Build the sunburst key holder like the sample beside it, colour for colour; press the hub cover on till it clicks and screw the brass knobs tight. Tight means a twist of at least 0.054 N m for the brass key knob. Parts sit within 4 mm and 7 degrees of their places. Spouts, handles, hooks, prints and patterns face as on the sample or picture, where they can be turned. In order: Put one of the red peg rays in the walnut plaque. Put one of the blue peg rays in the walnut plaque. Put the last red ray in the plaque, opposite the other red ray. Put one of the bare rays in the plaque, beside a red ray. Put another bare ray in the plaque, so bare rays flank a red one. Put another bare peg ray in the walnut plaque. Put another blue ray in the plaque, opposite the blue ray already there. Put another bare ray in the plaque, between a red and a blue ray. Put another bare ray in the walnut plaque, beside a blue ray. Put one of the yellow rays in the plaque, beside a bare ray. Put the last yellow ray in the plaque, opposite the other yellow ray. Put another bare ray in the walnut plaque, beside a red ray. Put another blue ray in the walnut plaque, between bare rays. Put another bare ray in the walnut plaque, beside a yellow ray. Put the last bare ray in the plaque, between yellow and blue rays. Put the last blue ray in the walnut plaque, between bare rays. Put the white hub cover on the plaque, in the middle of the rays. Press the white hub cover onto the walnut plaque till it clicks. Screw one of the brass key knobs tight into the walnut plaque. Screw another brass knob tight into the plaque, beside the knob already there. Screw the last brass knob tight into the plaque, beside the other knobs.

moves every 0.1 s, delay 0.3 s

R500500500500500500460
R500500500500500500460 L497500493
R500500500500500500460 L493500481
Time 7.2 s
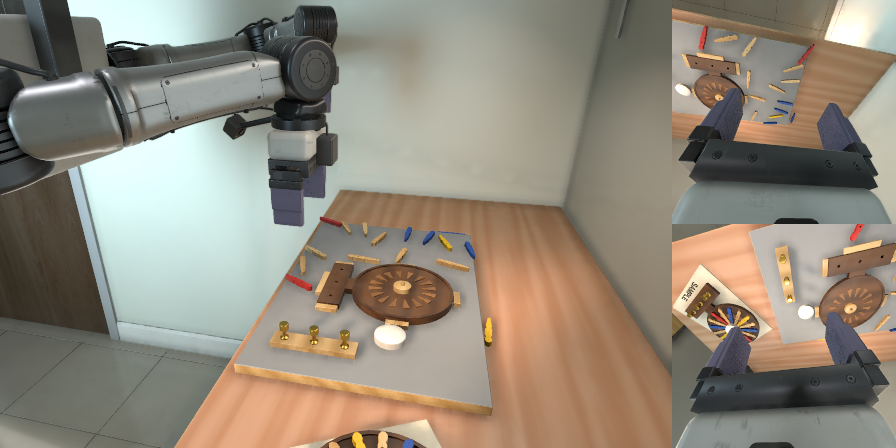C524 R488558393500600500524500597094e420522349 L490545500500600500524500597094e454511573

L488500466
R500500499500500500460 L483500455
R500500499500500500460 L481500449
R500500500500500500460 L480500447e517493459
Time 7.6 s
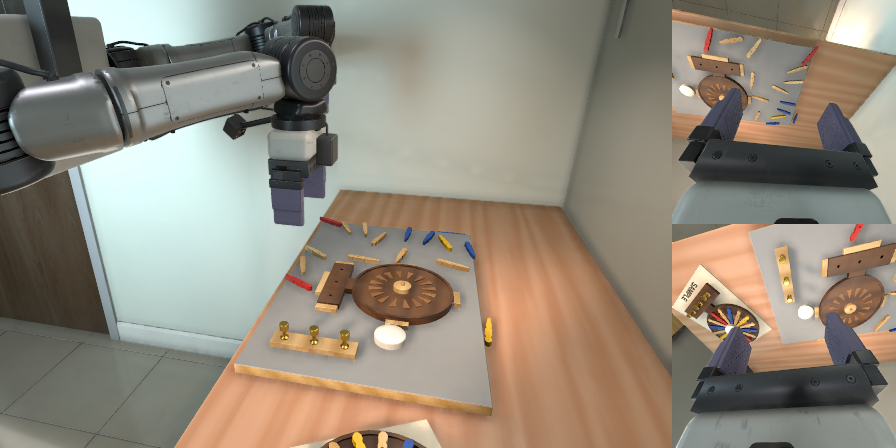C524 R488558394500600500524500597088e420522349 L488545495500600500524500597094e455510570

R500500500500500500460 L481500451e514491460
R500500500500500500468 L484500458e511494465
L488500468e508497472
L492500477e505498480
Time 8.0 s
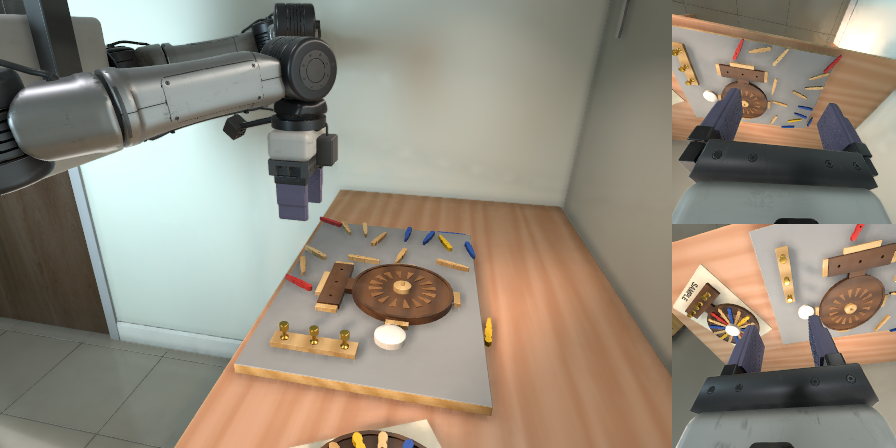C524 R488558393500600500524500597052e420522349 L480545474500600500524500597094e462508556

L495500487e502497489
hold
hold
hold
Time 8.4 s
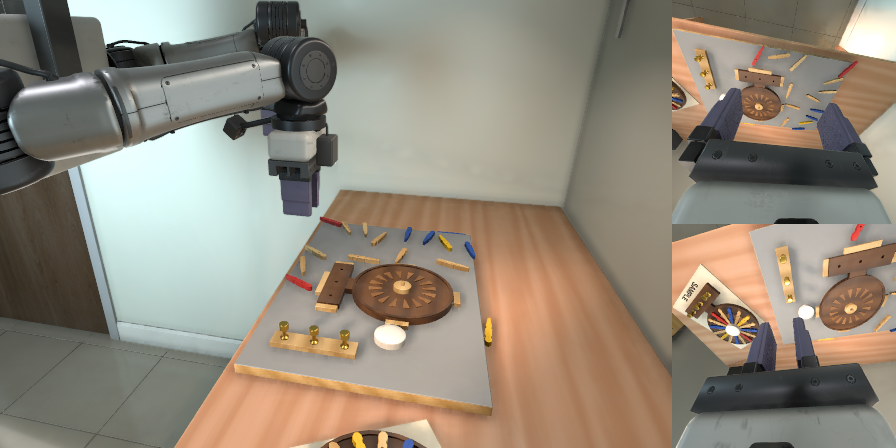C524 R488558393500600500524500597024e420522349 L476545462500600500524500597094e466506543

L500499500
L500498500
Re500498500 L500495500e500496500
Re500496499 L500493500e500493500
Re500495499 L500491500e500490500
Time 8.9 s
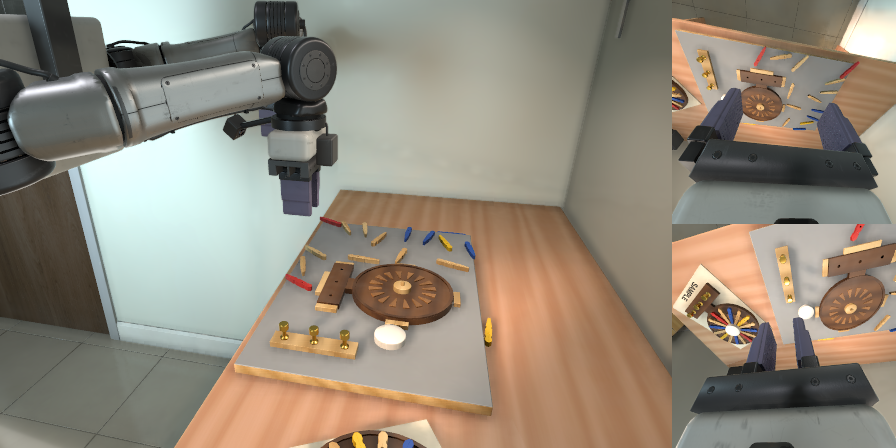C524 R488558393500600500524500597024e420522349 L475545461500600500524500597094e466506542

R500501500e500495499 L500490500e500489500
Re499493499 L500487500e500487500
Re499492499 L500485500e500485500
R500501500e499492499 L500483500e500483500
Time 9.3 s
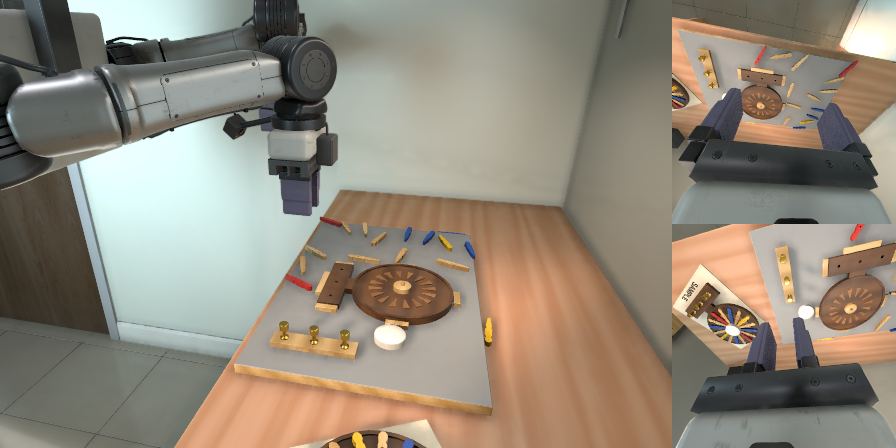C524 R488558393500600500524500597024e420521349 L475543461500600500524500597094e466503542

Re499492500 L500482500e500482500
Re499491500 L500480500e500481500
Re499491500 L500479500e500480500
Re499490500 L500478500e500479500
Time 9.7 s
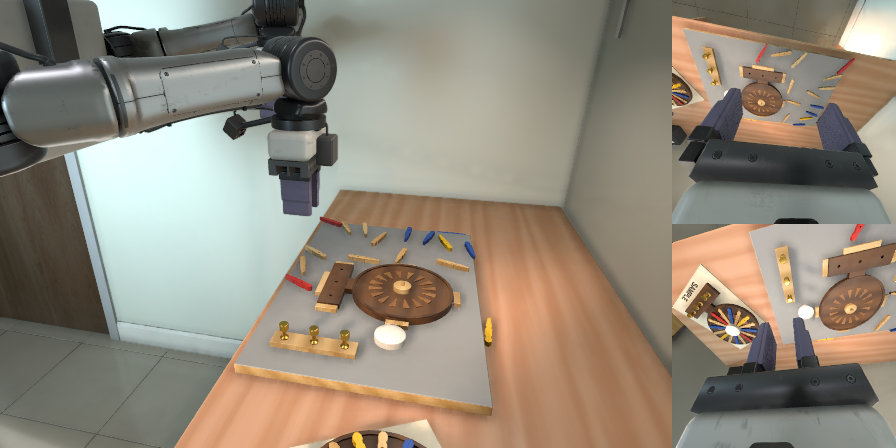C524 R488558393500600500524500597024e420518349 L475536461500600500524500597094e466497542

Re499489500 L500478500e500479500
Re500489501 L500477500e500478499
Re500489501 L500477500e500478499
Re499490501 L500477500e500478500
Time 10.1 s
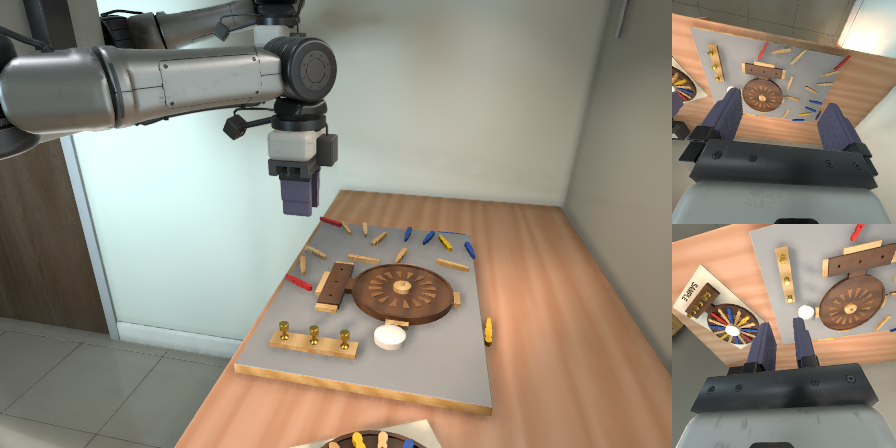C524 R488558393500600500524500597024e420514349 L475528461500600500524500597094e466488542

Re499489501 L500478500e500478500
Re500488501 L500478500e500478500
Re500489502 L500479500e500479500
Re500489502 L500480500e500479500
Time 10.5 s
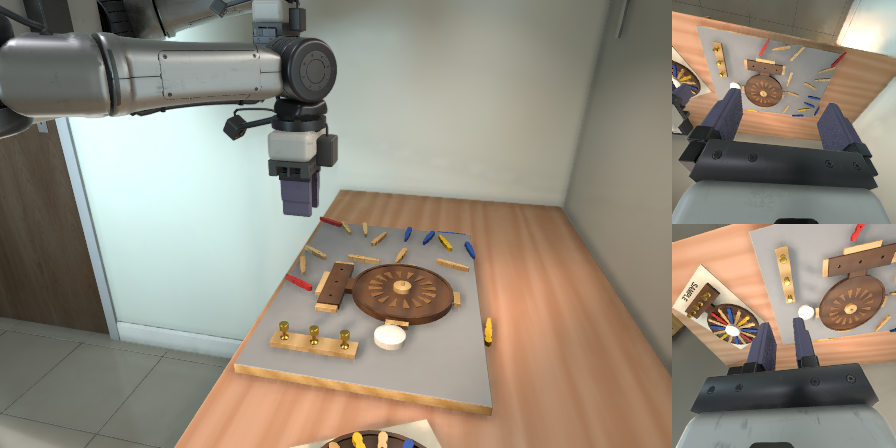C524 R488558393500600500524500597024e420509349 L475518461500600500524500597094e466479542

Re499490502 L500480500e500479500
Re500489502 L500481500e500480500
R500499500e500490502 L500482500e500481500
Re500491502 L500484500e500483500
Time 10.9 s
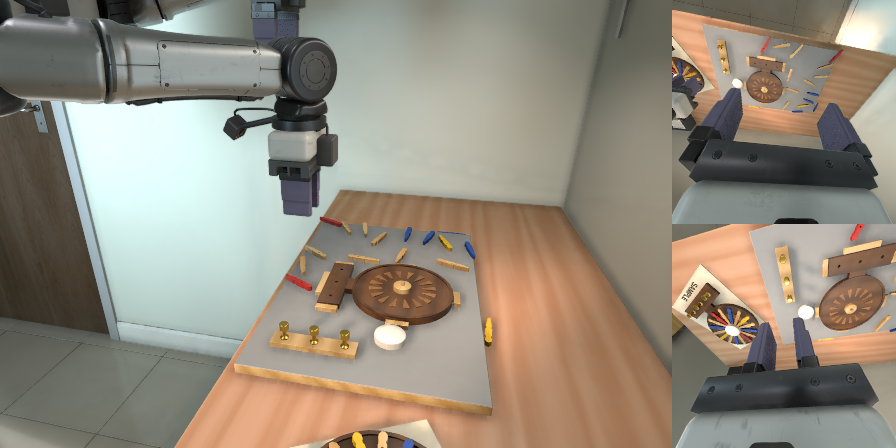C524 R488558393500600500524500597024e420505350 L475510461500600500524500597094e466470542

Re500491503 L500485500e501484500
Re500491503 L500488500e501486500
Re500493502 L500490500e500488500
R500500500e500496501 L500493500e500492500
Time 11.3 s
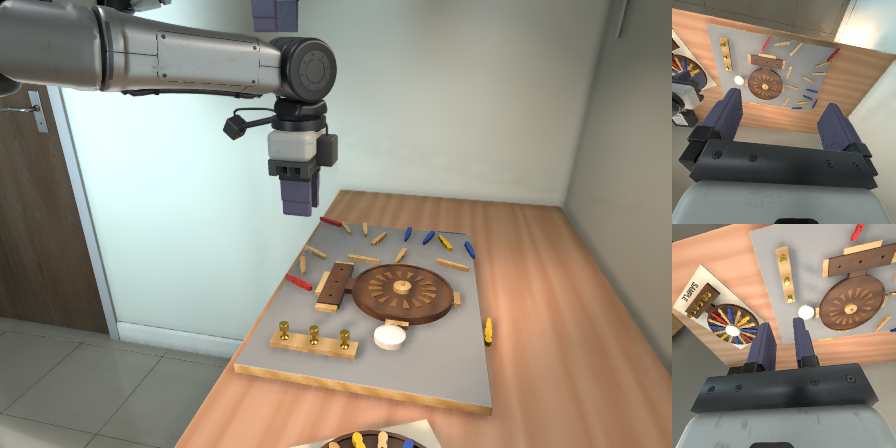C524 R488558393500600500524500597024e420500351 L475502461500600500524500597094e466462542

Re500497501 L500493500e500494500
hold
hold
L500500500
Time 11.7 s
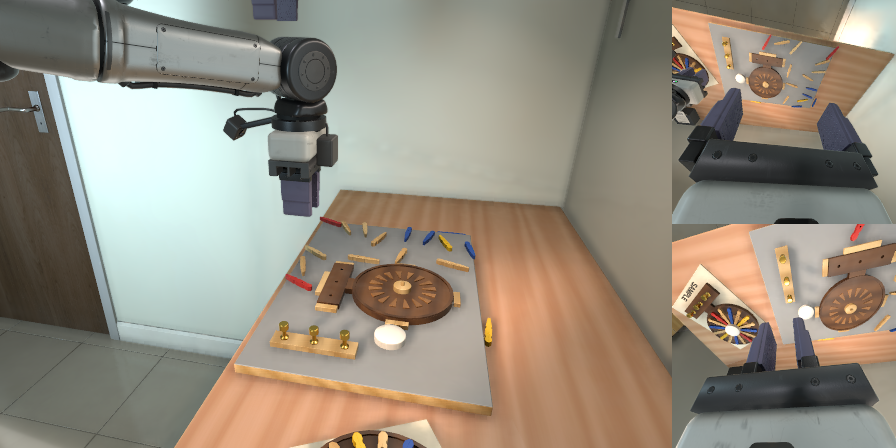C524 R488559393500600500524500597024e420498352 L475497461500600500524500597094e466458542

L500499500
hold
hold
hold
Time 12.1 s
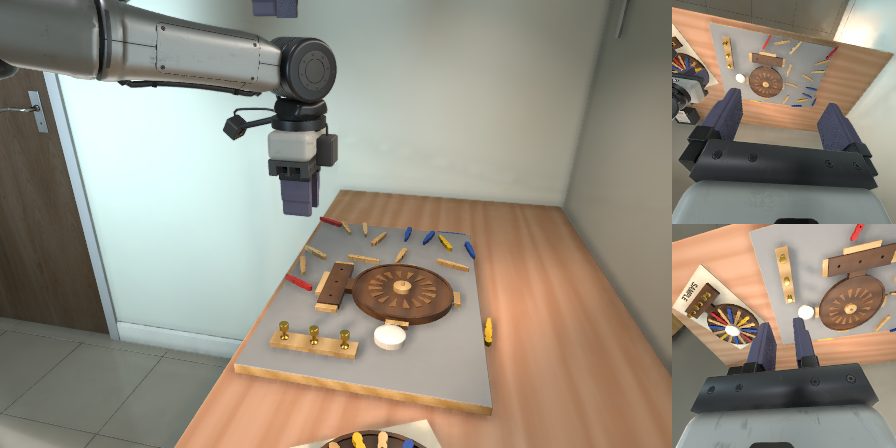C524 R488558393500600500524500597024e420497352 L475496461500600500524500597094e466457542

R500500502501501500500
R499501505503502500500
R497503510506505500500
R496505515509508500500
R496505521513510500500e495508498
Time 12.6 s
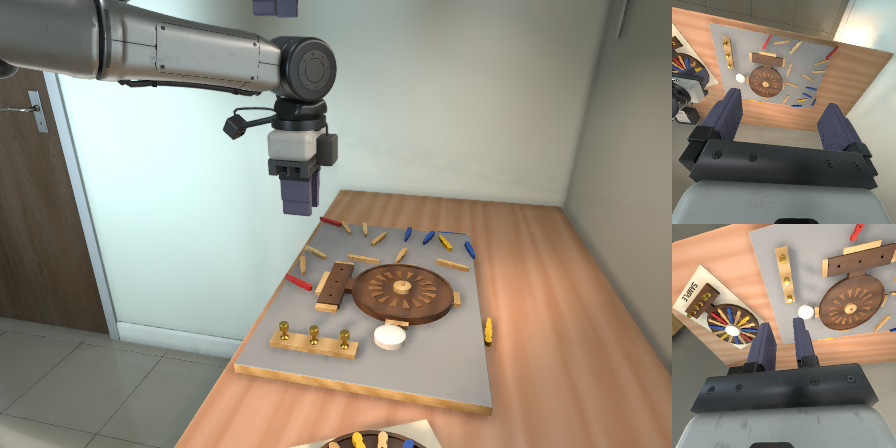C524 R488558394500600501525499597024e420497352 L475496461500600500524500597094e466457542

R495505525516512500500e494509497
R494503529518515501500e493510496
R492502532521519503500e492514496
R492499535524522505500e489517495
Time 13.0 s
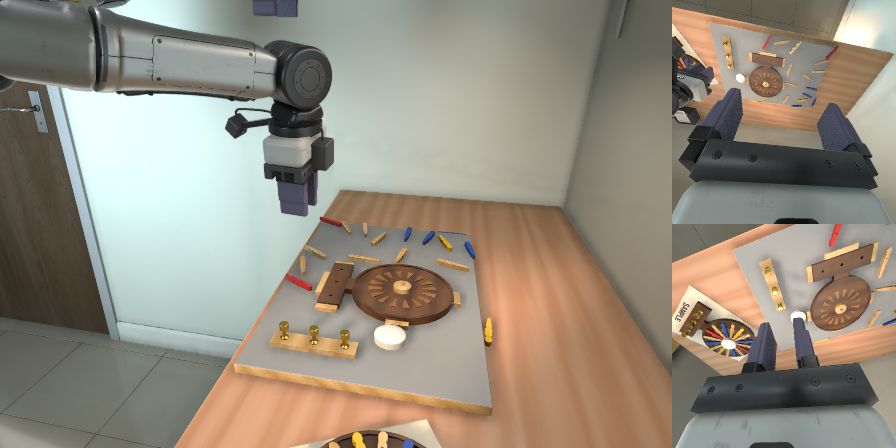C524 R487560400500599513534488593024e418500351 L475496461500600500524500597094e466457542

R492495536526524507500e487518495
R493490536528526509500e486519495
R494485535531529512500e484520494
R495481532534531516500e482522494
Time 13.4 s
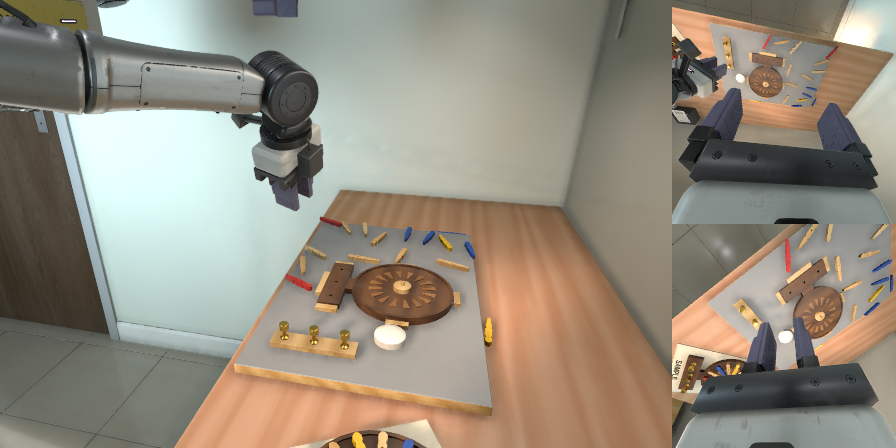C524 R484561413504591541558464574024e415506350 L475496461500600500524500597094e466457542

R496476527536532520500e480522494
R499471521538533524500e479522494
R502469513540533528500e477522494
R504468504542533531500
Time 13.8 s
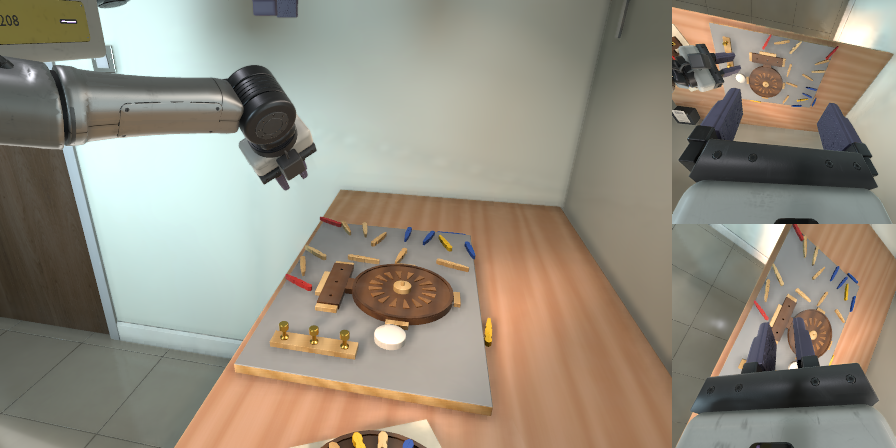C524 R482555427514568572586455525024e408514347 L475496461500600500524500597094e466457542

R506468494544533534500
R507471484546531536500
R508476475549530538500
R507482467551530540500
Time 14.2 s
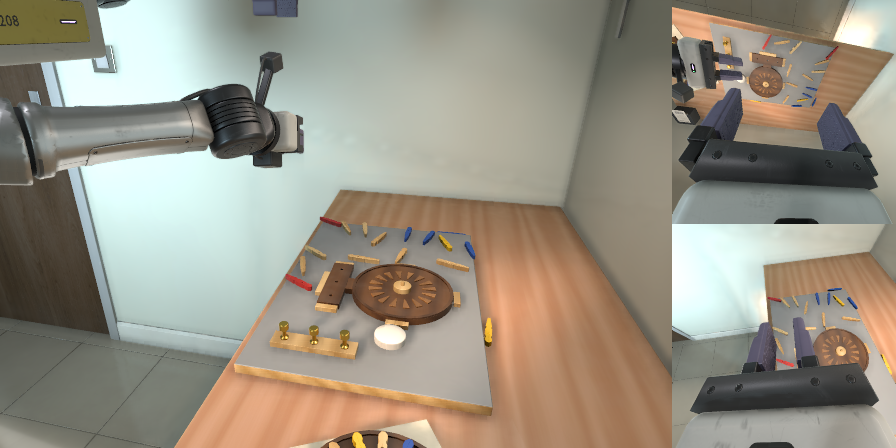C524 R482543433535530589593496464024e399522345 L475496461500600500524500597094e466457542

R505489460552529540500
R502497454552527540500
R498507451553527539500e466515496
R493515449554527538500e466512496
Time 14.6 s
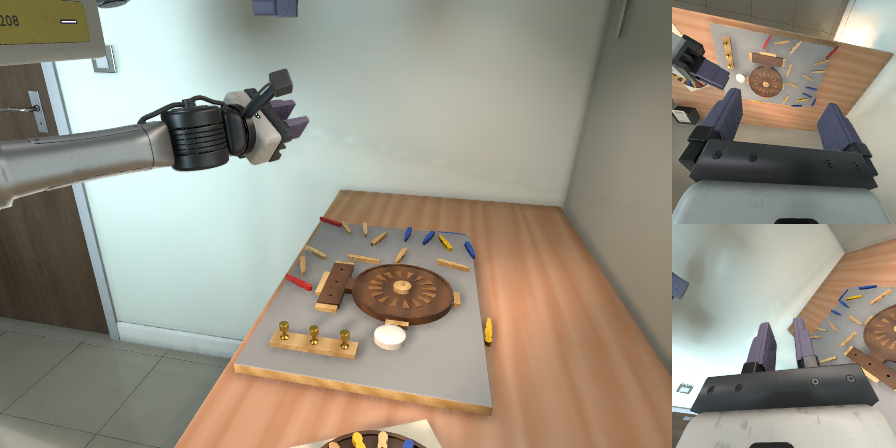C524 R485533426562501578561562450024e387530343 L475496461500600500524500597094e466457542

R487521450554528536500e466510497
R481527453552528535500e466508497
R474533457550528533500e467507497
R467536462548529532500e468505497
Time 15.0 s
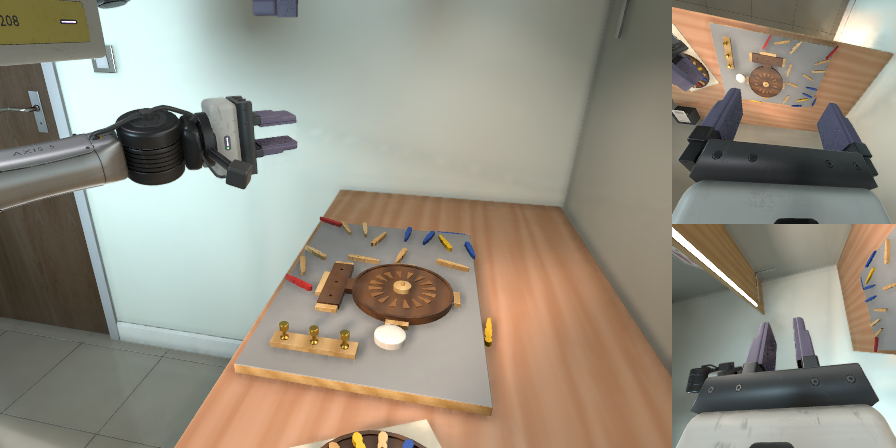C524 R484534404591500541494599514024e373536341 L475496461500600500524500597094e466457542

R461537467546530531500e469502497
R457536473542531529500e470500497
R452534478538531528500e472499497
R449531484534531528500e474498497
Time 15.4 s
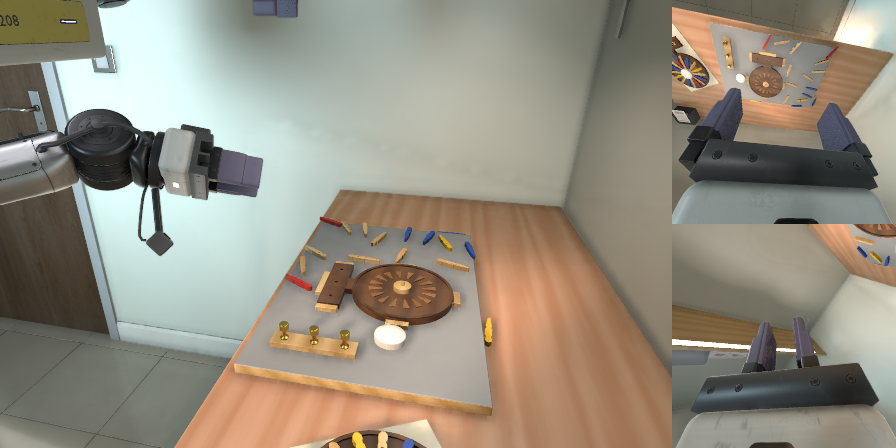C524 R474547386595528511476553581024e359538339 L475496461500600500524500597094e466457542

R447528489530530527500e476496497
R446523492526530526500e477495497
R445519495522528525500e478495497
R446515497518526524500e480495497
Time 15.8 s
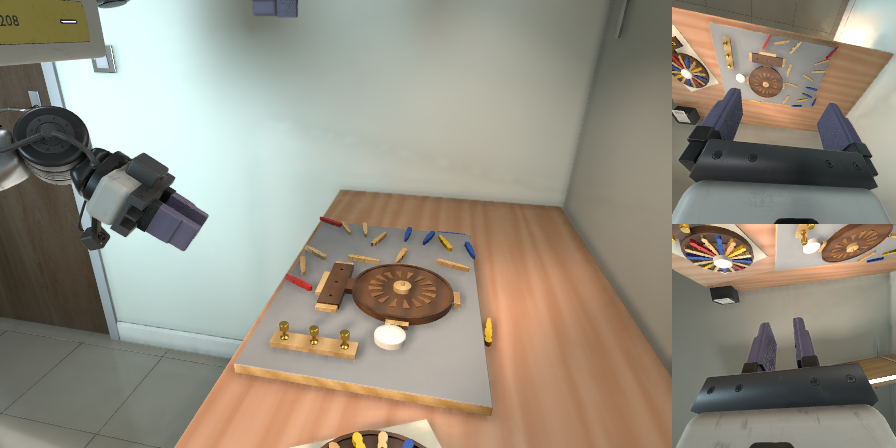C524 R454561376578563497508494599024e347538338 L475496461500600500524500597094e466457542

R449511499514524522500e483494498
R452507500511523521500e485494498
R456504501508521519500
R460501501506518517500
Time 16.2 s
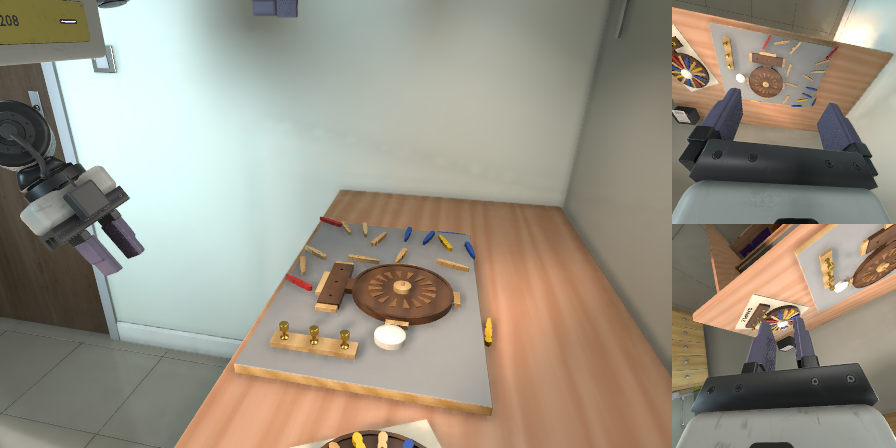C524 R434569374552585496548475584024e337536336 L475496461500600500524500597094e466457542

R464500501505515516500
R469499501503512514500
R474498501502510511500
R479497501501508509500
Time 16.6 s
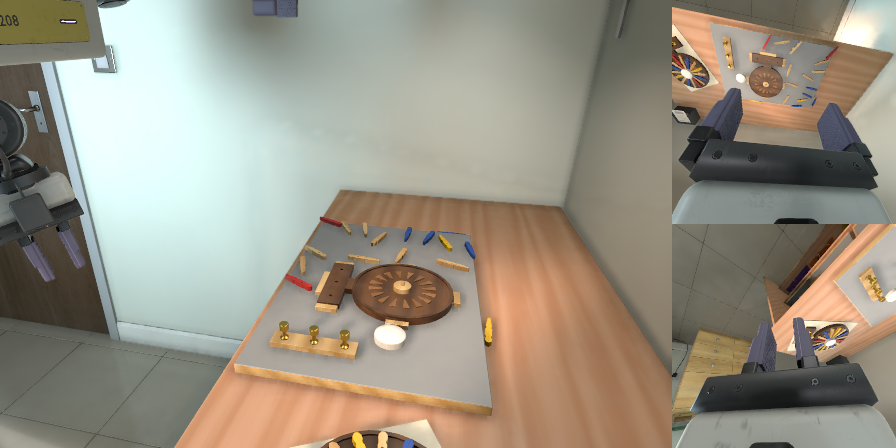C524 R412571375522598498580483558024e331533336 L475496461500600500524500597094e466457542

R484498500501507507500
R490499500500504505500
R495499500500502502500
hold
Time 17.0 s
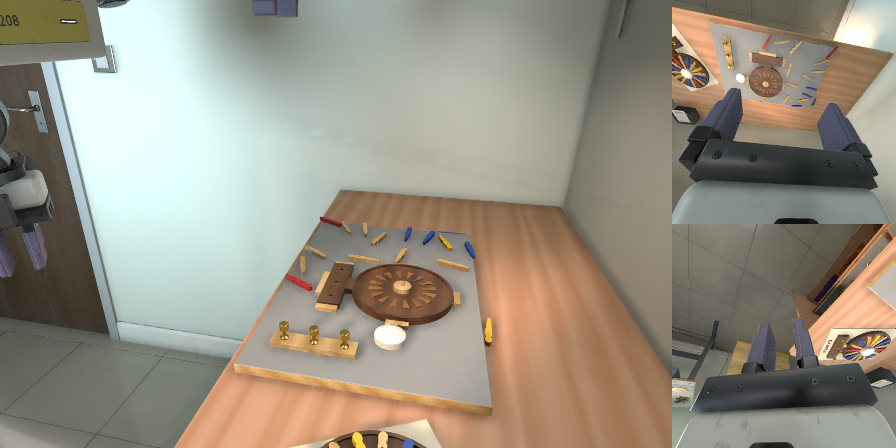C524 R402571375506600500589495545024e327531335 L475496461500600500524500597094e466457542

hold
hold
B501500502
B506500508
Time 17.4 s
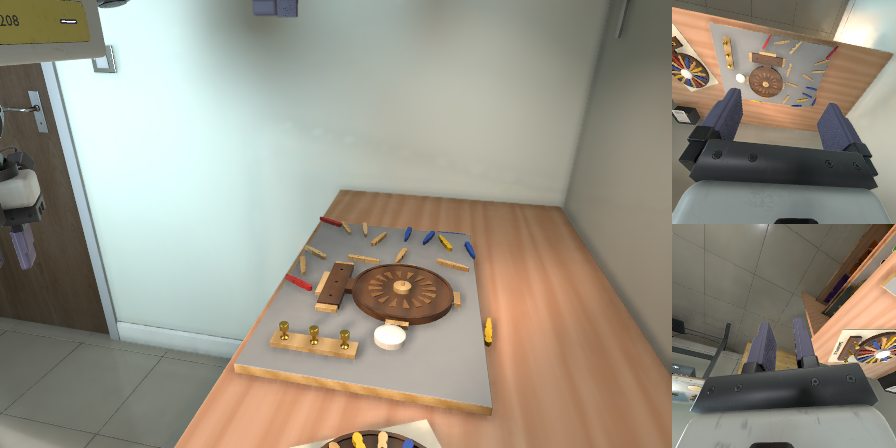C524 R398570375500600500591500540024e327531335 L475496461500600500524500597094e466457542

B513500518
B521500529
B529500540
B537499549
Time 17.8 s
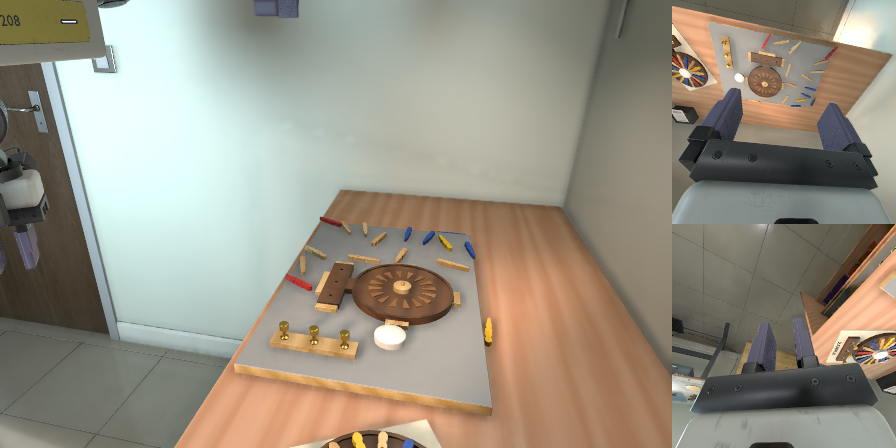C524 R399570375500600500591500541024e328531335 L476496462500600500524500597094e466457543

B544497558
B549495565
R501500500 B554493572
B557489577
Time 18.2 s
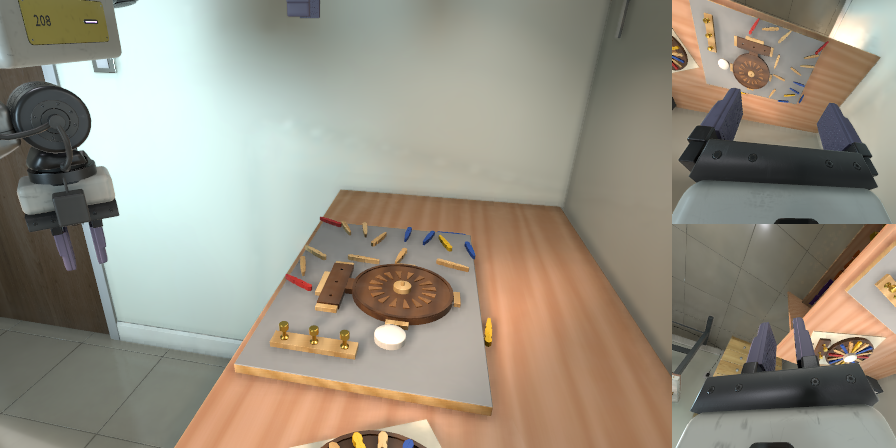C524 R419570378500600500586500551024e354531330 L487496473500600500513500599094e468457552

B559485581
B559482583
B559478584
B556475582
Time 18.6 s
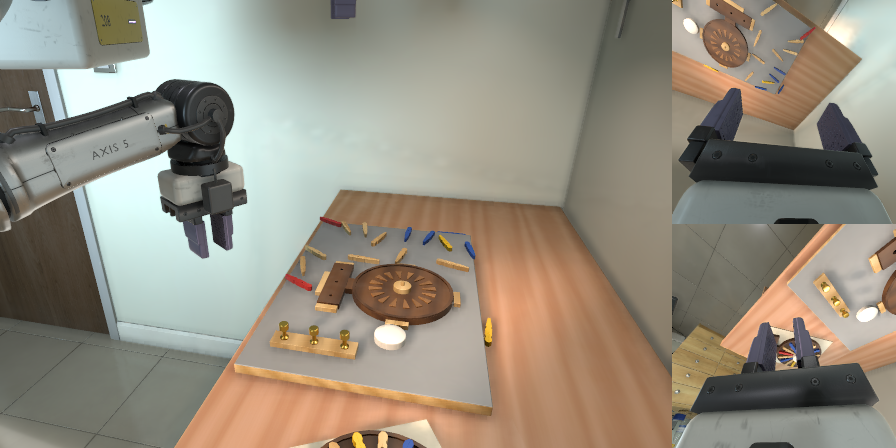C524 R463570388500600500572500569024e403531326 L506496495500600500490500599094e470457566

B551473580
B546472576
B541472572
B535473564
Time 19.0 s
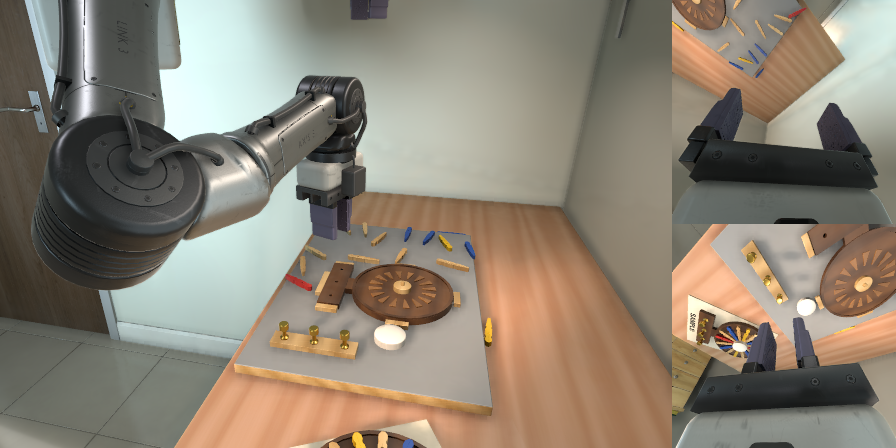C524 R503570402500600500554500584024e459531328 L520496516500600500466500594094e467457578

B529475556
B523479547
B517483538
B511487527
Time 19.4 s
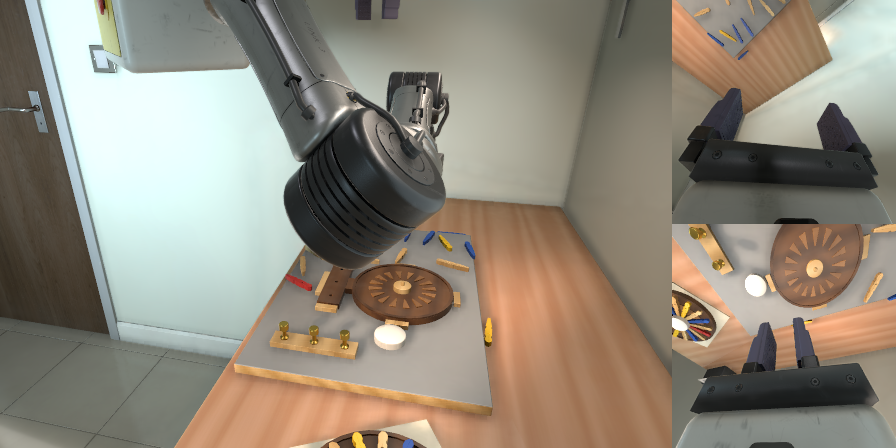C524 R531570416500600500536500593024e505531336 L525496532500600500448500586094e461457582

B507492516
hold
hold
hold
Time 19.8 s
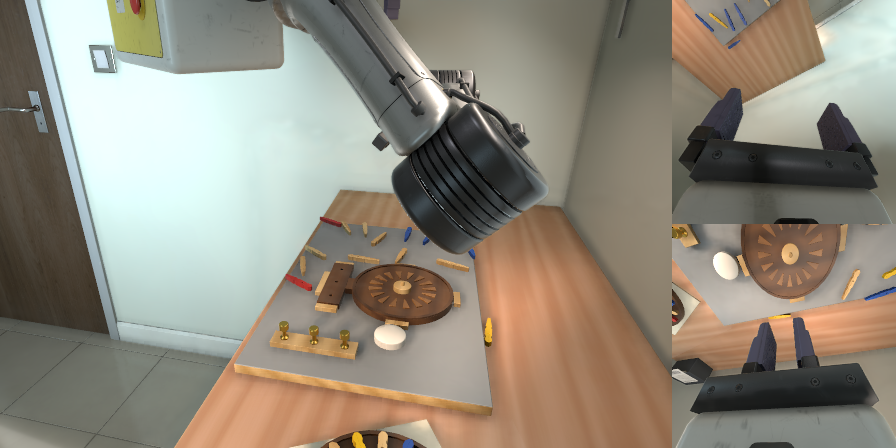C524 R543570424500600500526500597024e528531343 L525496538500600500440500580094e456457582

hold
hold
hold
hold
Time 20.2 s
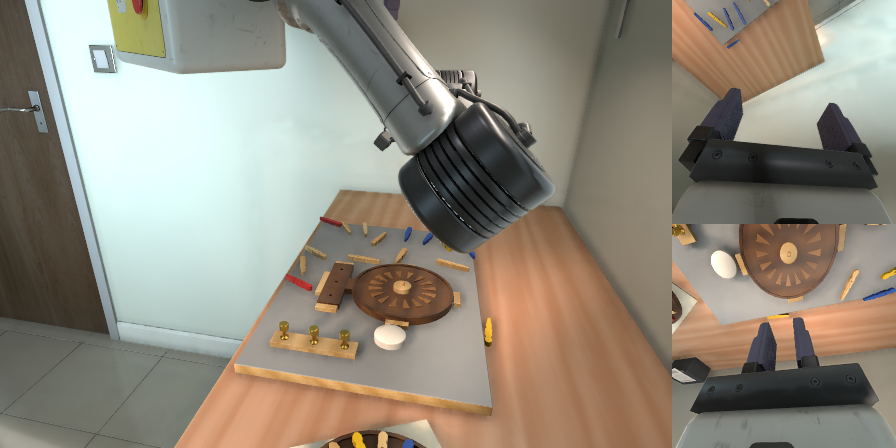C524 R543570424500600500526500597024e530531344 L524496538500600500440500580094e455457582

R495504510500502500500
R489509522500504500500
R482514536500505500500
R479517543500506500500e501534542
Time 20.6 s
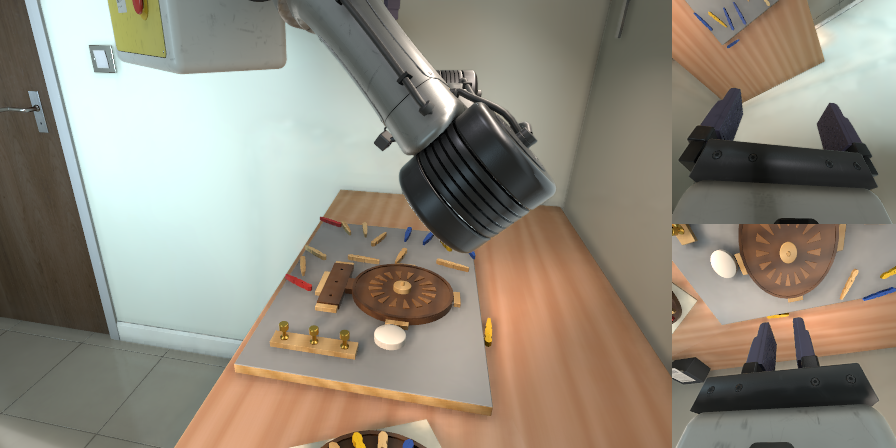C524 R543570424500600500526500597024e530531344 L525496539500600500440500580094e456457582

R478519547500506500500e501532546
R478518546500506500500e494532547
R476518546500506500500
R476519546500506500500
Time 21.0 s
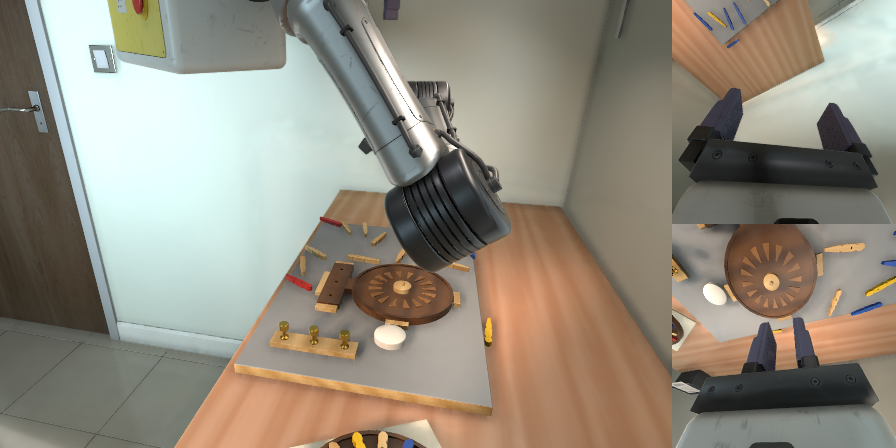C524 R536576439500600500533500594024e529544357 L525496539500600500440500580094e456457582

R477519547501506500500
R478519547501506500500
R477518546500506500500
R477518546500506500500e484513544
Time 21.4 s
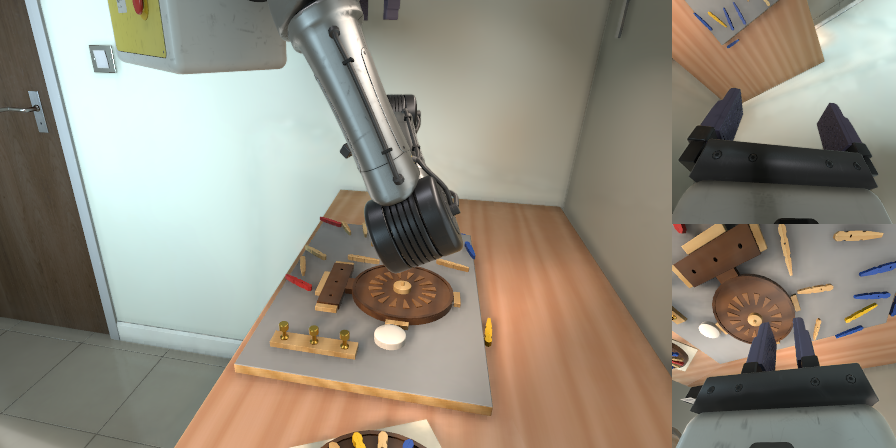C524 R527584459500600500541500591024e524557377 L525496539500600500440500580094e456457582

R477518546500505500500e484509543
R477519546501505500500e482507543
R477519546501506500500e480506542
R477519546500506500500e480503543
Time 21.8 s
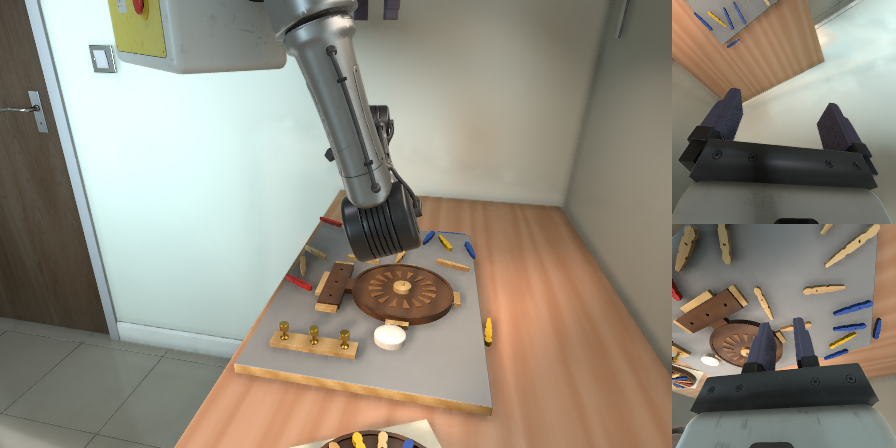C524 R518591476500600500548500588024e517564396 L525496539500600500440500580094e456457582

R477518546500506500500e480500543
R477518545501506500500e480498541
R480520541501506500500
R483522534501506500500
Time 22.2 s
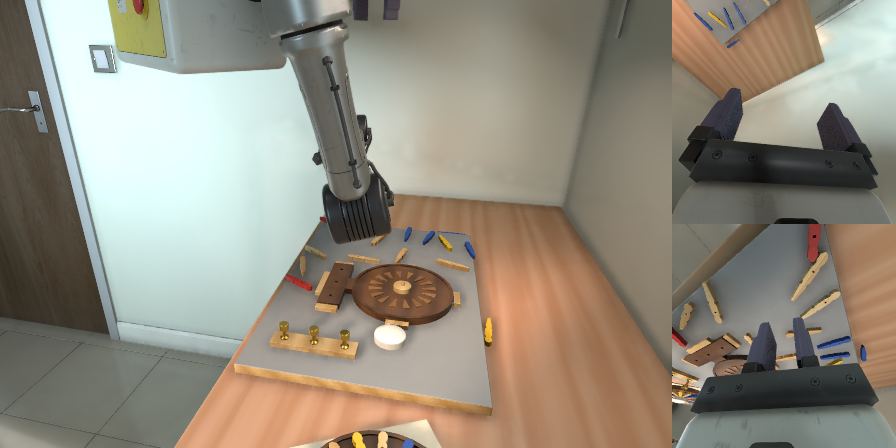C524 R508600497500600499556501583024e509567415 L525496539500600500440500580094e456457582

R488522525500505500500
R492520516500504500500
R496512508501503500500
hold
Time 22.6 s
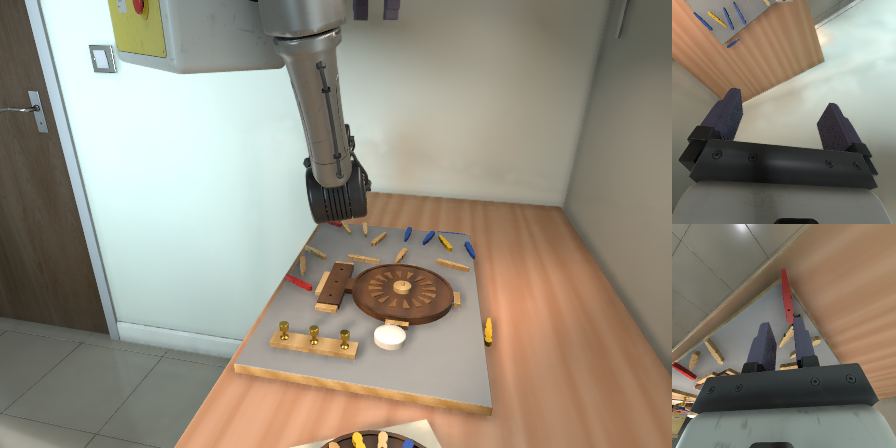C524 R500609514500600500563500578024e501565431 L525496539500600500440500580094e456457582

hold
hold
hold
hold
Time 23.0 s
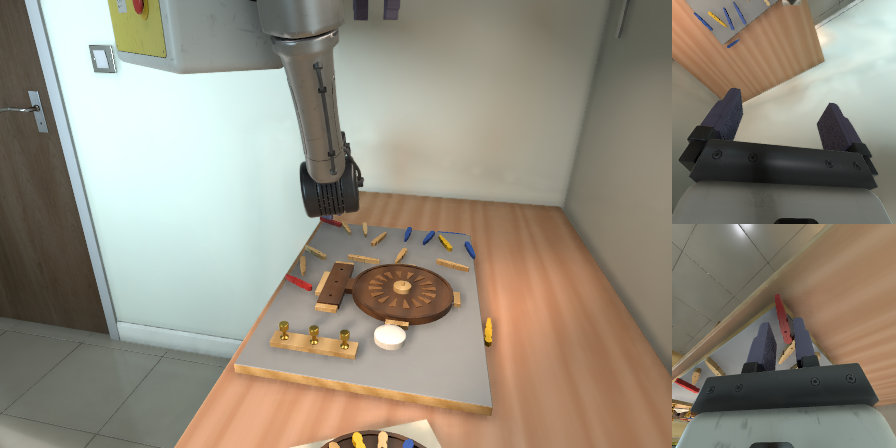C524 R498613517500600500565500576024e498564435 L525496539500600500440500580094e456457582

hold
R501507499
R501512499500499501500
R501512499
R501507500
R500504500
hold
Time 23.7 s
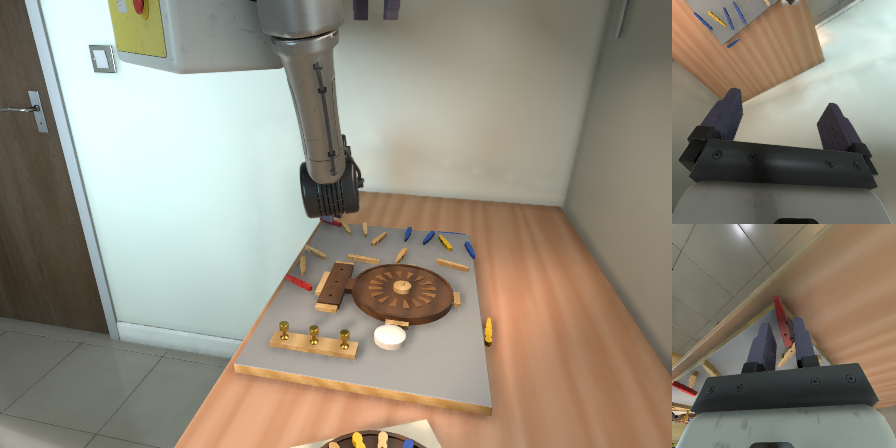C524 R498615516500600500565500576024e498565435 L525496539500600500440500580094e456457582

R500500500
R500500500500500500476
hold
R500500500
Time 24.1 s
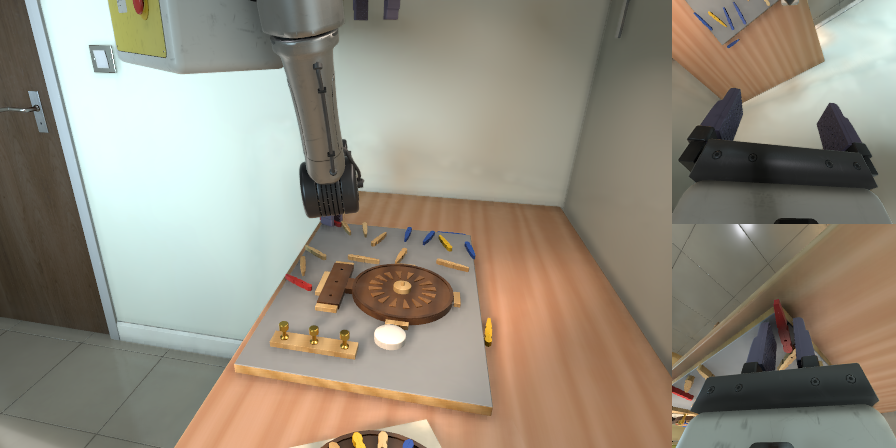C524 R498618516499600500565500576024e498565435 L525496539500600500440500580094e456457582

hold
hold
hold
hold
hold
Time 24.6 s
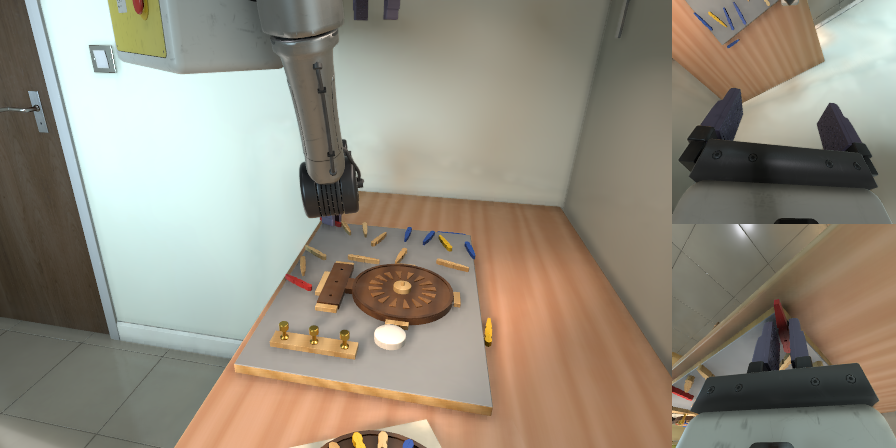C524 R499617516499600500565500576011e498565435 L525496539500600500440500580094e456457582

R500492500
R501483498e505500498
R506478489500498500500e510502489
R513478478500496500500e514504479
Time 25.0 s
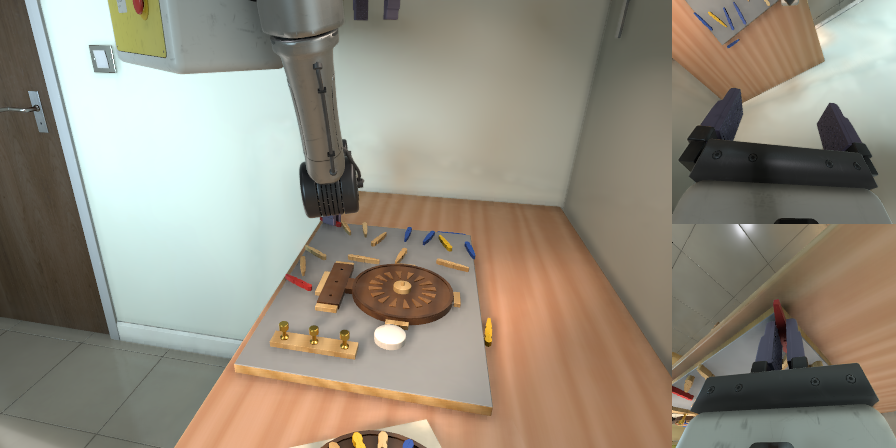C524 R499617516499600500565500576010e498565435 L525496539500600500440500580094e456457582

R520485463499494500500e517506466
R526493454499493500500e520505457
R528499450499493500500e522503452
R528501450500493500500e521500451
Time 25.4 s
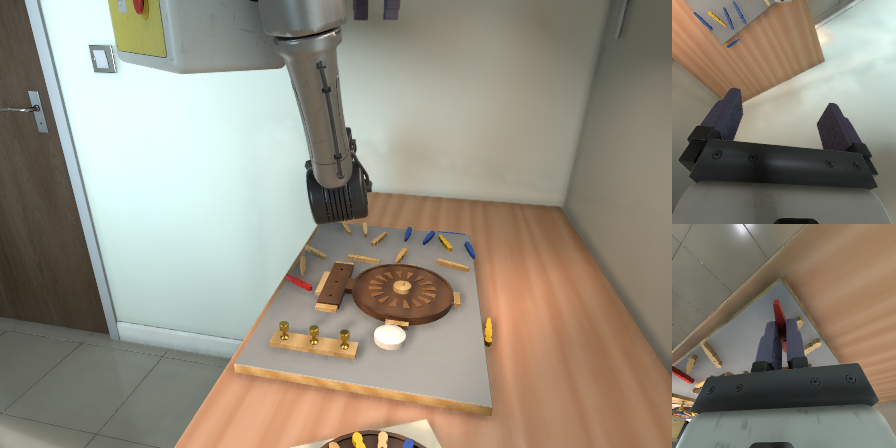C524 R502608510500600501562500579010e501565430 L525496539500600500440500580094e456457582

R528501451500494500500e521497451
R528500451500494500500
R528500451499493500500
R528500450499493500500
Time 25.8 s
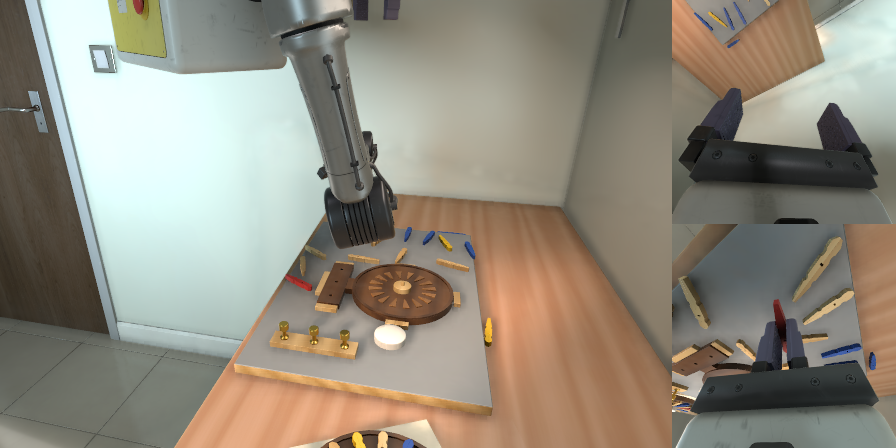C524 R512608493500600500554500584010e510567411 L525496539500600500440500580094e456457582

R528501451500493500500e519483452
R528501451500493500500e520480451
R528500451500493500500e518477453
R527500451500493500500e516475454
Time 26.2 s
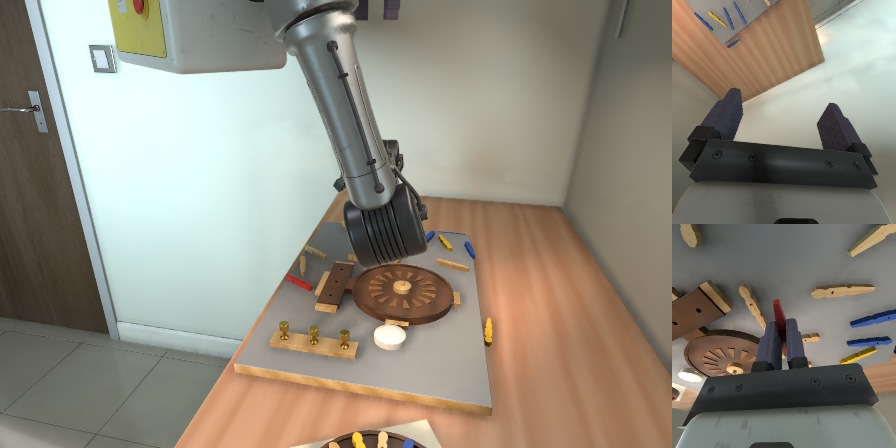C524 R523607472500600500546500589010e517563390 L525496539500600500440500580094e456457582

R527500451500493500500e515471455
R527500452499494500500e514470459
R525500457499494500500e512470464
R521502463500493500500e510474471
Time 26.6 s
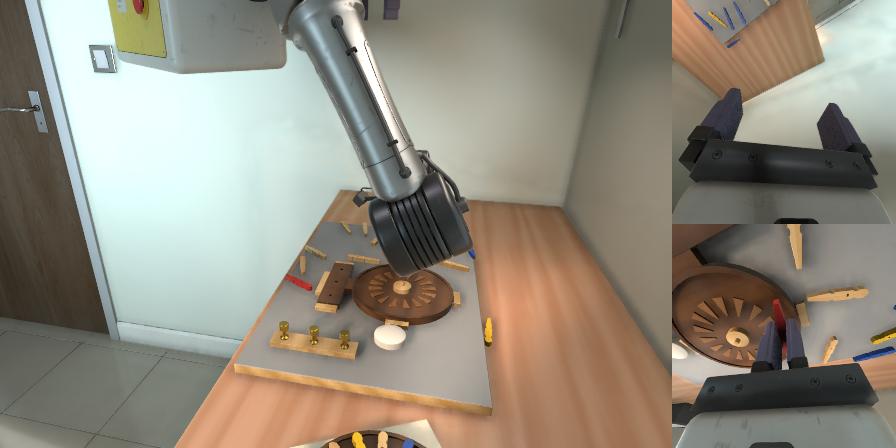C524 R535608451500600500537500593010e525554370 L525496539500600500440500580094e456457582

R515508473500493500500e506482481
R510512482500495499500e503490489
R505509492500497499500
hold
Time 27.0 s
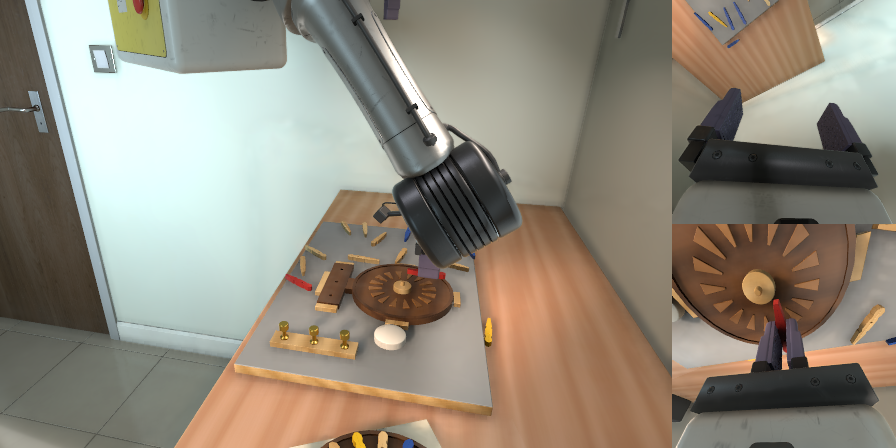C524 R546608432500600500526500596010e530542355 L525496539500600500440500580094e456457582

hold
R500500500
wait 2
R499503501
R499506501500500501500
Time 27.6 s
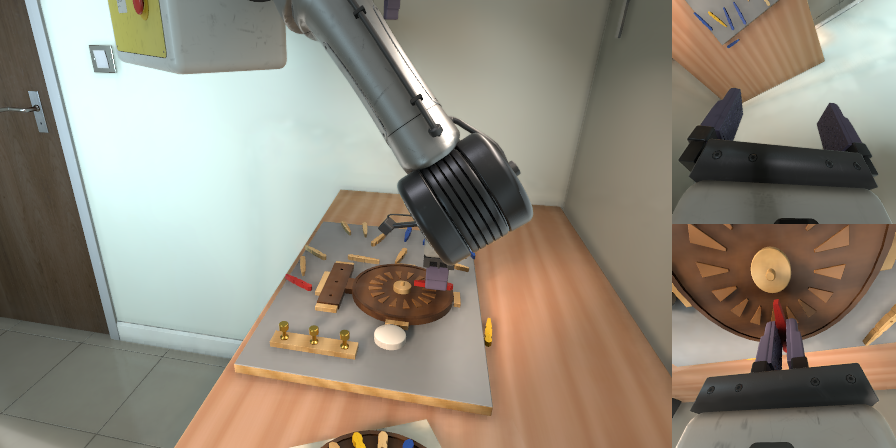C524 R547611428501600500523500597010e531539352 L525496539500600500440500580094e456457582

R498507501
R498505501
R498504501
R499504500
hold
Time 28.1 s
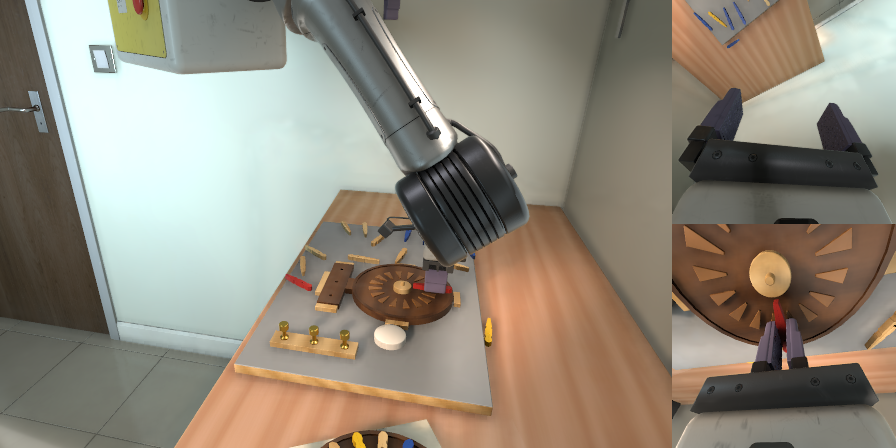C524 R547613429500600500523500597010e530540353 L525496539500600500440500580094e456457582

R500501500
hold
hold
R500500500500500500510
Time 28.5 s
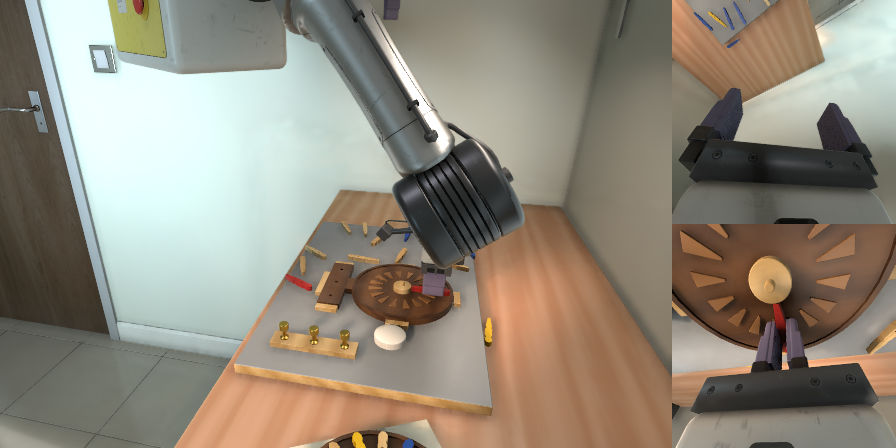C524 R547615429500600500523500597010e530541354 L525496539500600500440500580094e456457582

R500500500500500500504
hold
hold
hold
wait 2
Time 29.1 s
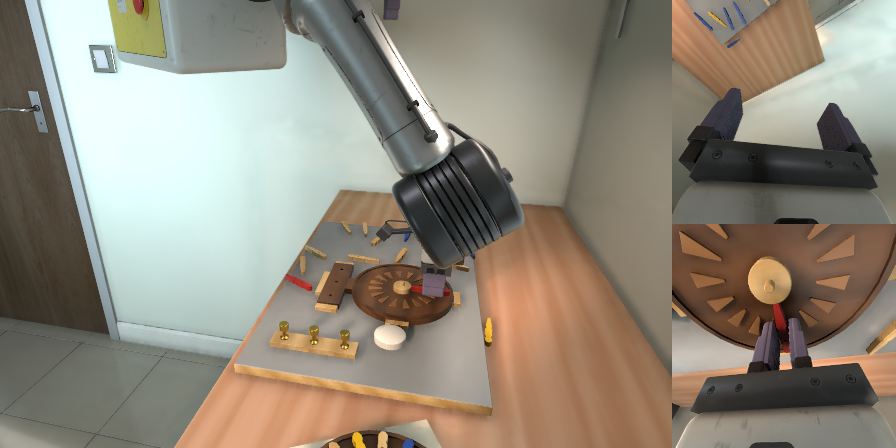C524 R546615429500600500523500597020e530541354 L525496539500600500440500580094e456457582

hold
R500493500
R501485502500500500503
R505483511
R508485523500501500500
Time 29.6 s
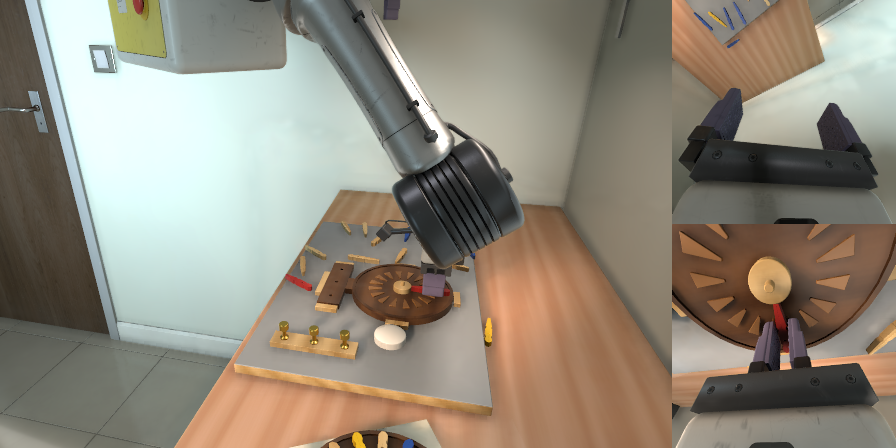C524 R546615429500600500523500597014e530541354 L525496539500600500440500580094e456457582

R512491537
R516497546500501500500
R517500550500501500500
R517500551
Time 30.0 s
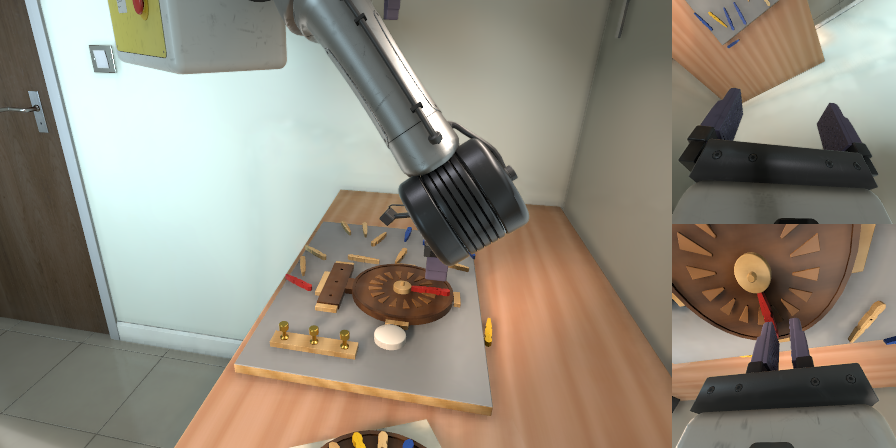C524 R548608433500600500523500597017e532541356 L525496538500600500440500580094e456457582

R518500550500501500500
R518500550
R518499550500501500500
R517499550e510502551
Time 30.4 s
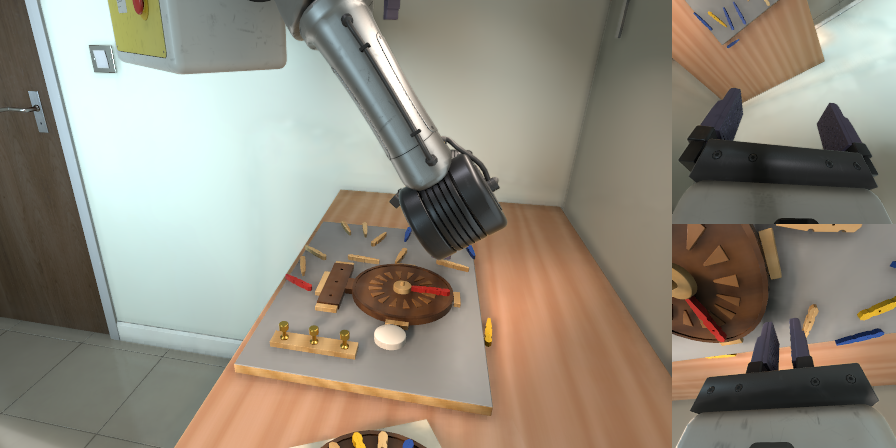C524 R556608455499600500524500597017e535550374 L525496539500600500440500580094e456457582

R517500550500501499500e510499551
R518501550501501499500e508496553
R518503550501501500500
R517506548500501500500
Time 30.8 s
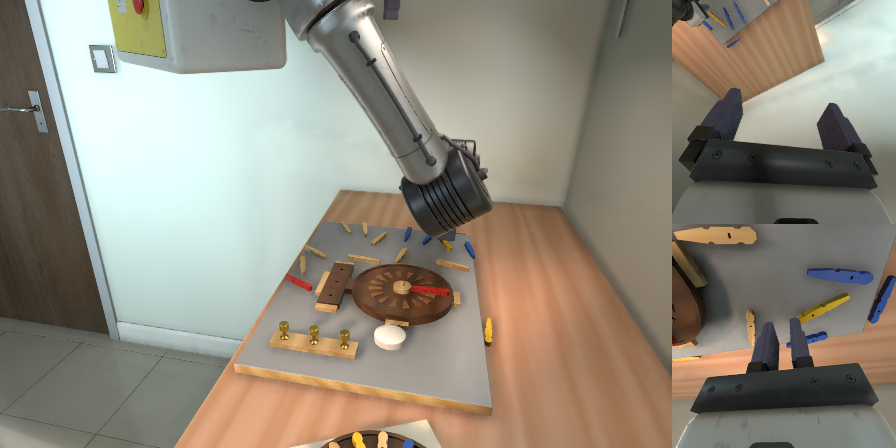C524 R563608476499600499526501597017e539553396 L525496539500600500440500580094e456457582

R515509544500501500500
R513511537
R509513526500501499500
R506513517
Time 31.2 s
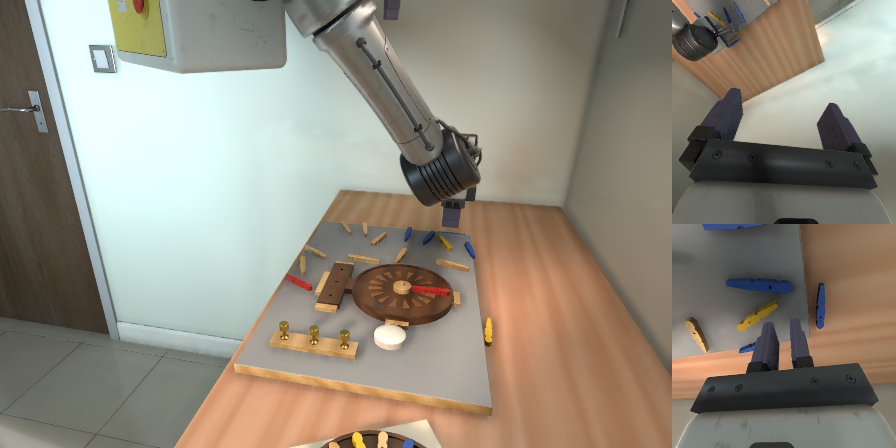C524 R571610497499600499527501596017e541551419 L525496539500600500440500580094e456457582

R503509508
hold
hold
hold
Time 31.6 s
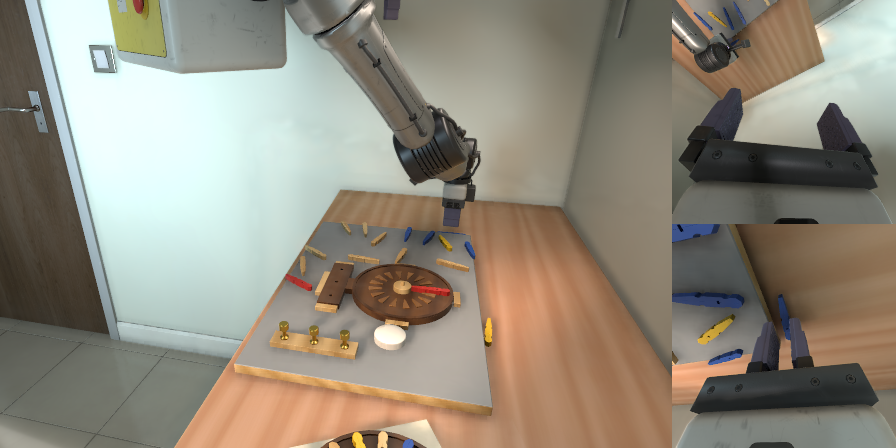C524 R574614506500600499528501596017e540546435 L525496539500600500440500580094e456457582

hold
hold
R500500500
hold
hold
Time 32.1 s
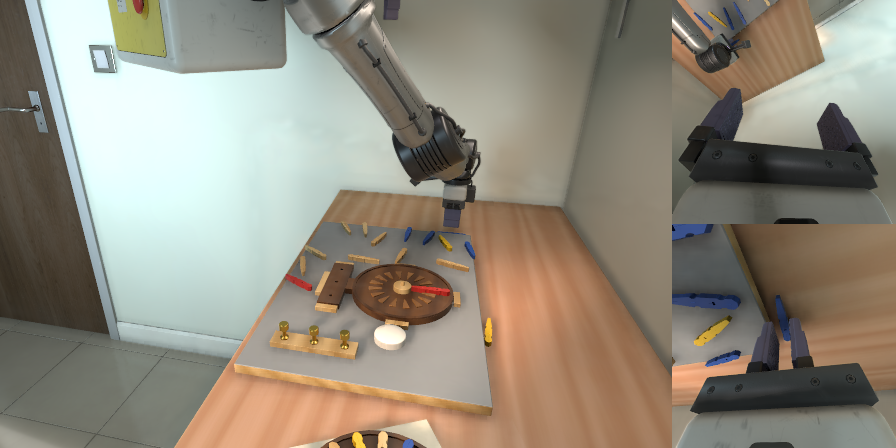C524 R575615507500600499528501596017e540546436 L525496539500600500440500580094e456457582

R500511500
R500521500501500500500
R499520500
R499511500
hold
R501501500
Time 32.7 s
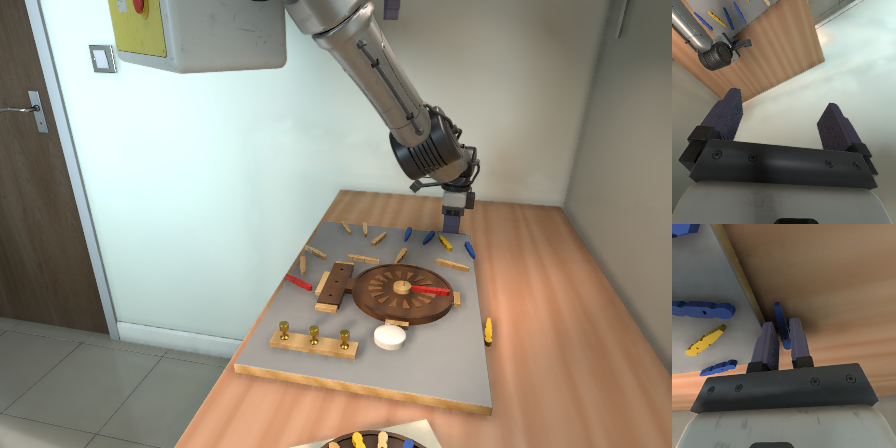C524 R575619507500600500528500596017e539546438 L525496539500600500440500580094e456457582

R501500500500500500483
R500500500
hold
hold
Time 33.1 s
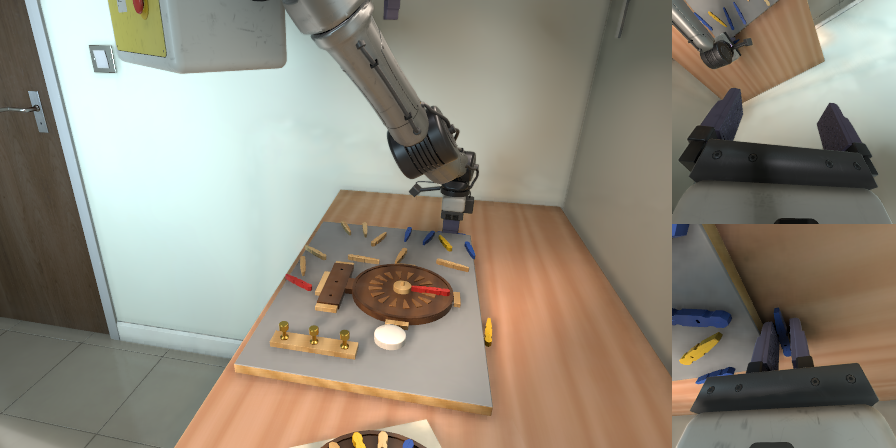C524 R575622507500600500528500596017e538546440 L525496539500600500440500580094e456457582

hold
hold
hold
hold
R500484500
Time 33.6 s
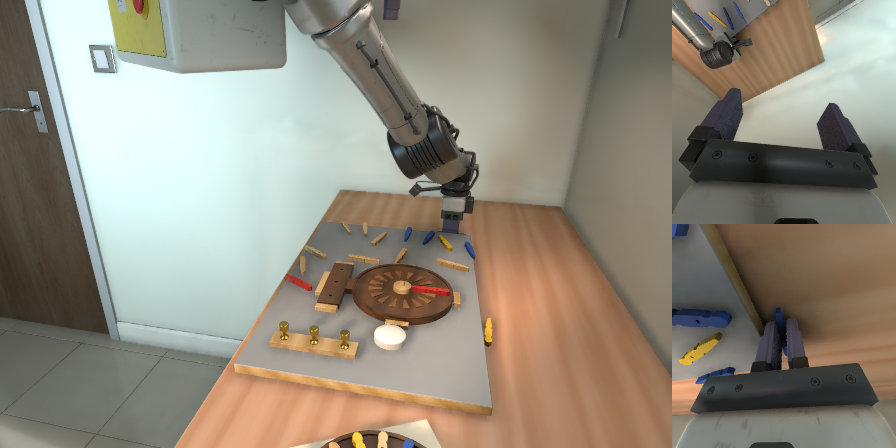C524 R575622507500600500528500596010e538546440 L525496539500600500440500580094e456457582

R500470498500501500500
R497467489500504500500
R491474478500507501500e506509463
R485483465500509501500
R482491455500510500500
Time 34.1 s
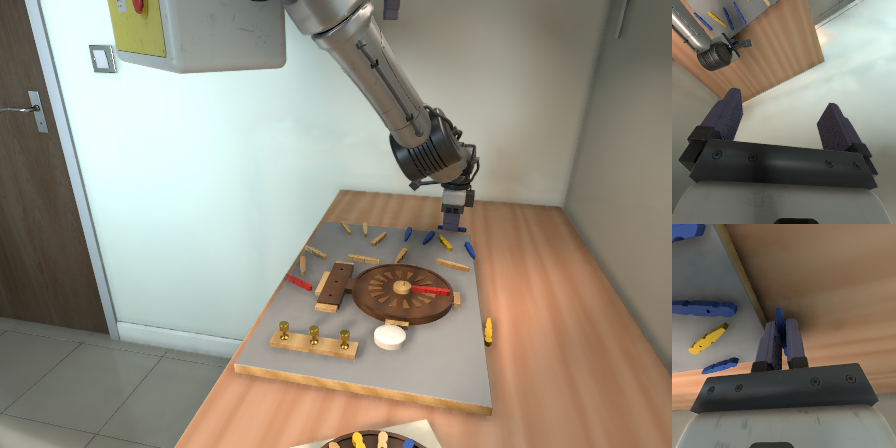C524 R574618507500600501528499596010e540547436 L525496539500600500440500580094e456457582

R480497451499510500500
R479500450499511501500
R480500451500511501500
R481501451500511500500e488505448
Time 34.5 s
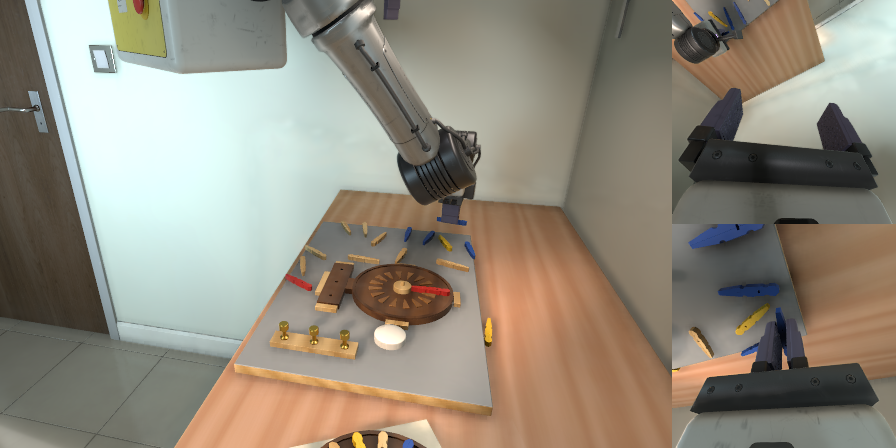C524 R570608494500600501540499592010e540552418 L525496539500600500440500580094e456457582

R481501451500510500500
R481500452500510500500
R480500451500510500500
R480501452499511500500
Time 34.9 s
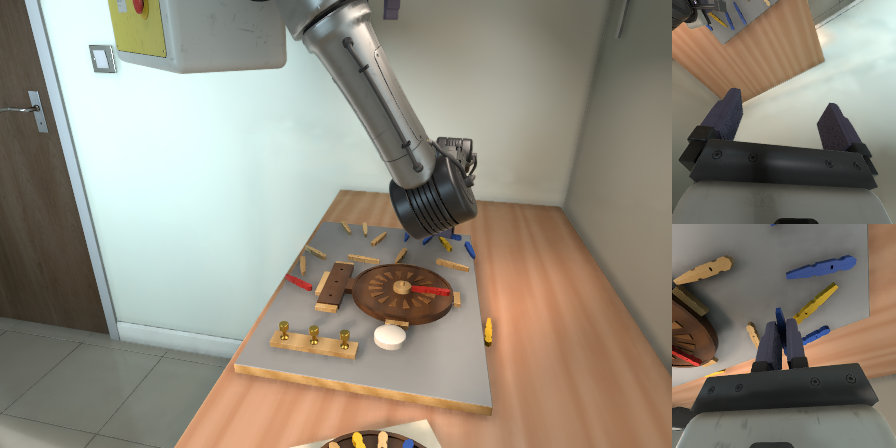C524 R561608474500600501553499585010e535556396 L525496539500600500440500580094e456457582

R480501451499511500500
R481500452500510501500e484486453
R481500451500510501500e484482453
R482500453500511500500e483481455
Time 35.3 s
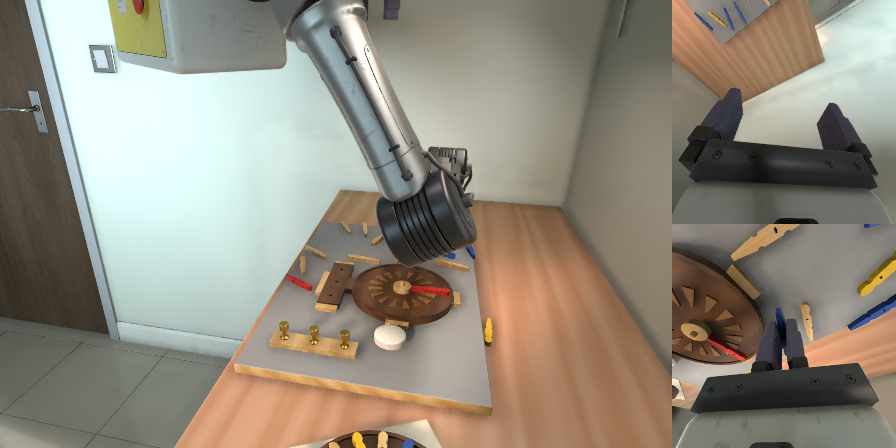C524 R554607456500600501564499577010e527555376 L525496539500600500440500580094e456457582

R482501458500511500500
R485503464500510500500
R490508474500509500500
R493512483499508500500
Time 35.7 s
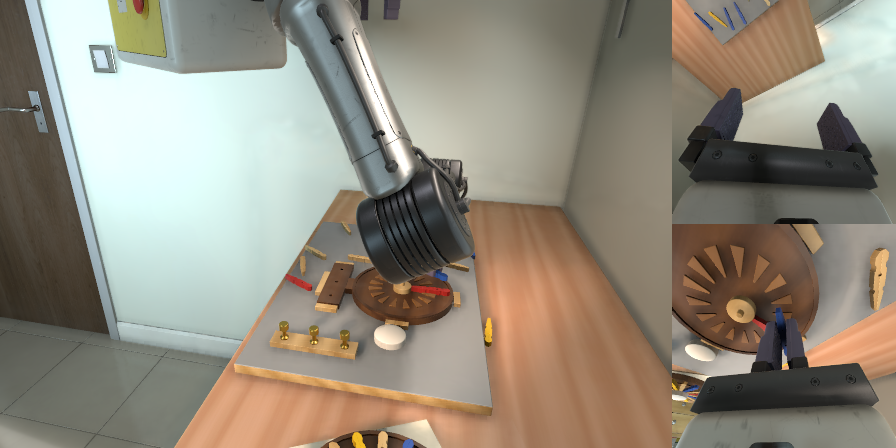C524 R545607433500600501576500565010e520548356 L525496539500600500440500580094e456457582

R496509492
R499504497500502500500
hold
R500500500
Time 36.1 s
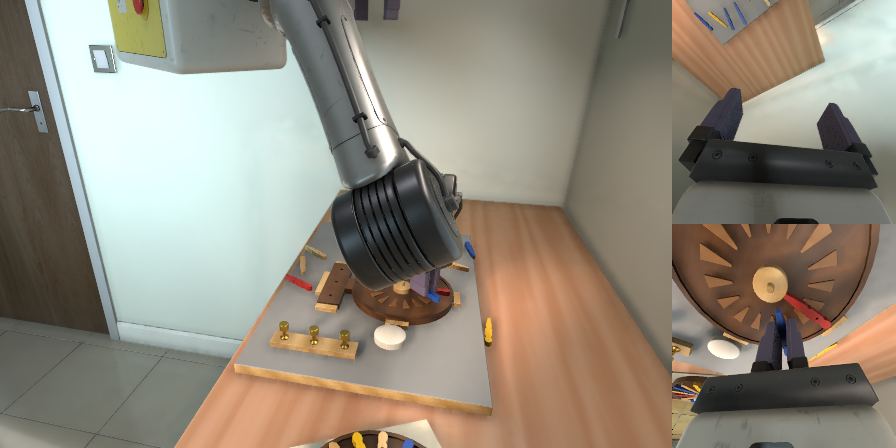C524 R540610422500600500584500554010e514544347 L525496538500600500440500580094e456457582

hold
hold
hold
hold
hold
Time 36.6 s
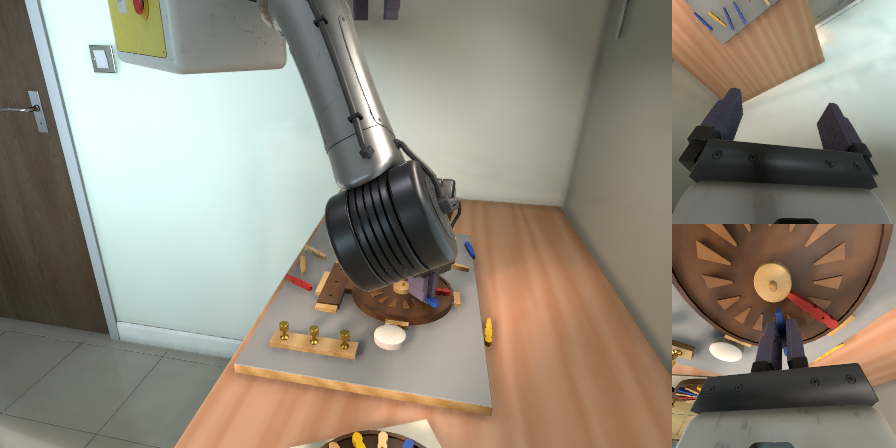C524 R539611421500600500585500552010e513544346 L525496539500600500440500580094e456457582

hold
R500503501
R499506501
R499506502
R499505501
R500504501
R500504500
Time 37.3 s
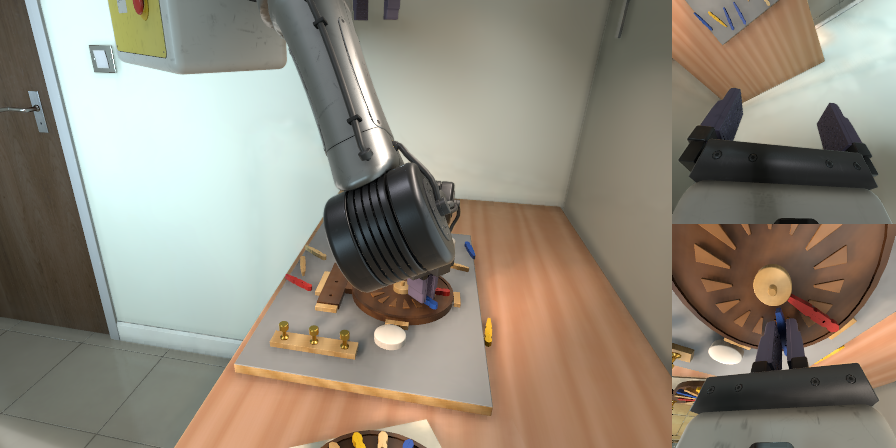C524 R539612421500600500585500552010e513544347 L525496539500600500440500580094e456457582

hold
hold
hold
R499500500500500500510
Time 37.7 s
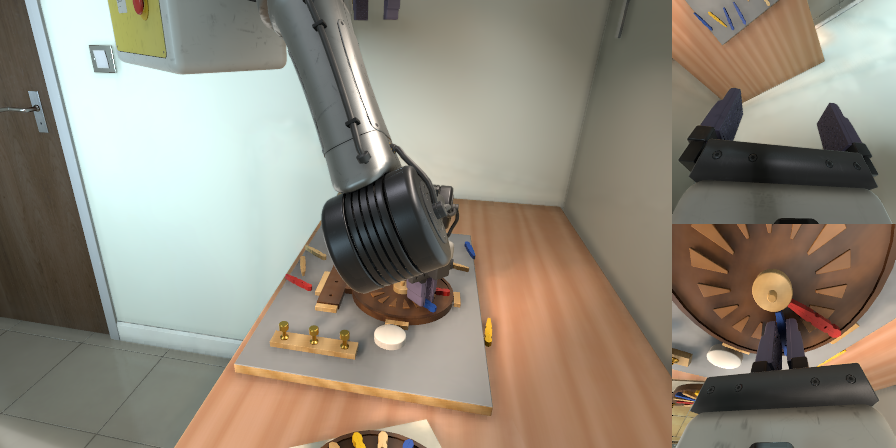C524 R539614422500600500585500552010e512545348 L525496539500600500440500580094e456457582

R500500500500500500504
R500500500
hold
hold
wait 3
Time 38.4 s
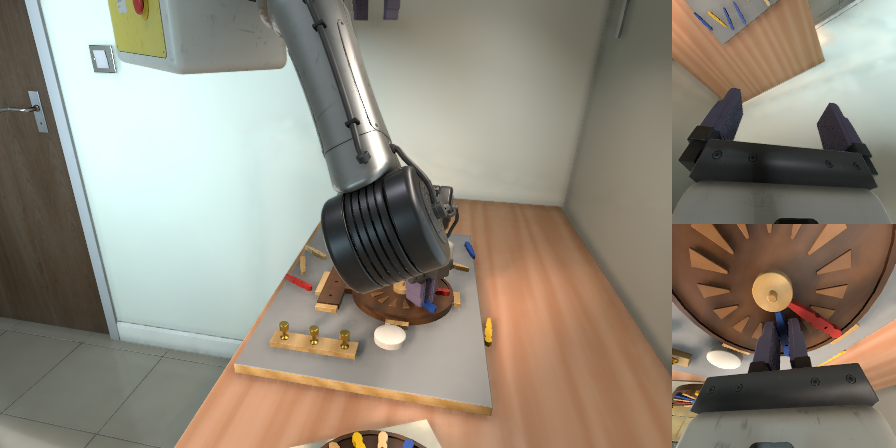C524 R539615422500600500585500552014e512545348 L525496539500600500440500580094e456457582

R500493500
R498486501500499500503
R490483503500498500500
R478485507500496500500
R465491511500495500500e491504501
R457497514500494500500e486508505
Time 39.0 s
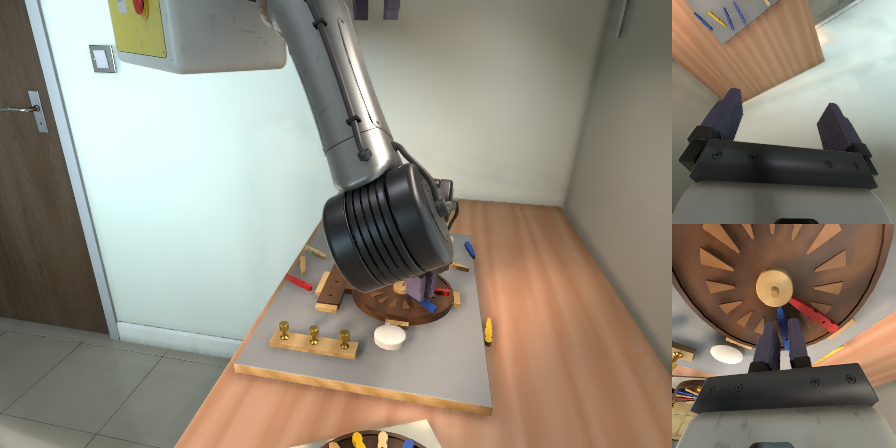C524 R538611422500600500585500553014e512544347 L525496539500600500440500580094e456457582

R452500515500494500500e481512507
R451500515500494500500e478513509
R452500515500494500500
R453500515500494500500
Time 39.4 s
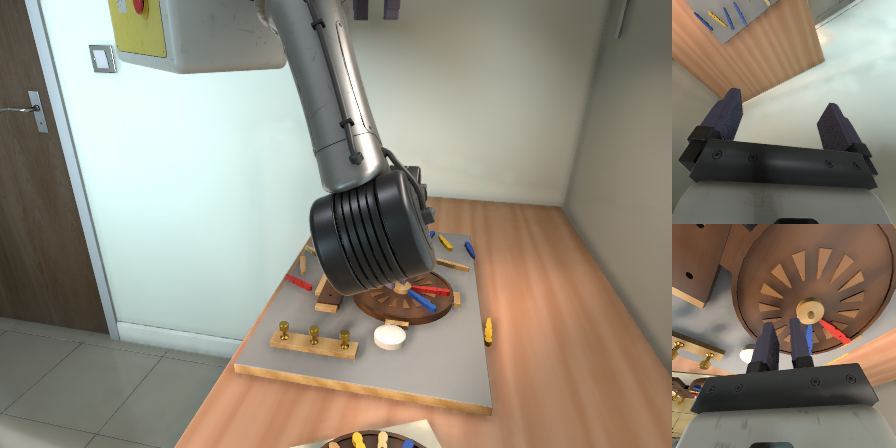C524 R524608427500600500580500559017e509546347 L525496539500600500440500580094e456457582

R453501515500494500500
R453501515500494501500
R458504513500494501500e480510513
R465508511500494500500e485508511
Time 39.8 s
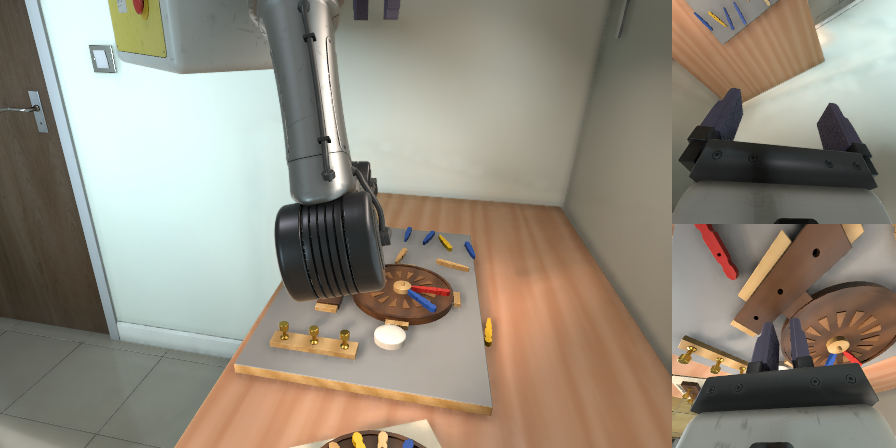C524 R504608433500600500575500566017e499551351 L525496539500600500440500580094e456457582

R475512508500494500500
R482513506500495500500
R491509503500497500500
hold
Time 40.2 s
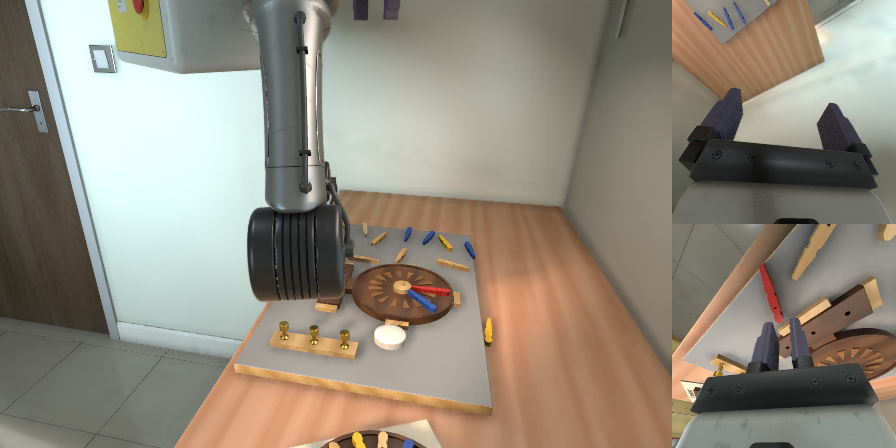C524 R487610438500600500569500572017e490556356 L525496539500600500440500580094e456457582

hold
hold
hold
hold
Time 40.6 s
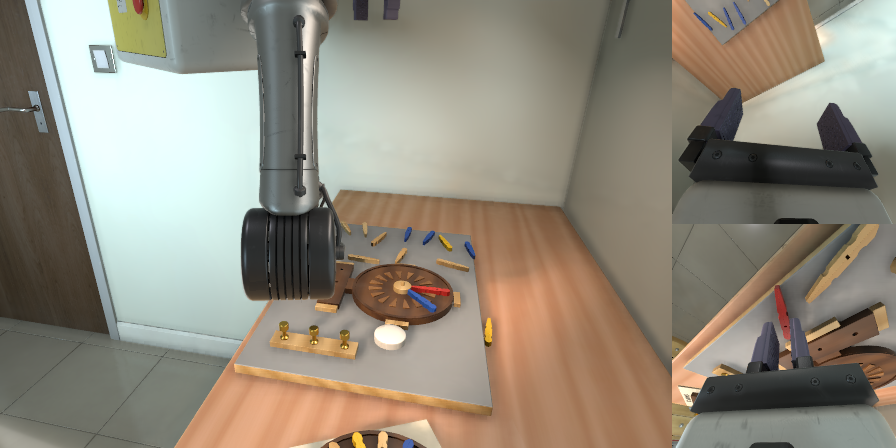C524 R484613439500600500566500575017e488557358 L525496539500600500440500580094e456457582

hold
R501506500
R501511501
R501512501
R500508501
R500504500
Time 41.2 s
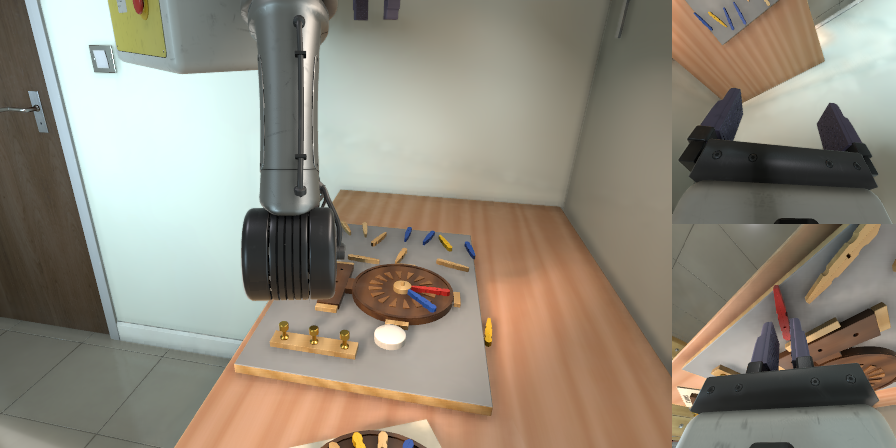C524 R484614439500600500566500575017e488557358 L525496539500600500440500580094e456457582

hold
hold
R500500499500500500483
hold
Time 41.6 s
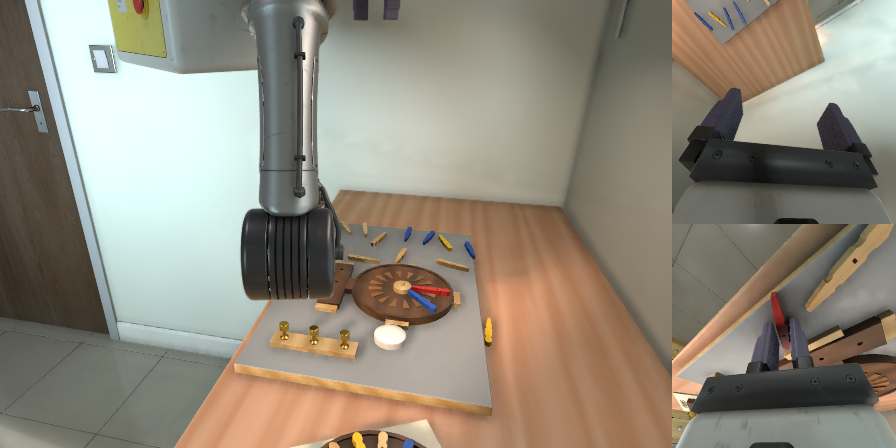C524 R484617440500600500566500575017e487557359 L525496539500600500440500580094e456457582

R500500500
hold
hold
hold
hold
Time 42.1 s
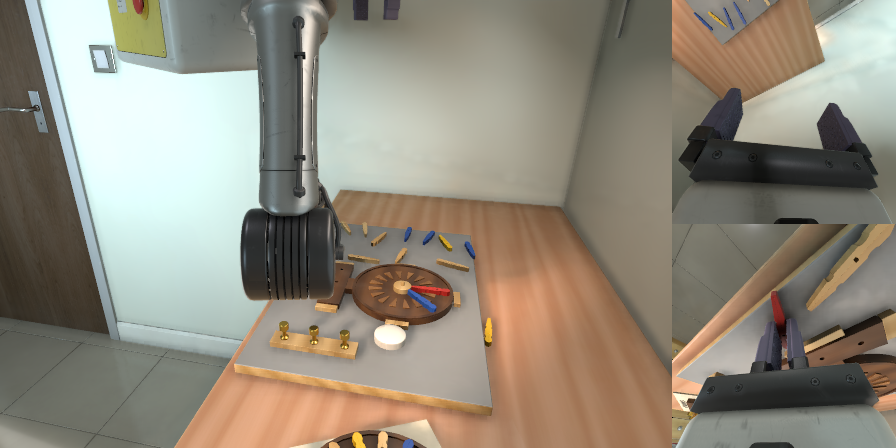C524 R484617439500600500566500575010e487557359 L525496539500600500440500580094e456457582

hold
R500492500
R501483500500499500500
R508478499500494500500e513498497
R516478498500488500500e524497497
R525485497500484500500e532495497
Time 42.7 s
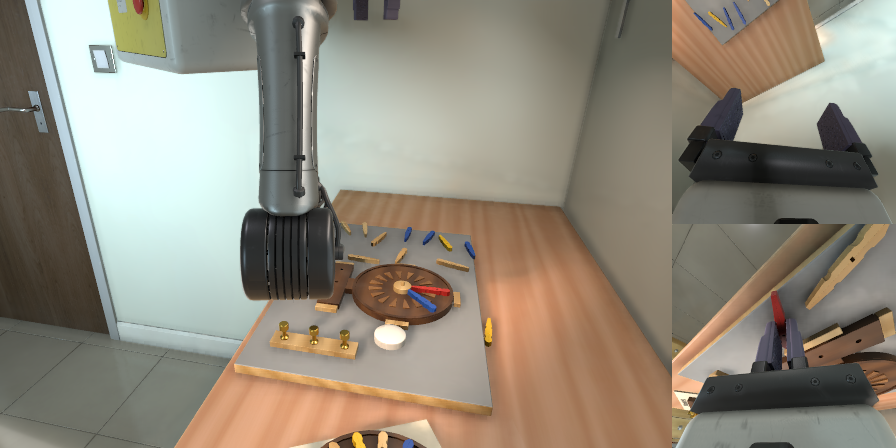C524 R484616440500600500566500575010e487557359 L525496539500600500440500580094e456457582

R530493497500482500500e535493498
R533498496499481500500e537492498
R534499497500481500500e536490498
R533500497500481500500e535489498
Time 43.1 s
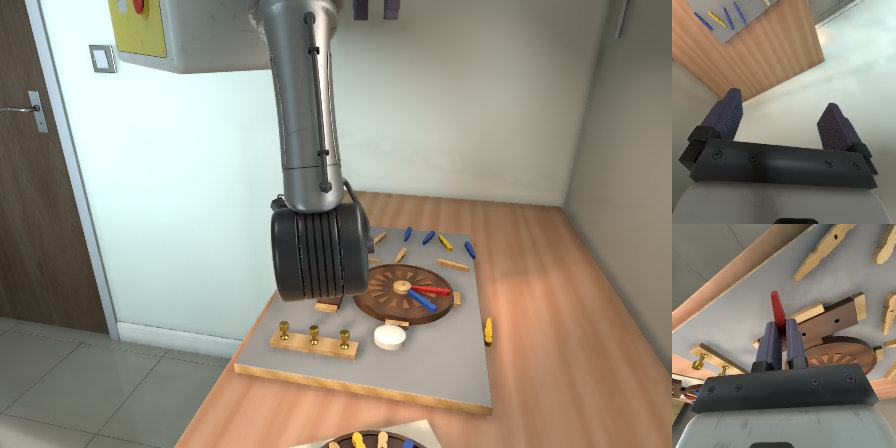C524 R492608439500600500552500585010e496556357 L525496539500600500440500580094e456457582

R532501496500482500500
R529501496500482500500
R525502497500482500500
R518504498500482500500
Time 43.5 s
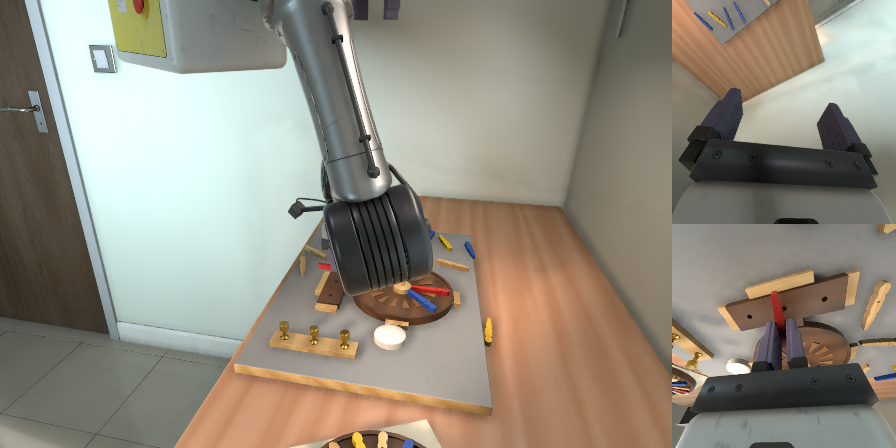C524 R505607437500600500527500596010e511552356 L525496539500600500440500580094e456457582

R512506499500481500500
R506505500500468500500
R502502500500453500500
R500500500500445500500
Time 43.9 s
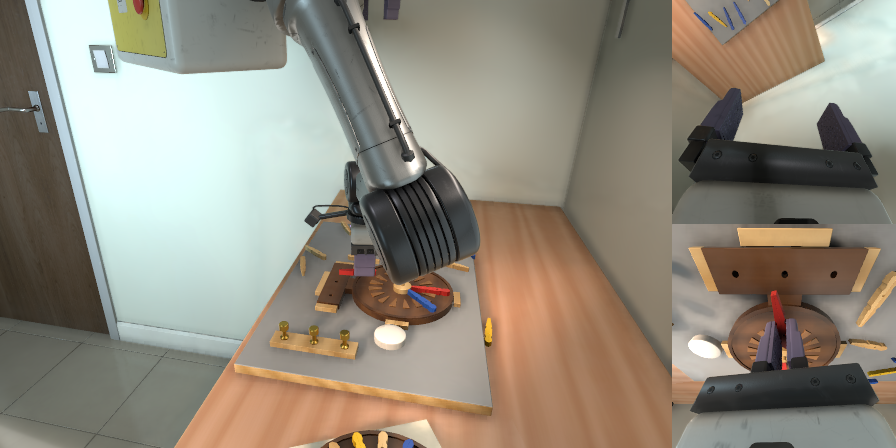C524 R515609436500600500501500600010e521547356 L525496539500600500440500580094e456457582

R500499500500443500500e529487509
R500500500499443500500
R500500500499443500500
R499500500500443500500
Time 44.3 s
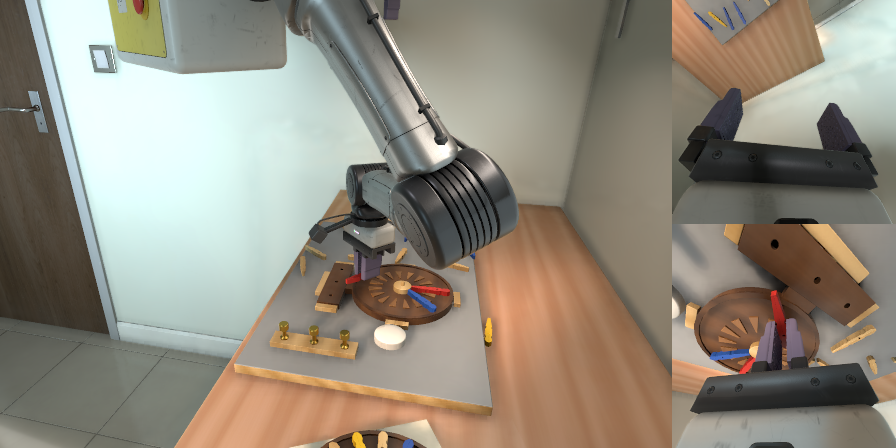C524 R516610436500600500439500579010e530544358 L525496539500600500440500580094e456457582

R500500500500443500500
R500500500500443500500
R500500500499443500500
R500500500499443500500e520489513
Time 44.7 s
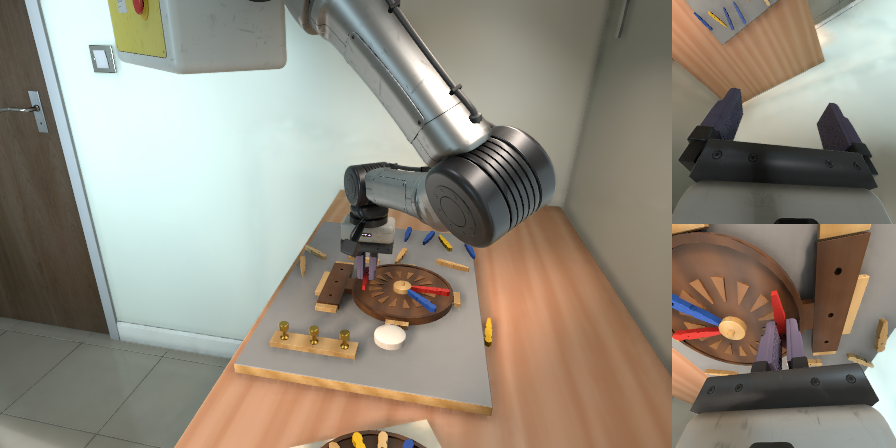C524 R516610436500600500402500519010e540539362 L525496539500600500440500580094e456457582

R500500500500443500500
R501499500500443500500
R500500500500447500500
R500503501500466500500
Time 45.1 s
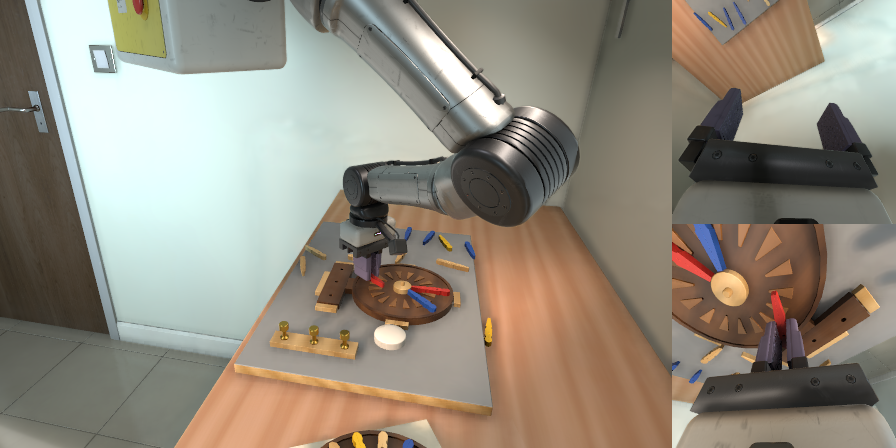C524 R516610436500600500419500441010e548535366 L525496539500600500440500580094e456457582

R499505501
R499504500499498500500
hold
R500500500500500500500
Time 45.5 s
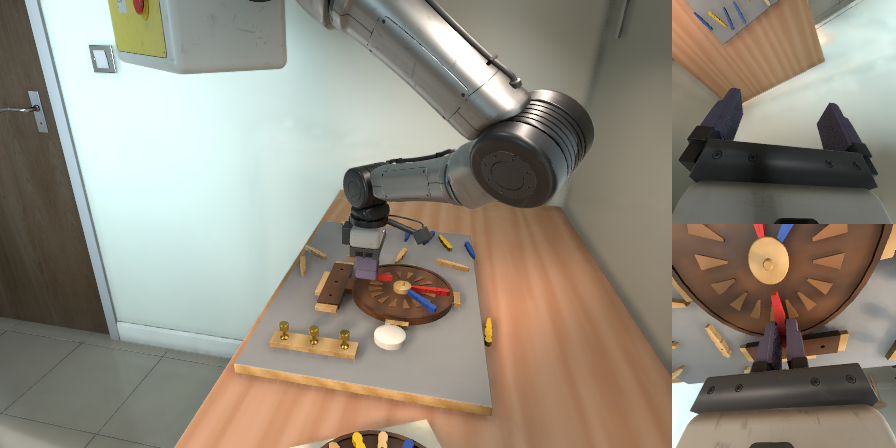C524 R516610436500600501477501403010e553531371 L525496539500600500440500580094e456457582

hold
hold
R501503500
R502506500
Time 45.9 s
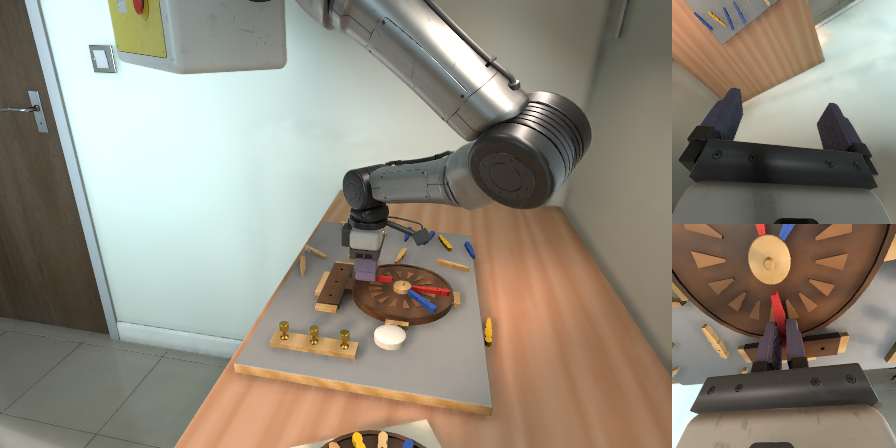C524 R516611436500600500477500403010e553532371 L525496539500600500440500580094e456457582

R502507499500500501500
R502505499
R501504499
R500504500
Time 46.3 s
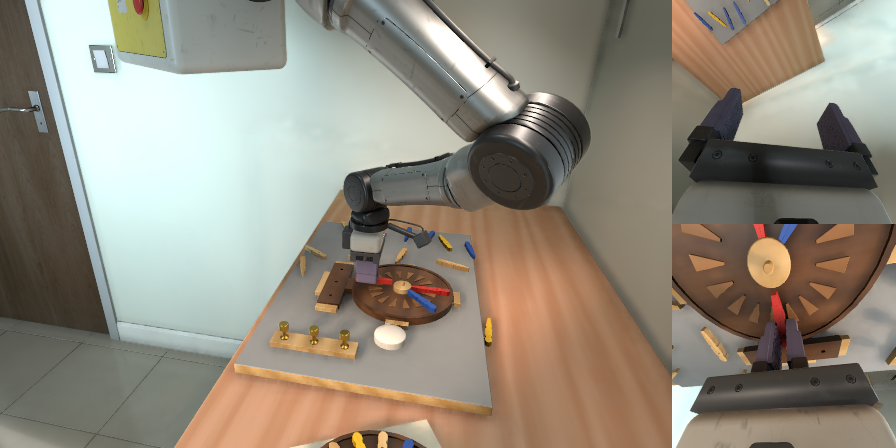C524 R516613436500600500477500403010e553532371 L525496539500600500440500580094e456457582

hold
R500501500
hold
hold
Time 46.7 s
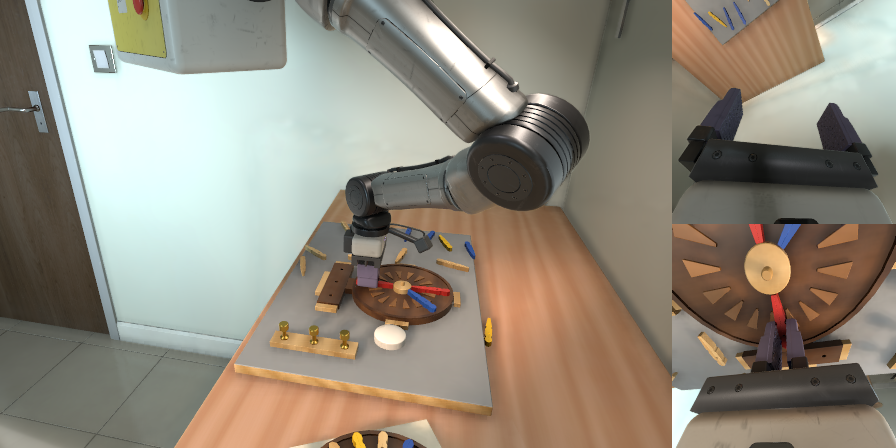C524 R516614436500600500477500403010e553532371 L525496539500600500440500580094e456457582

R500500500500500500510
R500500500500500500504
hold
hold
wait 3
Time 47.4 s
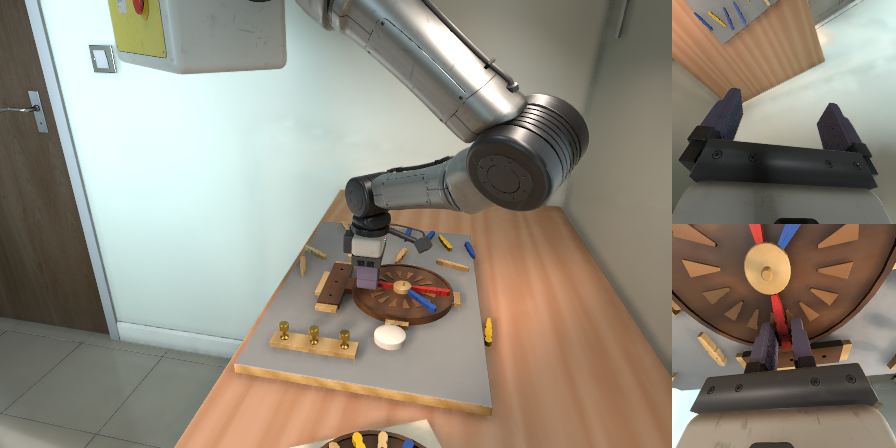C524 R516614436500600500477500403020e553533371 L525496539500600500440500580094e456457582

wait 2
R500493500
R500486502500500500510
R498483510500501500500
R496485520500502500500
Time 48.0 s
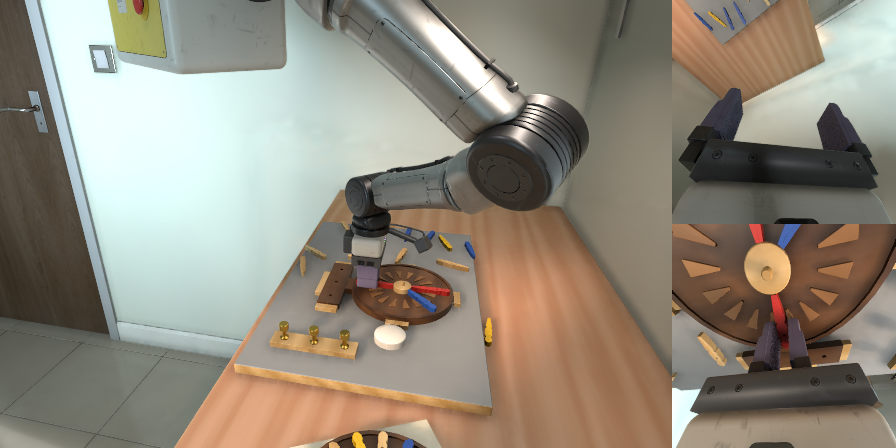C524 R516614436500600500477500403014e553532371 L525496539500600500440500580094e456457582

R492491532500503500500
R490497540500504500500
R489500544500504500500e497519541
R490501543500504500500
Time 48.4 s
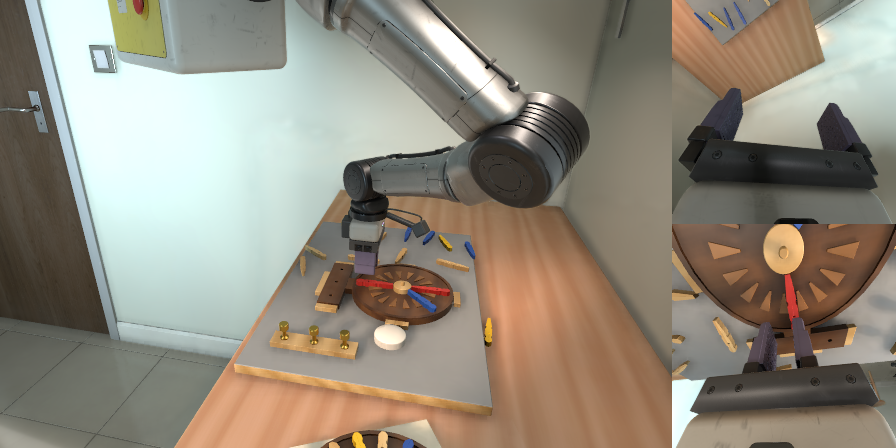C524 R515608441500600500475500403024e554532373 L525496539500600500440500580094e456457582

R491505538500504500500
R492509532500504500500
R493512523500503500500
R496512516500503500500
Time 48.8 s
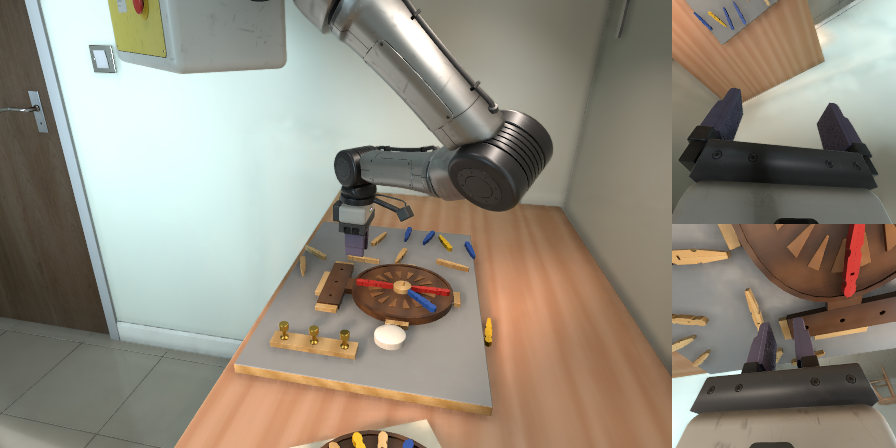C524 R511608459500600500470500405024e553540389 L525496539500600500440500580094e456457582

R499508507
R500503502
hold
hold
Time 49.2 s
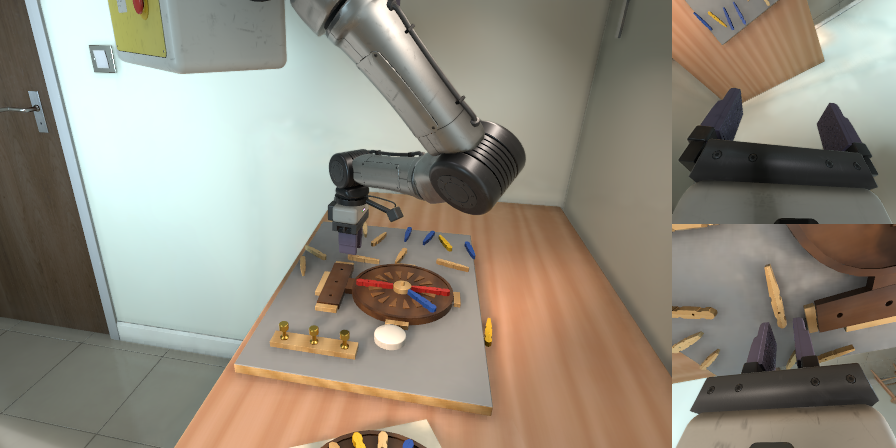C524 R509612467499600500466499406024e549545399 L525496539500600500440500580094e456457582

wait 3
R500506501
R501511501501499499500
R500511500
R500508499500500500500
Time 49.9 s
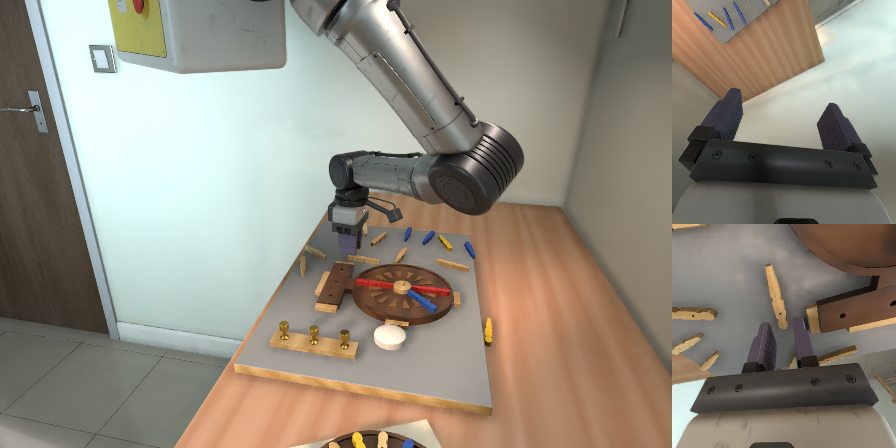C524 R509613468499600500465500406024e549546399 L525496539500600500440500580094e456457582

hold
hold
hold
R500500500500500500476
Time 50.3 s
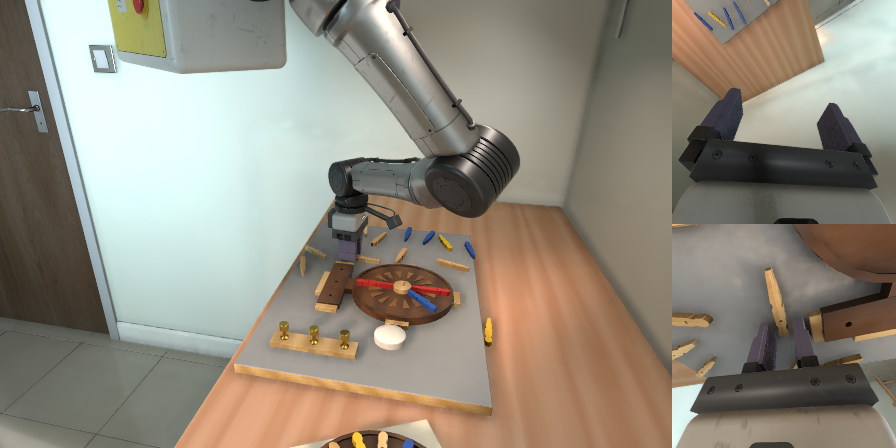C524 R509617468500600500466500406024e548547400 L525496539500600500440500580094e456457582

hold
hold
hold
hold
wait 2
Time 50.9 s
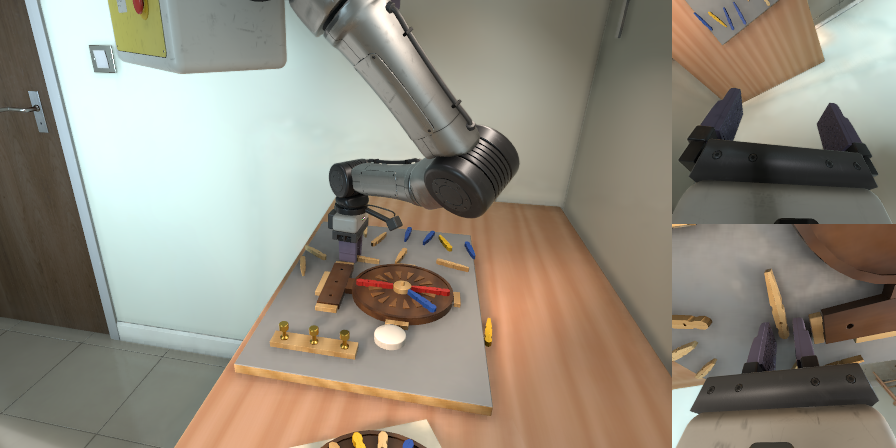C524 R509617468500600500466500406020e548547400 L525496539500600500440500580094e456457582

hold
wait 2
R500492500
R500483498500499500500
R501478488500495500500
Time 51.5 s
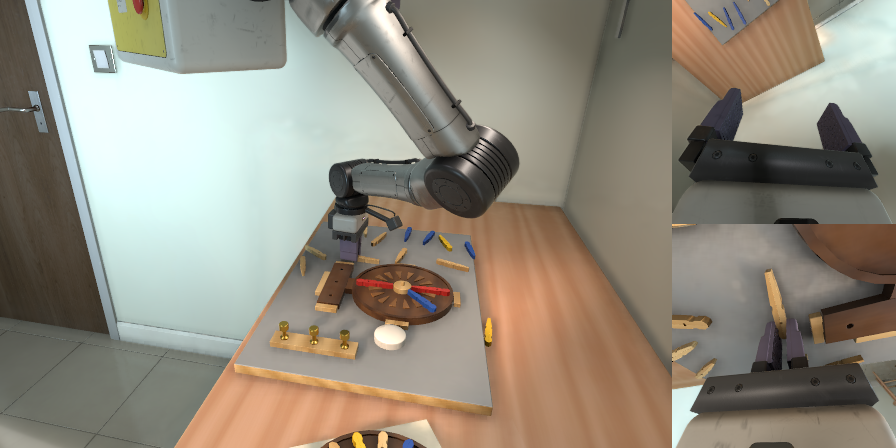C524 R509617468500600500466500406010e548547400 L525496539500600500440500580094e456457582

R502478476500490500500
R502485461500487500500
R503493451499485500500
R503499446499485500500
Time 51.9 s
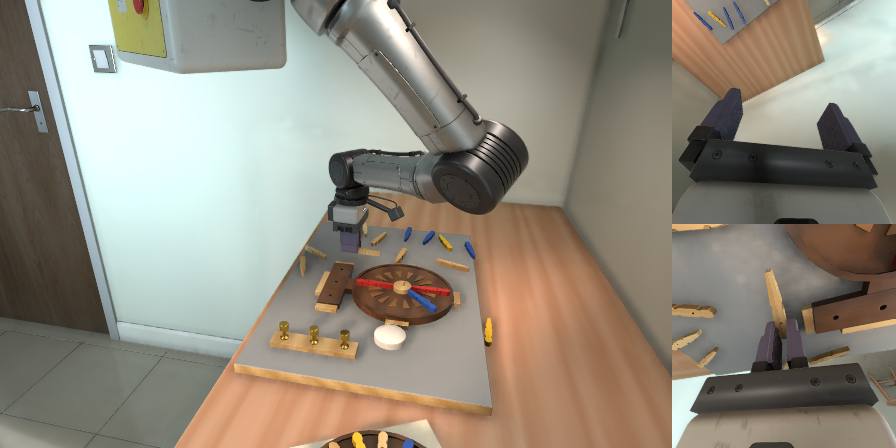C524 R509612466500600500468500405010e550545398 L525496539500600500440500580094e456457582

R503500447500485500500
R502501453500485500500
R502502461500484500500
R501507472500486500500
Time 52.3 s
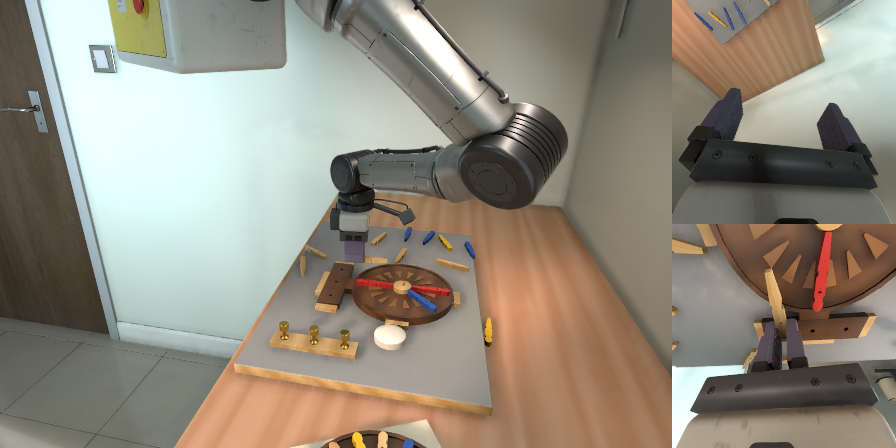C524 R510608445500600500491500400010e554537383 L525496539500600500440500580094e456457582

R501511481499488500500
R501509490499493500500
R501504497500497500500
hold
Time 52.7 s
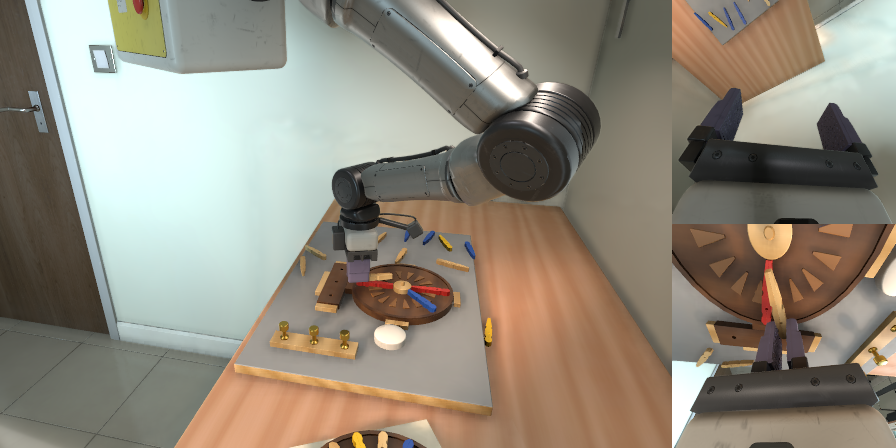C524 R511609430500600500512500401010e555529370 L525496539500600500440500580094e456457582

hold
hold
hold
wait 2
R500503500
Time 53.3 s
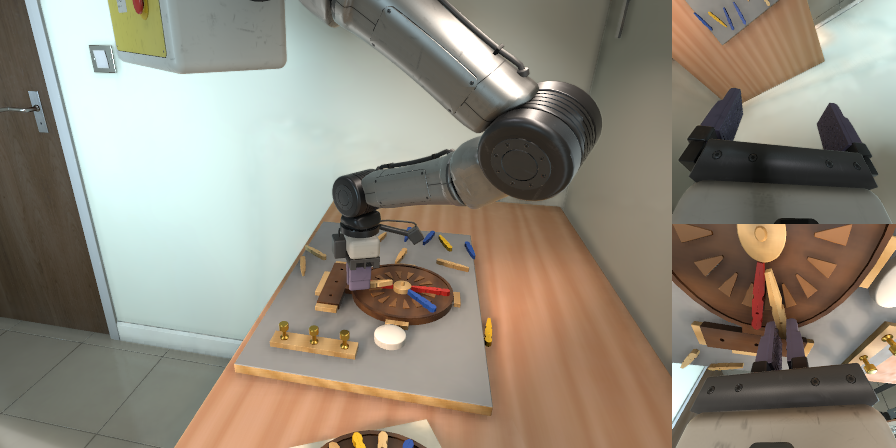C524 R511611428500600500516500401010e555529369 L525496539500600500440500580094e456457582

R501506500
R502506500
R502505500
R501504500
R500504500
hold
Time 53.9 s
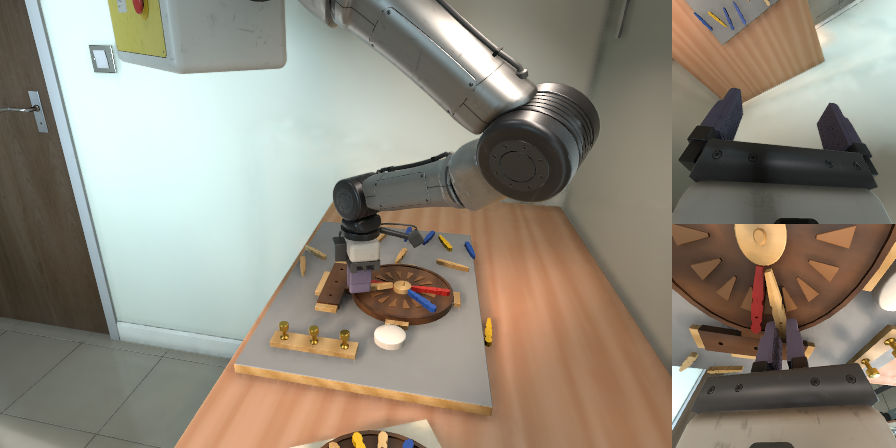C524 R511613428500600500516500401010e555529370 L525496539500600500440500580094e456457582

R500501500
hold
hold
R500500500500500500510
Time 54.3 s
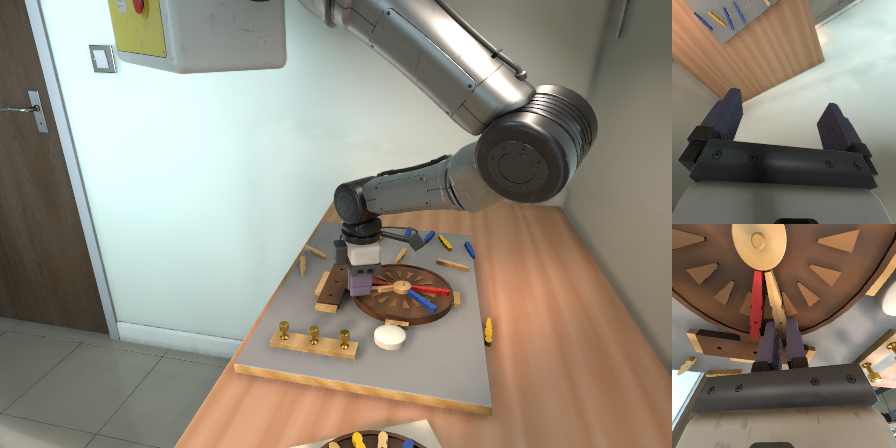C524 R512614428500600500516500401010e554530370 L525496539500600500440500580094e456457582

R500500500500500500504
hold
hold
hold
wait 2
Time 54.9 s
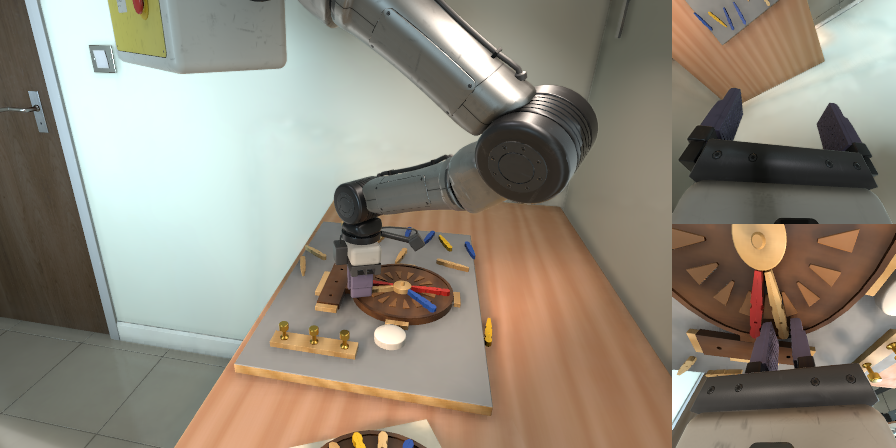C524 R512614428500600500516500401020e554530370 L525496539500600500440500580094e456457582

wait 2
R500493500
R502486502500501500510
R509483507500505500500
R518486514500510500500
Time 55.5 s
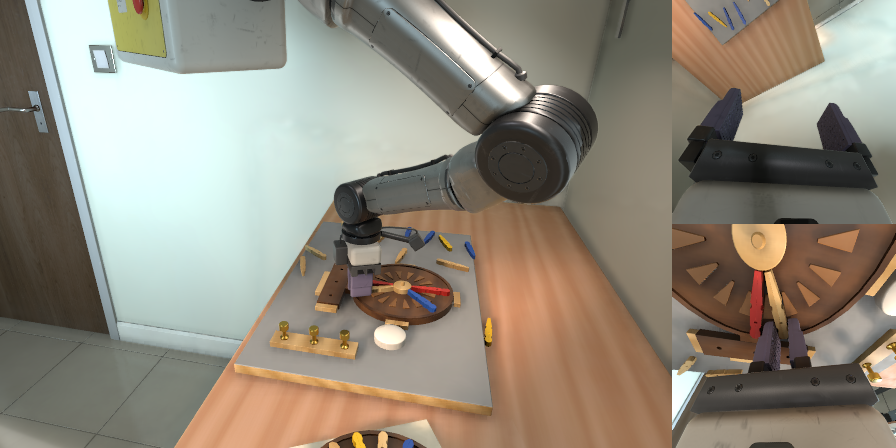C524 R512614428500600500516500401014e554530370 L525496539500600500440500580094e456457582

R528491522500513500500e510492509
R536497527500515500500e511494514
R540500530500516500500
R540500530500516500500
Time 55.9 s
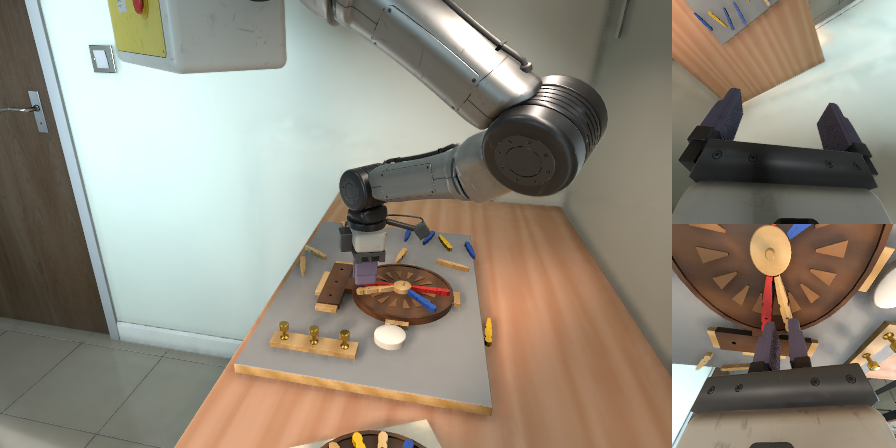C524 R515608431500600500509500400014e556527370 L525496539500600500440500580094e456457582

R539500530500515500500
R539500531500515500500
R539500530500515500500
R538500529500516500500
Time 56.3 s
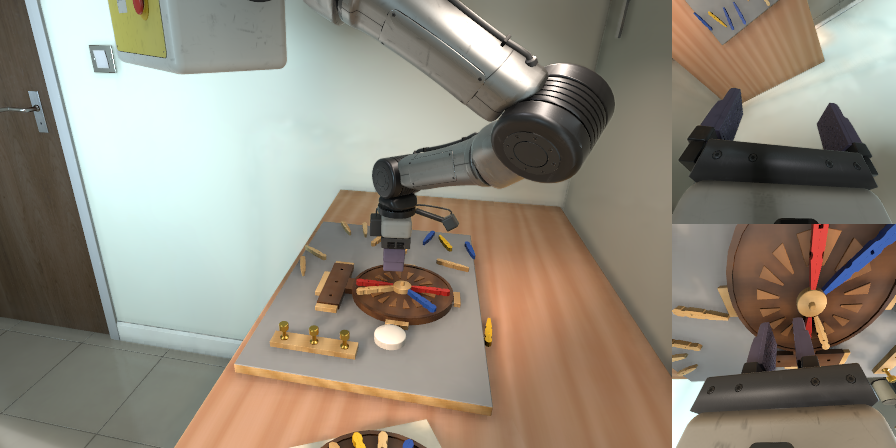C524 R531608443500600500487500401024e560525376 L525496539500600500440500580094e456457582

R534503526500516499500
R529507522500515499500
R521512516500514500500
R514514510500512500500
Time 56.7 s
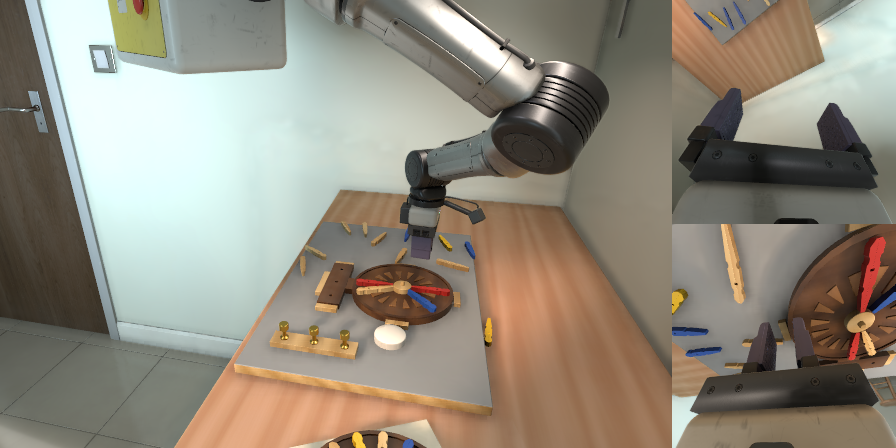C524 R545608454500600500469500405024e563525383 L525496539500600500440500580094e456457582

R507510505500507500500
hold
hold
hold
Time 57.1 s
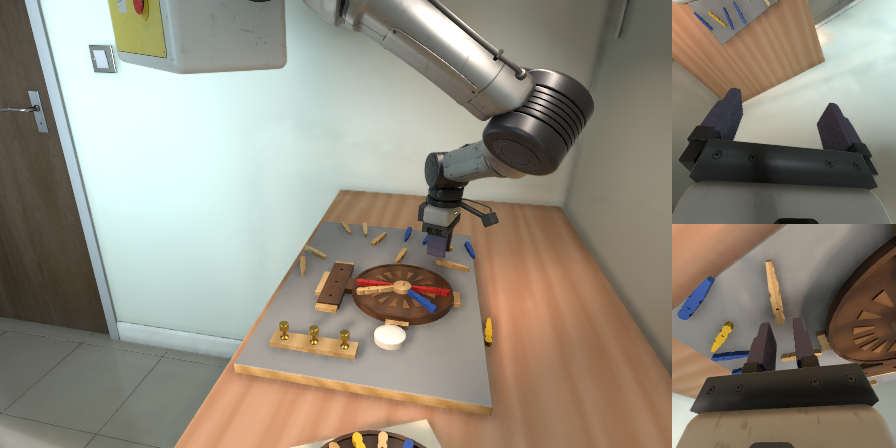C524 R557612462500600500447499415024e562528390 L525496539500600500440500580094e456457582

hold
hold
R500506500501501500500
R500511500
R499512500500501500500
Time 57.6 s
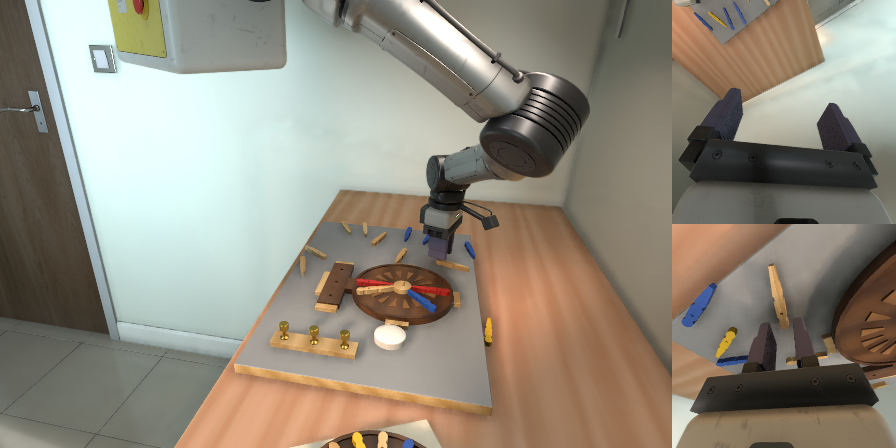C524 R557613463500600500446500416024e562529391 L525496539500600500440500580094e456457582

R500508500
R500504500
hold
R500500500
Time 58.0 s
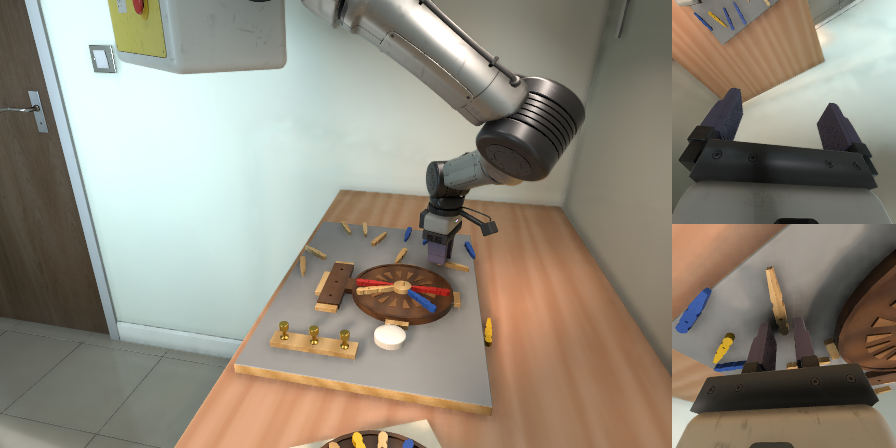C524 R557616463500600500445500417024e561531391 L525496539500600500440500580094e456457582

R500500500500500500476
hold
hold
hold
hold
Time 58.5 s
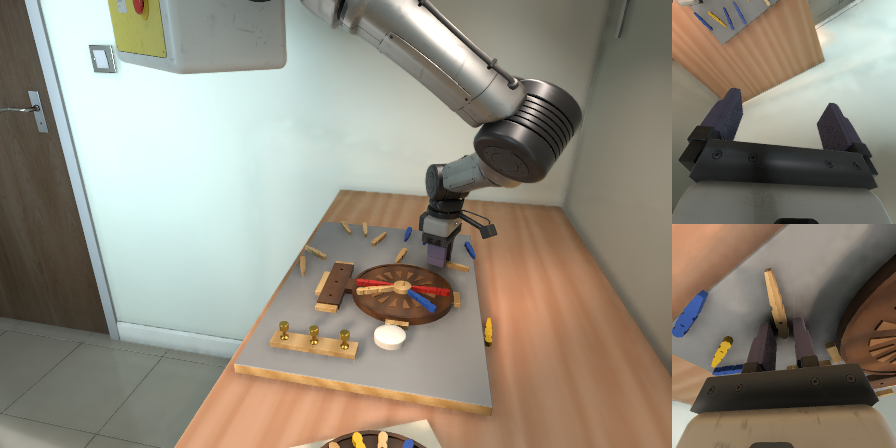C524 R557617463500600500444500417024e561531391 L525496539500600500440500580094e456457582

hold
hold
hold
R500491500
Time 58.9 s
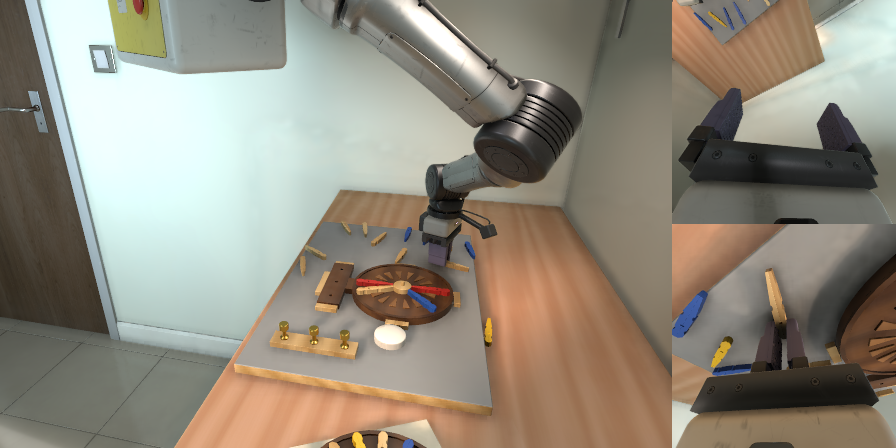C524 R557617463500600500444500417010e561531391 L525496539500600500440500580094e456457582

R499483500
R491477496
R480479491500501500500e504490487
R467485486
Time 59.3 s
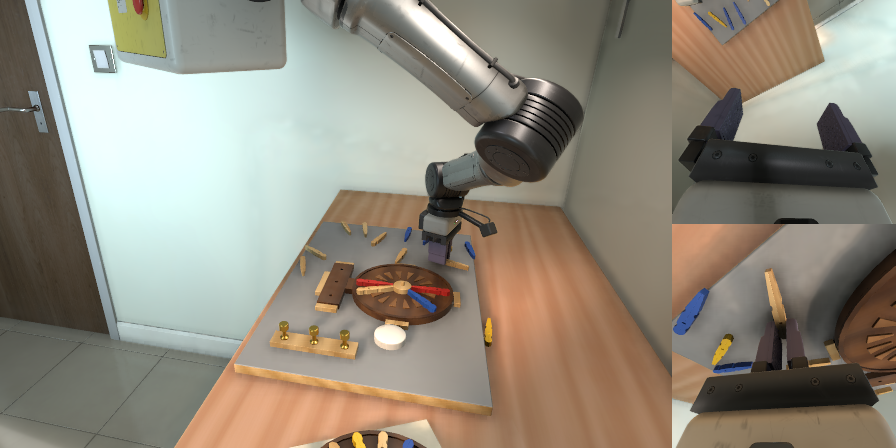C524 R557615463500600500444500417010e561531391 L525496539500600500440500580094e456457582

R459493482
R454499481500501500500
R454501480
R455500481
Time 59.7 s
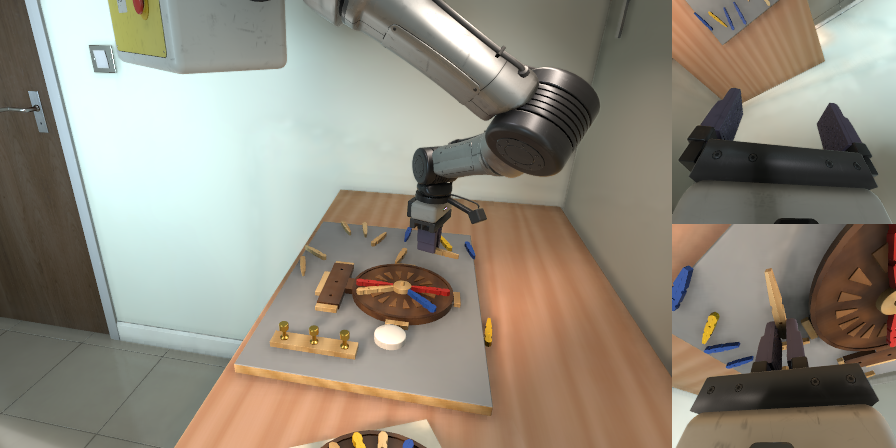C524 R550608460500600500444500417010e562527386 L525496539500600500440500580094e456457582

R457500481
R461502483500501500500
R466504485
R475508490
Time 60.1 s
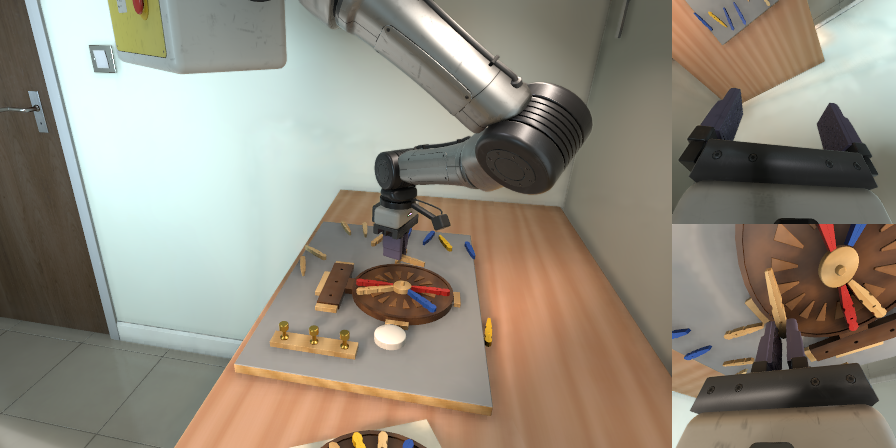C524 R531608452501600500443501418010e558531381 L525496539500600500440500580094e456457582

R484510493
R492508496
hold
hold
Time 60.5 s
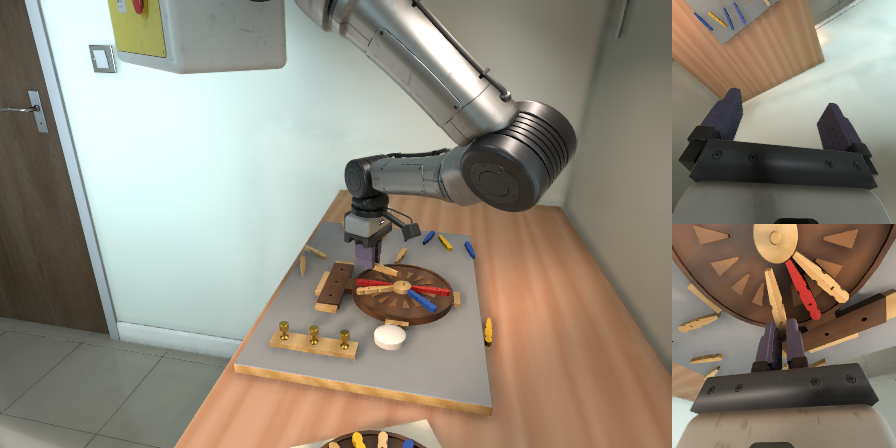C524 R517609446501600500442501418010e553535378 L525496539500600500440500580094e456457582

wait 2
R500503500500501500500
R500506500
R501507499
R502505499
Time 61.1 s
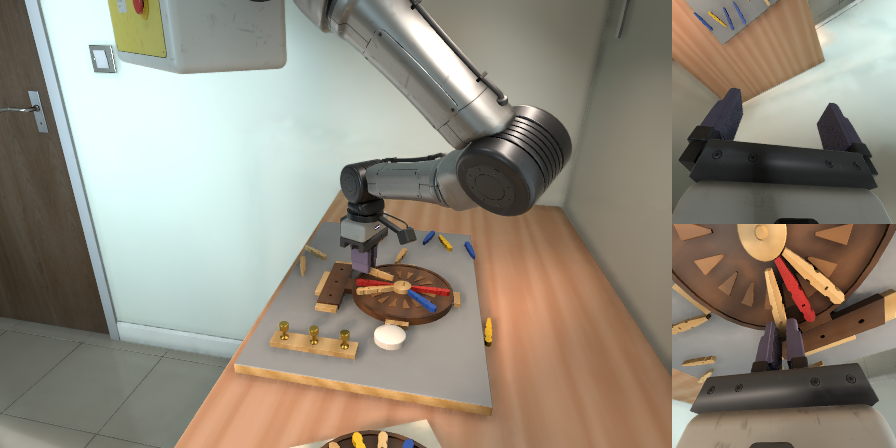C524 R515611445501600500442501418010e552537377 L525496539500600500440500580094e456457582

R502504499
R501504499
R500503500
R500502500500500501500
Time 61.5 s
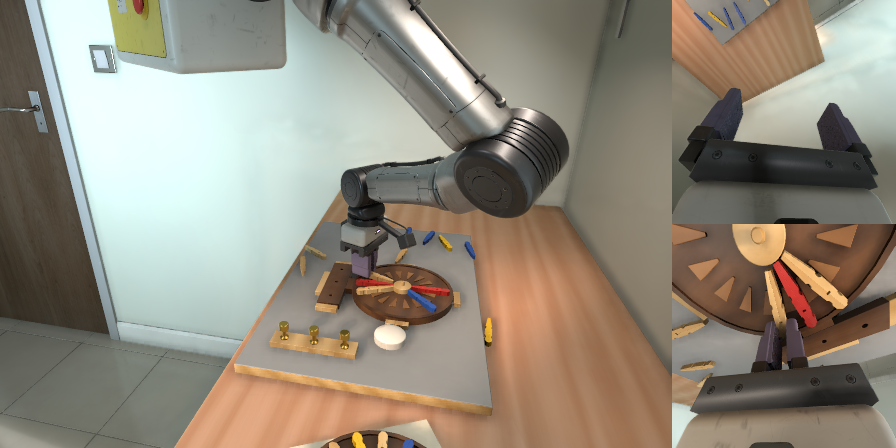C524 R515614444500600500442501419010e552537378 L525496539500600500440500580094e456457582

hold
hold
R500501500500500500510
R500501500500500500504
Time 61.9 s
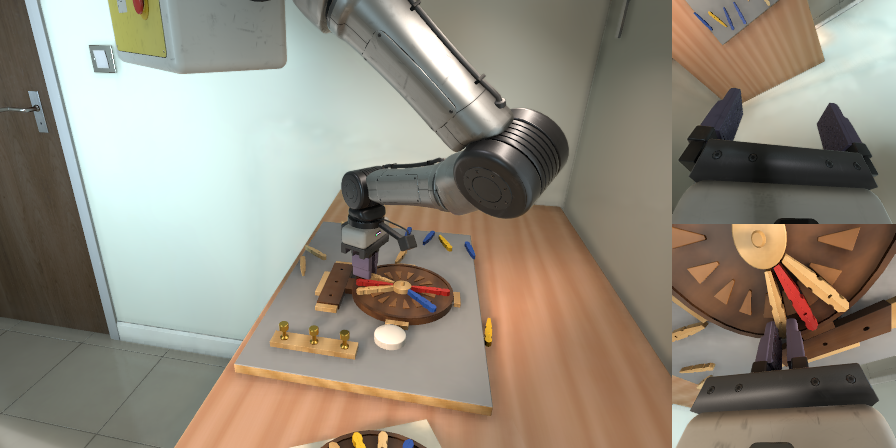C524 R515614444501600500442500419010e551537378 L525496539500600500440500580094e456457582

hold
hold
hold
hold
R500500500
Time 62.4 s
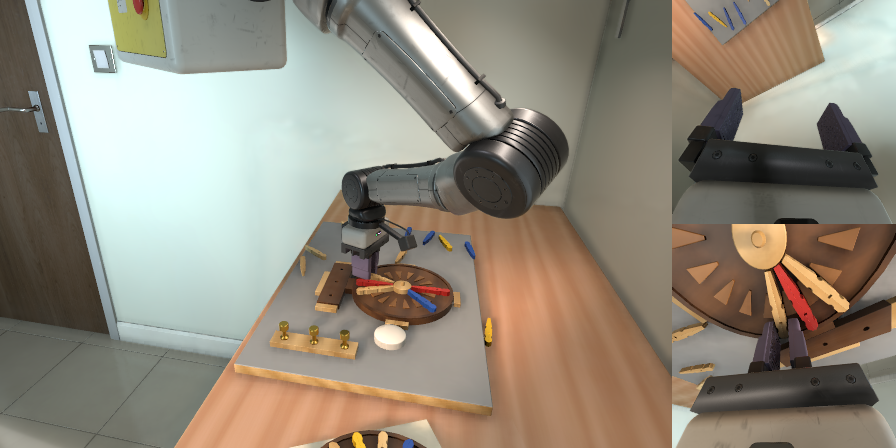C524 R515614444500600500442500419019e551537378 L525496539500600500440500580094e456457582

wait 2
R500493500
R500486502500501500510
R501483513500506500500
R501485527500513500500
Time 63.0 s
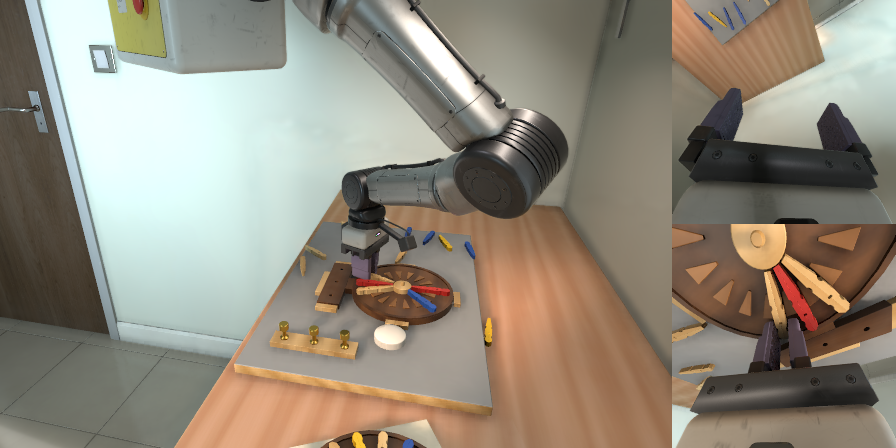C524 R515615444500600500442500419014e551537378 L525496539500600500440500580094e456457582

R502490544500518500500e499513532
R503496554500520500500e496517542
R504500559500520500500e493518547
R503500559500520500500
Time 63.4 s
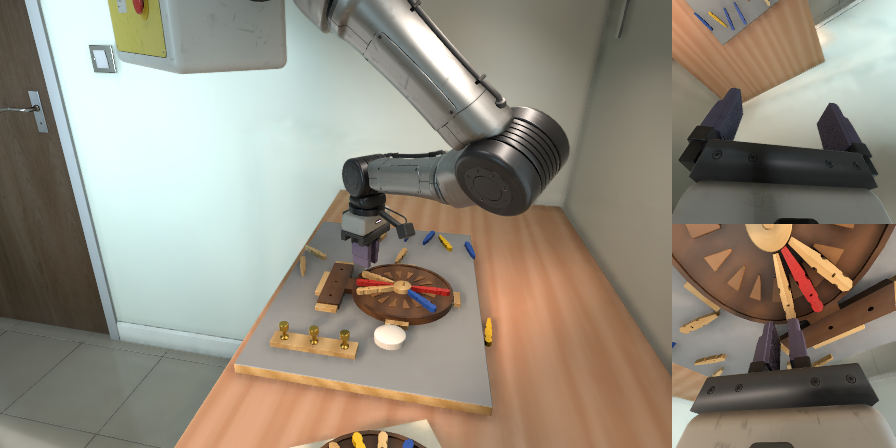C524 R516609447500600500437500422014e552538380 L525496538500600500440500580094e456457582

R503500558501520500500
R503500558501520500500
R504500559500520500500
R504500558500520500500
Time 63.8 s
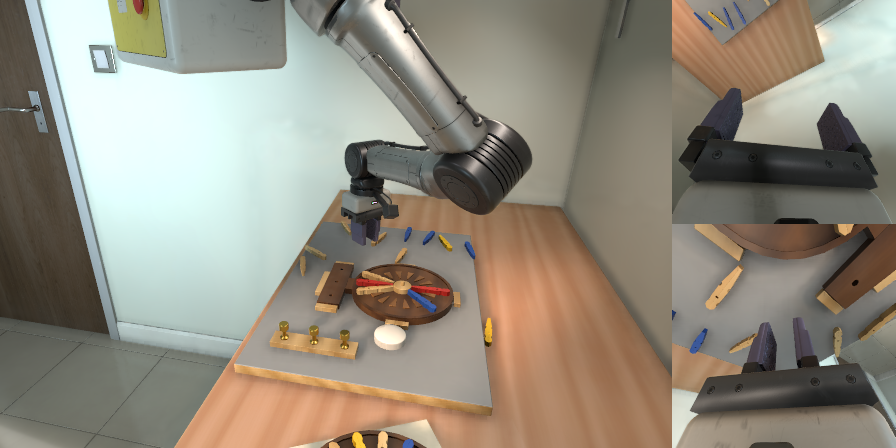C524 R517608473500600499416500446024e549545399 L525496539500600500440500580094e456457582

R503502552500520500500
R502506542501520499500
R501512531501519499500
R501515520500516500500
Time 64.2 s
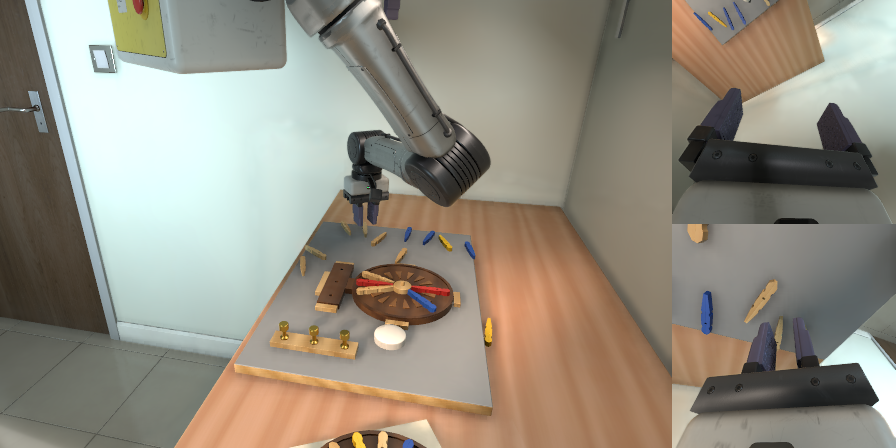C524 R519608494500600500405500469024e543550420 L525496539500600500440500580094e456457582

R501511510500510500500
hold
hold
hold
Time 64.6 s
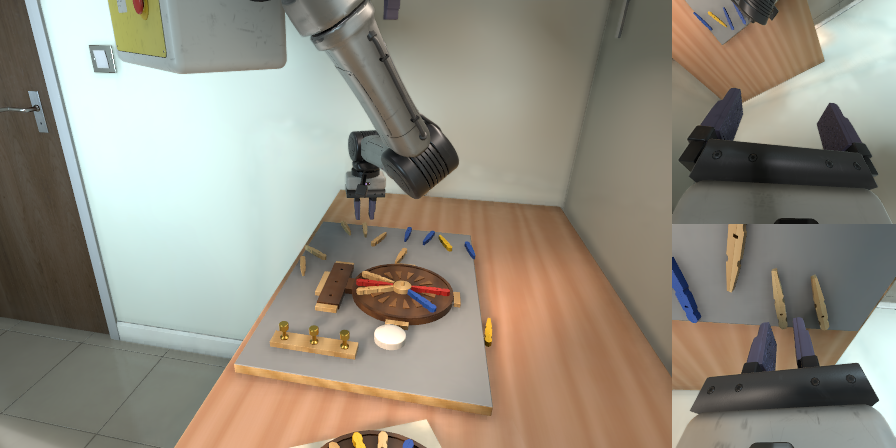C524 R519612511500600499400500499024e535552432 L525496539500600500440500580094e456457582

R501506500500501500500
R501512500500502500500
R501512500
R500508500
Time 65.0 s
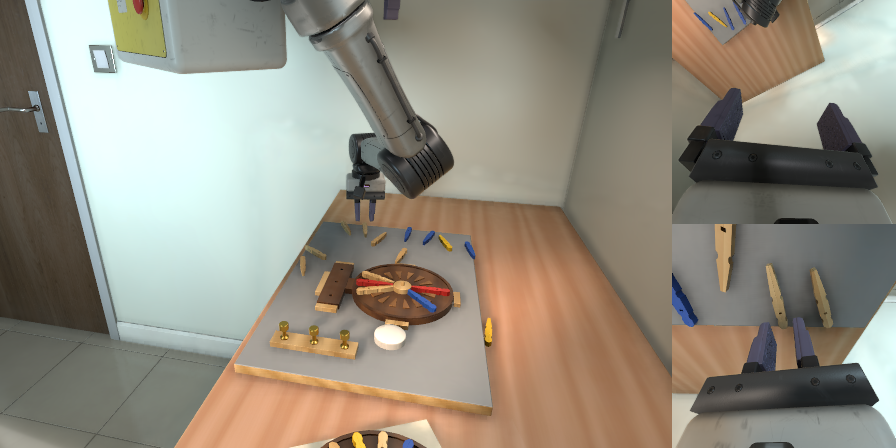C524 R520613512500600500400500503024e534552433 L525496539500600500440500580094e456457582

hold
hold
R500500500501500500476
hold
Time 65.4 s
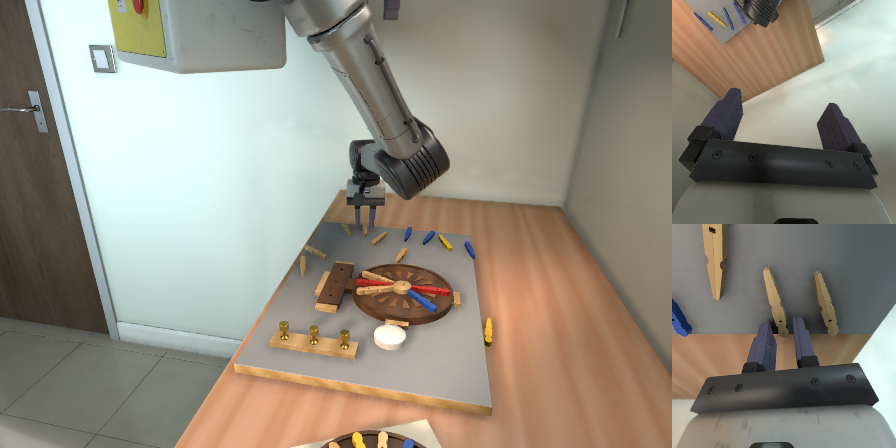C524 R520617512500600500400500505024e532553433 L525496539500600500440500580094e456457582

R500500500500500500500
R500500500
hold
hold
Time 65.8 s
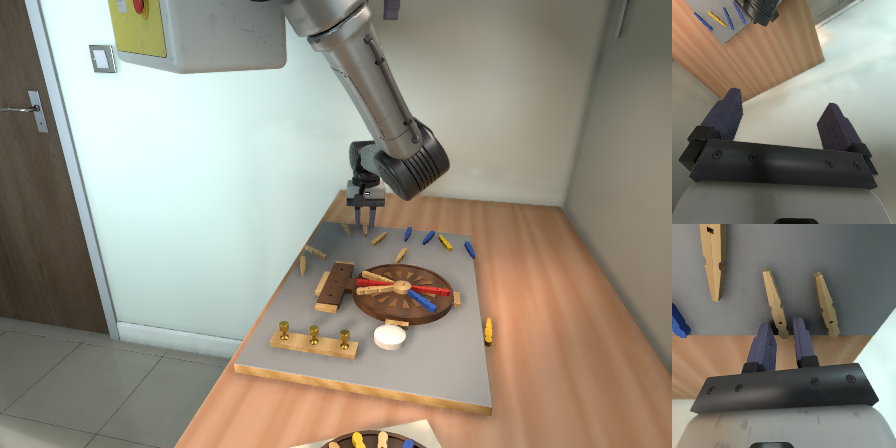C524 R520617512500600501400500505024e532553433 L525496539500600500440500580094e456457582

hold
hold
R500492500
R501483498500501500500
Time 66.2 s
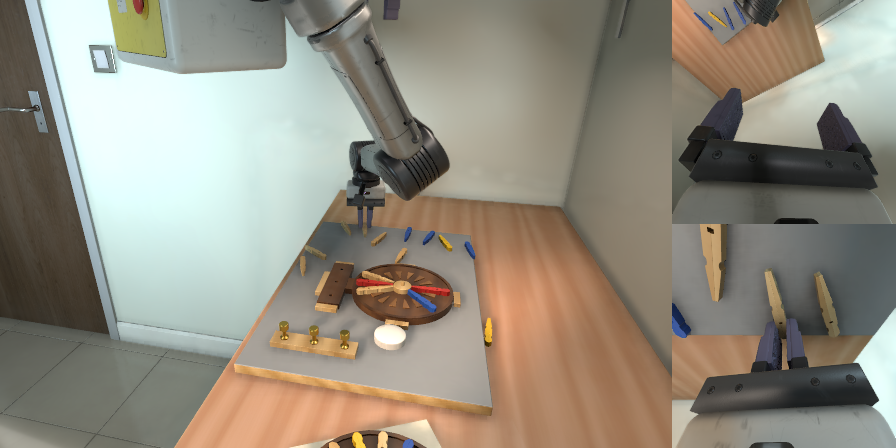C524 R520617512500600500400500504010e532553433 L525496539500600500440500580094e456457582

R506477488500504500500
R511478475500508500500e517498474
R516486460500510500500
R520494451500511500500
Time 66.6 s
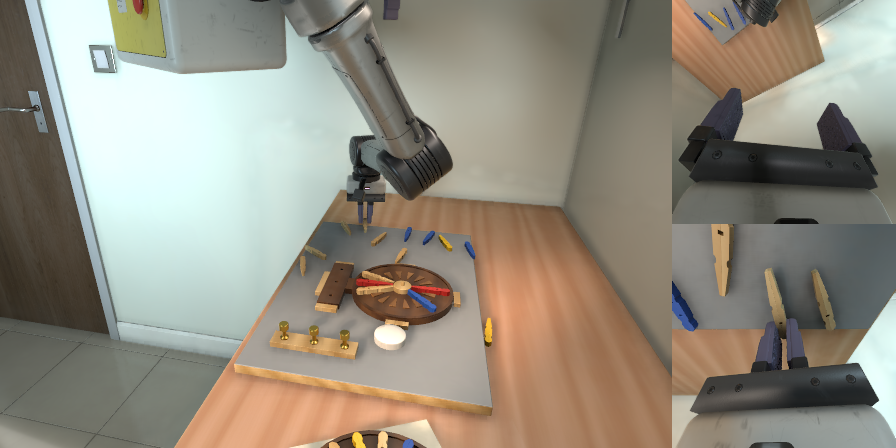C524 R520613511500600501400500506010e534553432 L525496539500600500440500580094e456457582

R522499446499512500500
R523500445499513500500
R522500445500512500500
R522501446500512500500
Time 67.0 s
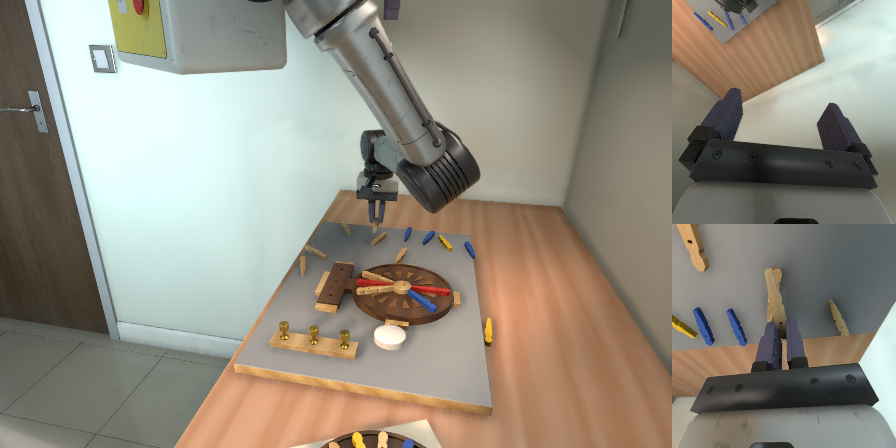C524 R527608495500600501402500520010e540552417 L525496539500600500440500580094e456457582

R522501446500512500500
R522500448500512500500e506482450
R520500452500512500500
R517501460499512500500
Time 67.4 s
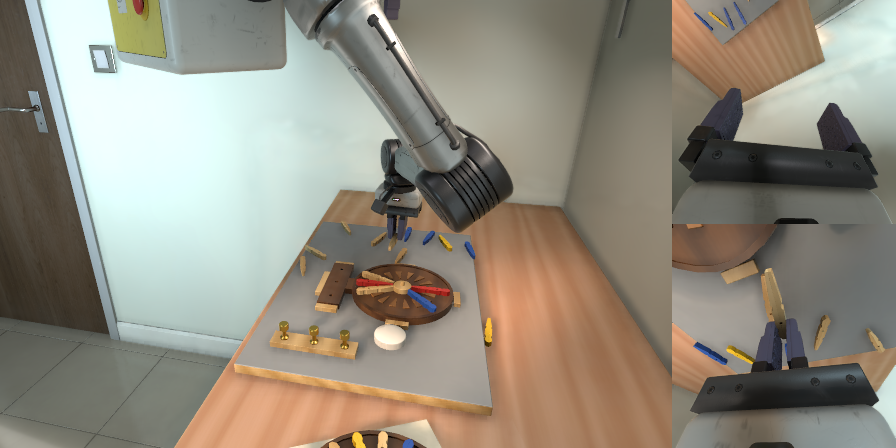C524 R535608475500600501406500535010e543550394 L525496539500600500440500580094e456457582

R511508471499511500500
R507512481500509500500
R504510490500505500500
R502504497500502500500
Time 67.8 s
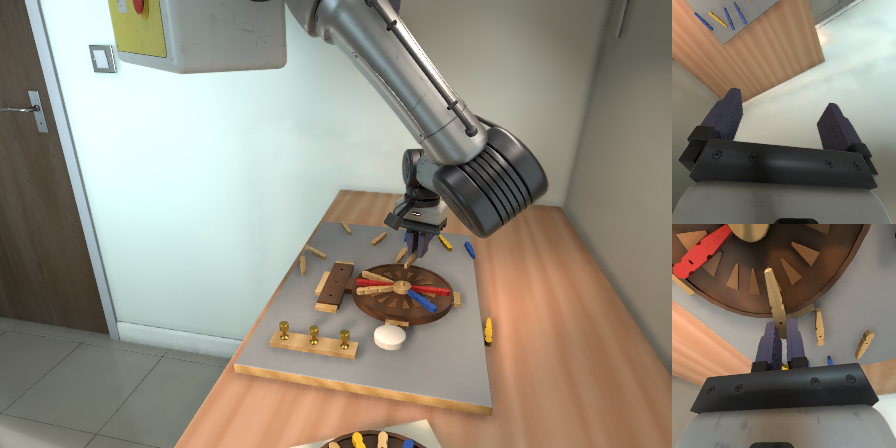C524 R544608453500600500415500552010e545543375 L525496538500600500440500580094e456457582

hold
hold
hold
hold
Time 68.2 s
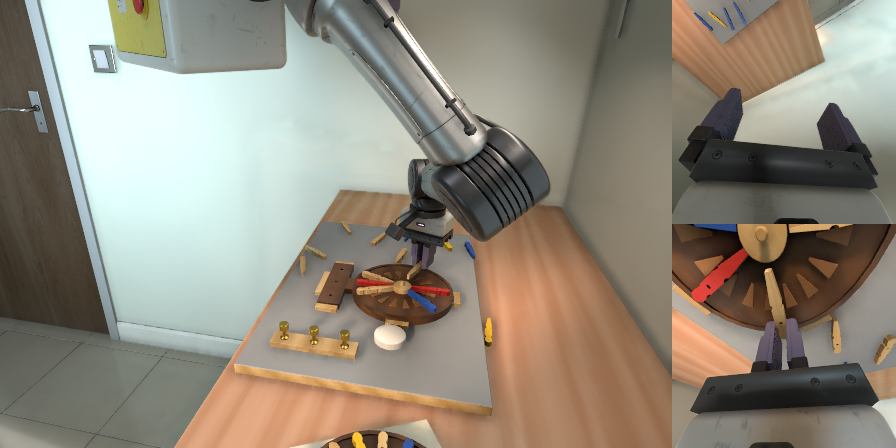C524 R545611450500600500419500558010e543542371 L525496539500600500440500580094e456457582

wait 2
R499503499
R499506499
R498506498
R499504498
R500504498
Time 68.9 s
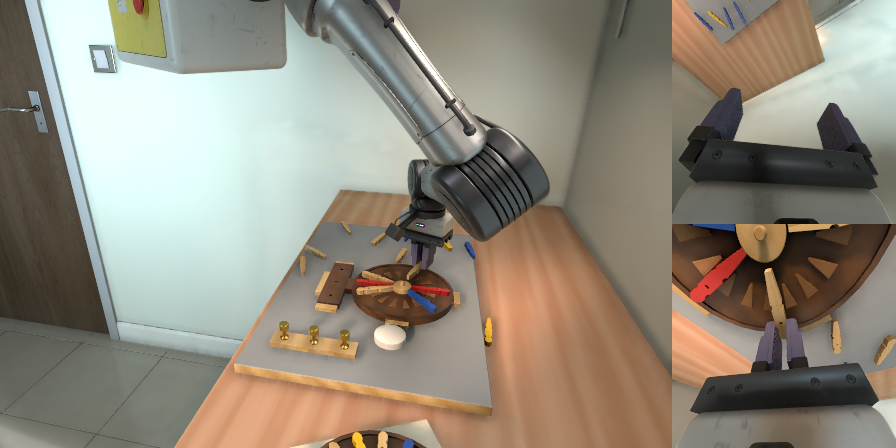C524 R545612449500600500419500558010e543542371 L525496539500600500440500580094e456457582

R500504499
R499503500
hold
hold
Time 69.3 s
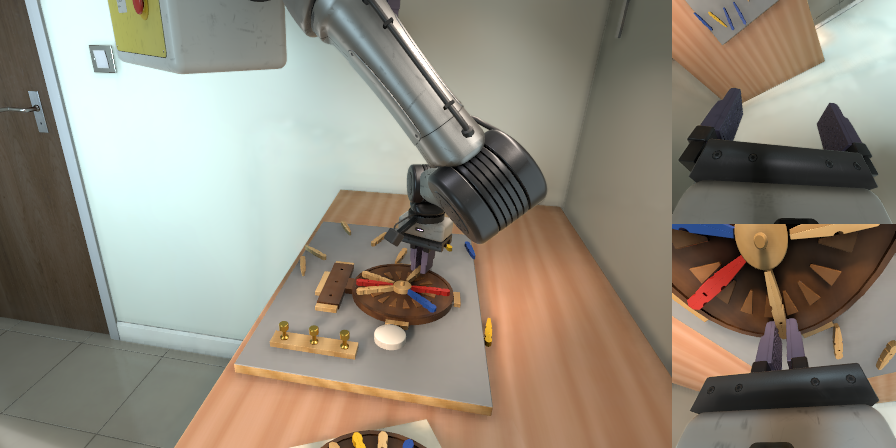C524 R545614449500600500419500558010e543542371 L525496539500600500440500580094e456457582

R500500500
R500500500500500500510
R500500500500500500504
hold
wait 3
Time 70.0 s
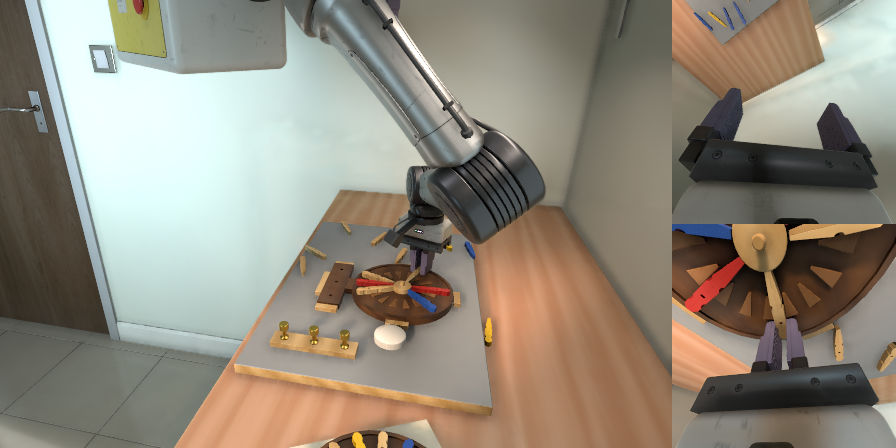C524 R545614449500600500419500558010e542543371 L525496539500600500440500580094e456457582

R500493500
R500486502500500500510
R501483511500498500500
R502485523500496500500
R502491536500495500500
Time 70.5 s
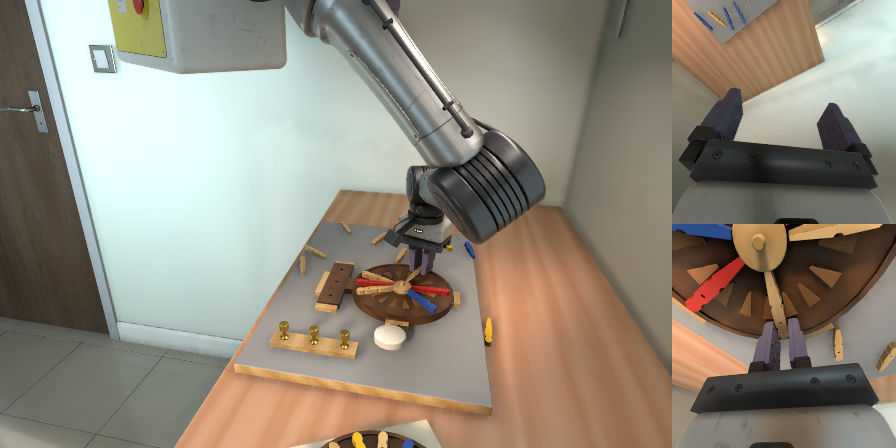C524 R545614449500600500419500558014e543542371 L525496539500600500440500580094e456457582

R502497545500494500500
R502500549500494500500
R503500549500494500500
R503500549500494500500
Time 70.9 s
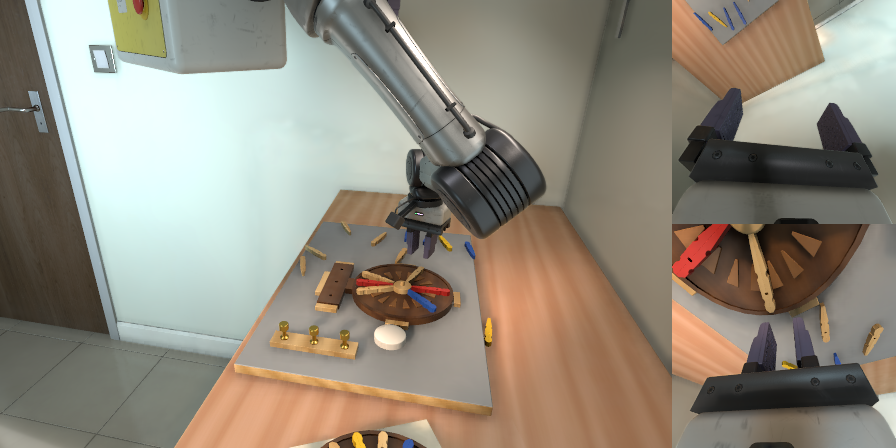C524 R545608457500600500416500554024e545544377 L525496539500600500440500580094e456457582

R503500548500494500500
R503499549500494500500
R503500548500493500500
R502504544500493500500e499497544
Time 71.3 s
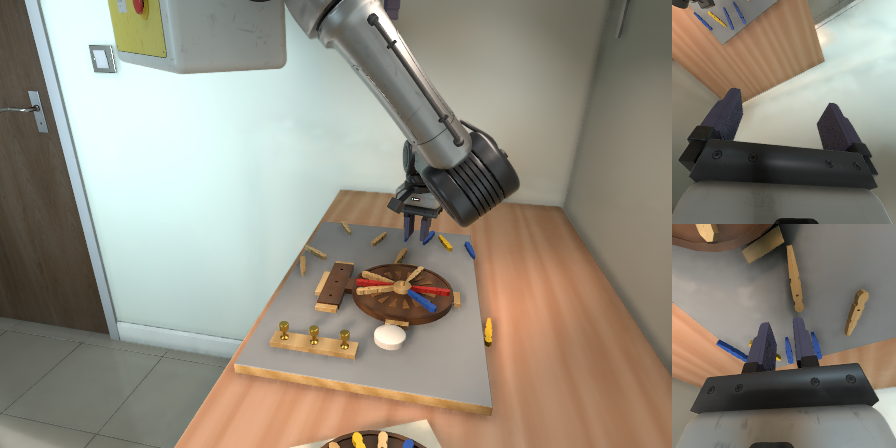C524 R547608477500600500412500547024e545548397 L525496539500600500440500580094e456457582

R501508536500494500500e497496538
R501511526500495500500
R501513517501495500500
R501509508
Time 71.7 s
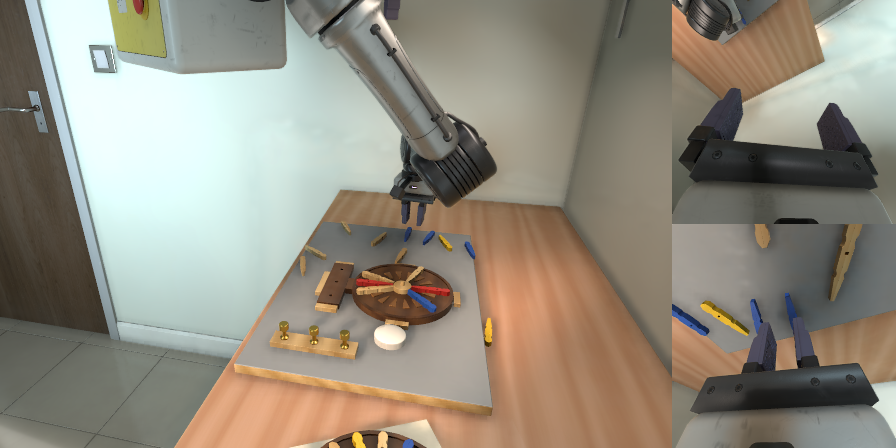C524 R548608495500600500408500539024e545548417 L525496539500600500440500580094e456457582

R501503502
hold
hold
R499506499
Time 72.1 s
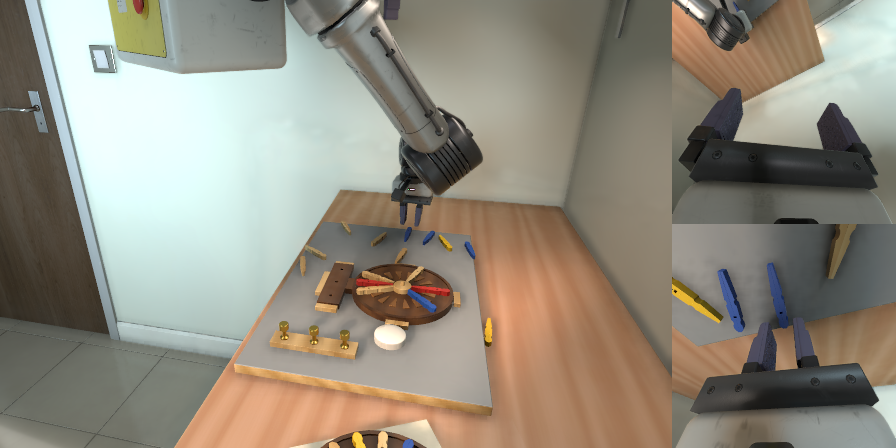C524 R548613505500600500405500532024e543548426 L525496539500600500440500580094e456457582

R499512498
R499512498
R500508499
R501504500
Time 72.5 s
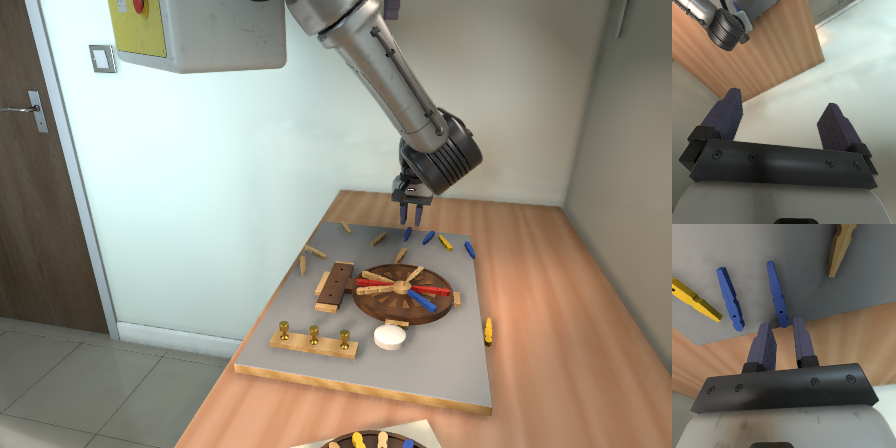C524 R548614505500600500405500532024e543548426 L525496539500600500440500580094e456457582

R500502500
hold
R500500500499500500476
hold
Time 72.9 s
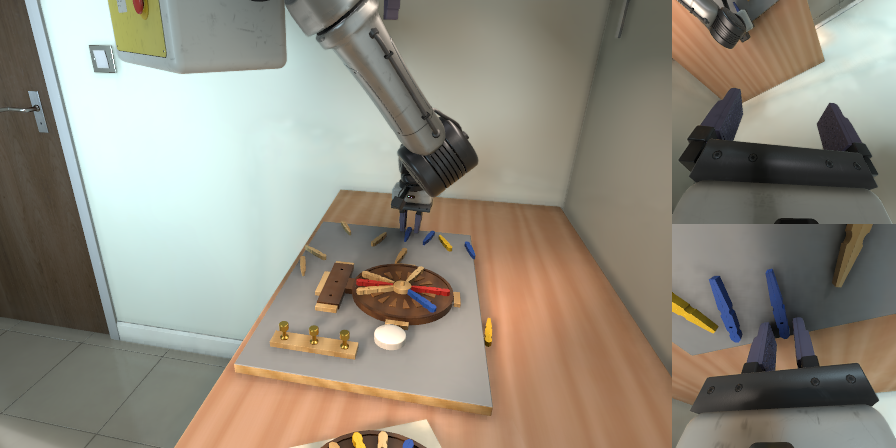C524 R548617505500600500405500532024e542549426 L525496539500600500440500580094e456457582

hold
hold
hold
hold
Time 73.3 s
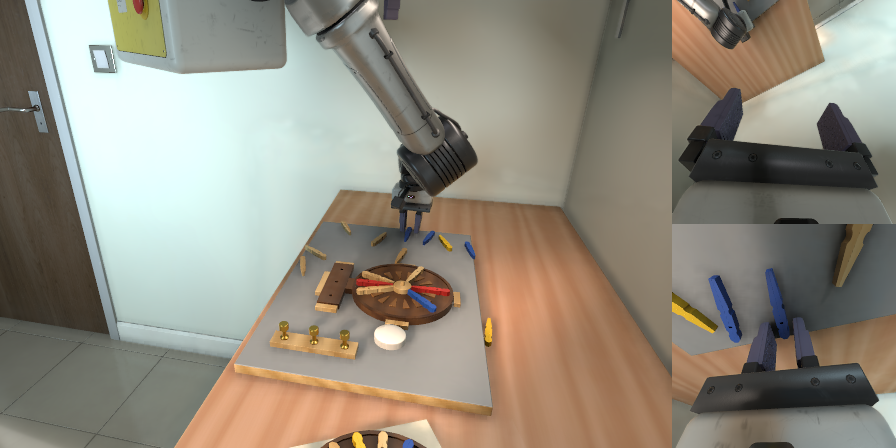C524 R548617505500600500405500532023e542549427 L525496539500600500440500580094e456457582

hold
hold
R500492500
R499483498500499500500
R495477490501494500500
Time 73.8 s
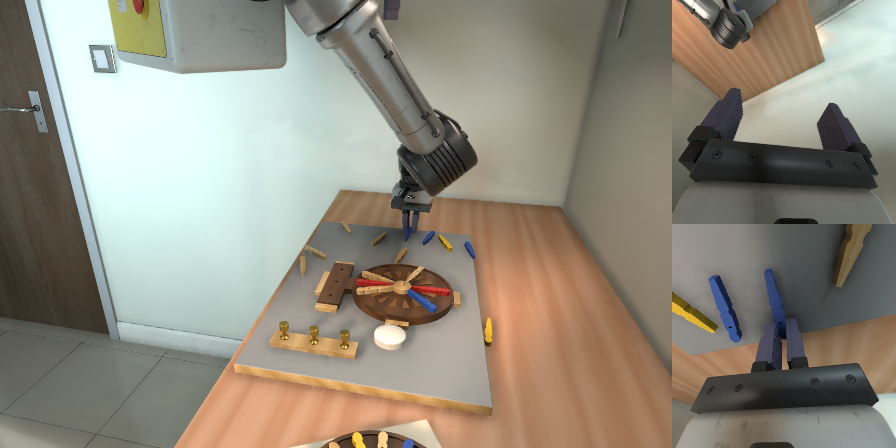C524 R548617505500600499405500532010e542549427 L525496539500600500440500580094e456457582

R490478478500488500500
R483486465500484500500
R478494456500482500500
R476499452500482500500
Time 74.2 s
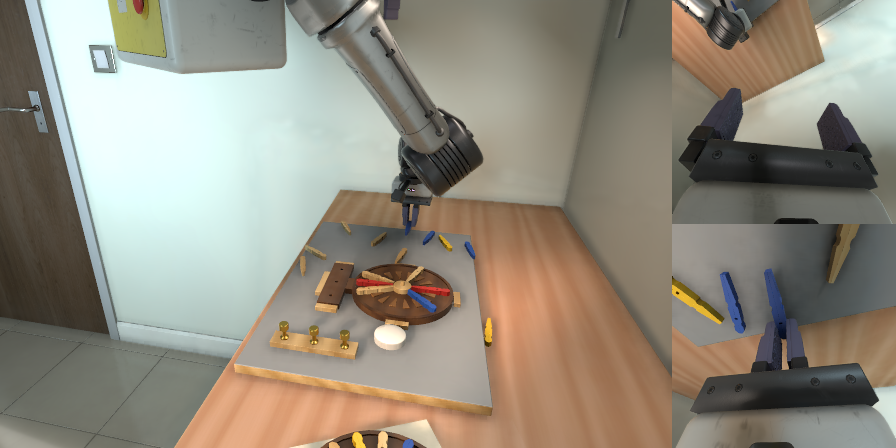C524 R548613504500600500405500531010e544548423 L525496539500600500440500580094e456457582

R476500452499482500500
R477500453499482500500e507492460
R477500453500481501500
R477501452500481501500
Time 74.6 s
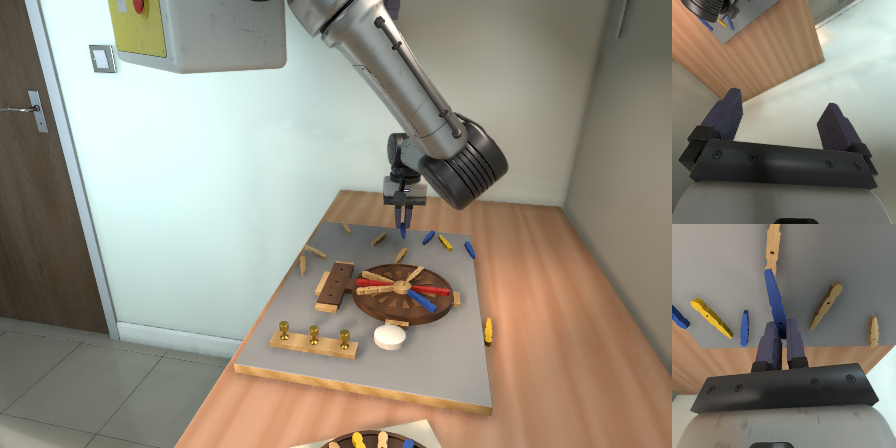C524 R539608487501600501400501505010e547547406 L525496539500600500440500580094e456457582

R477501453500482500500
R479500459500482500500
R483501465500482500500
R488507475499483500500
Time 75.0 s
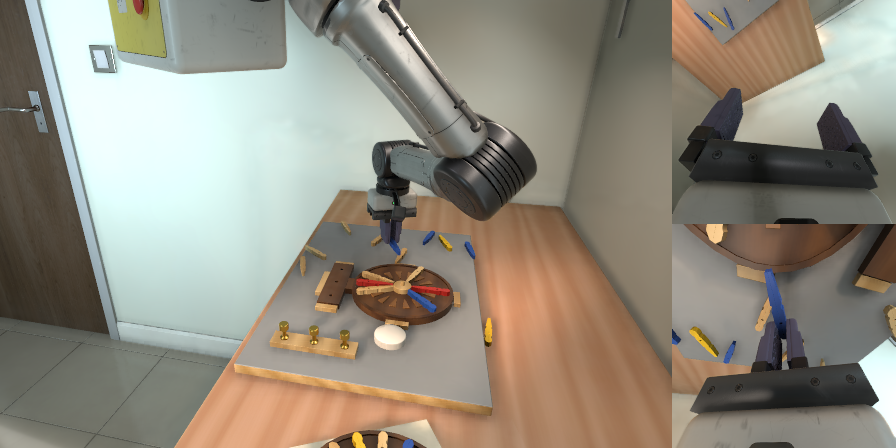C524 R531607470500600501402500481010e549544390 L525496539500600500440500580094e456457582

R492513483499486500500
R495510491500491501500
hold
R501500500
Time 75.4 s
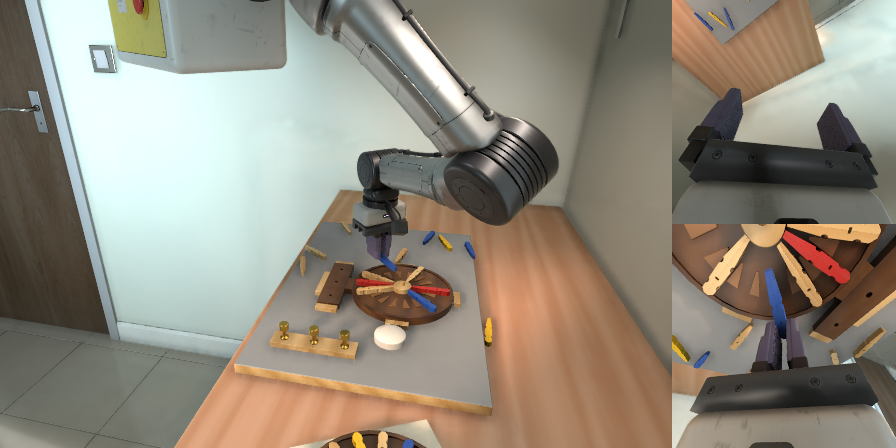C524 R522609452501600501411501454010e549540378 L525496538500600500440500580094e456457582

hold
hold
hold
R500503501
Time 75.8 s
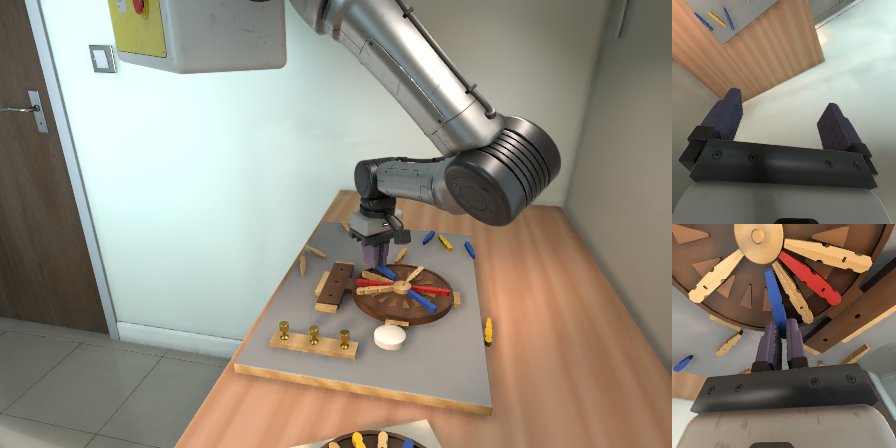C524 R521611450500600501415500447010e549540377 L525496539500600500440500580094e456457582

R501506501499500499500
R501506500
R501505498
R501504498
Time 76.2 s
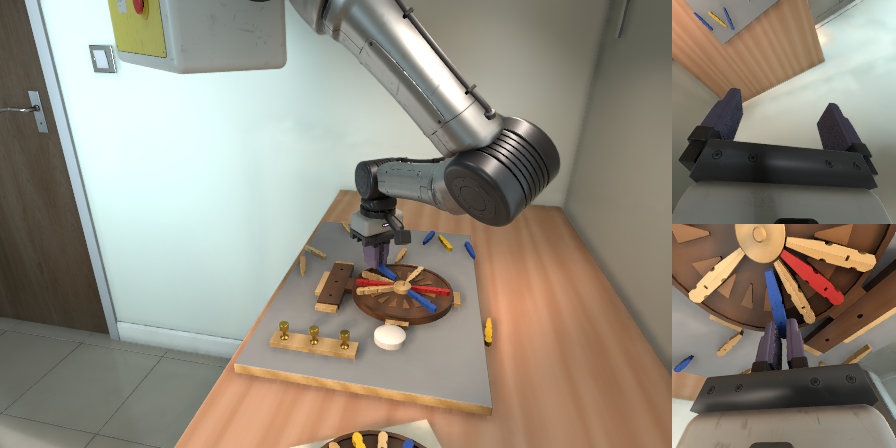C524 R521612450500600501415500447010e549540377 L525496539500600500440500580094e456457582

R501504499
hold
hold
R500501500
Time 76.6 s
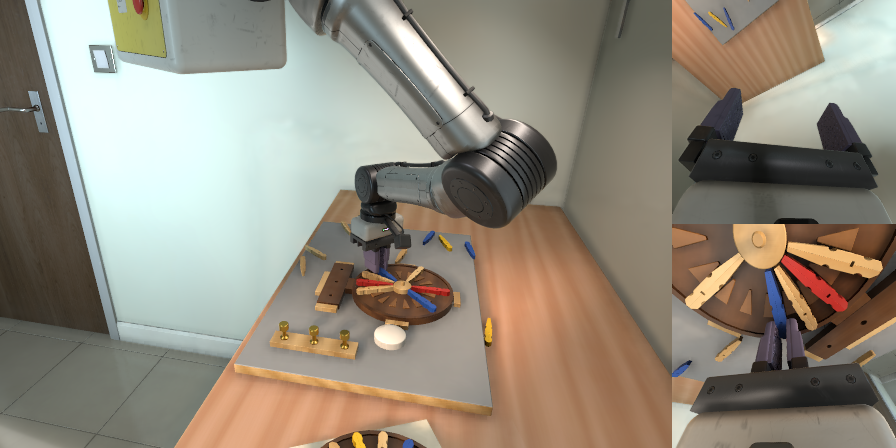C524 R521614450500600500415500447010e548541378 L525496539500600500440500580094e456457582

hold
R500501500501500500510
R500501500501500500504
hold
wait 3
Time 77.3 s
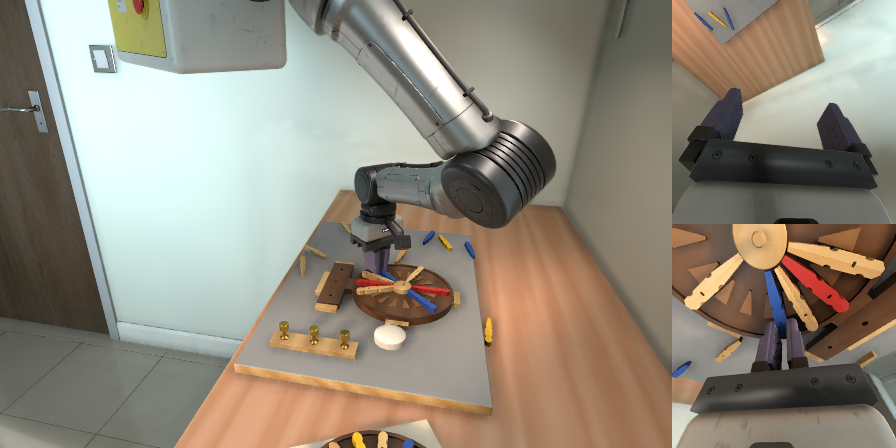C524 R522614450501600500415501447014e548541378 L525496539500600500440500580094e456457582

hold
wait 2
R500493500
R500485502500500500510
R497483513500502500500
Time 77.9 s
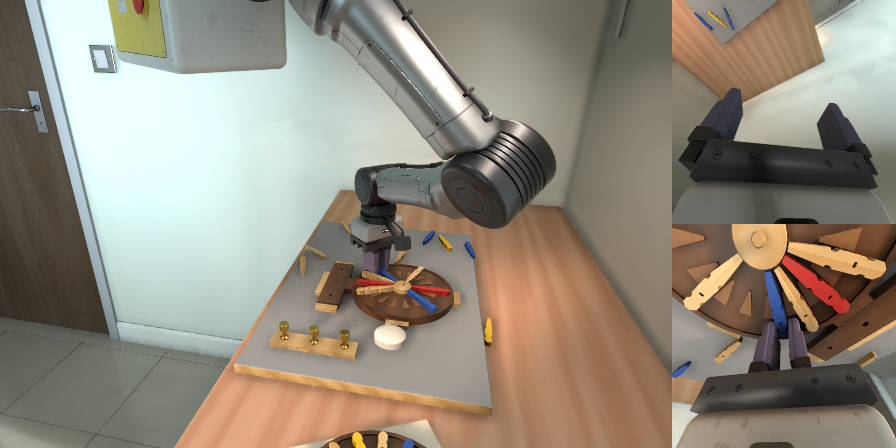C524 R521615450501600500415501447014e548541378 L525496539500600500440500580094e456457582

R494485526500504500500
R489491542500506501500
R487497551500506501500
R486500556500506500500
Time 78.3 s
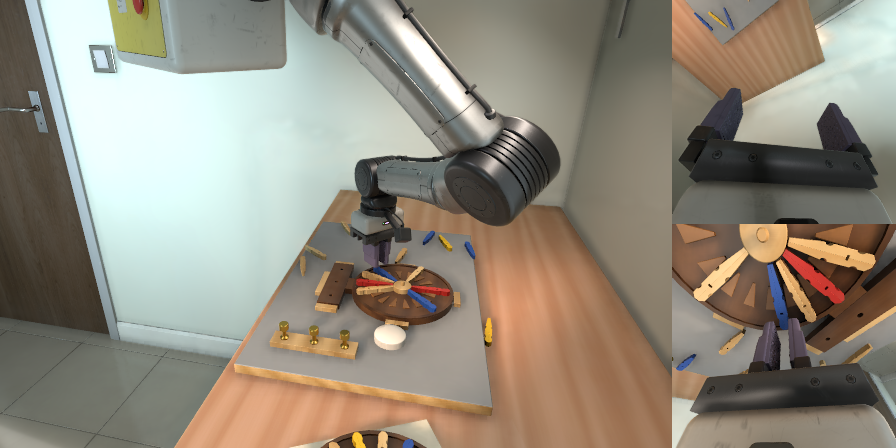C524 R521611450501600500415501447014e549540378 L525496539500600500440500580094e456457582

R486500557500507500500e488516555
R486500556500507500500
R486499556500507500500
R486500556500506500500
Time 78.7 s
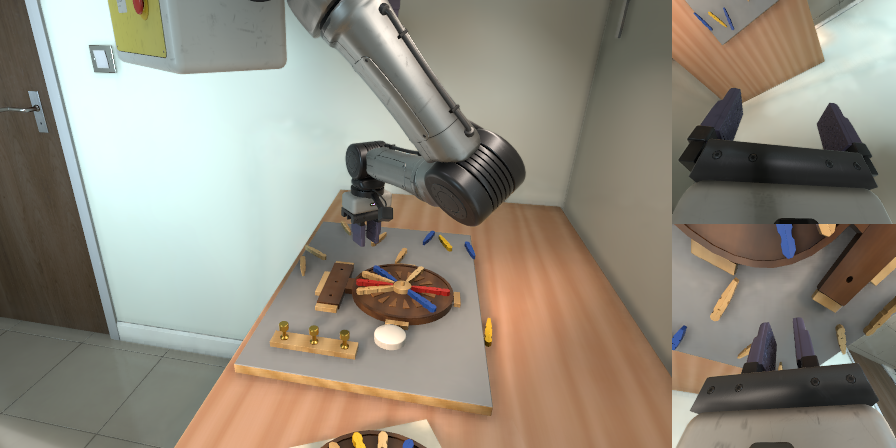C524 R517608468500600500411500454024e546548396 L525496539500600500440500580094e456457582

R486500555501506500500
R488503549501506499500
R490508541500507499500
R493512530500506500500
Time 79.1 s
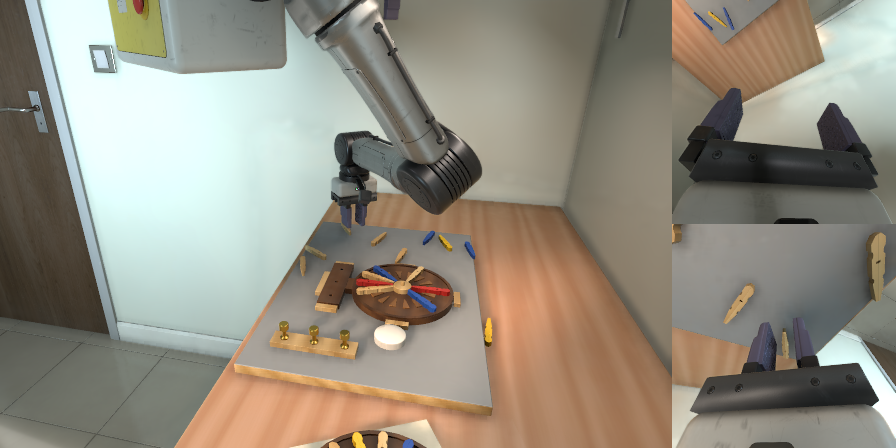C524 R511608494500600499407499464024e539552418 L525496539500600500440500580094e456457582

R495513520501505500500
R498509509501503500500
hold
R500500500500500500500
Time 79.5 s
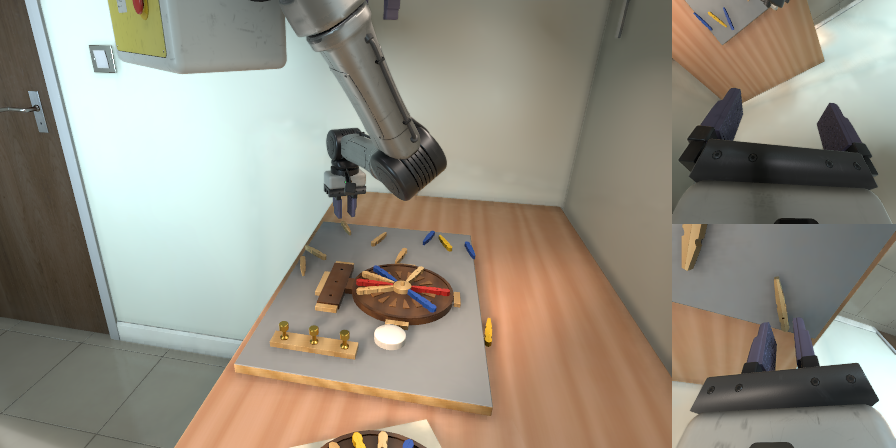C524 R507611512500600499404500473024e531553435 L525496539500600500440500580094e456457582

hold
R500501500
R500506500500501500500
R501511499
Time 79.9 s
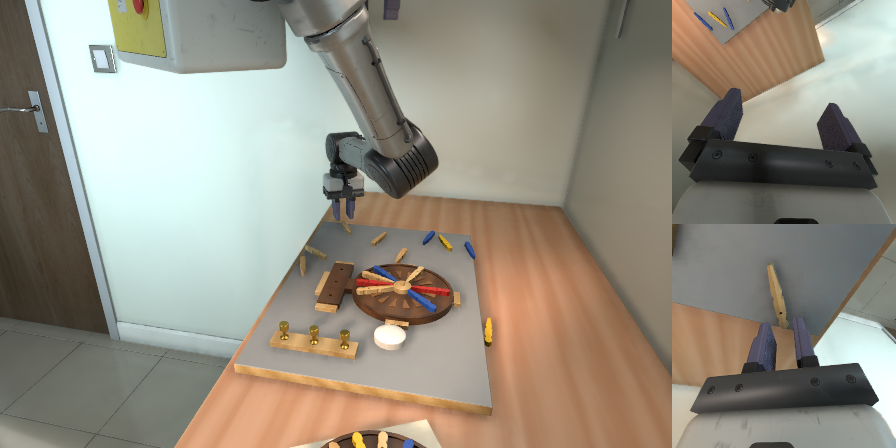C524 R506613515500600500403500476024e529554437 L525496539500600500440500580094e456457582

R500511499500501500500
R500508499
R500504500
hold
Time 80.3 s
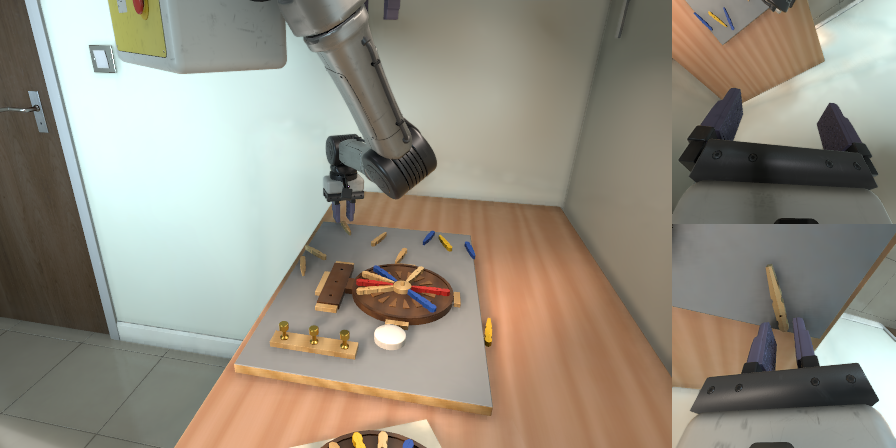C524 R506615515500600500403500477024e528554437 L525496539500600500440500580094e456457582

hold
R500500500500500500476
hold
hold
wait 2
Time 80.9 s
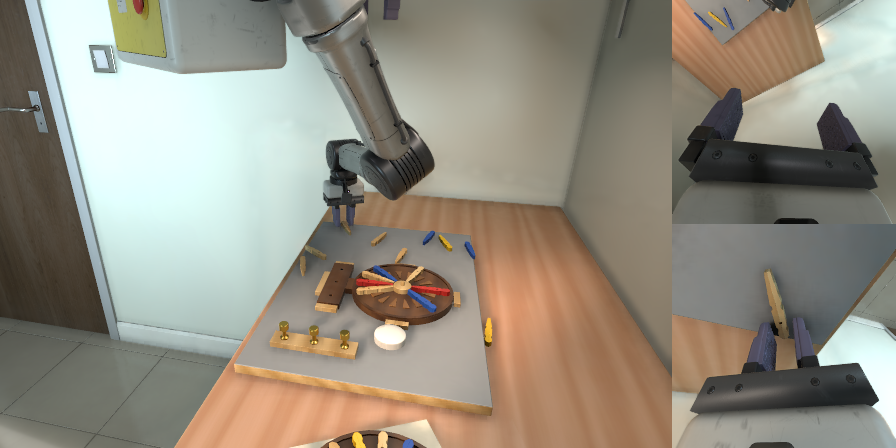C524 R506617514500600500403500477024e527554437 L525496539500600500440500580094e456457582

hold
hold
hold
R500492500
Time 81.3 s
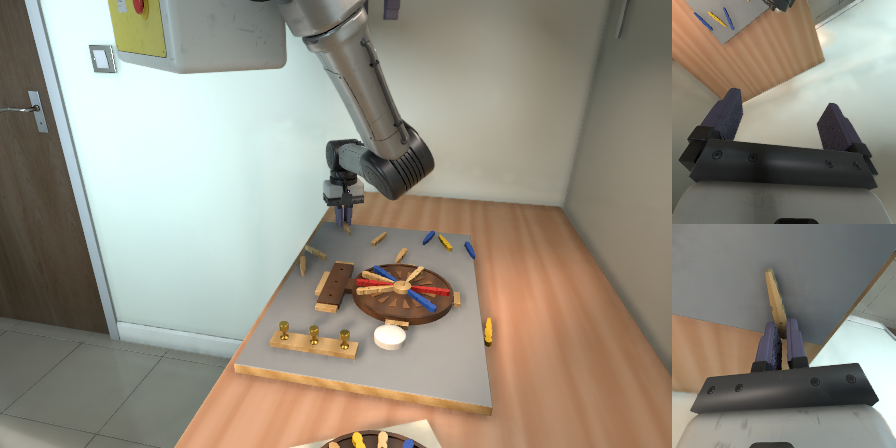C524 R506617514500600500403500477010e527554437 L525496539500600500440500580094e456457582

R501484499500501500500
R504478494500506500500
R507478487500513500500
R510485478500518500500
R512494473500519500500
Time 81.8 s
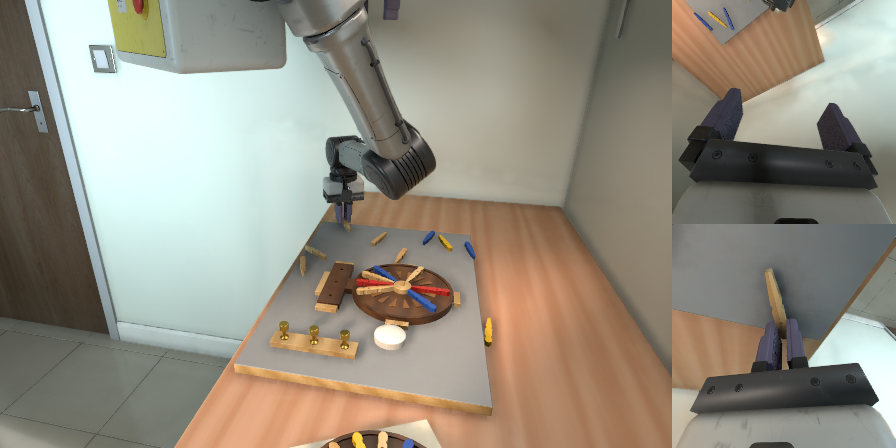C524 R506614514500600500403500478010e528554437 L525496539500600500440500580094e456457582

R514499470500520500500e507505469
R514500470500520500500
R514500471500520500500
R513500471499520500500
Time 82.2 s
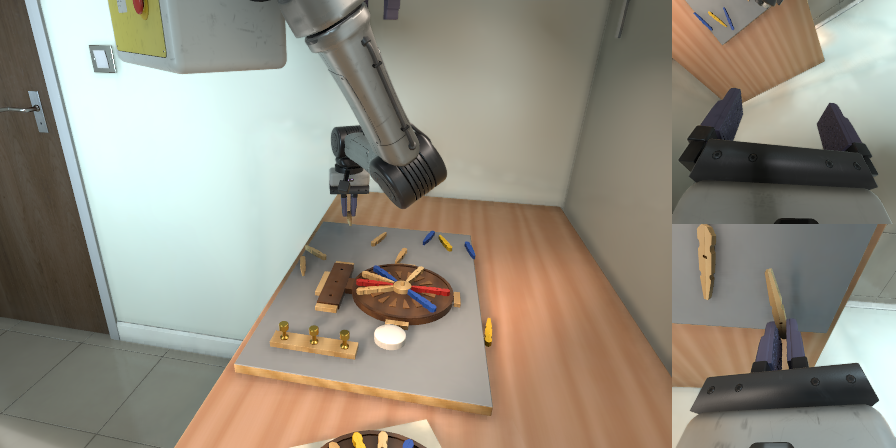C524 R510608507500600500400500500010e531556428 L525496539500600500440500580094e456457582

R513501470499520500500
R514500471500520500500
R515500470500520500500
R514500471500520500500
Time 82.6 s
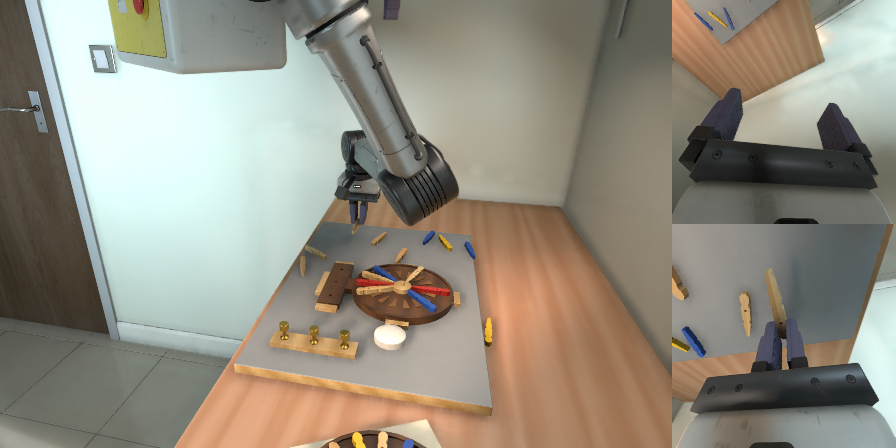C524 R515608494500600500404500528010e532557414 L525496539500600500440500580094e456457582

R513501471500520500500
R513500471500520500500
R514500470500520500500
R515500471500520500500
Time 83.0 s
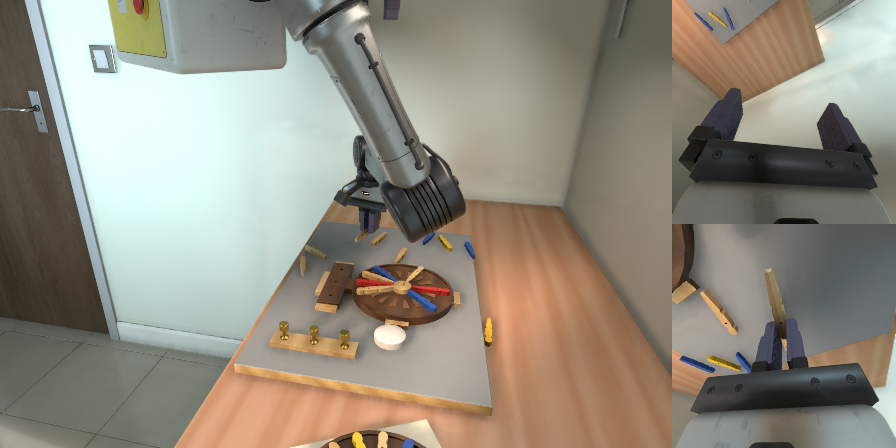C524 R521608483500600500414500552010e532558401 L525496539500600500440500580094e456457582

R514501471500520500500e499494471
R514500471500520500500
R514500470500520500500
R514500471500520500500
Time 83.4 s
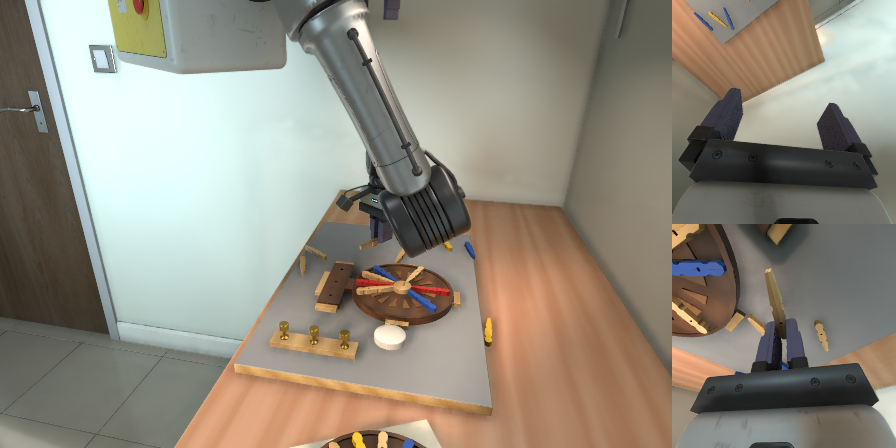C524 R527608470500600500436500577010e530557388 L525496539500600500440500580094e456457582

R513500471500520500500
R513500471500520500500
R513500471499520500500
R514500471499520499500
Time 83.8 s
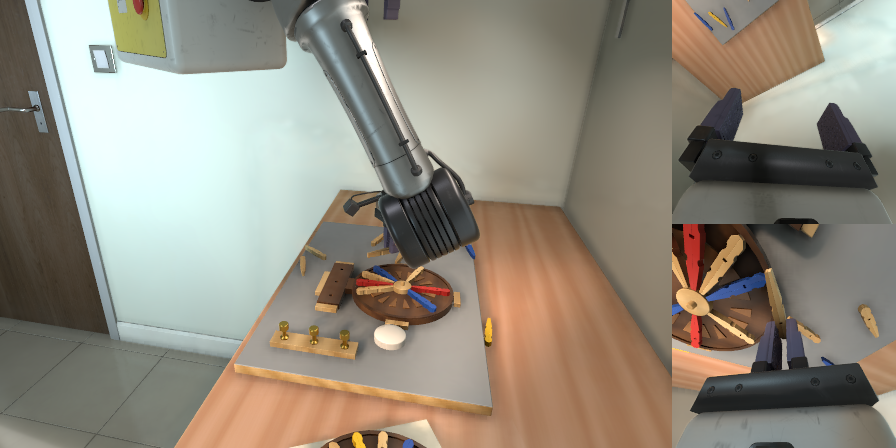C524 R533608457500600500461500592010e528554376 L525496539500600500440500580094e456457582

R514500471500520499500
R514500470500520500500
R514500471500519500500
R514500472500519500500
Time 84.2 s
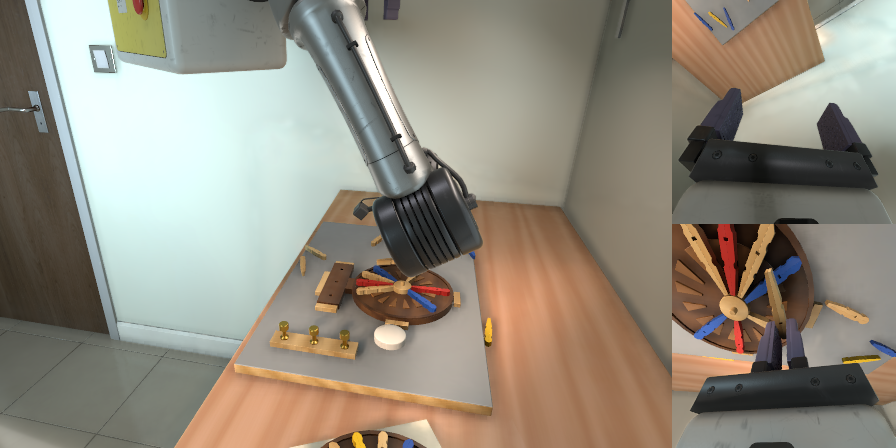C524 R538608445500600500489500599010e526551365 L525496539500600500440500580094e456457582

R514501471500520500500
R513501471500520500500e495486479
R512501474500520500500
R511502478500520499500
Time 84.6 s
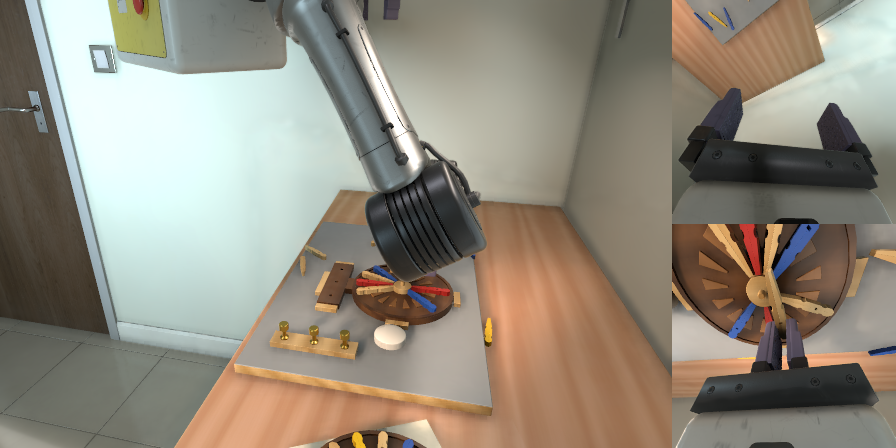C524 R544608433500600500517500598010e523546356 L525496539500600500440500580094e456457582

R507507484500519500500
R504511489500516500500
R502509495500509500500
hold
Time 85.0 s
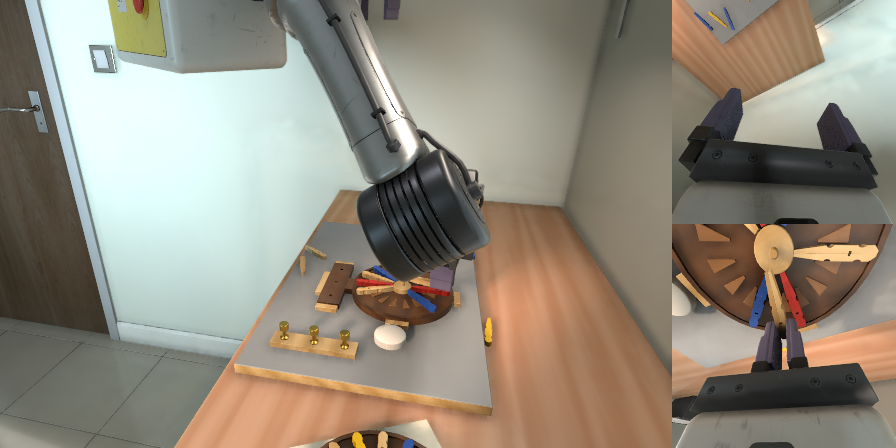C524 R549608422500600500545500589010e520542348 L525496539500600500440500580094e456457582

R501500500
R501500500500500500500
hold
hold
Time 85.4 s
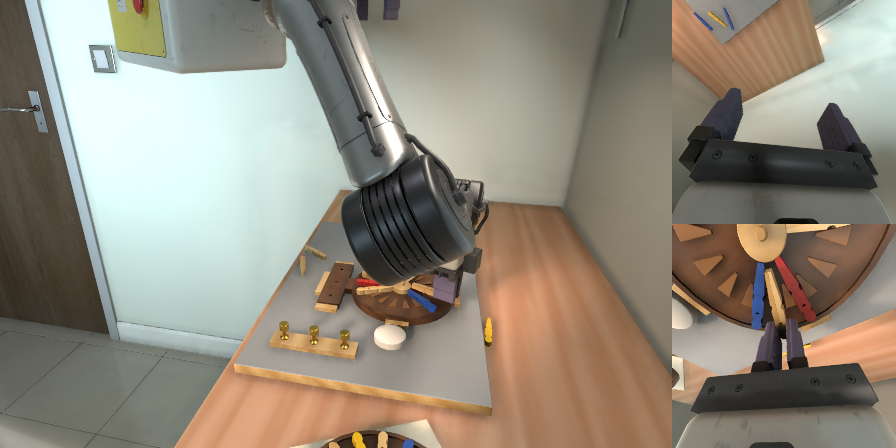C524 R550611419500600500558500582010e517543348 L525496539500600500440500580094e456457582

hold
R499502501
R499505502
R499506502
R498505501
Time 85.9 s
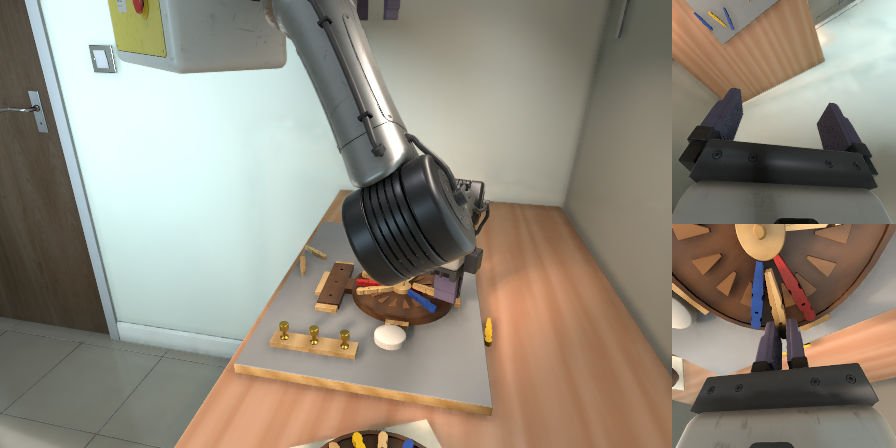C524 R550611419500600500558500582010e517543348 L525496539500600500440500580094e456457582

R498504500
R499504500
hold
hold
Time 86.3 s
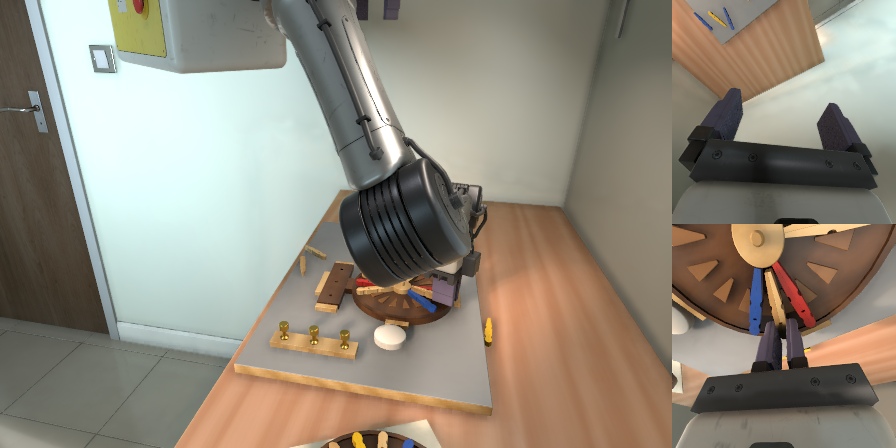C524 R550613420500600500558500582010e517544349 L525496539500600500440500580094e456457582

R500500500
hold
R500500500500501500510
R500500500500501500504
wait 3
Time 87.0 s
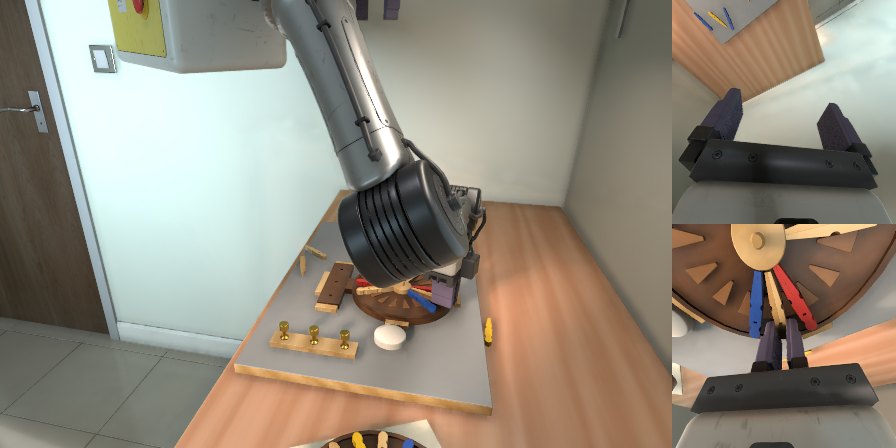C524 R550614420500600500558500581010e516544349 L525496539500600500440500580094e456457582

hold
hold
hold
R500493500
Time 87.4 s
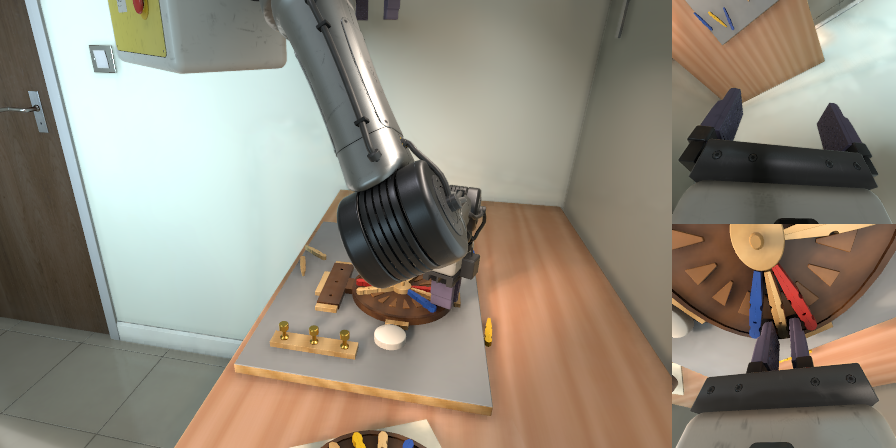C524 R550614420500600500558500581017e516545349 L525496539500600500440500580094e456457582

R499486501500500500510
R492483507500501500500
R481486516500503500500
R469492526500504500500
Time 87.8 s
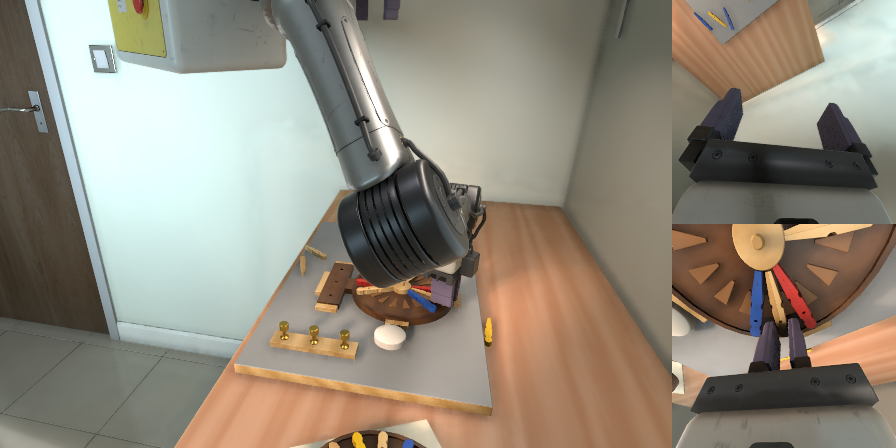C524 R550613420500600500558500581014e516544349 L525496539500600500440500580094e456457582

R462497532500504500500
R460500535500504500500e482523524
R459500535500504500500e482523526
R459500535500504500500e479523528
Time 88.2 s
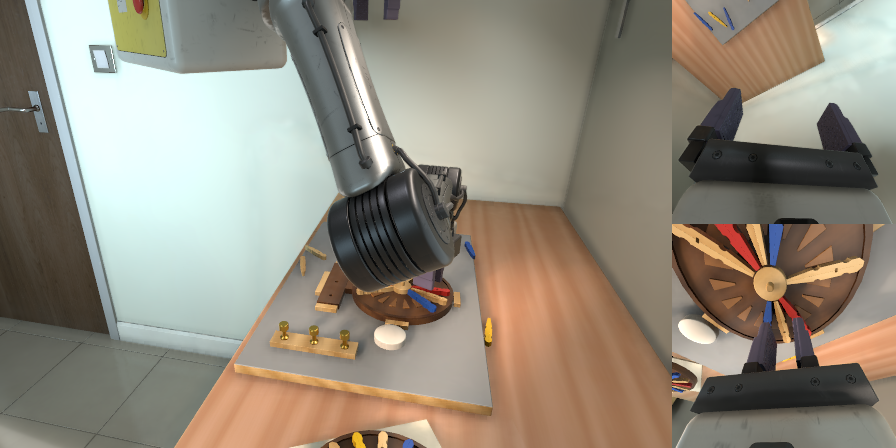C524 R543608426500600500561500579024e514547351 L525496539500600500440500580094e456457582

R459500535500504500500e476522529
R459500535500504500500e475519531
R459500534500504500500e475517531
R459500534500504500500e474516532
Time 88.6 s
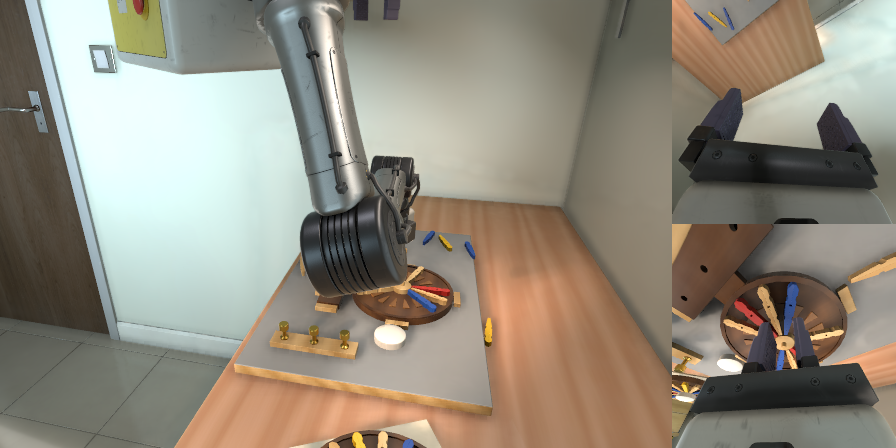C524 R524608442500600500566500575024e505557361 L525496539500600500440500580094e456457582

R460501534500504500500e474514532
R464504531500504500500e476511529
R470509526500504500500e479508524
R478512518500504500500
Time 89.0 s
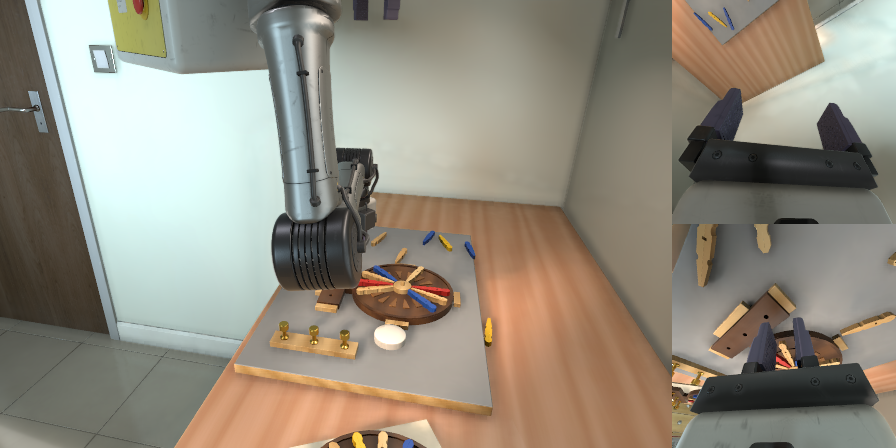C524 R507608457500600500570500571024e495564374 L525496539500600500440500580094e456457582

R485513512500504500500
R493508506
R498503502
hold
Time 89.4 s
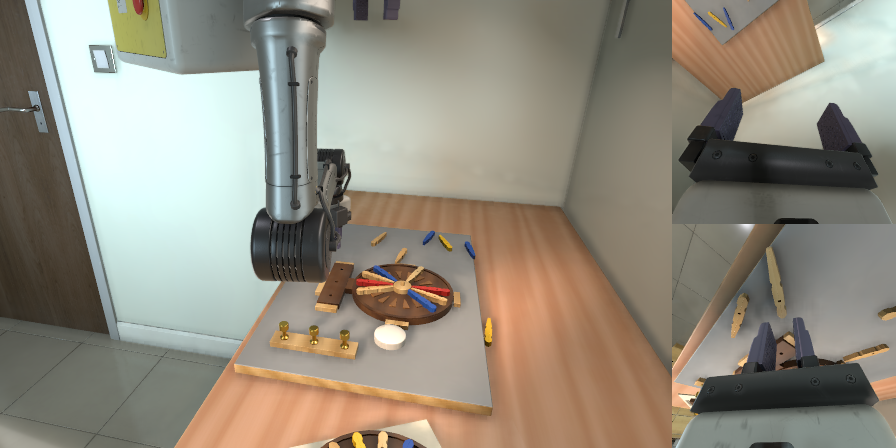C524 R495611467500600499574500567024e486568385 L525496539500600500440500580094e456457582

hold
hold
hold
hold
R500506501501501501500
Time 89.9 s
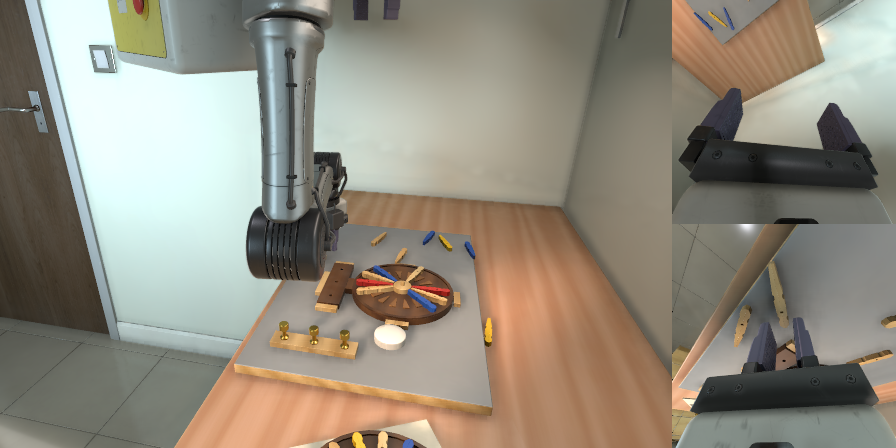C524 R494613467500600500575500566024e484568386 L525496539500600500440500580094e456457582

R499512502
R499512501
R499508500
R500504500
hold
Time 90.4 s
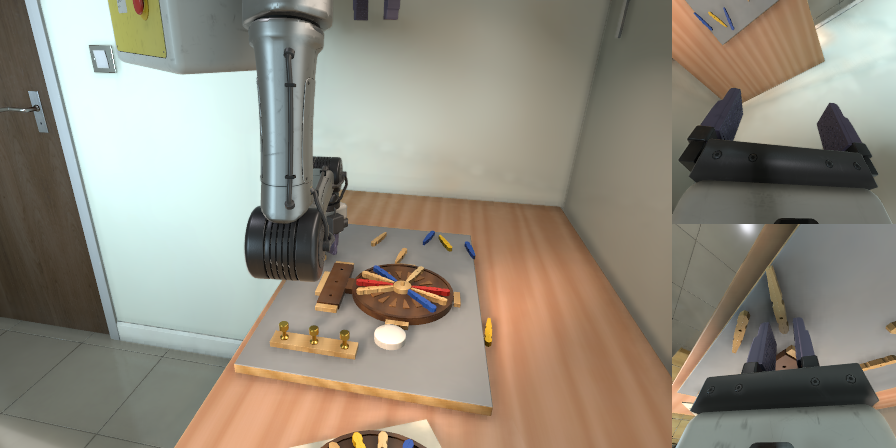C524 R494616468500600500576500565024e484568387 L525496539500600500440500580094e456457582

hold
R500500500500500500476
hold
hold
hold
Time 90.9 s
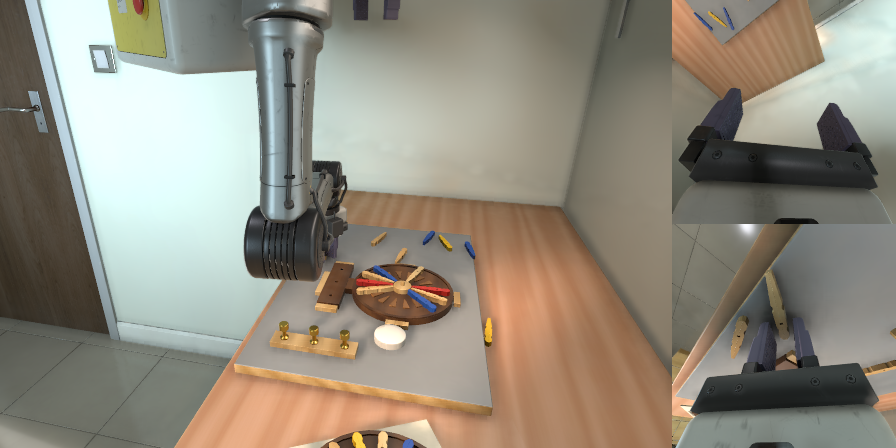C524 R494617468500600500576500565024e484568387 L525496539500600500440500580094e456457582

hold
hold
hold
hold
R500492500
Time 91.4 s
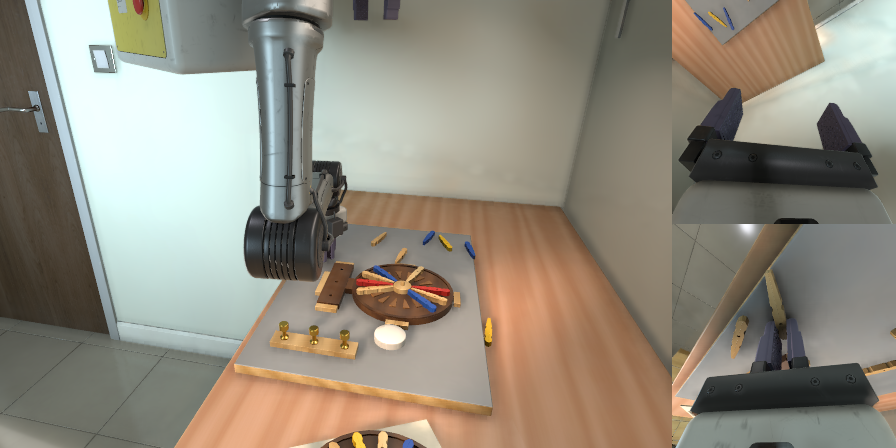C524 R494617468500600500576500565011e484568387 L525496539500600500440500580094e456457582

R501483498500501500500
R507478491500504500500e503498492
R514478481500506500500e506496483
R523485469499508500500e507493473
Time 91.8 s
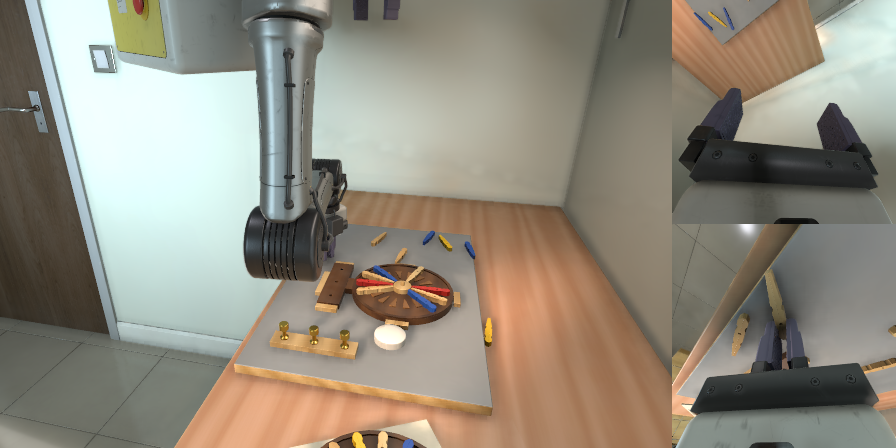C524 R494615468500600501576500565010e484568387 L525496539500600500440500580094e456457582

R529493461499509500500e507490467
R531499458500510500500e507487464
R531500458500510500500e507486464
R531500458500510499500e507484465
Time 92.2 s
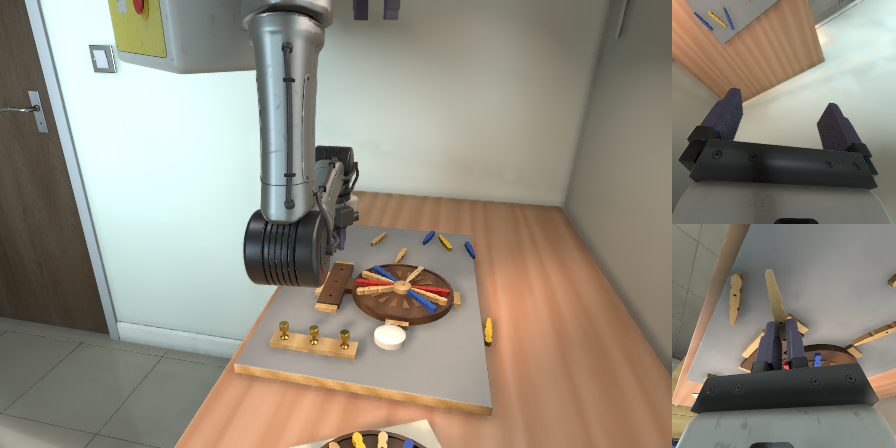C524 R501608459499600500582500558010e485566380 L525496539500600500440500580094e456457582

R531500459500510499500e507483466
R531500458500510500500e507482468
R531500458500510500500e507482470
R531500458499510500500e507481471
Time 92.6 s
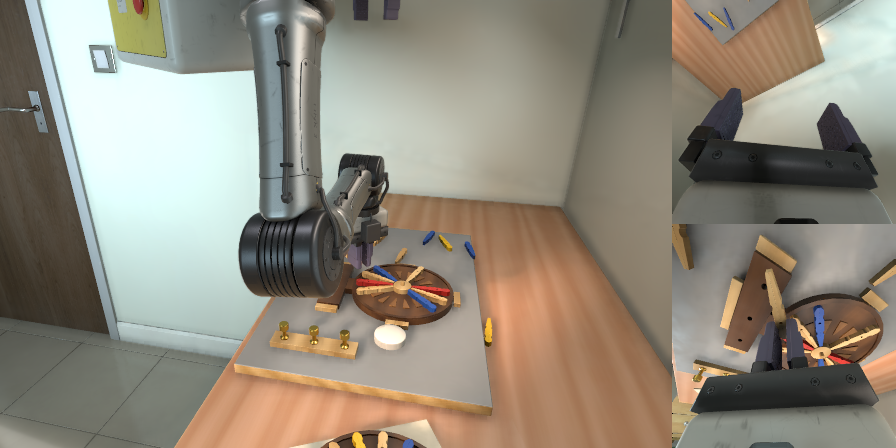C524 R514608441500600500589500545010e488561365 L525496539500600500440500580094e456457582

R531500459499510500500e506481474
R527501464500509500500e504483479
R523503470500509499500e501487484
R517508477500509499500
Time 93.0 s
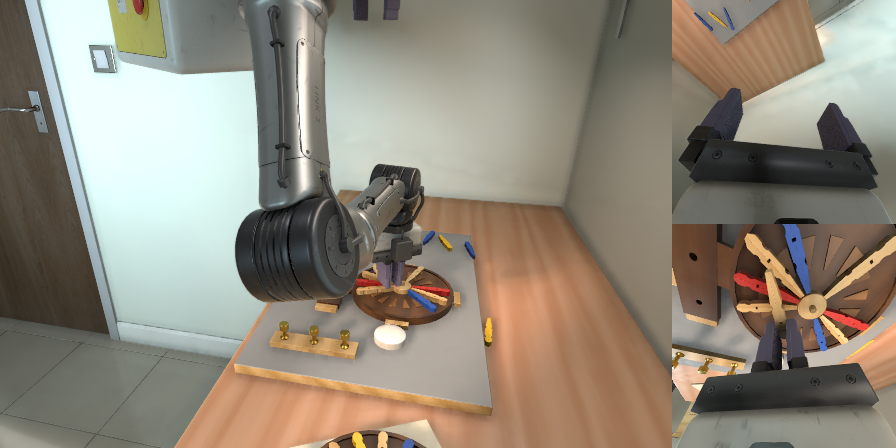C524 R527608423499600500595501532010e491553352 L525496539500600500440500580094e456457582

R511511485500508500500
R505509493
R501503498500502500500
hold
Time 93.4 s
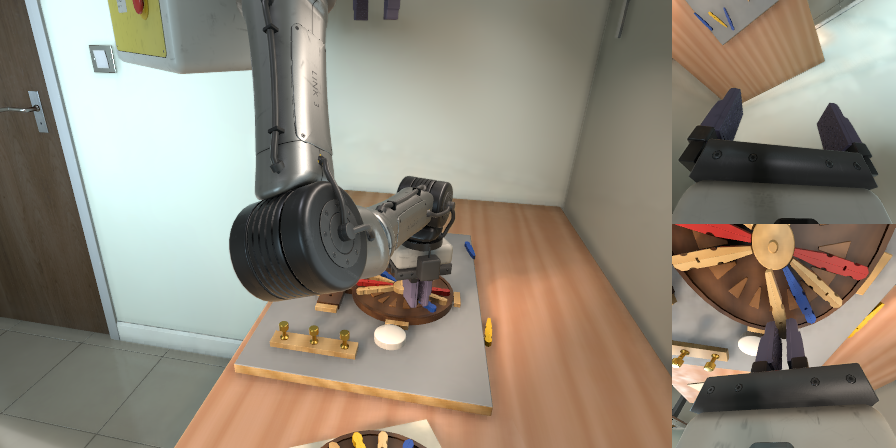C524 R535609412500600500598500520010e491547345 L525496539500600500440500580094e456457582

hold
hold
R500503500
R500506501
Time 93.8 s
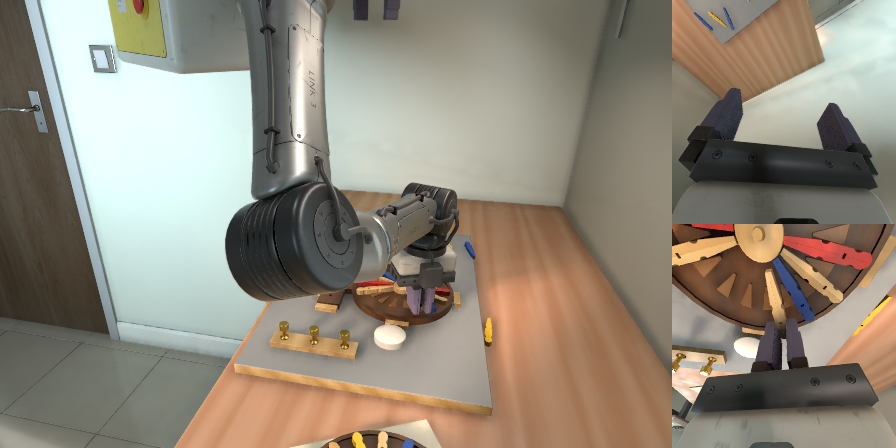C524 R536611410500600500599500516010e490547345 L525496539500600500440500580094e456457582

R499507502
R499505502
R500504501
R501504500
hold
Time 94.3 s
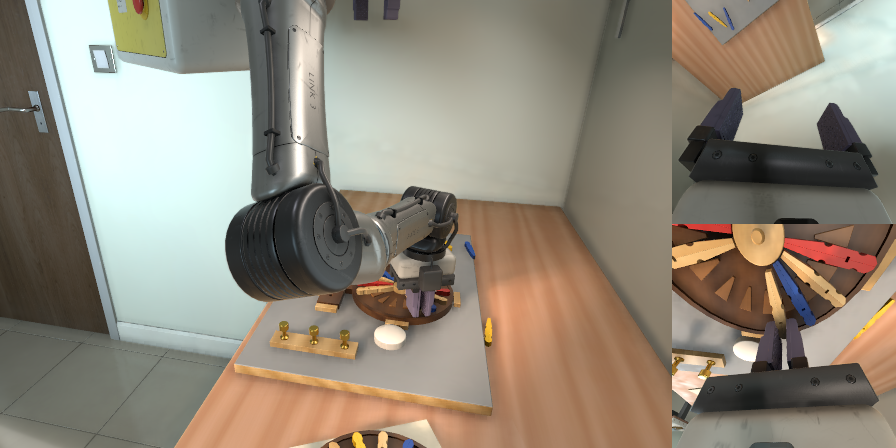C524 R536613411500600500599500516010e490548346 L525496539500600500440500580094e456457582

R500501500499500500500
hold
hold
R500501500499500500510
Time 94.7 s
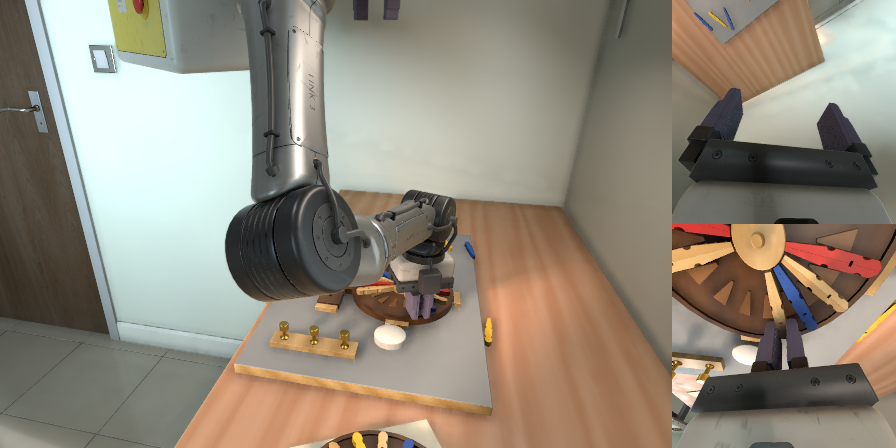C524 R536614411500600501599500516010e490548346 L525496539500600500440500580094e456457582

R500501500499500500504
hold
hold
hold
hold
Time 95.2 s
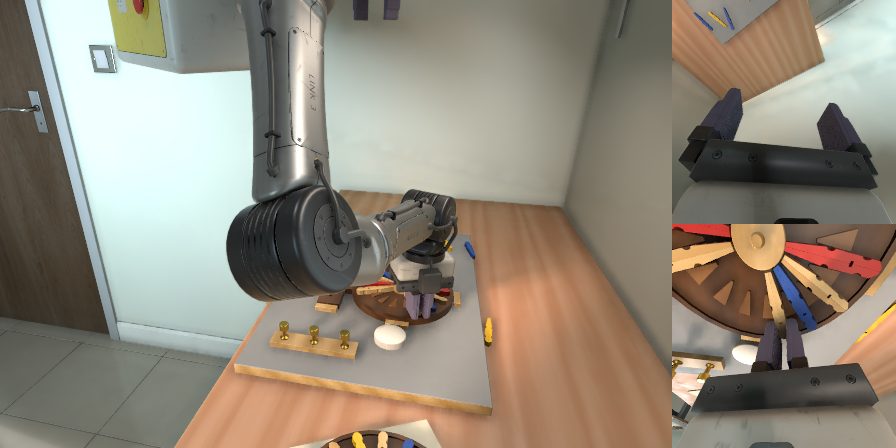C524 R536614411499600500599501516010e490549346 L525496539500600500440500580094e456457582

R500500500
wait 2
R500493500
R501486500500499500540
R505483499500494500540
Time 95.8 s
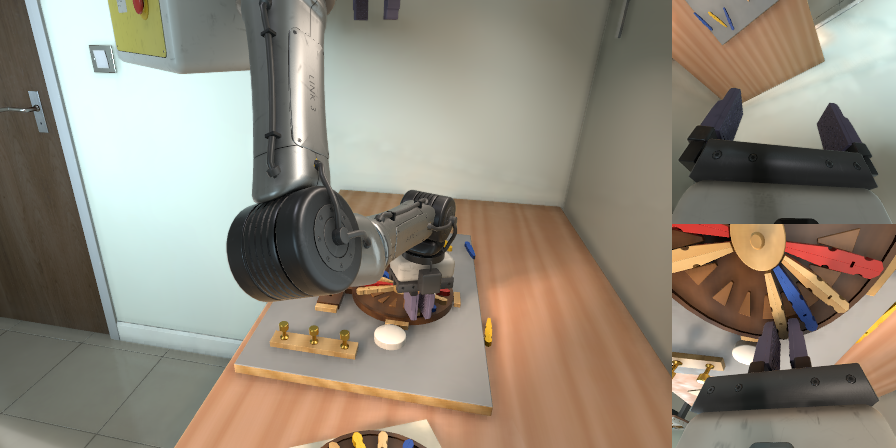C524 R536615411500600499599501516014e490549347 L525496539500600500440500580094e456457582

R510485499500489500540
R516491498500485500540e525489491
R520496498500483500540
R522499497500482500540
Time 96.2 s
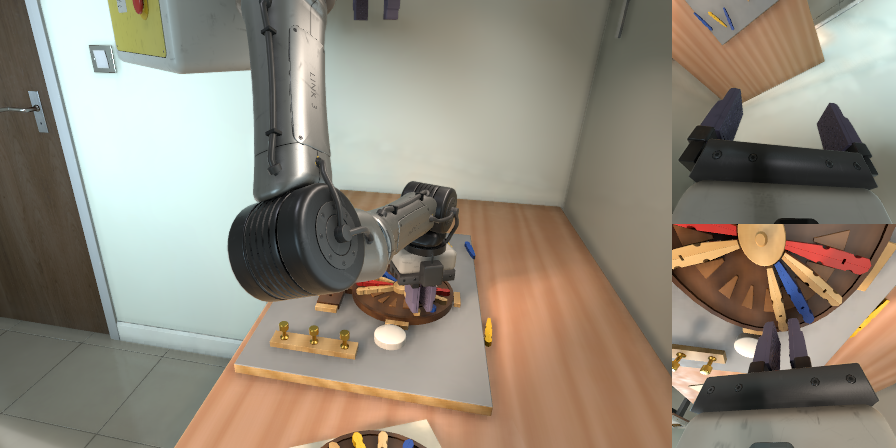C524 R536611411500600499598500517014e492547345 L525496539500600500440500580094e456457582

R522500497500482500540
R521501497500482500540
R522500497500482500500
R522500497500482500500
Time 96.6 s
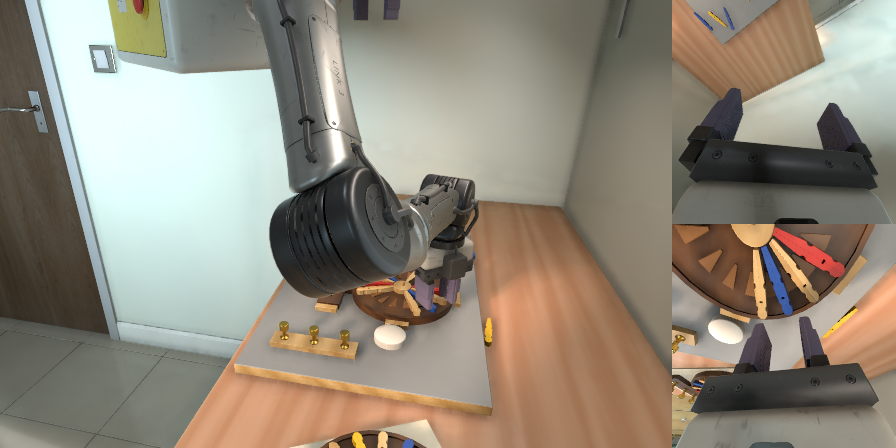C524 R543608410500600499592500538037e502543343 L525496539500600500440500580094e456457582

R522501498500482500500
R521503498500482500500
R521505497500482500500
R522506497500482500500
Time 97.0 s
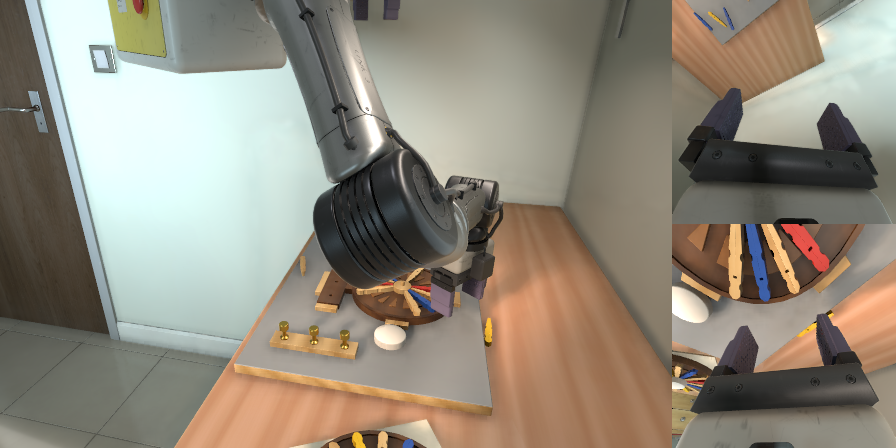C524 R553608409500600499577500564078e512540342 L525496539500600500440500580094e456457582

R521507497500482500500
R519507498500482500500
R516508498500483500500
R512510499500484500500
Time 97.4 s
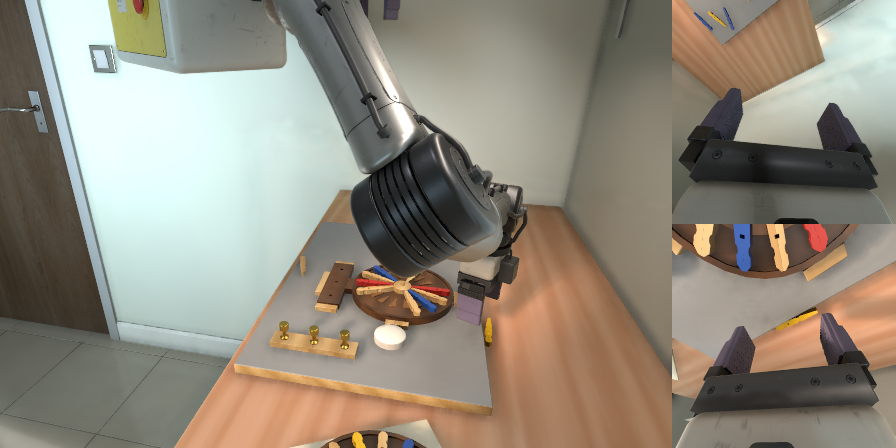C524 R561609408500600499560500580082e520537343 L525496539500600500440500580094e456457582

R508511499500486500500
R503508499500491500500
R501503500
hold
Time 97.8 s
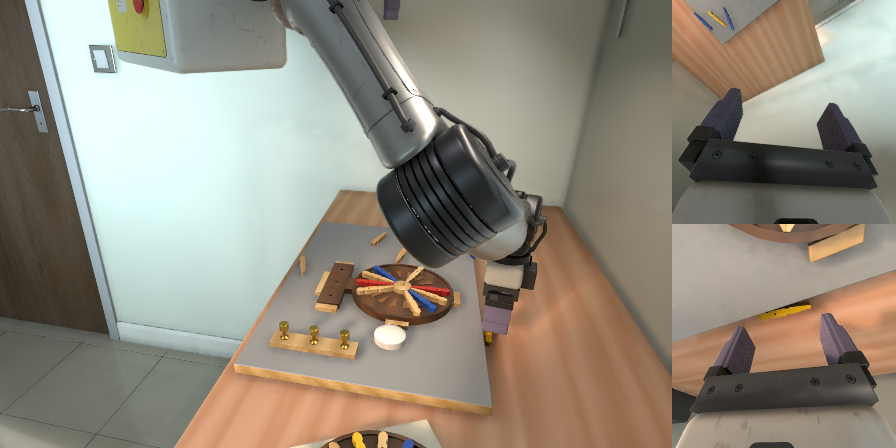C524 R569613407500600500536500593082e526536345 L525496539500600500440500580094e456457582

hold
hold
hold
hold
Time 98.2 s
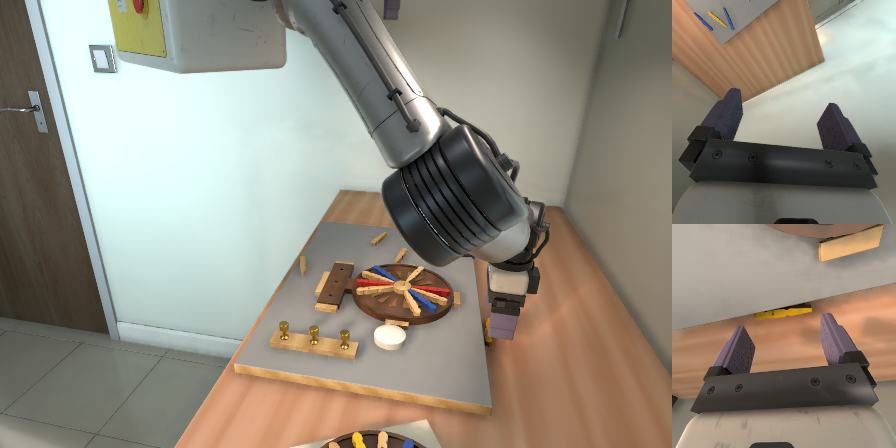C524 R570615407500600500528500596082e526536346 L525496539500600500440500580094e456457582

hold
R499506500500497501500
R498511501500494501500
R498514501
R499513500
R500510500
R500507501
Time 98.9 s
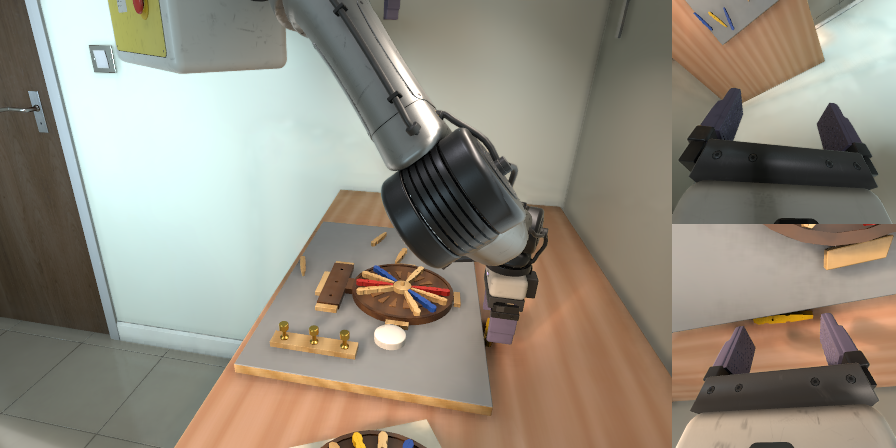C524 R570618407500600500523500597082e526537347 L525496539500600500440500580094e456457582

hold
R500501500
hold
R501500499500500500480
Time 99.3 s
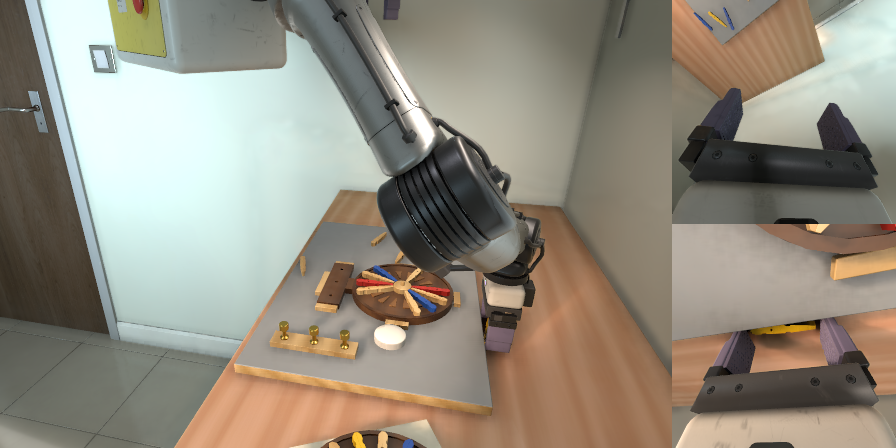C524 R569622407500600500523500597082e526539349 L525496539500600500440500580094e456457582

hold
hold
hold
hold
hold
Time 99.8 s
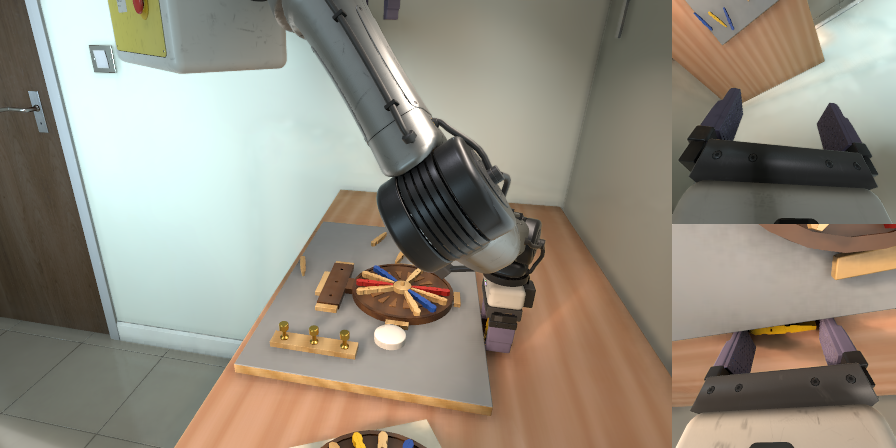C524 R570622407500600500523500597080e526539349 L525496539500600500440500580094e456457582

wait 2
R505499499
R510497498
R513497497
R512499497
R508502498
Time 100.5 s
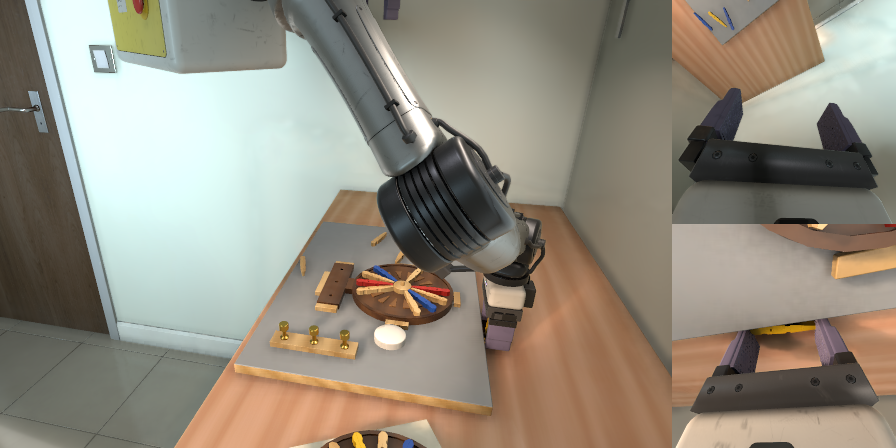C524 R570622407500600500523500597070e526539349 L525496539500600500440500580094e456457582

R503503499500500499510
R499502500500500499507
R499501500
hold
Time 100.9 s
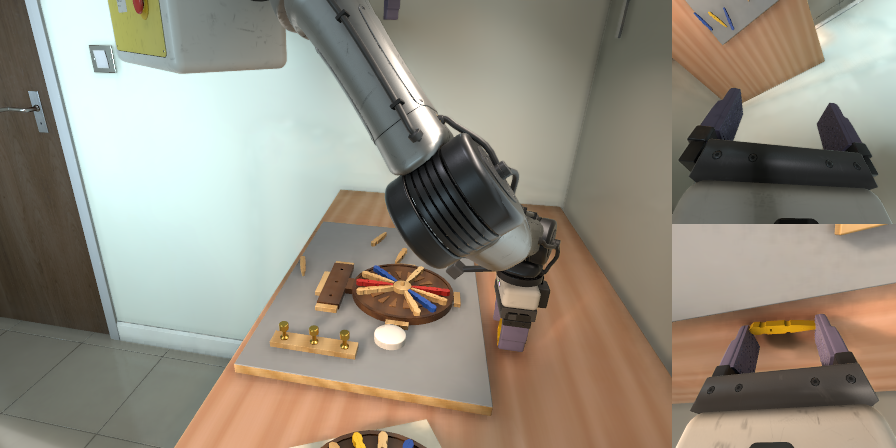C524 R575622406500600500523500597070e528539350 L525496539500600500440500580094e456457582

hold
hold
hold
hold
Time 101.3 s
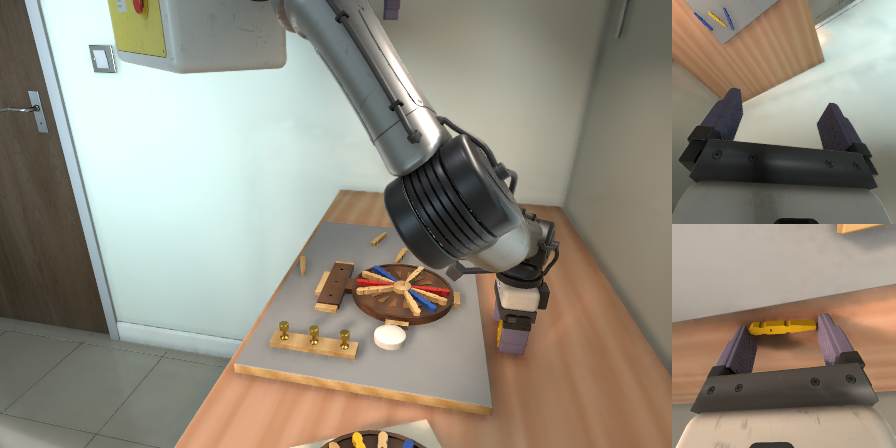C524 R575622406500600500523500597077e528539350 L525496539500600500440500580094e456457582

R500486500
R498475498500500500460
R491479487500502500460
R483492477500507501460e493481477
R485499481501525501500
R495500492501544500460
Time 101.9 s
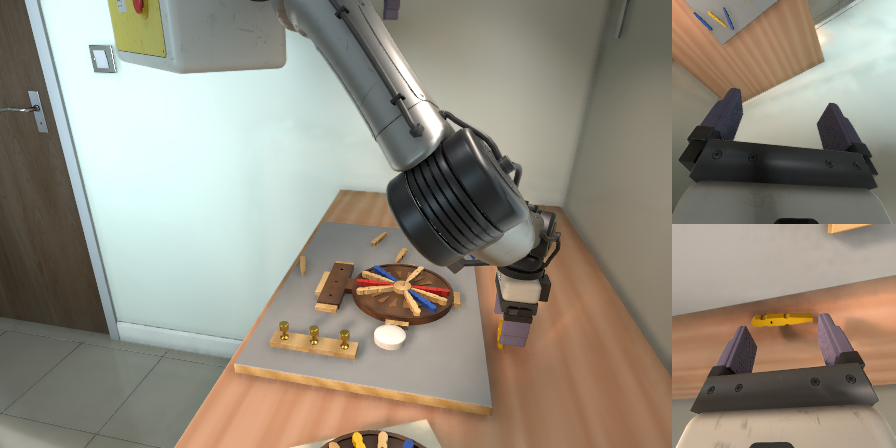C524 R575617406501600500523500597077e528536347 L525496539500600500440500580094e456457582

R500500501500555500460
R500501501500557500468
R499501500500557500500
R499501500500557500500
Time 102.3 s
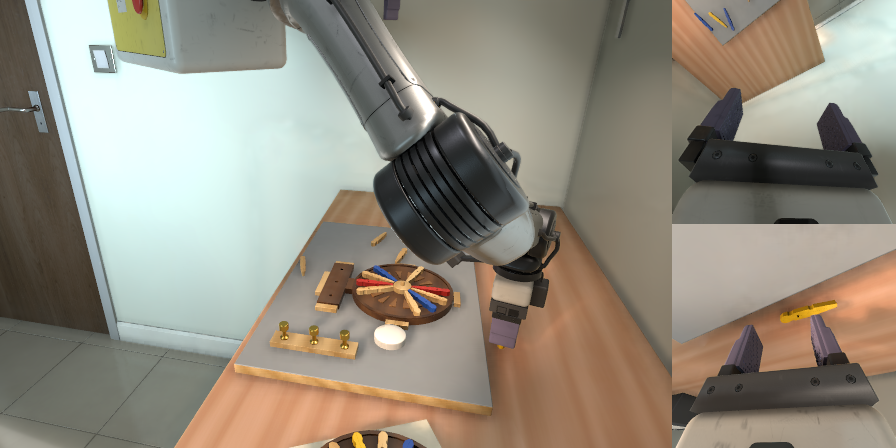C524 R570615399500600501554499584056e523534342 L525496538500600500440500580094e456457582

R500500501500557500500e475524517
R500500500499554500500
R500500499499535500500
hold
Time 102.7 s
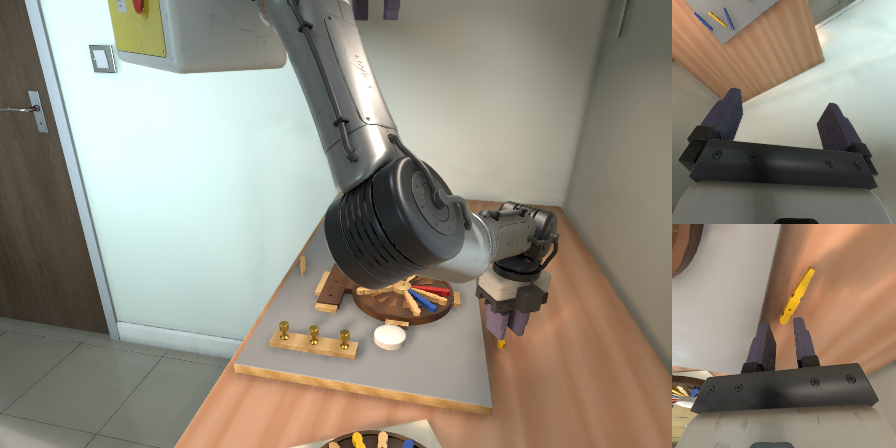C524 R570615399500600501596500528025e512544347 L525496538500600500440500580094e456457582

hold
hold
hold
hold
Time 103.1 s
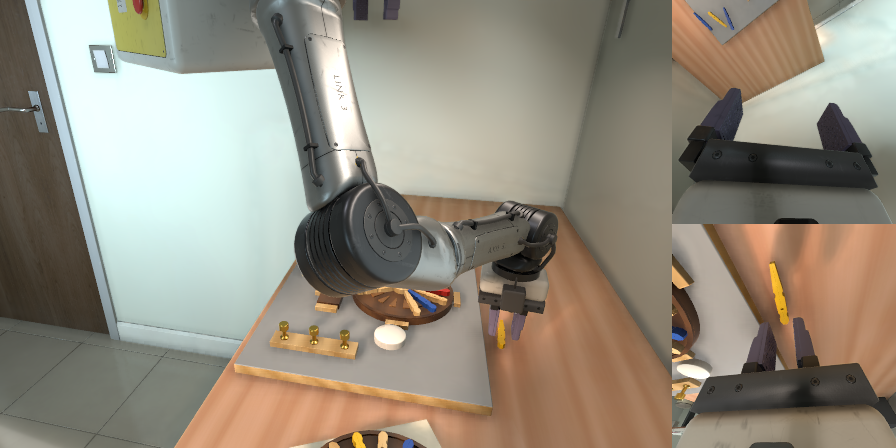C524 R569615399500600500594500467024e505551352 L525496539500600500440500580094e456457582

hold
R500510500
R500520501500500499500
R499519502
R499511501
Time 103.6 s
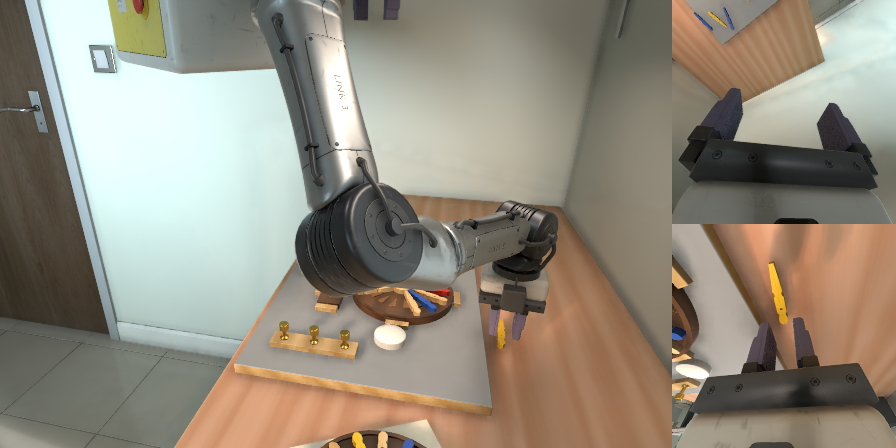C524 R570615399500600500594500467024e506550352 L525496539500600500440500580094e456457582

R500504499
hold
R500500500
R500500500500501500476
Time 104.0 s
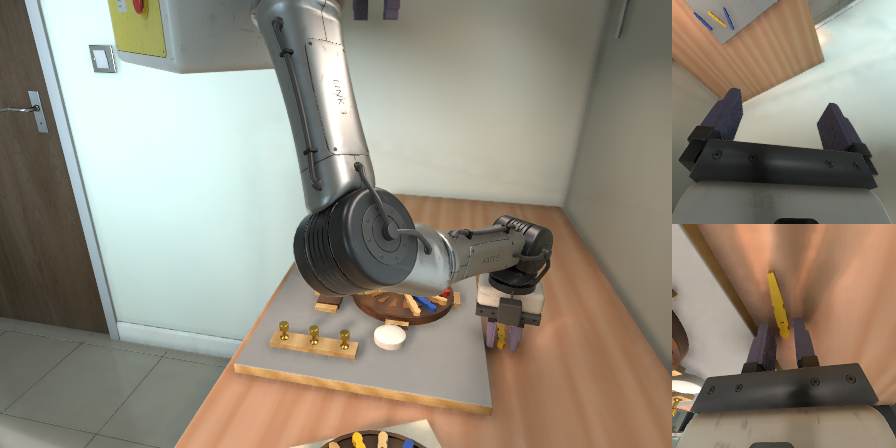C524 R570622400501600500594499467024e505552355 L525496539500600500440500580094e456457582

hold
hold
hold
hold
hold
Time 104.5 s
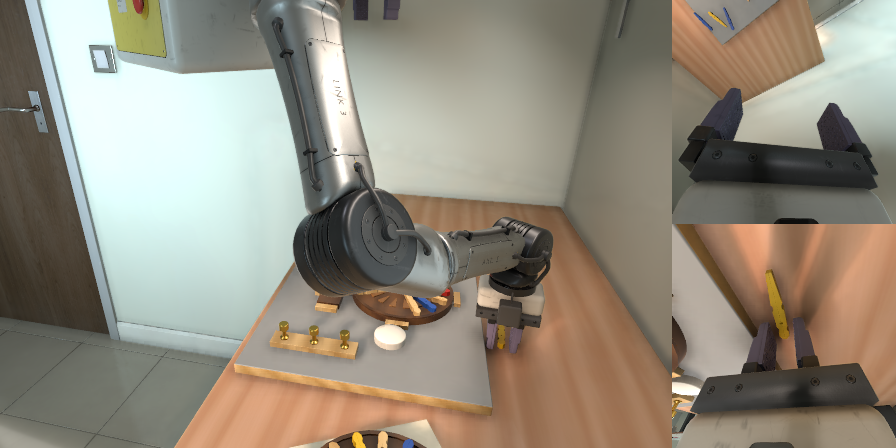C524 R570622399501600500594499467024e505553355 L525496539500600500440500580094e456457582

hold
hold
hold
hold
R500485500
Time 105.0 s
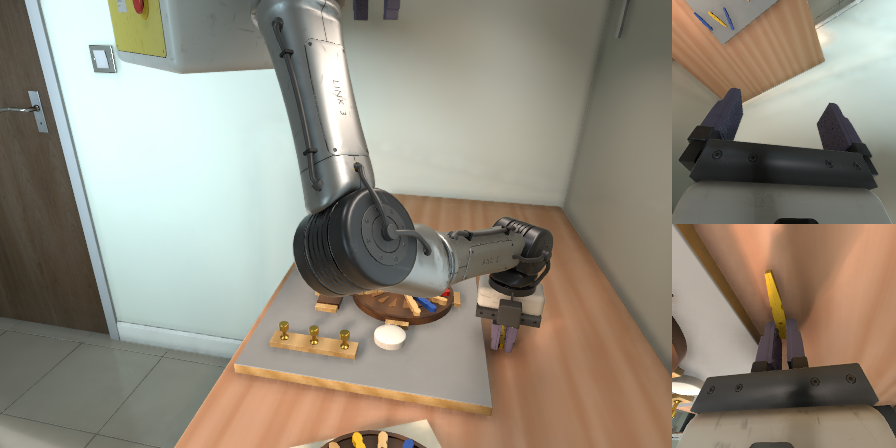C524 R570622399501600500594499466010e505553355 L525496539500600500440500580094e456457582

R499470500e502491487
R491467502500499500500e498490484
R480474505500498501500
R466484509500497501500
R459491511500497500500
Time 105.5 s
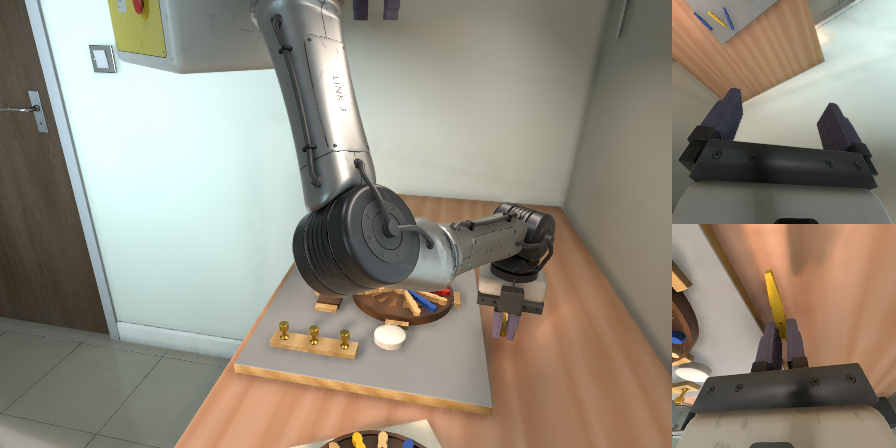C524 R569614399501600500594499467010e505551352 L525496539500600500440500580094e456457582

R455497512500497500500e466504499
R455499512e461508505
R455501513501498501500e461507506
R456501512500497501500e457507511
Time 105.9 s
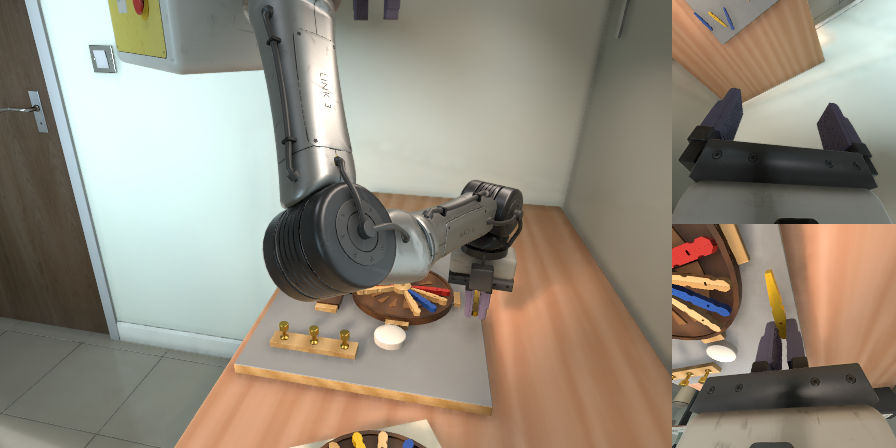C524 R555608403501600500596499470010e498549348 L525496539500600500440500580094e456457582

R461501510500497500500e462504510
R467503509500497500500e471501505
R476508506e483499501
R484510504500498500500
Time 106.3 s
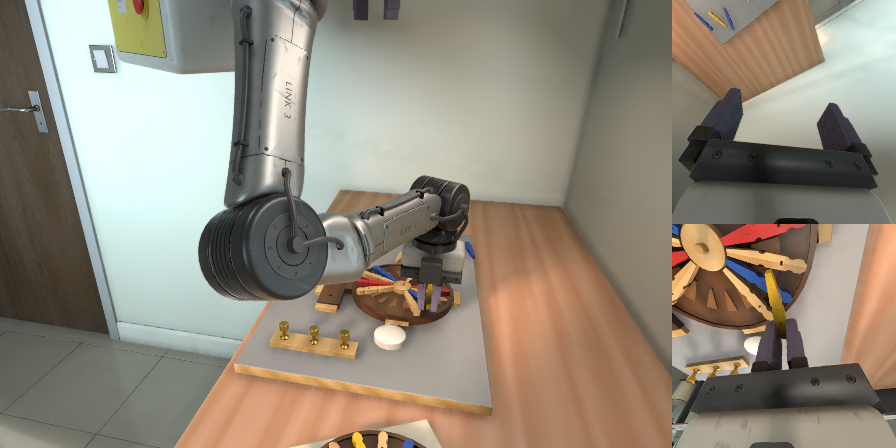C524 R539608408500600500596500474010e482552350 L525496539500600500440500580094e456457582

R492508502
hold
hold
hold
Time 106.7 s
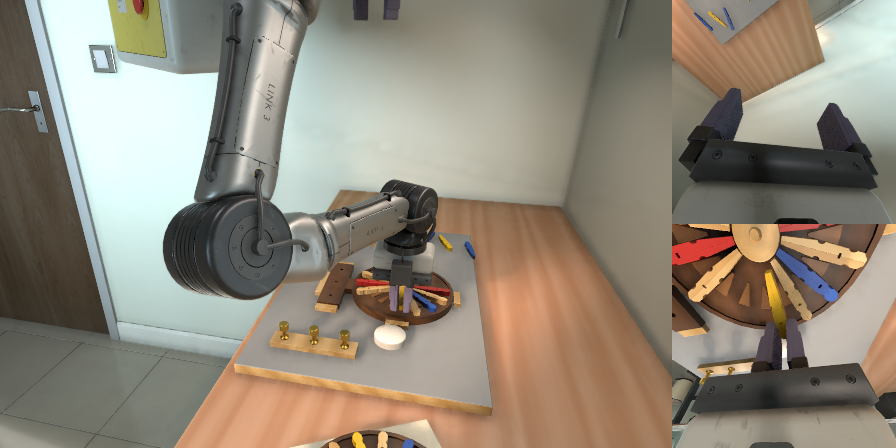C524 R528611411500600500597500477010e473552352 L525496539500600500440500580094e456457582

hold
R500503501
R500506501500500501500
R500506502
R501505503
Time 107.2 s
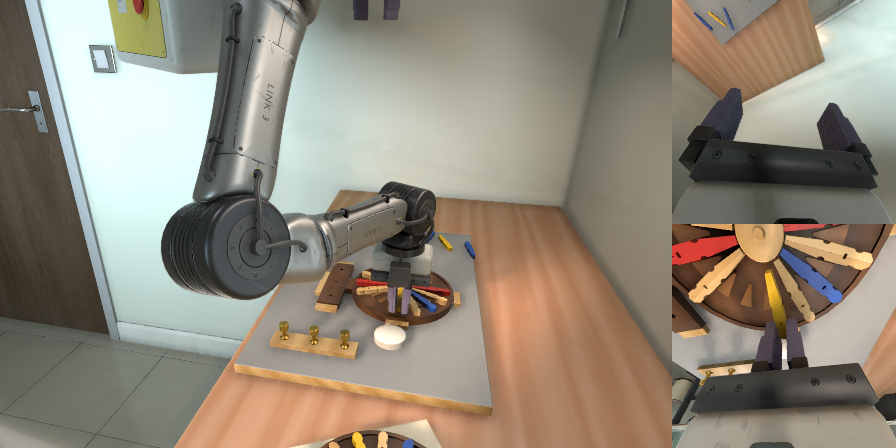C524 R528611411500600500597500477010e472552352 L525496539500600500440500580094e456457582

R501504502
R500504501
hold
R500502499
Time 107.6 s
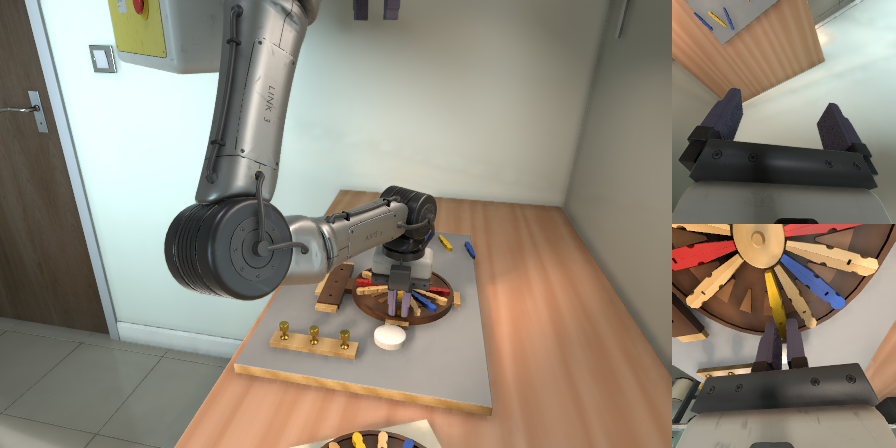C524 R528613412499600500597500477010e473553353 L525496539500600500440500580094e456457582

hold
hold
R500501500500500500510
R500501500500500500504
hold
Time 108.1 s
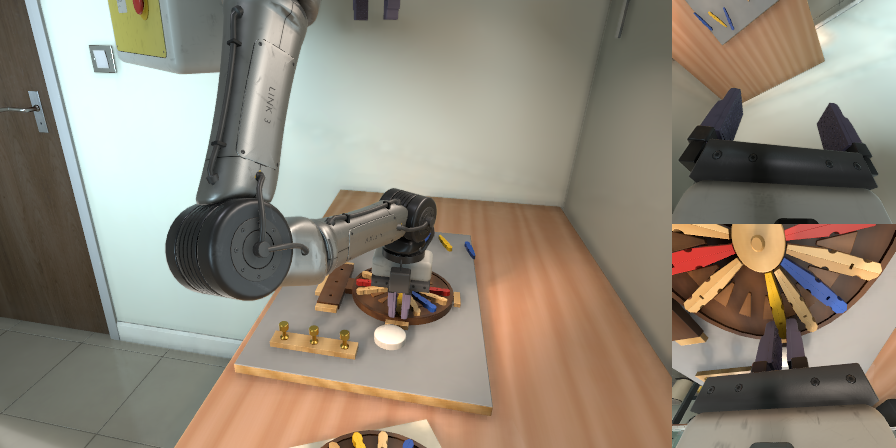C524 R528614412500600500597501477010e473553354 L525496539500600500440500580094e456457582

hold
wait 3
R500492500
R501485502500499500510
R507483510500497500500
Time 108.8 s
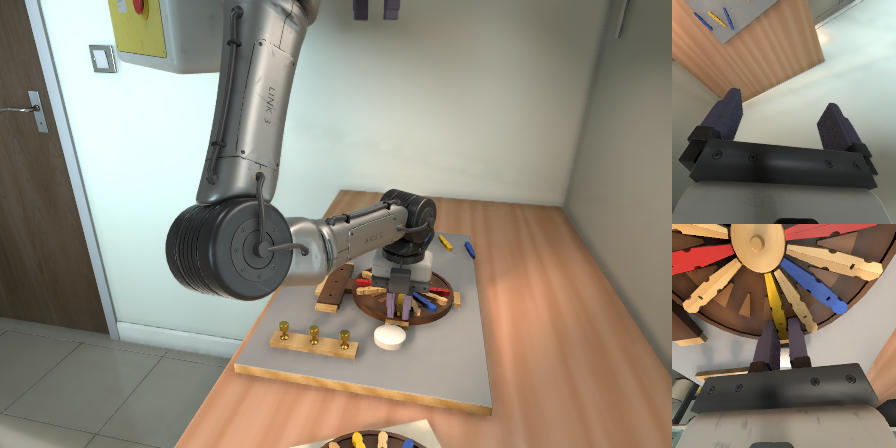C524 R528615412500600500597501477014e473553354 L525496539500600500440500580094e456457582

R513486522500496500500
R521491537500495500500e530518524
R526497546500494500500e537521534
R529500549500493500500e538521540
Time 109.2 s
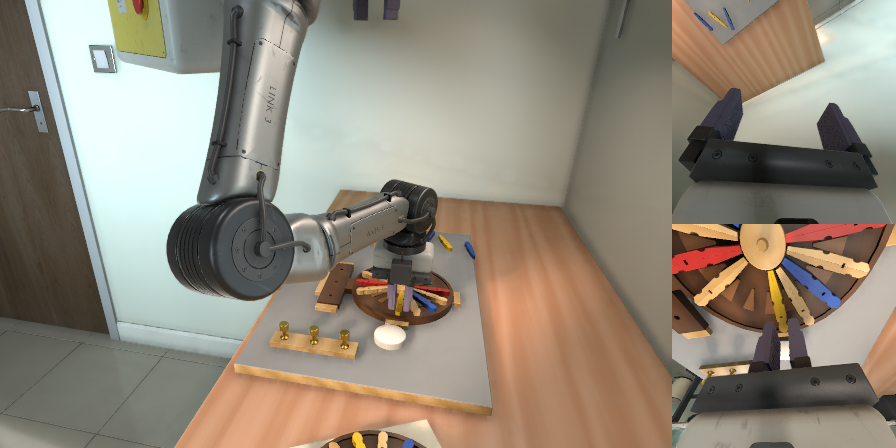C524 R529610413500600500598500479014e474553354 L525496538500600500440500580094e456457582

R528500549500493500500e536518542
R528500549500493500500e536514543
R529499549500494500500e535511544
R529499549500494500500e533507545
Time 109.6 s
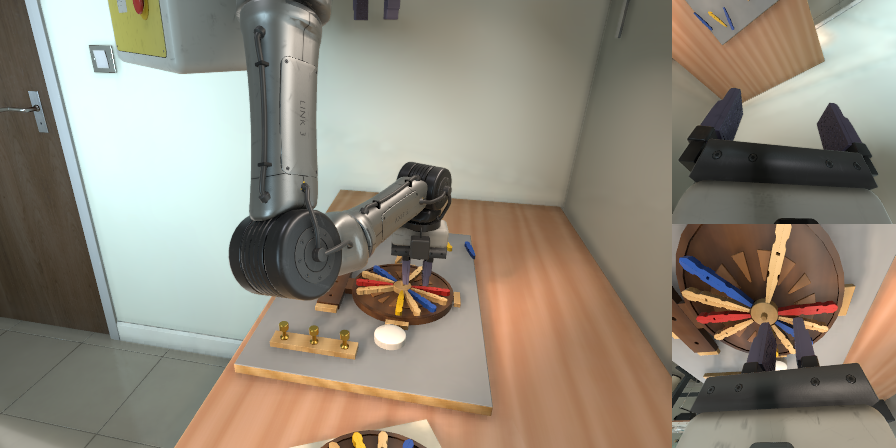C524 R539608430500600500599500487024e488561367 L525496539500600500440500580094e456457582

R528500549500493500500e532504545
R528500549501493500500e532500546
R528500548501493500500e530498545
R525503543500493500500e526495541
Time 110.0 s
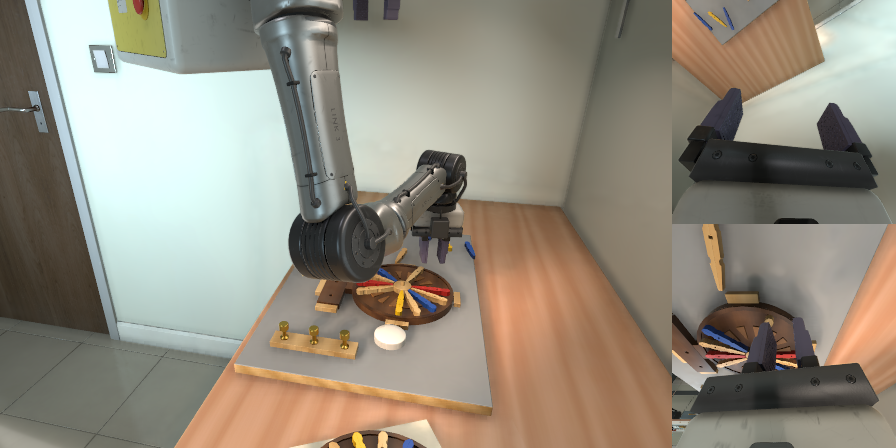C524 R551608450500600499600500497024e503566385 L525496539500600500440500580094e456457582

R521508537500494499500e522494535
R515512526500494499500
R510513517501495500500
R505509508501497500500
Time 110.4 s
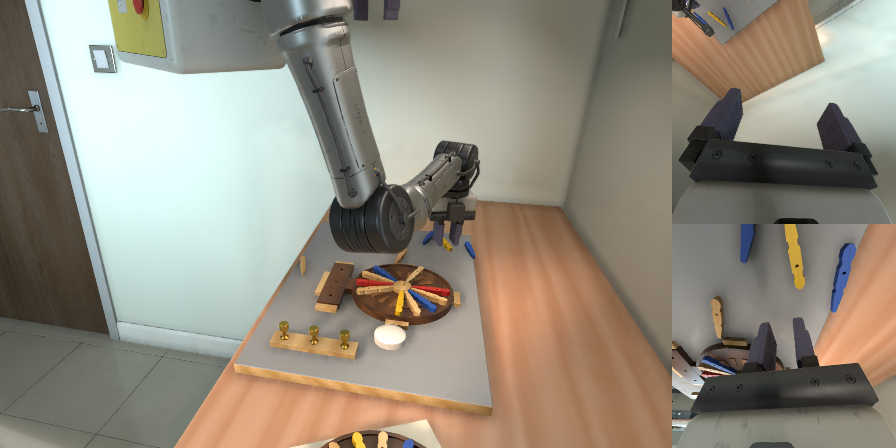C524 R562608470499600500600501507024e515565404 L525496539500600500440500580094e456457582

hold
hold
R499500499500500500500
hold
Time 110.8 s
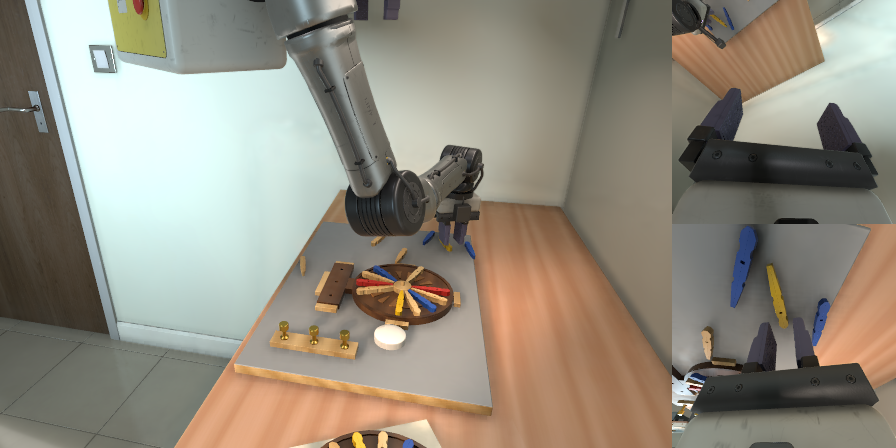C524 R567613478500600500599500514024e520563412 L525496539500600500440500580094e456457582

R500500500
R500503500
R499509499
R498512499
R499511499
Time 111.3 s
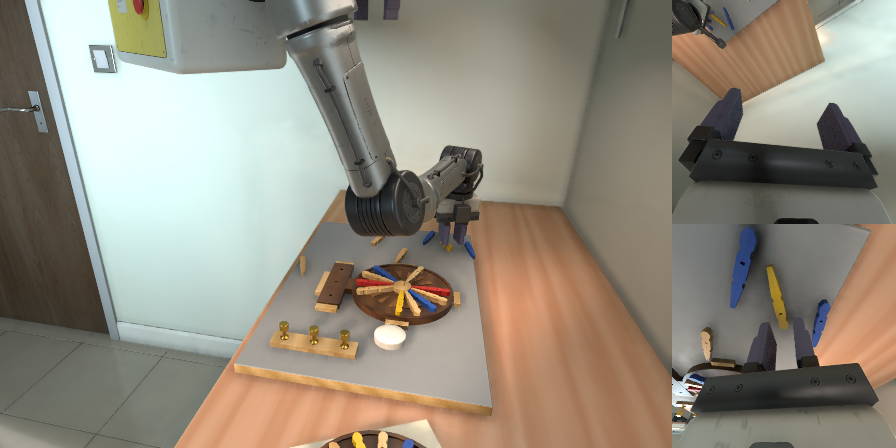C524 R567613478500600500599500514024e520564411 L525496539500600500440500580094e456457582

R500506500
hold
hold
R500500500500499500476
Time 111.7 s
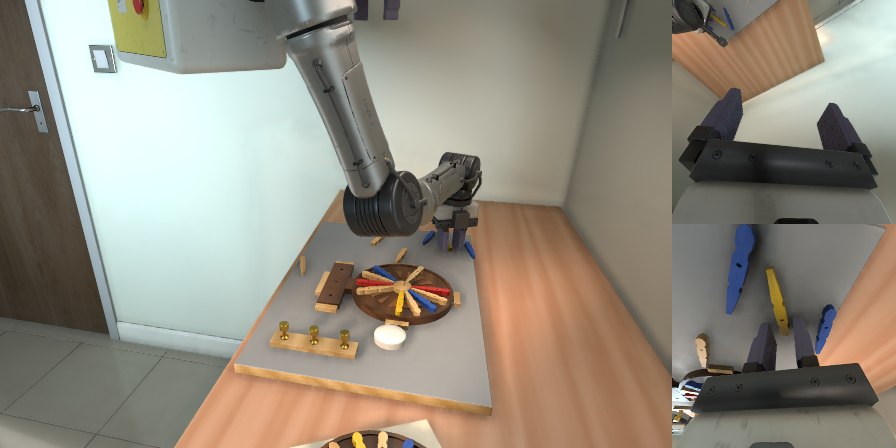C524 R567617478500600500599500514024e519564412 L525496539500600500440500580094e456457582

hold
R500500500500500500500
hold
hold
hold
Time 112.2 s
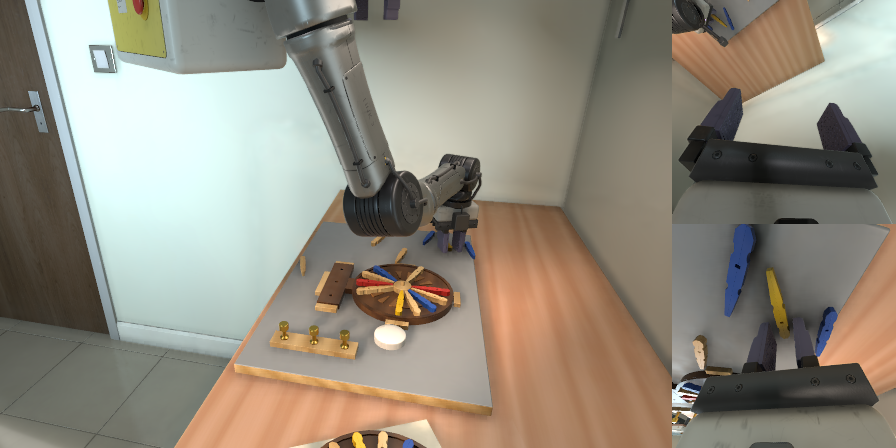C524 R567617478500600500599500515024e519564412 L525496539500600500440500580094e456457582

hold
hold
hold
hold
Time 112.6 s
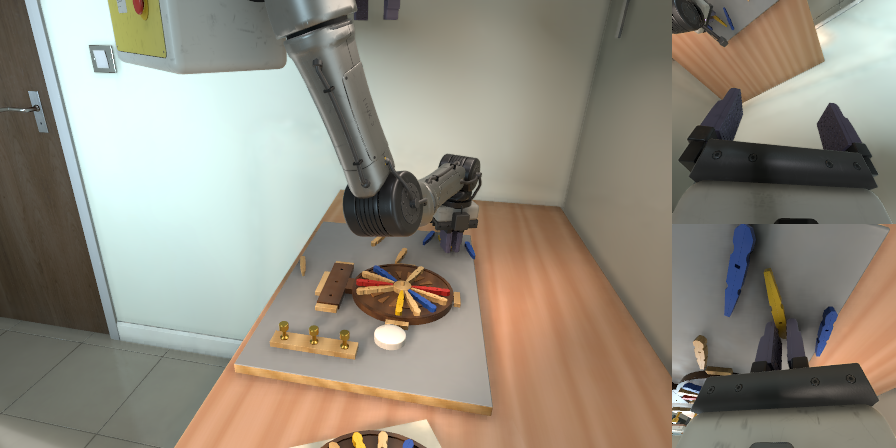C524 R567617478500600500599500514010e519564412 L525496539500600500440500580094e456457582

R500492500
R499483499500499500500
R494478494500494500500
R486479488500489500500
R478485481499485500500
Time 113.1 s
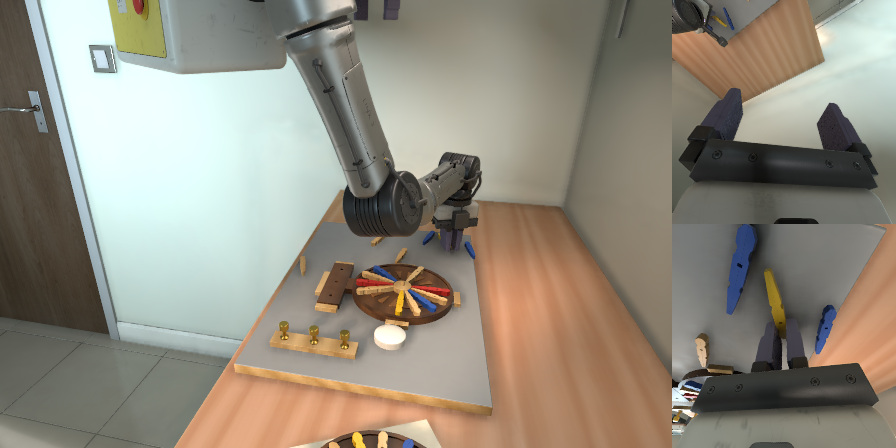C524 R567615478500600500599500514010e519564412 L525496539500600500440500580094e456457582

R472493476499483500500e493501465
R469498473500482500500
R469500473500482501500
R469501474500482501500
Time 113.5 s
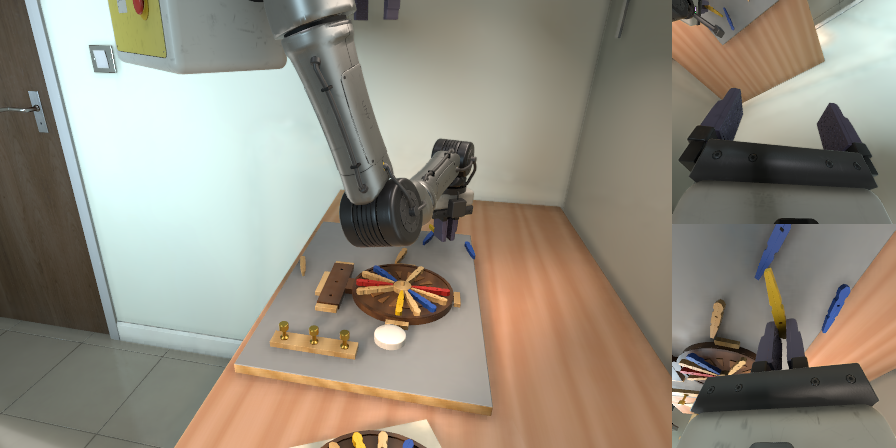C524 R560608472500600500595500531010e518565405 L525496539500600500440500580094e456457582

R470501475500482500500
R473501477500483500500
R477502480499483501500e499493472
R483504486500484501500
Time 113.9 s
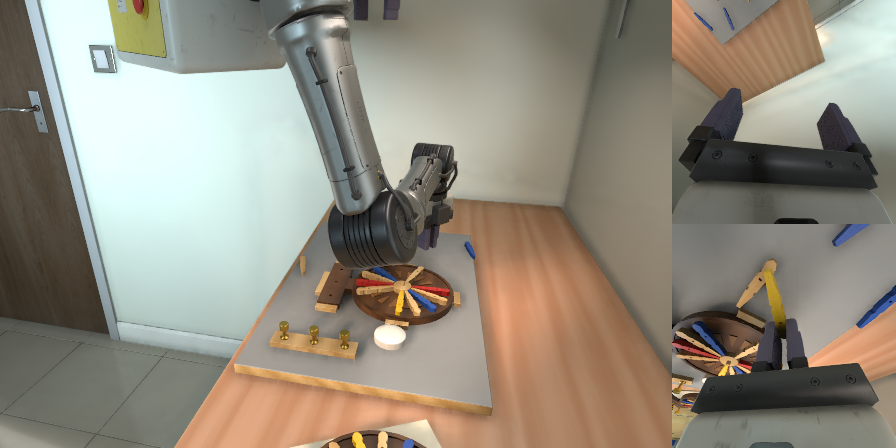C524 R547608461500600500584500554010e513564389 L525496539500600500440500580094e456457582

R489506490500482500500
R495505495500469500500
R499502499500454500500
R502500501500445500500
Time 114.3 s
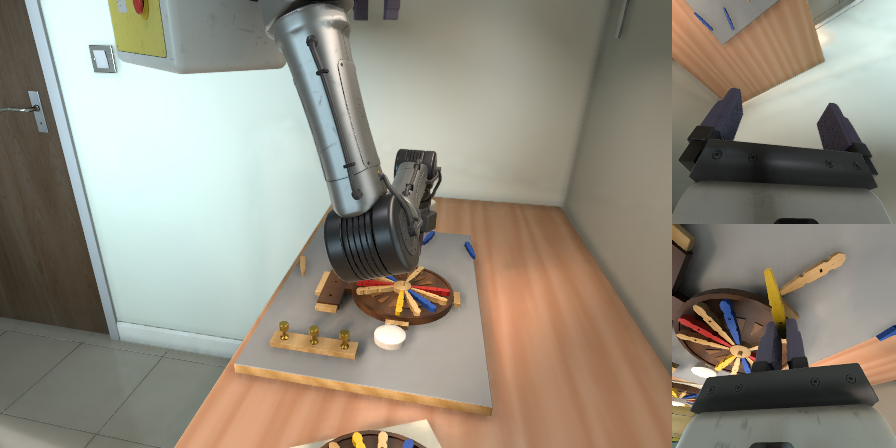C524 R538609454500600500568500573010e512562377 L525496539500600500440500580094e456457582

R501500501500443500500e537481496
R499500500500443501500
R500499500499443501500
R500500500500443500500
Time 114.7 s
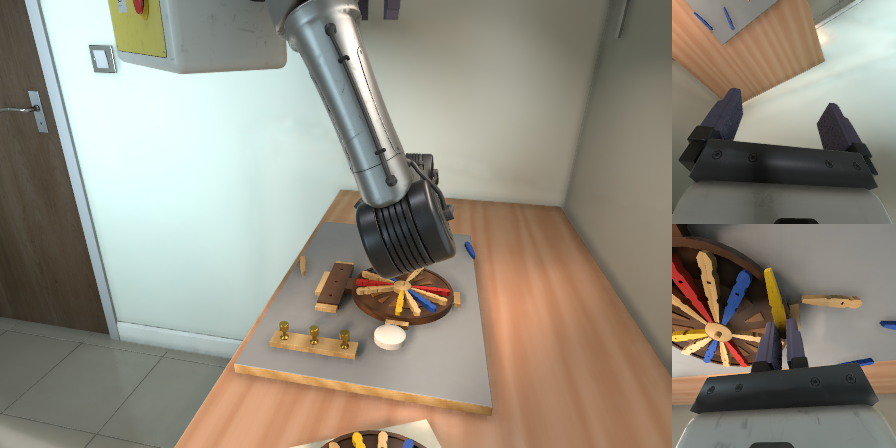C524 R538610453501600500519500598010e521557373 L525496539500600500440500580094e456457582

R500500500500443500500
R500500500500443500500
R500500500500447500500
R500503500500466500500
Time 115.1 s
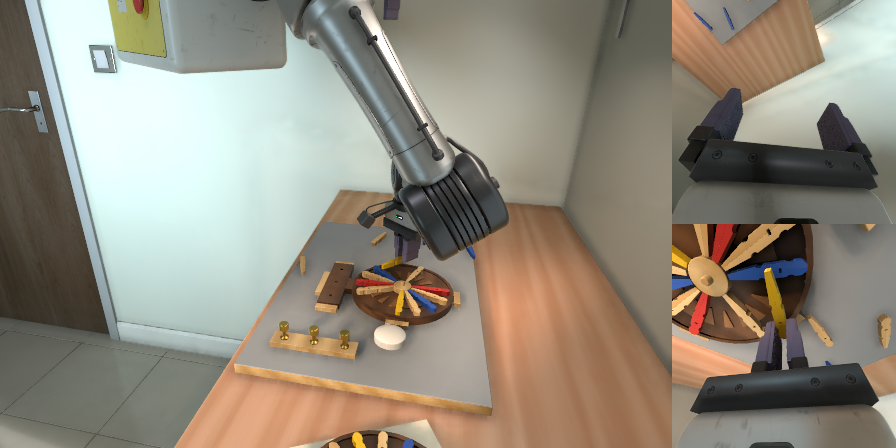C524 R537610453500600500433500575010e535549373 L525496539500600500440500580094e456457582

R500505500
hold
R500502500500500500500
R500500500
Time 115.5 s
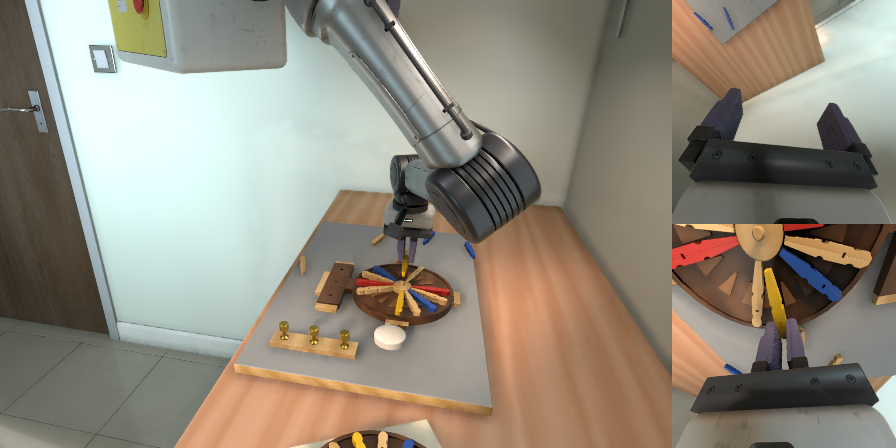C524 R538610453500600501403500525010e542544374 L525496539500600500440500580094e456457582

hold
hold
R500503500
R500506499
R499507498
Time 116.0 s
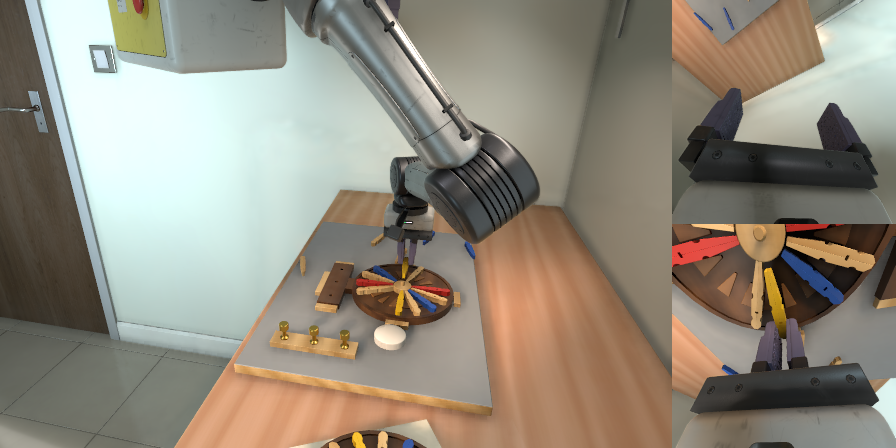C524 R537611453500600500403500523010e542544374 L525496539500600500440500580094e456457582

R499505498
R500504499
R500504500
hold
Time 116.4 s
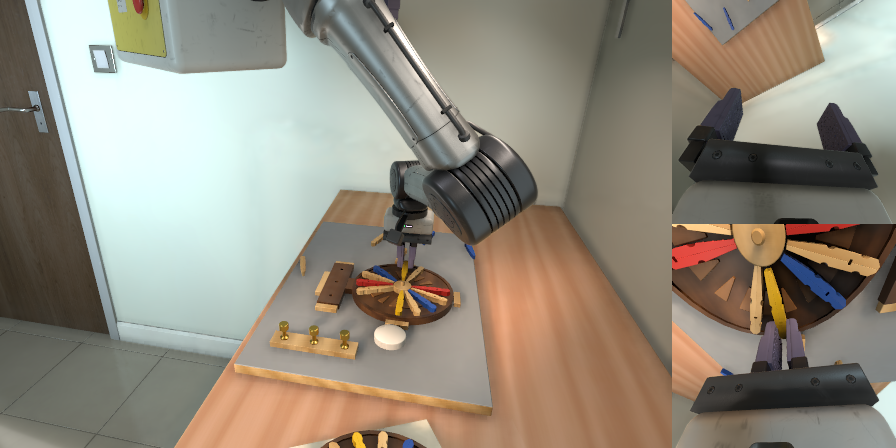C524 R537613453500600500403500523010e542544374 L525496539500600500440500580094e456457582

hold
R500500500500500500510
R500500500500500500504
hold
hold
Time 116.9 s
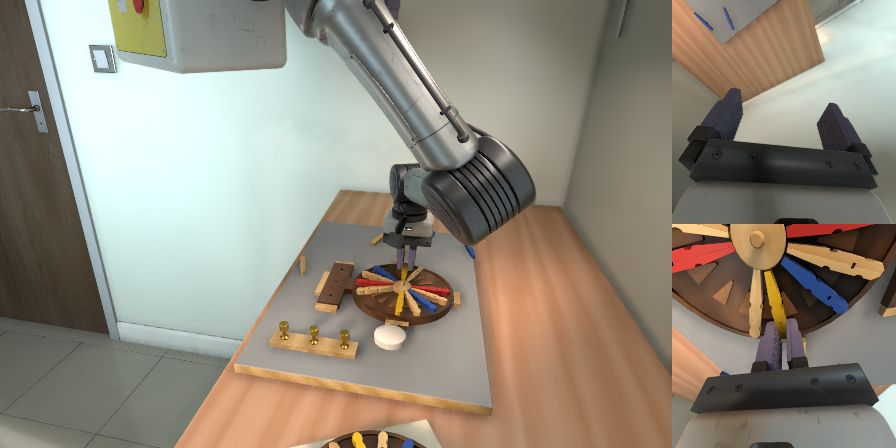C524 R537614453500600500403500523010e541545374 L525496539500600500440500580094e456457582

hold
hold
hold
hold
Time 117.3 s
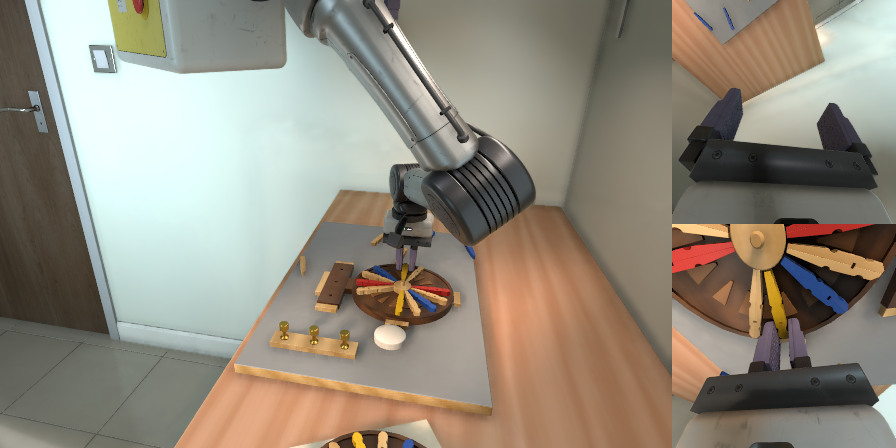C524 R537614453500600500403500523014e541545374 L525496539500600500440500580094e456457582

R500493500
R500486502500500500510
R503483516500504500500
R505486532500507500500
R506494546500510500500
R506502548500511500500e499515546
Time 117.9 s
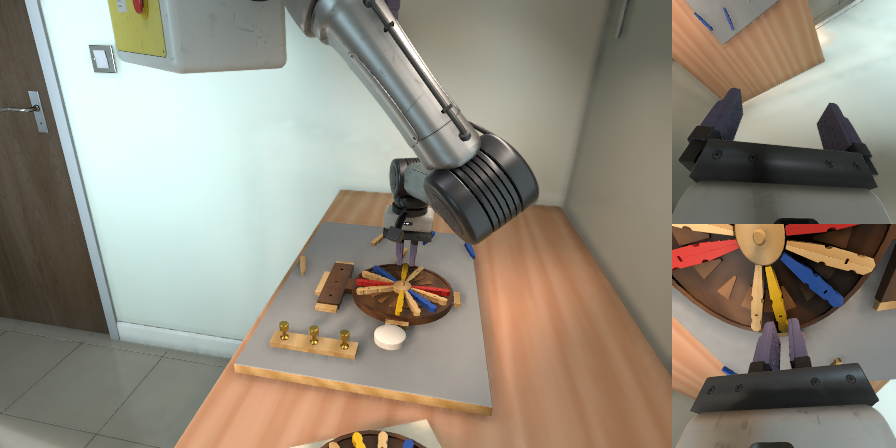C524 R537611453500600500403500523014e542544374 L525496538500600500440500580094e456457582

R505511539499511501500
R503515527500510500500
R501511513500506500500
hold
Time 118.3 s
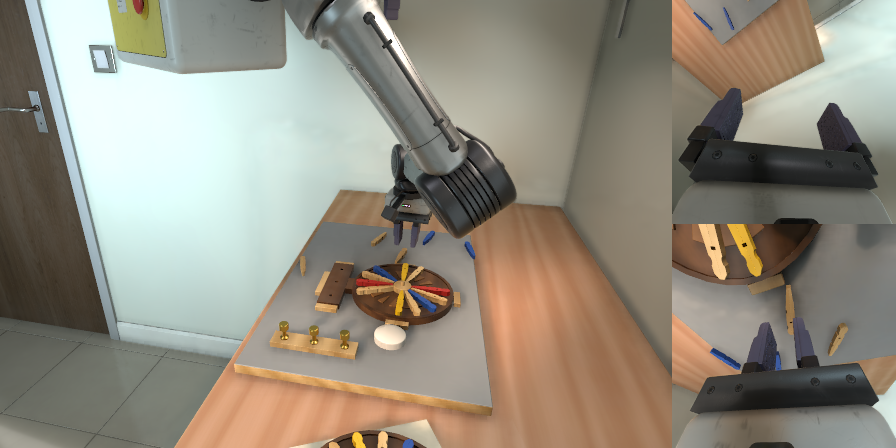C524 R540609471500600500407500537024e542549388 L525496539500600500440500580094e456457582

hold
hold
R500506499
R499512498
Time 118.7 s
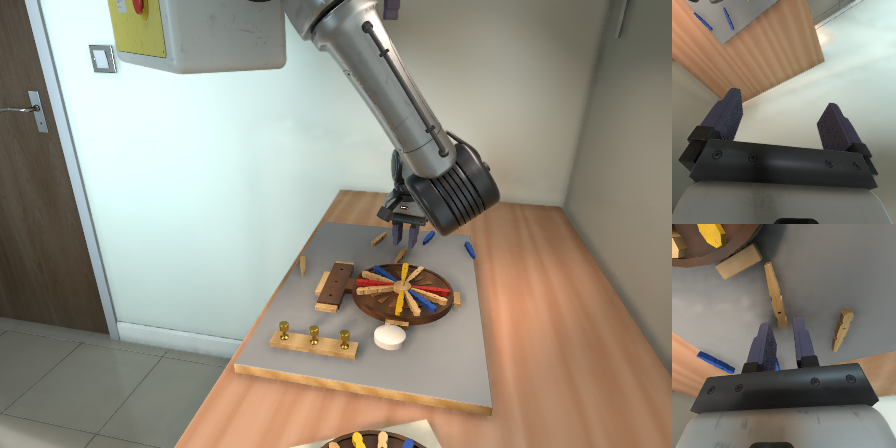C524 R540613476500600500410500544024e540552396 L525496539500600500440500580094e456457582

R499512498
R499508499
hold
hold
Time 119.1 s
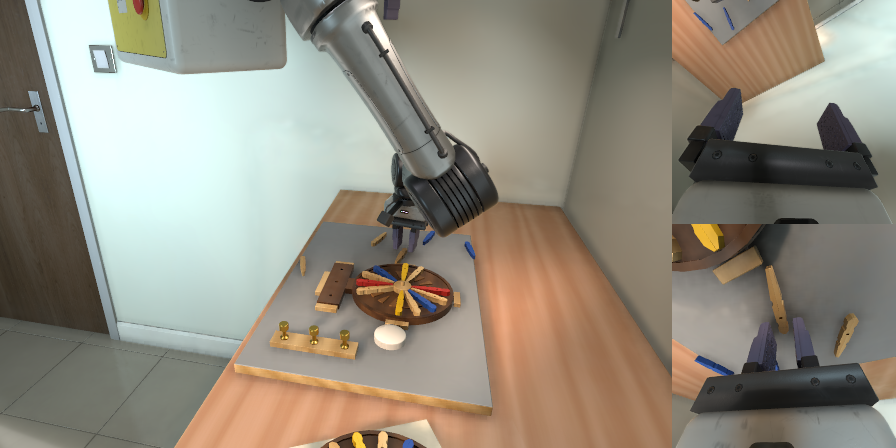C524 R540616476500600500410500544024e540552396 L525496539500600500440500580094e456457582

R500500500501501499476
hold
R500500500500500500500
hold
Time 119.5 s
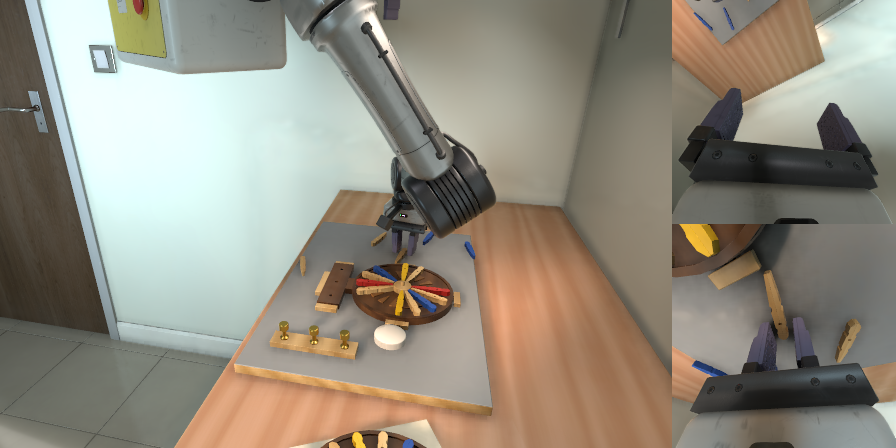C524 R540617476500600500410500544024e539553396 L525496539500600500440500580094e456457582

hold
hold
hold
hold
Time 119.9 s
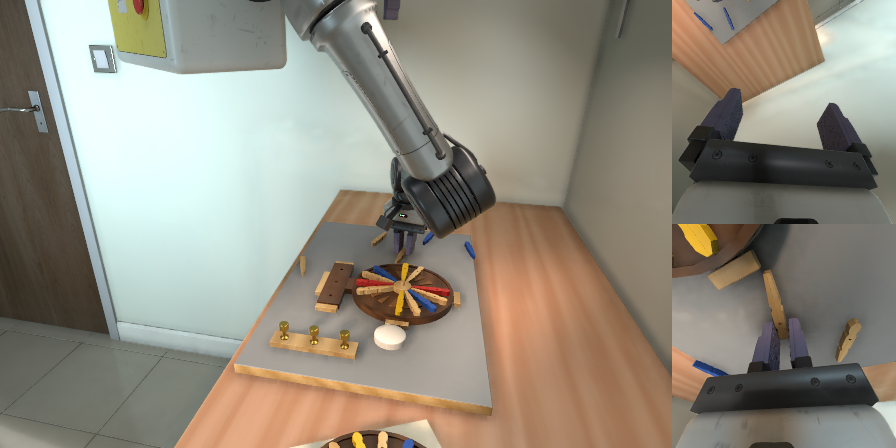C524 R540617476500600500410500544011e539553396 L525496539500600500440500580094e456457582

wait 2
R500492500
R501483499500501500500
R504478492500506500500
R506479484500512500500
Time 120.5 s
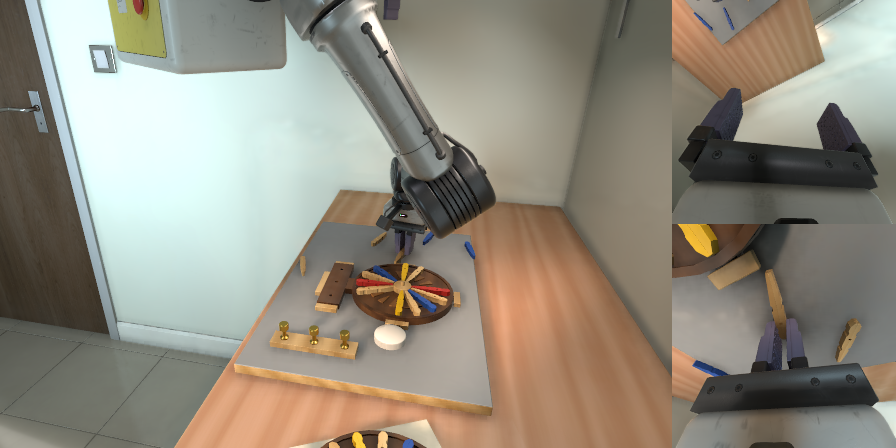C524 R540617476500600500410500544010e539553396 L525496539500600500440500580094e456457582

R508485475500517500500
R510493468500519500500
R512498465500520500500
R512500465500520500500
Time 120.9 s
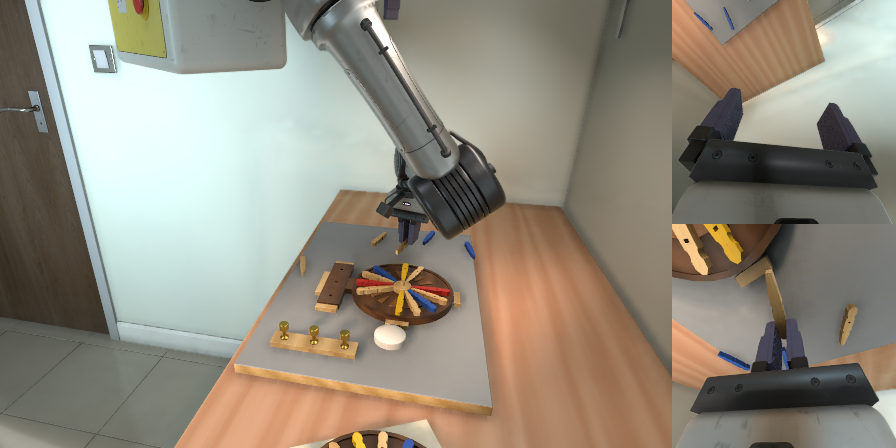C524 R542609471500600500416500554010e541551391 L525496539500600500440500580094e456457582

R512501465500520500500
R512501465500520500500
R512500465500520500500
R511500466500520500500e498486472
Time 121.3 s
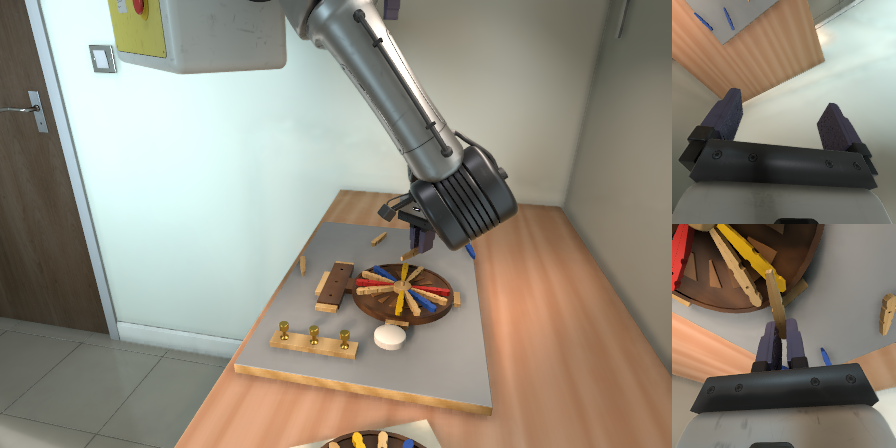C524 R547608457500600500435500576010e539549378 L525496539500600500440500580094e456457582

R510501469500519500500e497487475
R509502474500519500500
R506507482500518500500
R504511488500516500500
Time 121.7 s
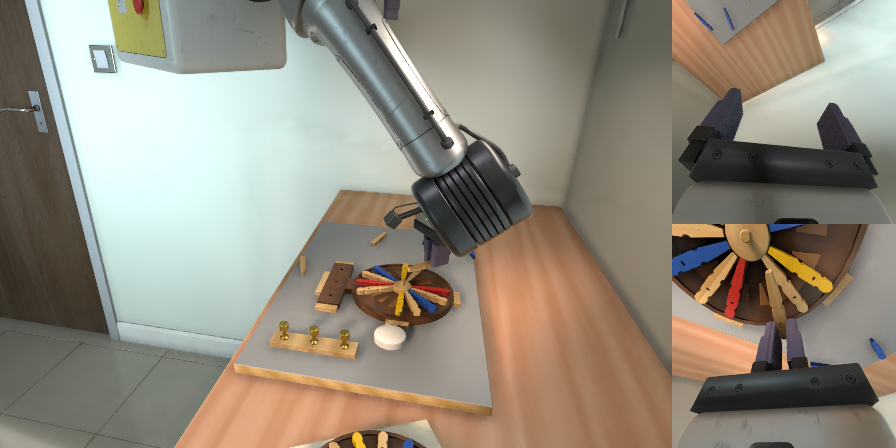C524 R551608443500600500459500591010e537544366 L525496539500600500440500580094e456457582

R502509494500510500500
hold
hold
hold
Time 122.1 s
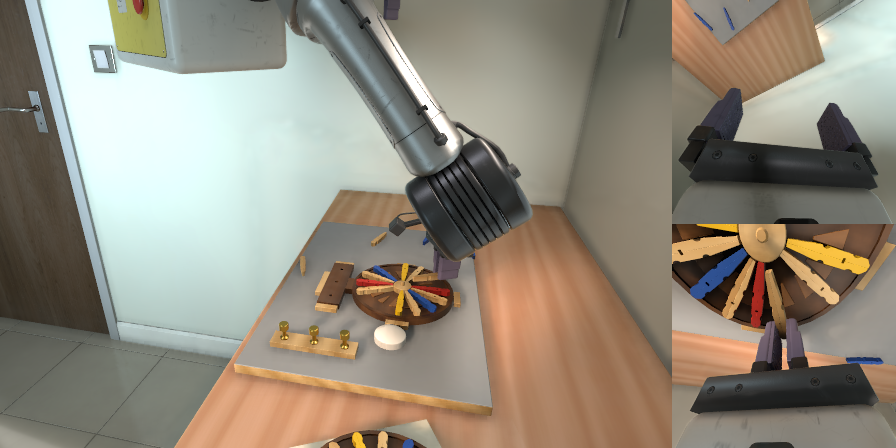C524 R554611436500600500482500598010e534542359 L525496539500600500440500580094e456457582

hold
R500503500
R499506500
R498506500
R498505500
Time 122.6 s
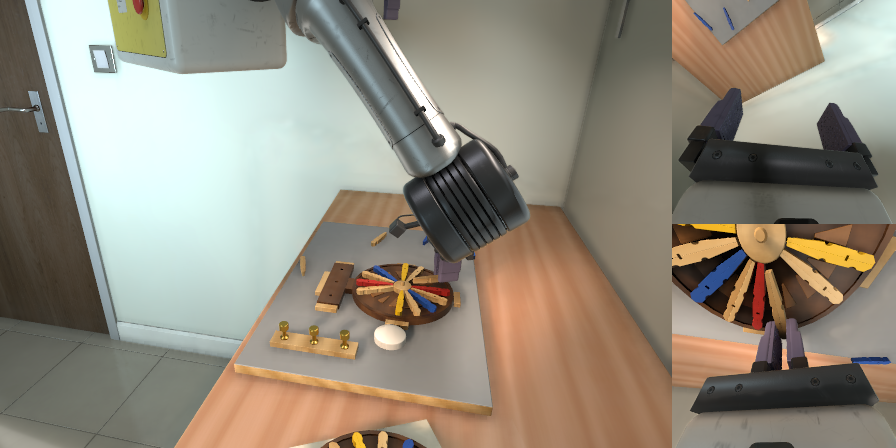C524 R554611435500600500484500599010e534542359 L525496539500600500440500580094e456457582

R499504500
R499504500
R500503500
hold
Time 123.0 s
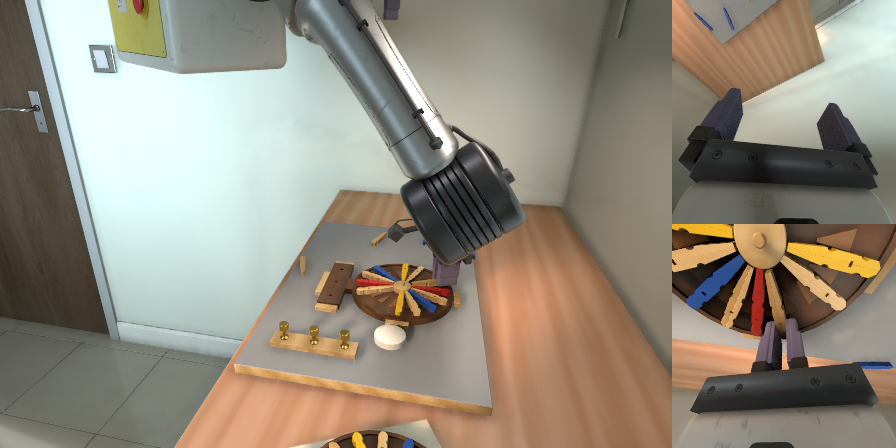C524 R553614435500600500484500599010e533543360 L525496539500600500440500580094e456457582

hold
R500500500500500500510
R500500500500500500504
hold
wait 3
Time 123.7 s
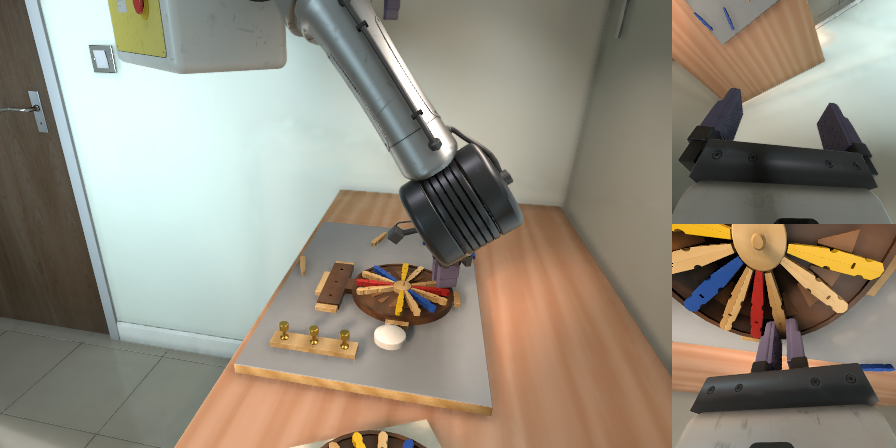C524 R553614435500600500484500599010e533544360 L525496539500600500440500580094e456457582

hold
R500493500
R500486502500499500510
R502483512500494500500
R504485525500489500500
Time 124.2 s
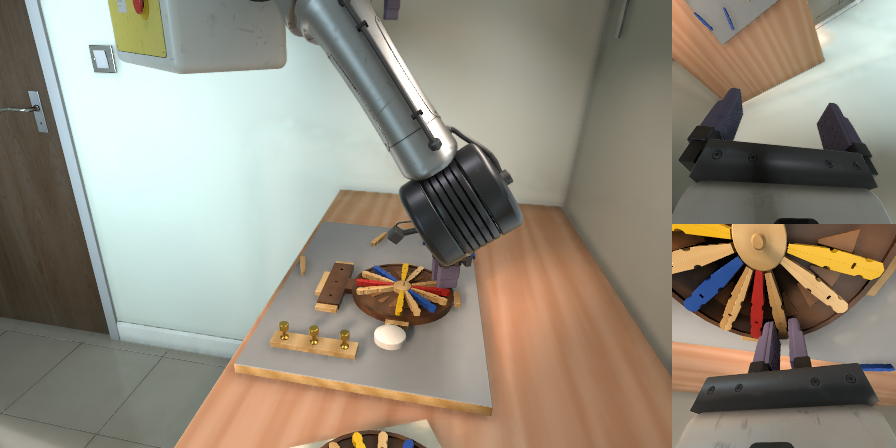C524 R553614435500600500484500599014e533544360 L525496539500600500440500580094e456457582

R505491541500484500500
R506497551500482500500
R506500556500482500500
R507500556500482500500
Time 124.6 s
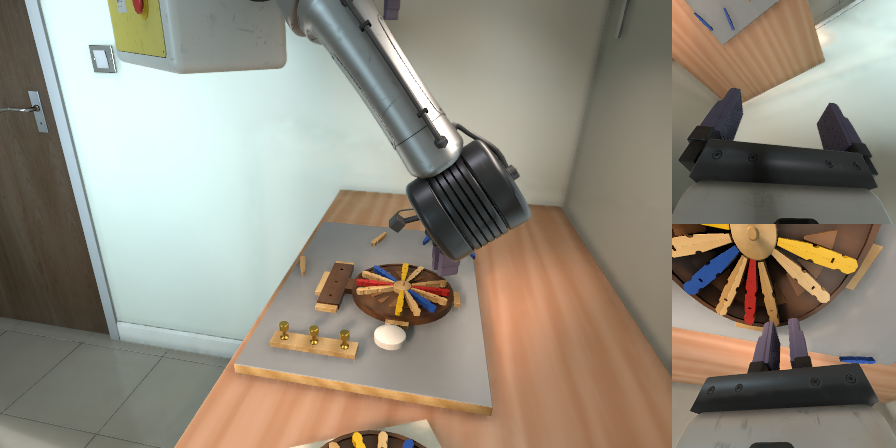C524 R554609438500600500478500598015e535543363 L525496538500600500440500580094e456457582

R507500556500482500500
R507500556500482500500
R507500556500482500500
R507500555500482500500
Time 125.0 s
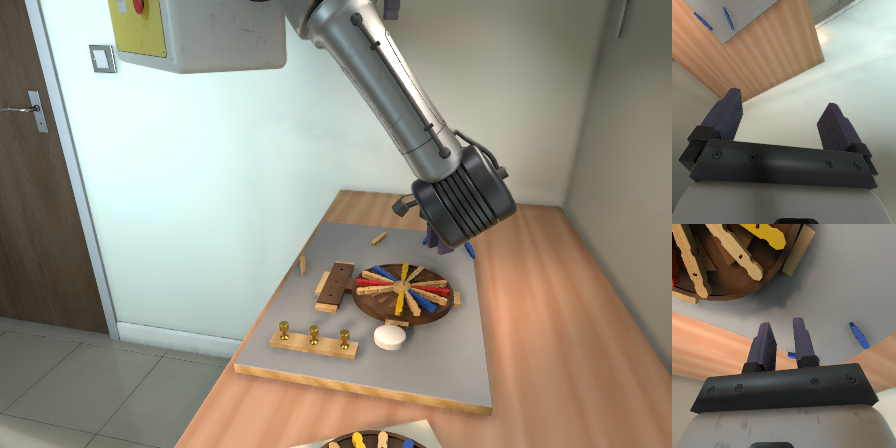C524 R556608459500600500455500589024e540549383 L525496539500600500440500580094e456457582

R506502549500482500500
R505506541500482500500
R503512529500483500500
R502514520500485500500
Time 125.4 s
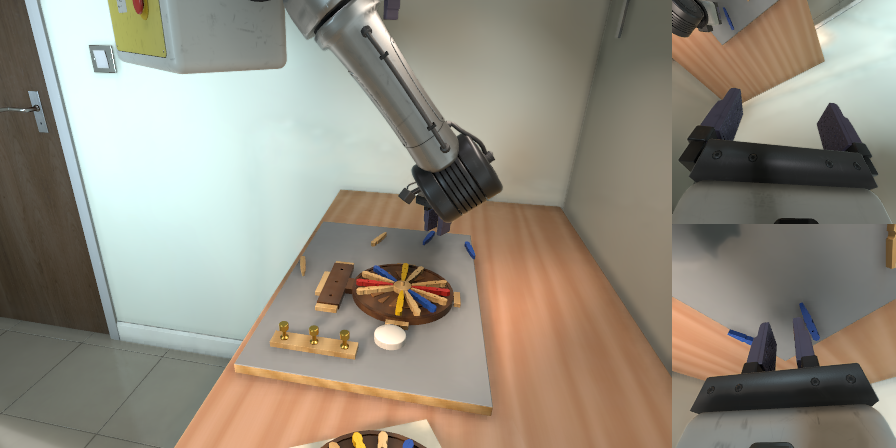C524 R560608485500600500430500572024e544550406 L525496539500600500440500580094e456457582

R502510510500491500500
hold
hold
hold
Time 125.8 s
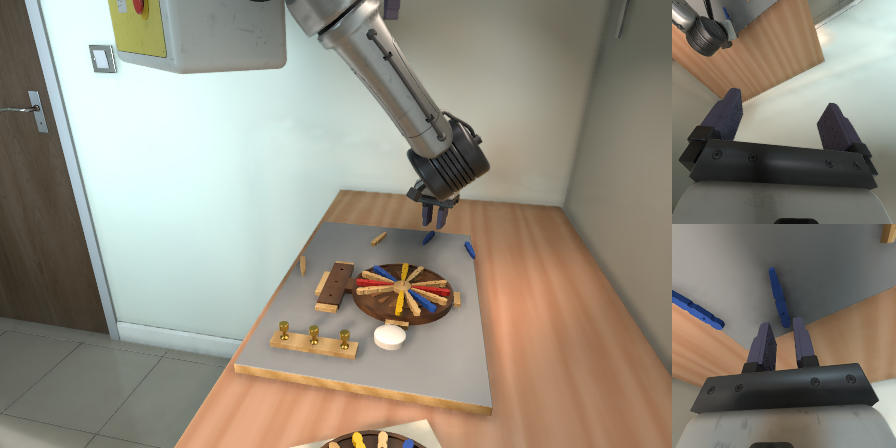C524 R561611498500600499416500555024e544548421 L525496539500600500440500580094e456457582

R499506499501500500500
R499512499
R499512499
R500508500
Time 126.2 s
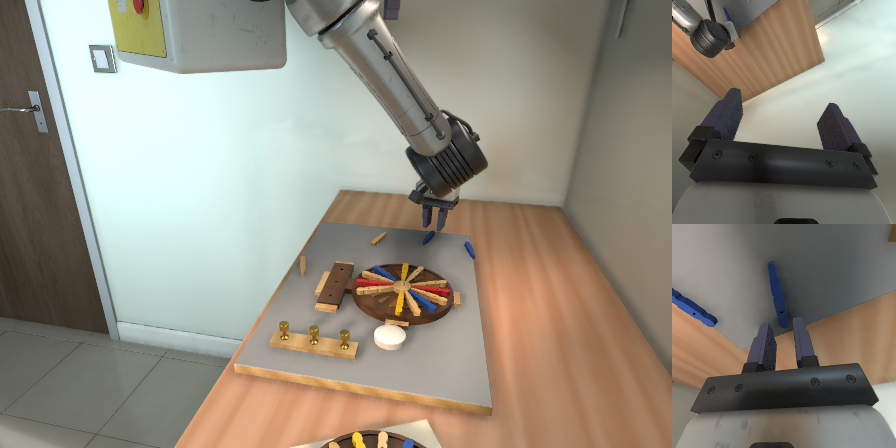C524 R562613500500600499414500550024e544548422 L525496539500600500440500580094e456457582

hold
hold
hold
R500500500500500499476
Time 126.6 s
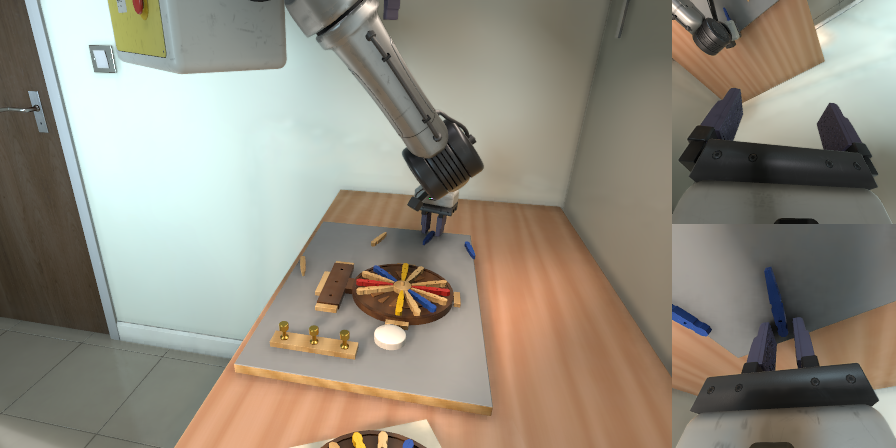C524 R561617499500600500414500550024e543549423 L525496539500600500440500580094e456457582

hold
R500501499500500500500
hold
R500500500
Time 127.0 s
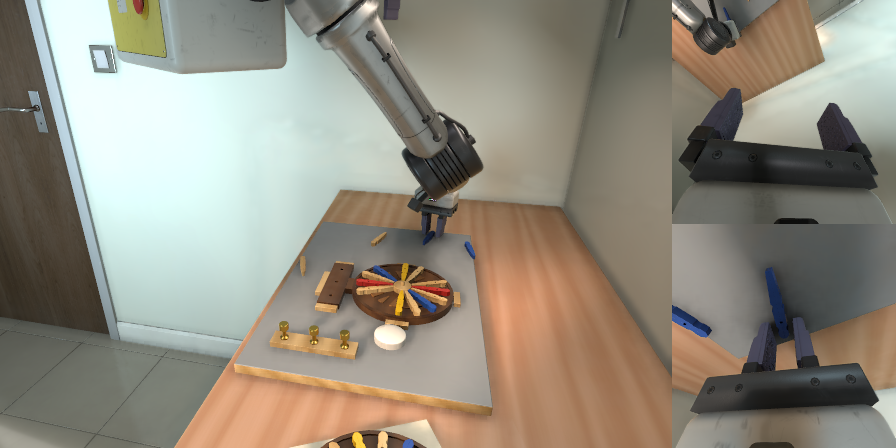C524 R562617499501600500414500550023e543549423 L525496539500600500440500580094e456457582

hold
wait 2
R500492500
R500483498
R499477489500503500500e510496482
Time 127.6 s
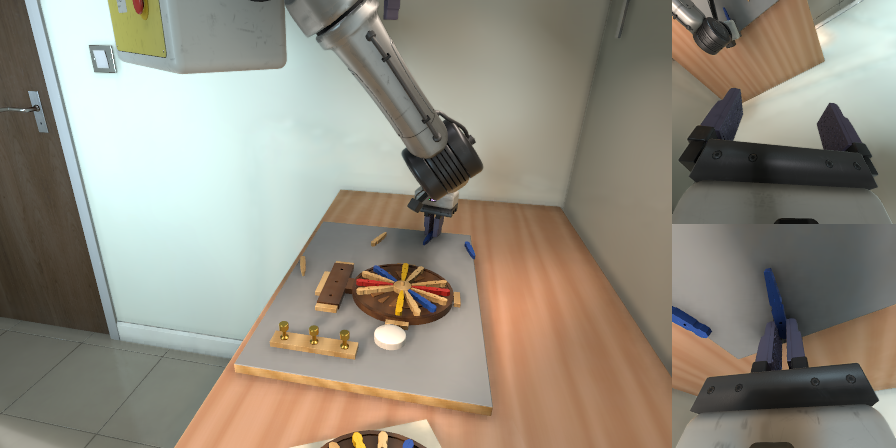C524 R562617499500600500414500550010e543549423 L525496539500600500440500580094e456457582

R496478478500507500500
R493486464500509500500
R491494456500510501500
R491499452500510501500
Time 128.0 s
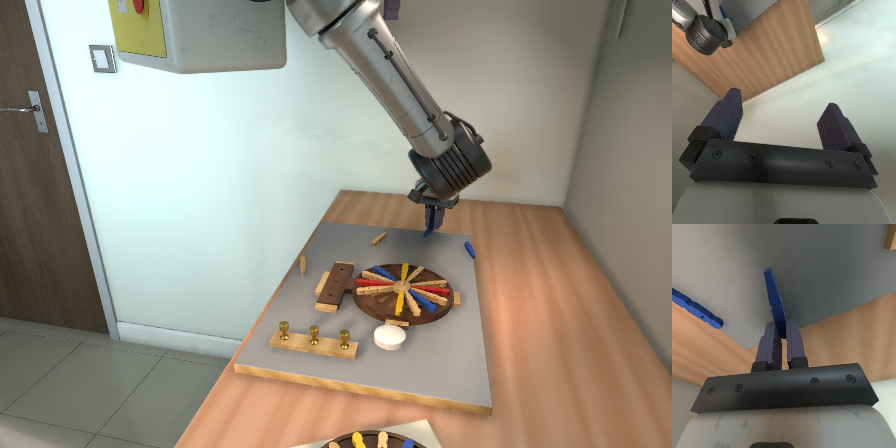C524 R561610497501600501415500553010e545548419 L525496539500600500440500580094e456457582

R492500451500510500500
R491501451499510500500
R491501452499510500500
R491500452500510500500
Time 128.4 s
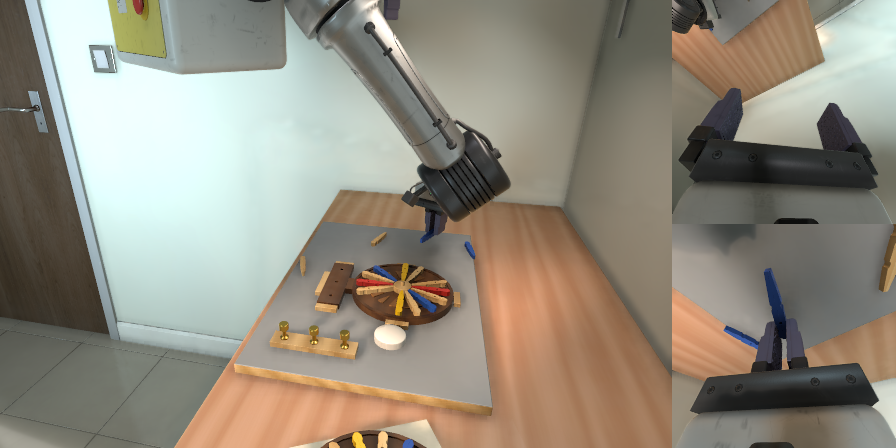C524 R558608479500600501423500564010e545549401 L525496539500600500440500580094e456457582

R492500453500510500500
R492501457500510500500
R494503465500510500500
R495507474500510501500
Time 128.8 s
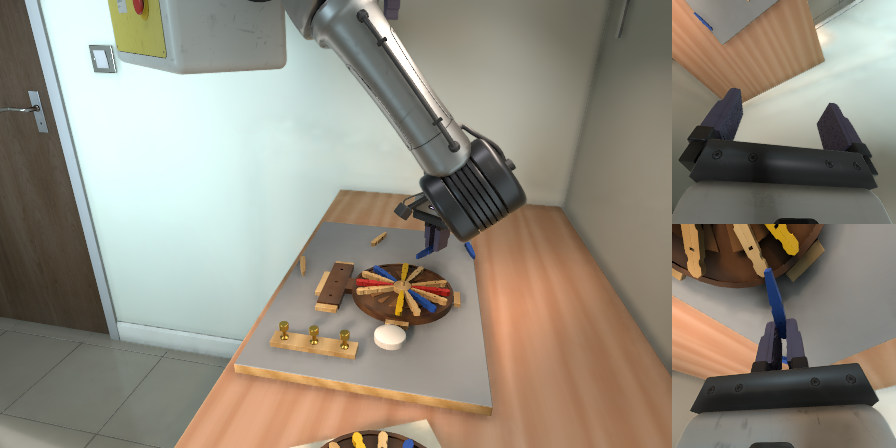C524 R554608461501600500432500573010e542547381 L525496539500600500440500580094e456457582

R497511482500508501500
R498509491500505500500
hold
hold
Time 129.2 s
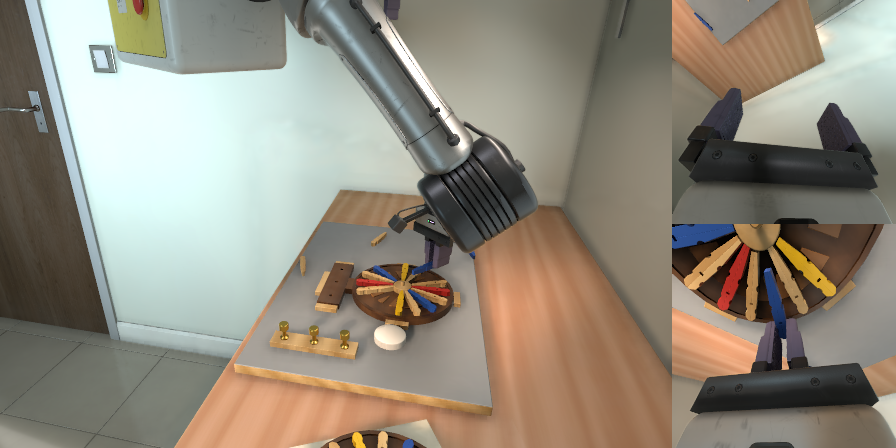C524 R552609446500600500443500583010e539543367 L525496539500600500440500580094e456457582

hold
hold
R500503500
R500506500
R498507500
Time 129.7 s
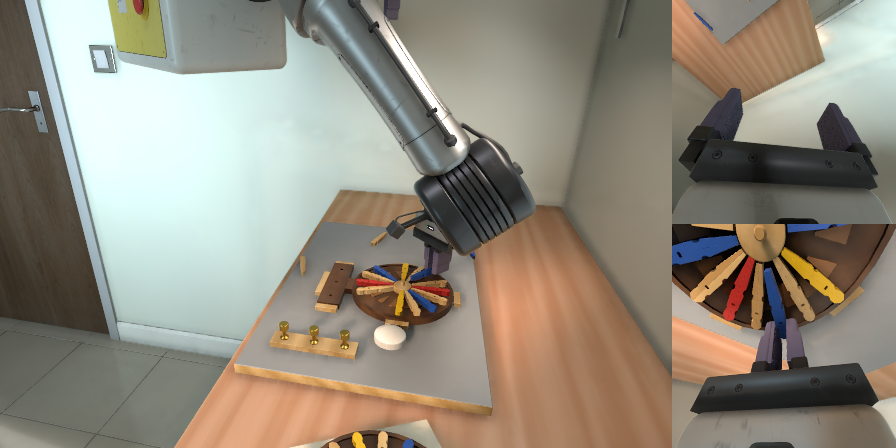C524 R551611443500600500447500585010e538543365 L525496539500600500440500580094e456457582

R498505499
R498504499e502499501
R499504499
hold
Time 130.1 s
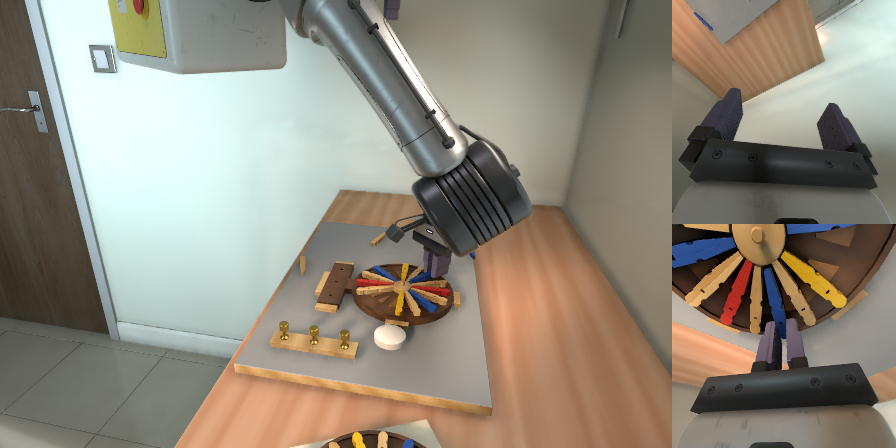C524 R551613443500600500447500585010e537544366 L525496539500600500440500580094e456457582

R500501500
hold
hold
R501500500500500500510
R501500500500500500504
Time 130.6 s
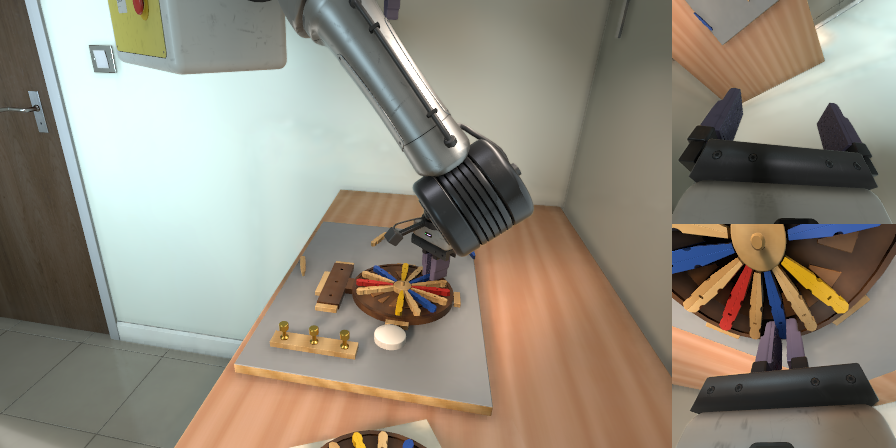C524 R550614443500600500447500585010e537544366 L525496539500600500440500580094e456457582

hold
R500500500
hold
hold
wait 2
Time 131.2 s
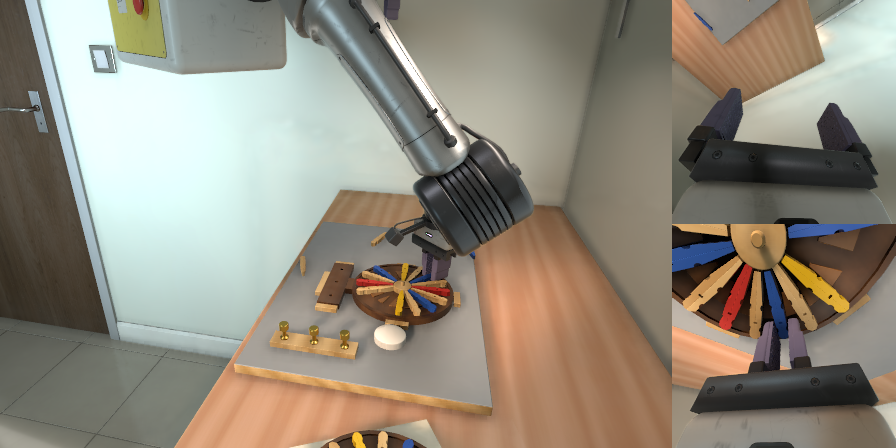C524 R551615443500600500447500585014e537544366 L525496539500600500440500580094e456457582

R500493500
R499486502500499500510
R494483510500497500500
R487485520499493500500
R478491533500491500500
R473497540500490500500
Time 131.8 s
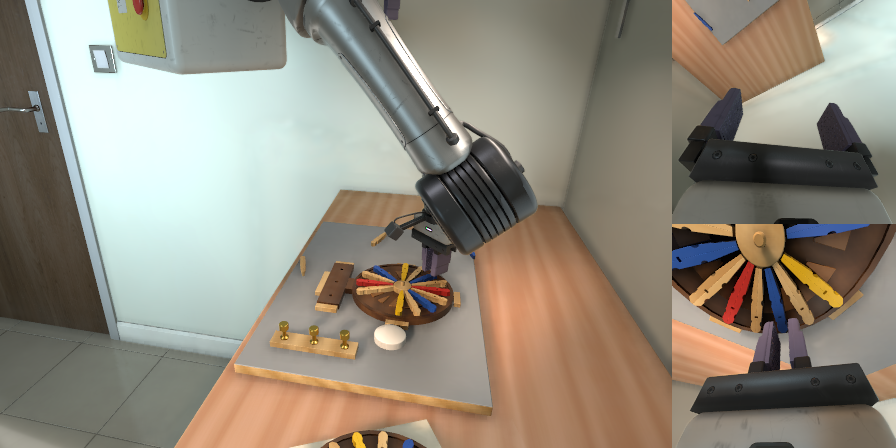C524 R550612443500600500447500585014e538543365 L525496539500600500440500580094e456457582

R470500543500489500500
R471500544500489500500
R471500544500489500500
R471501543500489501500
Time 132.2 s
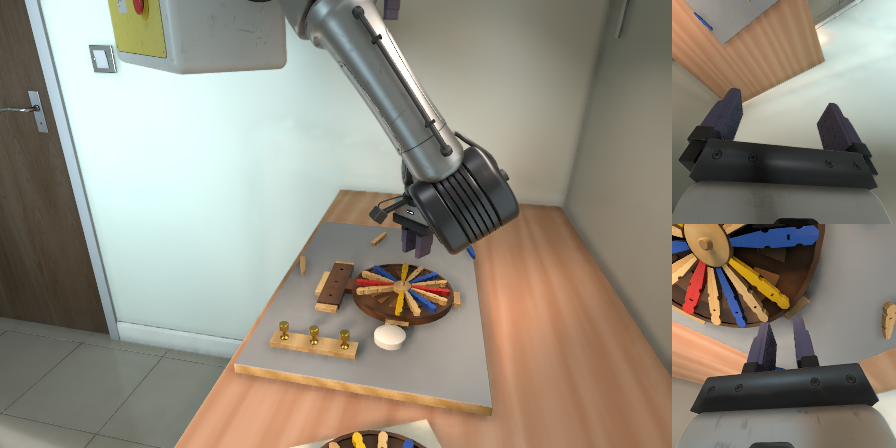C524 R541608457500600500436500577024e538548374 L525496539500600500440500580094e456457582

R474504538500489500500
R478508532500490500500
R485512523500490500500
R490513516500491500500
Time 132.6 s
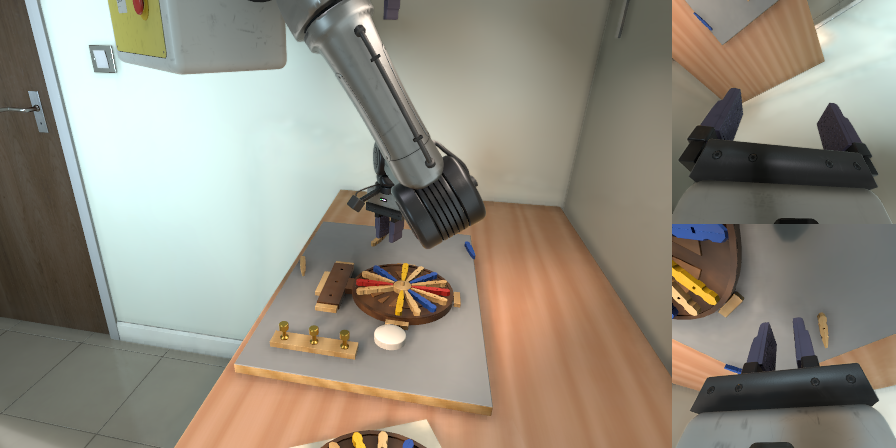C524 R531608473500600500426500567024e535555392 L525496539500600500440500580094e456457582

R495509508
hold
hold
hold
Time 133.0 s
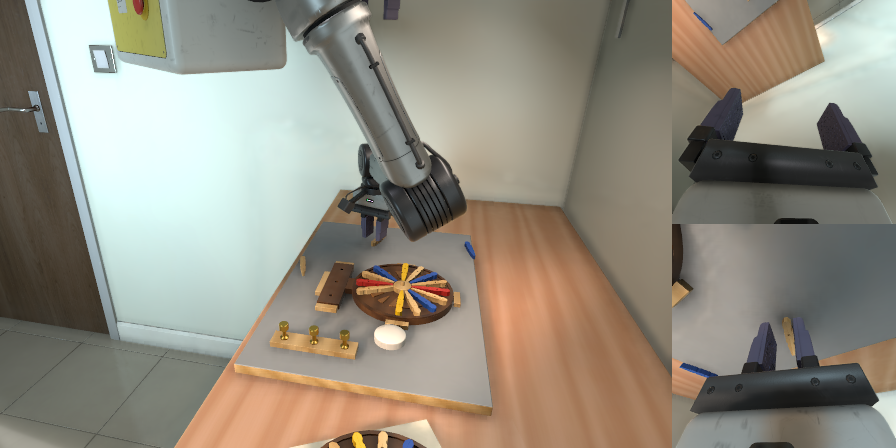C524 R523613484500600500416501555024e532558403 L525496539500600500440500580094e456457582

hold
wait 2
R501506500
R501511500e501499501
R500512500
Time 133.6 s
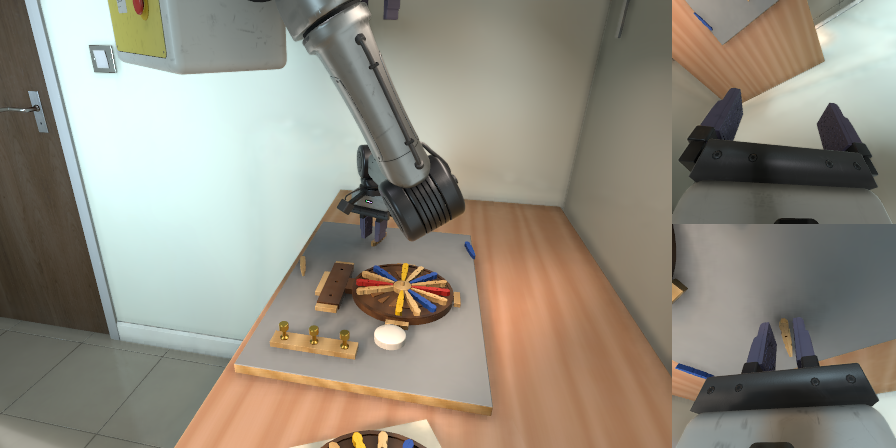C524 R523613485500600500416501555024e532558404 L525496539500600500440500580094e456457582

R501508500
hold
hold
hold
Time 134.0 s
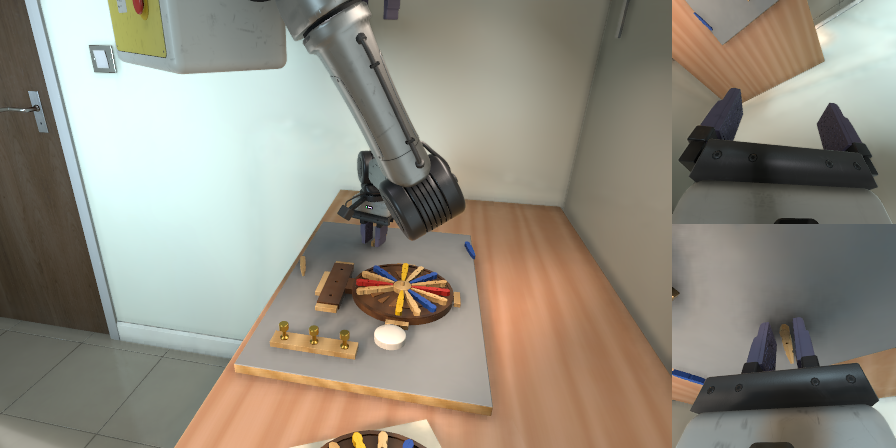C524 R523617485501600500416501555024e532558404 L525496539500600500440500580094e456457582

R500500500500500501476
hold
hold
hold
hold
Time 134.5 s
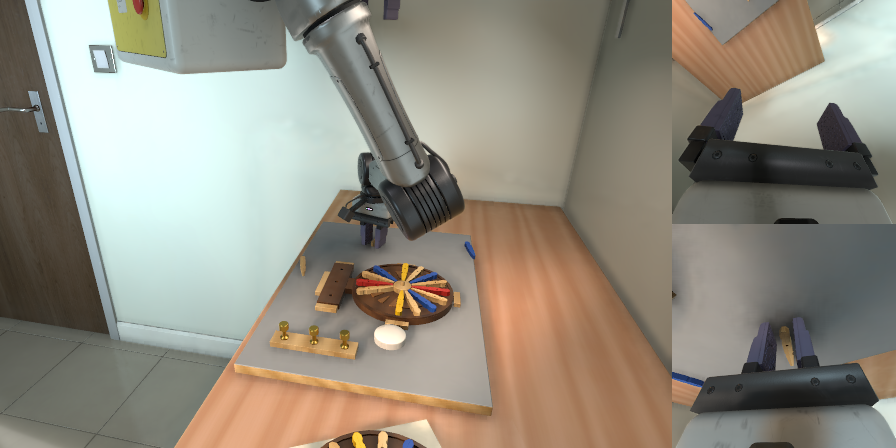C524 R523617485500600500416500555024e532558404 L525496539500600500440500580094e456457582

hold
hold
hold
R500492500
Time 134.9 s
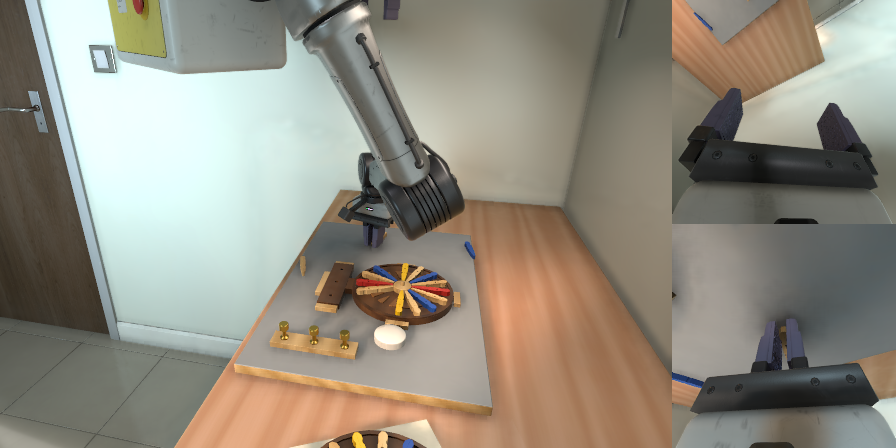C524 R523617485500600500416500555010e532558404 L525496539500600500440500580094e456457582

R500483498
R500478489
R499479477500501500500
R498486462
R498493453
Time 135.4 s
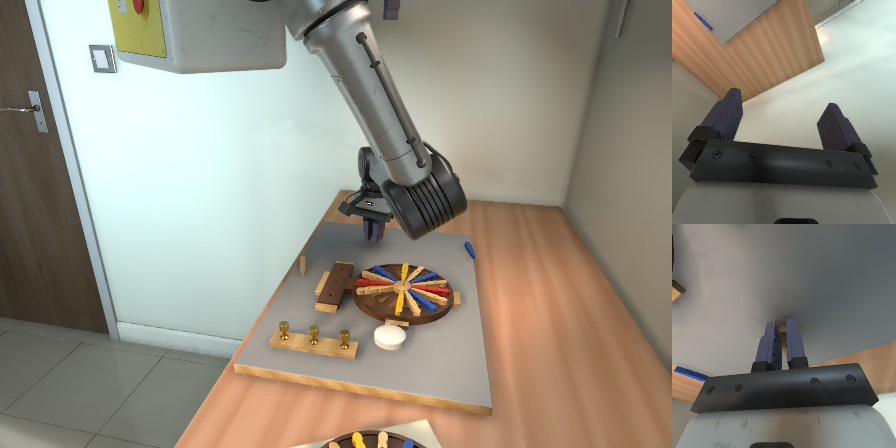C524 R523613484500600500416500555010e532558404 L525496539500600500440500580094e456457582

R498498448500501500500
R498500448
R497501448
R497501448
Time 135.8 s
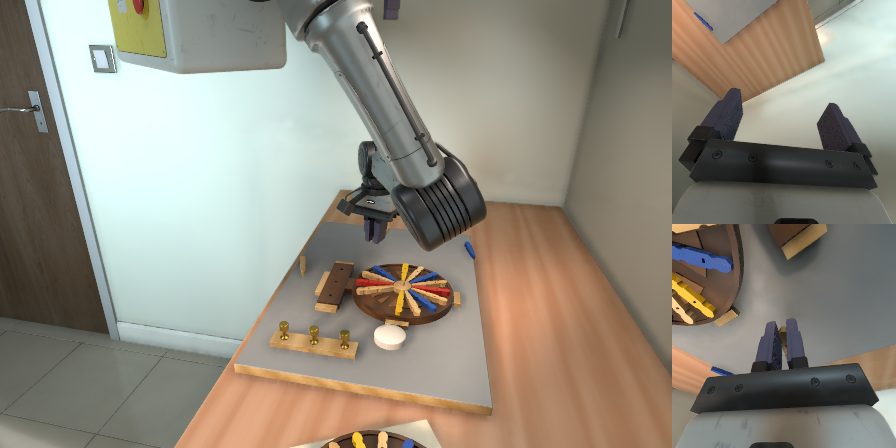C524 R523608468500600500417500555010e534555390 L525496539500600500440500580094e456457582

R498500448500501500500
R498500449
R498500449e504468459
R498500450500501500500
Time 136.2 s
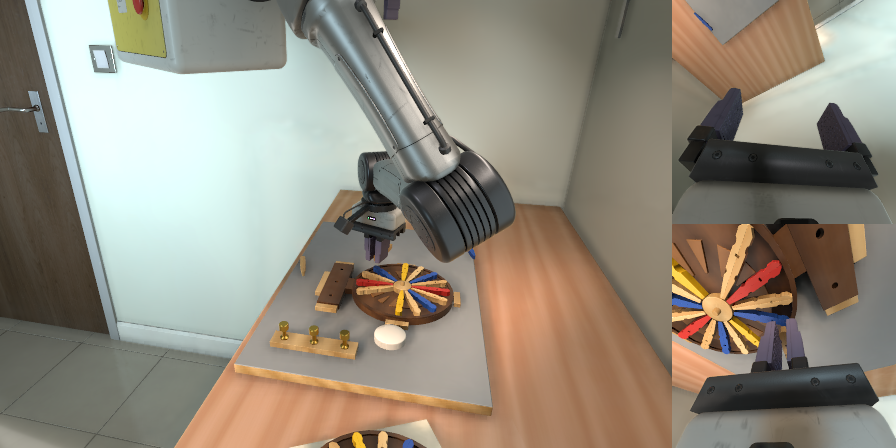C524 R521608446500600500417500556010e534548369 L525496539500600500440500580094e456457582

R499501454
R498503462
R498508473
R499511482
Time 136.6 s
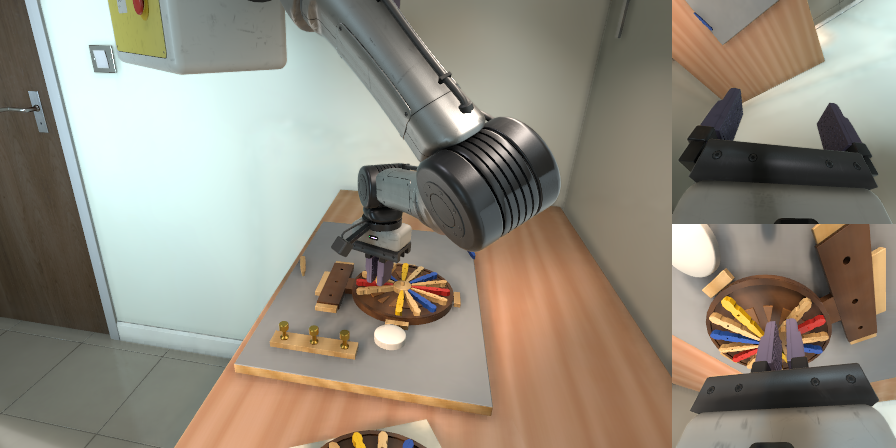C524 R521608425500600501418500558010e535535351 L525496539500600500440500580094e455457582

R500508490499501500500
hold
hold
hold
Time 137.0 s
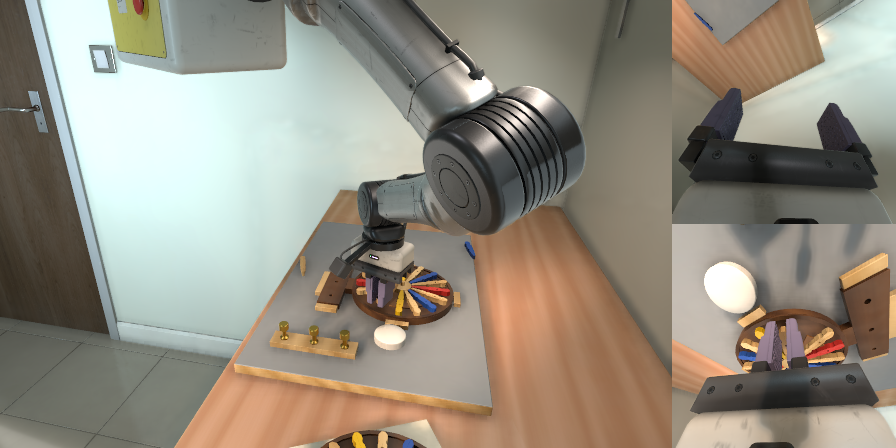C524 R520610415500600501418500558010e535527344 L525496539500600500440500580094e456457582

hold
R500504501
R500506501501500500500
R500506502
R501505502
R501504502
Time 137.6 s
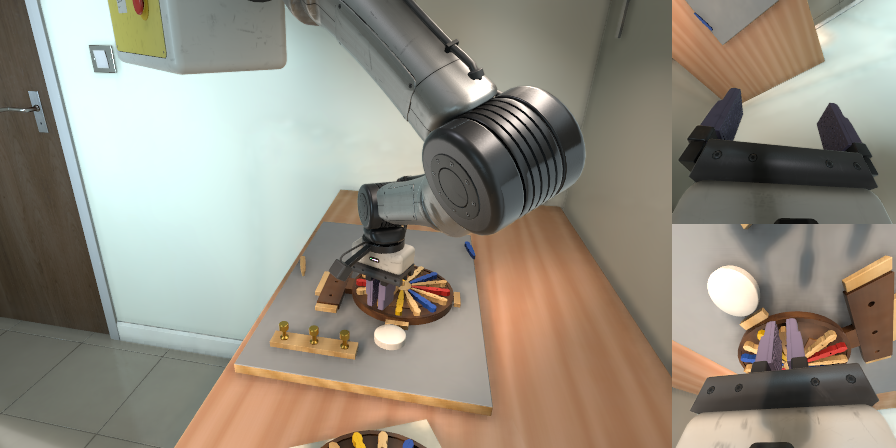C524 R520612414500600500419500558010e534527343 L525496539500600500440500580094e456457582

R501504500
hold
hold
hold
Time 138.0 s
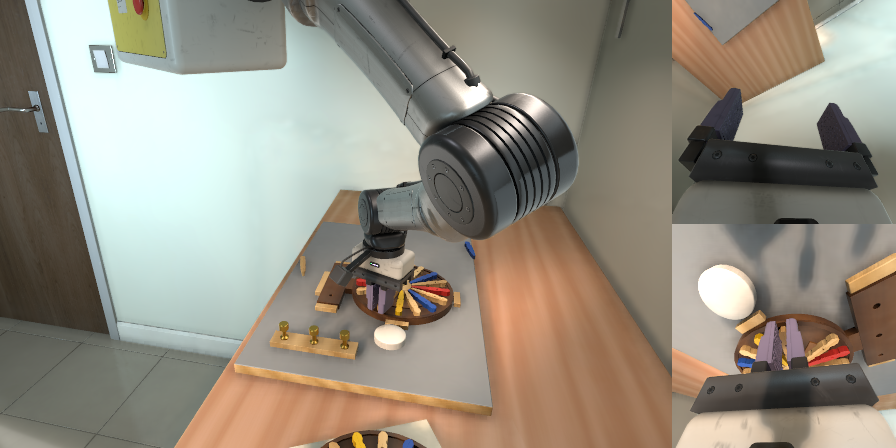C524 R520614415500600501419500558010e534528344 L525496539500600500440500580094e456457582

R500500500500500500510
R500500500500500500504
hold
hold
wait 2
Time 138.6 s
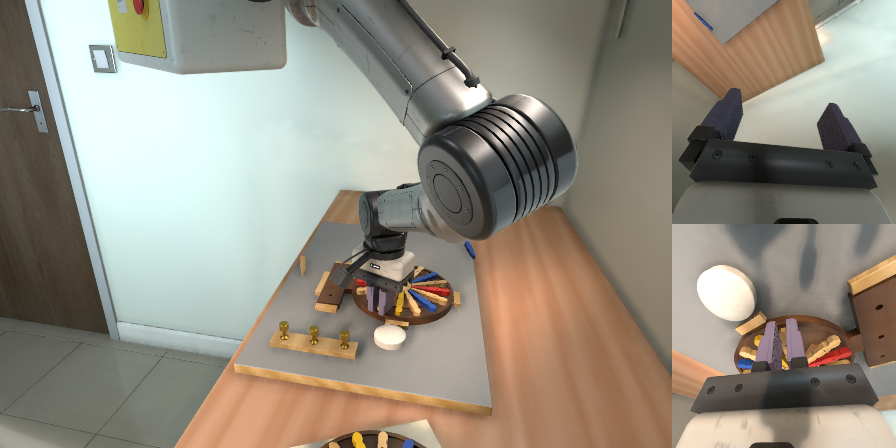C524 R520614415500600501419500558010e534529344 L525496539500600500440500580094e456457582

hold
R500493500
R499486502500499500510
R493483510500495500500
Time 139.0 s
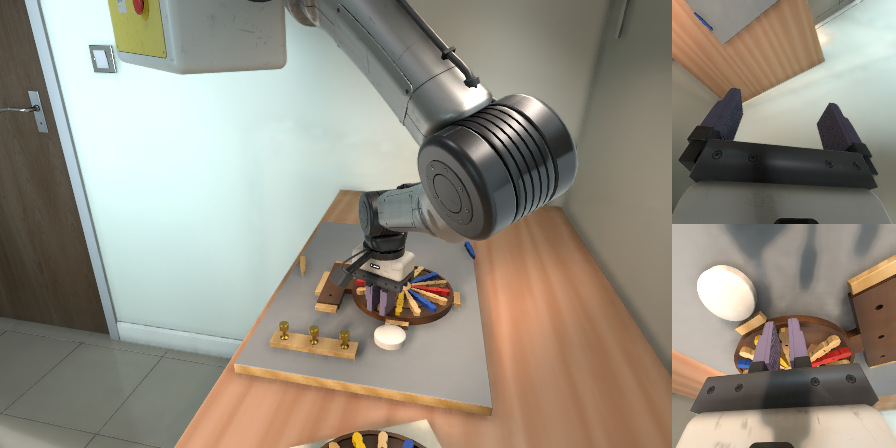C524 R520614415500600501419500558014e534529344 L525496539500600500440500580094e456457582

R484486520500491500500
R475492533500488500500
R470497540500486500500
R467500544500486500500
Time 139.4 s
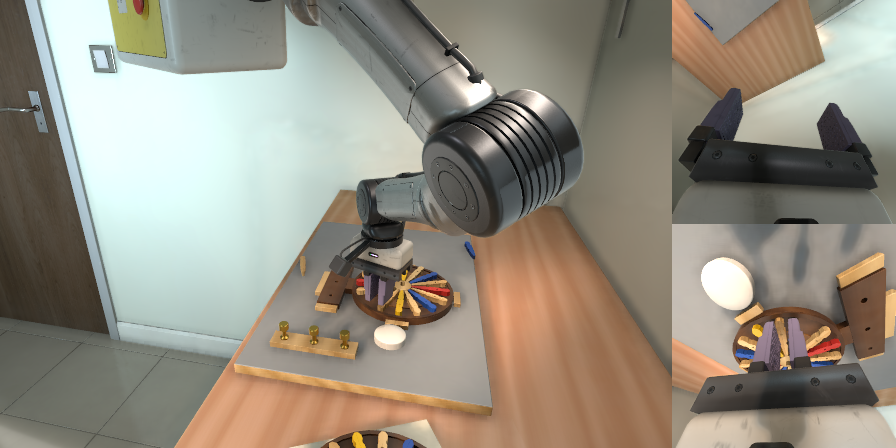C524 R519609417500600501416500555017e535528344 L525496538500600500440500580094e456457582

R466500544500486500500e489538541
R467500544500486500500
R467500544500485500500
R467500543500485500500
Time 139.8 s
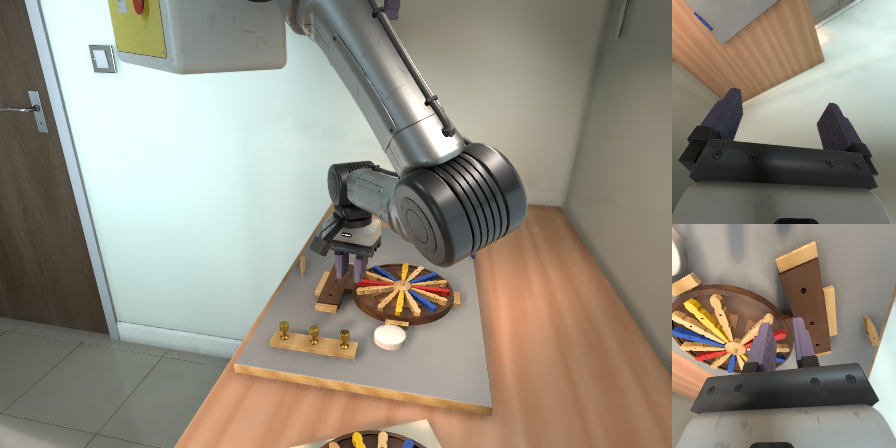C524 R506608434500600501407500537024e531542355 L525496539500600500440500580094e456457582

R467500542500486500500
R471503539500486500500
R476507532500486500500
R482512523500487500500
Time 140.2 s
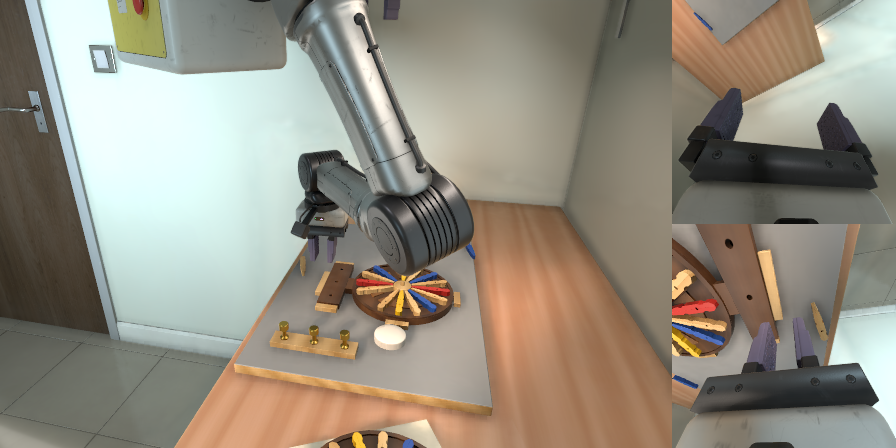C524 R493608452500600501401500517024e525555374 L525496539500600500440500580094e456457582

R488514515500489500500
R494510508500493500500
hold
hold
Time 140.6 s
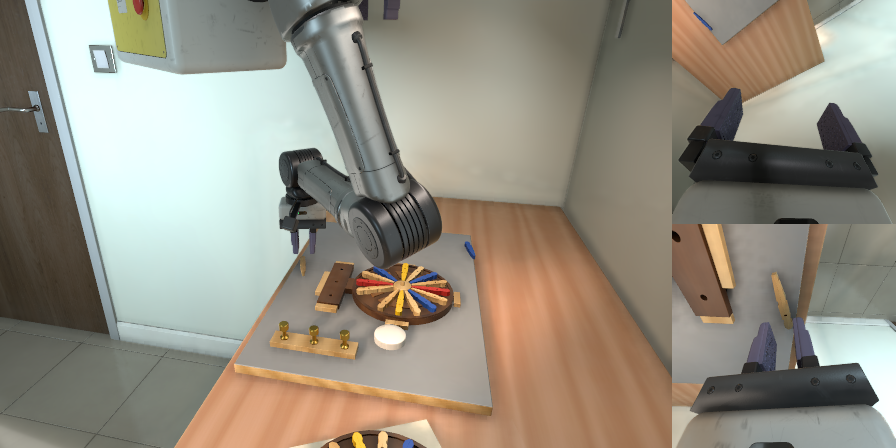C524 R483611464500600500400500497024e520562390 L525496539500600500440500580094e456457582

hold
hold
hold
hold
R501506500
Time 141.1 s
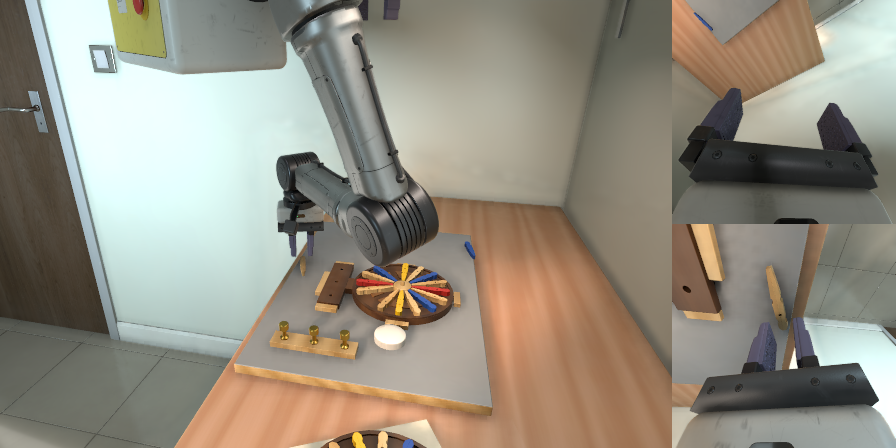C524 R482613466500600500400500493024e520563393 L525496539500600500440500580094e456457582

R501511501
R501511501
R500508501
hold
hold
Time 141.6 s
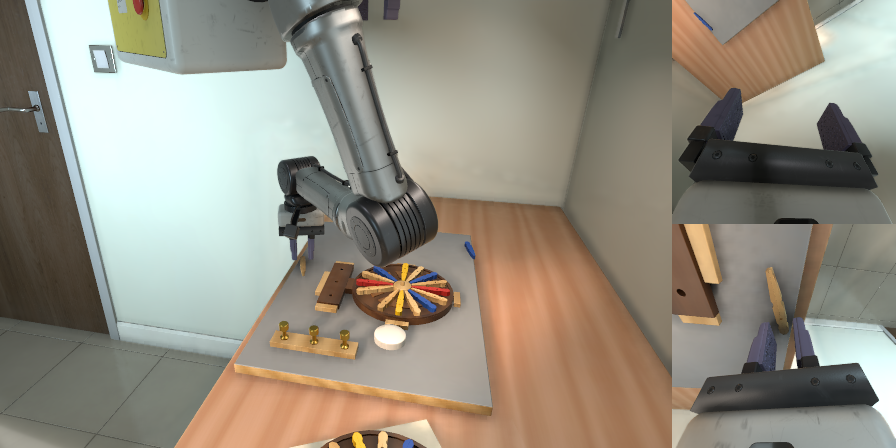C524 R483616466500600500400500493024e520563393 L525496539500600500440500580094e456457582

R500500500
R500500500500500501476
hold
R500500500500500500500
hold
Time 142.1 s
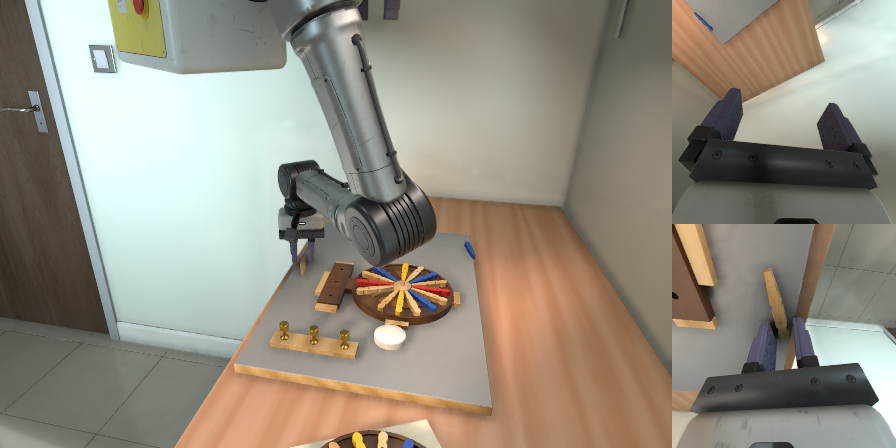C524 R483617466500600500400500493024e519563393 L525496539500600500440500580094e456457582

R500500500
hold
hold
hold
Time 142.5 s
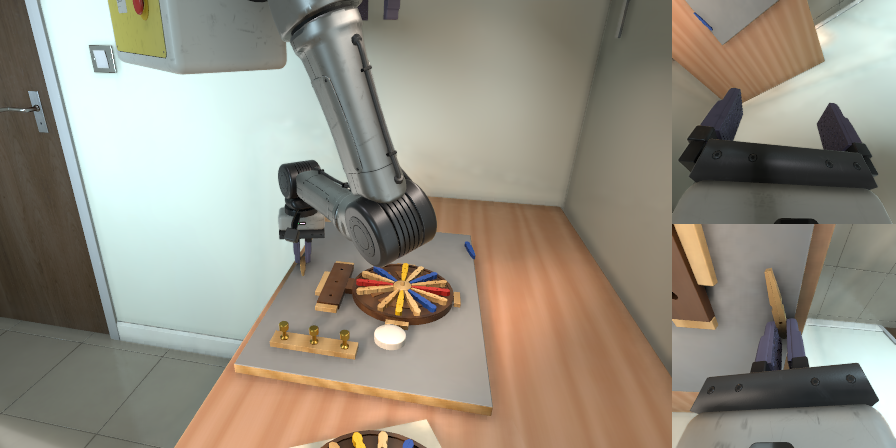C524 R483617466500600500400500493010e519563393 L525496539500600500440500580094e456457582

R500492500e505498502
R502483499
R512478497500499500500
R523479494
R536485490500498500500
R545493488500498500500
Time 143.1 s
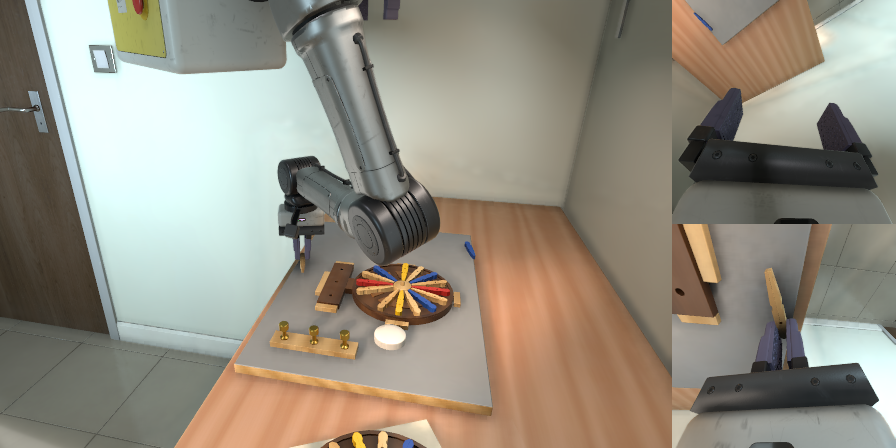C524 R483615466500600500400500493010e521562393 L525496539500600500440500580094e456457582

R549498487499497500500
R549500487
R549500488500498499500
R548500488500498499500
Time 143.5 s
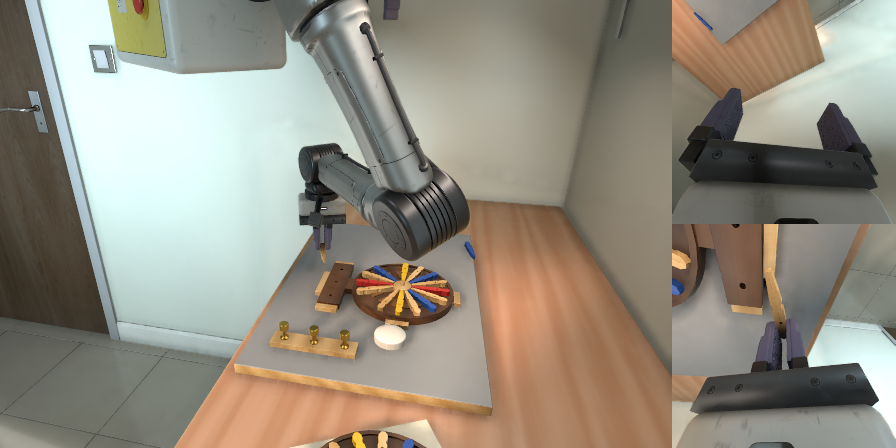C524 R496608462500600501400500491010e530557387 L525496539500600500440500580094e456457582

R543501489500497500500
R537503490500497500500
R526507493
R517511495500498500500
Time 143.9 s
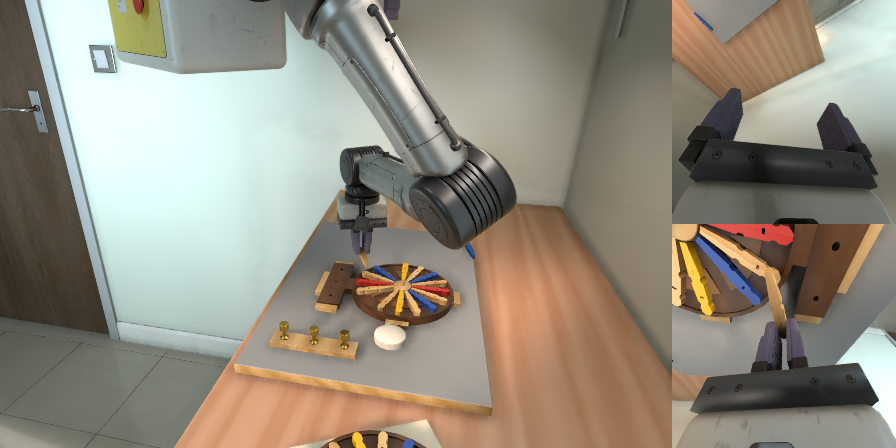C524 R514608458500600500401500488010e540548380 L525496539500600500440500580094e456457582

R508508498
R503503499
hold
hold
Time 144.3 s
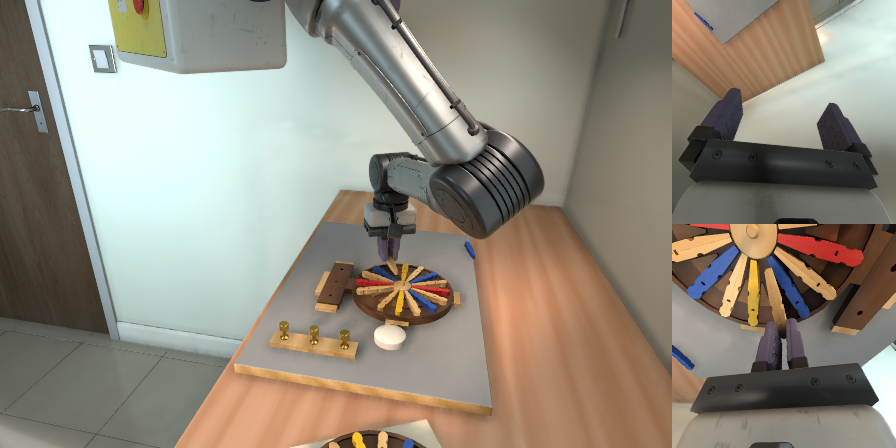C524 R528610454500600500401500484010e544543376 L525496539500600500440500580094e456457582

hold
R500503500
R500506499
R500506498
R500505498
R501504498
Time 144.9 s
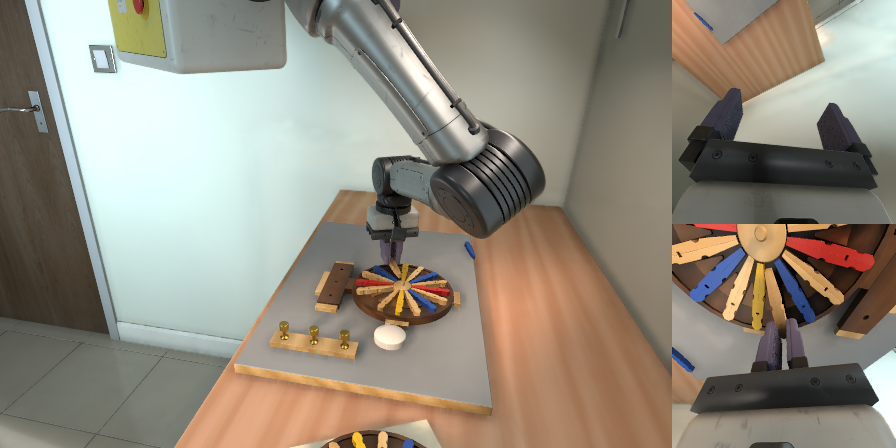C524 R529611453500600500401500483010e544543376 L525496539500600500440500580094e456457582

R500504500
R500503500
hold
hold
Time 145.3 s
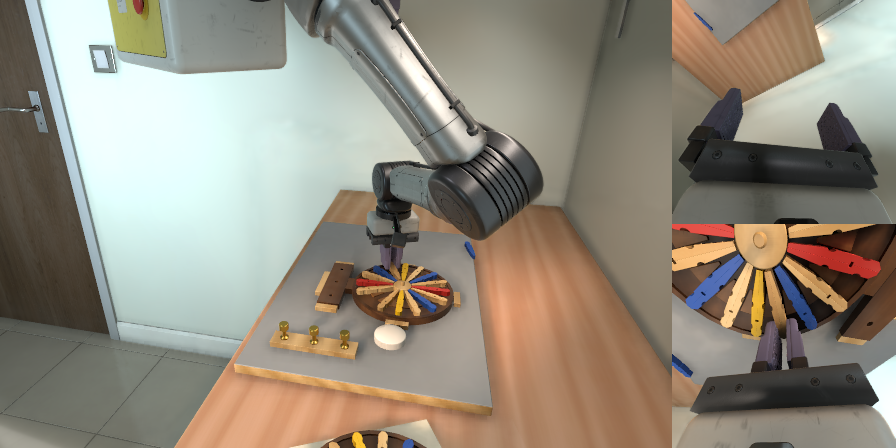C524 R529614453500600500401500483010e544544376 L525496539500600500440500580094e456457582

R500500500500500500510
R500500500500500500504
hold
hold
hold
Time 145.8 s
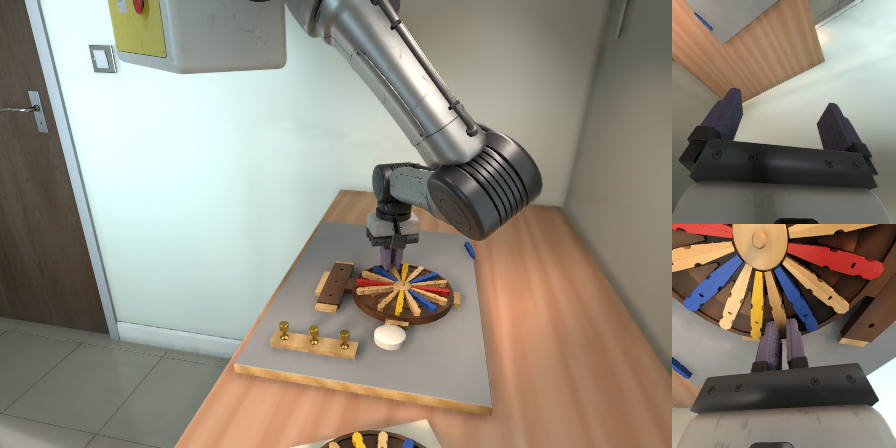C524 R529614453500600500401500484010e544544376 L525496539500600500440500580094e456457582

hold
hold
hold
hold
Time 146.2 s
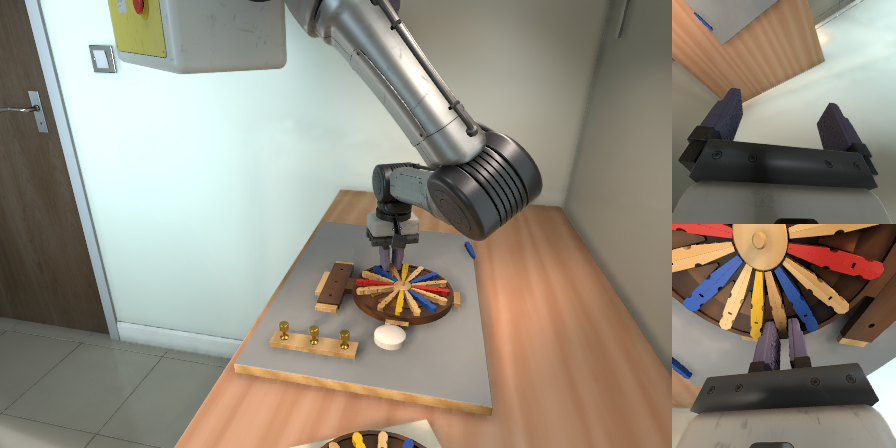C524 R529614453500600500401500483014e544544376 L525496539500600500440500580094e456457582

R500493500
R501486501500500500510
R510483506500502500500
R520486512500503500500
R532491520500504500500
R539497525500504500500
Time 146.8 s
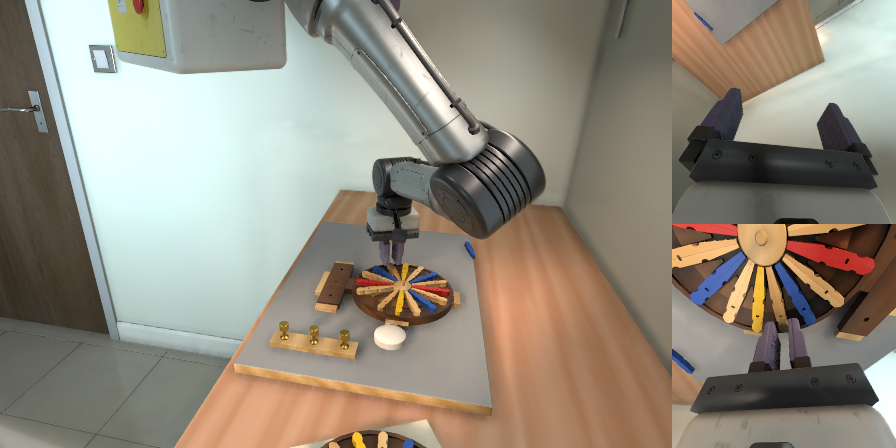C524 R529612453500600500401500483014e544543375 L525496539500600500440500580094e456457582

R543499528500504500500
R543500528500504500500e512496527
R543500528500504499500e512496528
R543500527500504499500
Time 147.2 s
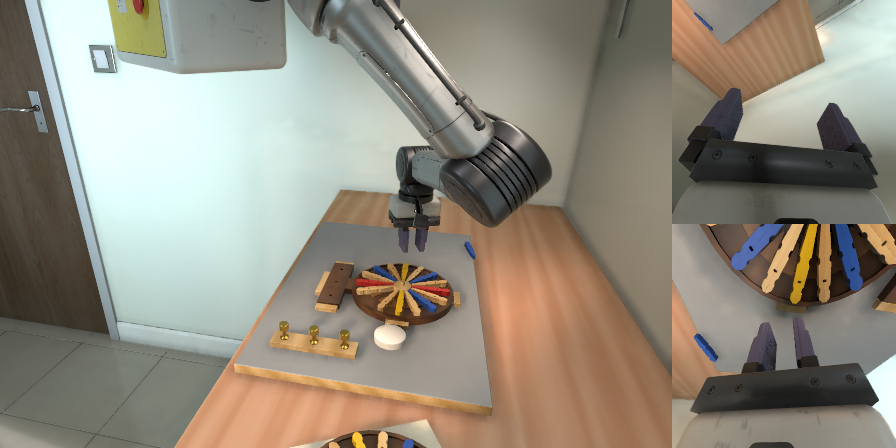C524 R543608461500600500401500489024e548542381 L525496539500600500440500580094e456457582

R542500528500504500500
R541500527500505500500
R538503524500505500500
R532508520500504499500
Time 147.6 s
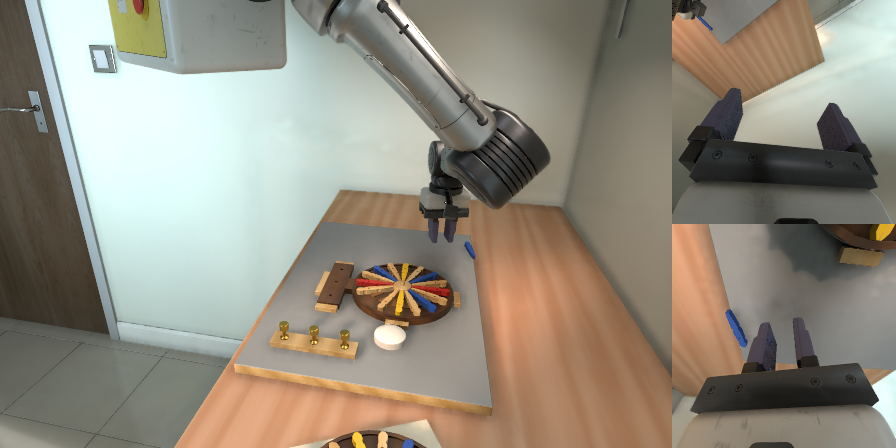C524 R561608473500600500400500495024e553541393 L525496539500600500440500580094e456457582

R523512514500504499500
R515513510
R507509504500502500500
hold
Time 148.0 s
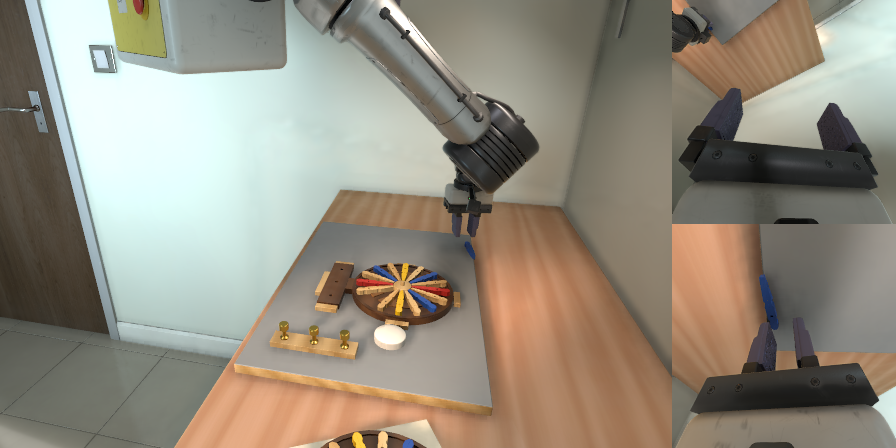C524 R575609481500600500400500501024e555540406 L525496539500600500440500580094e456457582

hold
R500500500
hold
hold
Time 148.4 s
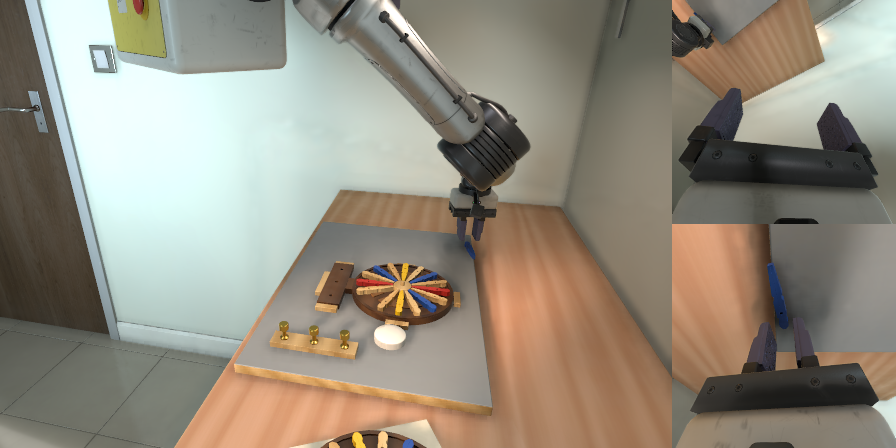C524 R579613484500600500400500504024e554540411 L525496539500600500440500580094e456457582

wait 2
R500506500
R500512500501501500500
R500512500
R500508500
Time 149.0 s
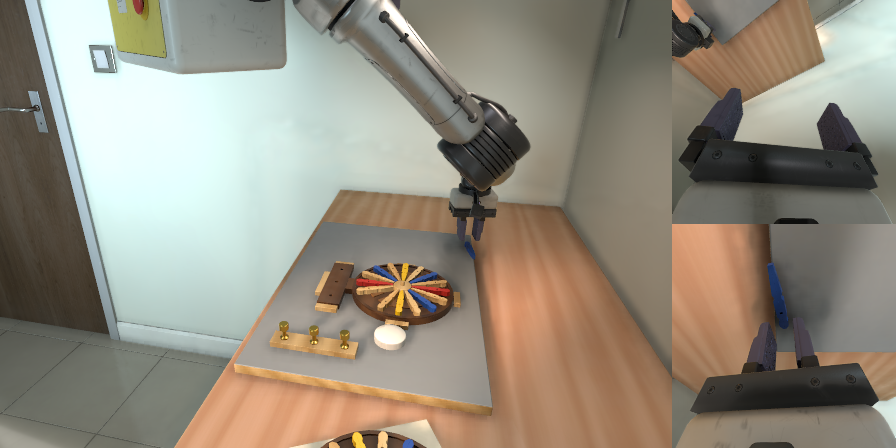C524 R579613484500600500400500504024e554540411 L525496539500600500440500580094e456457582

hold
hold
hold
R500500500500500500476
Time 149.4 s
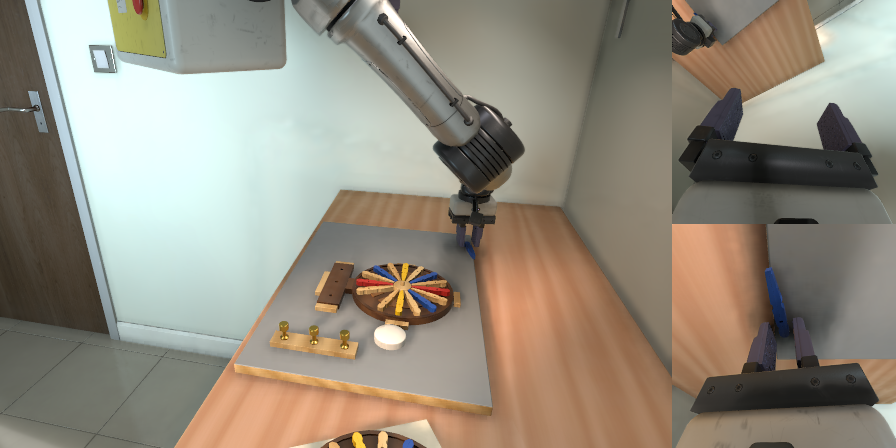C524 R579617484500600501400500505024e553542412 L525496539500600500440500580094e456457582

hold
hold
hold
hold
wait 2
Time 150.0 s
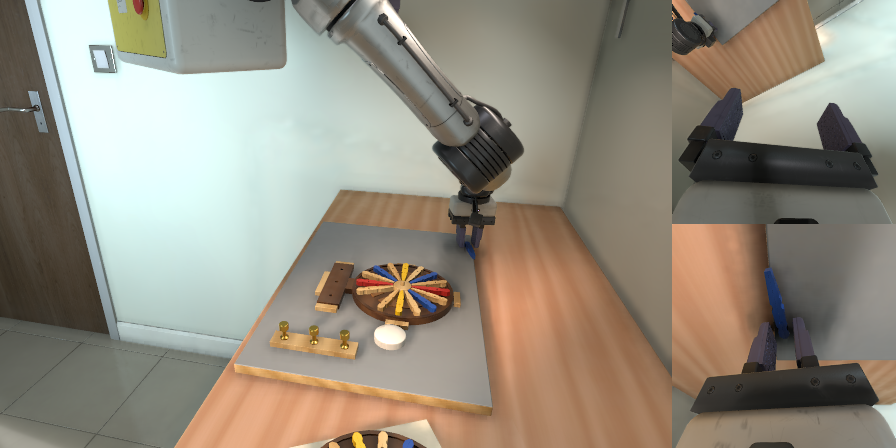C524 R579617484500600501400500505024e553542412 L525496539500600500440500580094e456457582

hold
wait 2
R500492500
R499484499
R496477495500494500500
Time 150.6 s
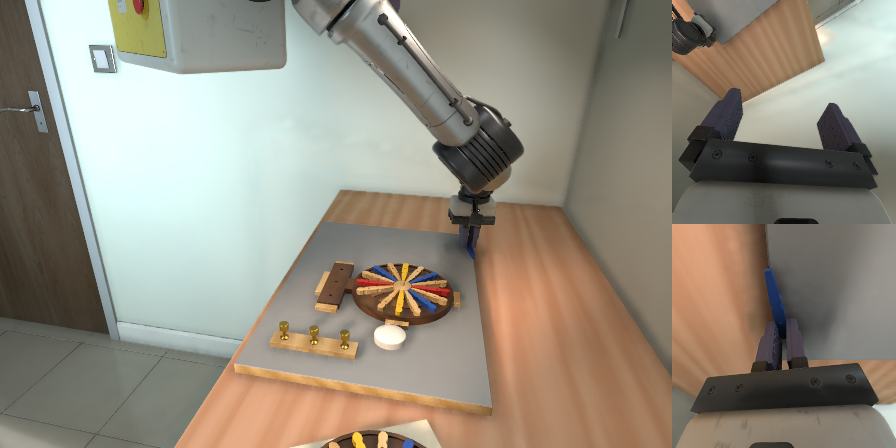C524 R579617484500600501400500505010e553542412 L525496539500600500440500580094e456457582

R491478490500488500500
R485485484499483500500
R480494480499481500500
R478499479500481500500
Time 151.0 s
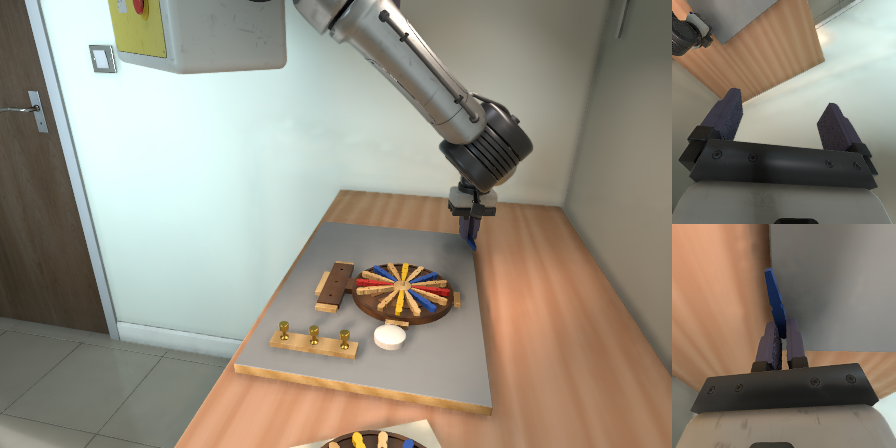C524 R578610483500600501400500500010e554540409 L525496539500600500440500580094e456457582

R478500479500481500500
R479500479500481501500
R479500479500481501500
R479500479500481500500e503492479
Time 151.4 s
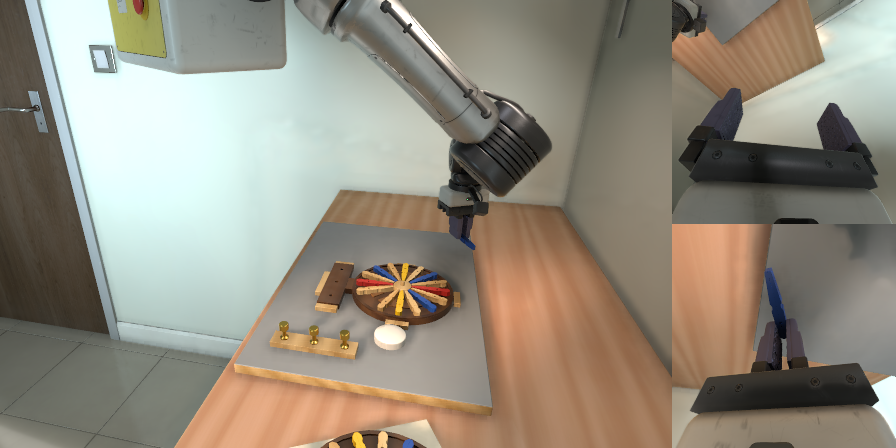C524 R570608475501600500404501473010e556538399 L525496539500600500440500580094e456457582

R479500479500480500500
R480500479500480500500
R479501479499481500500
R478500479500481500500
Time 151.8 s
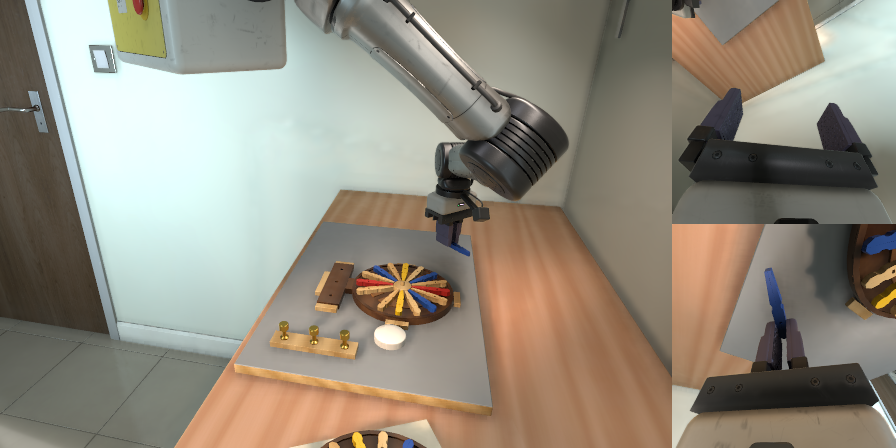C524 R561608466500600501415501448010e556536389 L525496539500600500440500580094e456457582

R478500479500481500500
R479500479500481500500
R479500479499481501500
R479500479500481500500
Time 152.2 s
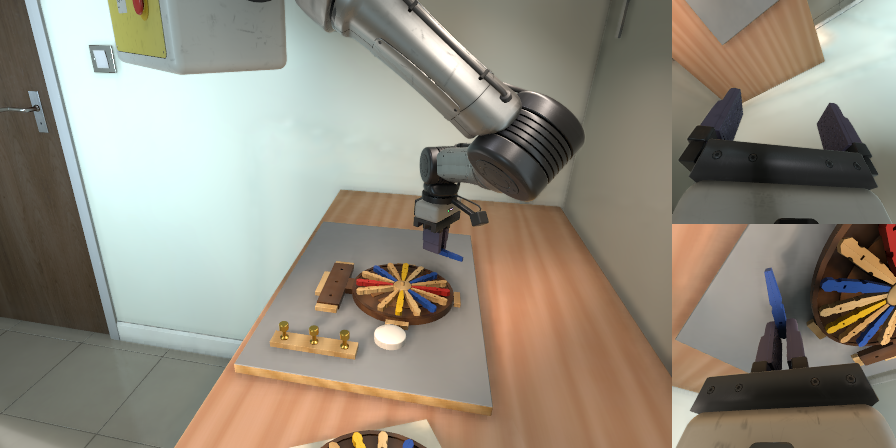C524 R552608458500600501433501426010e557533382 L525496539500600500440500580094e456457582

R479500479500481500500
R479501478500481500500
R479500479499481500500
R479500479500481500500
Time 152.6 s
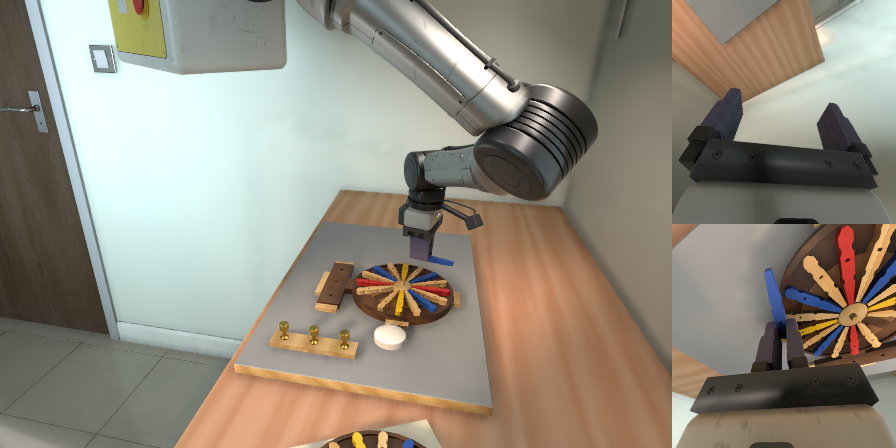C524 R544608450500600500452500412010e556531375 L525496539500600500440500580094e456457582

R479500479500481501500
R479500479500481501500
R479500479500481500500
R479500479500481500500
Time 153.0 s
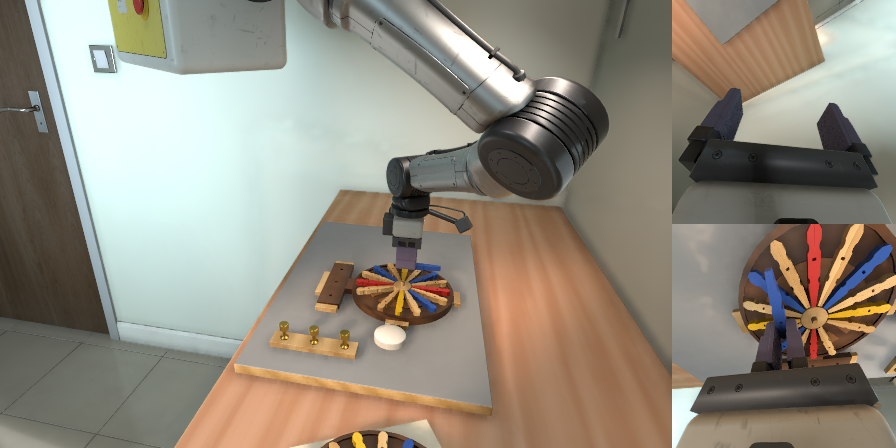C524 R534608440500600500482500402010e555528369 L525496539500600500440500580094e456457582

R478500479500481500500
R479500479500481500500
R479501480500481500500
R481501481500481500500
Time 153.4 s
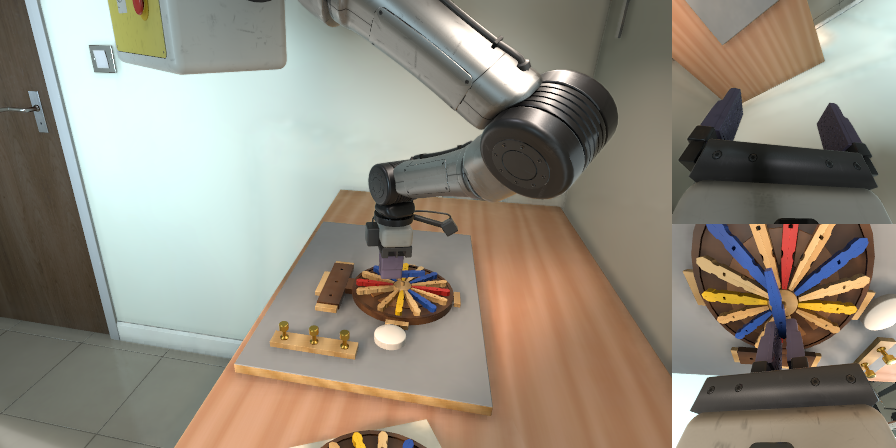C524 R525608431500600500509500400010e554526364 L525496539500600500440500580094e456457582

R484503484500481500500
R489507489500482500500
R493511493499485500500
R496508497500491500500
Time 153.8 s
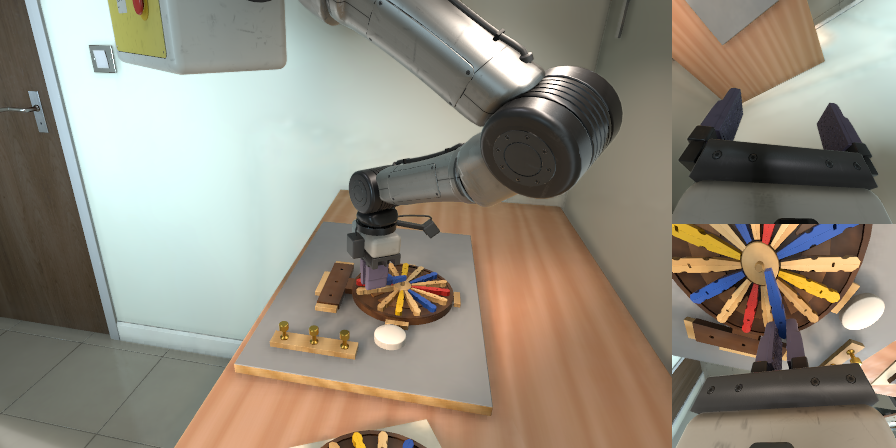C524 R517608423500600501536501407010e552524360 L525496539500600500440500580094e456457582

R498503499
R500500499500499500500
hold
hold
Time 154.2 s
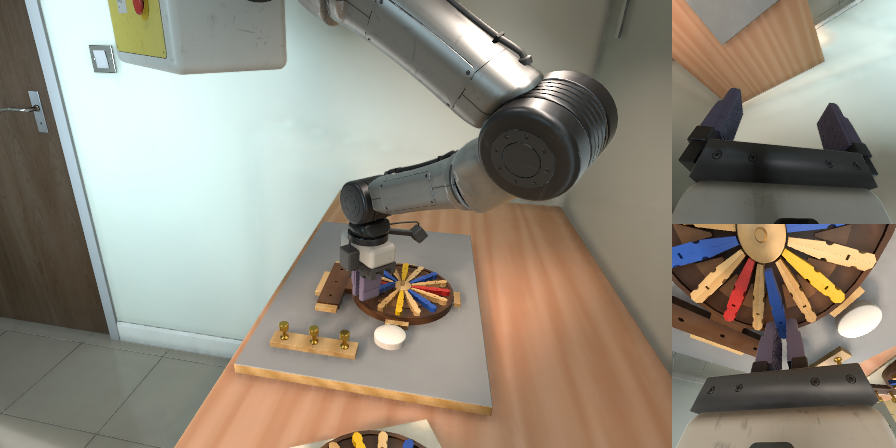C524 R514611421500600500552500415010e552525360 L525496539500600500440500580094e456457582

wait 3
R501503501
R501506501
R501506501
R501505501
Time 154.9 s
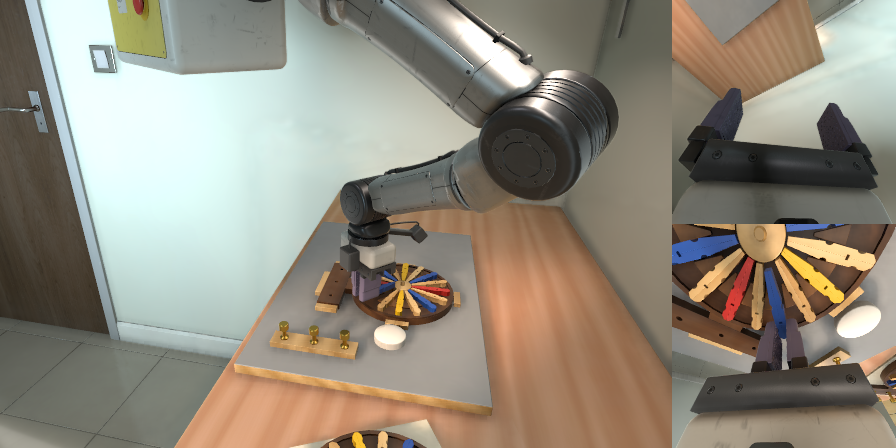C524 R514611420500600500553500415010e552525359 L525496539500600500440500580094e456457582

R501504500
R501504500
hold
R500501500
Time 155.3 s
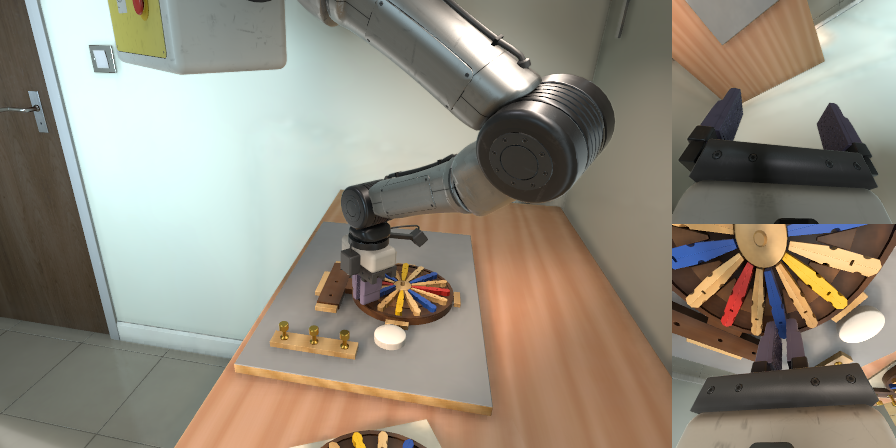C524 R515613421500600500553500415010e551526360 L525496539500600500440500580094e456457582

hold
hold
R500500500500500500510
R500500500500500500504
hold
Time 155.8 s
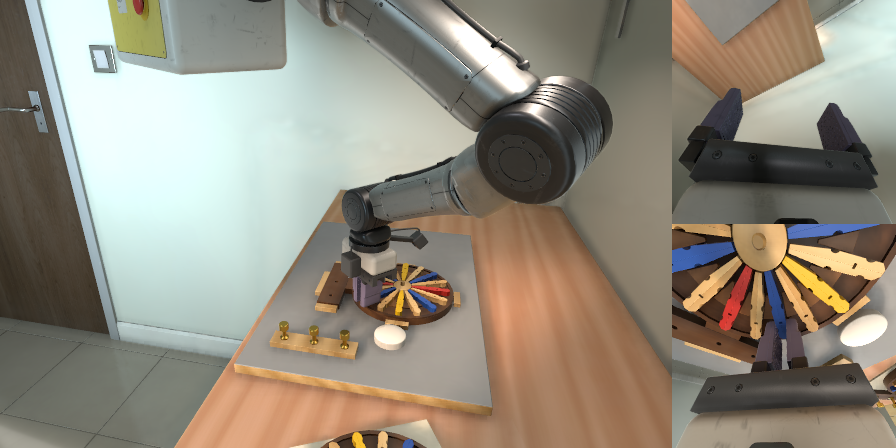C524 R515614421500600500553500415010e551526361 L525496539500600500440500580094e456457582

hold
hold
hold
hold
hold
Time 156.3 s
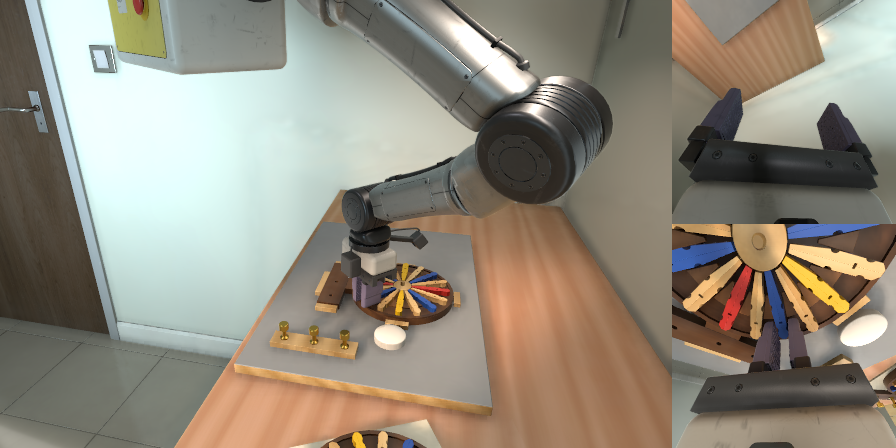C524 R515614421500600500553500415014e551526361 L525496539500600500440500580094e456457582

R500493500
R501485498500501500540
R504479490500505500540
R507479481500510500540
R511487469500513500540
R513497462500515500540
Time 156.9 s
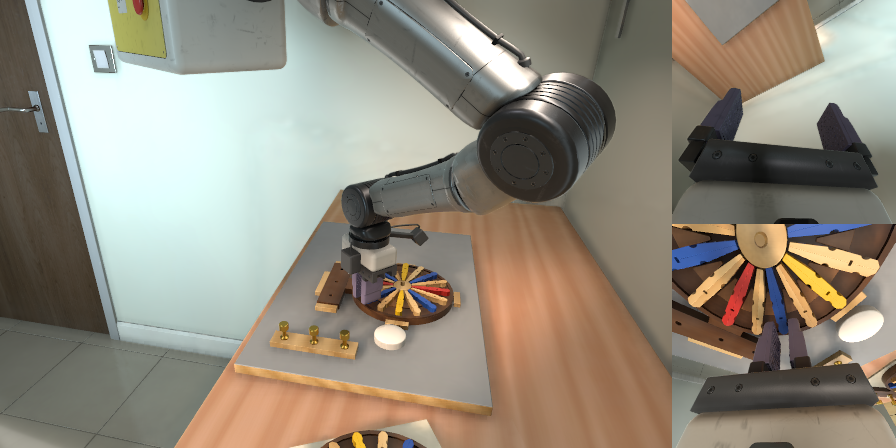C524 R515612421500600500552500415014e552525359 L525496539500600500440500580094e456457582

R513505463500516500536
R511509469500515500500
R508510477500514500500
R506509484500516500500
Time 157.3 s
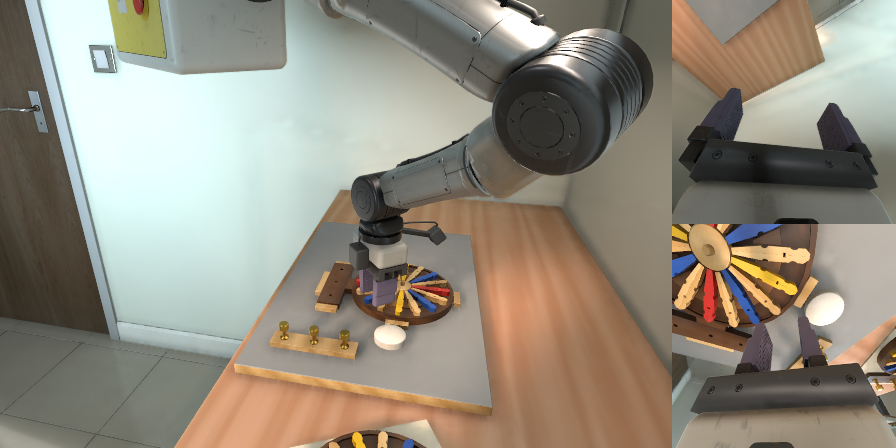C524 R518606411500600500540500408035e551514349 L525496539500600500440500580094e456457582

R503505493500530500500
R501502498500546500500
R500500500500555500500
R500500499500557500500
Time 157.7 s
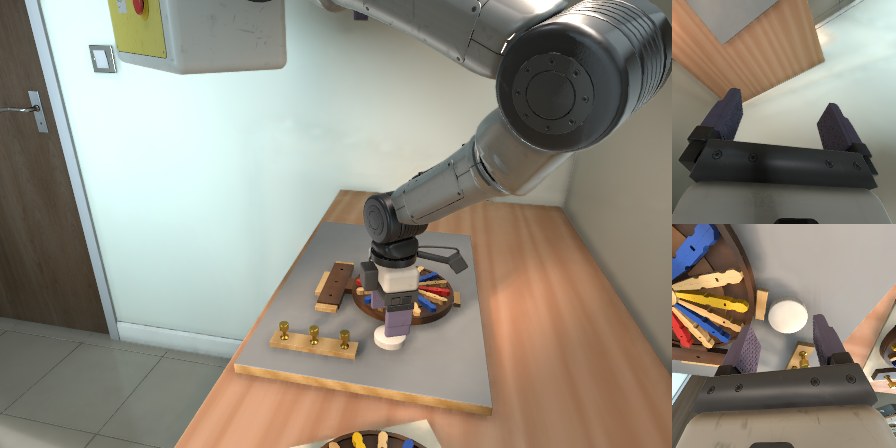C524 R522610399500600501516501401066e548509344 L525496539500600500440500580094e456457582

R500500500500557500500e496502498
R500500500500557500500
R501500501500557500500
R500500500500554500500
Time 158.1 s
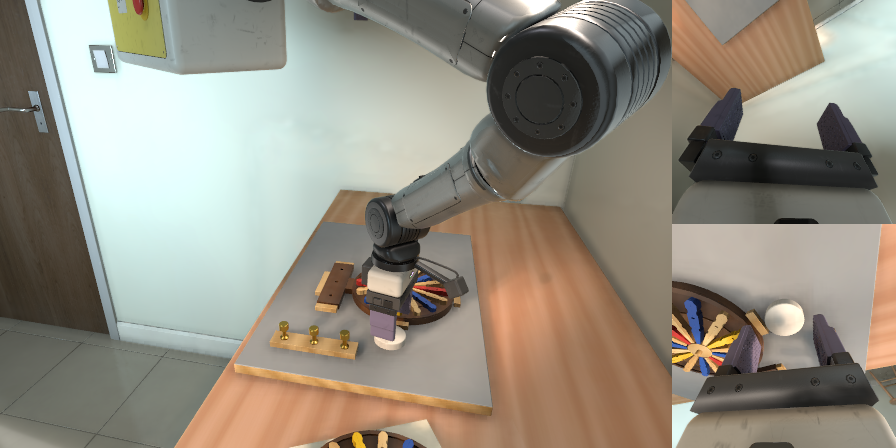C524 R523610398500600500446500416066e546510341 L525496539500600500440500580094e456457582

R499503500500534500500
R499505500500514500500
R500504500
hold
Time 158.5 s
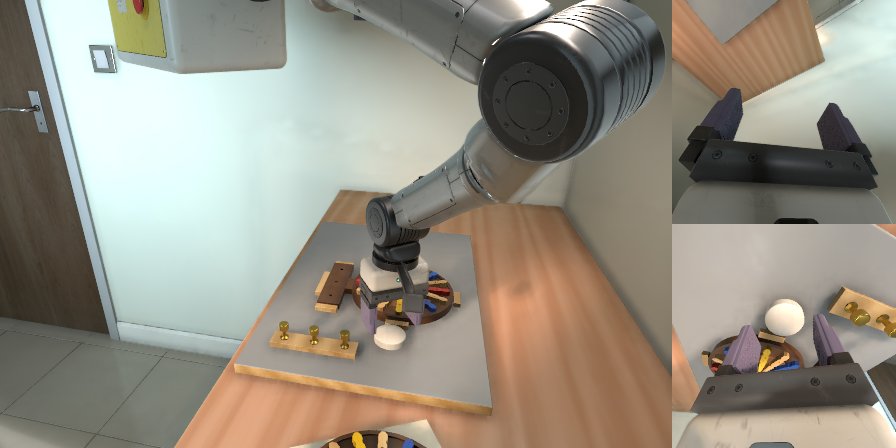C524 R523610398500600500402500480066e544510340 L525496539500600500440500580094e456457582

hold
hold
hold
hold
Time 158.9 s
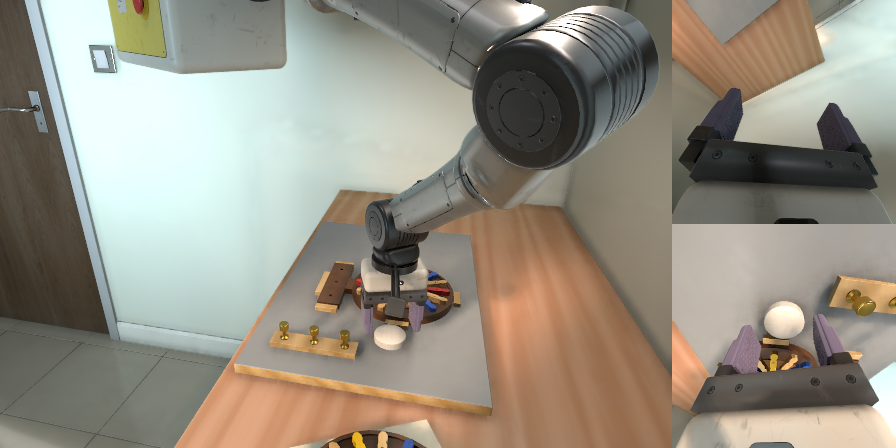C524 R523612398500600500400500492066e543512340 L525496539500600500440500580094e456457582

hold
R500508500
R500515500
R499515500
R500510499
hold
R501502500
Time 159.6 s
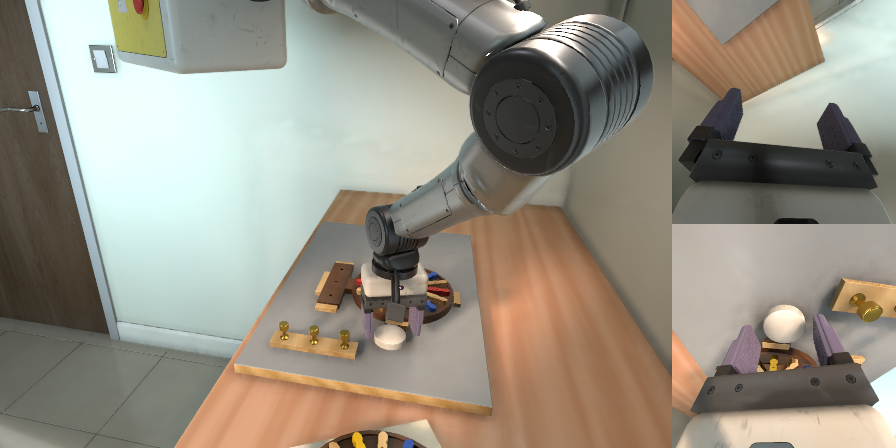C524 R523615398500600500400500492066e543514341 L525496539500600500440500580094e456457582

hold
R500500500500500500472
hold
hold
hold
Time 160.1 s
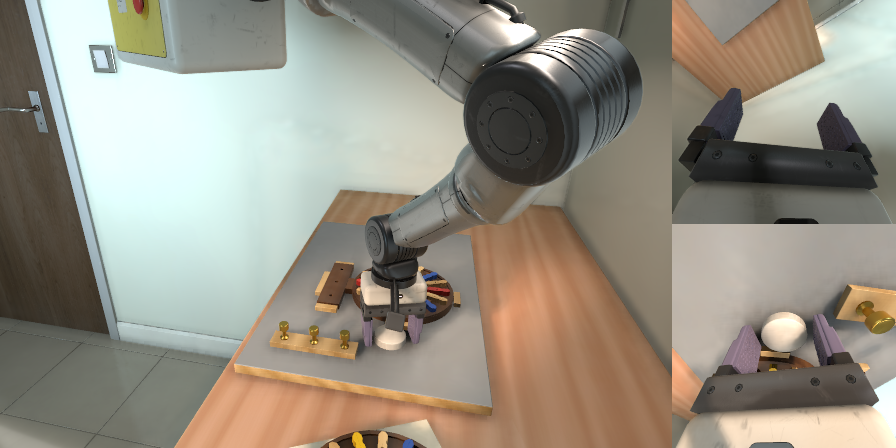C524 R523618398500600500400500492066e542515342 L525496539500600500440500580094e456457582

hold
hold
hold
hold
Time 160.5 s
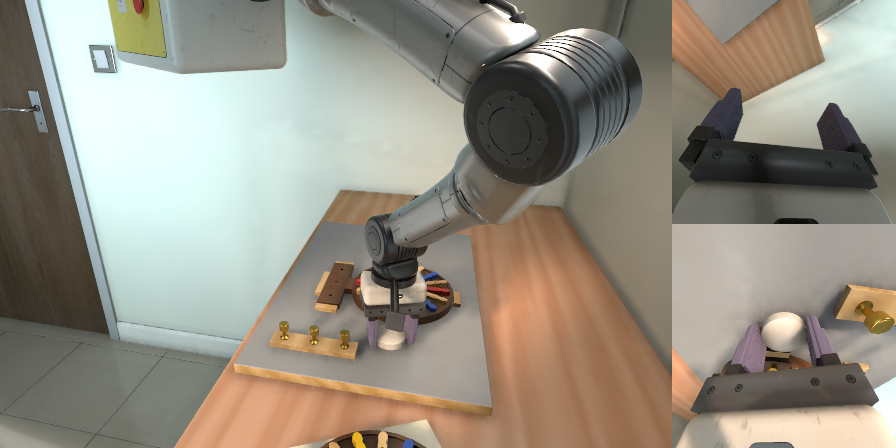C524 R523617398500600500400500492051e542515342 L525496539500600500440500580094e456457582

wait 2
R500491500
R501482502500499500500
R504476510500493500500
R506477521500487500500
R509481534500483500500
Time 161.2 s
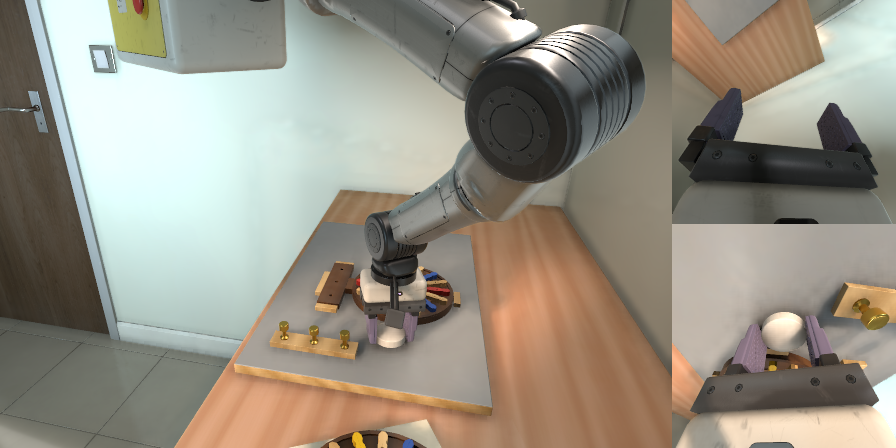C524 R523616398500600500400500492050e542515341 L525496539500600500440500580094e456457582

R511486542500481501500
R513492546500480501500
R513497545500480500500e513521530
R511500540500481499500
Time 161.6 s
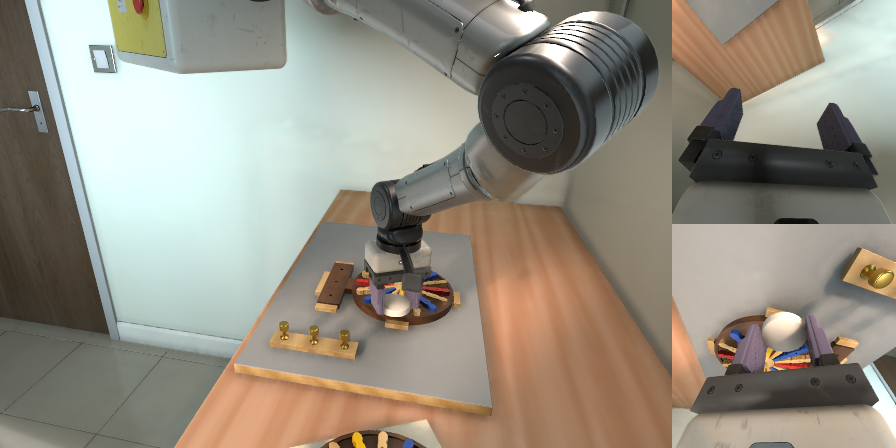C524 R525607406500600500403500476050e545513343 L525496538500600500440500580094e456457582

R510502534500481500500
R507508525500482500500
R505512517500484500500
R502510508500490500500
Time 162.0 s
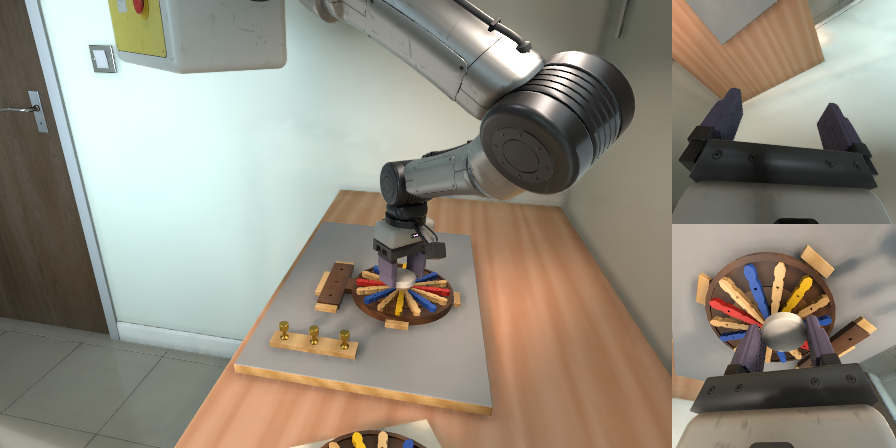C524 R531605426500600500415500447050e550521354 L525496539500600500440500580094e456457582

hold
hold
hold
hold
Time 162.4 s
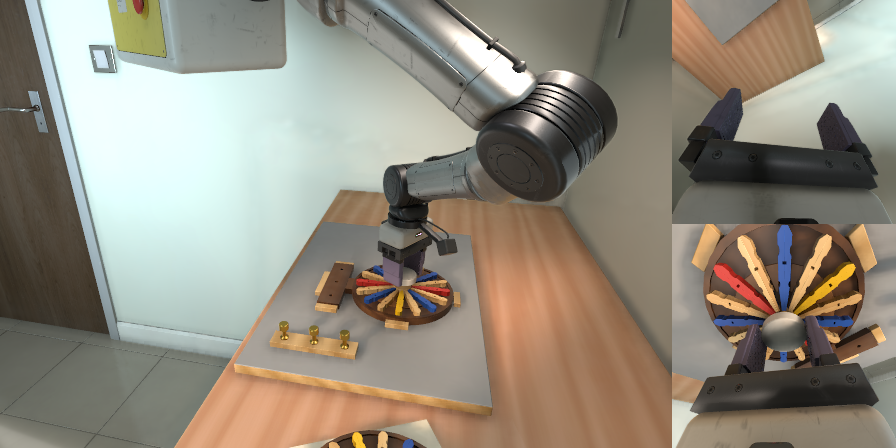C524 R533609432500600500427500432050e552526362 L525496539500600500440500580094e456457582

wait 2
R500503500
R499505500
R499506500
R500505501
R500505501
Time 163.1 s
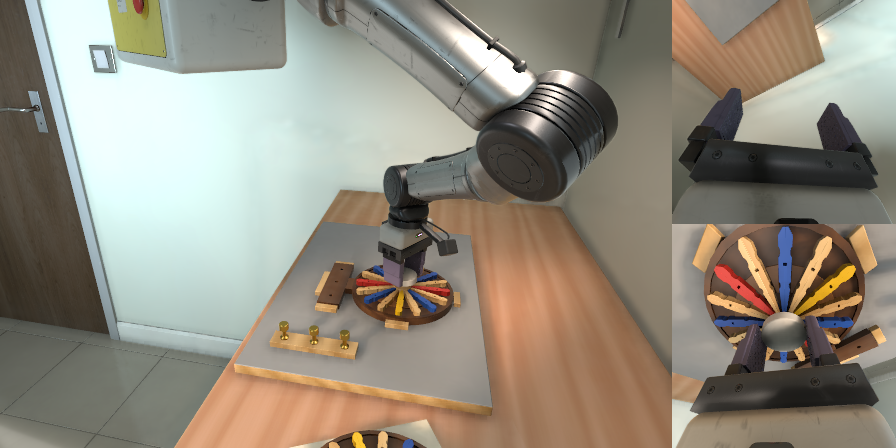C524 R533609432500600500427500432050e552526362 L525496539500600500440500580094e456457582

R500504500
hold
hold
R500502500500500500510
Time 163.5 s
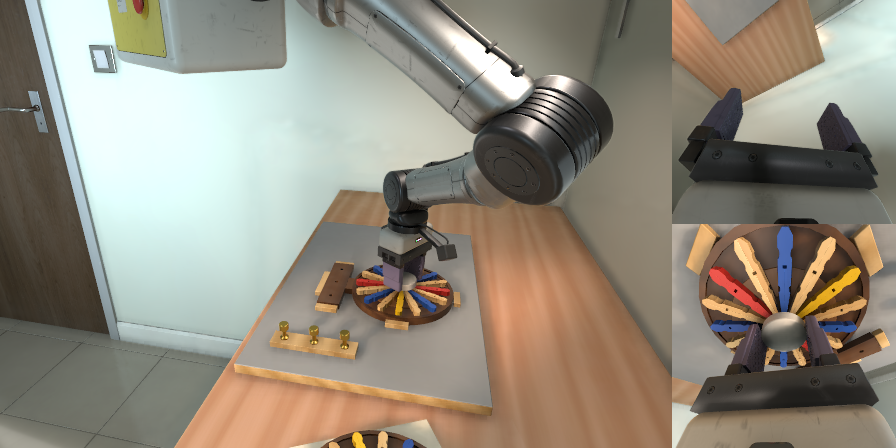C524 R533611432500600500427500432050e552527362 L525496539500600500440500580094e456457582

R500502500500500500506
hold
hold
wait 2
R500495500
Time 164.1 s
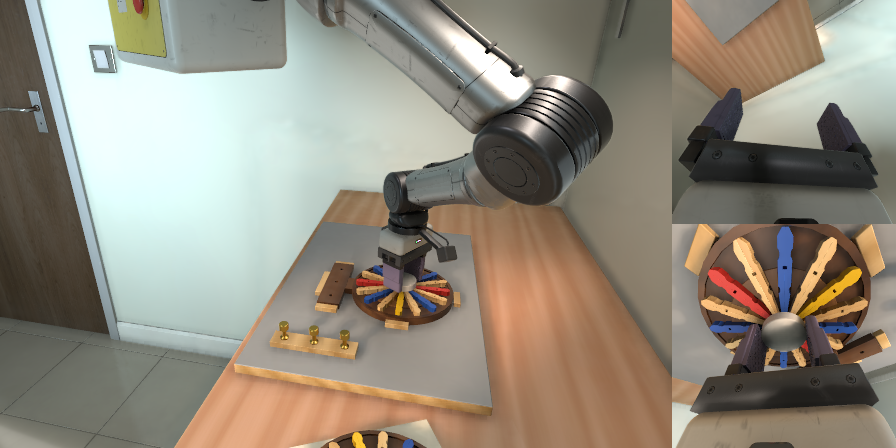C524 R533612432500600500427500432053e552527362 L525496539500600500440500580094e456457582

R500488500
R500486500500500500462
hold
hold
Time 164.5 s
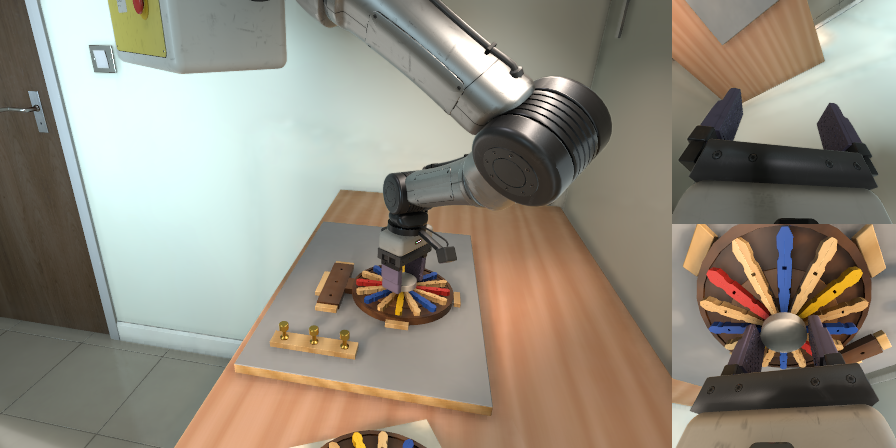C524 R532612432500600500427500432056e552527362 L525496539500600500440500580094e456457582

hold
hold
hold
R500501500
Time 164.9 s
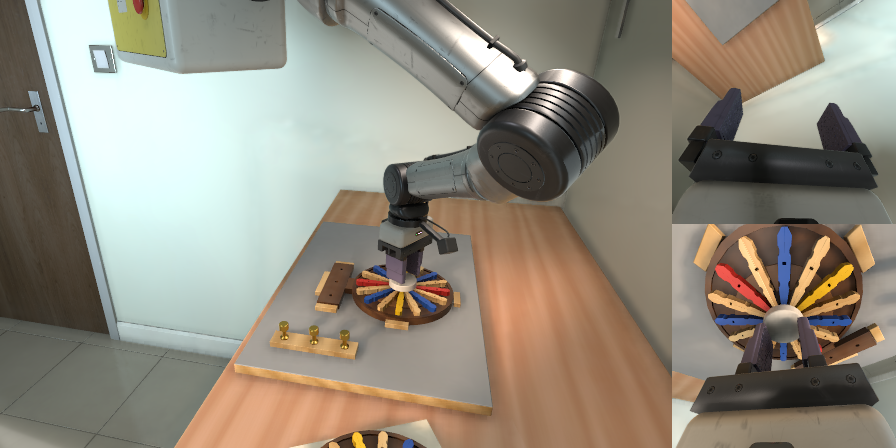C524 R532608432500600500427500432029e552526361 L525496539500600500440500580094e456457582

R500503500
R500504500
hold
hold
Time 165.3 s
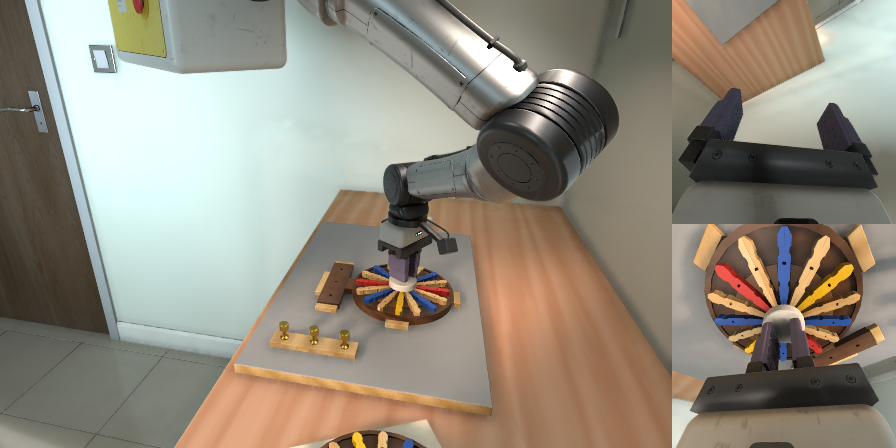C524 R532608432500600500427500432018e552526361 L525496539500600500440500580094e456457582

R500505500
R500508500
R500510500
R500512500
R500514500
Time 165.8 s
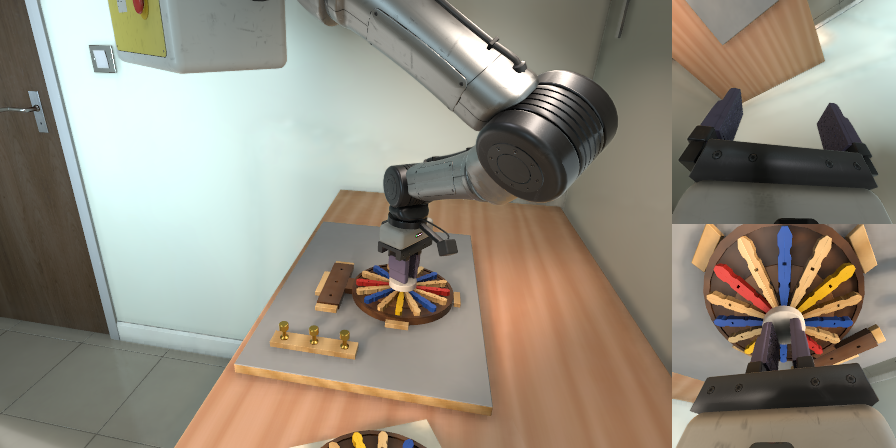C524 R533609432500600500427500432018e552526361 L525496538500600500440500580094e456457582

R500515500
R500516500
hold
hold
R500510500
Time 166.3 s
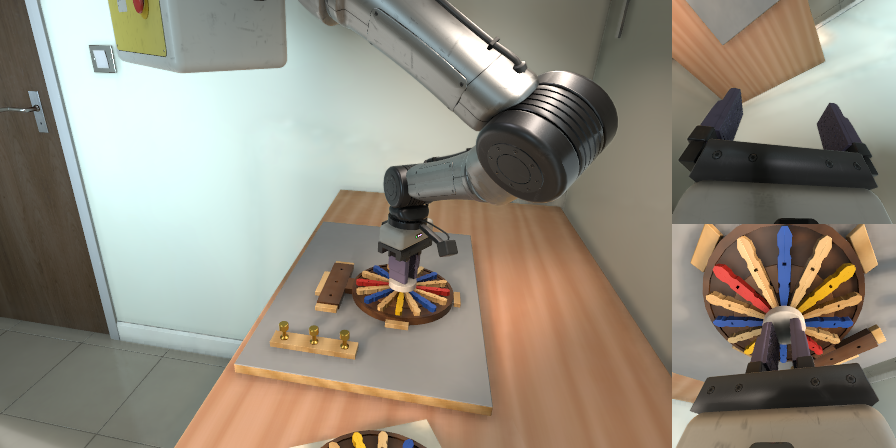C524 R532609432499600500427500432018e552526362 L525496538500600500440500580094e456457582

R500505500
R500501500
R500498500500500500540
R500498500500500500540
R501498500500500500540
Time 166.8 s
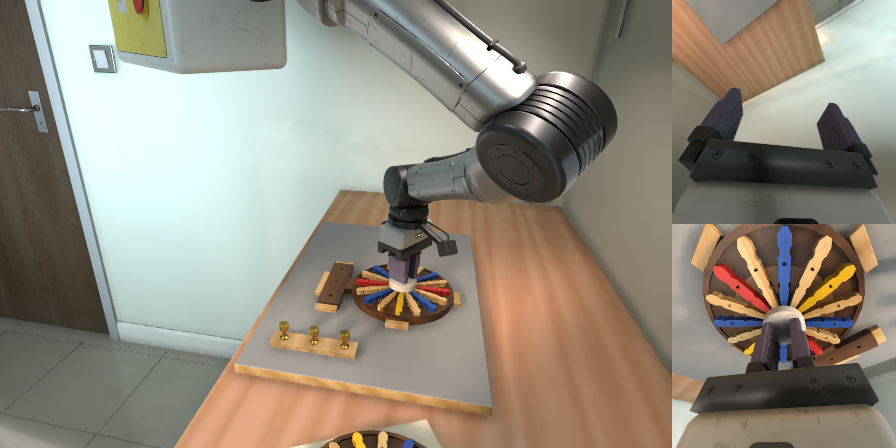C524 R532609432500600500427500432018e552526361 L525496539500600500440500580094e456457582

R500500500500500499540
R500500500500500500540
R499500500500500500534
hold
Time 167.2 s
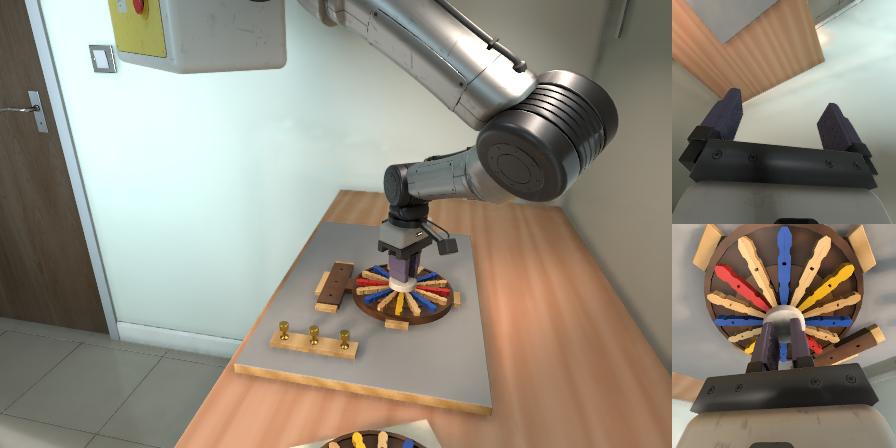C524 R533608432500600500427500432020e552526361 L525496539500600500440500580094e456457582

hold
hold
hold
R500501500
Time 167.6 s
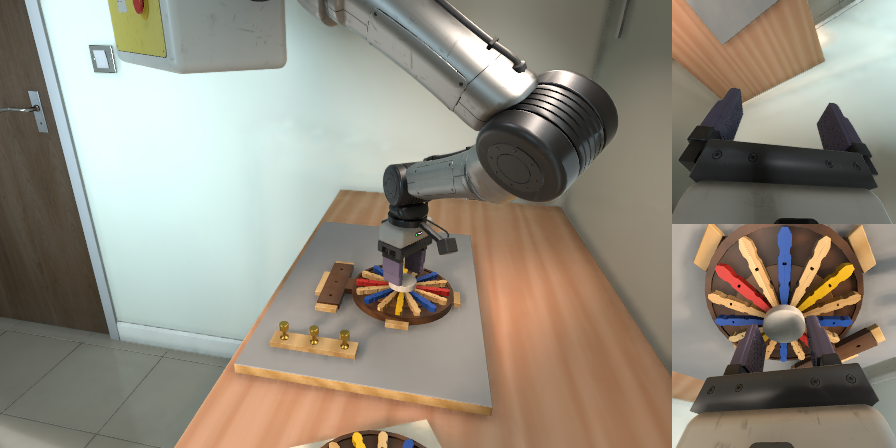C524 R533608432500600500427500432056e552526361 L525496539500600500440500580094e456457582

R500505500
R500509500
R500509500
R500507500
hold
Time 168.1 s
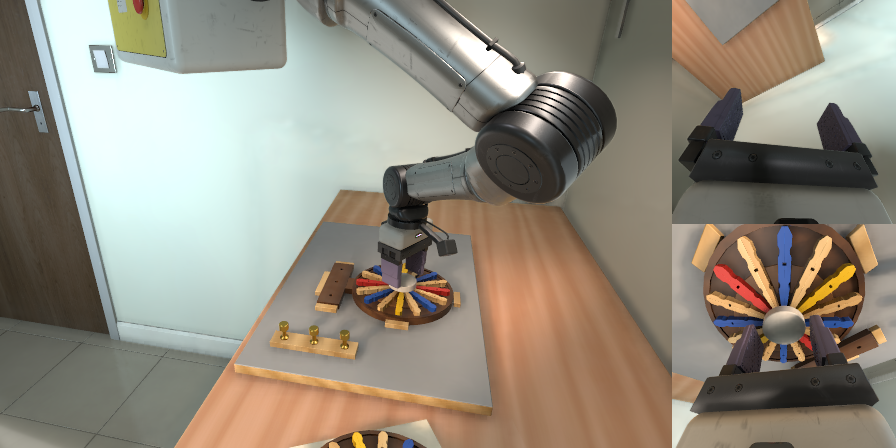C524 R533610432500600500427500432059e552526361 L525496539500600500440500580094e456457582

hold
hold
R500500500500500500479
hold
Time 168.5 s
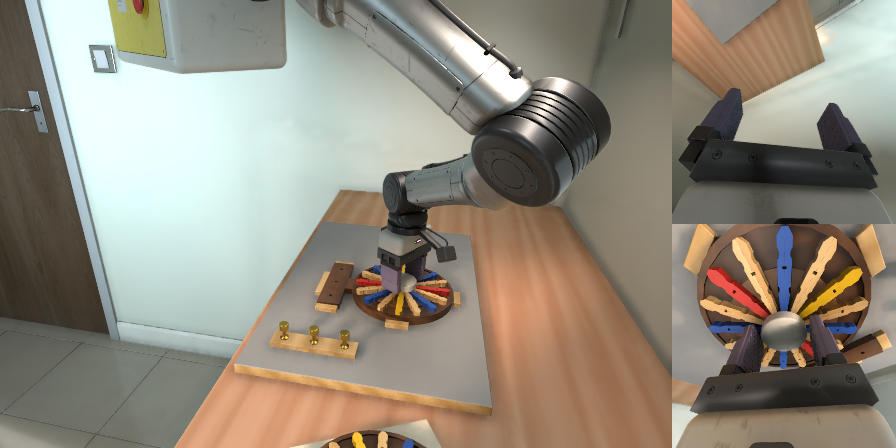C524 R533612432500600500427500432059e551528362 L525496539500600500440500580094e456457582

hold
hold
hold
hold
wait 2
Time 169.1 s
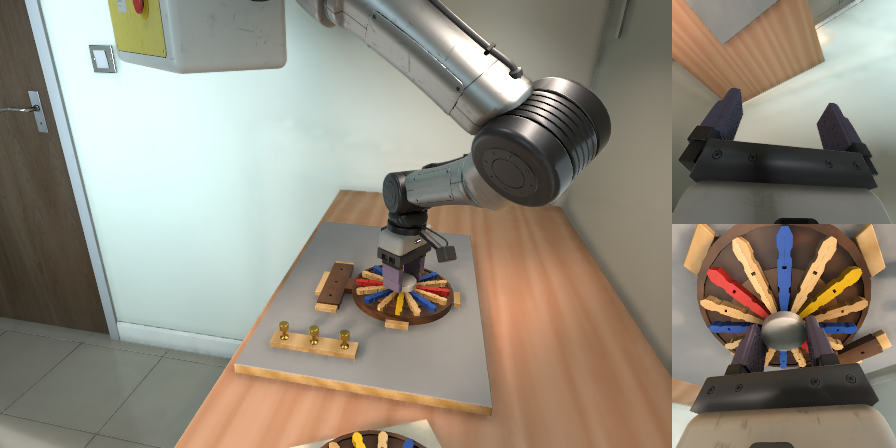C524 R532612432500600500427500432050e551527362 L525496539500600500440500580094e456457582

R500499500
R500498500
R500497500
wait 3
R500501500
R500502500500500500510
R500501500500500500508
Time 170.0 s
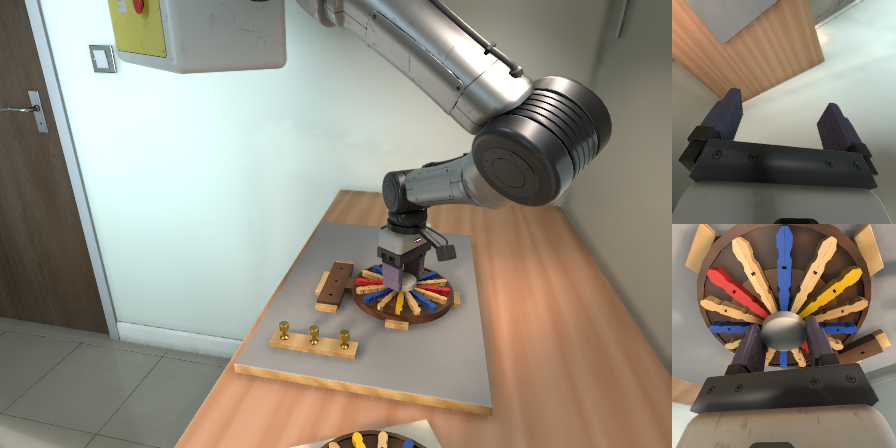C524 R532611432500600500427500432050e551527362 L525496539500600500440500580094e456457582

hold
hold
hold
hold
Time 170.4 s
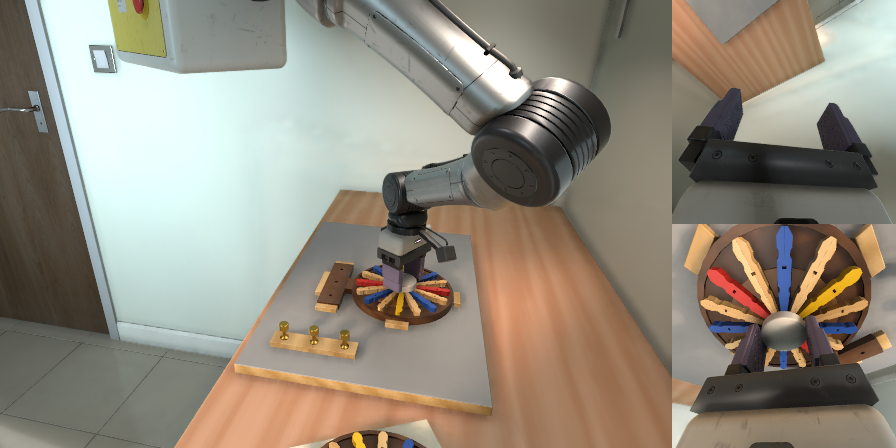C524 R533612432500600500427500432050e551528362 L525496539500600500440500580094e456457582

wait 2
R500492500
R499485498500499500500
R495484492500494500500
R489489484500488501470
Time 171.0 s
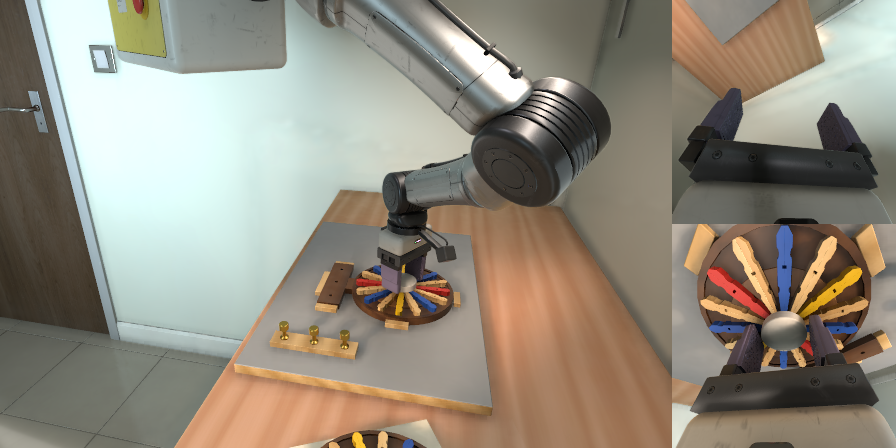C524 R533612432500600500427500432058e551528362 L525496539500600500440500580094e456457582

R482494475500484501500
R477498468500482500500
R475500464500481500500
R475500464500480500500
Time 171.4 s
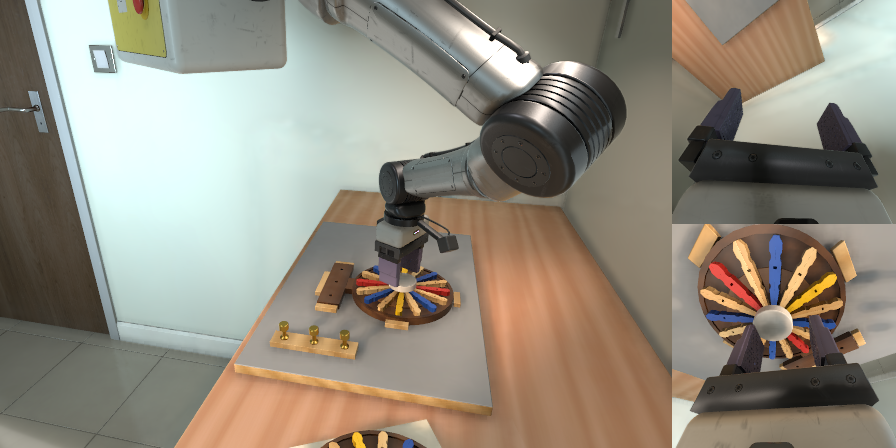C524 R530606428500600500435500424058e552524359 L525496539500600500440500580094e456457582

R476500464500480500500
R475500465500481500500
R475500465500481500500
R476500466500481500500
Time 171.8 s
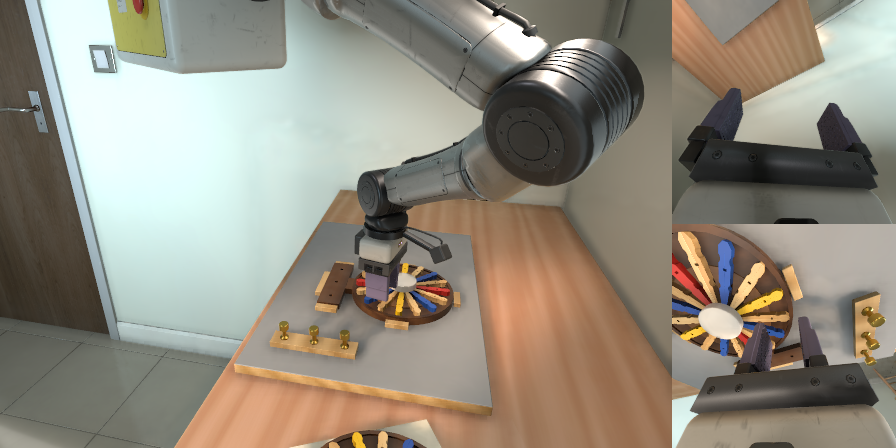C524 R521606415500600500455500411035e549518350 L525496539500600500440500580094e456457582

R479500469500481500500
R482500474500481500500
R486500481500483500500
R491500487500481500500e502496499
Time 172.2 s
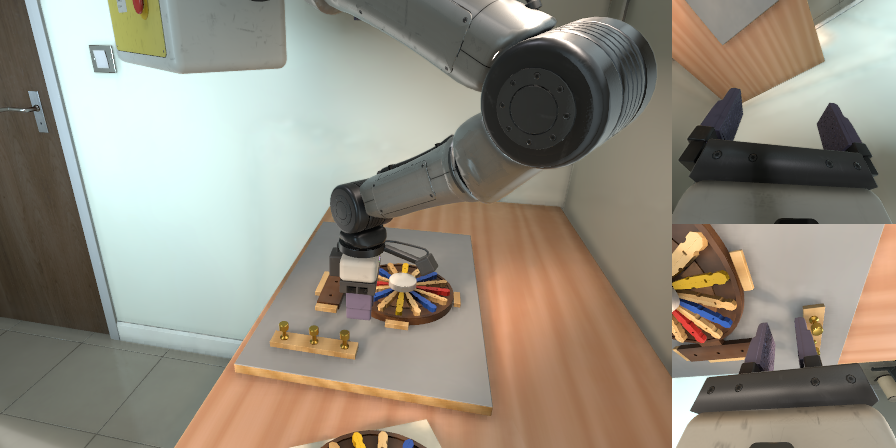C524 R510606400500600500481500402028e546513343 L525496539500600500440500580094e456457582

R496500494499468500500
R499500498499453500500
R499500500500445500500
R500500500500443500500
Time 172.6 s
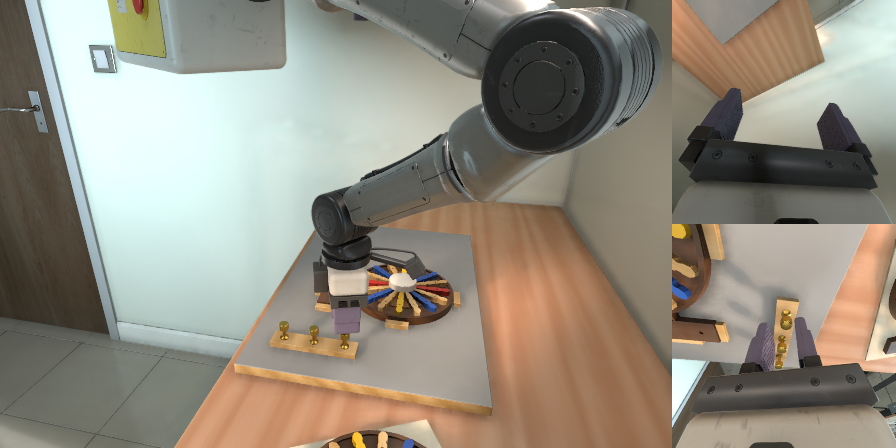C524 R504606392500600500508500400028e545510341 L525496539500600500440500580094e456457582

R500500500500443500500
R500501500499447500500
R500502500499466500500
R500504500500487500500
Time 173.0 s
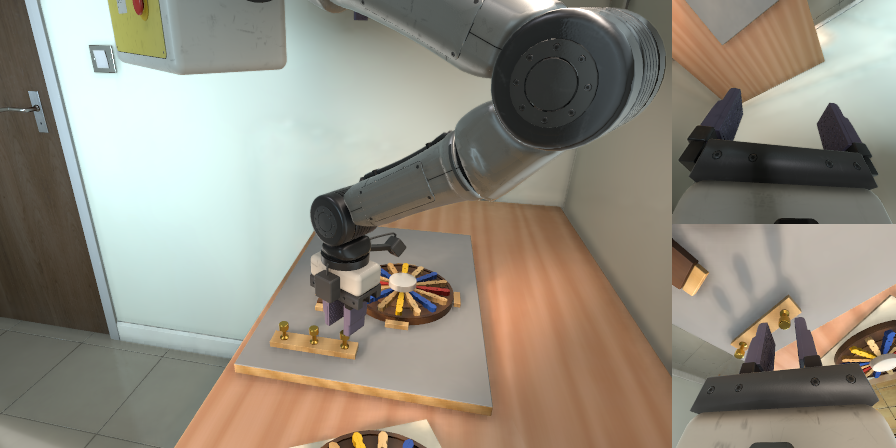C524 R504606391500600500579500439028e547510343 L525496539500600500440500580094e456457582

R500503500
hold
R500500501500500500500
R500500500
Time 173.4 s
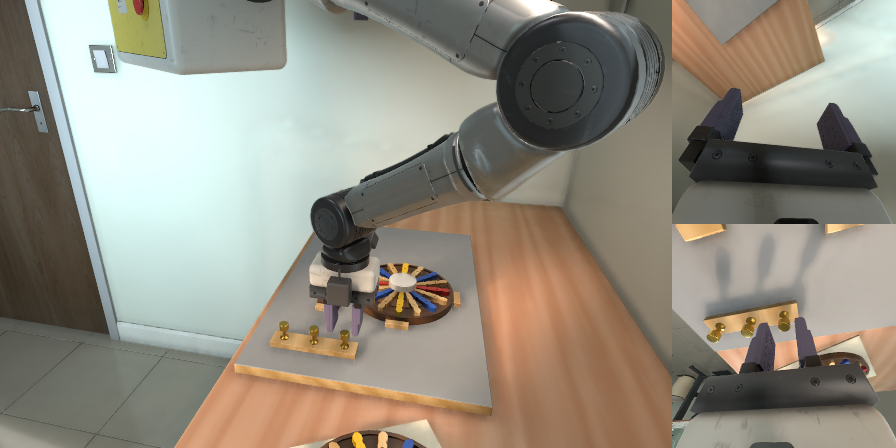C524 R504606391500600500597500476028e549510345 L525496539500600500440500580094e456457582

hold
hold
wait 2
R500507500
R501513499
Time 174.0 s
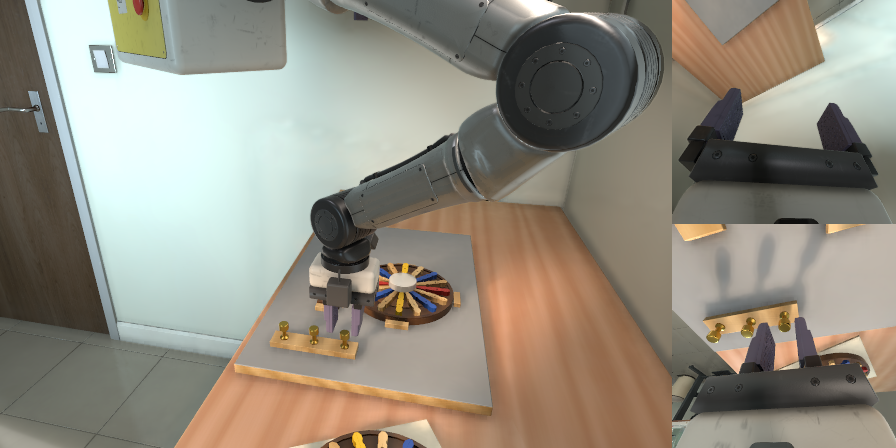C524 R504607391500600500597500476028e549510345 L525496539500600500440500580094e456457582

R500514499
R500509500
R500505500
hold
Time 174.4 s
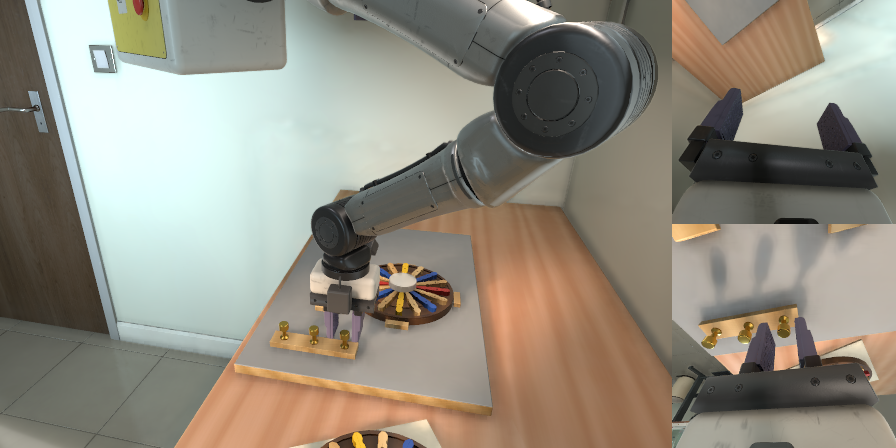C524 R504610391500600500597500476028e549512346 L525496539500600500440500580094e456457582

hold
R500499500500500501472
hold
R500500500500500500500
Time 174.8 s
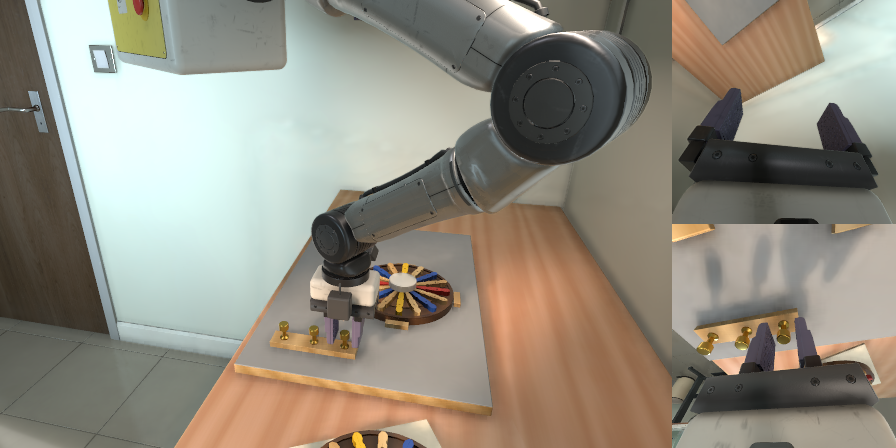C524 R504612391500600500597500476028e549514346 L525496539500600500440500580094e456457582

hold
hold
hold
hold
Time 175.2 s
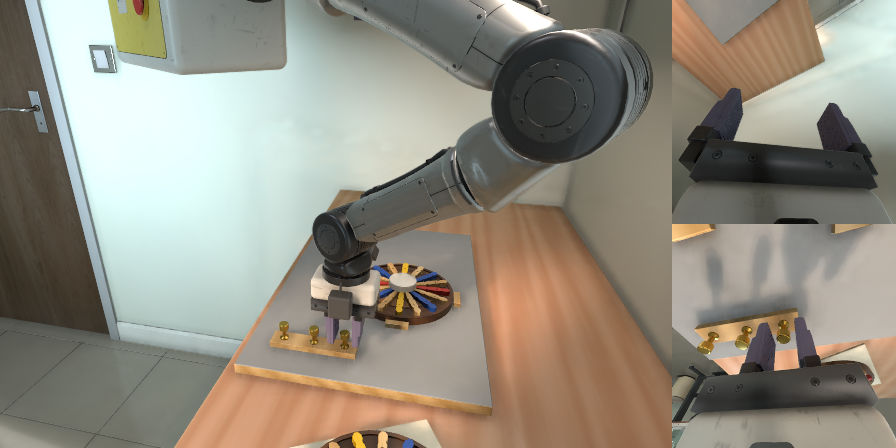C524 R504612391500600500597500476027e549513346 L525496539500600500440500580094e456457582

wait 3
R500493500
R500486502500499500500
R500482511500494500500
R500483524500487500500e509503513
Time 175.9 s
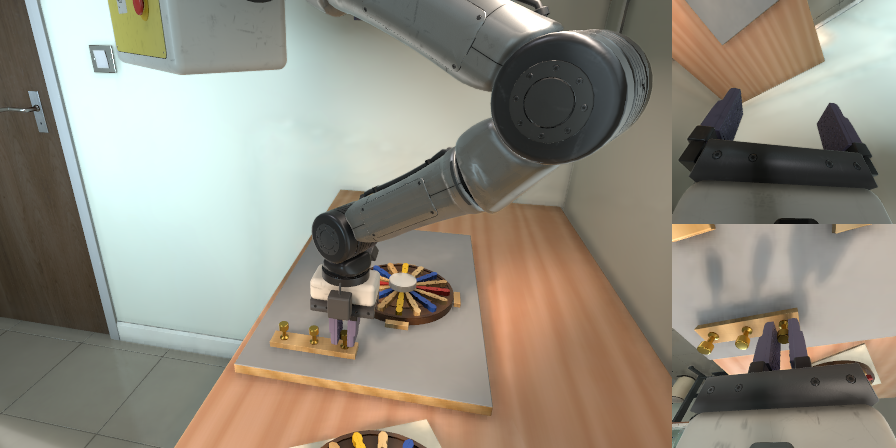C524 R504612391500600500597500476014e549514346 L525496539500600500440500580094e456457582

R500490539500483500500
R500496549500481500500
R499500553500480500500
R499500553500480500500
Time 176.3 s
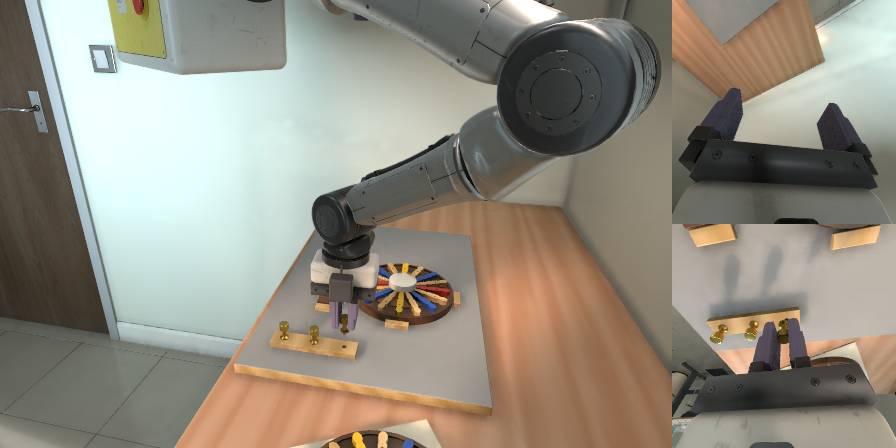C524 R504606395500600500599500484014e550512347 L525496538500600500440500580094e456457582

R500500552500480500500
R500500552500480500500
R500500553500480500500
R500500552500480500500
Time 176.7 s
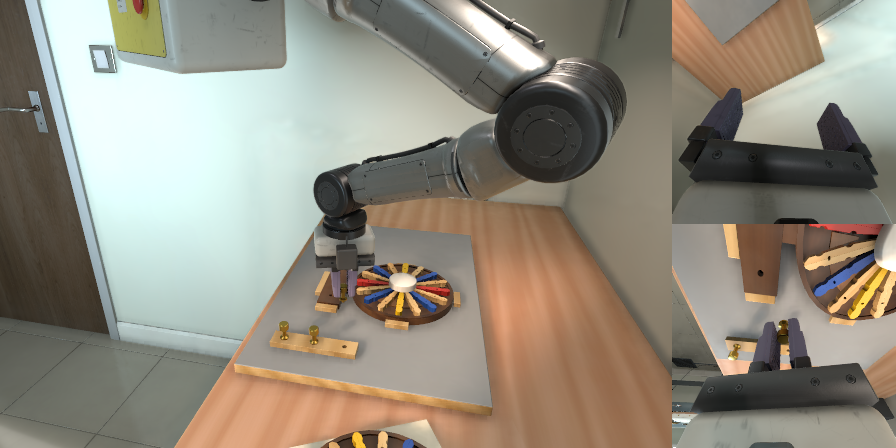C524 R504605413500600500600500509014e556523364 L525496539500600500440500580094e456457582

R500500546500480500500
R500501538501480500500
R500505528501482500500
R500509519500484500500
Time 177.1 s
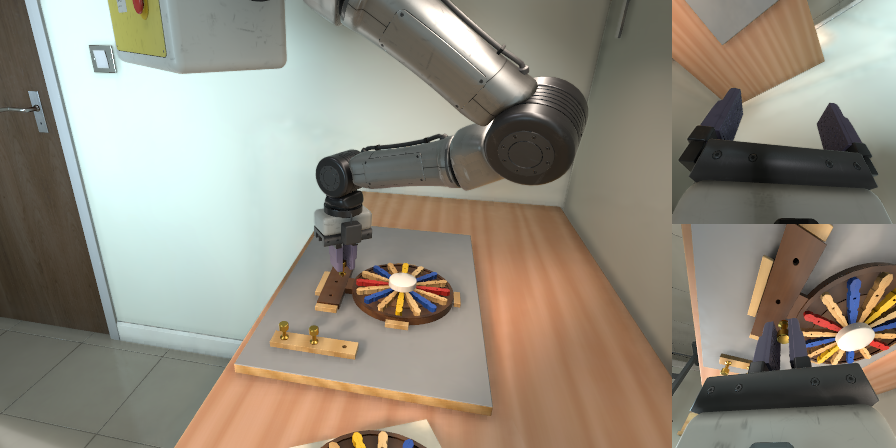C524 R504605438500600500591500541014e561530387 L525496539500600500440500580094e456457582

R500507509500490500500
R500503503
hold
hold
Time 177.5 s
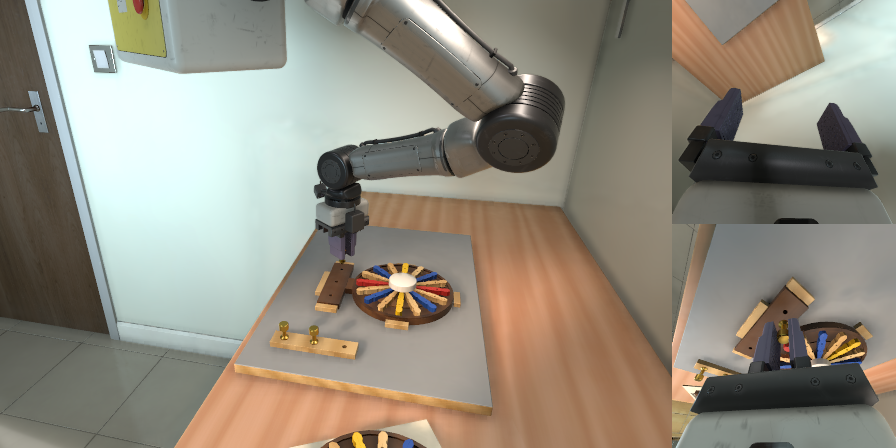C524 R504606450500600500579500561014e562530402 L525496539500600500440500580094e456457582

hold
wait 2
R500503500
R499506500
R499506500
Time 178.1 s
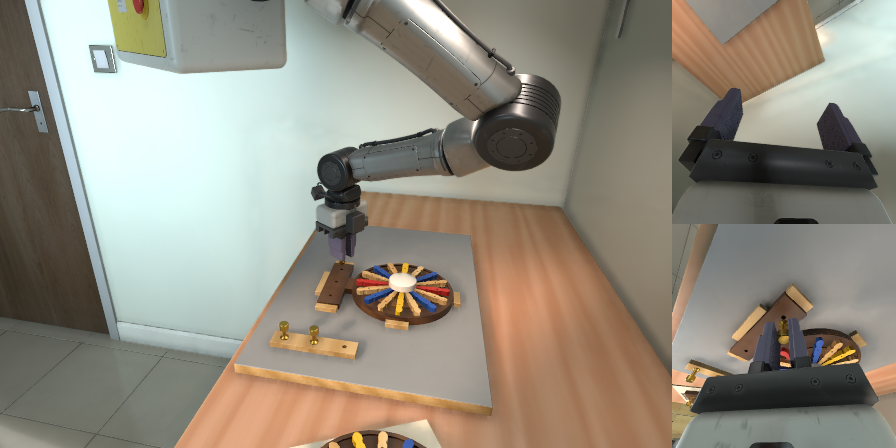C524 R504607451500600500575500566014e563530403 L525496539500600500440500580094e456457582

R500504500
R500504500
R500504500
hold
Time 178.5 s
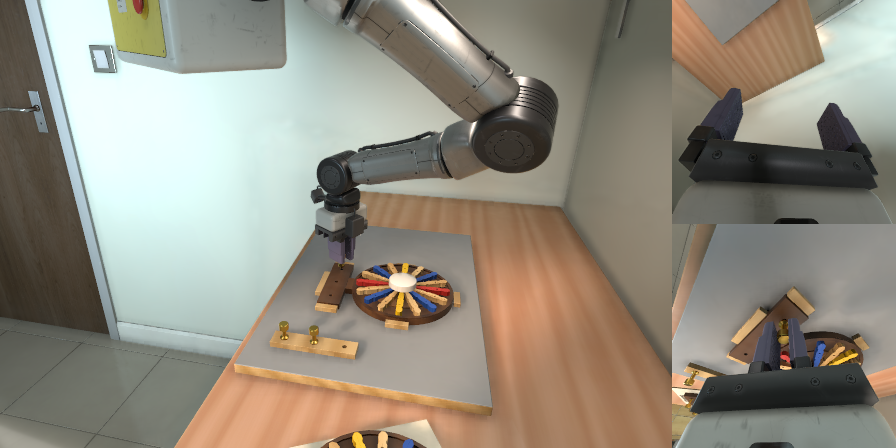C524 R504609451500600500576500566014e562531403 L525496539500600500440500580094e456457582

hold
R500501500499523500500
R500501500500546500500
R500501500500557500500
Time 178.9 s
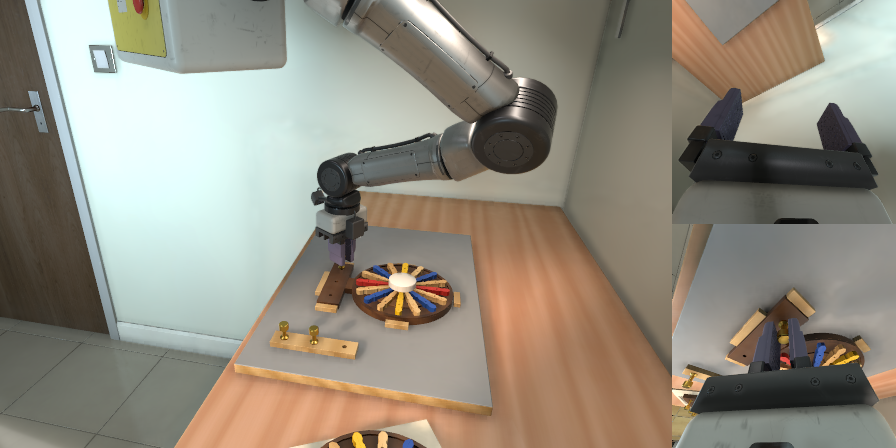C524 R504610451500600500576500566014e562532403 L525496539500600500440500580094e456457582

R500501500500558501500
R500501500500559500500
R500501499500559500500
R500501499500558500500
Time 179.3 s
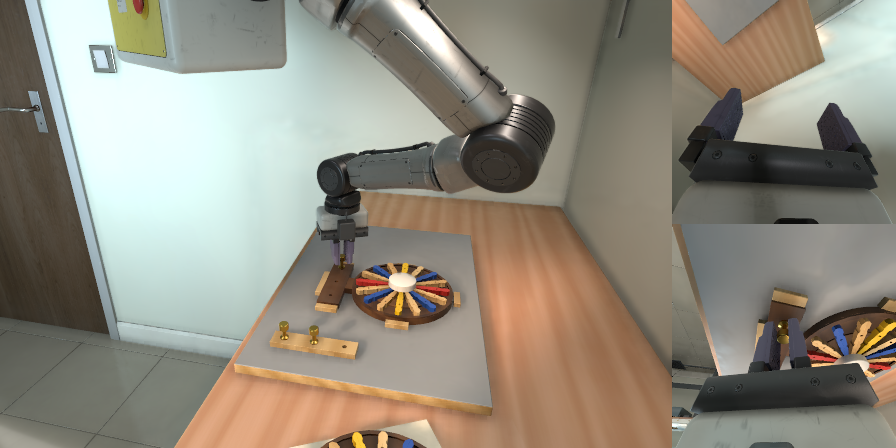C524 R504610452500600500600500510014e558536397 L525496539500600500440500580094e456457582

R500501499500558500500
R500501499500559500500
R500501499500559500500
R500501499501558500500
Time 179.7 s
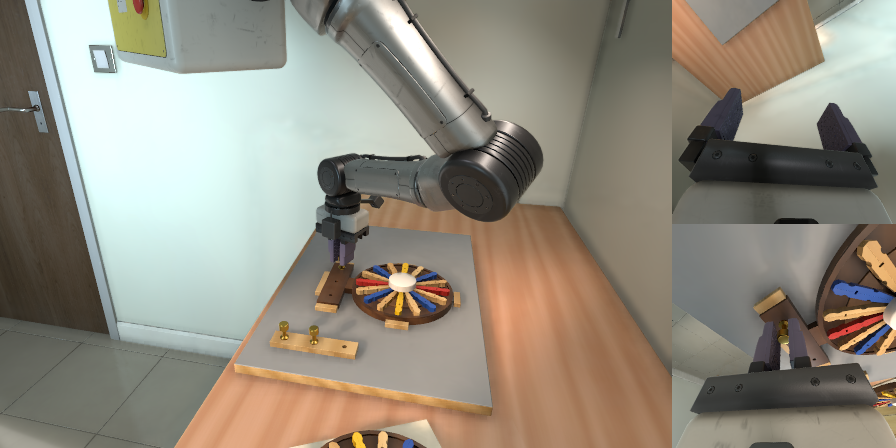C524 R504610452500600500574500433014e550543387 L525496539500600500440500580094e456457582

R500501499501558500500
R500501499500558500500
R500501499500558500500e467515485
R500501499500558500500
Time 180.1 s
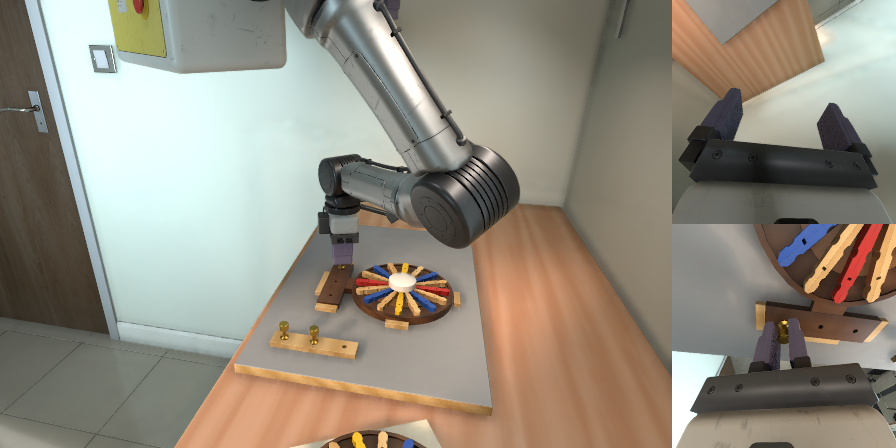C524 R504610452500600501500501400014e540548379 L525496539500600500440500580094e456457582

R500501499500558500500
R500501499500558500500
R500501499500558500500
R500501499500557500500
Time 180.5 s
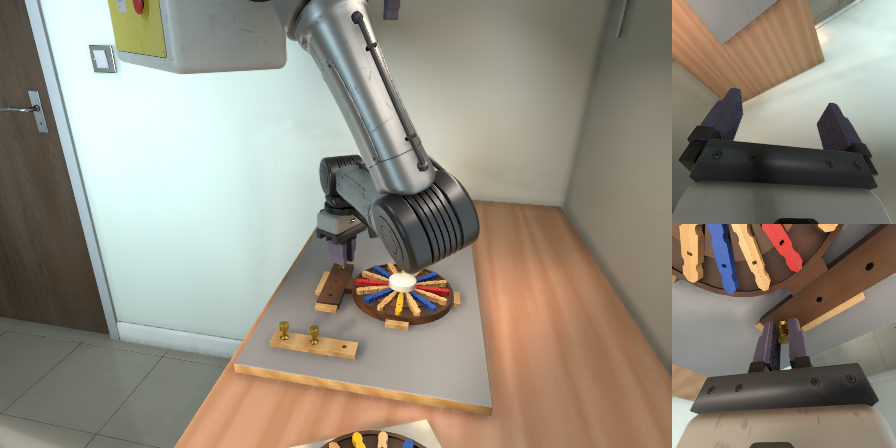C524 R504610451500600500433500426014e527554373 L525496539500600500440500580094e456457582

R500501500500558500500
R500501500500558500500
R500501500501558500500
R500501500501558500500
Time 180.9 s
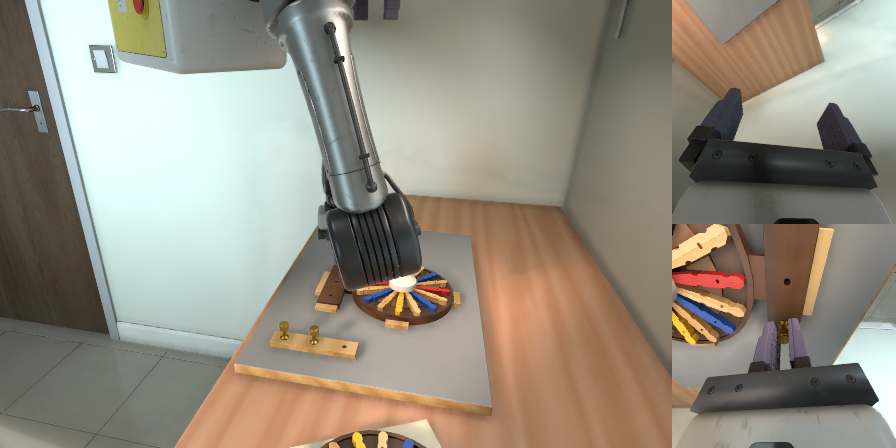C524 R504610451500600500400500499014e511559370 L525496539500600500440500580094e456457582

R500501500500558500500
R500501500500558500500
R500501500500558500500
R500501500500558500500
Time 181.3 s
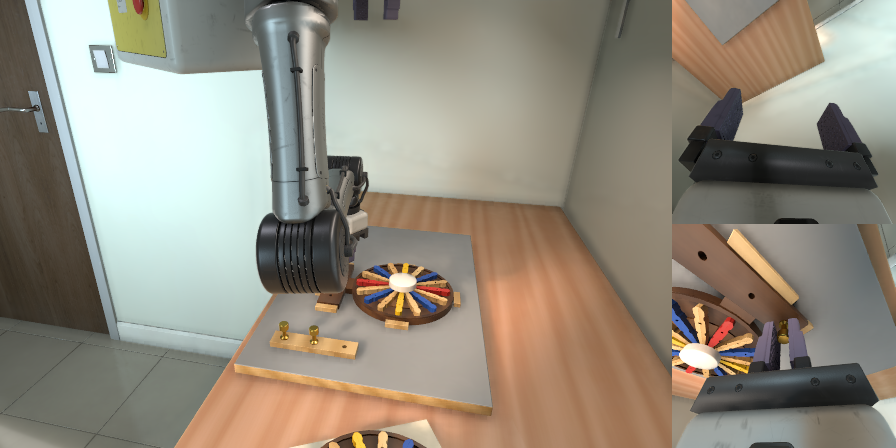C524 R504611451500600500432500573014e491563371 L525496539500600500440500580094e456457582

R499501500500558500500
R499501499500558500500e448494531
R500501499500558500500
R500502499500558500500e456489537
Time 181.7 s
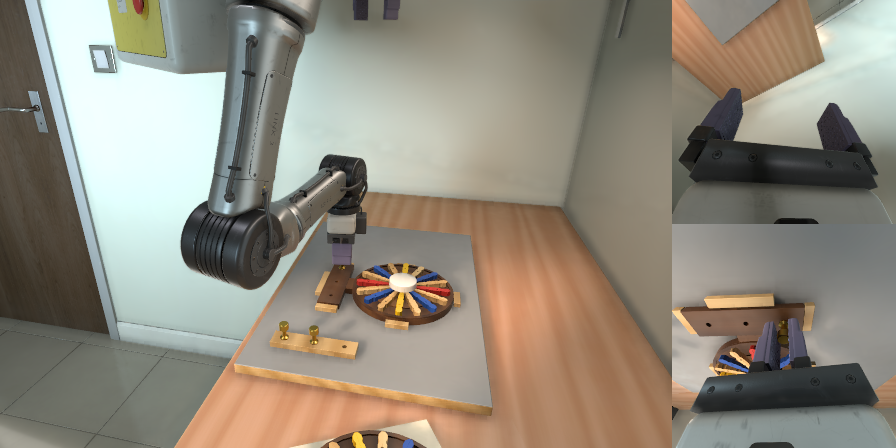C524 R504611452500600500519500598014e468564378 L525496539500600500440500580094e456457582

R499502499500558500500e475493523
R499502499500558500500e491497508
R499502499500553500500e498499502
R499502499500535500500e499499501
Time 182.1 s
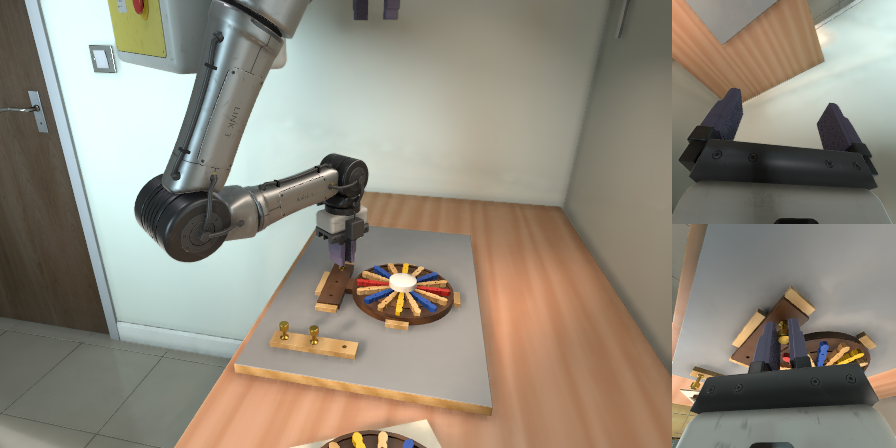C524 R504611452500600500585500552014e448561393 L525496539500600500440500580094e456457582

hold
hold
hold
R499502499500500500510
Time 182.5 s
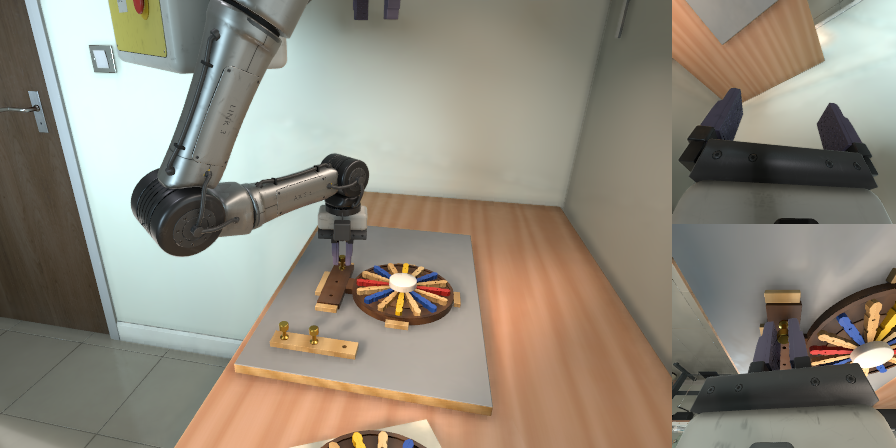C524 R504611452499600500600501495014e445560395 L525496539500600500440500580094e456457582

R499502499500500500508
hold
hold
R501499502500487499500
R501499502500465500500e528509475
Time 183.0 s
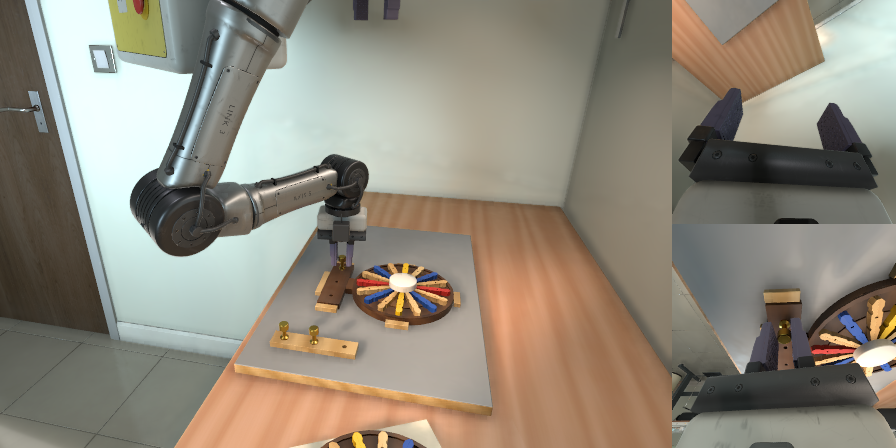C524 R504611451499600500600501492023e445560395 L525496539500600500440500580094e456457582

R501499500500448500500
R502500499500442500500e552509463
R500500501500442500500
R500500501500442501500e556504471
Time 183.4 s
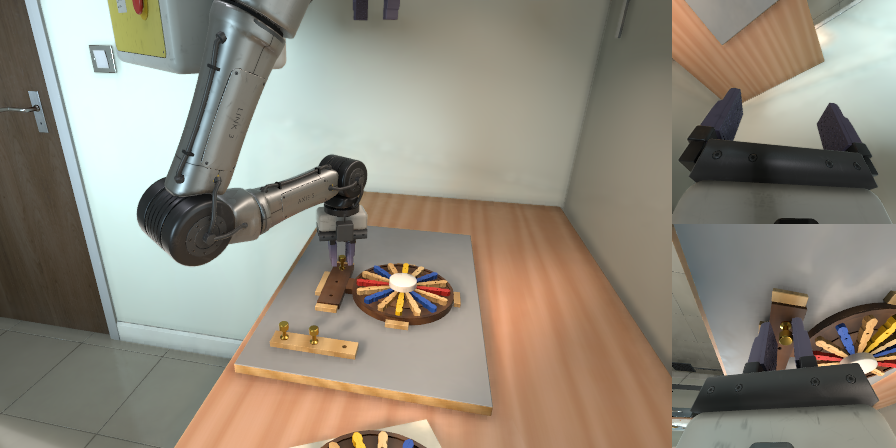C524 R503611452500600500599500514022e449561391 L524496539500600500440500580094e456457582

R500500500500442501500
R501500499500442501500
R500500500500442501500
R500500501500442500500e557494490
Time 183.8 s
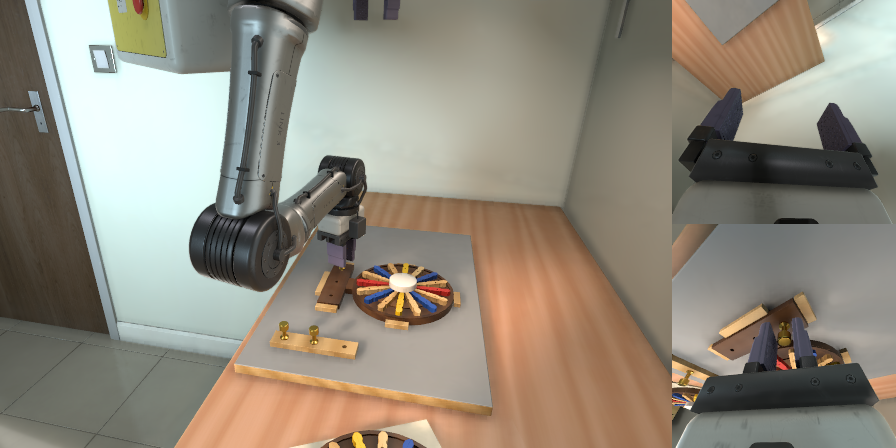C524 R504611452500600500548500588022e471564377 L525496539500600500440500580094e456457582

R500499501500442500500
R501499500500442500500
R500500501500442501500
R500500500500443501500
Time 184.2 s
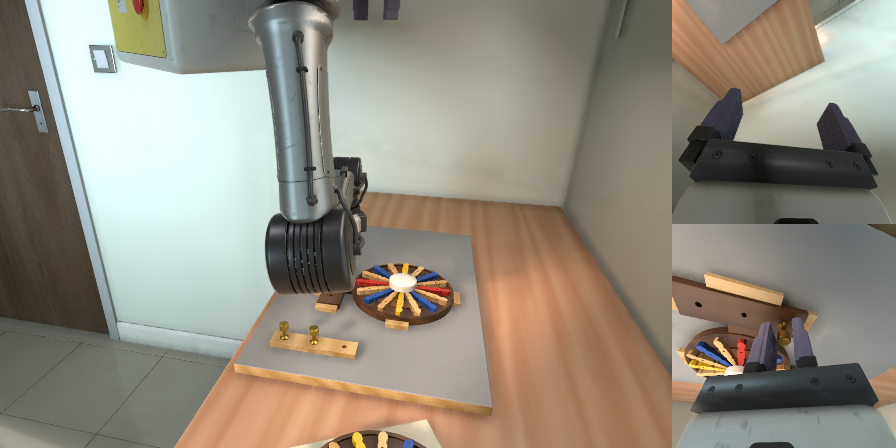C524 R504611451501600500477500597022e493563370 L525496539500600500440500580094e456457582

R500500501500443501500
R500500500500442500500
R500500500500442500500
R500499500499443500500
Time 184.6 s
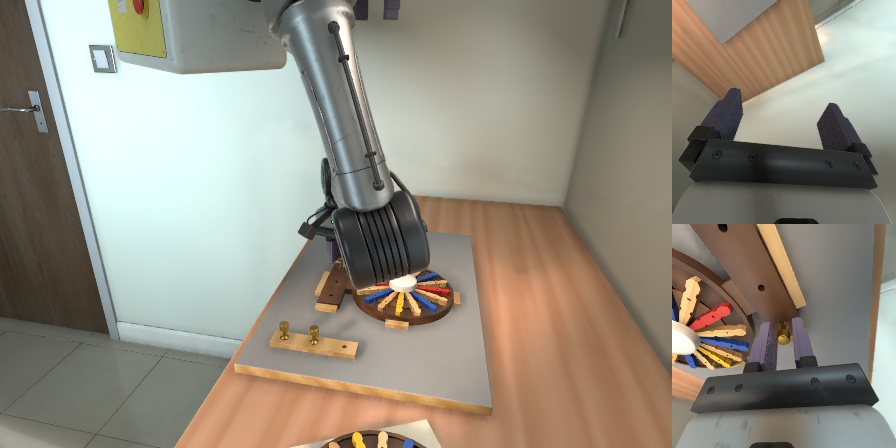C524 R504611451500600500408500539022e513559370 L525496539500600500440500580094e456457582

R500499501499443500500
R500500501500442500500
R500500500500442501500
R500500500500442501500
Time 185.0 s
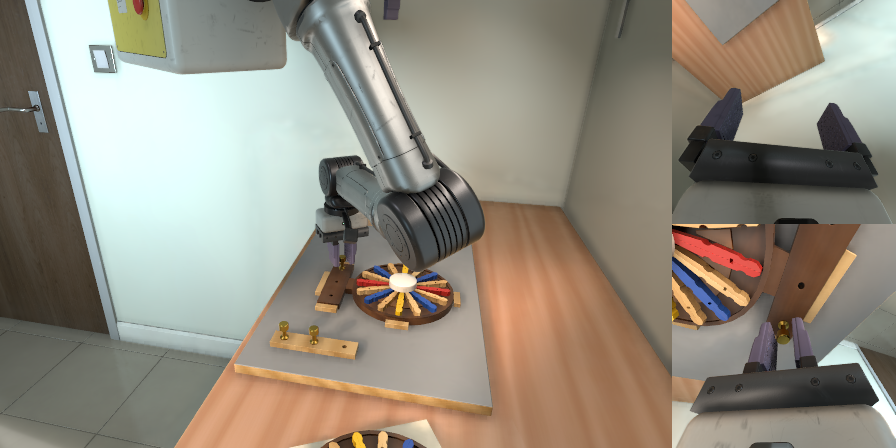C524 R504611451501600500409501459022e528554374 L525496539500600500440500580094e456457582

R500500500500442500500
R500500500500442500500
R500499500500442500500
R500499501500442500500e524484523
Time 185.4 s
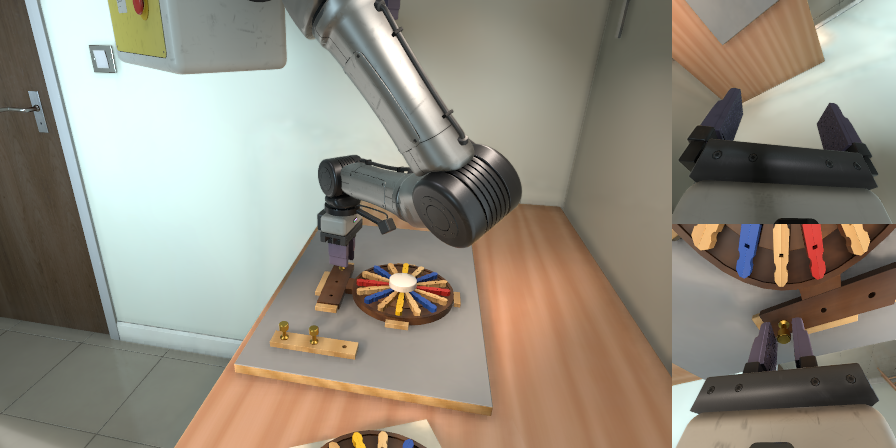C524 R504611451500600500469500405022e540548380 L525496539500600500440500580094e456457582

R500500501500442500500
R500500501499443500500
R500500500499442500500
R500499500500442500500
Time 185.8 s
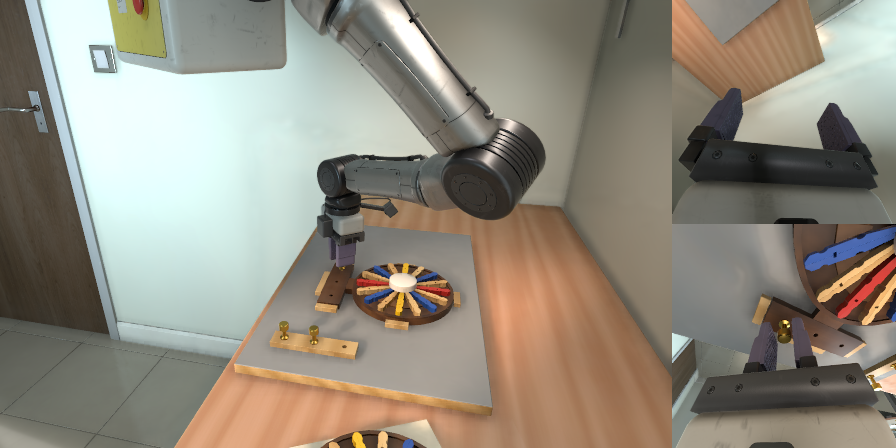C524 R504611451500600501550501413022e550542387 L525496539500600500440500580094e456457582

R500500500500443500500
R499500500500442500500
R499500500500442500500
R500499500499442500500
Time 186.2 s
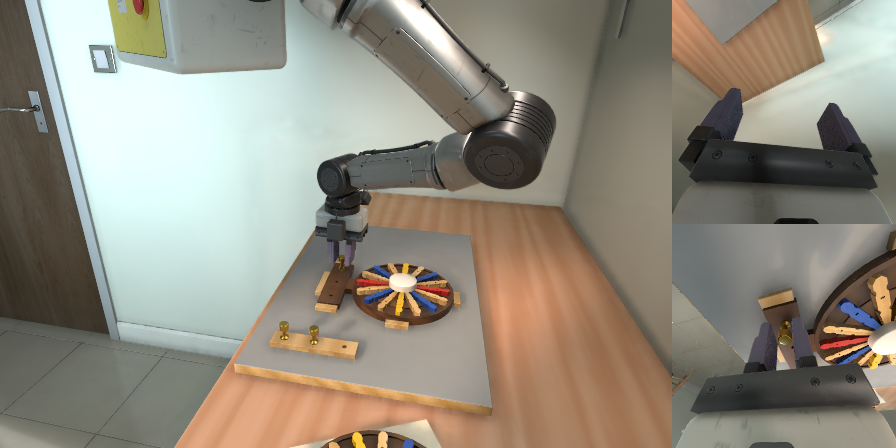C524 R504611451500600500595500468022e559535398 L525496539500600500440500580094e456457582

R501499500499455500500
R500500501500477500500
hold
hold
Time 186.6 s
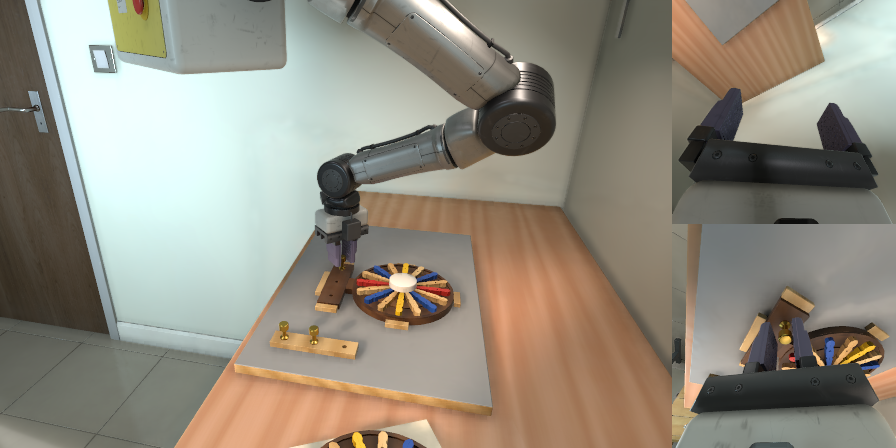C524 R504611451500600500582500557022e565527411 L525496539500600500440500580094e456457582

R500500500500500500478
hold
hold
hold
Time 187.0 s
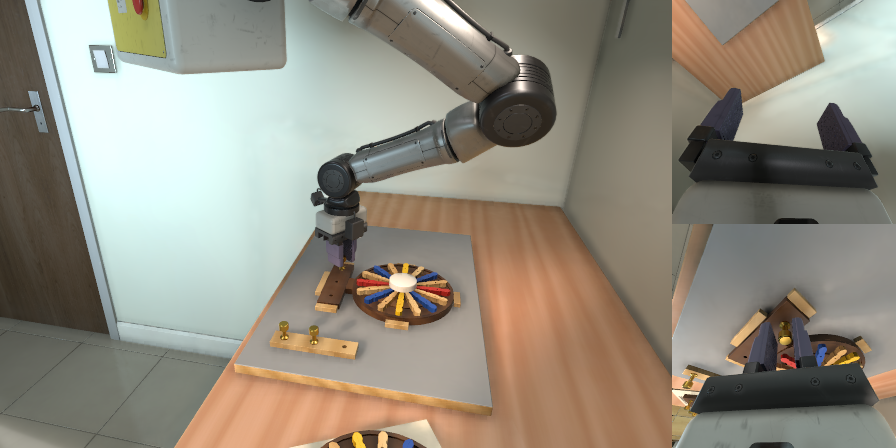C524 R504611451500600500576500566022e566525415 L525496538500600500440500580094e456457582

hold
hold
R500500500500513500500
R500500500500535501500
R500500500500551501500
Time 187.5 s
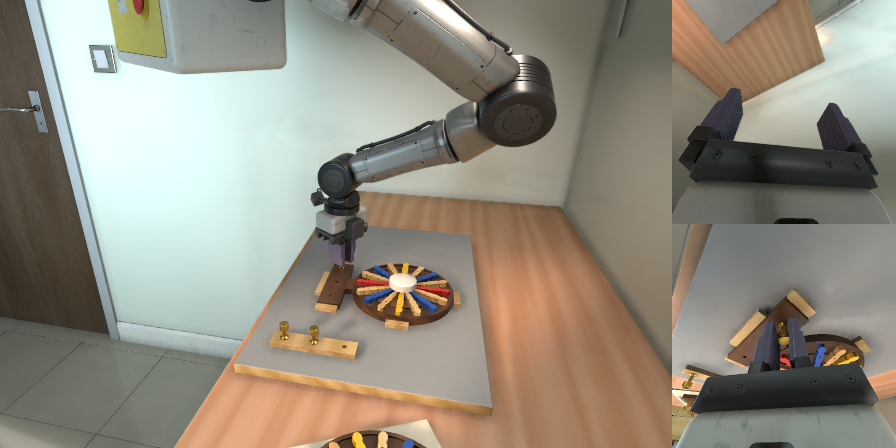C524 R504611451500600500575500566014e566525415 L525496539500600500440500580094e456457582

R500500499500557500500
R500500500500558500500
R500500500500558500500
R499500500500558500500
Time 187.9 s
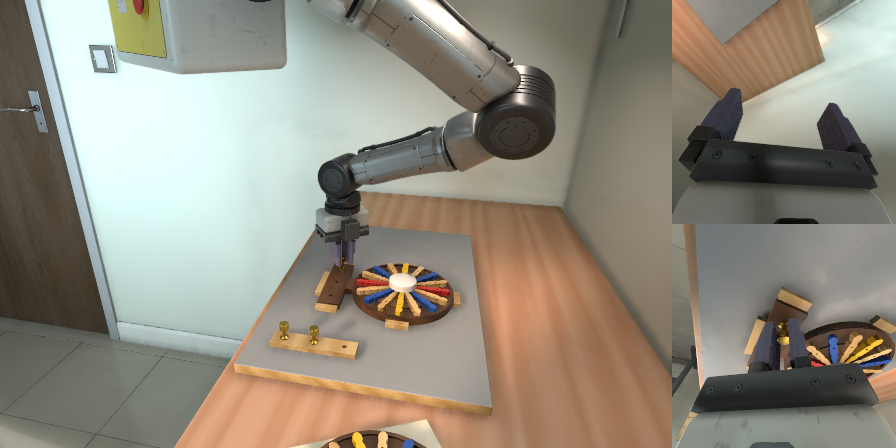C524 R504611451500600500596500529014e564529408 L525496539500600500440500580094e456457582

R499500500500558500500
R499500500500558500500
R499500500500557500500
R499500500501558500500
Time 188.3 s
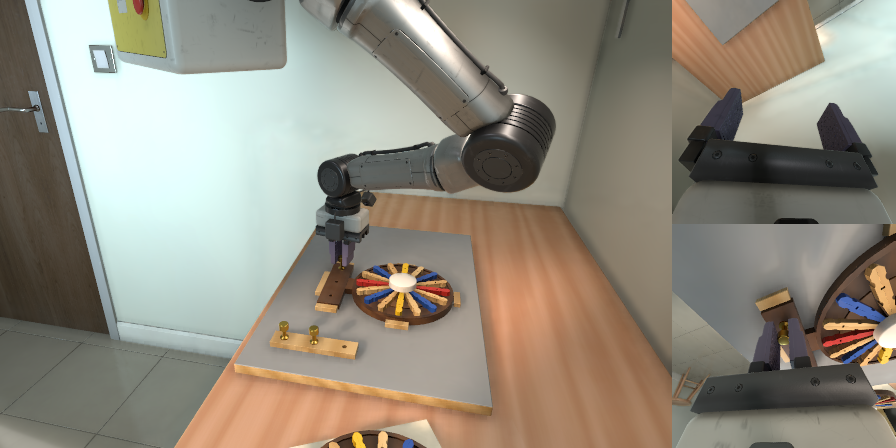C524 R504611451500600500586500449014e557537395 L525496539500600500440500580094e456457582

R499500500501558500500
R499500500500558500500
R499500501500557501500
R499500501501558500500
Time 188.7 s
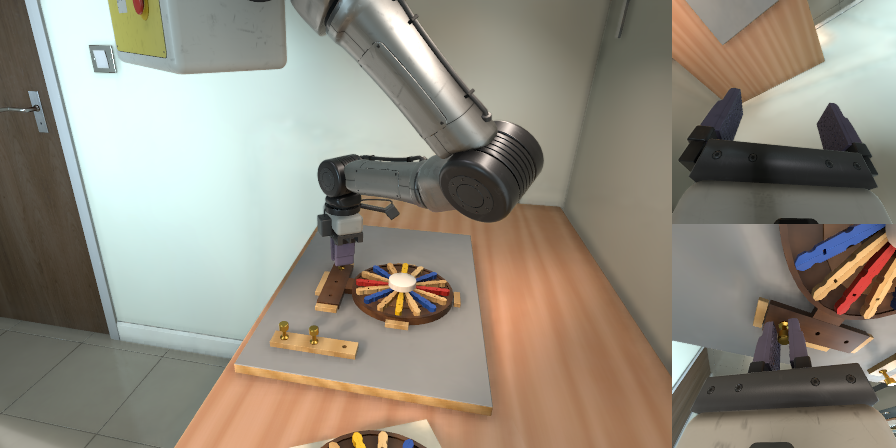C524 R504611451500600500520500402014e548544386 L525496539500600500440500580094e456457582

R499500501501558500500
R499500501501558500500
R500500501501557500500
R500500501501558500500
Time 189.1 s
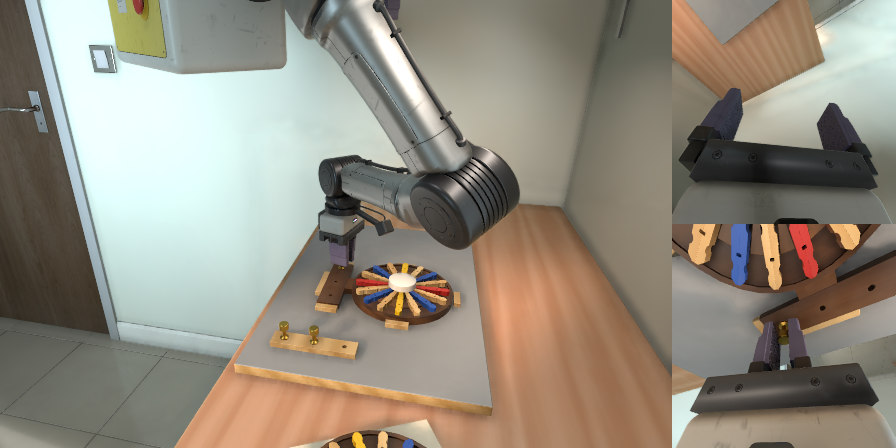C524 R504611451500600500441500419014e538549378 L525496539500600500440500580094e456457582

R500500501500558500500
R500500501500558500500
R500500501501558500500
R500500501501558499500
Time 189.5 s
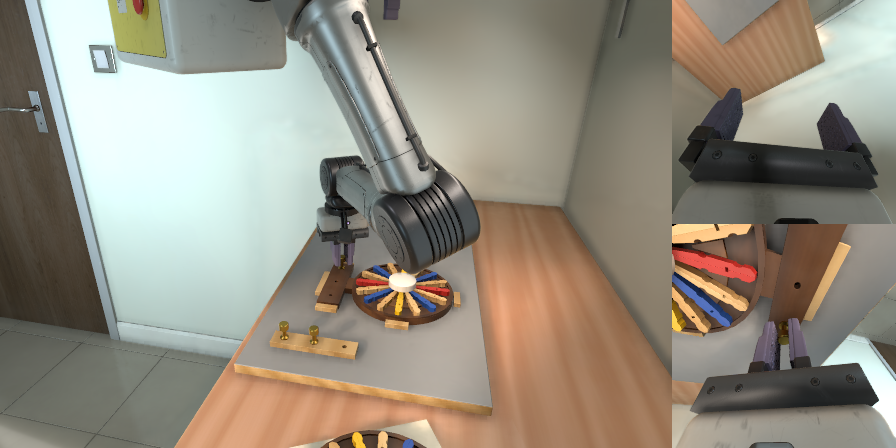C524 R504611451500600500401500489014e525555373 L525496539500600500440500580094e456457582

R501500500500557499500
R501500500500557500500
R501500500500558500500e452507503
R500500500500558500500
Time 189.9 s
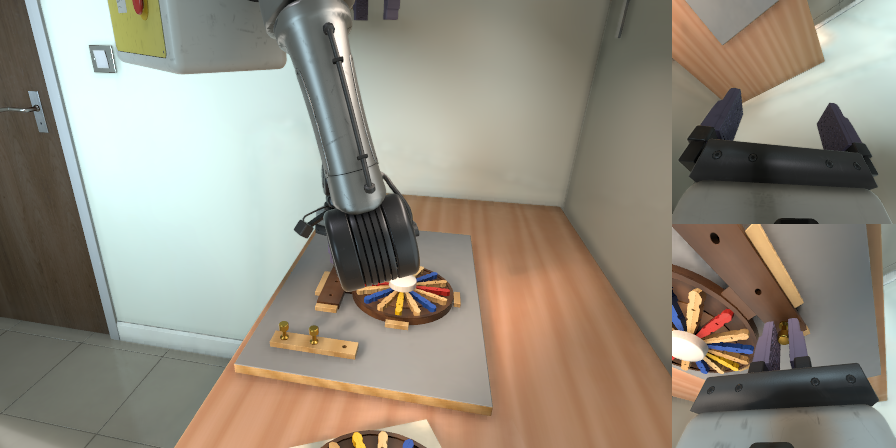C524 R504611451500600500419500558014e508560370 L525496539500600500440500580094e456457582

R500500500500557500500
R500500499500557500500e446503514
R500500499500558500500
R501500499500558499500e446498524
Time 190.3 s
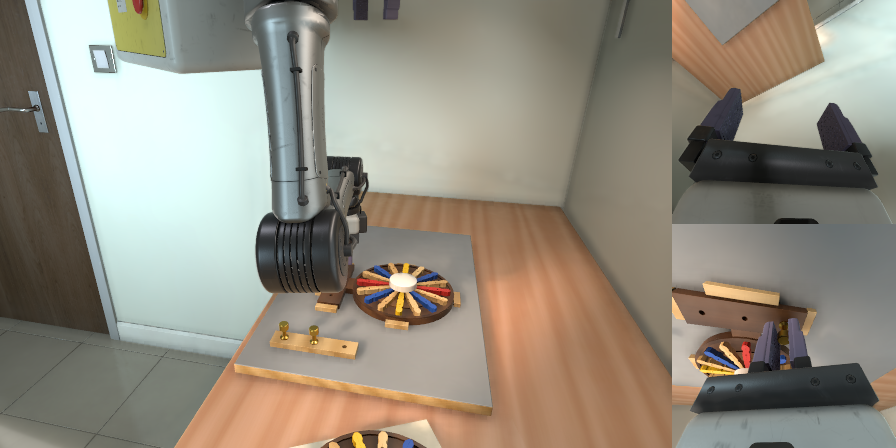C524 R504611452500600500498500600014e488563371 L525496539500600500440500580094e456457582

R501500499500558499500
R500500499500557500500e450493532
R500500499500557500500
R500500498500545500510
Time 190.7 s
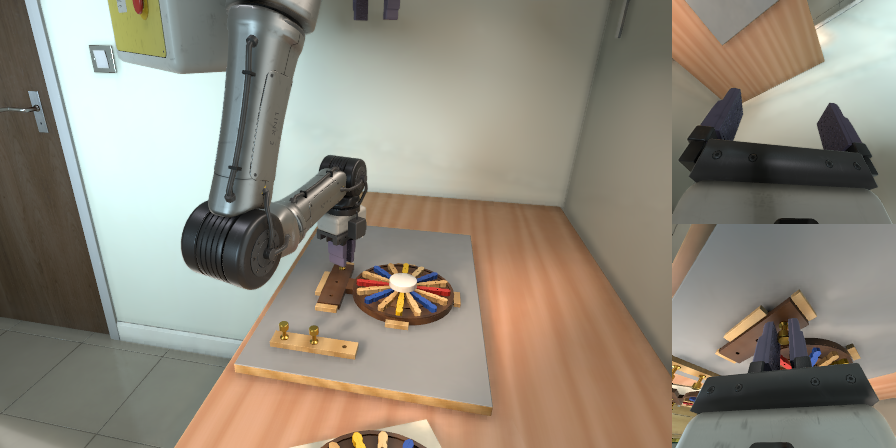C524 R504611452500600500573500569014e465564380 L525496539500600500440500580094e456457582

R499500498500523500508
R499500498500506500500
hold
hold
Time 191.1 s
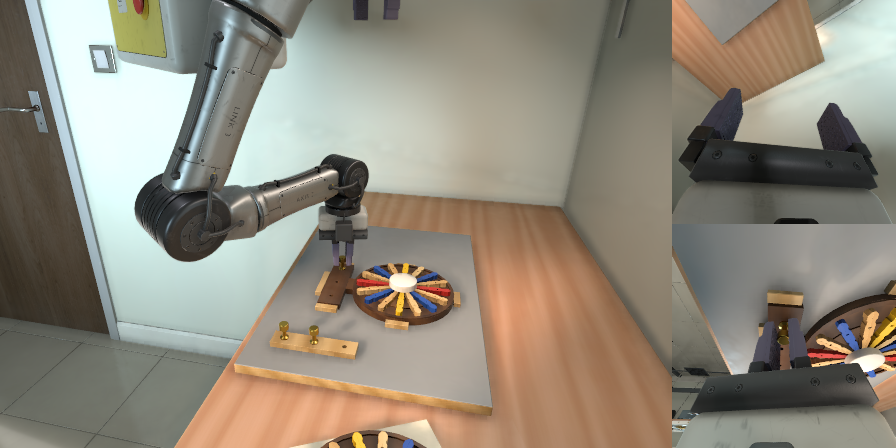C524 R504611452500600500600500498014e446560394 L525496539500600500440500580094e456457582

hold
hold
hold
hold
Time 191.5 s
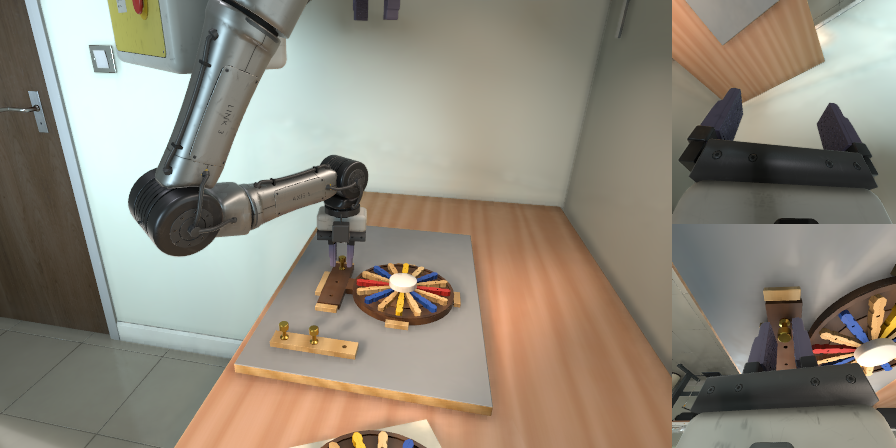C524 R504611451499600500600501492022e444559395 L525496538500600500440500580094e456457582

hold
hold
R500500500500477500500e521507480
R501500501500454500500
R502500499500443500500e550510461
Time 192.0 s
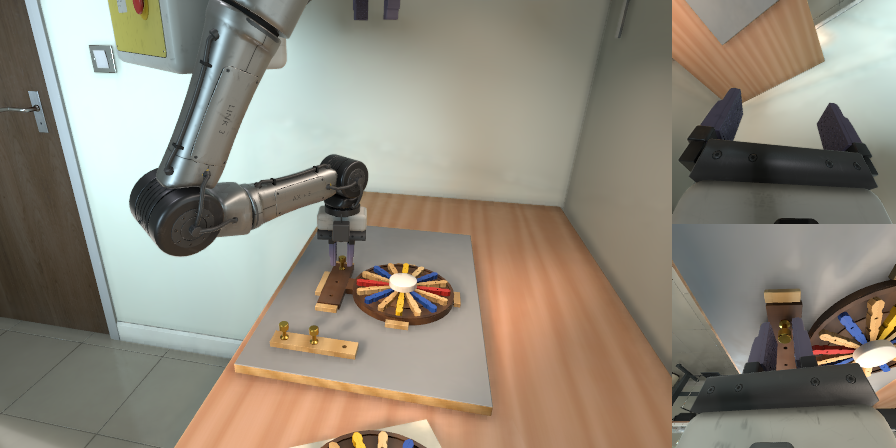C524 R504611451500600500600500493022e445560395 L525496539500600500440500580094e456457582

R501500500500442500500
R500500500500441500500e555505469
R500500500500442501500
R500500500500442501500e558500479
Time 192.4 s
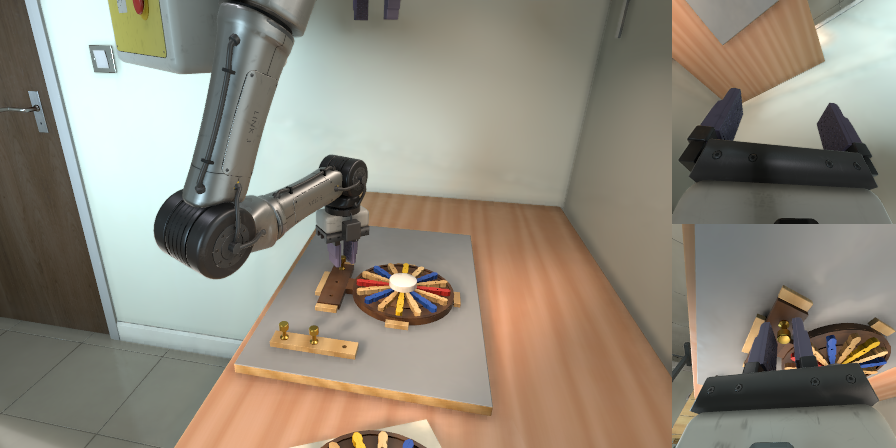C524 R504611451500600500585500552022e457563384 L525496539500600500440500580094e456457582

R500500500500443500500
R500500500500443500500
R500500500500442501500
R500500501500442501500
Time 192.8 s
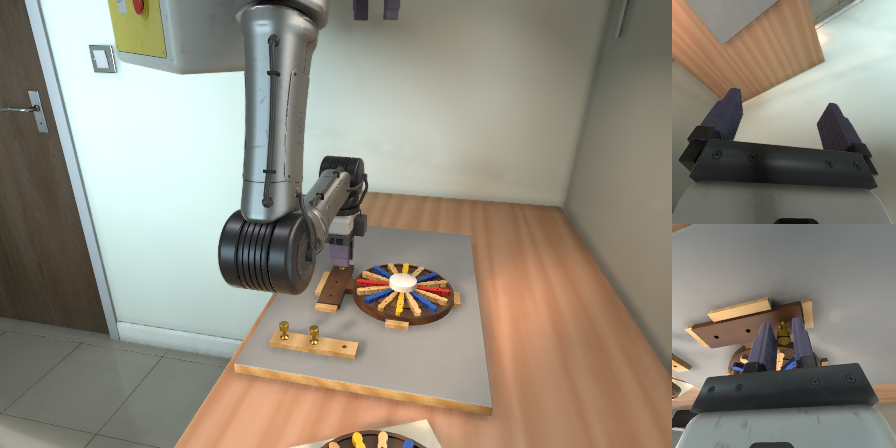C524 R504611452500600500518500598022e480564373 L525496539500600500440500580094e456457582

R501500500500442500500
R500500500500443500500e548489503
R500500500500443500500
R501500501499442500500
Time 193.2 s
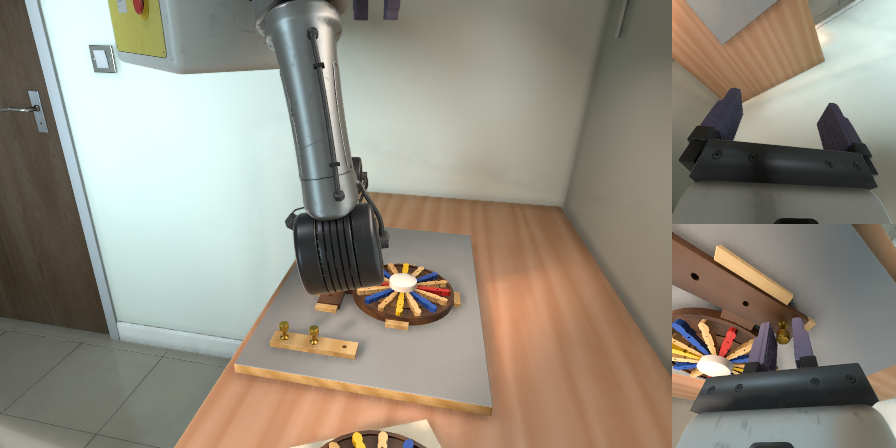C524 R504611451500600500448500585022e501561370 L525496539500600500440500580094e456457582

R500500501499442501500
R499500501500443501500
R500500500500443501500
R500499500500443500500
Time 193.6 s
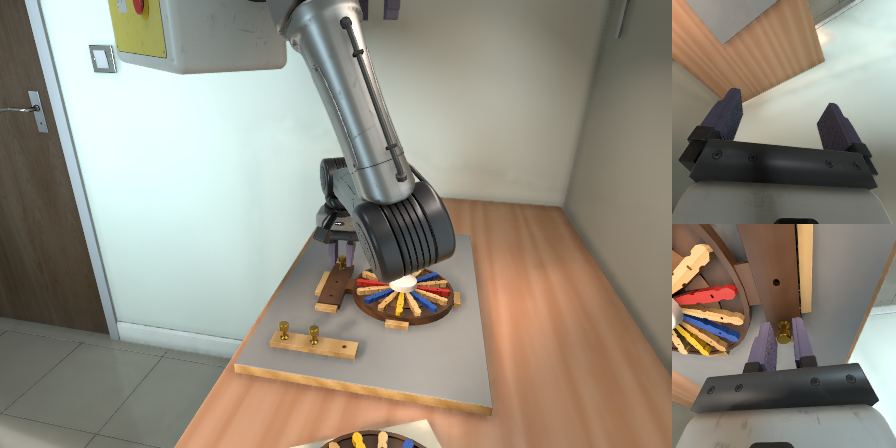C524 R504611451501600500400501509022e520557371 L525496539500600500440500580094e456457582

R500499500500442500500
R500500500500442500500
R500500500500442500500
R500500500499442500500
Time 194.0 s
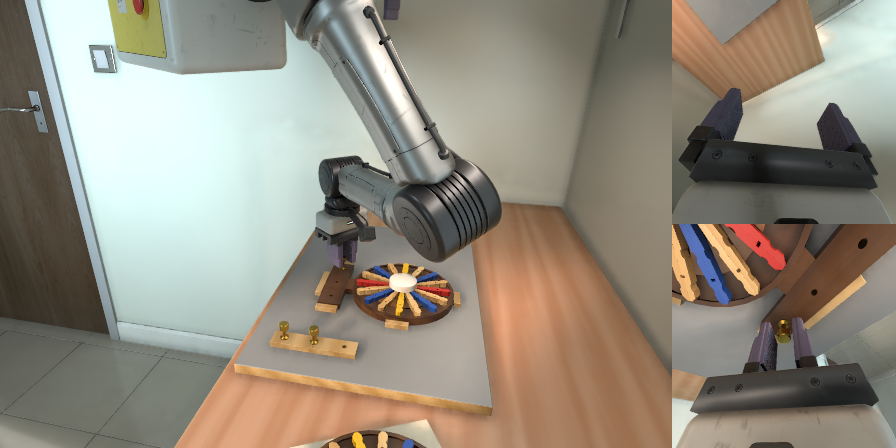C524 R504611451500600500426500433022e534552376 L525496539500600500440500580094e456457582

R500500501499442500500
R500500501500443500500
R500500500500443501500
R500500500500442500500
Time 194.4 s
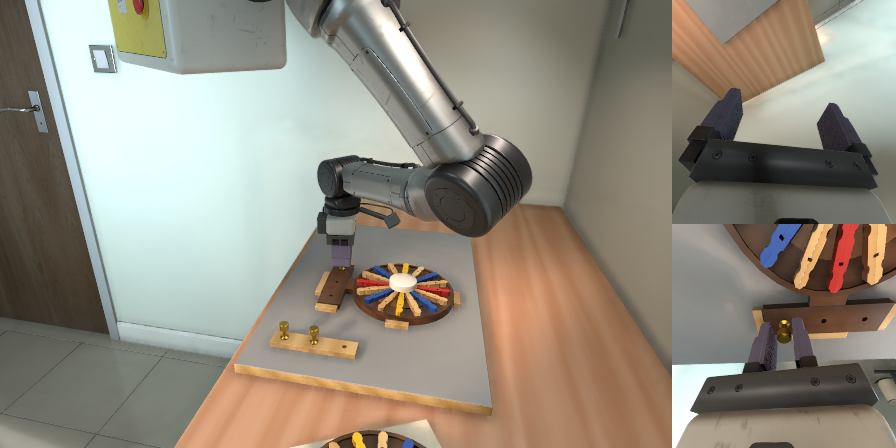C524 R504611451500600500500500400022e544546383 L525496539500600500440500580094e456457582

R500500500500442500500
R499499500500442500500
R500499500499442500500
R500500501499442500500
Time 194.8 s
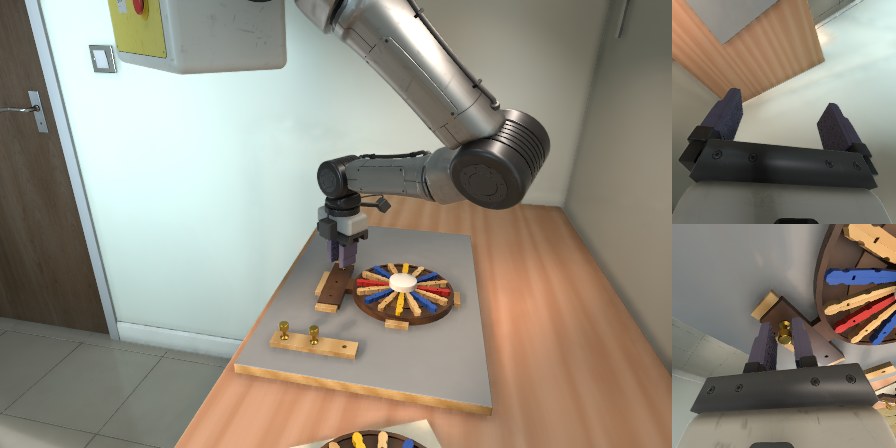C524 R504611451500600500567500425022e553540391 L525496539500600500440500580094e456457582

R500500501500443500500
R500500500500443500500
R500500499500446500500
R500500500500466500500
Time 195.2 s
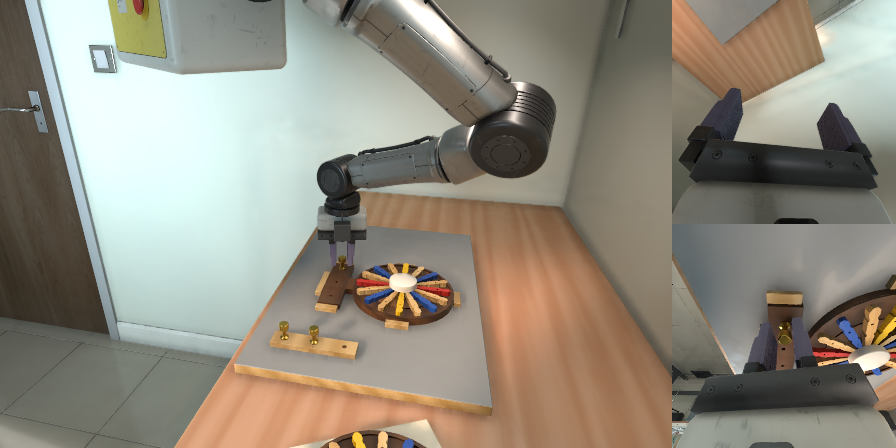C524 R504611452500600500600500510022e561533402 L525496539500600500440500580094e456457582

R500499500499487500500
hold
R500500500500500500478
hold
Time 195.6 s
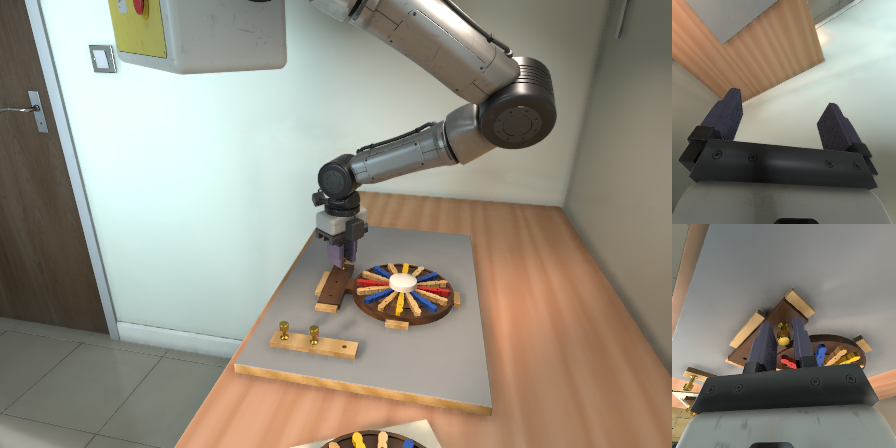C524 R504611451500600501576499565022e565526414 L525496539500600500440500580094e456457582

hold
hold
hold
hold
R500500500500504500500
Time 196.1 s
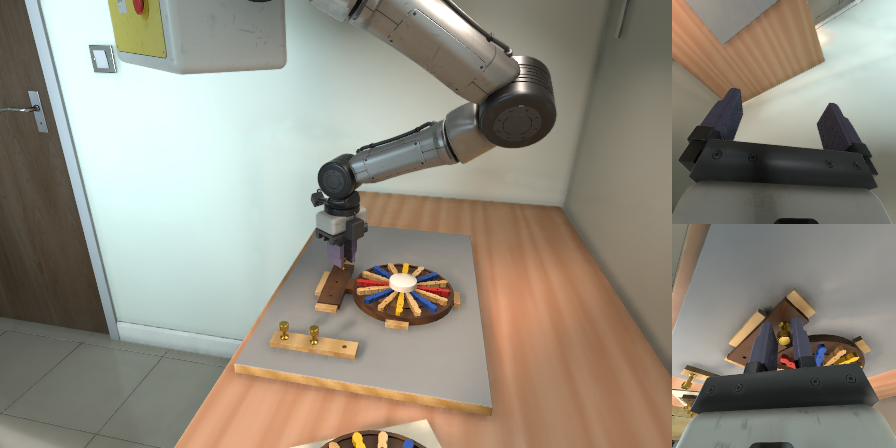C524 R504611451500600500575500566016e566525415 L525496539500600500440500580094e456457582

R500500500500523500500
R500500500500544500500
R499500500500556501500
R499500500500558500500
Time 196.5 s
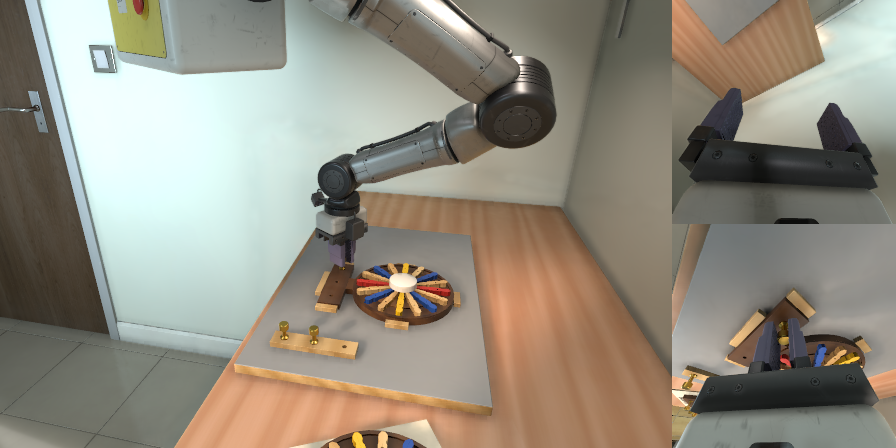C524 R504611451500600500577500564014e566526415 L525496539500600500440500580094e456457582

R499500500500558500500
R499500500501557500500
R500500500501558500500
R499500500500558500500
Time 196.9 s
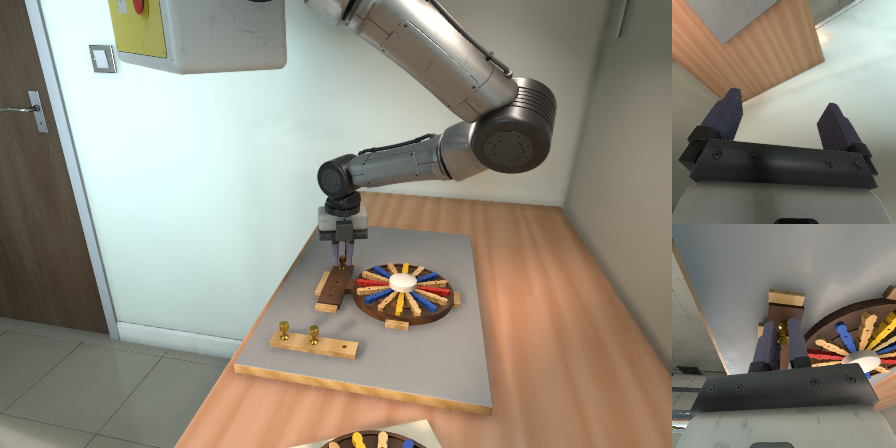C524 R504611451500600500600500509014e561533403 L525496539500600500440500580094e456457582

R499500500500558501500
R499500500501558501500
R499500500501557500500
R499500500500558500500
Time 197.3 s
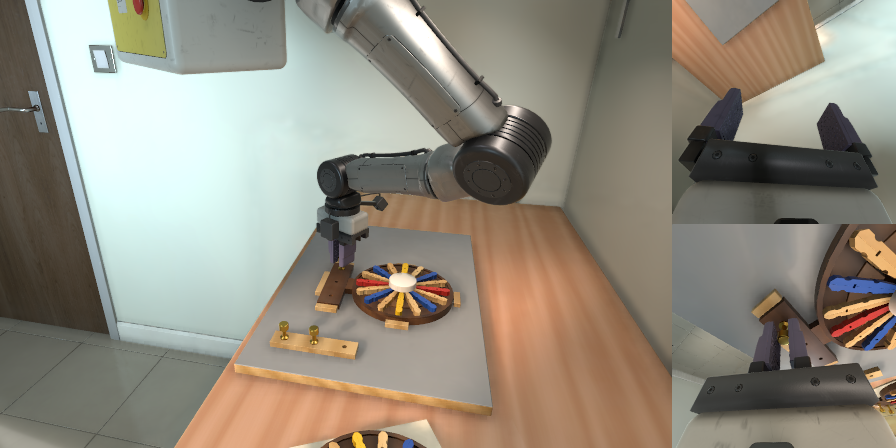C524 R504611451500600500574500432014e554540392 L525496539500600500440500580094e456457582

R499500500500558500500
R499500501501558500500
R499500501501558500500
R499501501501558500500
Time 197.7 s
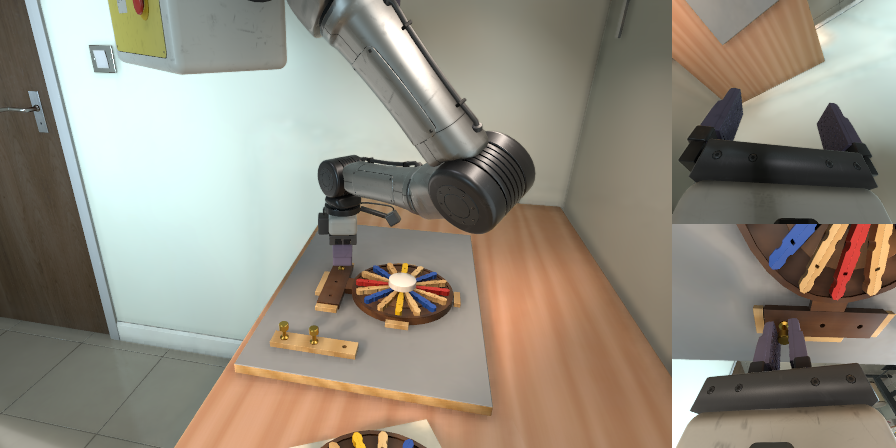C524 R504611451500600500500500400014e544546383 L525496539500600500440500580094e456457582

R500501501501558500500
R500501501501558500500
R500501501501557500500
R500501501500557500500
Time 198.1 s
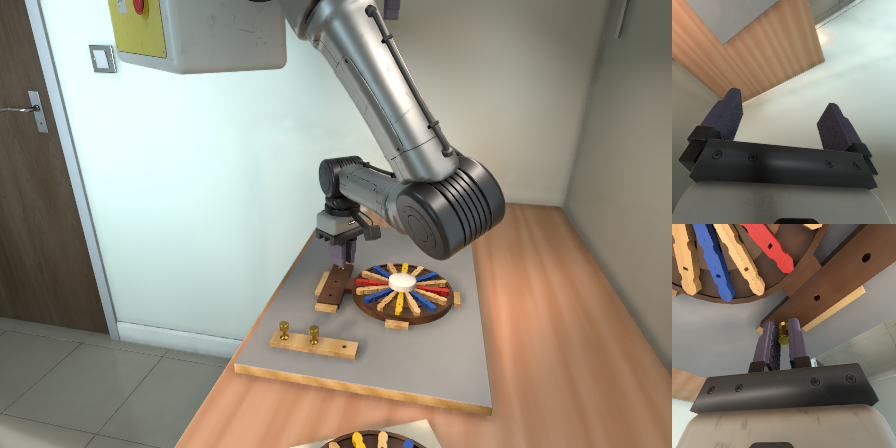C524 R504611451500600500426500433014e533552376 L525496539500600500440500580094e456457582

R500501501500558500500e464511493
R500501501501558500500
R501501501501558500500
R501501500500558500500
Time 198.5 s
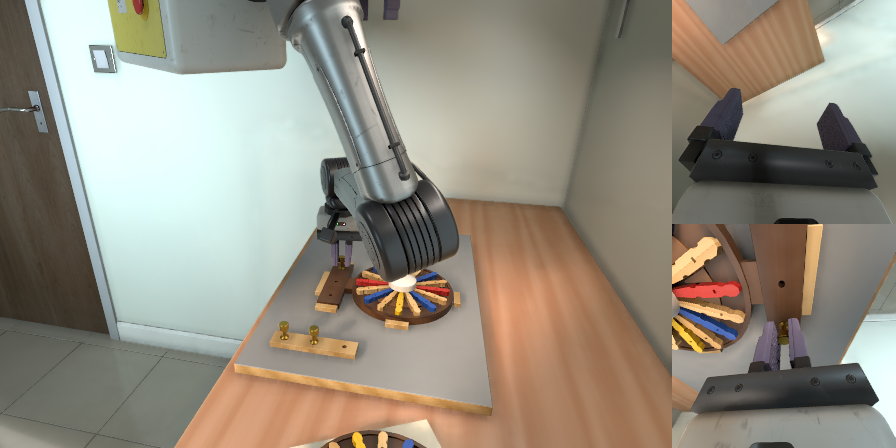C524 R504611451500600500402500519014e519557371 L525496539500600500440500580094e456457582

R501501500500557500500
R501501500500557500500
R501501500500558499500e448506509
R500501499500558499500
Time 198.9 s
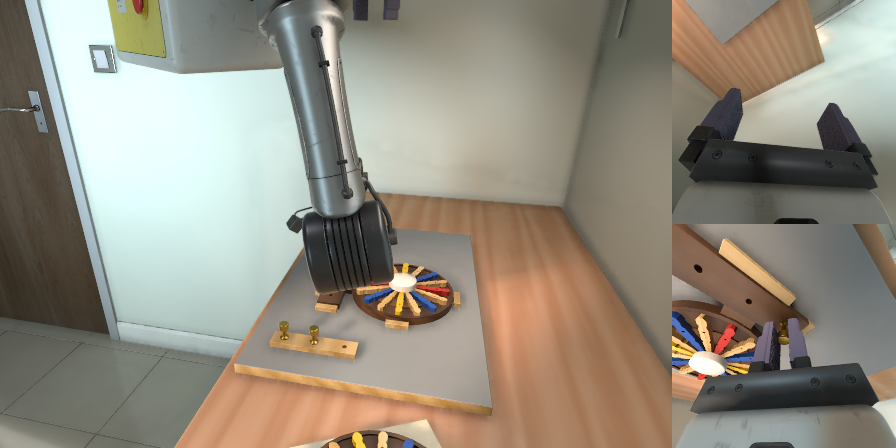C524 R504611451500600500449500586014e501561370 L525496539500600500440500580094e456457582

R500501499500558500500
R500501499500558500500e446500522
R500501499500558500500
R500501499500558500500
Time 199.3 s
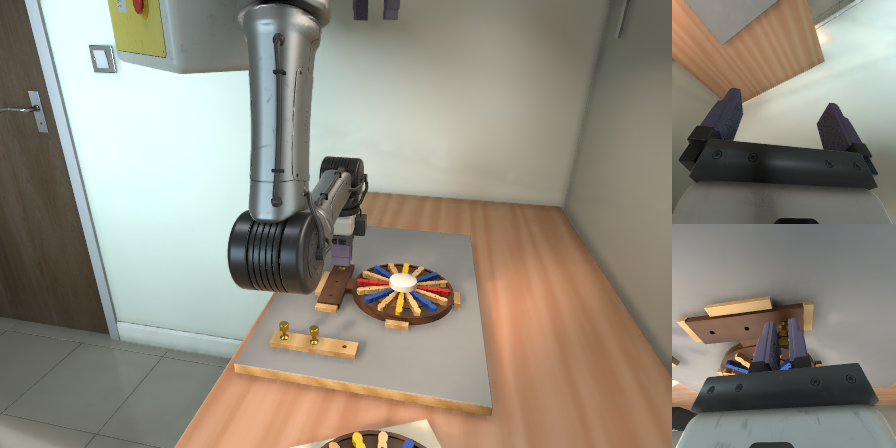C524 R504611452500600500529500596014e480564373 L525496539500600500440500580094e456457582

R500501499500558500500e450491535
R500501499500554500510
R500501498500534500508
R499501498500513500500
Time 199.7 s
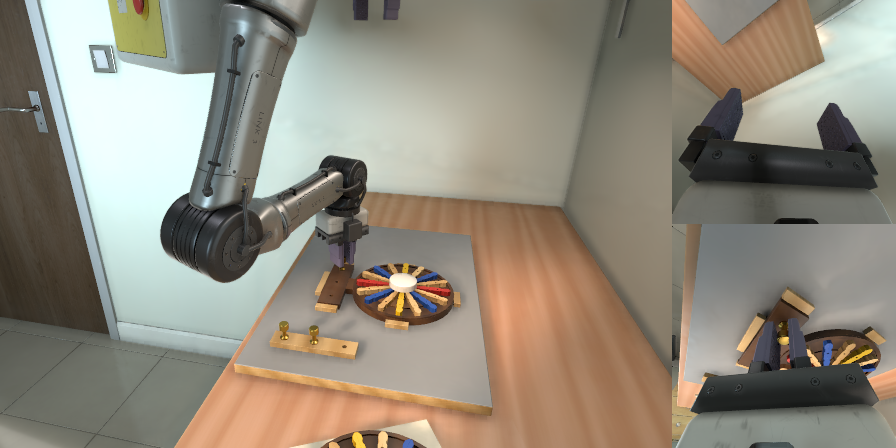C524 R504611452500600500590500543014e457563384 L525496539500600500440500580094e456457582

hold
hold
hold
hold
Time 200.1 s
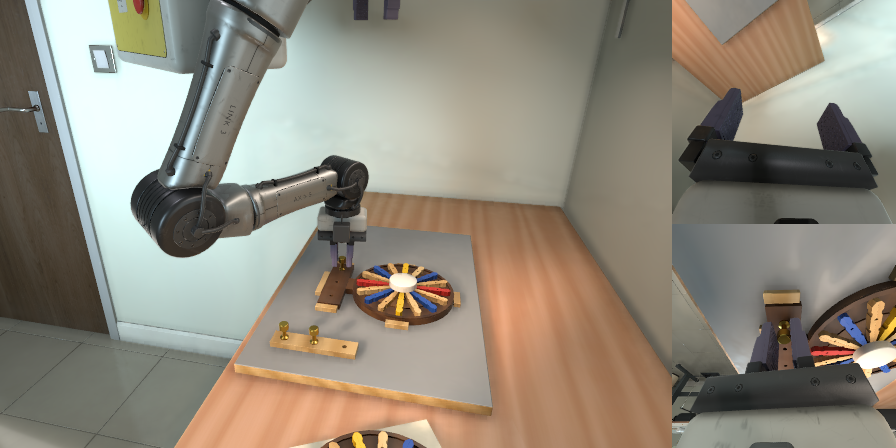C524 R504612451500600500600500493022e445560394 L525496539500600500440500580094e456457582

hold
hold
hold
hold
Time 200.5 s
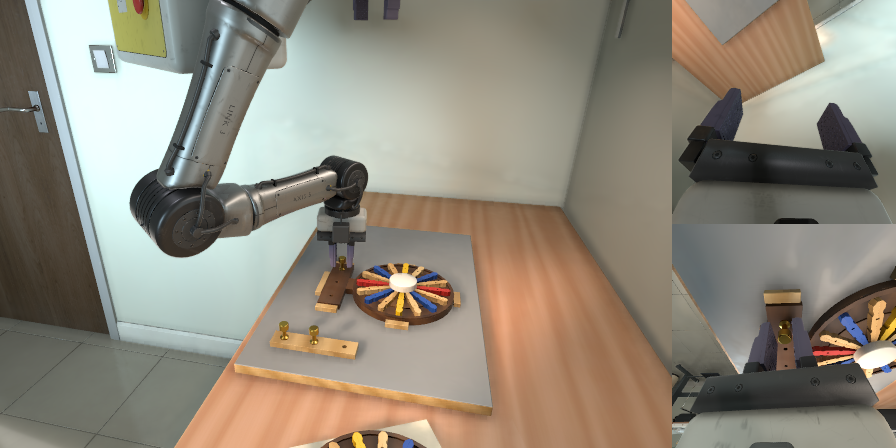C524 R504612451500600500600500493022e445560394 L525496539500600500440500580094e456457582

R501500501500478500500e519506483
R501500501500456500500
R502500499500445499500e548510462
R500500499500444500500
R500500500500444500500
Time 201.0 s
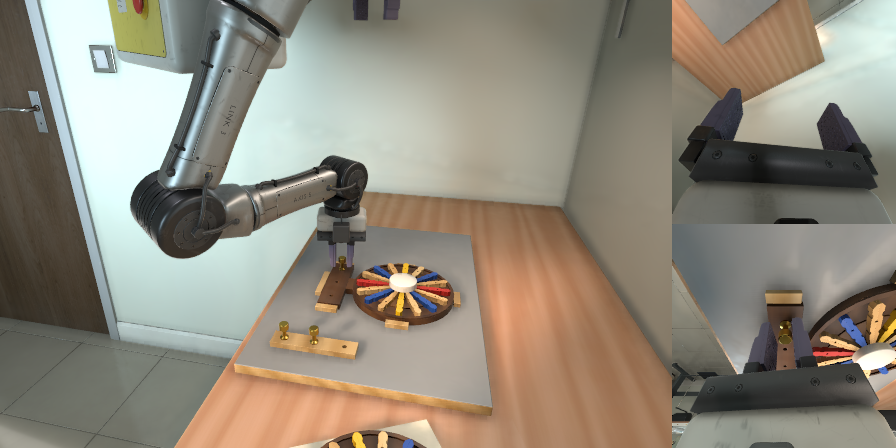C524 R504611451500600500600500495022e448560392 L525496539500600500440500580094e456457582

R500499501500444501500e555503475
R500499500500444501500
R501500500500445500500
R500500500500445500500
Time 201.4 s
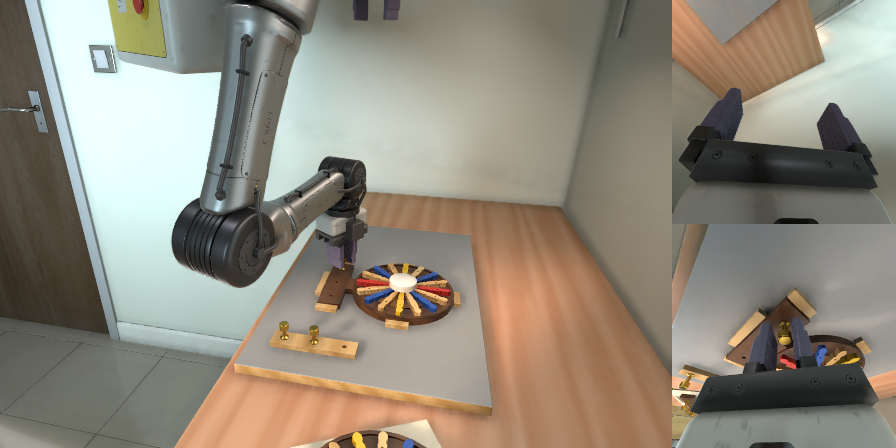C524 R504611451501600500575500567022e467564378 L525496539500600500440500580094e456457582

R500500500500444500500e553494492
R500500500500444501500
R500500500499445501500
R500500501499445500500
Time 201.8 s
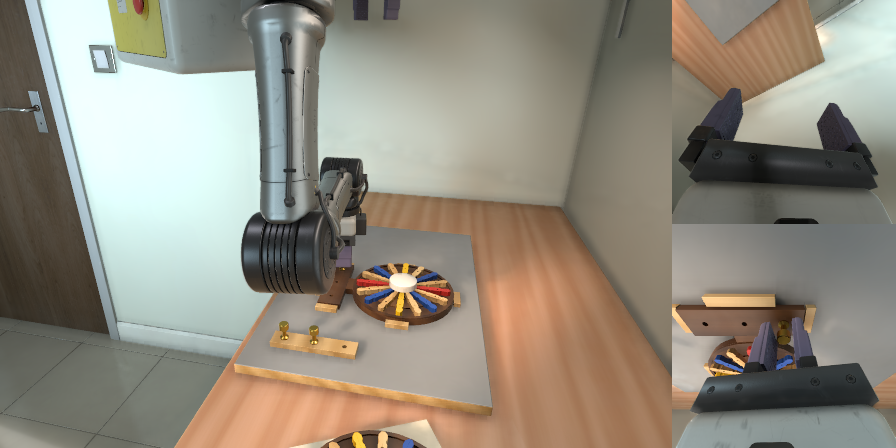C524 R504611451501600500494500600022e489563371 L525496539500600500440500580094e456457582

R500500501500445500500
R500500500500444501500
R500499500500444501500
R500499501500445500500
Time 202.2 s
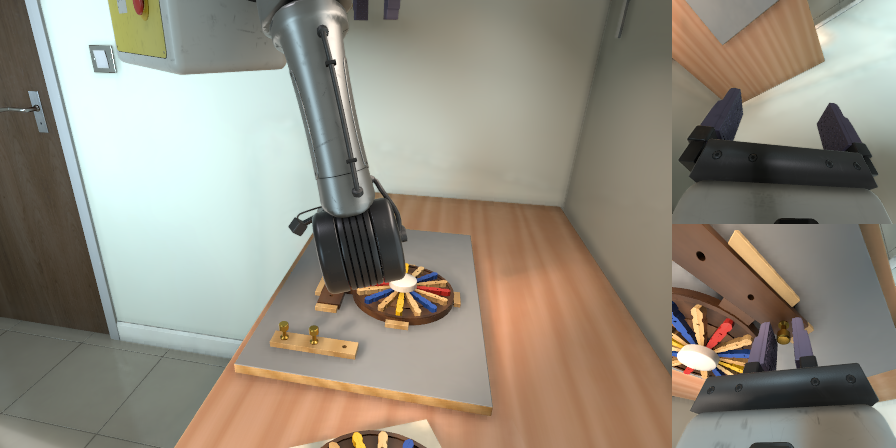C524 R504611451500600500431500572022e509560370 L525496539500600500440500580094e456457582

R500500500500445500500
R500500500500445500500
R501500500500444500500e532485515
R500500501500445500500
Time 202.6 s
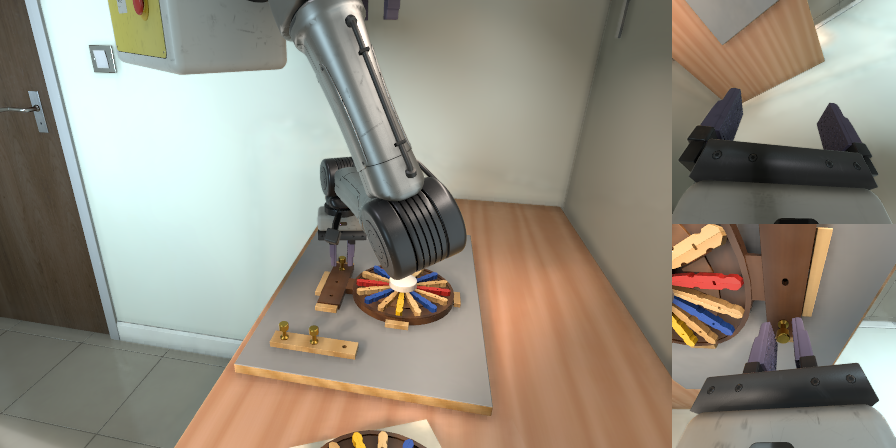C524 R504611451500600500400500490022e525555373 L525496539500600500440500580094e456457582

R500500500499445500500
R499500500499445500500
R500499500499444501500
R500499501500444501500
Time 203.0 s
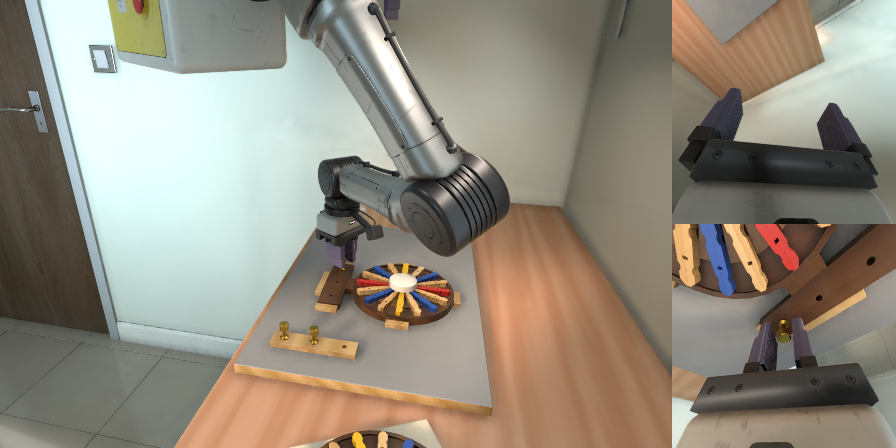C524 R504611451500600501437501422022e538549378 L525496539500600500440500580094e456457582

R500500500500444500500
R500500500500445500500
R500500500500444500500
R500499500500445500500
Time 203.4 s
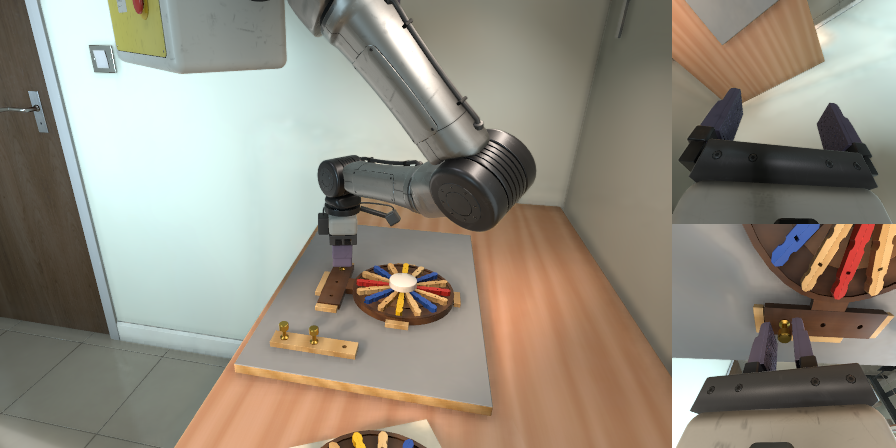C524 R504611451500600500512500401022e547544385 L525496539500600500440500580094e456457582

R500500500500445500500
R500500501499444500500
R500500501499444500500
R500499501500444500500
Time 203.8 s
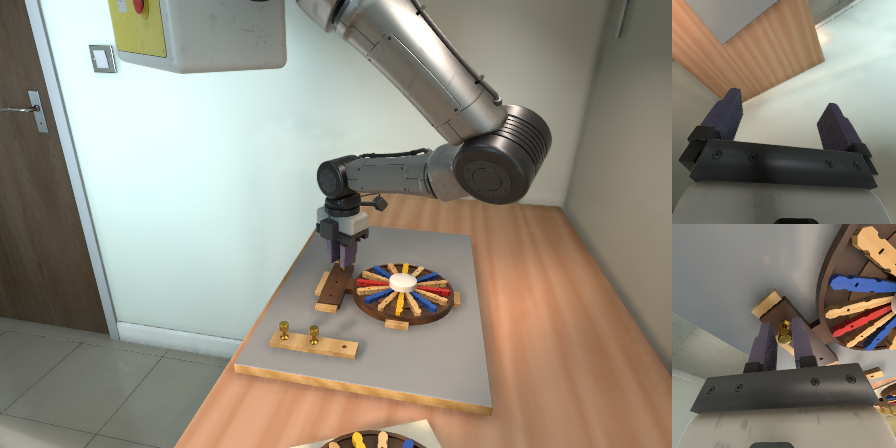C524 R504611451500600500574500432022e556538394 L525496539500600500440500580094e456457582

R500499500500448500500
R500500499500467500500
R500500500499487501500
R499500499
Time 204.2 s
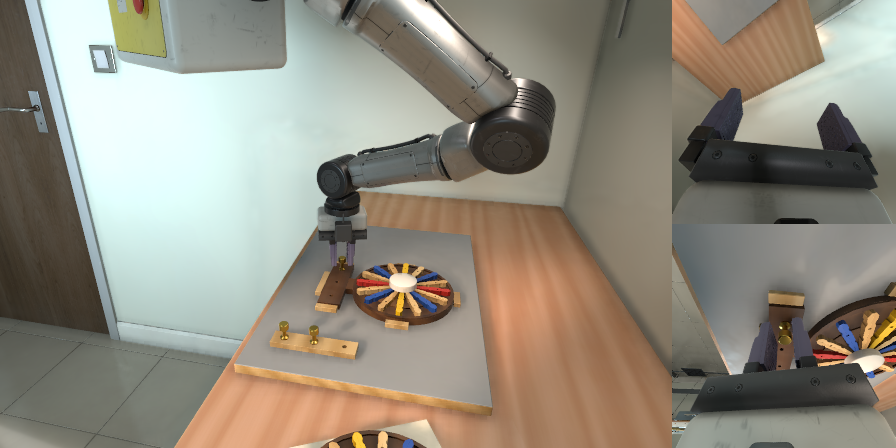C524 R504611451500600500600500505022e562531405 L525496539500600500440500580094e456457582

R500500500500500500478
hold
hold
hold
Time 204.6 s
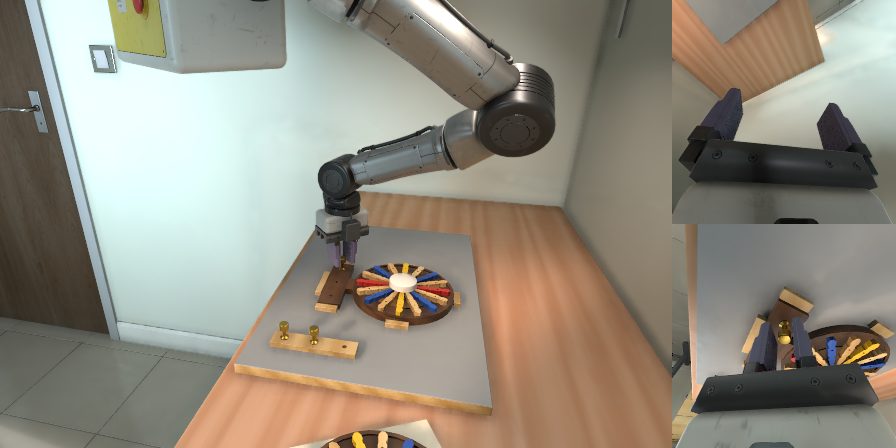C524 R504611451500600500590500544022e564528411 L525496539500600500440500580094e456457582

hold
hold
R500500500500504500500
R499500500500523500500
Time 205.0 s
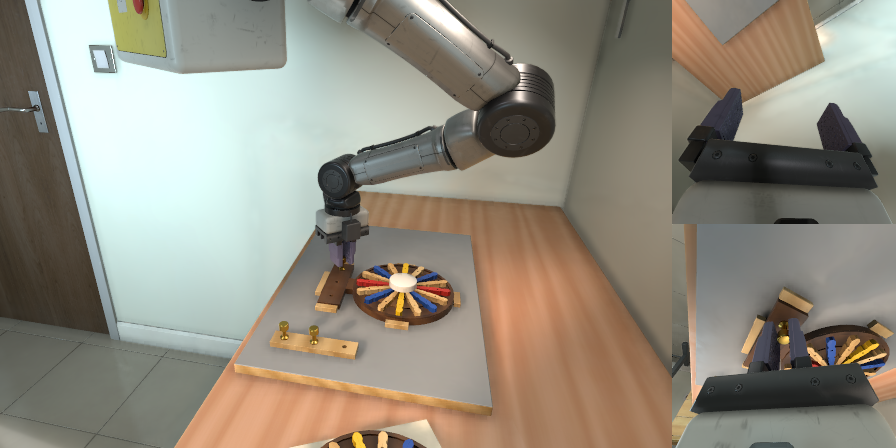C524 R504611451500600500590500544015e564528411 L525496539500600500440500580094e456457582

R499500500500545500500
R499500500500556500500
R500500500500558500500
R499500499500558500500
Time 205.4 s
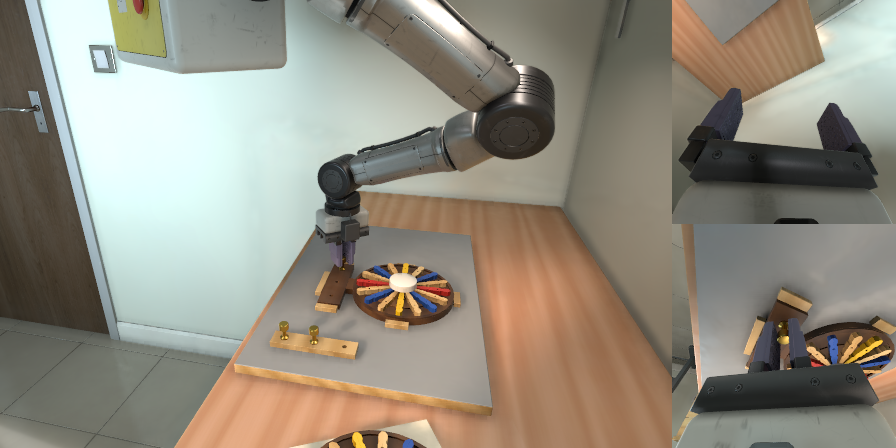C524 R504611451500600500595500533014e564529408 L525496539500600500440500580094e456457582

R499500499500558500500
R499500500500558500500
R499500500501558500500
R499500500501558500500
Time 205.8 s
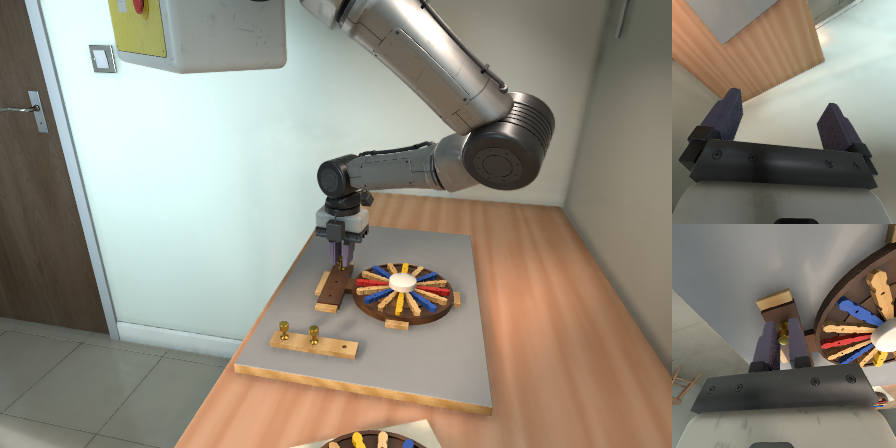C524 R504611451500600500589500454014e557537396 L525496539500600500440500580094e456457582

R499500500500558500500
R499500500500558501500
R499500500501558500500
R499500501501558500500
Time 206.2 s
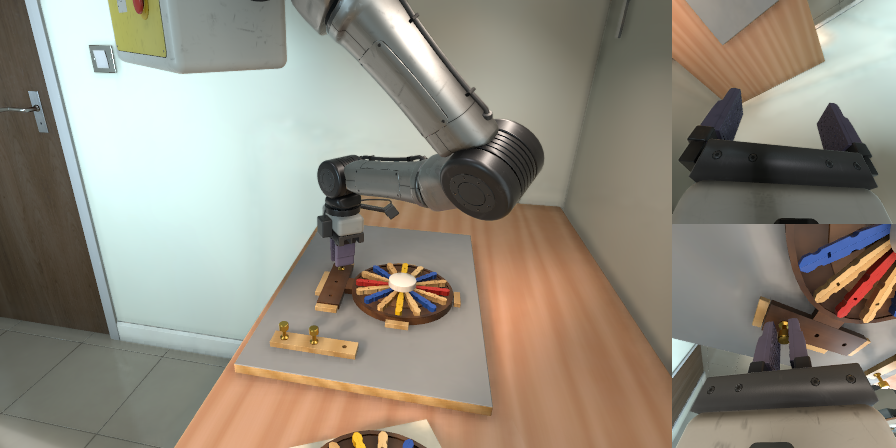C524 R504611451500600500526500403014e549543387 L525496539500600500440500580094e456457582

R499500501500558500500
R499501501501557500500
R500501501501557500500
R500502501501558500500
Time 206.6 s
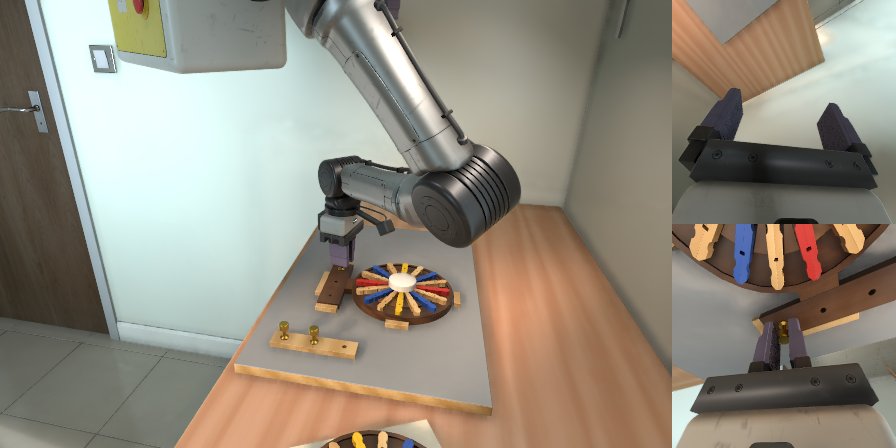C524 R504611451500600500445500416014e539549379 L525496539500600500440500580094e456457582

R500503501500558500500
R500503501500558500500
R501504501501558500500
R501504501501558500500e461511494
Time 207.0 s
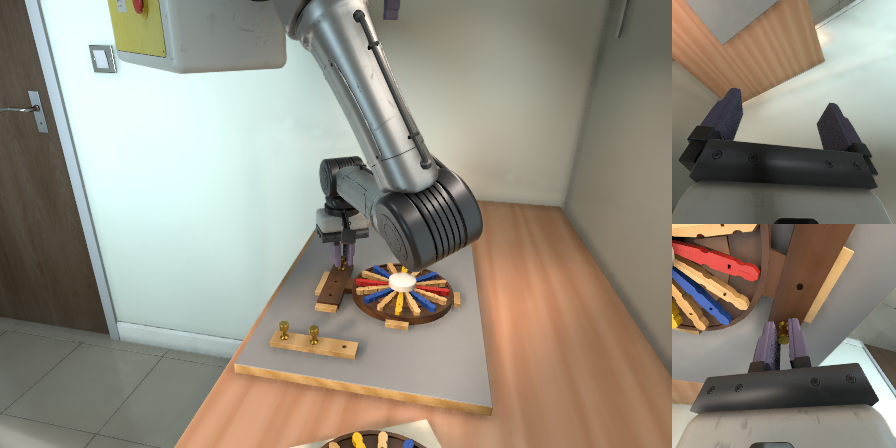C524 R504611451500600500404500473014e526554373 L525496539500600500440500580094e456457582

R501504500500559500500e459511497
R501503500500559500500
R501503499500558499500
R500503499500558499500
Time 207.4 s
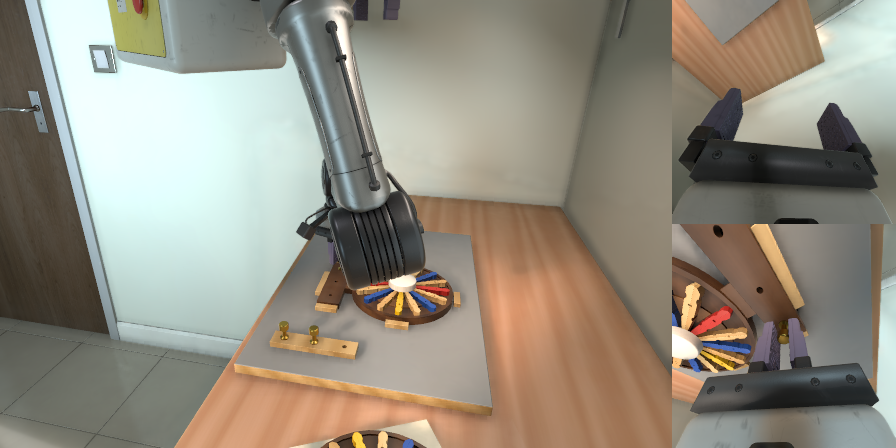C524 R504611451500600501421499561015e510559370 L525496539500600500440500580094e456457582

R500502499500558500500
R500502499500559500500e446503514
R500502499500559500500
R500502499500559500500
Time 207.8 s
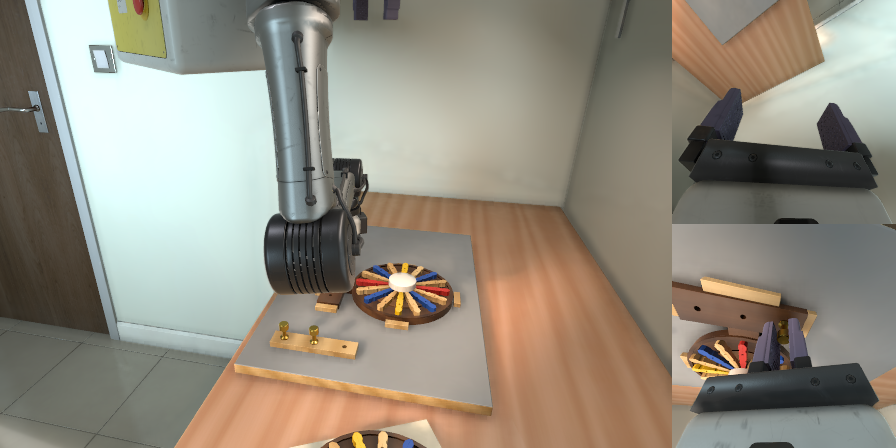C524 R504612452500600500492500600015e490563371 L525496539500600500440500580094e456457582

R499502500500558500500e445497528
R499502500500558499500
R499502500499556499500e452492536
R499501501499544500500
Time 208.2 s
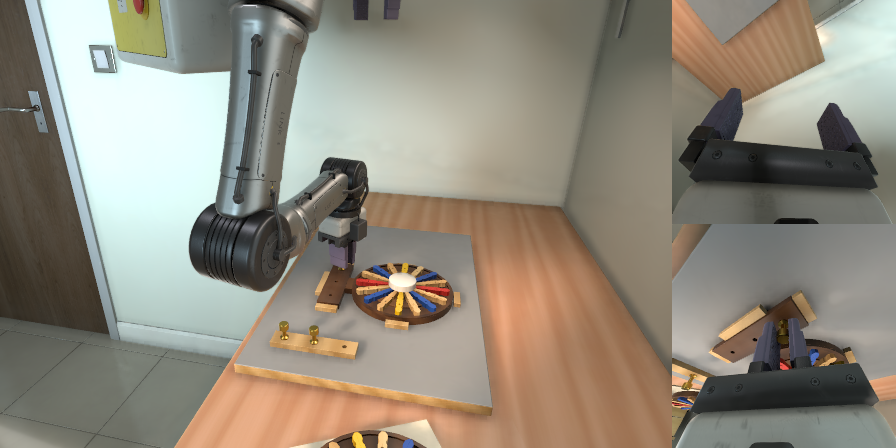C524 R504612451500600500569500573015e467564378 L525496539500600500440500580094e456457582

R500501501500529500500
R500501501500515500500
hold
hold
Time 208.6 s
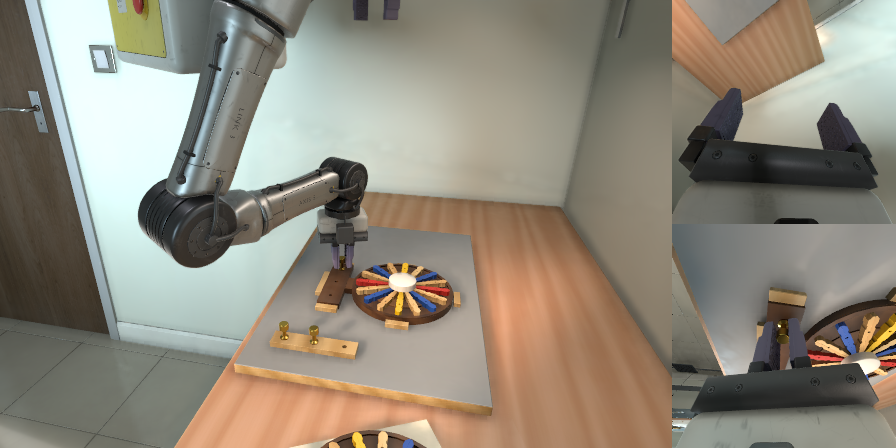C524 R504612451500600499600500506014e449561391 L525496539500600500440500580094e456457582

hold
R501501502501500500511
hold
hold
R500500502
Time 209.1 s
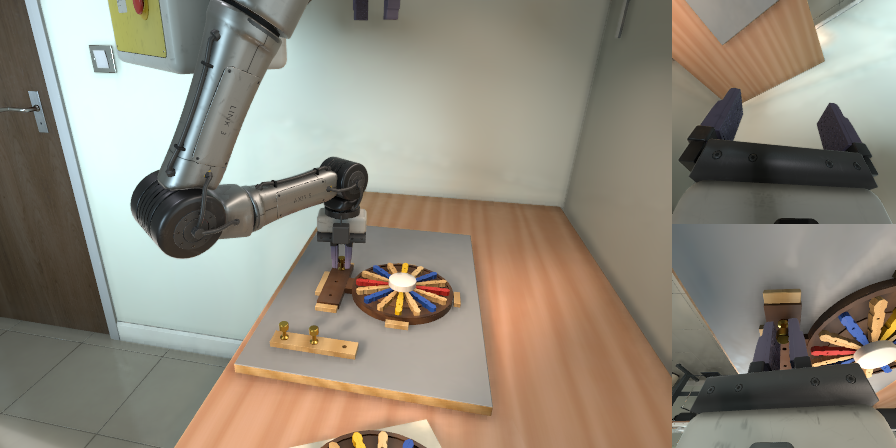C524 R504612451500600499600500493014e445560394 L525496539500600500440500580094e456457582

hold
hold
hold
hold
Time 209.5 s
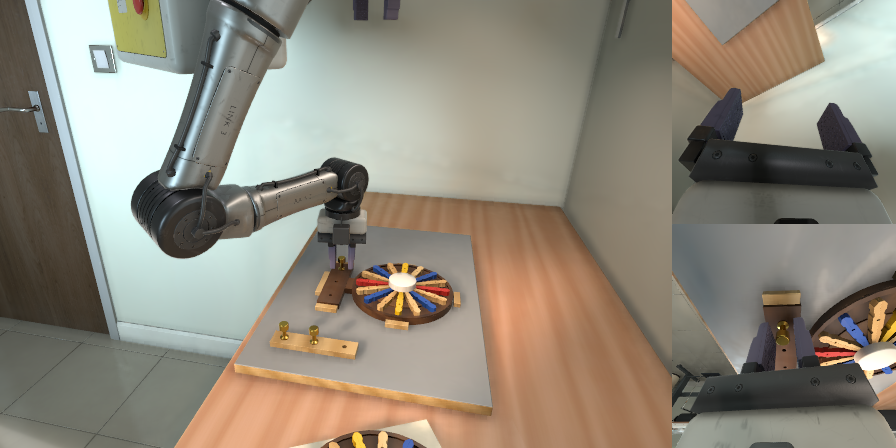C524 R504612451500600500600500493025e446560394 L525496539500600500440500580094e456457582

hold
R501499500500477500500e519506482
R501499500500455500500
R502498499500444499500e549510461
R500498500500443500500
R500498500500443500500
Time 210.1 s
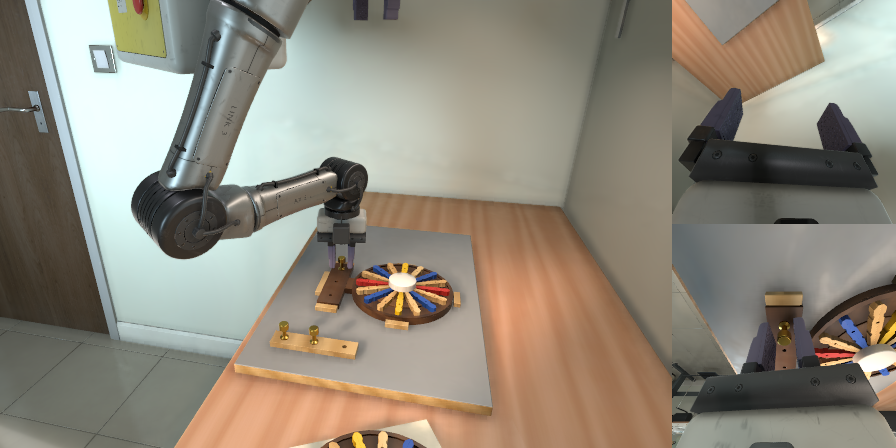C524 R503612452500600500600500504025e448561392 L524496539500600500440500580094e456457582

R500499500500443501500e556502475
R500499500500443501500
R501498500500443500500
R500498501500444500500
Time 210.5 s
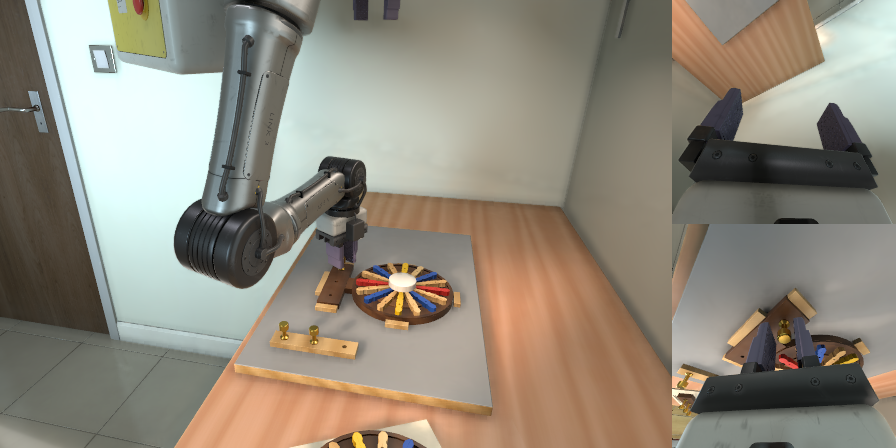C524 R504611451501600500573500568025e468564378 L525496539500600500440500580094e456457582

R500498500500444500500e554493493
R500498500500444501500
R501498500499443501500
R500498501500443500500
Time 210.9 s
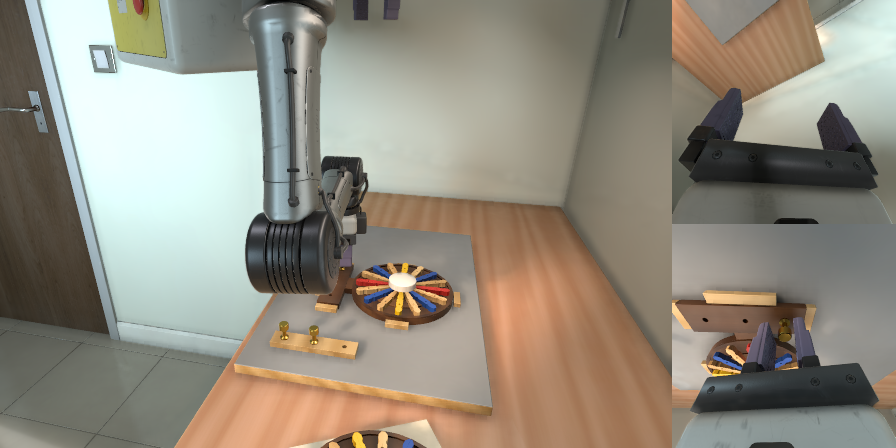C524 R504611451501600500490500600025e490563371 L525496539500600500440500580094e456457582

R500498501500443500500
R500498500500444500500
R500498500499444501500
R499498500499444501500
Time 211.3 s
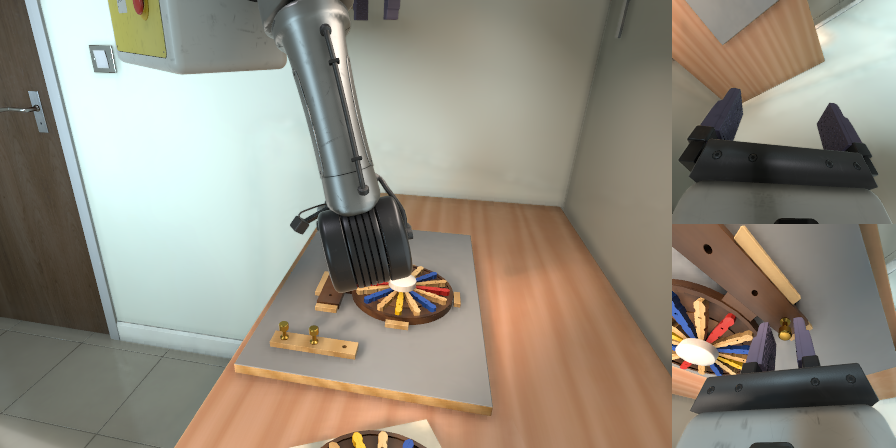C524 R504610451500600500421500561025e511559370 L525496539500600500440500580094e456457582

R500499501500444500500
R500499500500443500500
R500498500500443500500
R500498500500444501500
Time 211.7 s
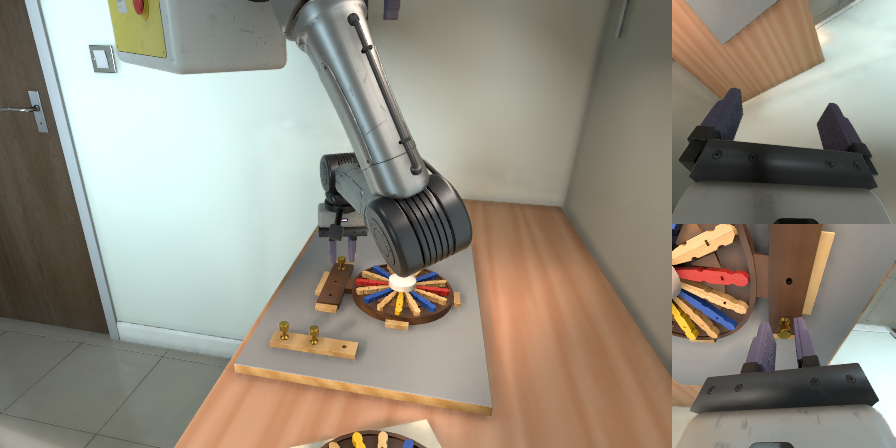C524 R504609451500600500401500485025e526554373 L525496539500600500440500580094e456457582

R500498500500444501500
R500498500499444500500
R500498501500443500500e526484520
R500498501500443500500
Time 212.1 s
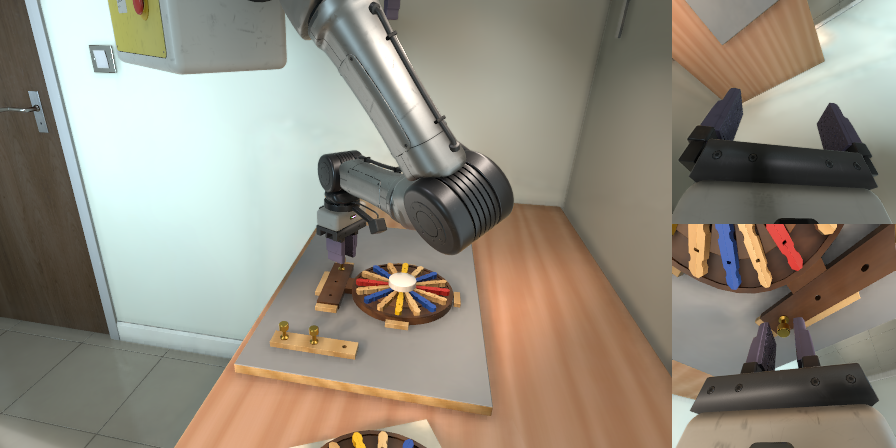C524 R504609451500600500436500424025e539549378 L525496539500600500440500580094e456457582

R500497499500446500500
R497495489500460500500
R495494477500474500500
R492496463499481500500
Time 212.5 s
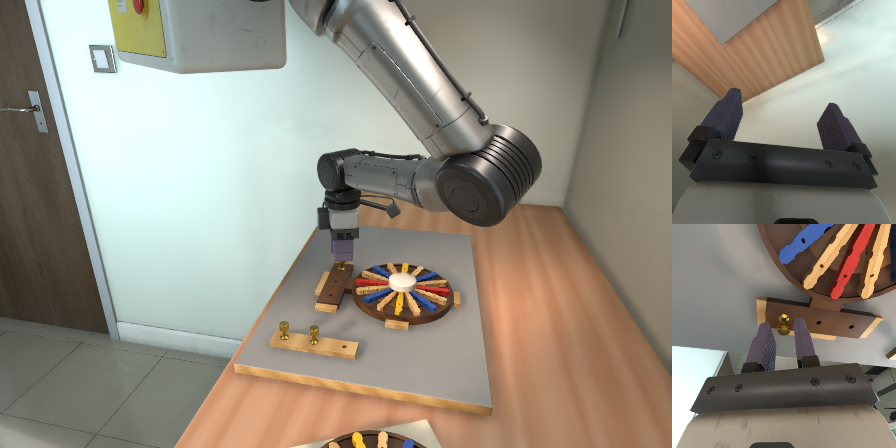C524 R504608451500600500521500402025e549543386 L525496539500600500440500580094e456457582

R491499455500481500503
R489500451500481500500
R489500449500481500500
R489500450499480500500
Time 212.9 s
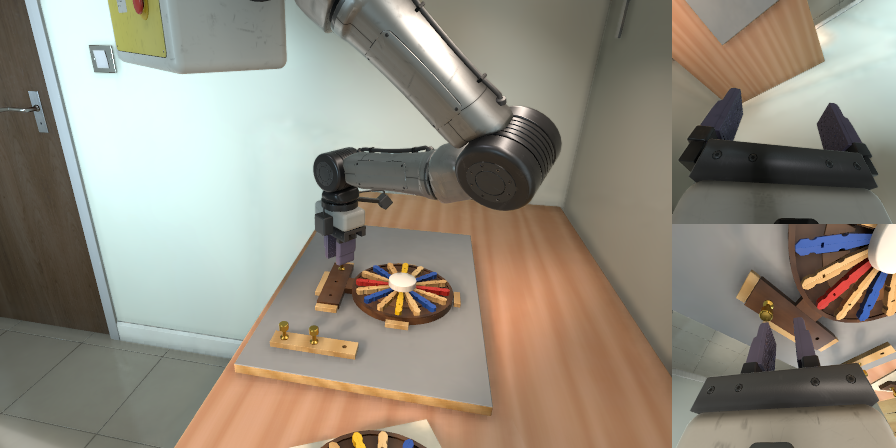C524 R502606443500600500563500422025e554537384 L525496539500600500440500580094e456457582

R490500451499480500500
R490500451500480500500
R490500451500480501500
R491500456500480500500
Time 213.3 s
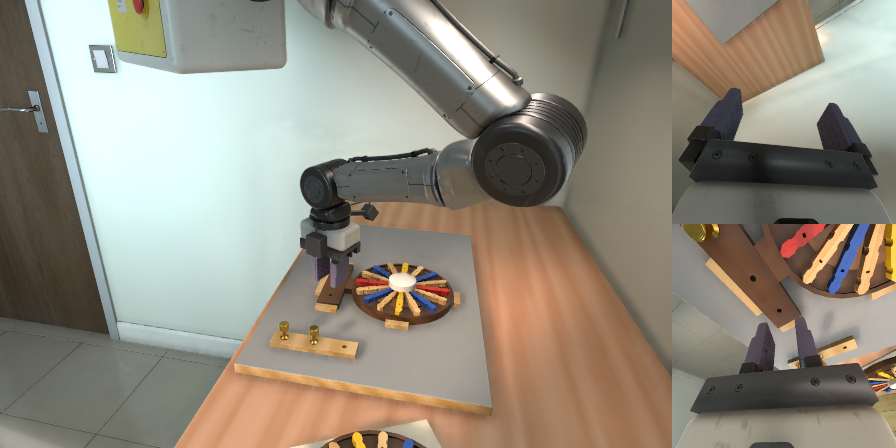C524 R498606422500600500582500443028e554531370 L525496539500600500440500580094e456457582

R493500464500481500500e492486475
R494502474500482500500e492490480
R496504481499484500500e493494486
R498503491500490500500
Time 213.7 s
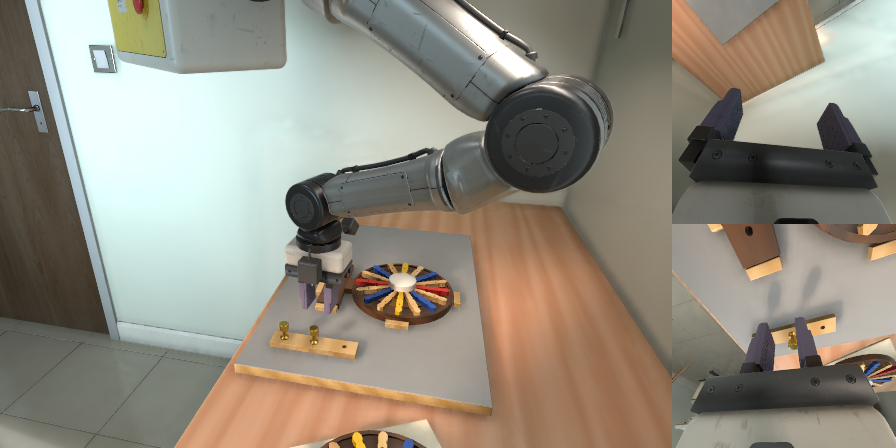C524 R493606402500600500595500469028e552523358 L525496538500600500440500580094e456457582

hold
hold
hold
hold
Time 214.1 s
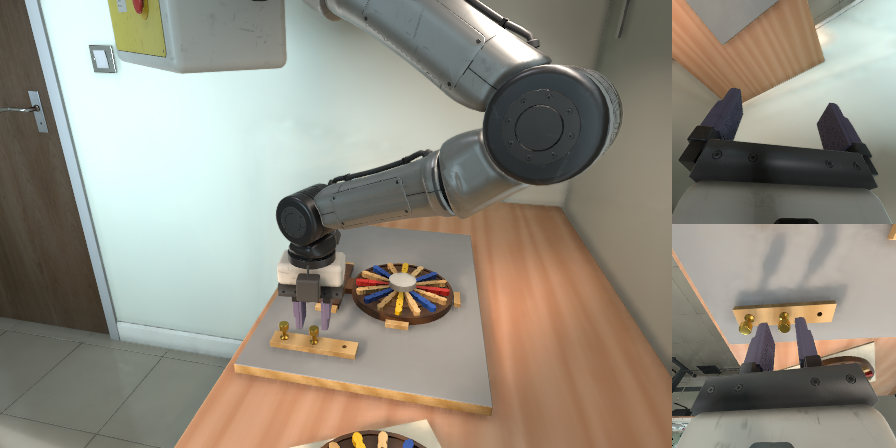C524 R491607394500600500600500490028e549520352 L525496539500600500440500580094e456457582

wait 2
R501507499
R501514499
R500514500
R500509501
R501504500
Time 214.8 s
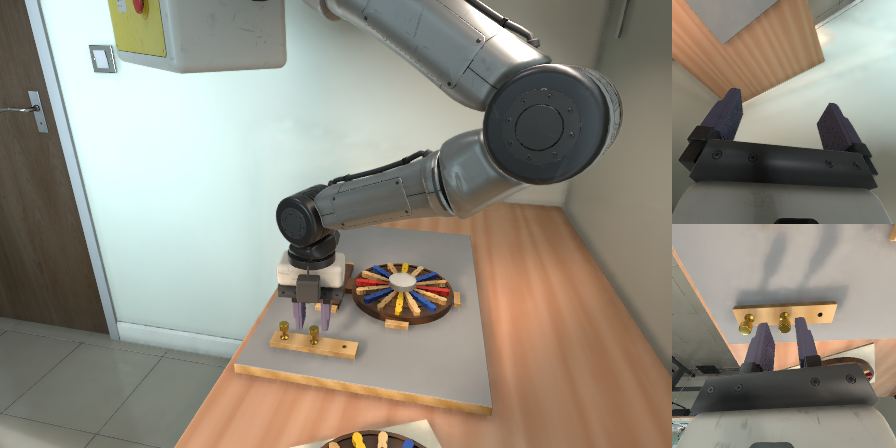C524 R492607394500600500600500490028e549521352 L525496539500600500440500580094e456457582

hold
R500500500
R500500500499500500472
hold
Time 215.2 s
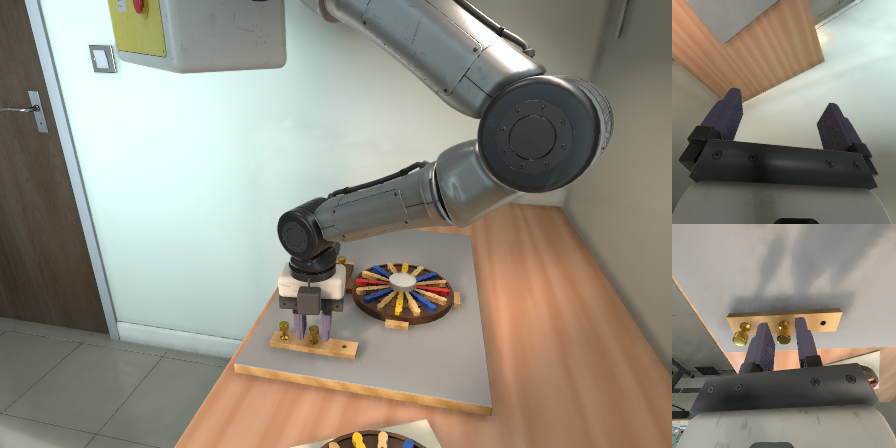C524 R492612394500600500600500490028e549523354 L525496539500600500440500580094e456457582

R500500500500500500500
hold
hold
hold
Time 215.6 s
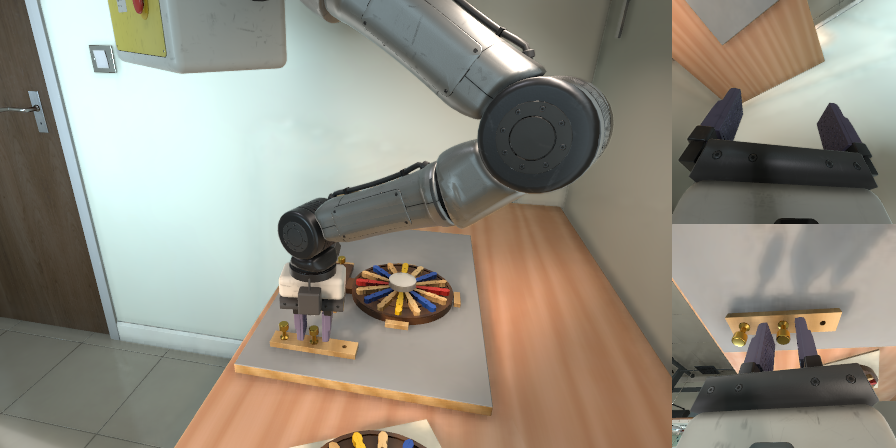C524 R492612394500600499600500490028e549523354 L525496539500600500440500580094e456457582

hold
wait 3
R500493500
R500487502500499500500
R502487510500493500500
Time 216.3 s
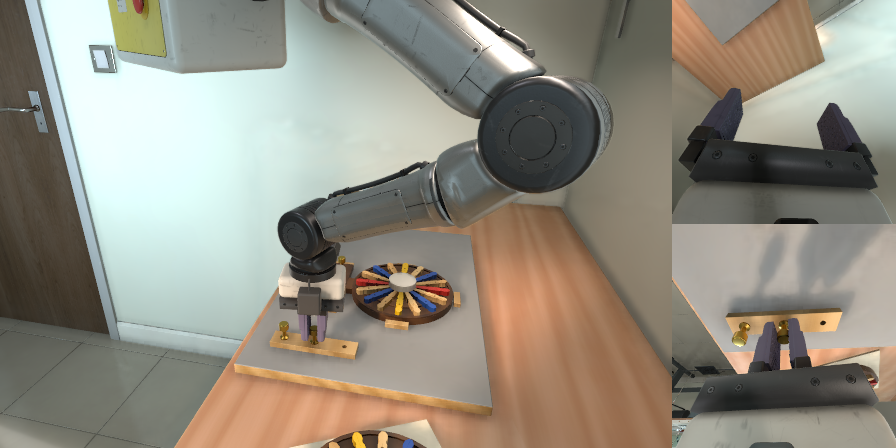C524 R492612394500600500600500490014e549523354 L525496539500600500440500580094e456457582

R504492522500487500500
R507496536500483500500
R509499544500481500500
R510500548500480500500
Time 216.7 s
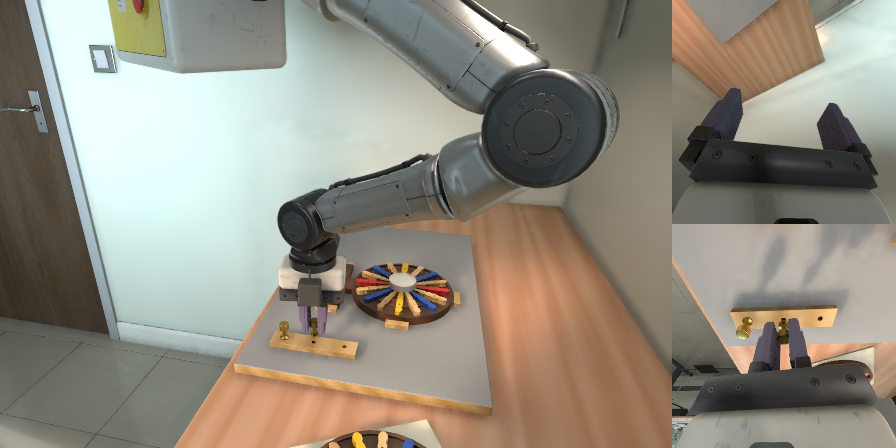C524 R492608395500600500600500494014e550521354 L525496538500600500440500580094e456457582

R510500548500480500500
R510500549500480500500
R509500547500480500500
R508500543500480500500
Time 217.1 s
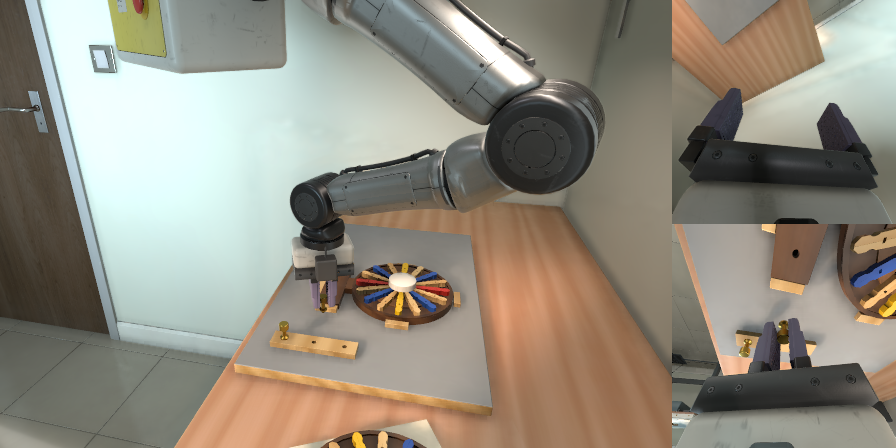C524 R496607412500600500598500520014e555527367 L525496539500600500440500580094e456457582

R507500535500481500500
R506501526500482500500
R504501517500484500500
R502501509500491500500
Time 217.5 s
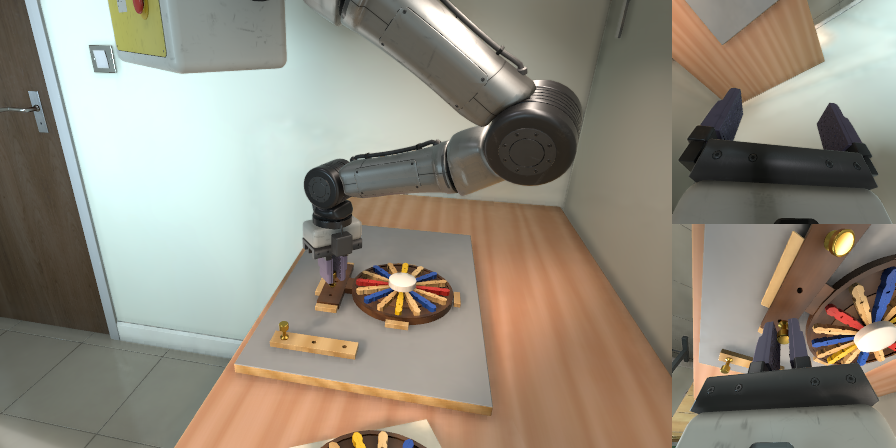C524 R499607431500600500588500548014e561530387 L525496539500600500440500580094e456457582

R500500503501497500500
hold
R500500499500500500500
hold
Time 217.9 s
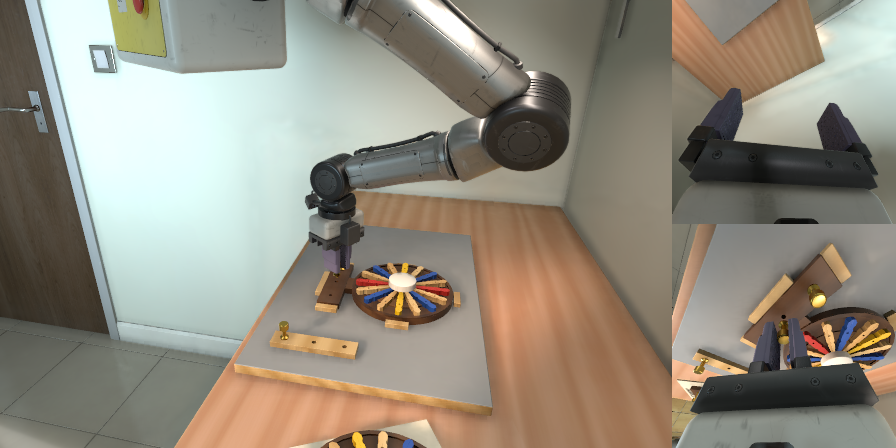C524 R501608439500600500576500565014e563529397 L525496539500600500440500580094e456457582

hold
hold
hold
hold
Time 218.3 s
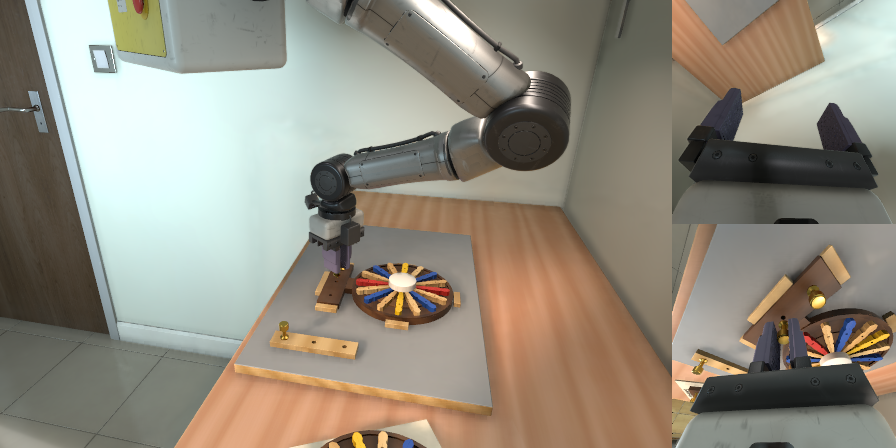C524 R501608439500600500576500565014e563529397 L525496539500600500440500580094e456457582

R499503500
R499505500
R499506500
R500505500
R500504500
R500503500
R500502500
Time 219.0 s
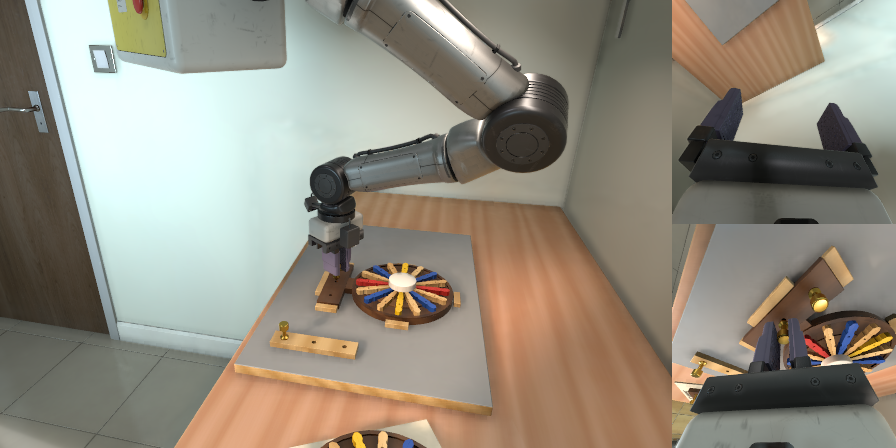C524 R501609439500600500576500565014e563529398 L525496539500600500440500580094e456457582

hold
hold
R500501500500523500500
R500501500500546500500
R500501500500558500500
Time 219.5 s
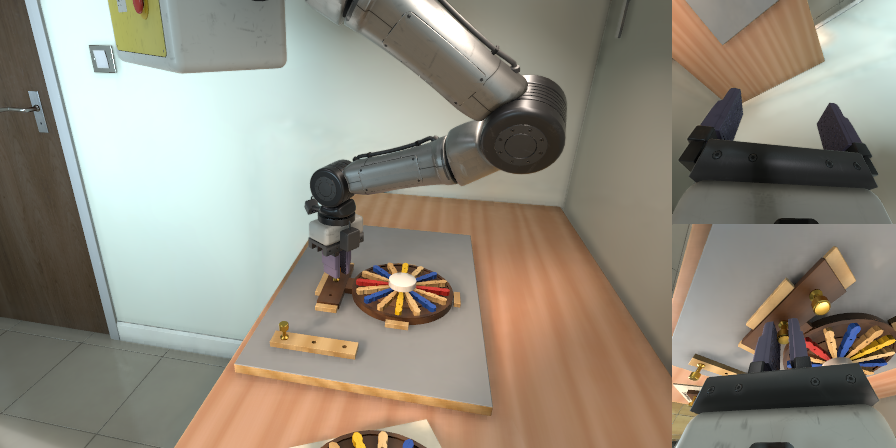C524 R501610439500600500576500565014e562530398 L525496539500600500440500580094e456457582

R500501500500558501500
R501501500500558500500
R501501500500559500500
R501501499500559500500
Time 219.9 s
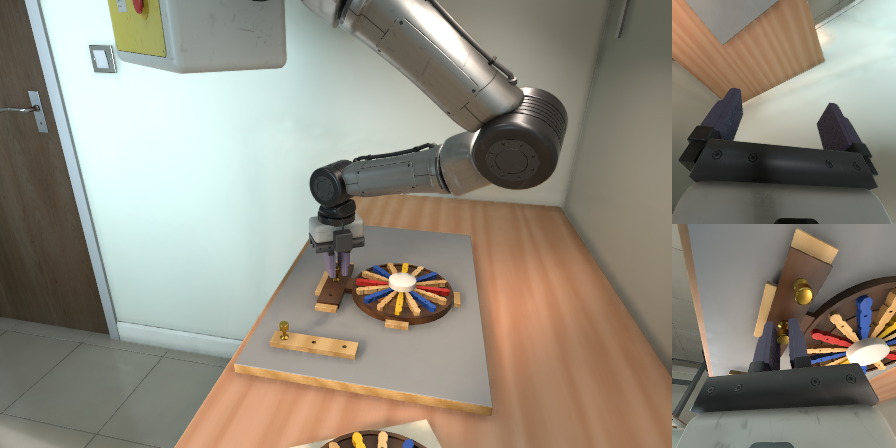C524 R501610439500600500598500519014e558534390 L525496539500600500440500580094e456457582

R501501499501559500500
R501501499500558500500
R501501499500558500500
R501501499500558500500
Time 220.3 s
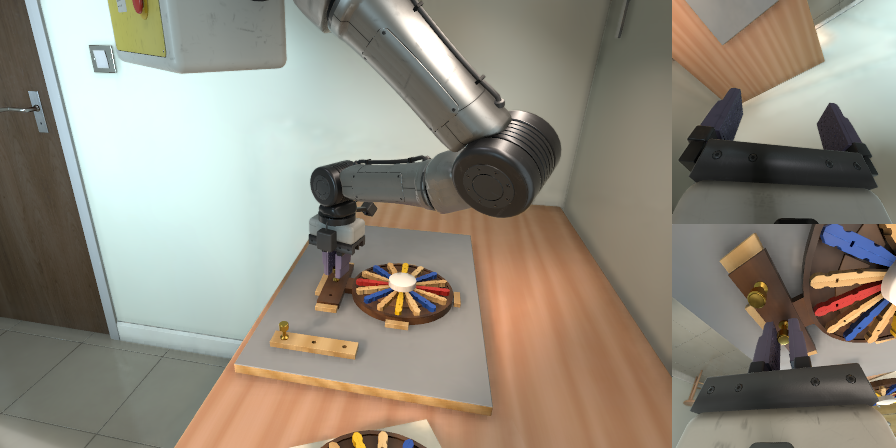C524 R501611439500600500580500440014e550539379 L525496539500600500440500580094e456457582

R501502499500558500500
R500502499500558500500
R500502499500558500500
R500502499500558500500
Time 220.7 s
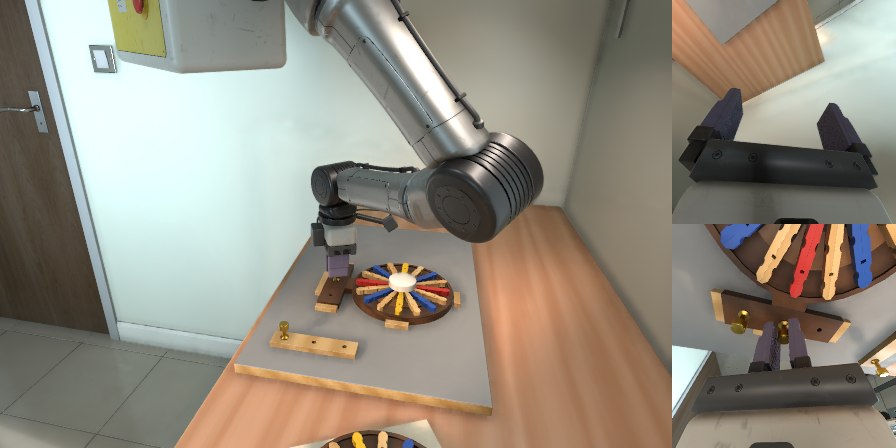C524 R501611439500600500510500401014e541543371 L525496539500600500440500580094e456457582

R500502499500559500500
R500502499500559500500
R500502499500558500500
R500502499500558500500
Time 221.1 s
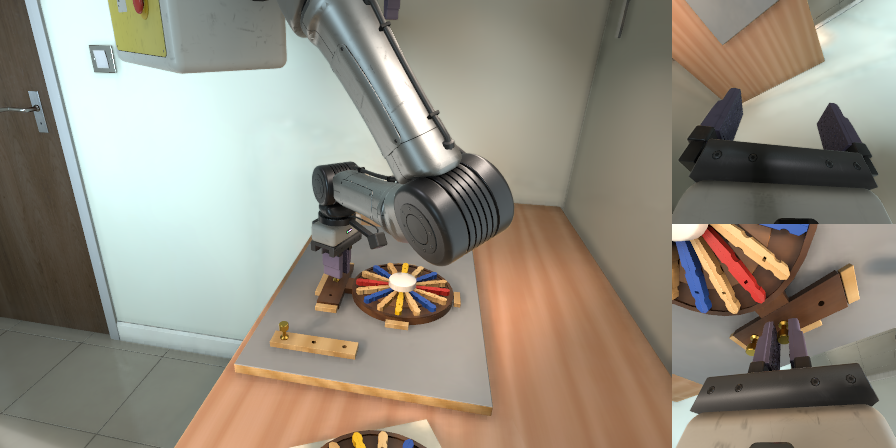C524 R501611439500600500434500425014e531547365 L525496539500600500440500580094e456457582

R500502499500558500500
R500502499500558500500
R500502499500558500500
R500502499500559500500
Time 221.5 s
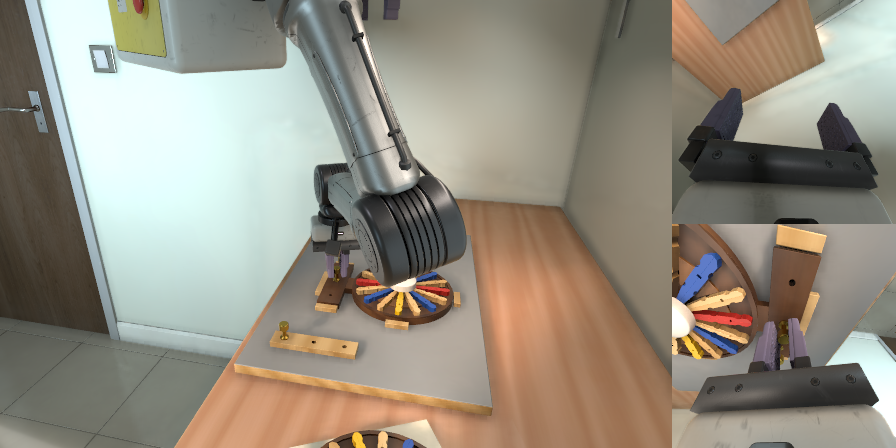C524 R501611439500600500400500499014e517552360 L525496539500600500440500580094e456457582

R500502499500558500500
R500502499500558500500
R500502499500558500500e446507509
R501502499500558500500
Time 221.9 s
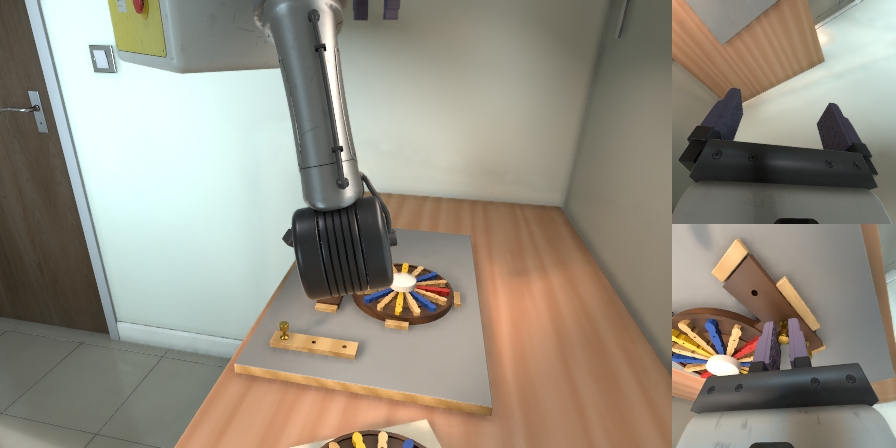C524 R501611439500600500432500573014e499555358 L525496539500600500440500580094e456457582

R501502499500558500500
R501502499500559500500e442500524
R501502499500558500500
R501502499500559499500
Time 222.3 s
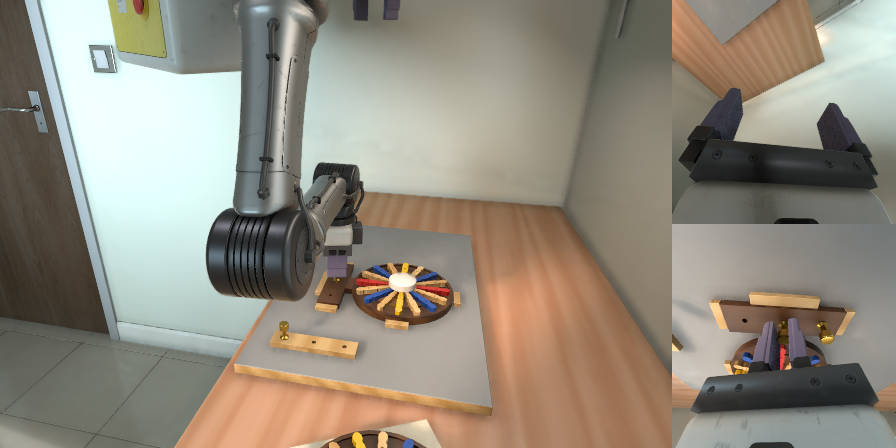C524 R501611439500600500508500600014e477558361 L525496539500600500440500580094e456457582

R501502499500558499500e447494540
R501502499500558500500
R501502499500554500500e463492539
R500502498499535500500
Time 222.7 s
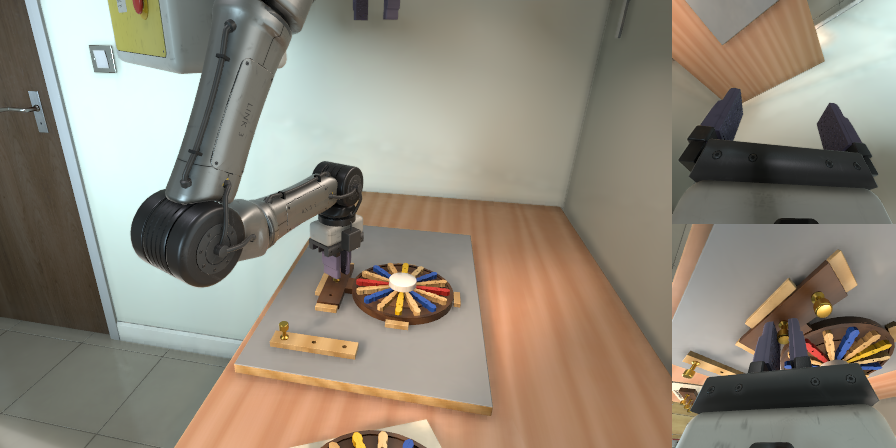C524 R501611440500600500579500561014e453558373 L525496539500600500440500580094e456457582

R500502498499514500500
hold
hold
R500502498500500500510
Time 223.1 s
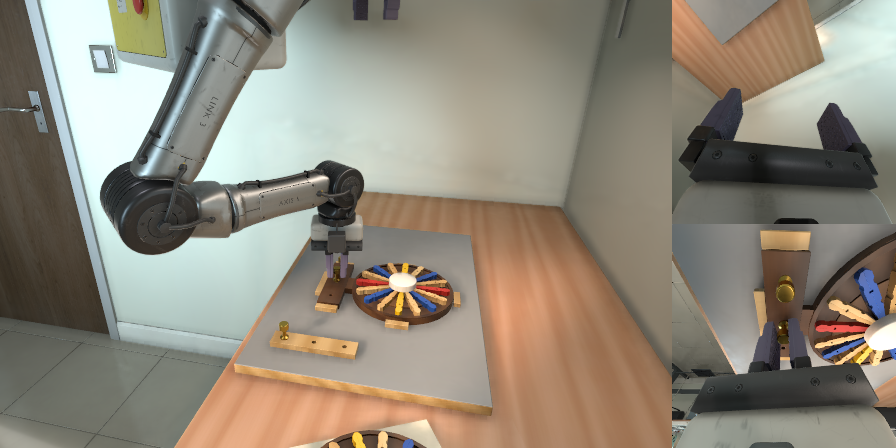C524 R501611440500600500600500495014e438555388 L525496539500600500440500580094e456457582

R500502498500500500508e503501497
hold
hold
R501500501500495500500
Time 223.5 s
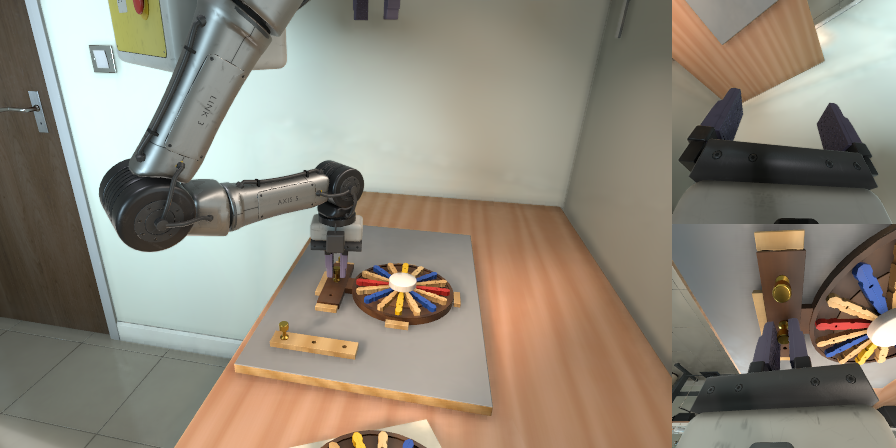C524 R501611440500600501600500492014e437555389 L525496539500600500440500580094e456457582

R501499502500476500500
R501499501500456500500e536508463
R501500499500445500500
R500500499500442500500
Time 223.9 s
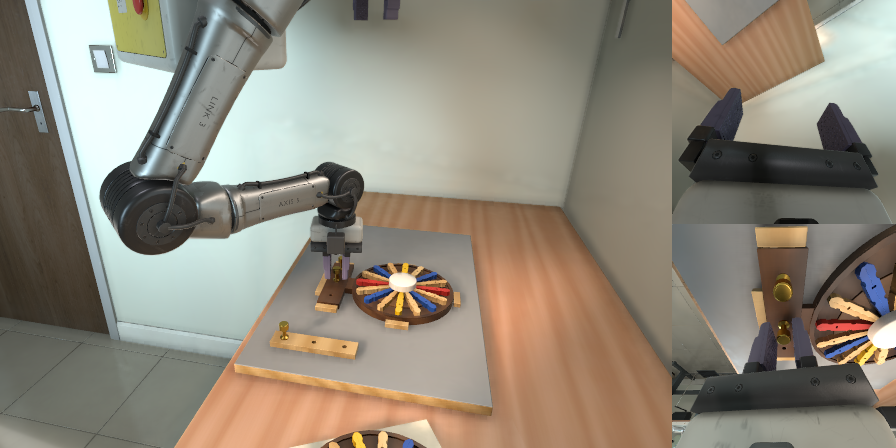C524 R501611439500600500600500498022e439555388 L525496539500600500440500580094e456457582

R500500501500442500500e556505464
R500500501500442501500
R501500500500442501500
R500500500500442501500e559497480
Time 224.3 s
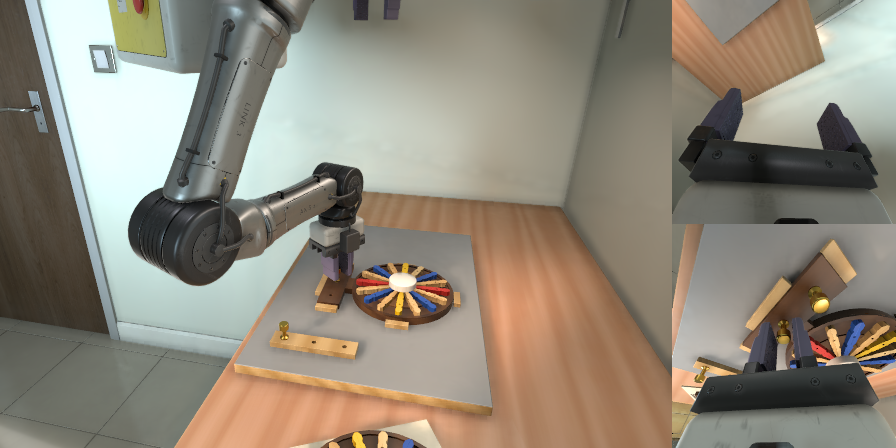C524 R501611439500600500572500569022e455558372 L525496539500600500440500580094e456457582

R499500500500442500500
R500500500500442500500
R500500501500443501500
R500500501500443501500
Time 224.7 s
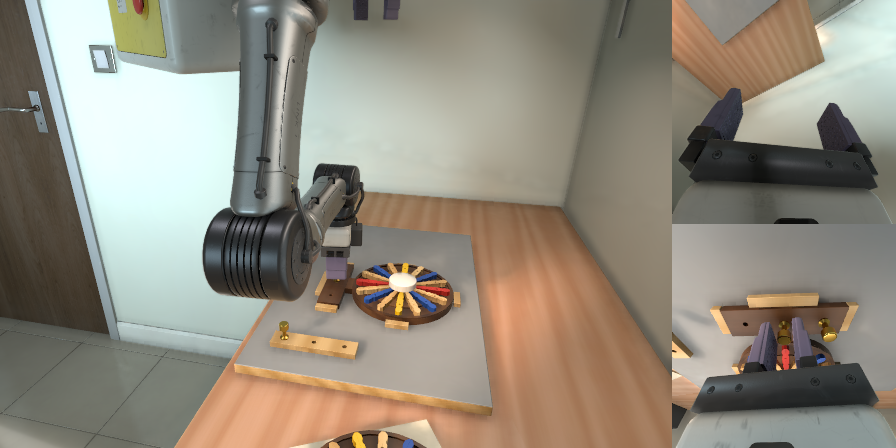C524 R501611439500600500497500600022e479558361 L525496539500600500440500580094e456457582

R501500500500442500500
R500499500500442500500
R500499500500443501500
R500500501500443501500
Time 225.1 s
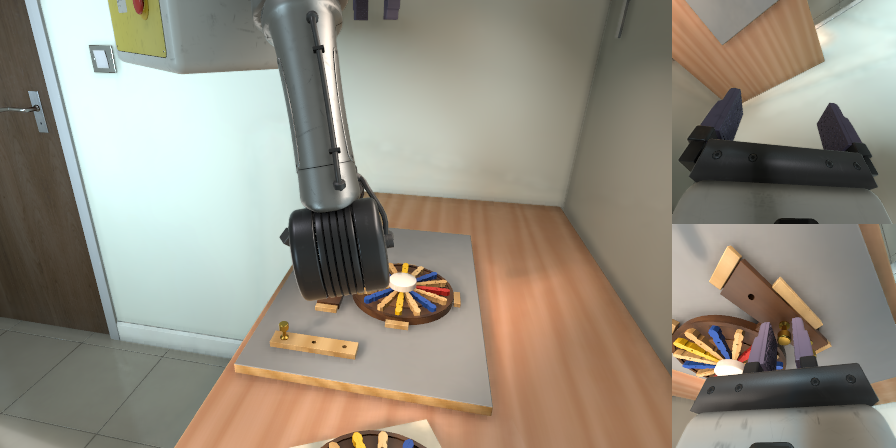C524 R501611439500600500424500566022e501555358 L525496539500600500440500580094e456457582

R500500500500442500500
R500500500500442500500
R500500501500442500500
R500500501499443500500e532490516
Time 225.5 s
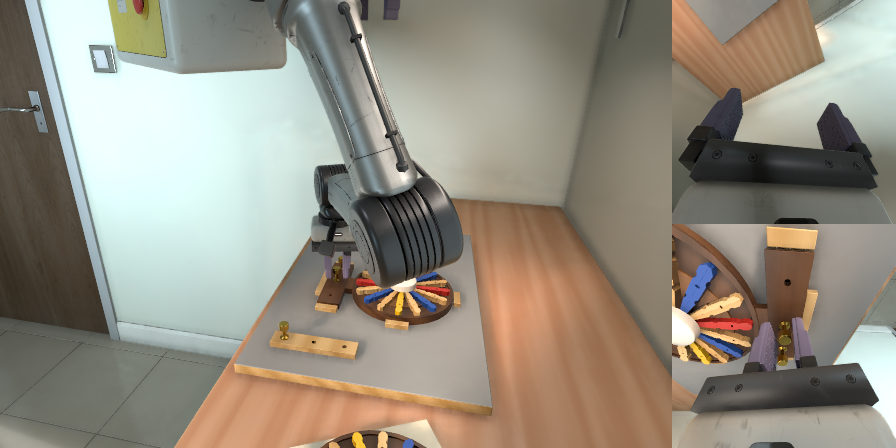C524 R501611439500600500401500489022e518551360 L525496539500600500440500580094e456457582

R500500500499443500500
R500500500500442500500
R500500500500442500500
R500499500500442500500
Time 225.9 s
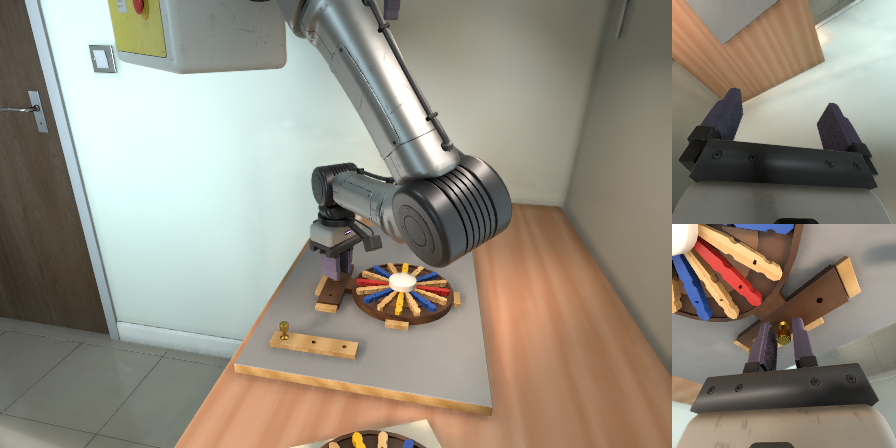C524 R501611439500600500441500419022e532547365 L525496539500600500440500580094e456457582

R500499501499442500500
R500500500499442500500
R499500500500442501500
R500500500500442501500
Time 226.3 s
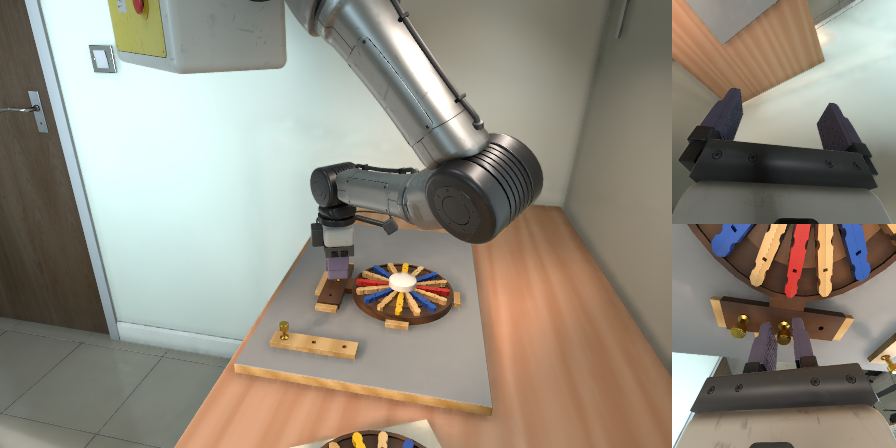C524 R501611439500600500511500401022e543543372 L525496539500600500440500580094e456457582

R500499501500443500500
R500500501500442500500
R500500500500442500500
R500500500500442500500
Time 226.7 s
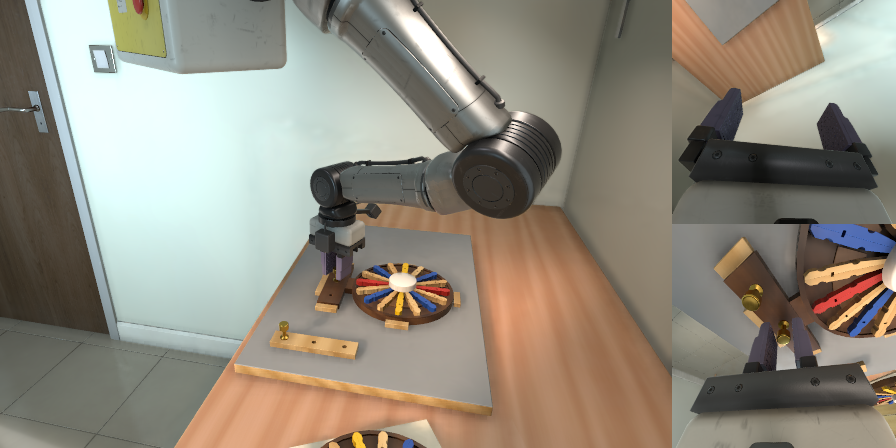C524 R501611439500600500586500450022e551538380 L525496539500600500440500580094e456457582

R500499500499443500500
R500499500499447500500
R500500500500465500500
hold
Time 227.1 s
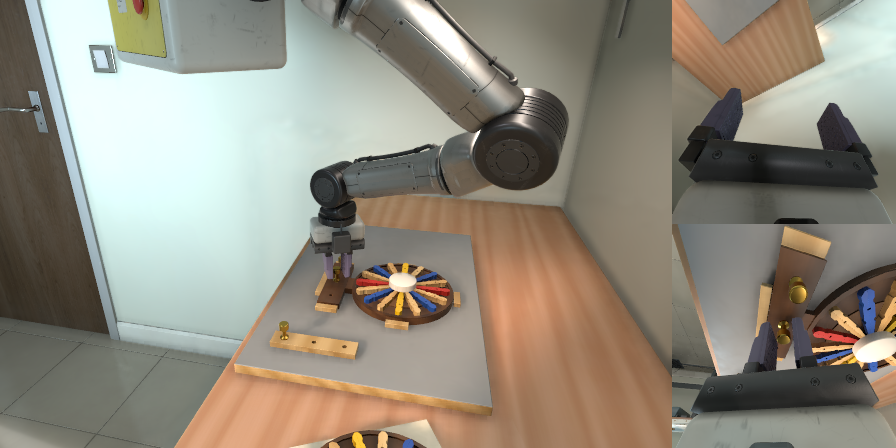C524 R501611439500600500595500530022e559533391 L525496539500600500440500580094e456457582

hold
R500500500499501500478
hold
R500500500500500500500
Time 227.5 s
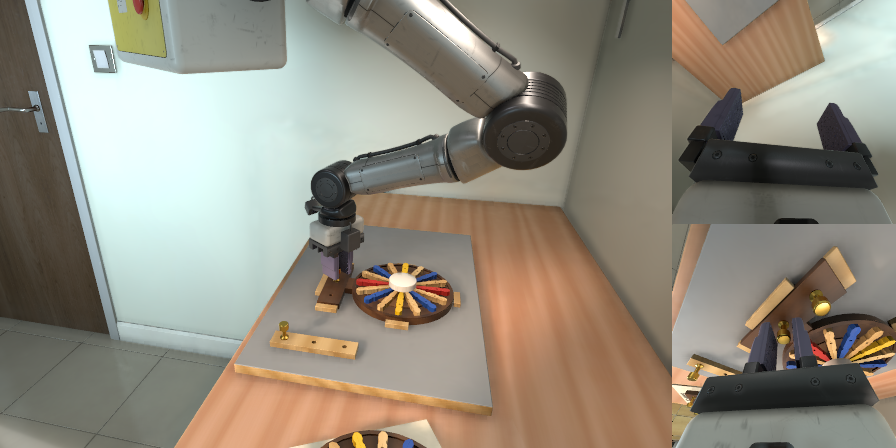C524 R501611439500600500575500566022e563529400 L525496539500600500440500580094e456457582

hold
hold
hold
R500500500500504500500
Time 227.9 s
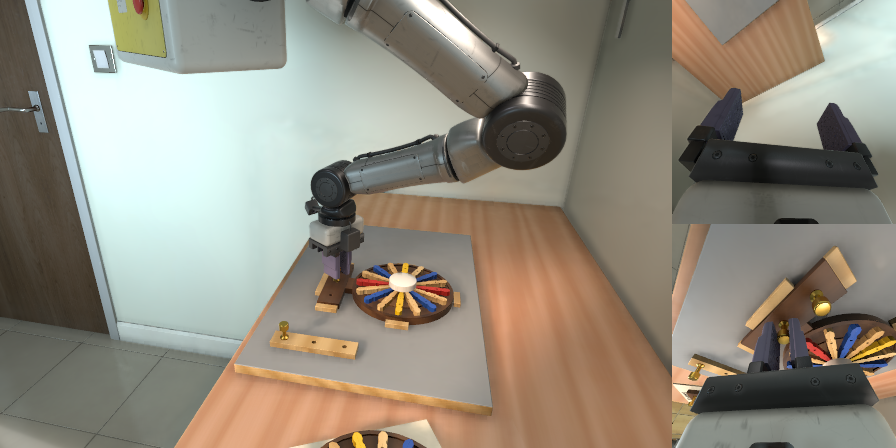C524 R501611439500600500576500566015e563529400 L525496539500600500440500580094e456457582

R500500500500523500500
R500500500500544500500
R500500500500555500500
R500500500500558500500
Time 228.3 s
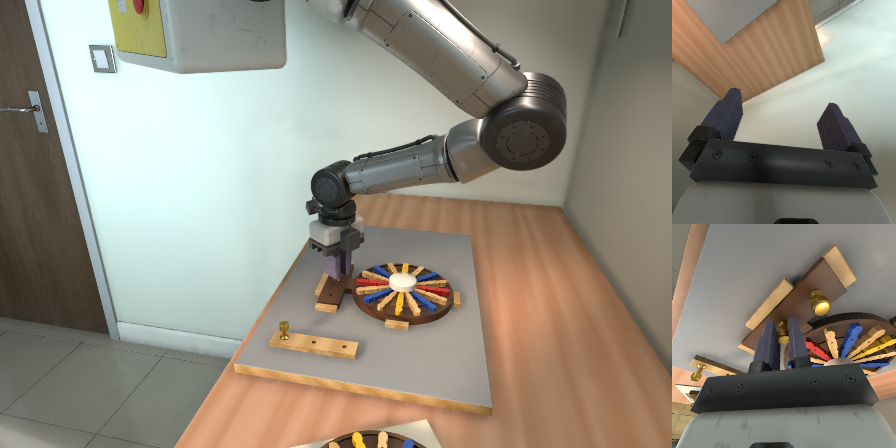C524 R501611439500600500579500561014e563529399 L525496539500600500440500580094e456457582

R500500500500558500500
R500500500500558500500
R500500500501558500500
R500500500500558500500
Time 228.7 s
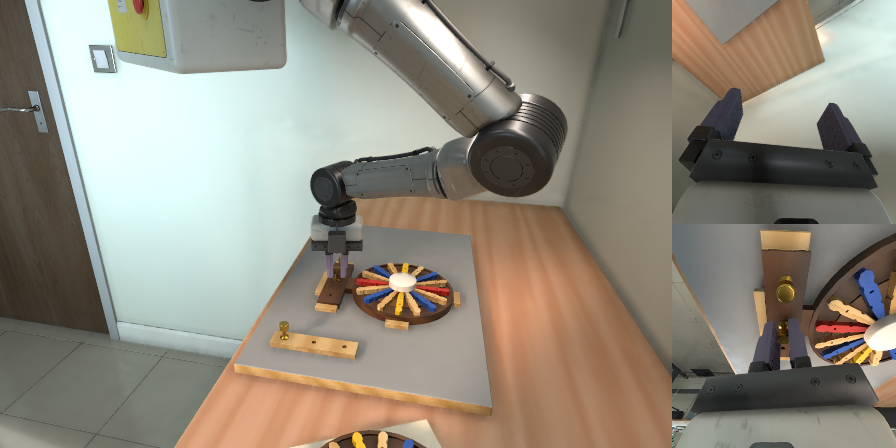C524 R501611439500600500600500499014e557534388 L525496539500600500440500580094e456457582

R500500500500558500500
R500500500500557500500
R500500500500558500500
R500500500500558500500
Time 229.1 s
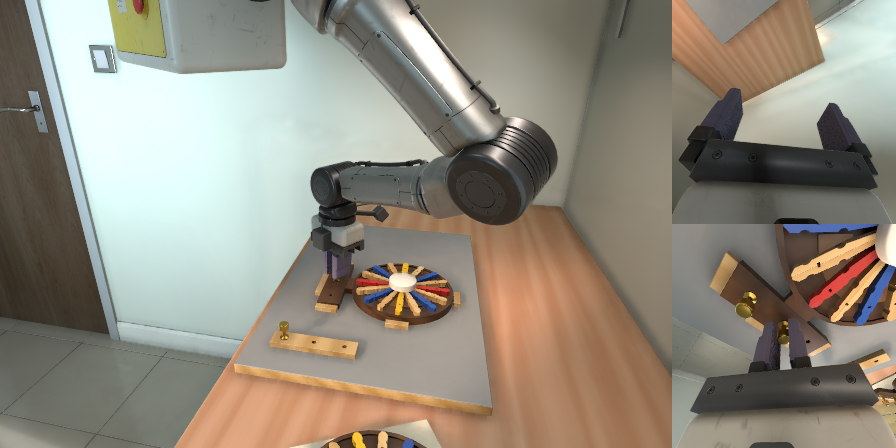C524 R501611439500600500566500425014e549540378 L525496539500600500440500580094e456457582

R500500500500557500500
R500500500500558500500
R500500500500558500500
R500500500500558500500
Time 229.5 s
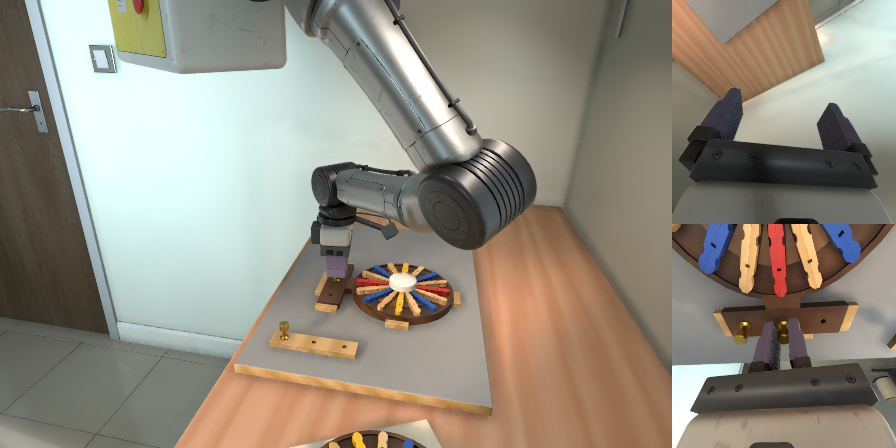C524 R501611439500600500489500401014e540544370 L525496539500600500440500580094e456457582

R500500500500558500500
R500500500500558500500
R500500500500557500500
R500500500500558499500
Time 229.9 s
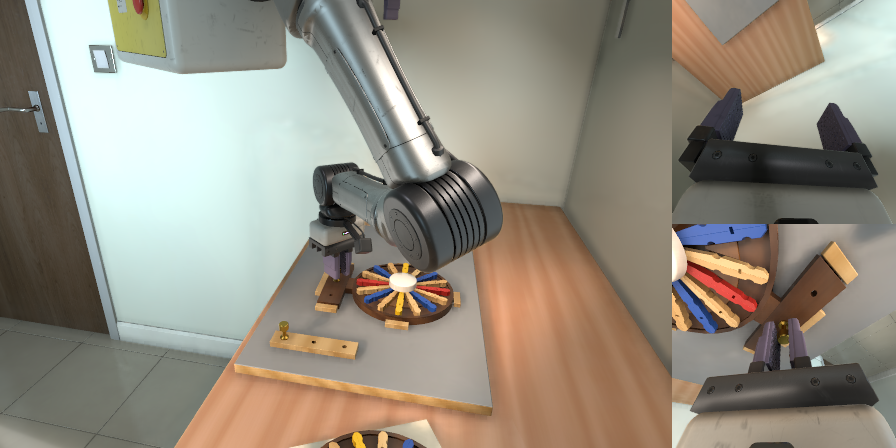C524 R501611439500600500413500450014e529548364 L525496539500600500440500580094e456457582

R500500500500558499500
R500500500500558500500
R500500500501558500500
R500500500501558500500
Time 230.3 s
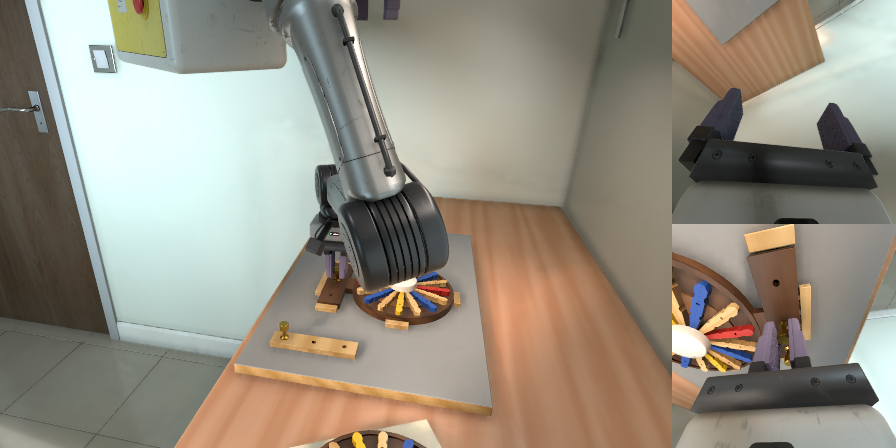C524 R501611439500600500405500530014e515553360 L525496539500600500440500580094e456457582

R500500500500557500500
R500500500500557500500e449506506
R500500500500558500500
R500501500500558500500
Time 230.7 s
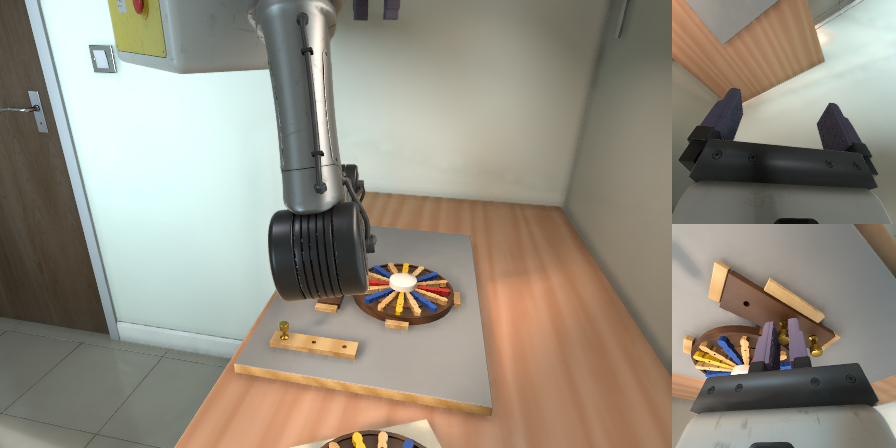C524 R501611439500600500458500591014e496556358 L525496539500600500440500580094e456457582

R500501500500558500500e443502520
R500501500500558500500
R500501499500557500500
R500501499500557499500e447495536
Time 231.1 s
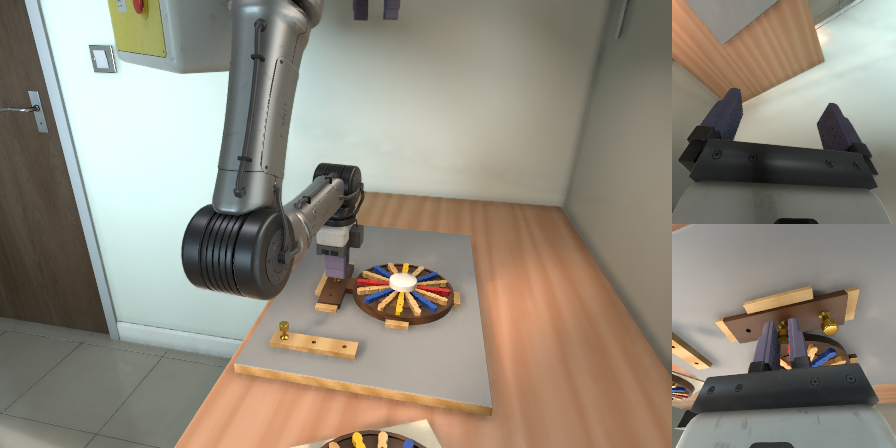C524 R501611439500600500539500592014e473558363 L525496539500600500440500580094e456457582

R500501499500557500500
R500501499500553500510
R500501499500534500508e473493529
R499501499500513500500
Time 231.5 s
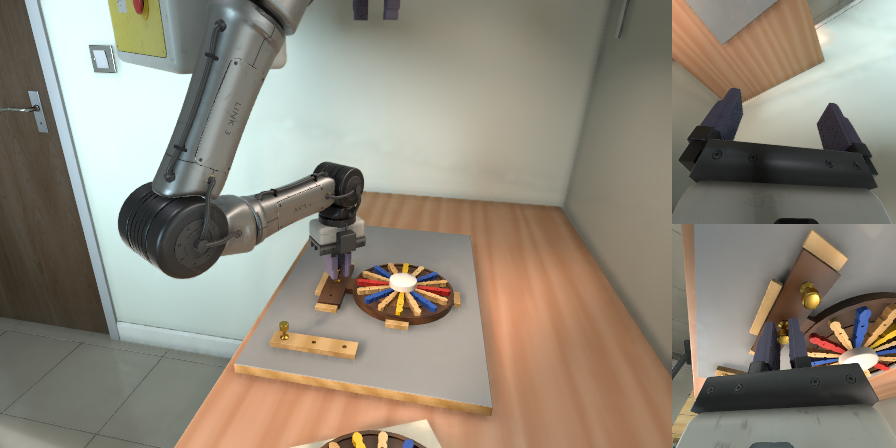C524 R501611439500600500594500533014e450557376 L525496539500600500440500580094e456457582

hold
hold
hold
hold
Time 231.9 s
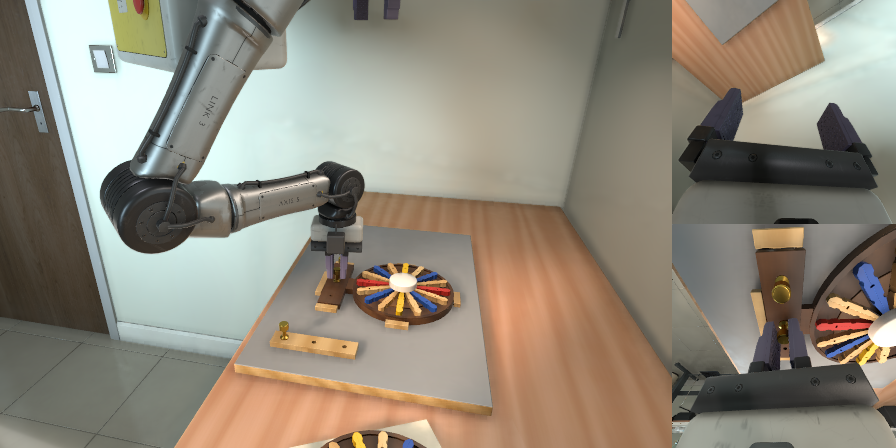C524 R501611439499600500600501492018e438555388 L525496539500600500440500580094e456457582

R501499501
hold
hold
hold
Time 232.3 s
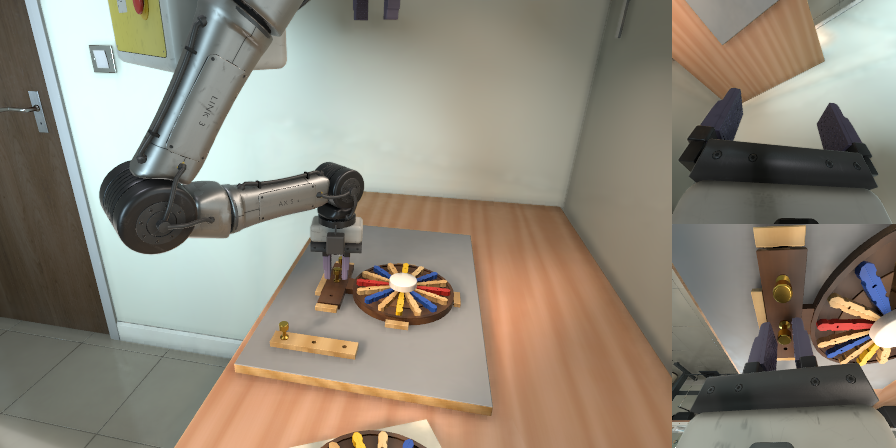C524 R501611439500600500600500493022e438555388 L525496539500600500440500580094e456457582

R500500500500477500500
R500500500500454500500e537509460
R501500499500443499500
R501500499500442500500e555507458
R500500501500442501500
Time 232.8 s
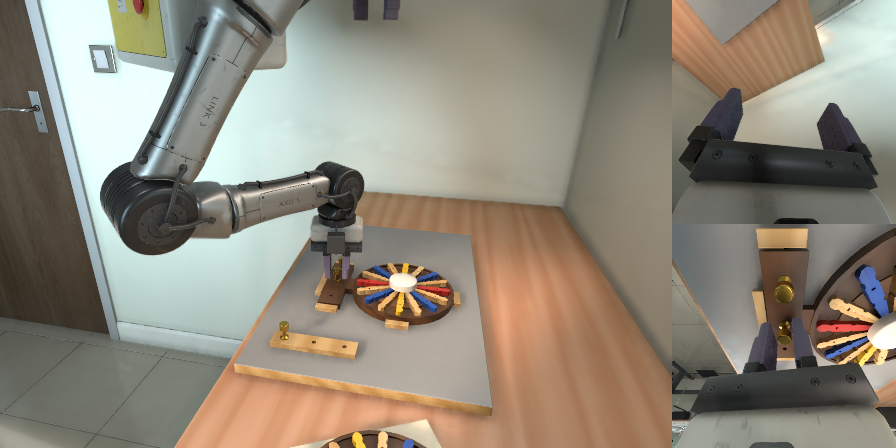C524 R501611439500600500600500495022e440555385 L525496539500600500440500580094e456457582

R500500500500441501500
R500500500500442500500e560499475
R500500500500442500500
R501500500500442500500
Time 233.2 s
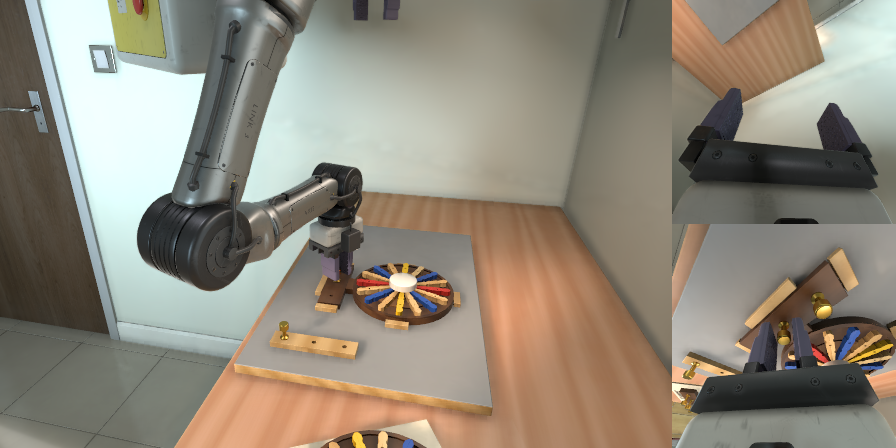C524 R501611439500600500565500576022e462559368 L525496539500600500440500580094e456457582

R500500500500442501500
R499500501500443501500
R500500500500443500500
R500500500500443500500
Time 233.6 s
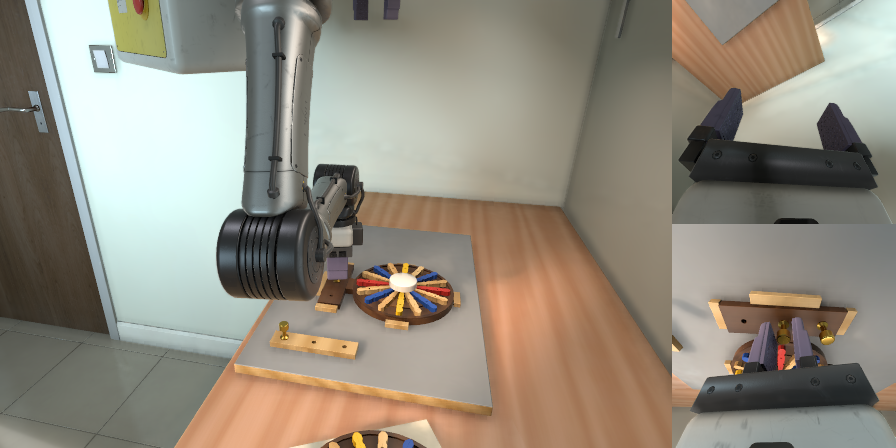C524 R501611439501600500487500599022e486558359 L525496539500600500440500580094e456457582

R500499500500442500500
R500499501499442501500
R500500501499442500500
R500500500500442500500
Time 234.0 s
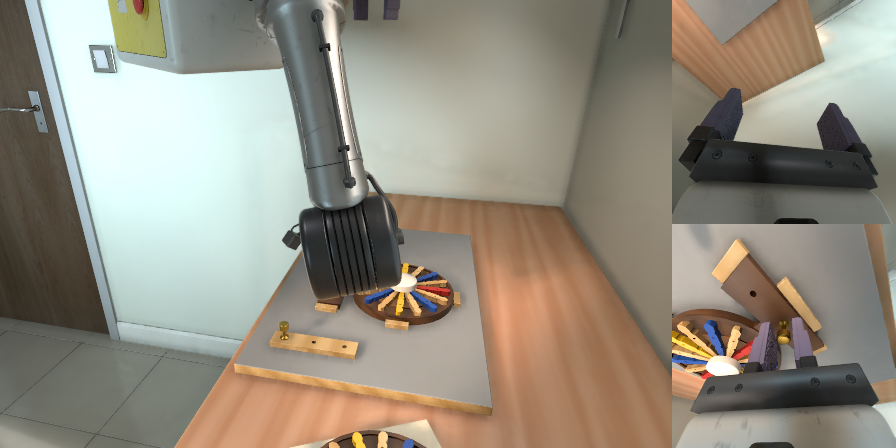C524 R501611439501600500418500558022e506554358 L525496539500600500440500580094e456457582

R500500499500443501500
R500500500500443501500
R500500501500442500500
R500500501500442500500e530489517
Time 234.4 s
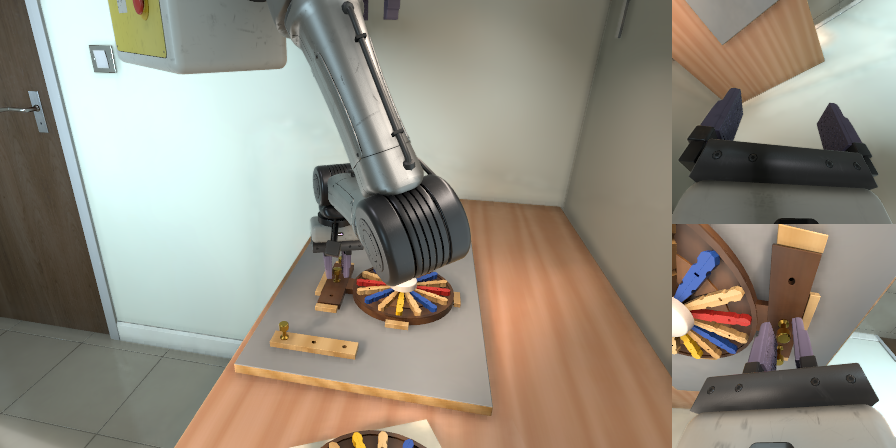C524 R501611439500600500402501478022e522551361 L525496539500600500440500580094e456457582

R500500500499442500500
R501499500499443500500
R500499500500442500500
R499500500500442500500
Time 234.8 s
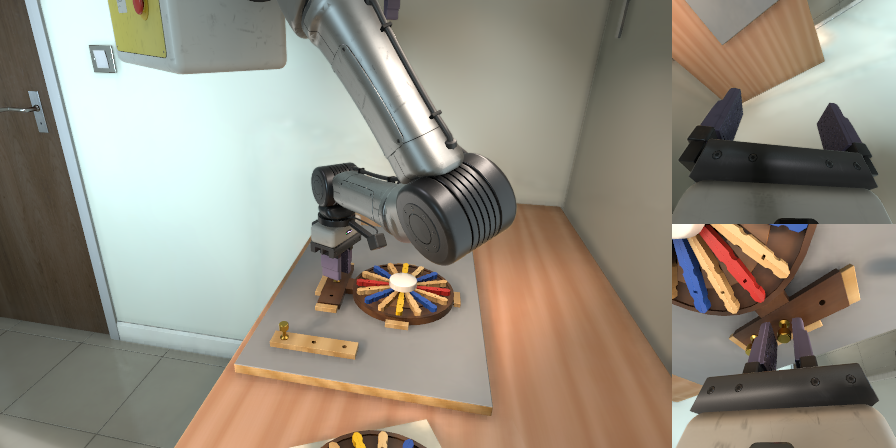C524 R501611439500600500451500413022e535546367 L525496539500600500440500580094e456457582

R500500500500442500500
R500500501500442501500
R500499501499442500500
R500500500499443500500
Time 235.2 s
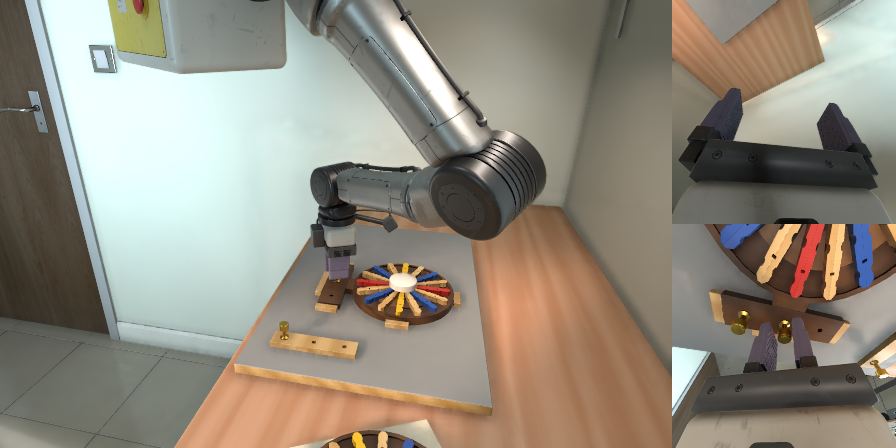C524 R501611439501600500531500405022e545542374 L525496539500600500440500580094e456457582

R500500500500442500500
R500500500500442500500
R500499500500443500500
R499500501500443500500
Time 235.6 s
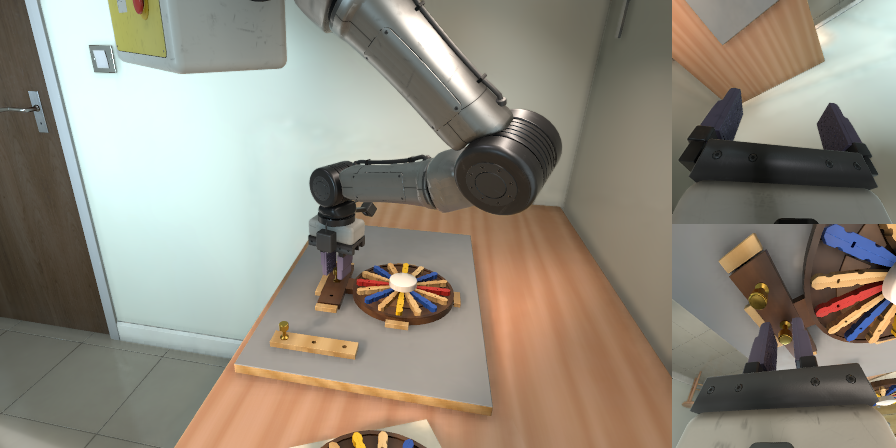C524 R501611439501600500591499458022e553537383 L525496539500600500440500580094e456457582

R500500500500446500500
R500500500499465500500
R500499500499486500500
hold
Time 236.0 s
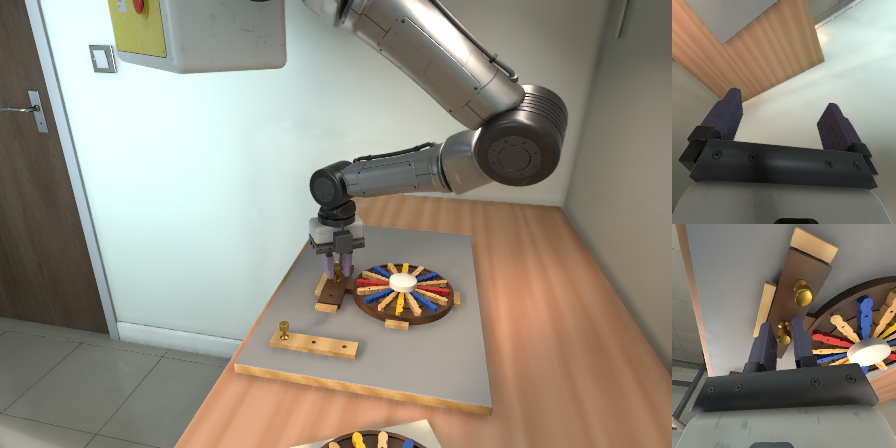C524 R501611439501600501592499539022e561532394 L525496539500600500440500580094e456457582

R500500499500501500478
hold
hold
hold
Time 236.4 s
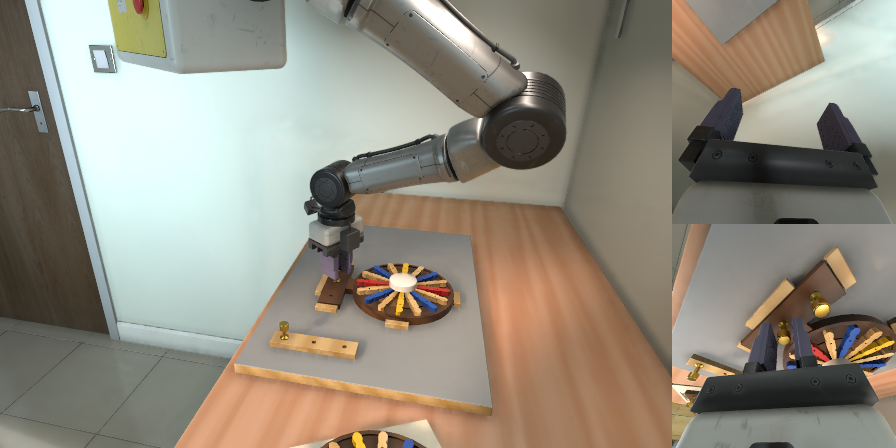C524 R501611439501600500575499566022e563529400 L525496539500600500440500580094e456457582

hold
hold
R500500500500504500500
R500500501500523500500
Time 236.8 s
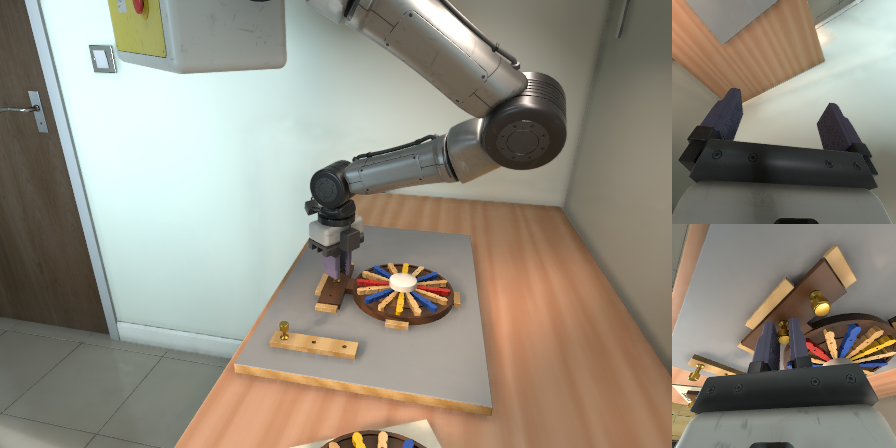C524 R501611439501600500576499565015e563529400 L525496539500600500440500580094e456457582

R500500501500544500500
R500500500500555500500
R500500499501558500500
R500500499501558500500
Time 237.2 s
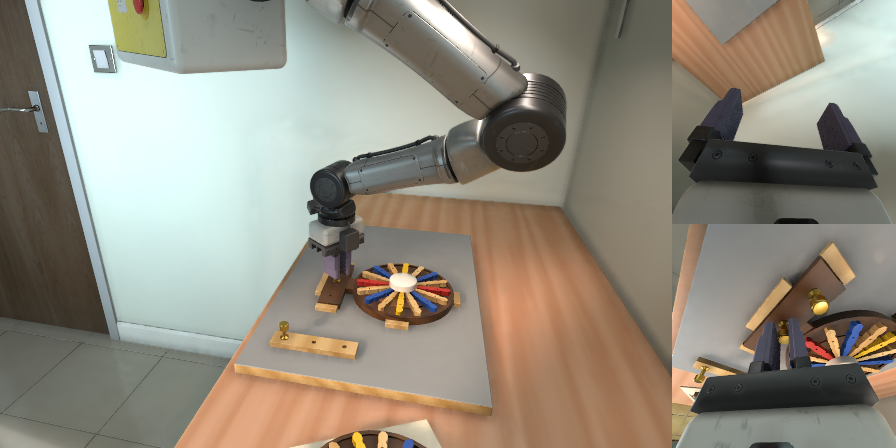C524 R501611439501600500583500555014e562530398 L525496539500600500440500580094e456457582

R499500500500558500500
R500500500500558500500
R499500500501557500500
R500500500501557500500
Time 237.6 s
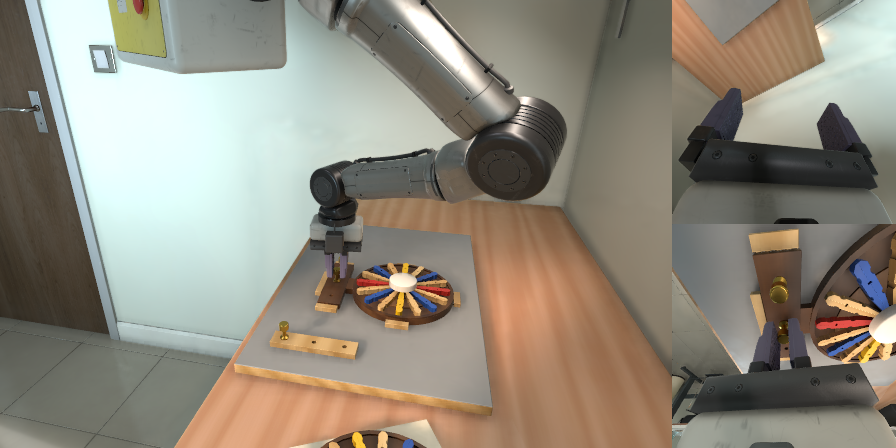C524 R501611439501600500598499478014e555536385 L525496539500600500440500580094e456457582

R499500500500558500500
R499500500500558500500
R499500500501558500500
R500500500501558500500
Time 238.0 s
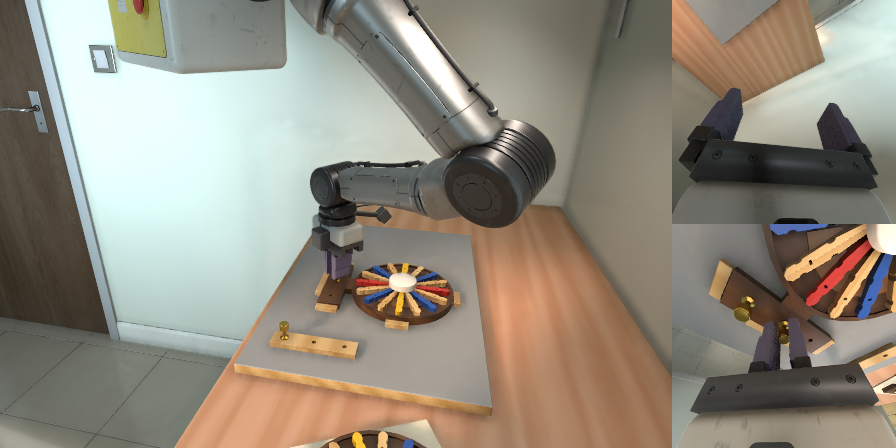C524 R501611439500600500550500413014e547541376 L525496539500600500440500580094e456457582

R500500500501558501500
R500501501500557501500
R500501501500557500500
R500501501500558500500
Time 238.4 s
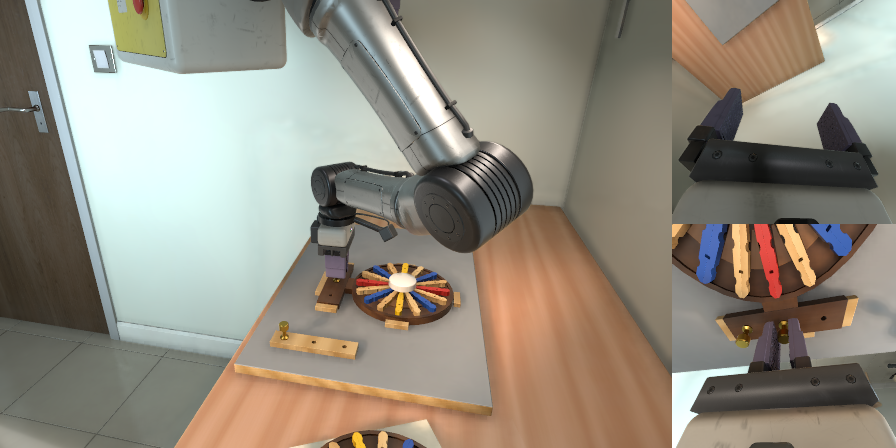C524 R501611439500600500469500405014e537545368 L525496539500600500440500580094e456457582

R500501501500558500500
R500501501500558500500
R500501501501558500500
R500501501501558499500
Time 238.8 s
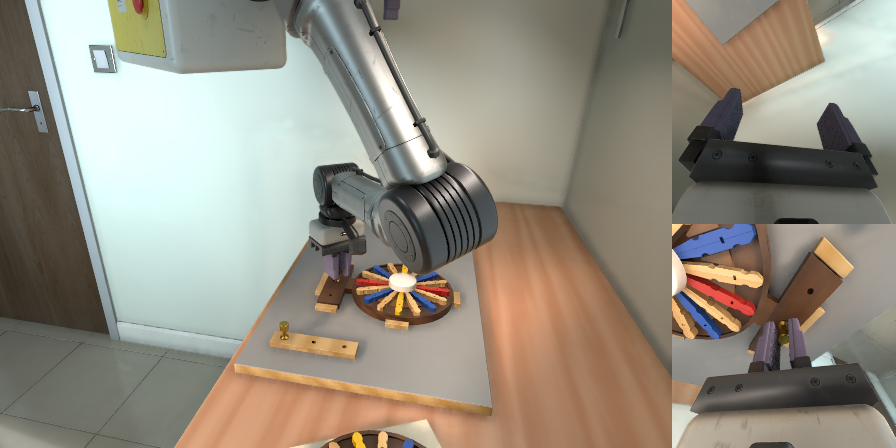C524 R501611439499600500409499459014e526549363 L525496539500600500440500580094e456457582

R501501501500557500500
R501501501500558500500
R501501500500558500500
R501501500500558499500e452507502
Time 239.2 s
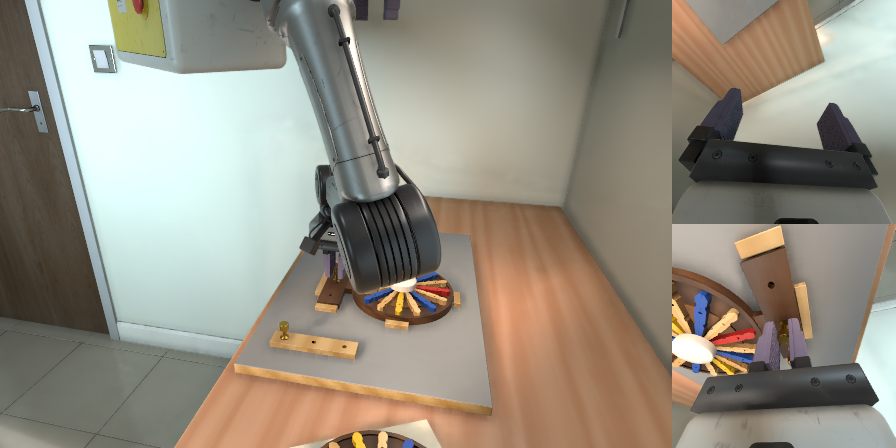C524 R501611439500600500408500540014e511553359 L525496539500600500440500580094e456457582

R501501500500557499500
R501501500500557499500
R501501500500558500500
R501501500500558500500e442502521
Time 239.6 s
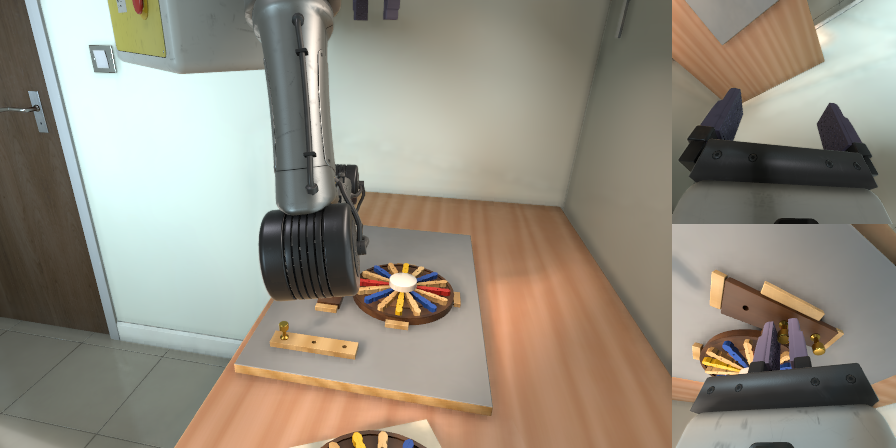C524 R501611439500600500468500595014e491557358 L525496539500600500440500580094e456457582

R501501499500558500500
R501501499500557499500e445498531
R501501499500558499500
R501501499500558500500e449493542
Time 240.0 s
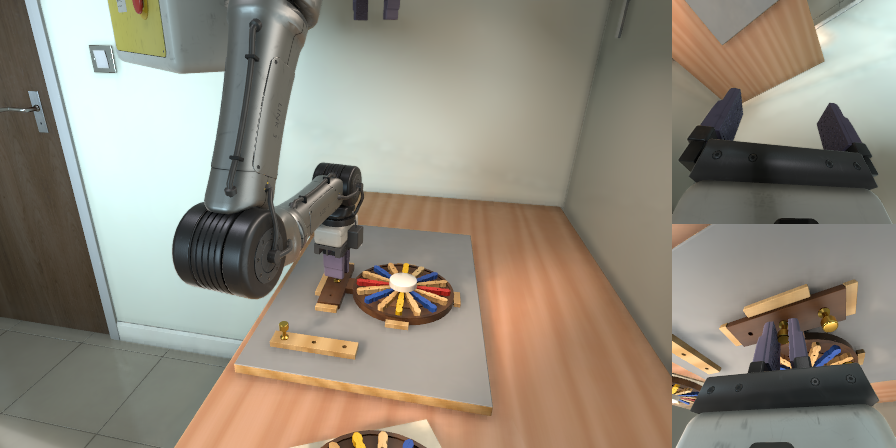C524 R501611440500600500548500588014e468558365 L525496539500600500440500580094e456457582

R500501499500554500510
R500501499500534500508
R500501499500513500500
R500501499500502500500
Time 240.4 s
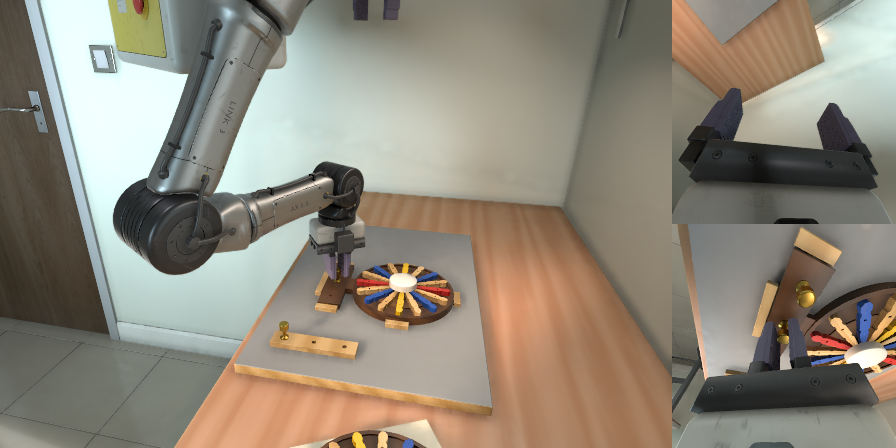C524 R501611439500600500594500533014e446557380 L525496539500600500440500580094e456457582

hold
hold
hold
hold
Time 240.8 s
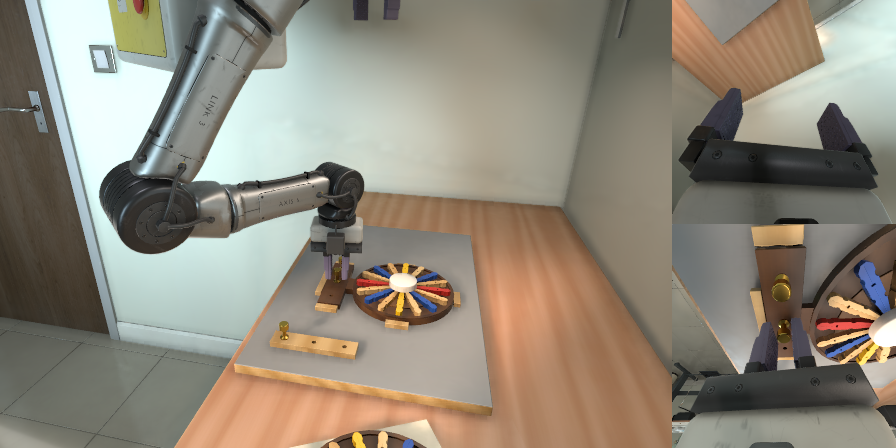C524 R501611439500600500600500492022e438555388 L525496538500600500440500580094e456457582

hold
R500500501500478500500e518505478
R500500501500455500500
R501499498500444499500e548509455
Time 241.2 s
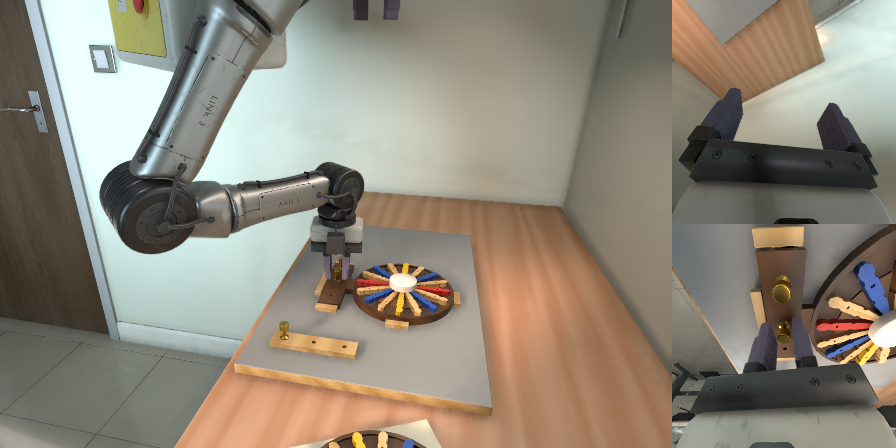C524 R501611439500600500600500493022e438555388 L525496539500600500440500580094e456457582

R500499500500444500500
R500500501500444500500e555504465
R500500501500444501500
R500500500500444501500
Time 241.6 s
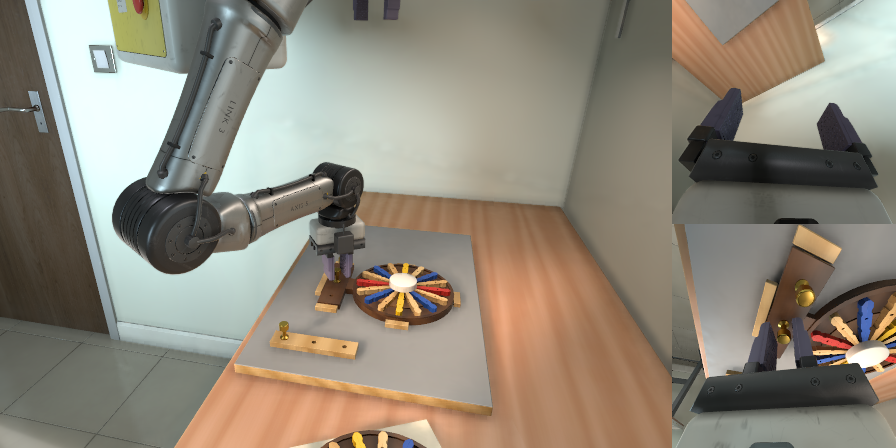C524 R501611439500600500595500532022e450557375 L525496538500600500440500580094e456457582

R500500500500444501500e558498480
R500500500500445500500
R501500500500445500500
R500500501500445501500
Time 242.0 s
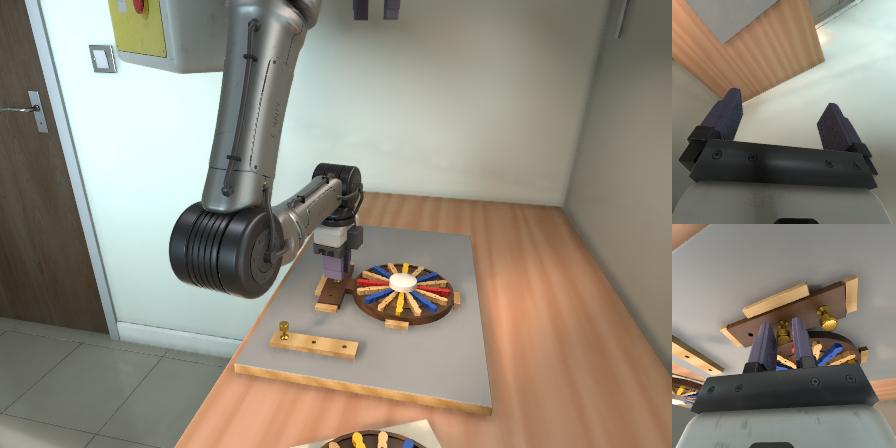C524 R501611439500600500533500594022e472558363 L525496539500600500440500580094e456457582

R500500501500444501500
R500500500500444500500
R500500500500445500500
R500500500500445500500
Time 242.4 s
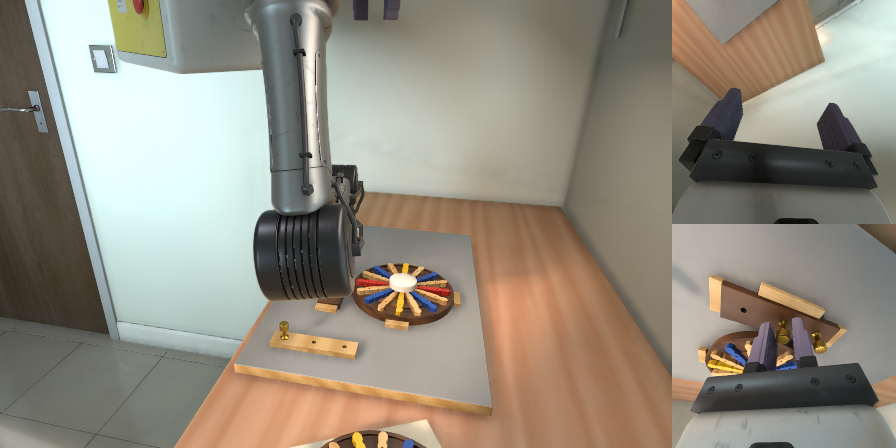C524 R501611439500600500455500590022e495556358 L525496539500600500440500580094e456457582

R500499500500445501500
R500499500499445501500
R500500500500445500500
R500500501500445500500
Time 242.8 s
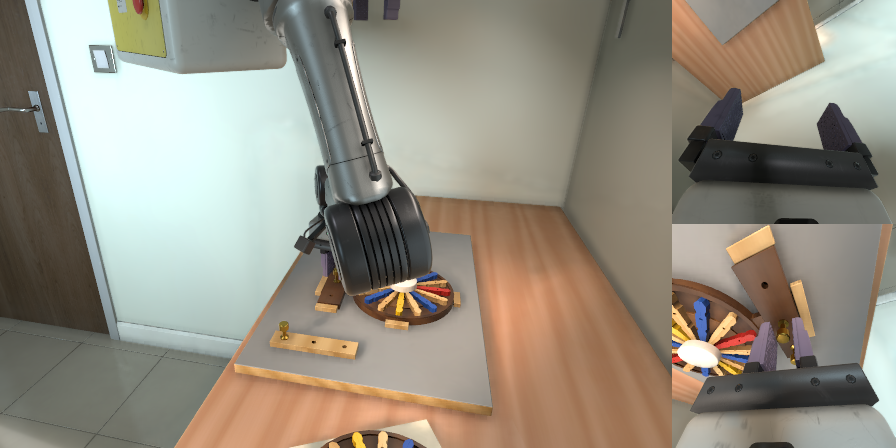C524 R501611439500600500405500530022e513553359 L525496539500600500440500580094e456457582

R500500500500444500500
R500500500500444500500e530490515
R500500500500444500500
R500499500499445500500
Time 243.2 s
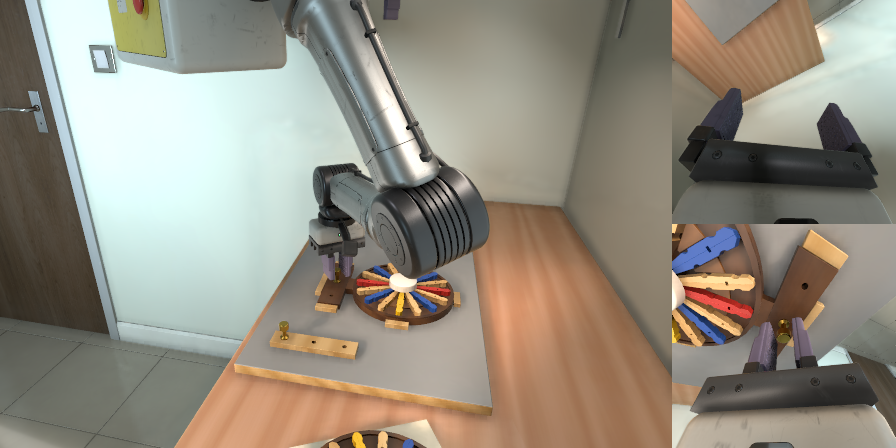C524 R501611439500600500408500462022e527549363 L525496539500600500440500580094e456457582

R499499500499445500500
R499500501500444500500
R500500501500444501500
R501500500499445500500
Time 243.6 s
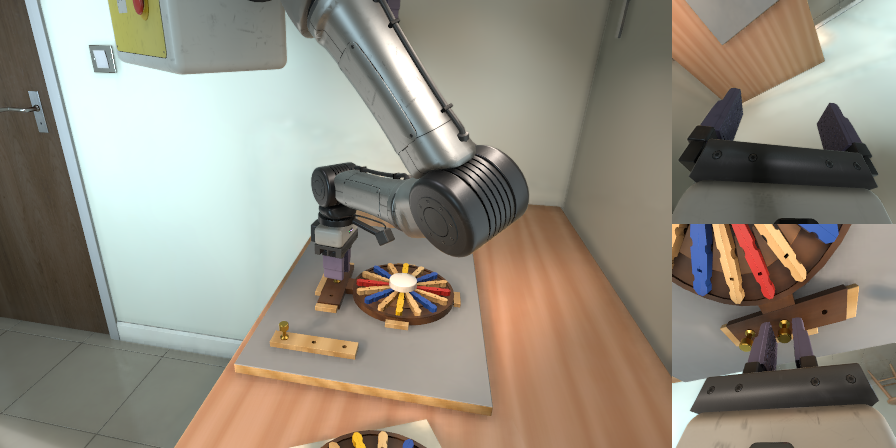C524 R501611439500600500472500404022e538545369 L525496539500600500440500580094e456457582

R500500500500444500500
R499500500500444500500
R500499500500445500500
R500499501499445500500
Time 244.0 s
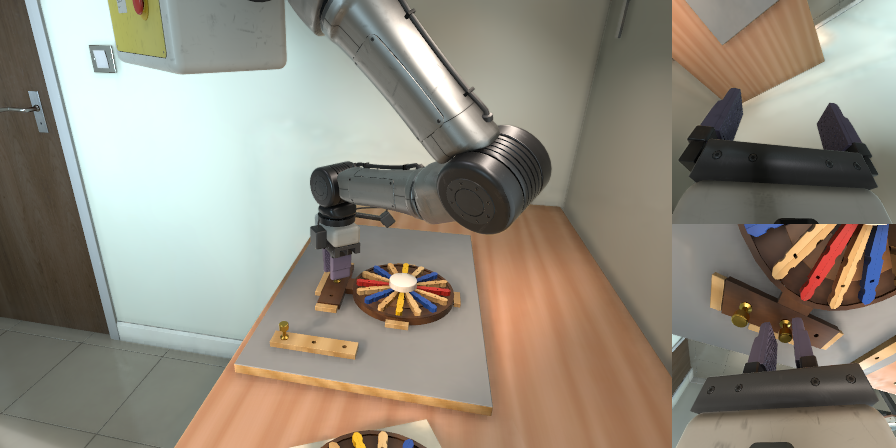C524 R501611439500600500550499413022e547541376 L525496539500600500440500580094e456457582

R500500501499445500500
R500500501500444500500
R501500500500448500500
R500500499500467500500
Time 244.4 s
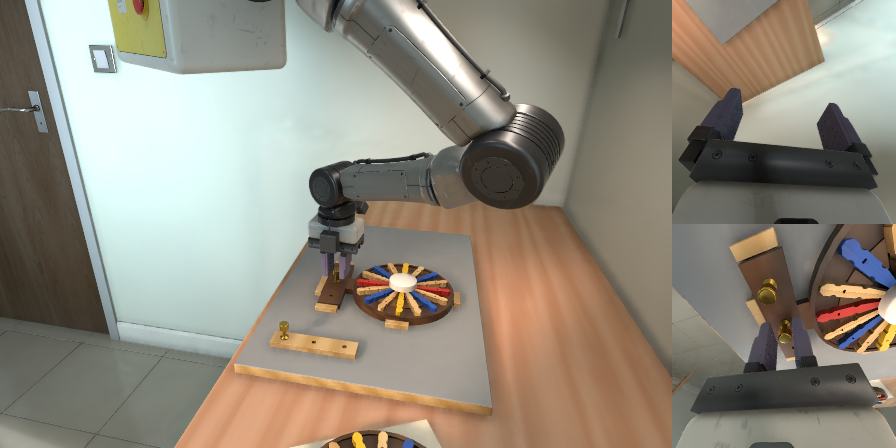C524 R501611439501600500594499466022e555536385 L525496539500600500440500580094e456457582

R500500500499487500500
hold
R500500500500500500478
hold
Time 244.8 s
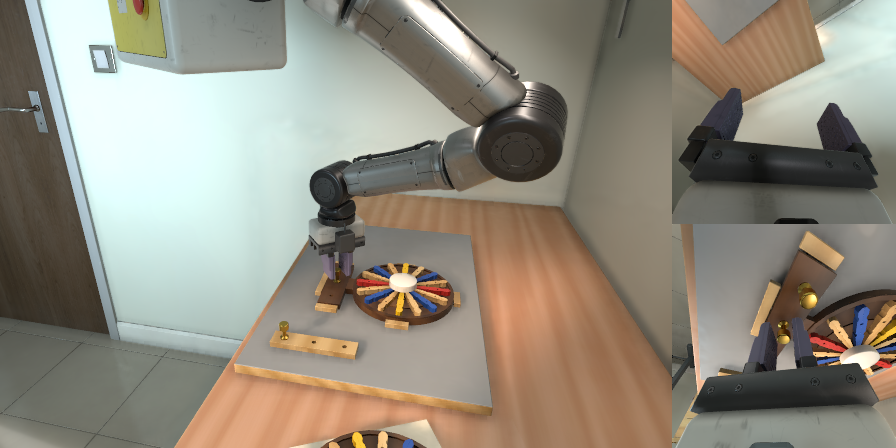C524 R501611439501600501591499542022e561531395 L525496539500600500440500580094e456457582

hold
hold
hold
hold
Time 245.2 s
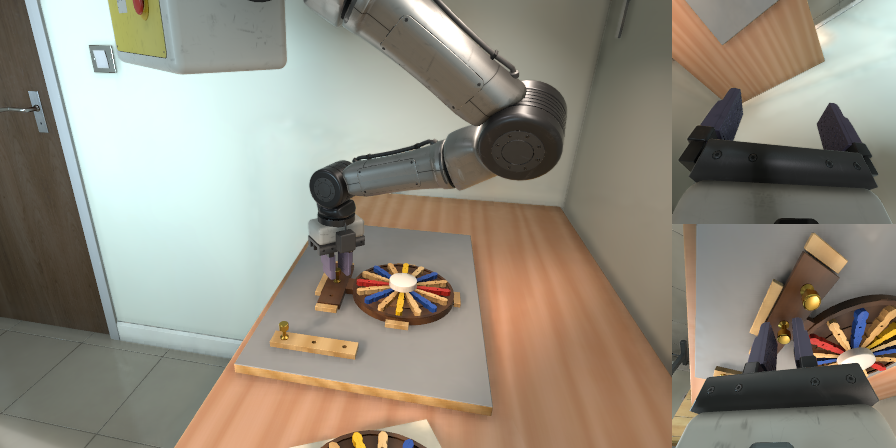C524 R501611439501600500590499544019e561531395 L525496539500600500440500580094e456457582

R500500500500504501500
R500500500500523501500
R500500500500545500500
R499500500500556500500
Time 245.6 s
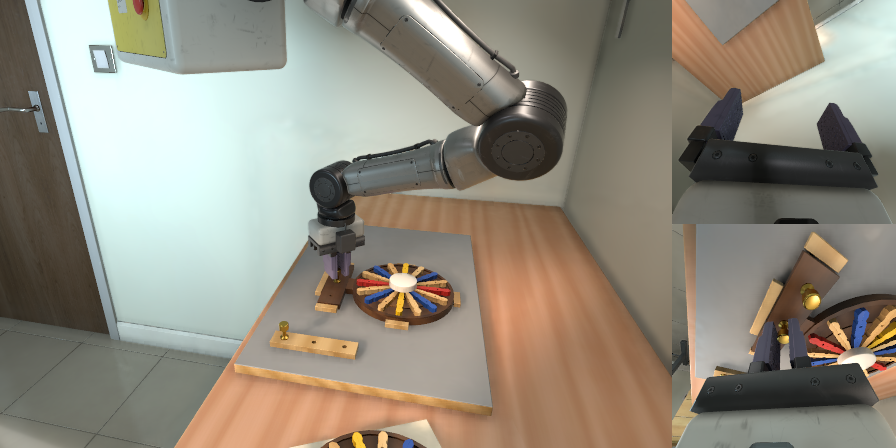C524 R501611439501600500590499544014e561531395 L525496539500600500440500580094e456457582

R499500500500558500500
R499500500500558500500
R499500500500558500500
R499500500500557500500
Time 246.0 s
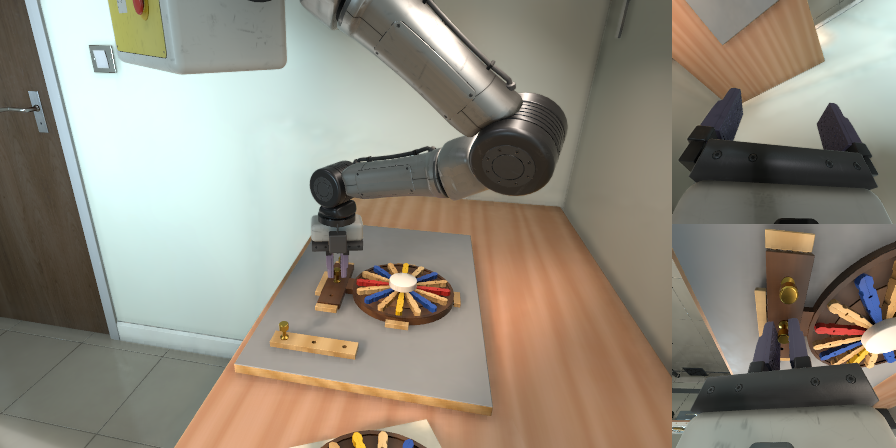C524 R501611439501600500600499493014e557535388 L525496539500600500440500580094e456457582

R499500500500557500500
R499500500501558500500
R499500500501558500500
R499500500500558500500
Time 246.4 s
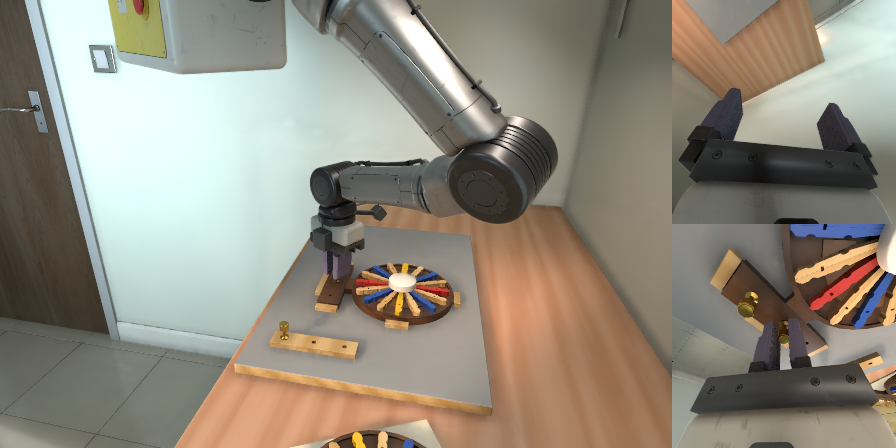C524 R501611439500600499562499422014e549540378 L525496539500600500440500580094e456457582

R499500500500557500500
R499500501501558500500
R499500501501558500500
R500501501501558500500
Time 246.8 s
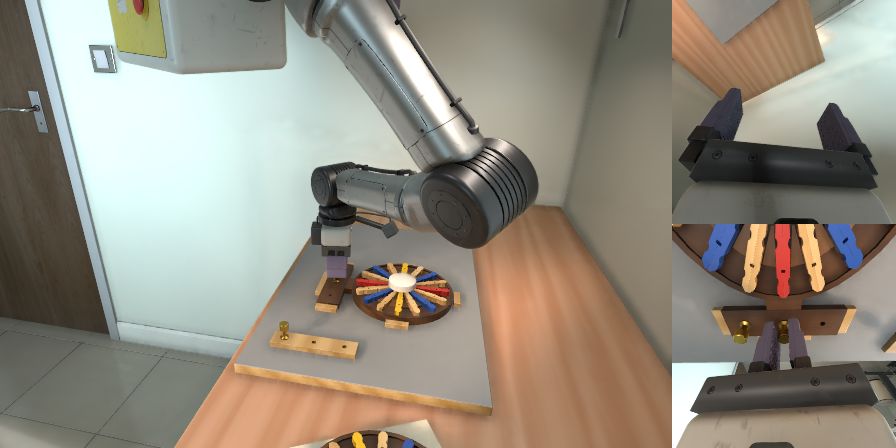C524 R501611439500600499494499400014e539545370 L525496539500600500440500580094e456457582

R500501501501558500500
R500502501501558500500
R500503501501557500500
R500503501500558500500
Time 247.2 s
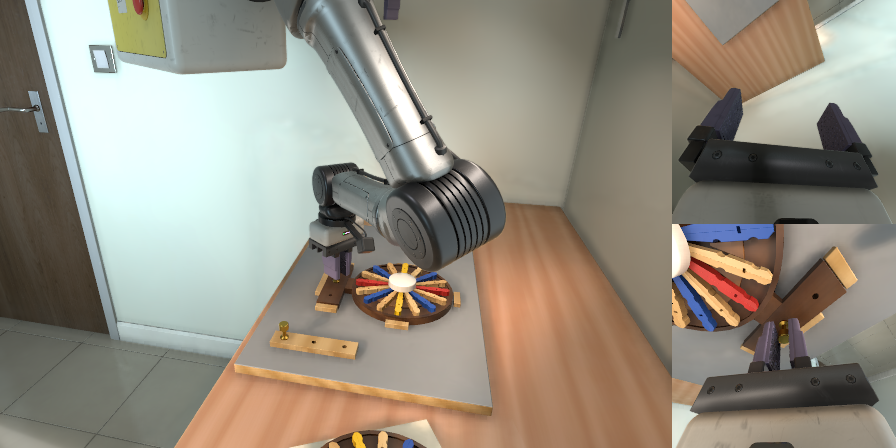C524 R501611439500600500416499445014e528549364 L525496538500600500440500580094e456457582

R501504501500558500500
R501504501500558500500e460509495
R501504501500558500500e458508497
R501503500500558499500
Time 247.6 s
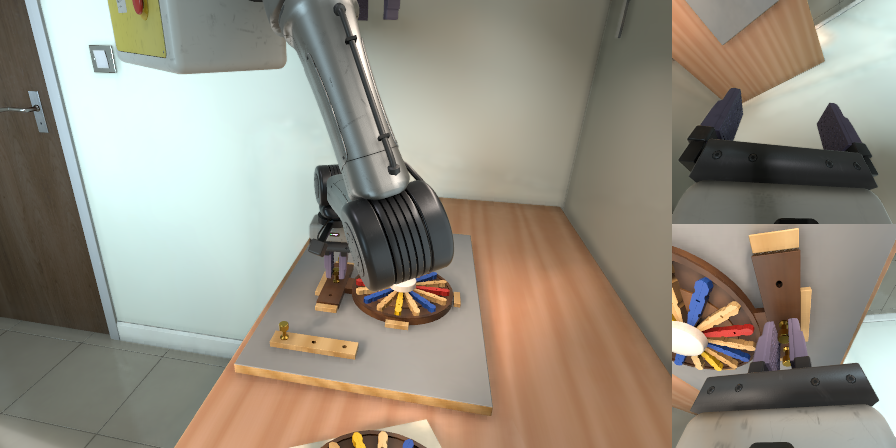C524 R501611439499600500403499525014e514553359 L525496539500600500440500580094e456457582

R501503500500558499500
R501503500500559500500
R500502500500559500500
R500502500500559499500e442503516
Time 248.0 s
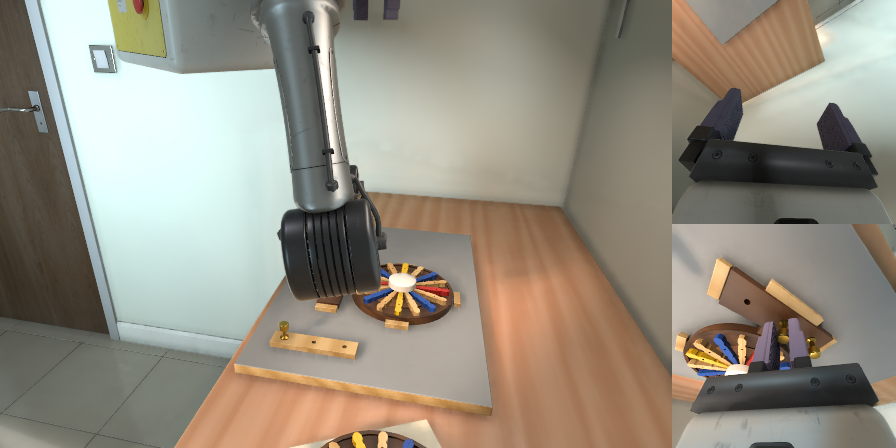C524 R501611439500600500452500588015e496556358 L525496539500600500440500580094e456457582

R499502500500558499500
R500502500500558499500
R499502500500558500500e443498533
R499502501500559500500
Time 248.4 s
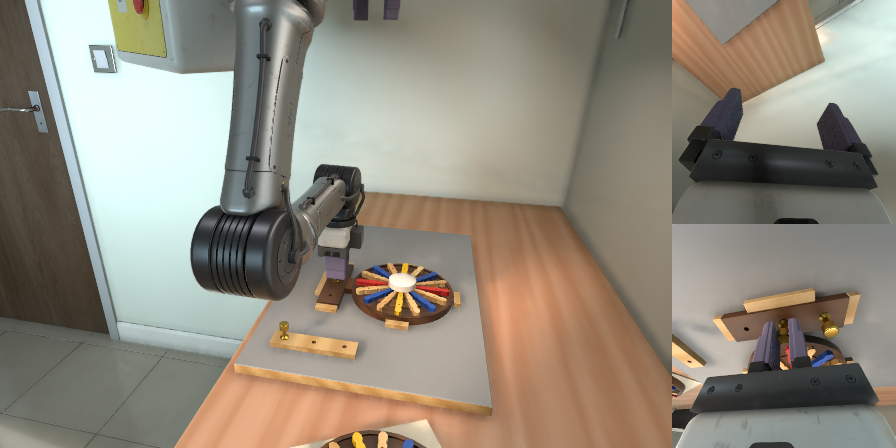C524 R501612439500600500533500594015e473558363 L525496539500600500440500580094e456457582

R499502501500556499500e451493542
R500501502500544499500
R500501501500530500500
R500501501500515500500
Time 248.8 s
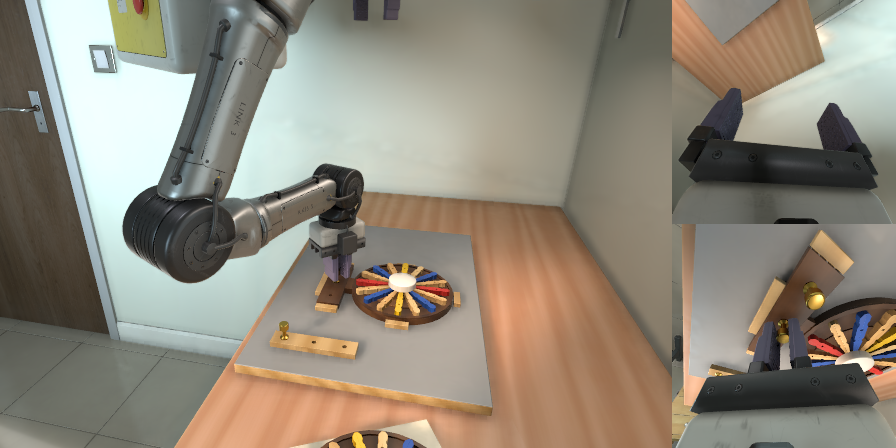C524 R501612439500600500587500548015e450557376 L525496539500600500440500580094e456457582

hold
hold
R501501502500500499511
hold
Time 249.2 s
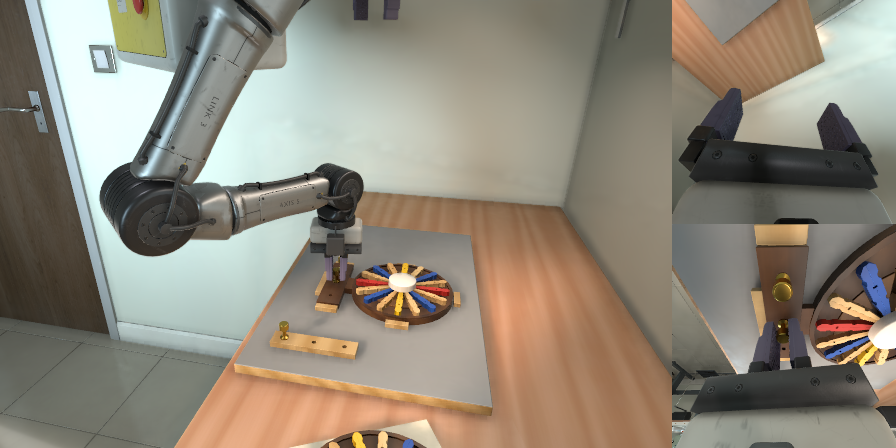C524 R501612439500600500600500495014e439555387 L525496539500600500440500580094e456457582

hold
R501501502501499500500
hold
hold
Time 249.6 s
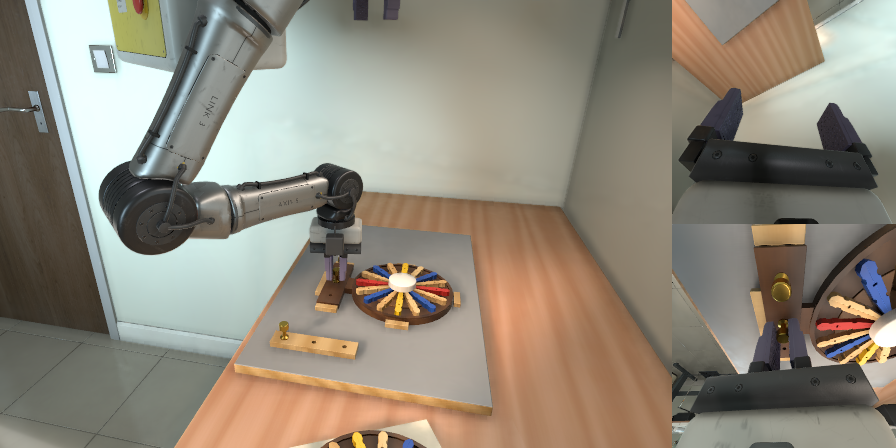C524 R501612439500600499600500492014e439555387 L525496539500600500440500580094e456457582

hold
R500500501500500500500
hold
hold
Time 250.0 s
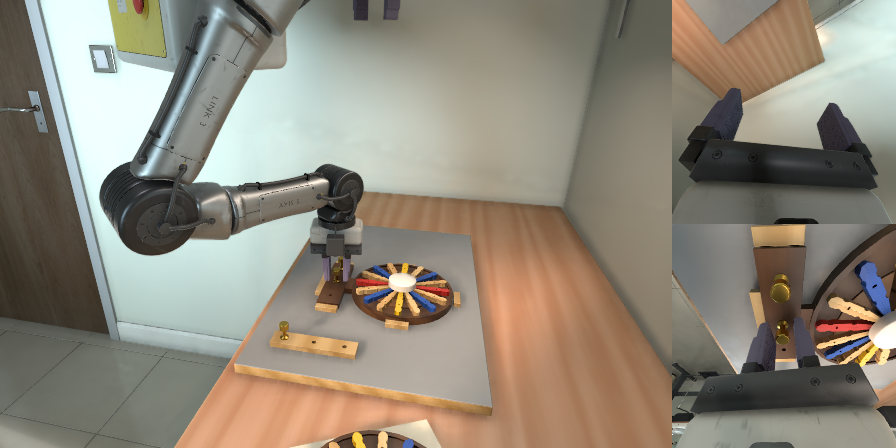C524 R501612439500600500600500493025e439555387 L525496539500600500440500580094e456457582

R500499501500478500500e518505479
R500498501500456500500
R502498499500445500500e548508455
R500498500500444500500
R500499500500444500500
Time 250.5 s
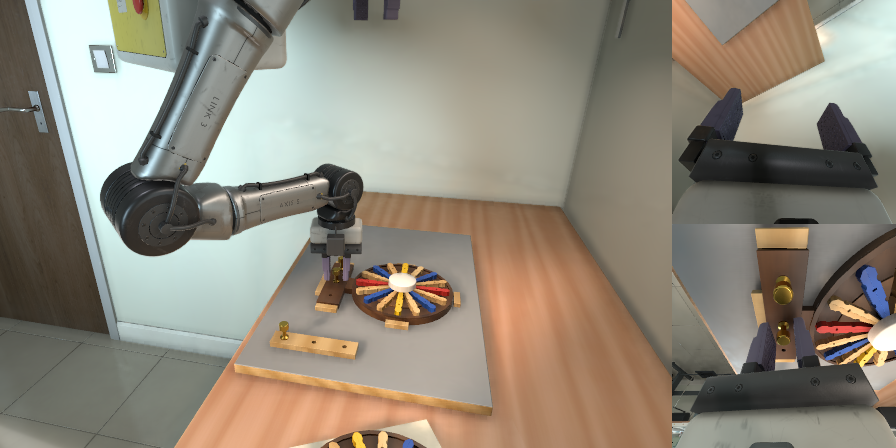C524 R501612440500600500600500503025e441556385 L524496539500600500440500580094e456457582

R500499500500444501500e557502470
R500498500500444501500
R501498500500445500500
R500498501500445500500
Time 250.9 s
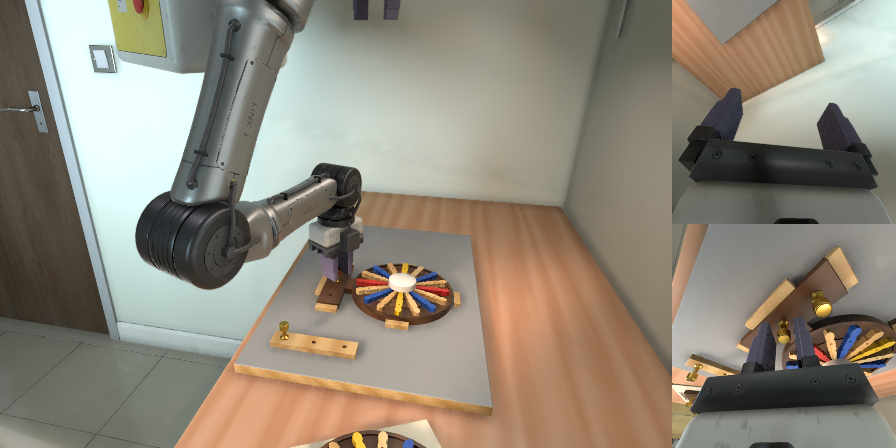C524 R501611439501600500568499573025e461558368 L525496539500600500440500580094e456457582

R500498501500444501500e557495490
R500498500500445501500
R501498500500445501500
R500499500500445500500
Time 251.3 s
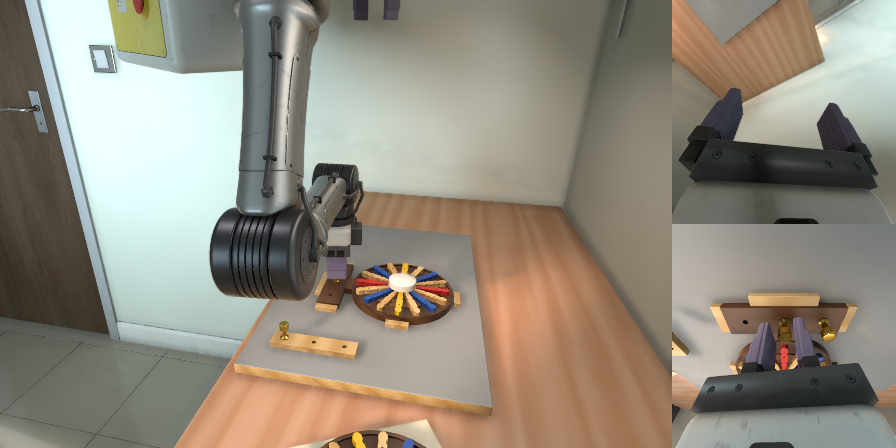C524 R501611439501600500504500600025e484557359 L525496539500600500440500580094e456457582

R500499501500445500500
R500498500500445500500
R500498500500444500500
R500498500499445501500
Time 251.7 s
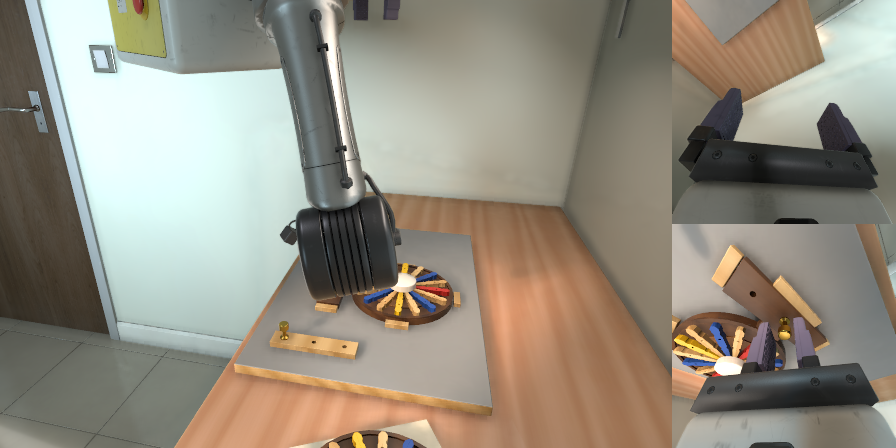C524 R501610439500600500431500572025e505554358 L525496539500600500440500580094e456457582

R500498501499445501500
R500498501500445500500
R500499500500444500500
R500499500500444500500
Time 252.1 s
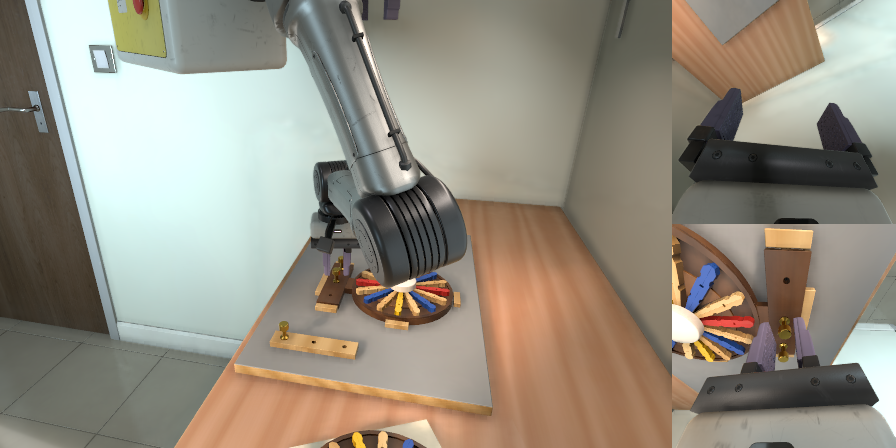C524 R501609439500600500400500491025e521551361 L525496539500600500440500580094e456457582

R500498500500444500500
R500498500500445500500
R500498500499445500500
R500498501499445500500
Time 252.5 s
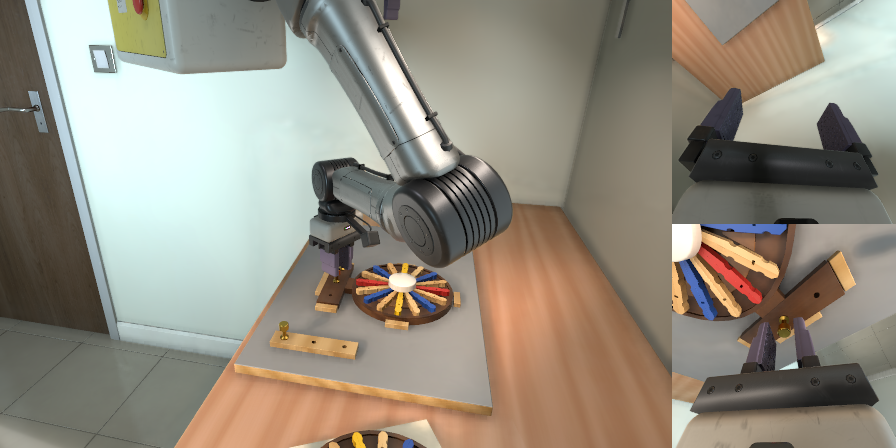C524 R501609439500600500437500422025e533547366 L525496539500600500440500580094e456457582

R500498500500444501500
R500498500500444501500
R499498498500447500500
R495496491500461500500
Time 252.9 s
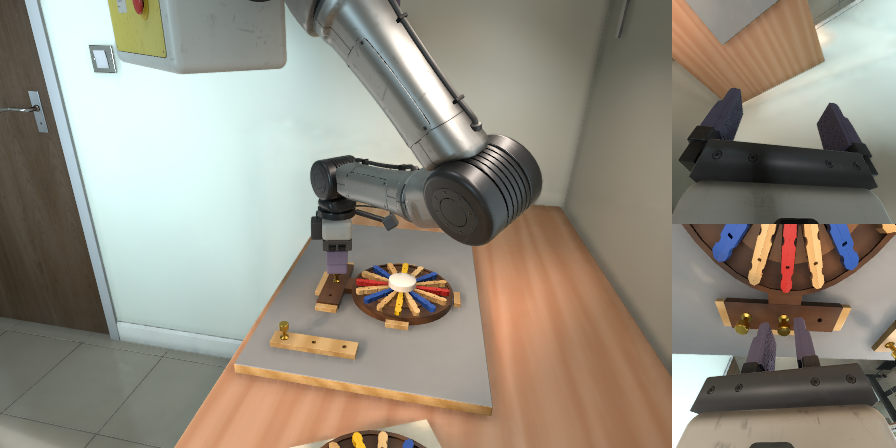C524 R501608439500600499501499400025e543543372 L525496539500600500440500580094e456457582

R490494480500475500500e508490497
R483496467500481500500e502491486
R480499459500481500503
R477500455500481500500
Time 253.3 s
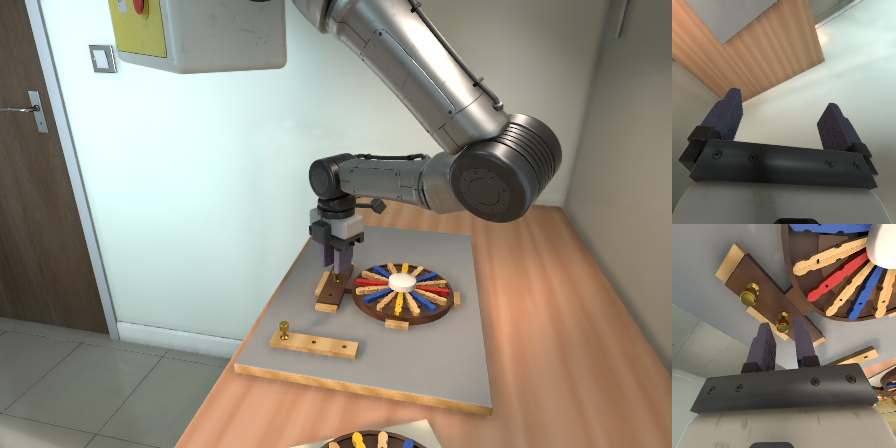C524 R501607439500600500570500429025e550538377 L525496539500600500440500580094e456457582

R477500455500480500500
R477500455500480500500
R478500457500480500500
R480500461499480500500
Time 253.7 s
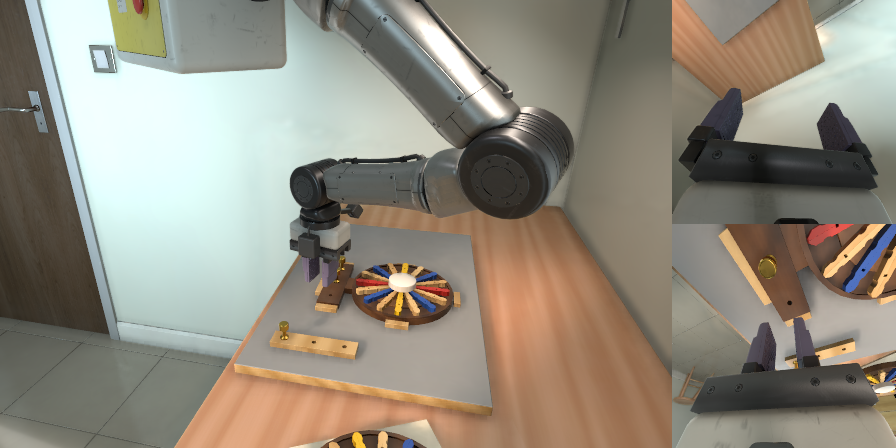C524 R494606425500600500588500452025e550535370 L525496539500600500440500580094e456457582

R484500467499481500500
R488502476500482500500e494497489
R492503484500484500500e493498488
R495503492500490500500
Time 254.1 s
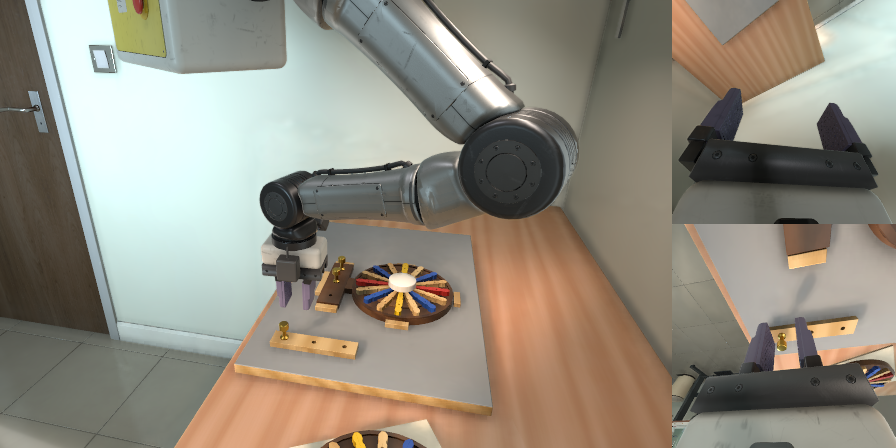C524 R483606405501600500599499483028e547532361 L525496538500600500440500580094e456457582

hold
hold
R501500500
hold
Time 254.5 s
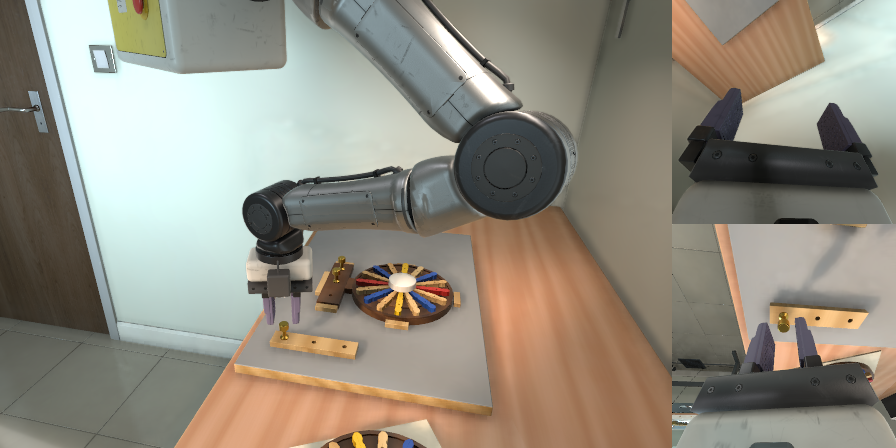C524 R479607397501600500600499505028e545531357 L525496538500600500440500580094e456457582

hold
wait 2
R500507499
R500514498500500501500
R500514499
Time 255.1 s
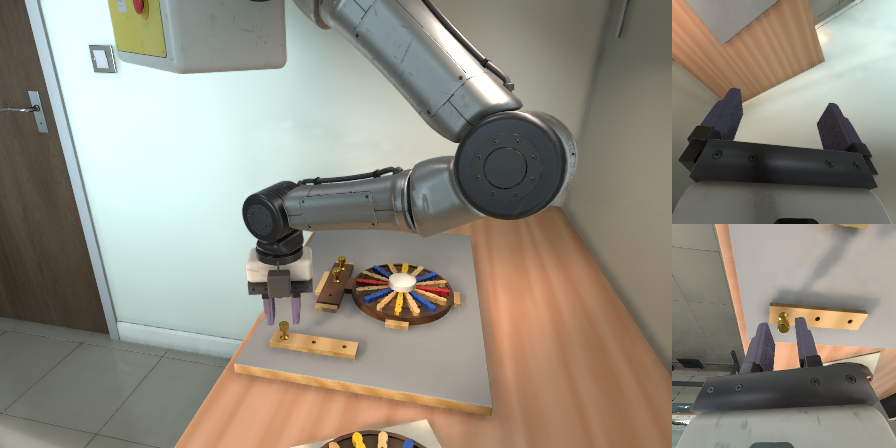C524 R480607397501600500600499505028e545531357 L525496539500600500440500580094e456457582

R500509500
R500504500
hold
hold
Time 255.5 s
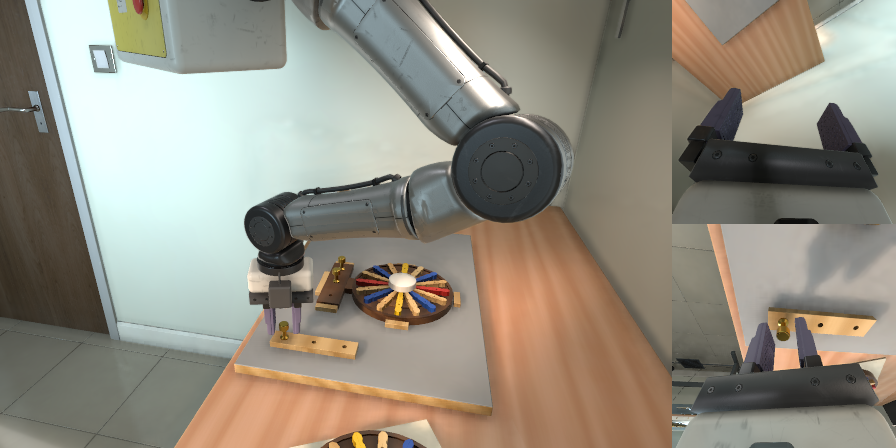C524 R480611397500600500600500505028e544532358 L525496539500600500440500580094e456457582

R500500500499500500472
hold
hold
hold
hold
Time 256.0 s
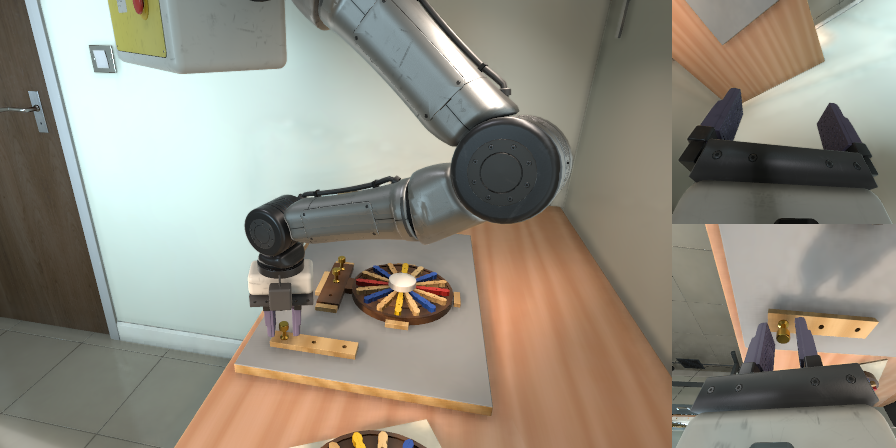C524 R480612397500600500600500505028e544533359 L525496539500600500440500580094e456457582

hold
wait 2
R500493500
R501487501500499500500
R506487508500494500500
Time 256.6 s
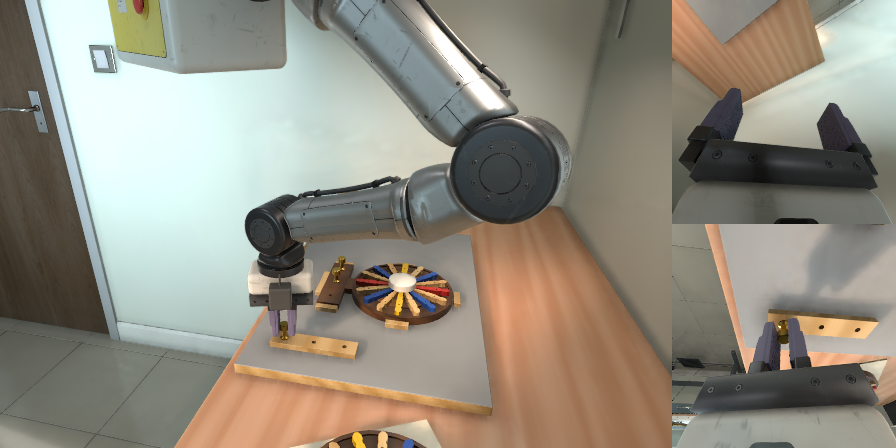C524 R480612397500600499600500505014e544533359 L525496539500600500440500580094e456457582

R512492519500488500500
R518497532501483500500
R523499539501481500500
R525500541500480500500
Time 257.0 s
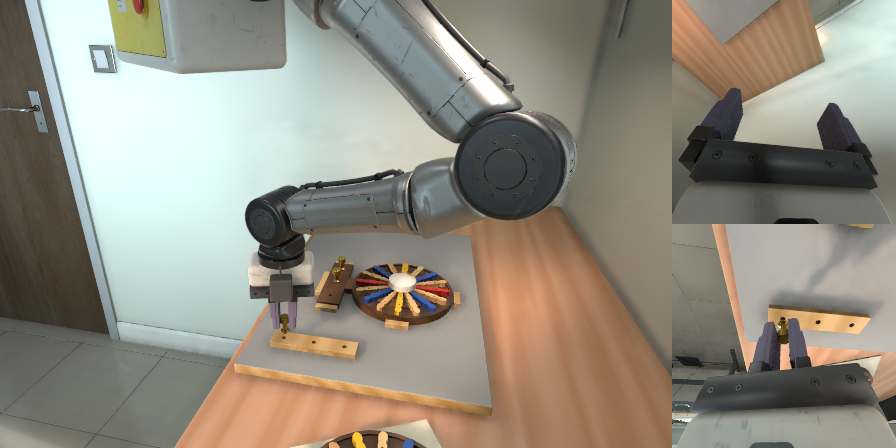C524 R480608398500600499600500508014e545531359 L525496538500600500440500580094e456457582

R525500541500480500500
R522500537500480500500
R519500531500481500500
R513500522500482499500
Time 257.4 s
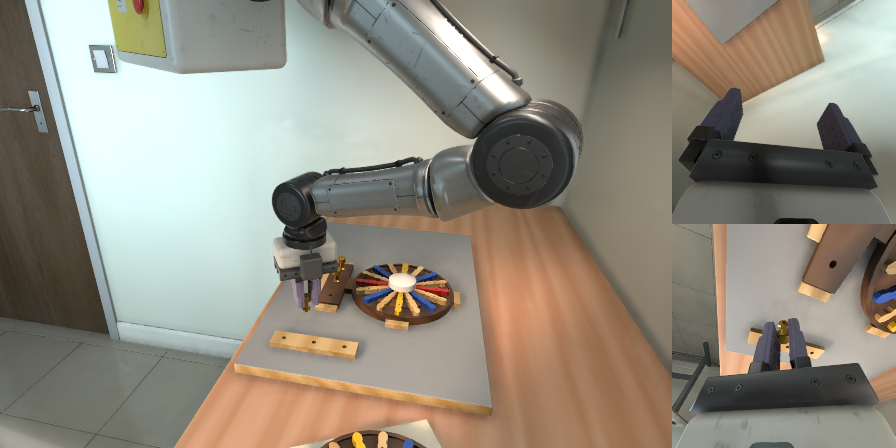C524 R488607410500600500595500530014e553531370 L525496539500600500440500580094e456457582

R509500515500484499500
R504501507500490500500
R502500502
hold
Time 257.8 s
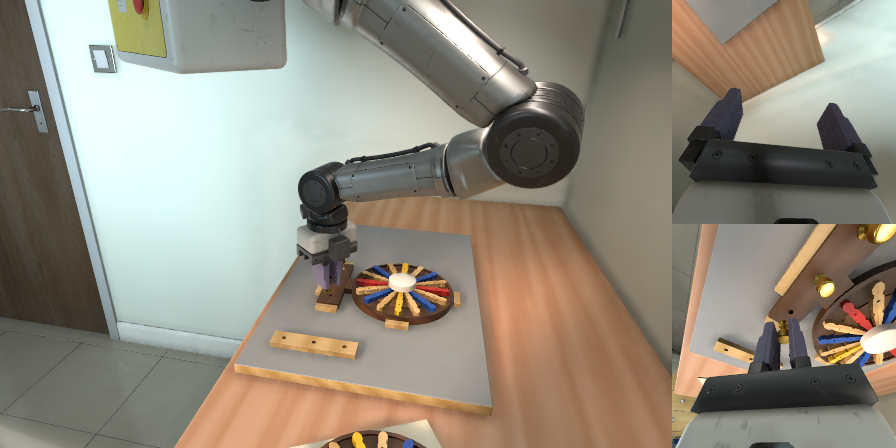C524 R497607425500600500581500558014e560530383 L525496539500600500440500580094e456457582

hold
hold
hold
hold
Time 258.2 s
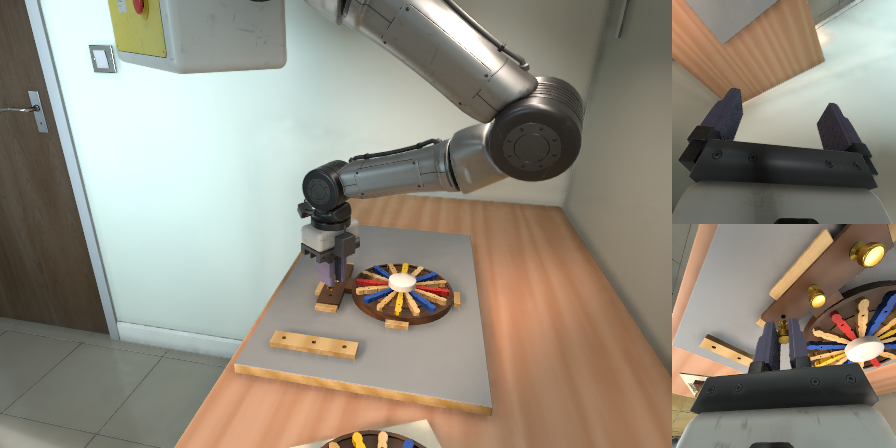C524 R498607427500600500576500566014e561529386 L525496539500600500440500580094e456457582

R500504501
R499506501
R499506501
R500505500
R500504500
R500504500
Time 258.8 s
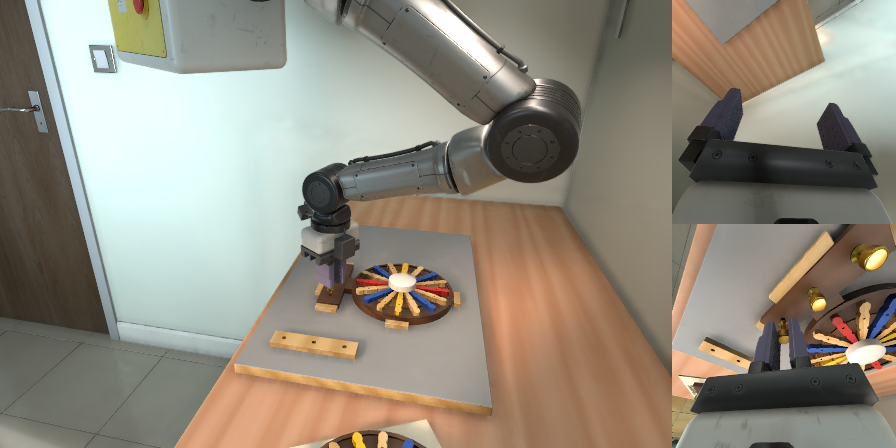C524 R498609427500600500576500565014e561529386 L525496539500600500440500580094e456457582

R500502500501500500500
hold
hold
R500502501500523500500
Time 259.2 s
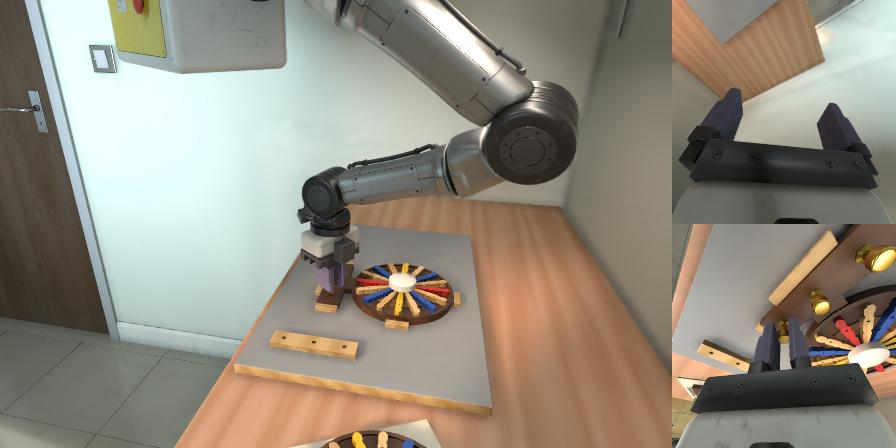C524 R498610427500600500576500565014e560530387 L525496538500600500440500580094e456457582

R500502501500546500500
R501502500501557500500
R501502500501558500500
R501502500500559500500
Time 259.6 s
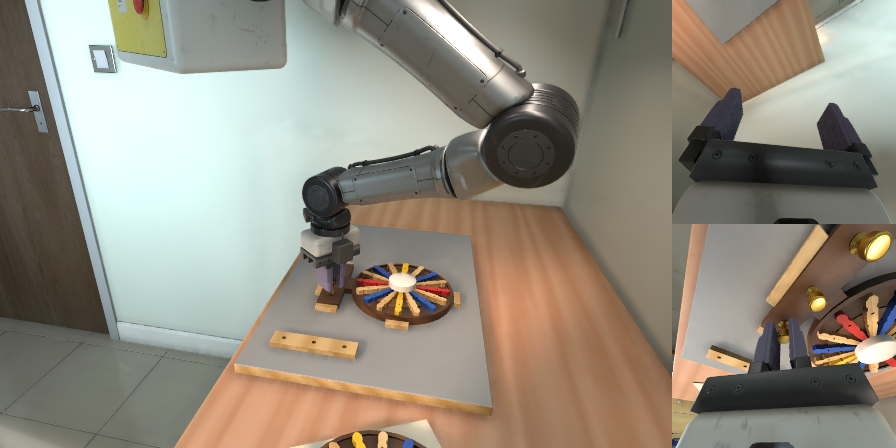C524 R498610427500600500588500548014e560531385 L525496538500600500440500580094e456457582

R501502500500559500500
R501502500500559500500
R501502500500559500500
R501502499500558500500
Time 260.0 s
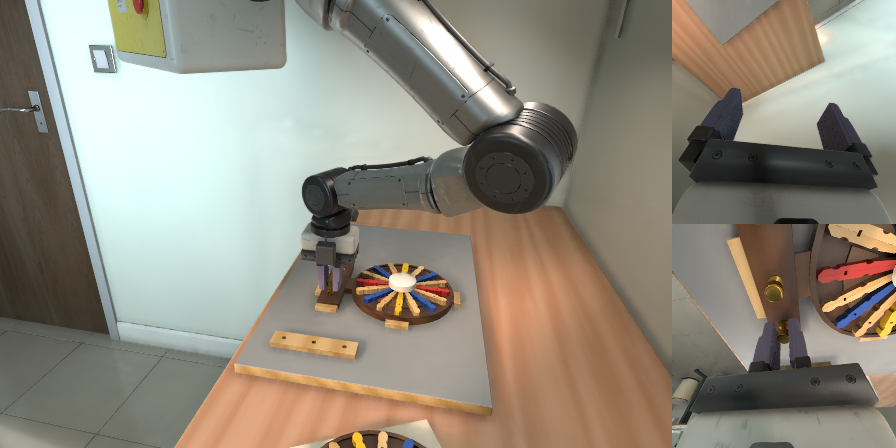C524 R498610427500600500595500469014e552534373 L525496539500600500440500580094e456457582

R501502499500558500500
R501502499500559500500
R500502499500559500500
R500502499500559500500
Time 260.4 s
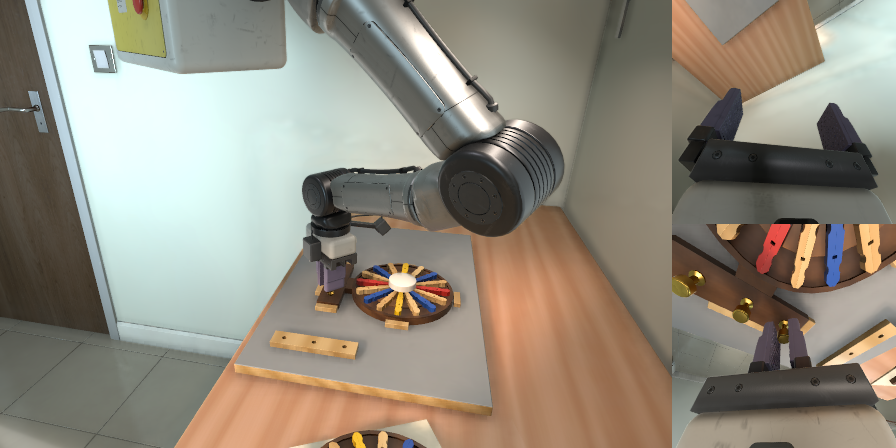C524 R498610427500600500541500409014e544537365 L525496539500600500440500580094e456457582

R500502499500558500500
R500502499500559500500
R500502499500559500500
R500502499500559500500
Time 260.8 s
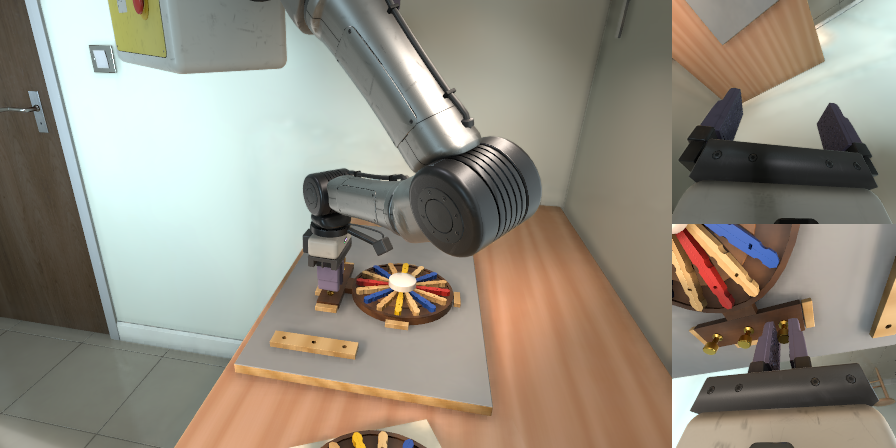C524 R498610427500600500470500405014e535540358 L525496539500600500440500580094e456457582

R500502499500559500500
R500502499500559500500
R500502499500559500500
R500502500500558500500
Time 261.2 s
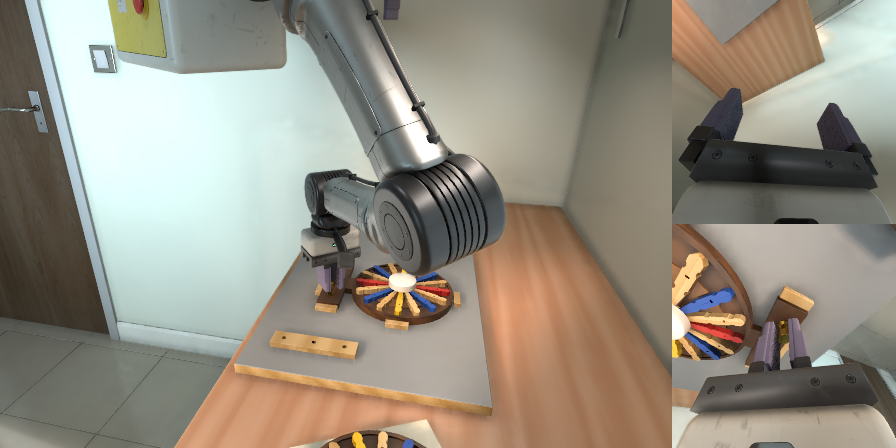C524 R498610427500600500409500458014e525543353 L525496539500600500440500580094e456457582

R500502500500559500500
R500502500500559500500e460507494
R500502500500559500500
R500502500500558500500
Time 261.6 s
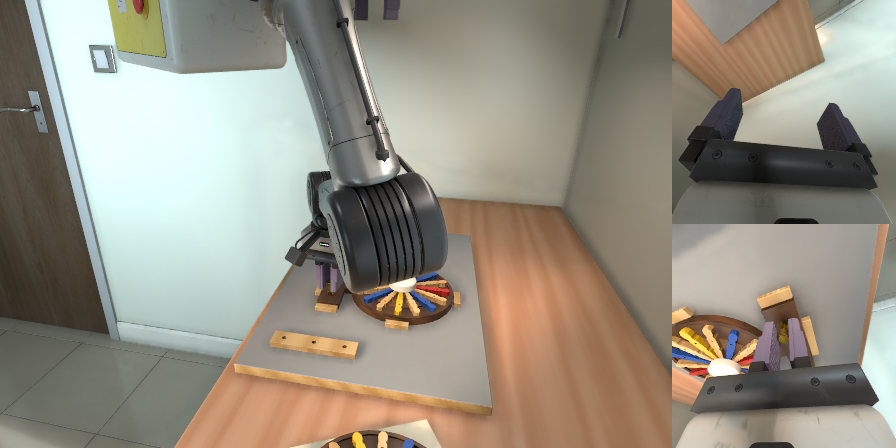C524 R498610427499600500412500548014e511546349 L525496539500600500440500580094e456457582

R500502500500558499500
R500502500500559499500
R501502500500559500500e443505512
R501502500501559500500
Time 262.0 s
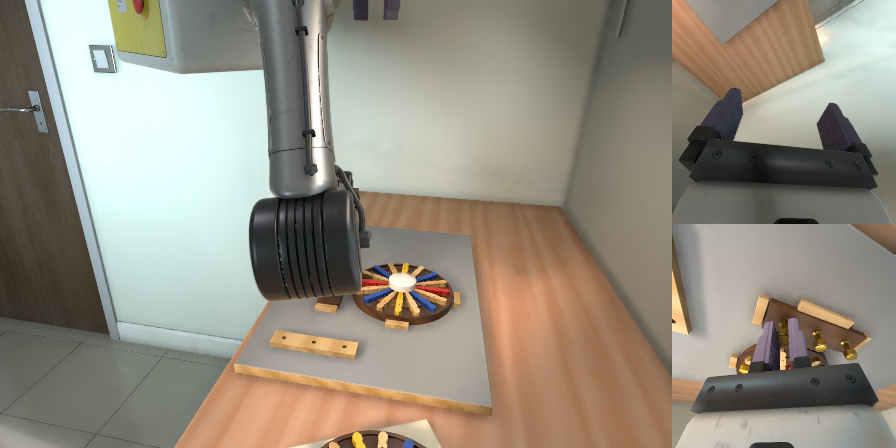C524 R498610427499600500467500594014e493549347 L525496539500600500440500580094e456457582

R501502500501559500500
R501502500500559500500e440502530
R501502500500559500500
R501502499500559500500e444498541
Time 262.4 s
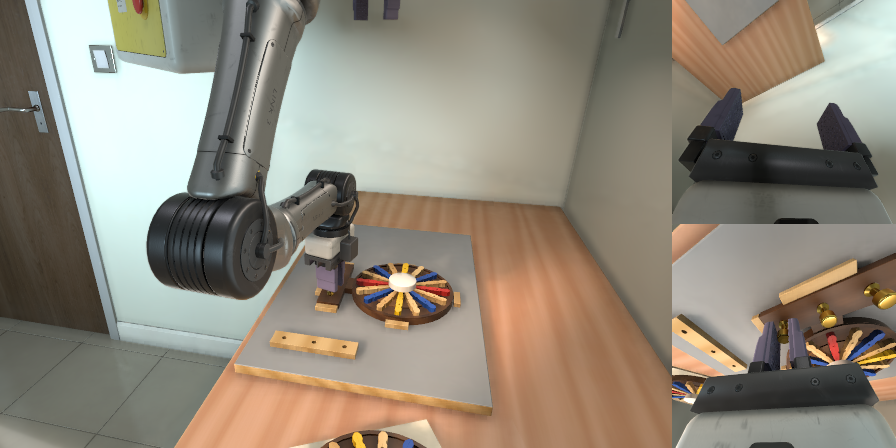C524 R498610427500600500547500588014e470551352 L525496539500600500440500580094e456457582

R501502499500555500500
R501502499500536500500
hold
hold
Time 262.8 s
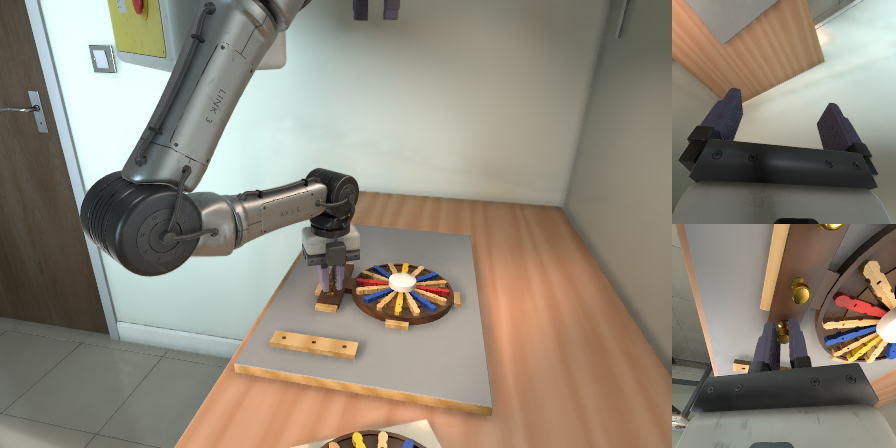C524 R498610428500600501599500514014e446551366 L525496539500600500440500580094e456457582

hold
R501502499499500500510
R501502499499500500508
hold
hold
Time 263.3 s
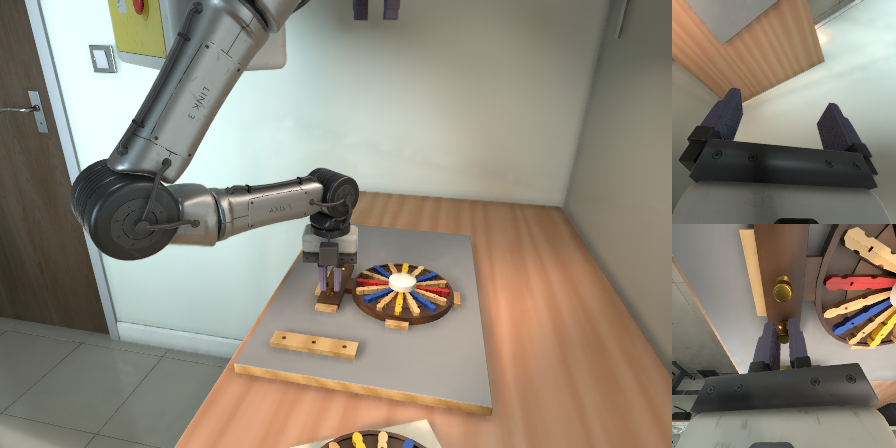C524 R498610428500600501600500493014e438550374 L525496539500600500440500580094e456457582

hold
hold
R499500500500488500500e511500486
R500500500500466500500
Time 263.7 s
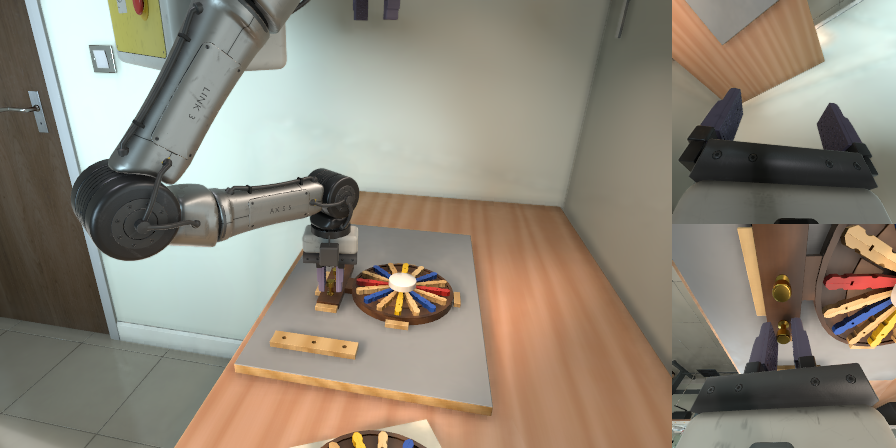C524 R498611427500600500600500493020e438550374 L525496539500600500440500580094e456457582

R501500499500449500500e548503457
R501500500500443500500
R500500500500442500500e560500462
R499500500500442501500
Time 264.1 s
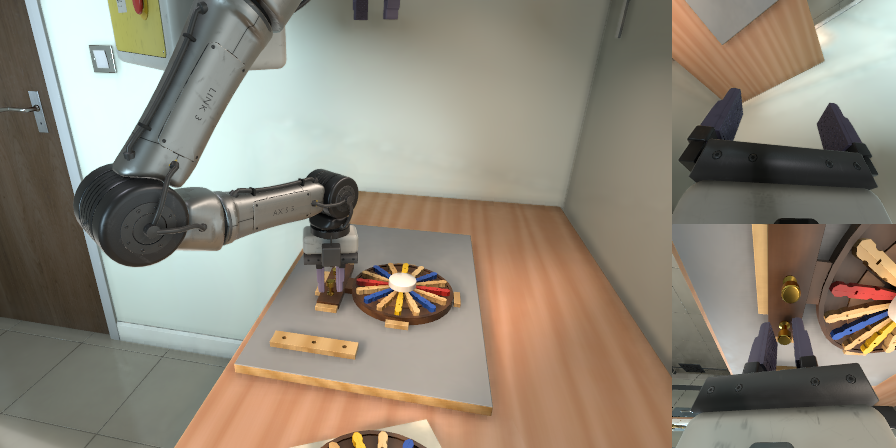C524 R498611427500600500600500505022e443551369 L525496539500600500440500580094e456457582

R500500499500442501500
R500500500500443501500e561496481
R500500500500442500500
R501500500500443500500
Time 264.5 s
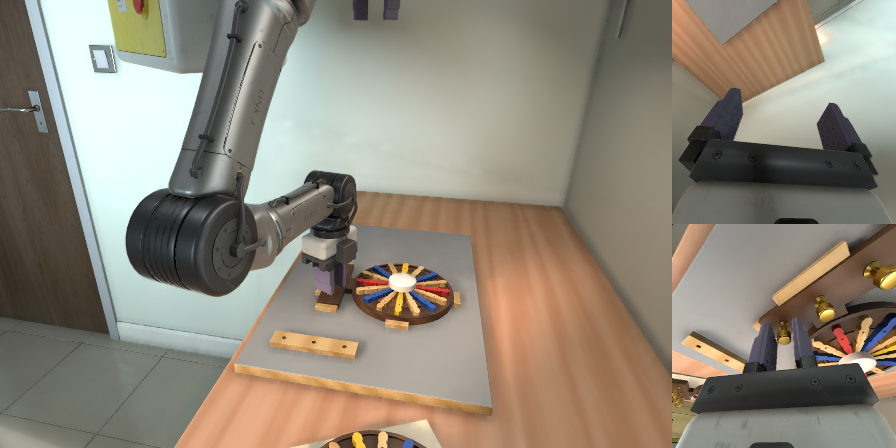C524 R498611427501600500565500576022e467551353 L525496539500600500440500580094e456457582

R500499501500443501500
R500500501500443501500
R500500500500442501500
R500500500500442500500
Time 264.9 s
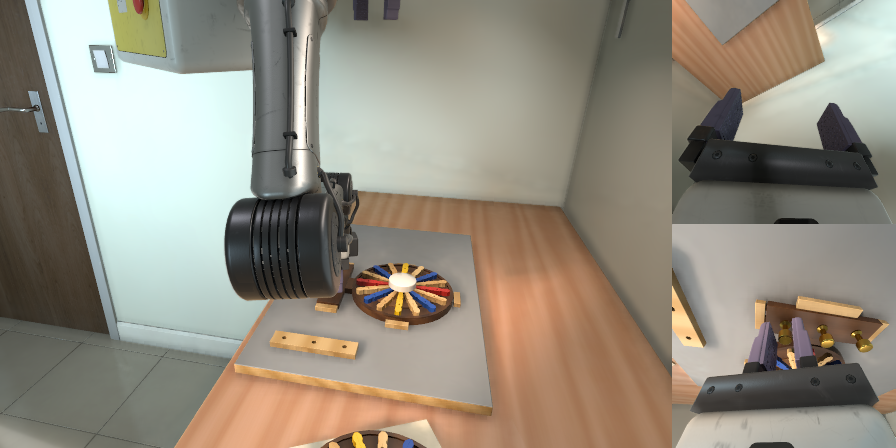C524 R498611427501600500487500599022e491549347 L525496539500600500440500580094e456457582

R500499501500442500500
R500500501500442500500
R500500500499443501500
R500500500499443501500
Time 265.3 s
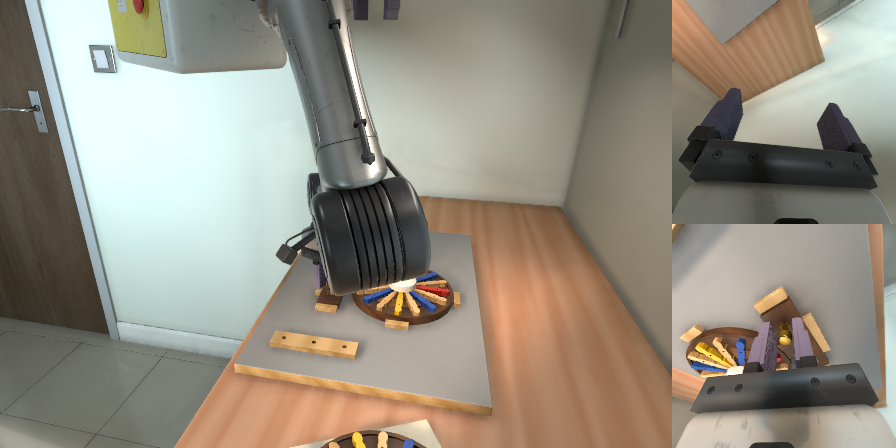C524 R498611427500600500413500549022e510546348 L525496539500600500440500580094e456457582

R500500500500442500500
R500500500500442500500
R500500500500442500500
R500499501500443500500
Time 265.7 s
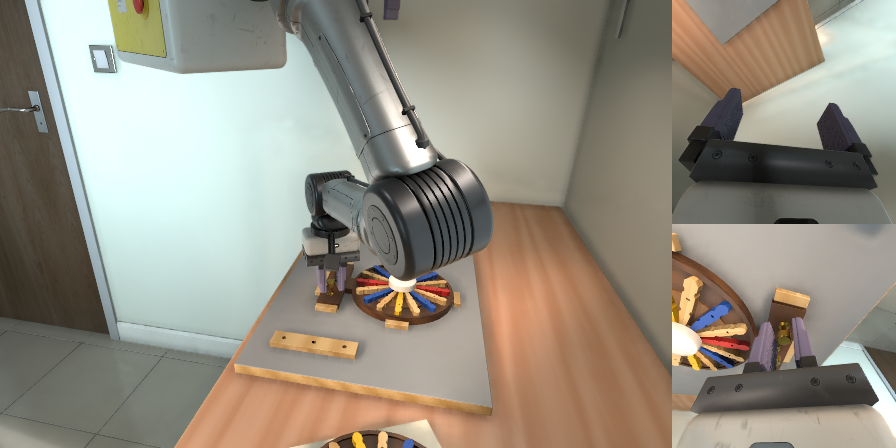C524 R498611427500600499405500468022e523544352 L525496539500600500440500580094e456457582

R500499500500442500500e525493516
R500500500499442500500
R500500500499442500500
R500500501500442501500
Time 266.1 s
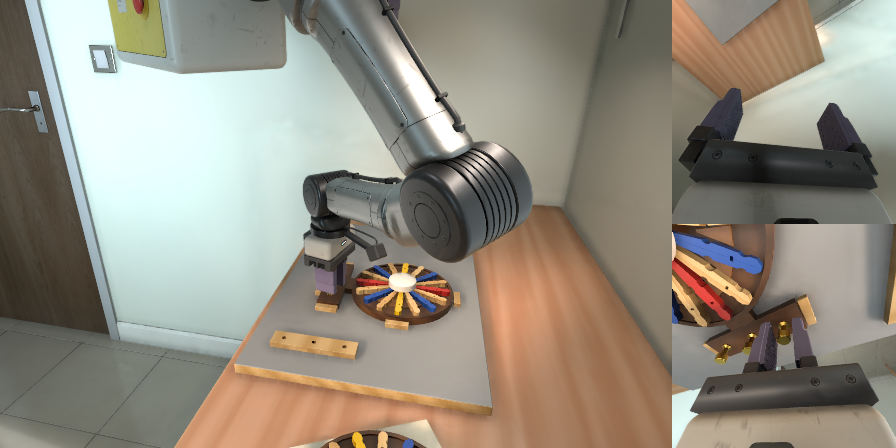C524 R498611427501600500450500413022e534541357 L525496539500600500440500580094e456457582

R499500500500443501500
R500500500500443500500
R500500501500442500500
R500500501500442500500
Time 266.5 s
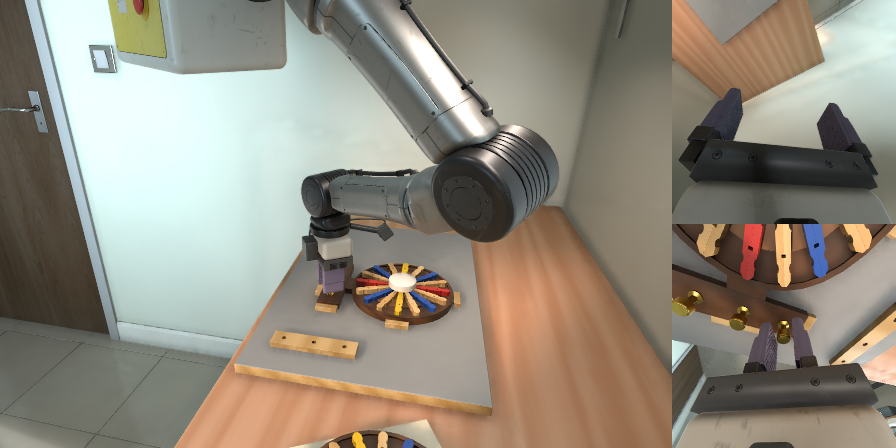C524 R498611427501600500531500405022e543538364 L525496539500600500440500580094e456457582

R500500500500443500500
R500499500500442500500
R500499500500442500500
R500500501500443500500
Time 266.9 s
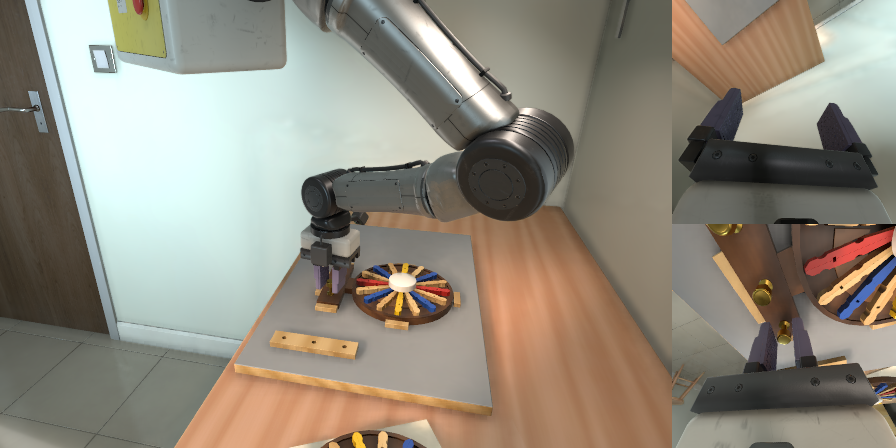C524 R498611427500600500595500468022e551535372 L525496539500600500440500580094e456457582

R500500500499455500500
R500500500499477500500
hold
R499500499500500500500
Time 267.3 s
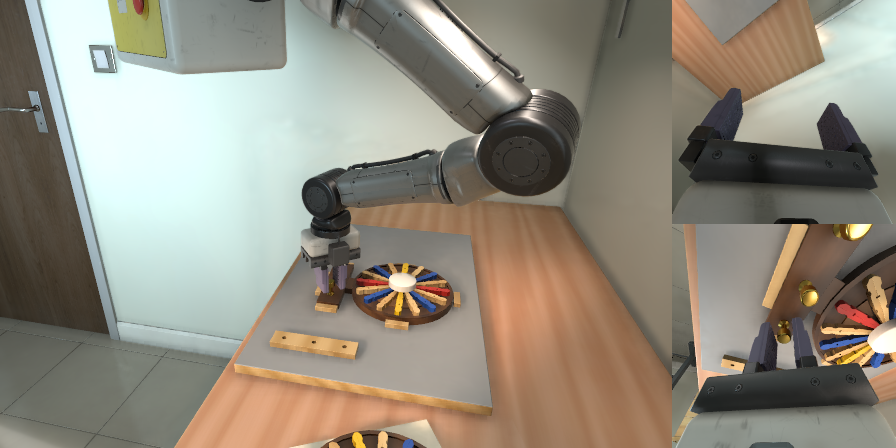C524 R498611427500600501587500548022e558531382 L525496539500600500440500580094e456457582

R500500500500500500478
hold
hold
hold
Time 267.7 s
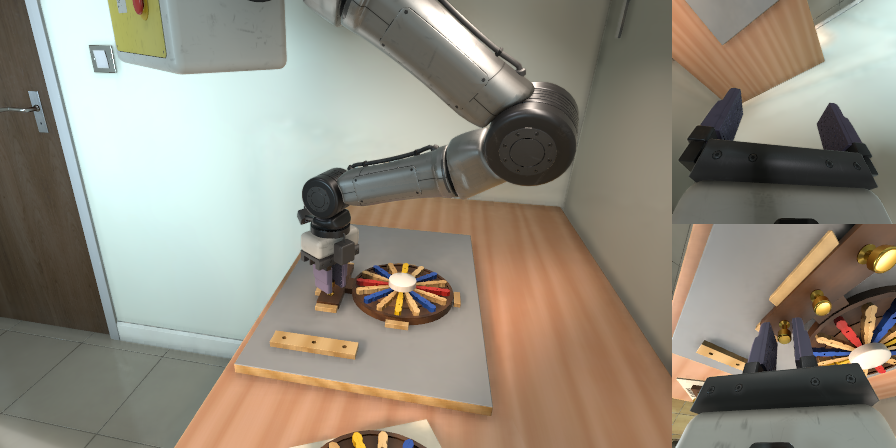C524 R498611427500600500576500565022e560530386 L525496539500600500440500580094e456457582

hold
hold
R500500500500513500500
R500500500500535500500
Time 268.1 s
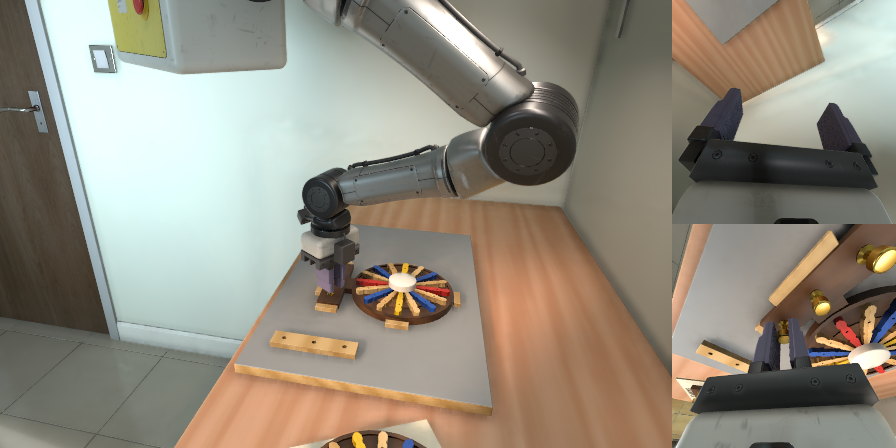C524 R498611427500600500575500566014e560530386 L525496539500600500440500580094e456457582

R500500500500551500500
R500500500500557500500
R500500500500558500500
R500500500500557500500
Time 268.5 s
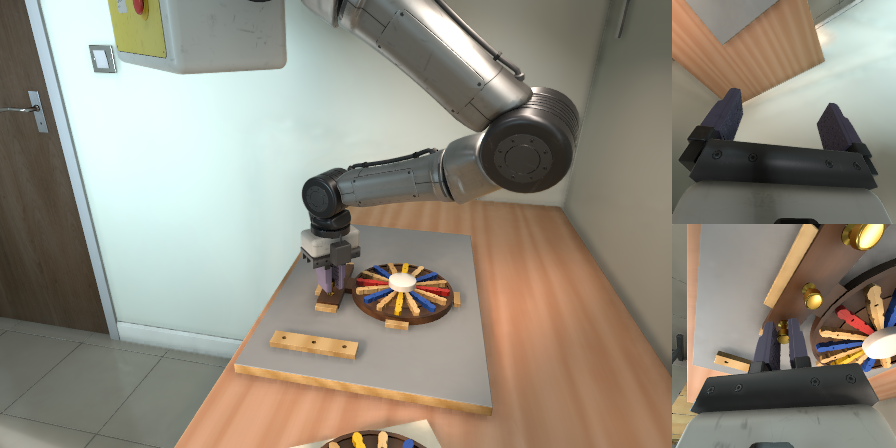C524 R498611427500600500592500539014e558531383 L525496539500600500440500580094e456457582

R500500500500558500500
R500500500500558500500
R500500500500558500500
R500500500500558500500
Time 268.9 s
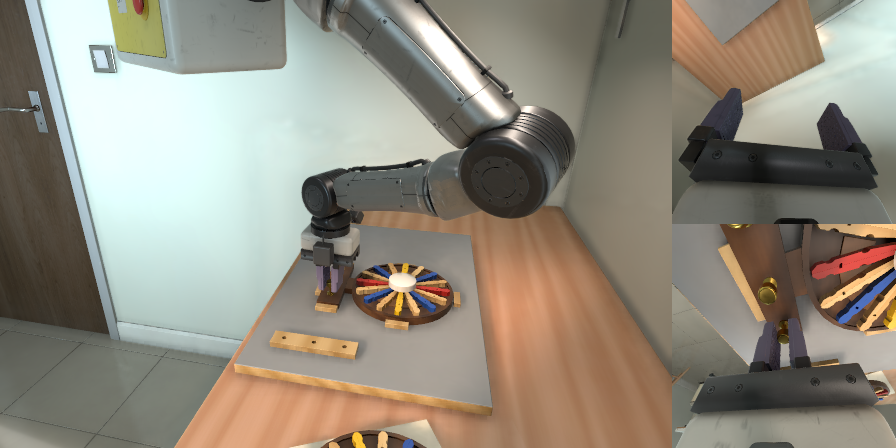C524 R498611427500600500591500458014e551535372 L525496539500600500440500580094e456457582

R500500500500558500500
R500500500500557500500
R500500500500557500500
R500500500500558500500
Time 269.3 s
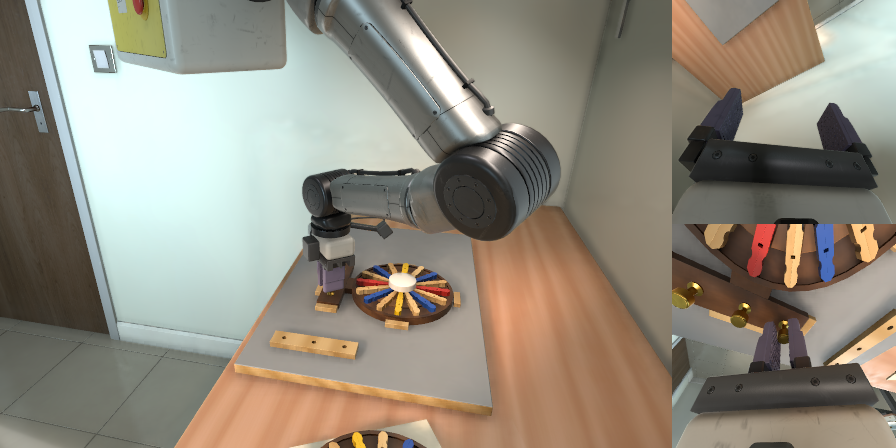C524 R498611427500600500530500405014e543538364 L525496539500600500440500580094e456457582

R500500500500558499500
R500500500500558499500
R500500500500558500500
R500500500501558500500
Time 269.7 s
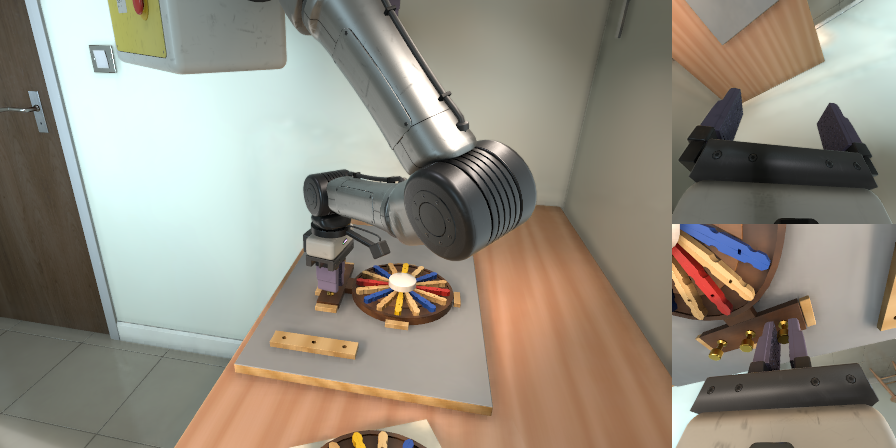C524 R498611427500600500459500409014e534541357 L525496539500600500440500580094e456457582

R500500500501557500500e475505489
R500500500500557500500
R500500500500558500500
R500500500500558500500
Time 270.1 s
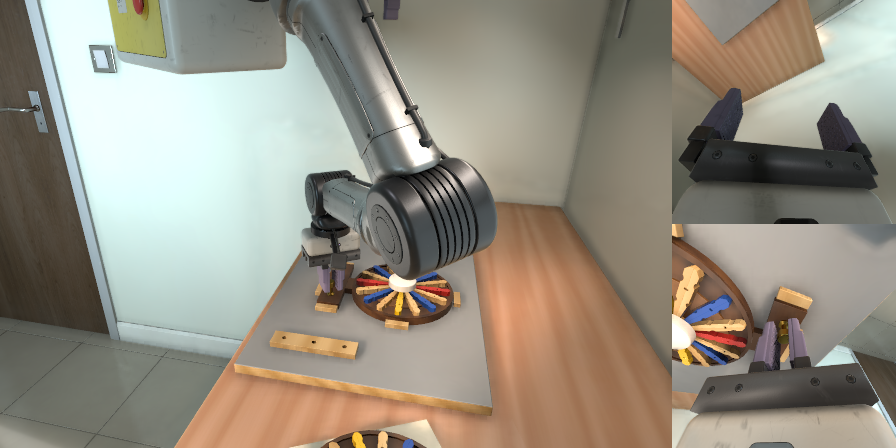C524 R498611427500600500402500479014e523544352 L525496539500600500440500580094e456457582

R500500500500558500500
R500500500500558500500
R500500500500557500500
R500500500500557500500
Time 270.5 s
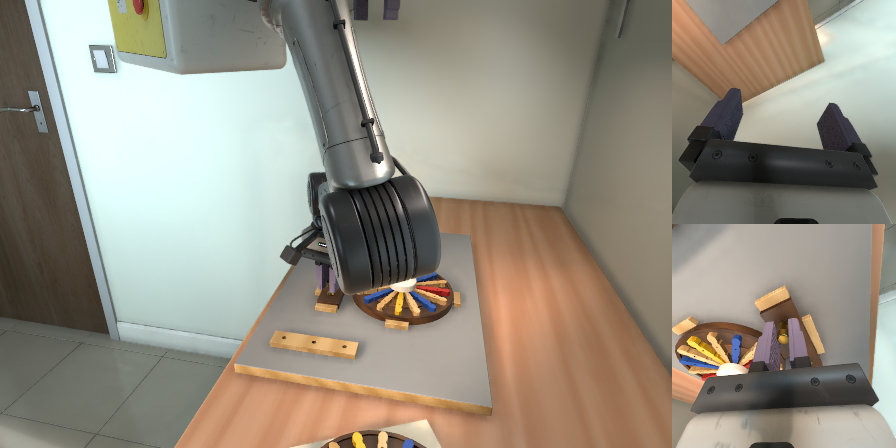C524 R498611427499600500418500558014e510546348 L525496539500600500440500580094e456457582

R500500500500557499500e449505504
R500500500500558499500
R500500500500558500500
R500500500500557500500e441503519
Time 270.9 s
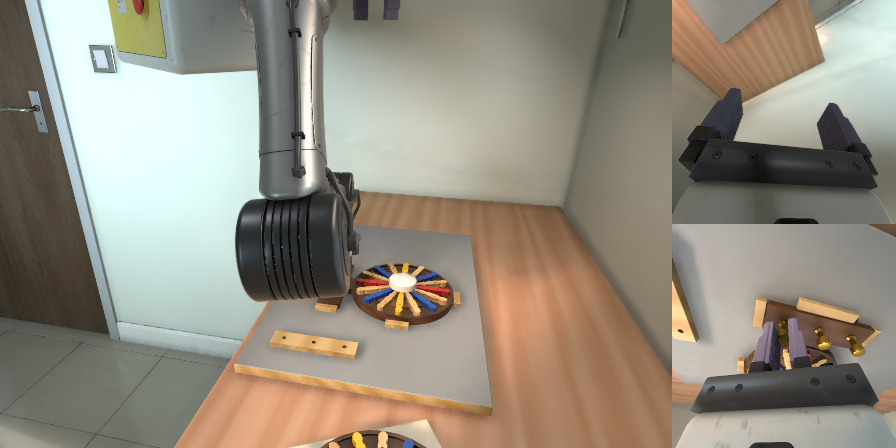C524 R498611427499600500488500599014e491549347 L525496539500600500440500580094e456457582

R500501500500557500500
R499501500500558500500e441500531
R499501500500558499500
R499501500500557500500e445497543
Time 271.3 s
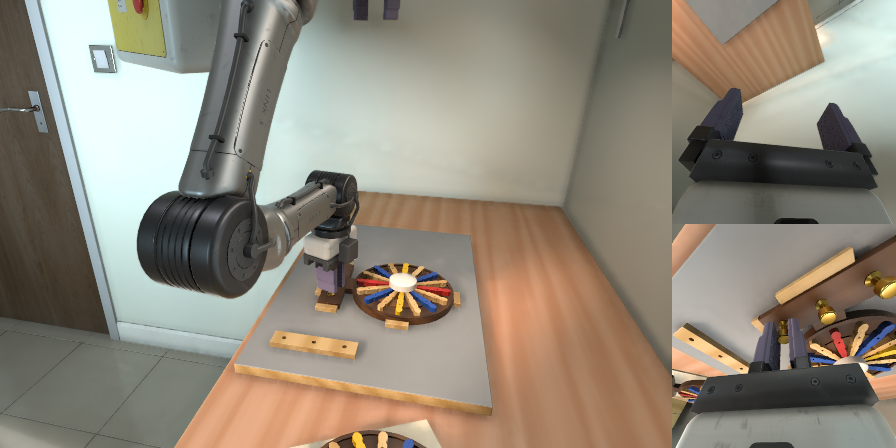C524 R498611427500600500565500576014e467551353 L525496539500600500440500580094e456457582

R499501500500545500510
R499501500500523500508
hold
hold
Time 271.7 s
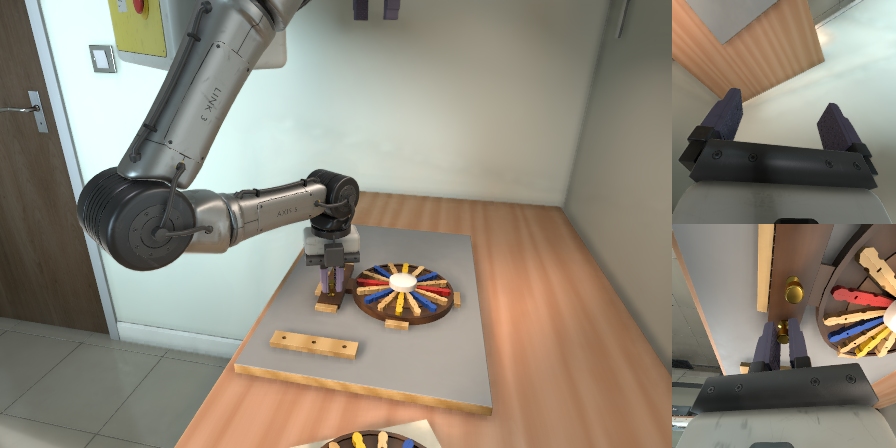C524 R498611427500600500600500504014e443550368 L525496539500600500440500580094e456457582

hold
hold
hold
hold
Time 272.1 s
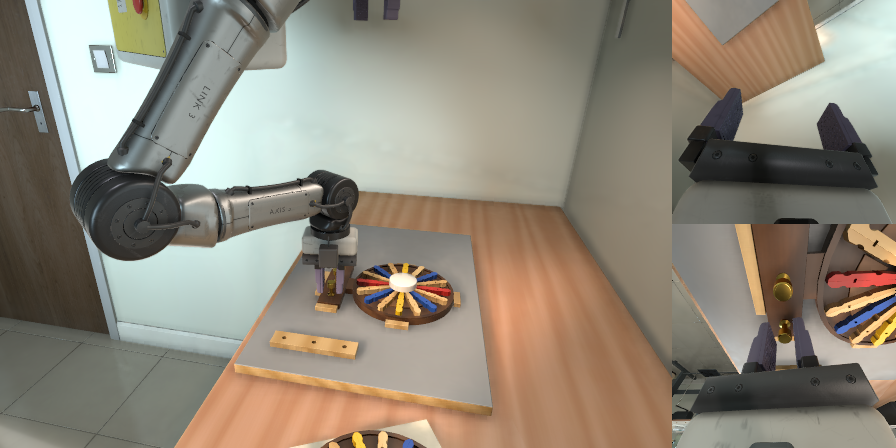C524 R498611427500600500600500492024e438550374 L525496538500600500440500580094e456457582

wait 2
R500499500500477500500e521502478
R500499500500454500500
R502500498500443500500e555504454
R501500500500442500500
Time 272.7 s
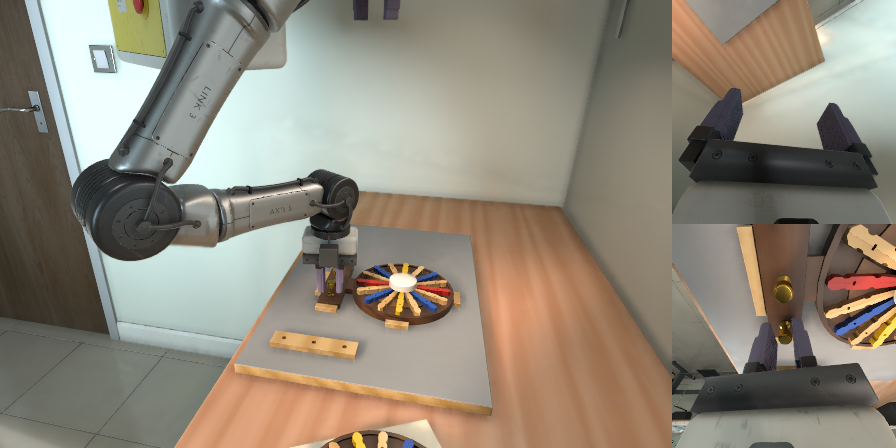C524 R498611427500600500600500493022e438550374 L525496539500600500440500580094e456457582

R500500501500442500500e562500466
R500500500500442501500
R501500499500442501500
R500500500500442501500
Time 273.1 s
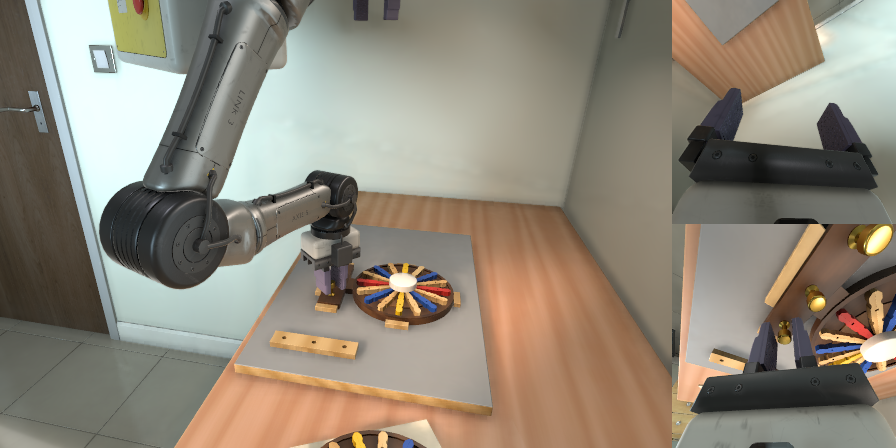C524 R498611427500600500579500561022e458551357 L525496539500600500440500580094e456457582

R500500501500443500500e559494491
R500500500500443500500
R501500500500443501500
R500500500500442501500
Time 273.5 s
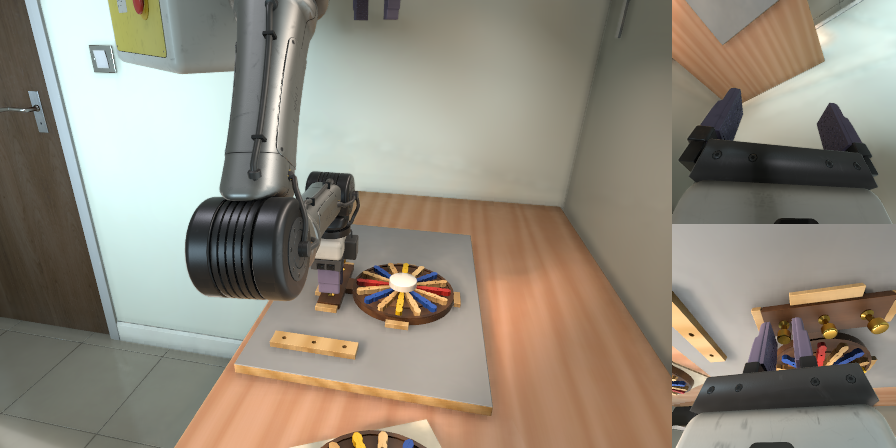C524 R498611427500600500508500600022e482550348 L525496539500600500440500580094e456457582

R500500500500442500500
R500499500500442500500
R500499500500442500500
R500500501499442500500
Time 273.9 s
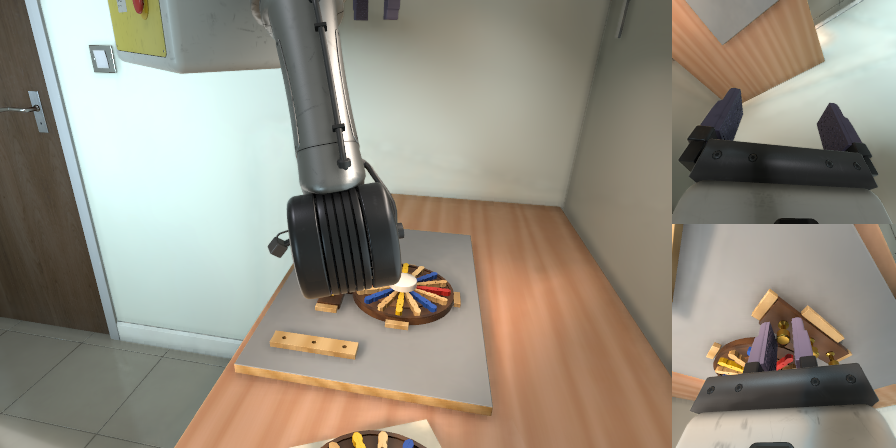C524 R498611427500600500432500573022e504547347 L525496539500600500440500580094e456457582

R500500501499443501500
R500500501500443501500
R500500500500442500500
R500500499500442500500
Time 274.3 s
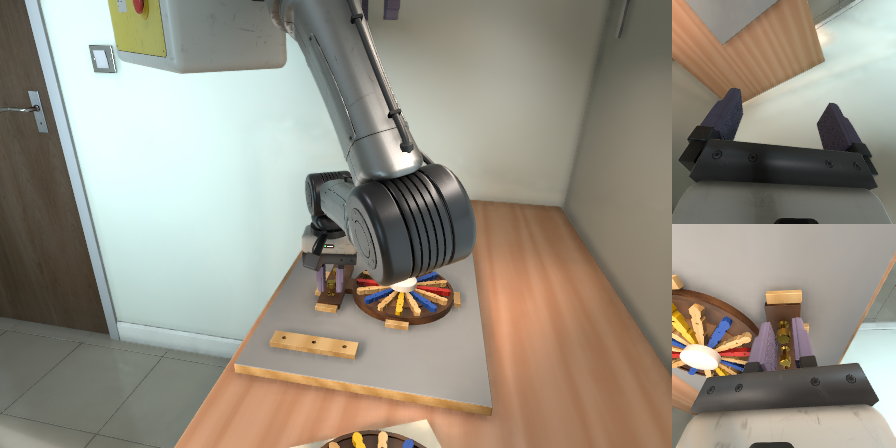C524 R498611427500600500400500509022e519544351 L525496539500600500440500580094e456457582

R500500500500442500500
R500499500500442500500
R500499501499442500500
R500500501499442500500
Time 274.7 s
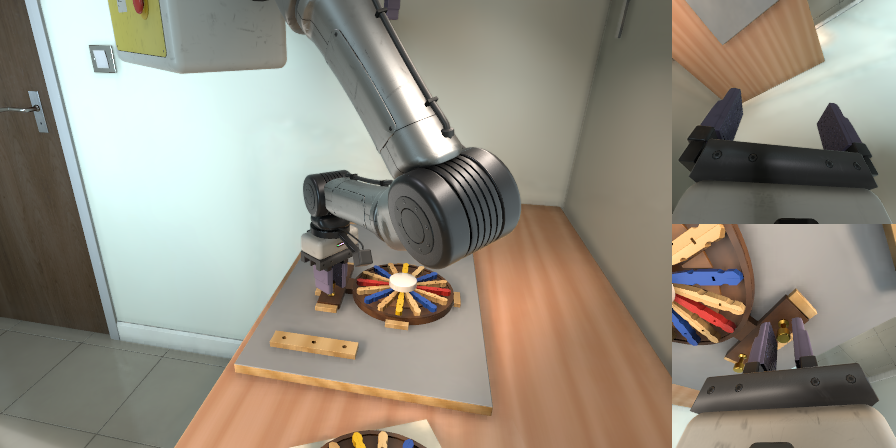C524 R498611427500600500426500433022e530542356 L525496538500600500440500580094e456457582

R500500501500442500500e523493518
R500500500500443501500
R500500500500443500500
R500500500500443500500
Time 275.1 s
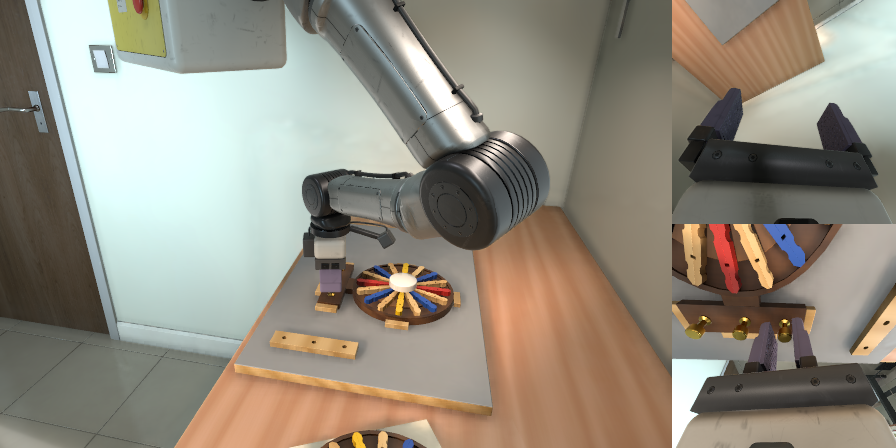C524 R498611427501600500510499401022e539539362 L525496539500600500440500580094e456457582

R499500500500442500500
R500499500499442500500
R500499500499442500500
R500500501500442500500
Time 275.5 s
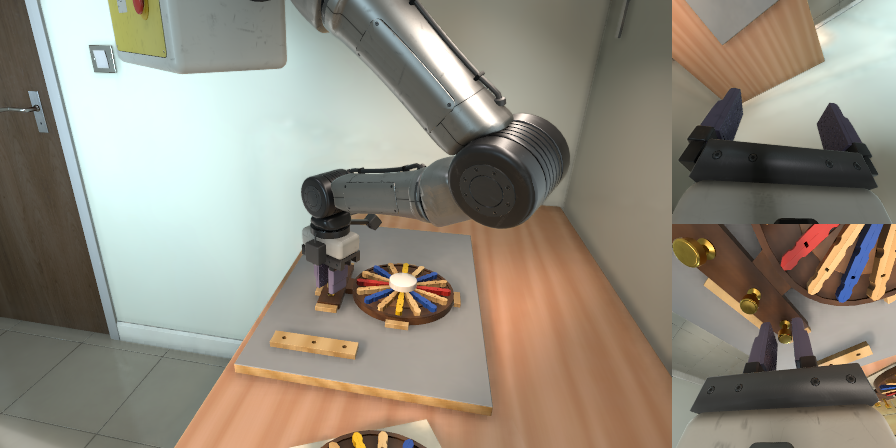C524 R498611427501600500580500440022e548536369 L525496539500600500440500580094e456457582

R500500501500442500500
R500500500500446500500
R500500500500465500500
hold
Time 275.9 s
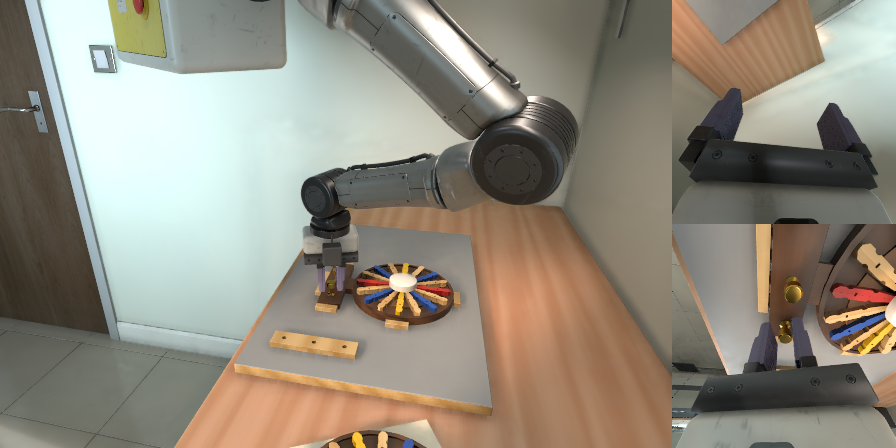C524 R498611427500600500598499519022e556533379 L525496539500600500440500580094e456457582

hold
R499500500499500500478
R500500500
hold
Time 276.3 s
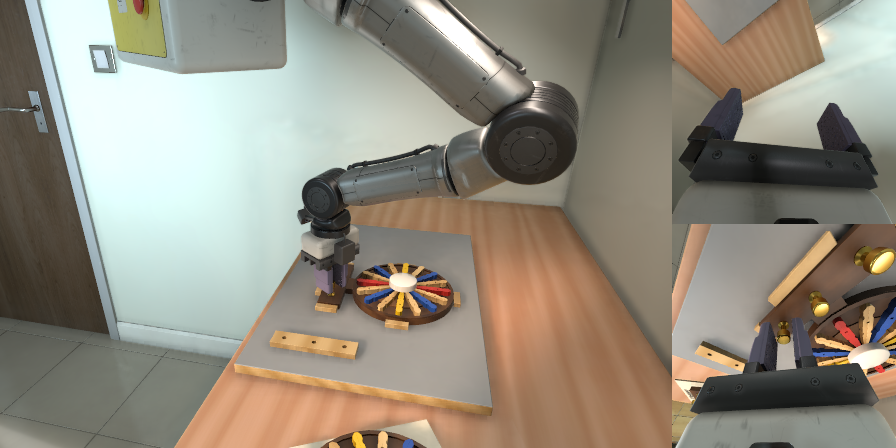C524 R498611427500600501575499566022e560530386 L525496539500600500440500580094e456457582

hold
hold
hold
R500500499500504500500
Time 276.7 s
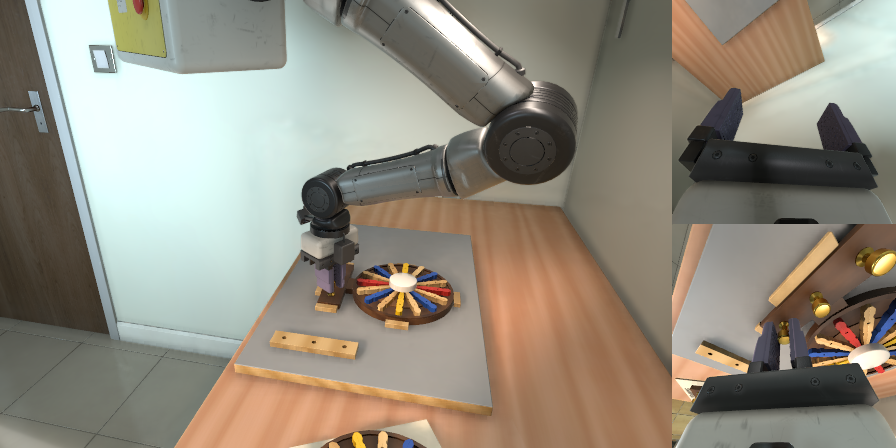C524 R498611427500600500575500566015e560530387 L525496539500600500440500580094e456457582

R500500500500524501500
R500500500500545501500
R500500499500556500500
R500500499500557500500
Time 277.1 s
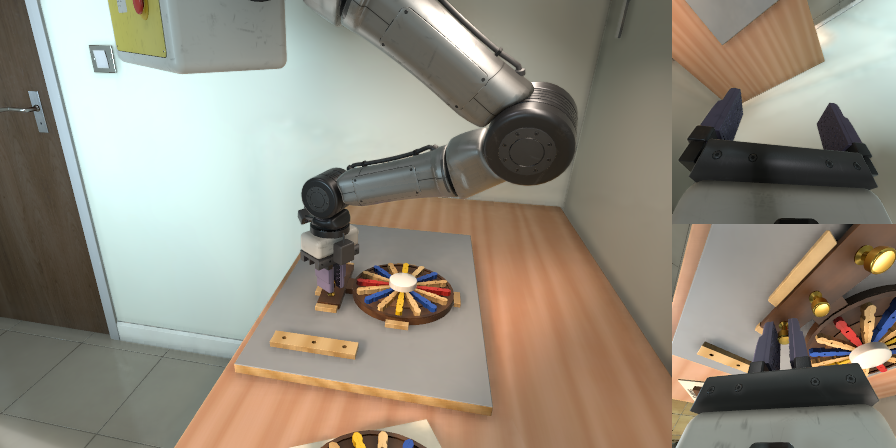C524 R498611427500600500579499562014e560530387 L525496539500600500440500580094e456457582

R499500499500558500500
R499500499500558500500
R499500499500558500500
R499500499500558500500
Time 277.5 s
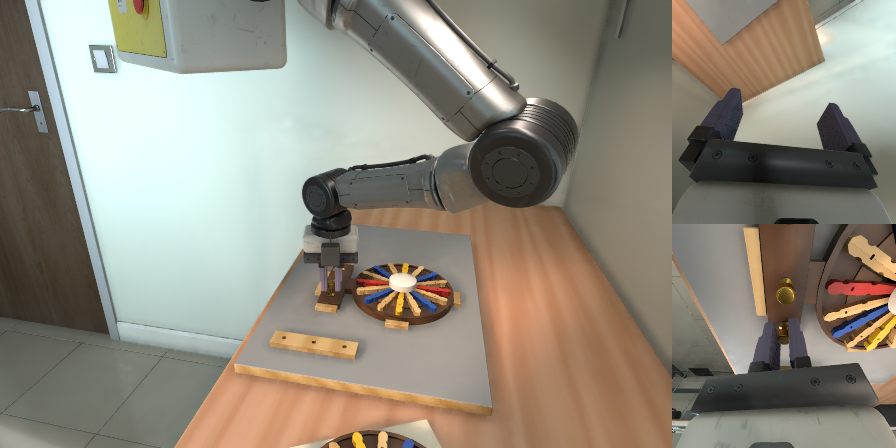C524 R499611427500600500599500488014e554534376 L525496539500600500440500580094e456457582

R498500499500558500500
R498500500500558500500
R498500500500558500500
R498500500501558500500
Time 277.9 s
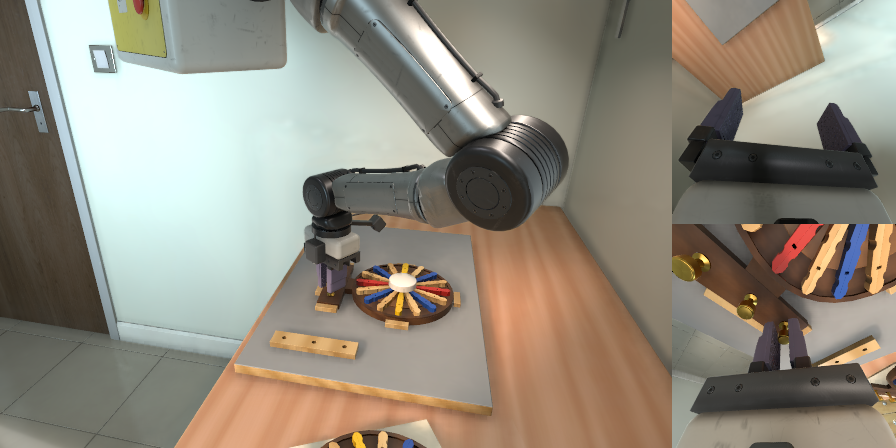C524 R499611427500600500558500419014e546537367 L525496539500600500440500580094e456457582

R498500501501558500500
R498500501500558500500
R498500502501558500500
R499500502501558500500
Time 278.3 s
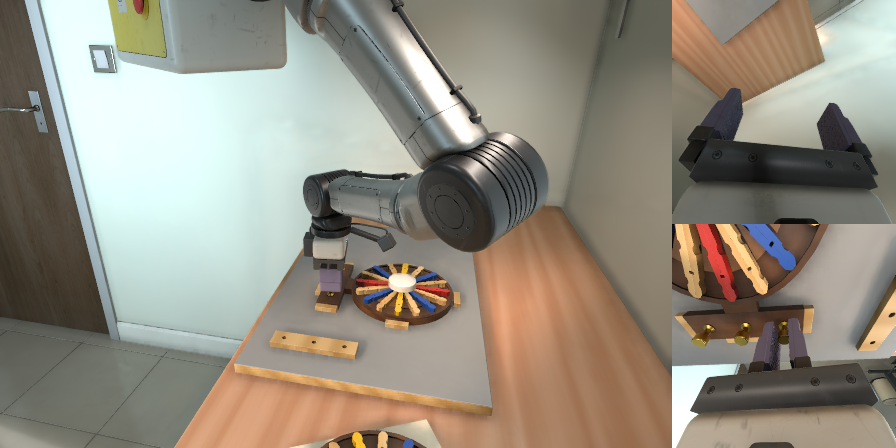C524 R499611427501600500479500402014e538540360 L525496539500600500440500580094e456457582

R499500502501558500500
R499500502501558500500
R500500502501558500500e473506490
R500500502501558500500
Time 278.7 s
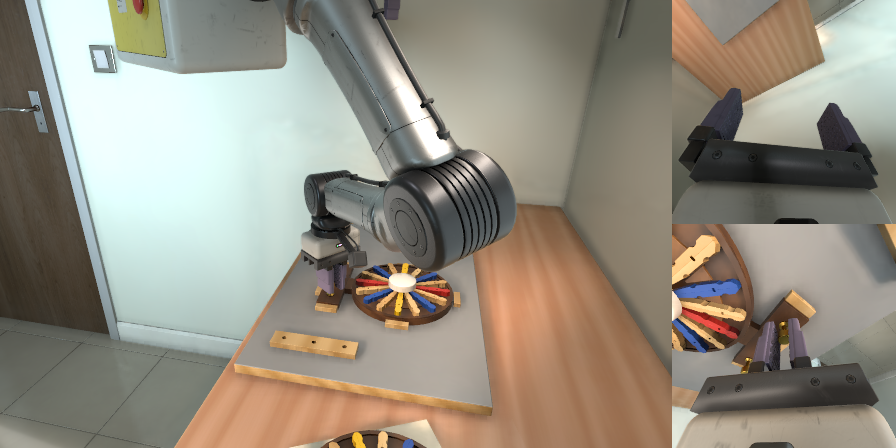C524 R498611426500600499414500450014e528542354 L525496538500600500440500580094e456457582

R500500502501558500500
R501500502501558499500
R501500502501558499500
R501500502501558499500
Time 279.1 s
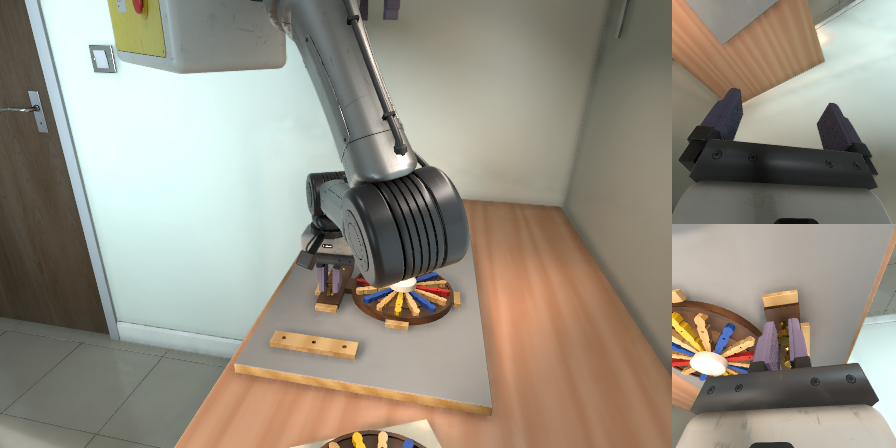C524 R498611427499600499405500530014e516545350 L525496538500600500440500580094e456457582

R501500501501558500500
R501500501501558500500e452506501
R501500500500558500500
R501500500500557500500
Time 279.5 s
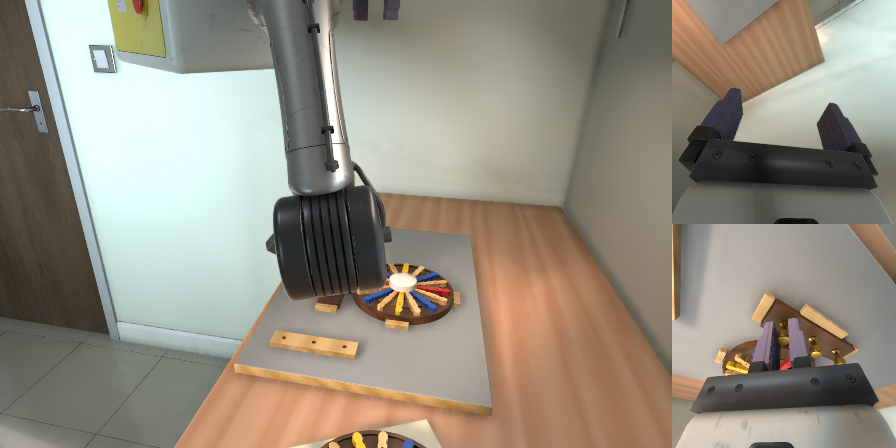C524 R498611427499600500449500586014e499548347 L525496538500600500440500580094e456457582

R501500500500557499500
R501500500500557499500e440503522
R501500499500558500500
R501500499500558500500e442499534
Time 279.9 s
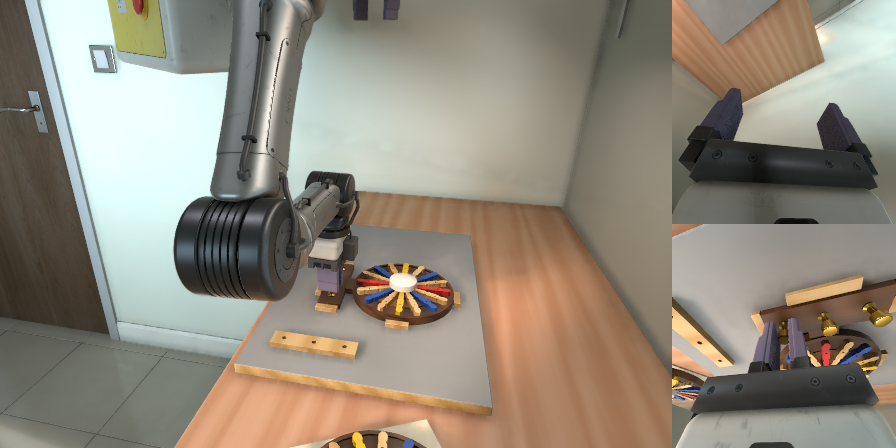C524 R498611427499600501539500592014e477550349 L525496539500600500440500580094e456457582

R500501499500557500500
R500501498500554500510e451496542
R499501498499534500508
R499501498499513500500
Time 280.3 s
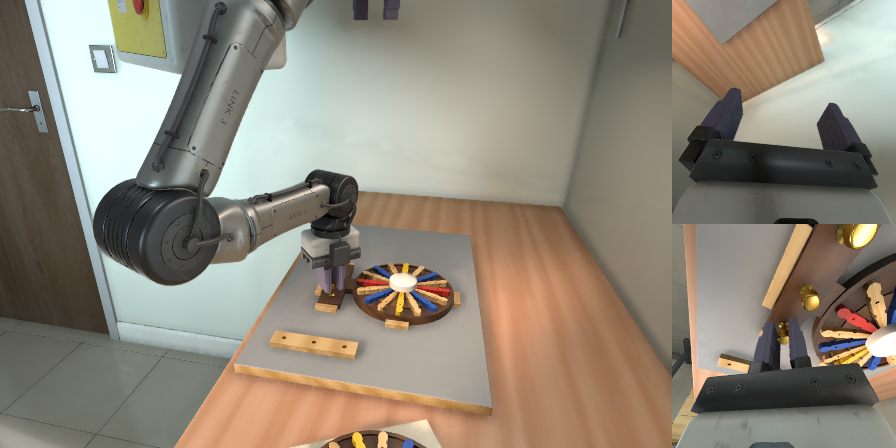C524 R498611428500600501594500533014e452551361 L525496539500600500440500580094e456457582

hold
hold
hold
hold
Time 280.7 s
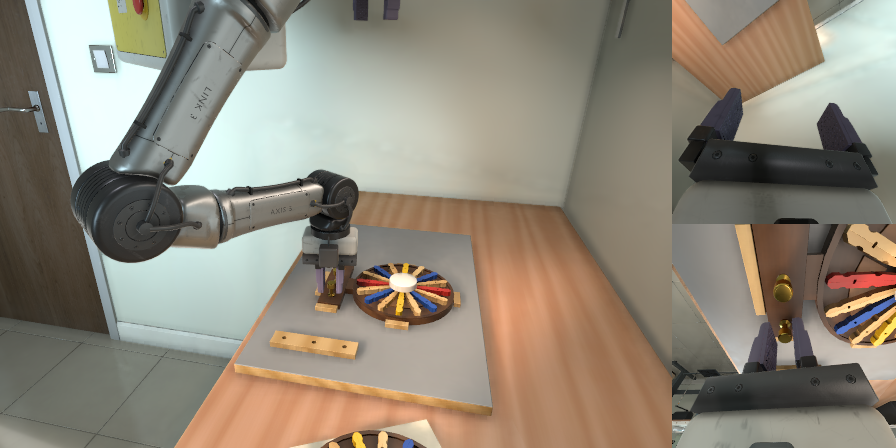C524 R498611427500600500600500492022e439550373 L525496539500600500440500580094e456457582

hold
R500499501501478500500
R500499501501456500500e540503462
R501499499500444500500
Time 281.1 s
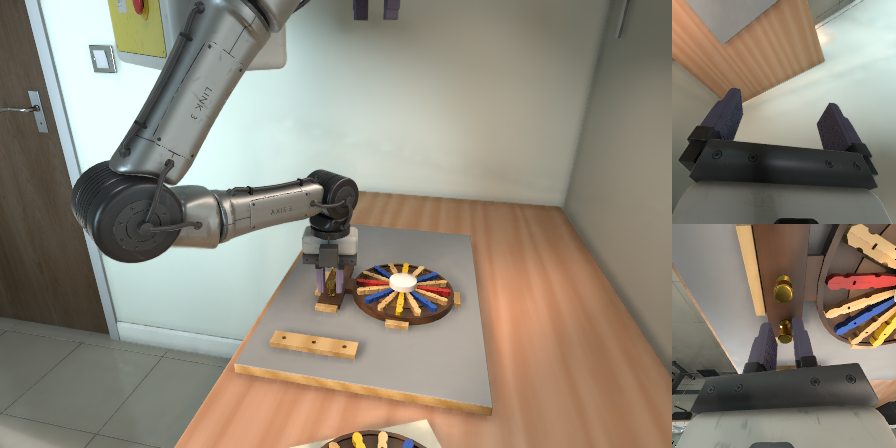C524 R498611427500600500600500493022e439550373 L525496539500600500440500580094e456457582

R501500499500443500500e558502461
R500500501500444500500
R500500500500444500500e561498473
R500500500500444501500
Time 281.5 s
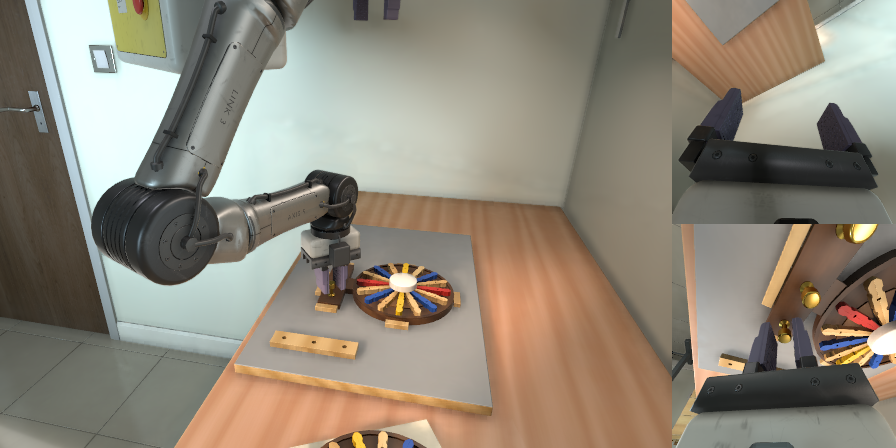C524 R498611427500600500586500550022e451551361 L525496538500600500440500580094e456457582

R501500500500445501500
R500500501500445500500
R500500500500444500500e555494495
R500500500500444500500
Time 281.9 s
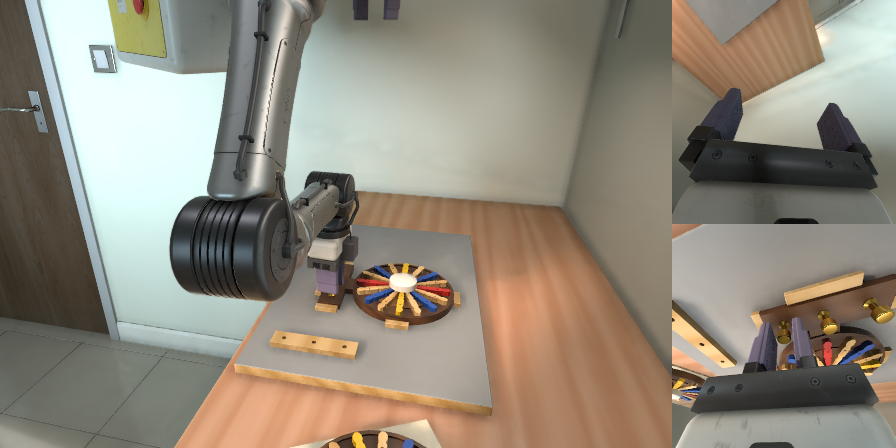C524 R498611427500600500523500597022e476551349 L525496539500600500440500580094e456457582

R501500500500445500500
R499499500499445501500
R499500500499444501500
R500500501500444501500
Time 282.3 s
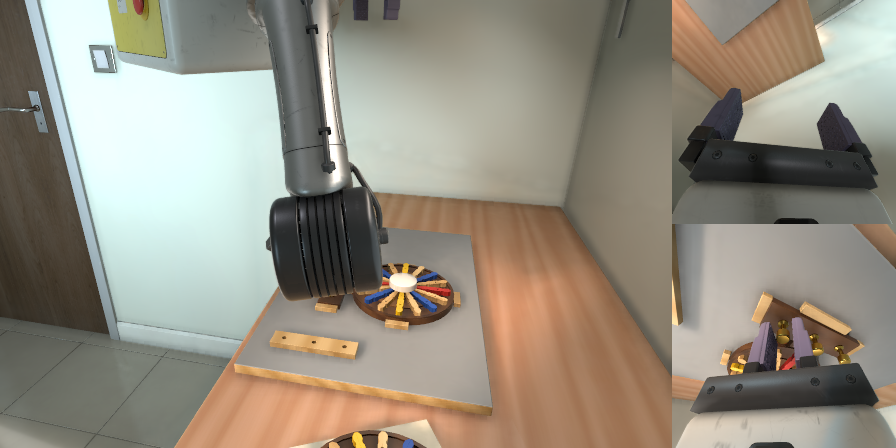C524 R498611427500600500447500585022e498548347 L525496539500600500440500580094e456457582

R501500501500444500500
R500499500500445500500
R500500500500445500500
R500500500500444500500
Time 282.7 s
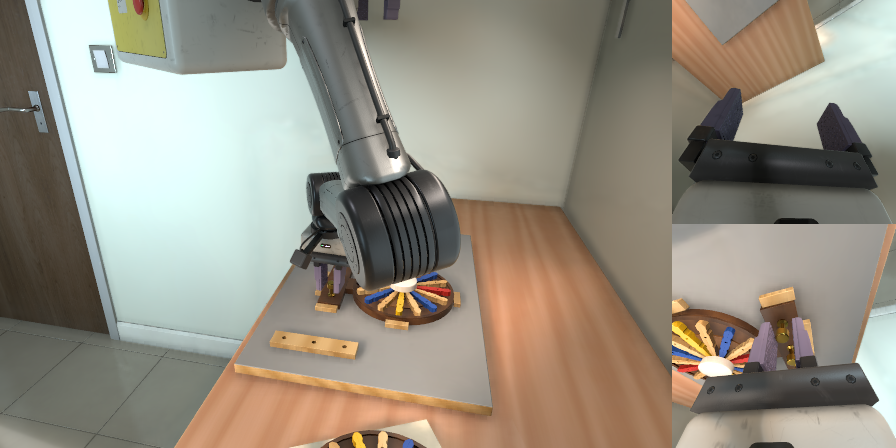C524 R498611427500600500405500530022e514546349 L525496539500600500440500580094e456457582

R500500500500444500500
R500499500499444500500
R500500500499445500500
R500500501500445501500e525493516
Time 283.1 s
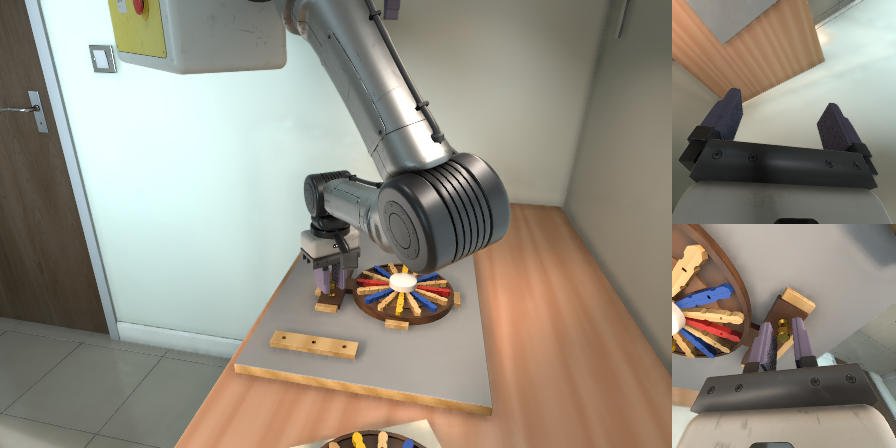C524 R498611427500600500417500444022e526543353 L525496539500600500440500580094e456457582

R500500500500444501500
R501499500500444500500
R500500500500445500500
R499500500500445500500
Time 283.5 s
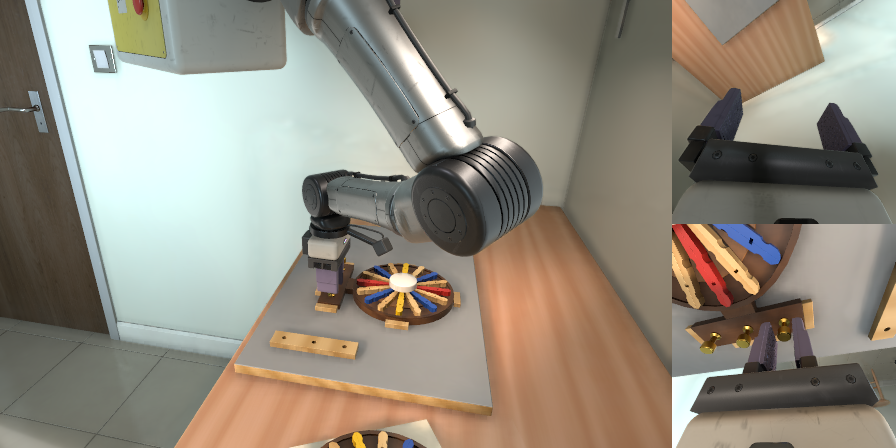C524 R498611427500600500482500402022e536540359 L525496539500600500440500580094e456457582

R500500500500444500500
R500499501500444500500
R500500501499444500500
R499500501499445500500
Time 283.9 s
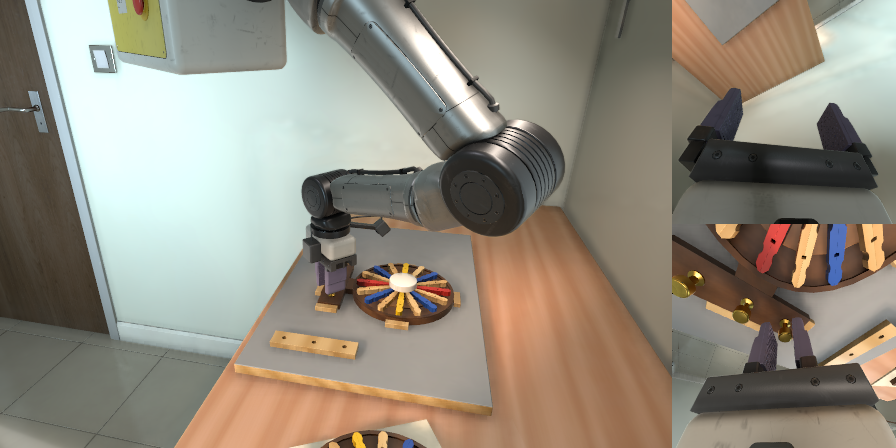C524 R498611427501600500558500419022e544538365 L525496539500600500440500580094e456457582

R500500500500445500500
R500499500500444500500
R500500500500448500500
R500500500500467500500
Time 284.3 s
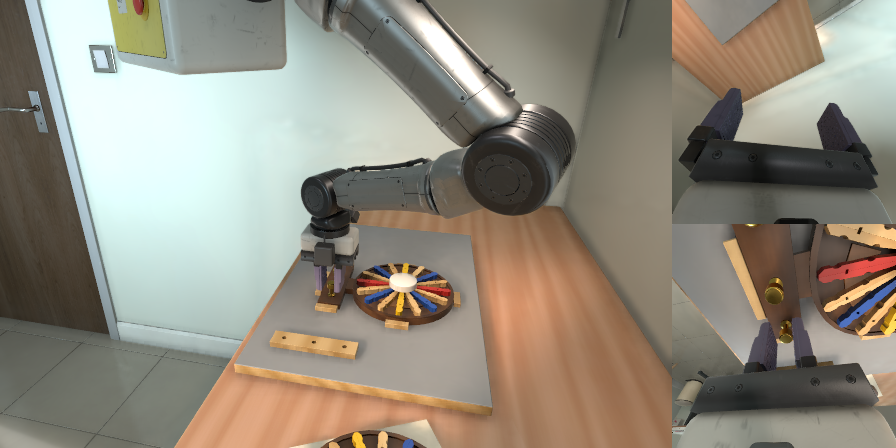C524 R498611427501600500599499485022e552535373 L525496539500600500440500580094e456457582

R500500500500487500500
hold
R500500500500500500478
hold
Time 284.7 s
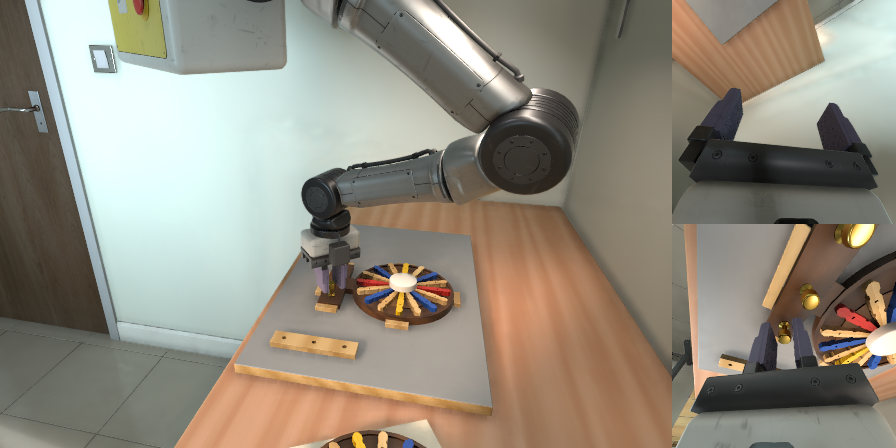C524 R498611427501600501590499543022e558532382 L525496539500600500440500580094e456457582

hold
hold
hold
hold
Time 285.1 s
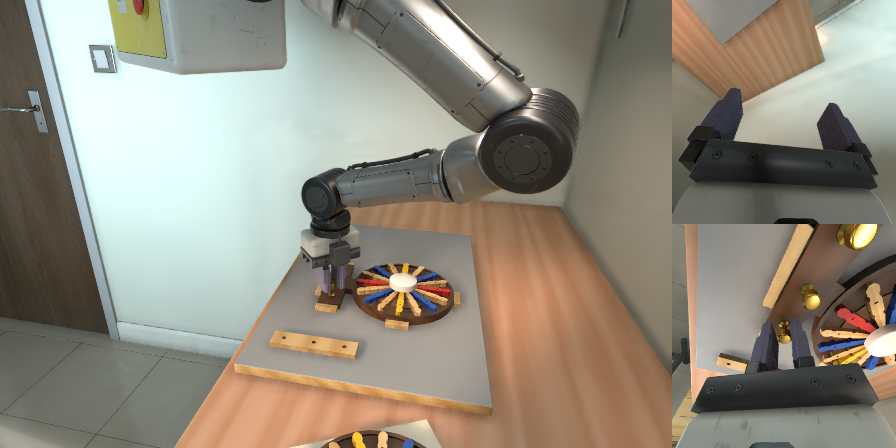C524 R498611427501600501590499544016e558531382 L525496539500600500440500580094e456457582

R499500500500504501500
R499500500500523501500
R499500500500544500500
R499500499500556500500
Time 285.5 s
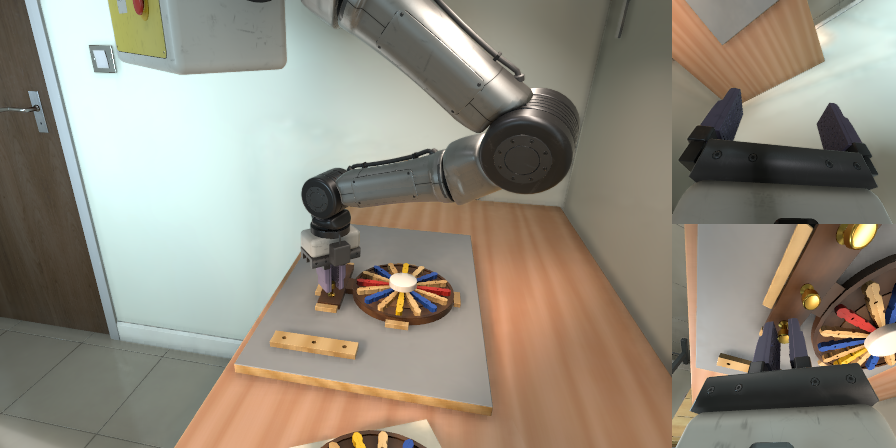C524 R498611427501600501590499544014e558532382 L525496539500600500440500580094e456457582

R499500499500558501500
R499500499500558501500
R499500499500558500500
R499500499500559500500
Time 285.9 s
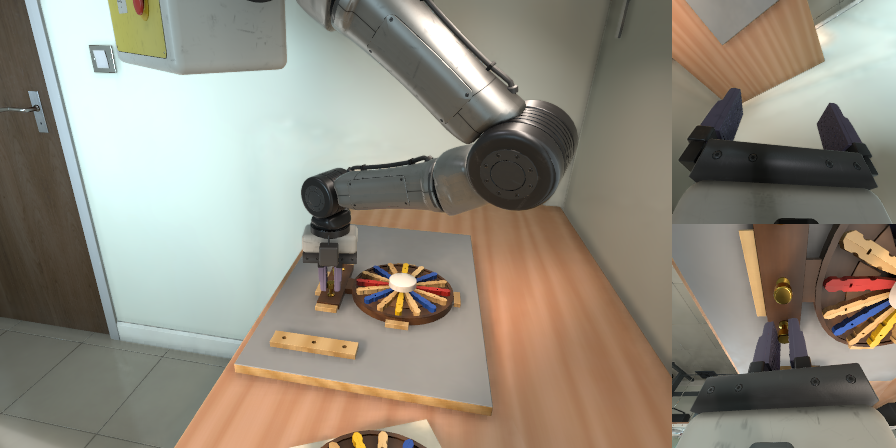C524 R498611427501600500599499483014e554534375 L525496539500600500440500580094e456457582

R498500500500559501500
R498500500500558501500
R498500500500558500500
R498500500500558500500
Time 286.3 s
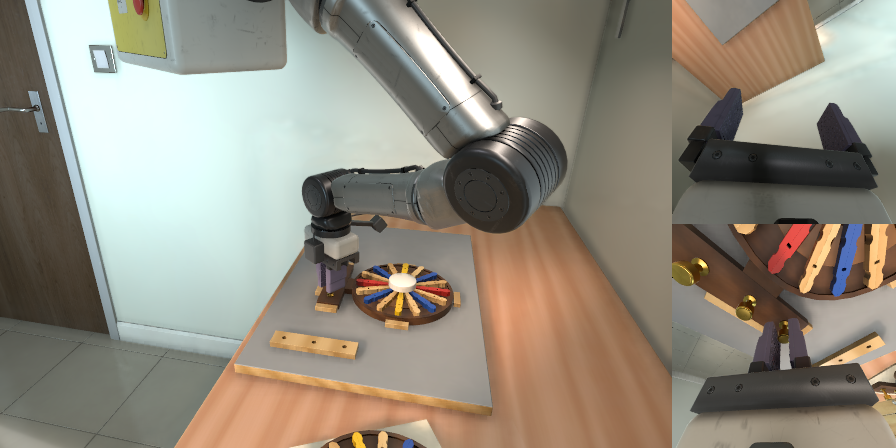C524 R499611427501600500562499422014e546537366 L525496539500600500440500580094e456457582

R498500501501558500500
R498500501501559500500
R499500502501558500500
R499501502501558500500e478506489
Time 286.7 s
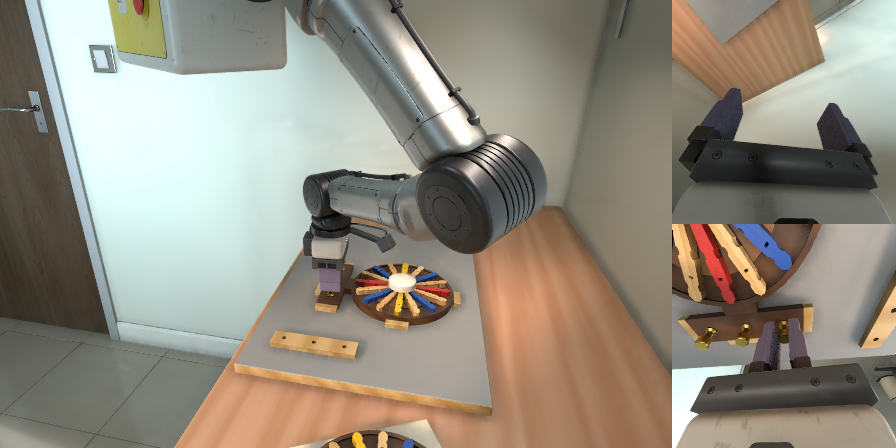C524 R499611427501600499474499403014e537540359 L525496539500600500440500580094e456457582

R499502502501558500500
R499502502501558500500
R500503503501559500500
R500503503501558500500
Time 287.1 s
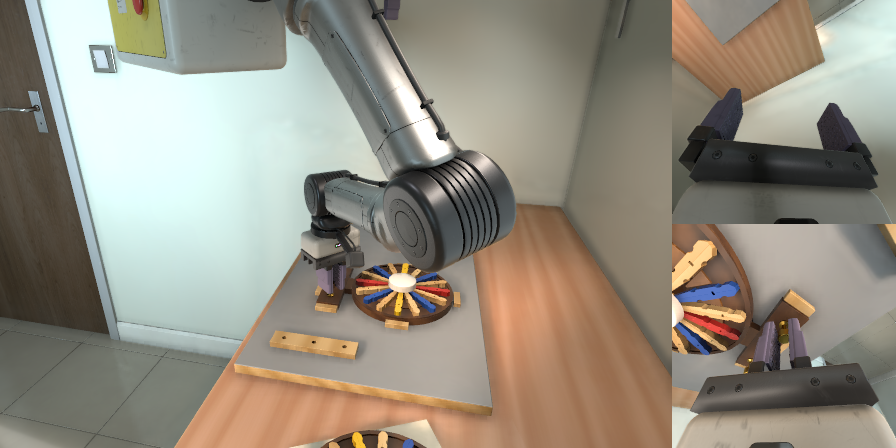C524 R498611426500600499417500445014e528543354 L525496538500600500440500580094e456457582

R501504503501558499500
R501504503501558499500
R501504502501559500500
R501504501501559500500
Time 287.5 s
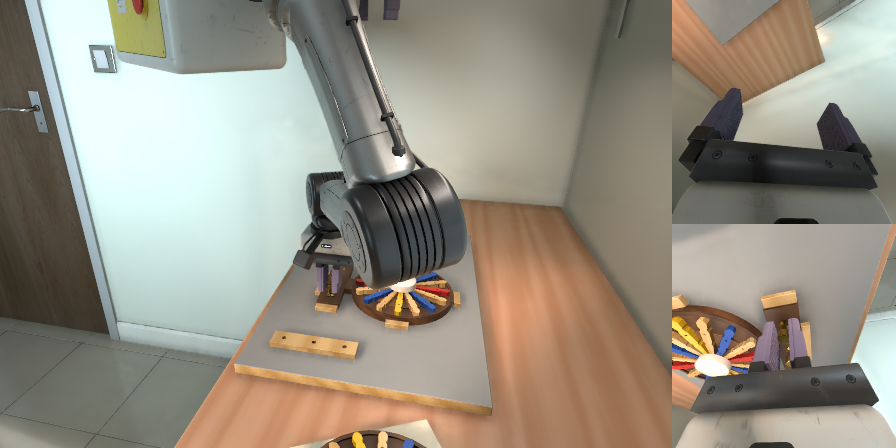C524 R498611426499600499406500534014e516545349 L525496538500600500440500580094e456457582

R500504500500559500500e452507499
R500503500500559500500e449506503
R500503500500559500500
R500503500500559500500
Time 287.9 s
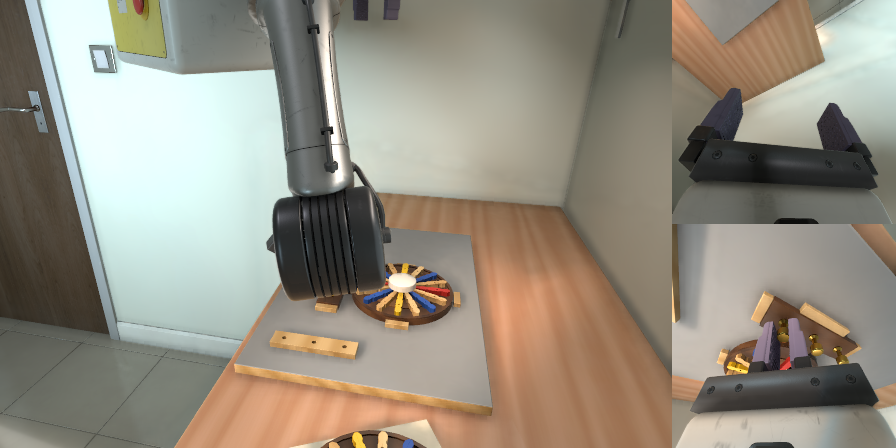C524 R498611427500600500461500592014e498548347 L525496539500600500440500580094e456457582

R499502501500559499500e438504518
R499502501500559499500
R500502501500559499500e438502530
R500502501500559500500
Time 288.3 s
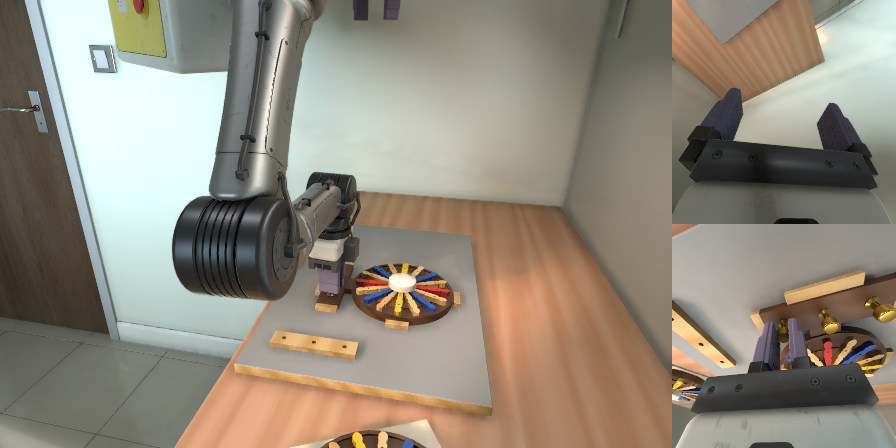C524 R498611427499600500533500595015e476550350 L525496539500600500440500580094e456457582

R500502501500557500500e445498541
R500502501500545499500
R500502501500530499500
R501501501500515500500
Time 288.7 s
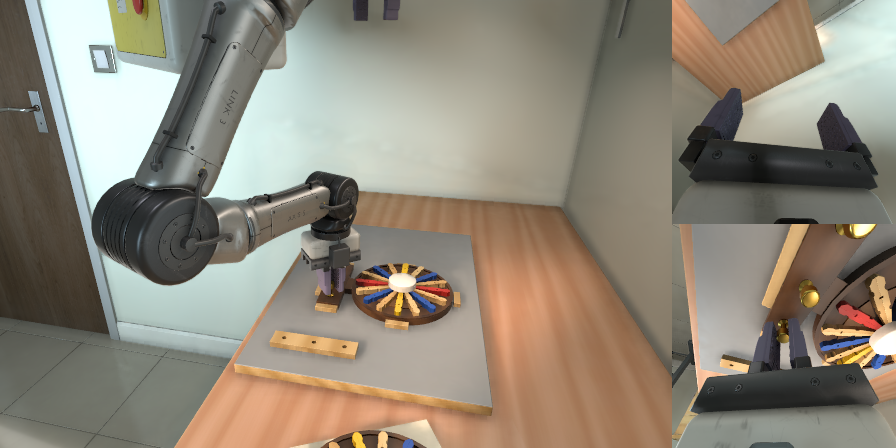C524 R498611427500600500595500530015e452551361 L525496538500600500440500580094e456457582

R501501501500506500500
hold
hold
R501501501500500500511
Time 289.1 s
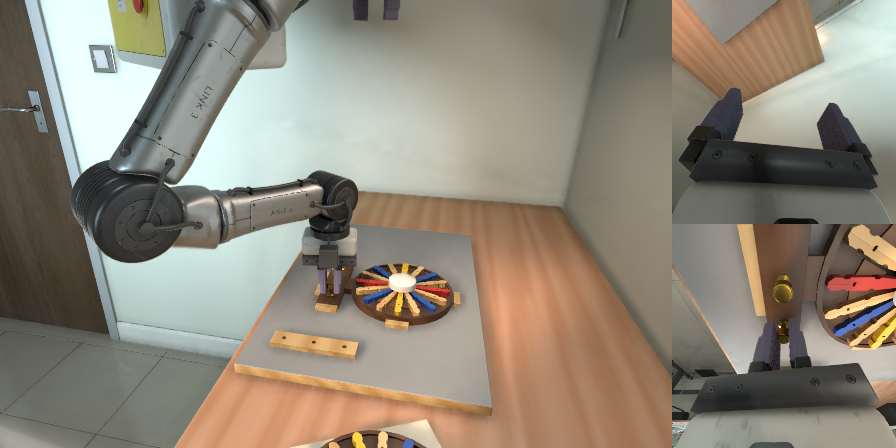C524 R498612427500600500600500494014e439550372 L525496539500600500440500580094e456457582

hold
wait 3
R500501501
hold
R500500500
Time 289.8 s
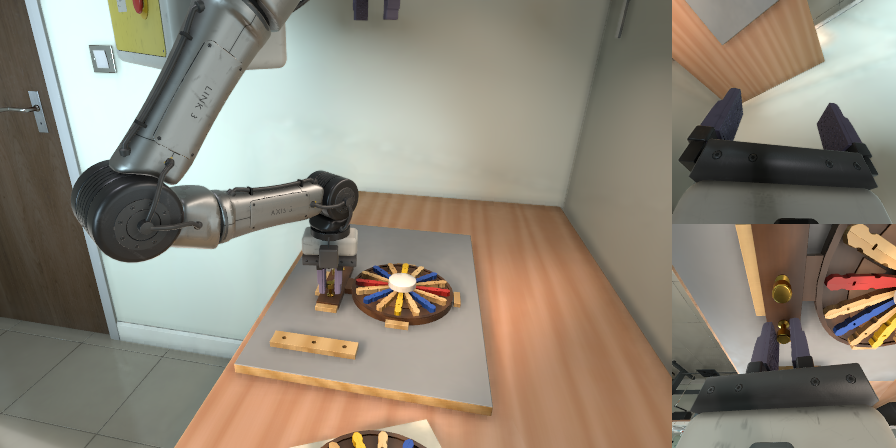C524 R498612427500600500600500493022e439550373 L525496539500600500440500580094e456457582

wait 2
R500492500
R501483500500500500515e499499497
R504470499e501500496
R509461498e504502497
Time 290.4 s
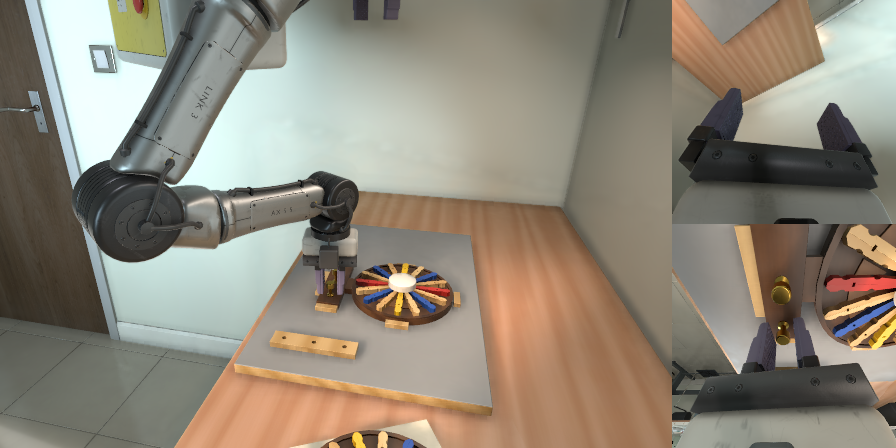C524 R498612427500600500600500493025e439550373 L525496539500600500440500580094e456457582

R520457495e512508500
R530458493e523514503
R538463492e532520505
R539469491e537521506
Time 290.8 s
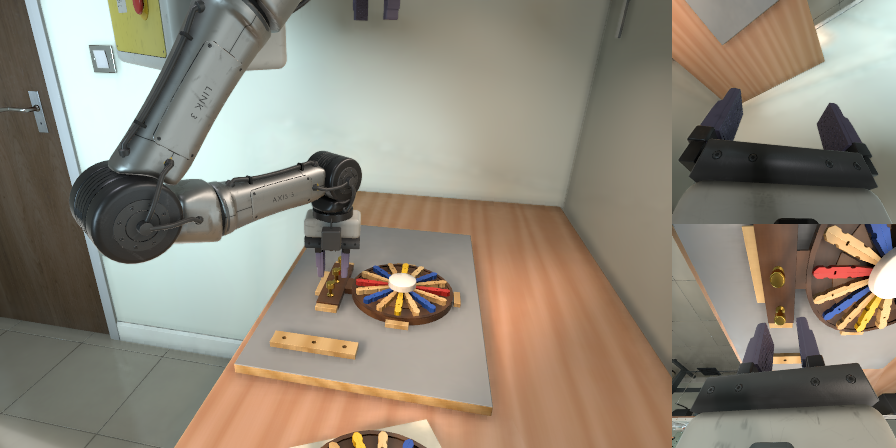C524 R499603427500600500600500493031e439550372 L525496539500600500440500580094e456457582

R532480492500500500500e532517505
R523488494e524511504
R512495497e513505502
hold
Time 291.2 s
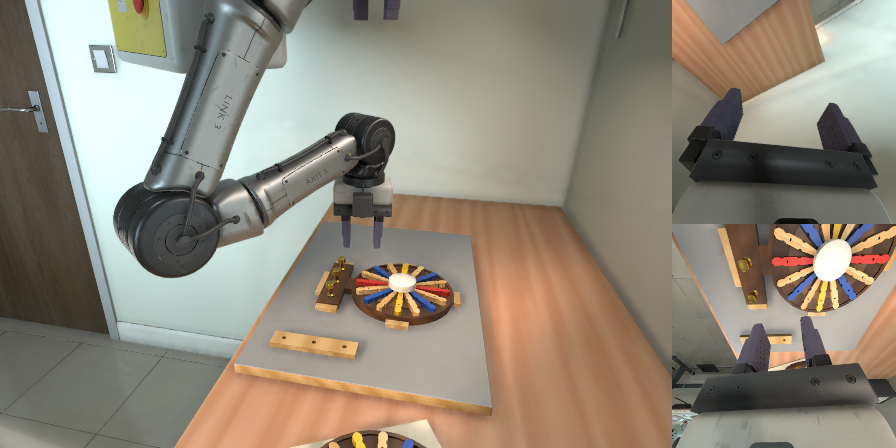C524 R512587424500600500600500493040e451557373 L525496539500600500440500580094e456457582

hold
hold
hold
hold
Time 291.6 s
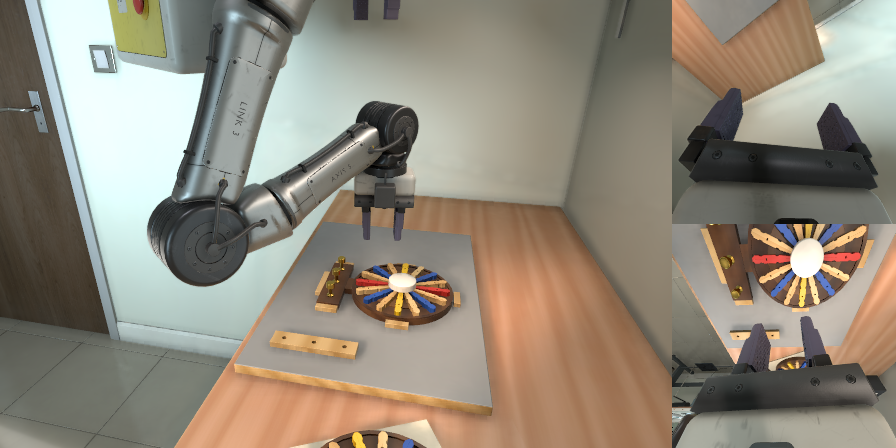C524 R520582422500600500600500493040e458560374 L525496539500600500440500580094e456457582

hold
hold
hold
hold
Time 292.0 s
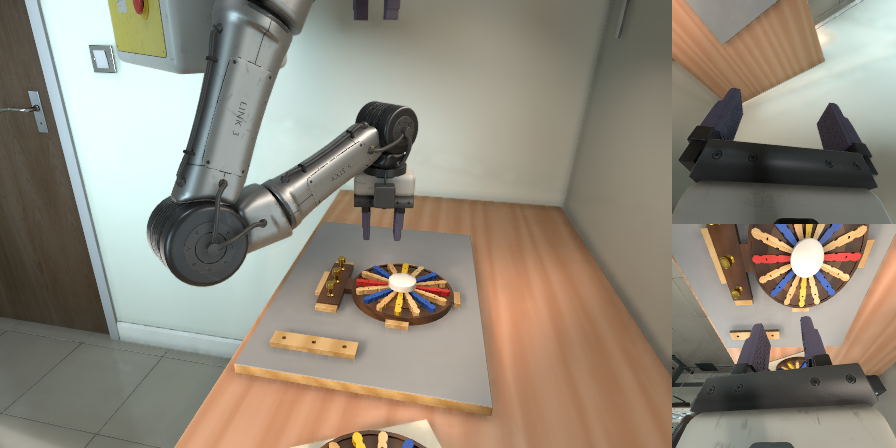C524 R520582422500600500600500493040e457560374 L525496539500600500440500580094e456457582

hold
hold
hold
hold
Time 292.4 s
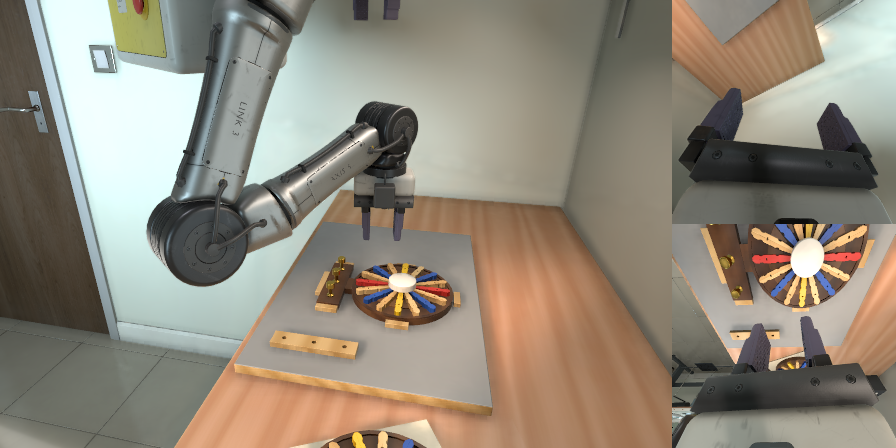C524 R520582422500600500600500493040e457560374 L525496539500600500440500580094e456457582

done
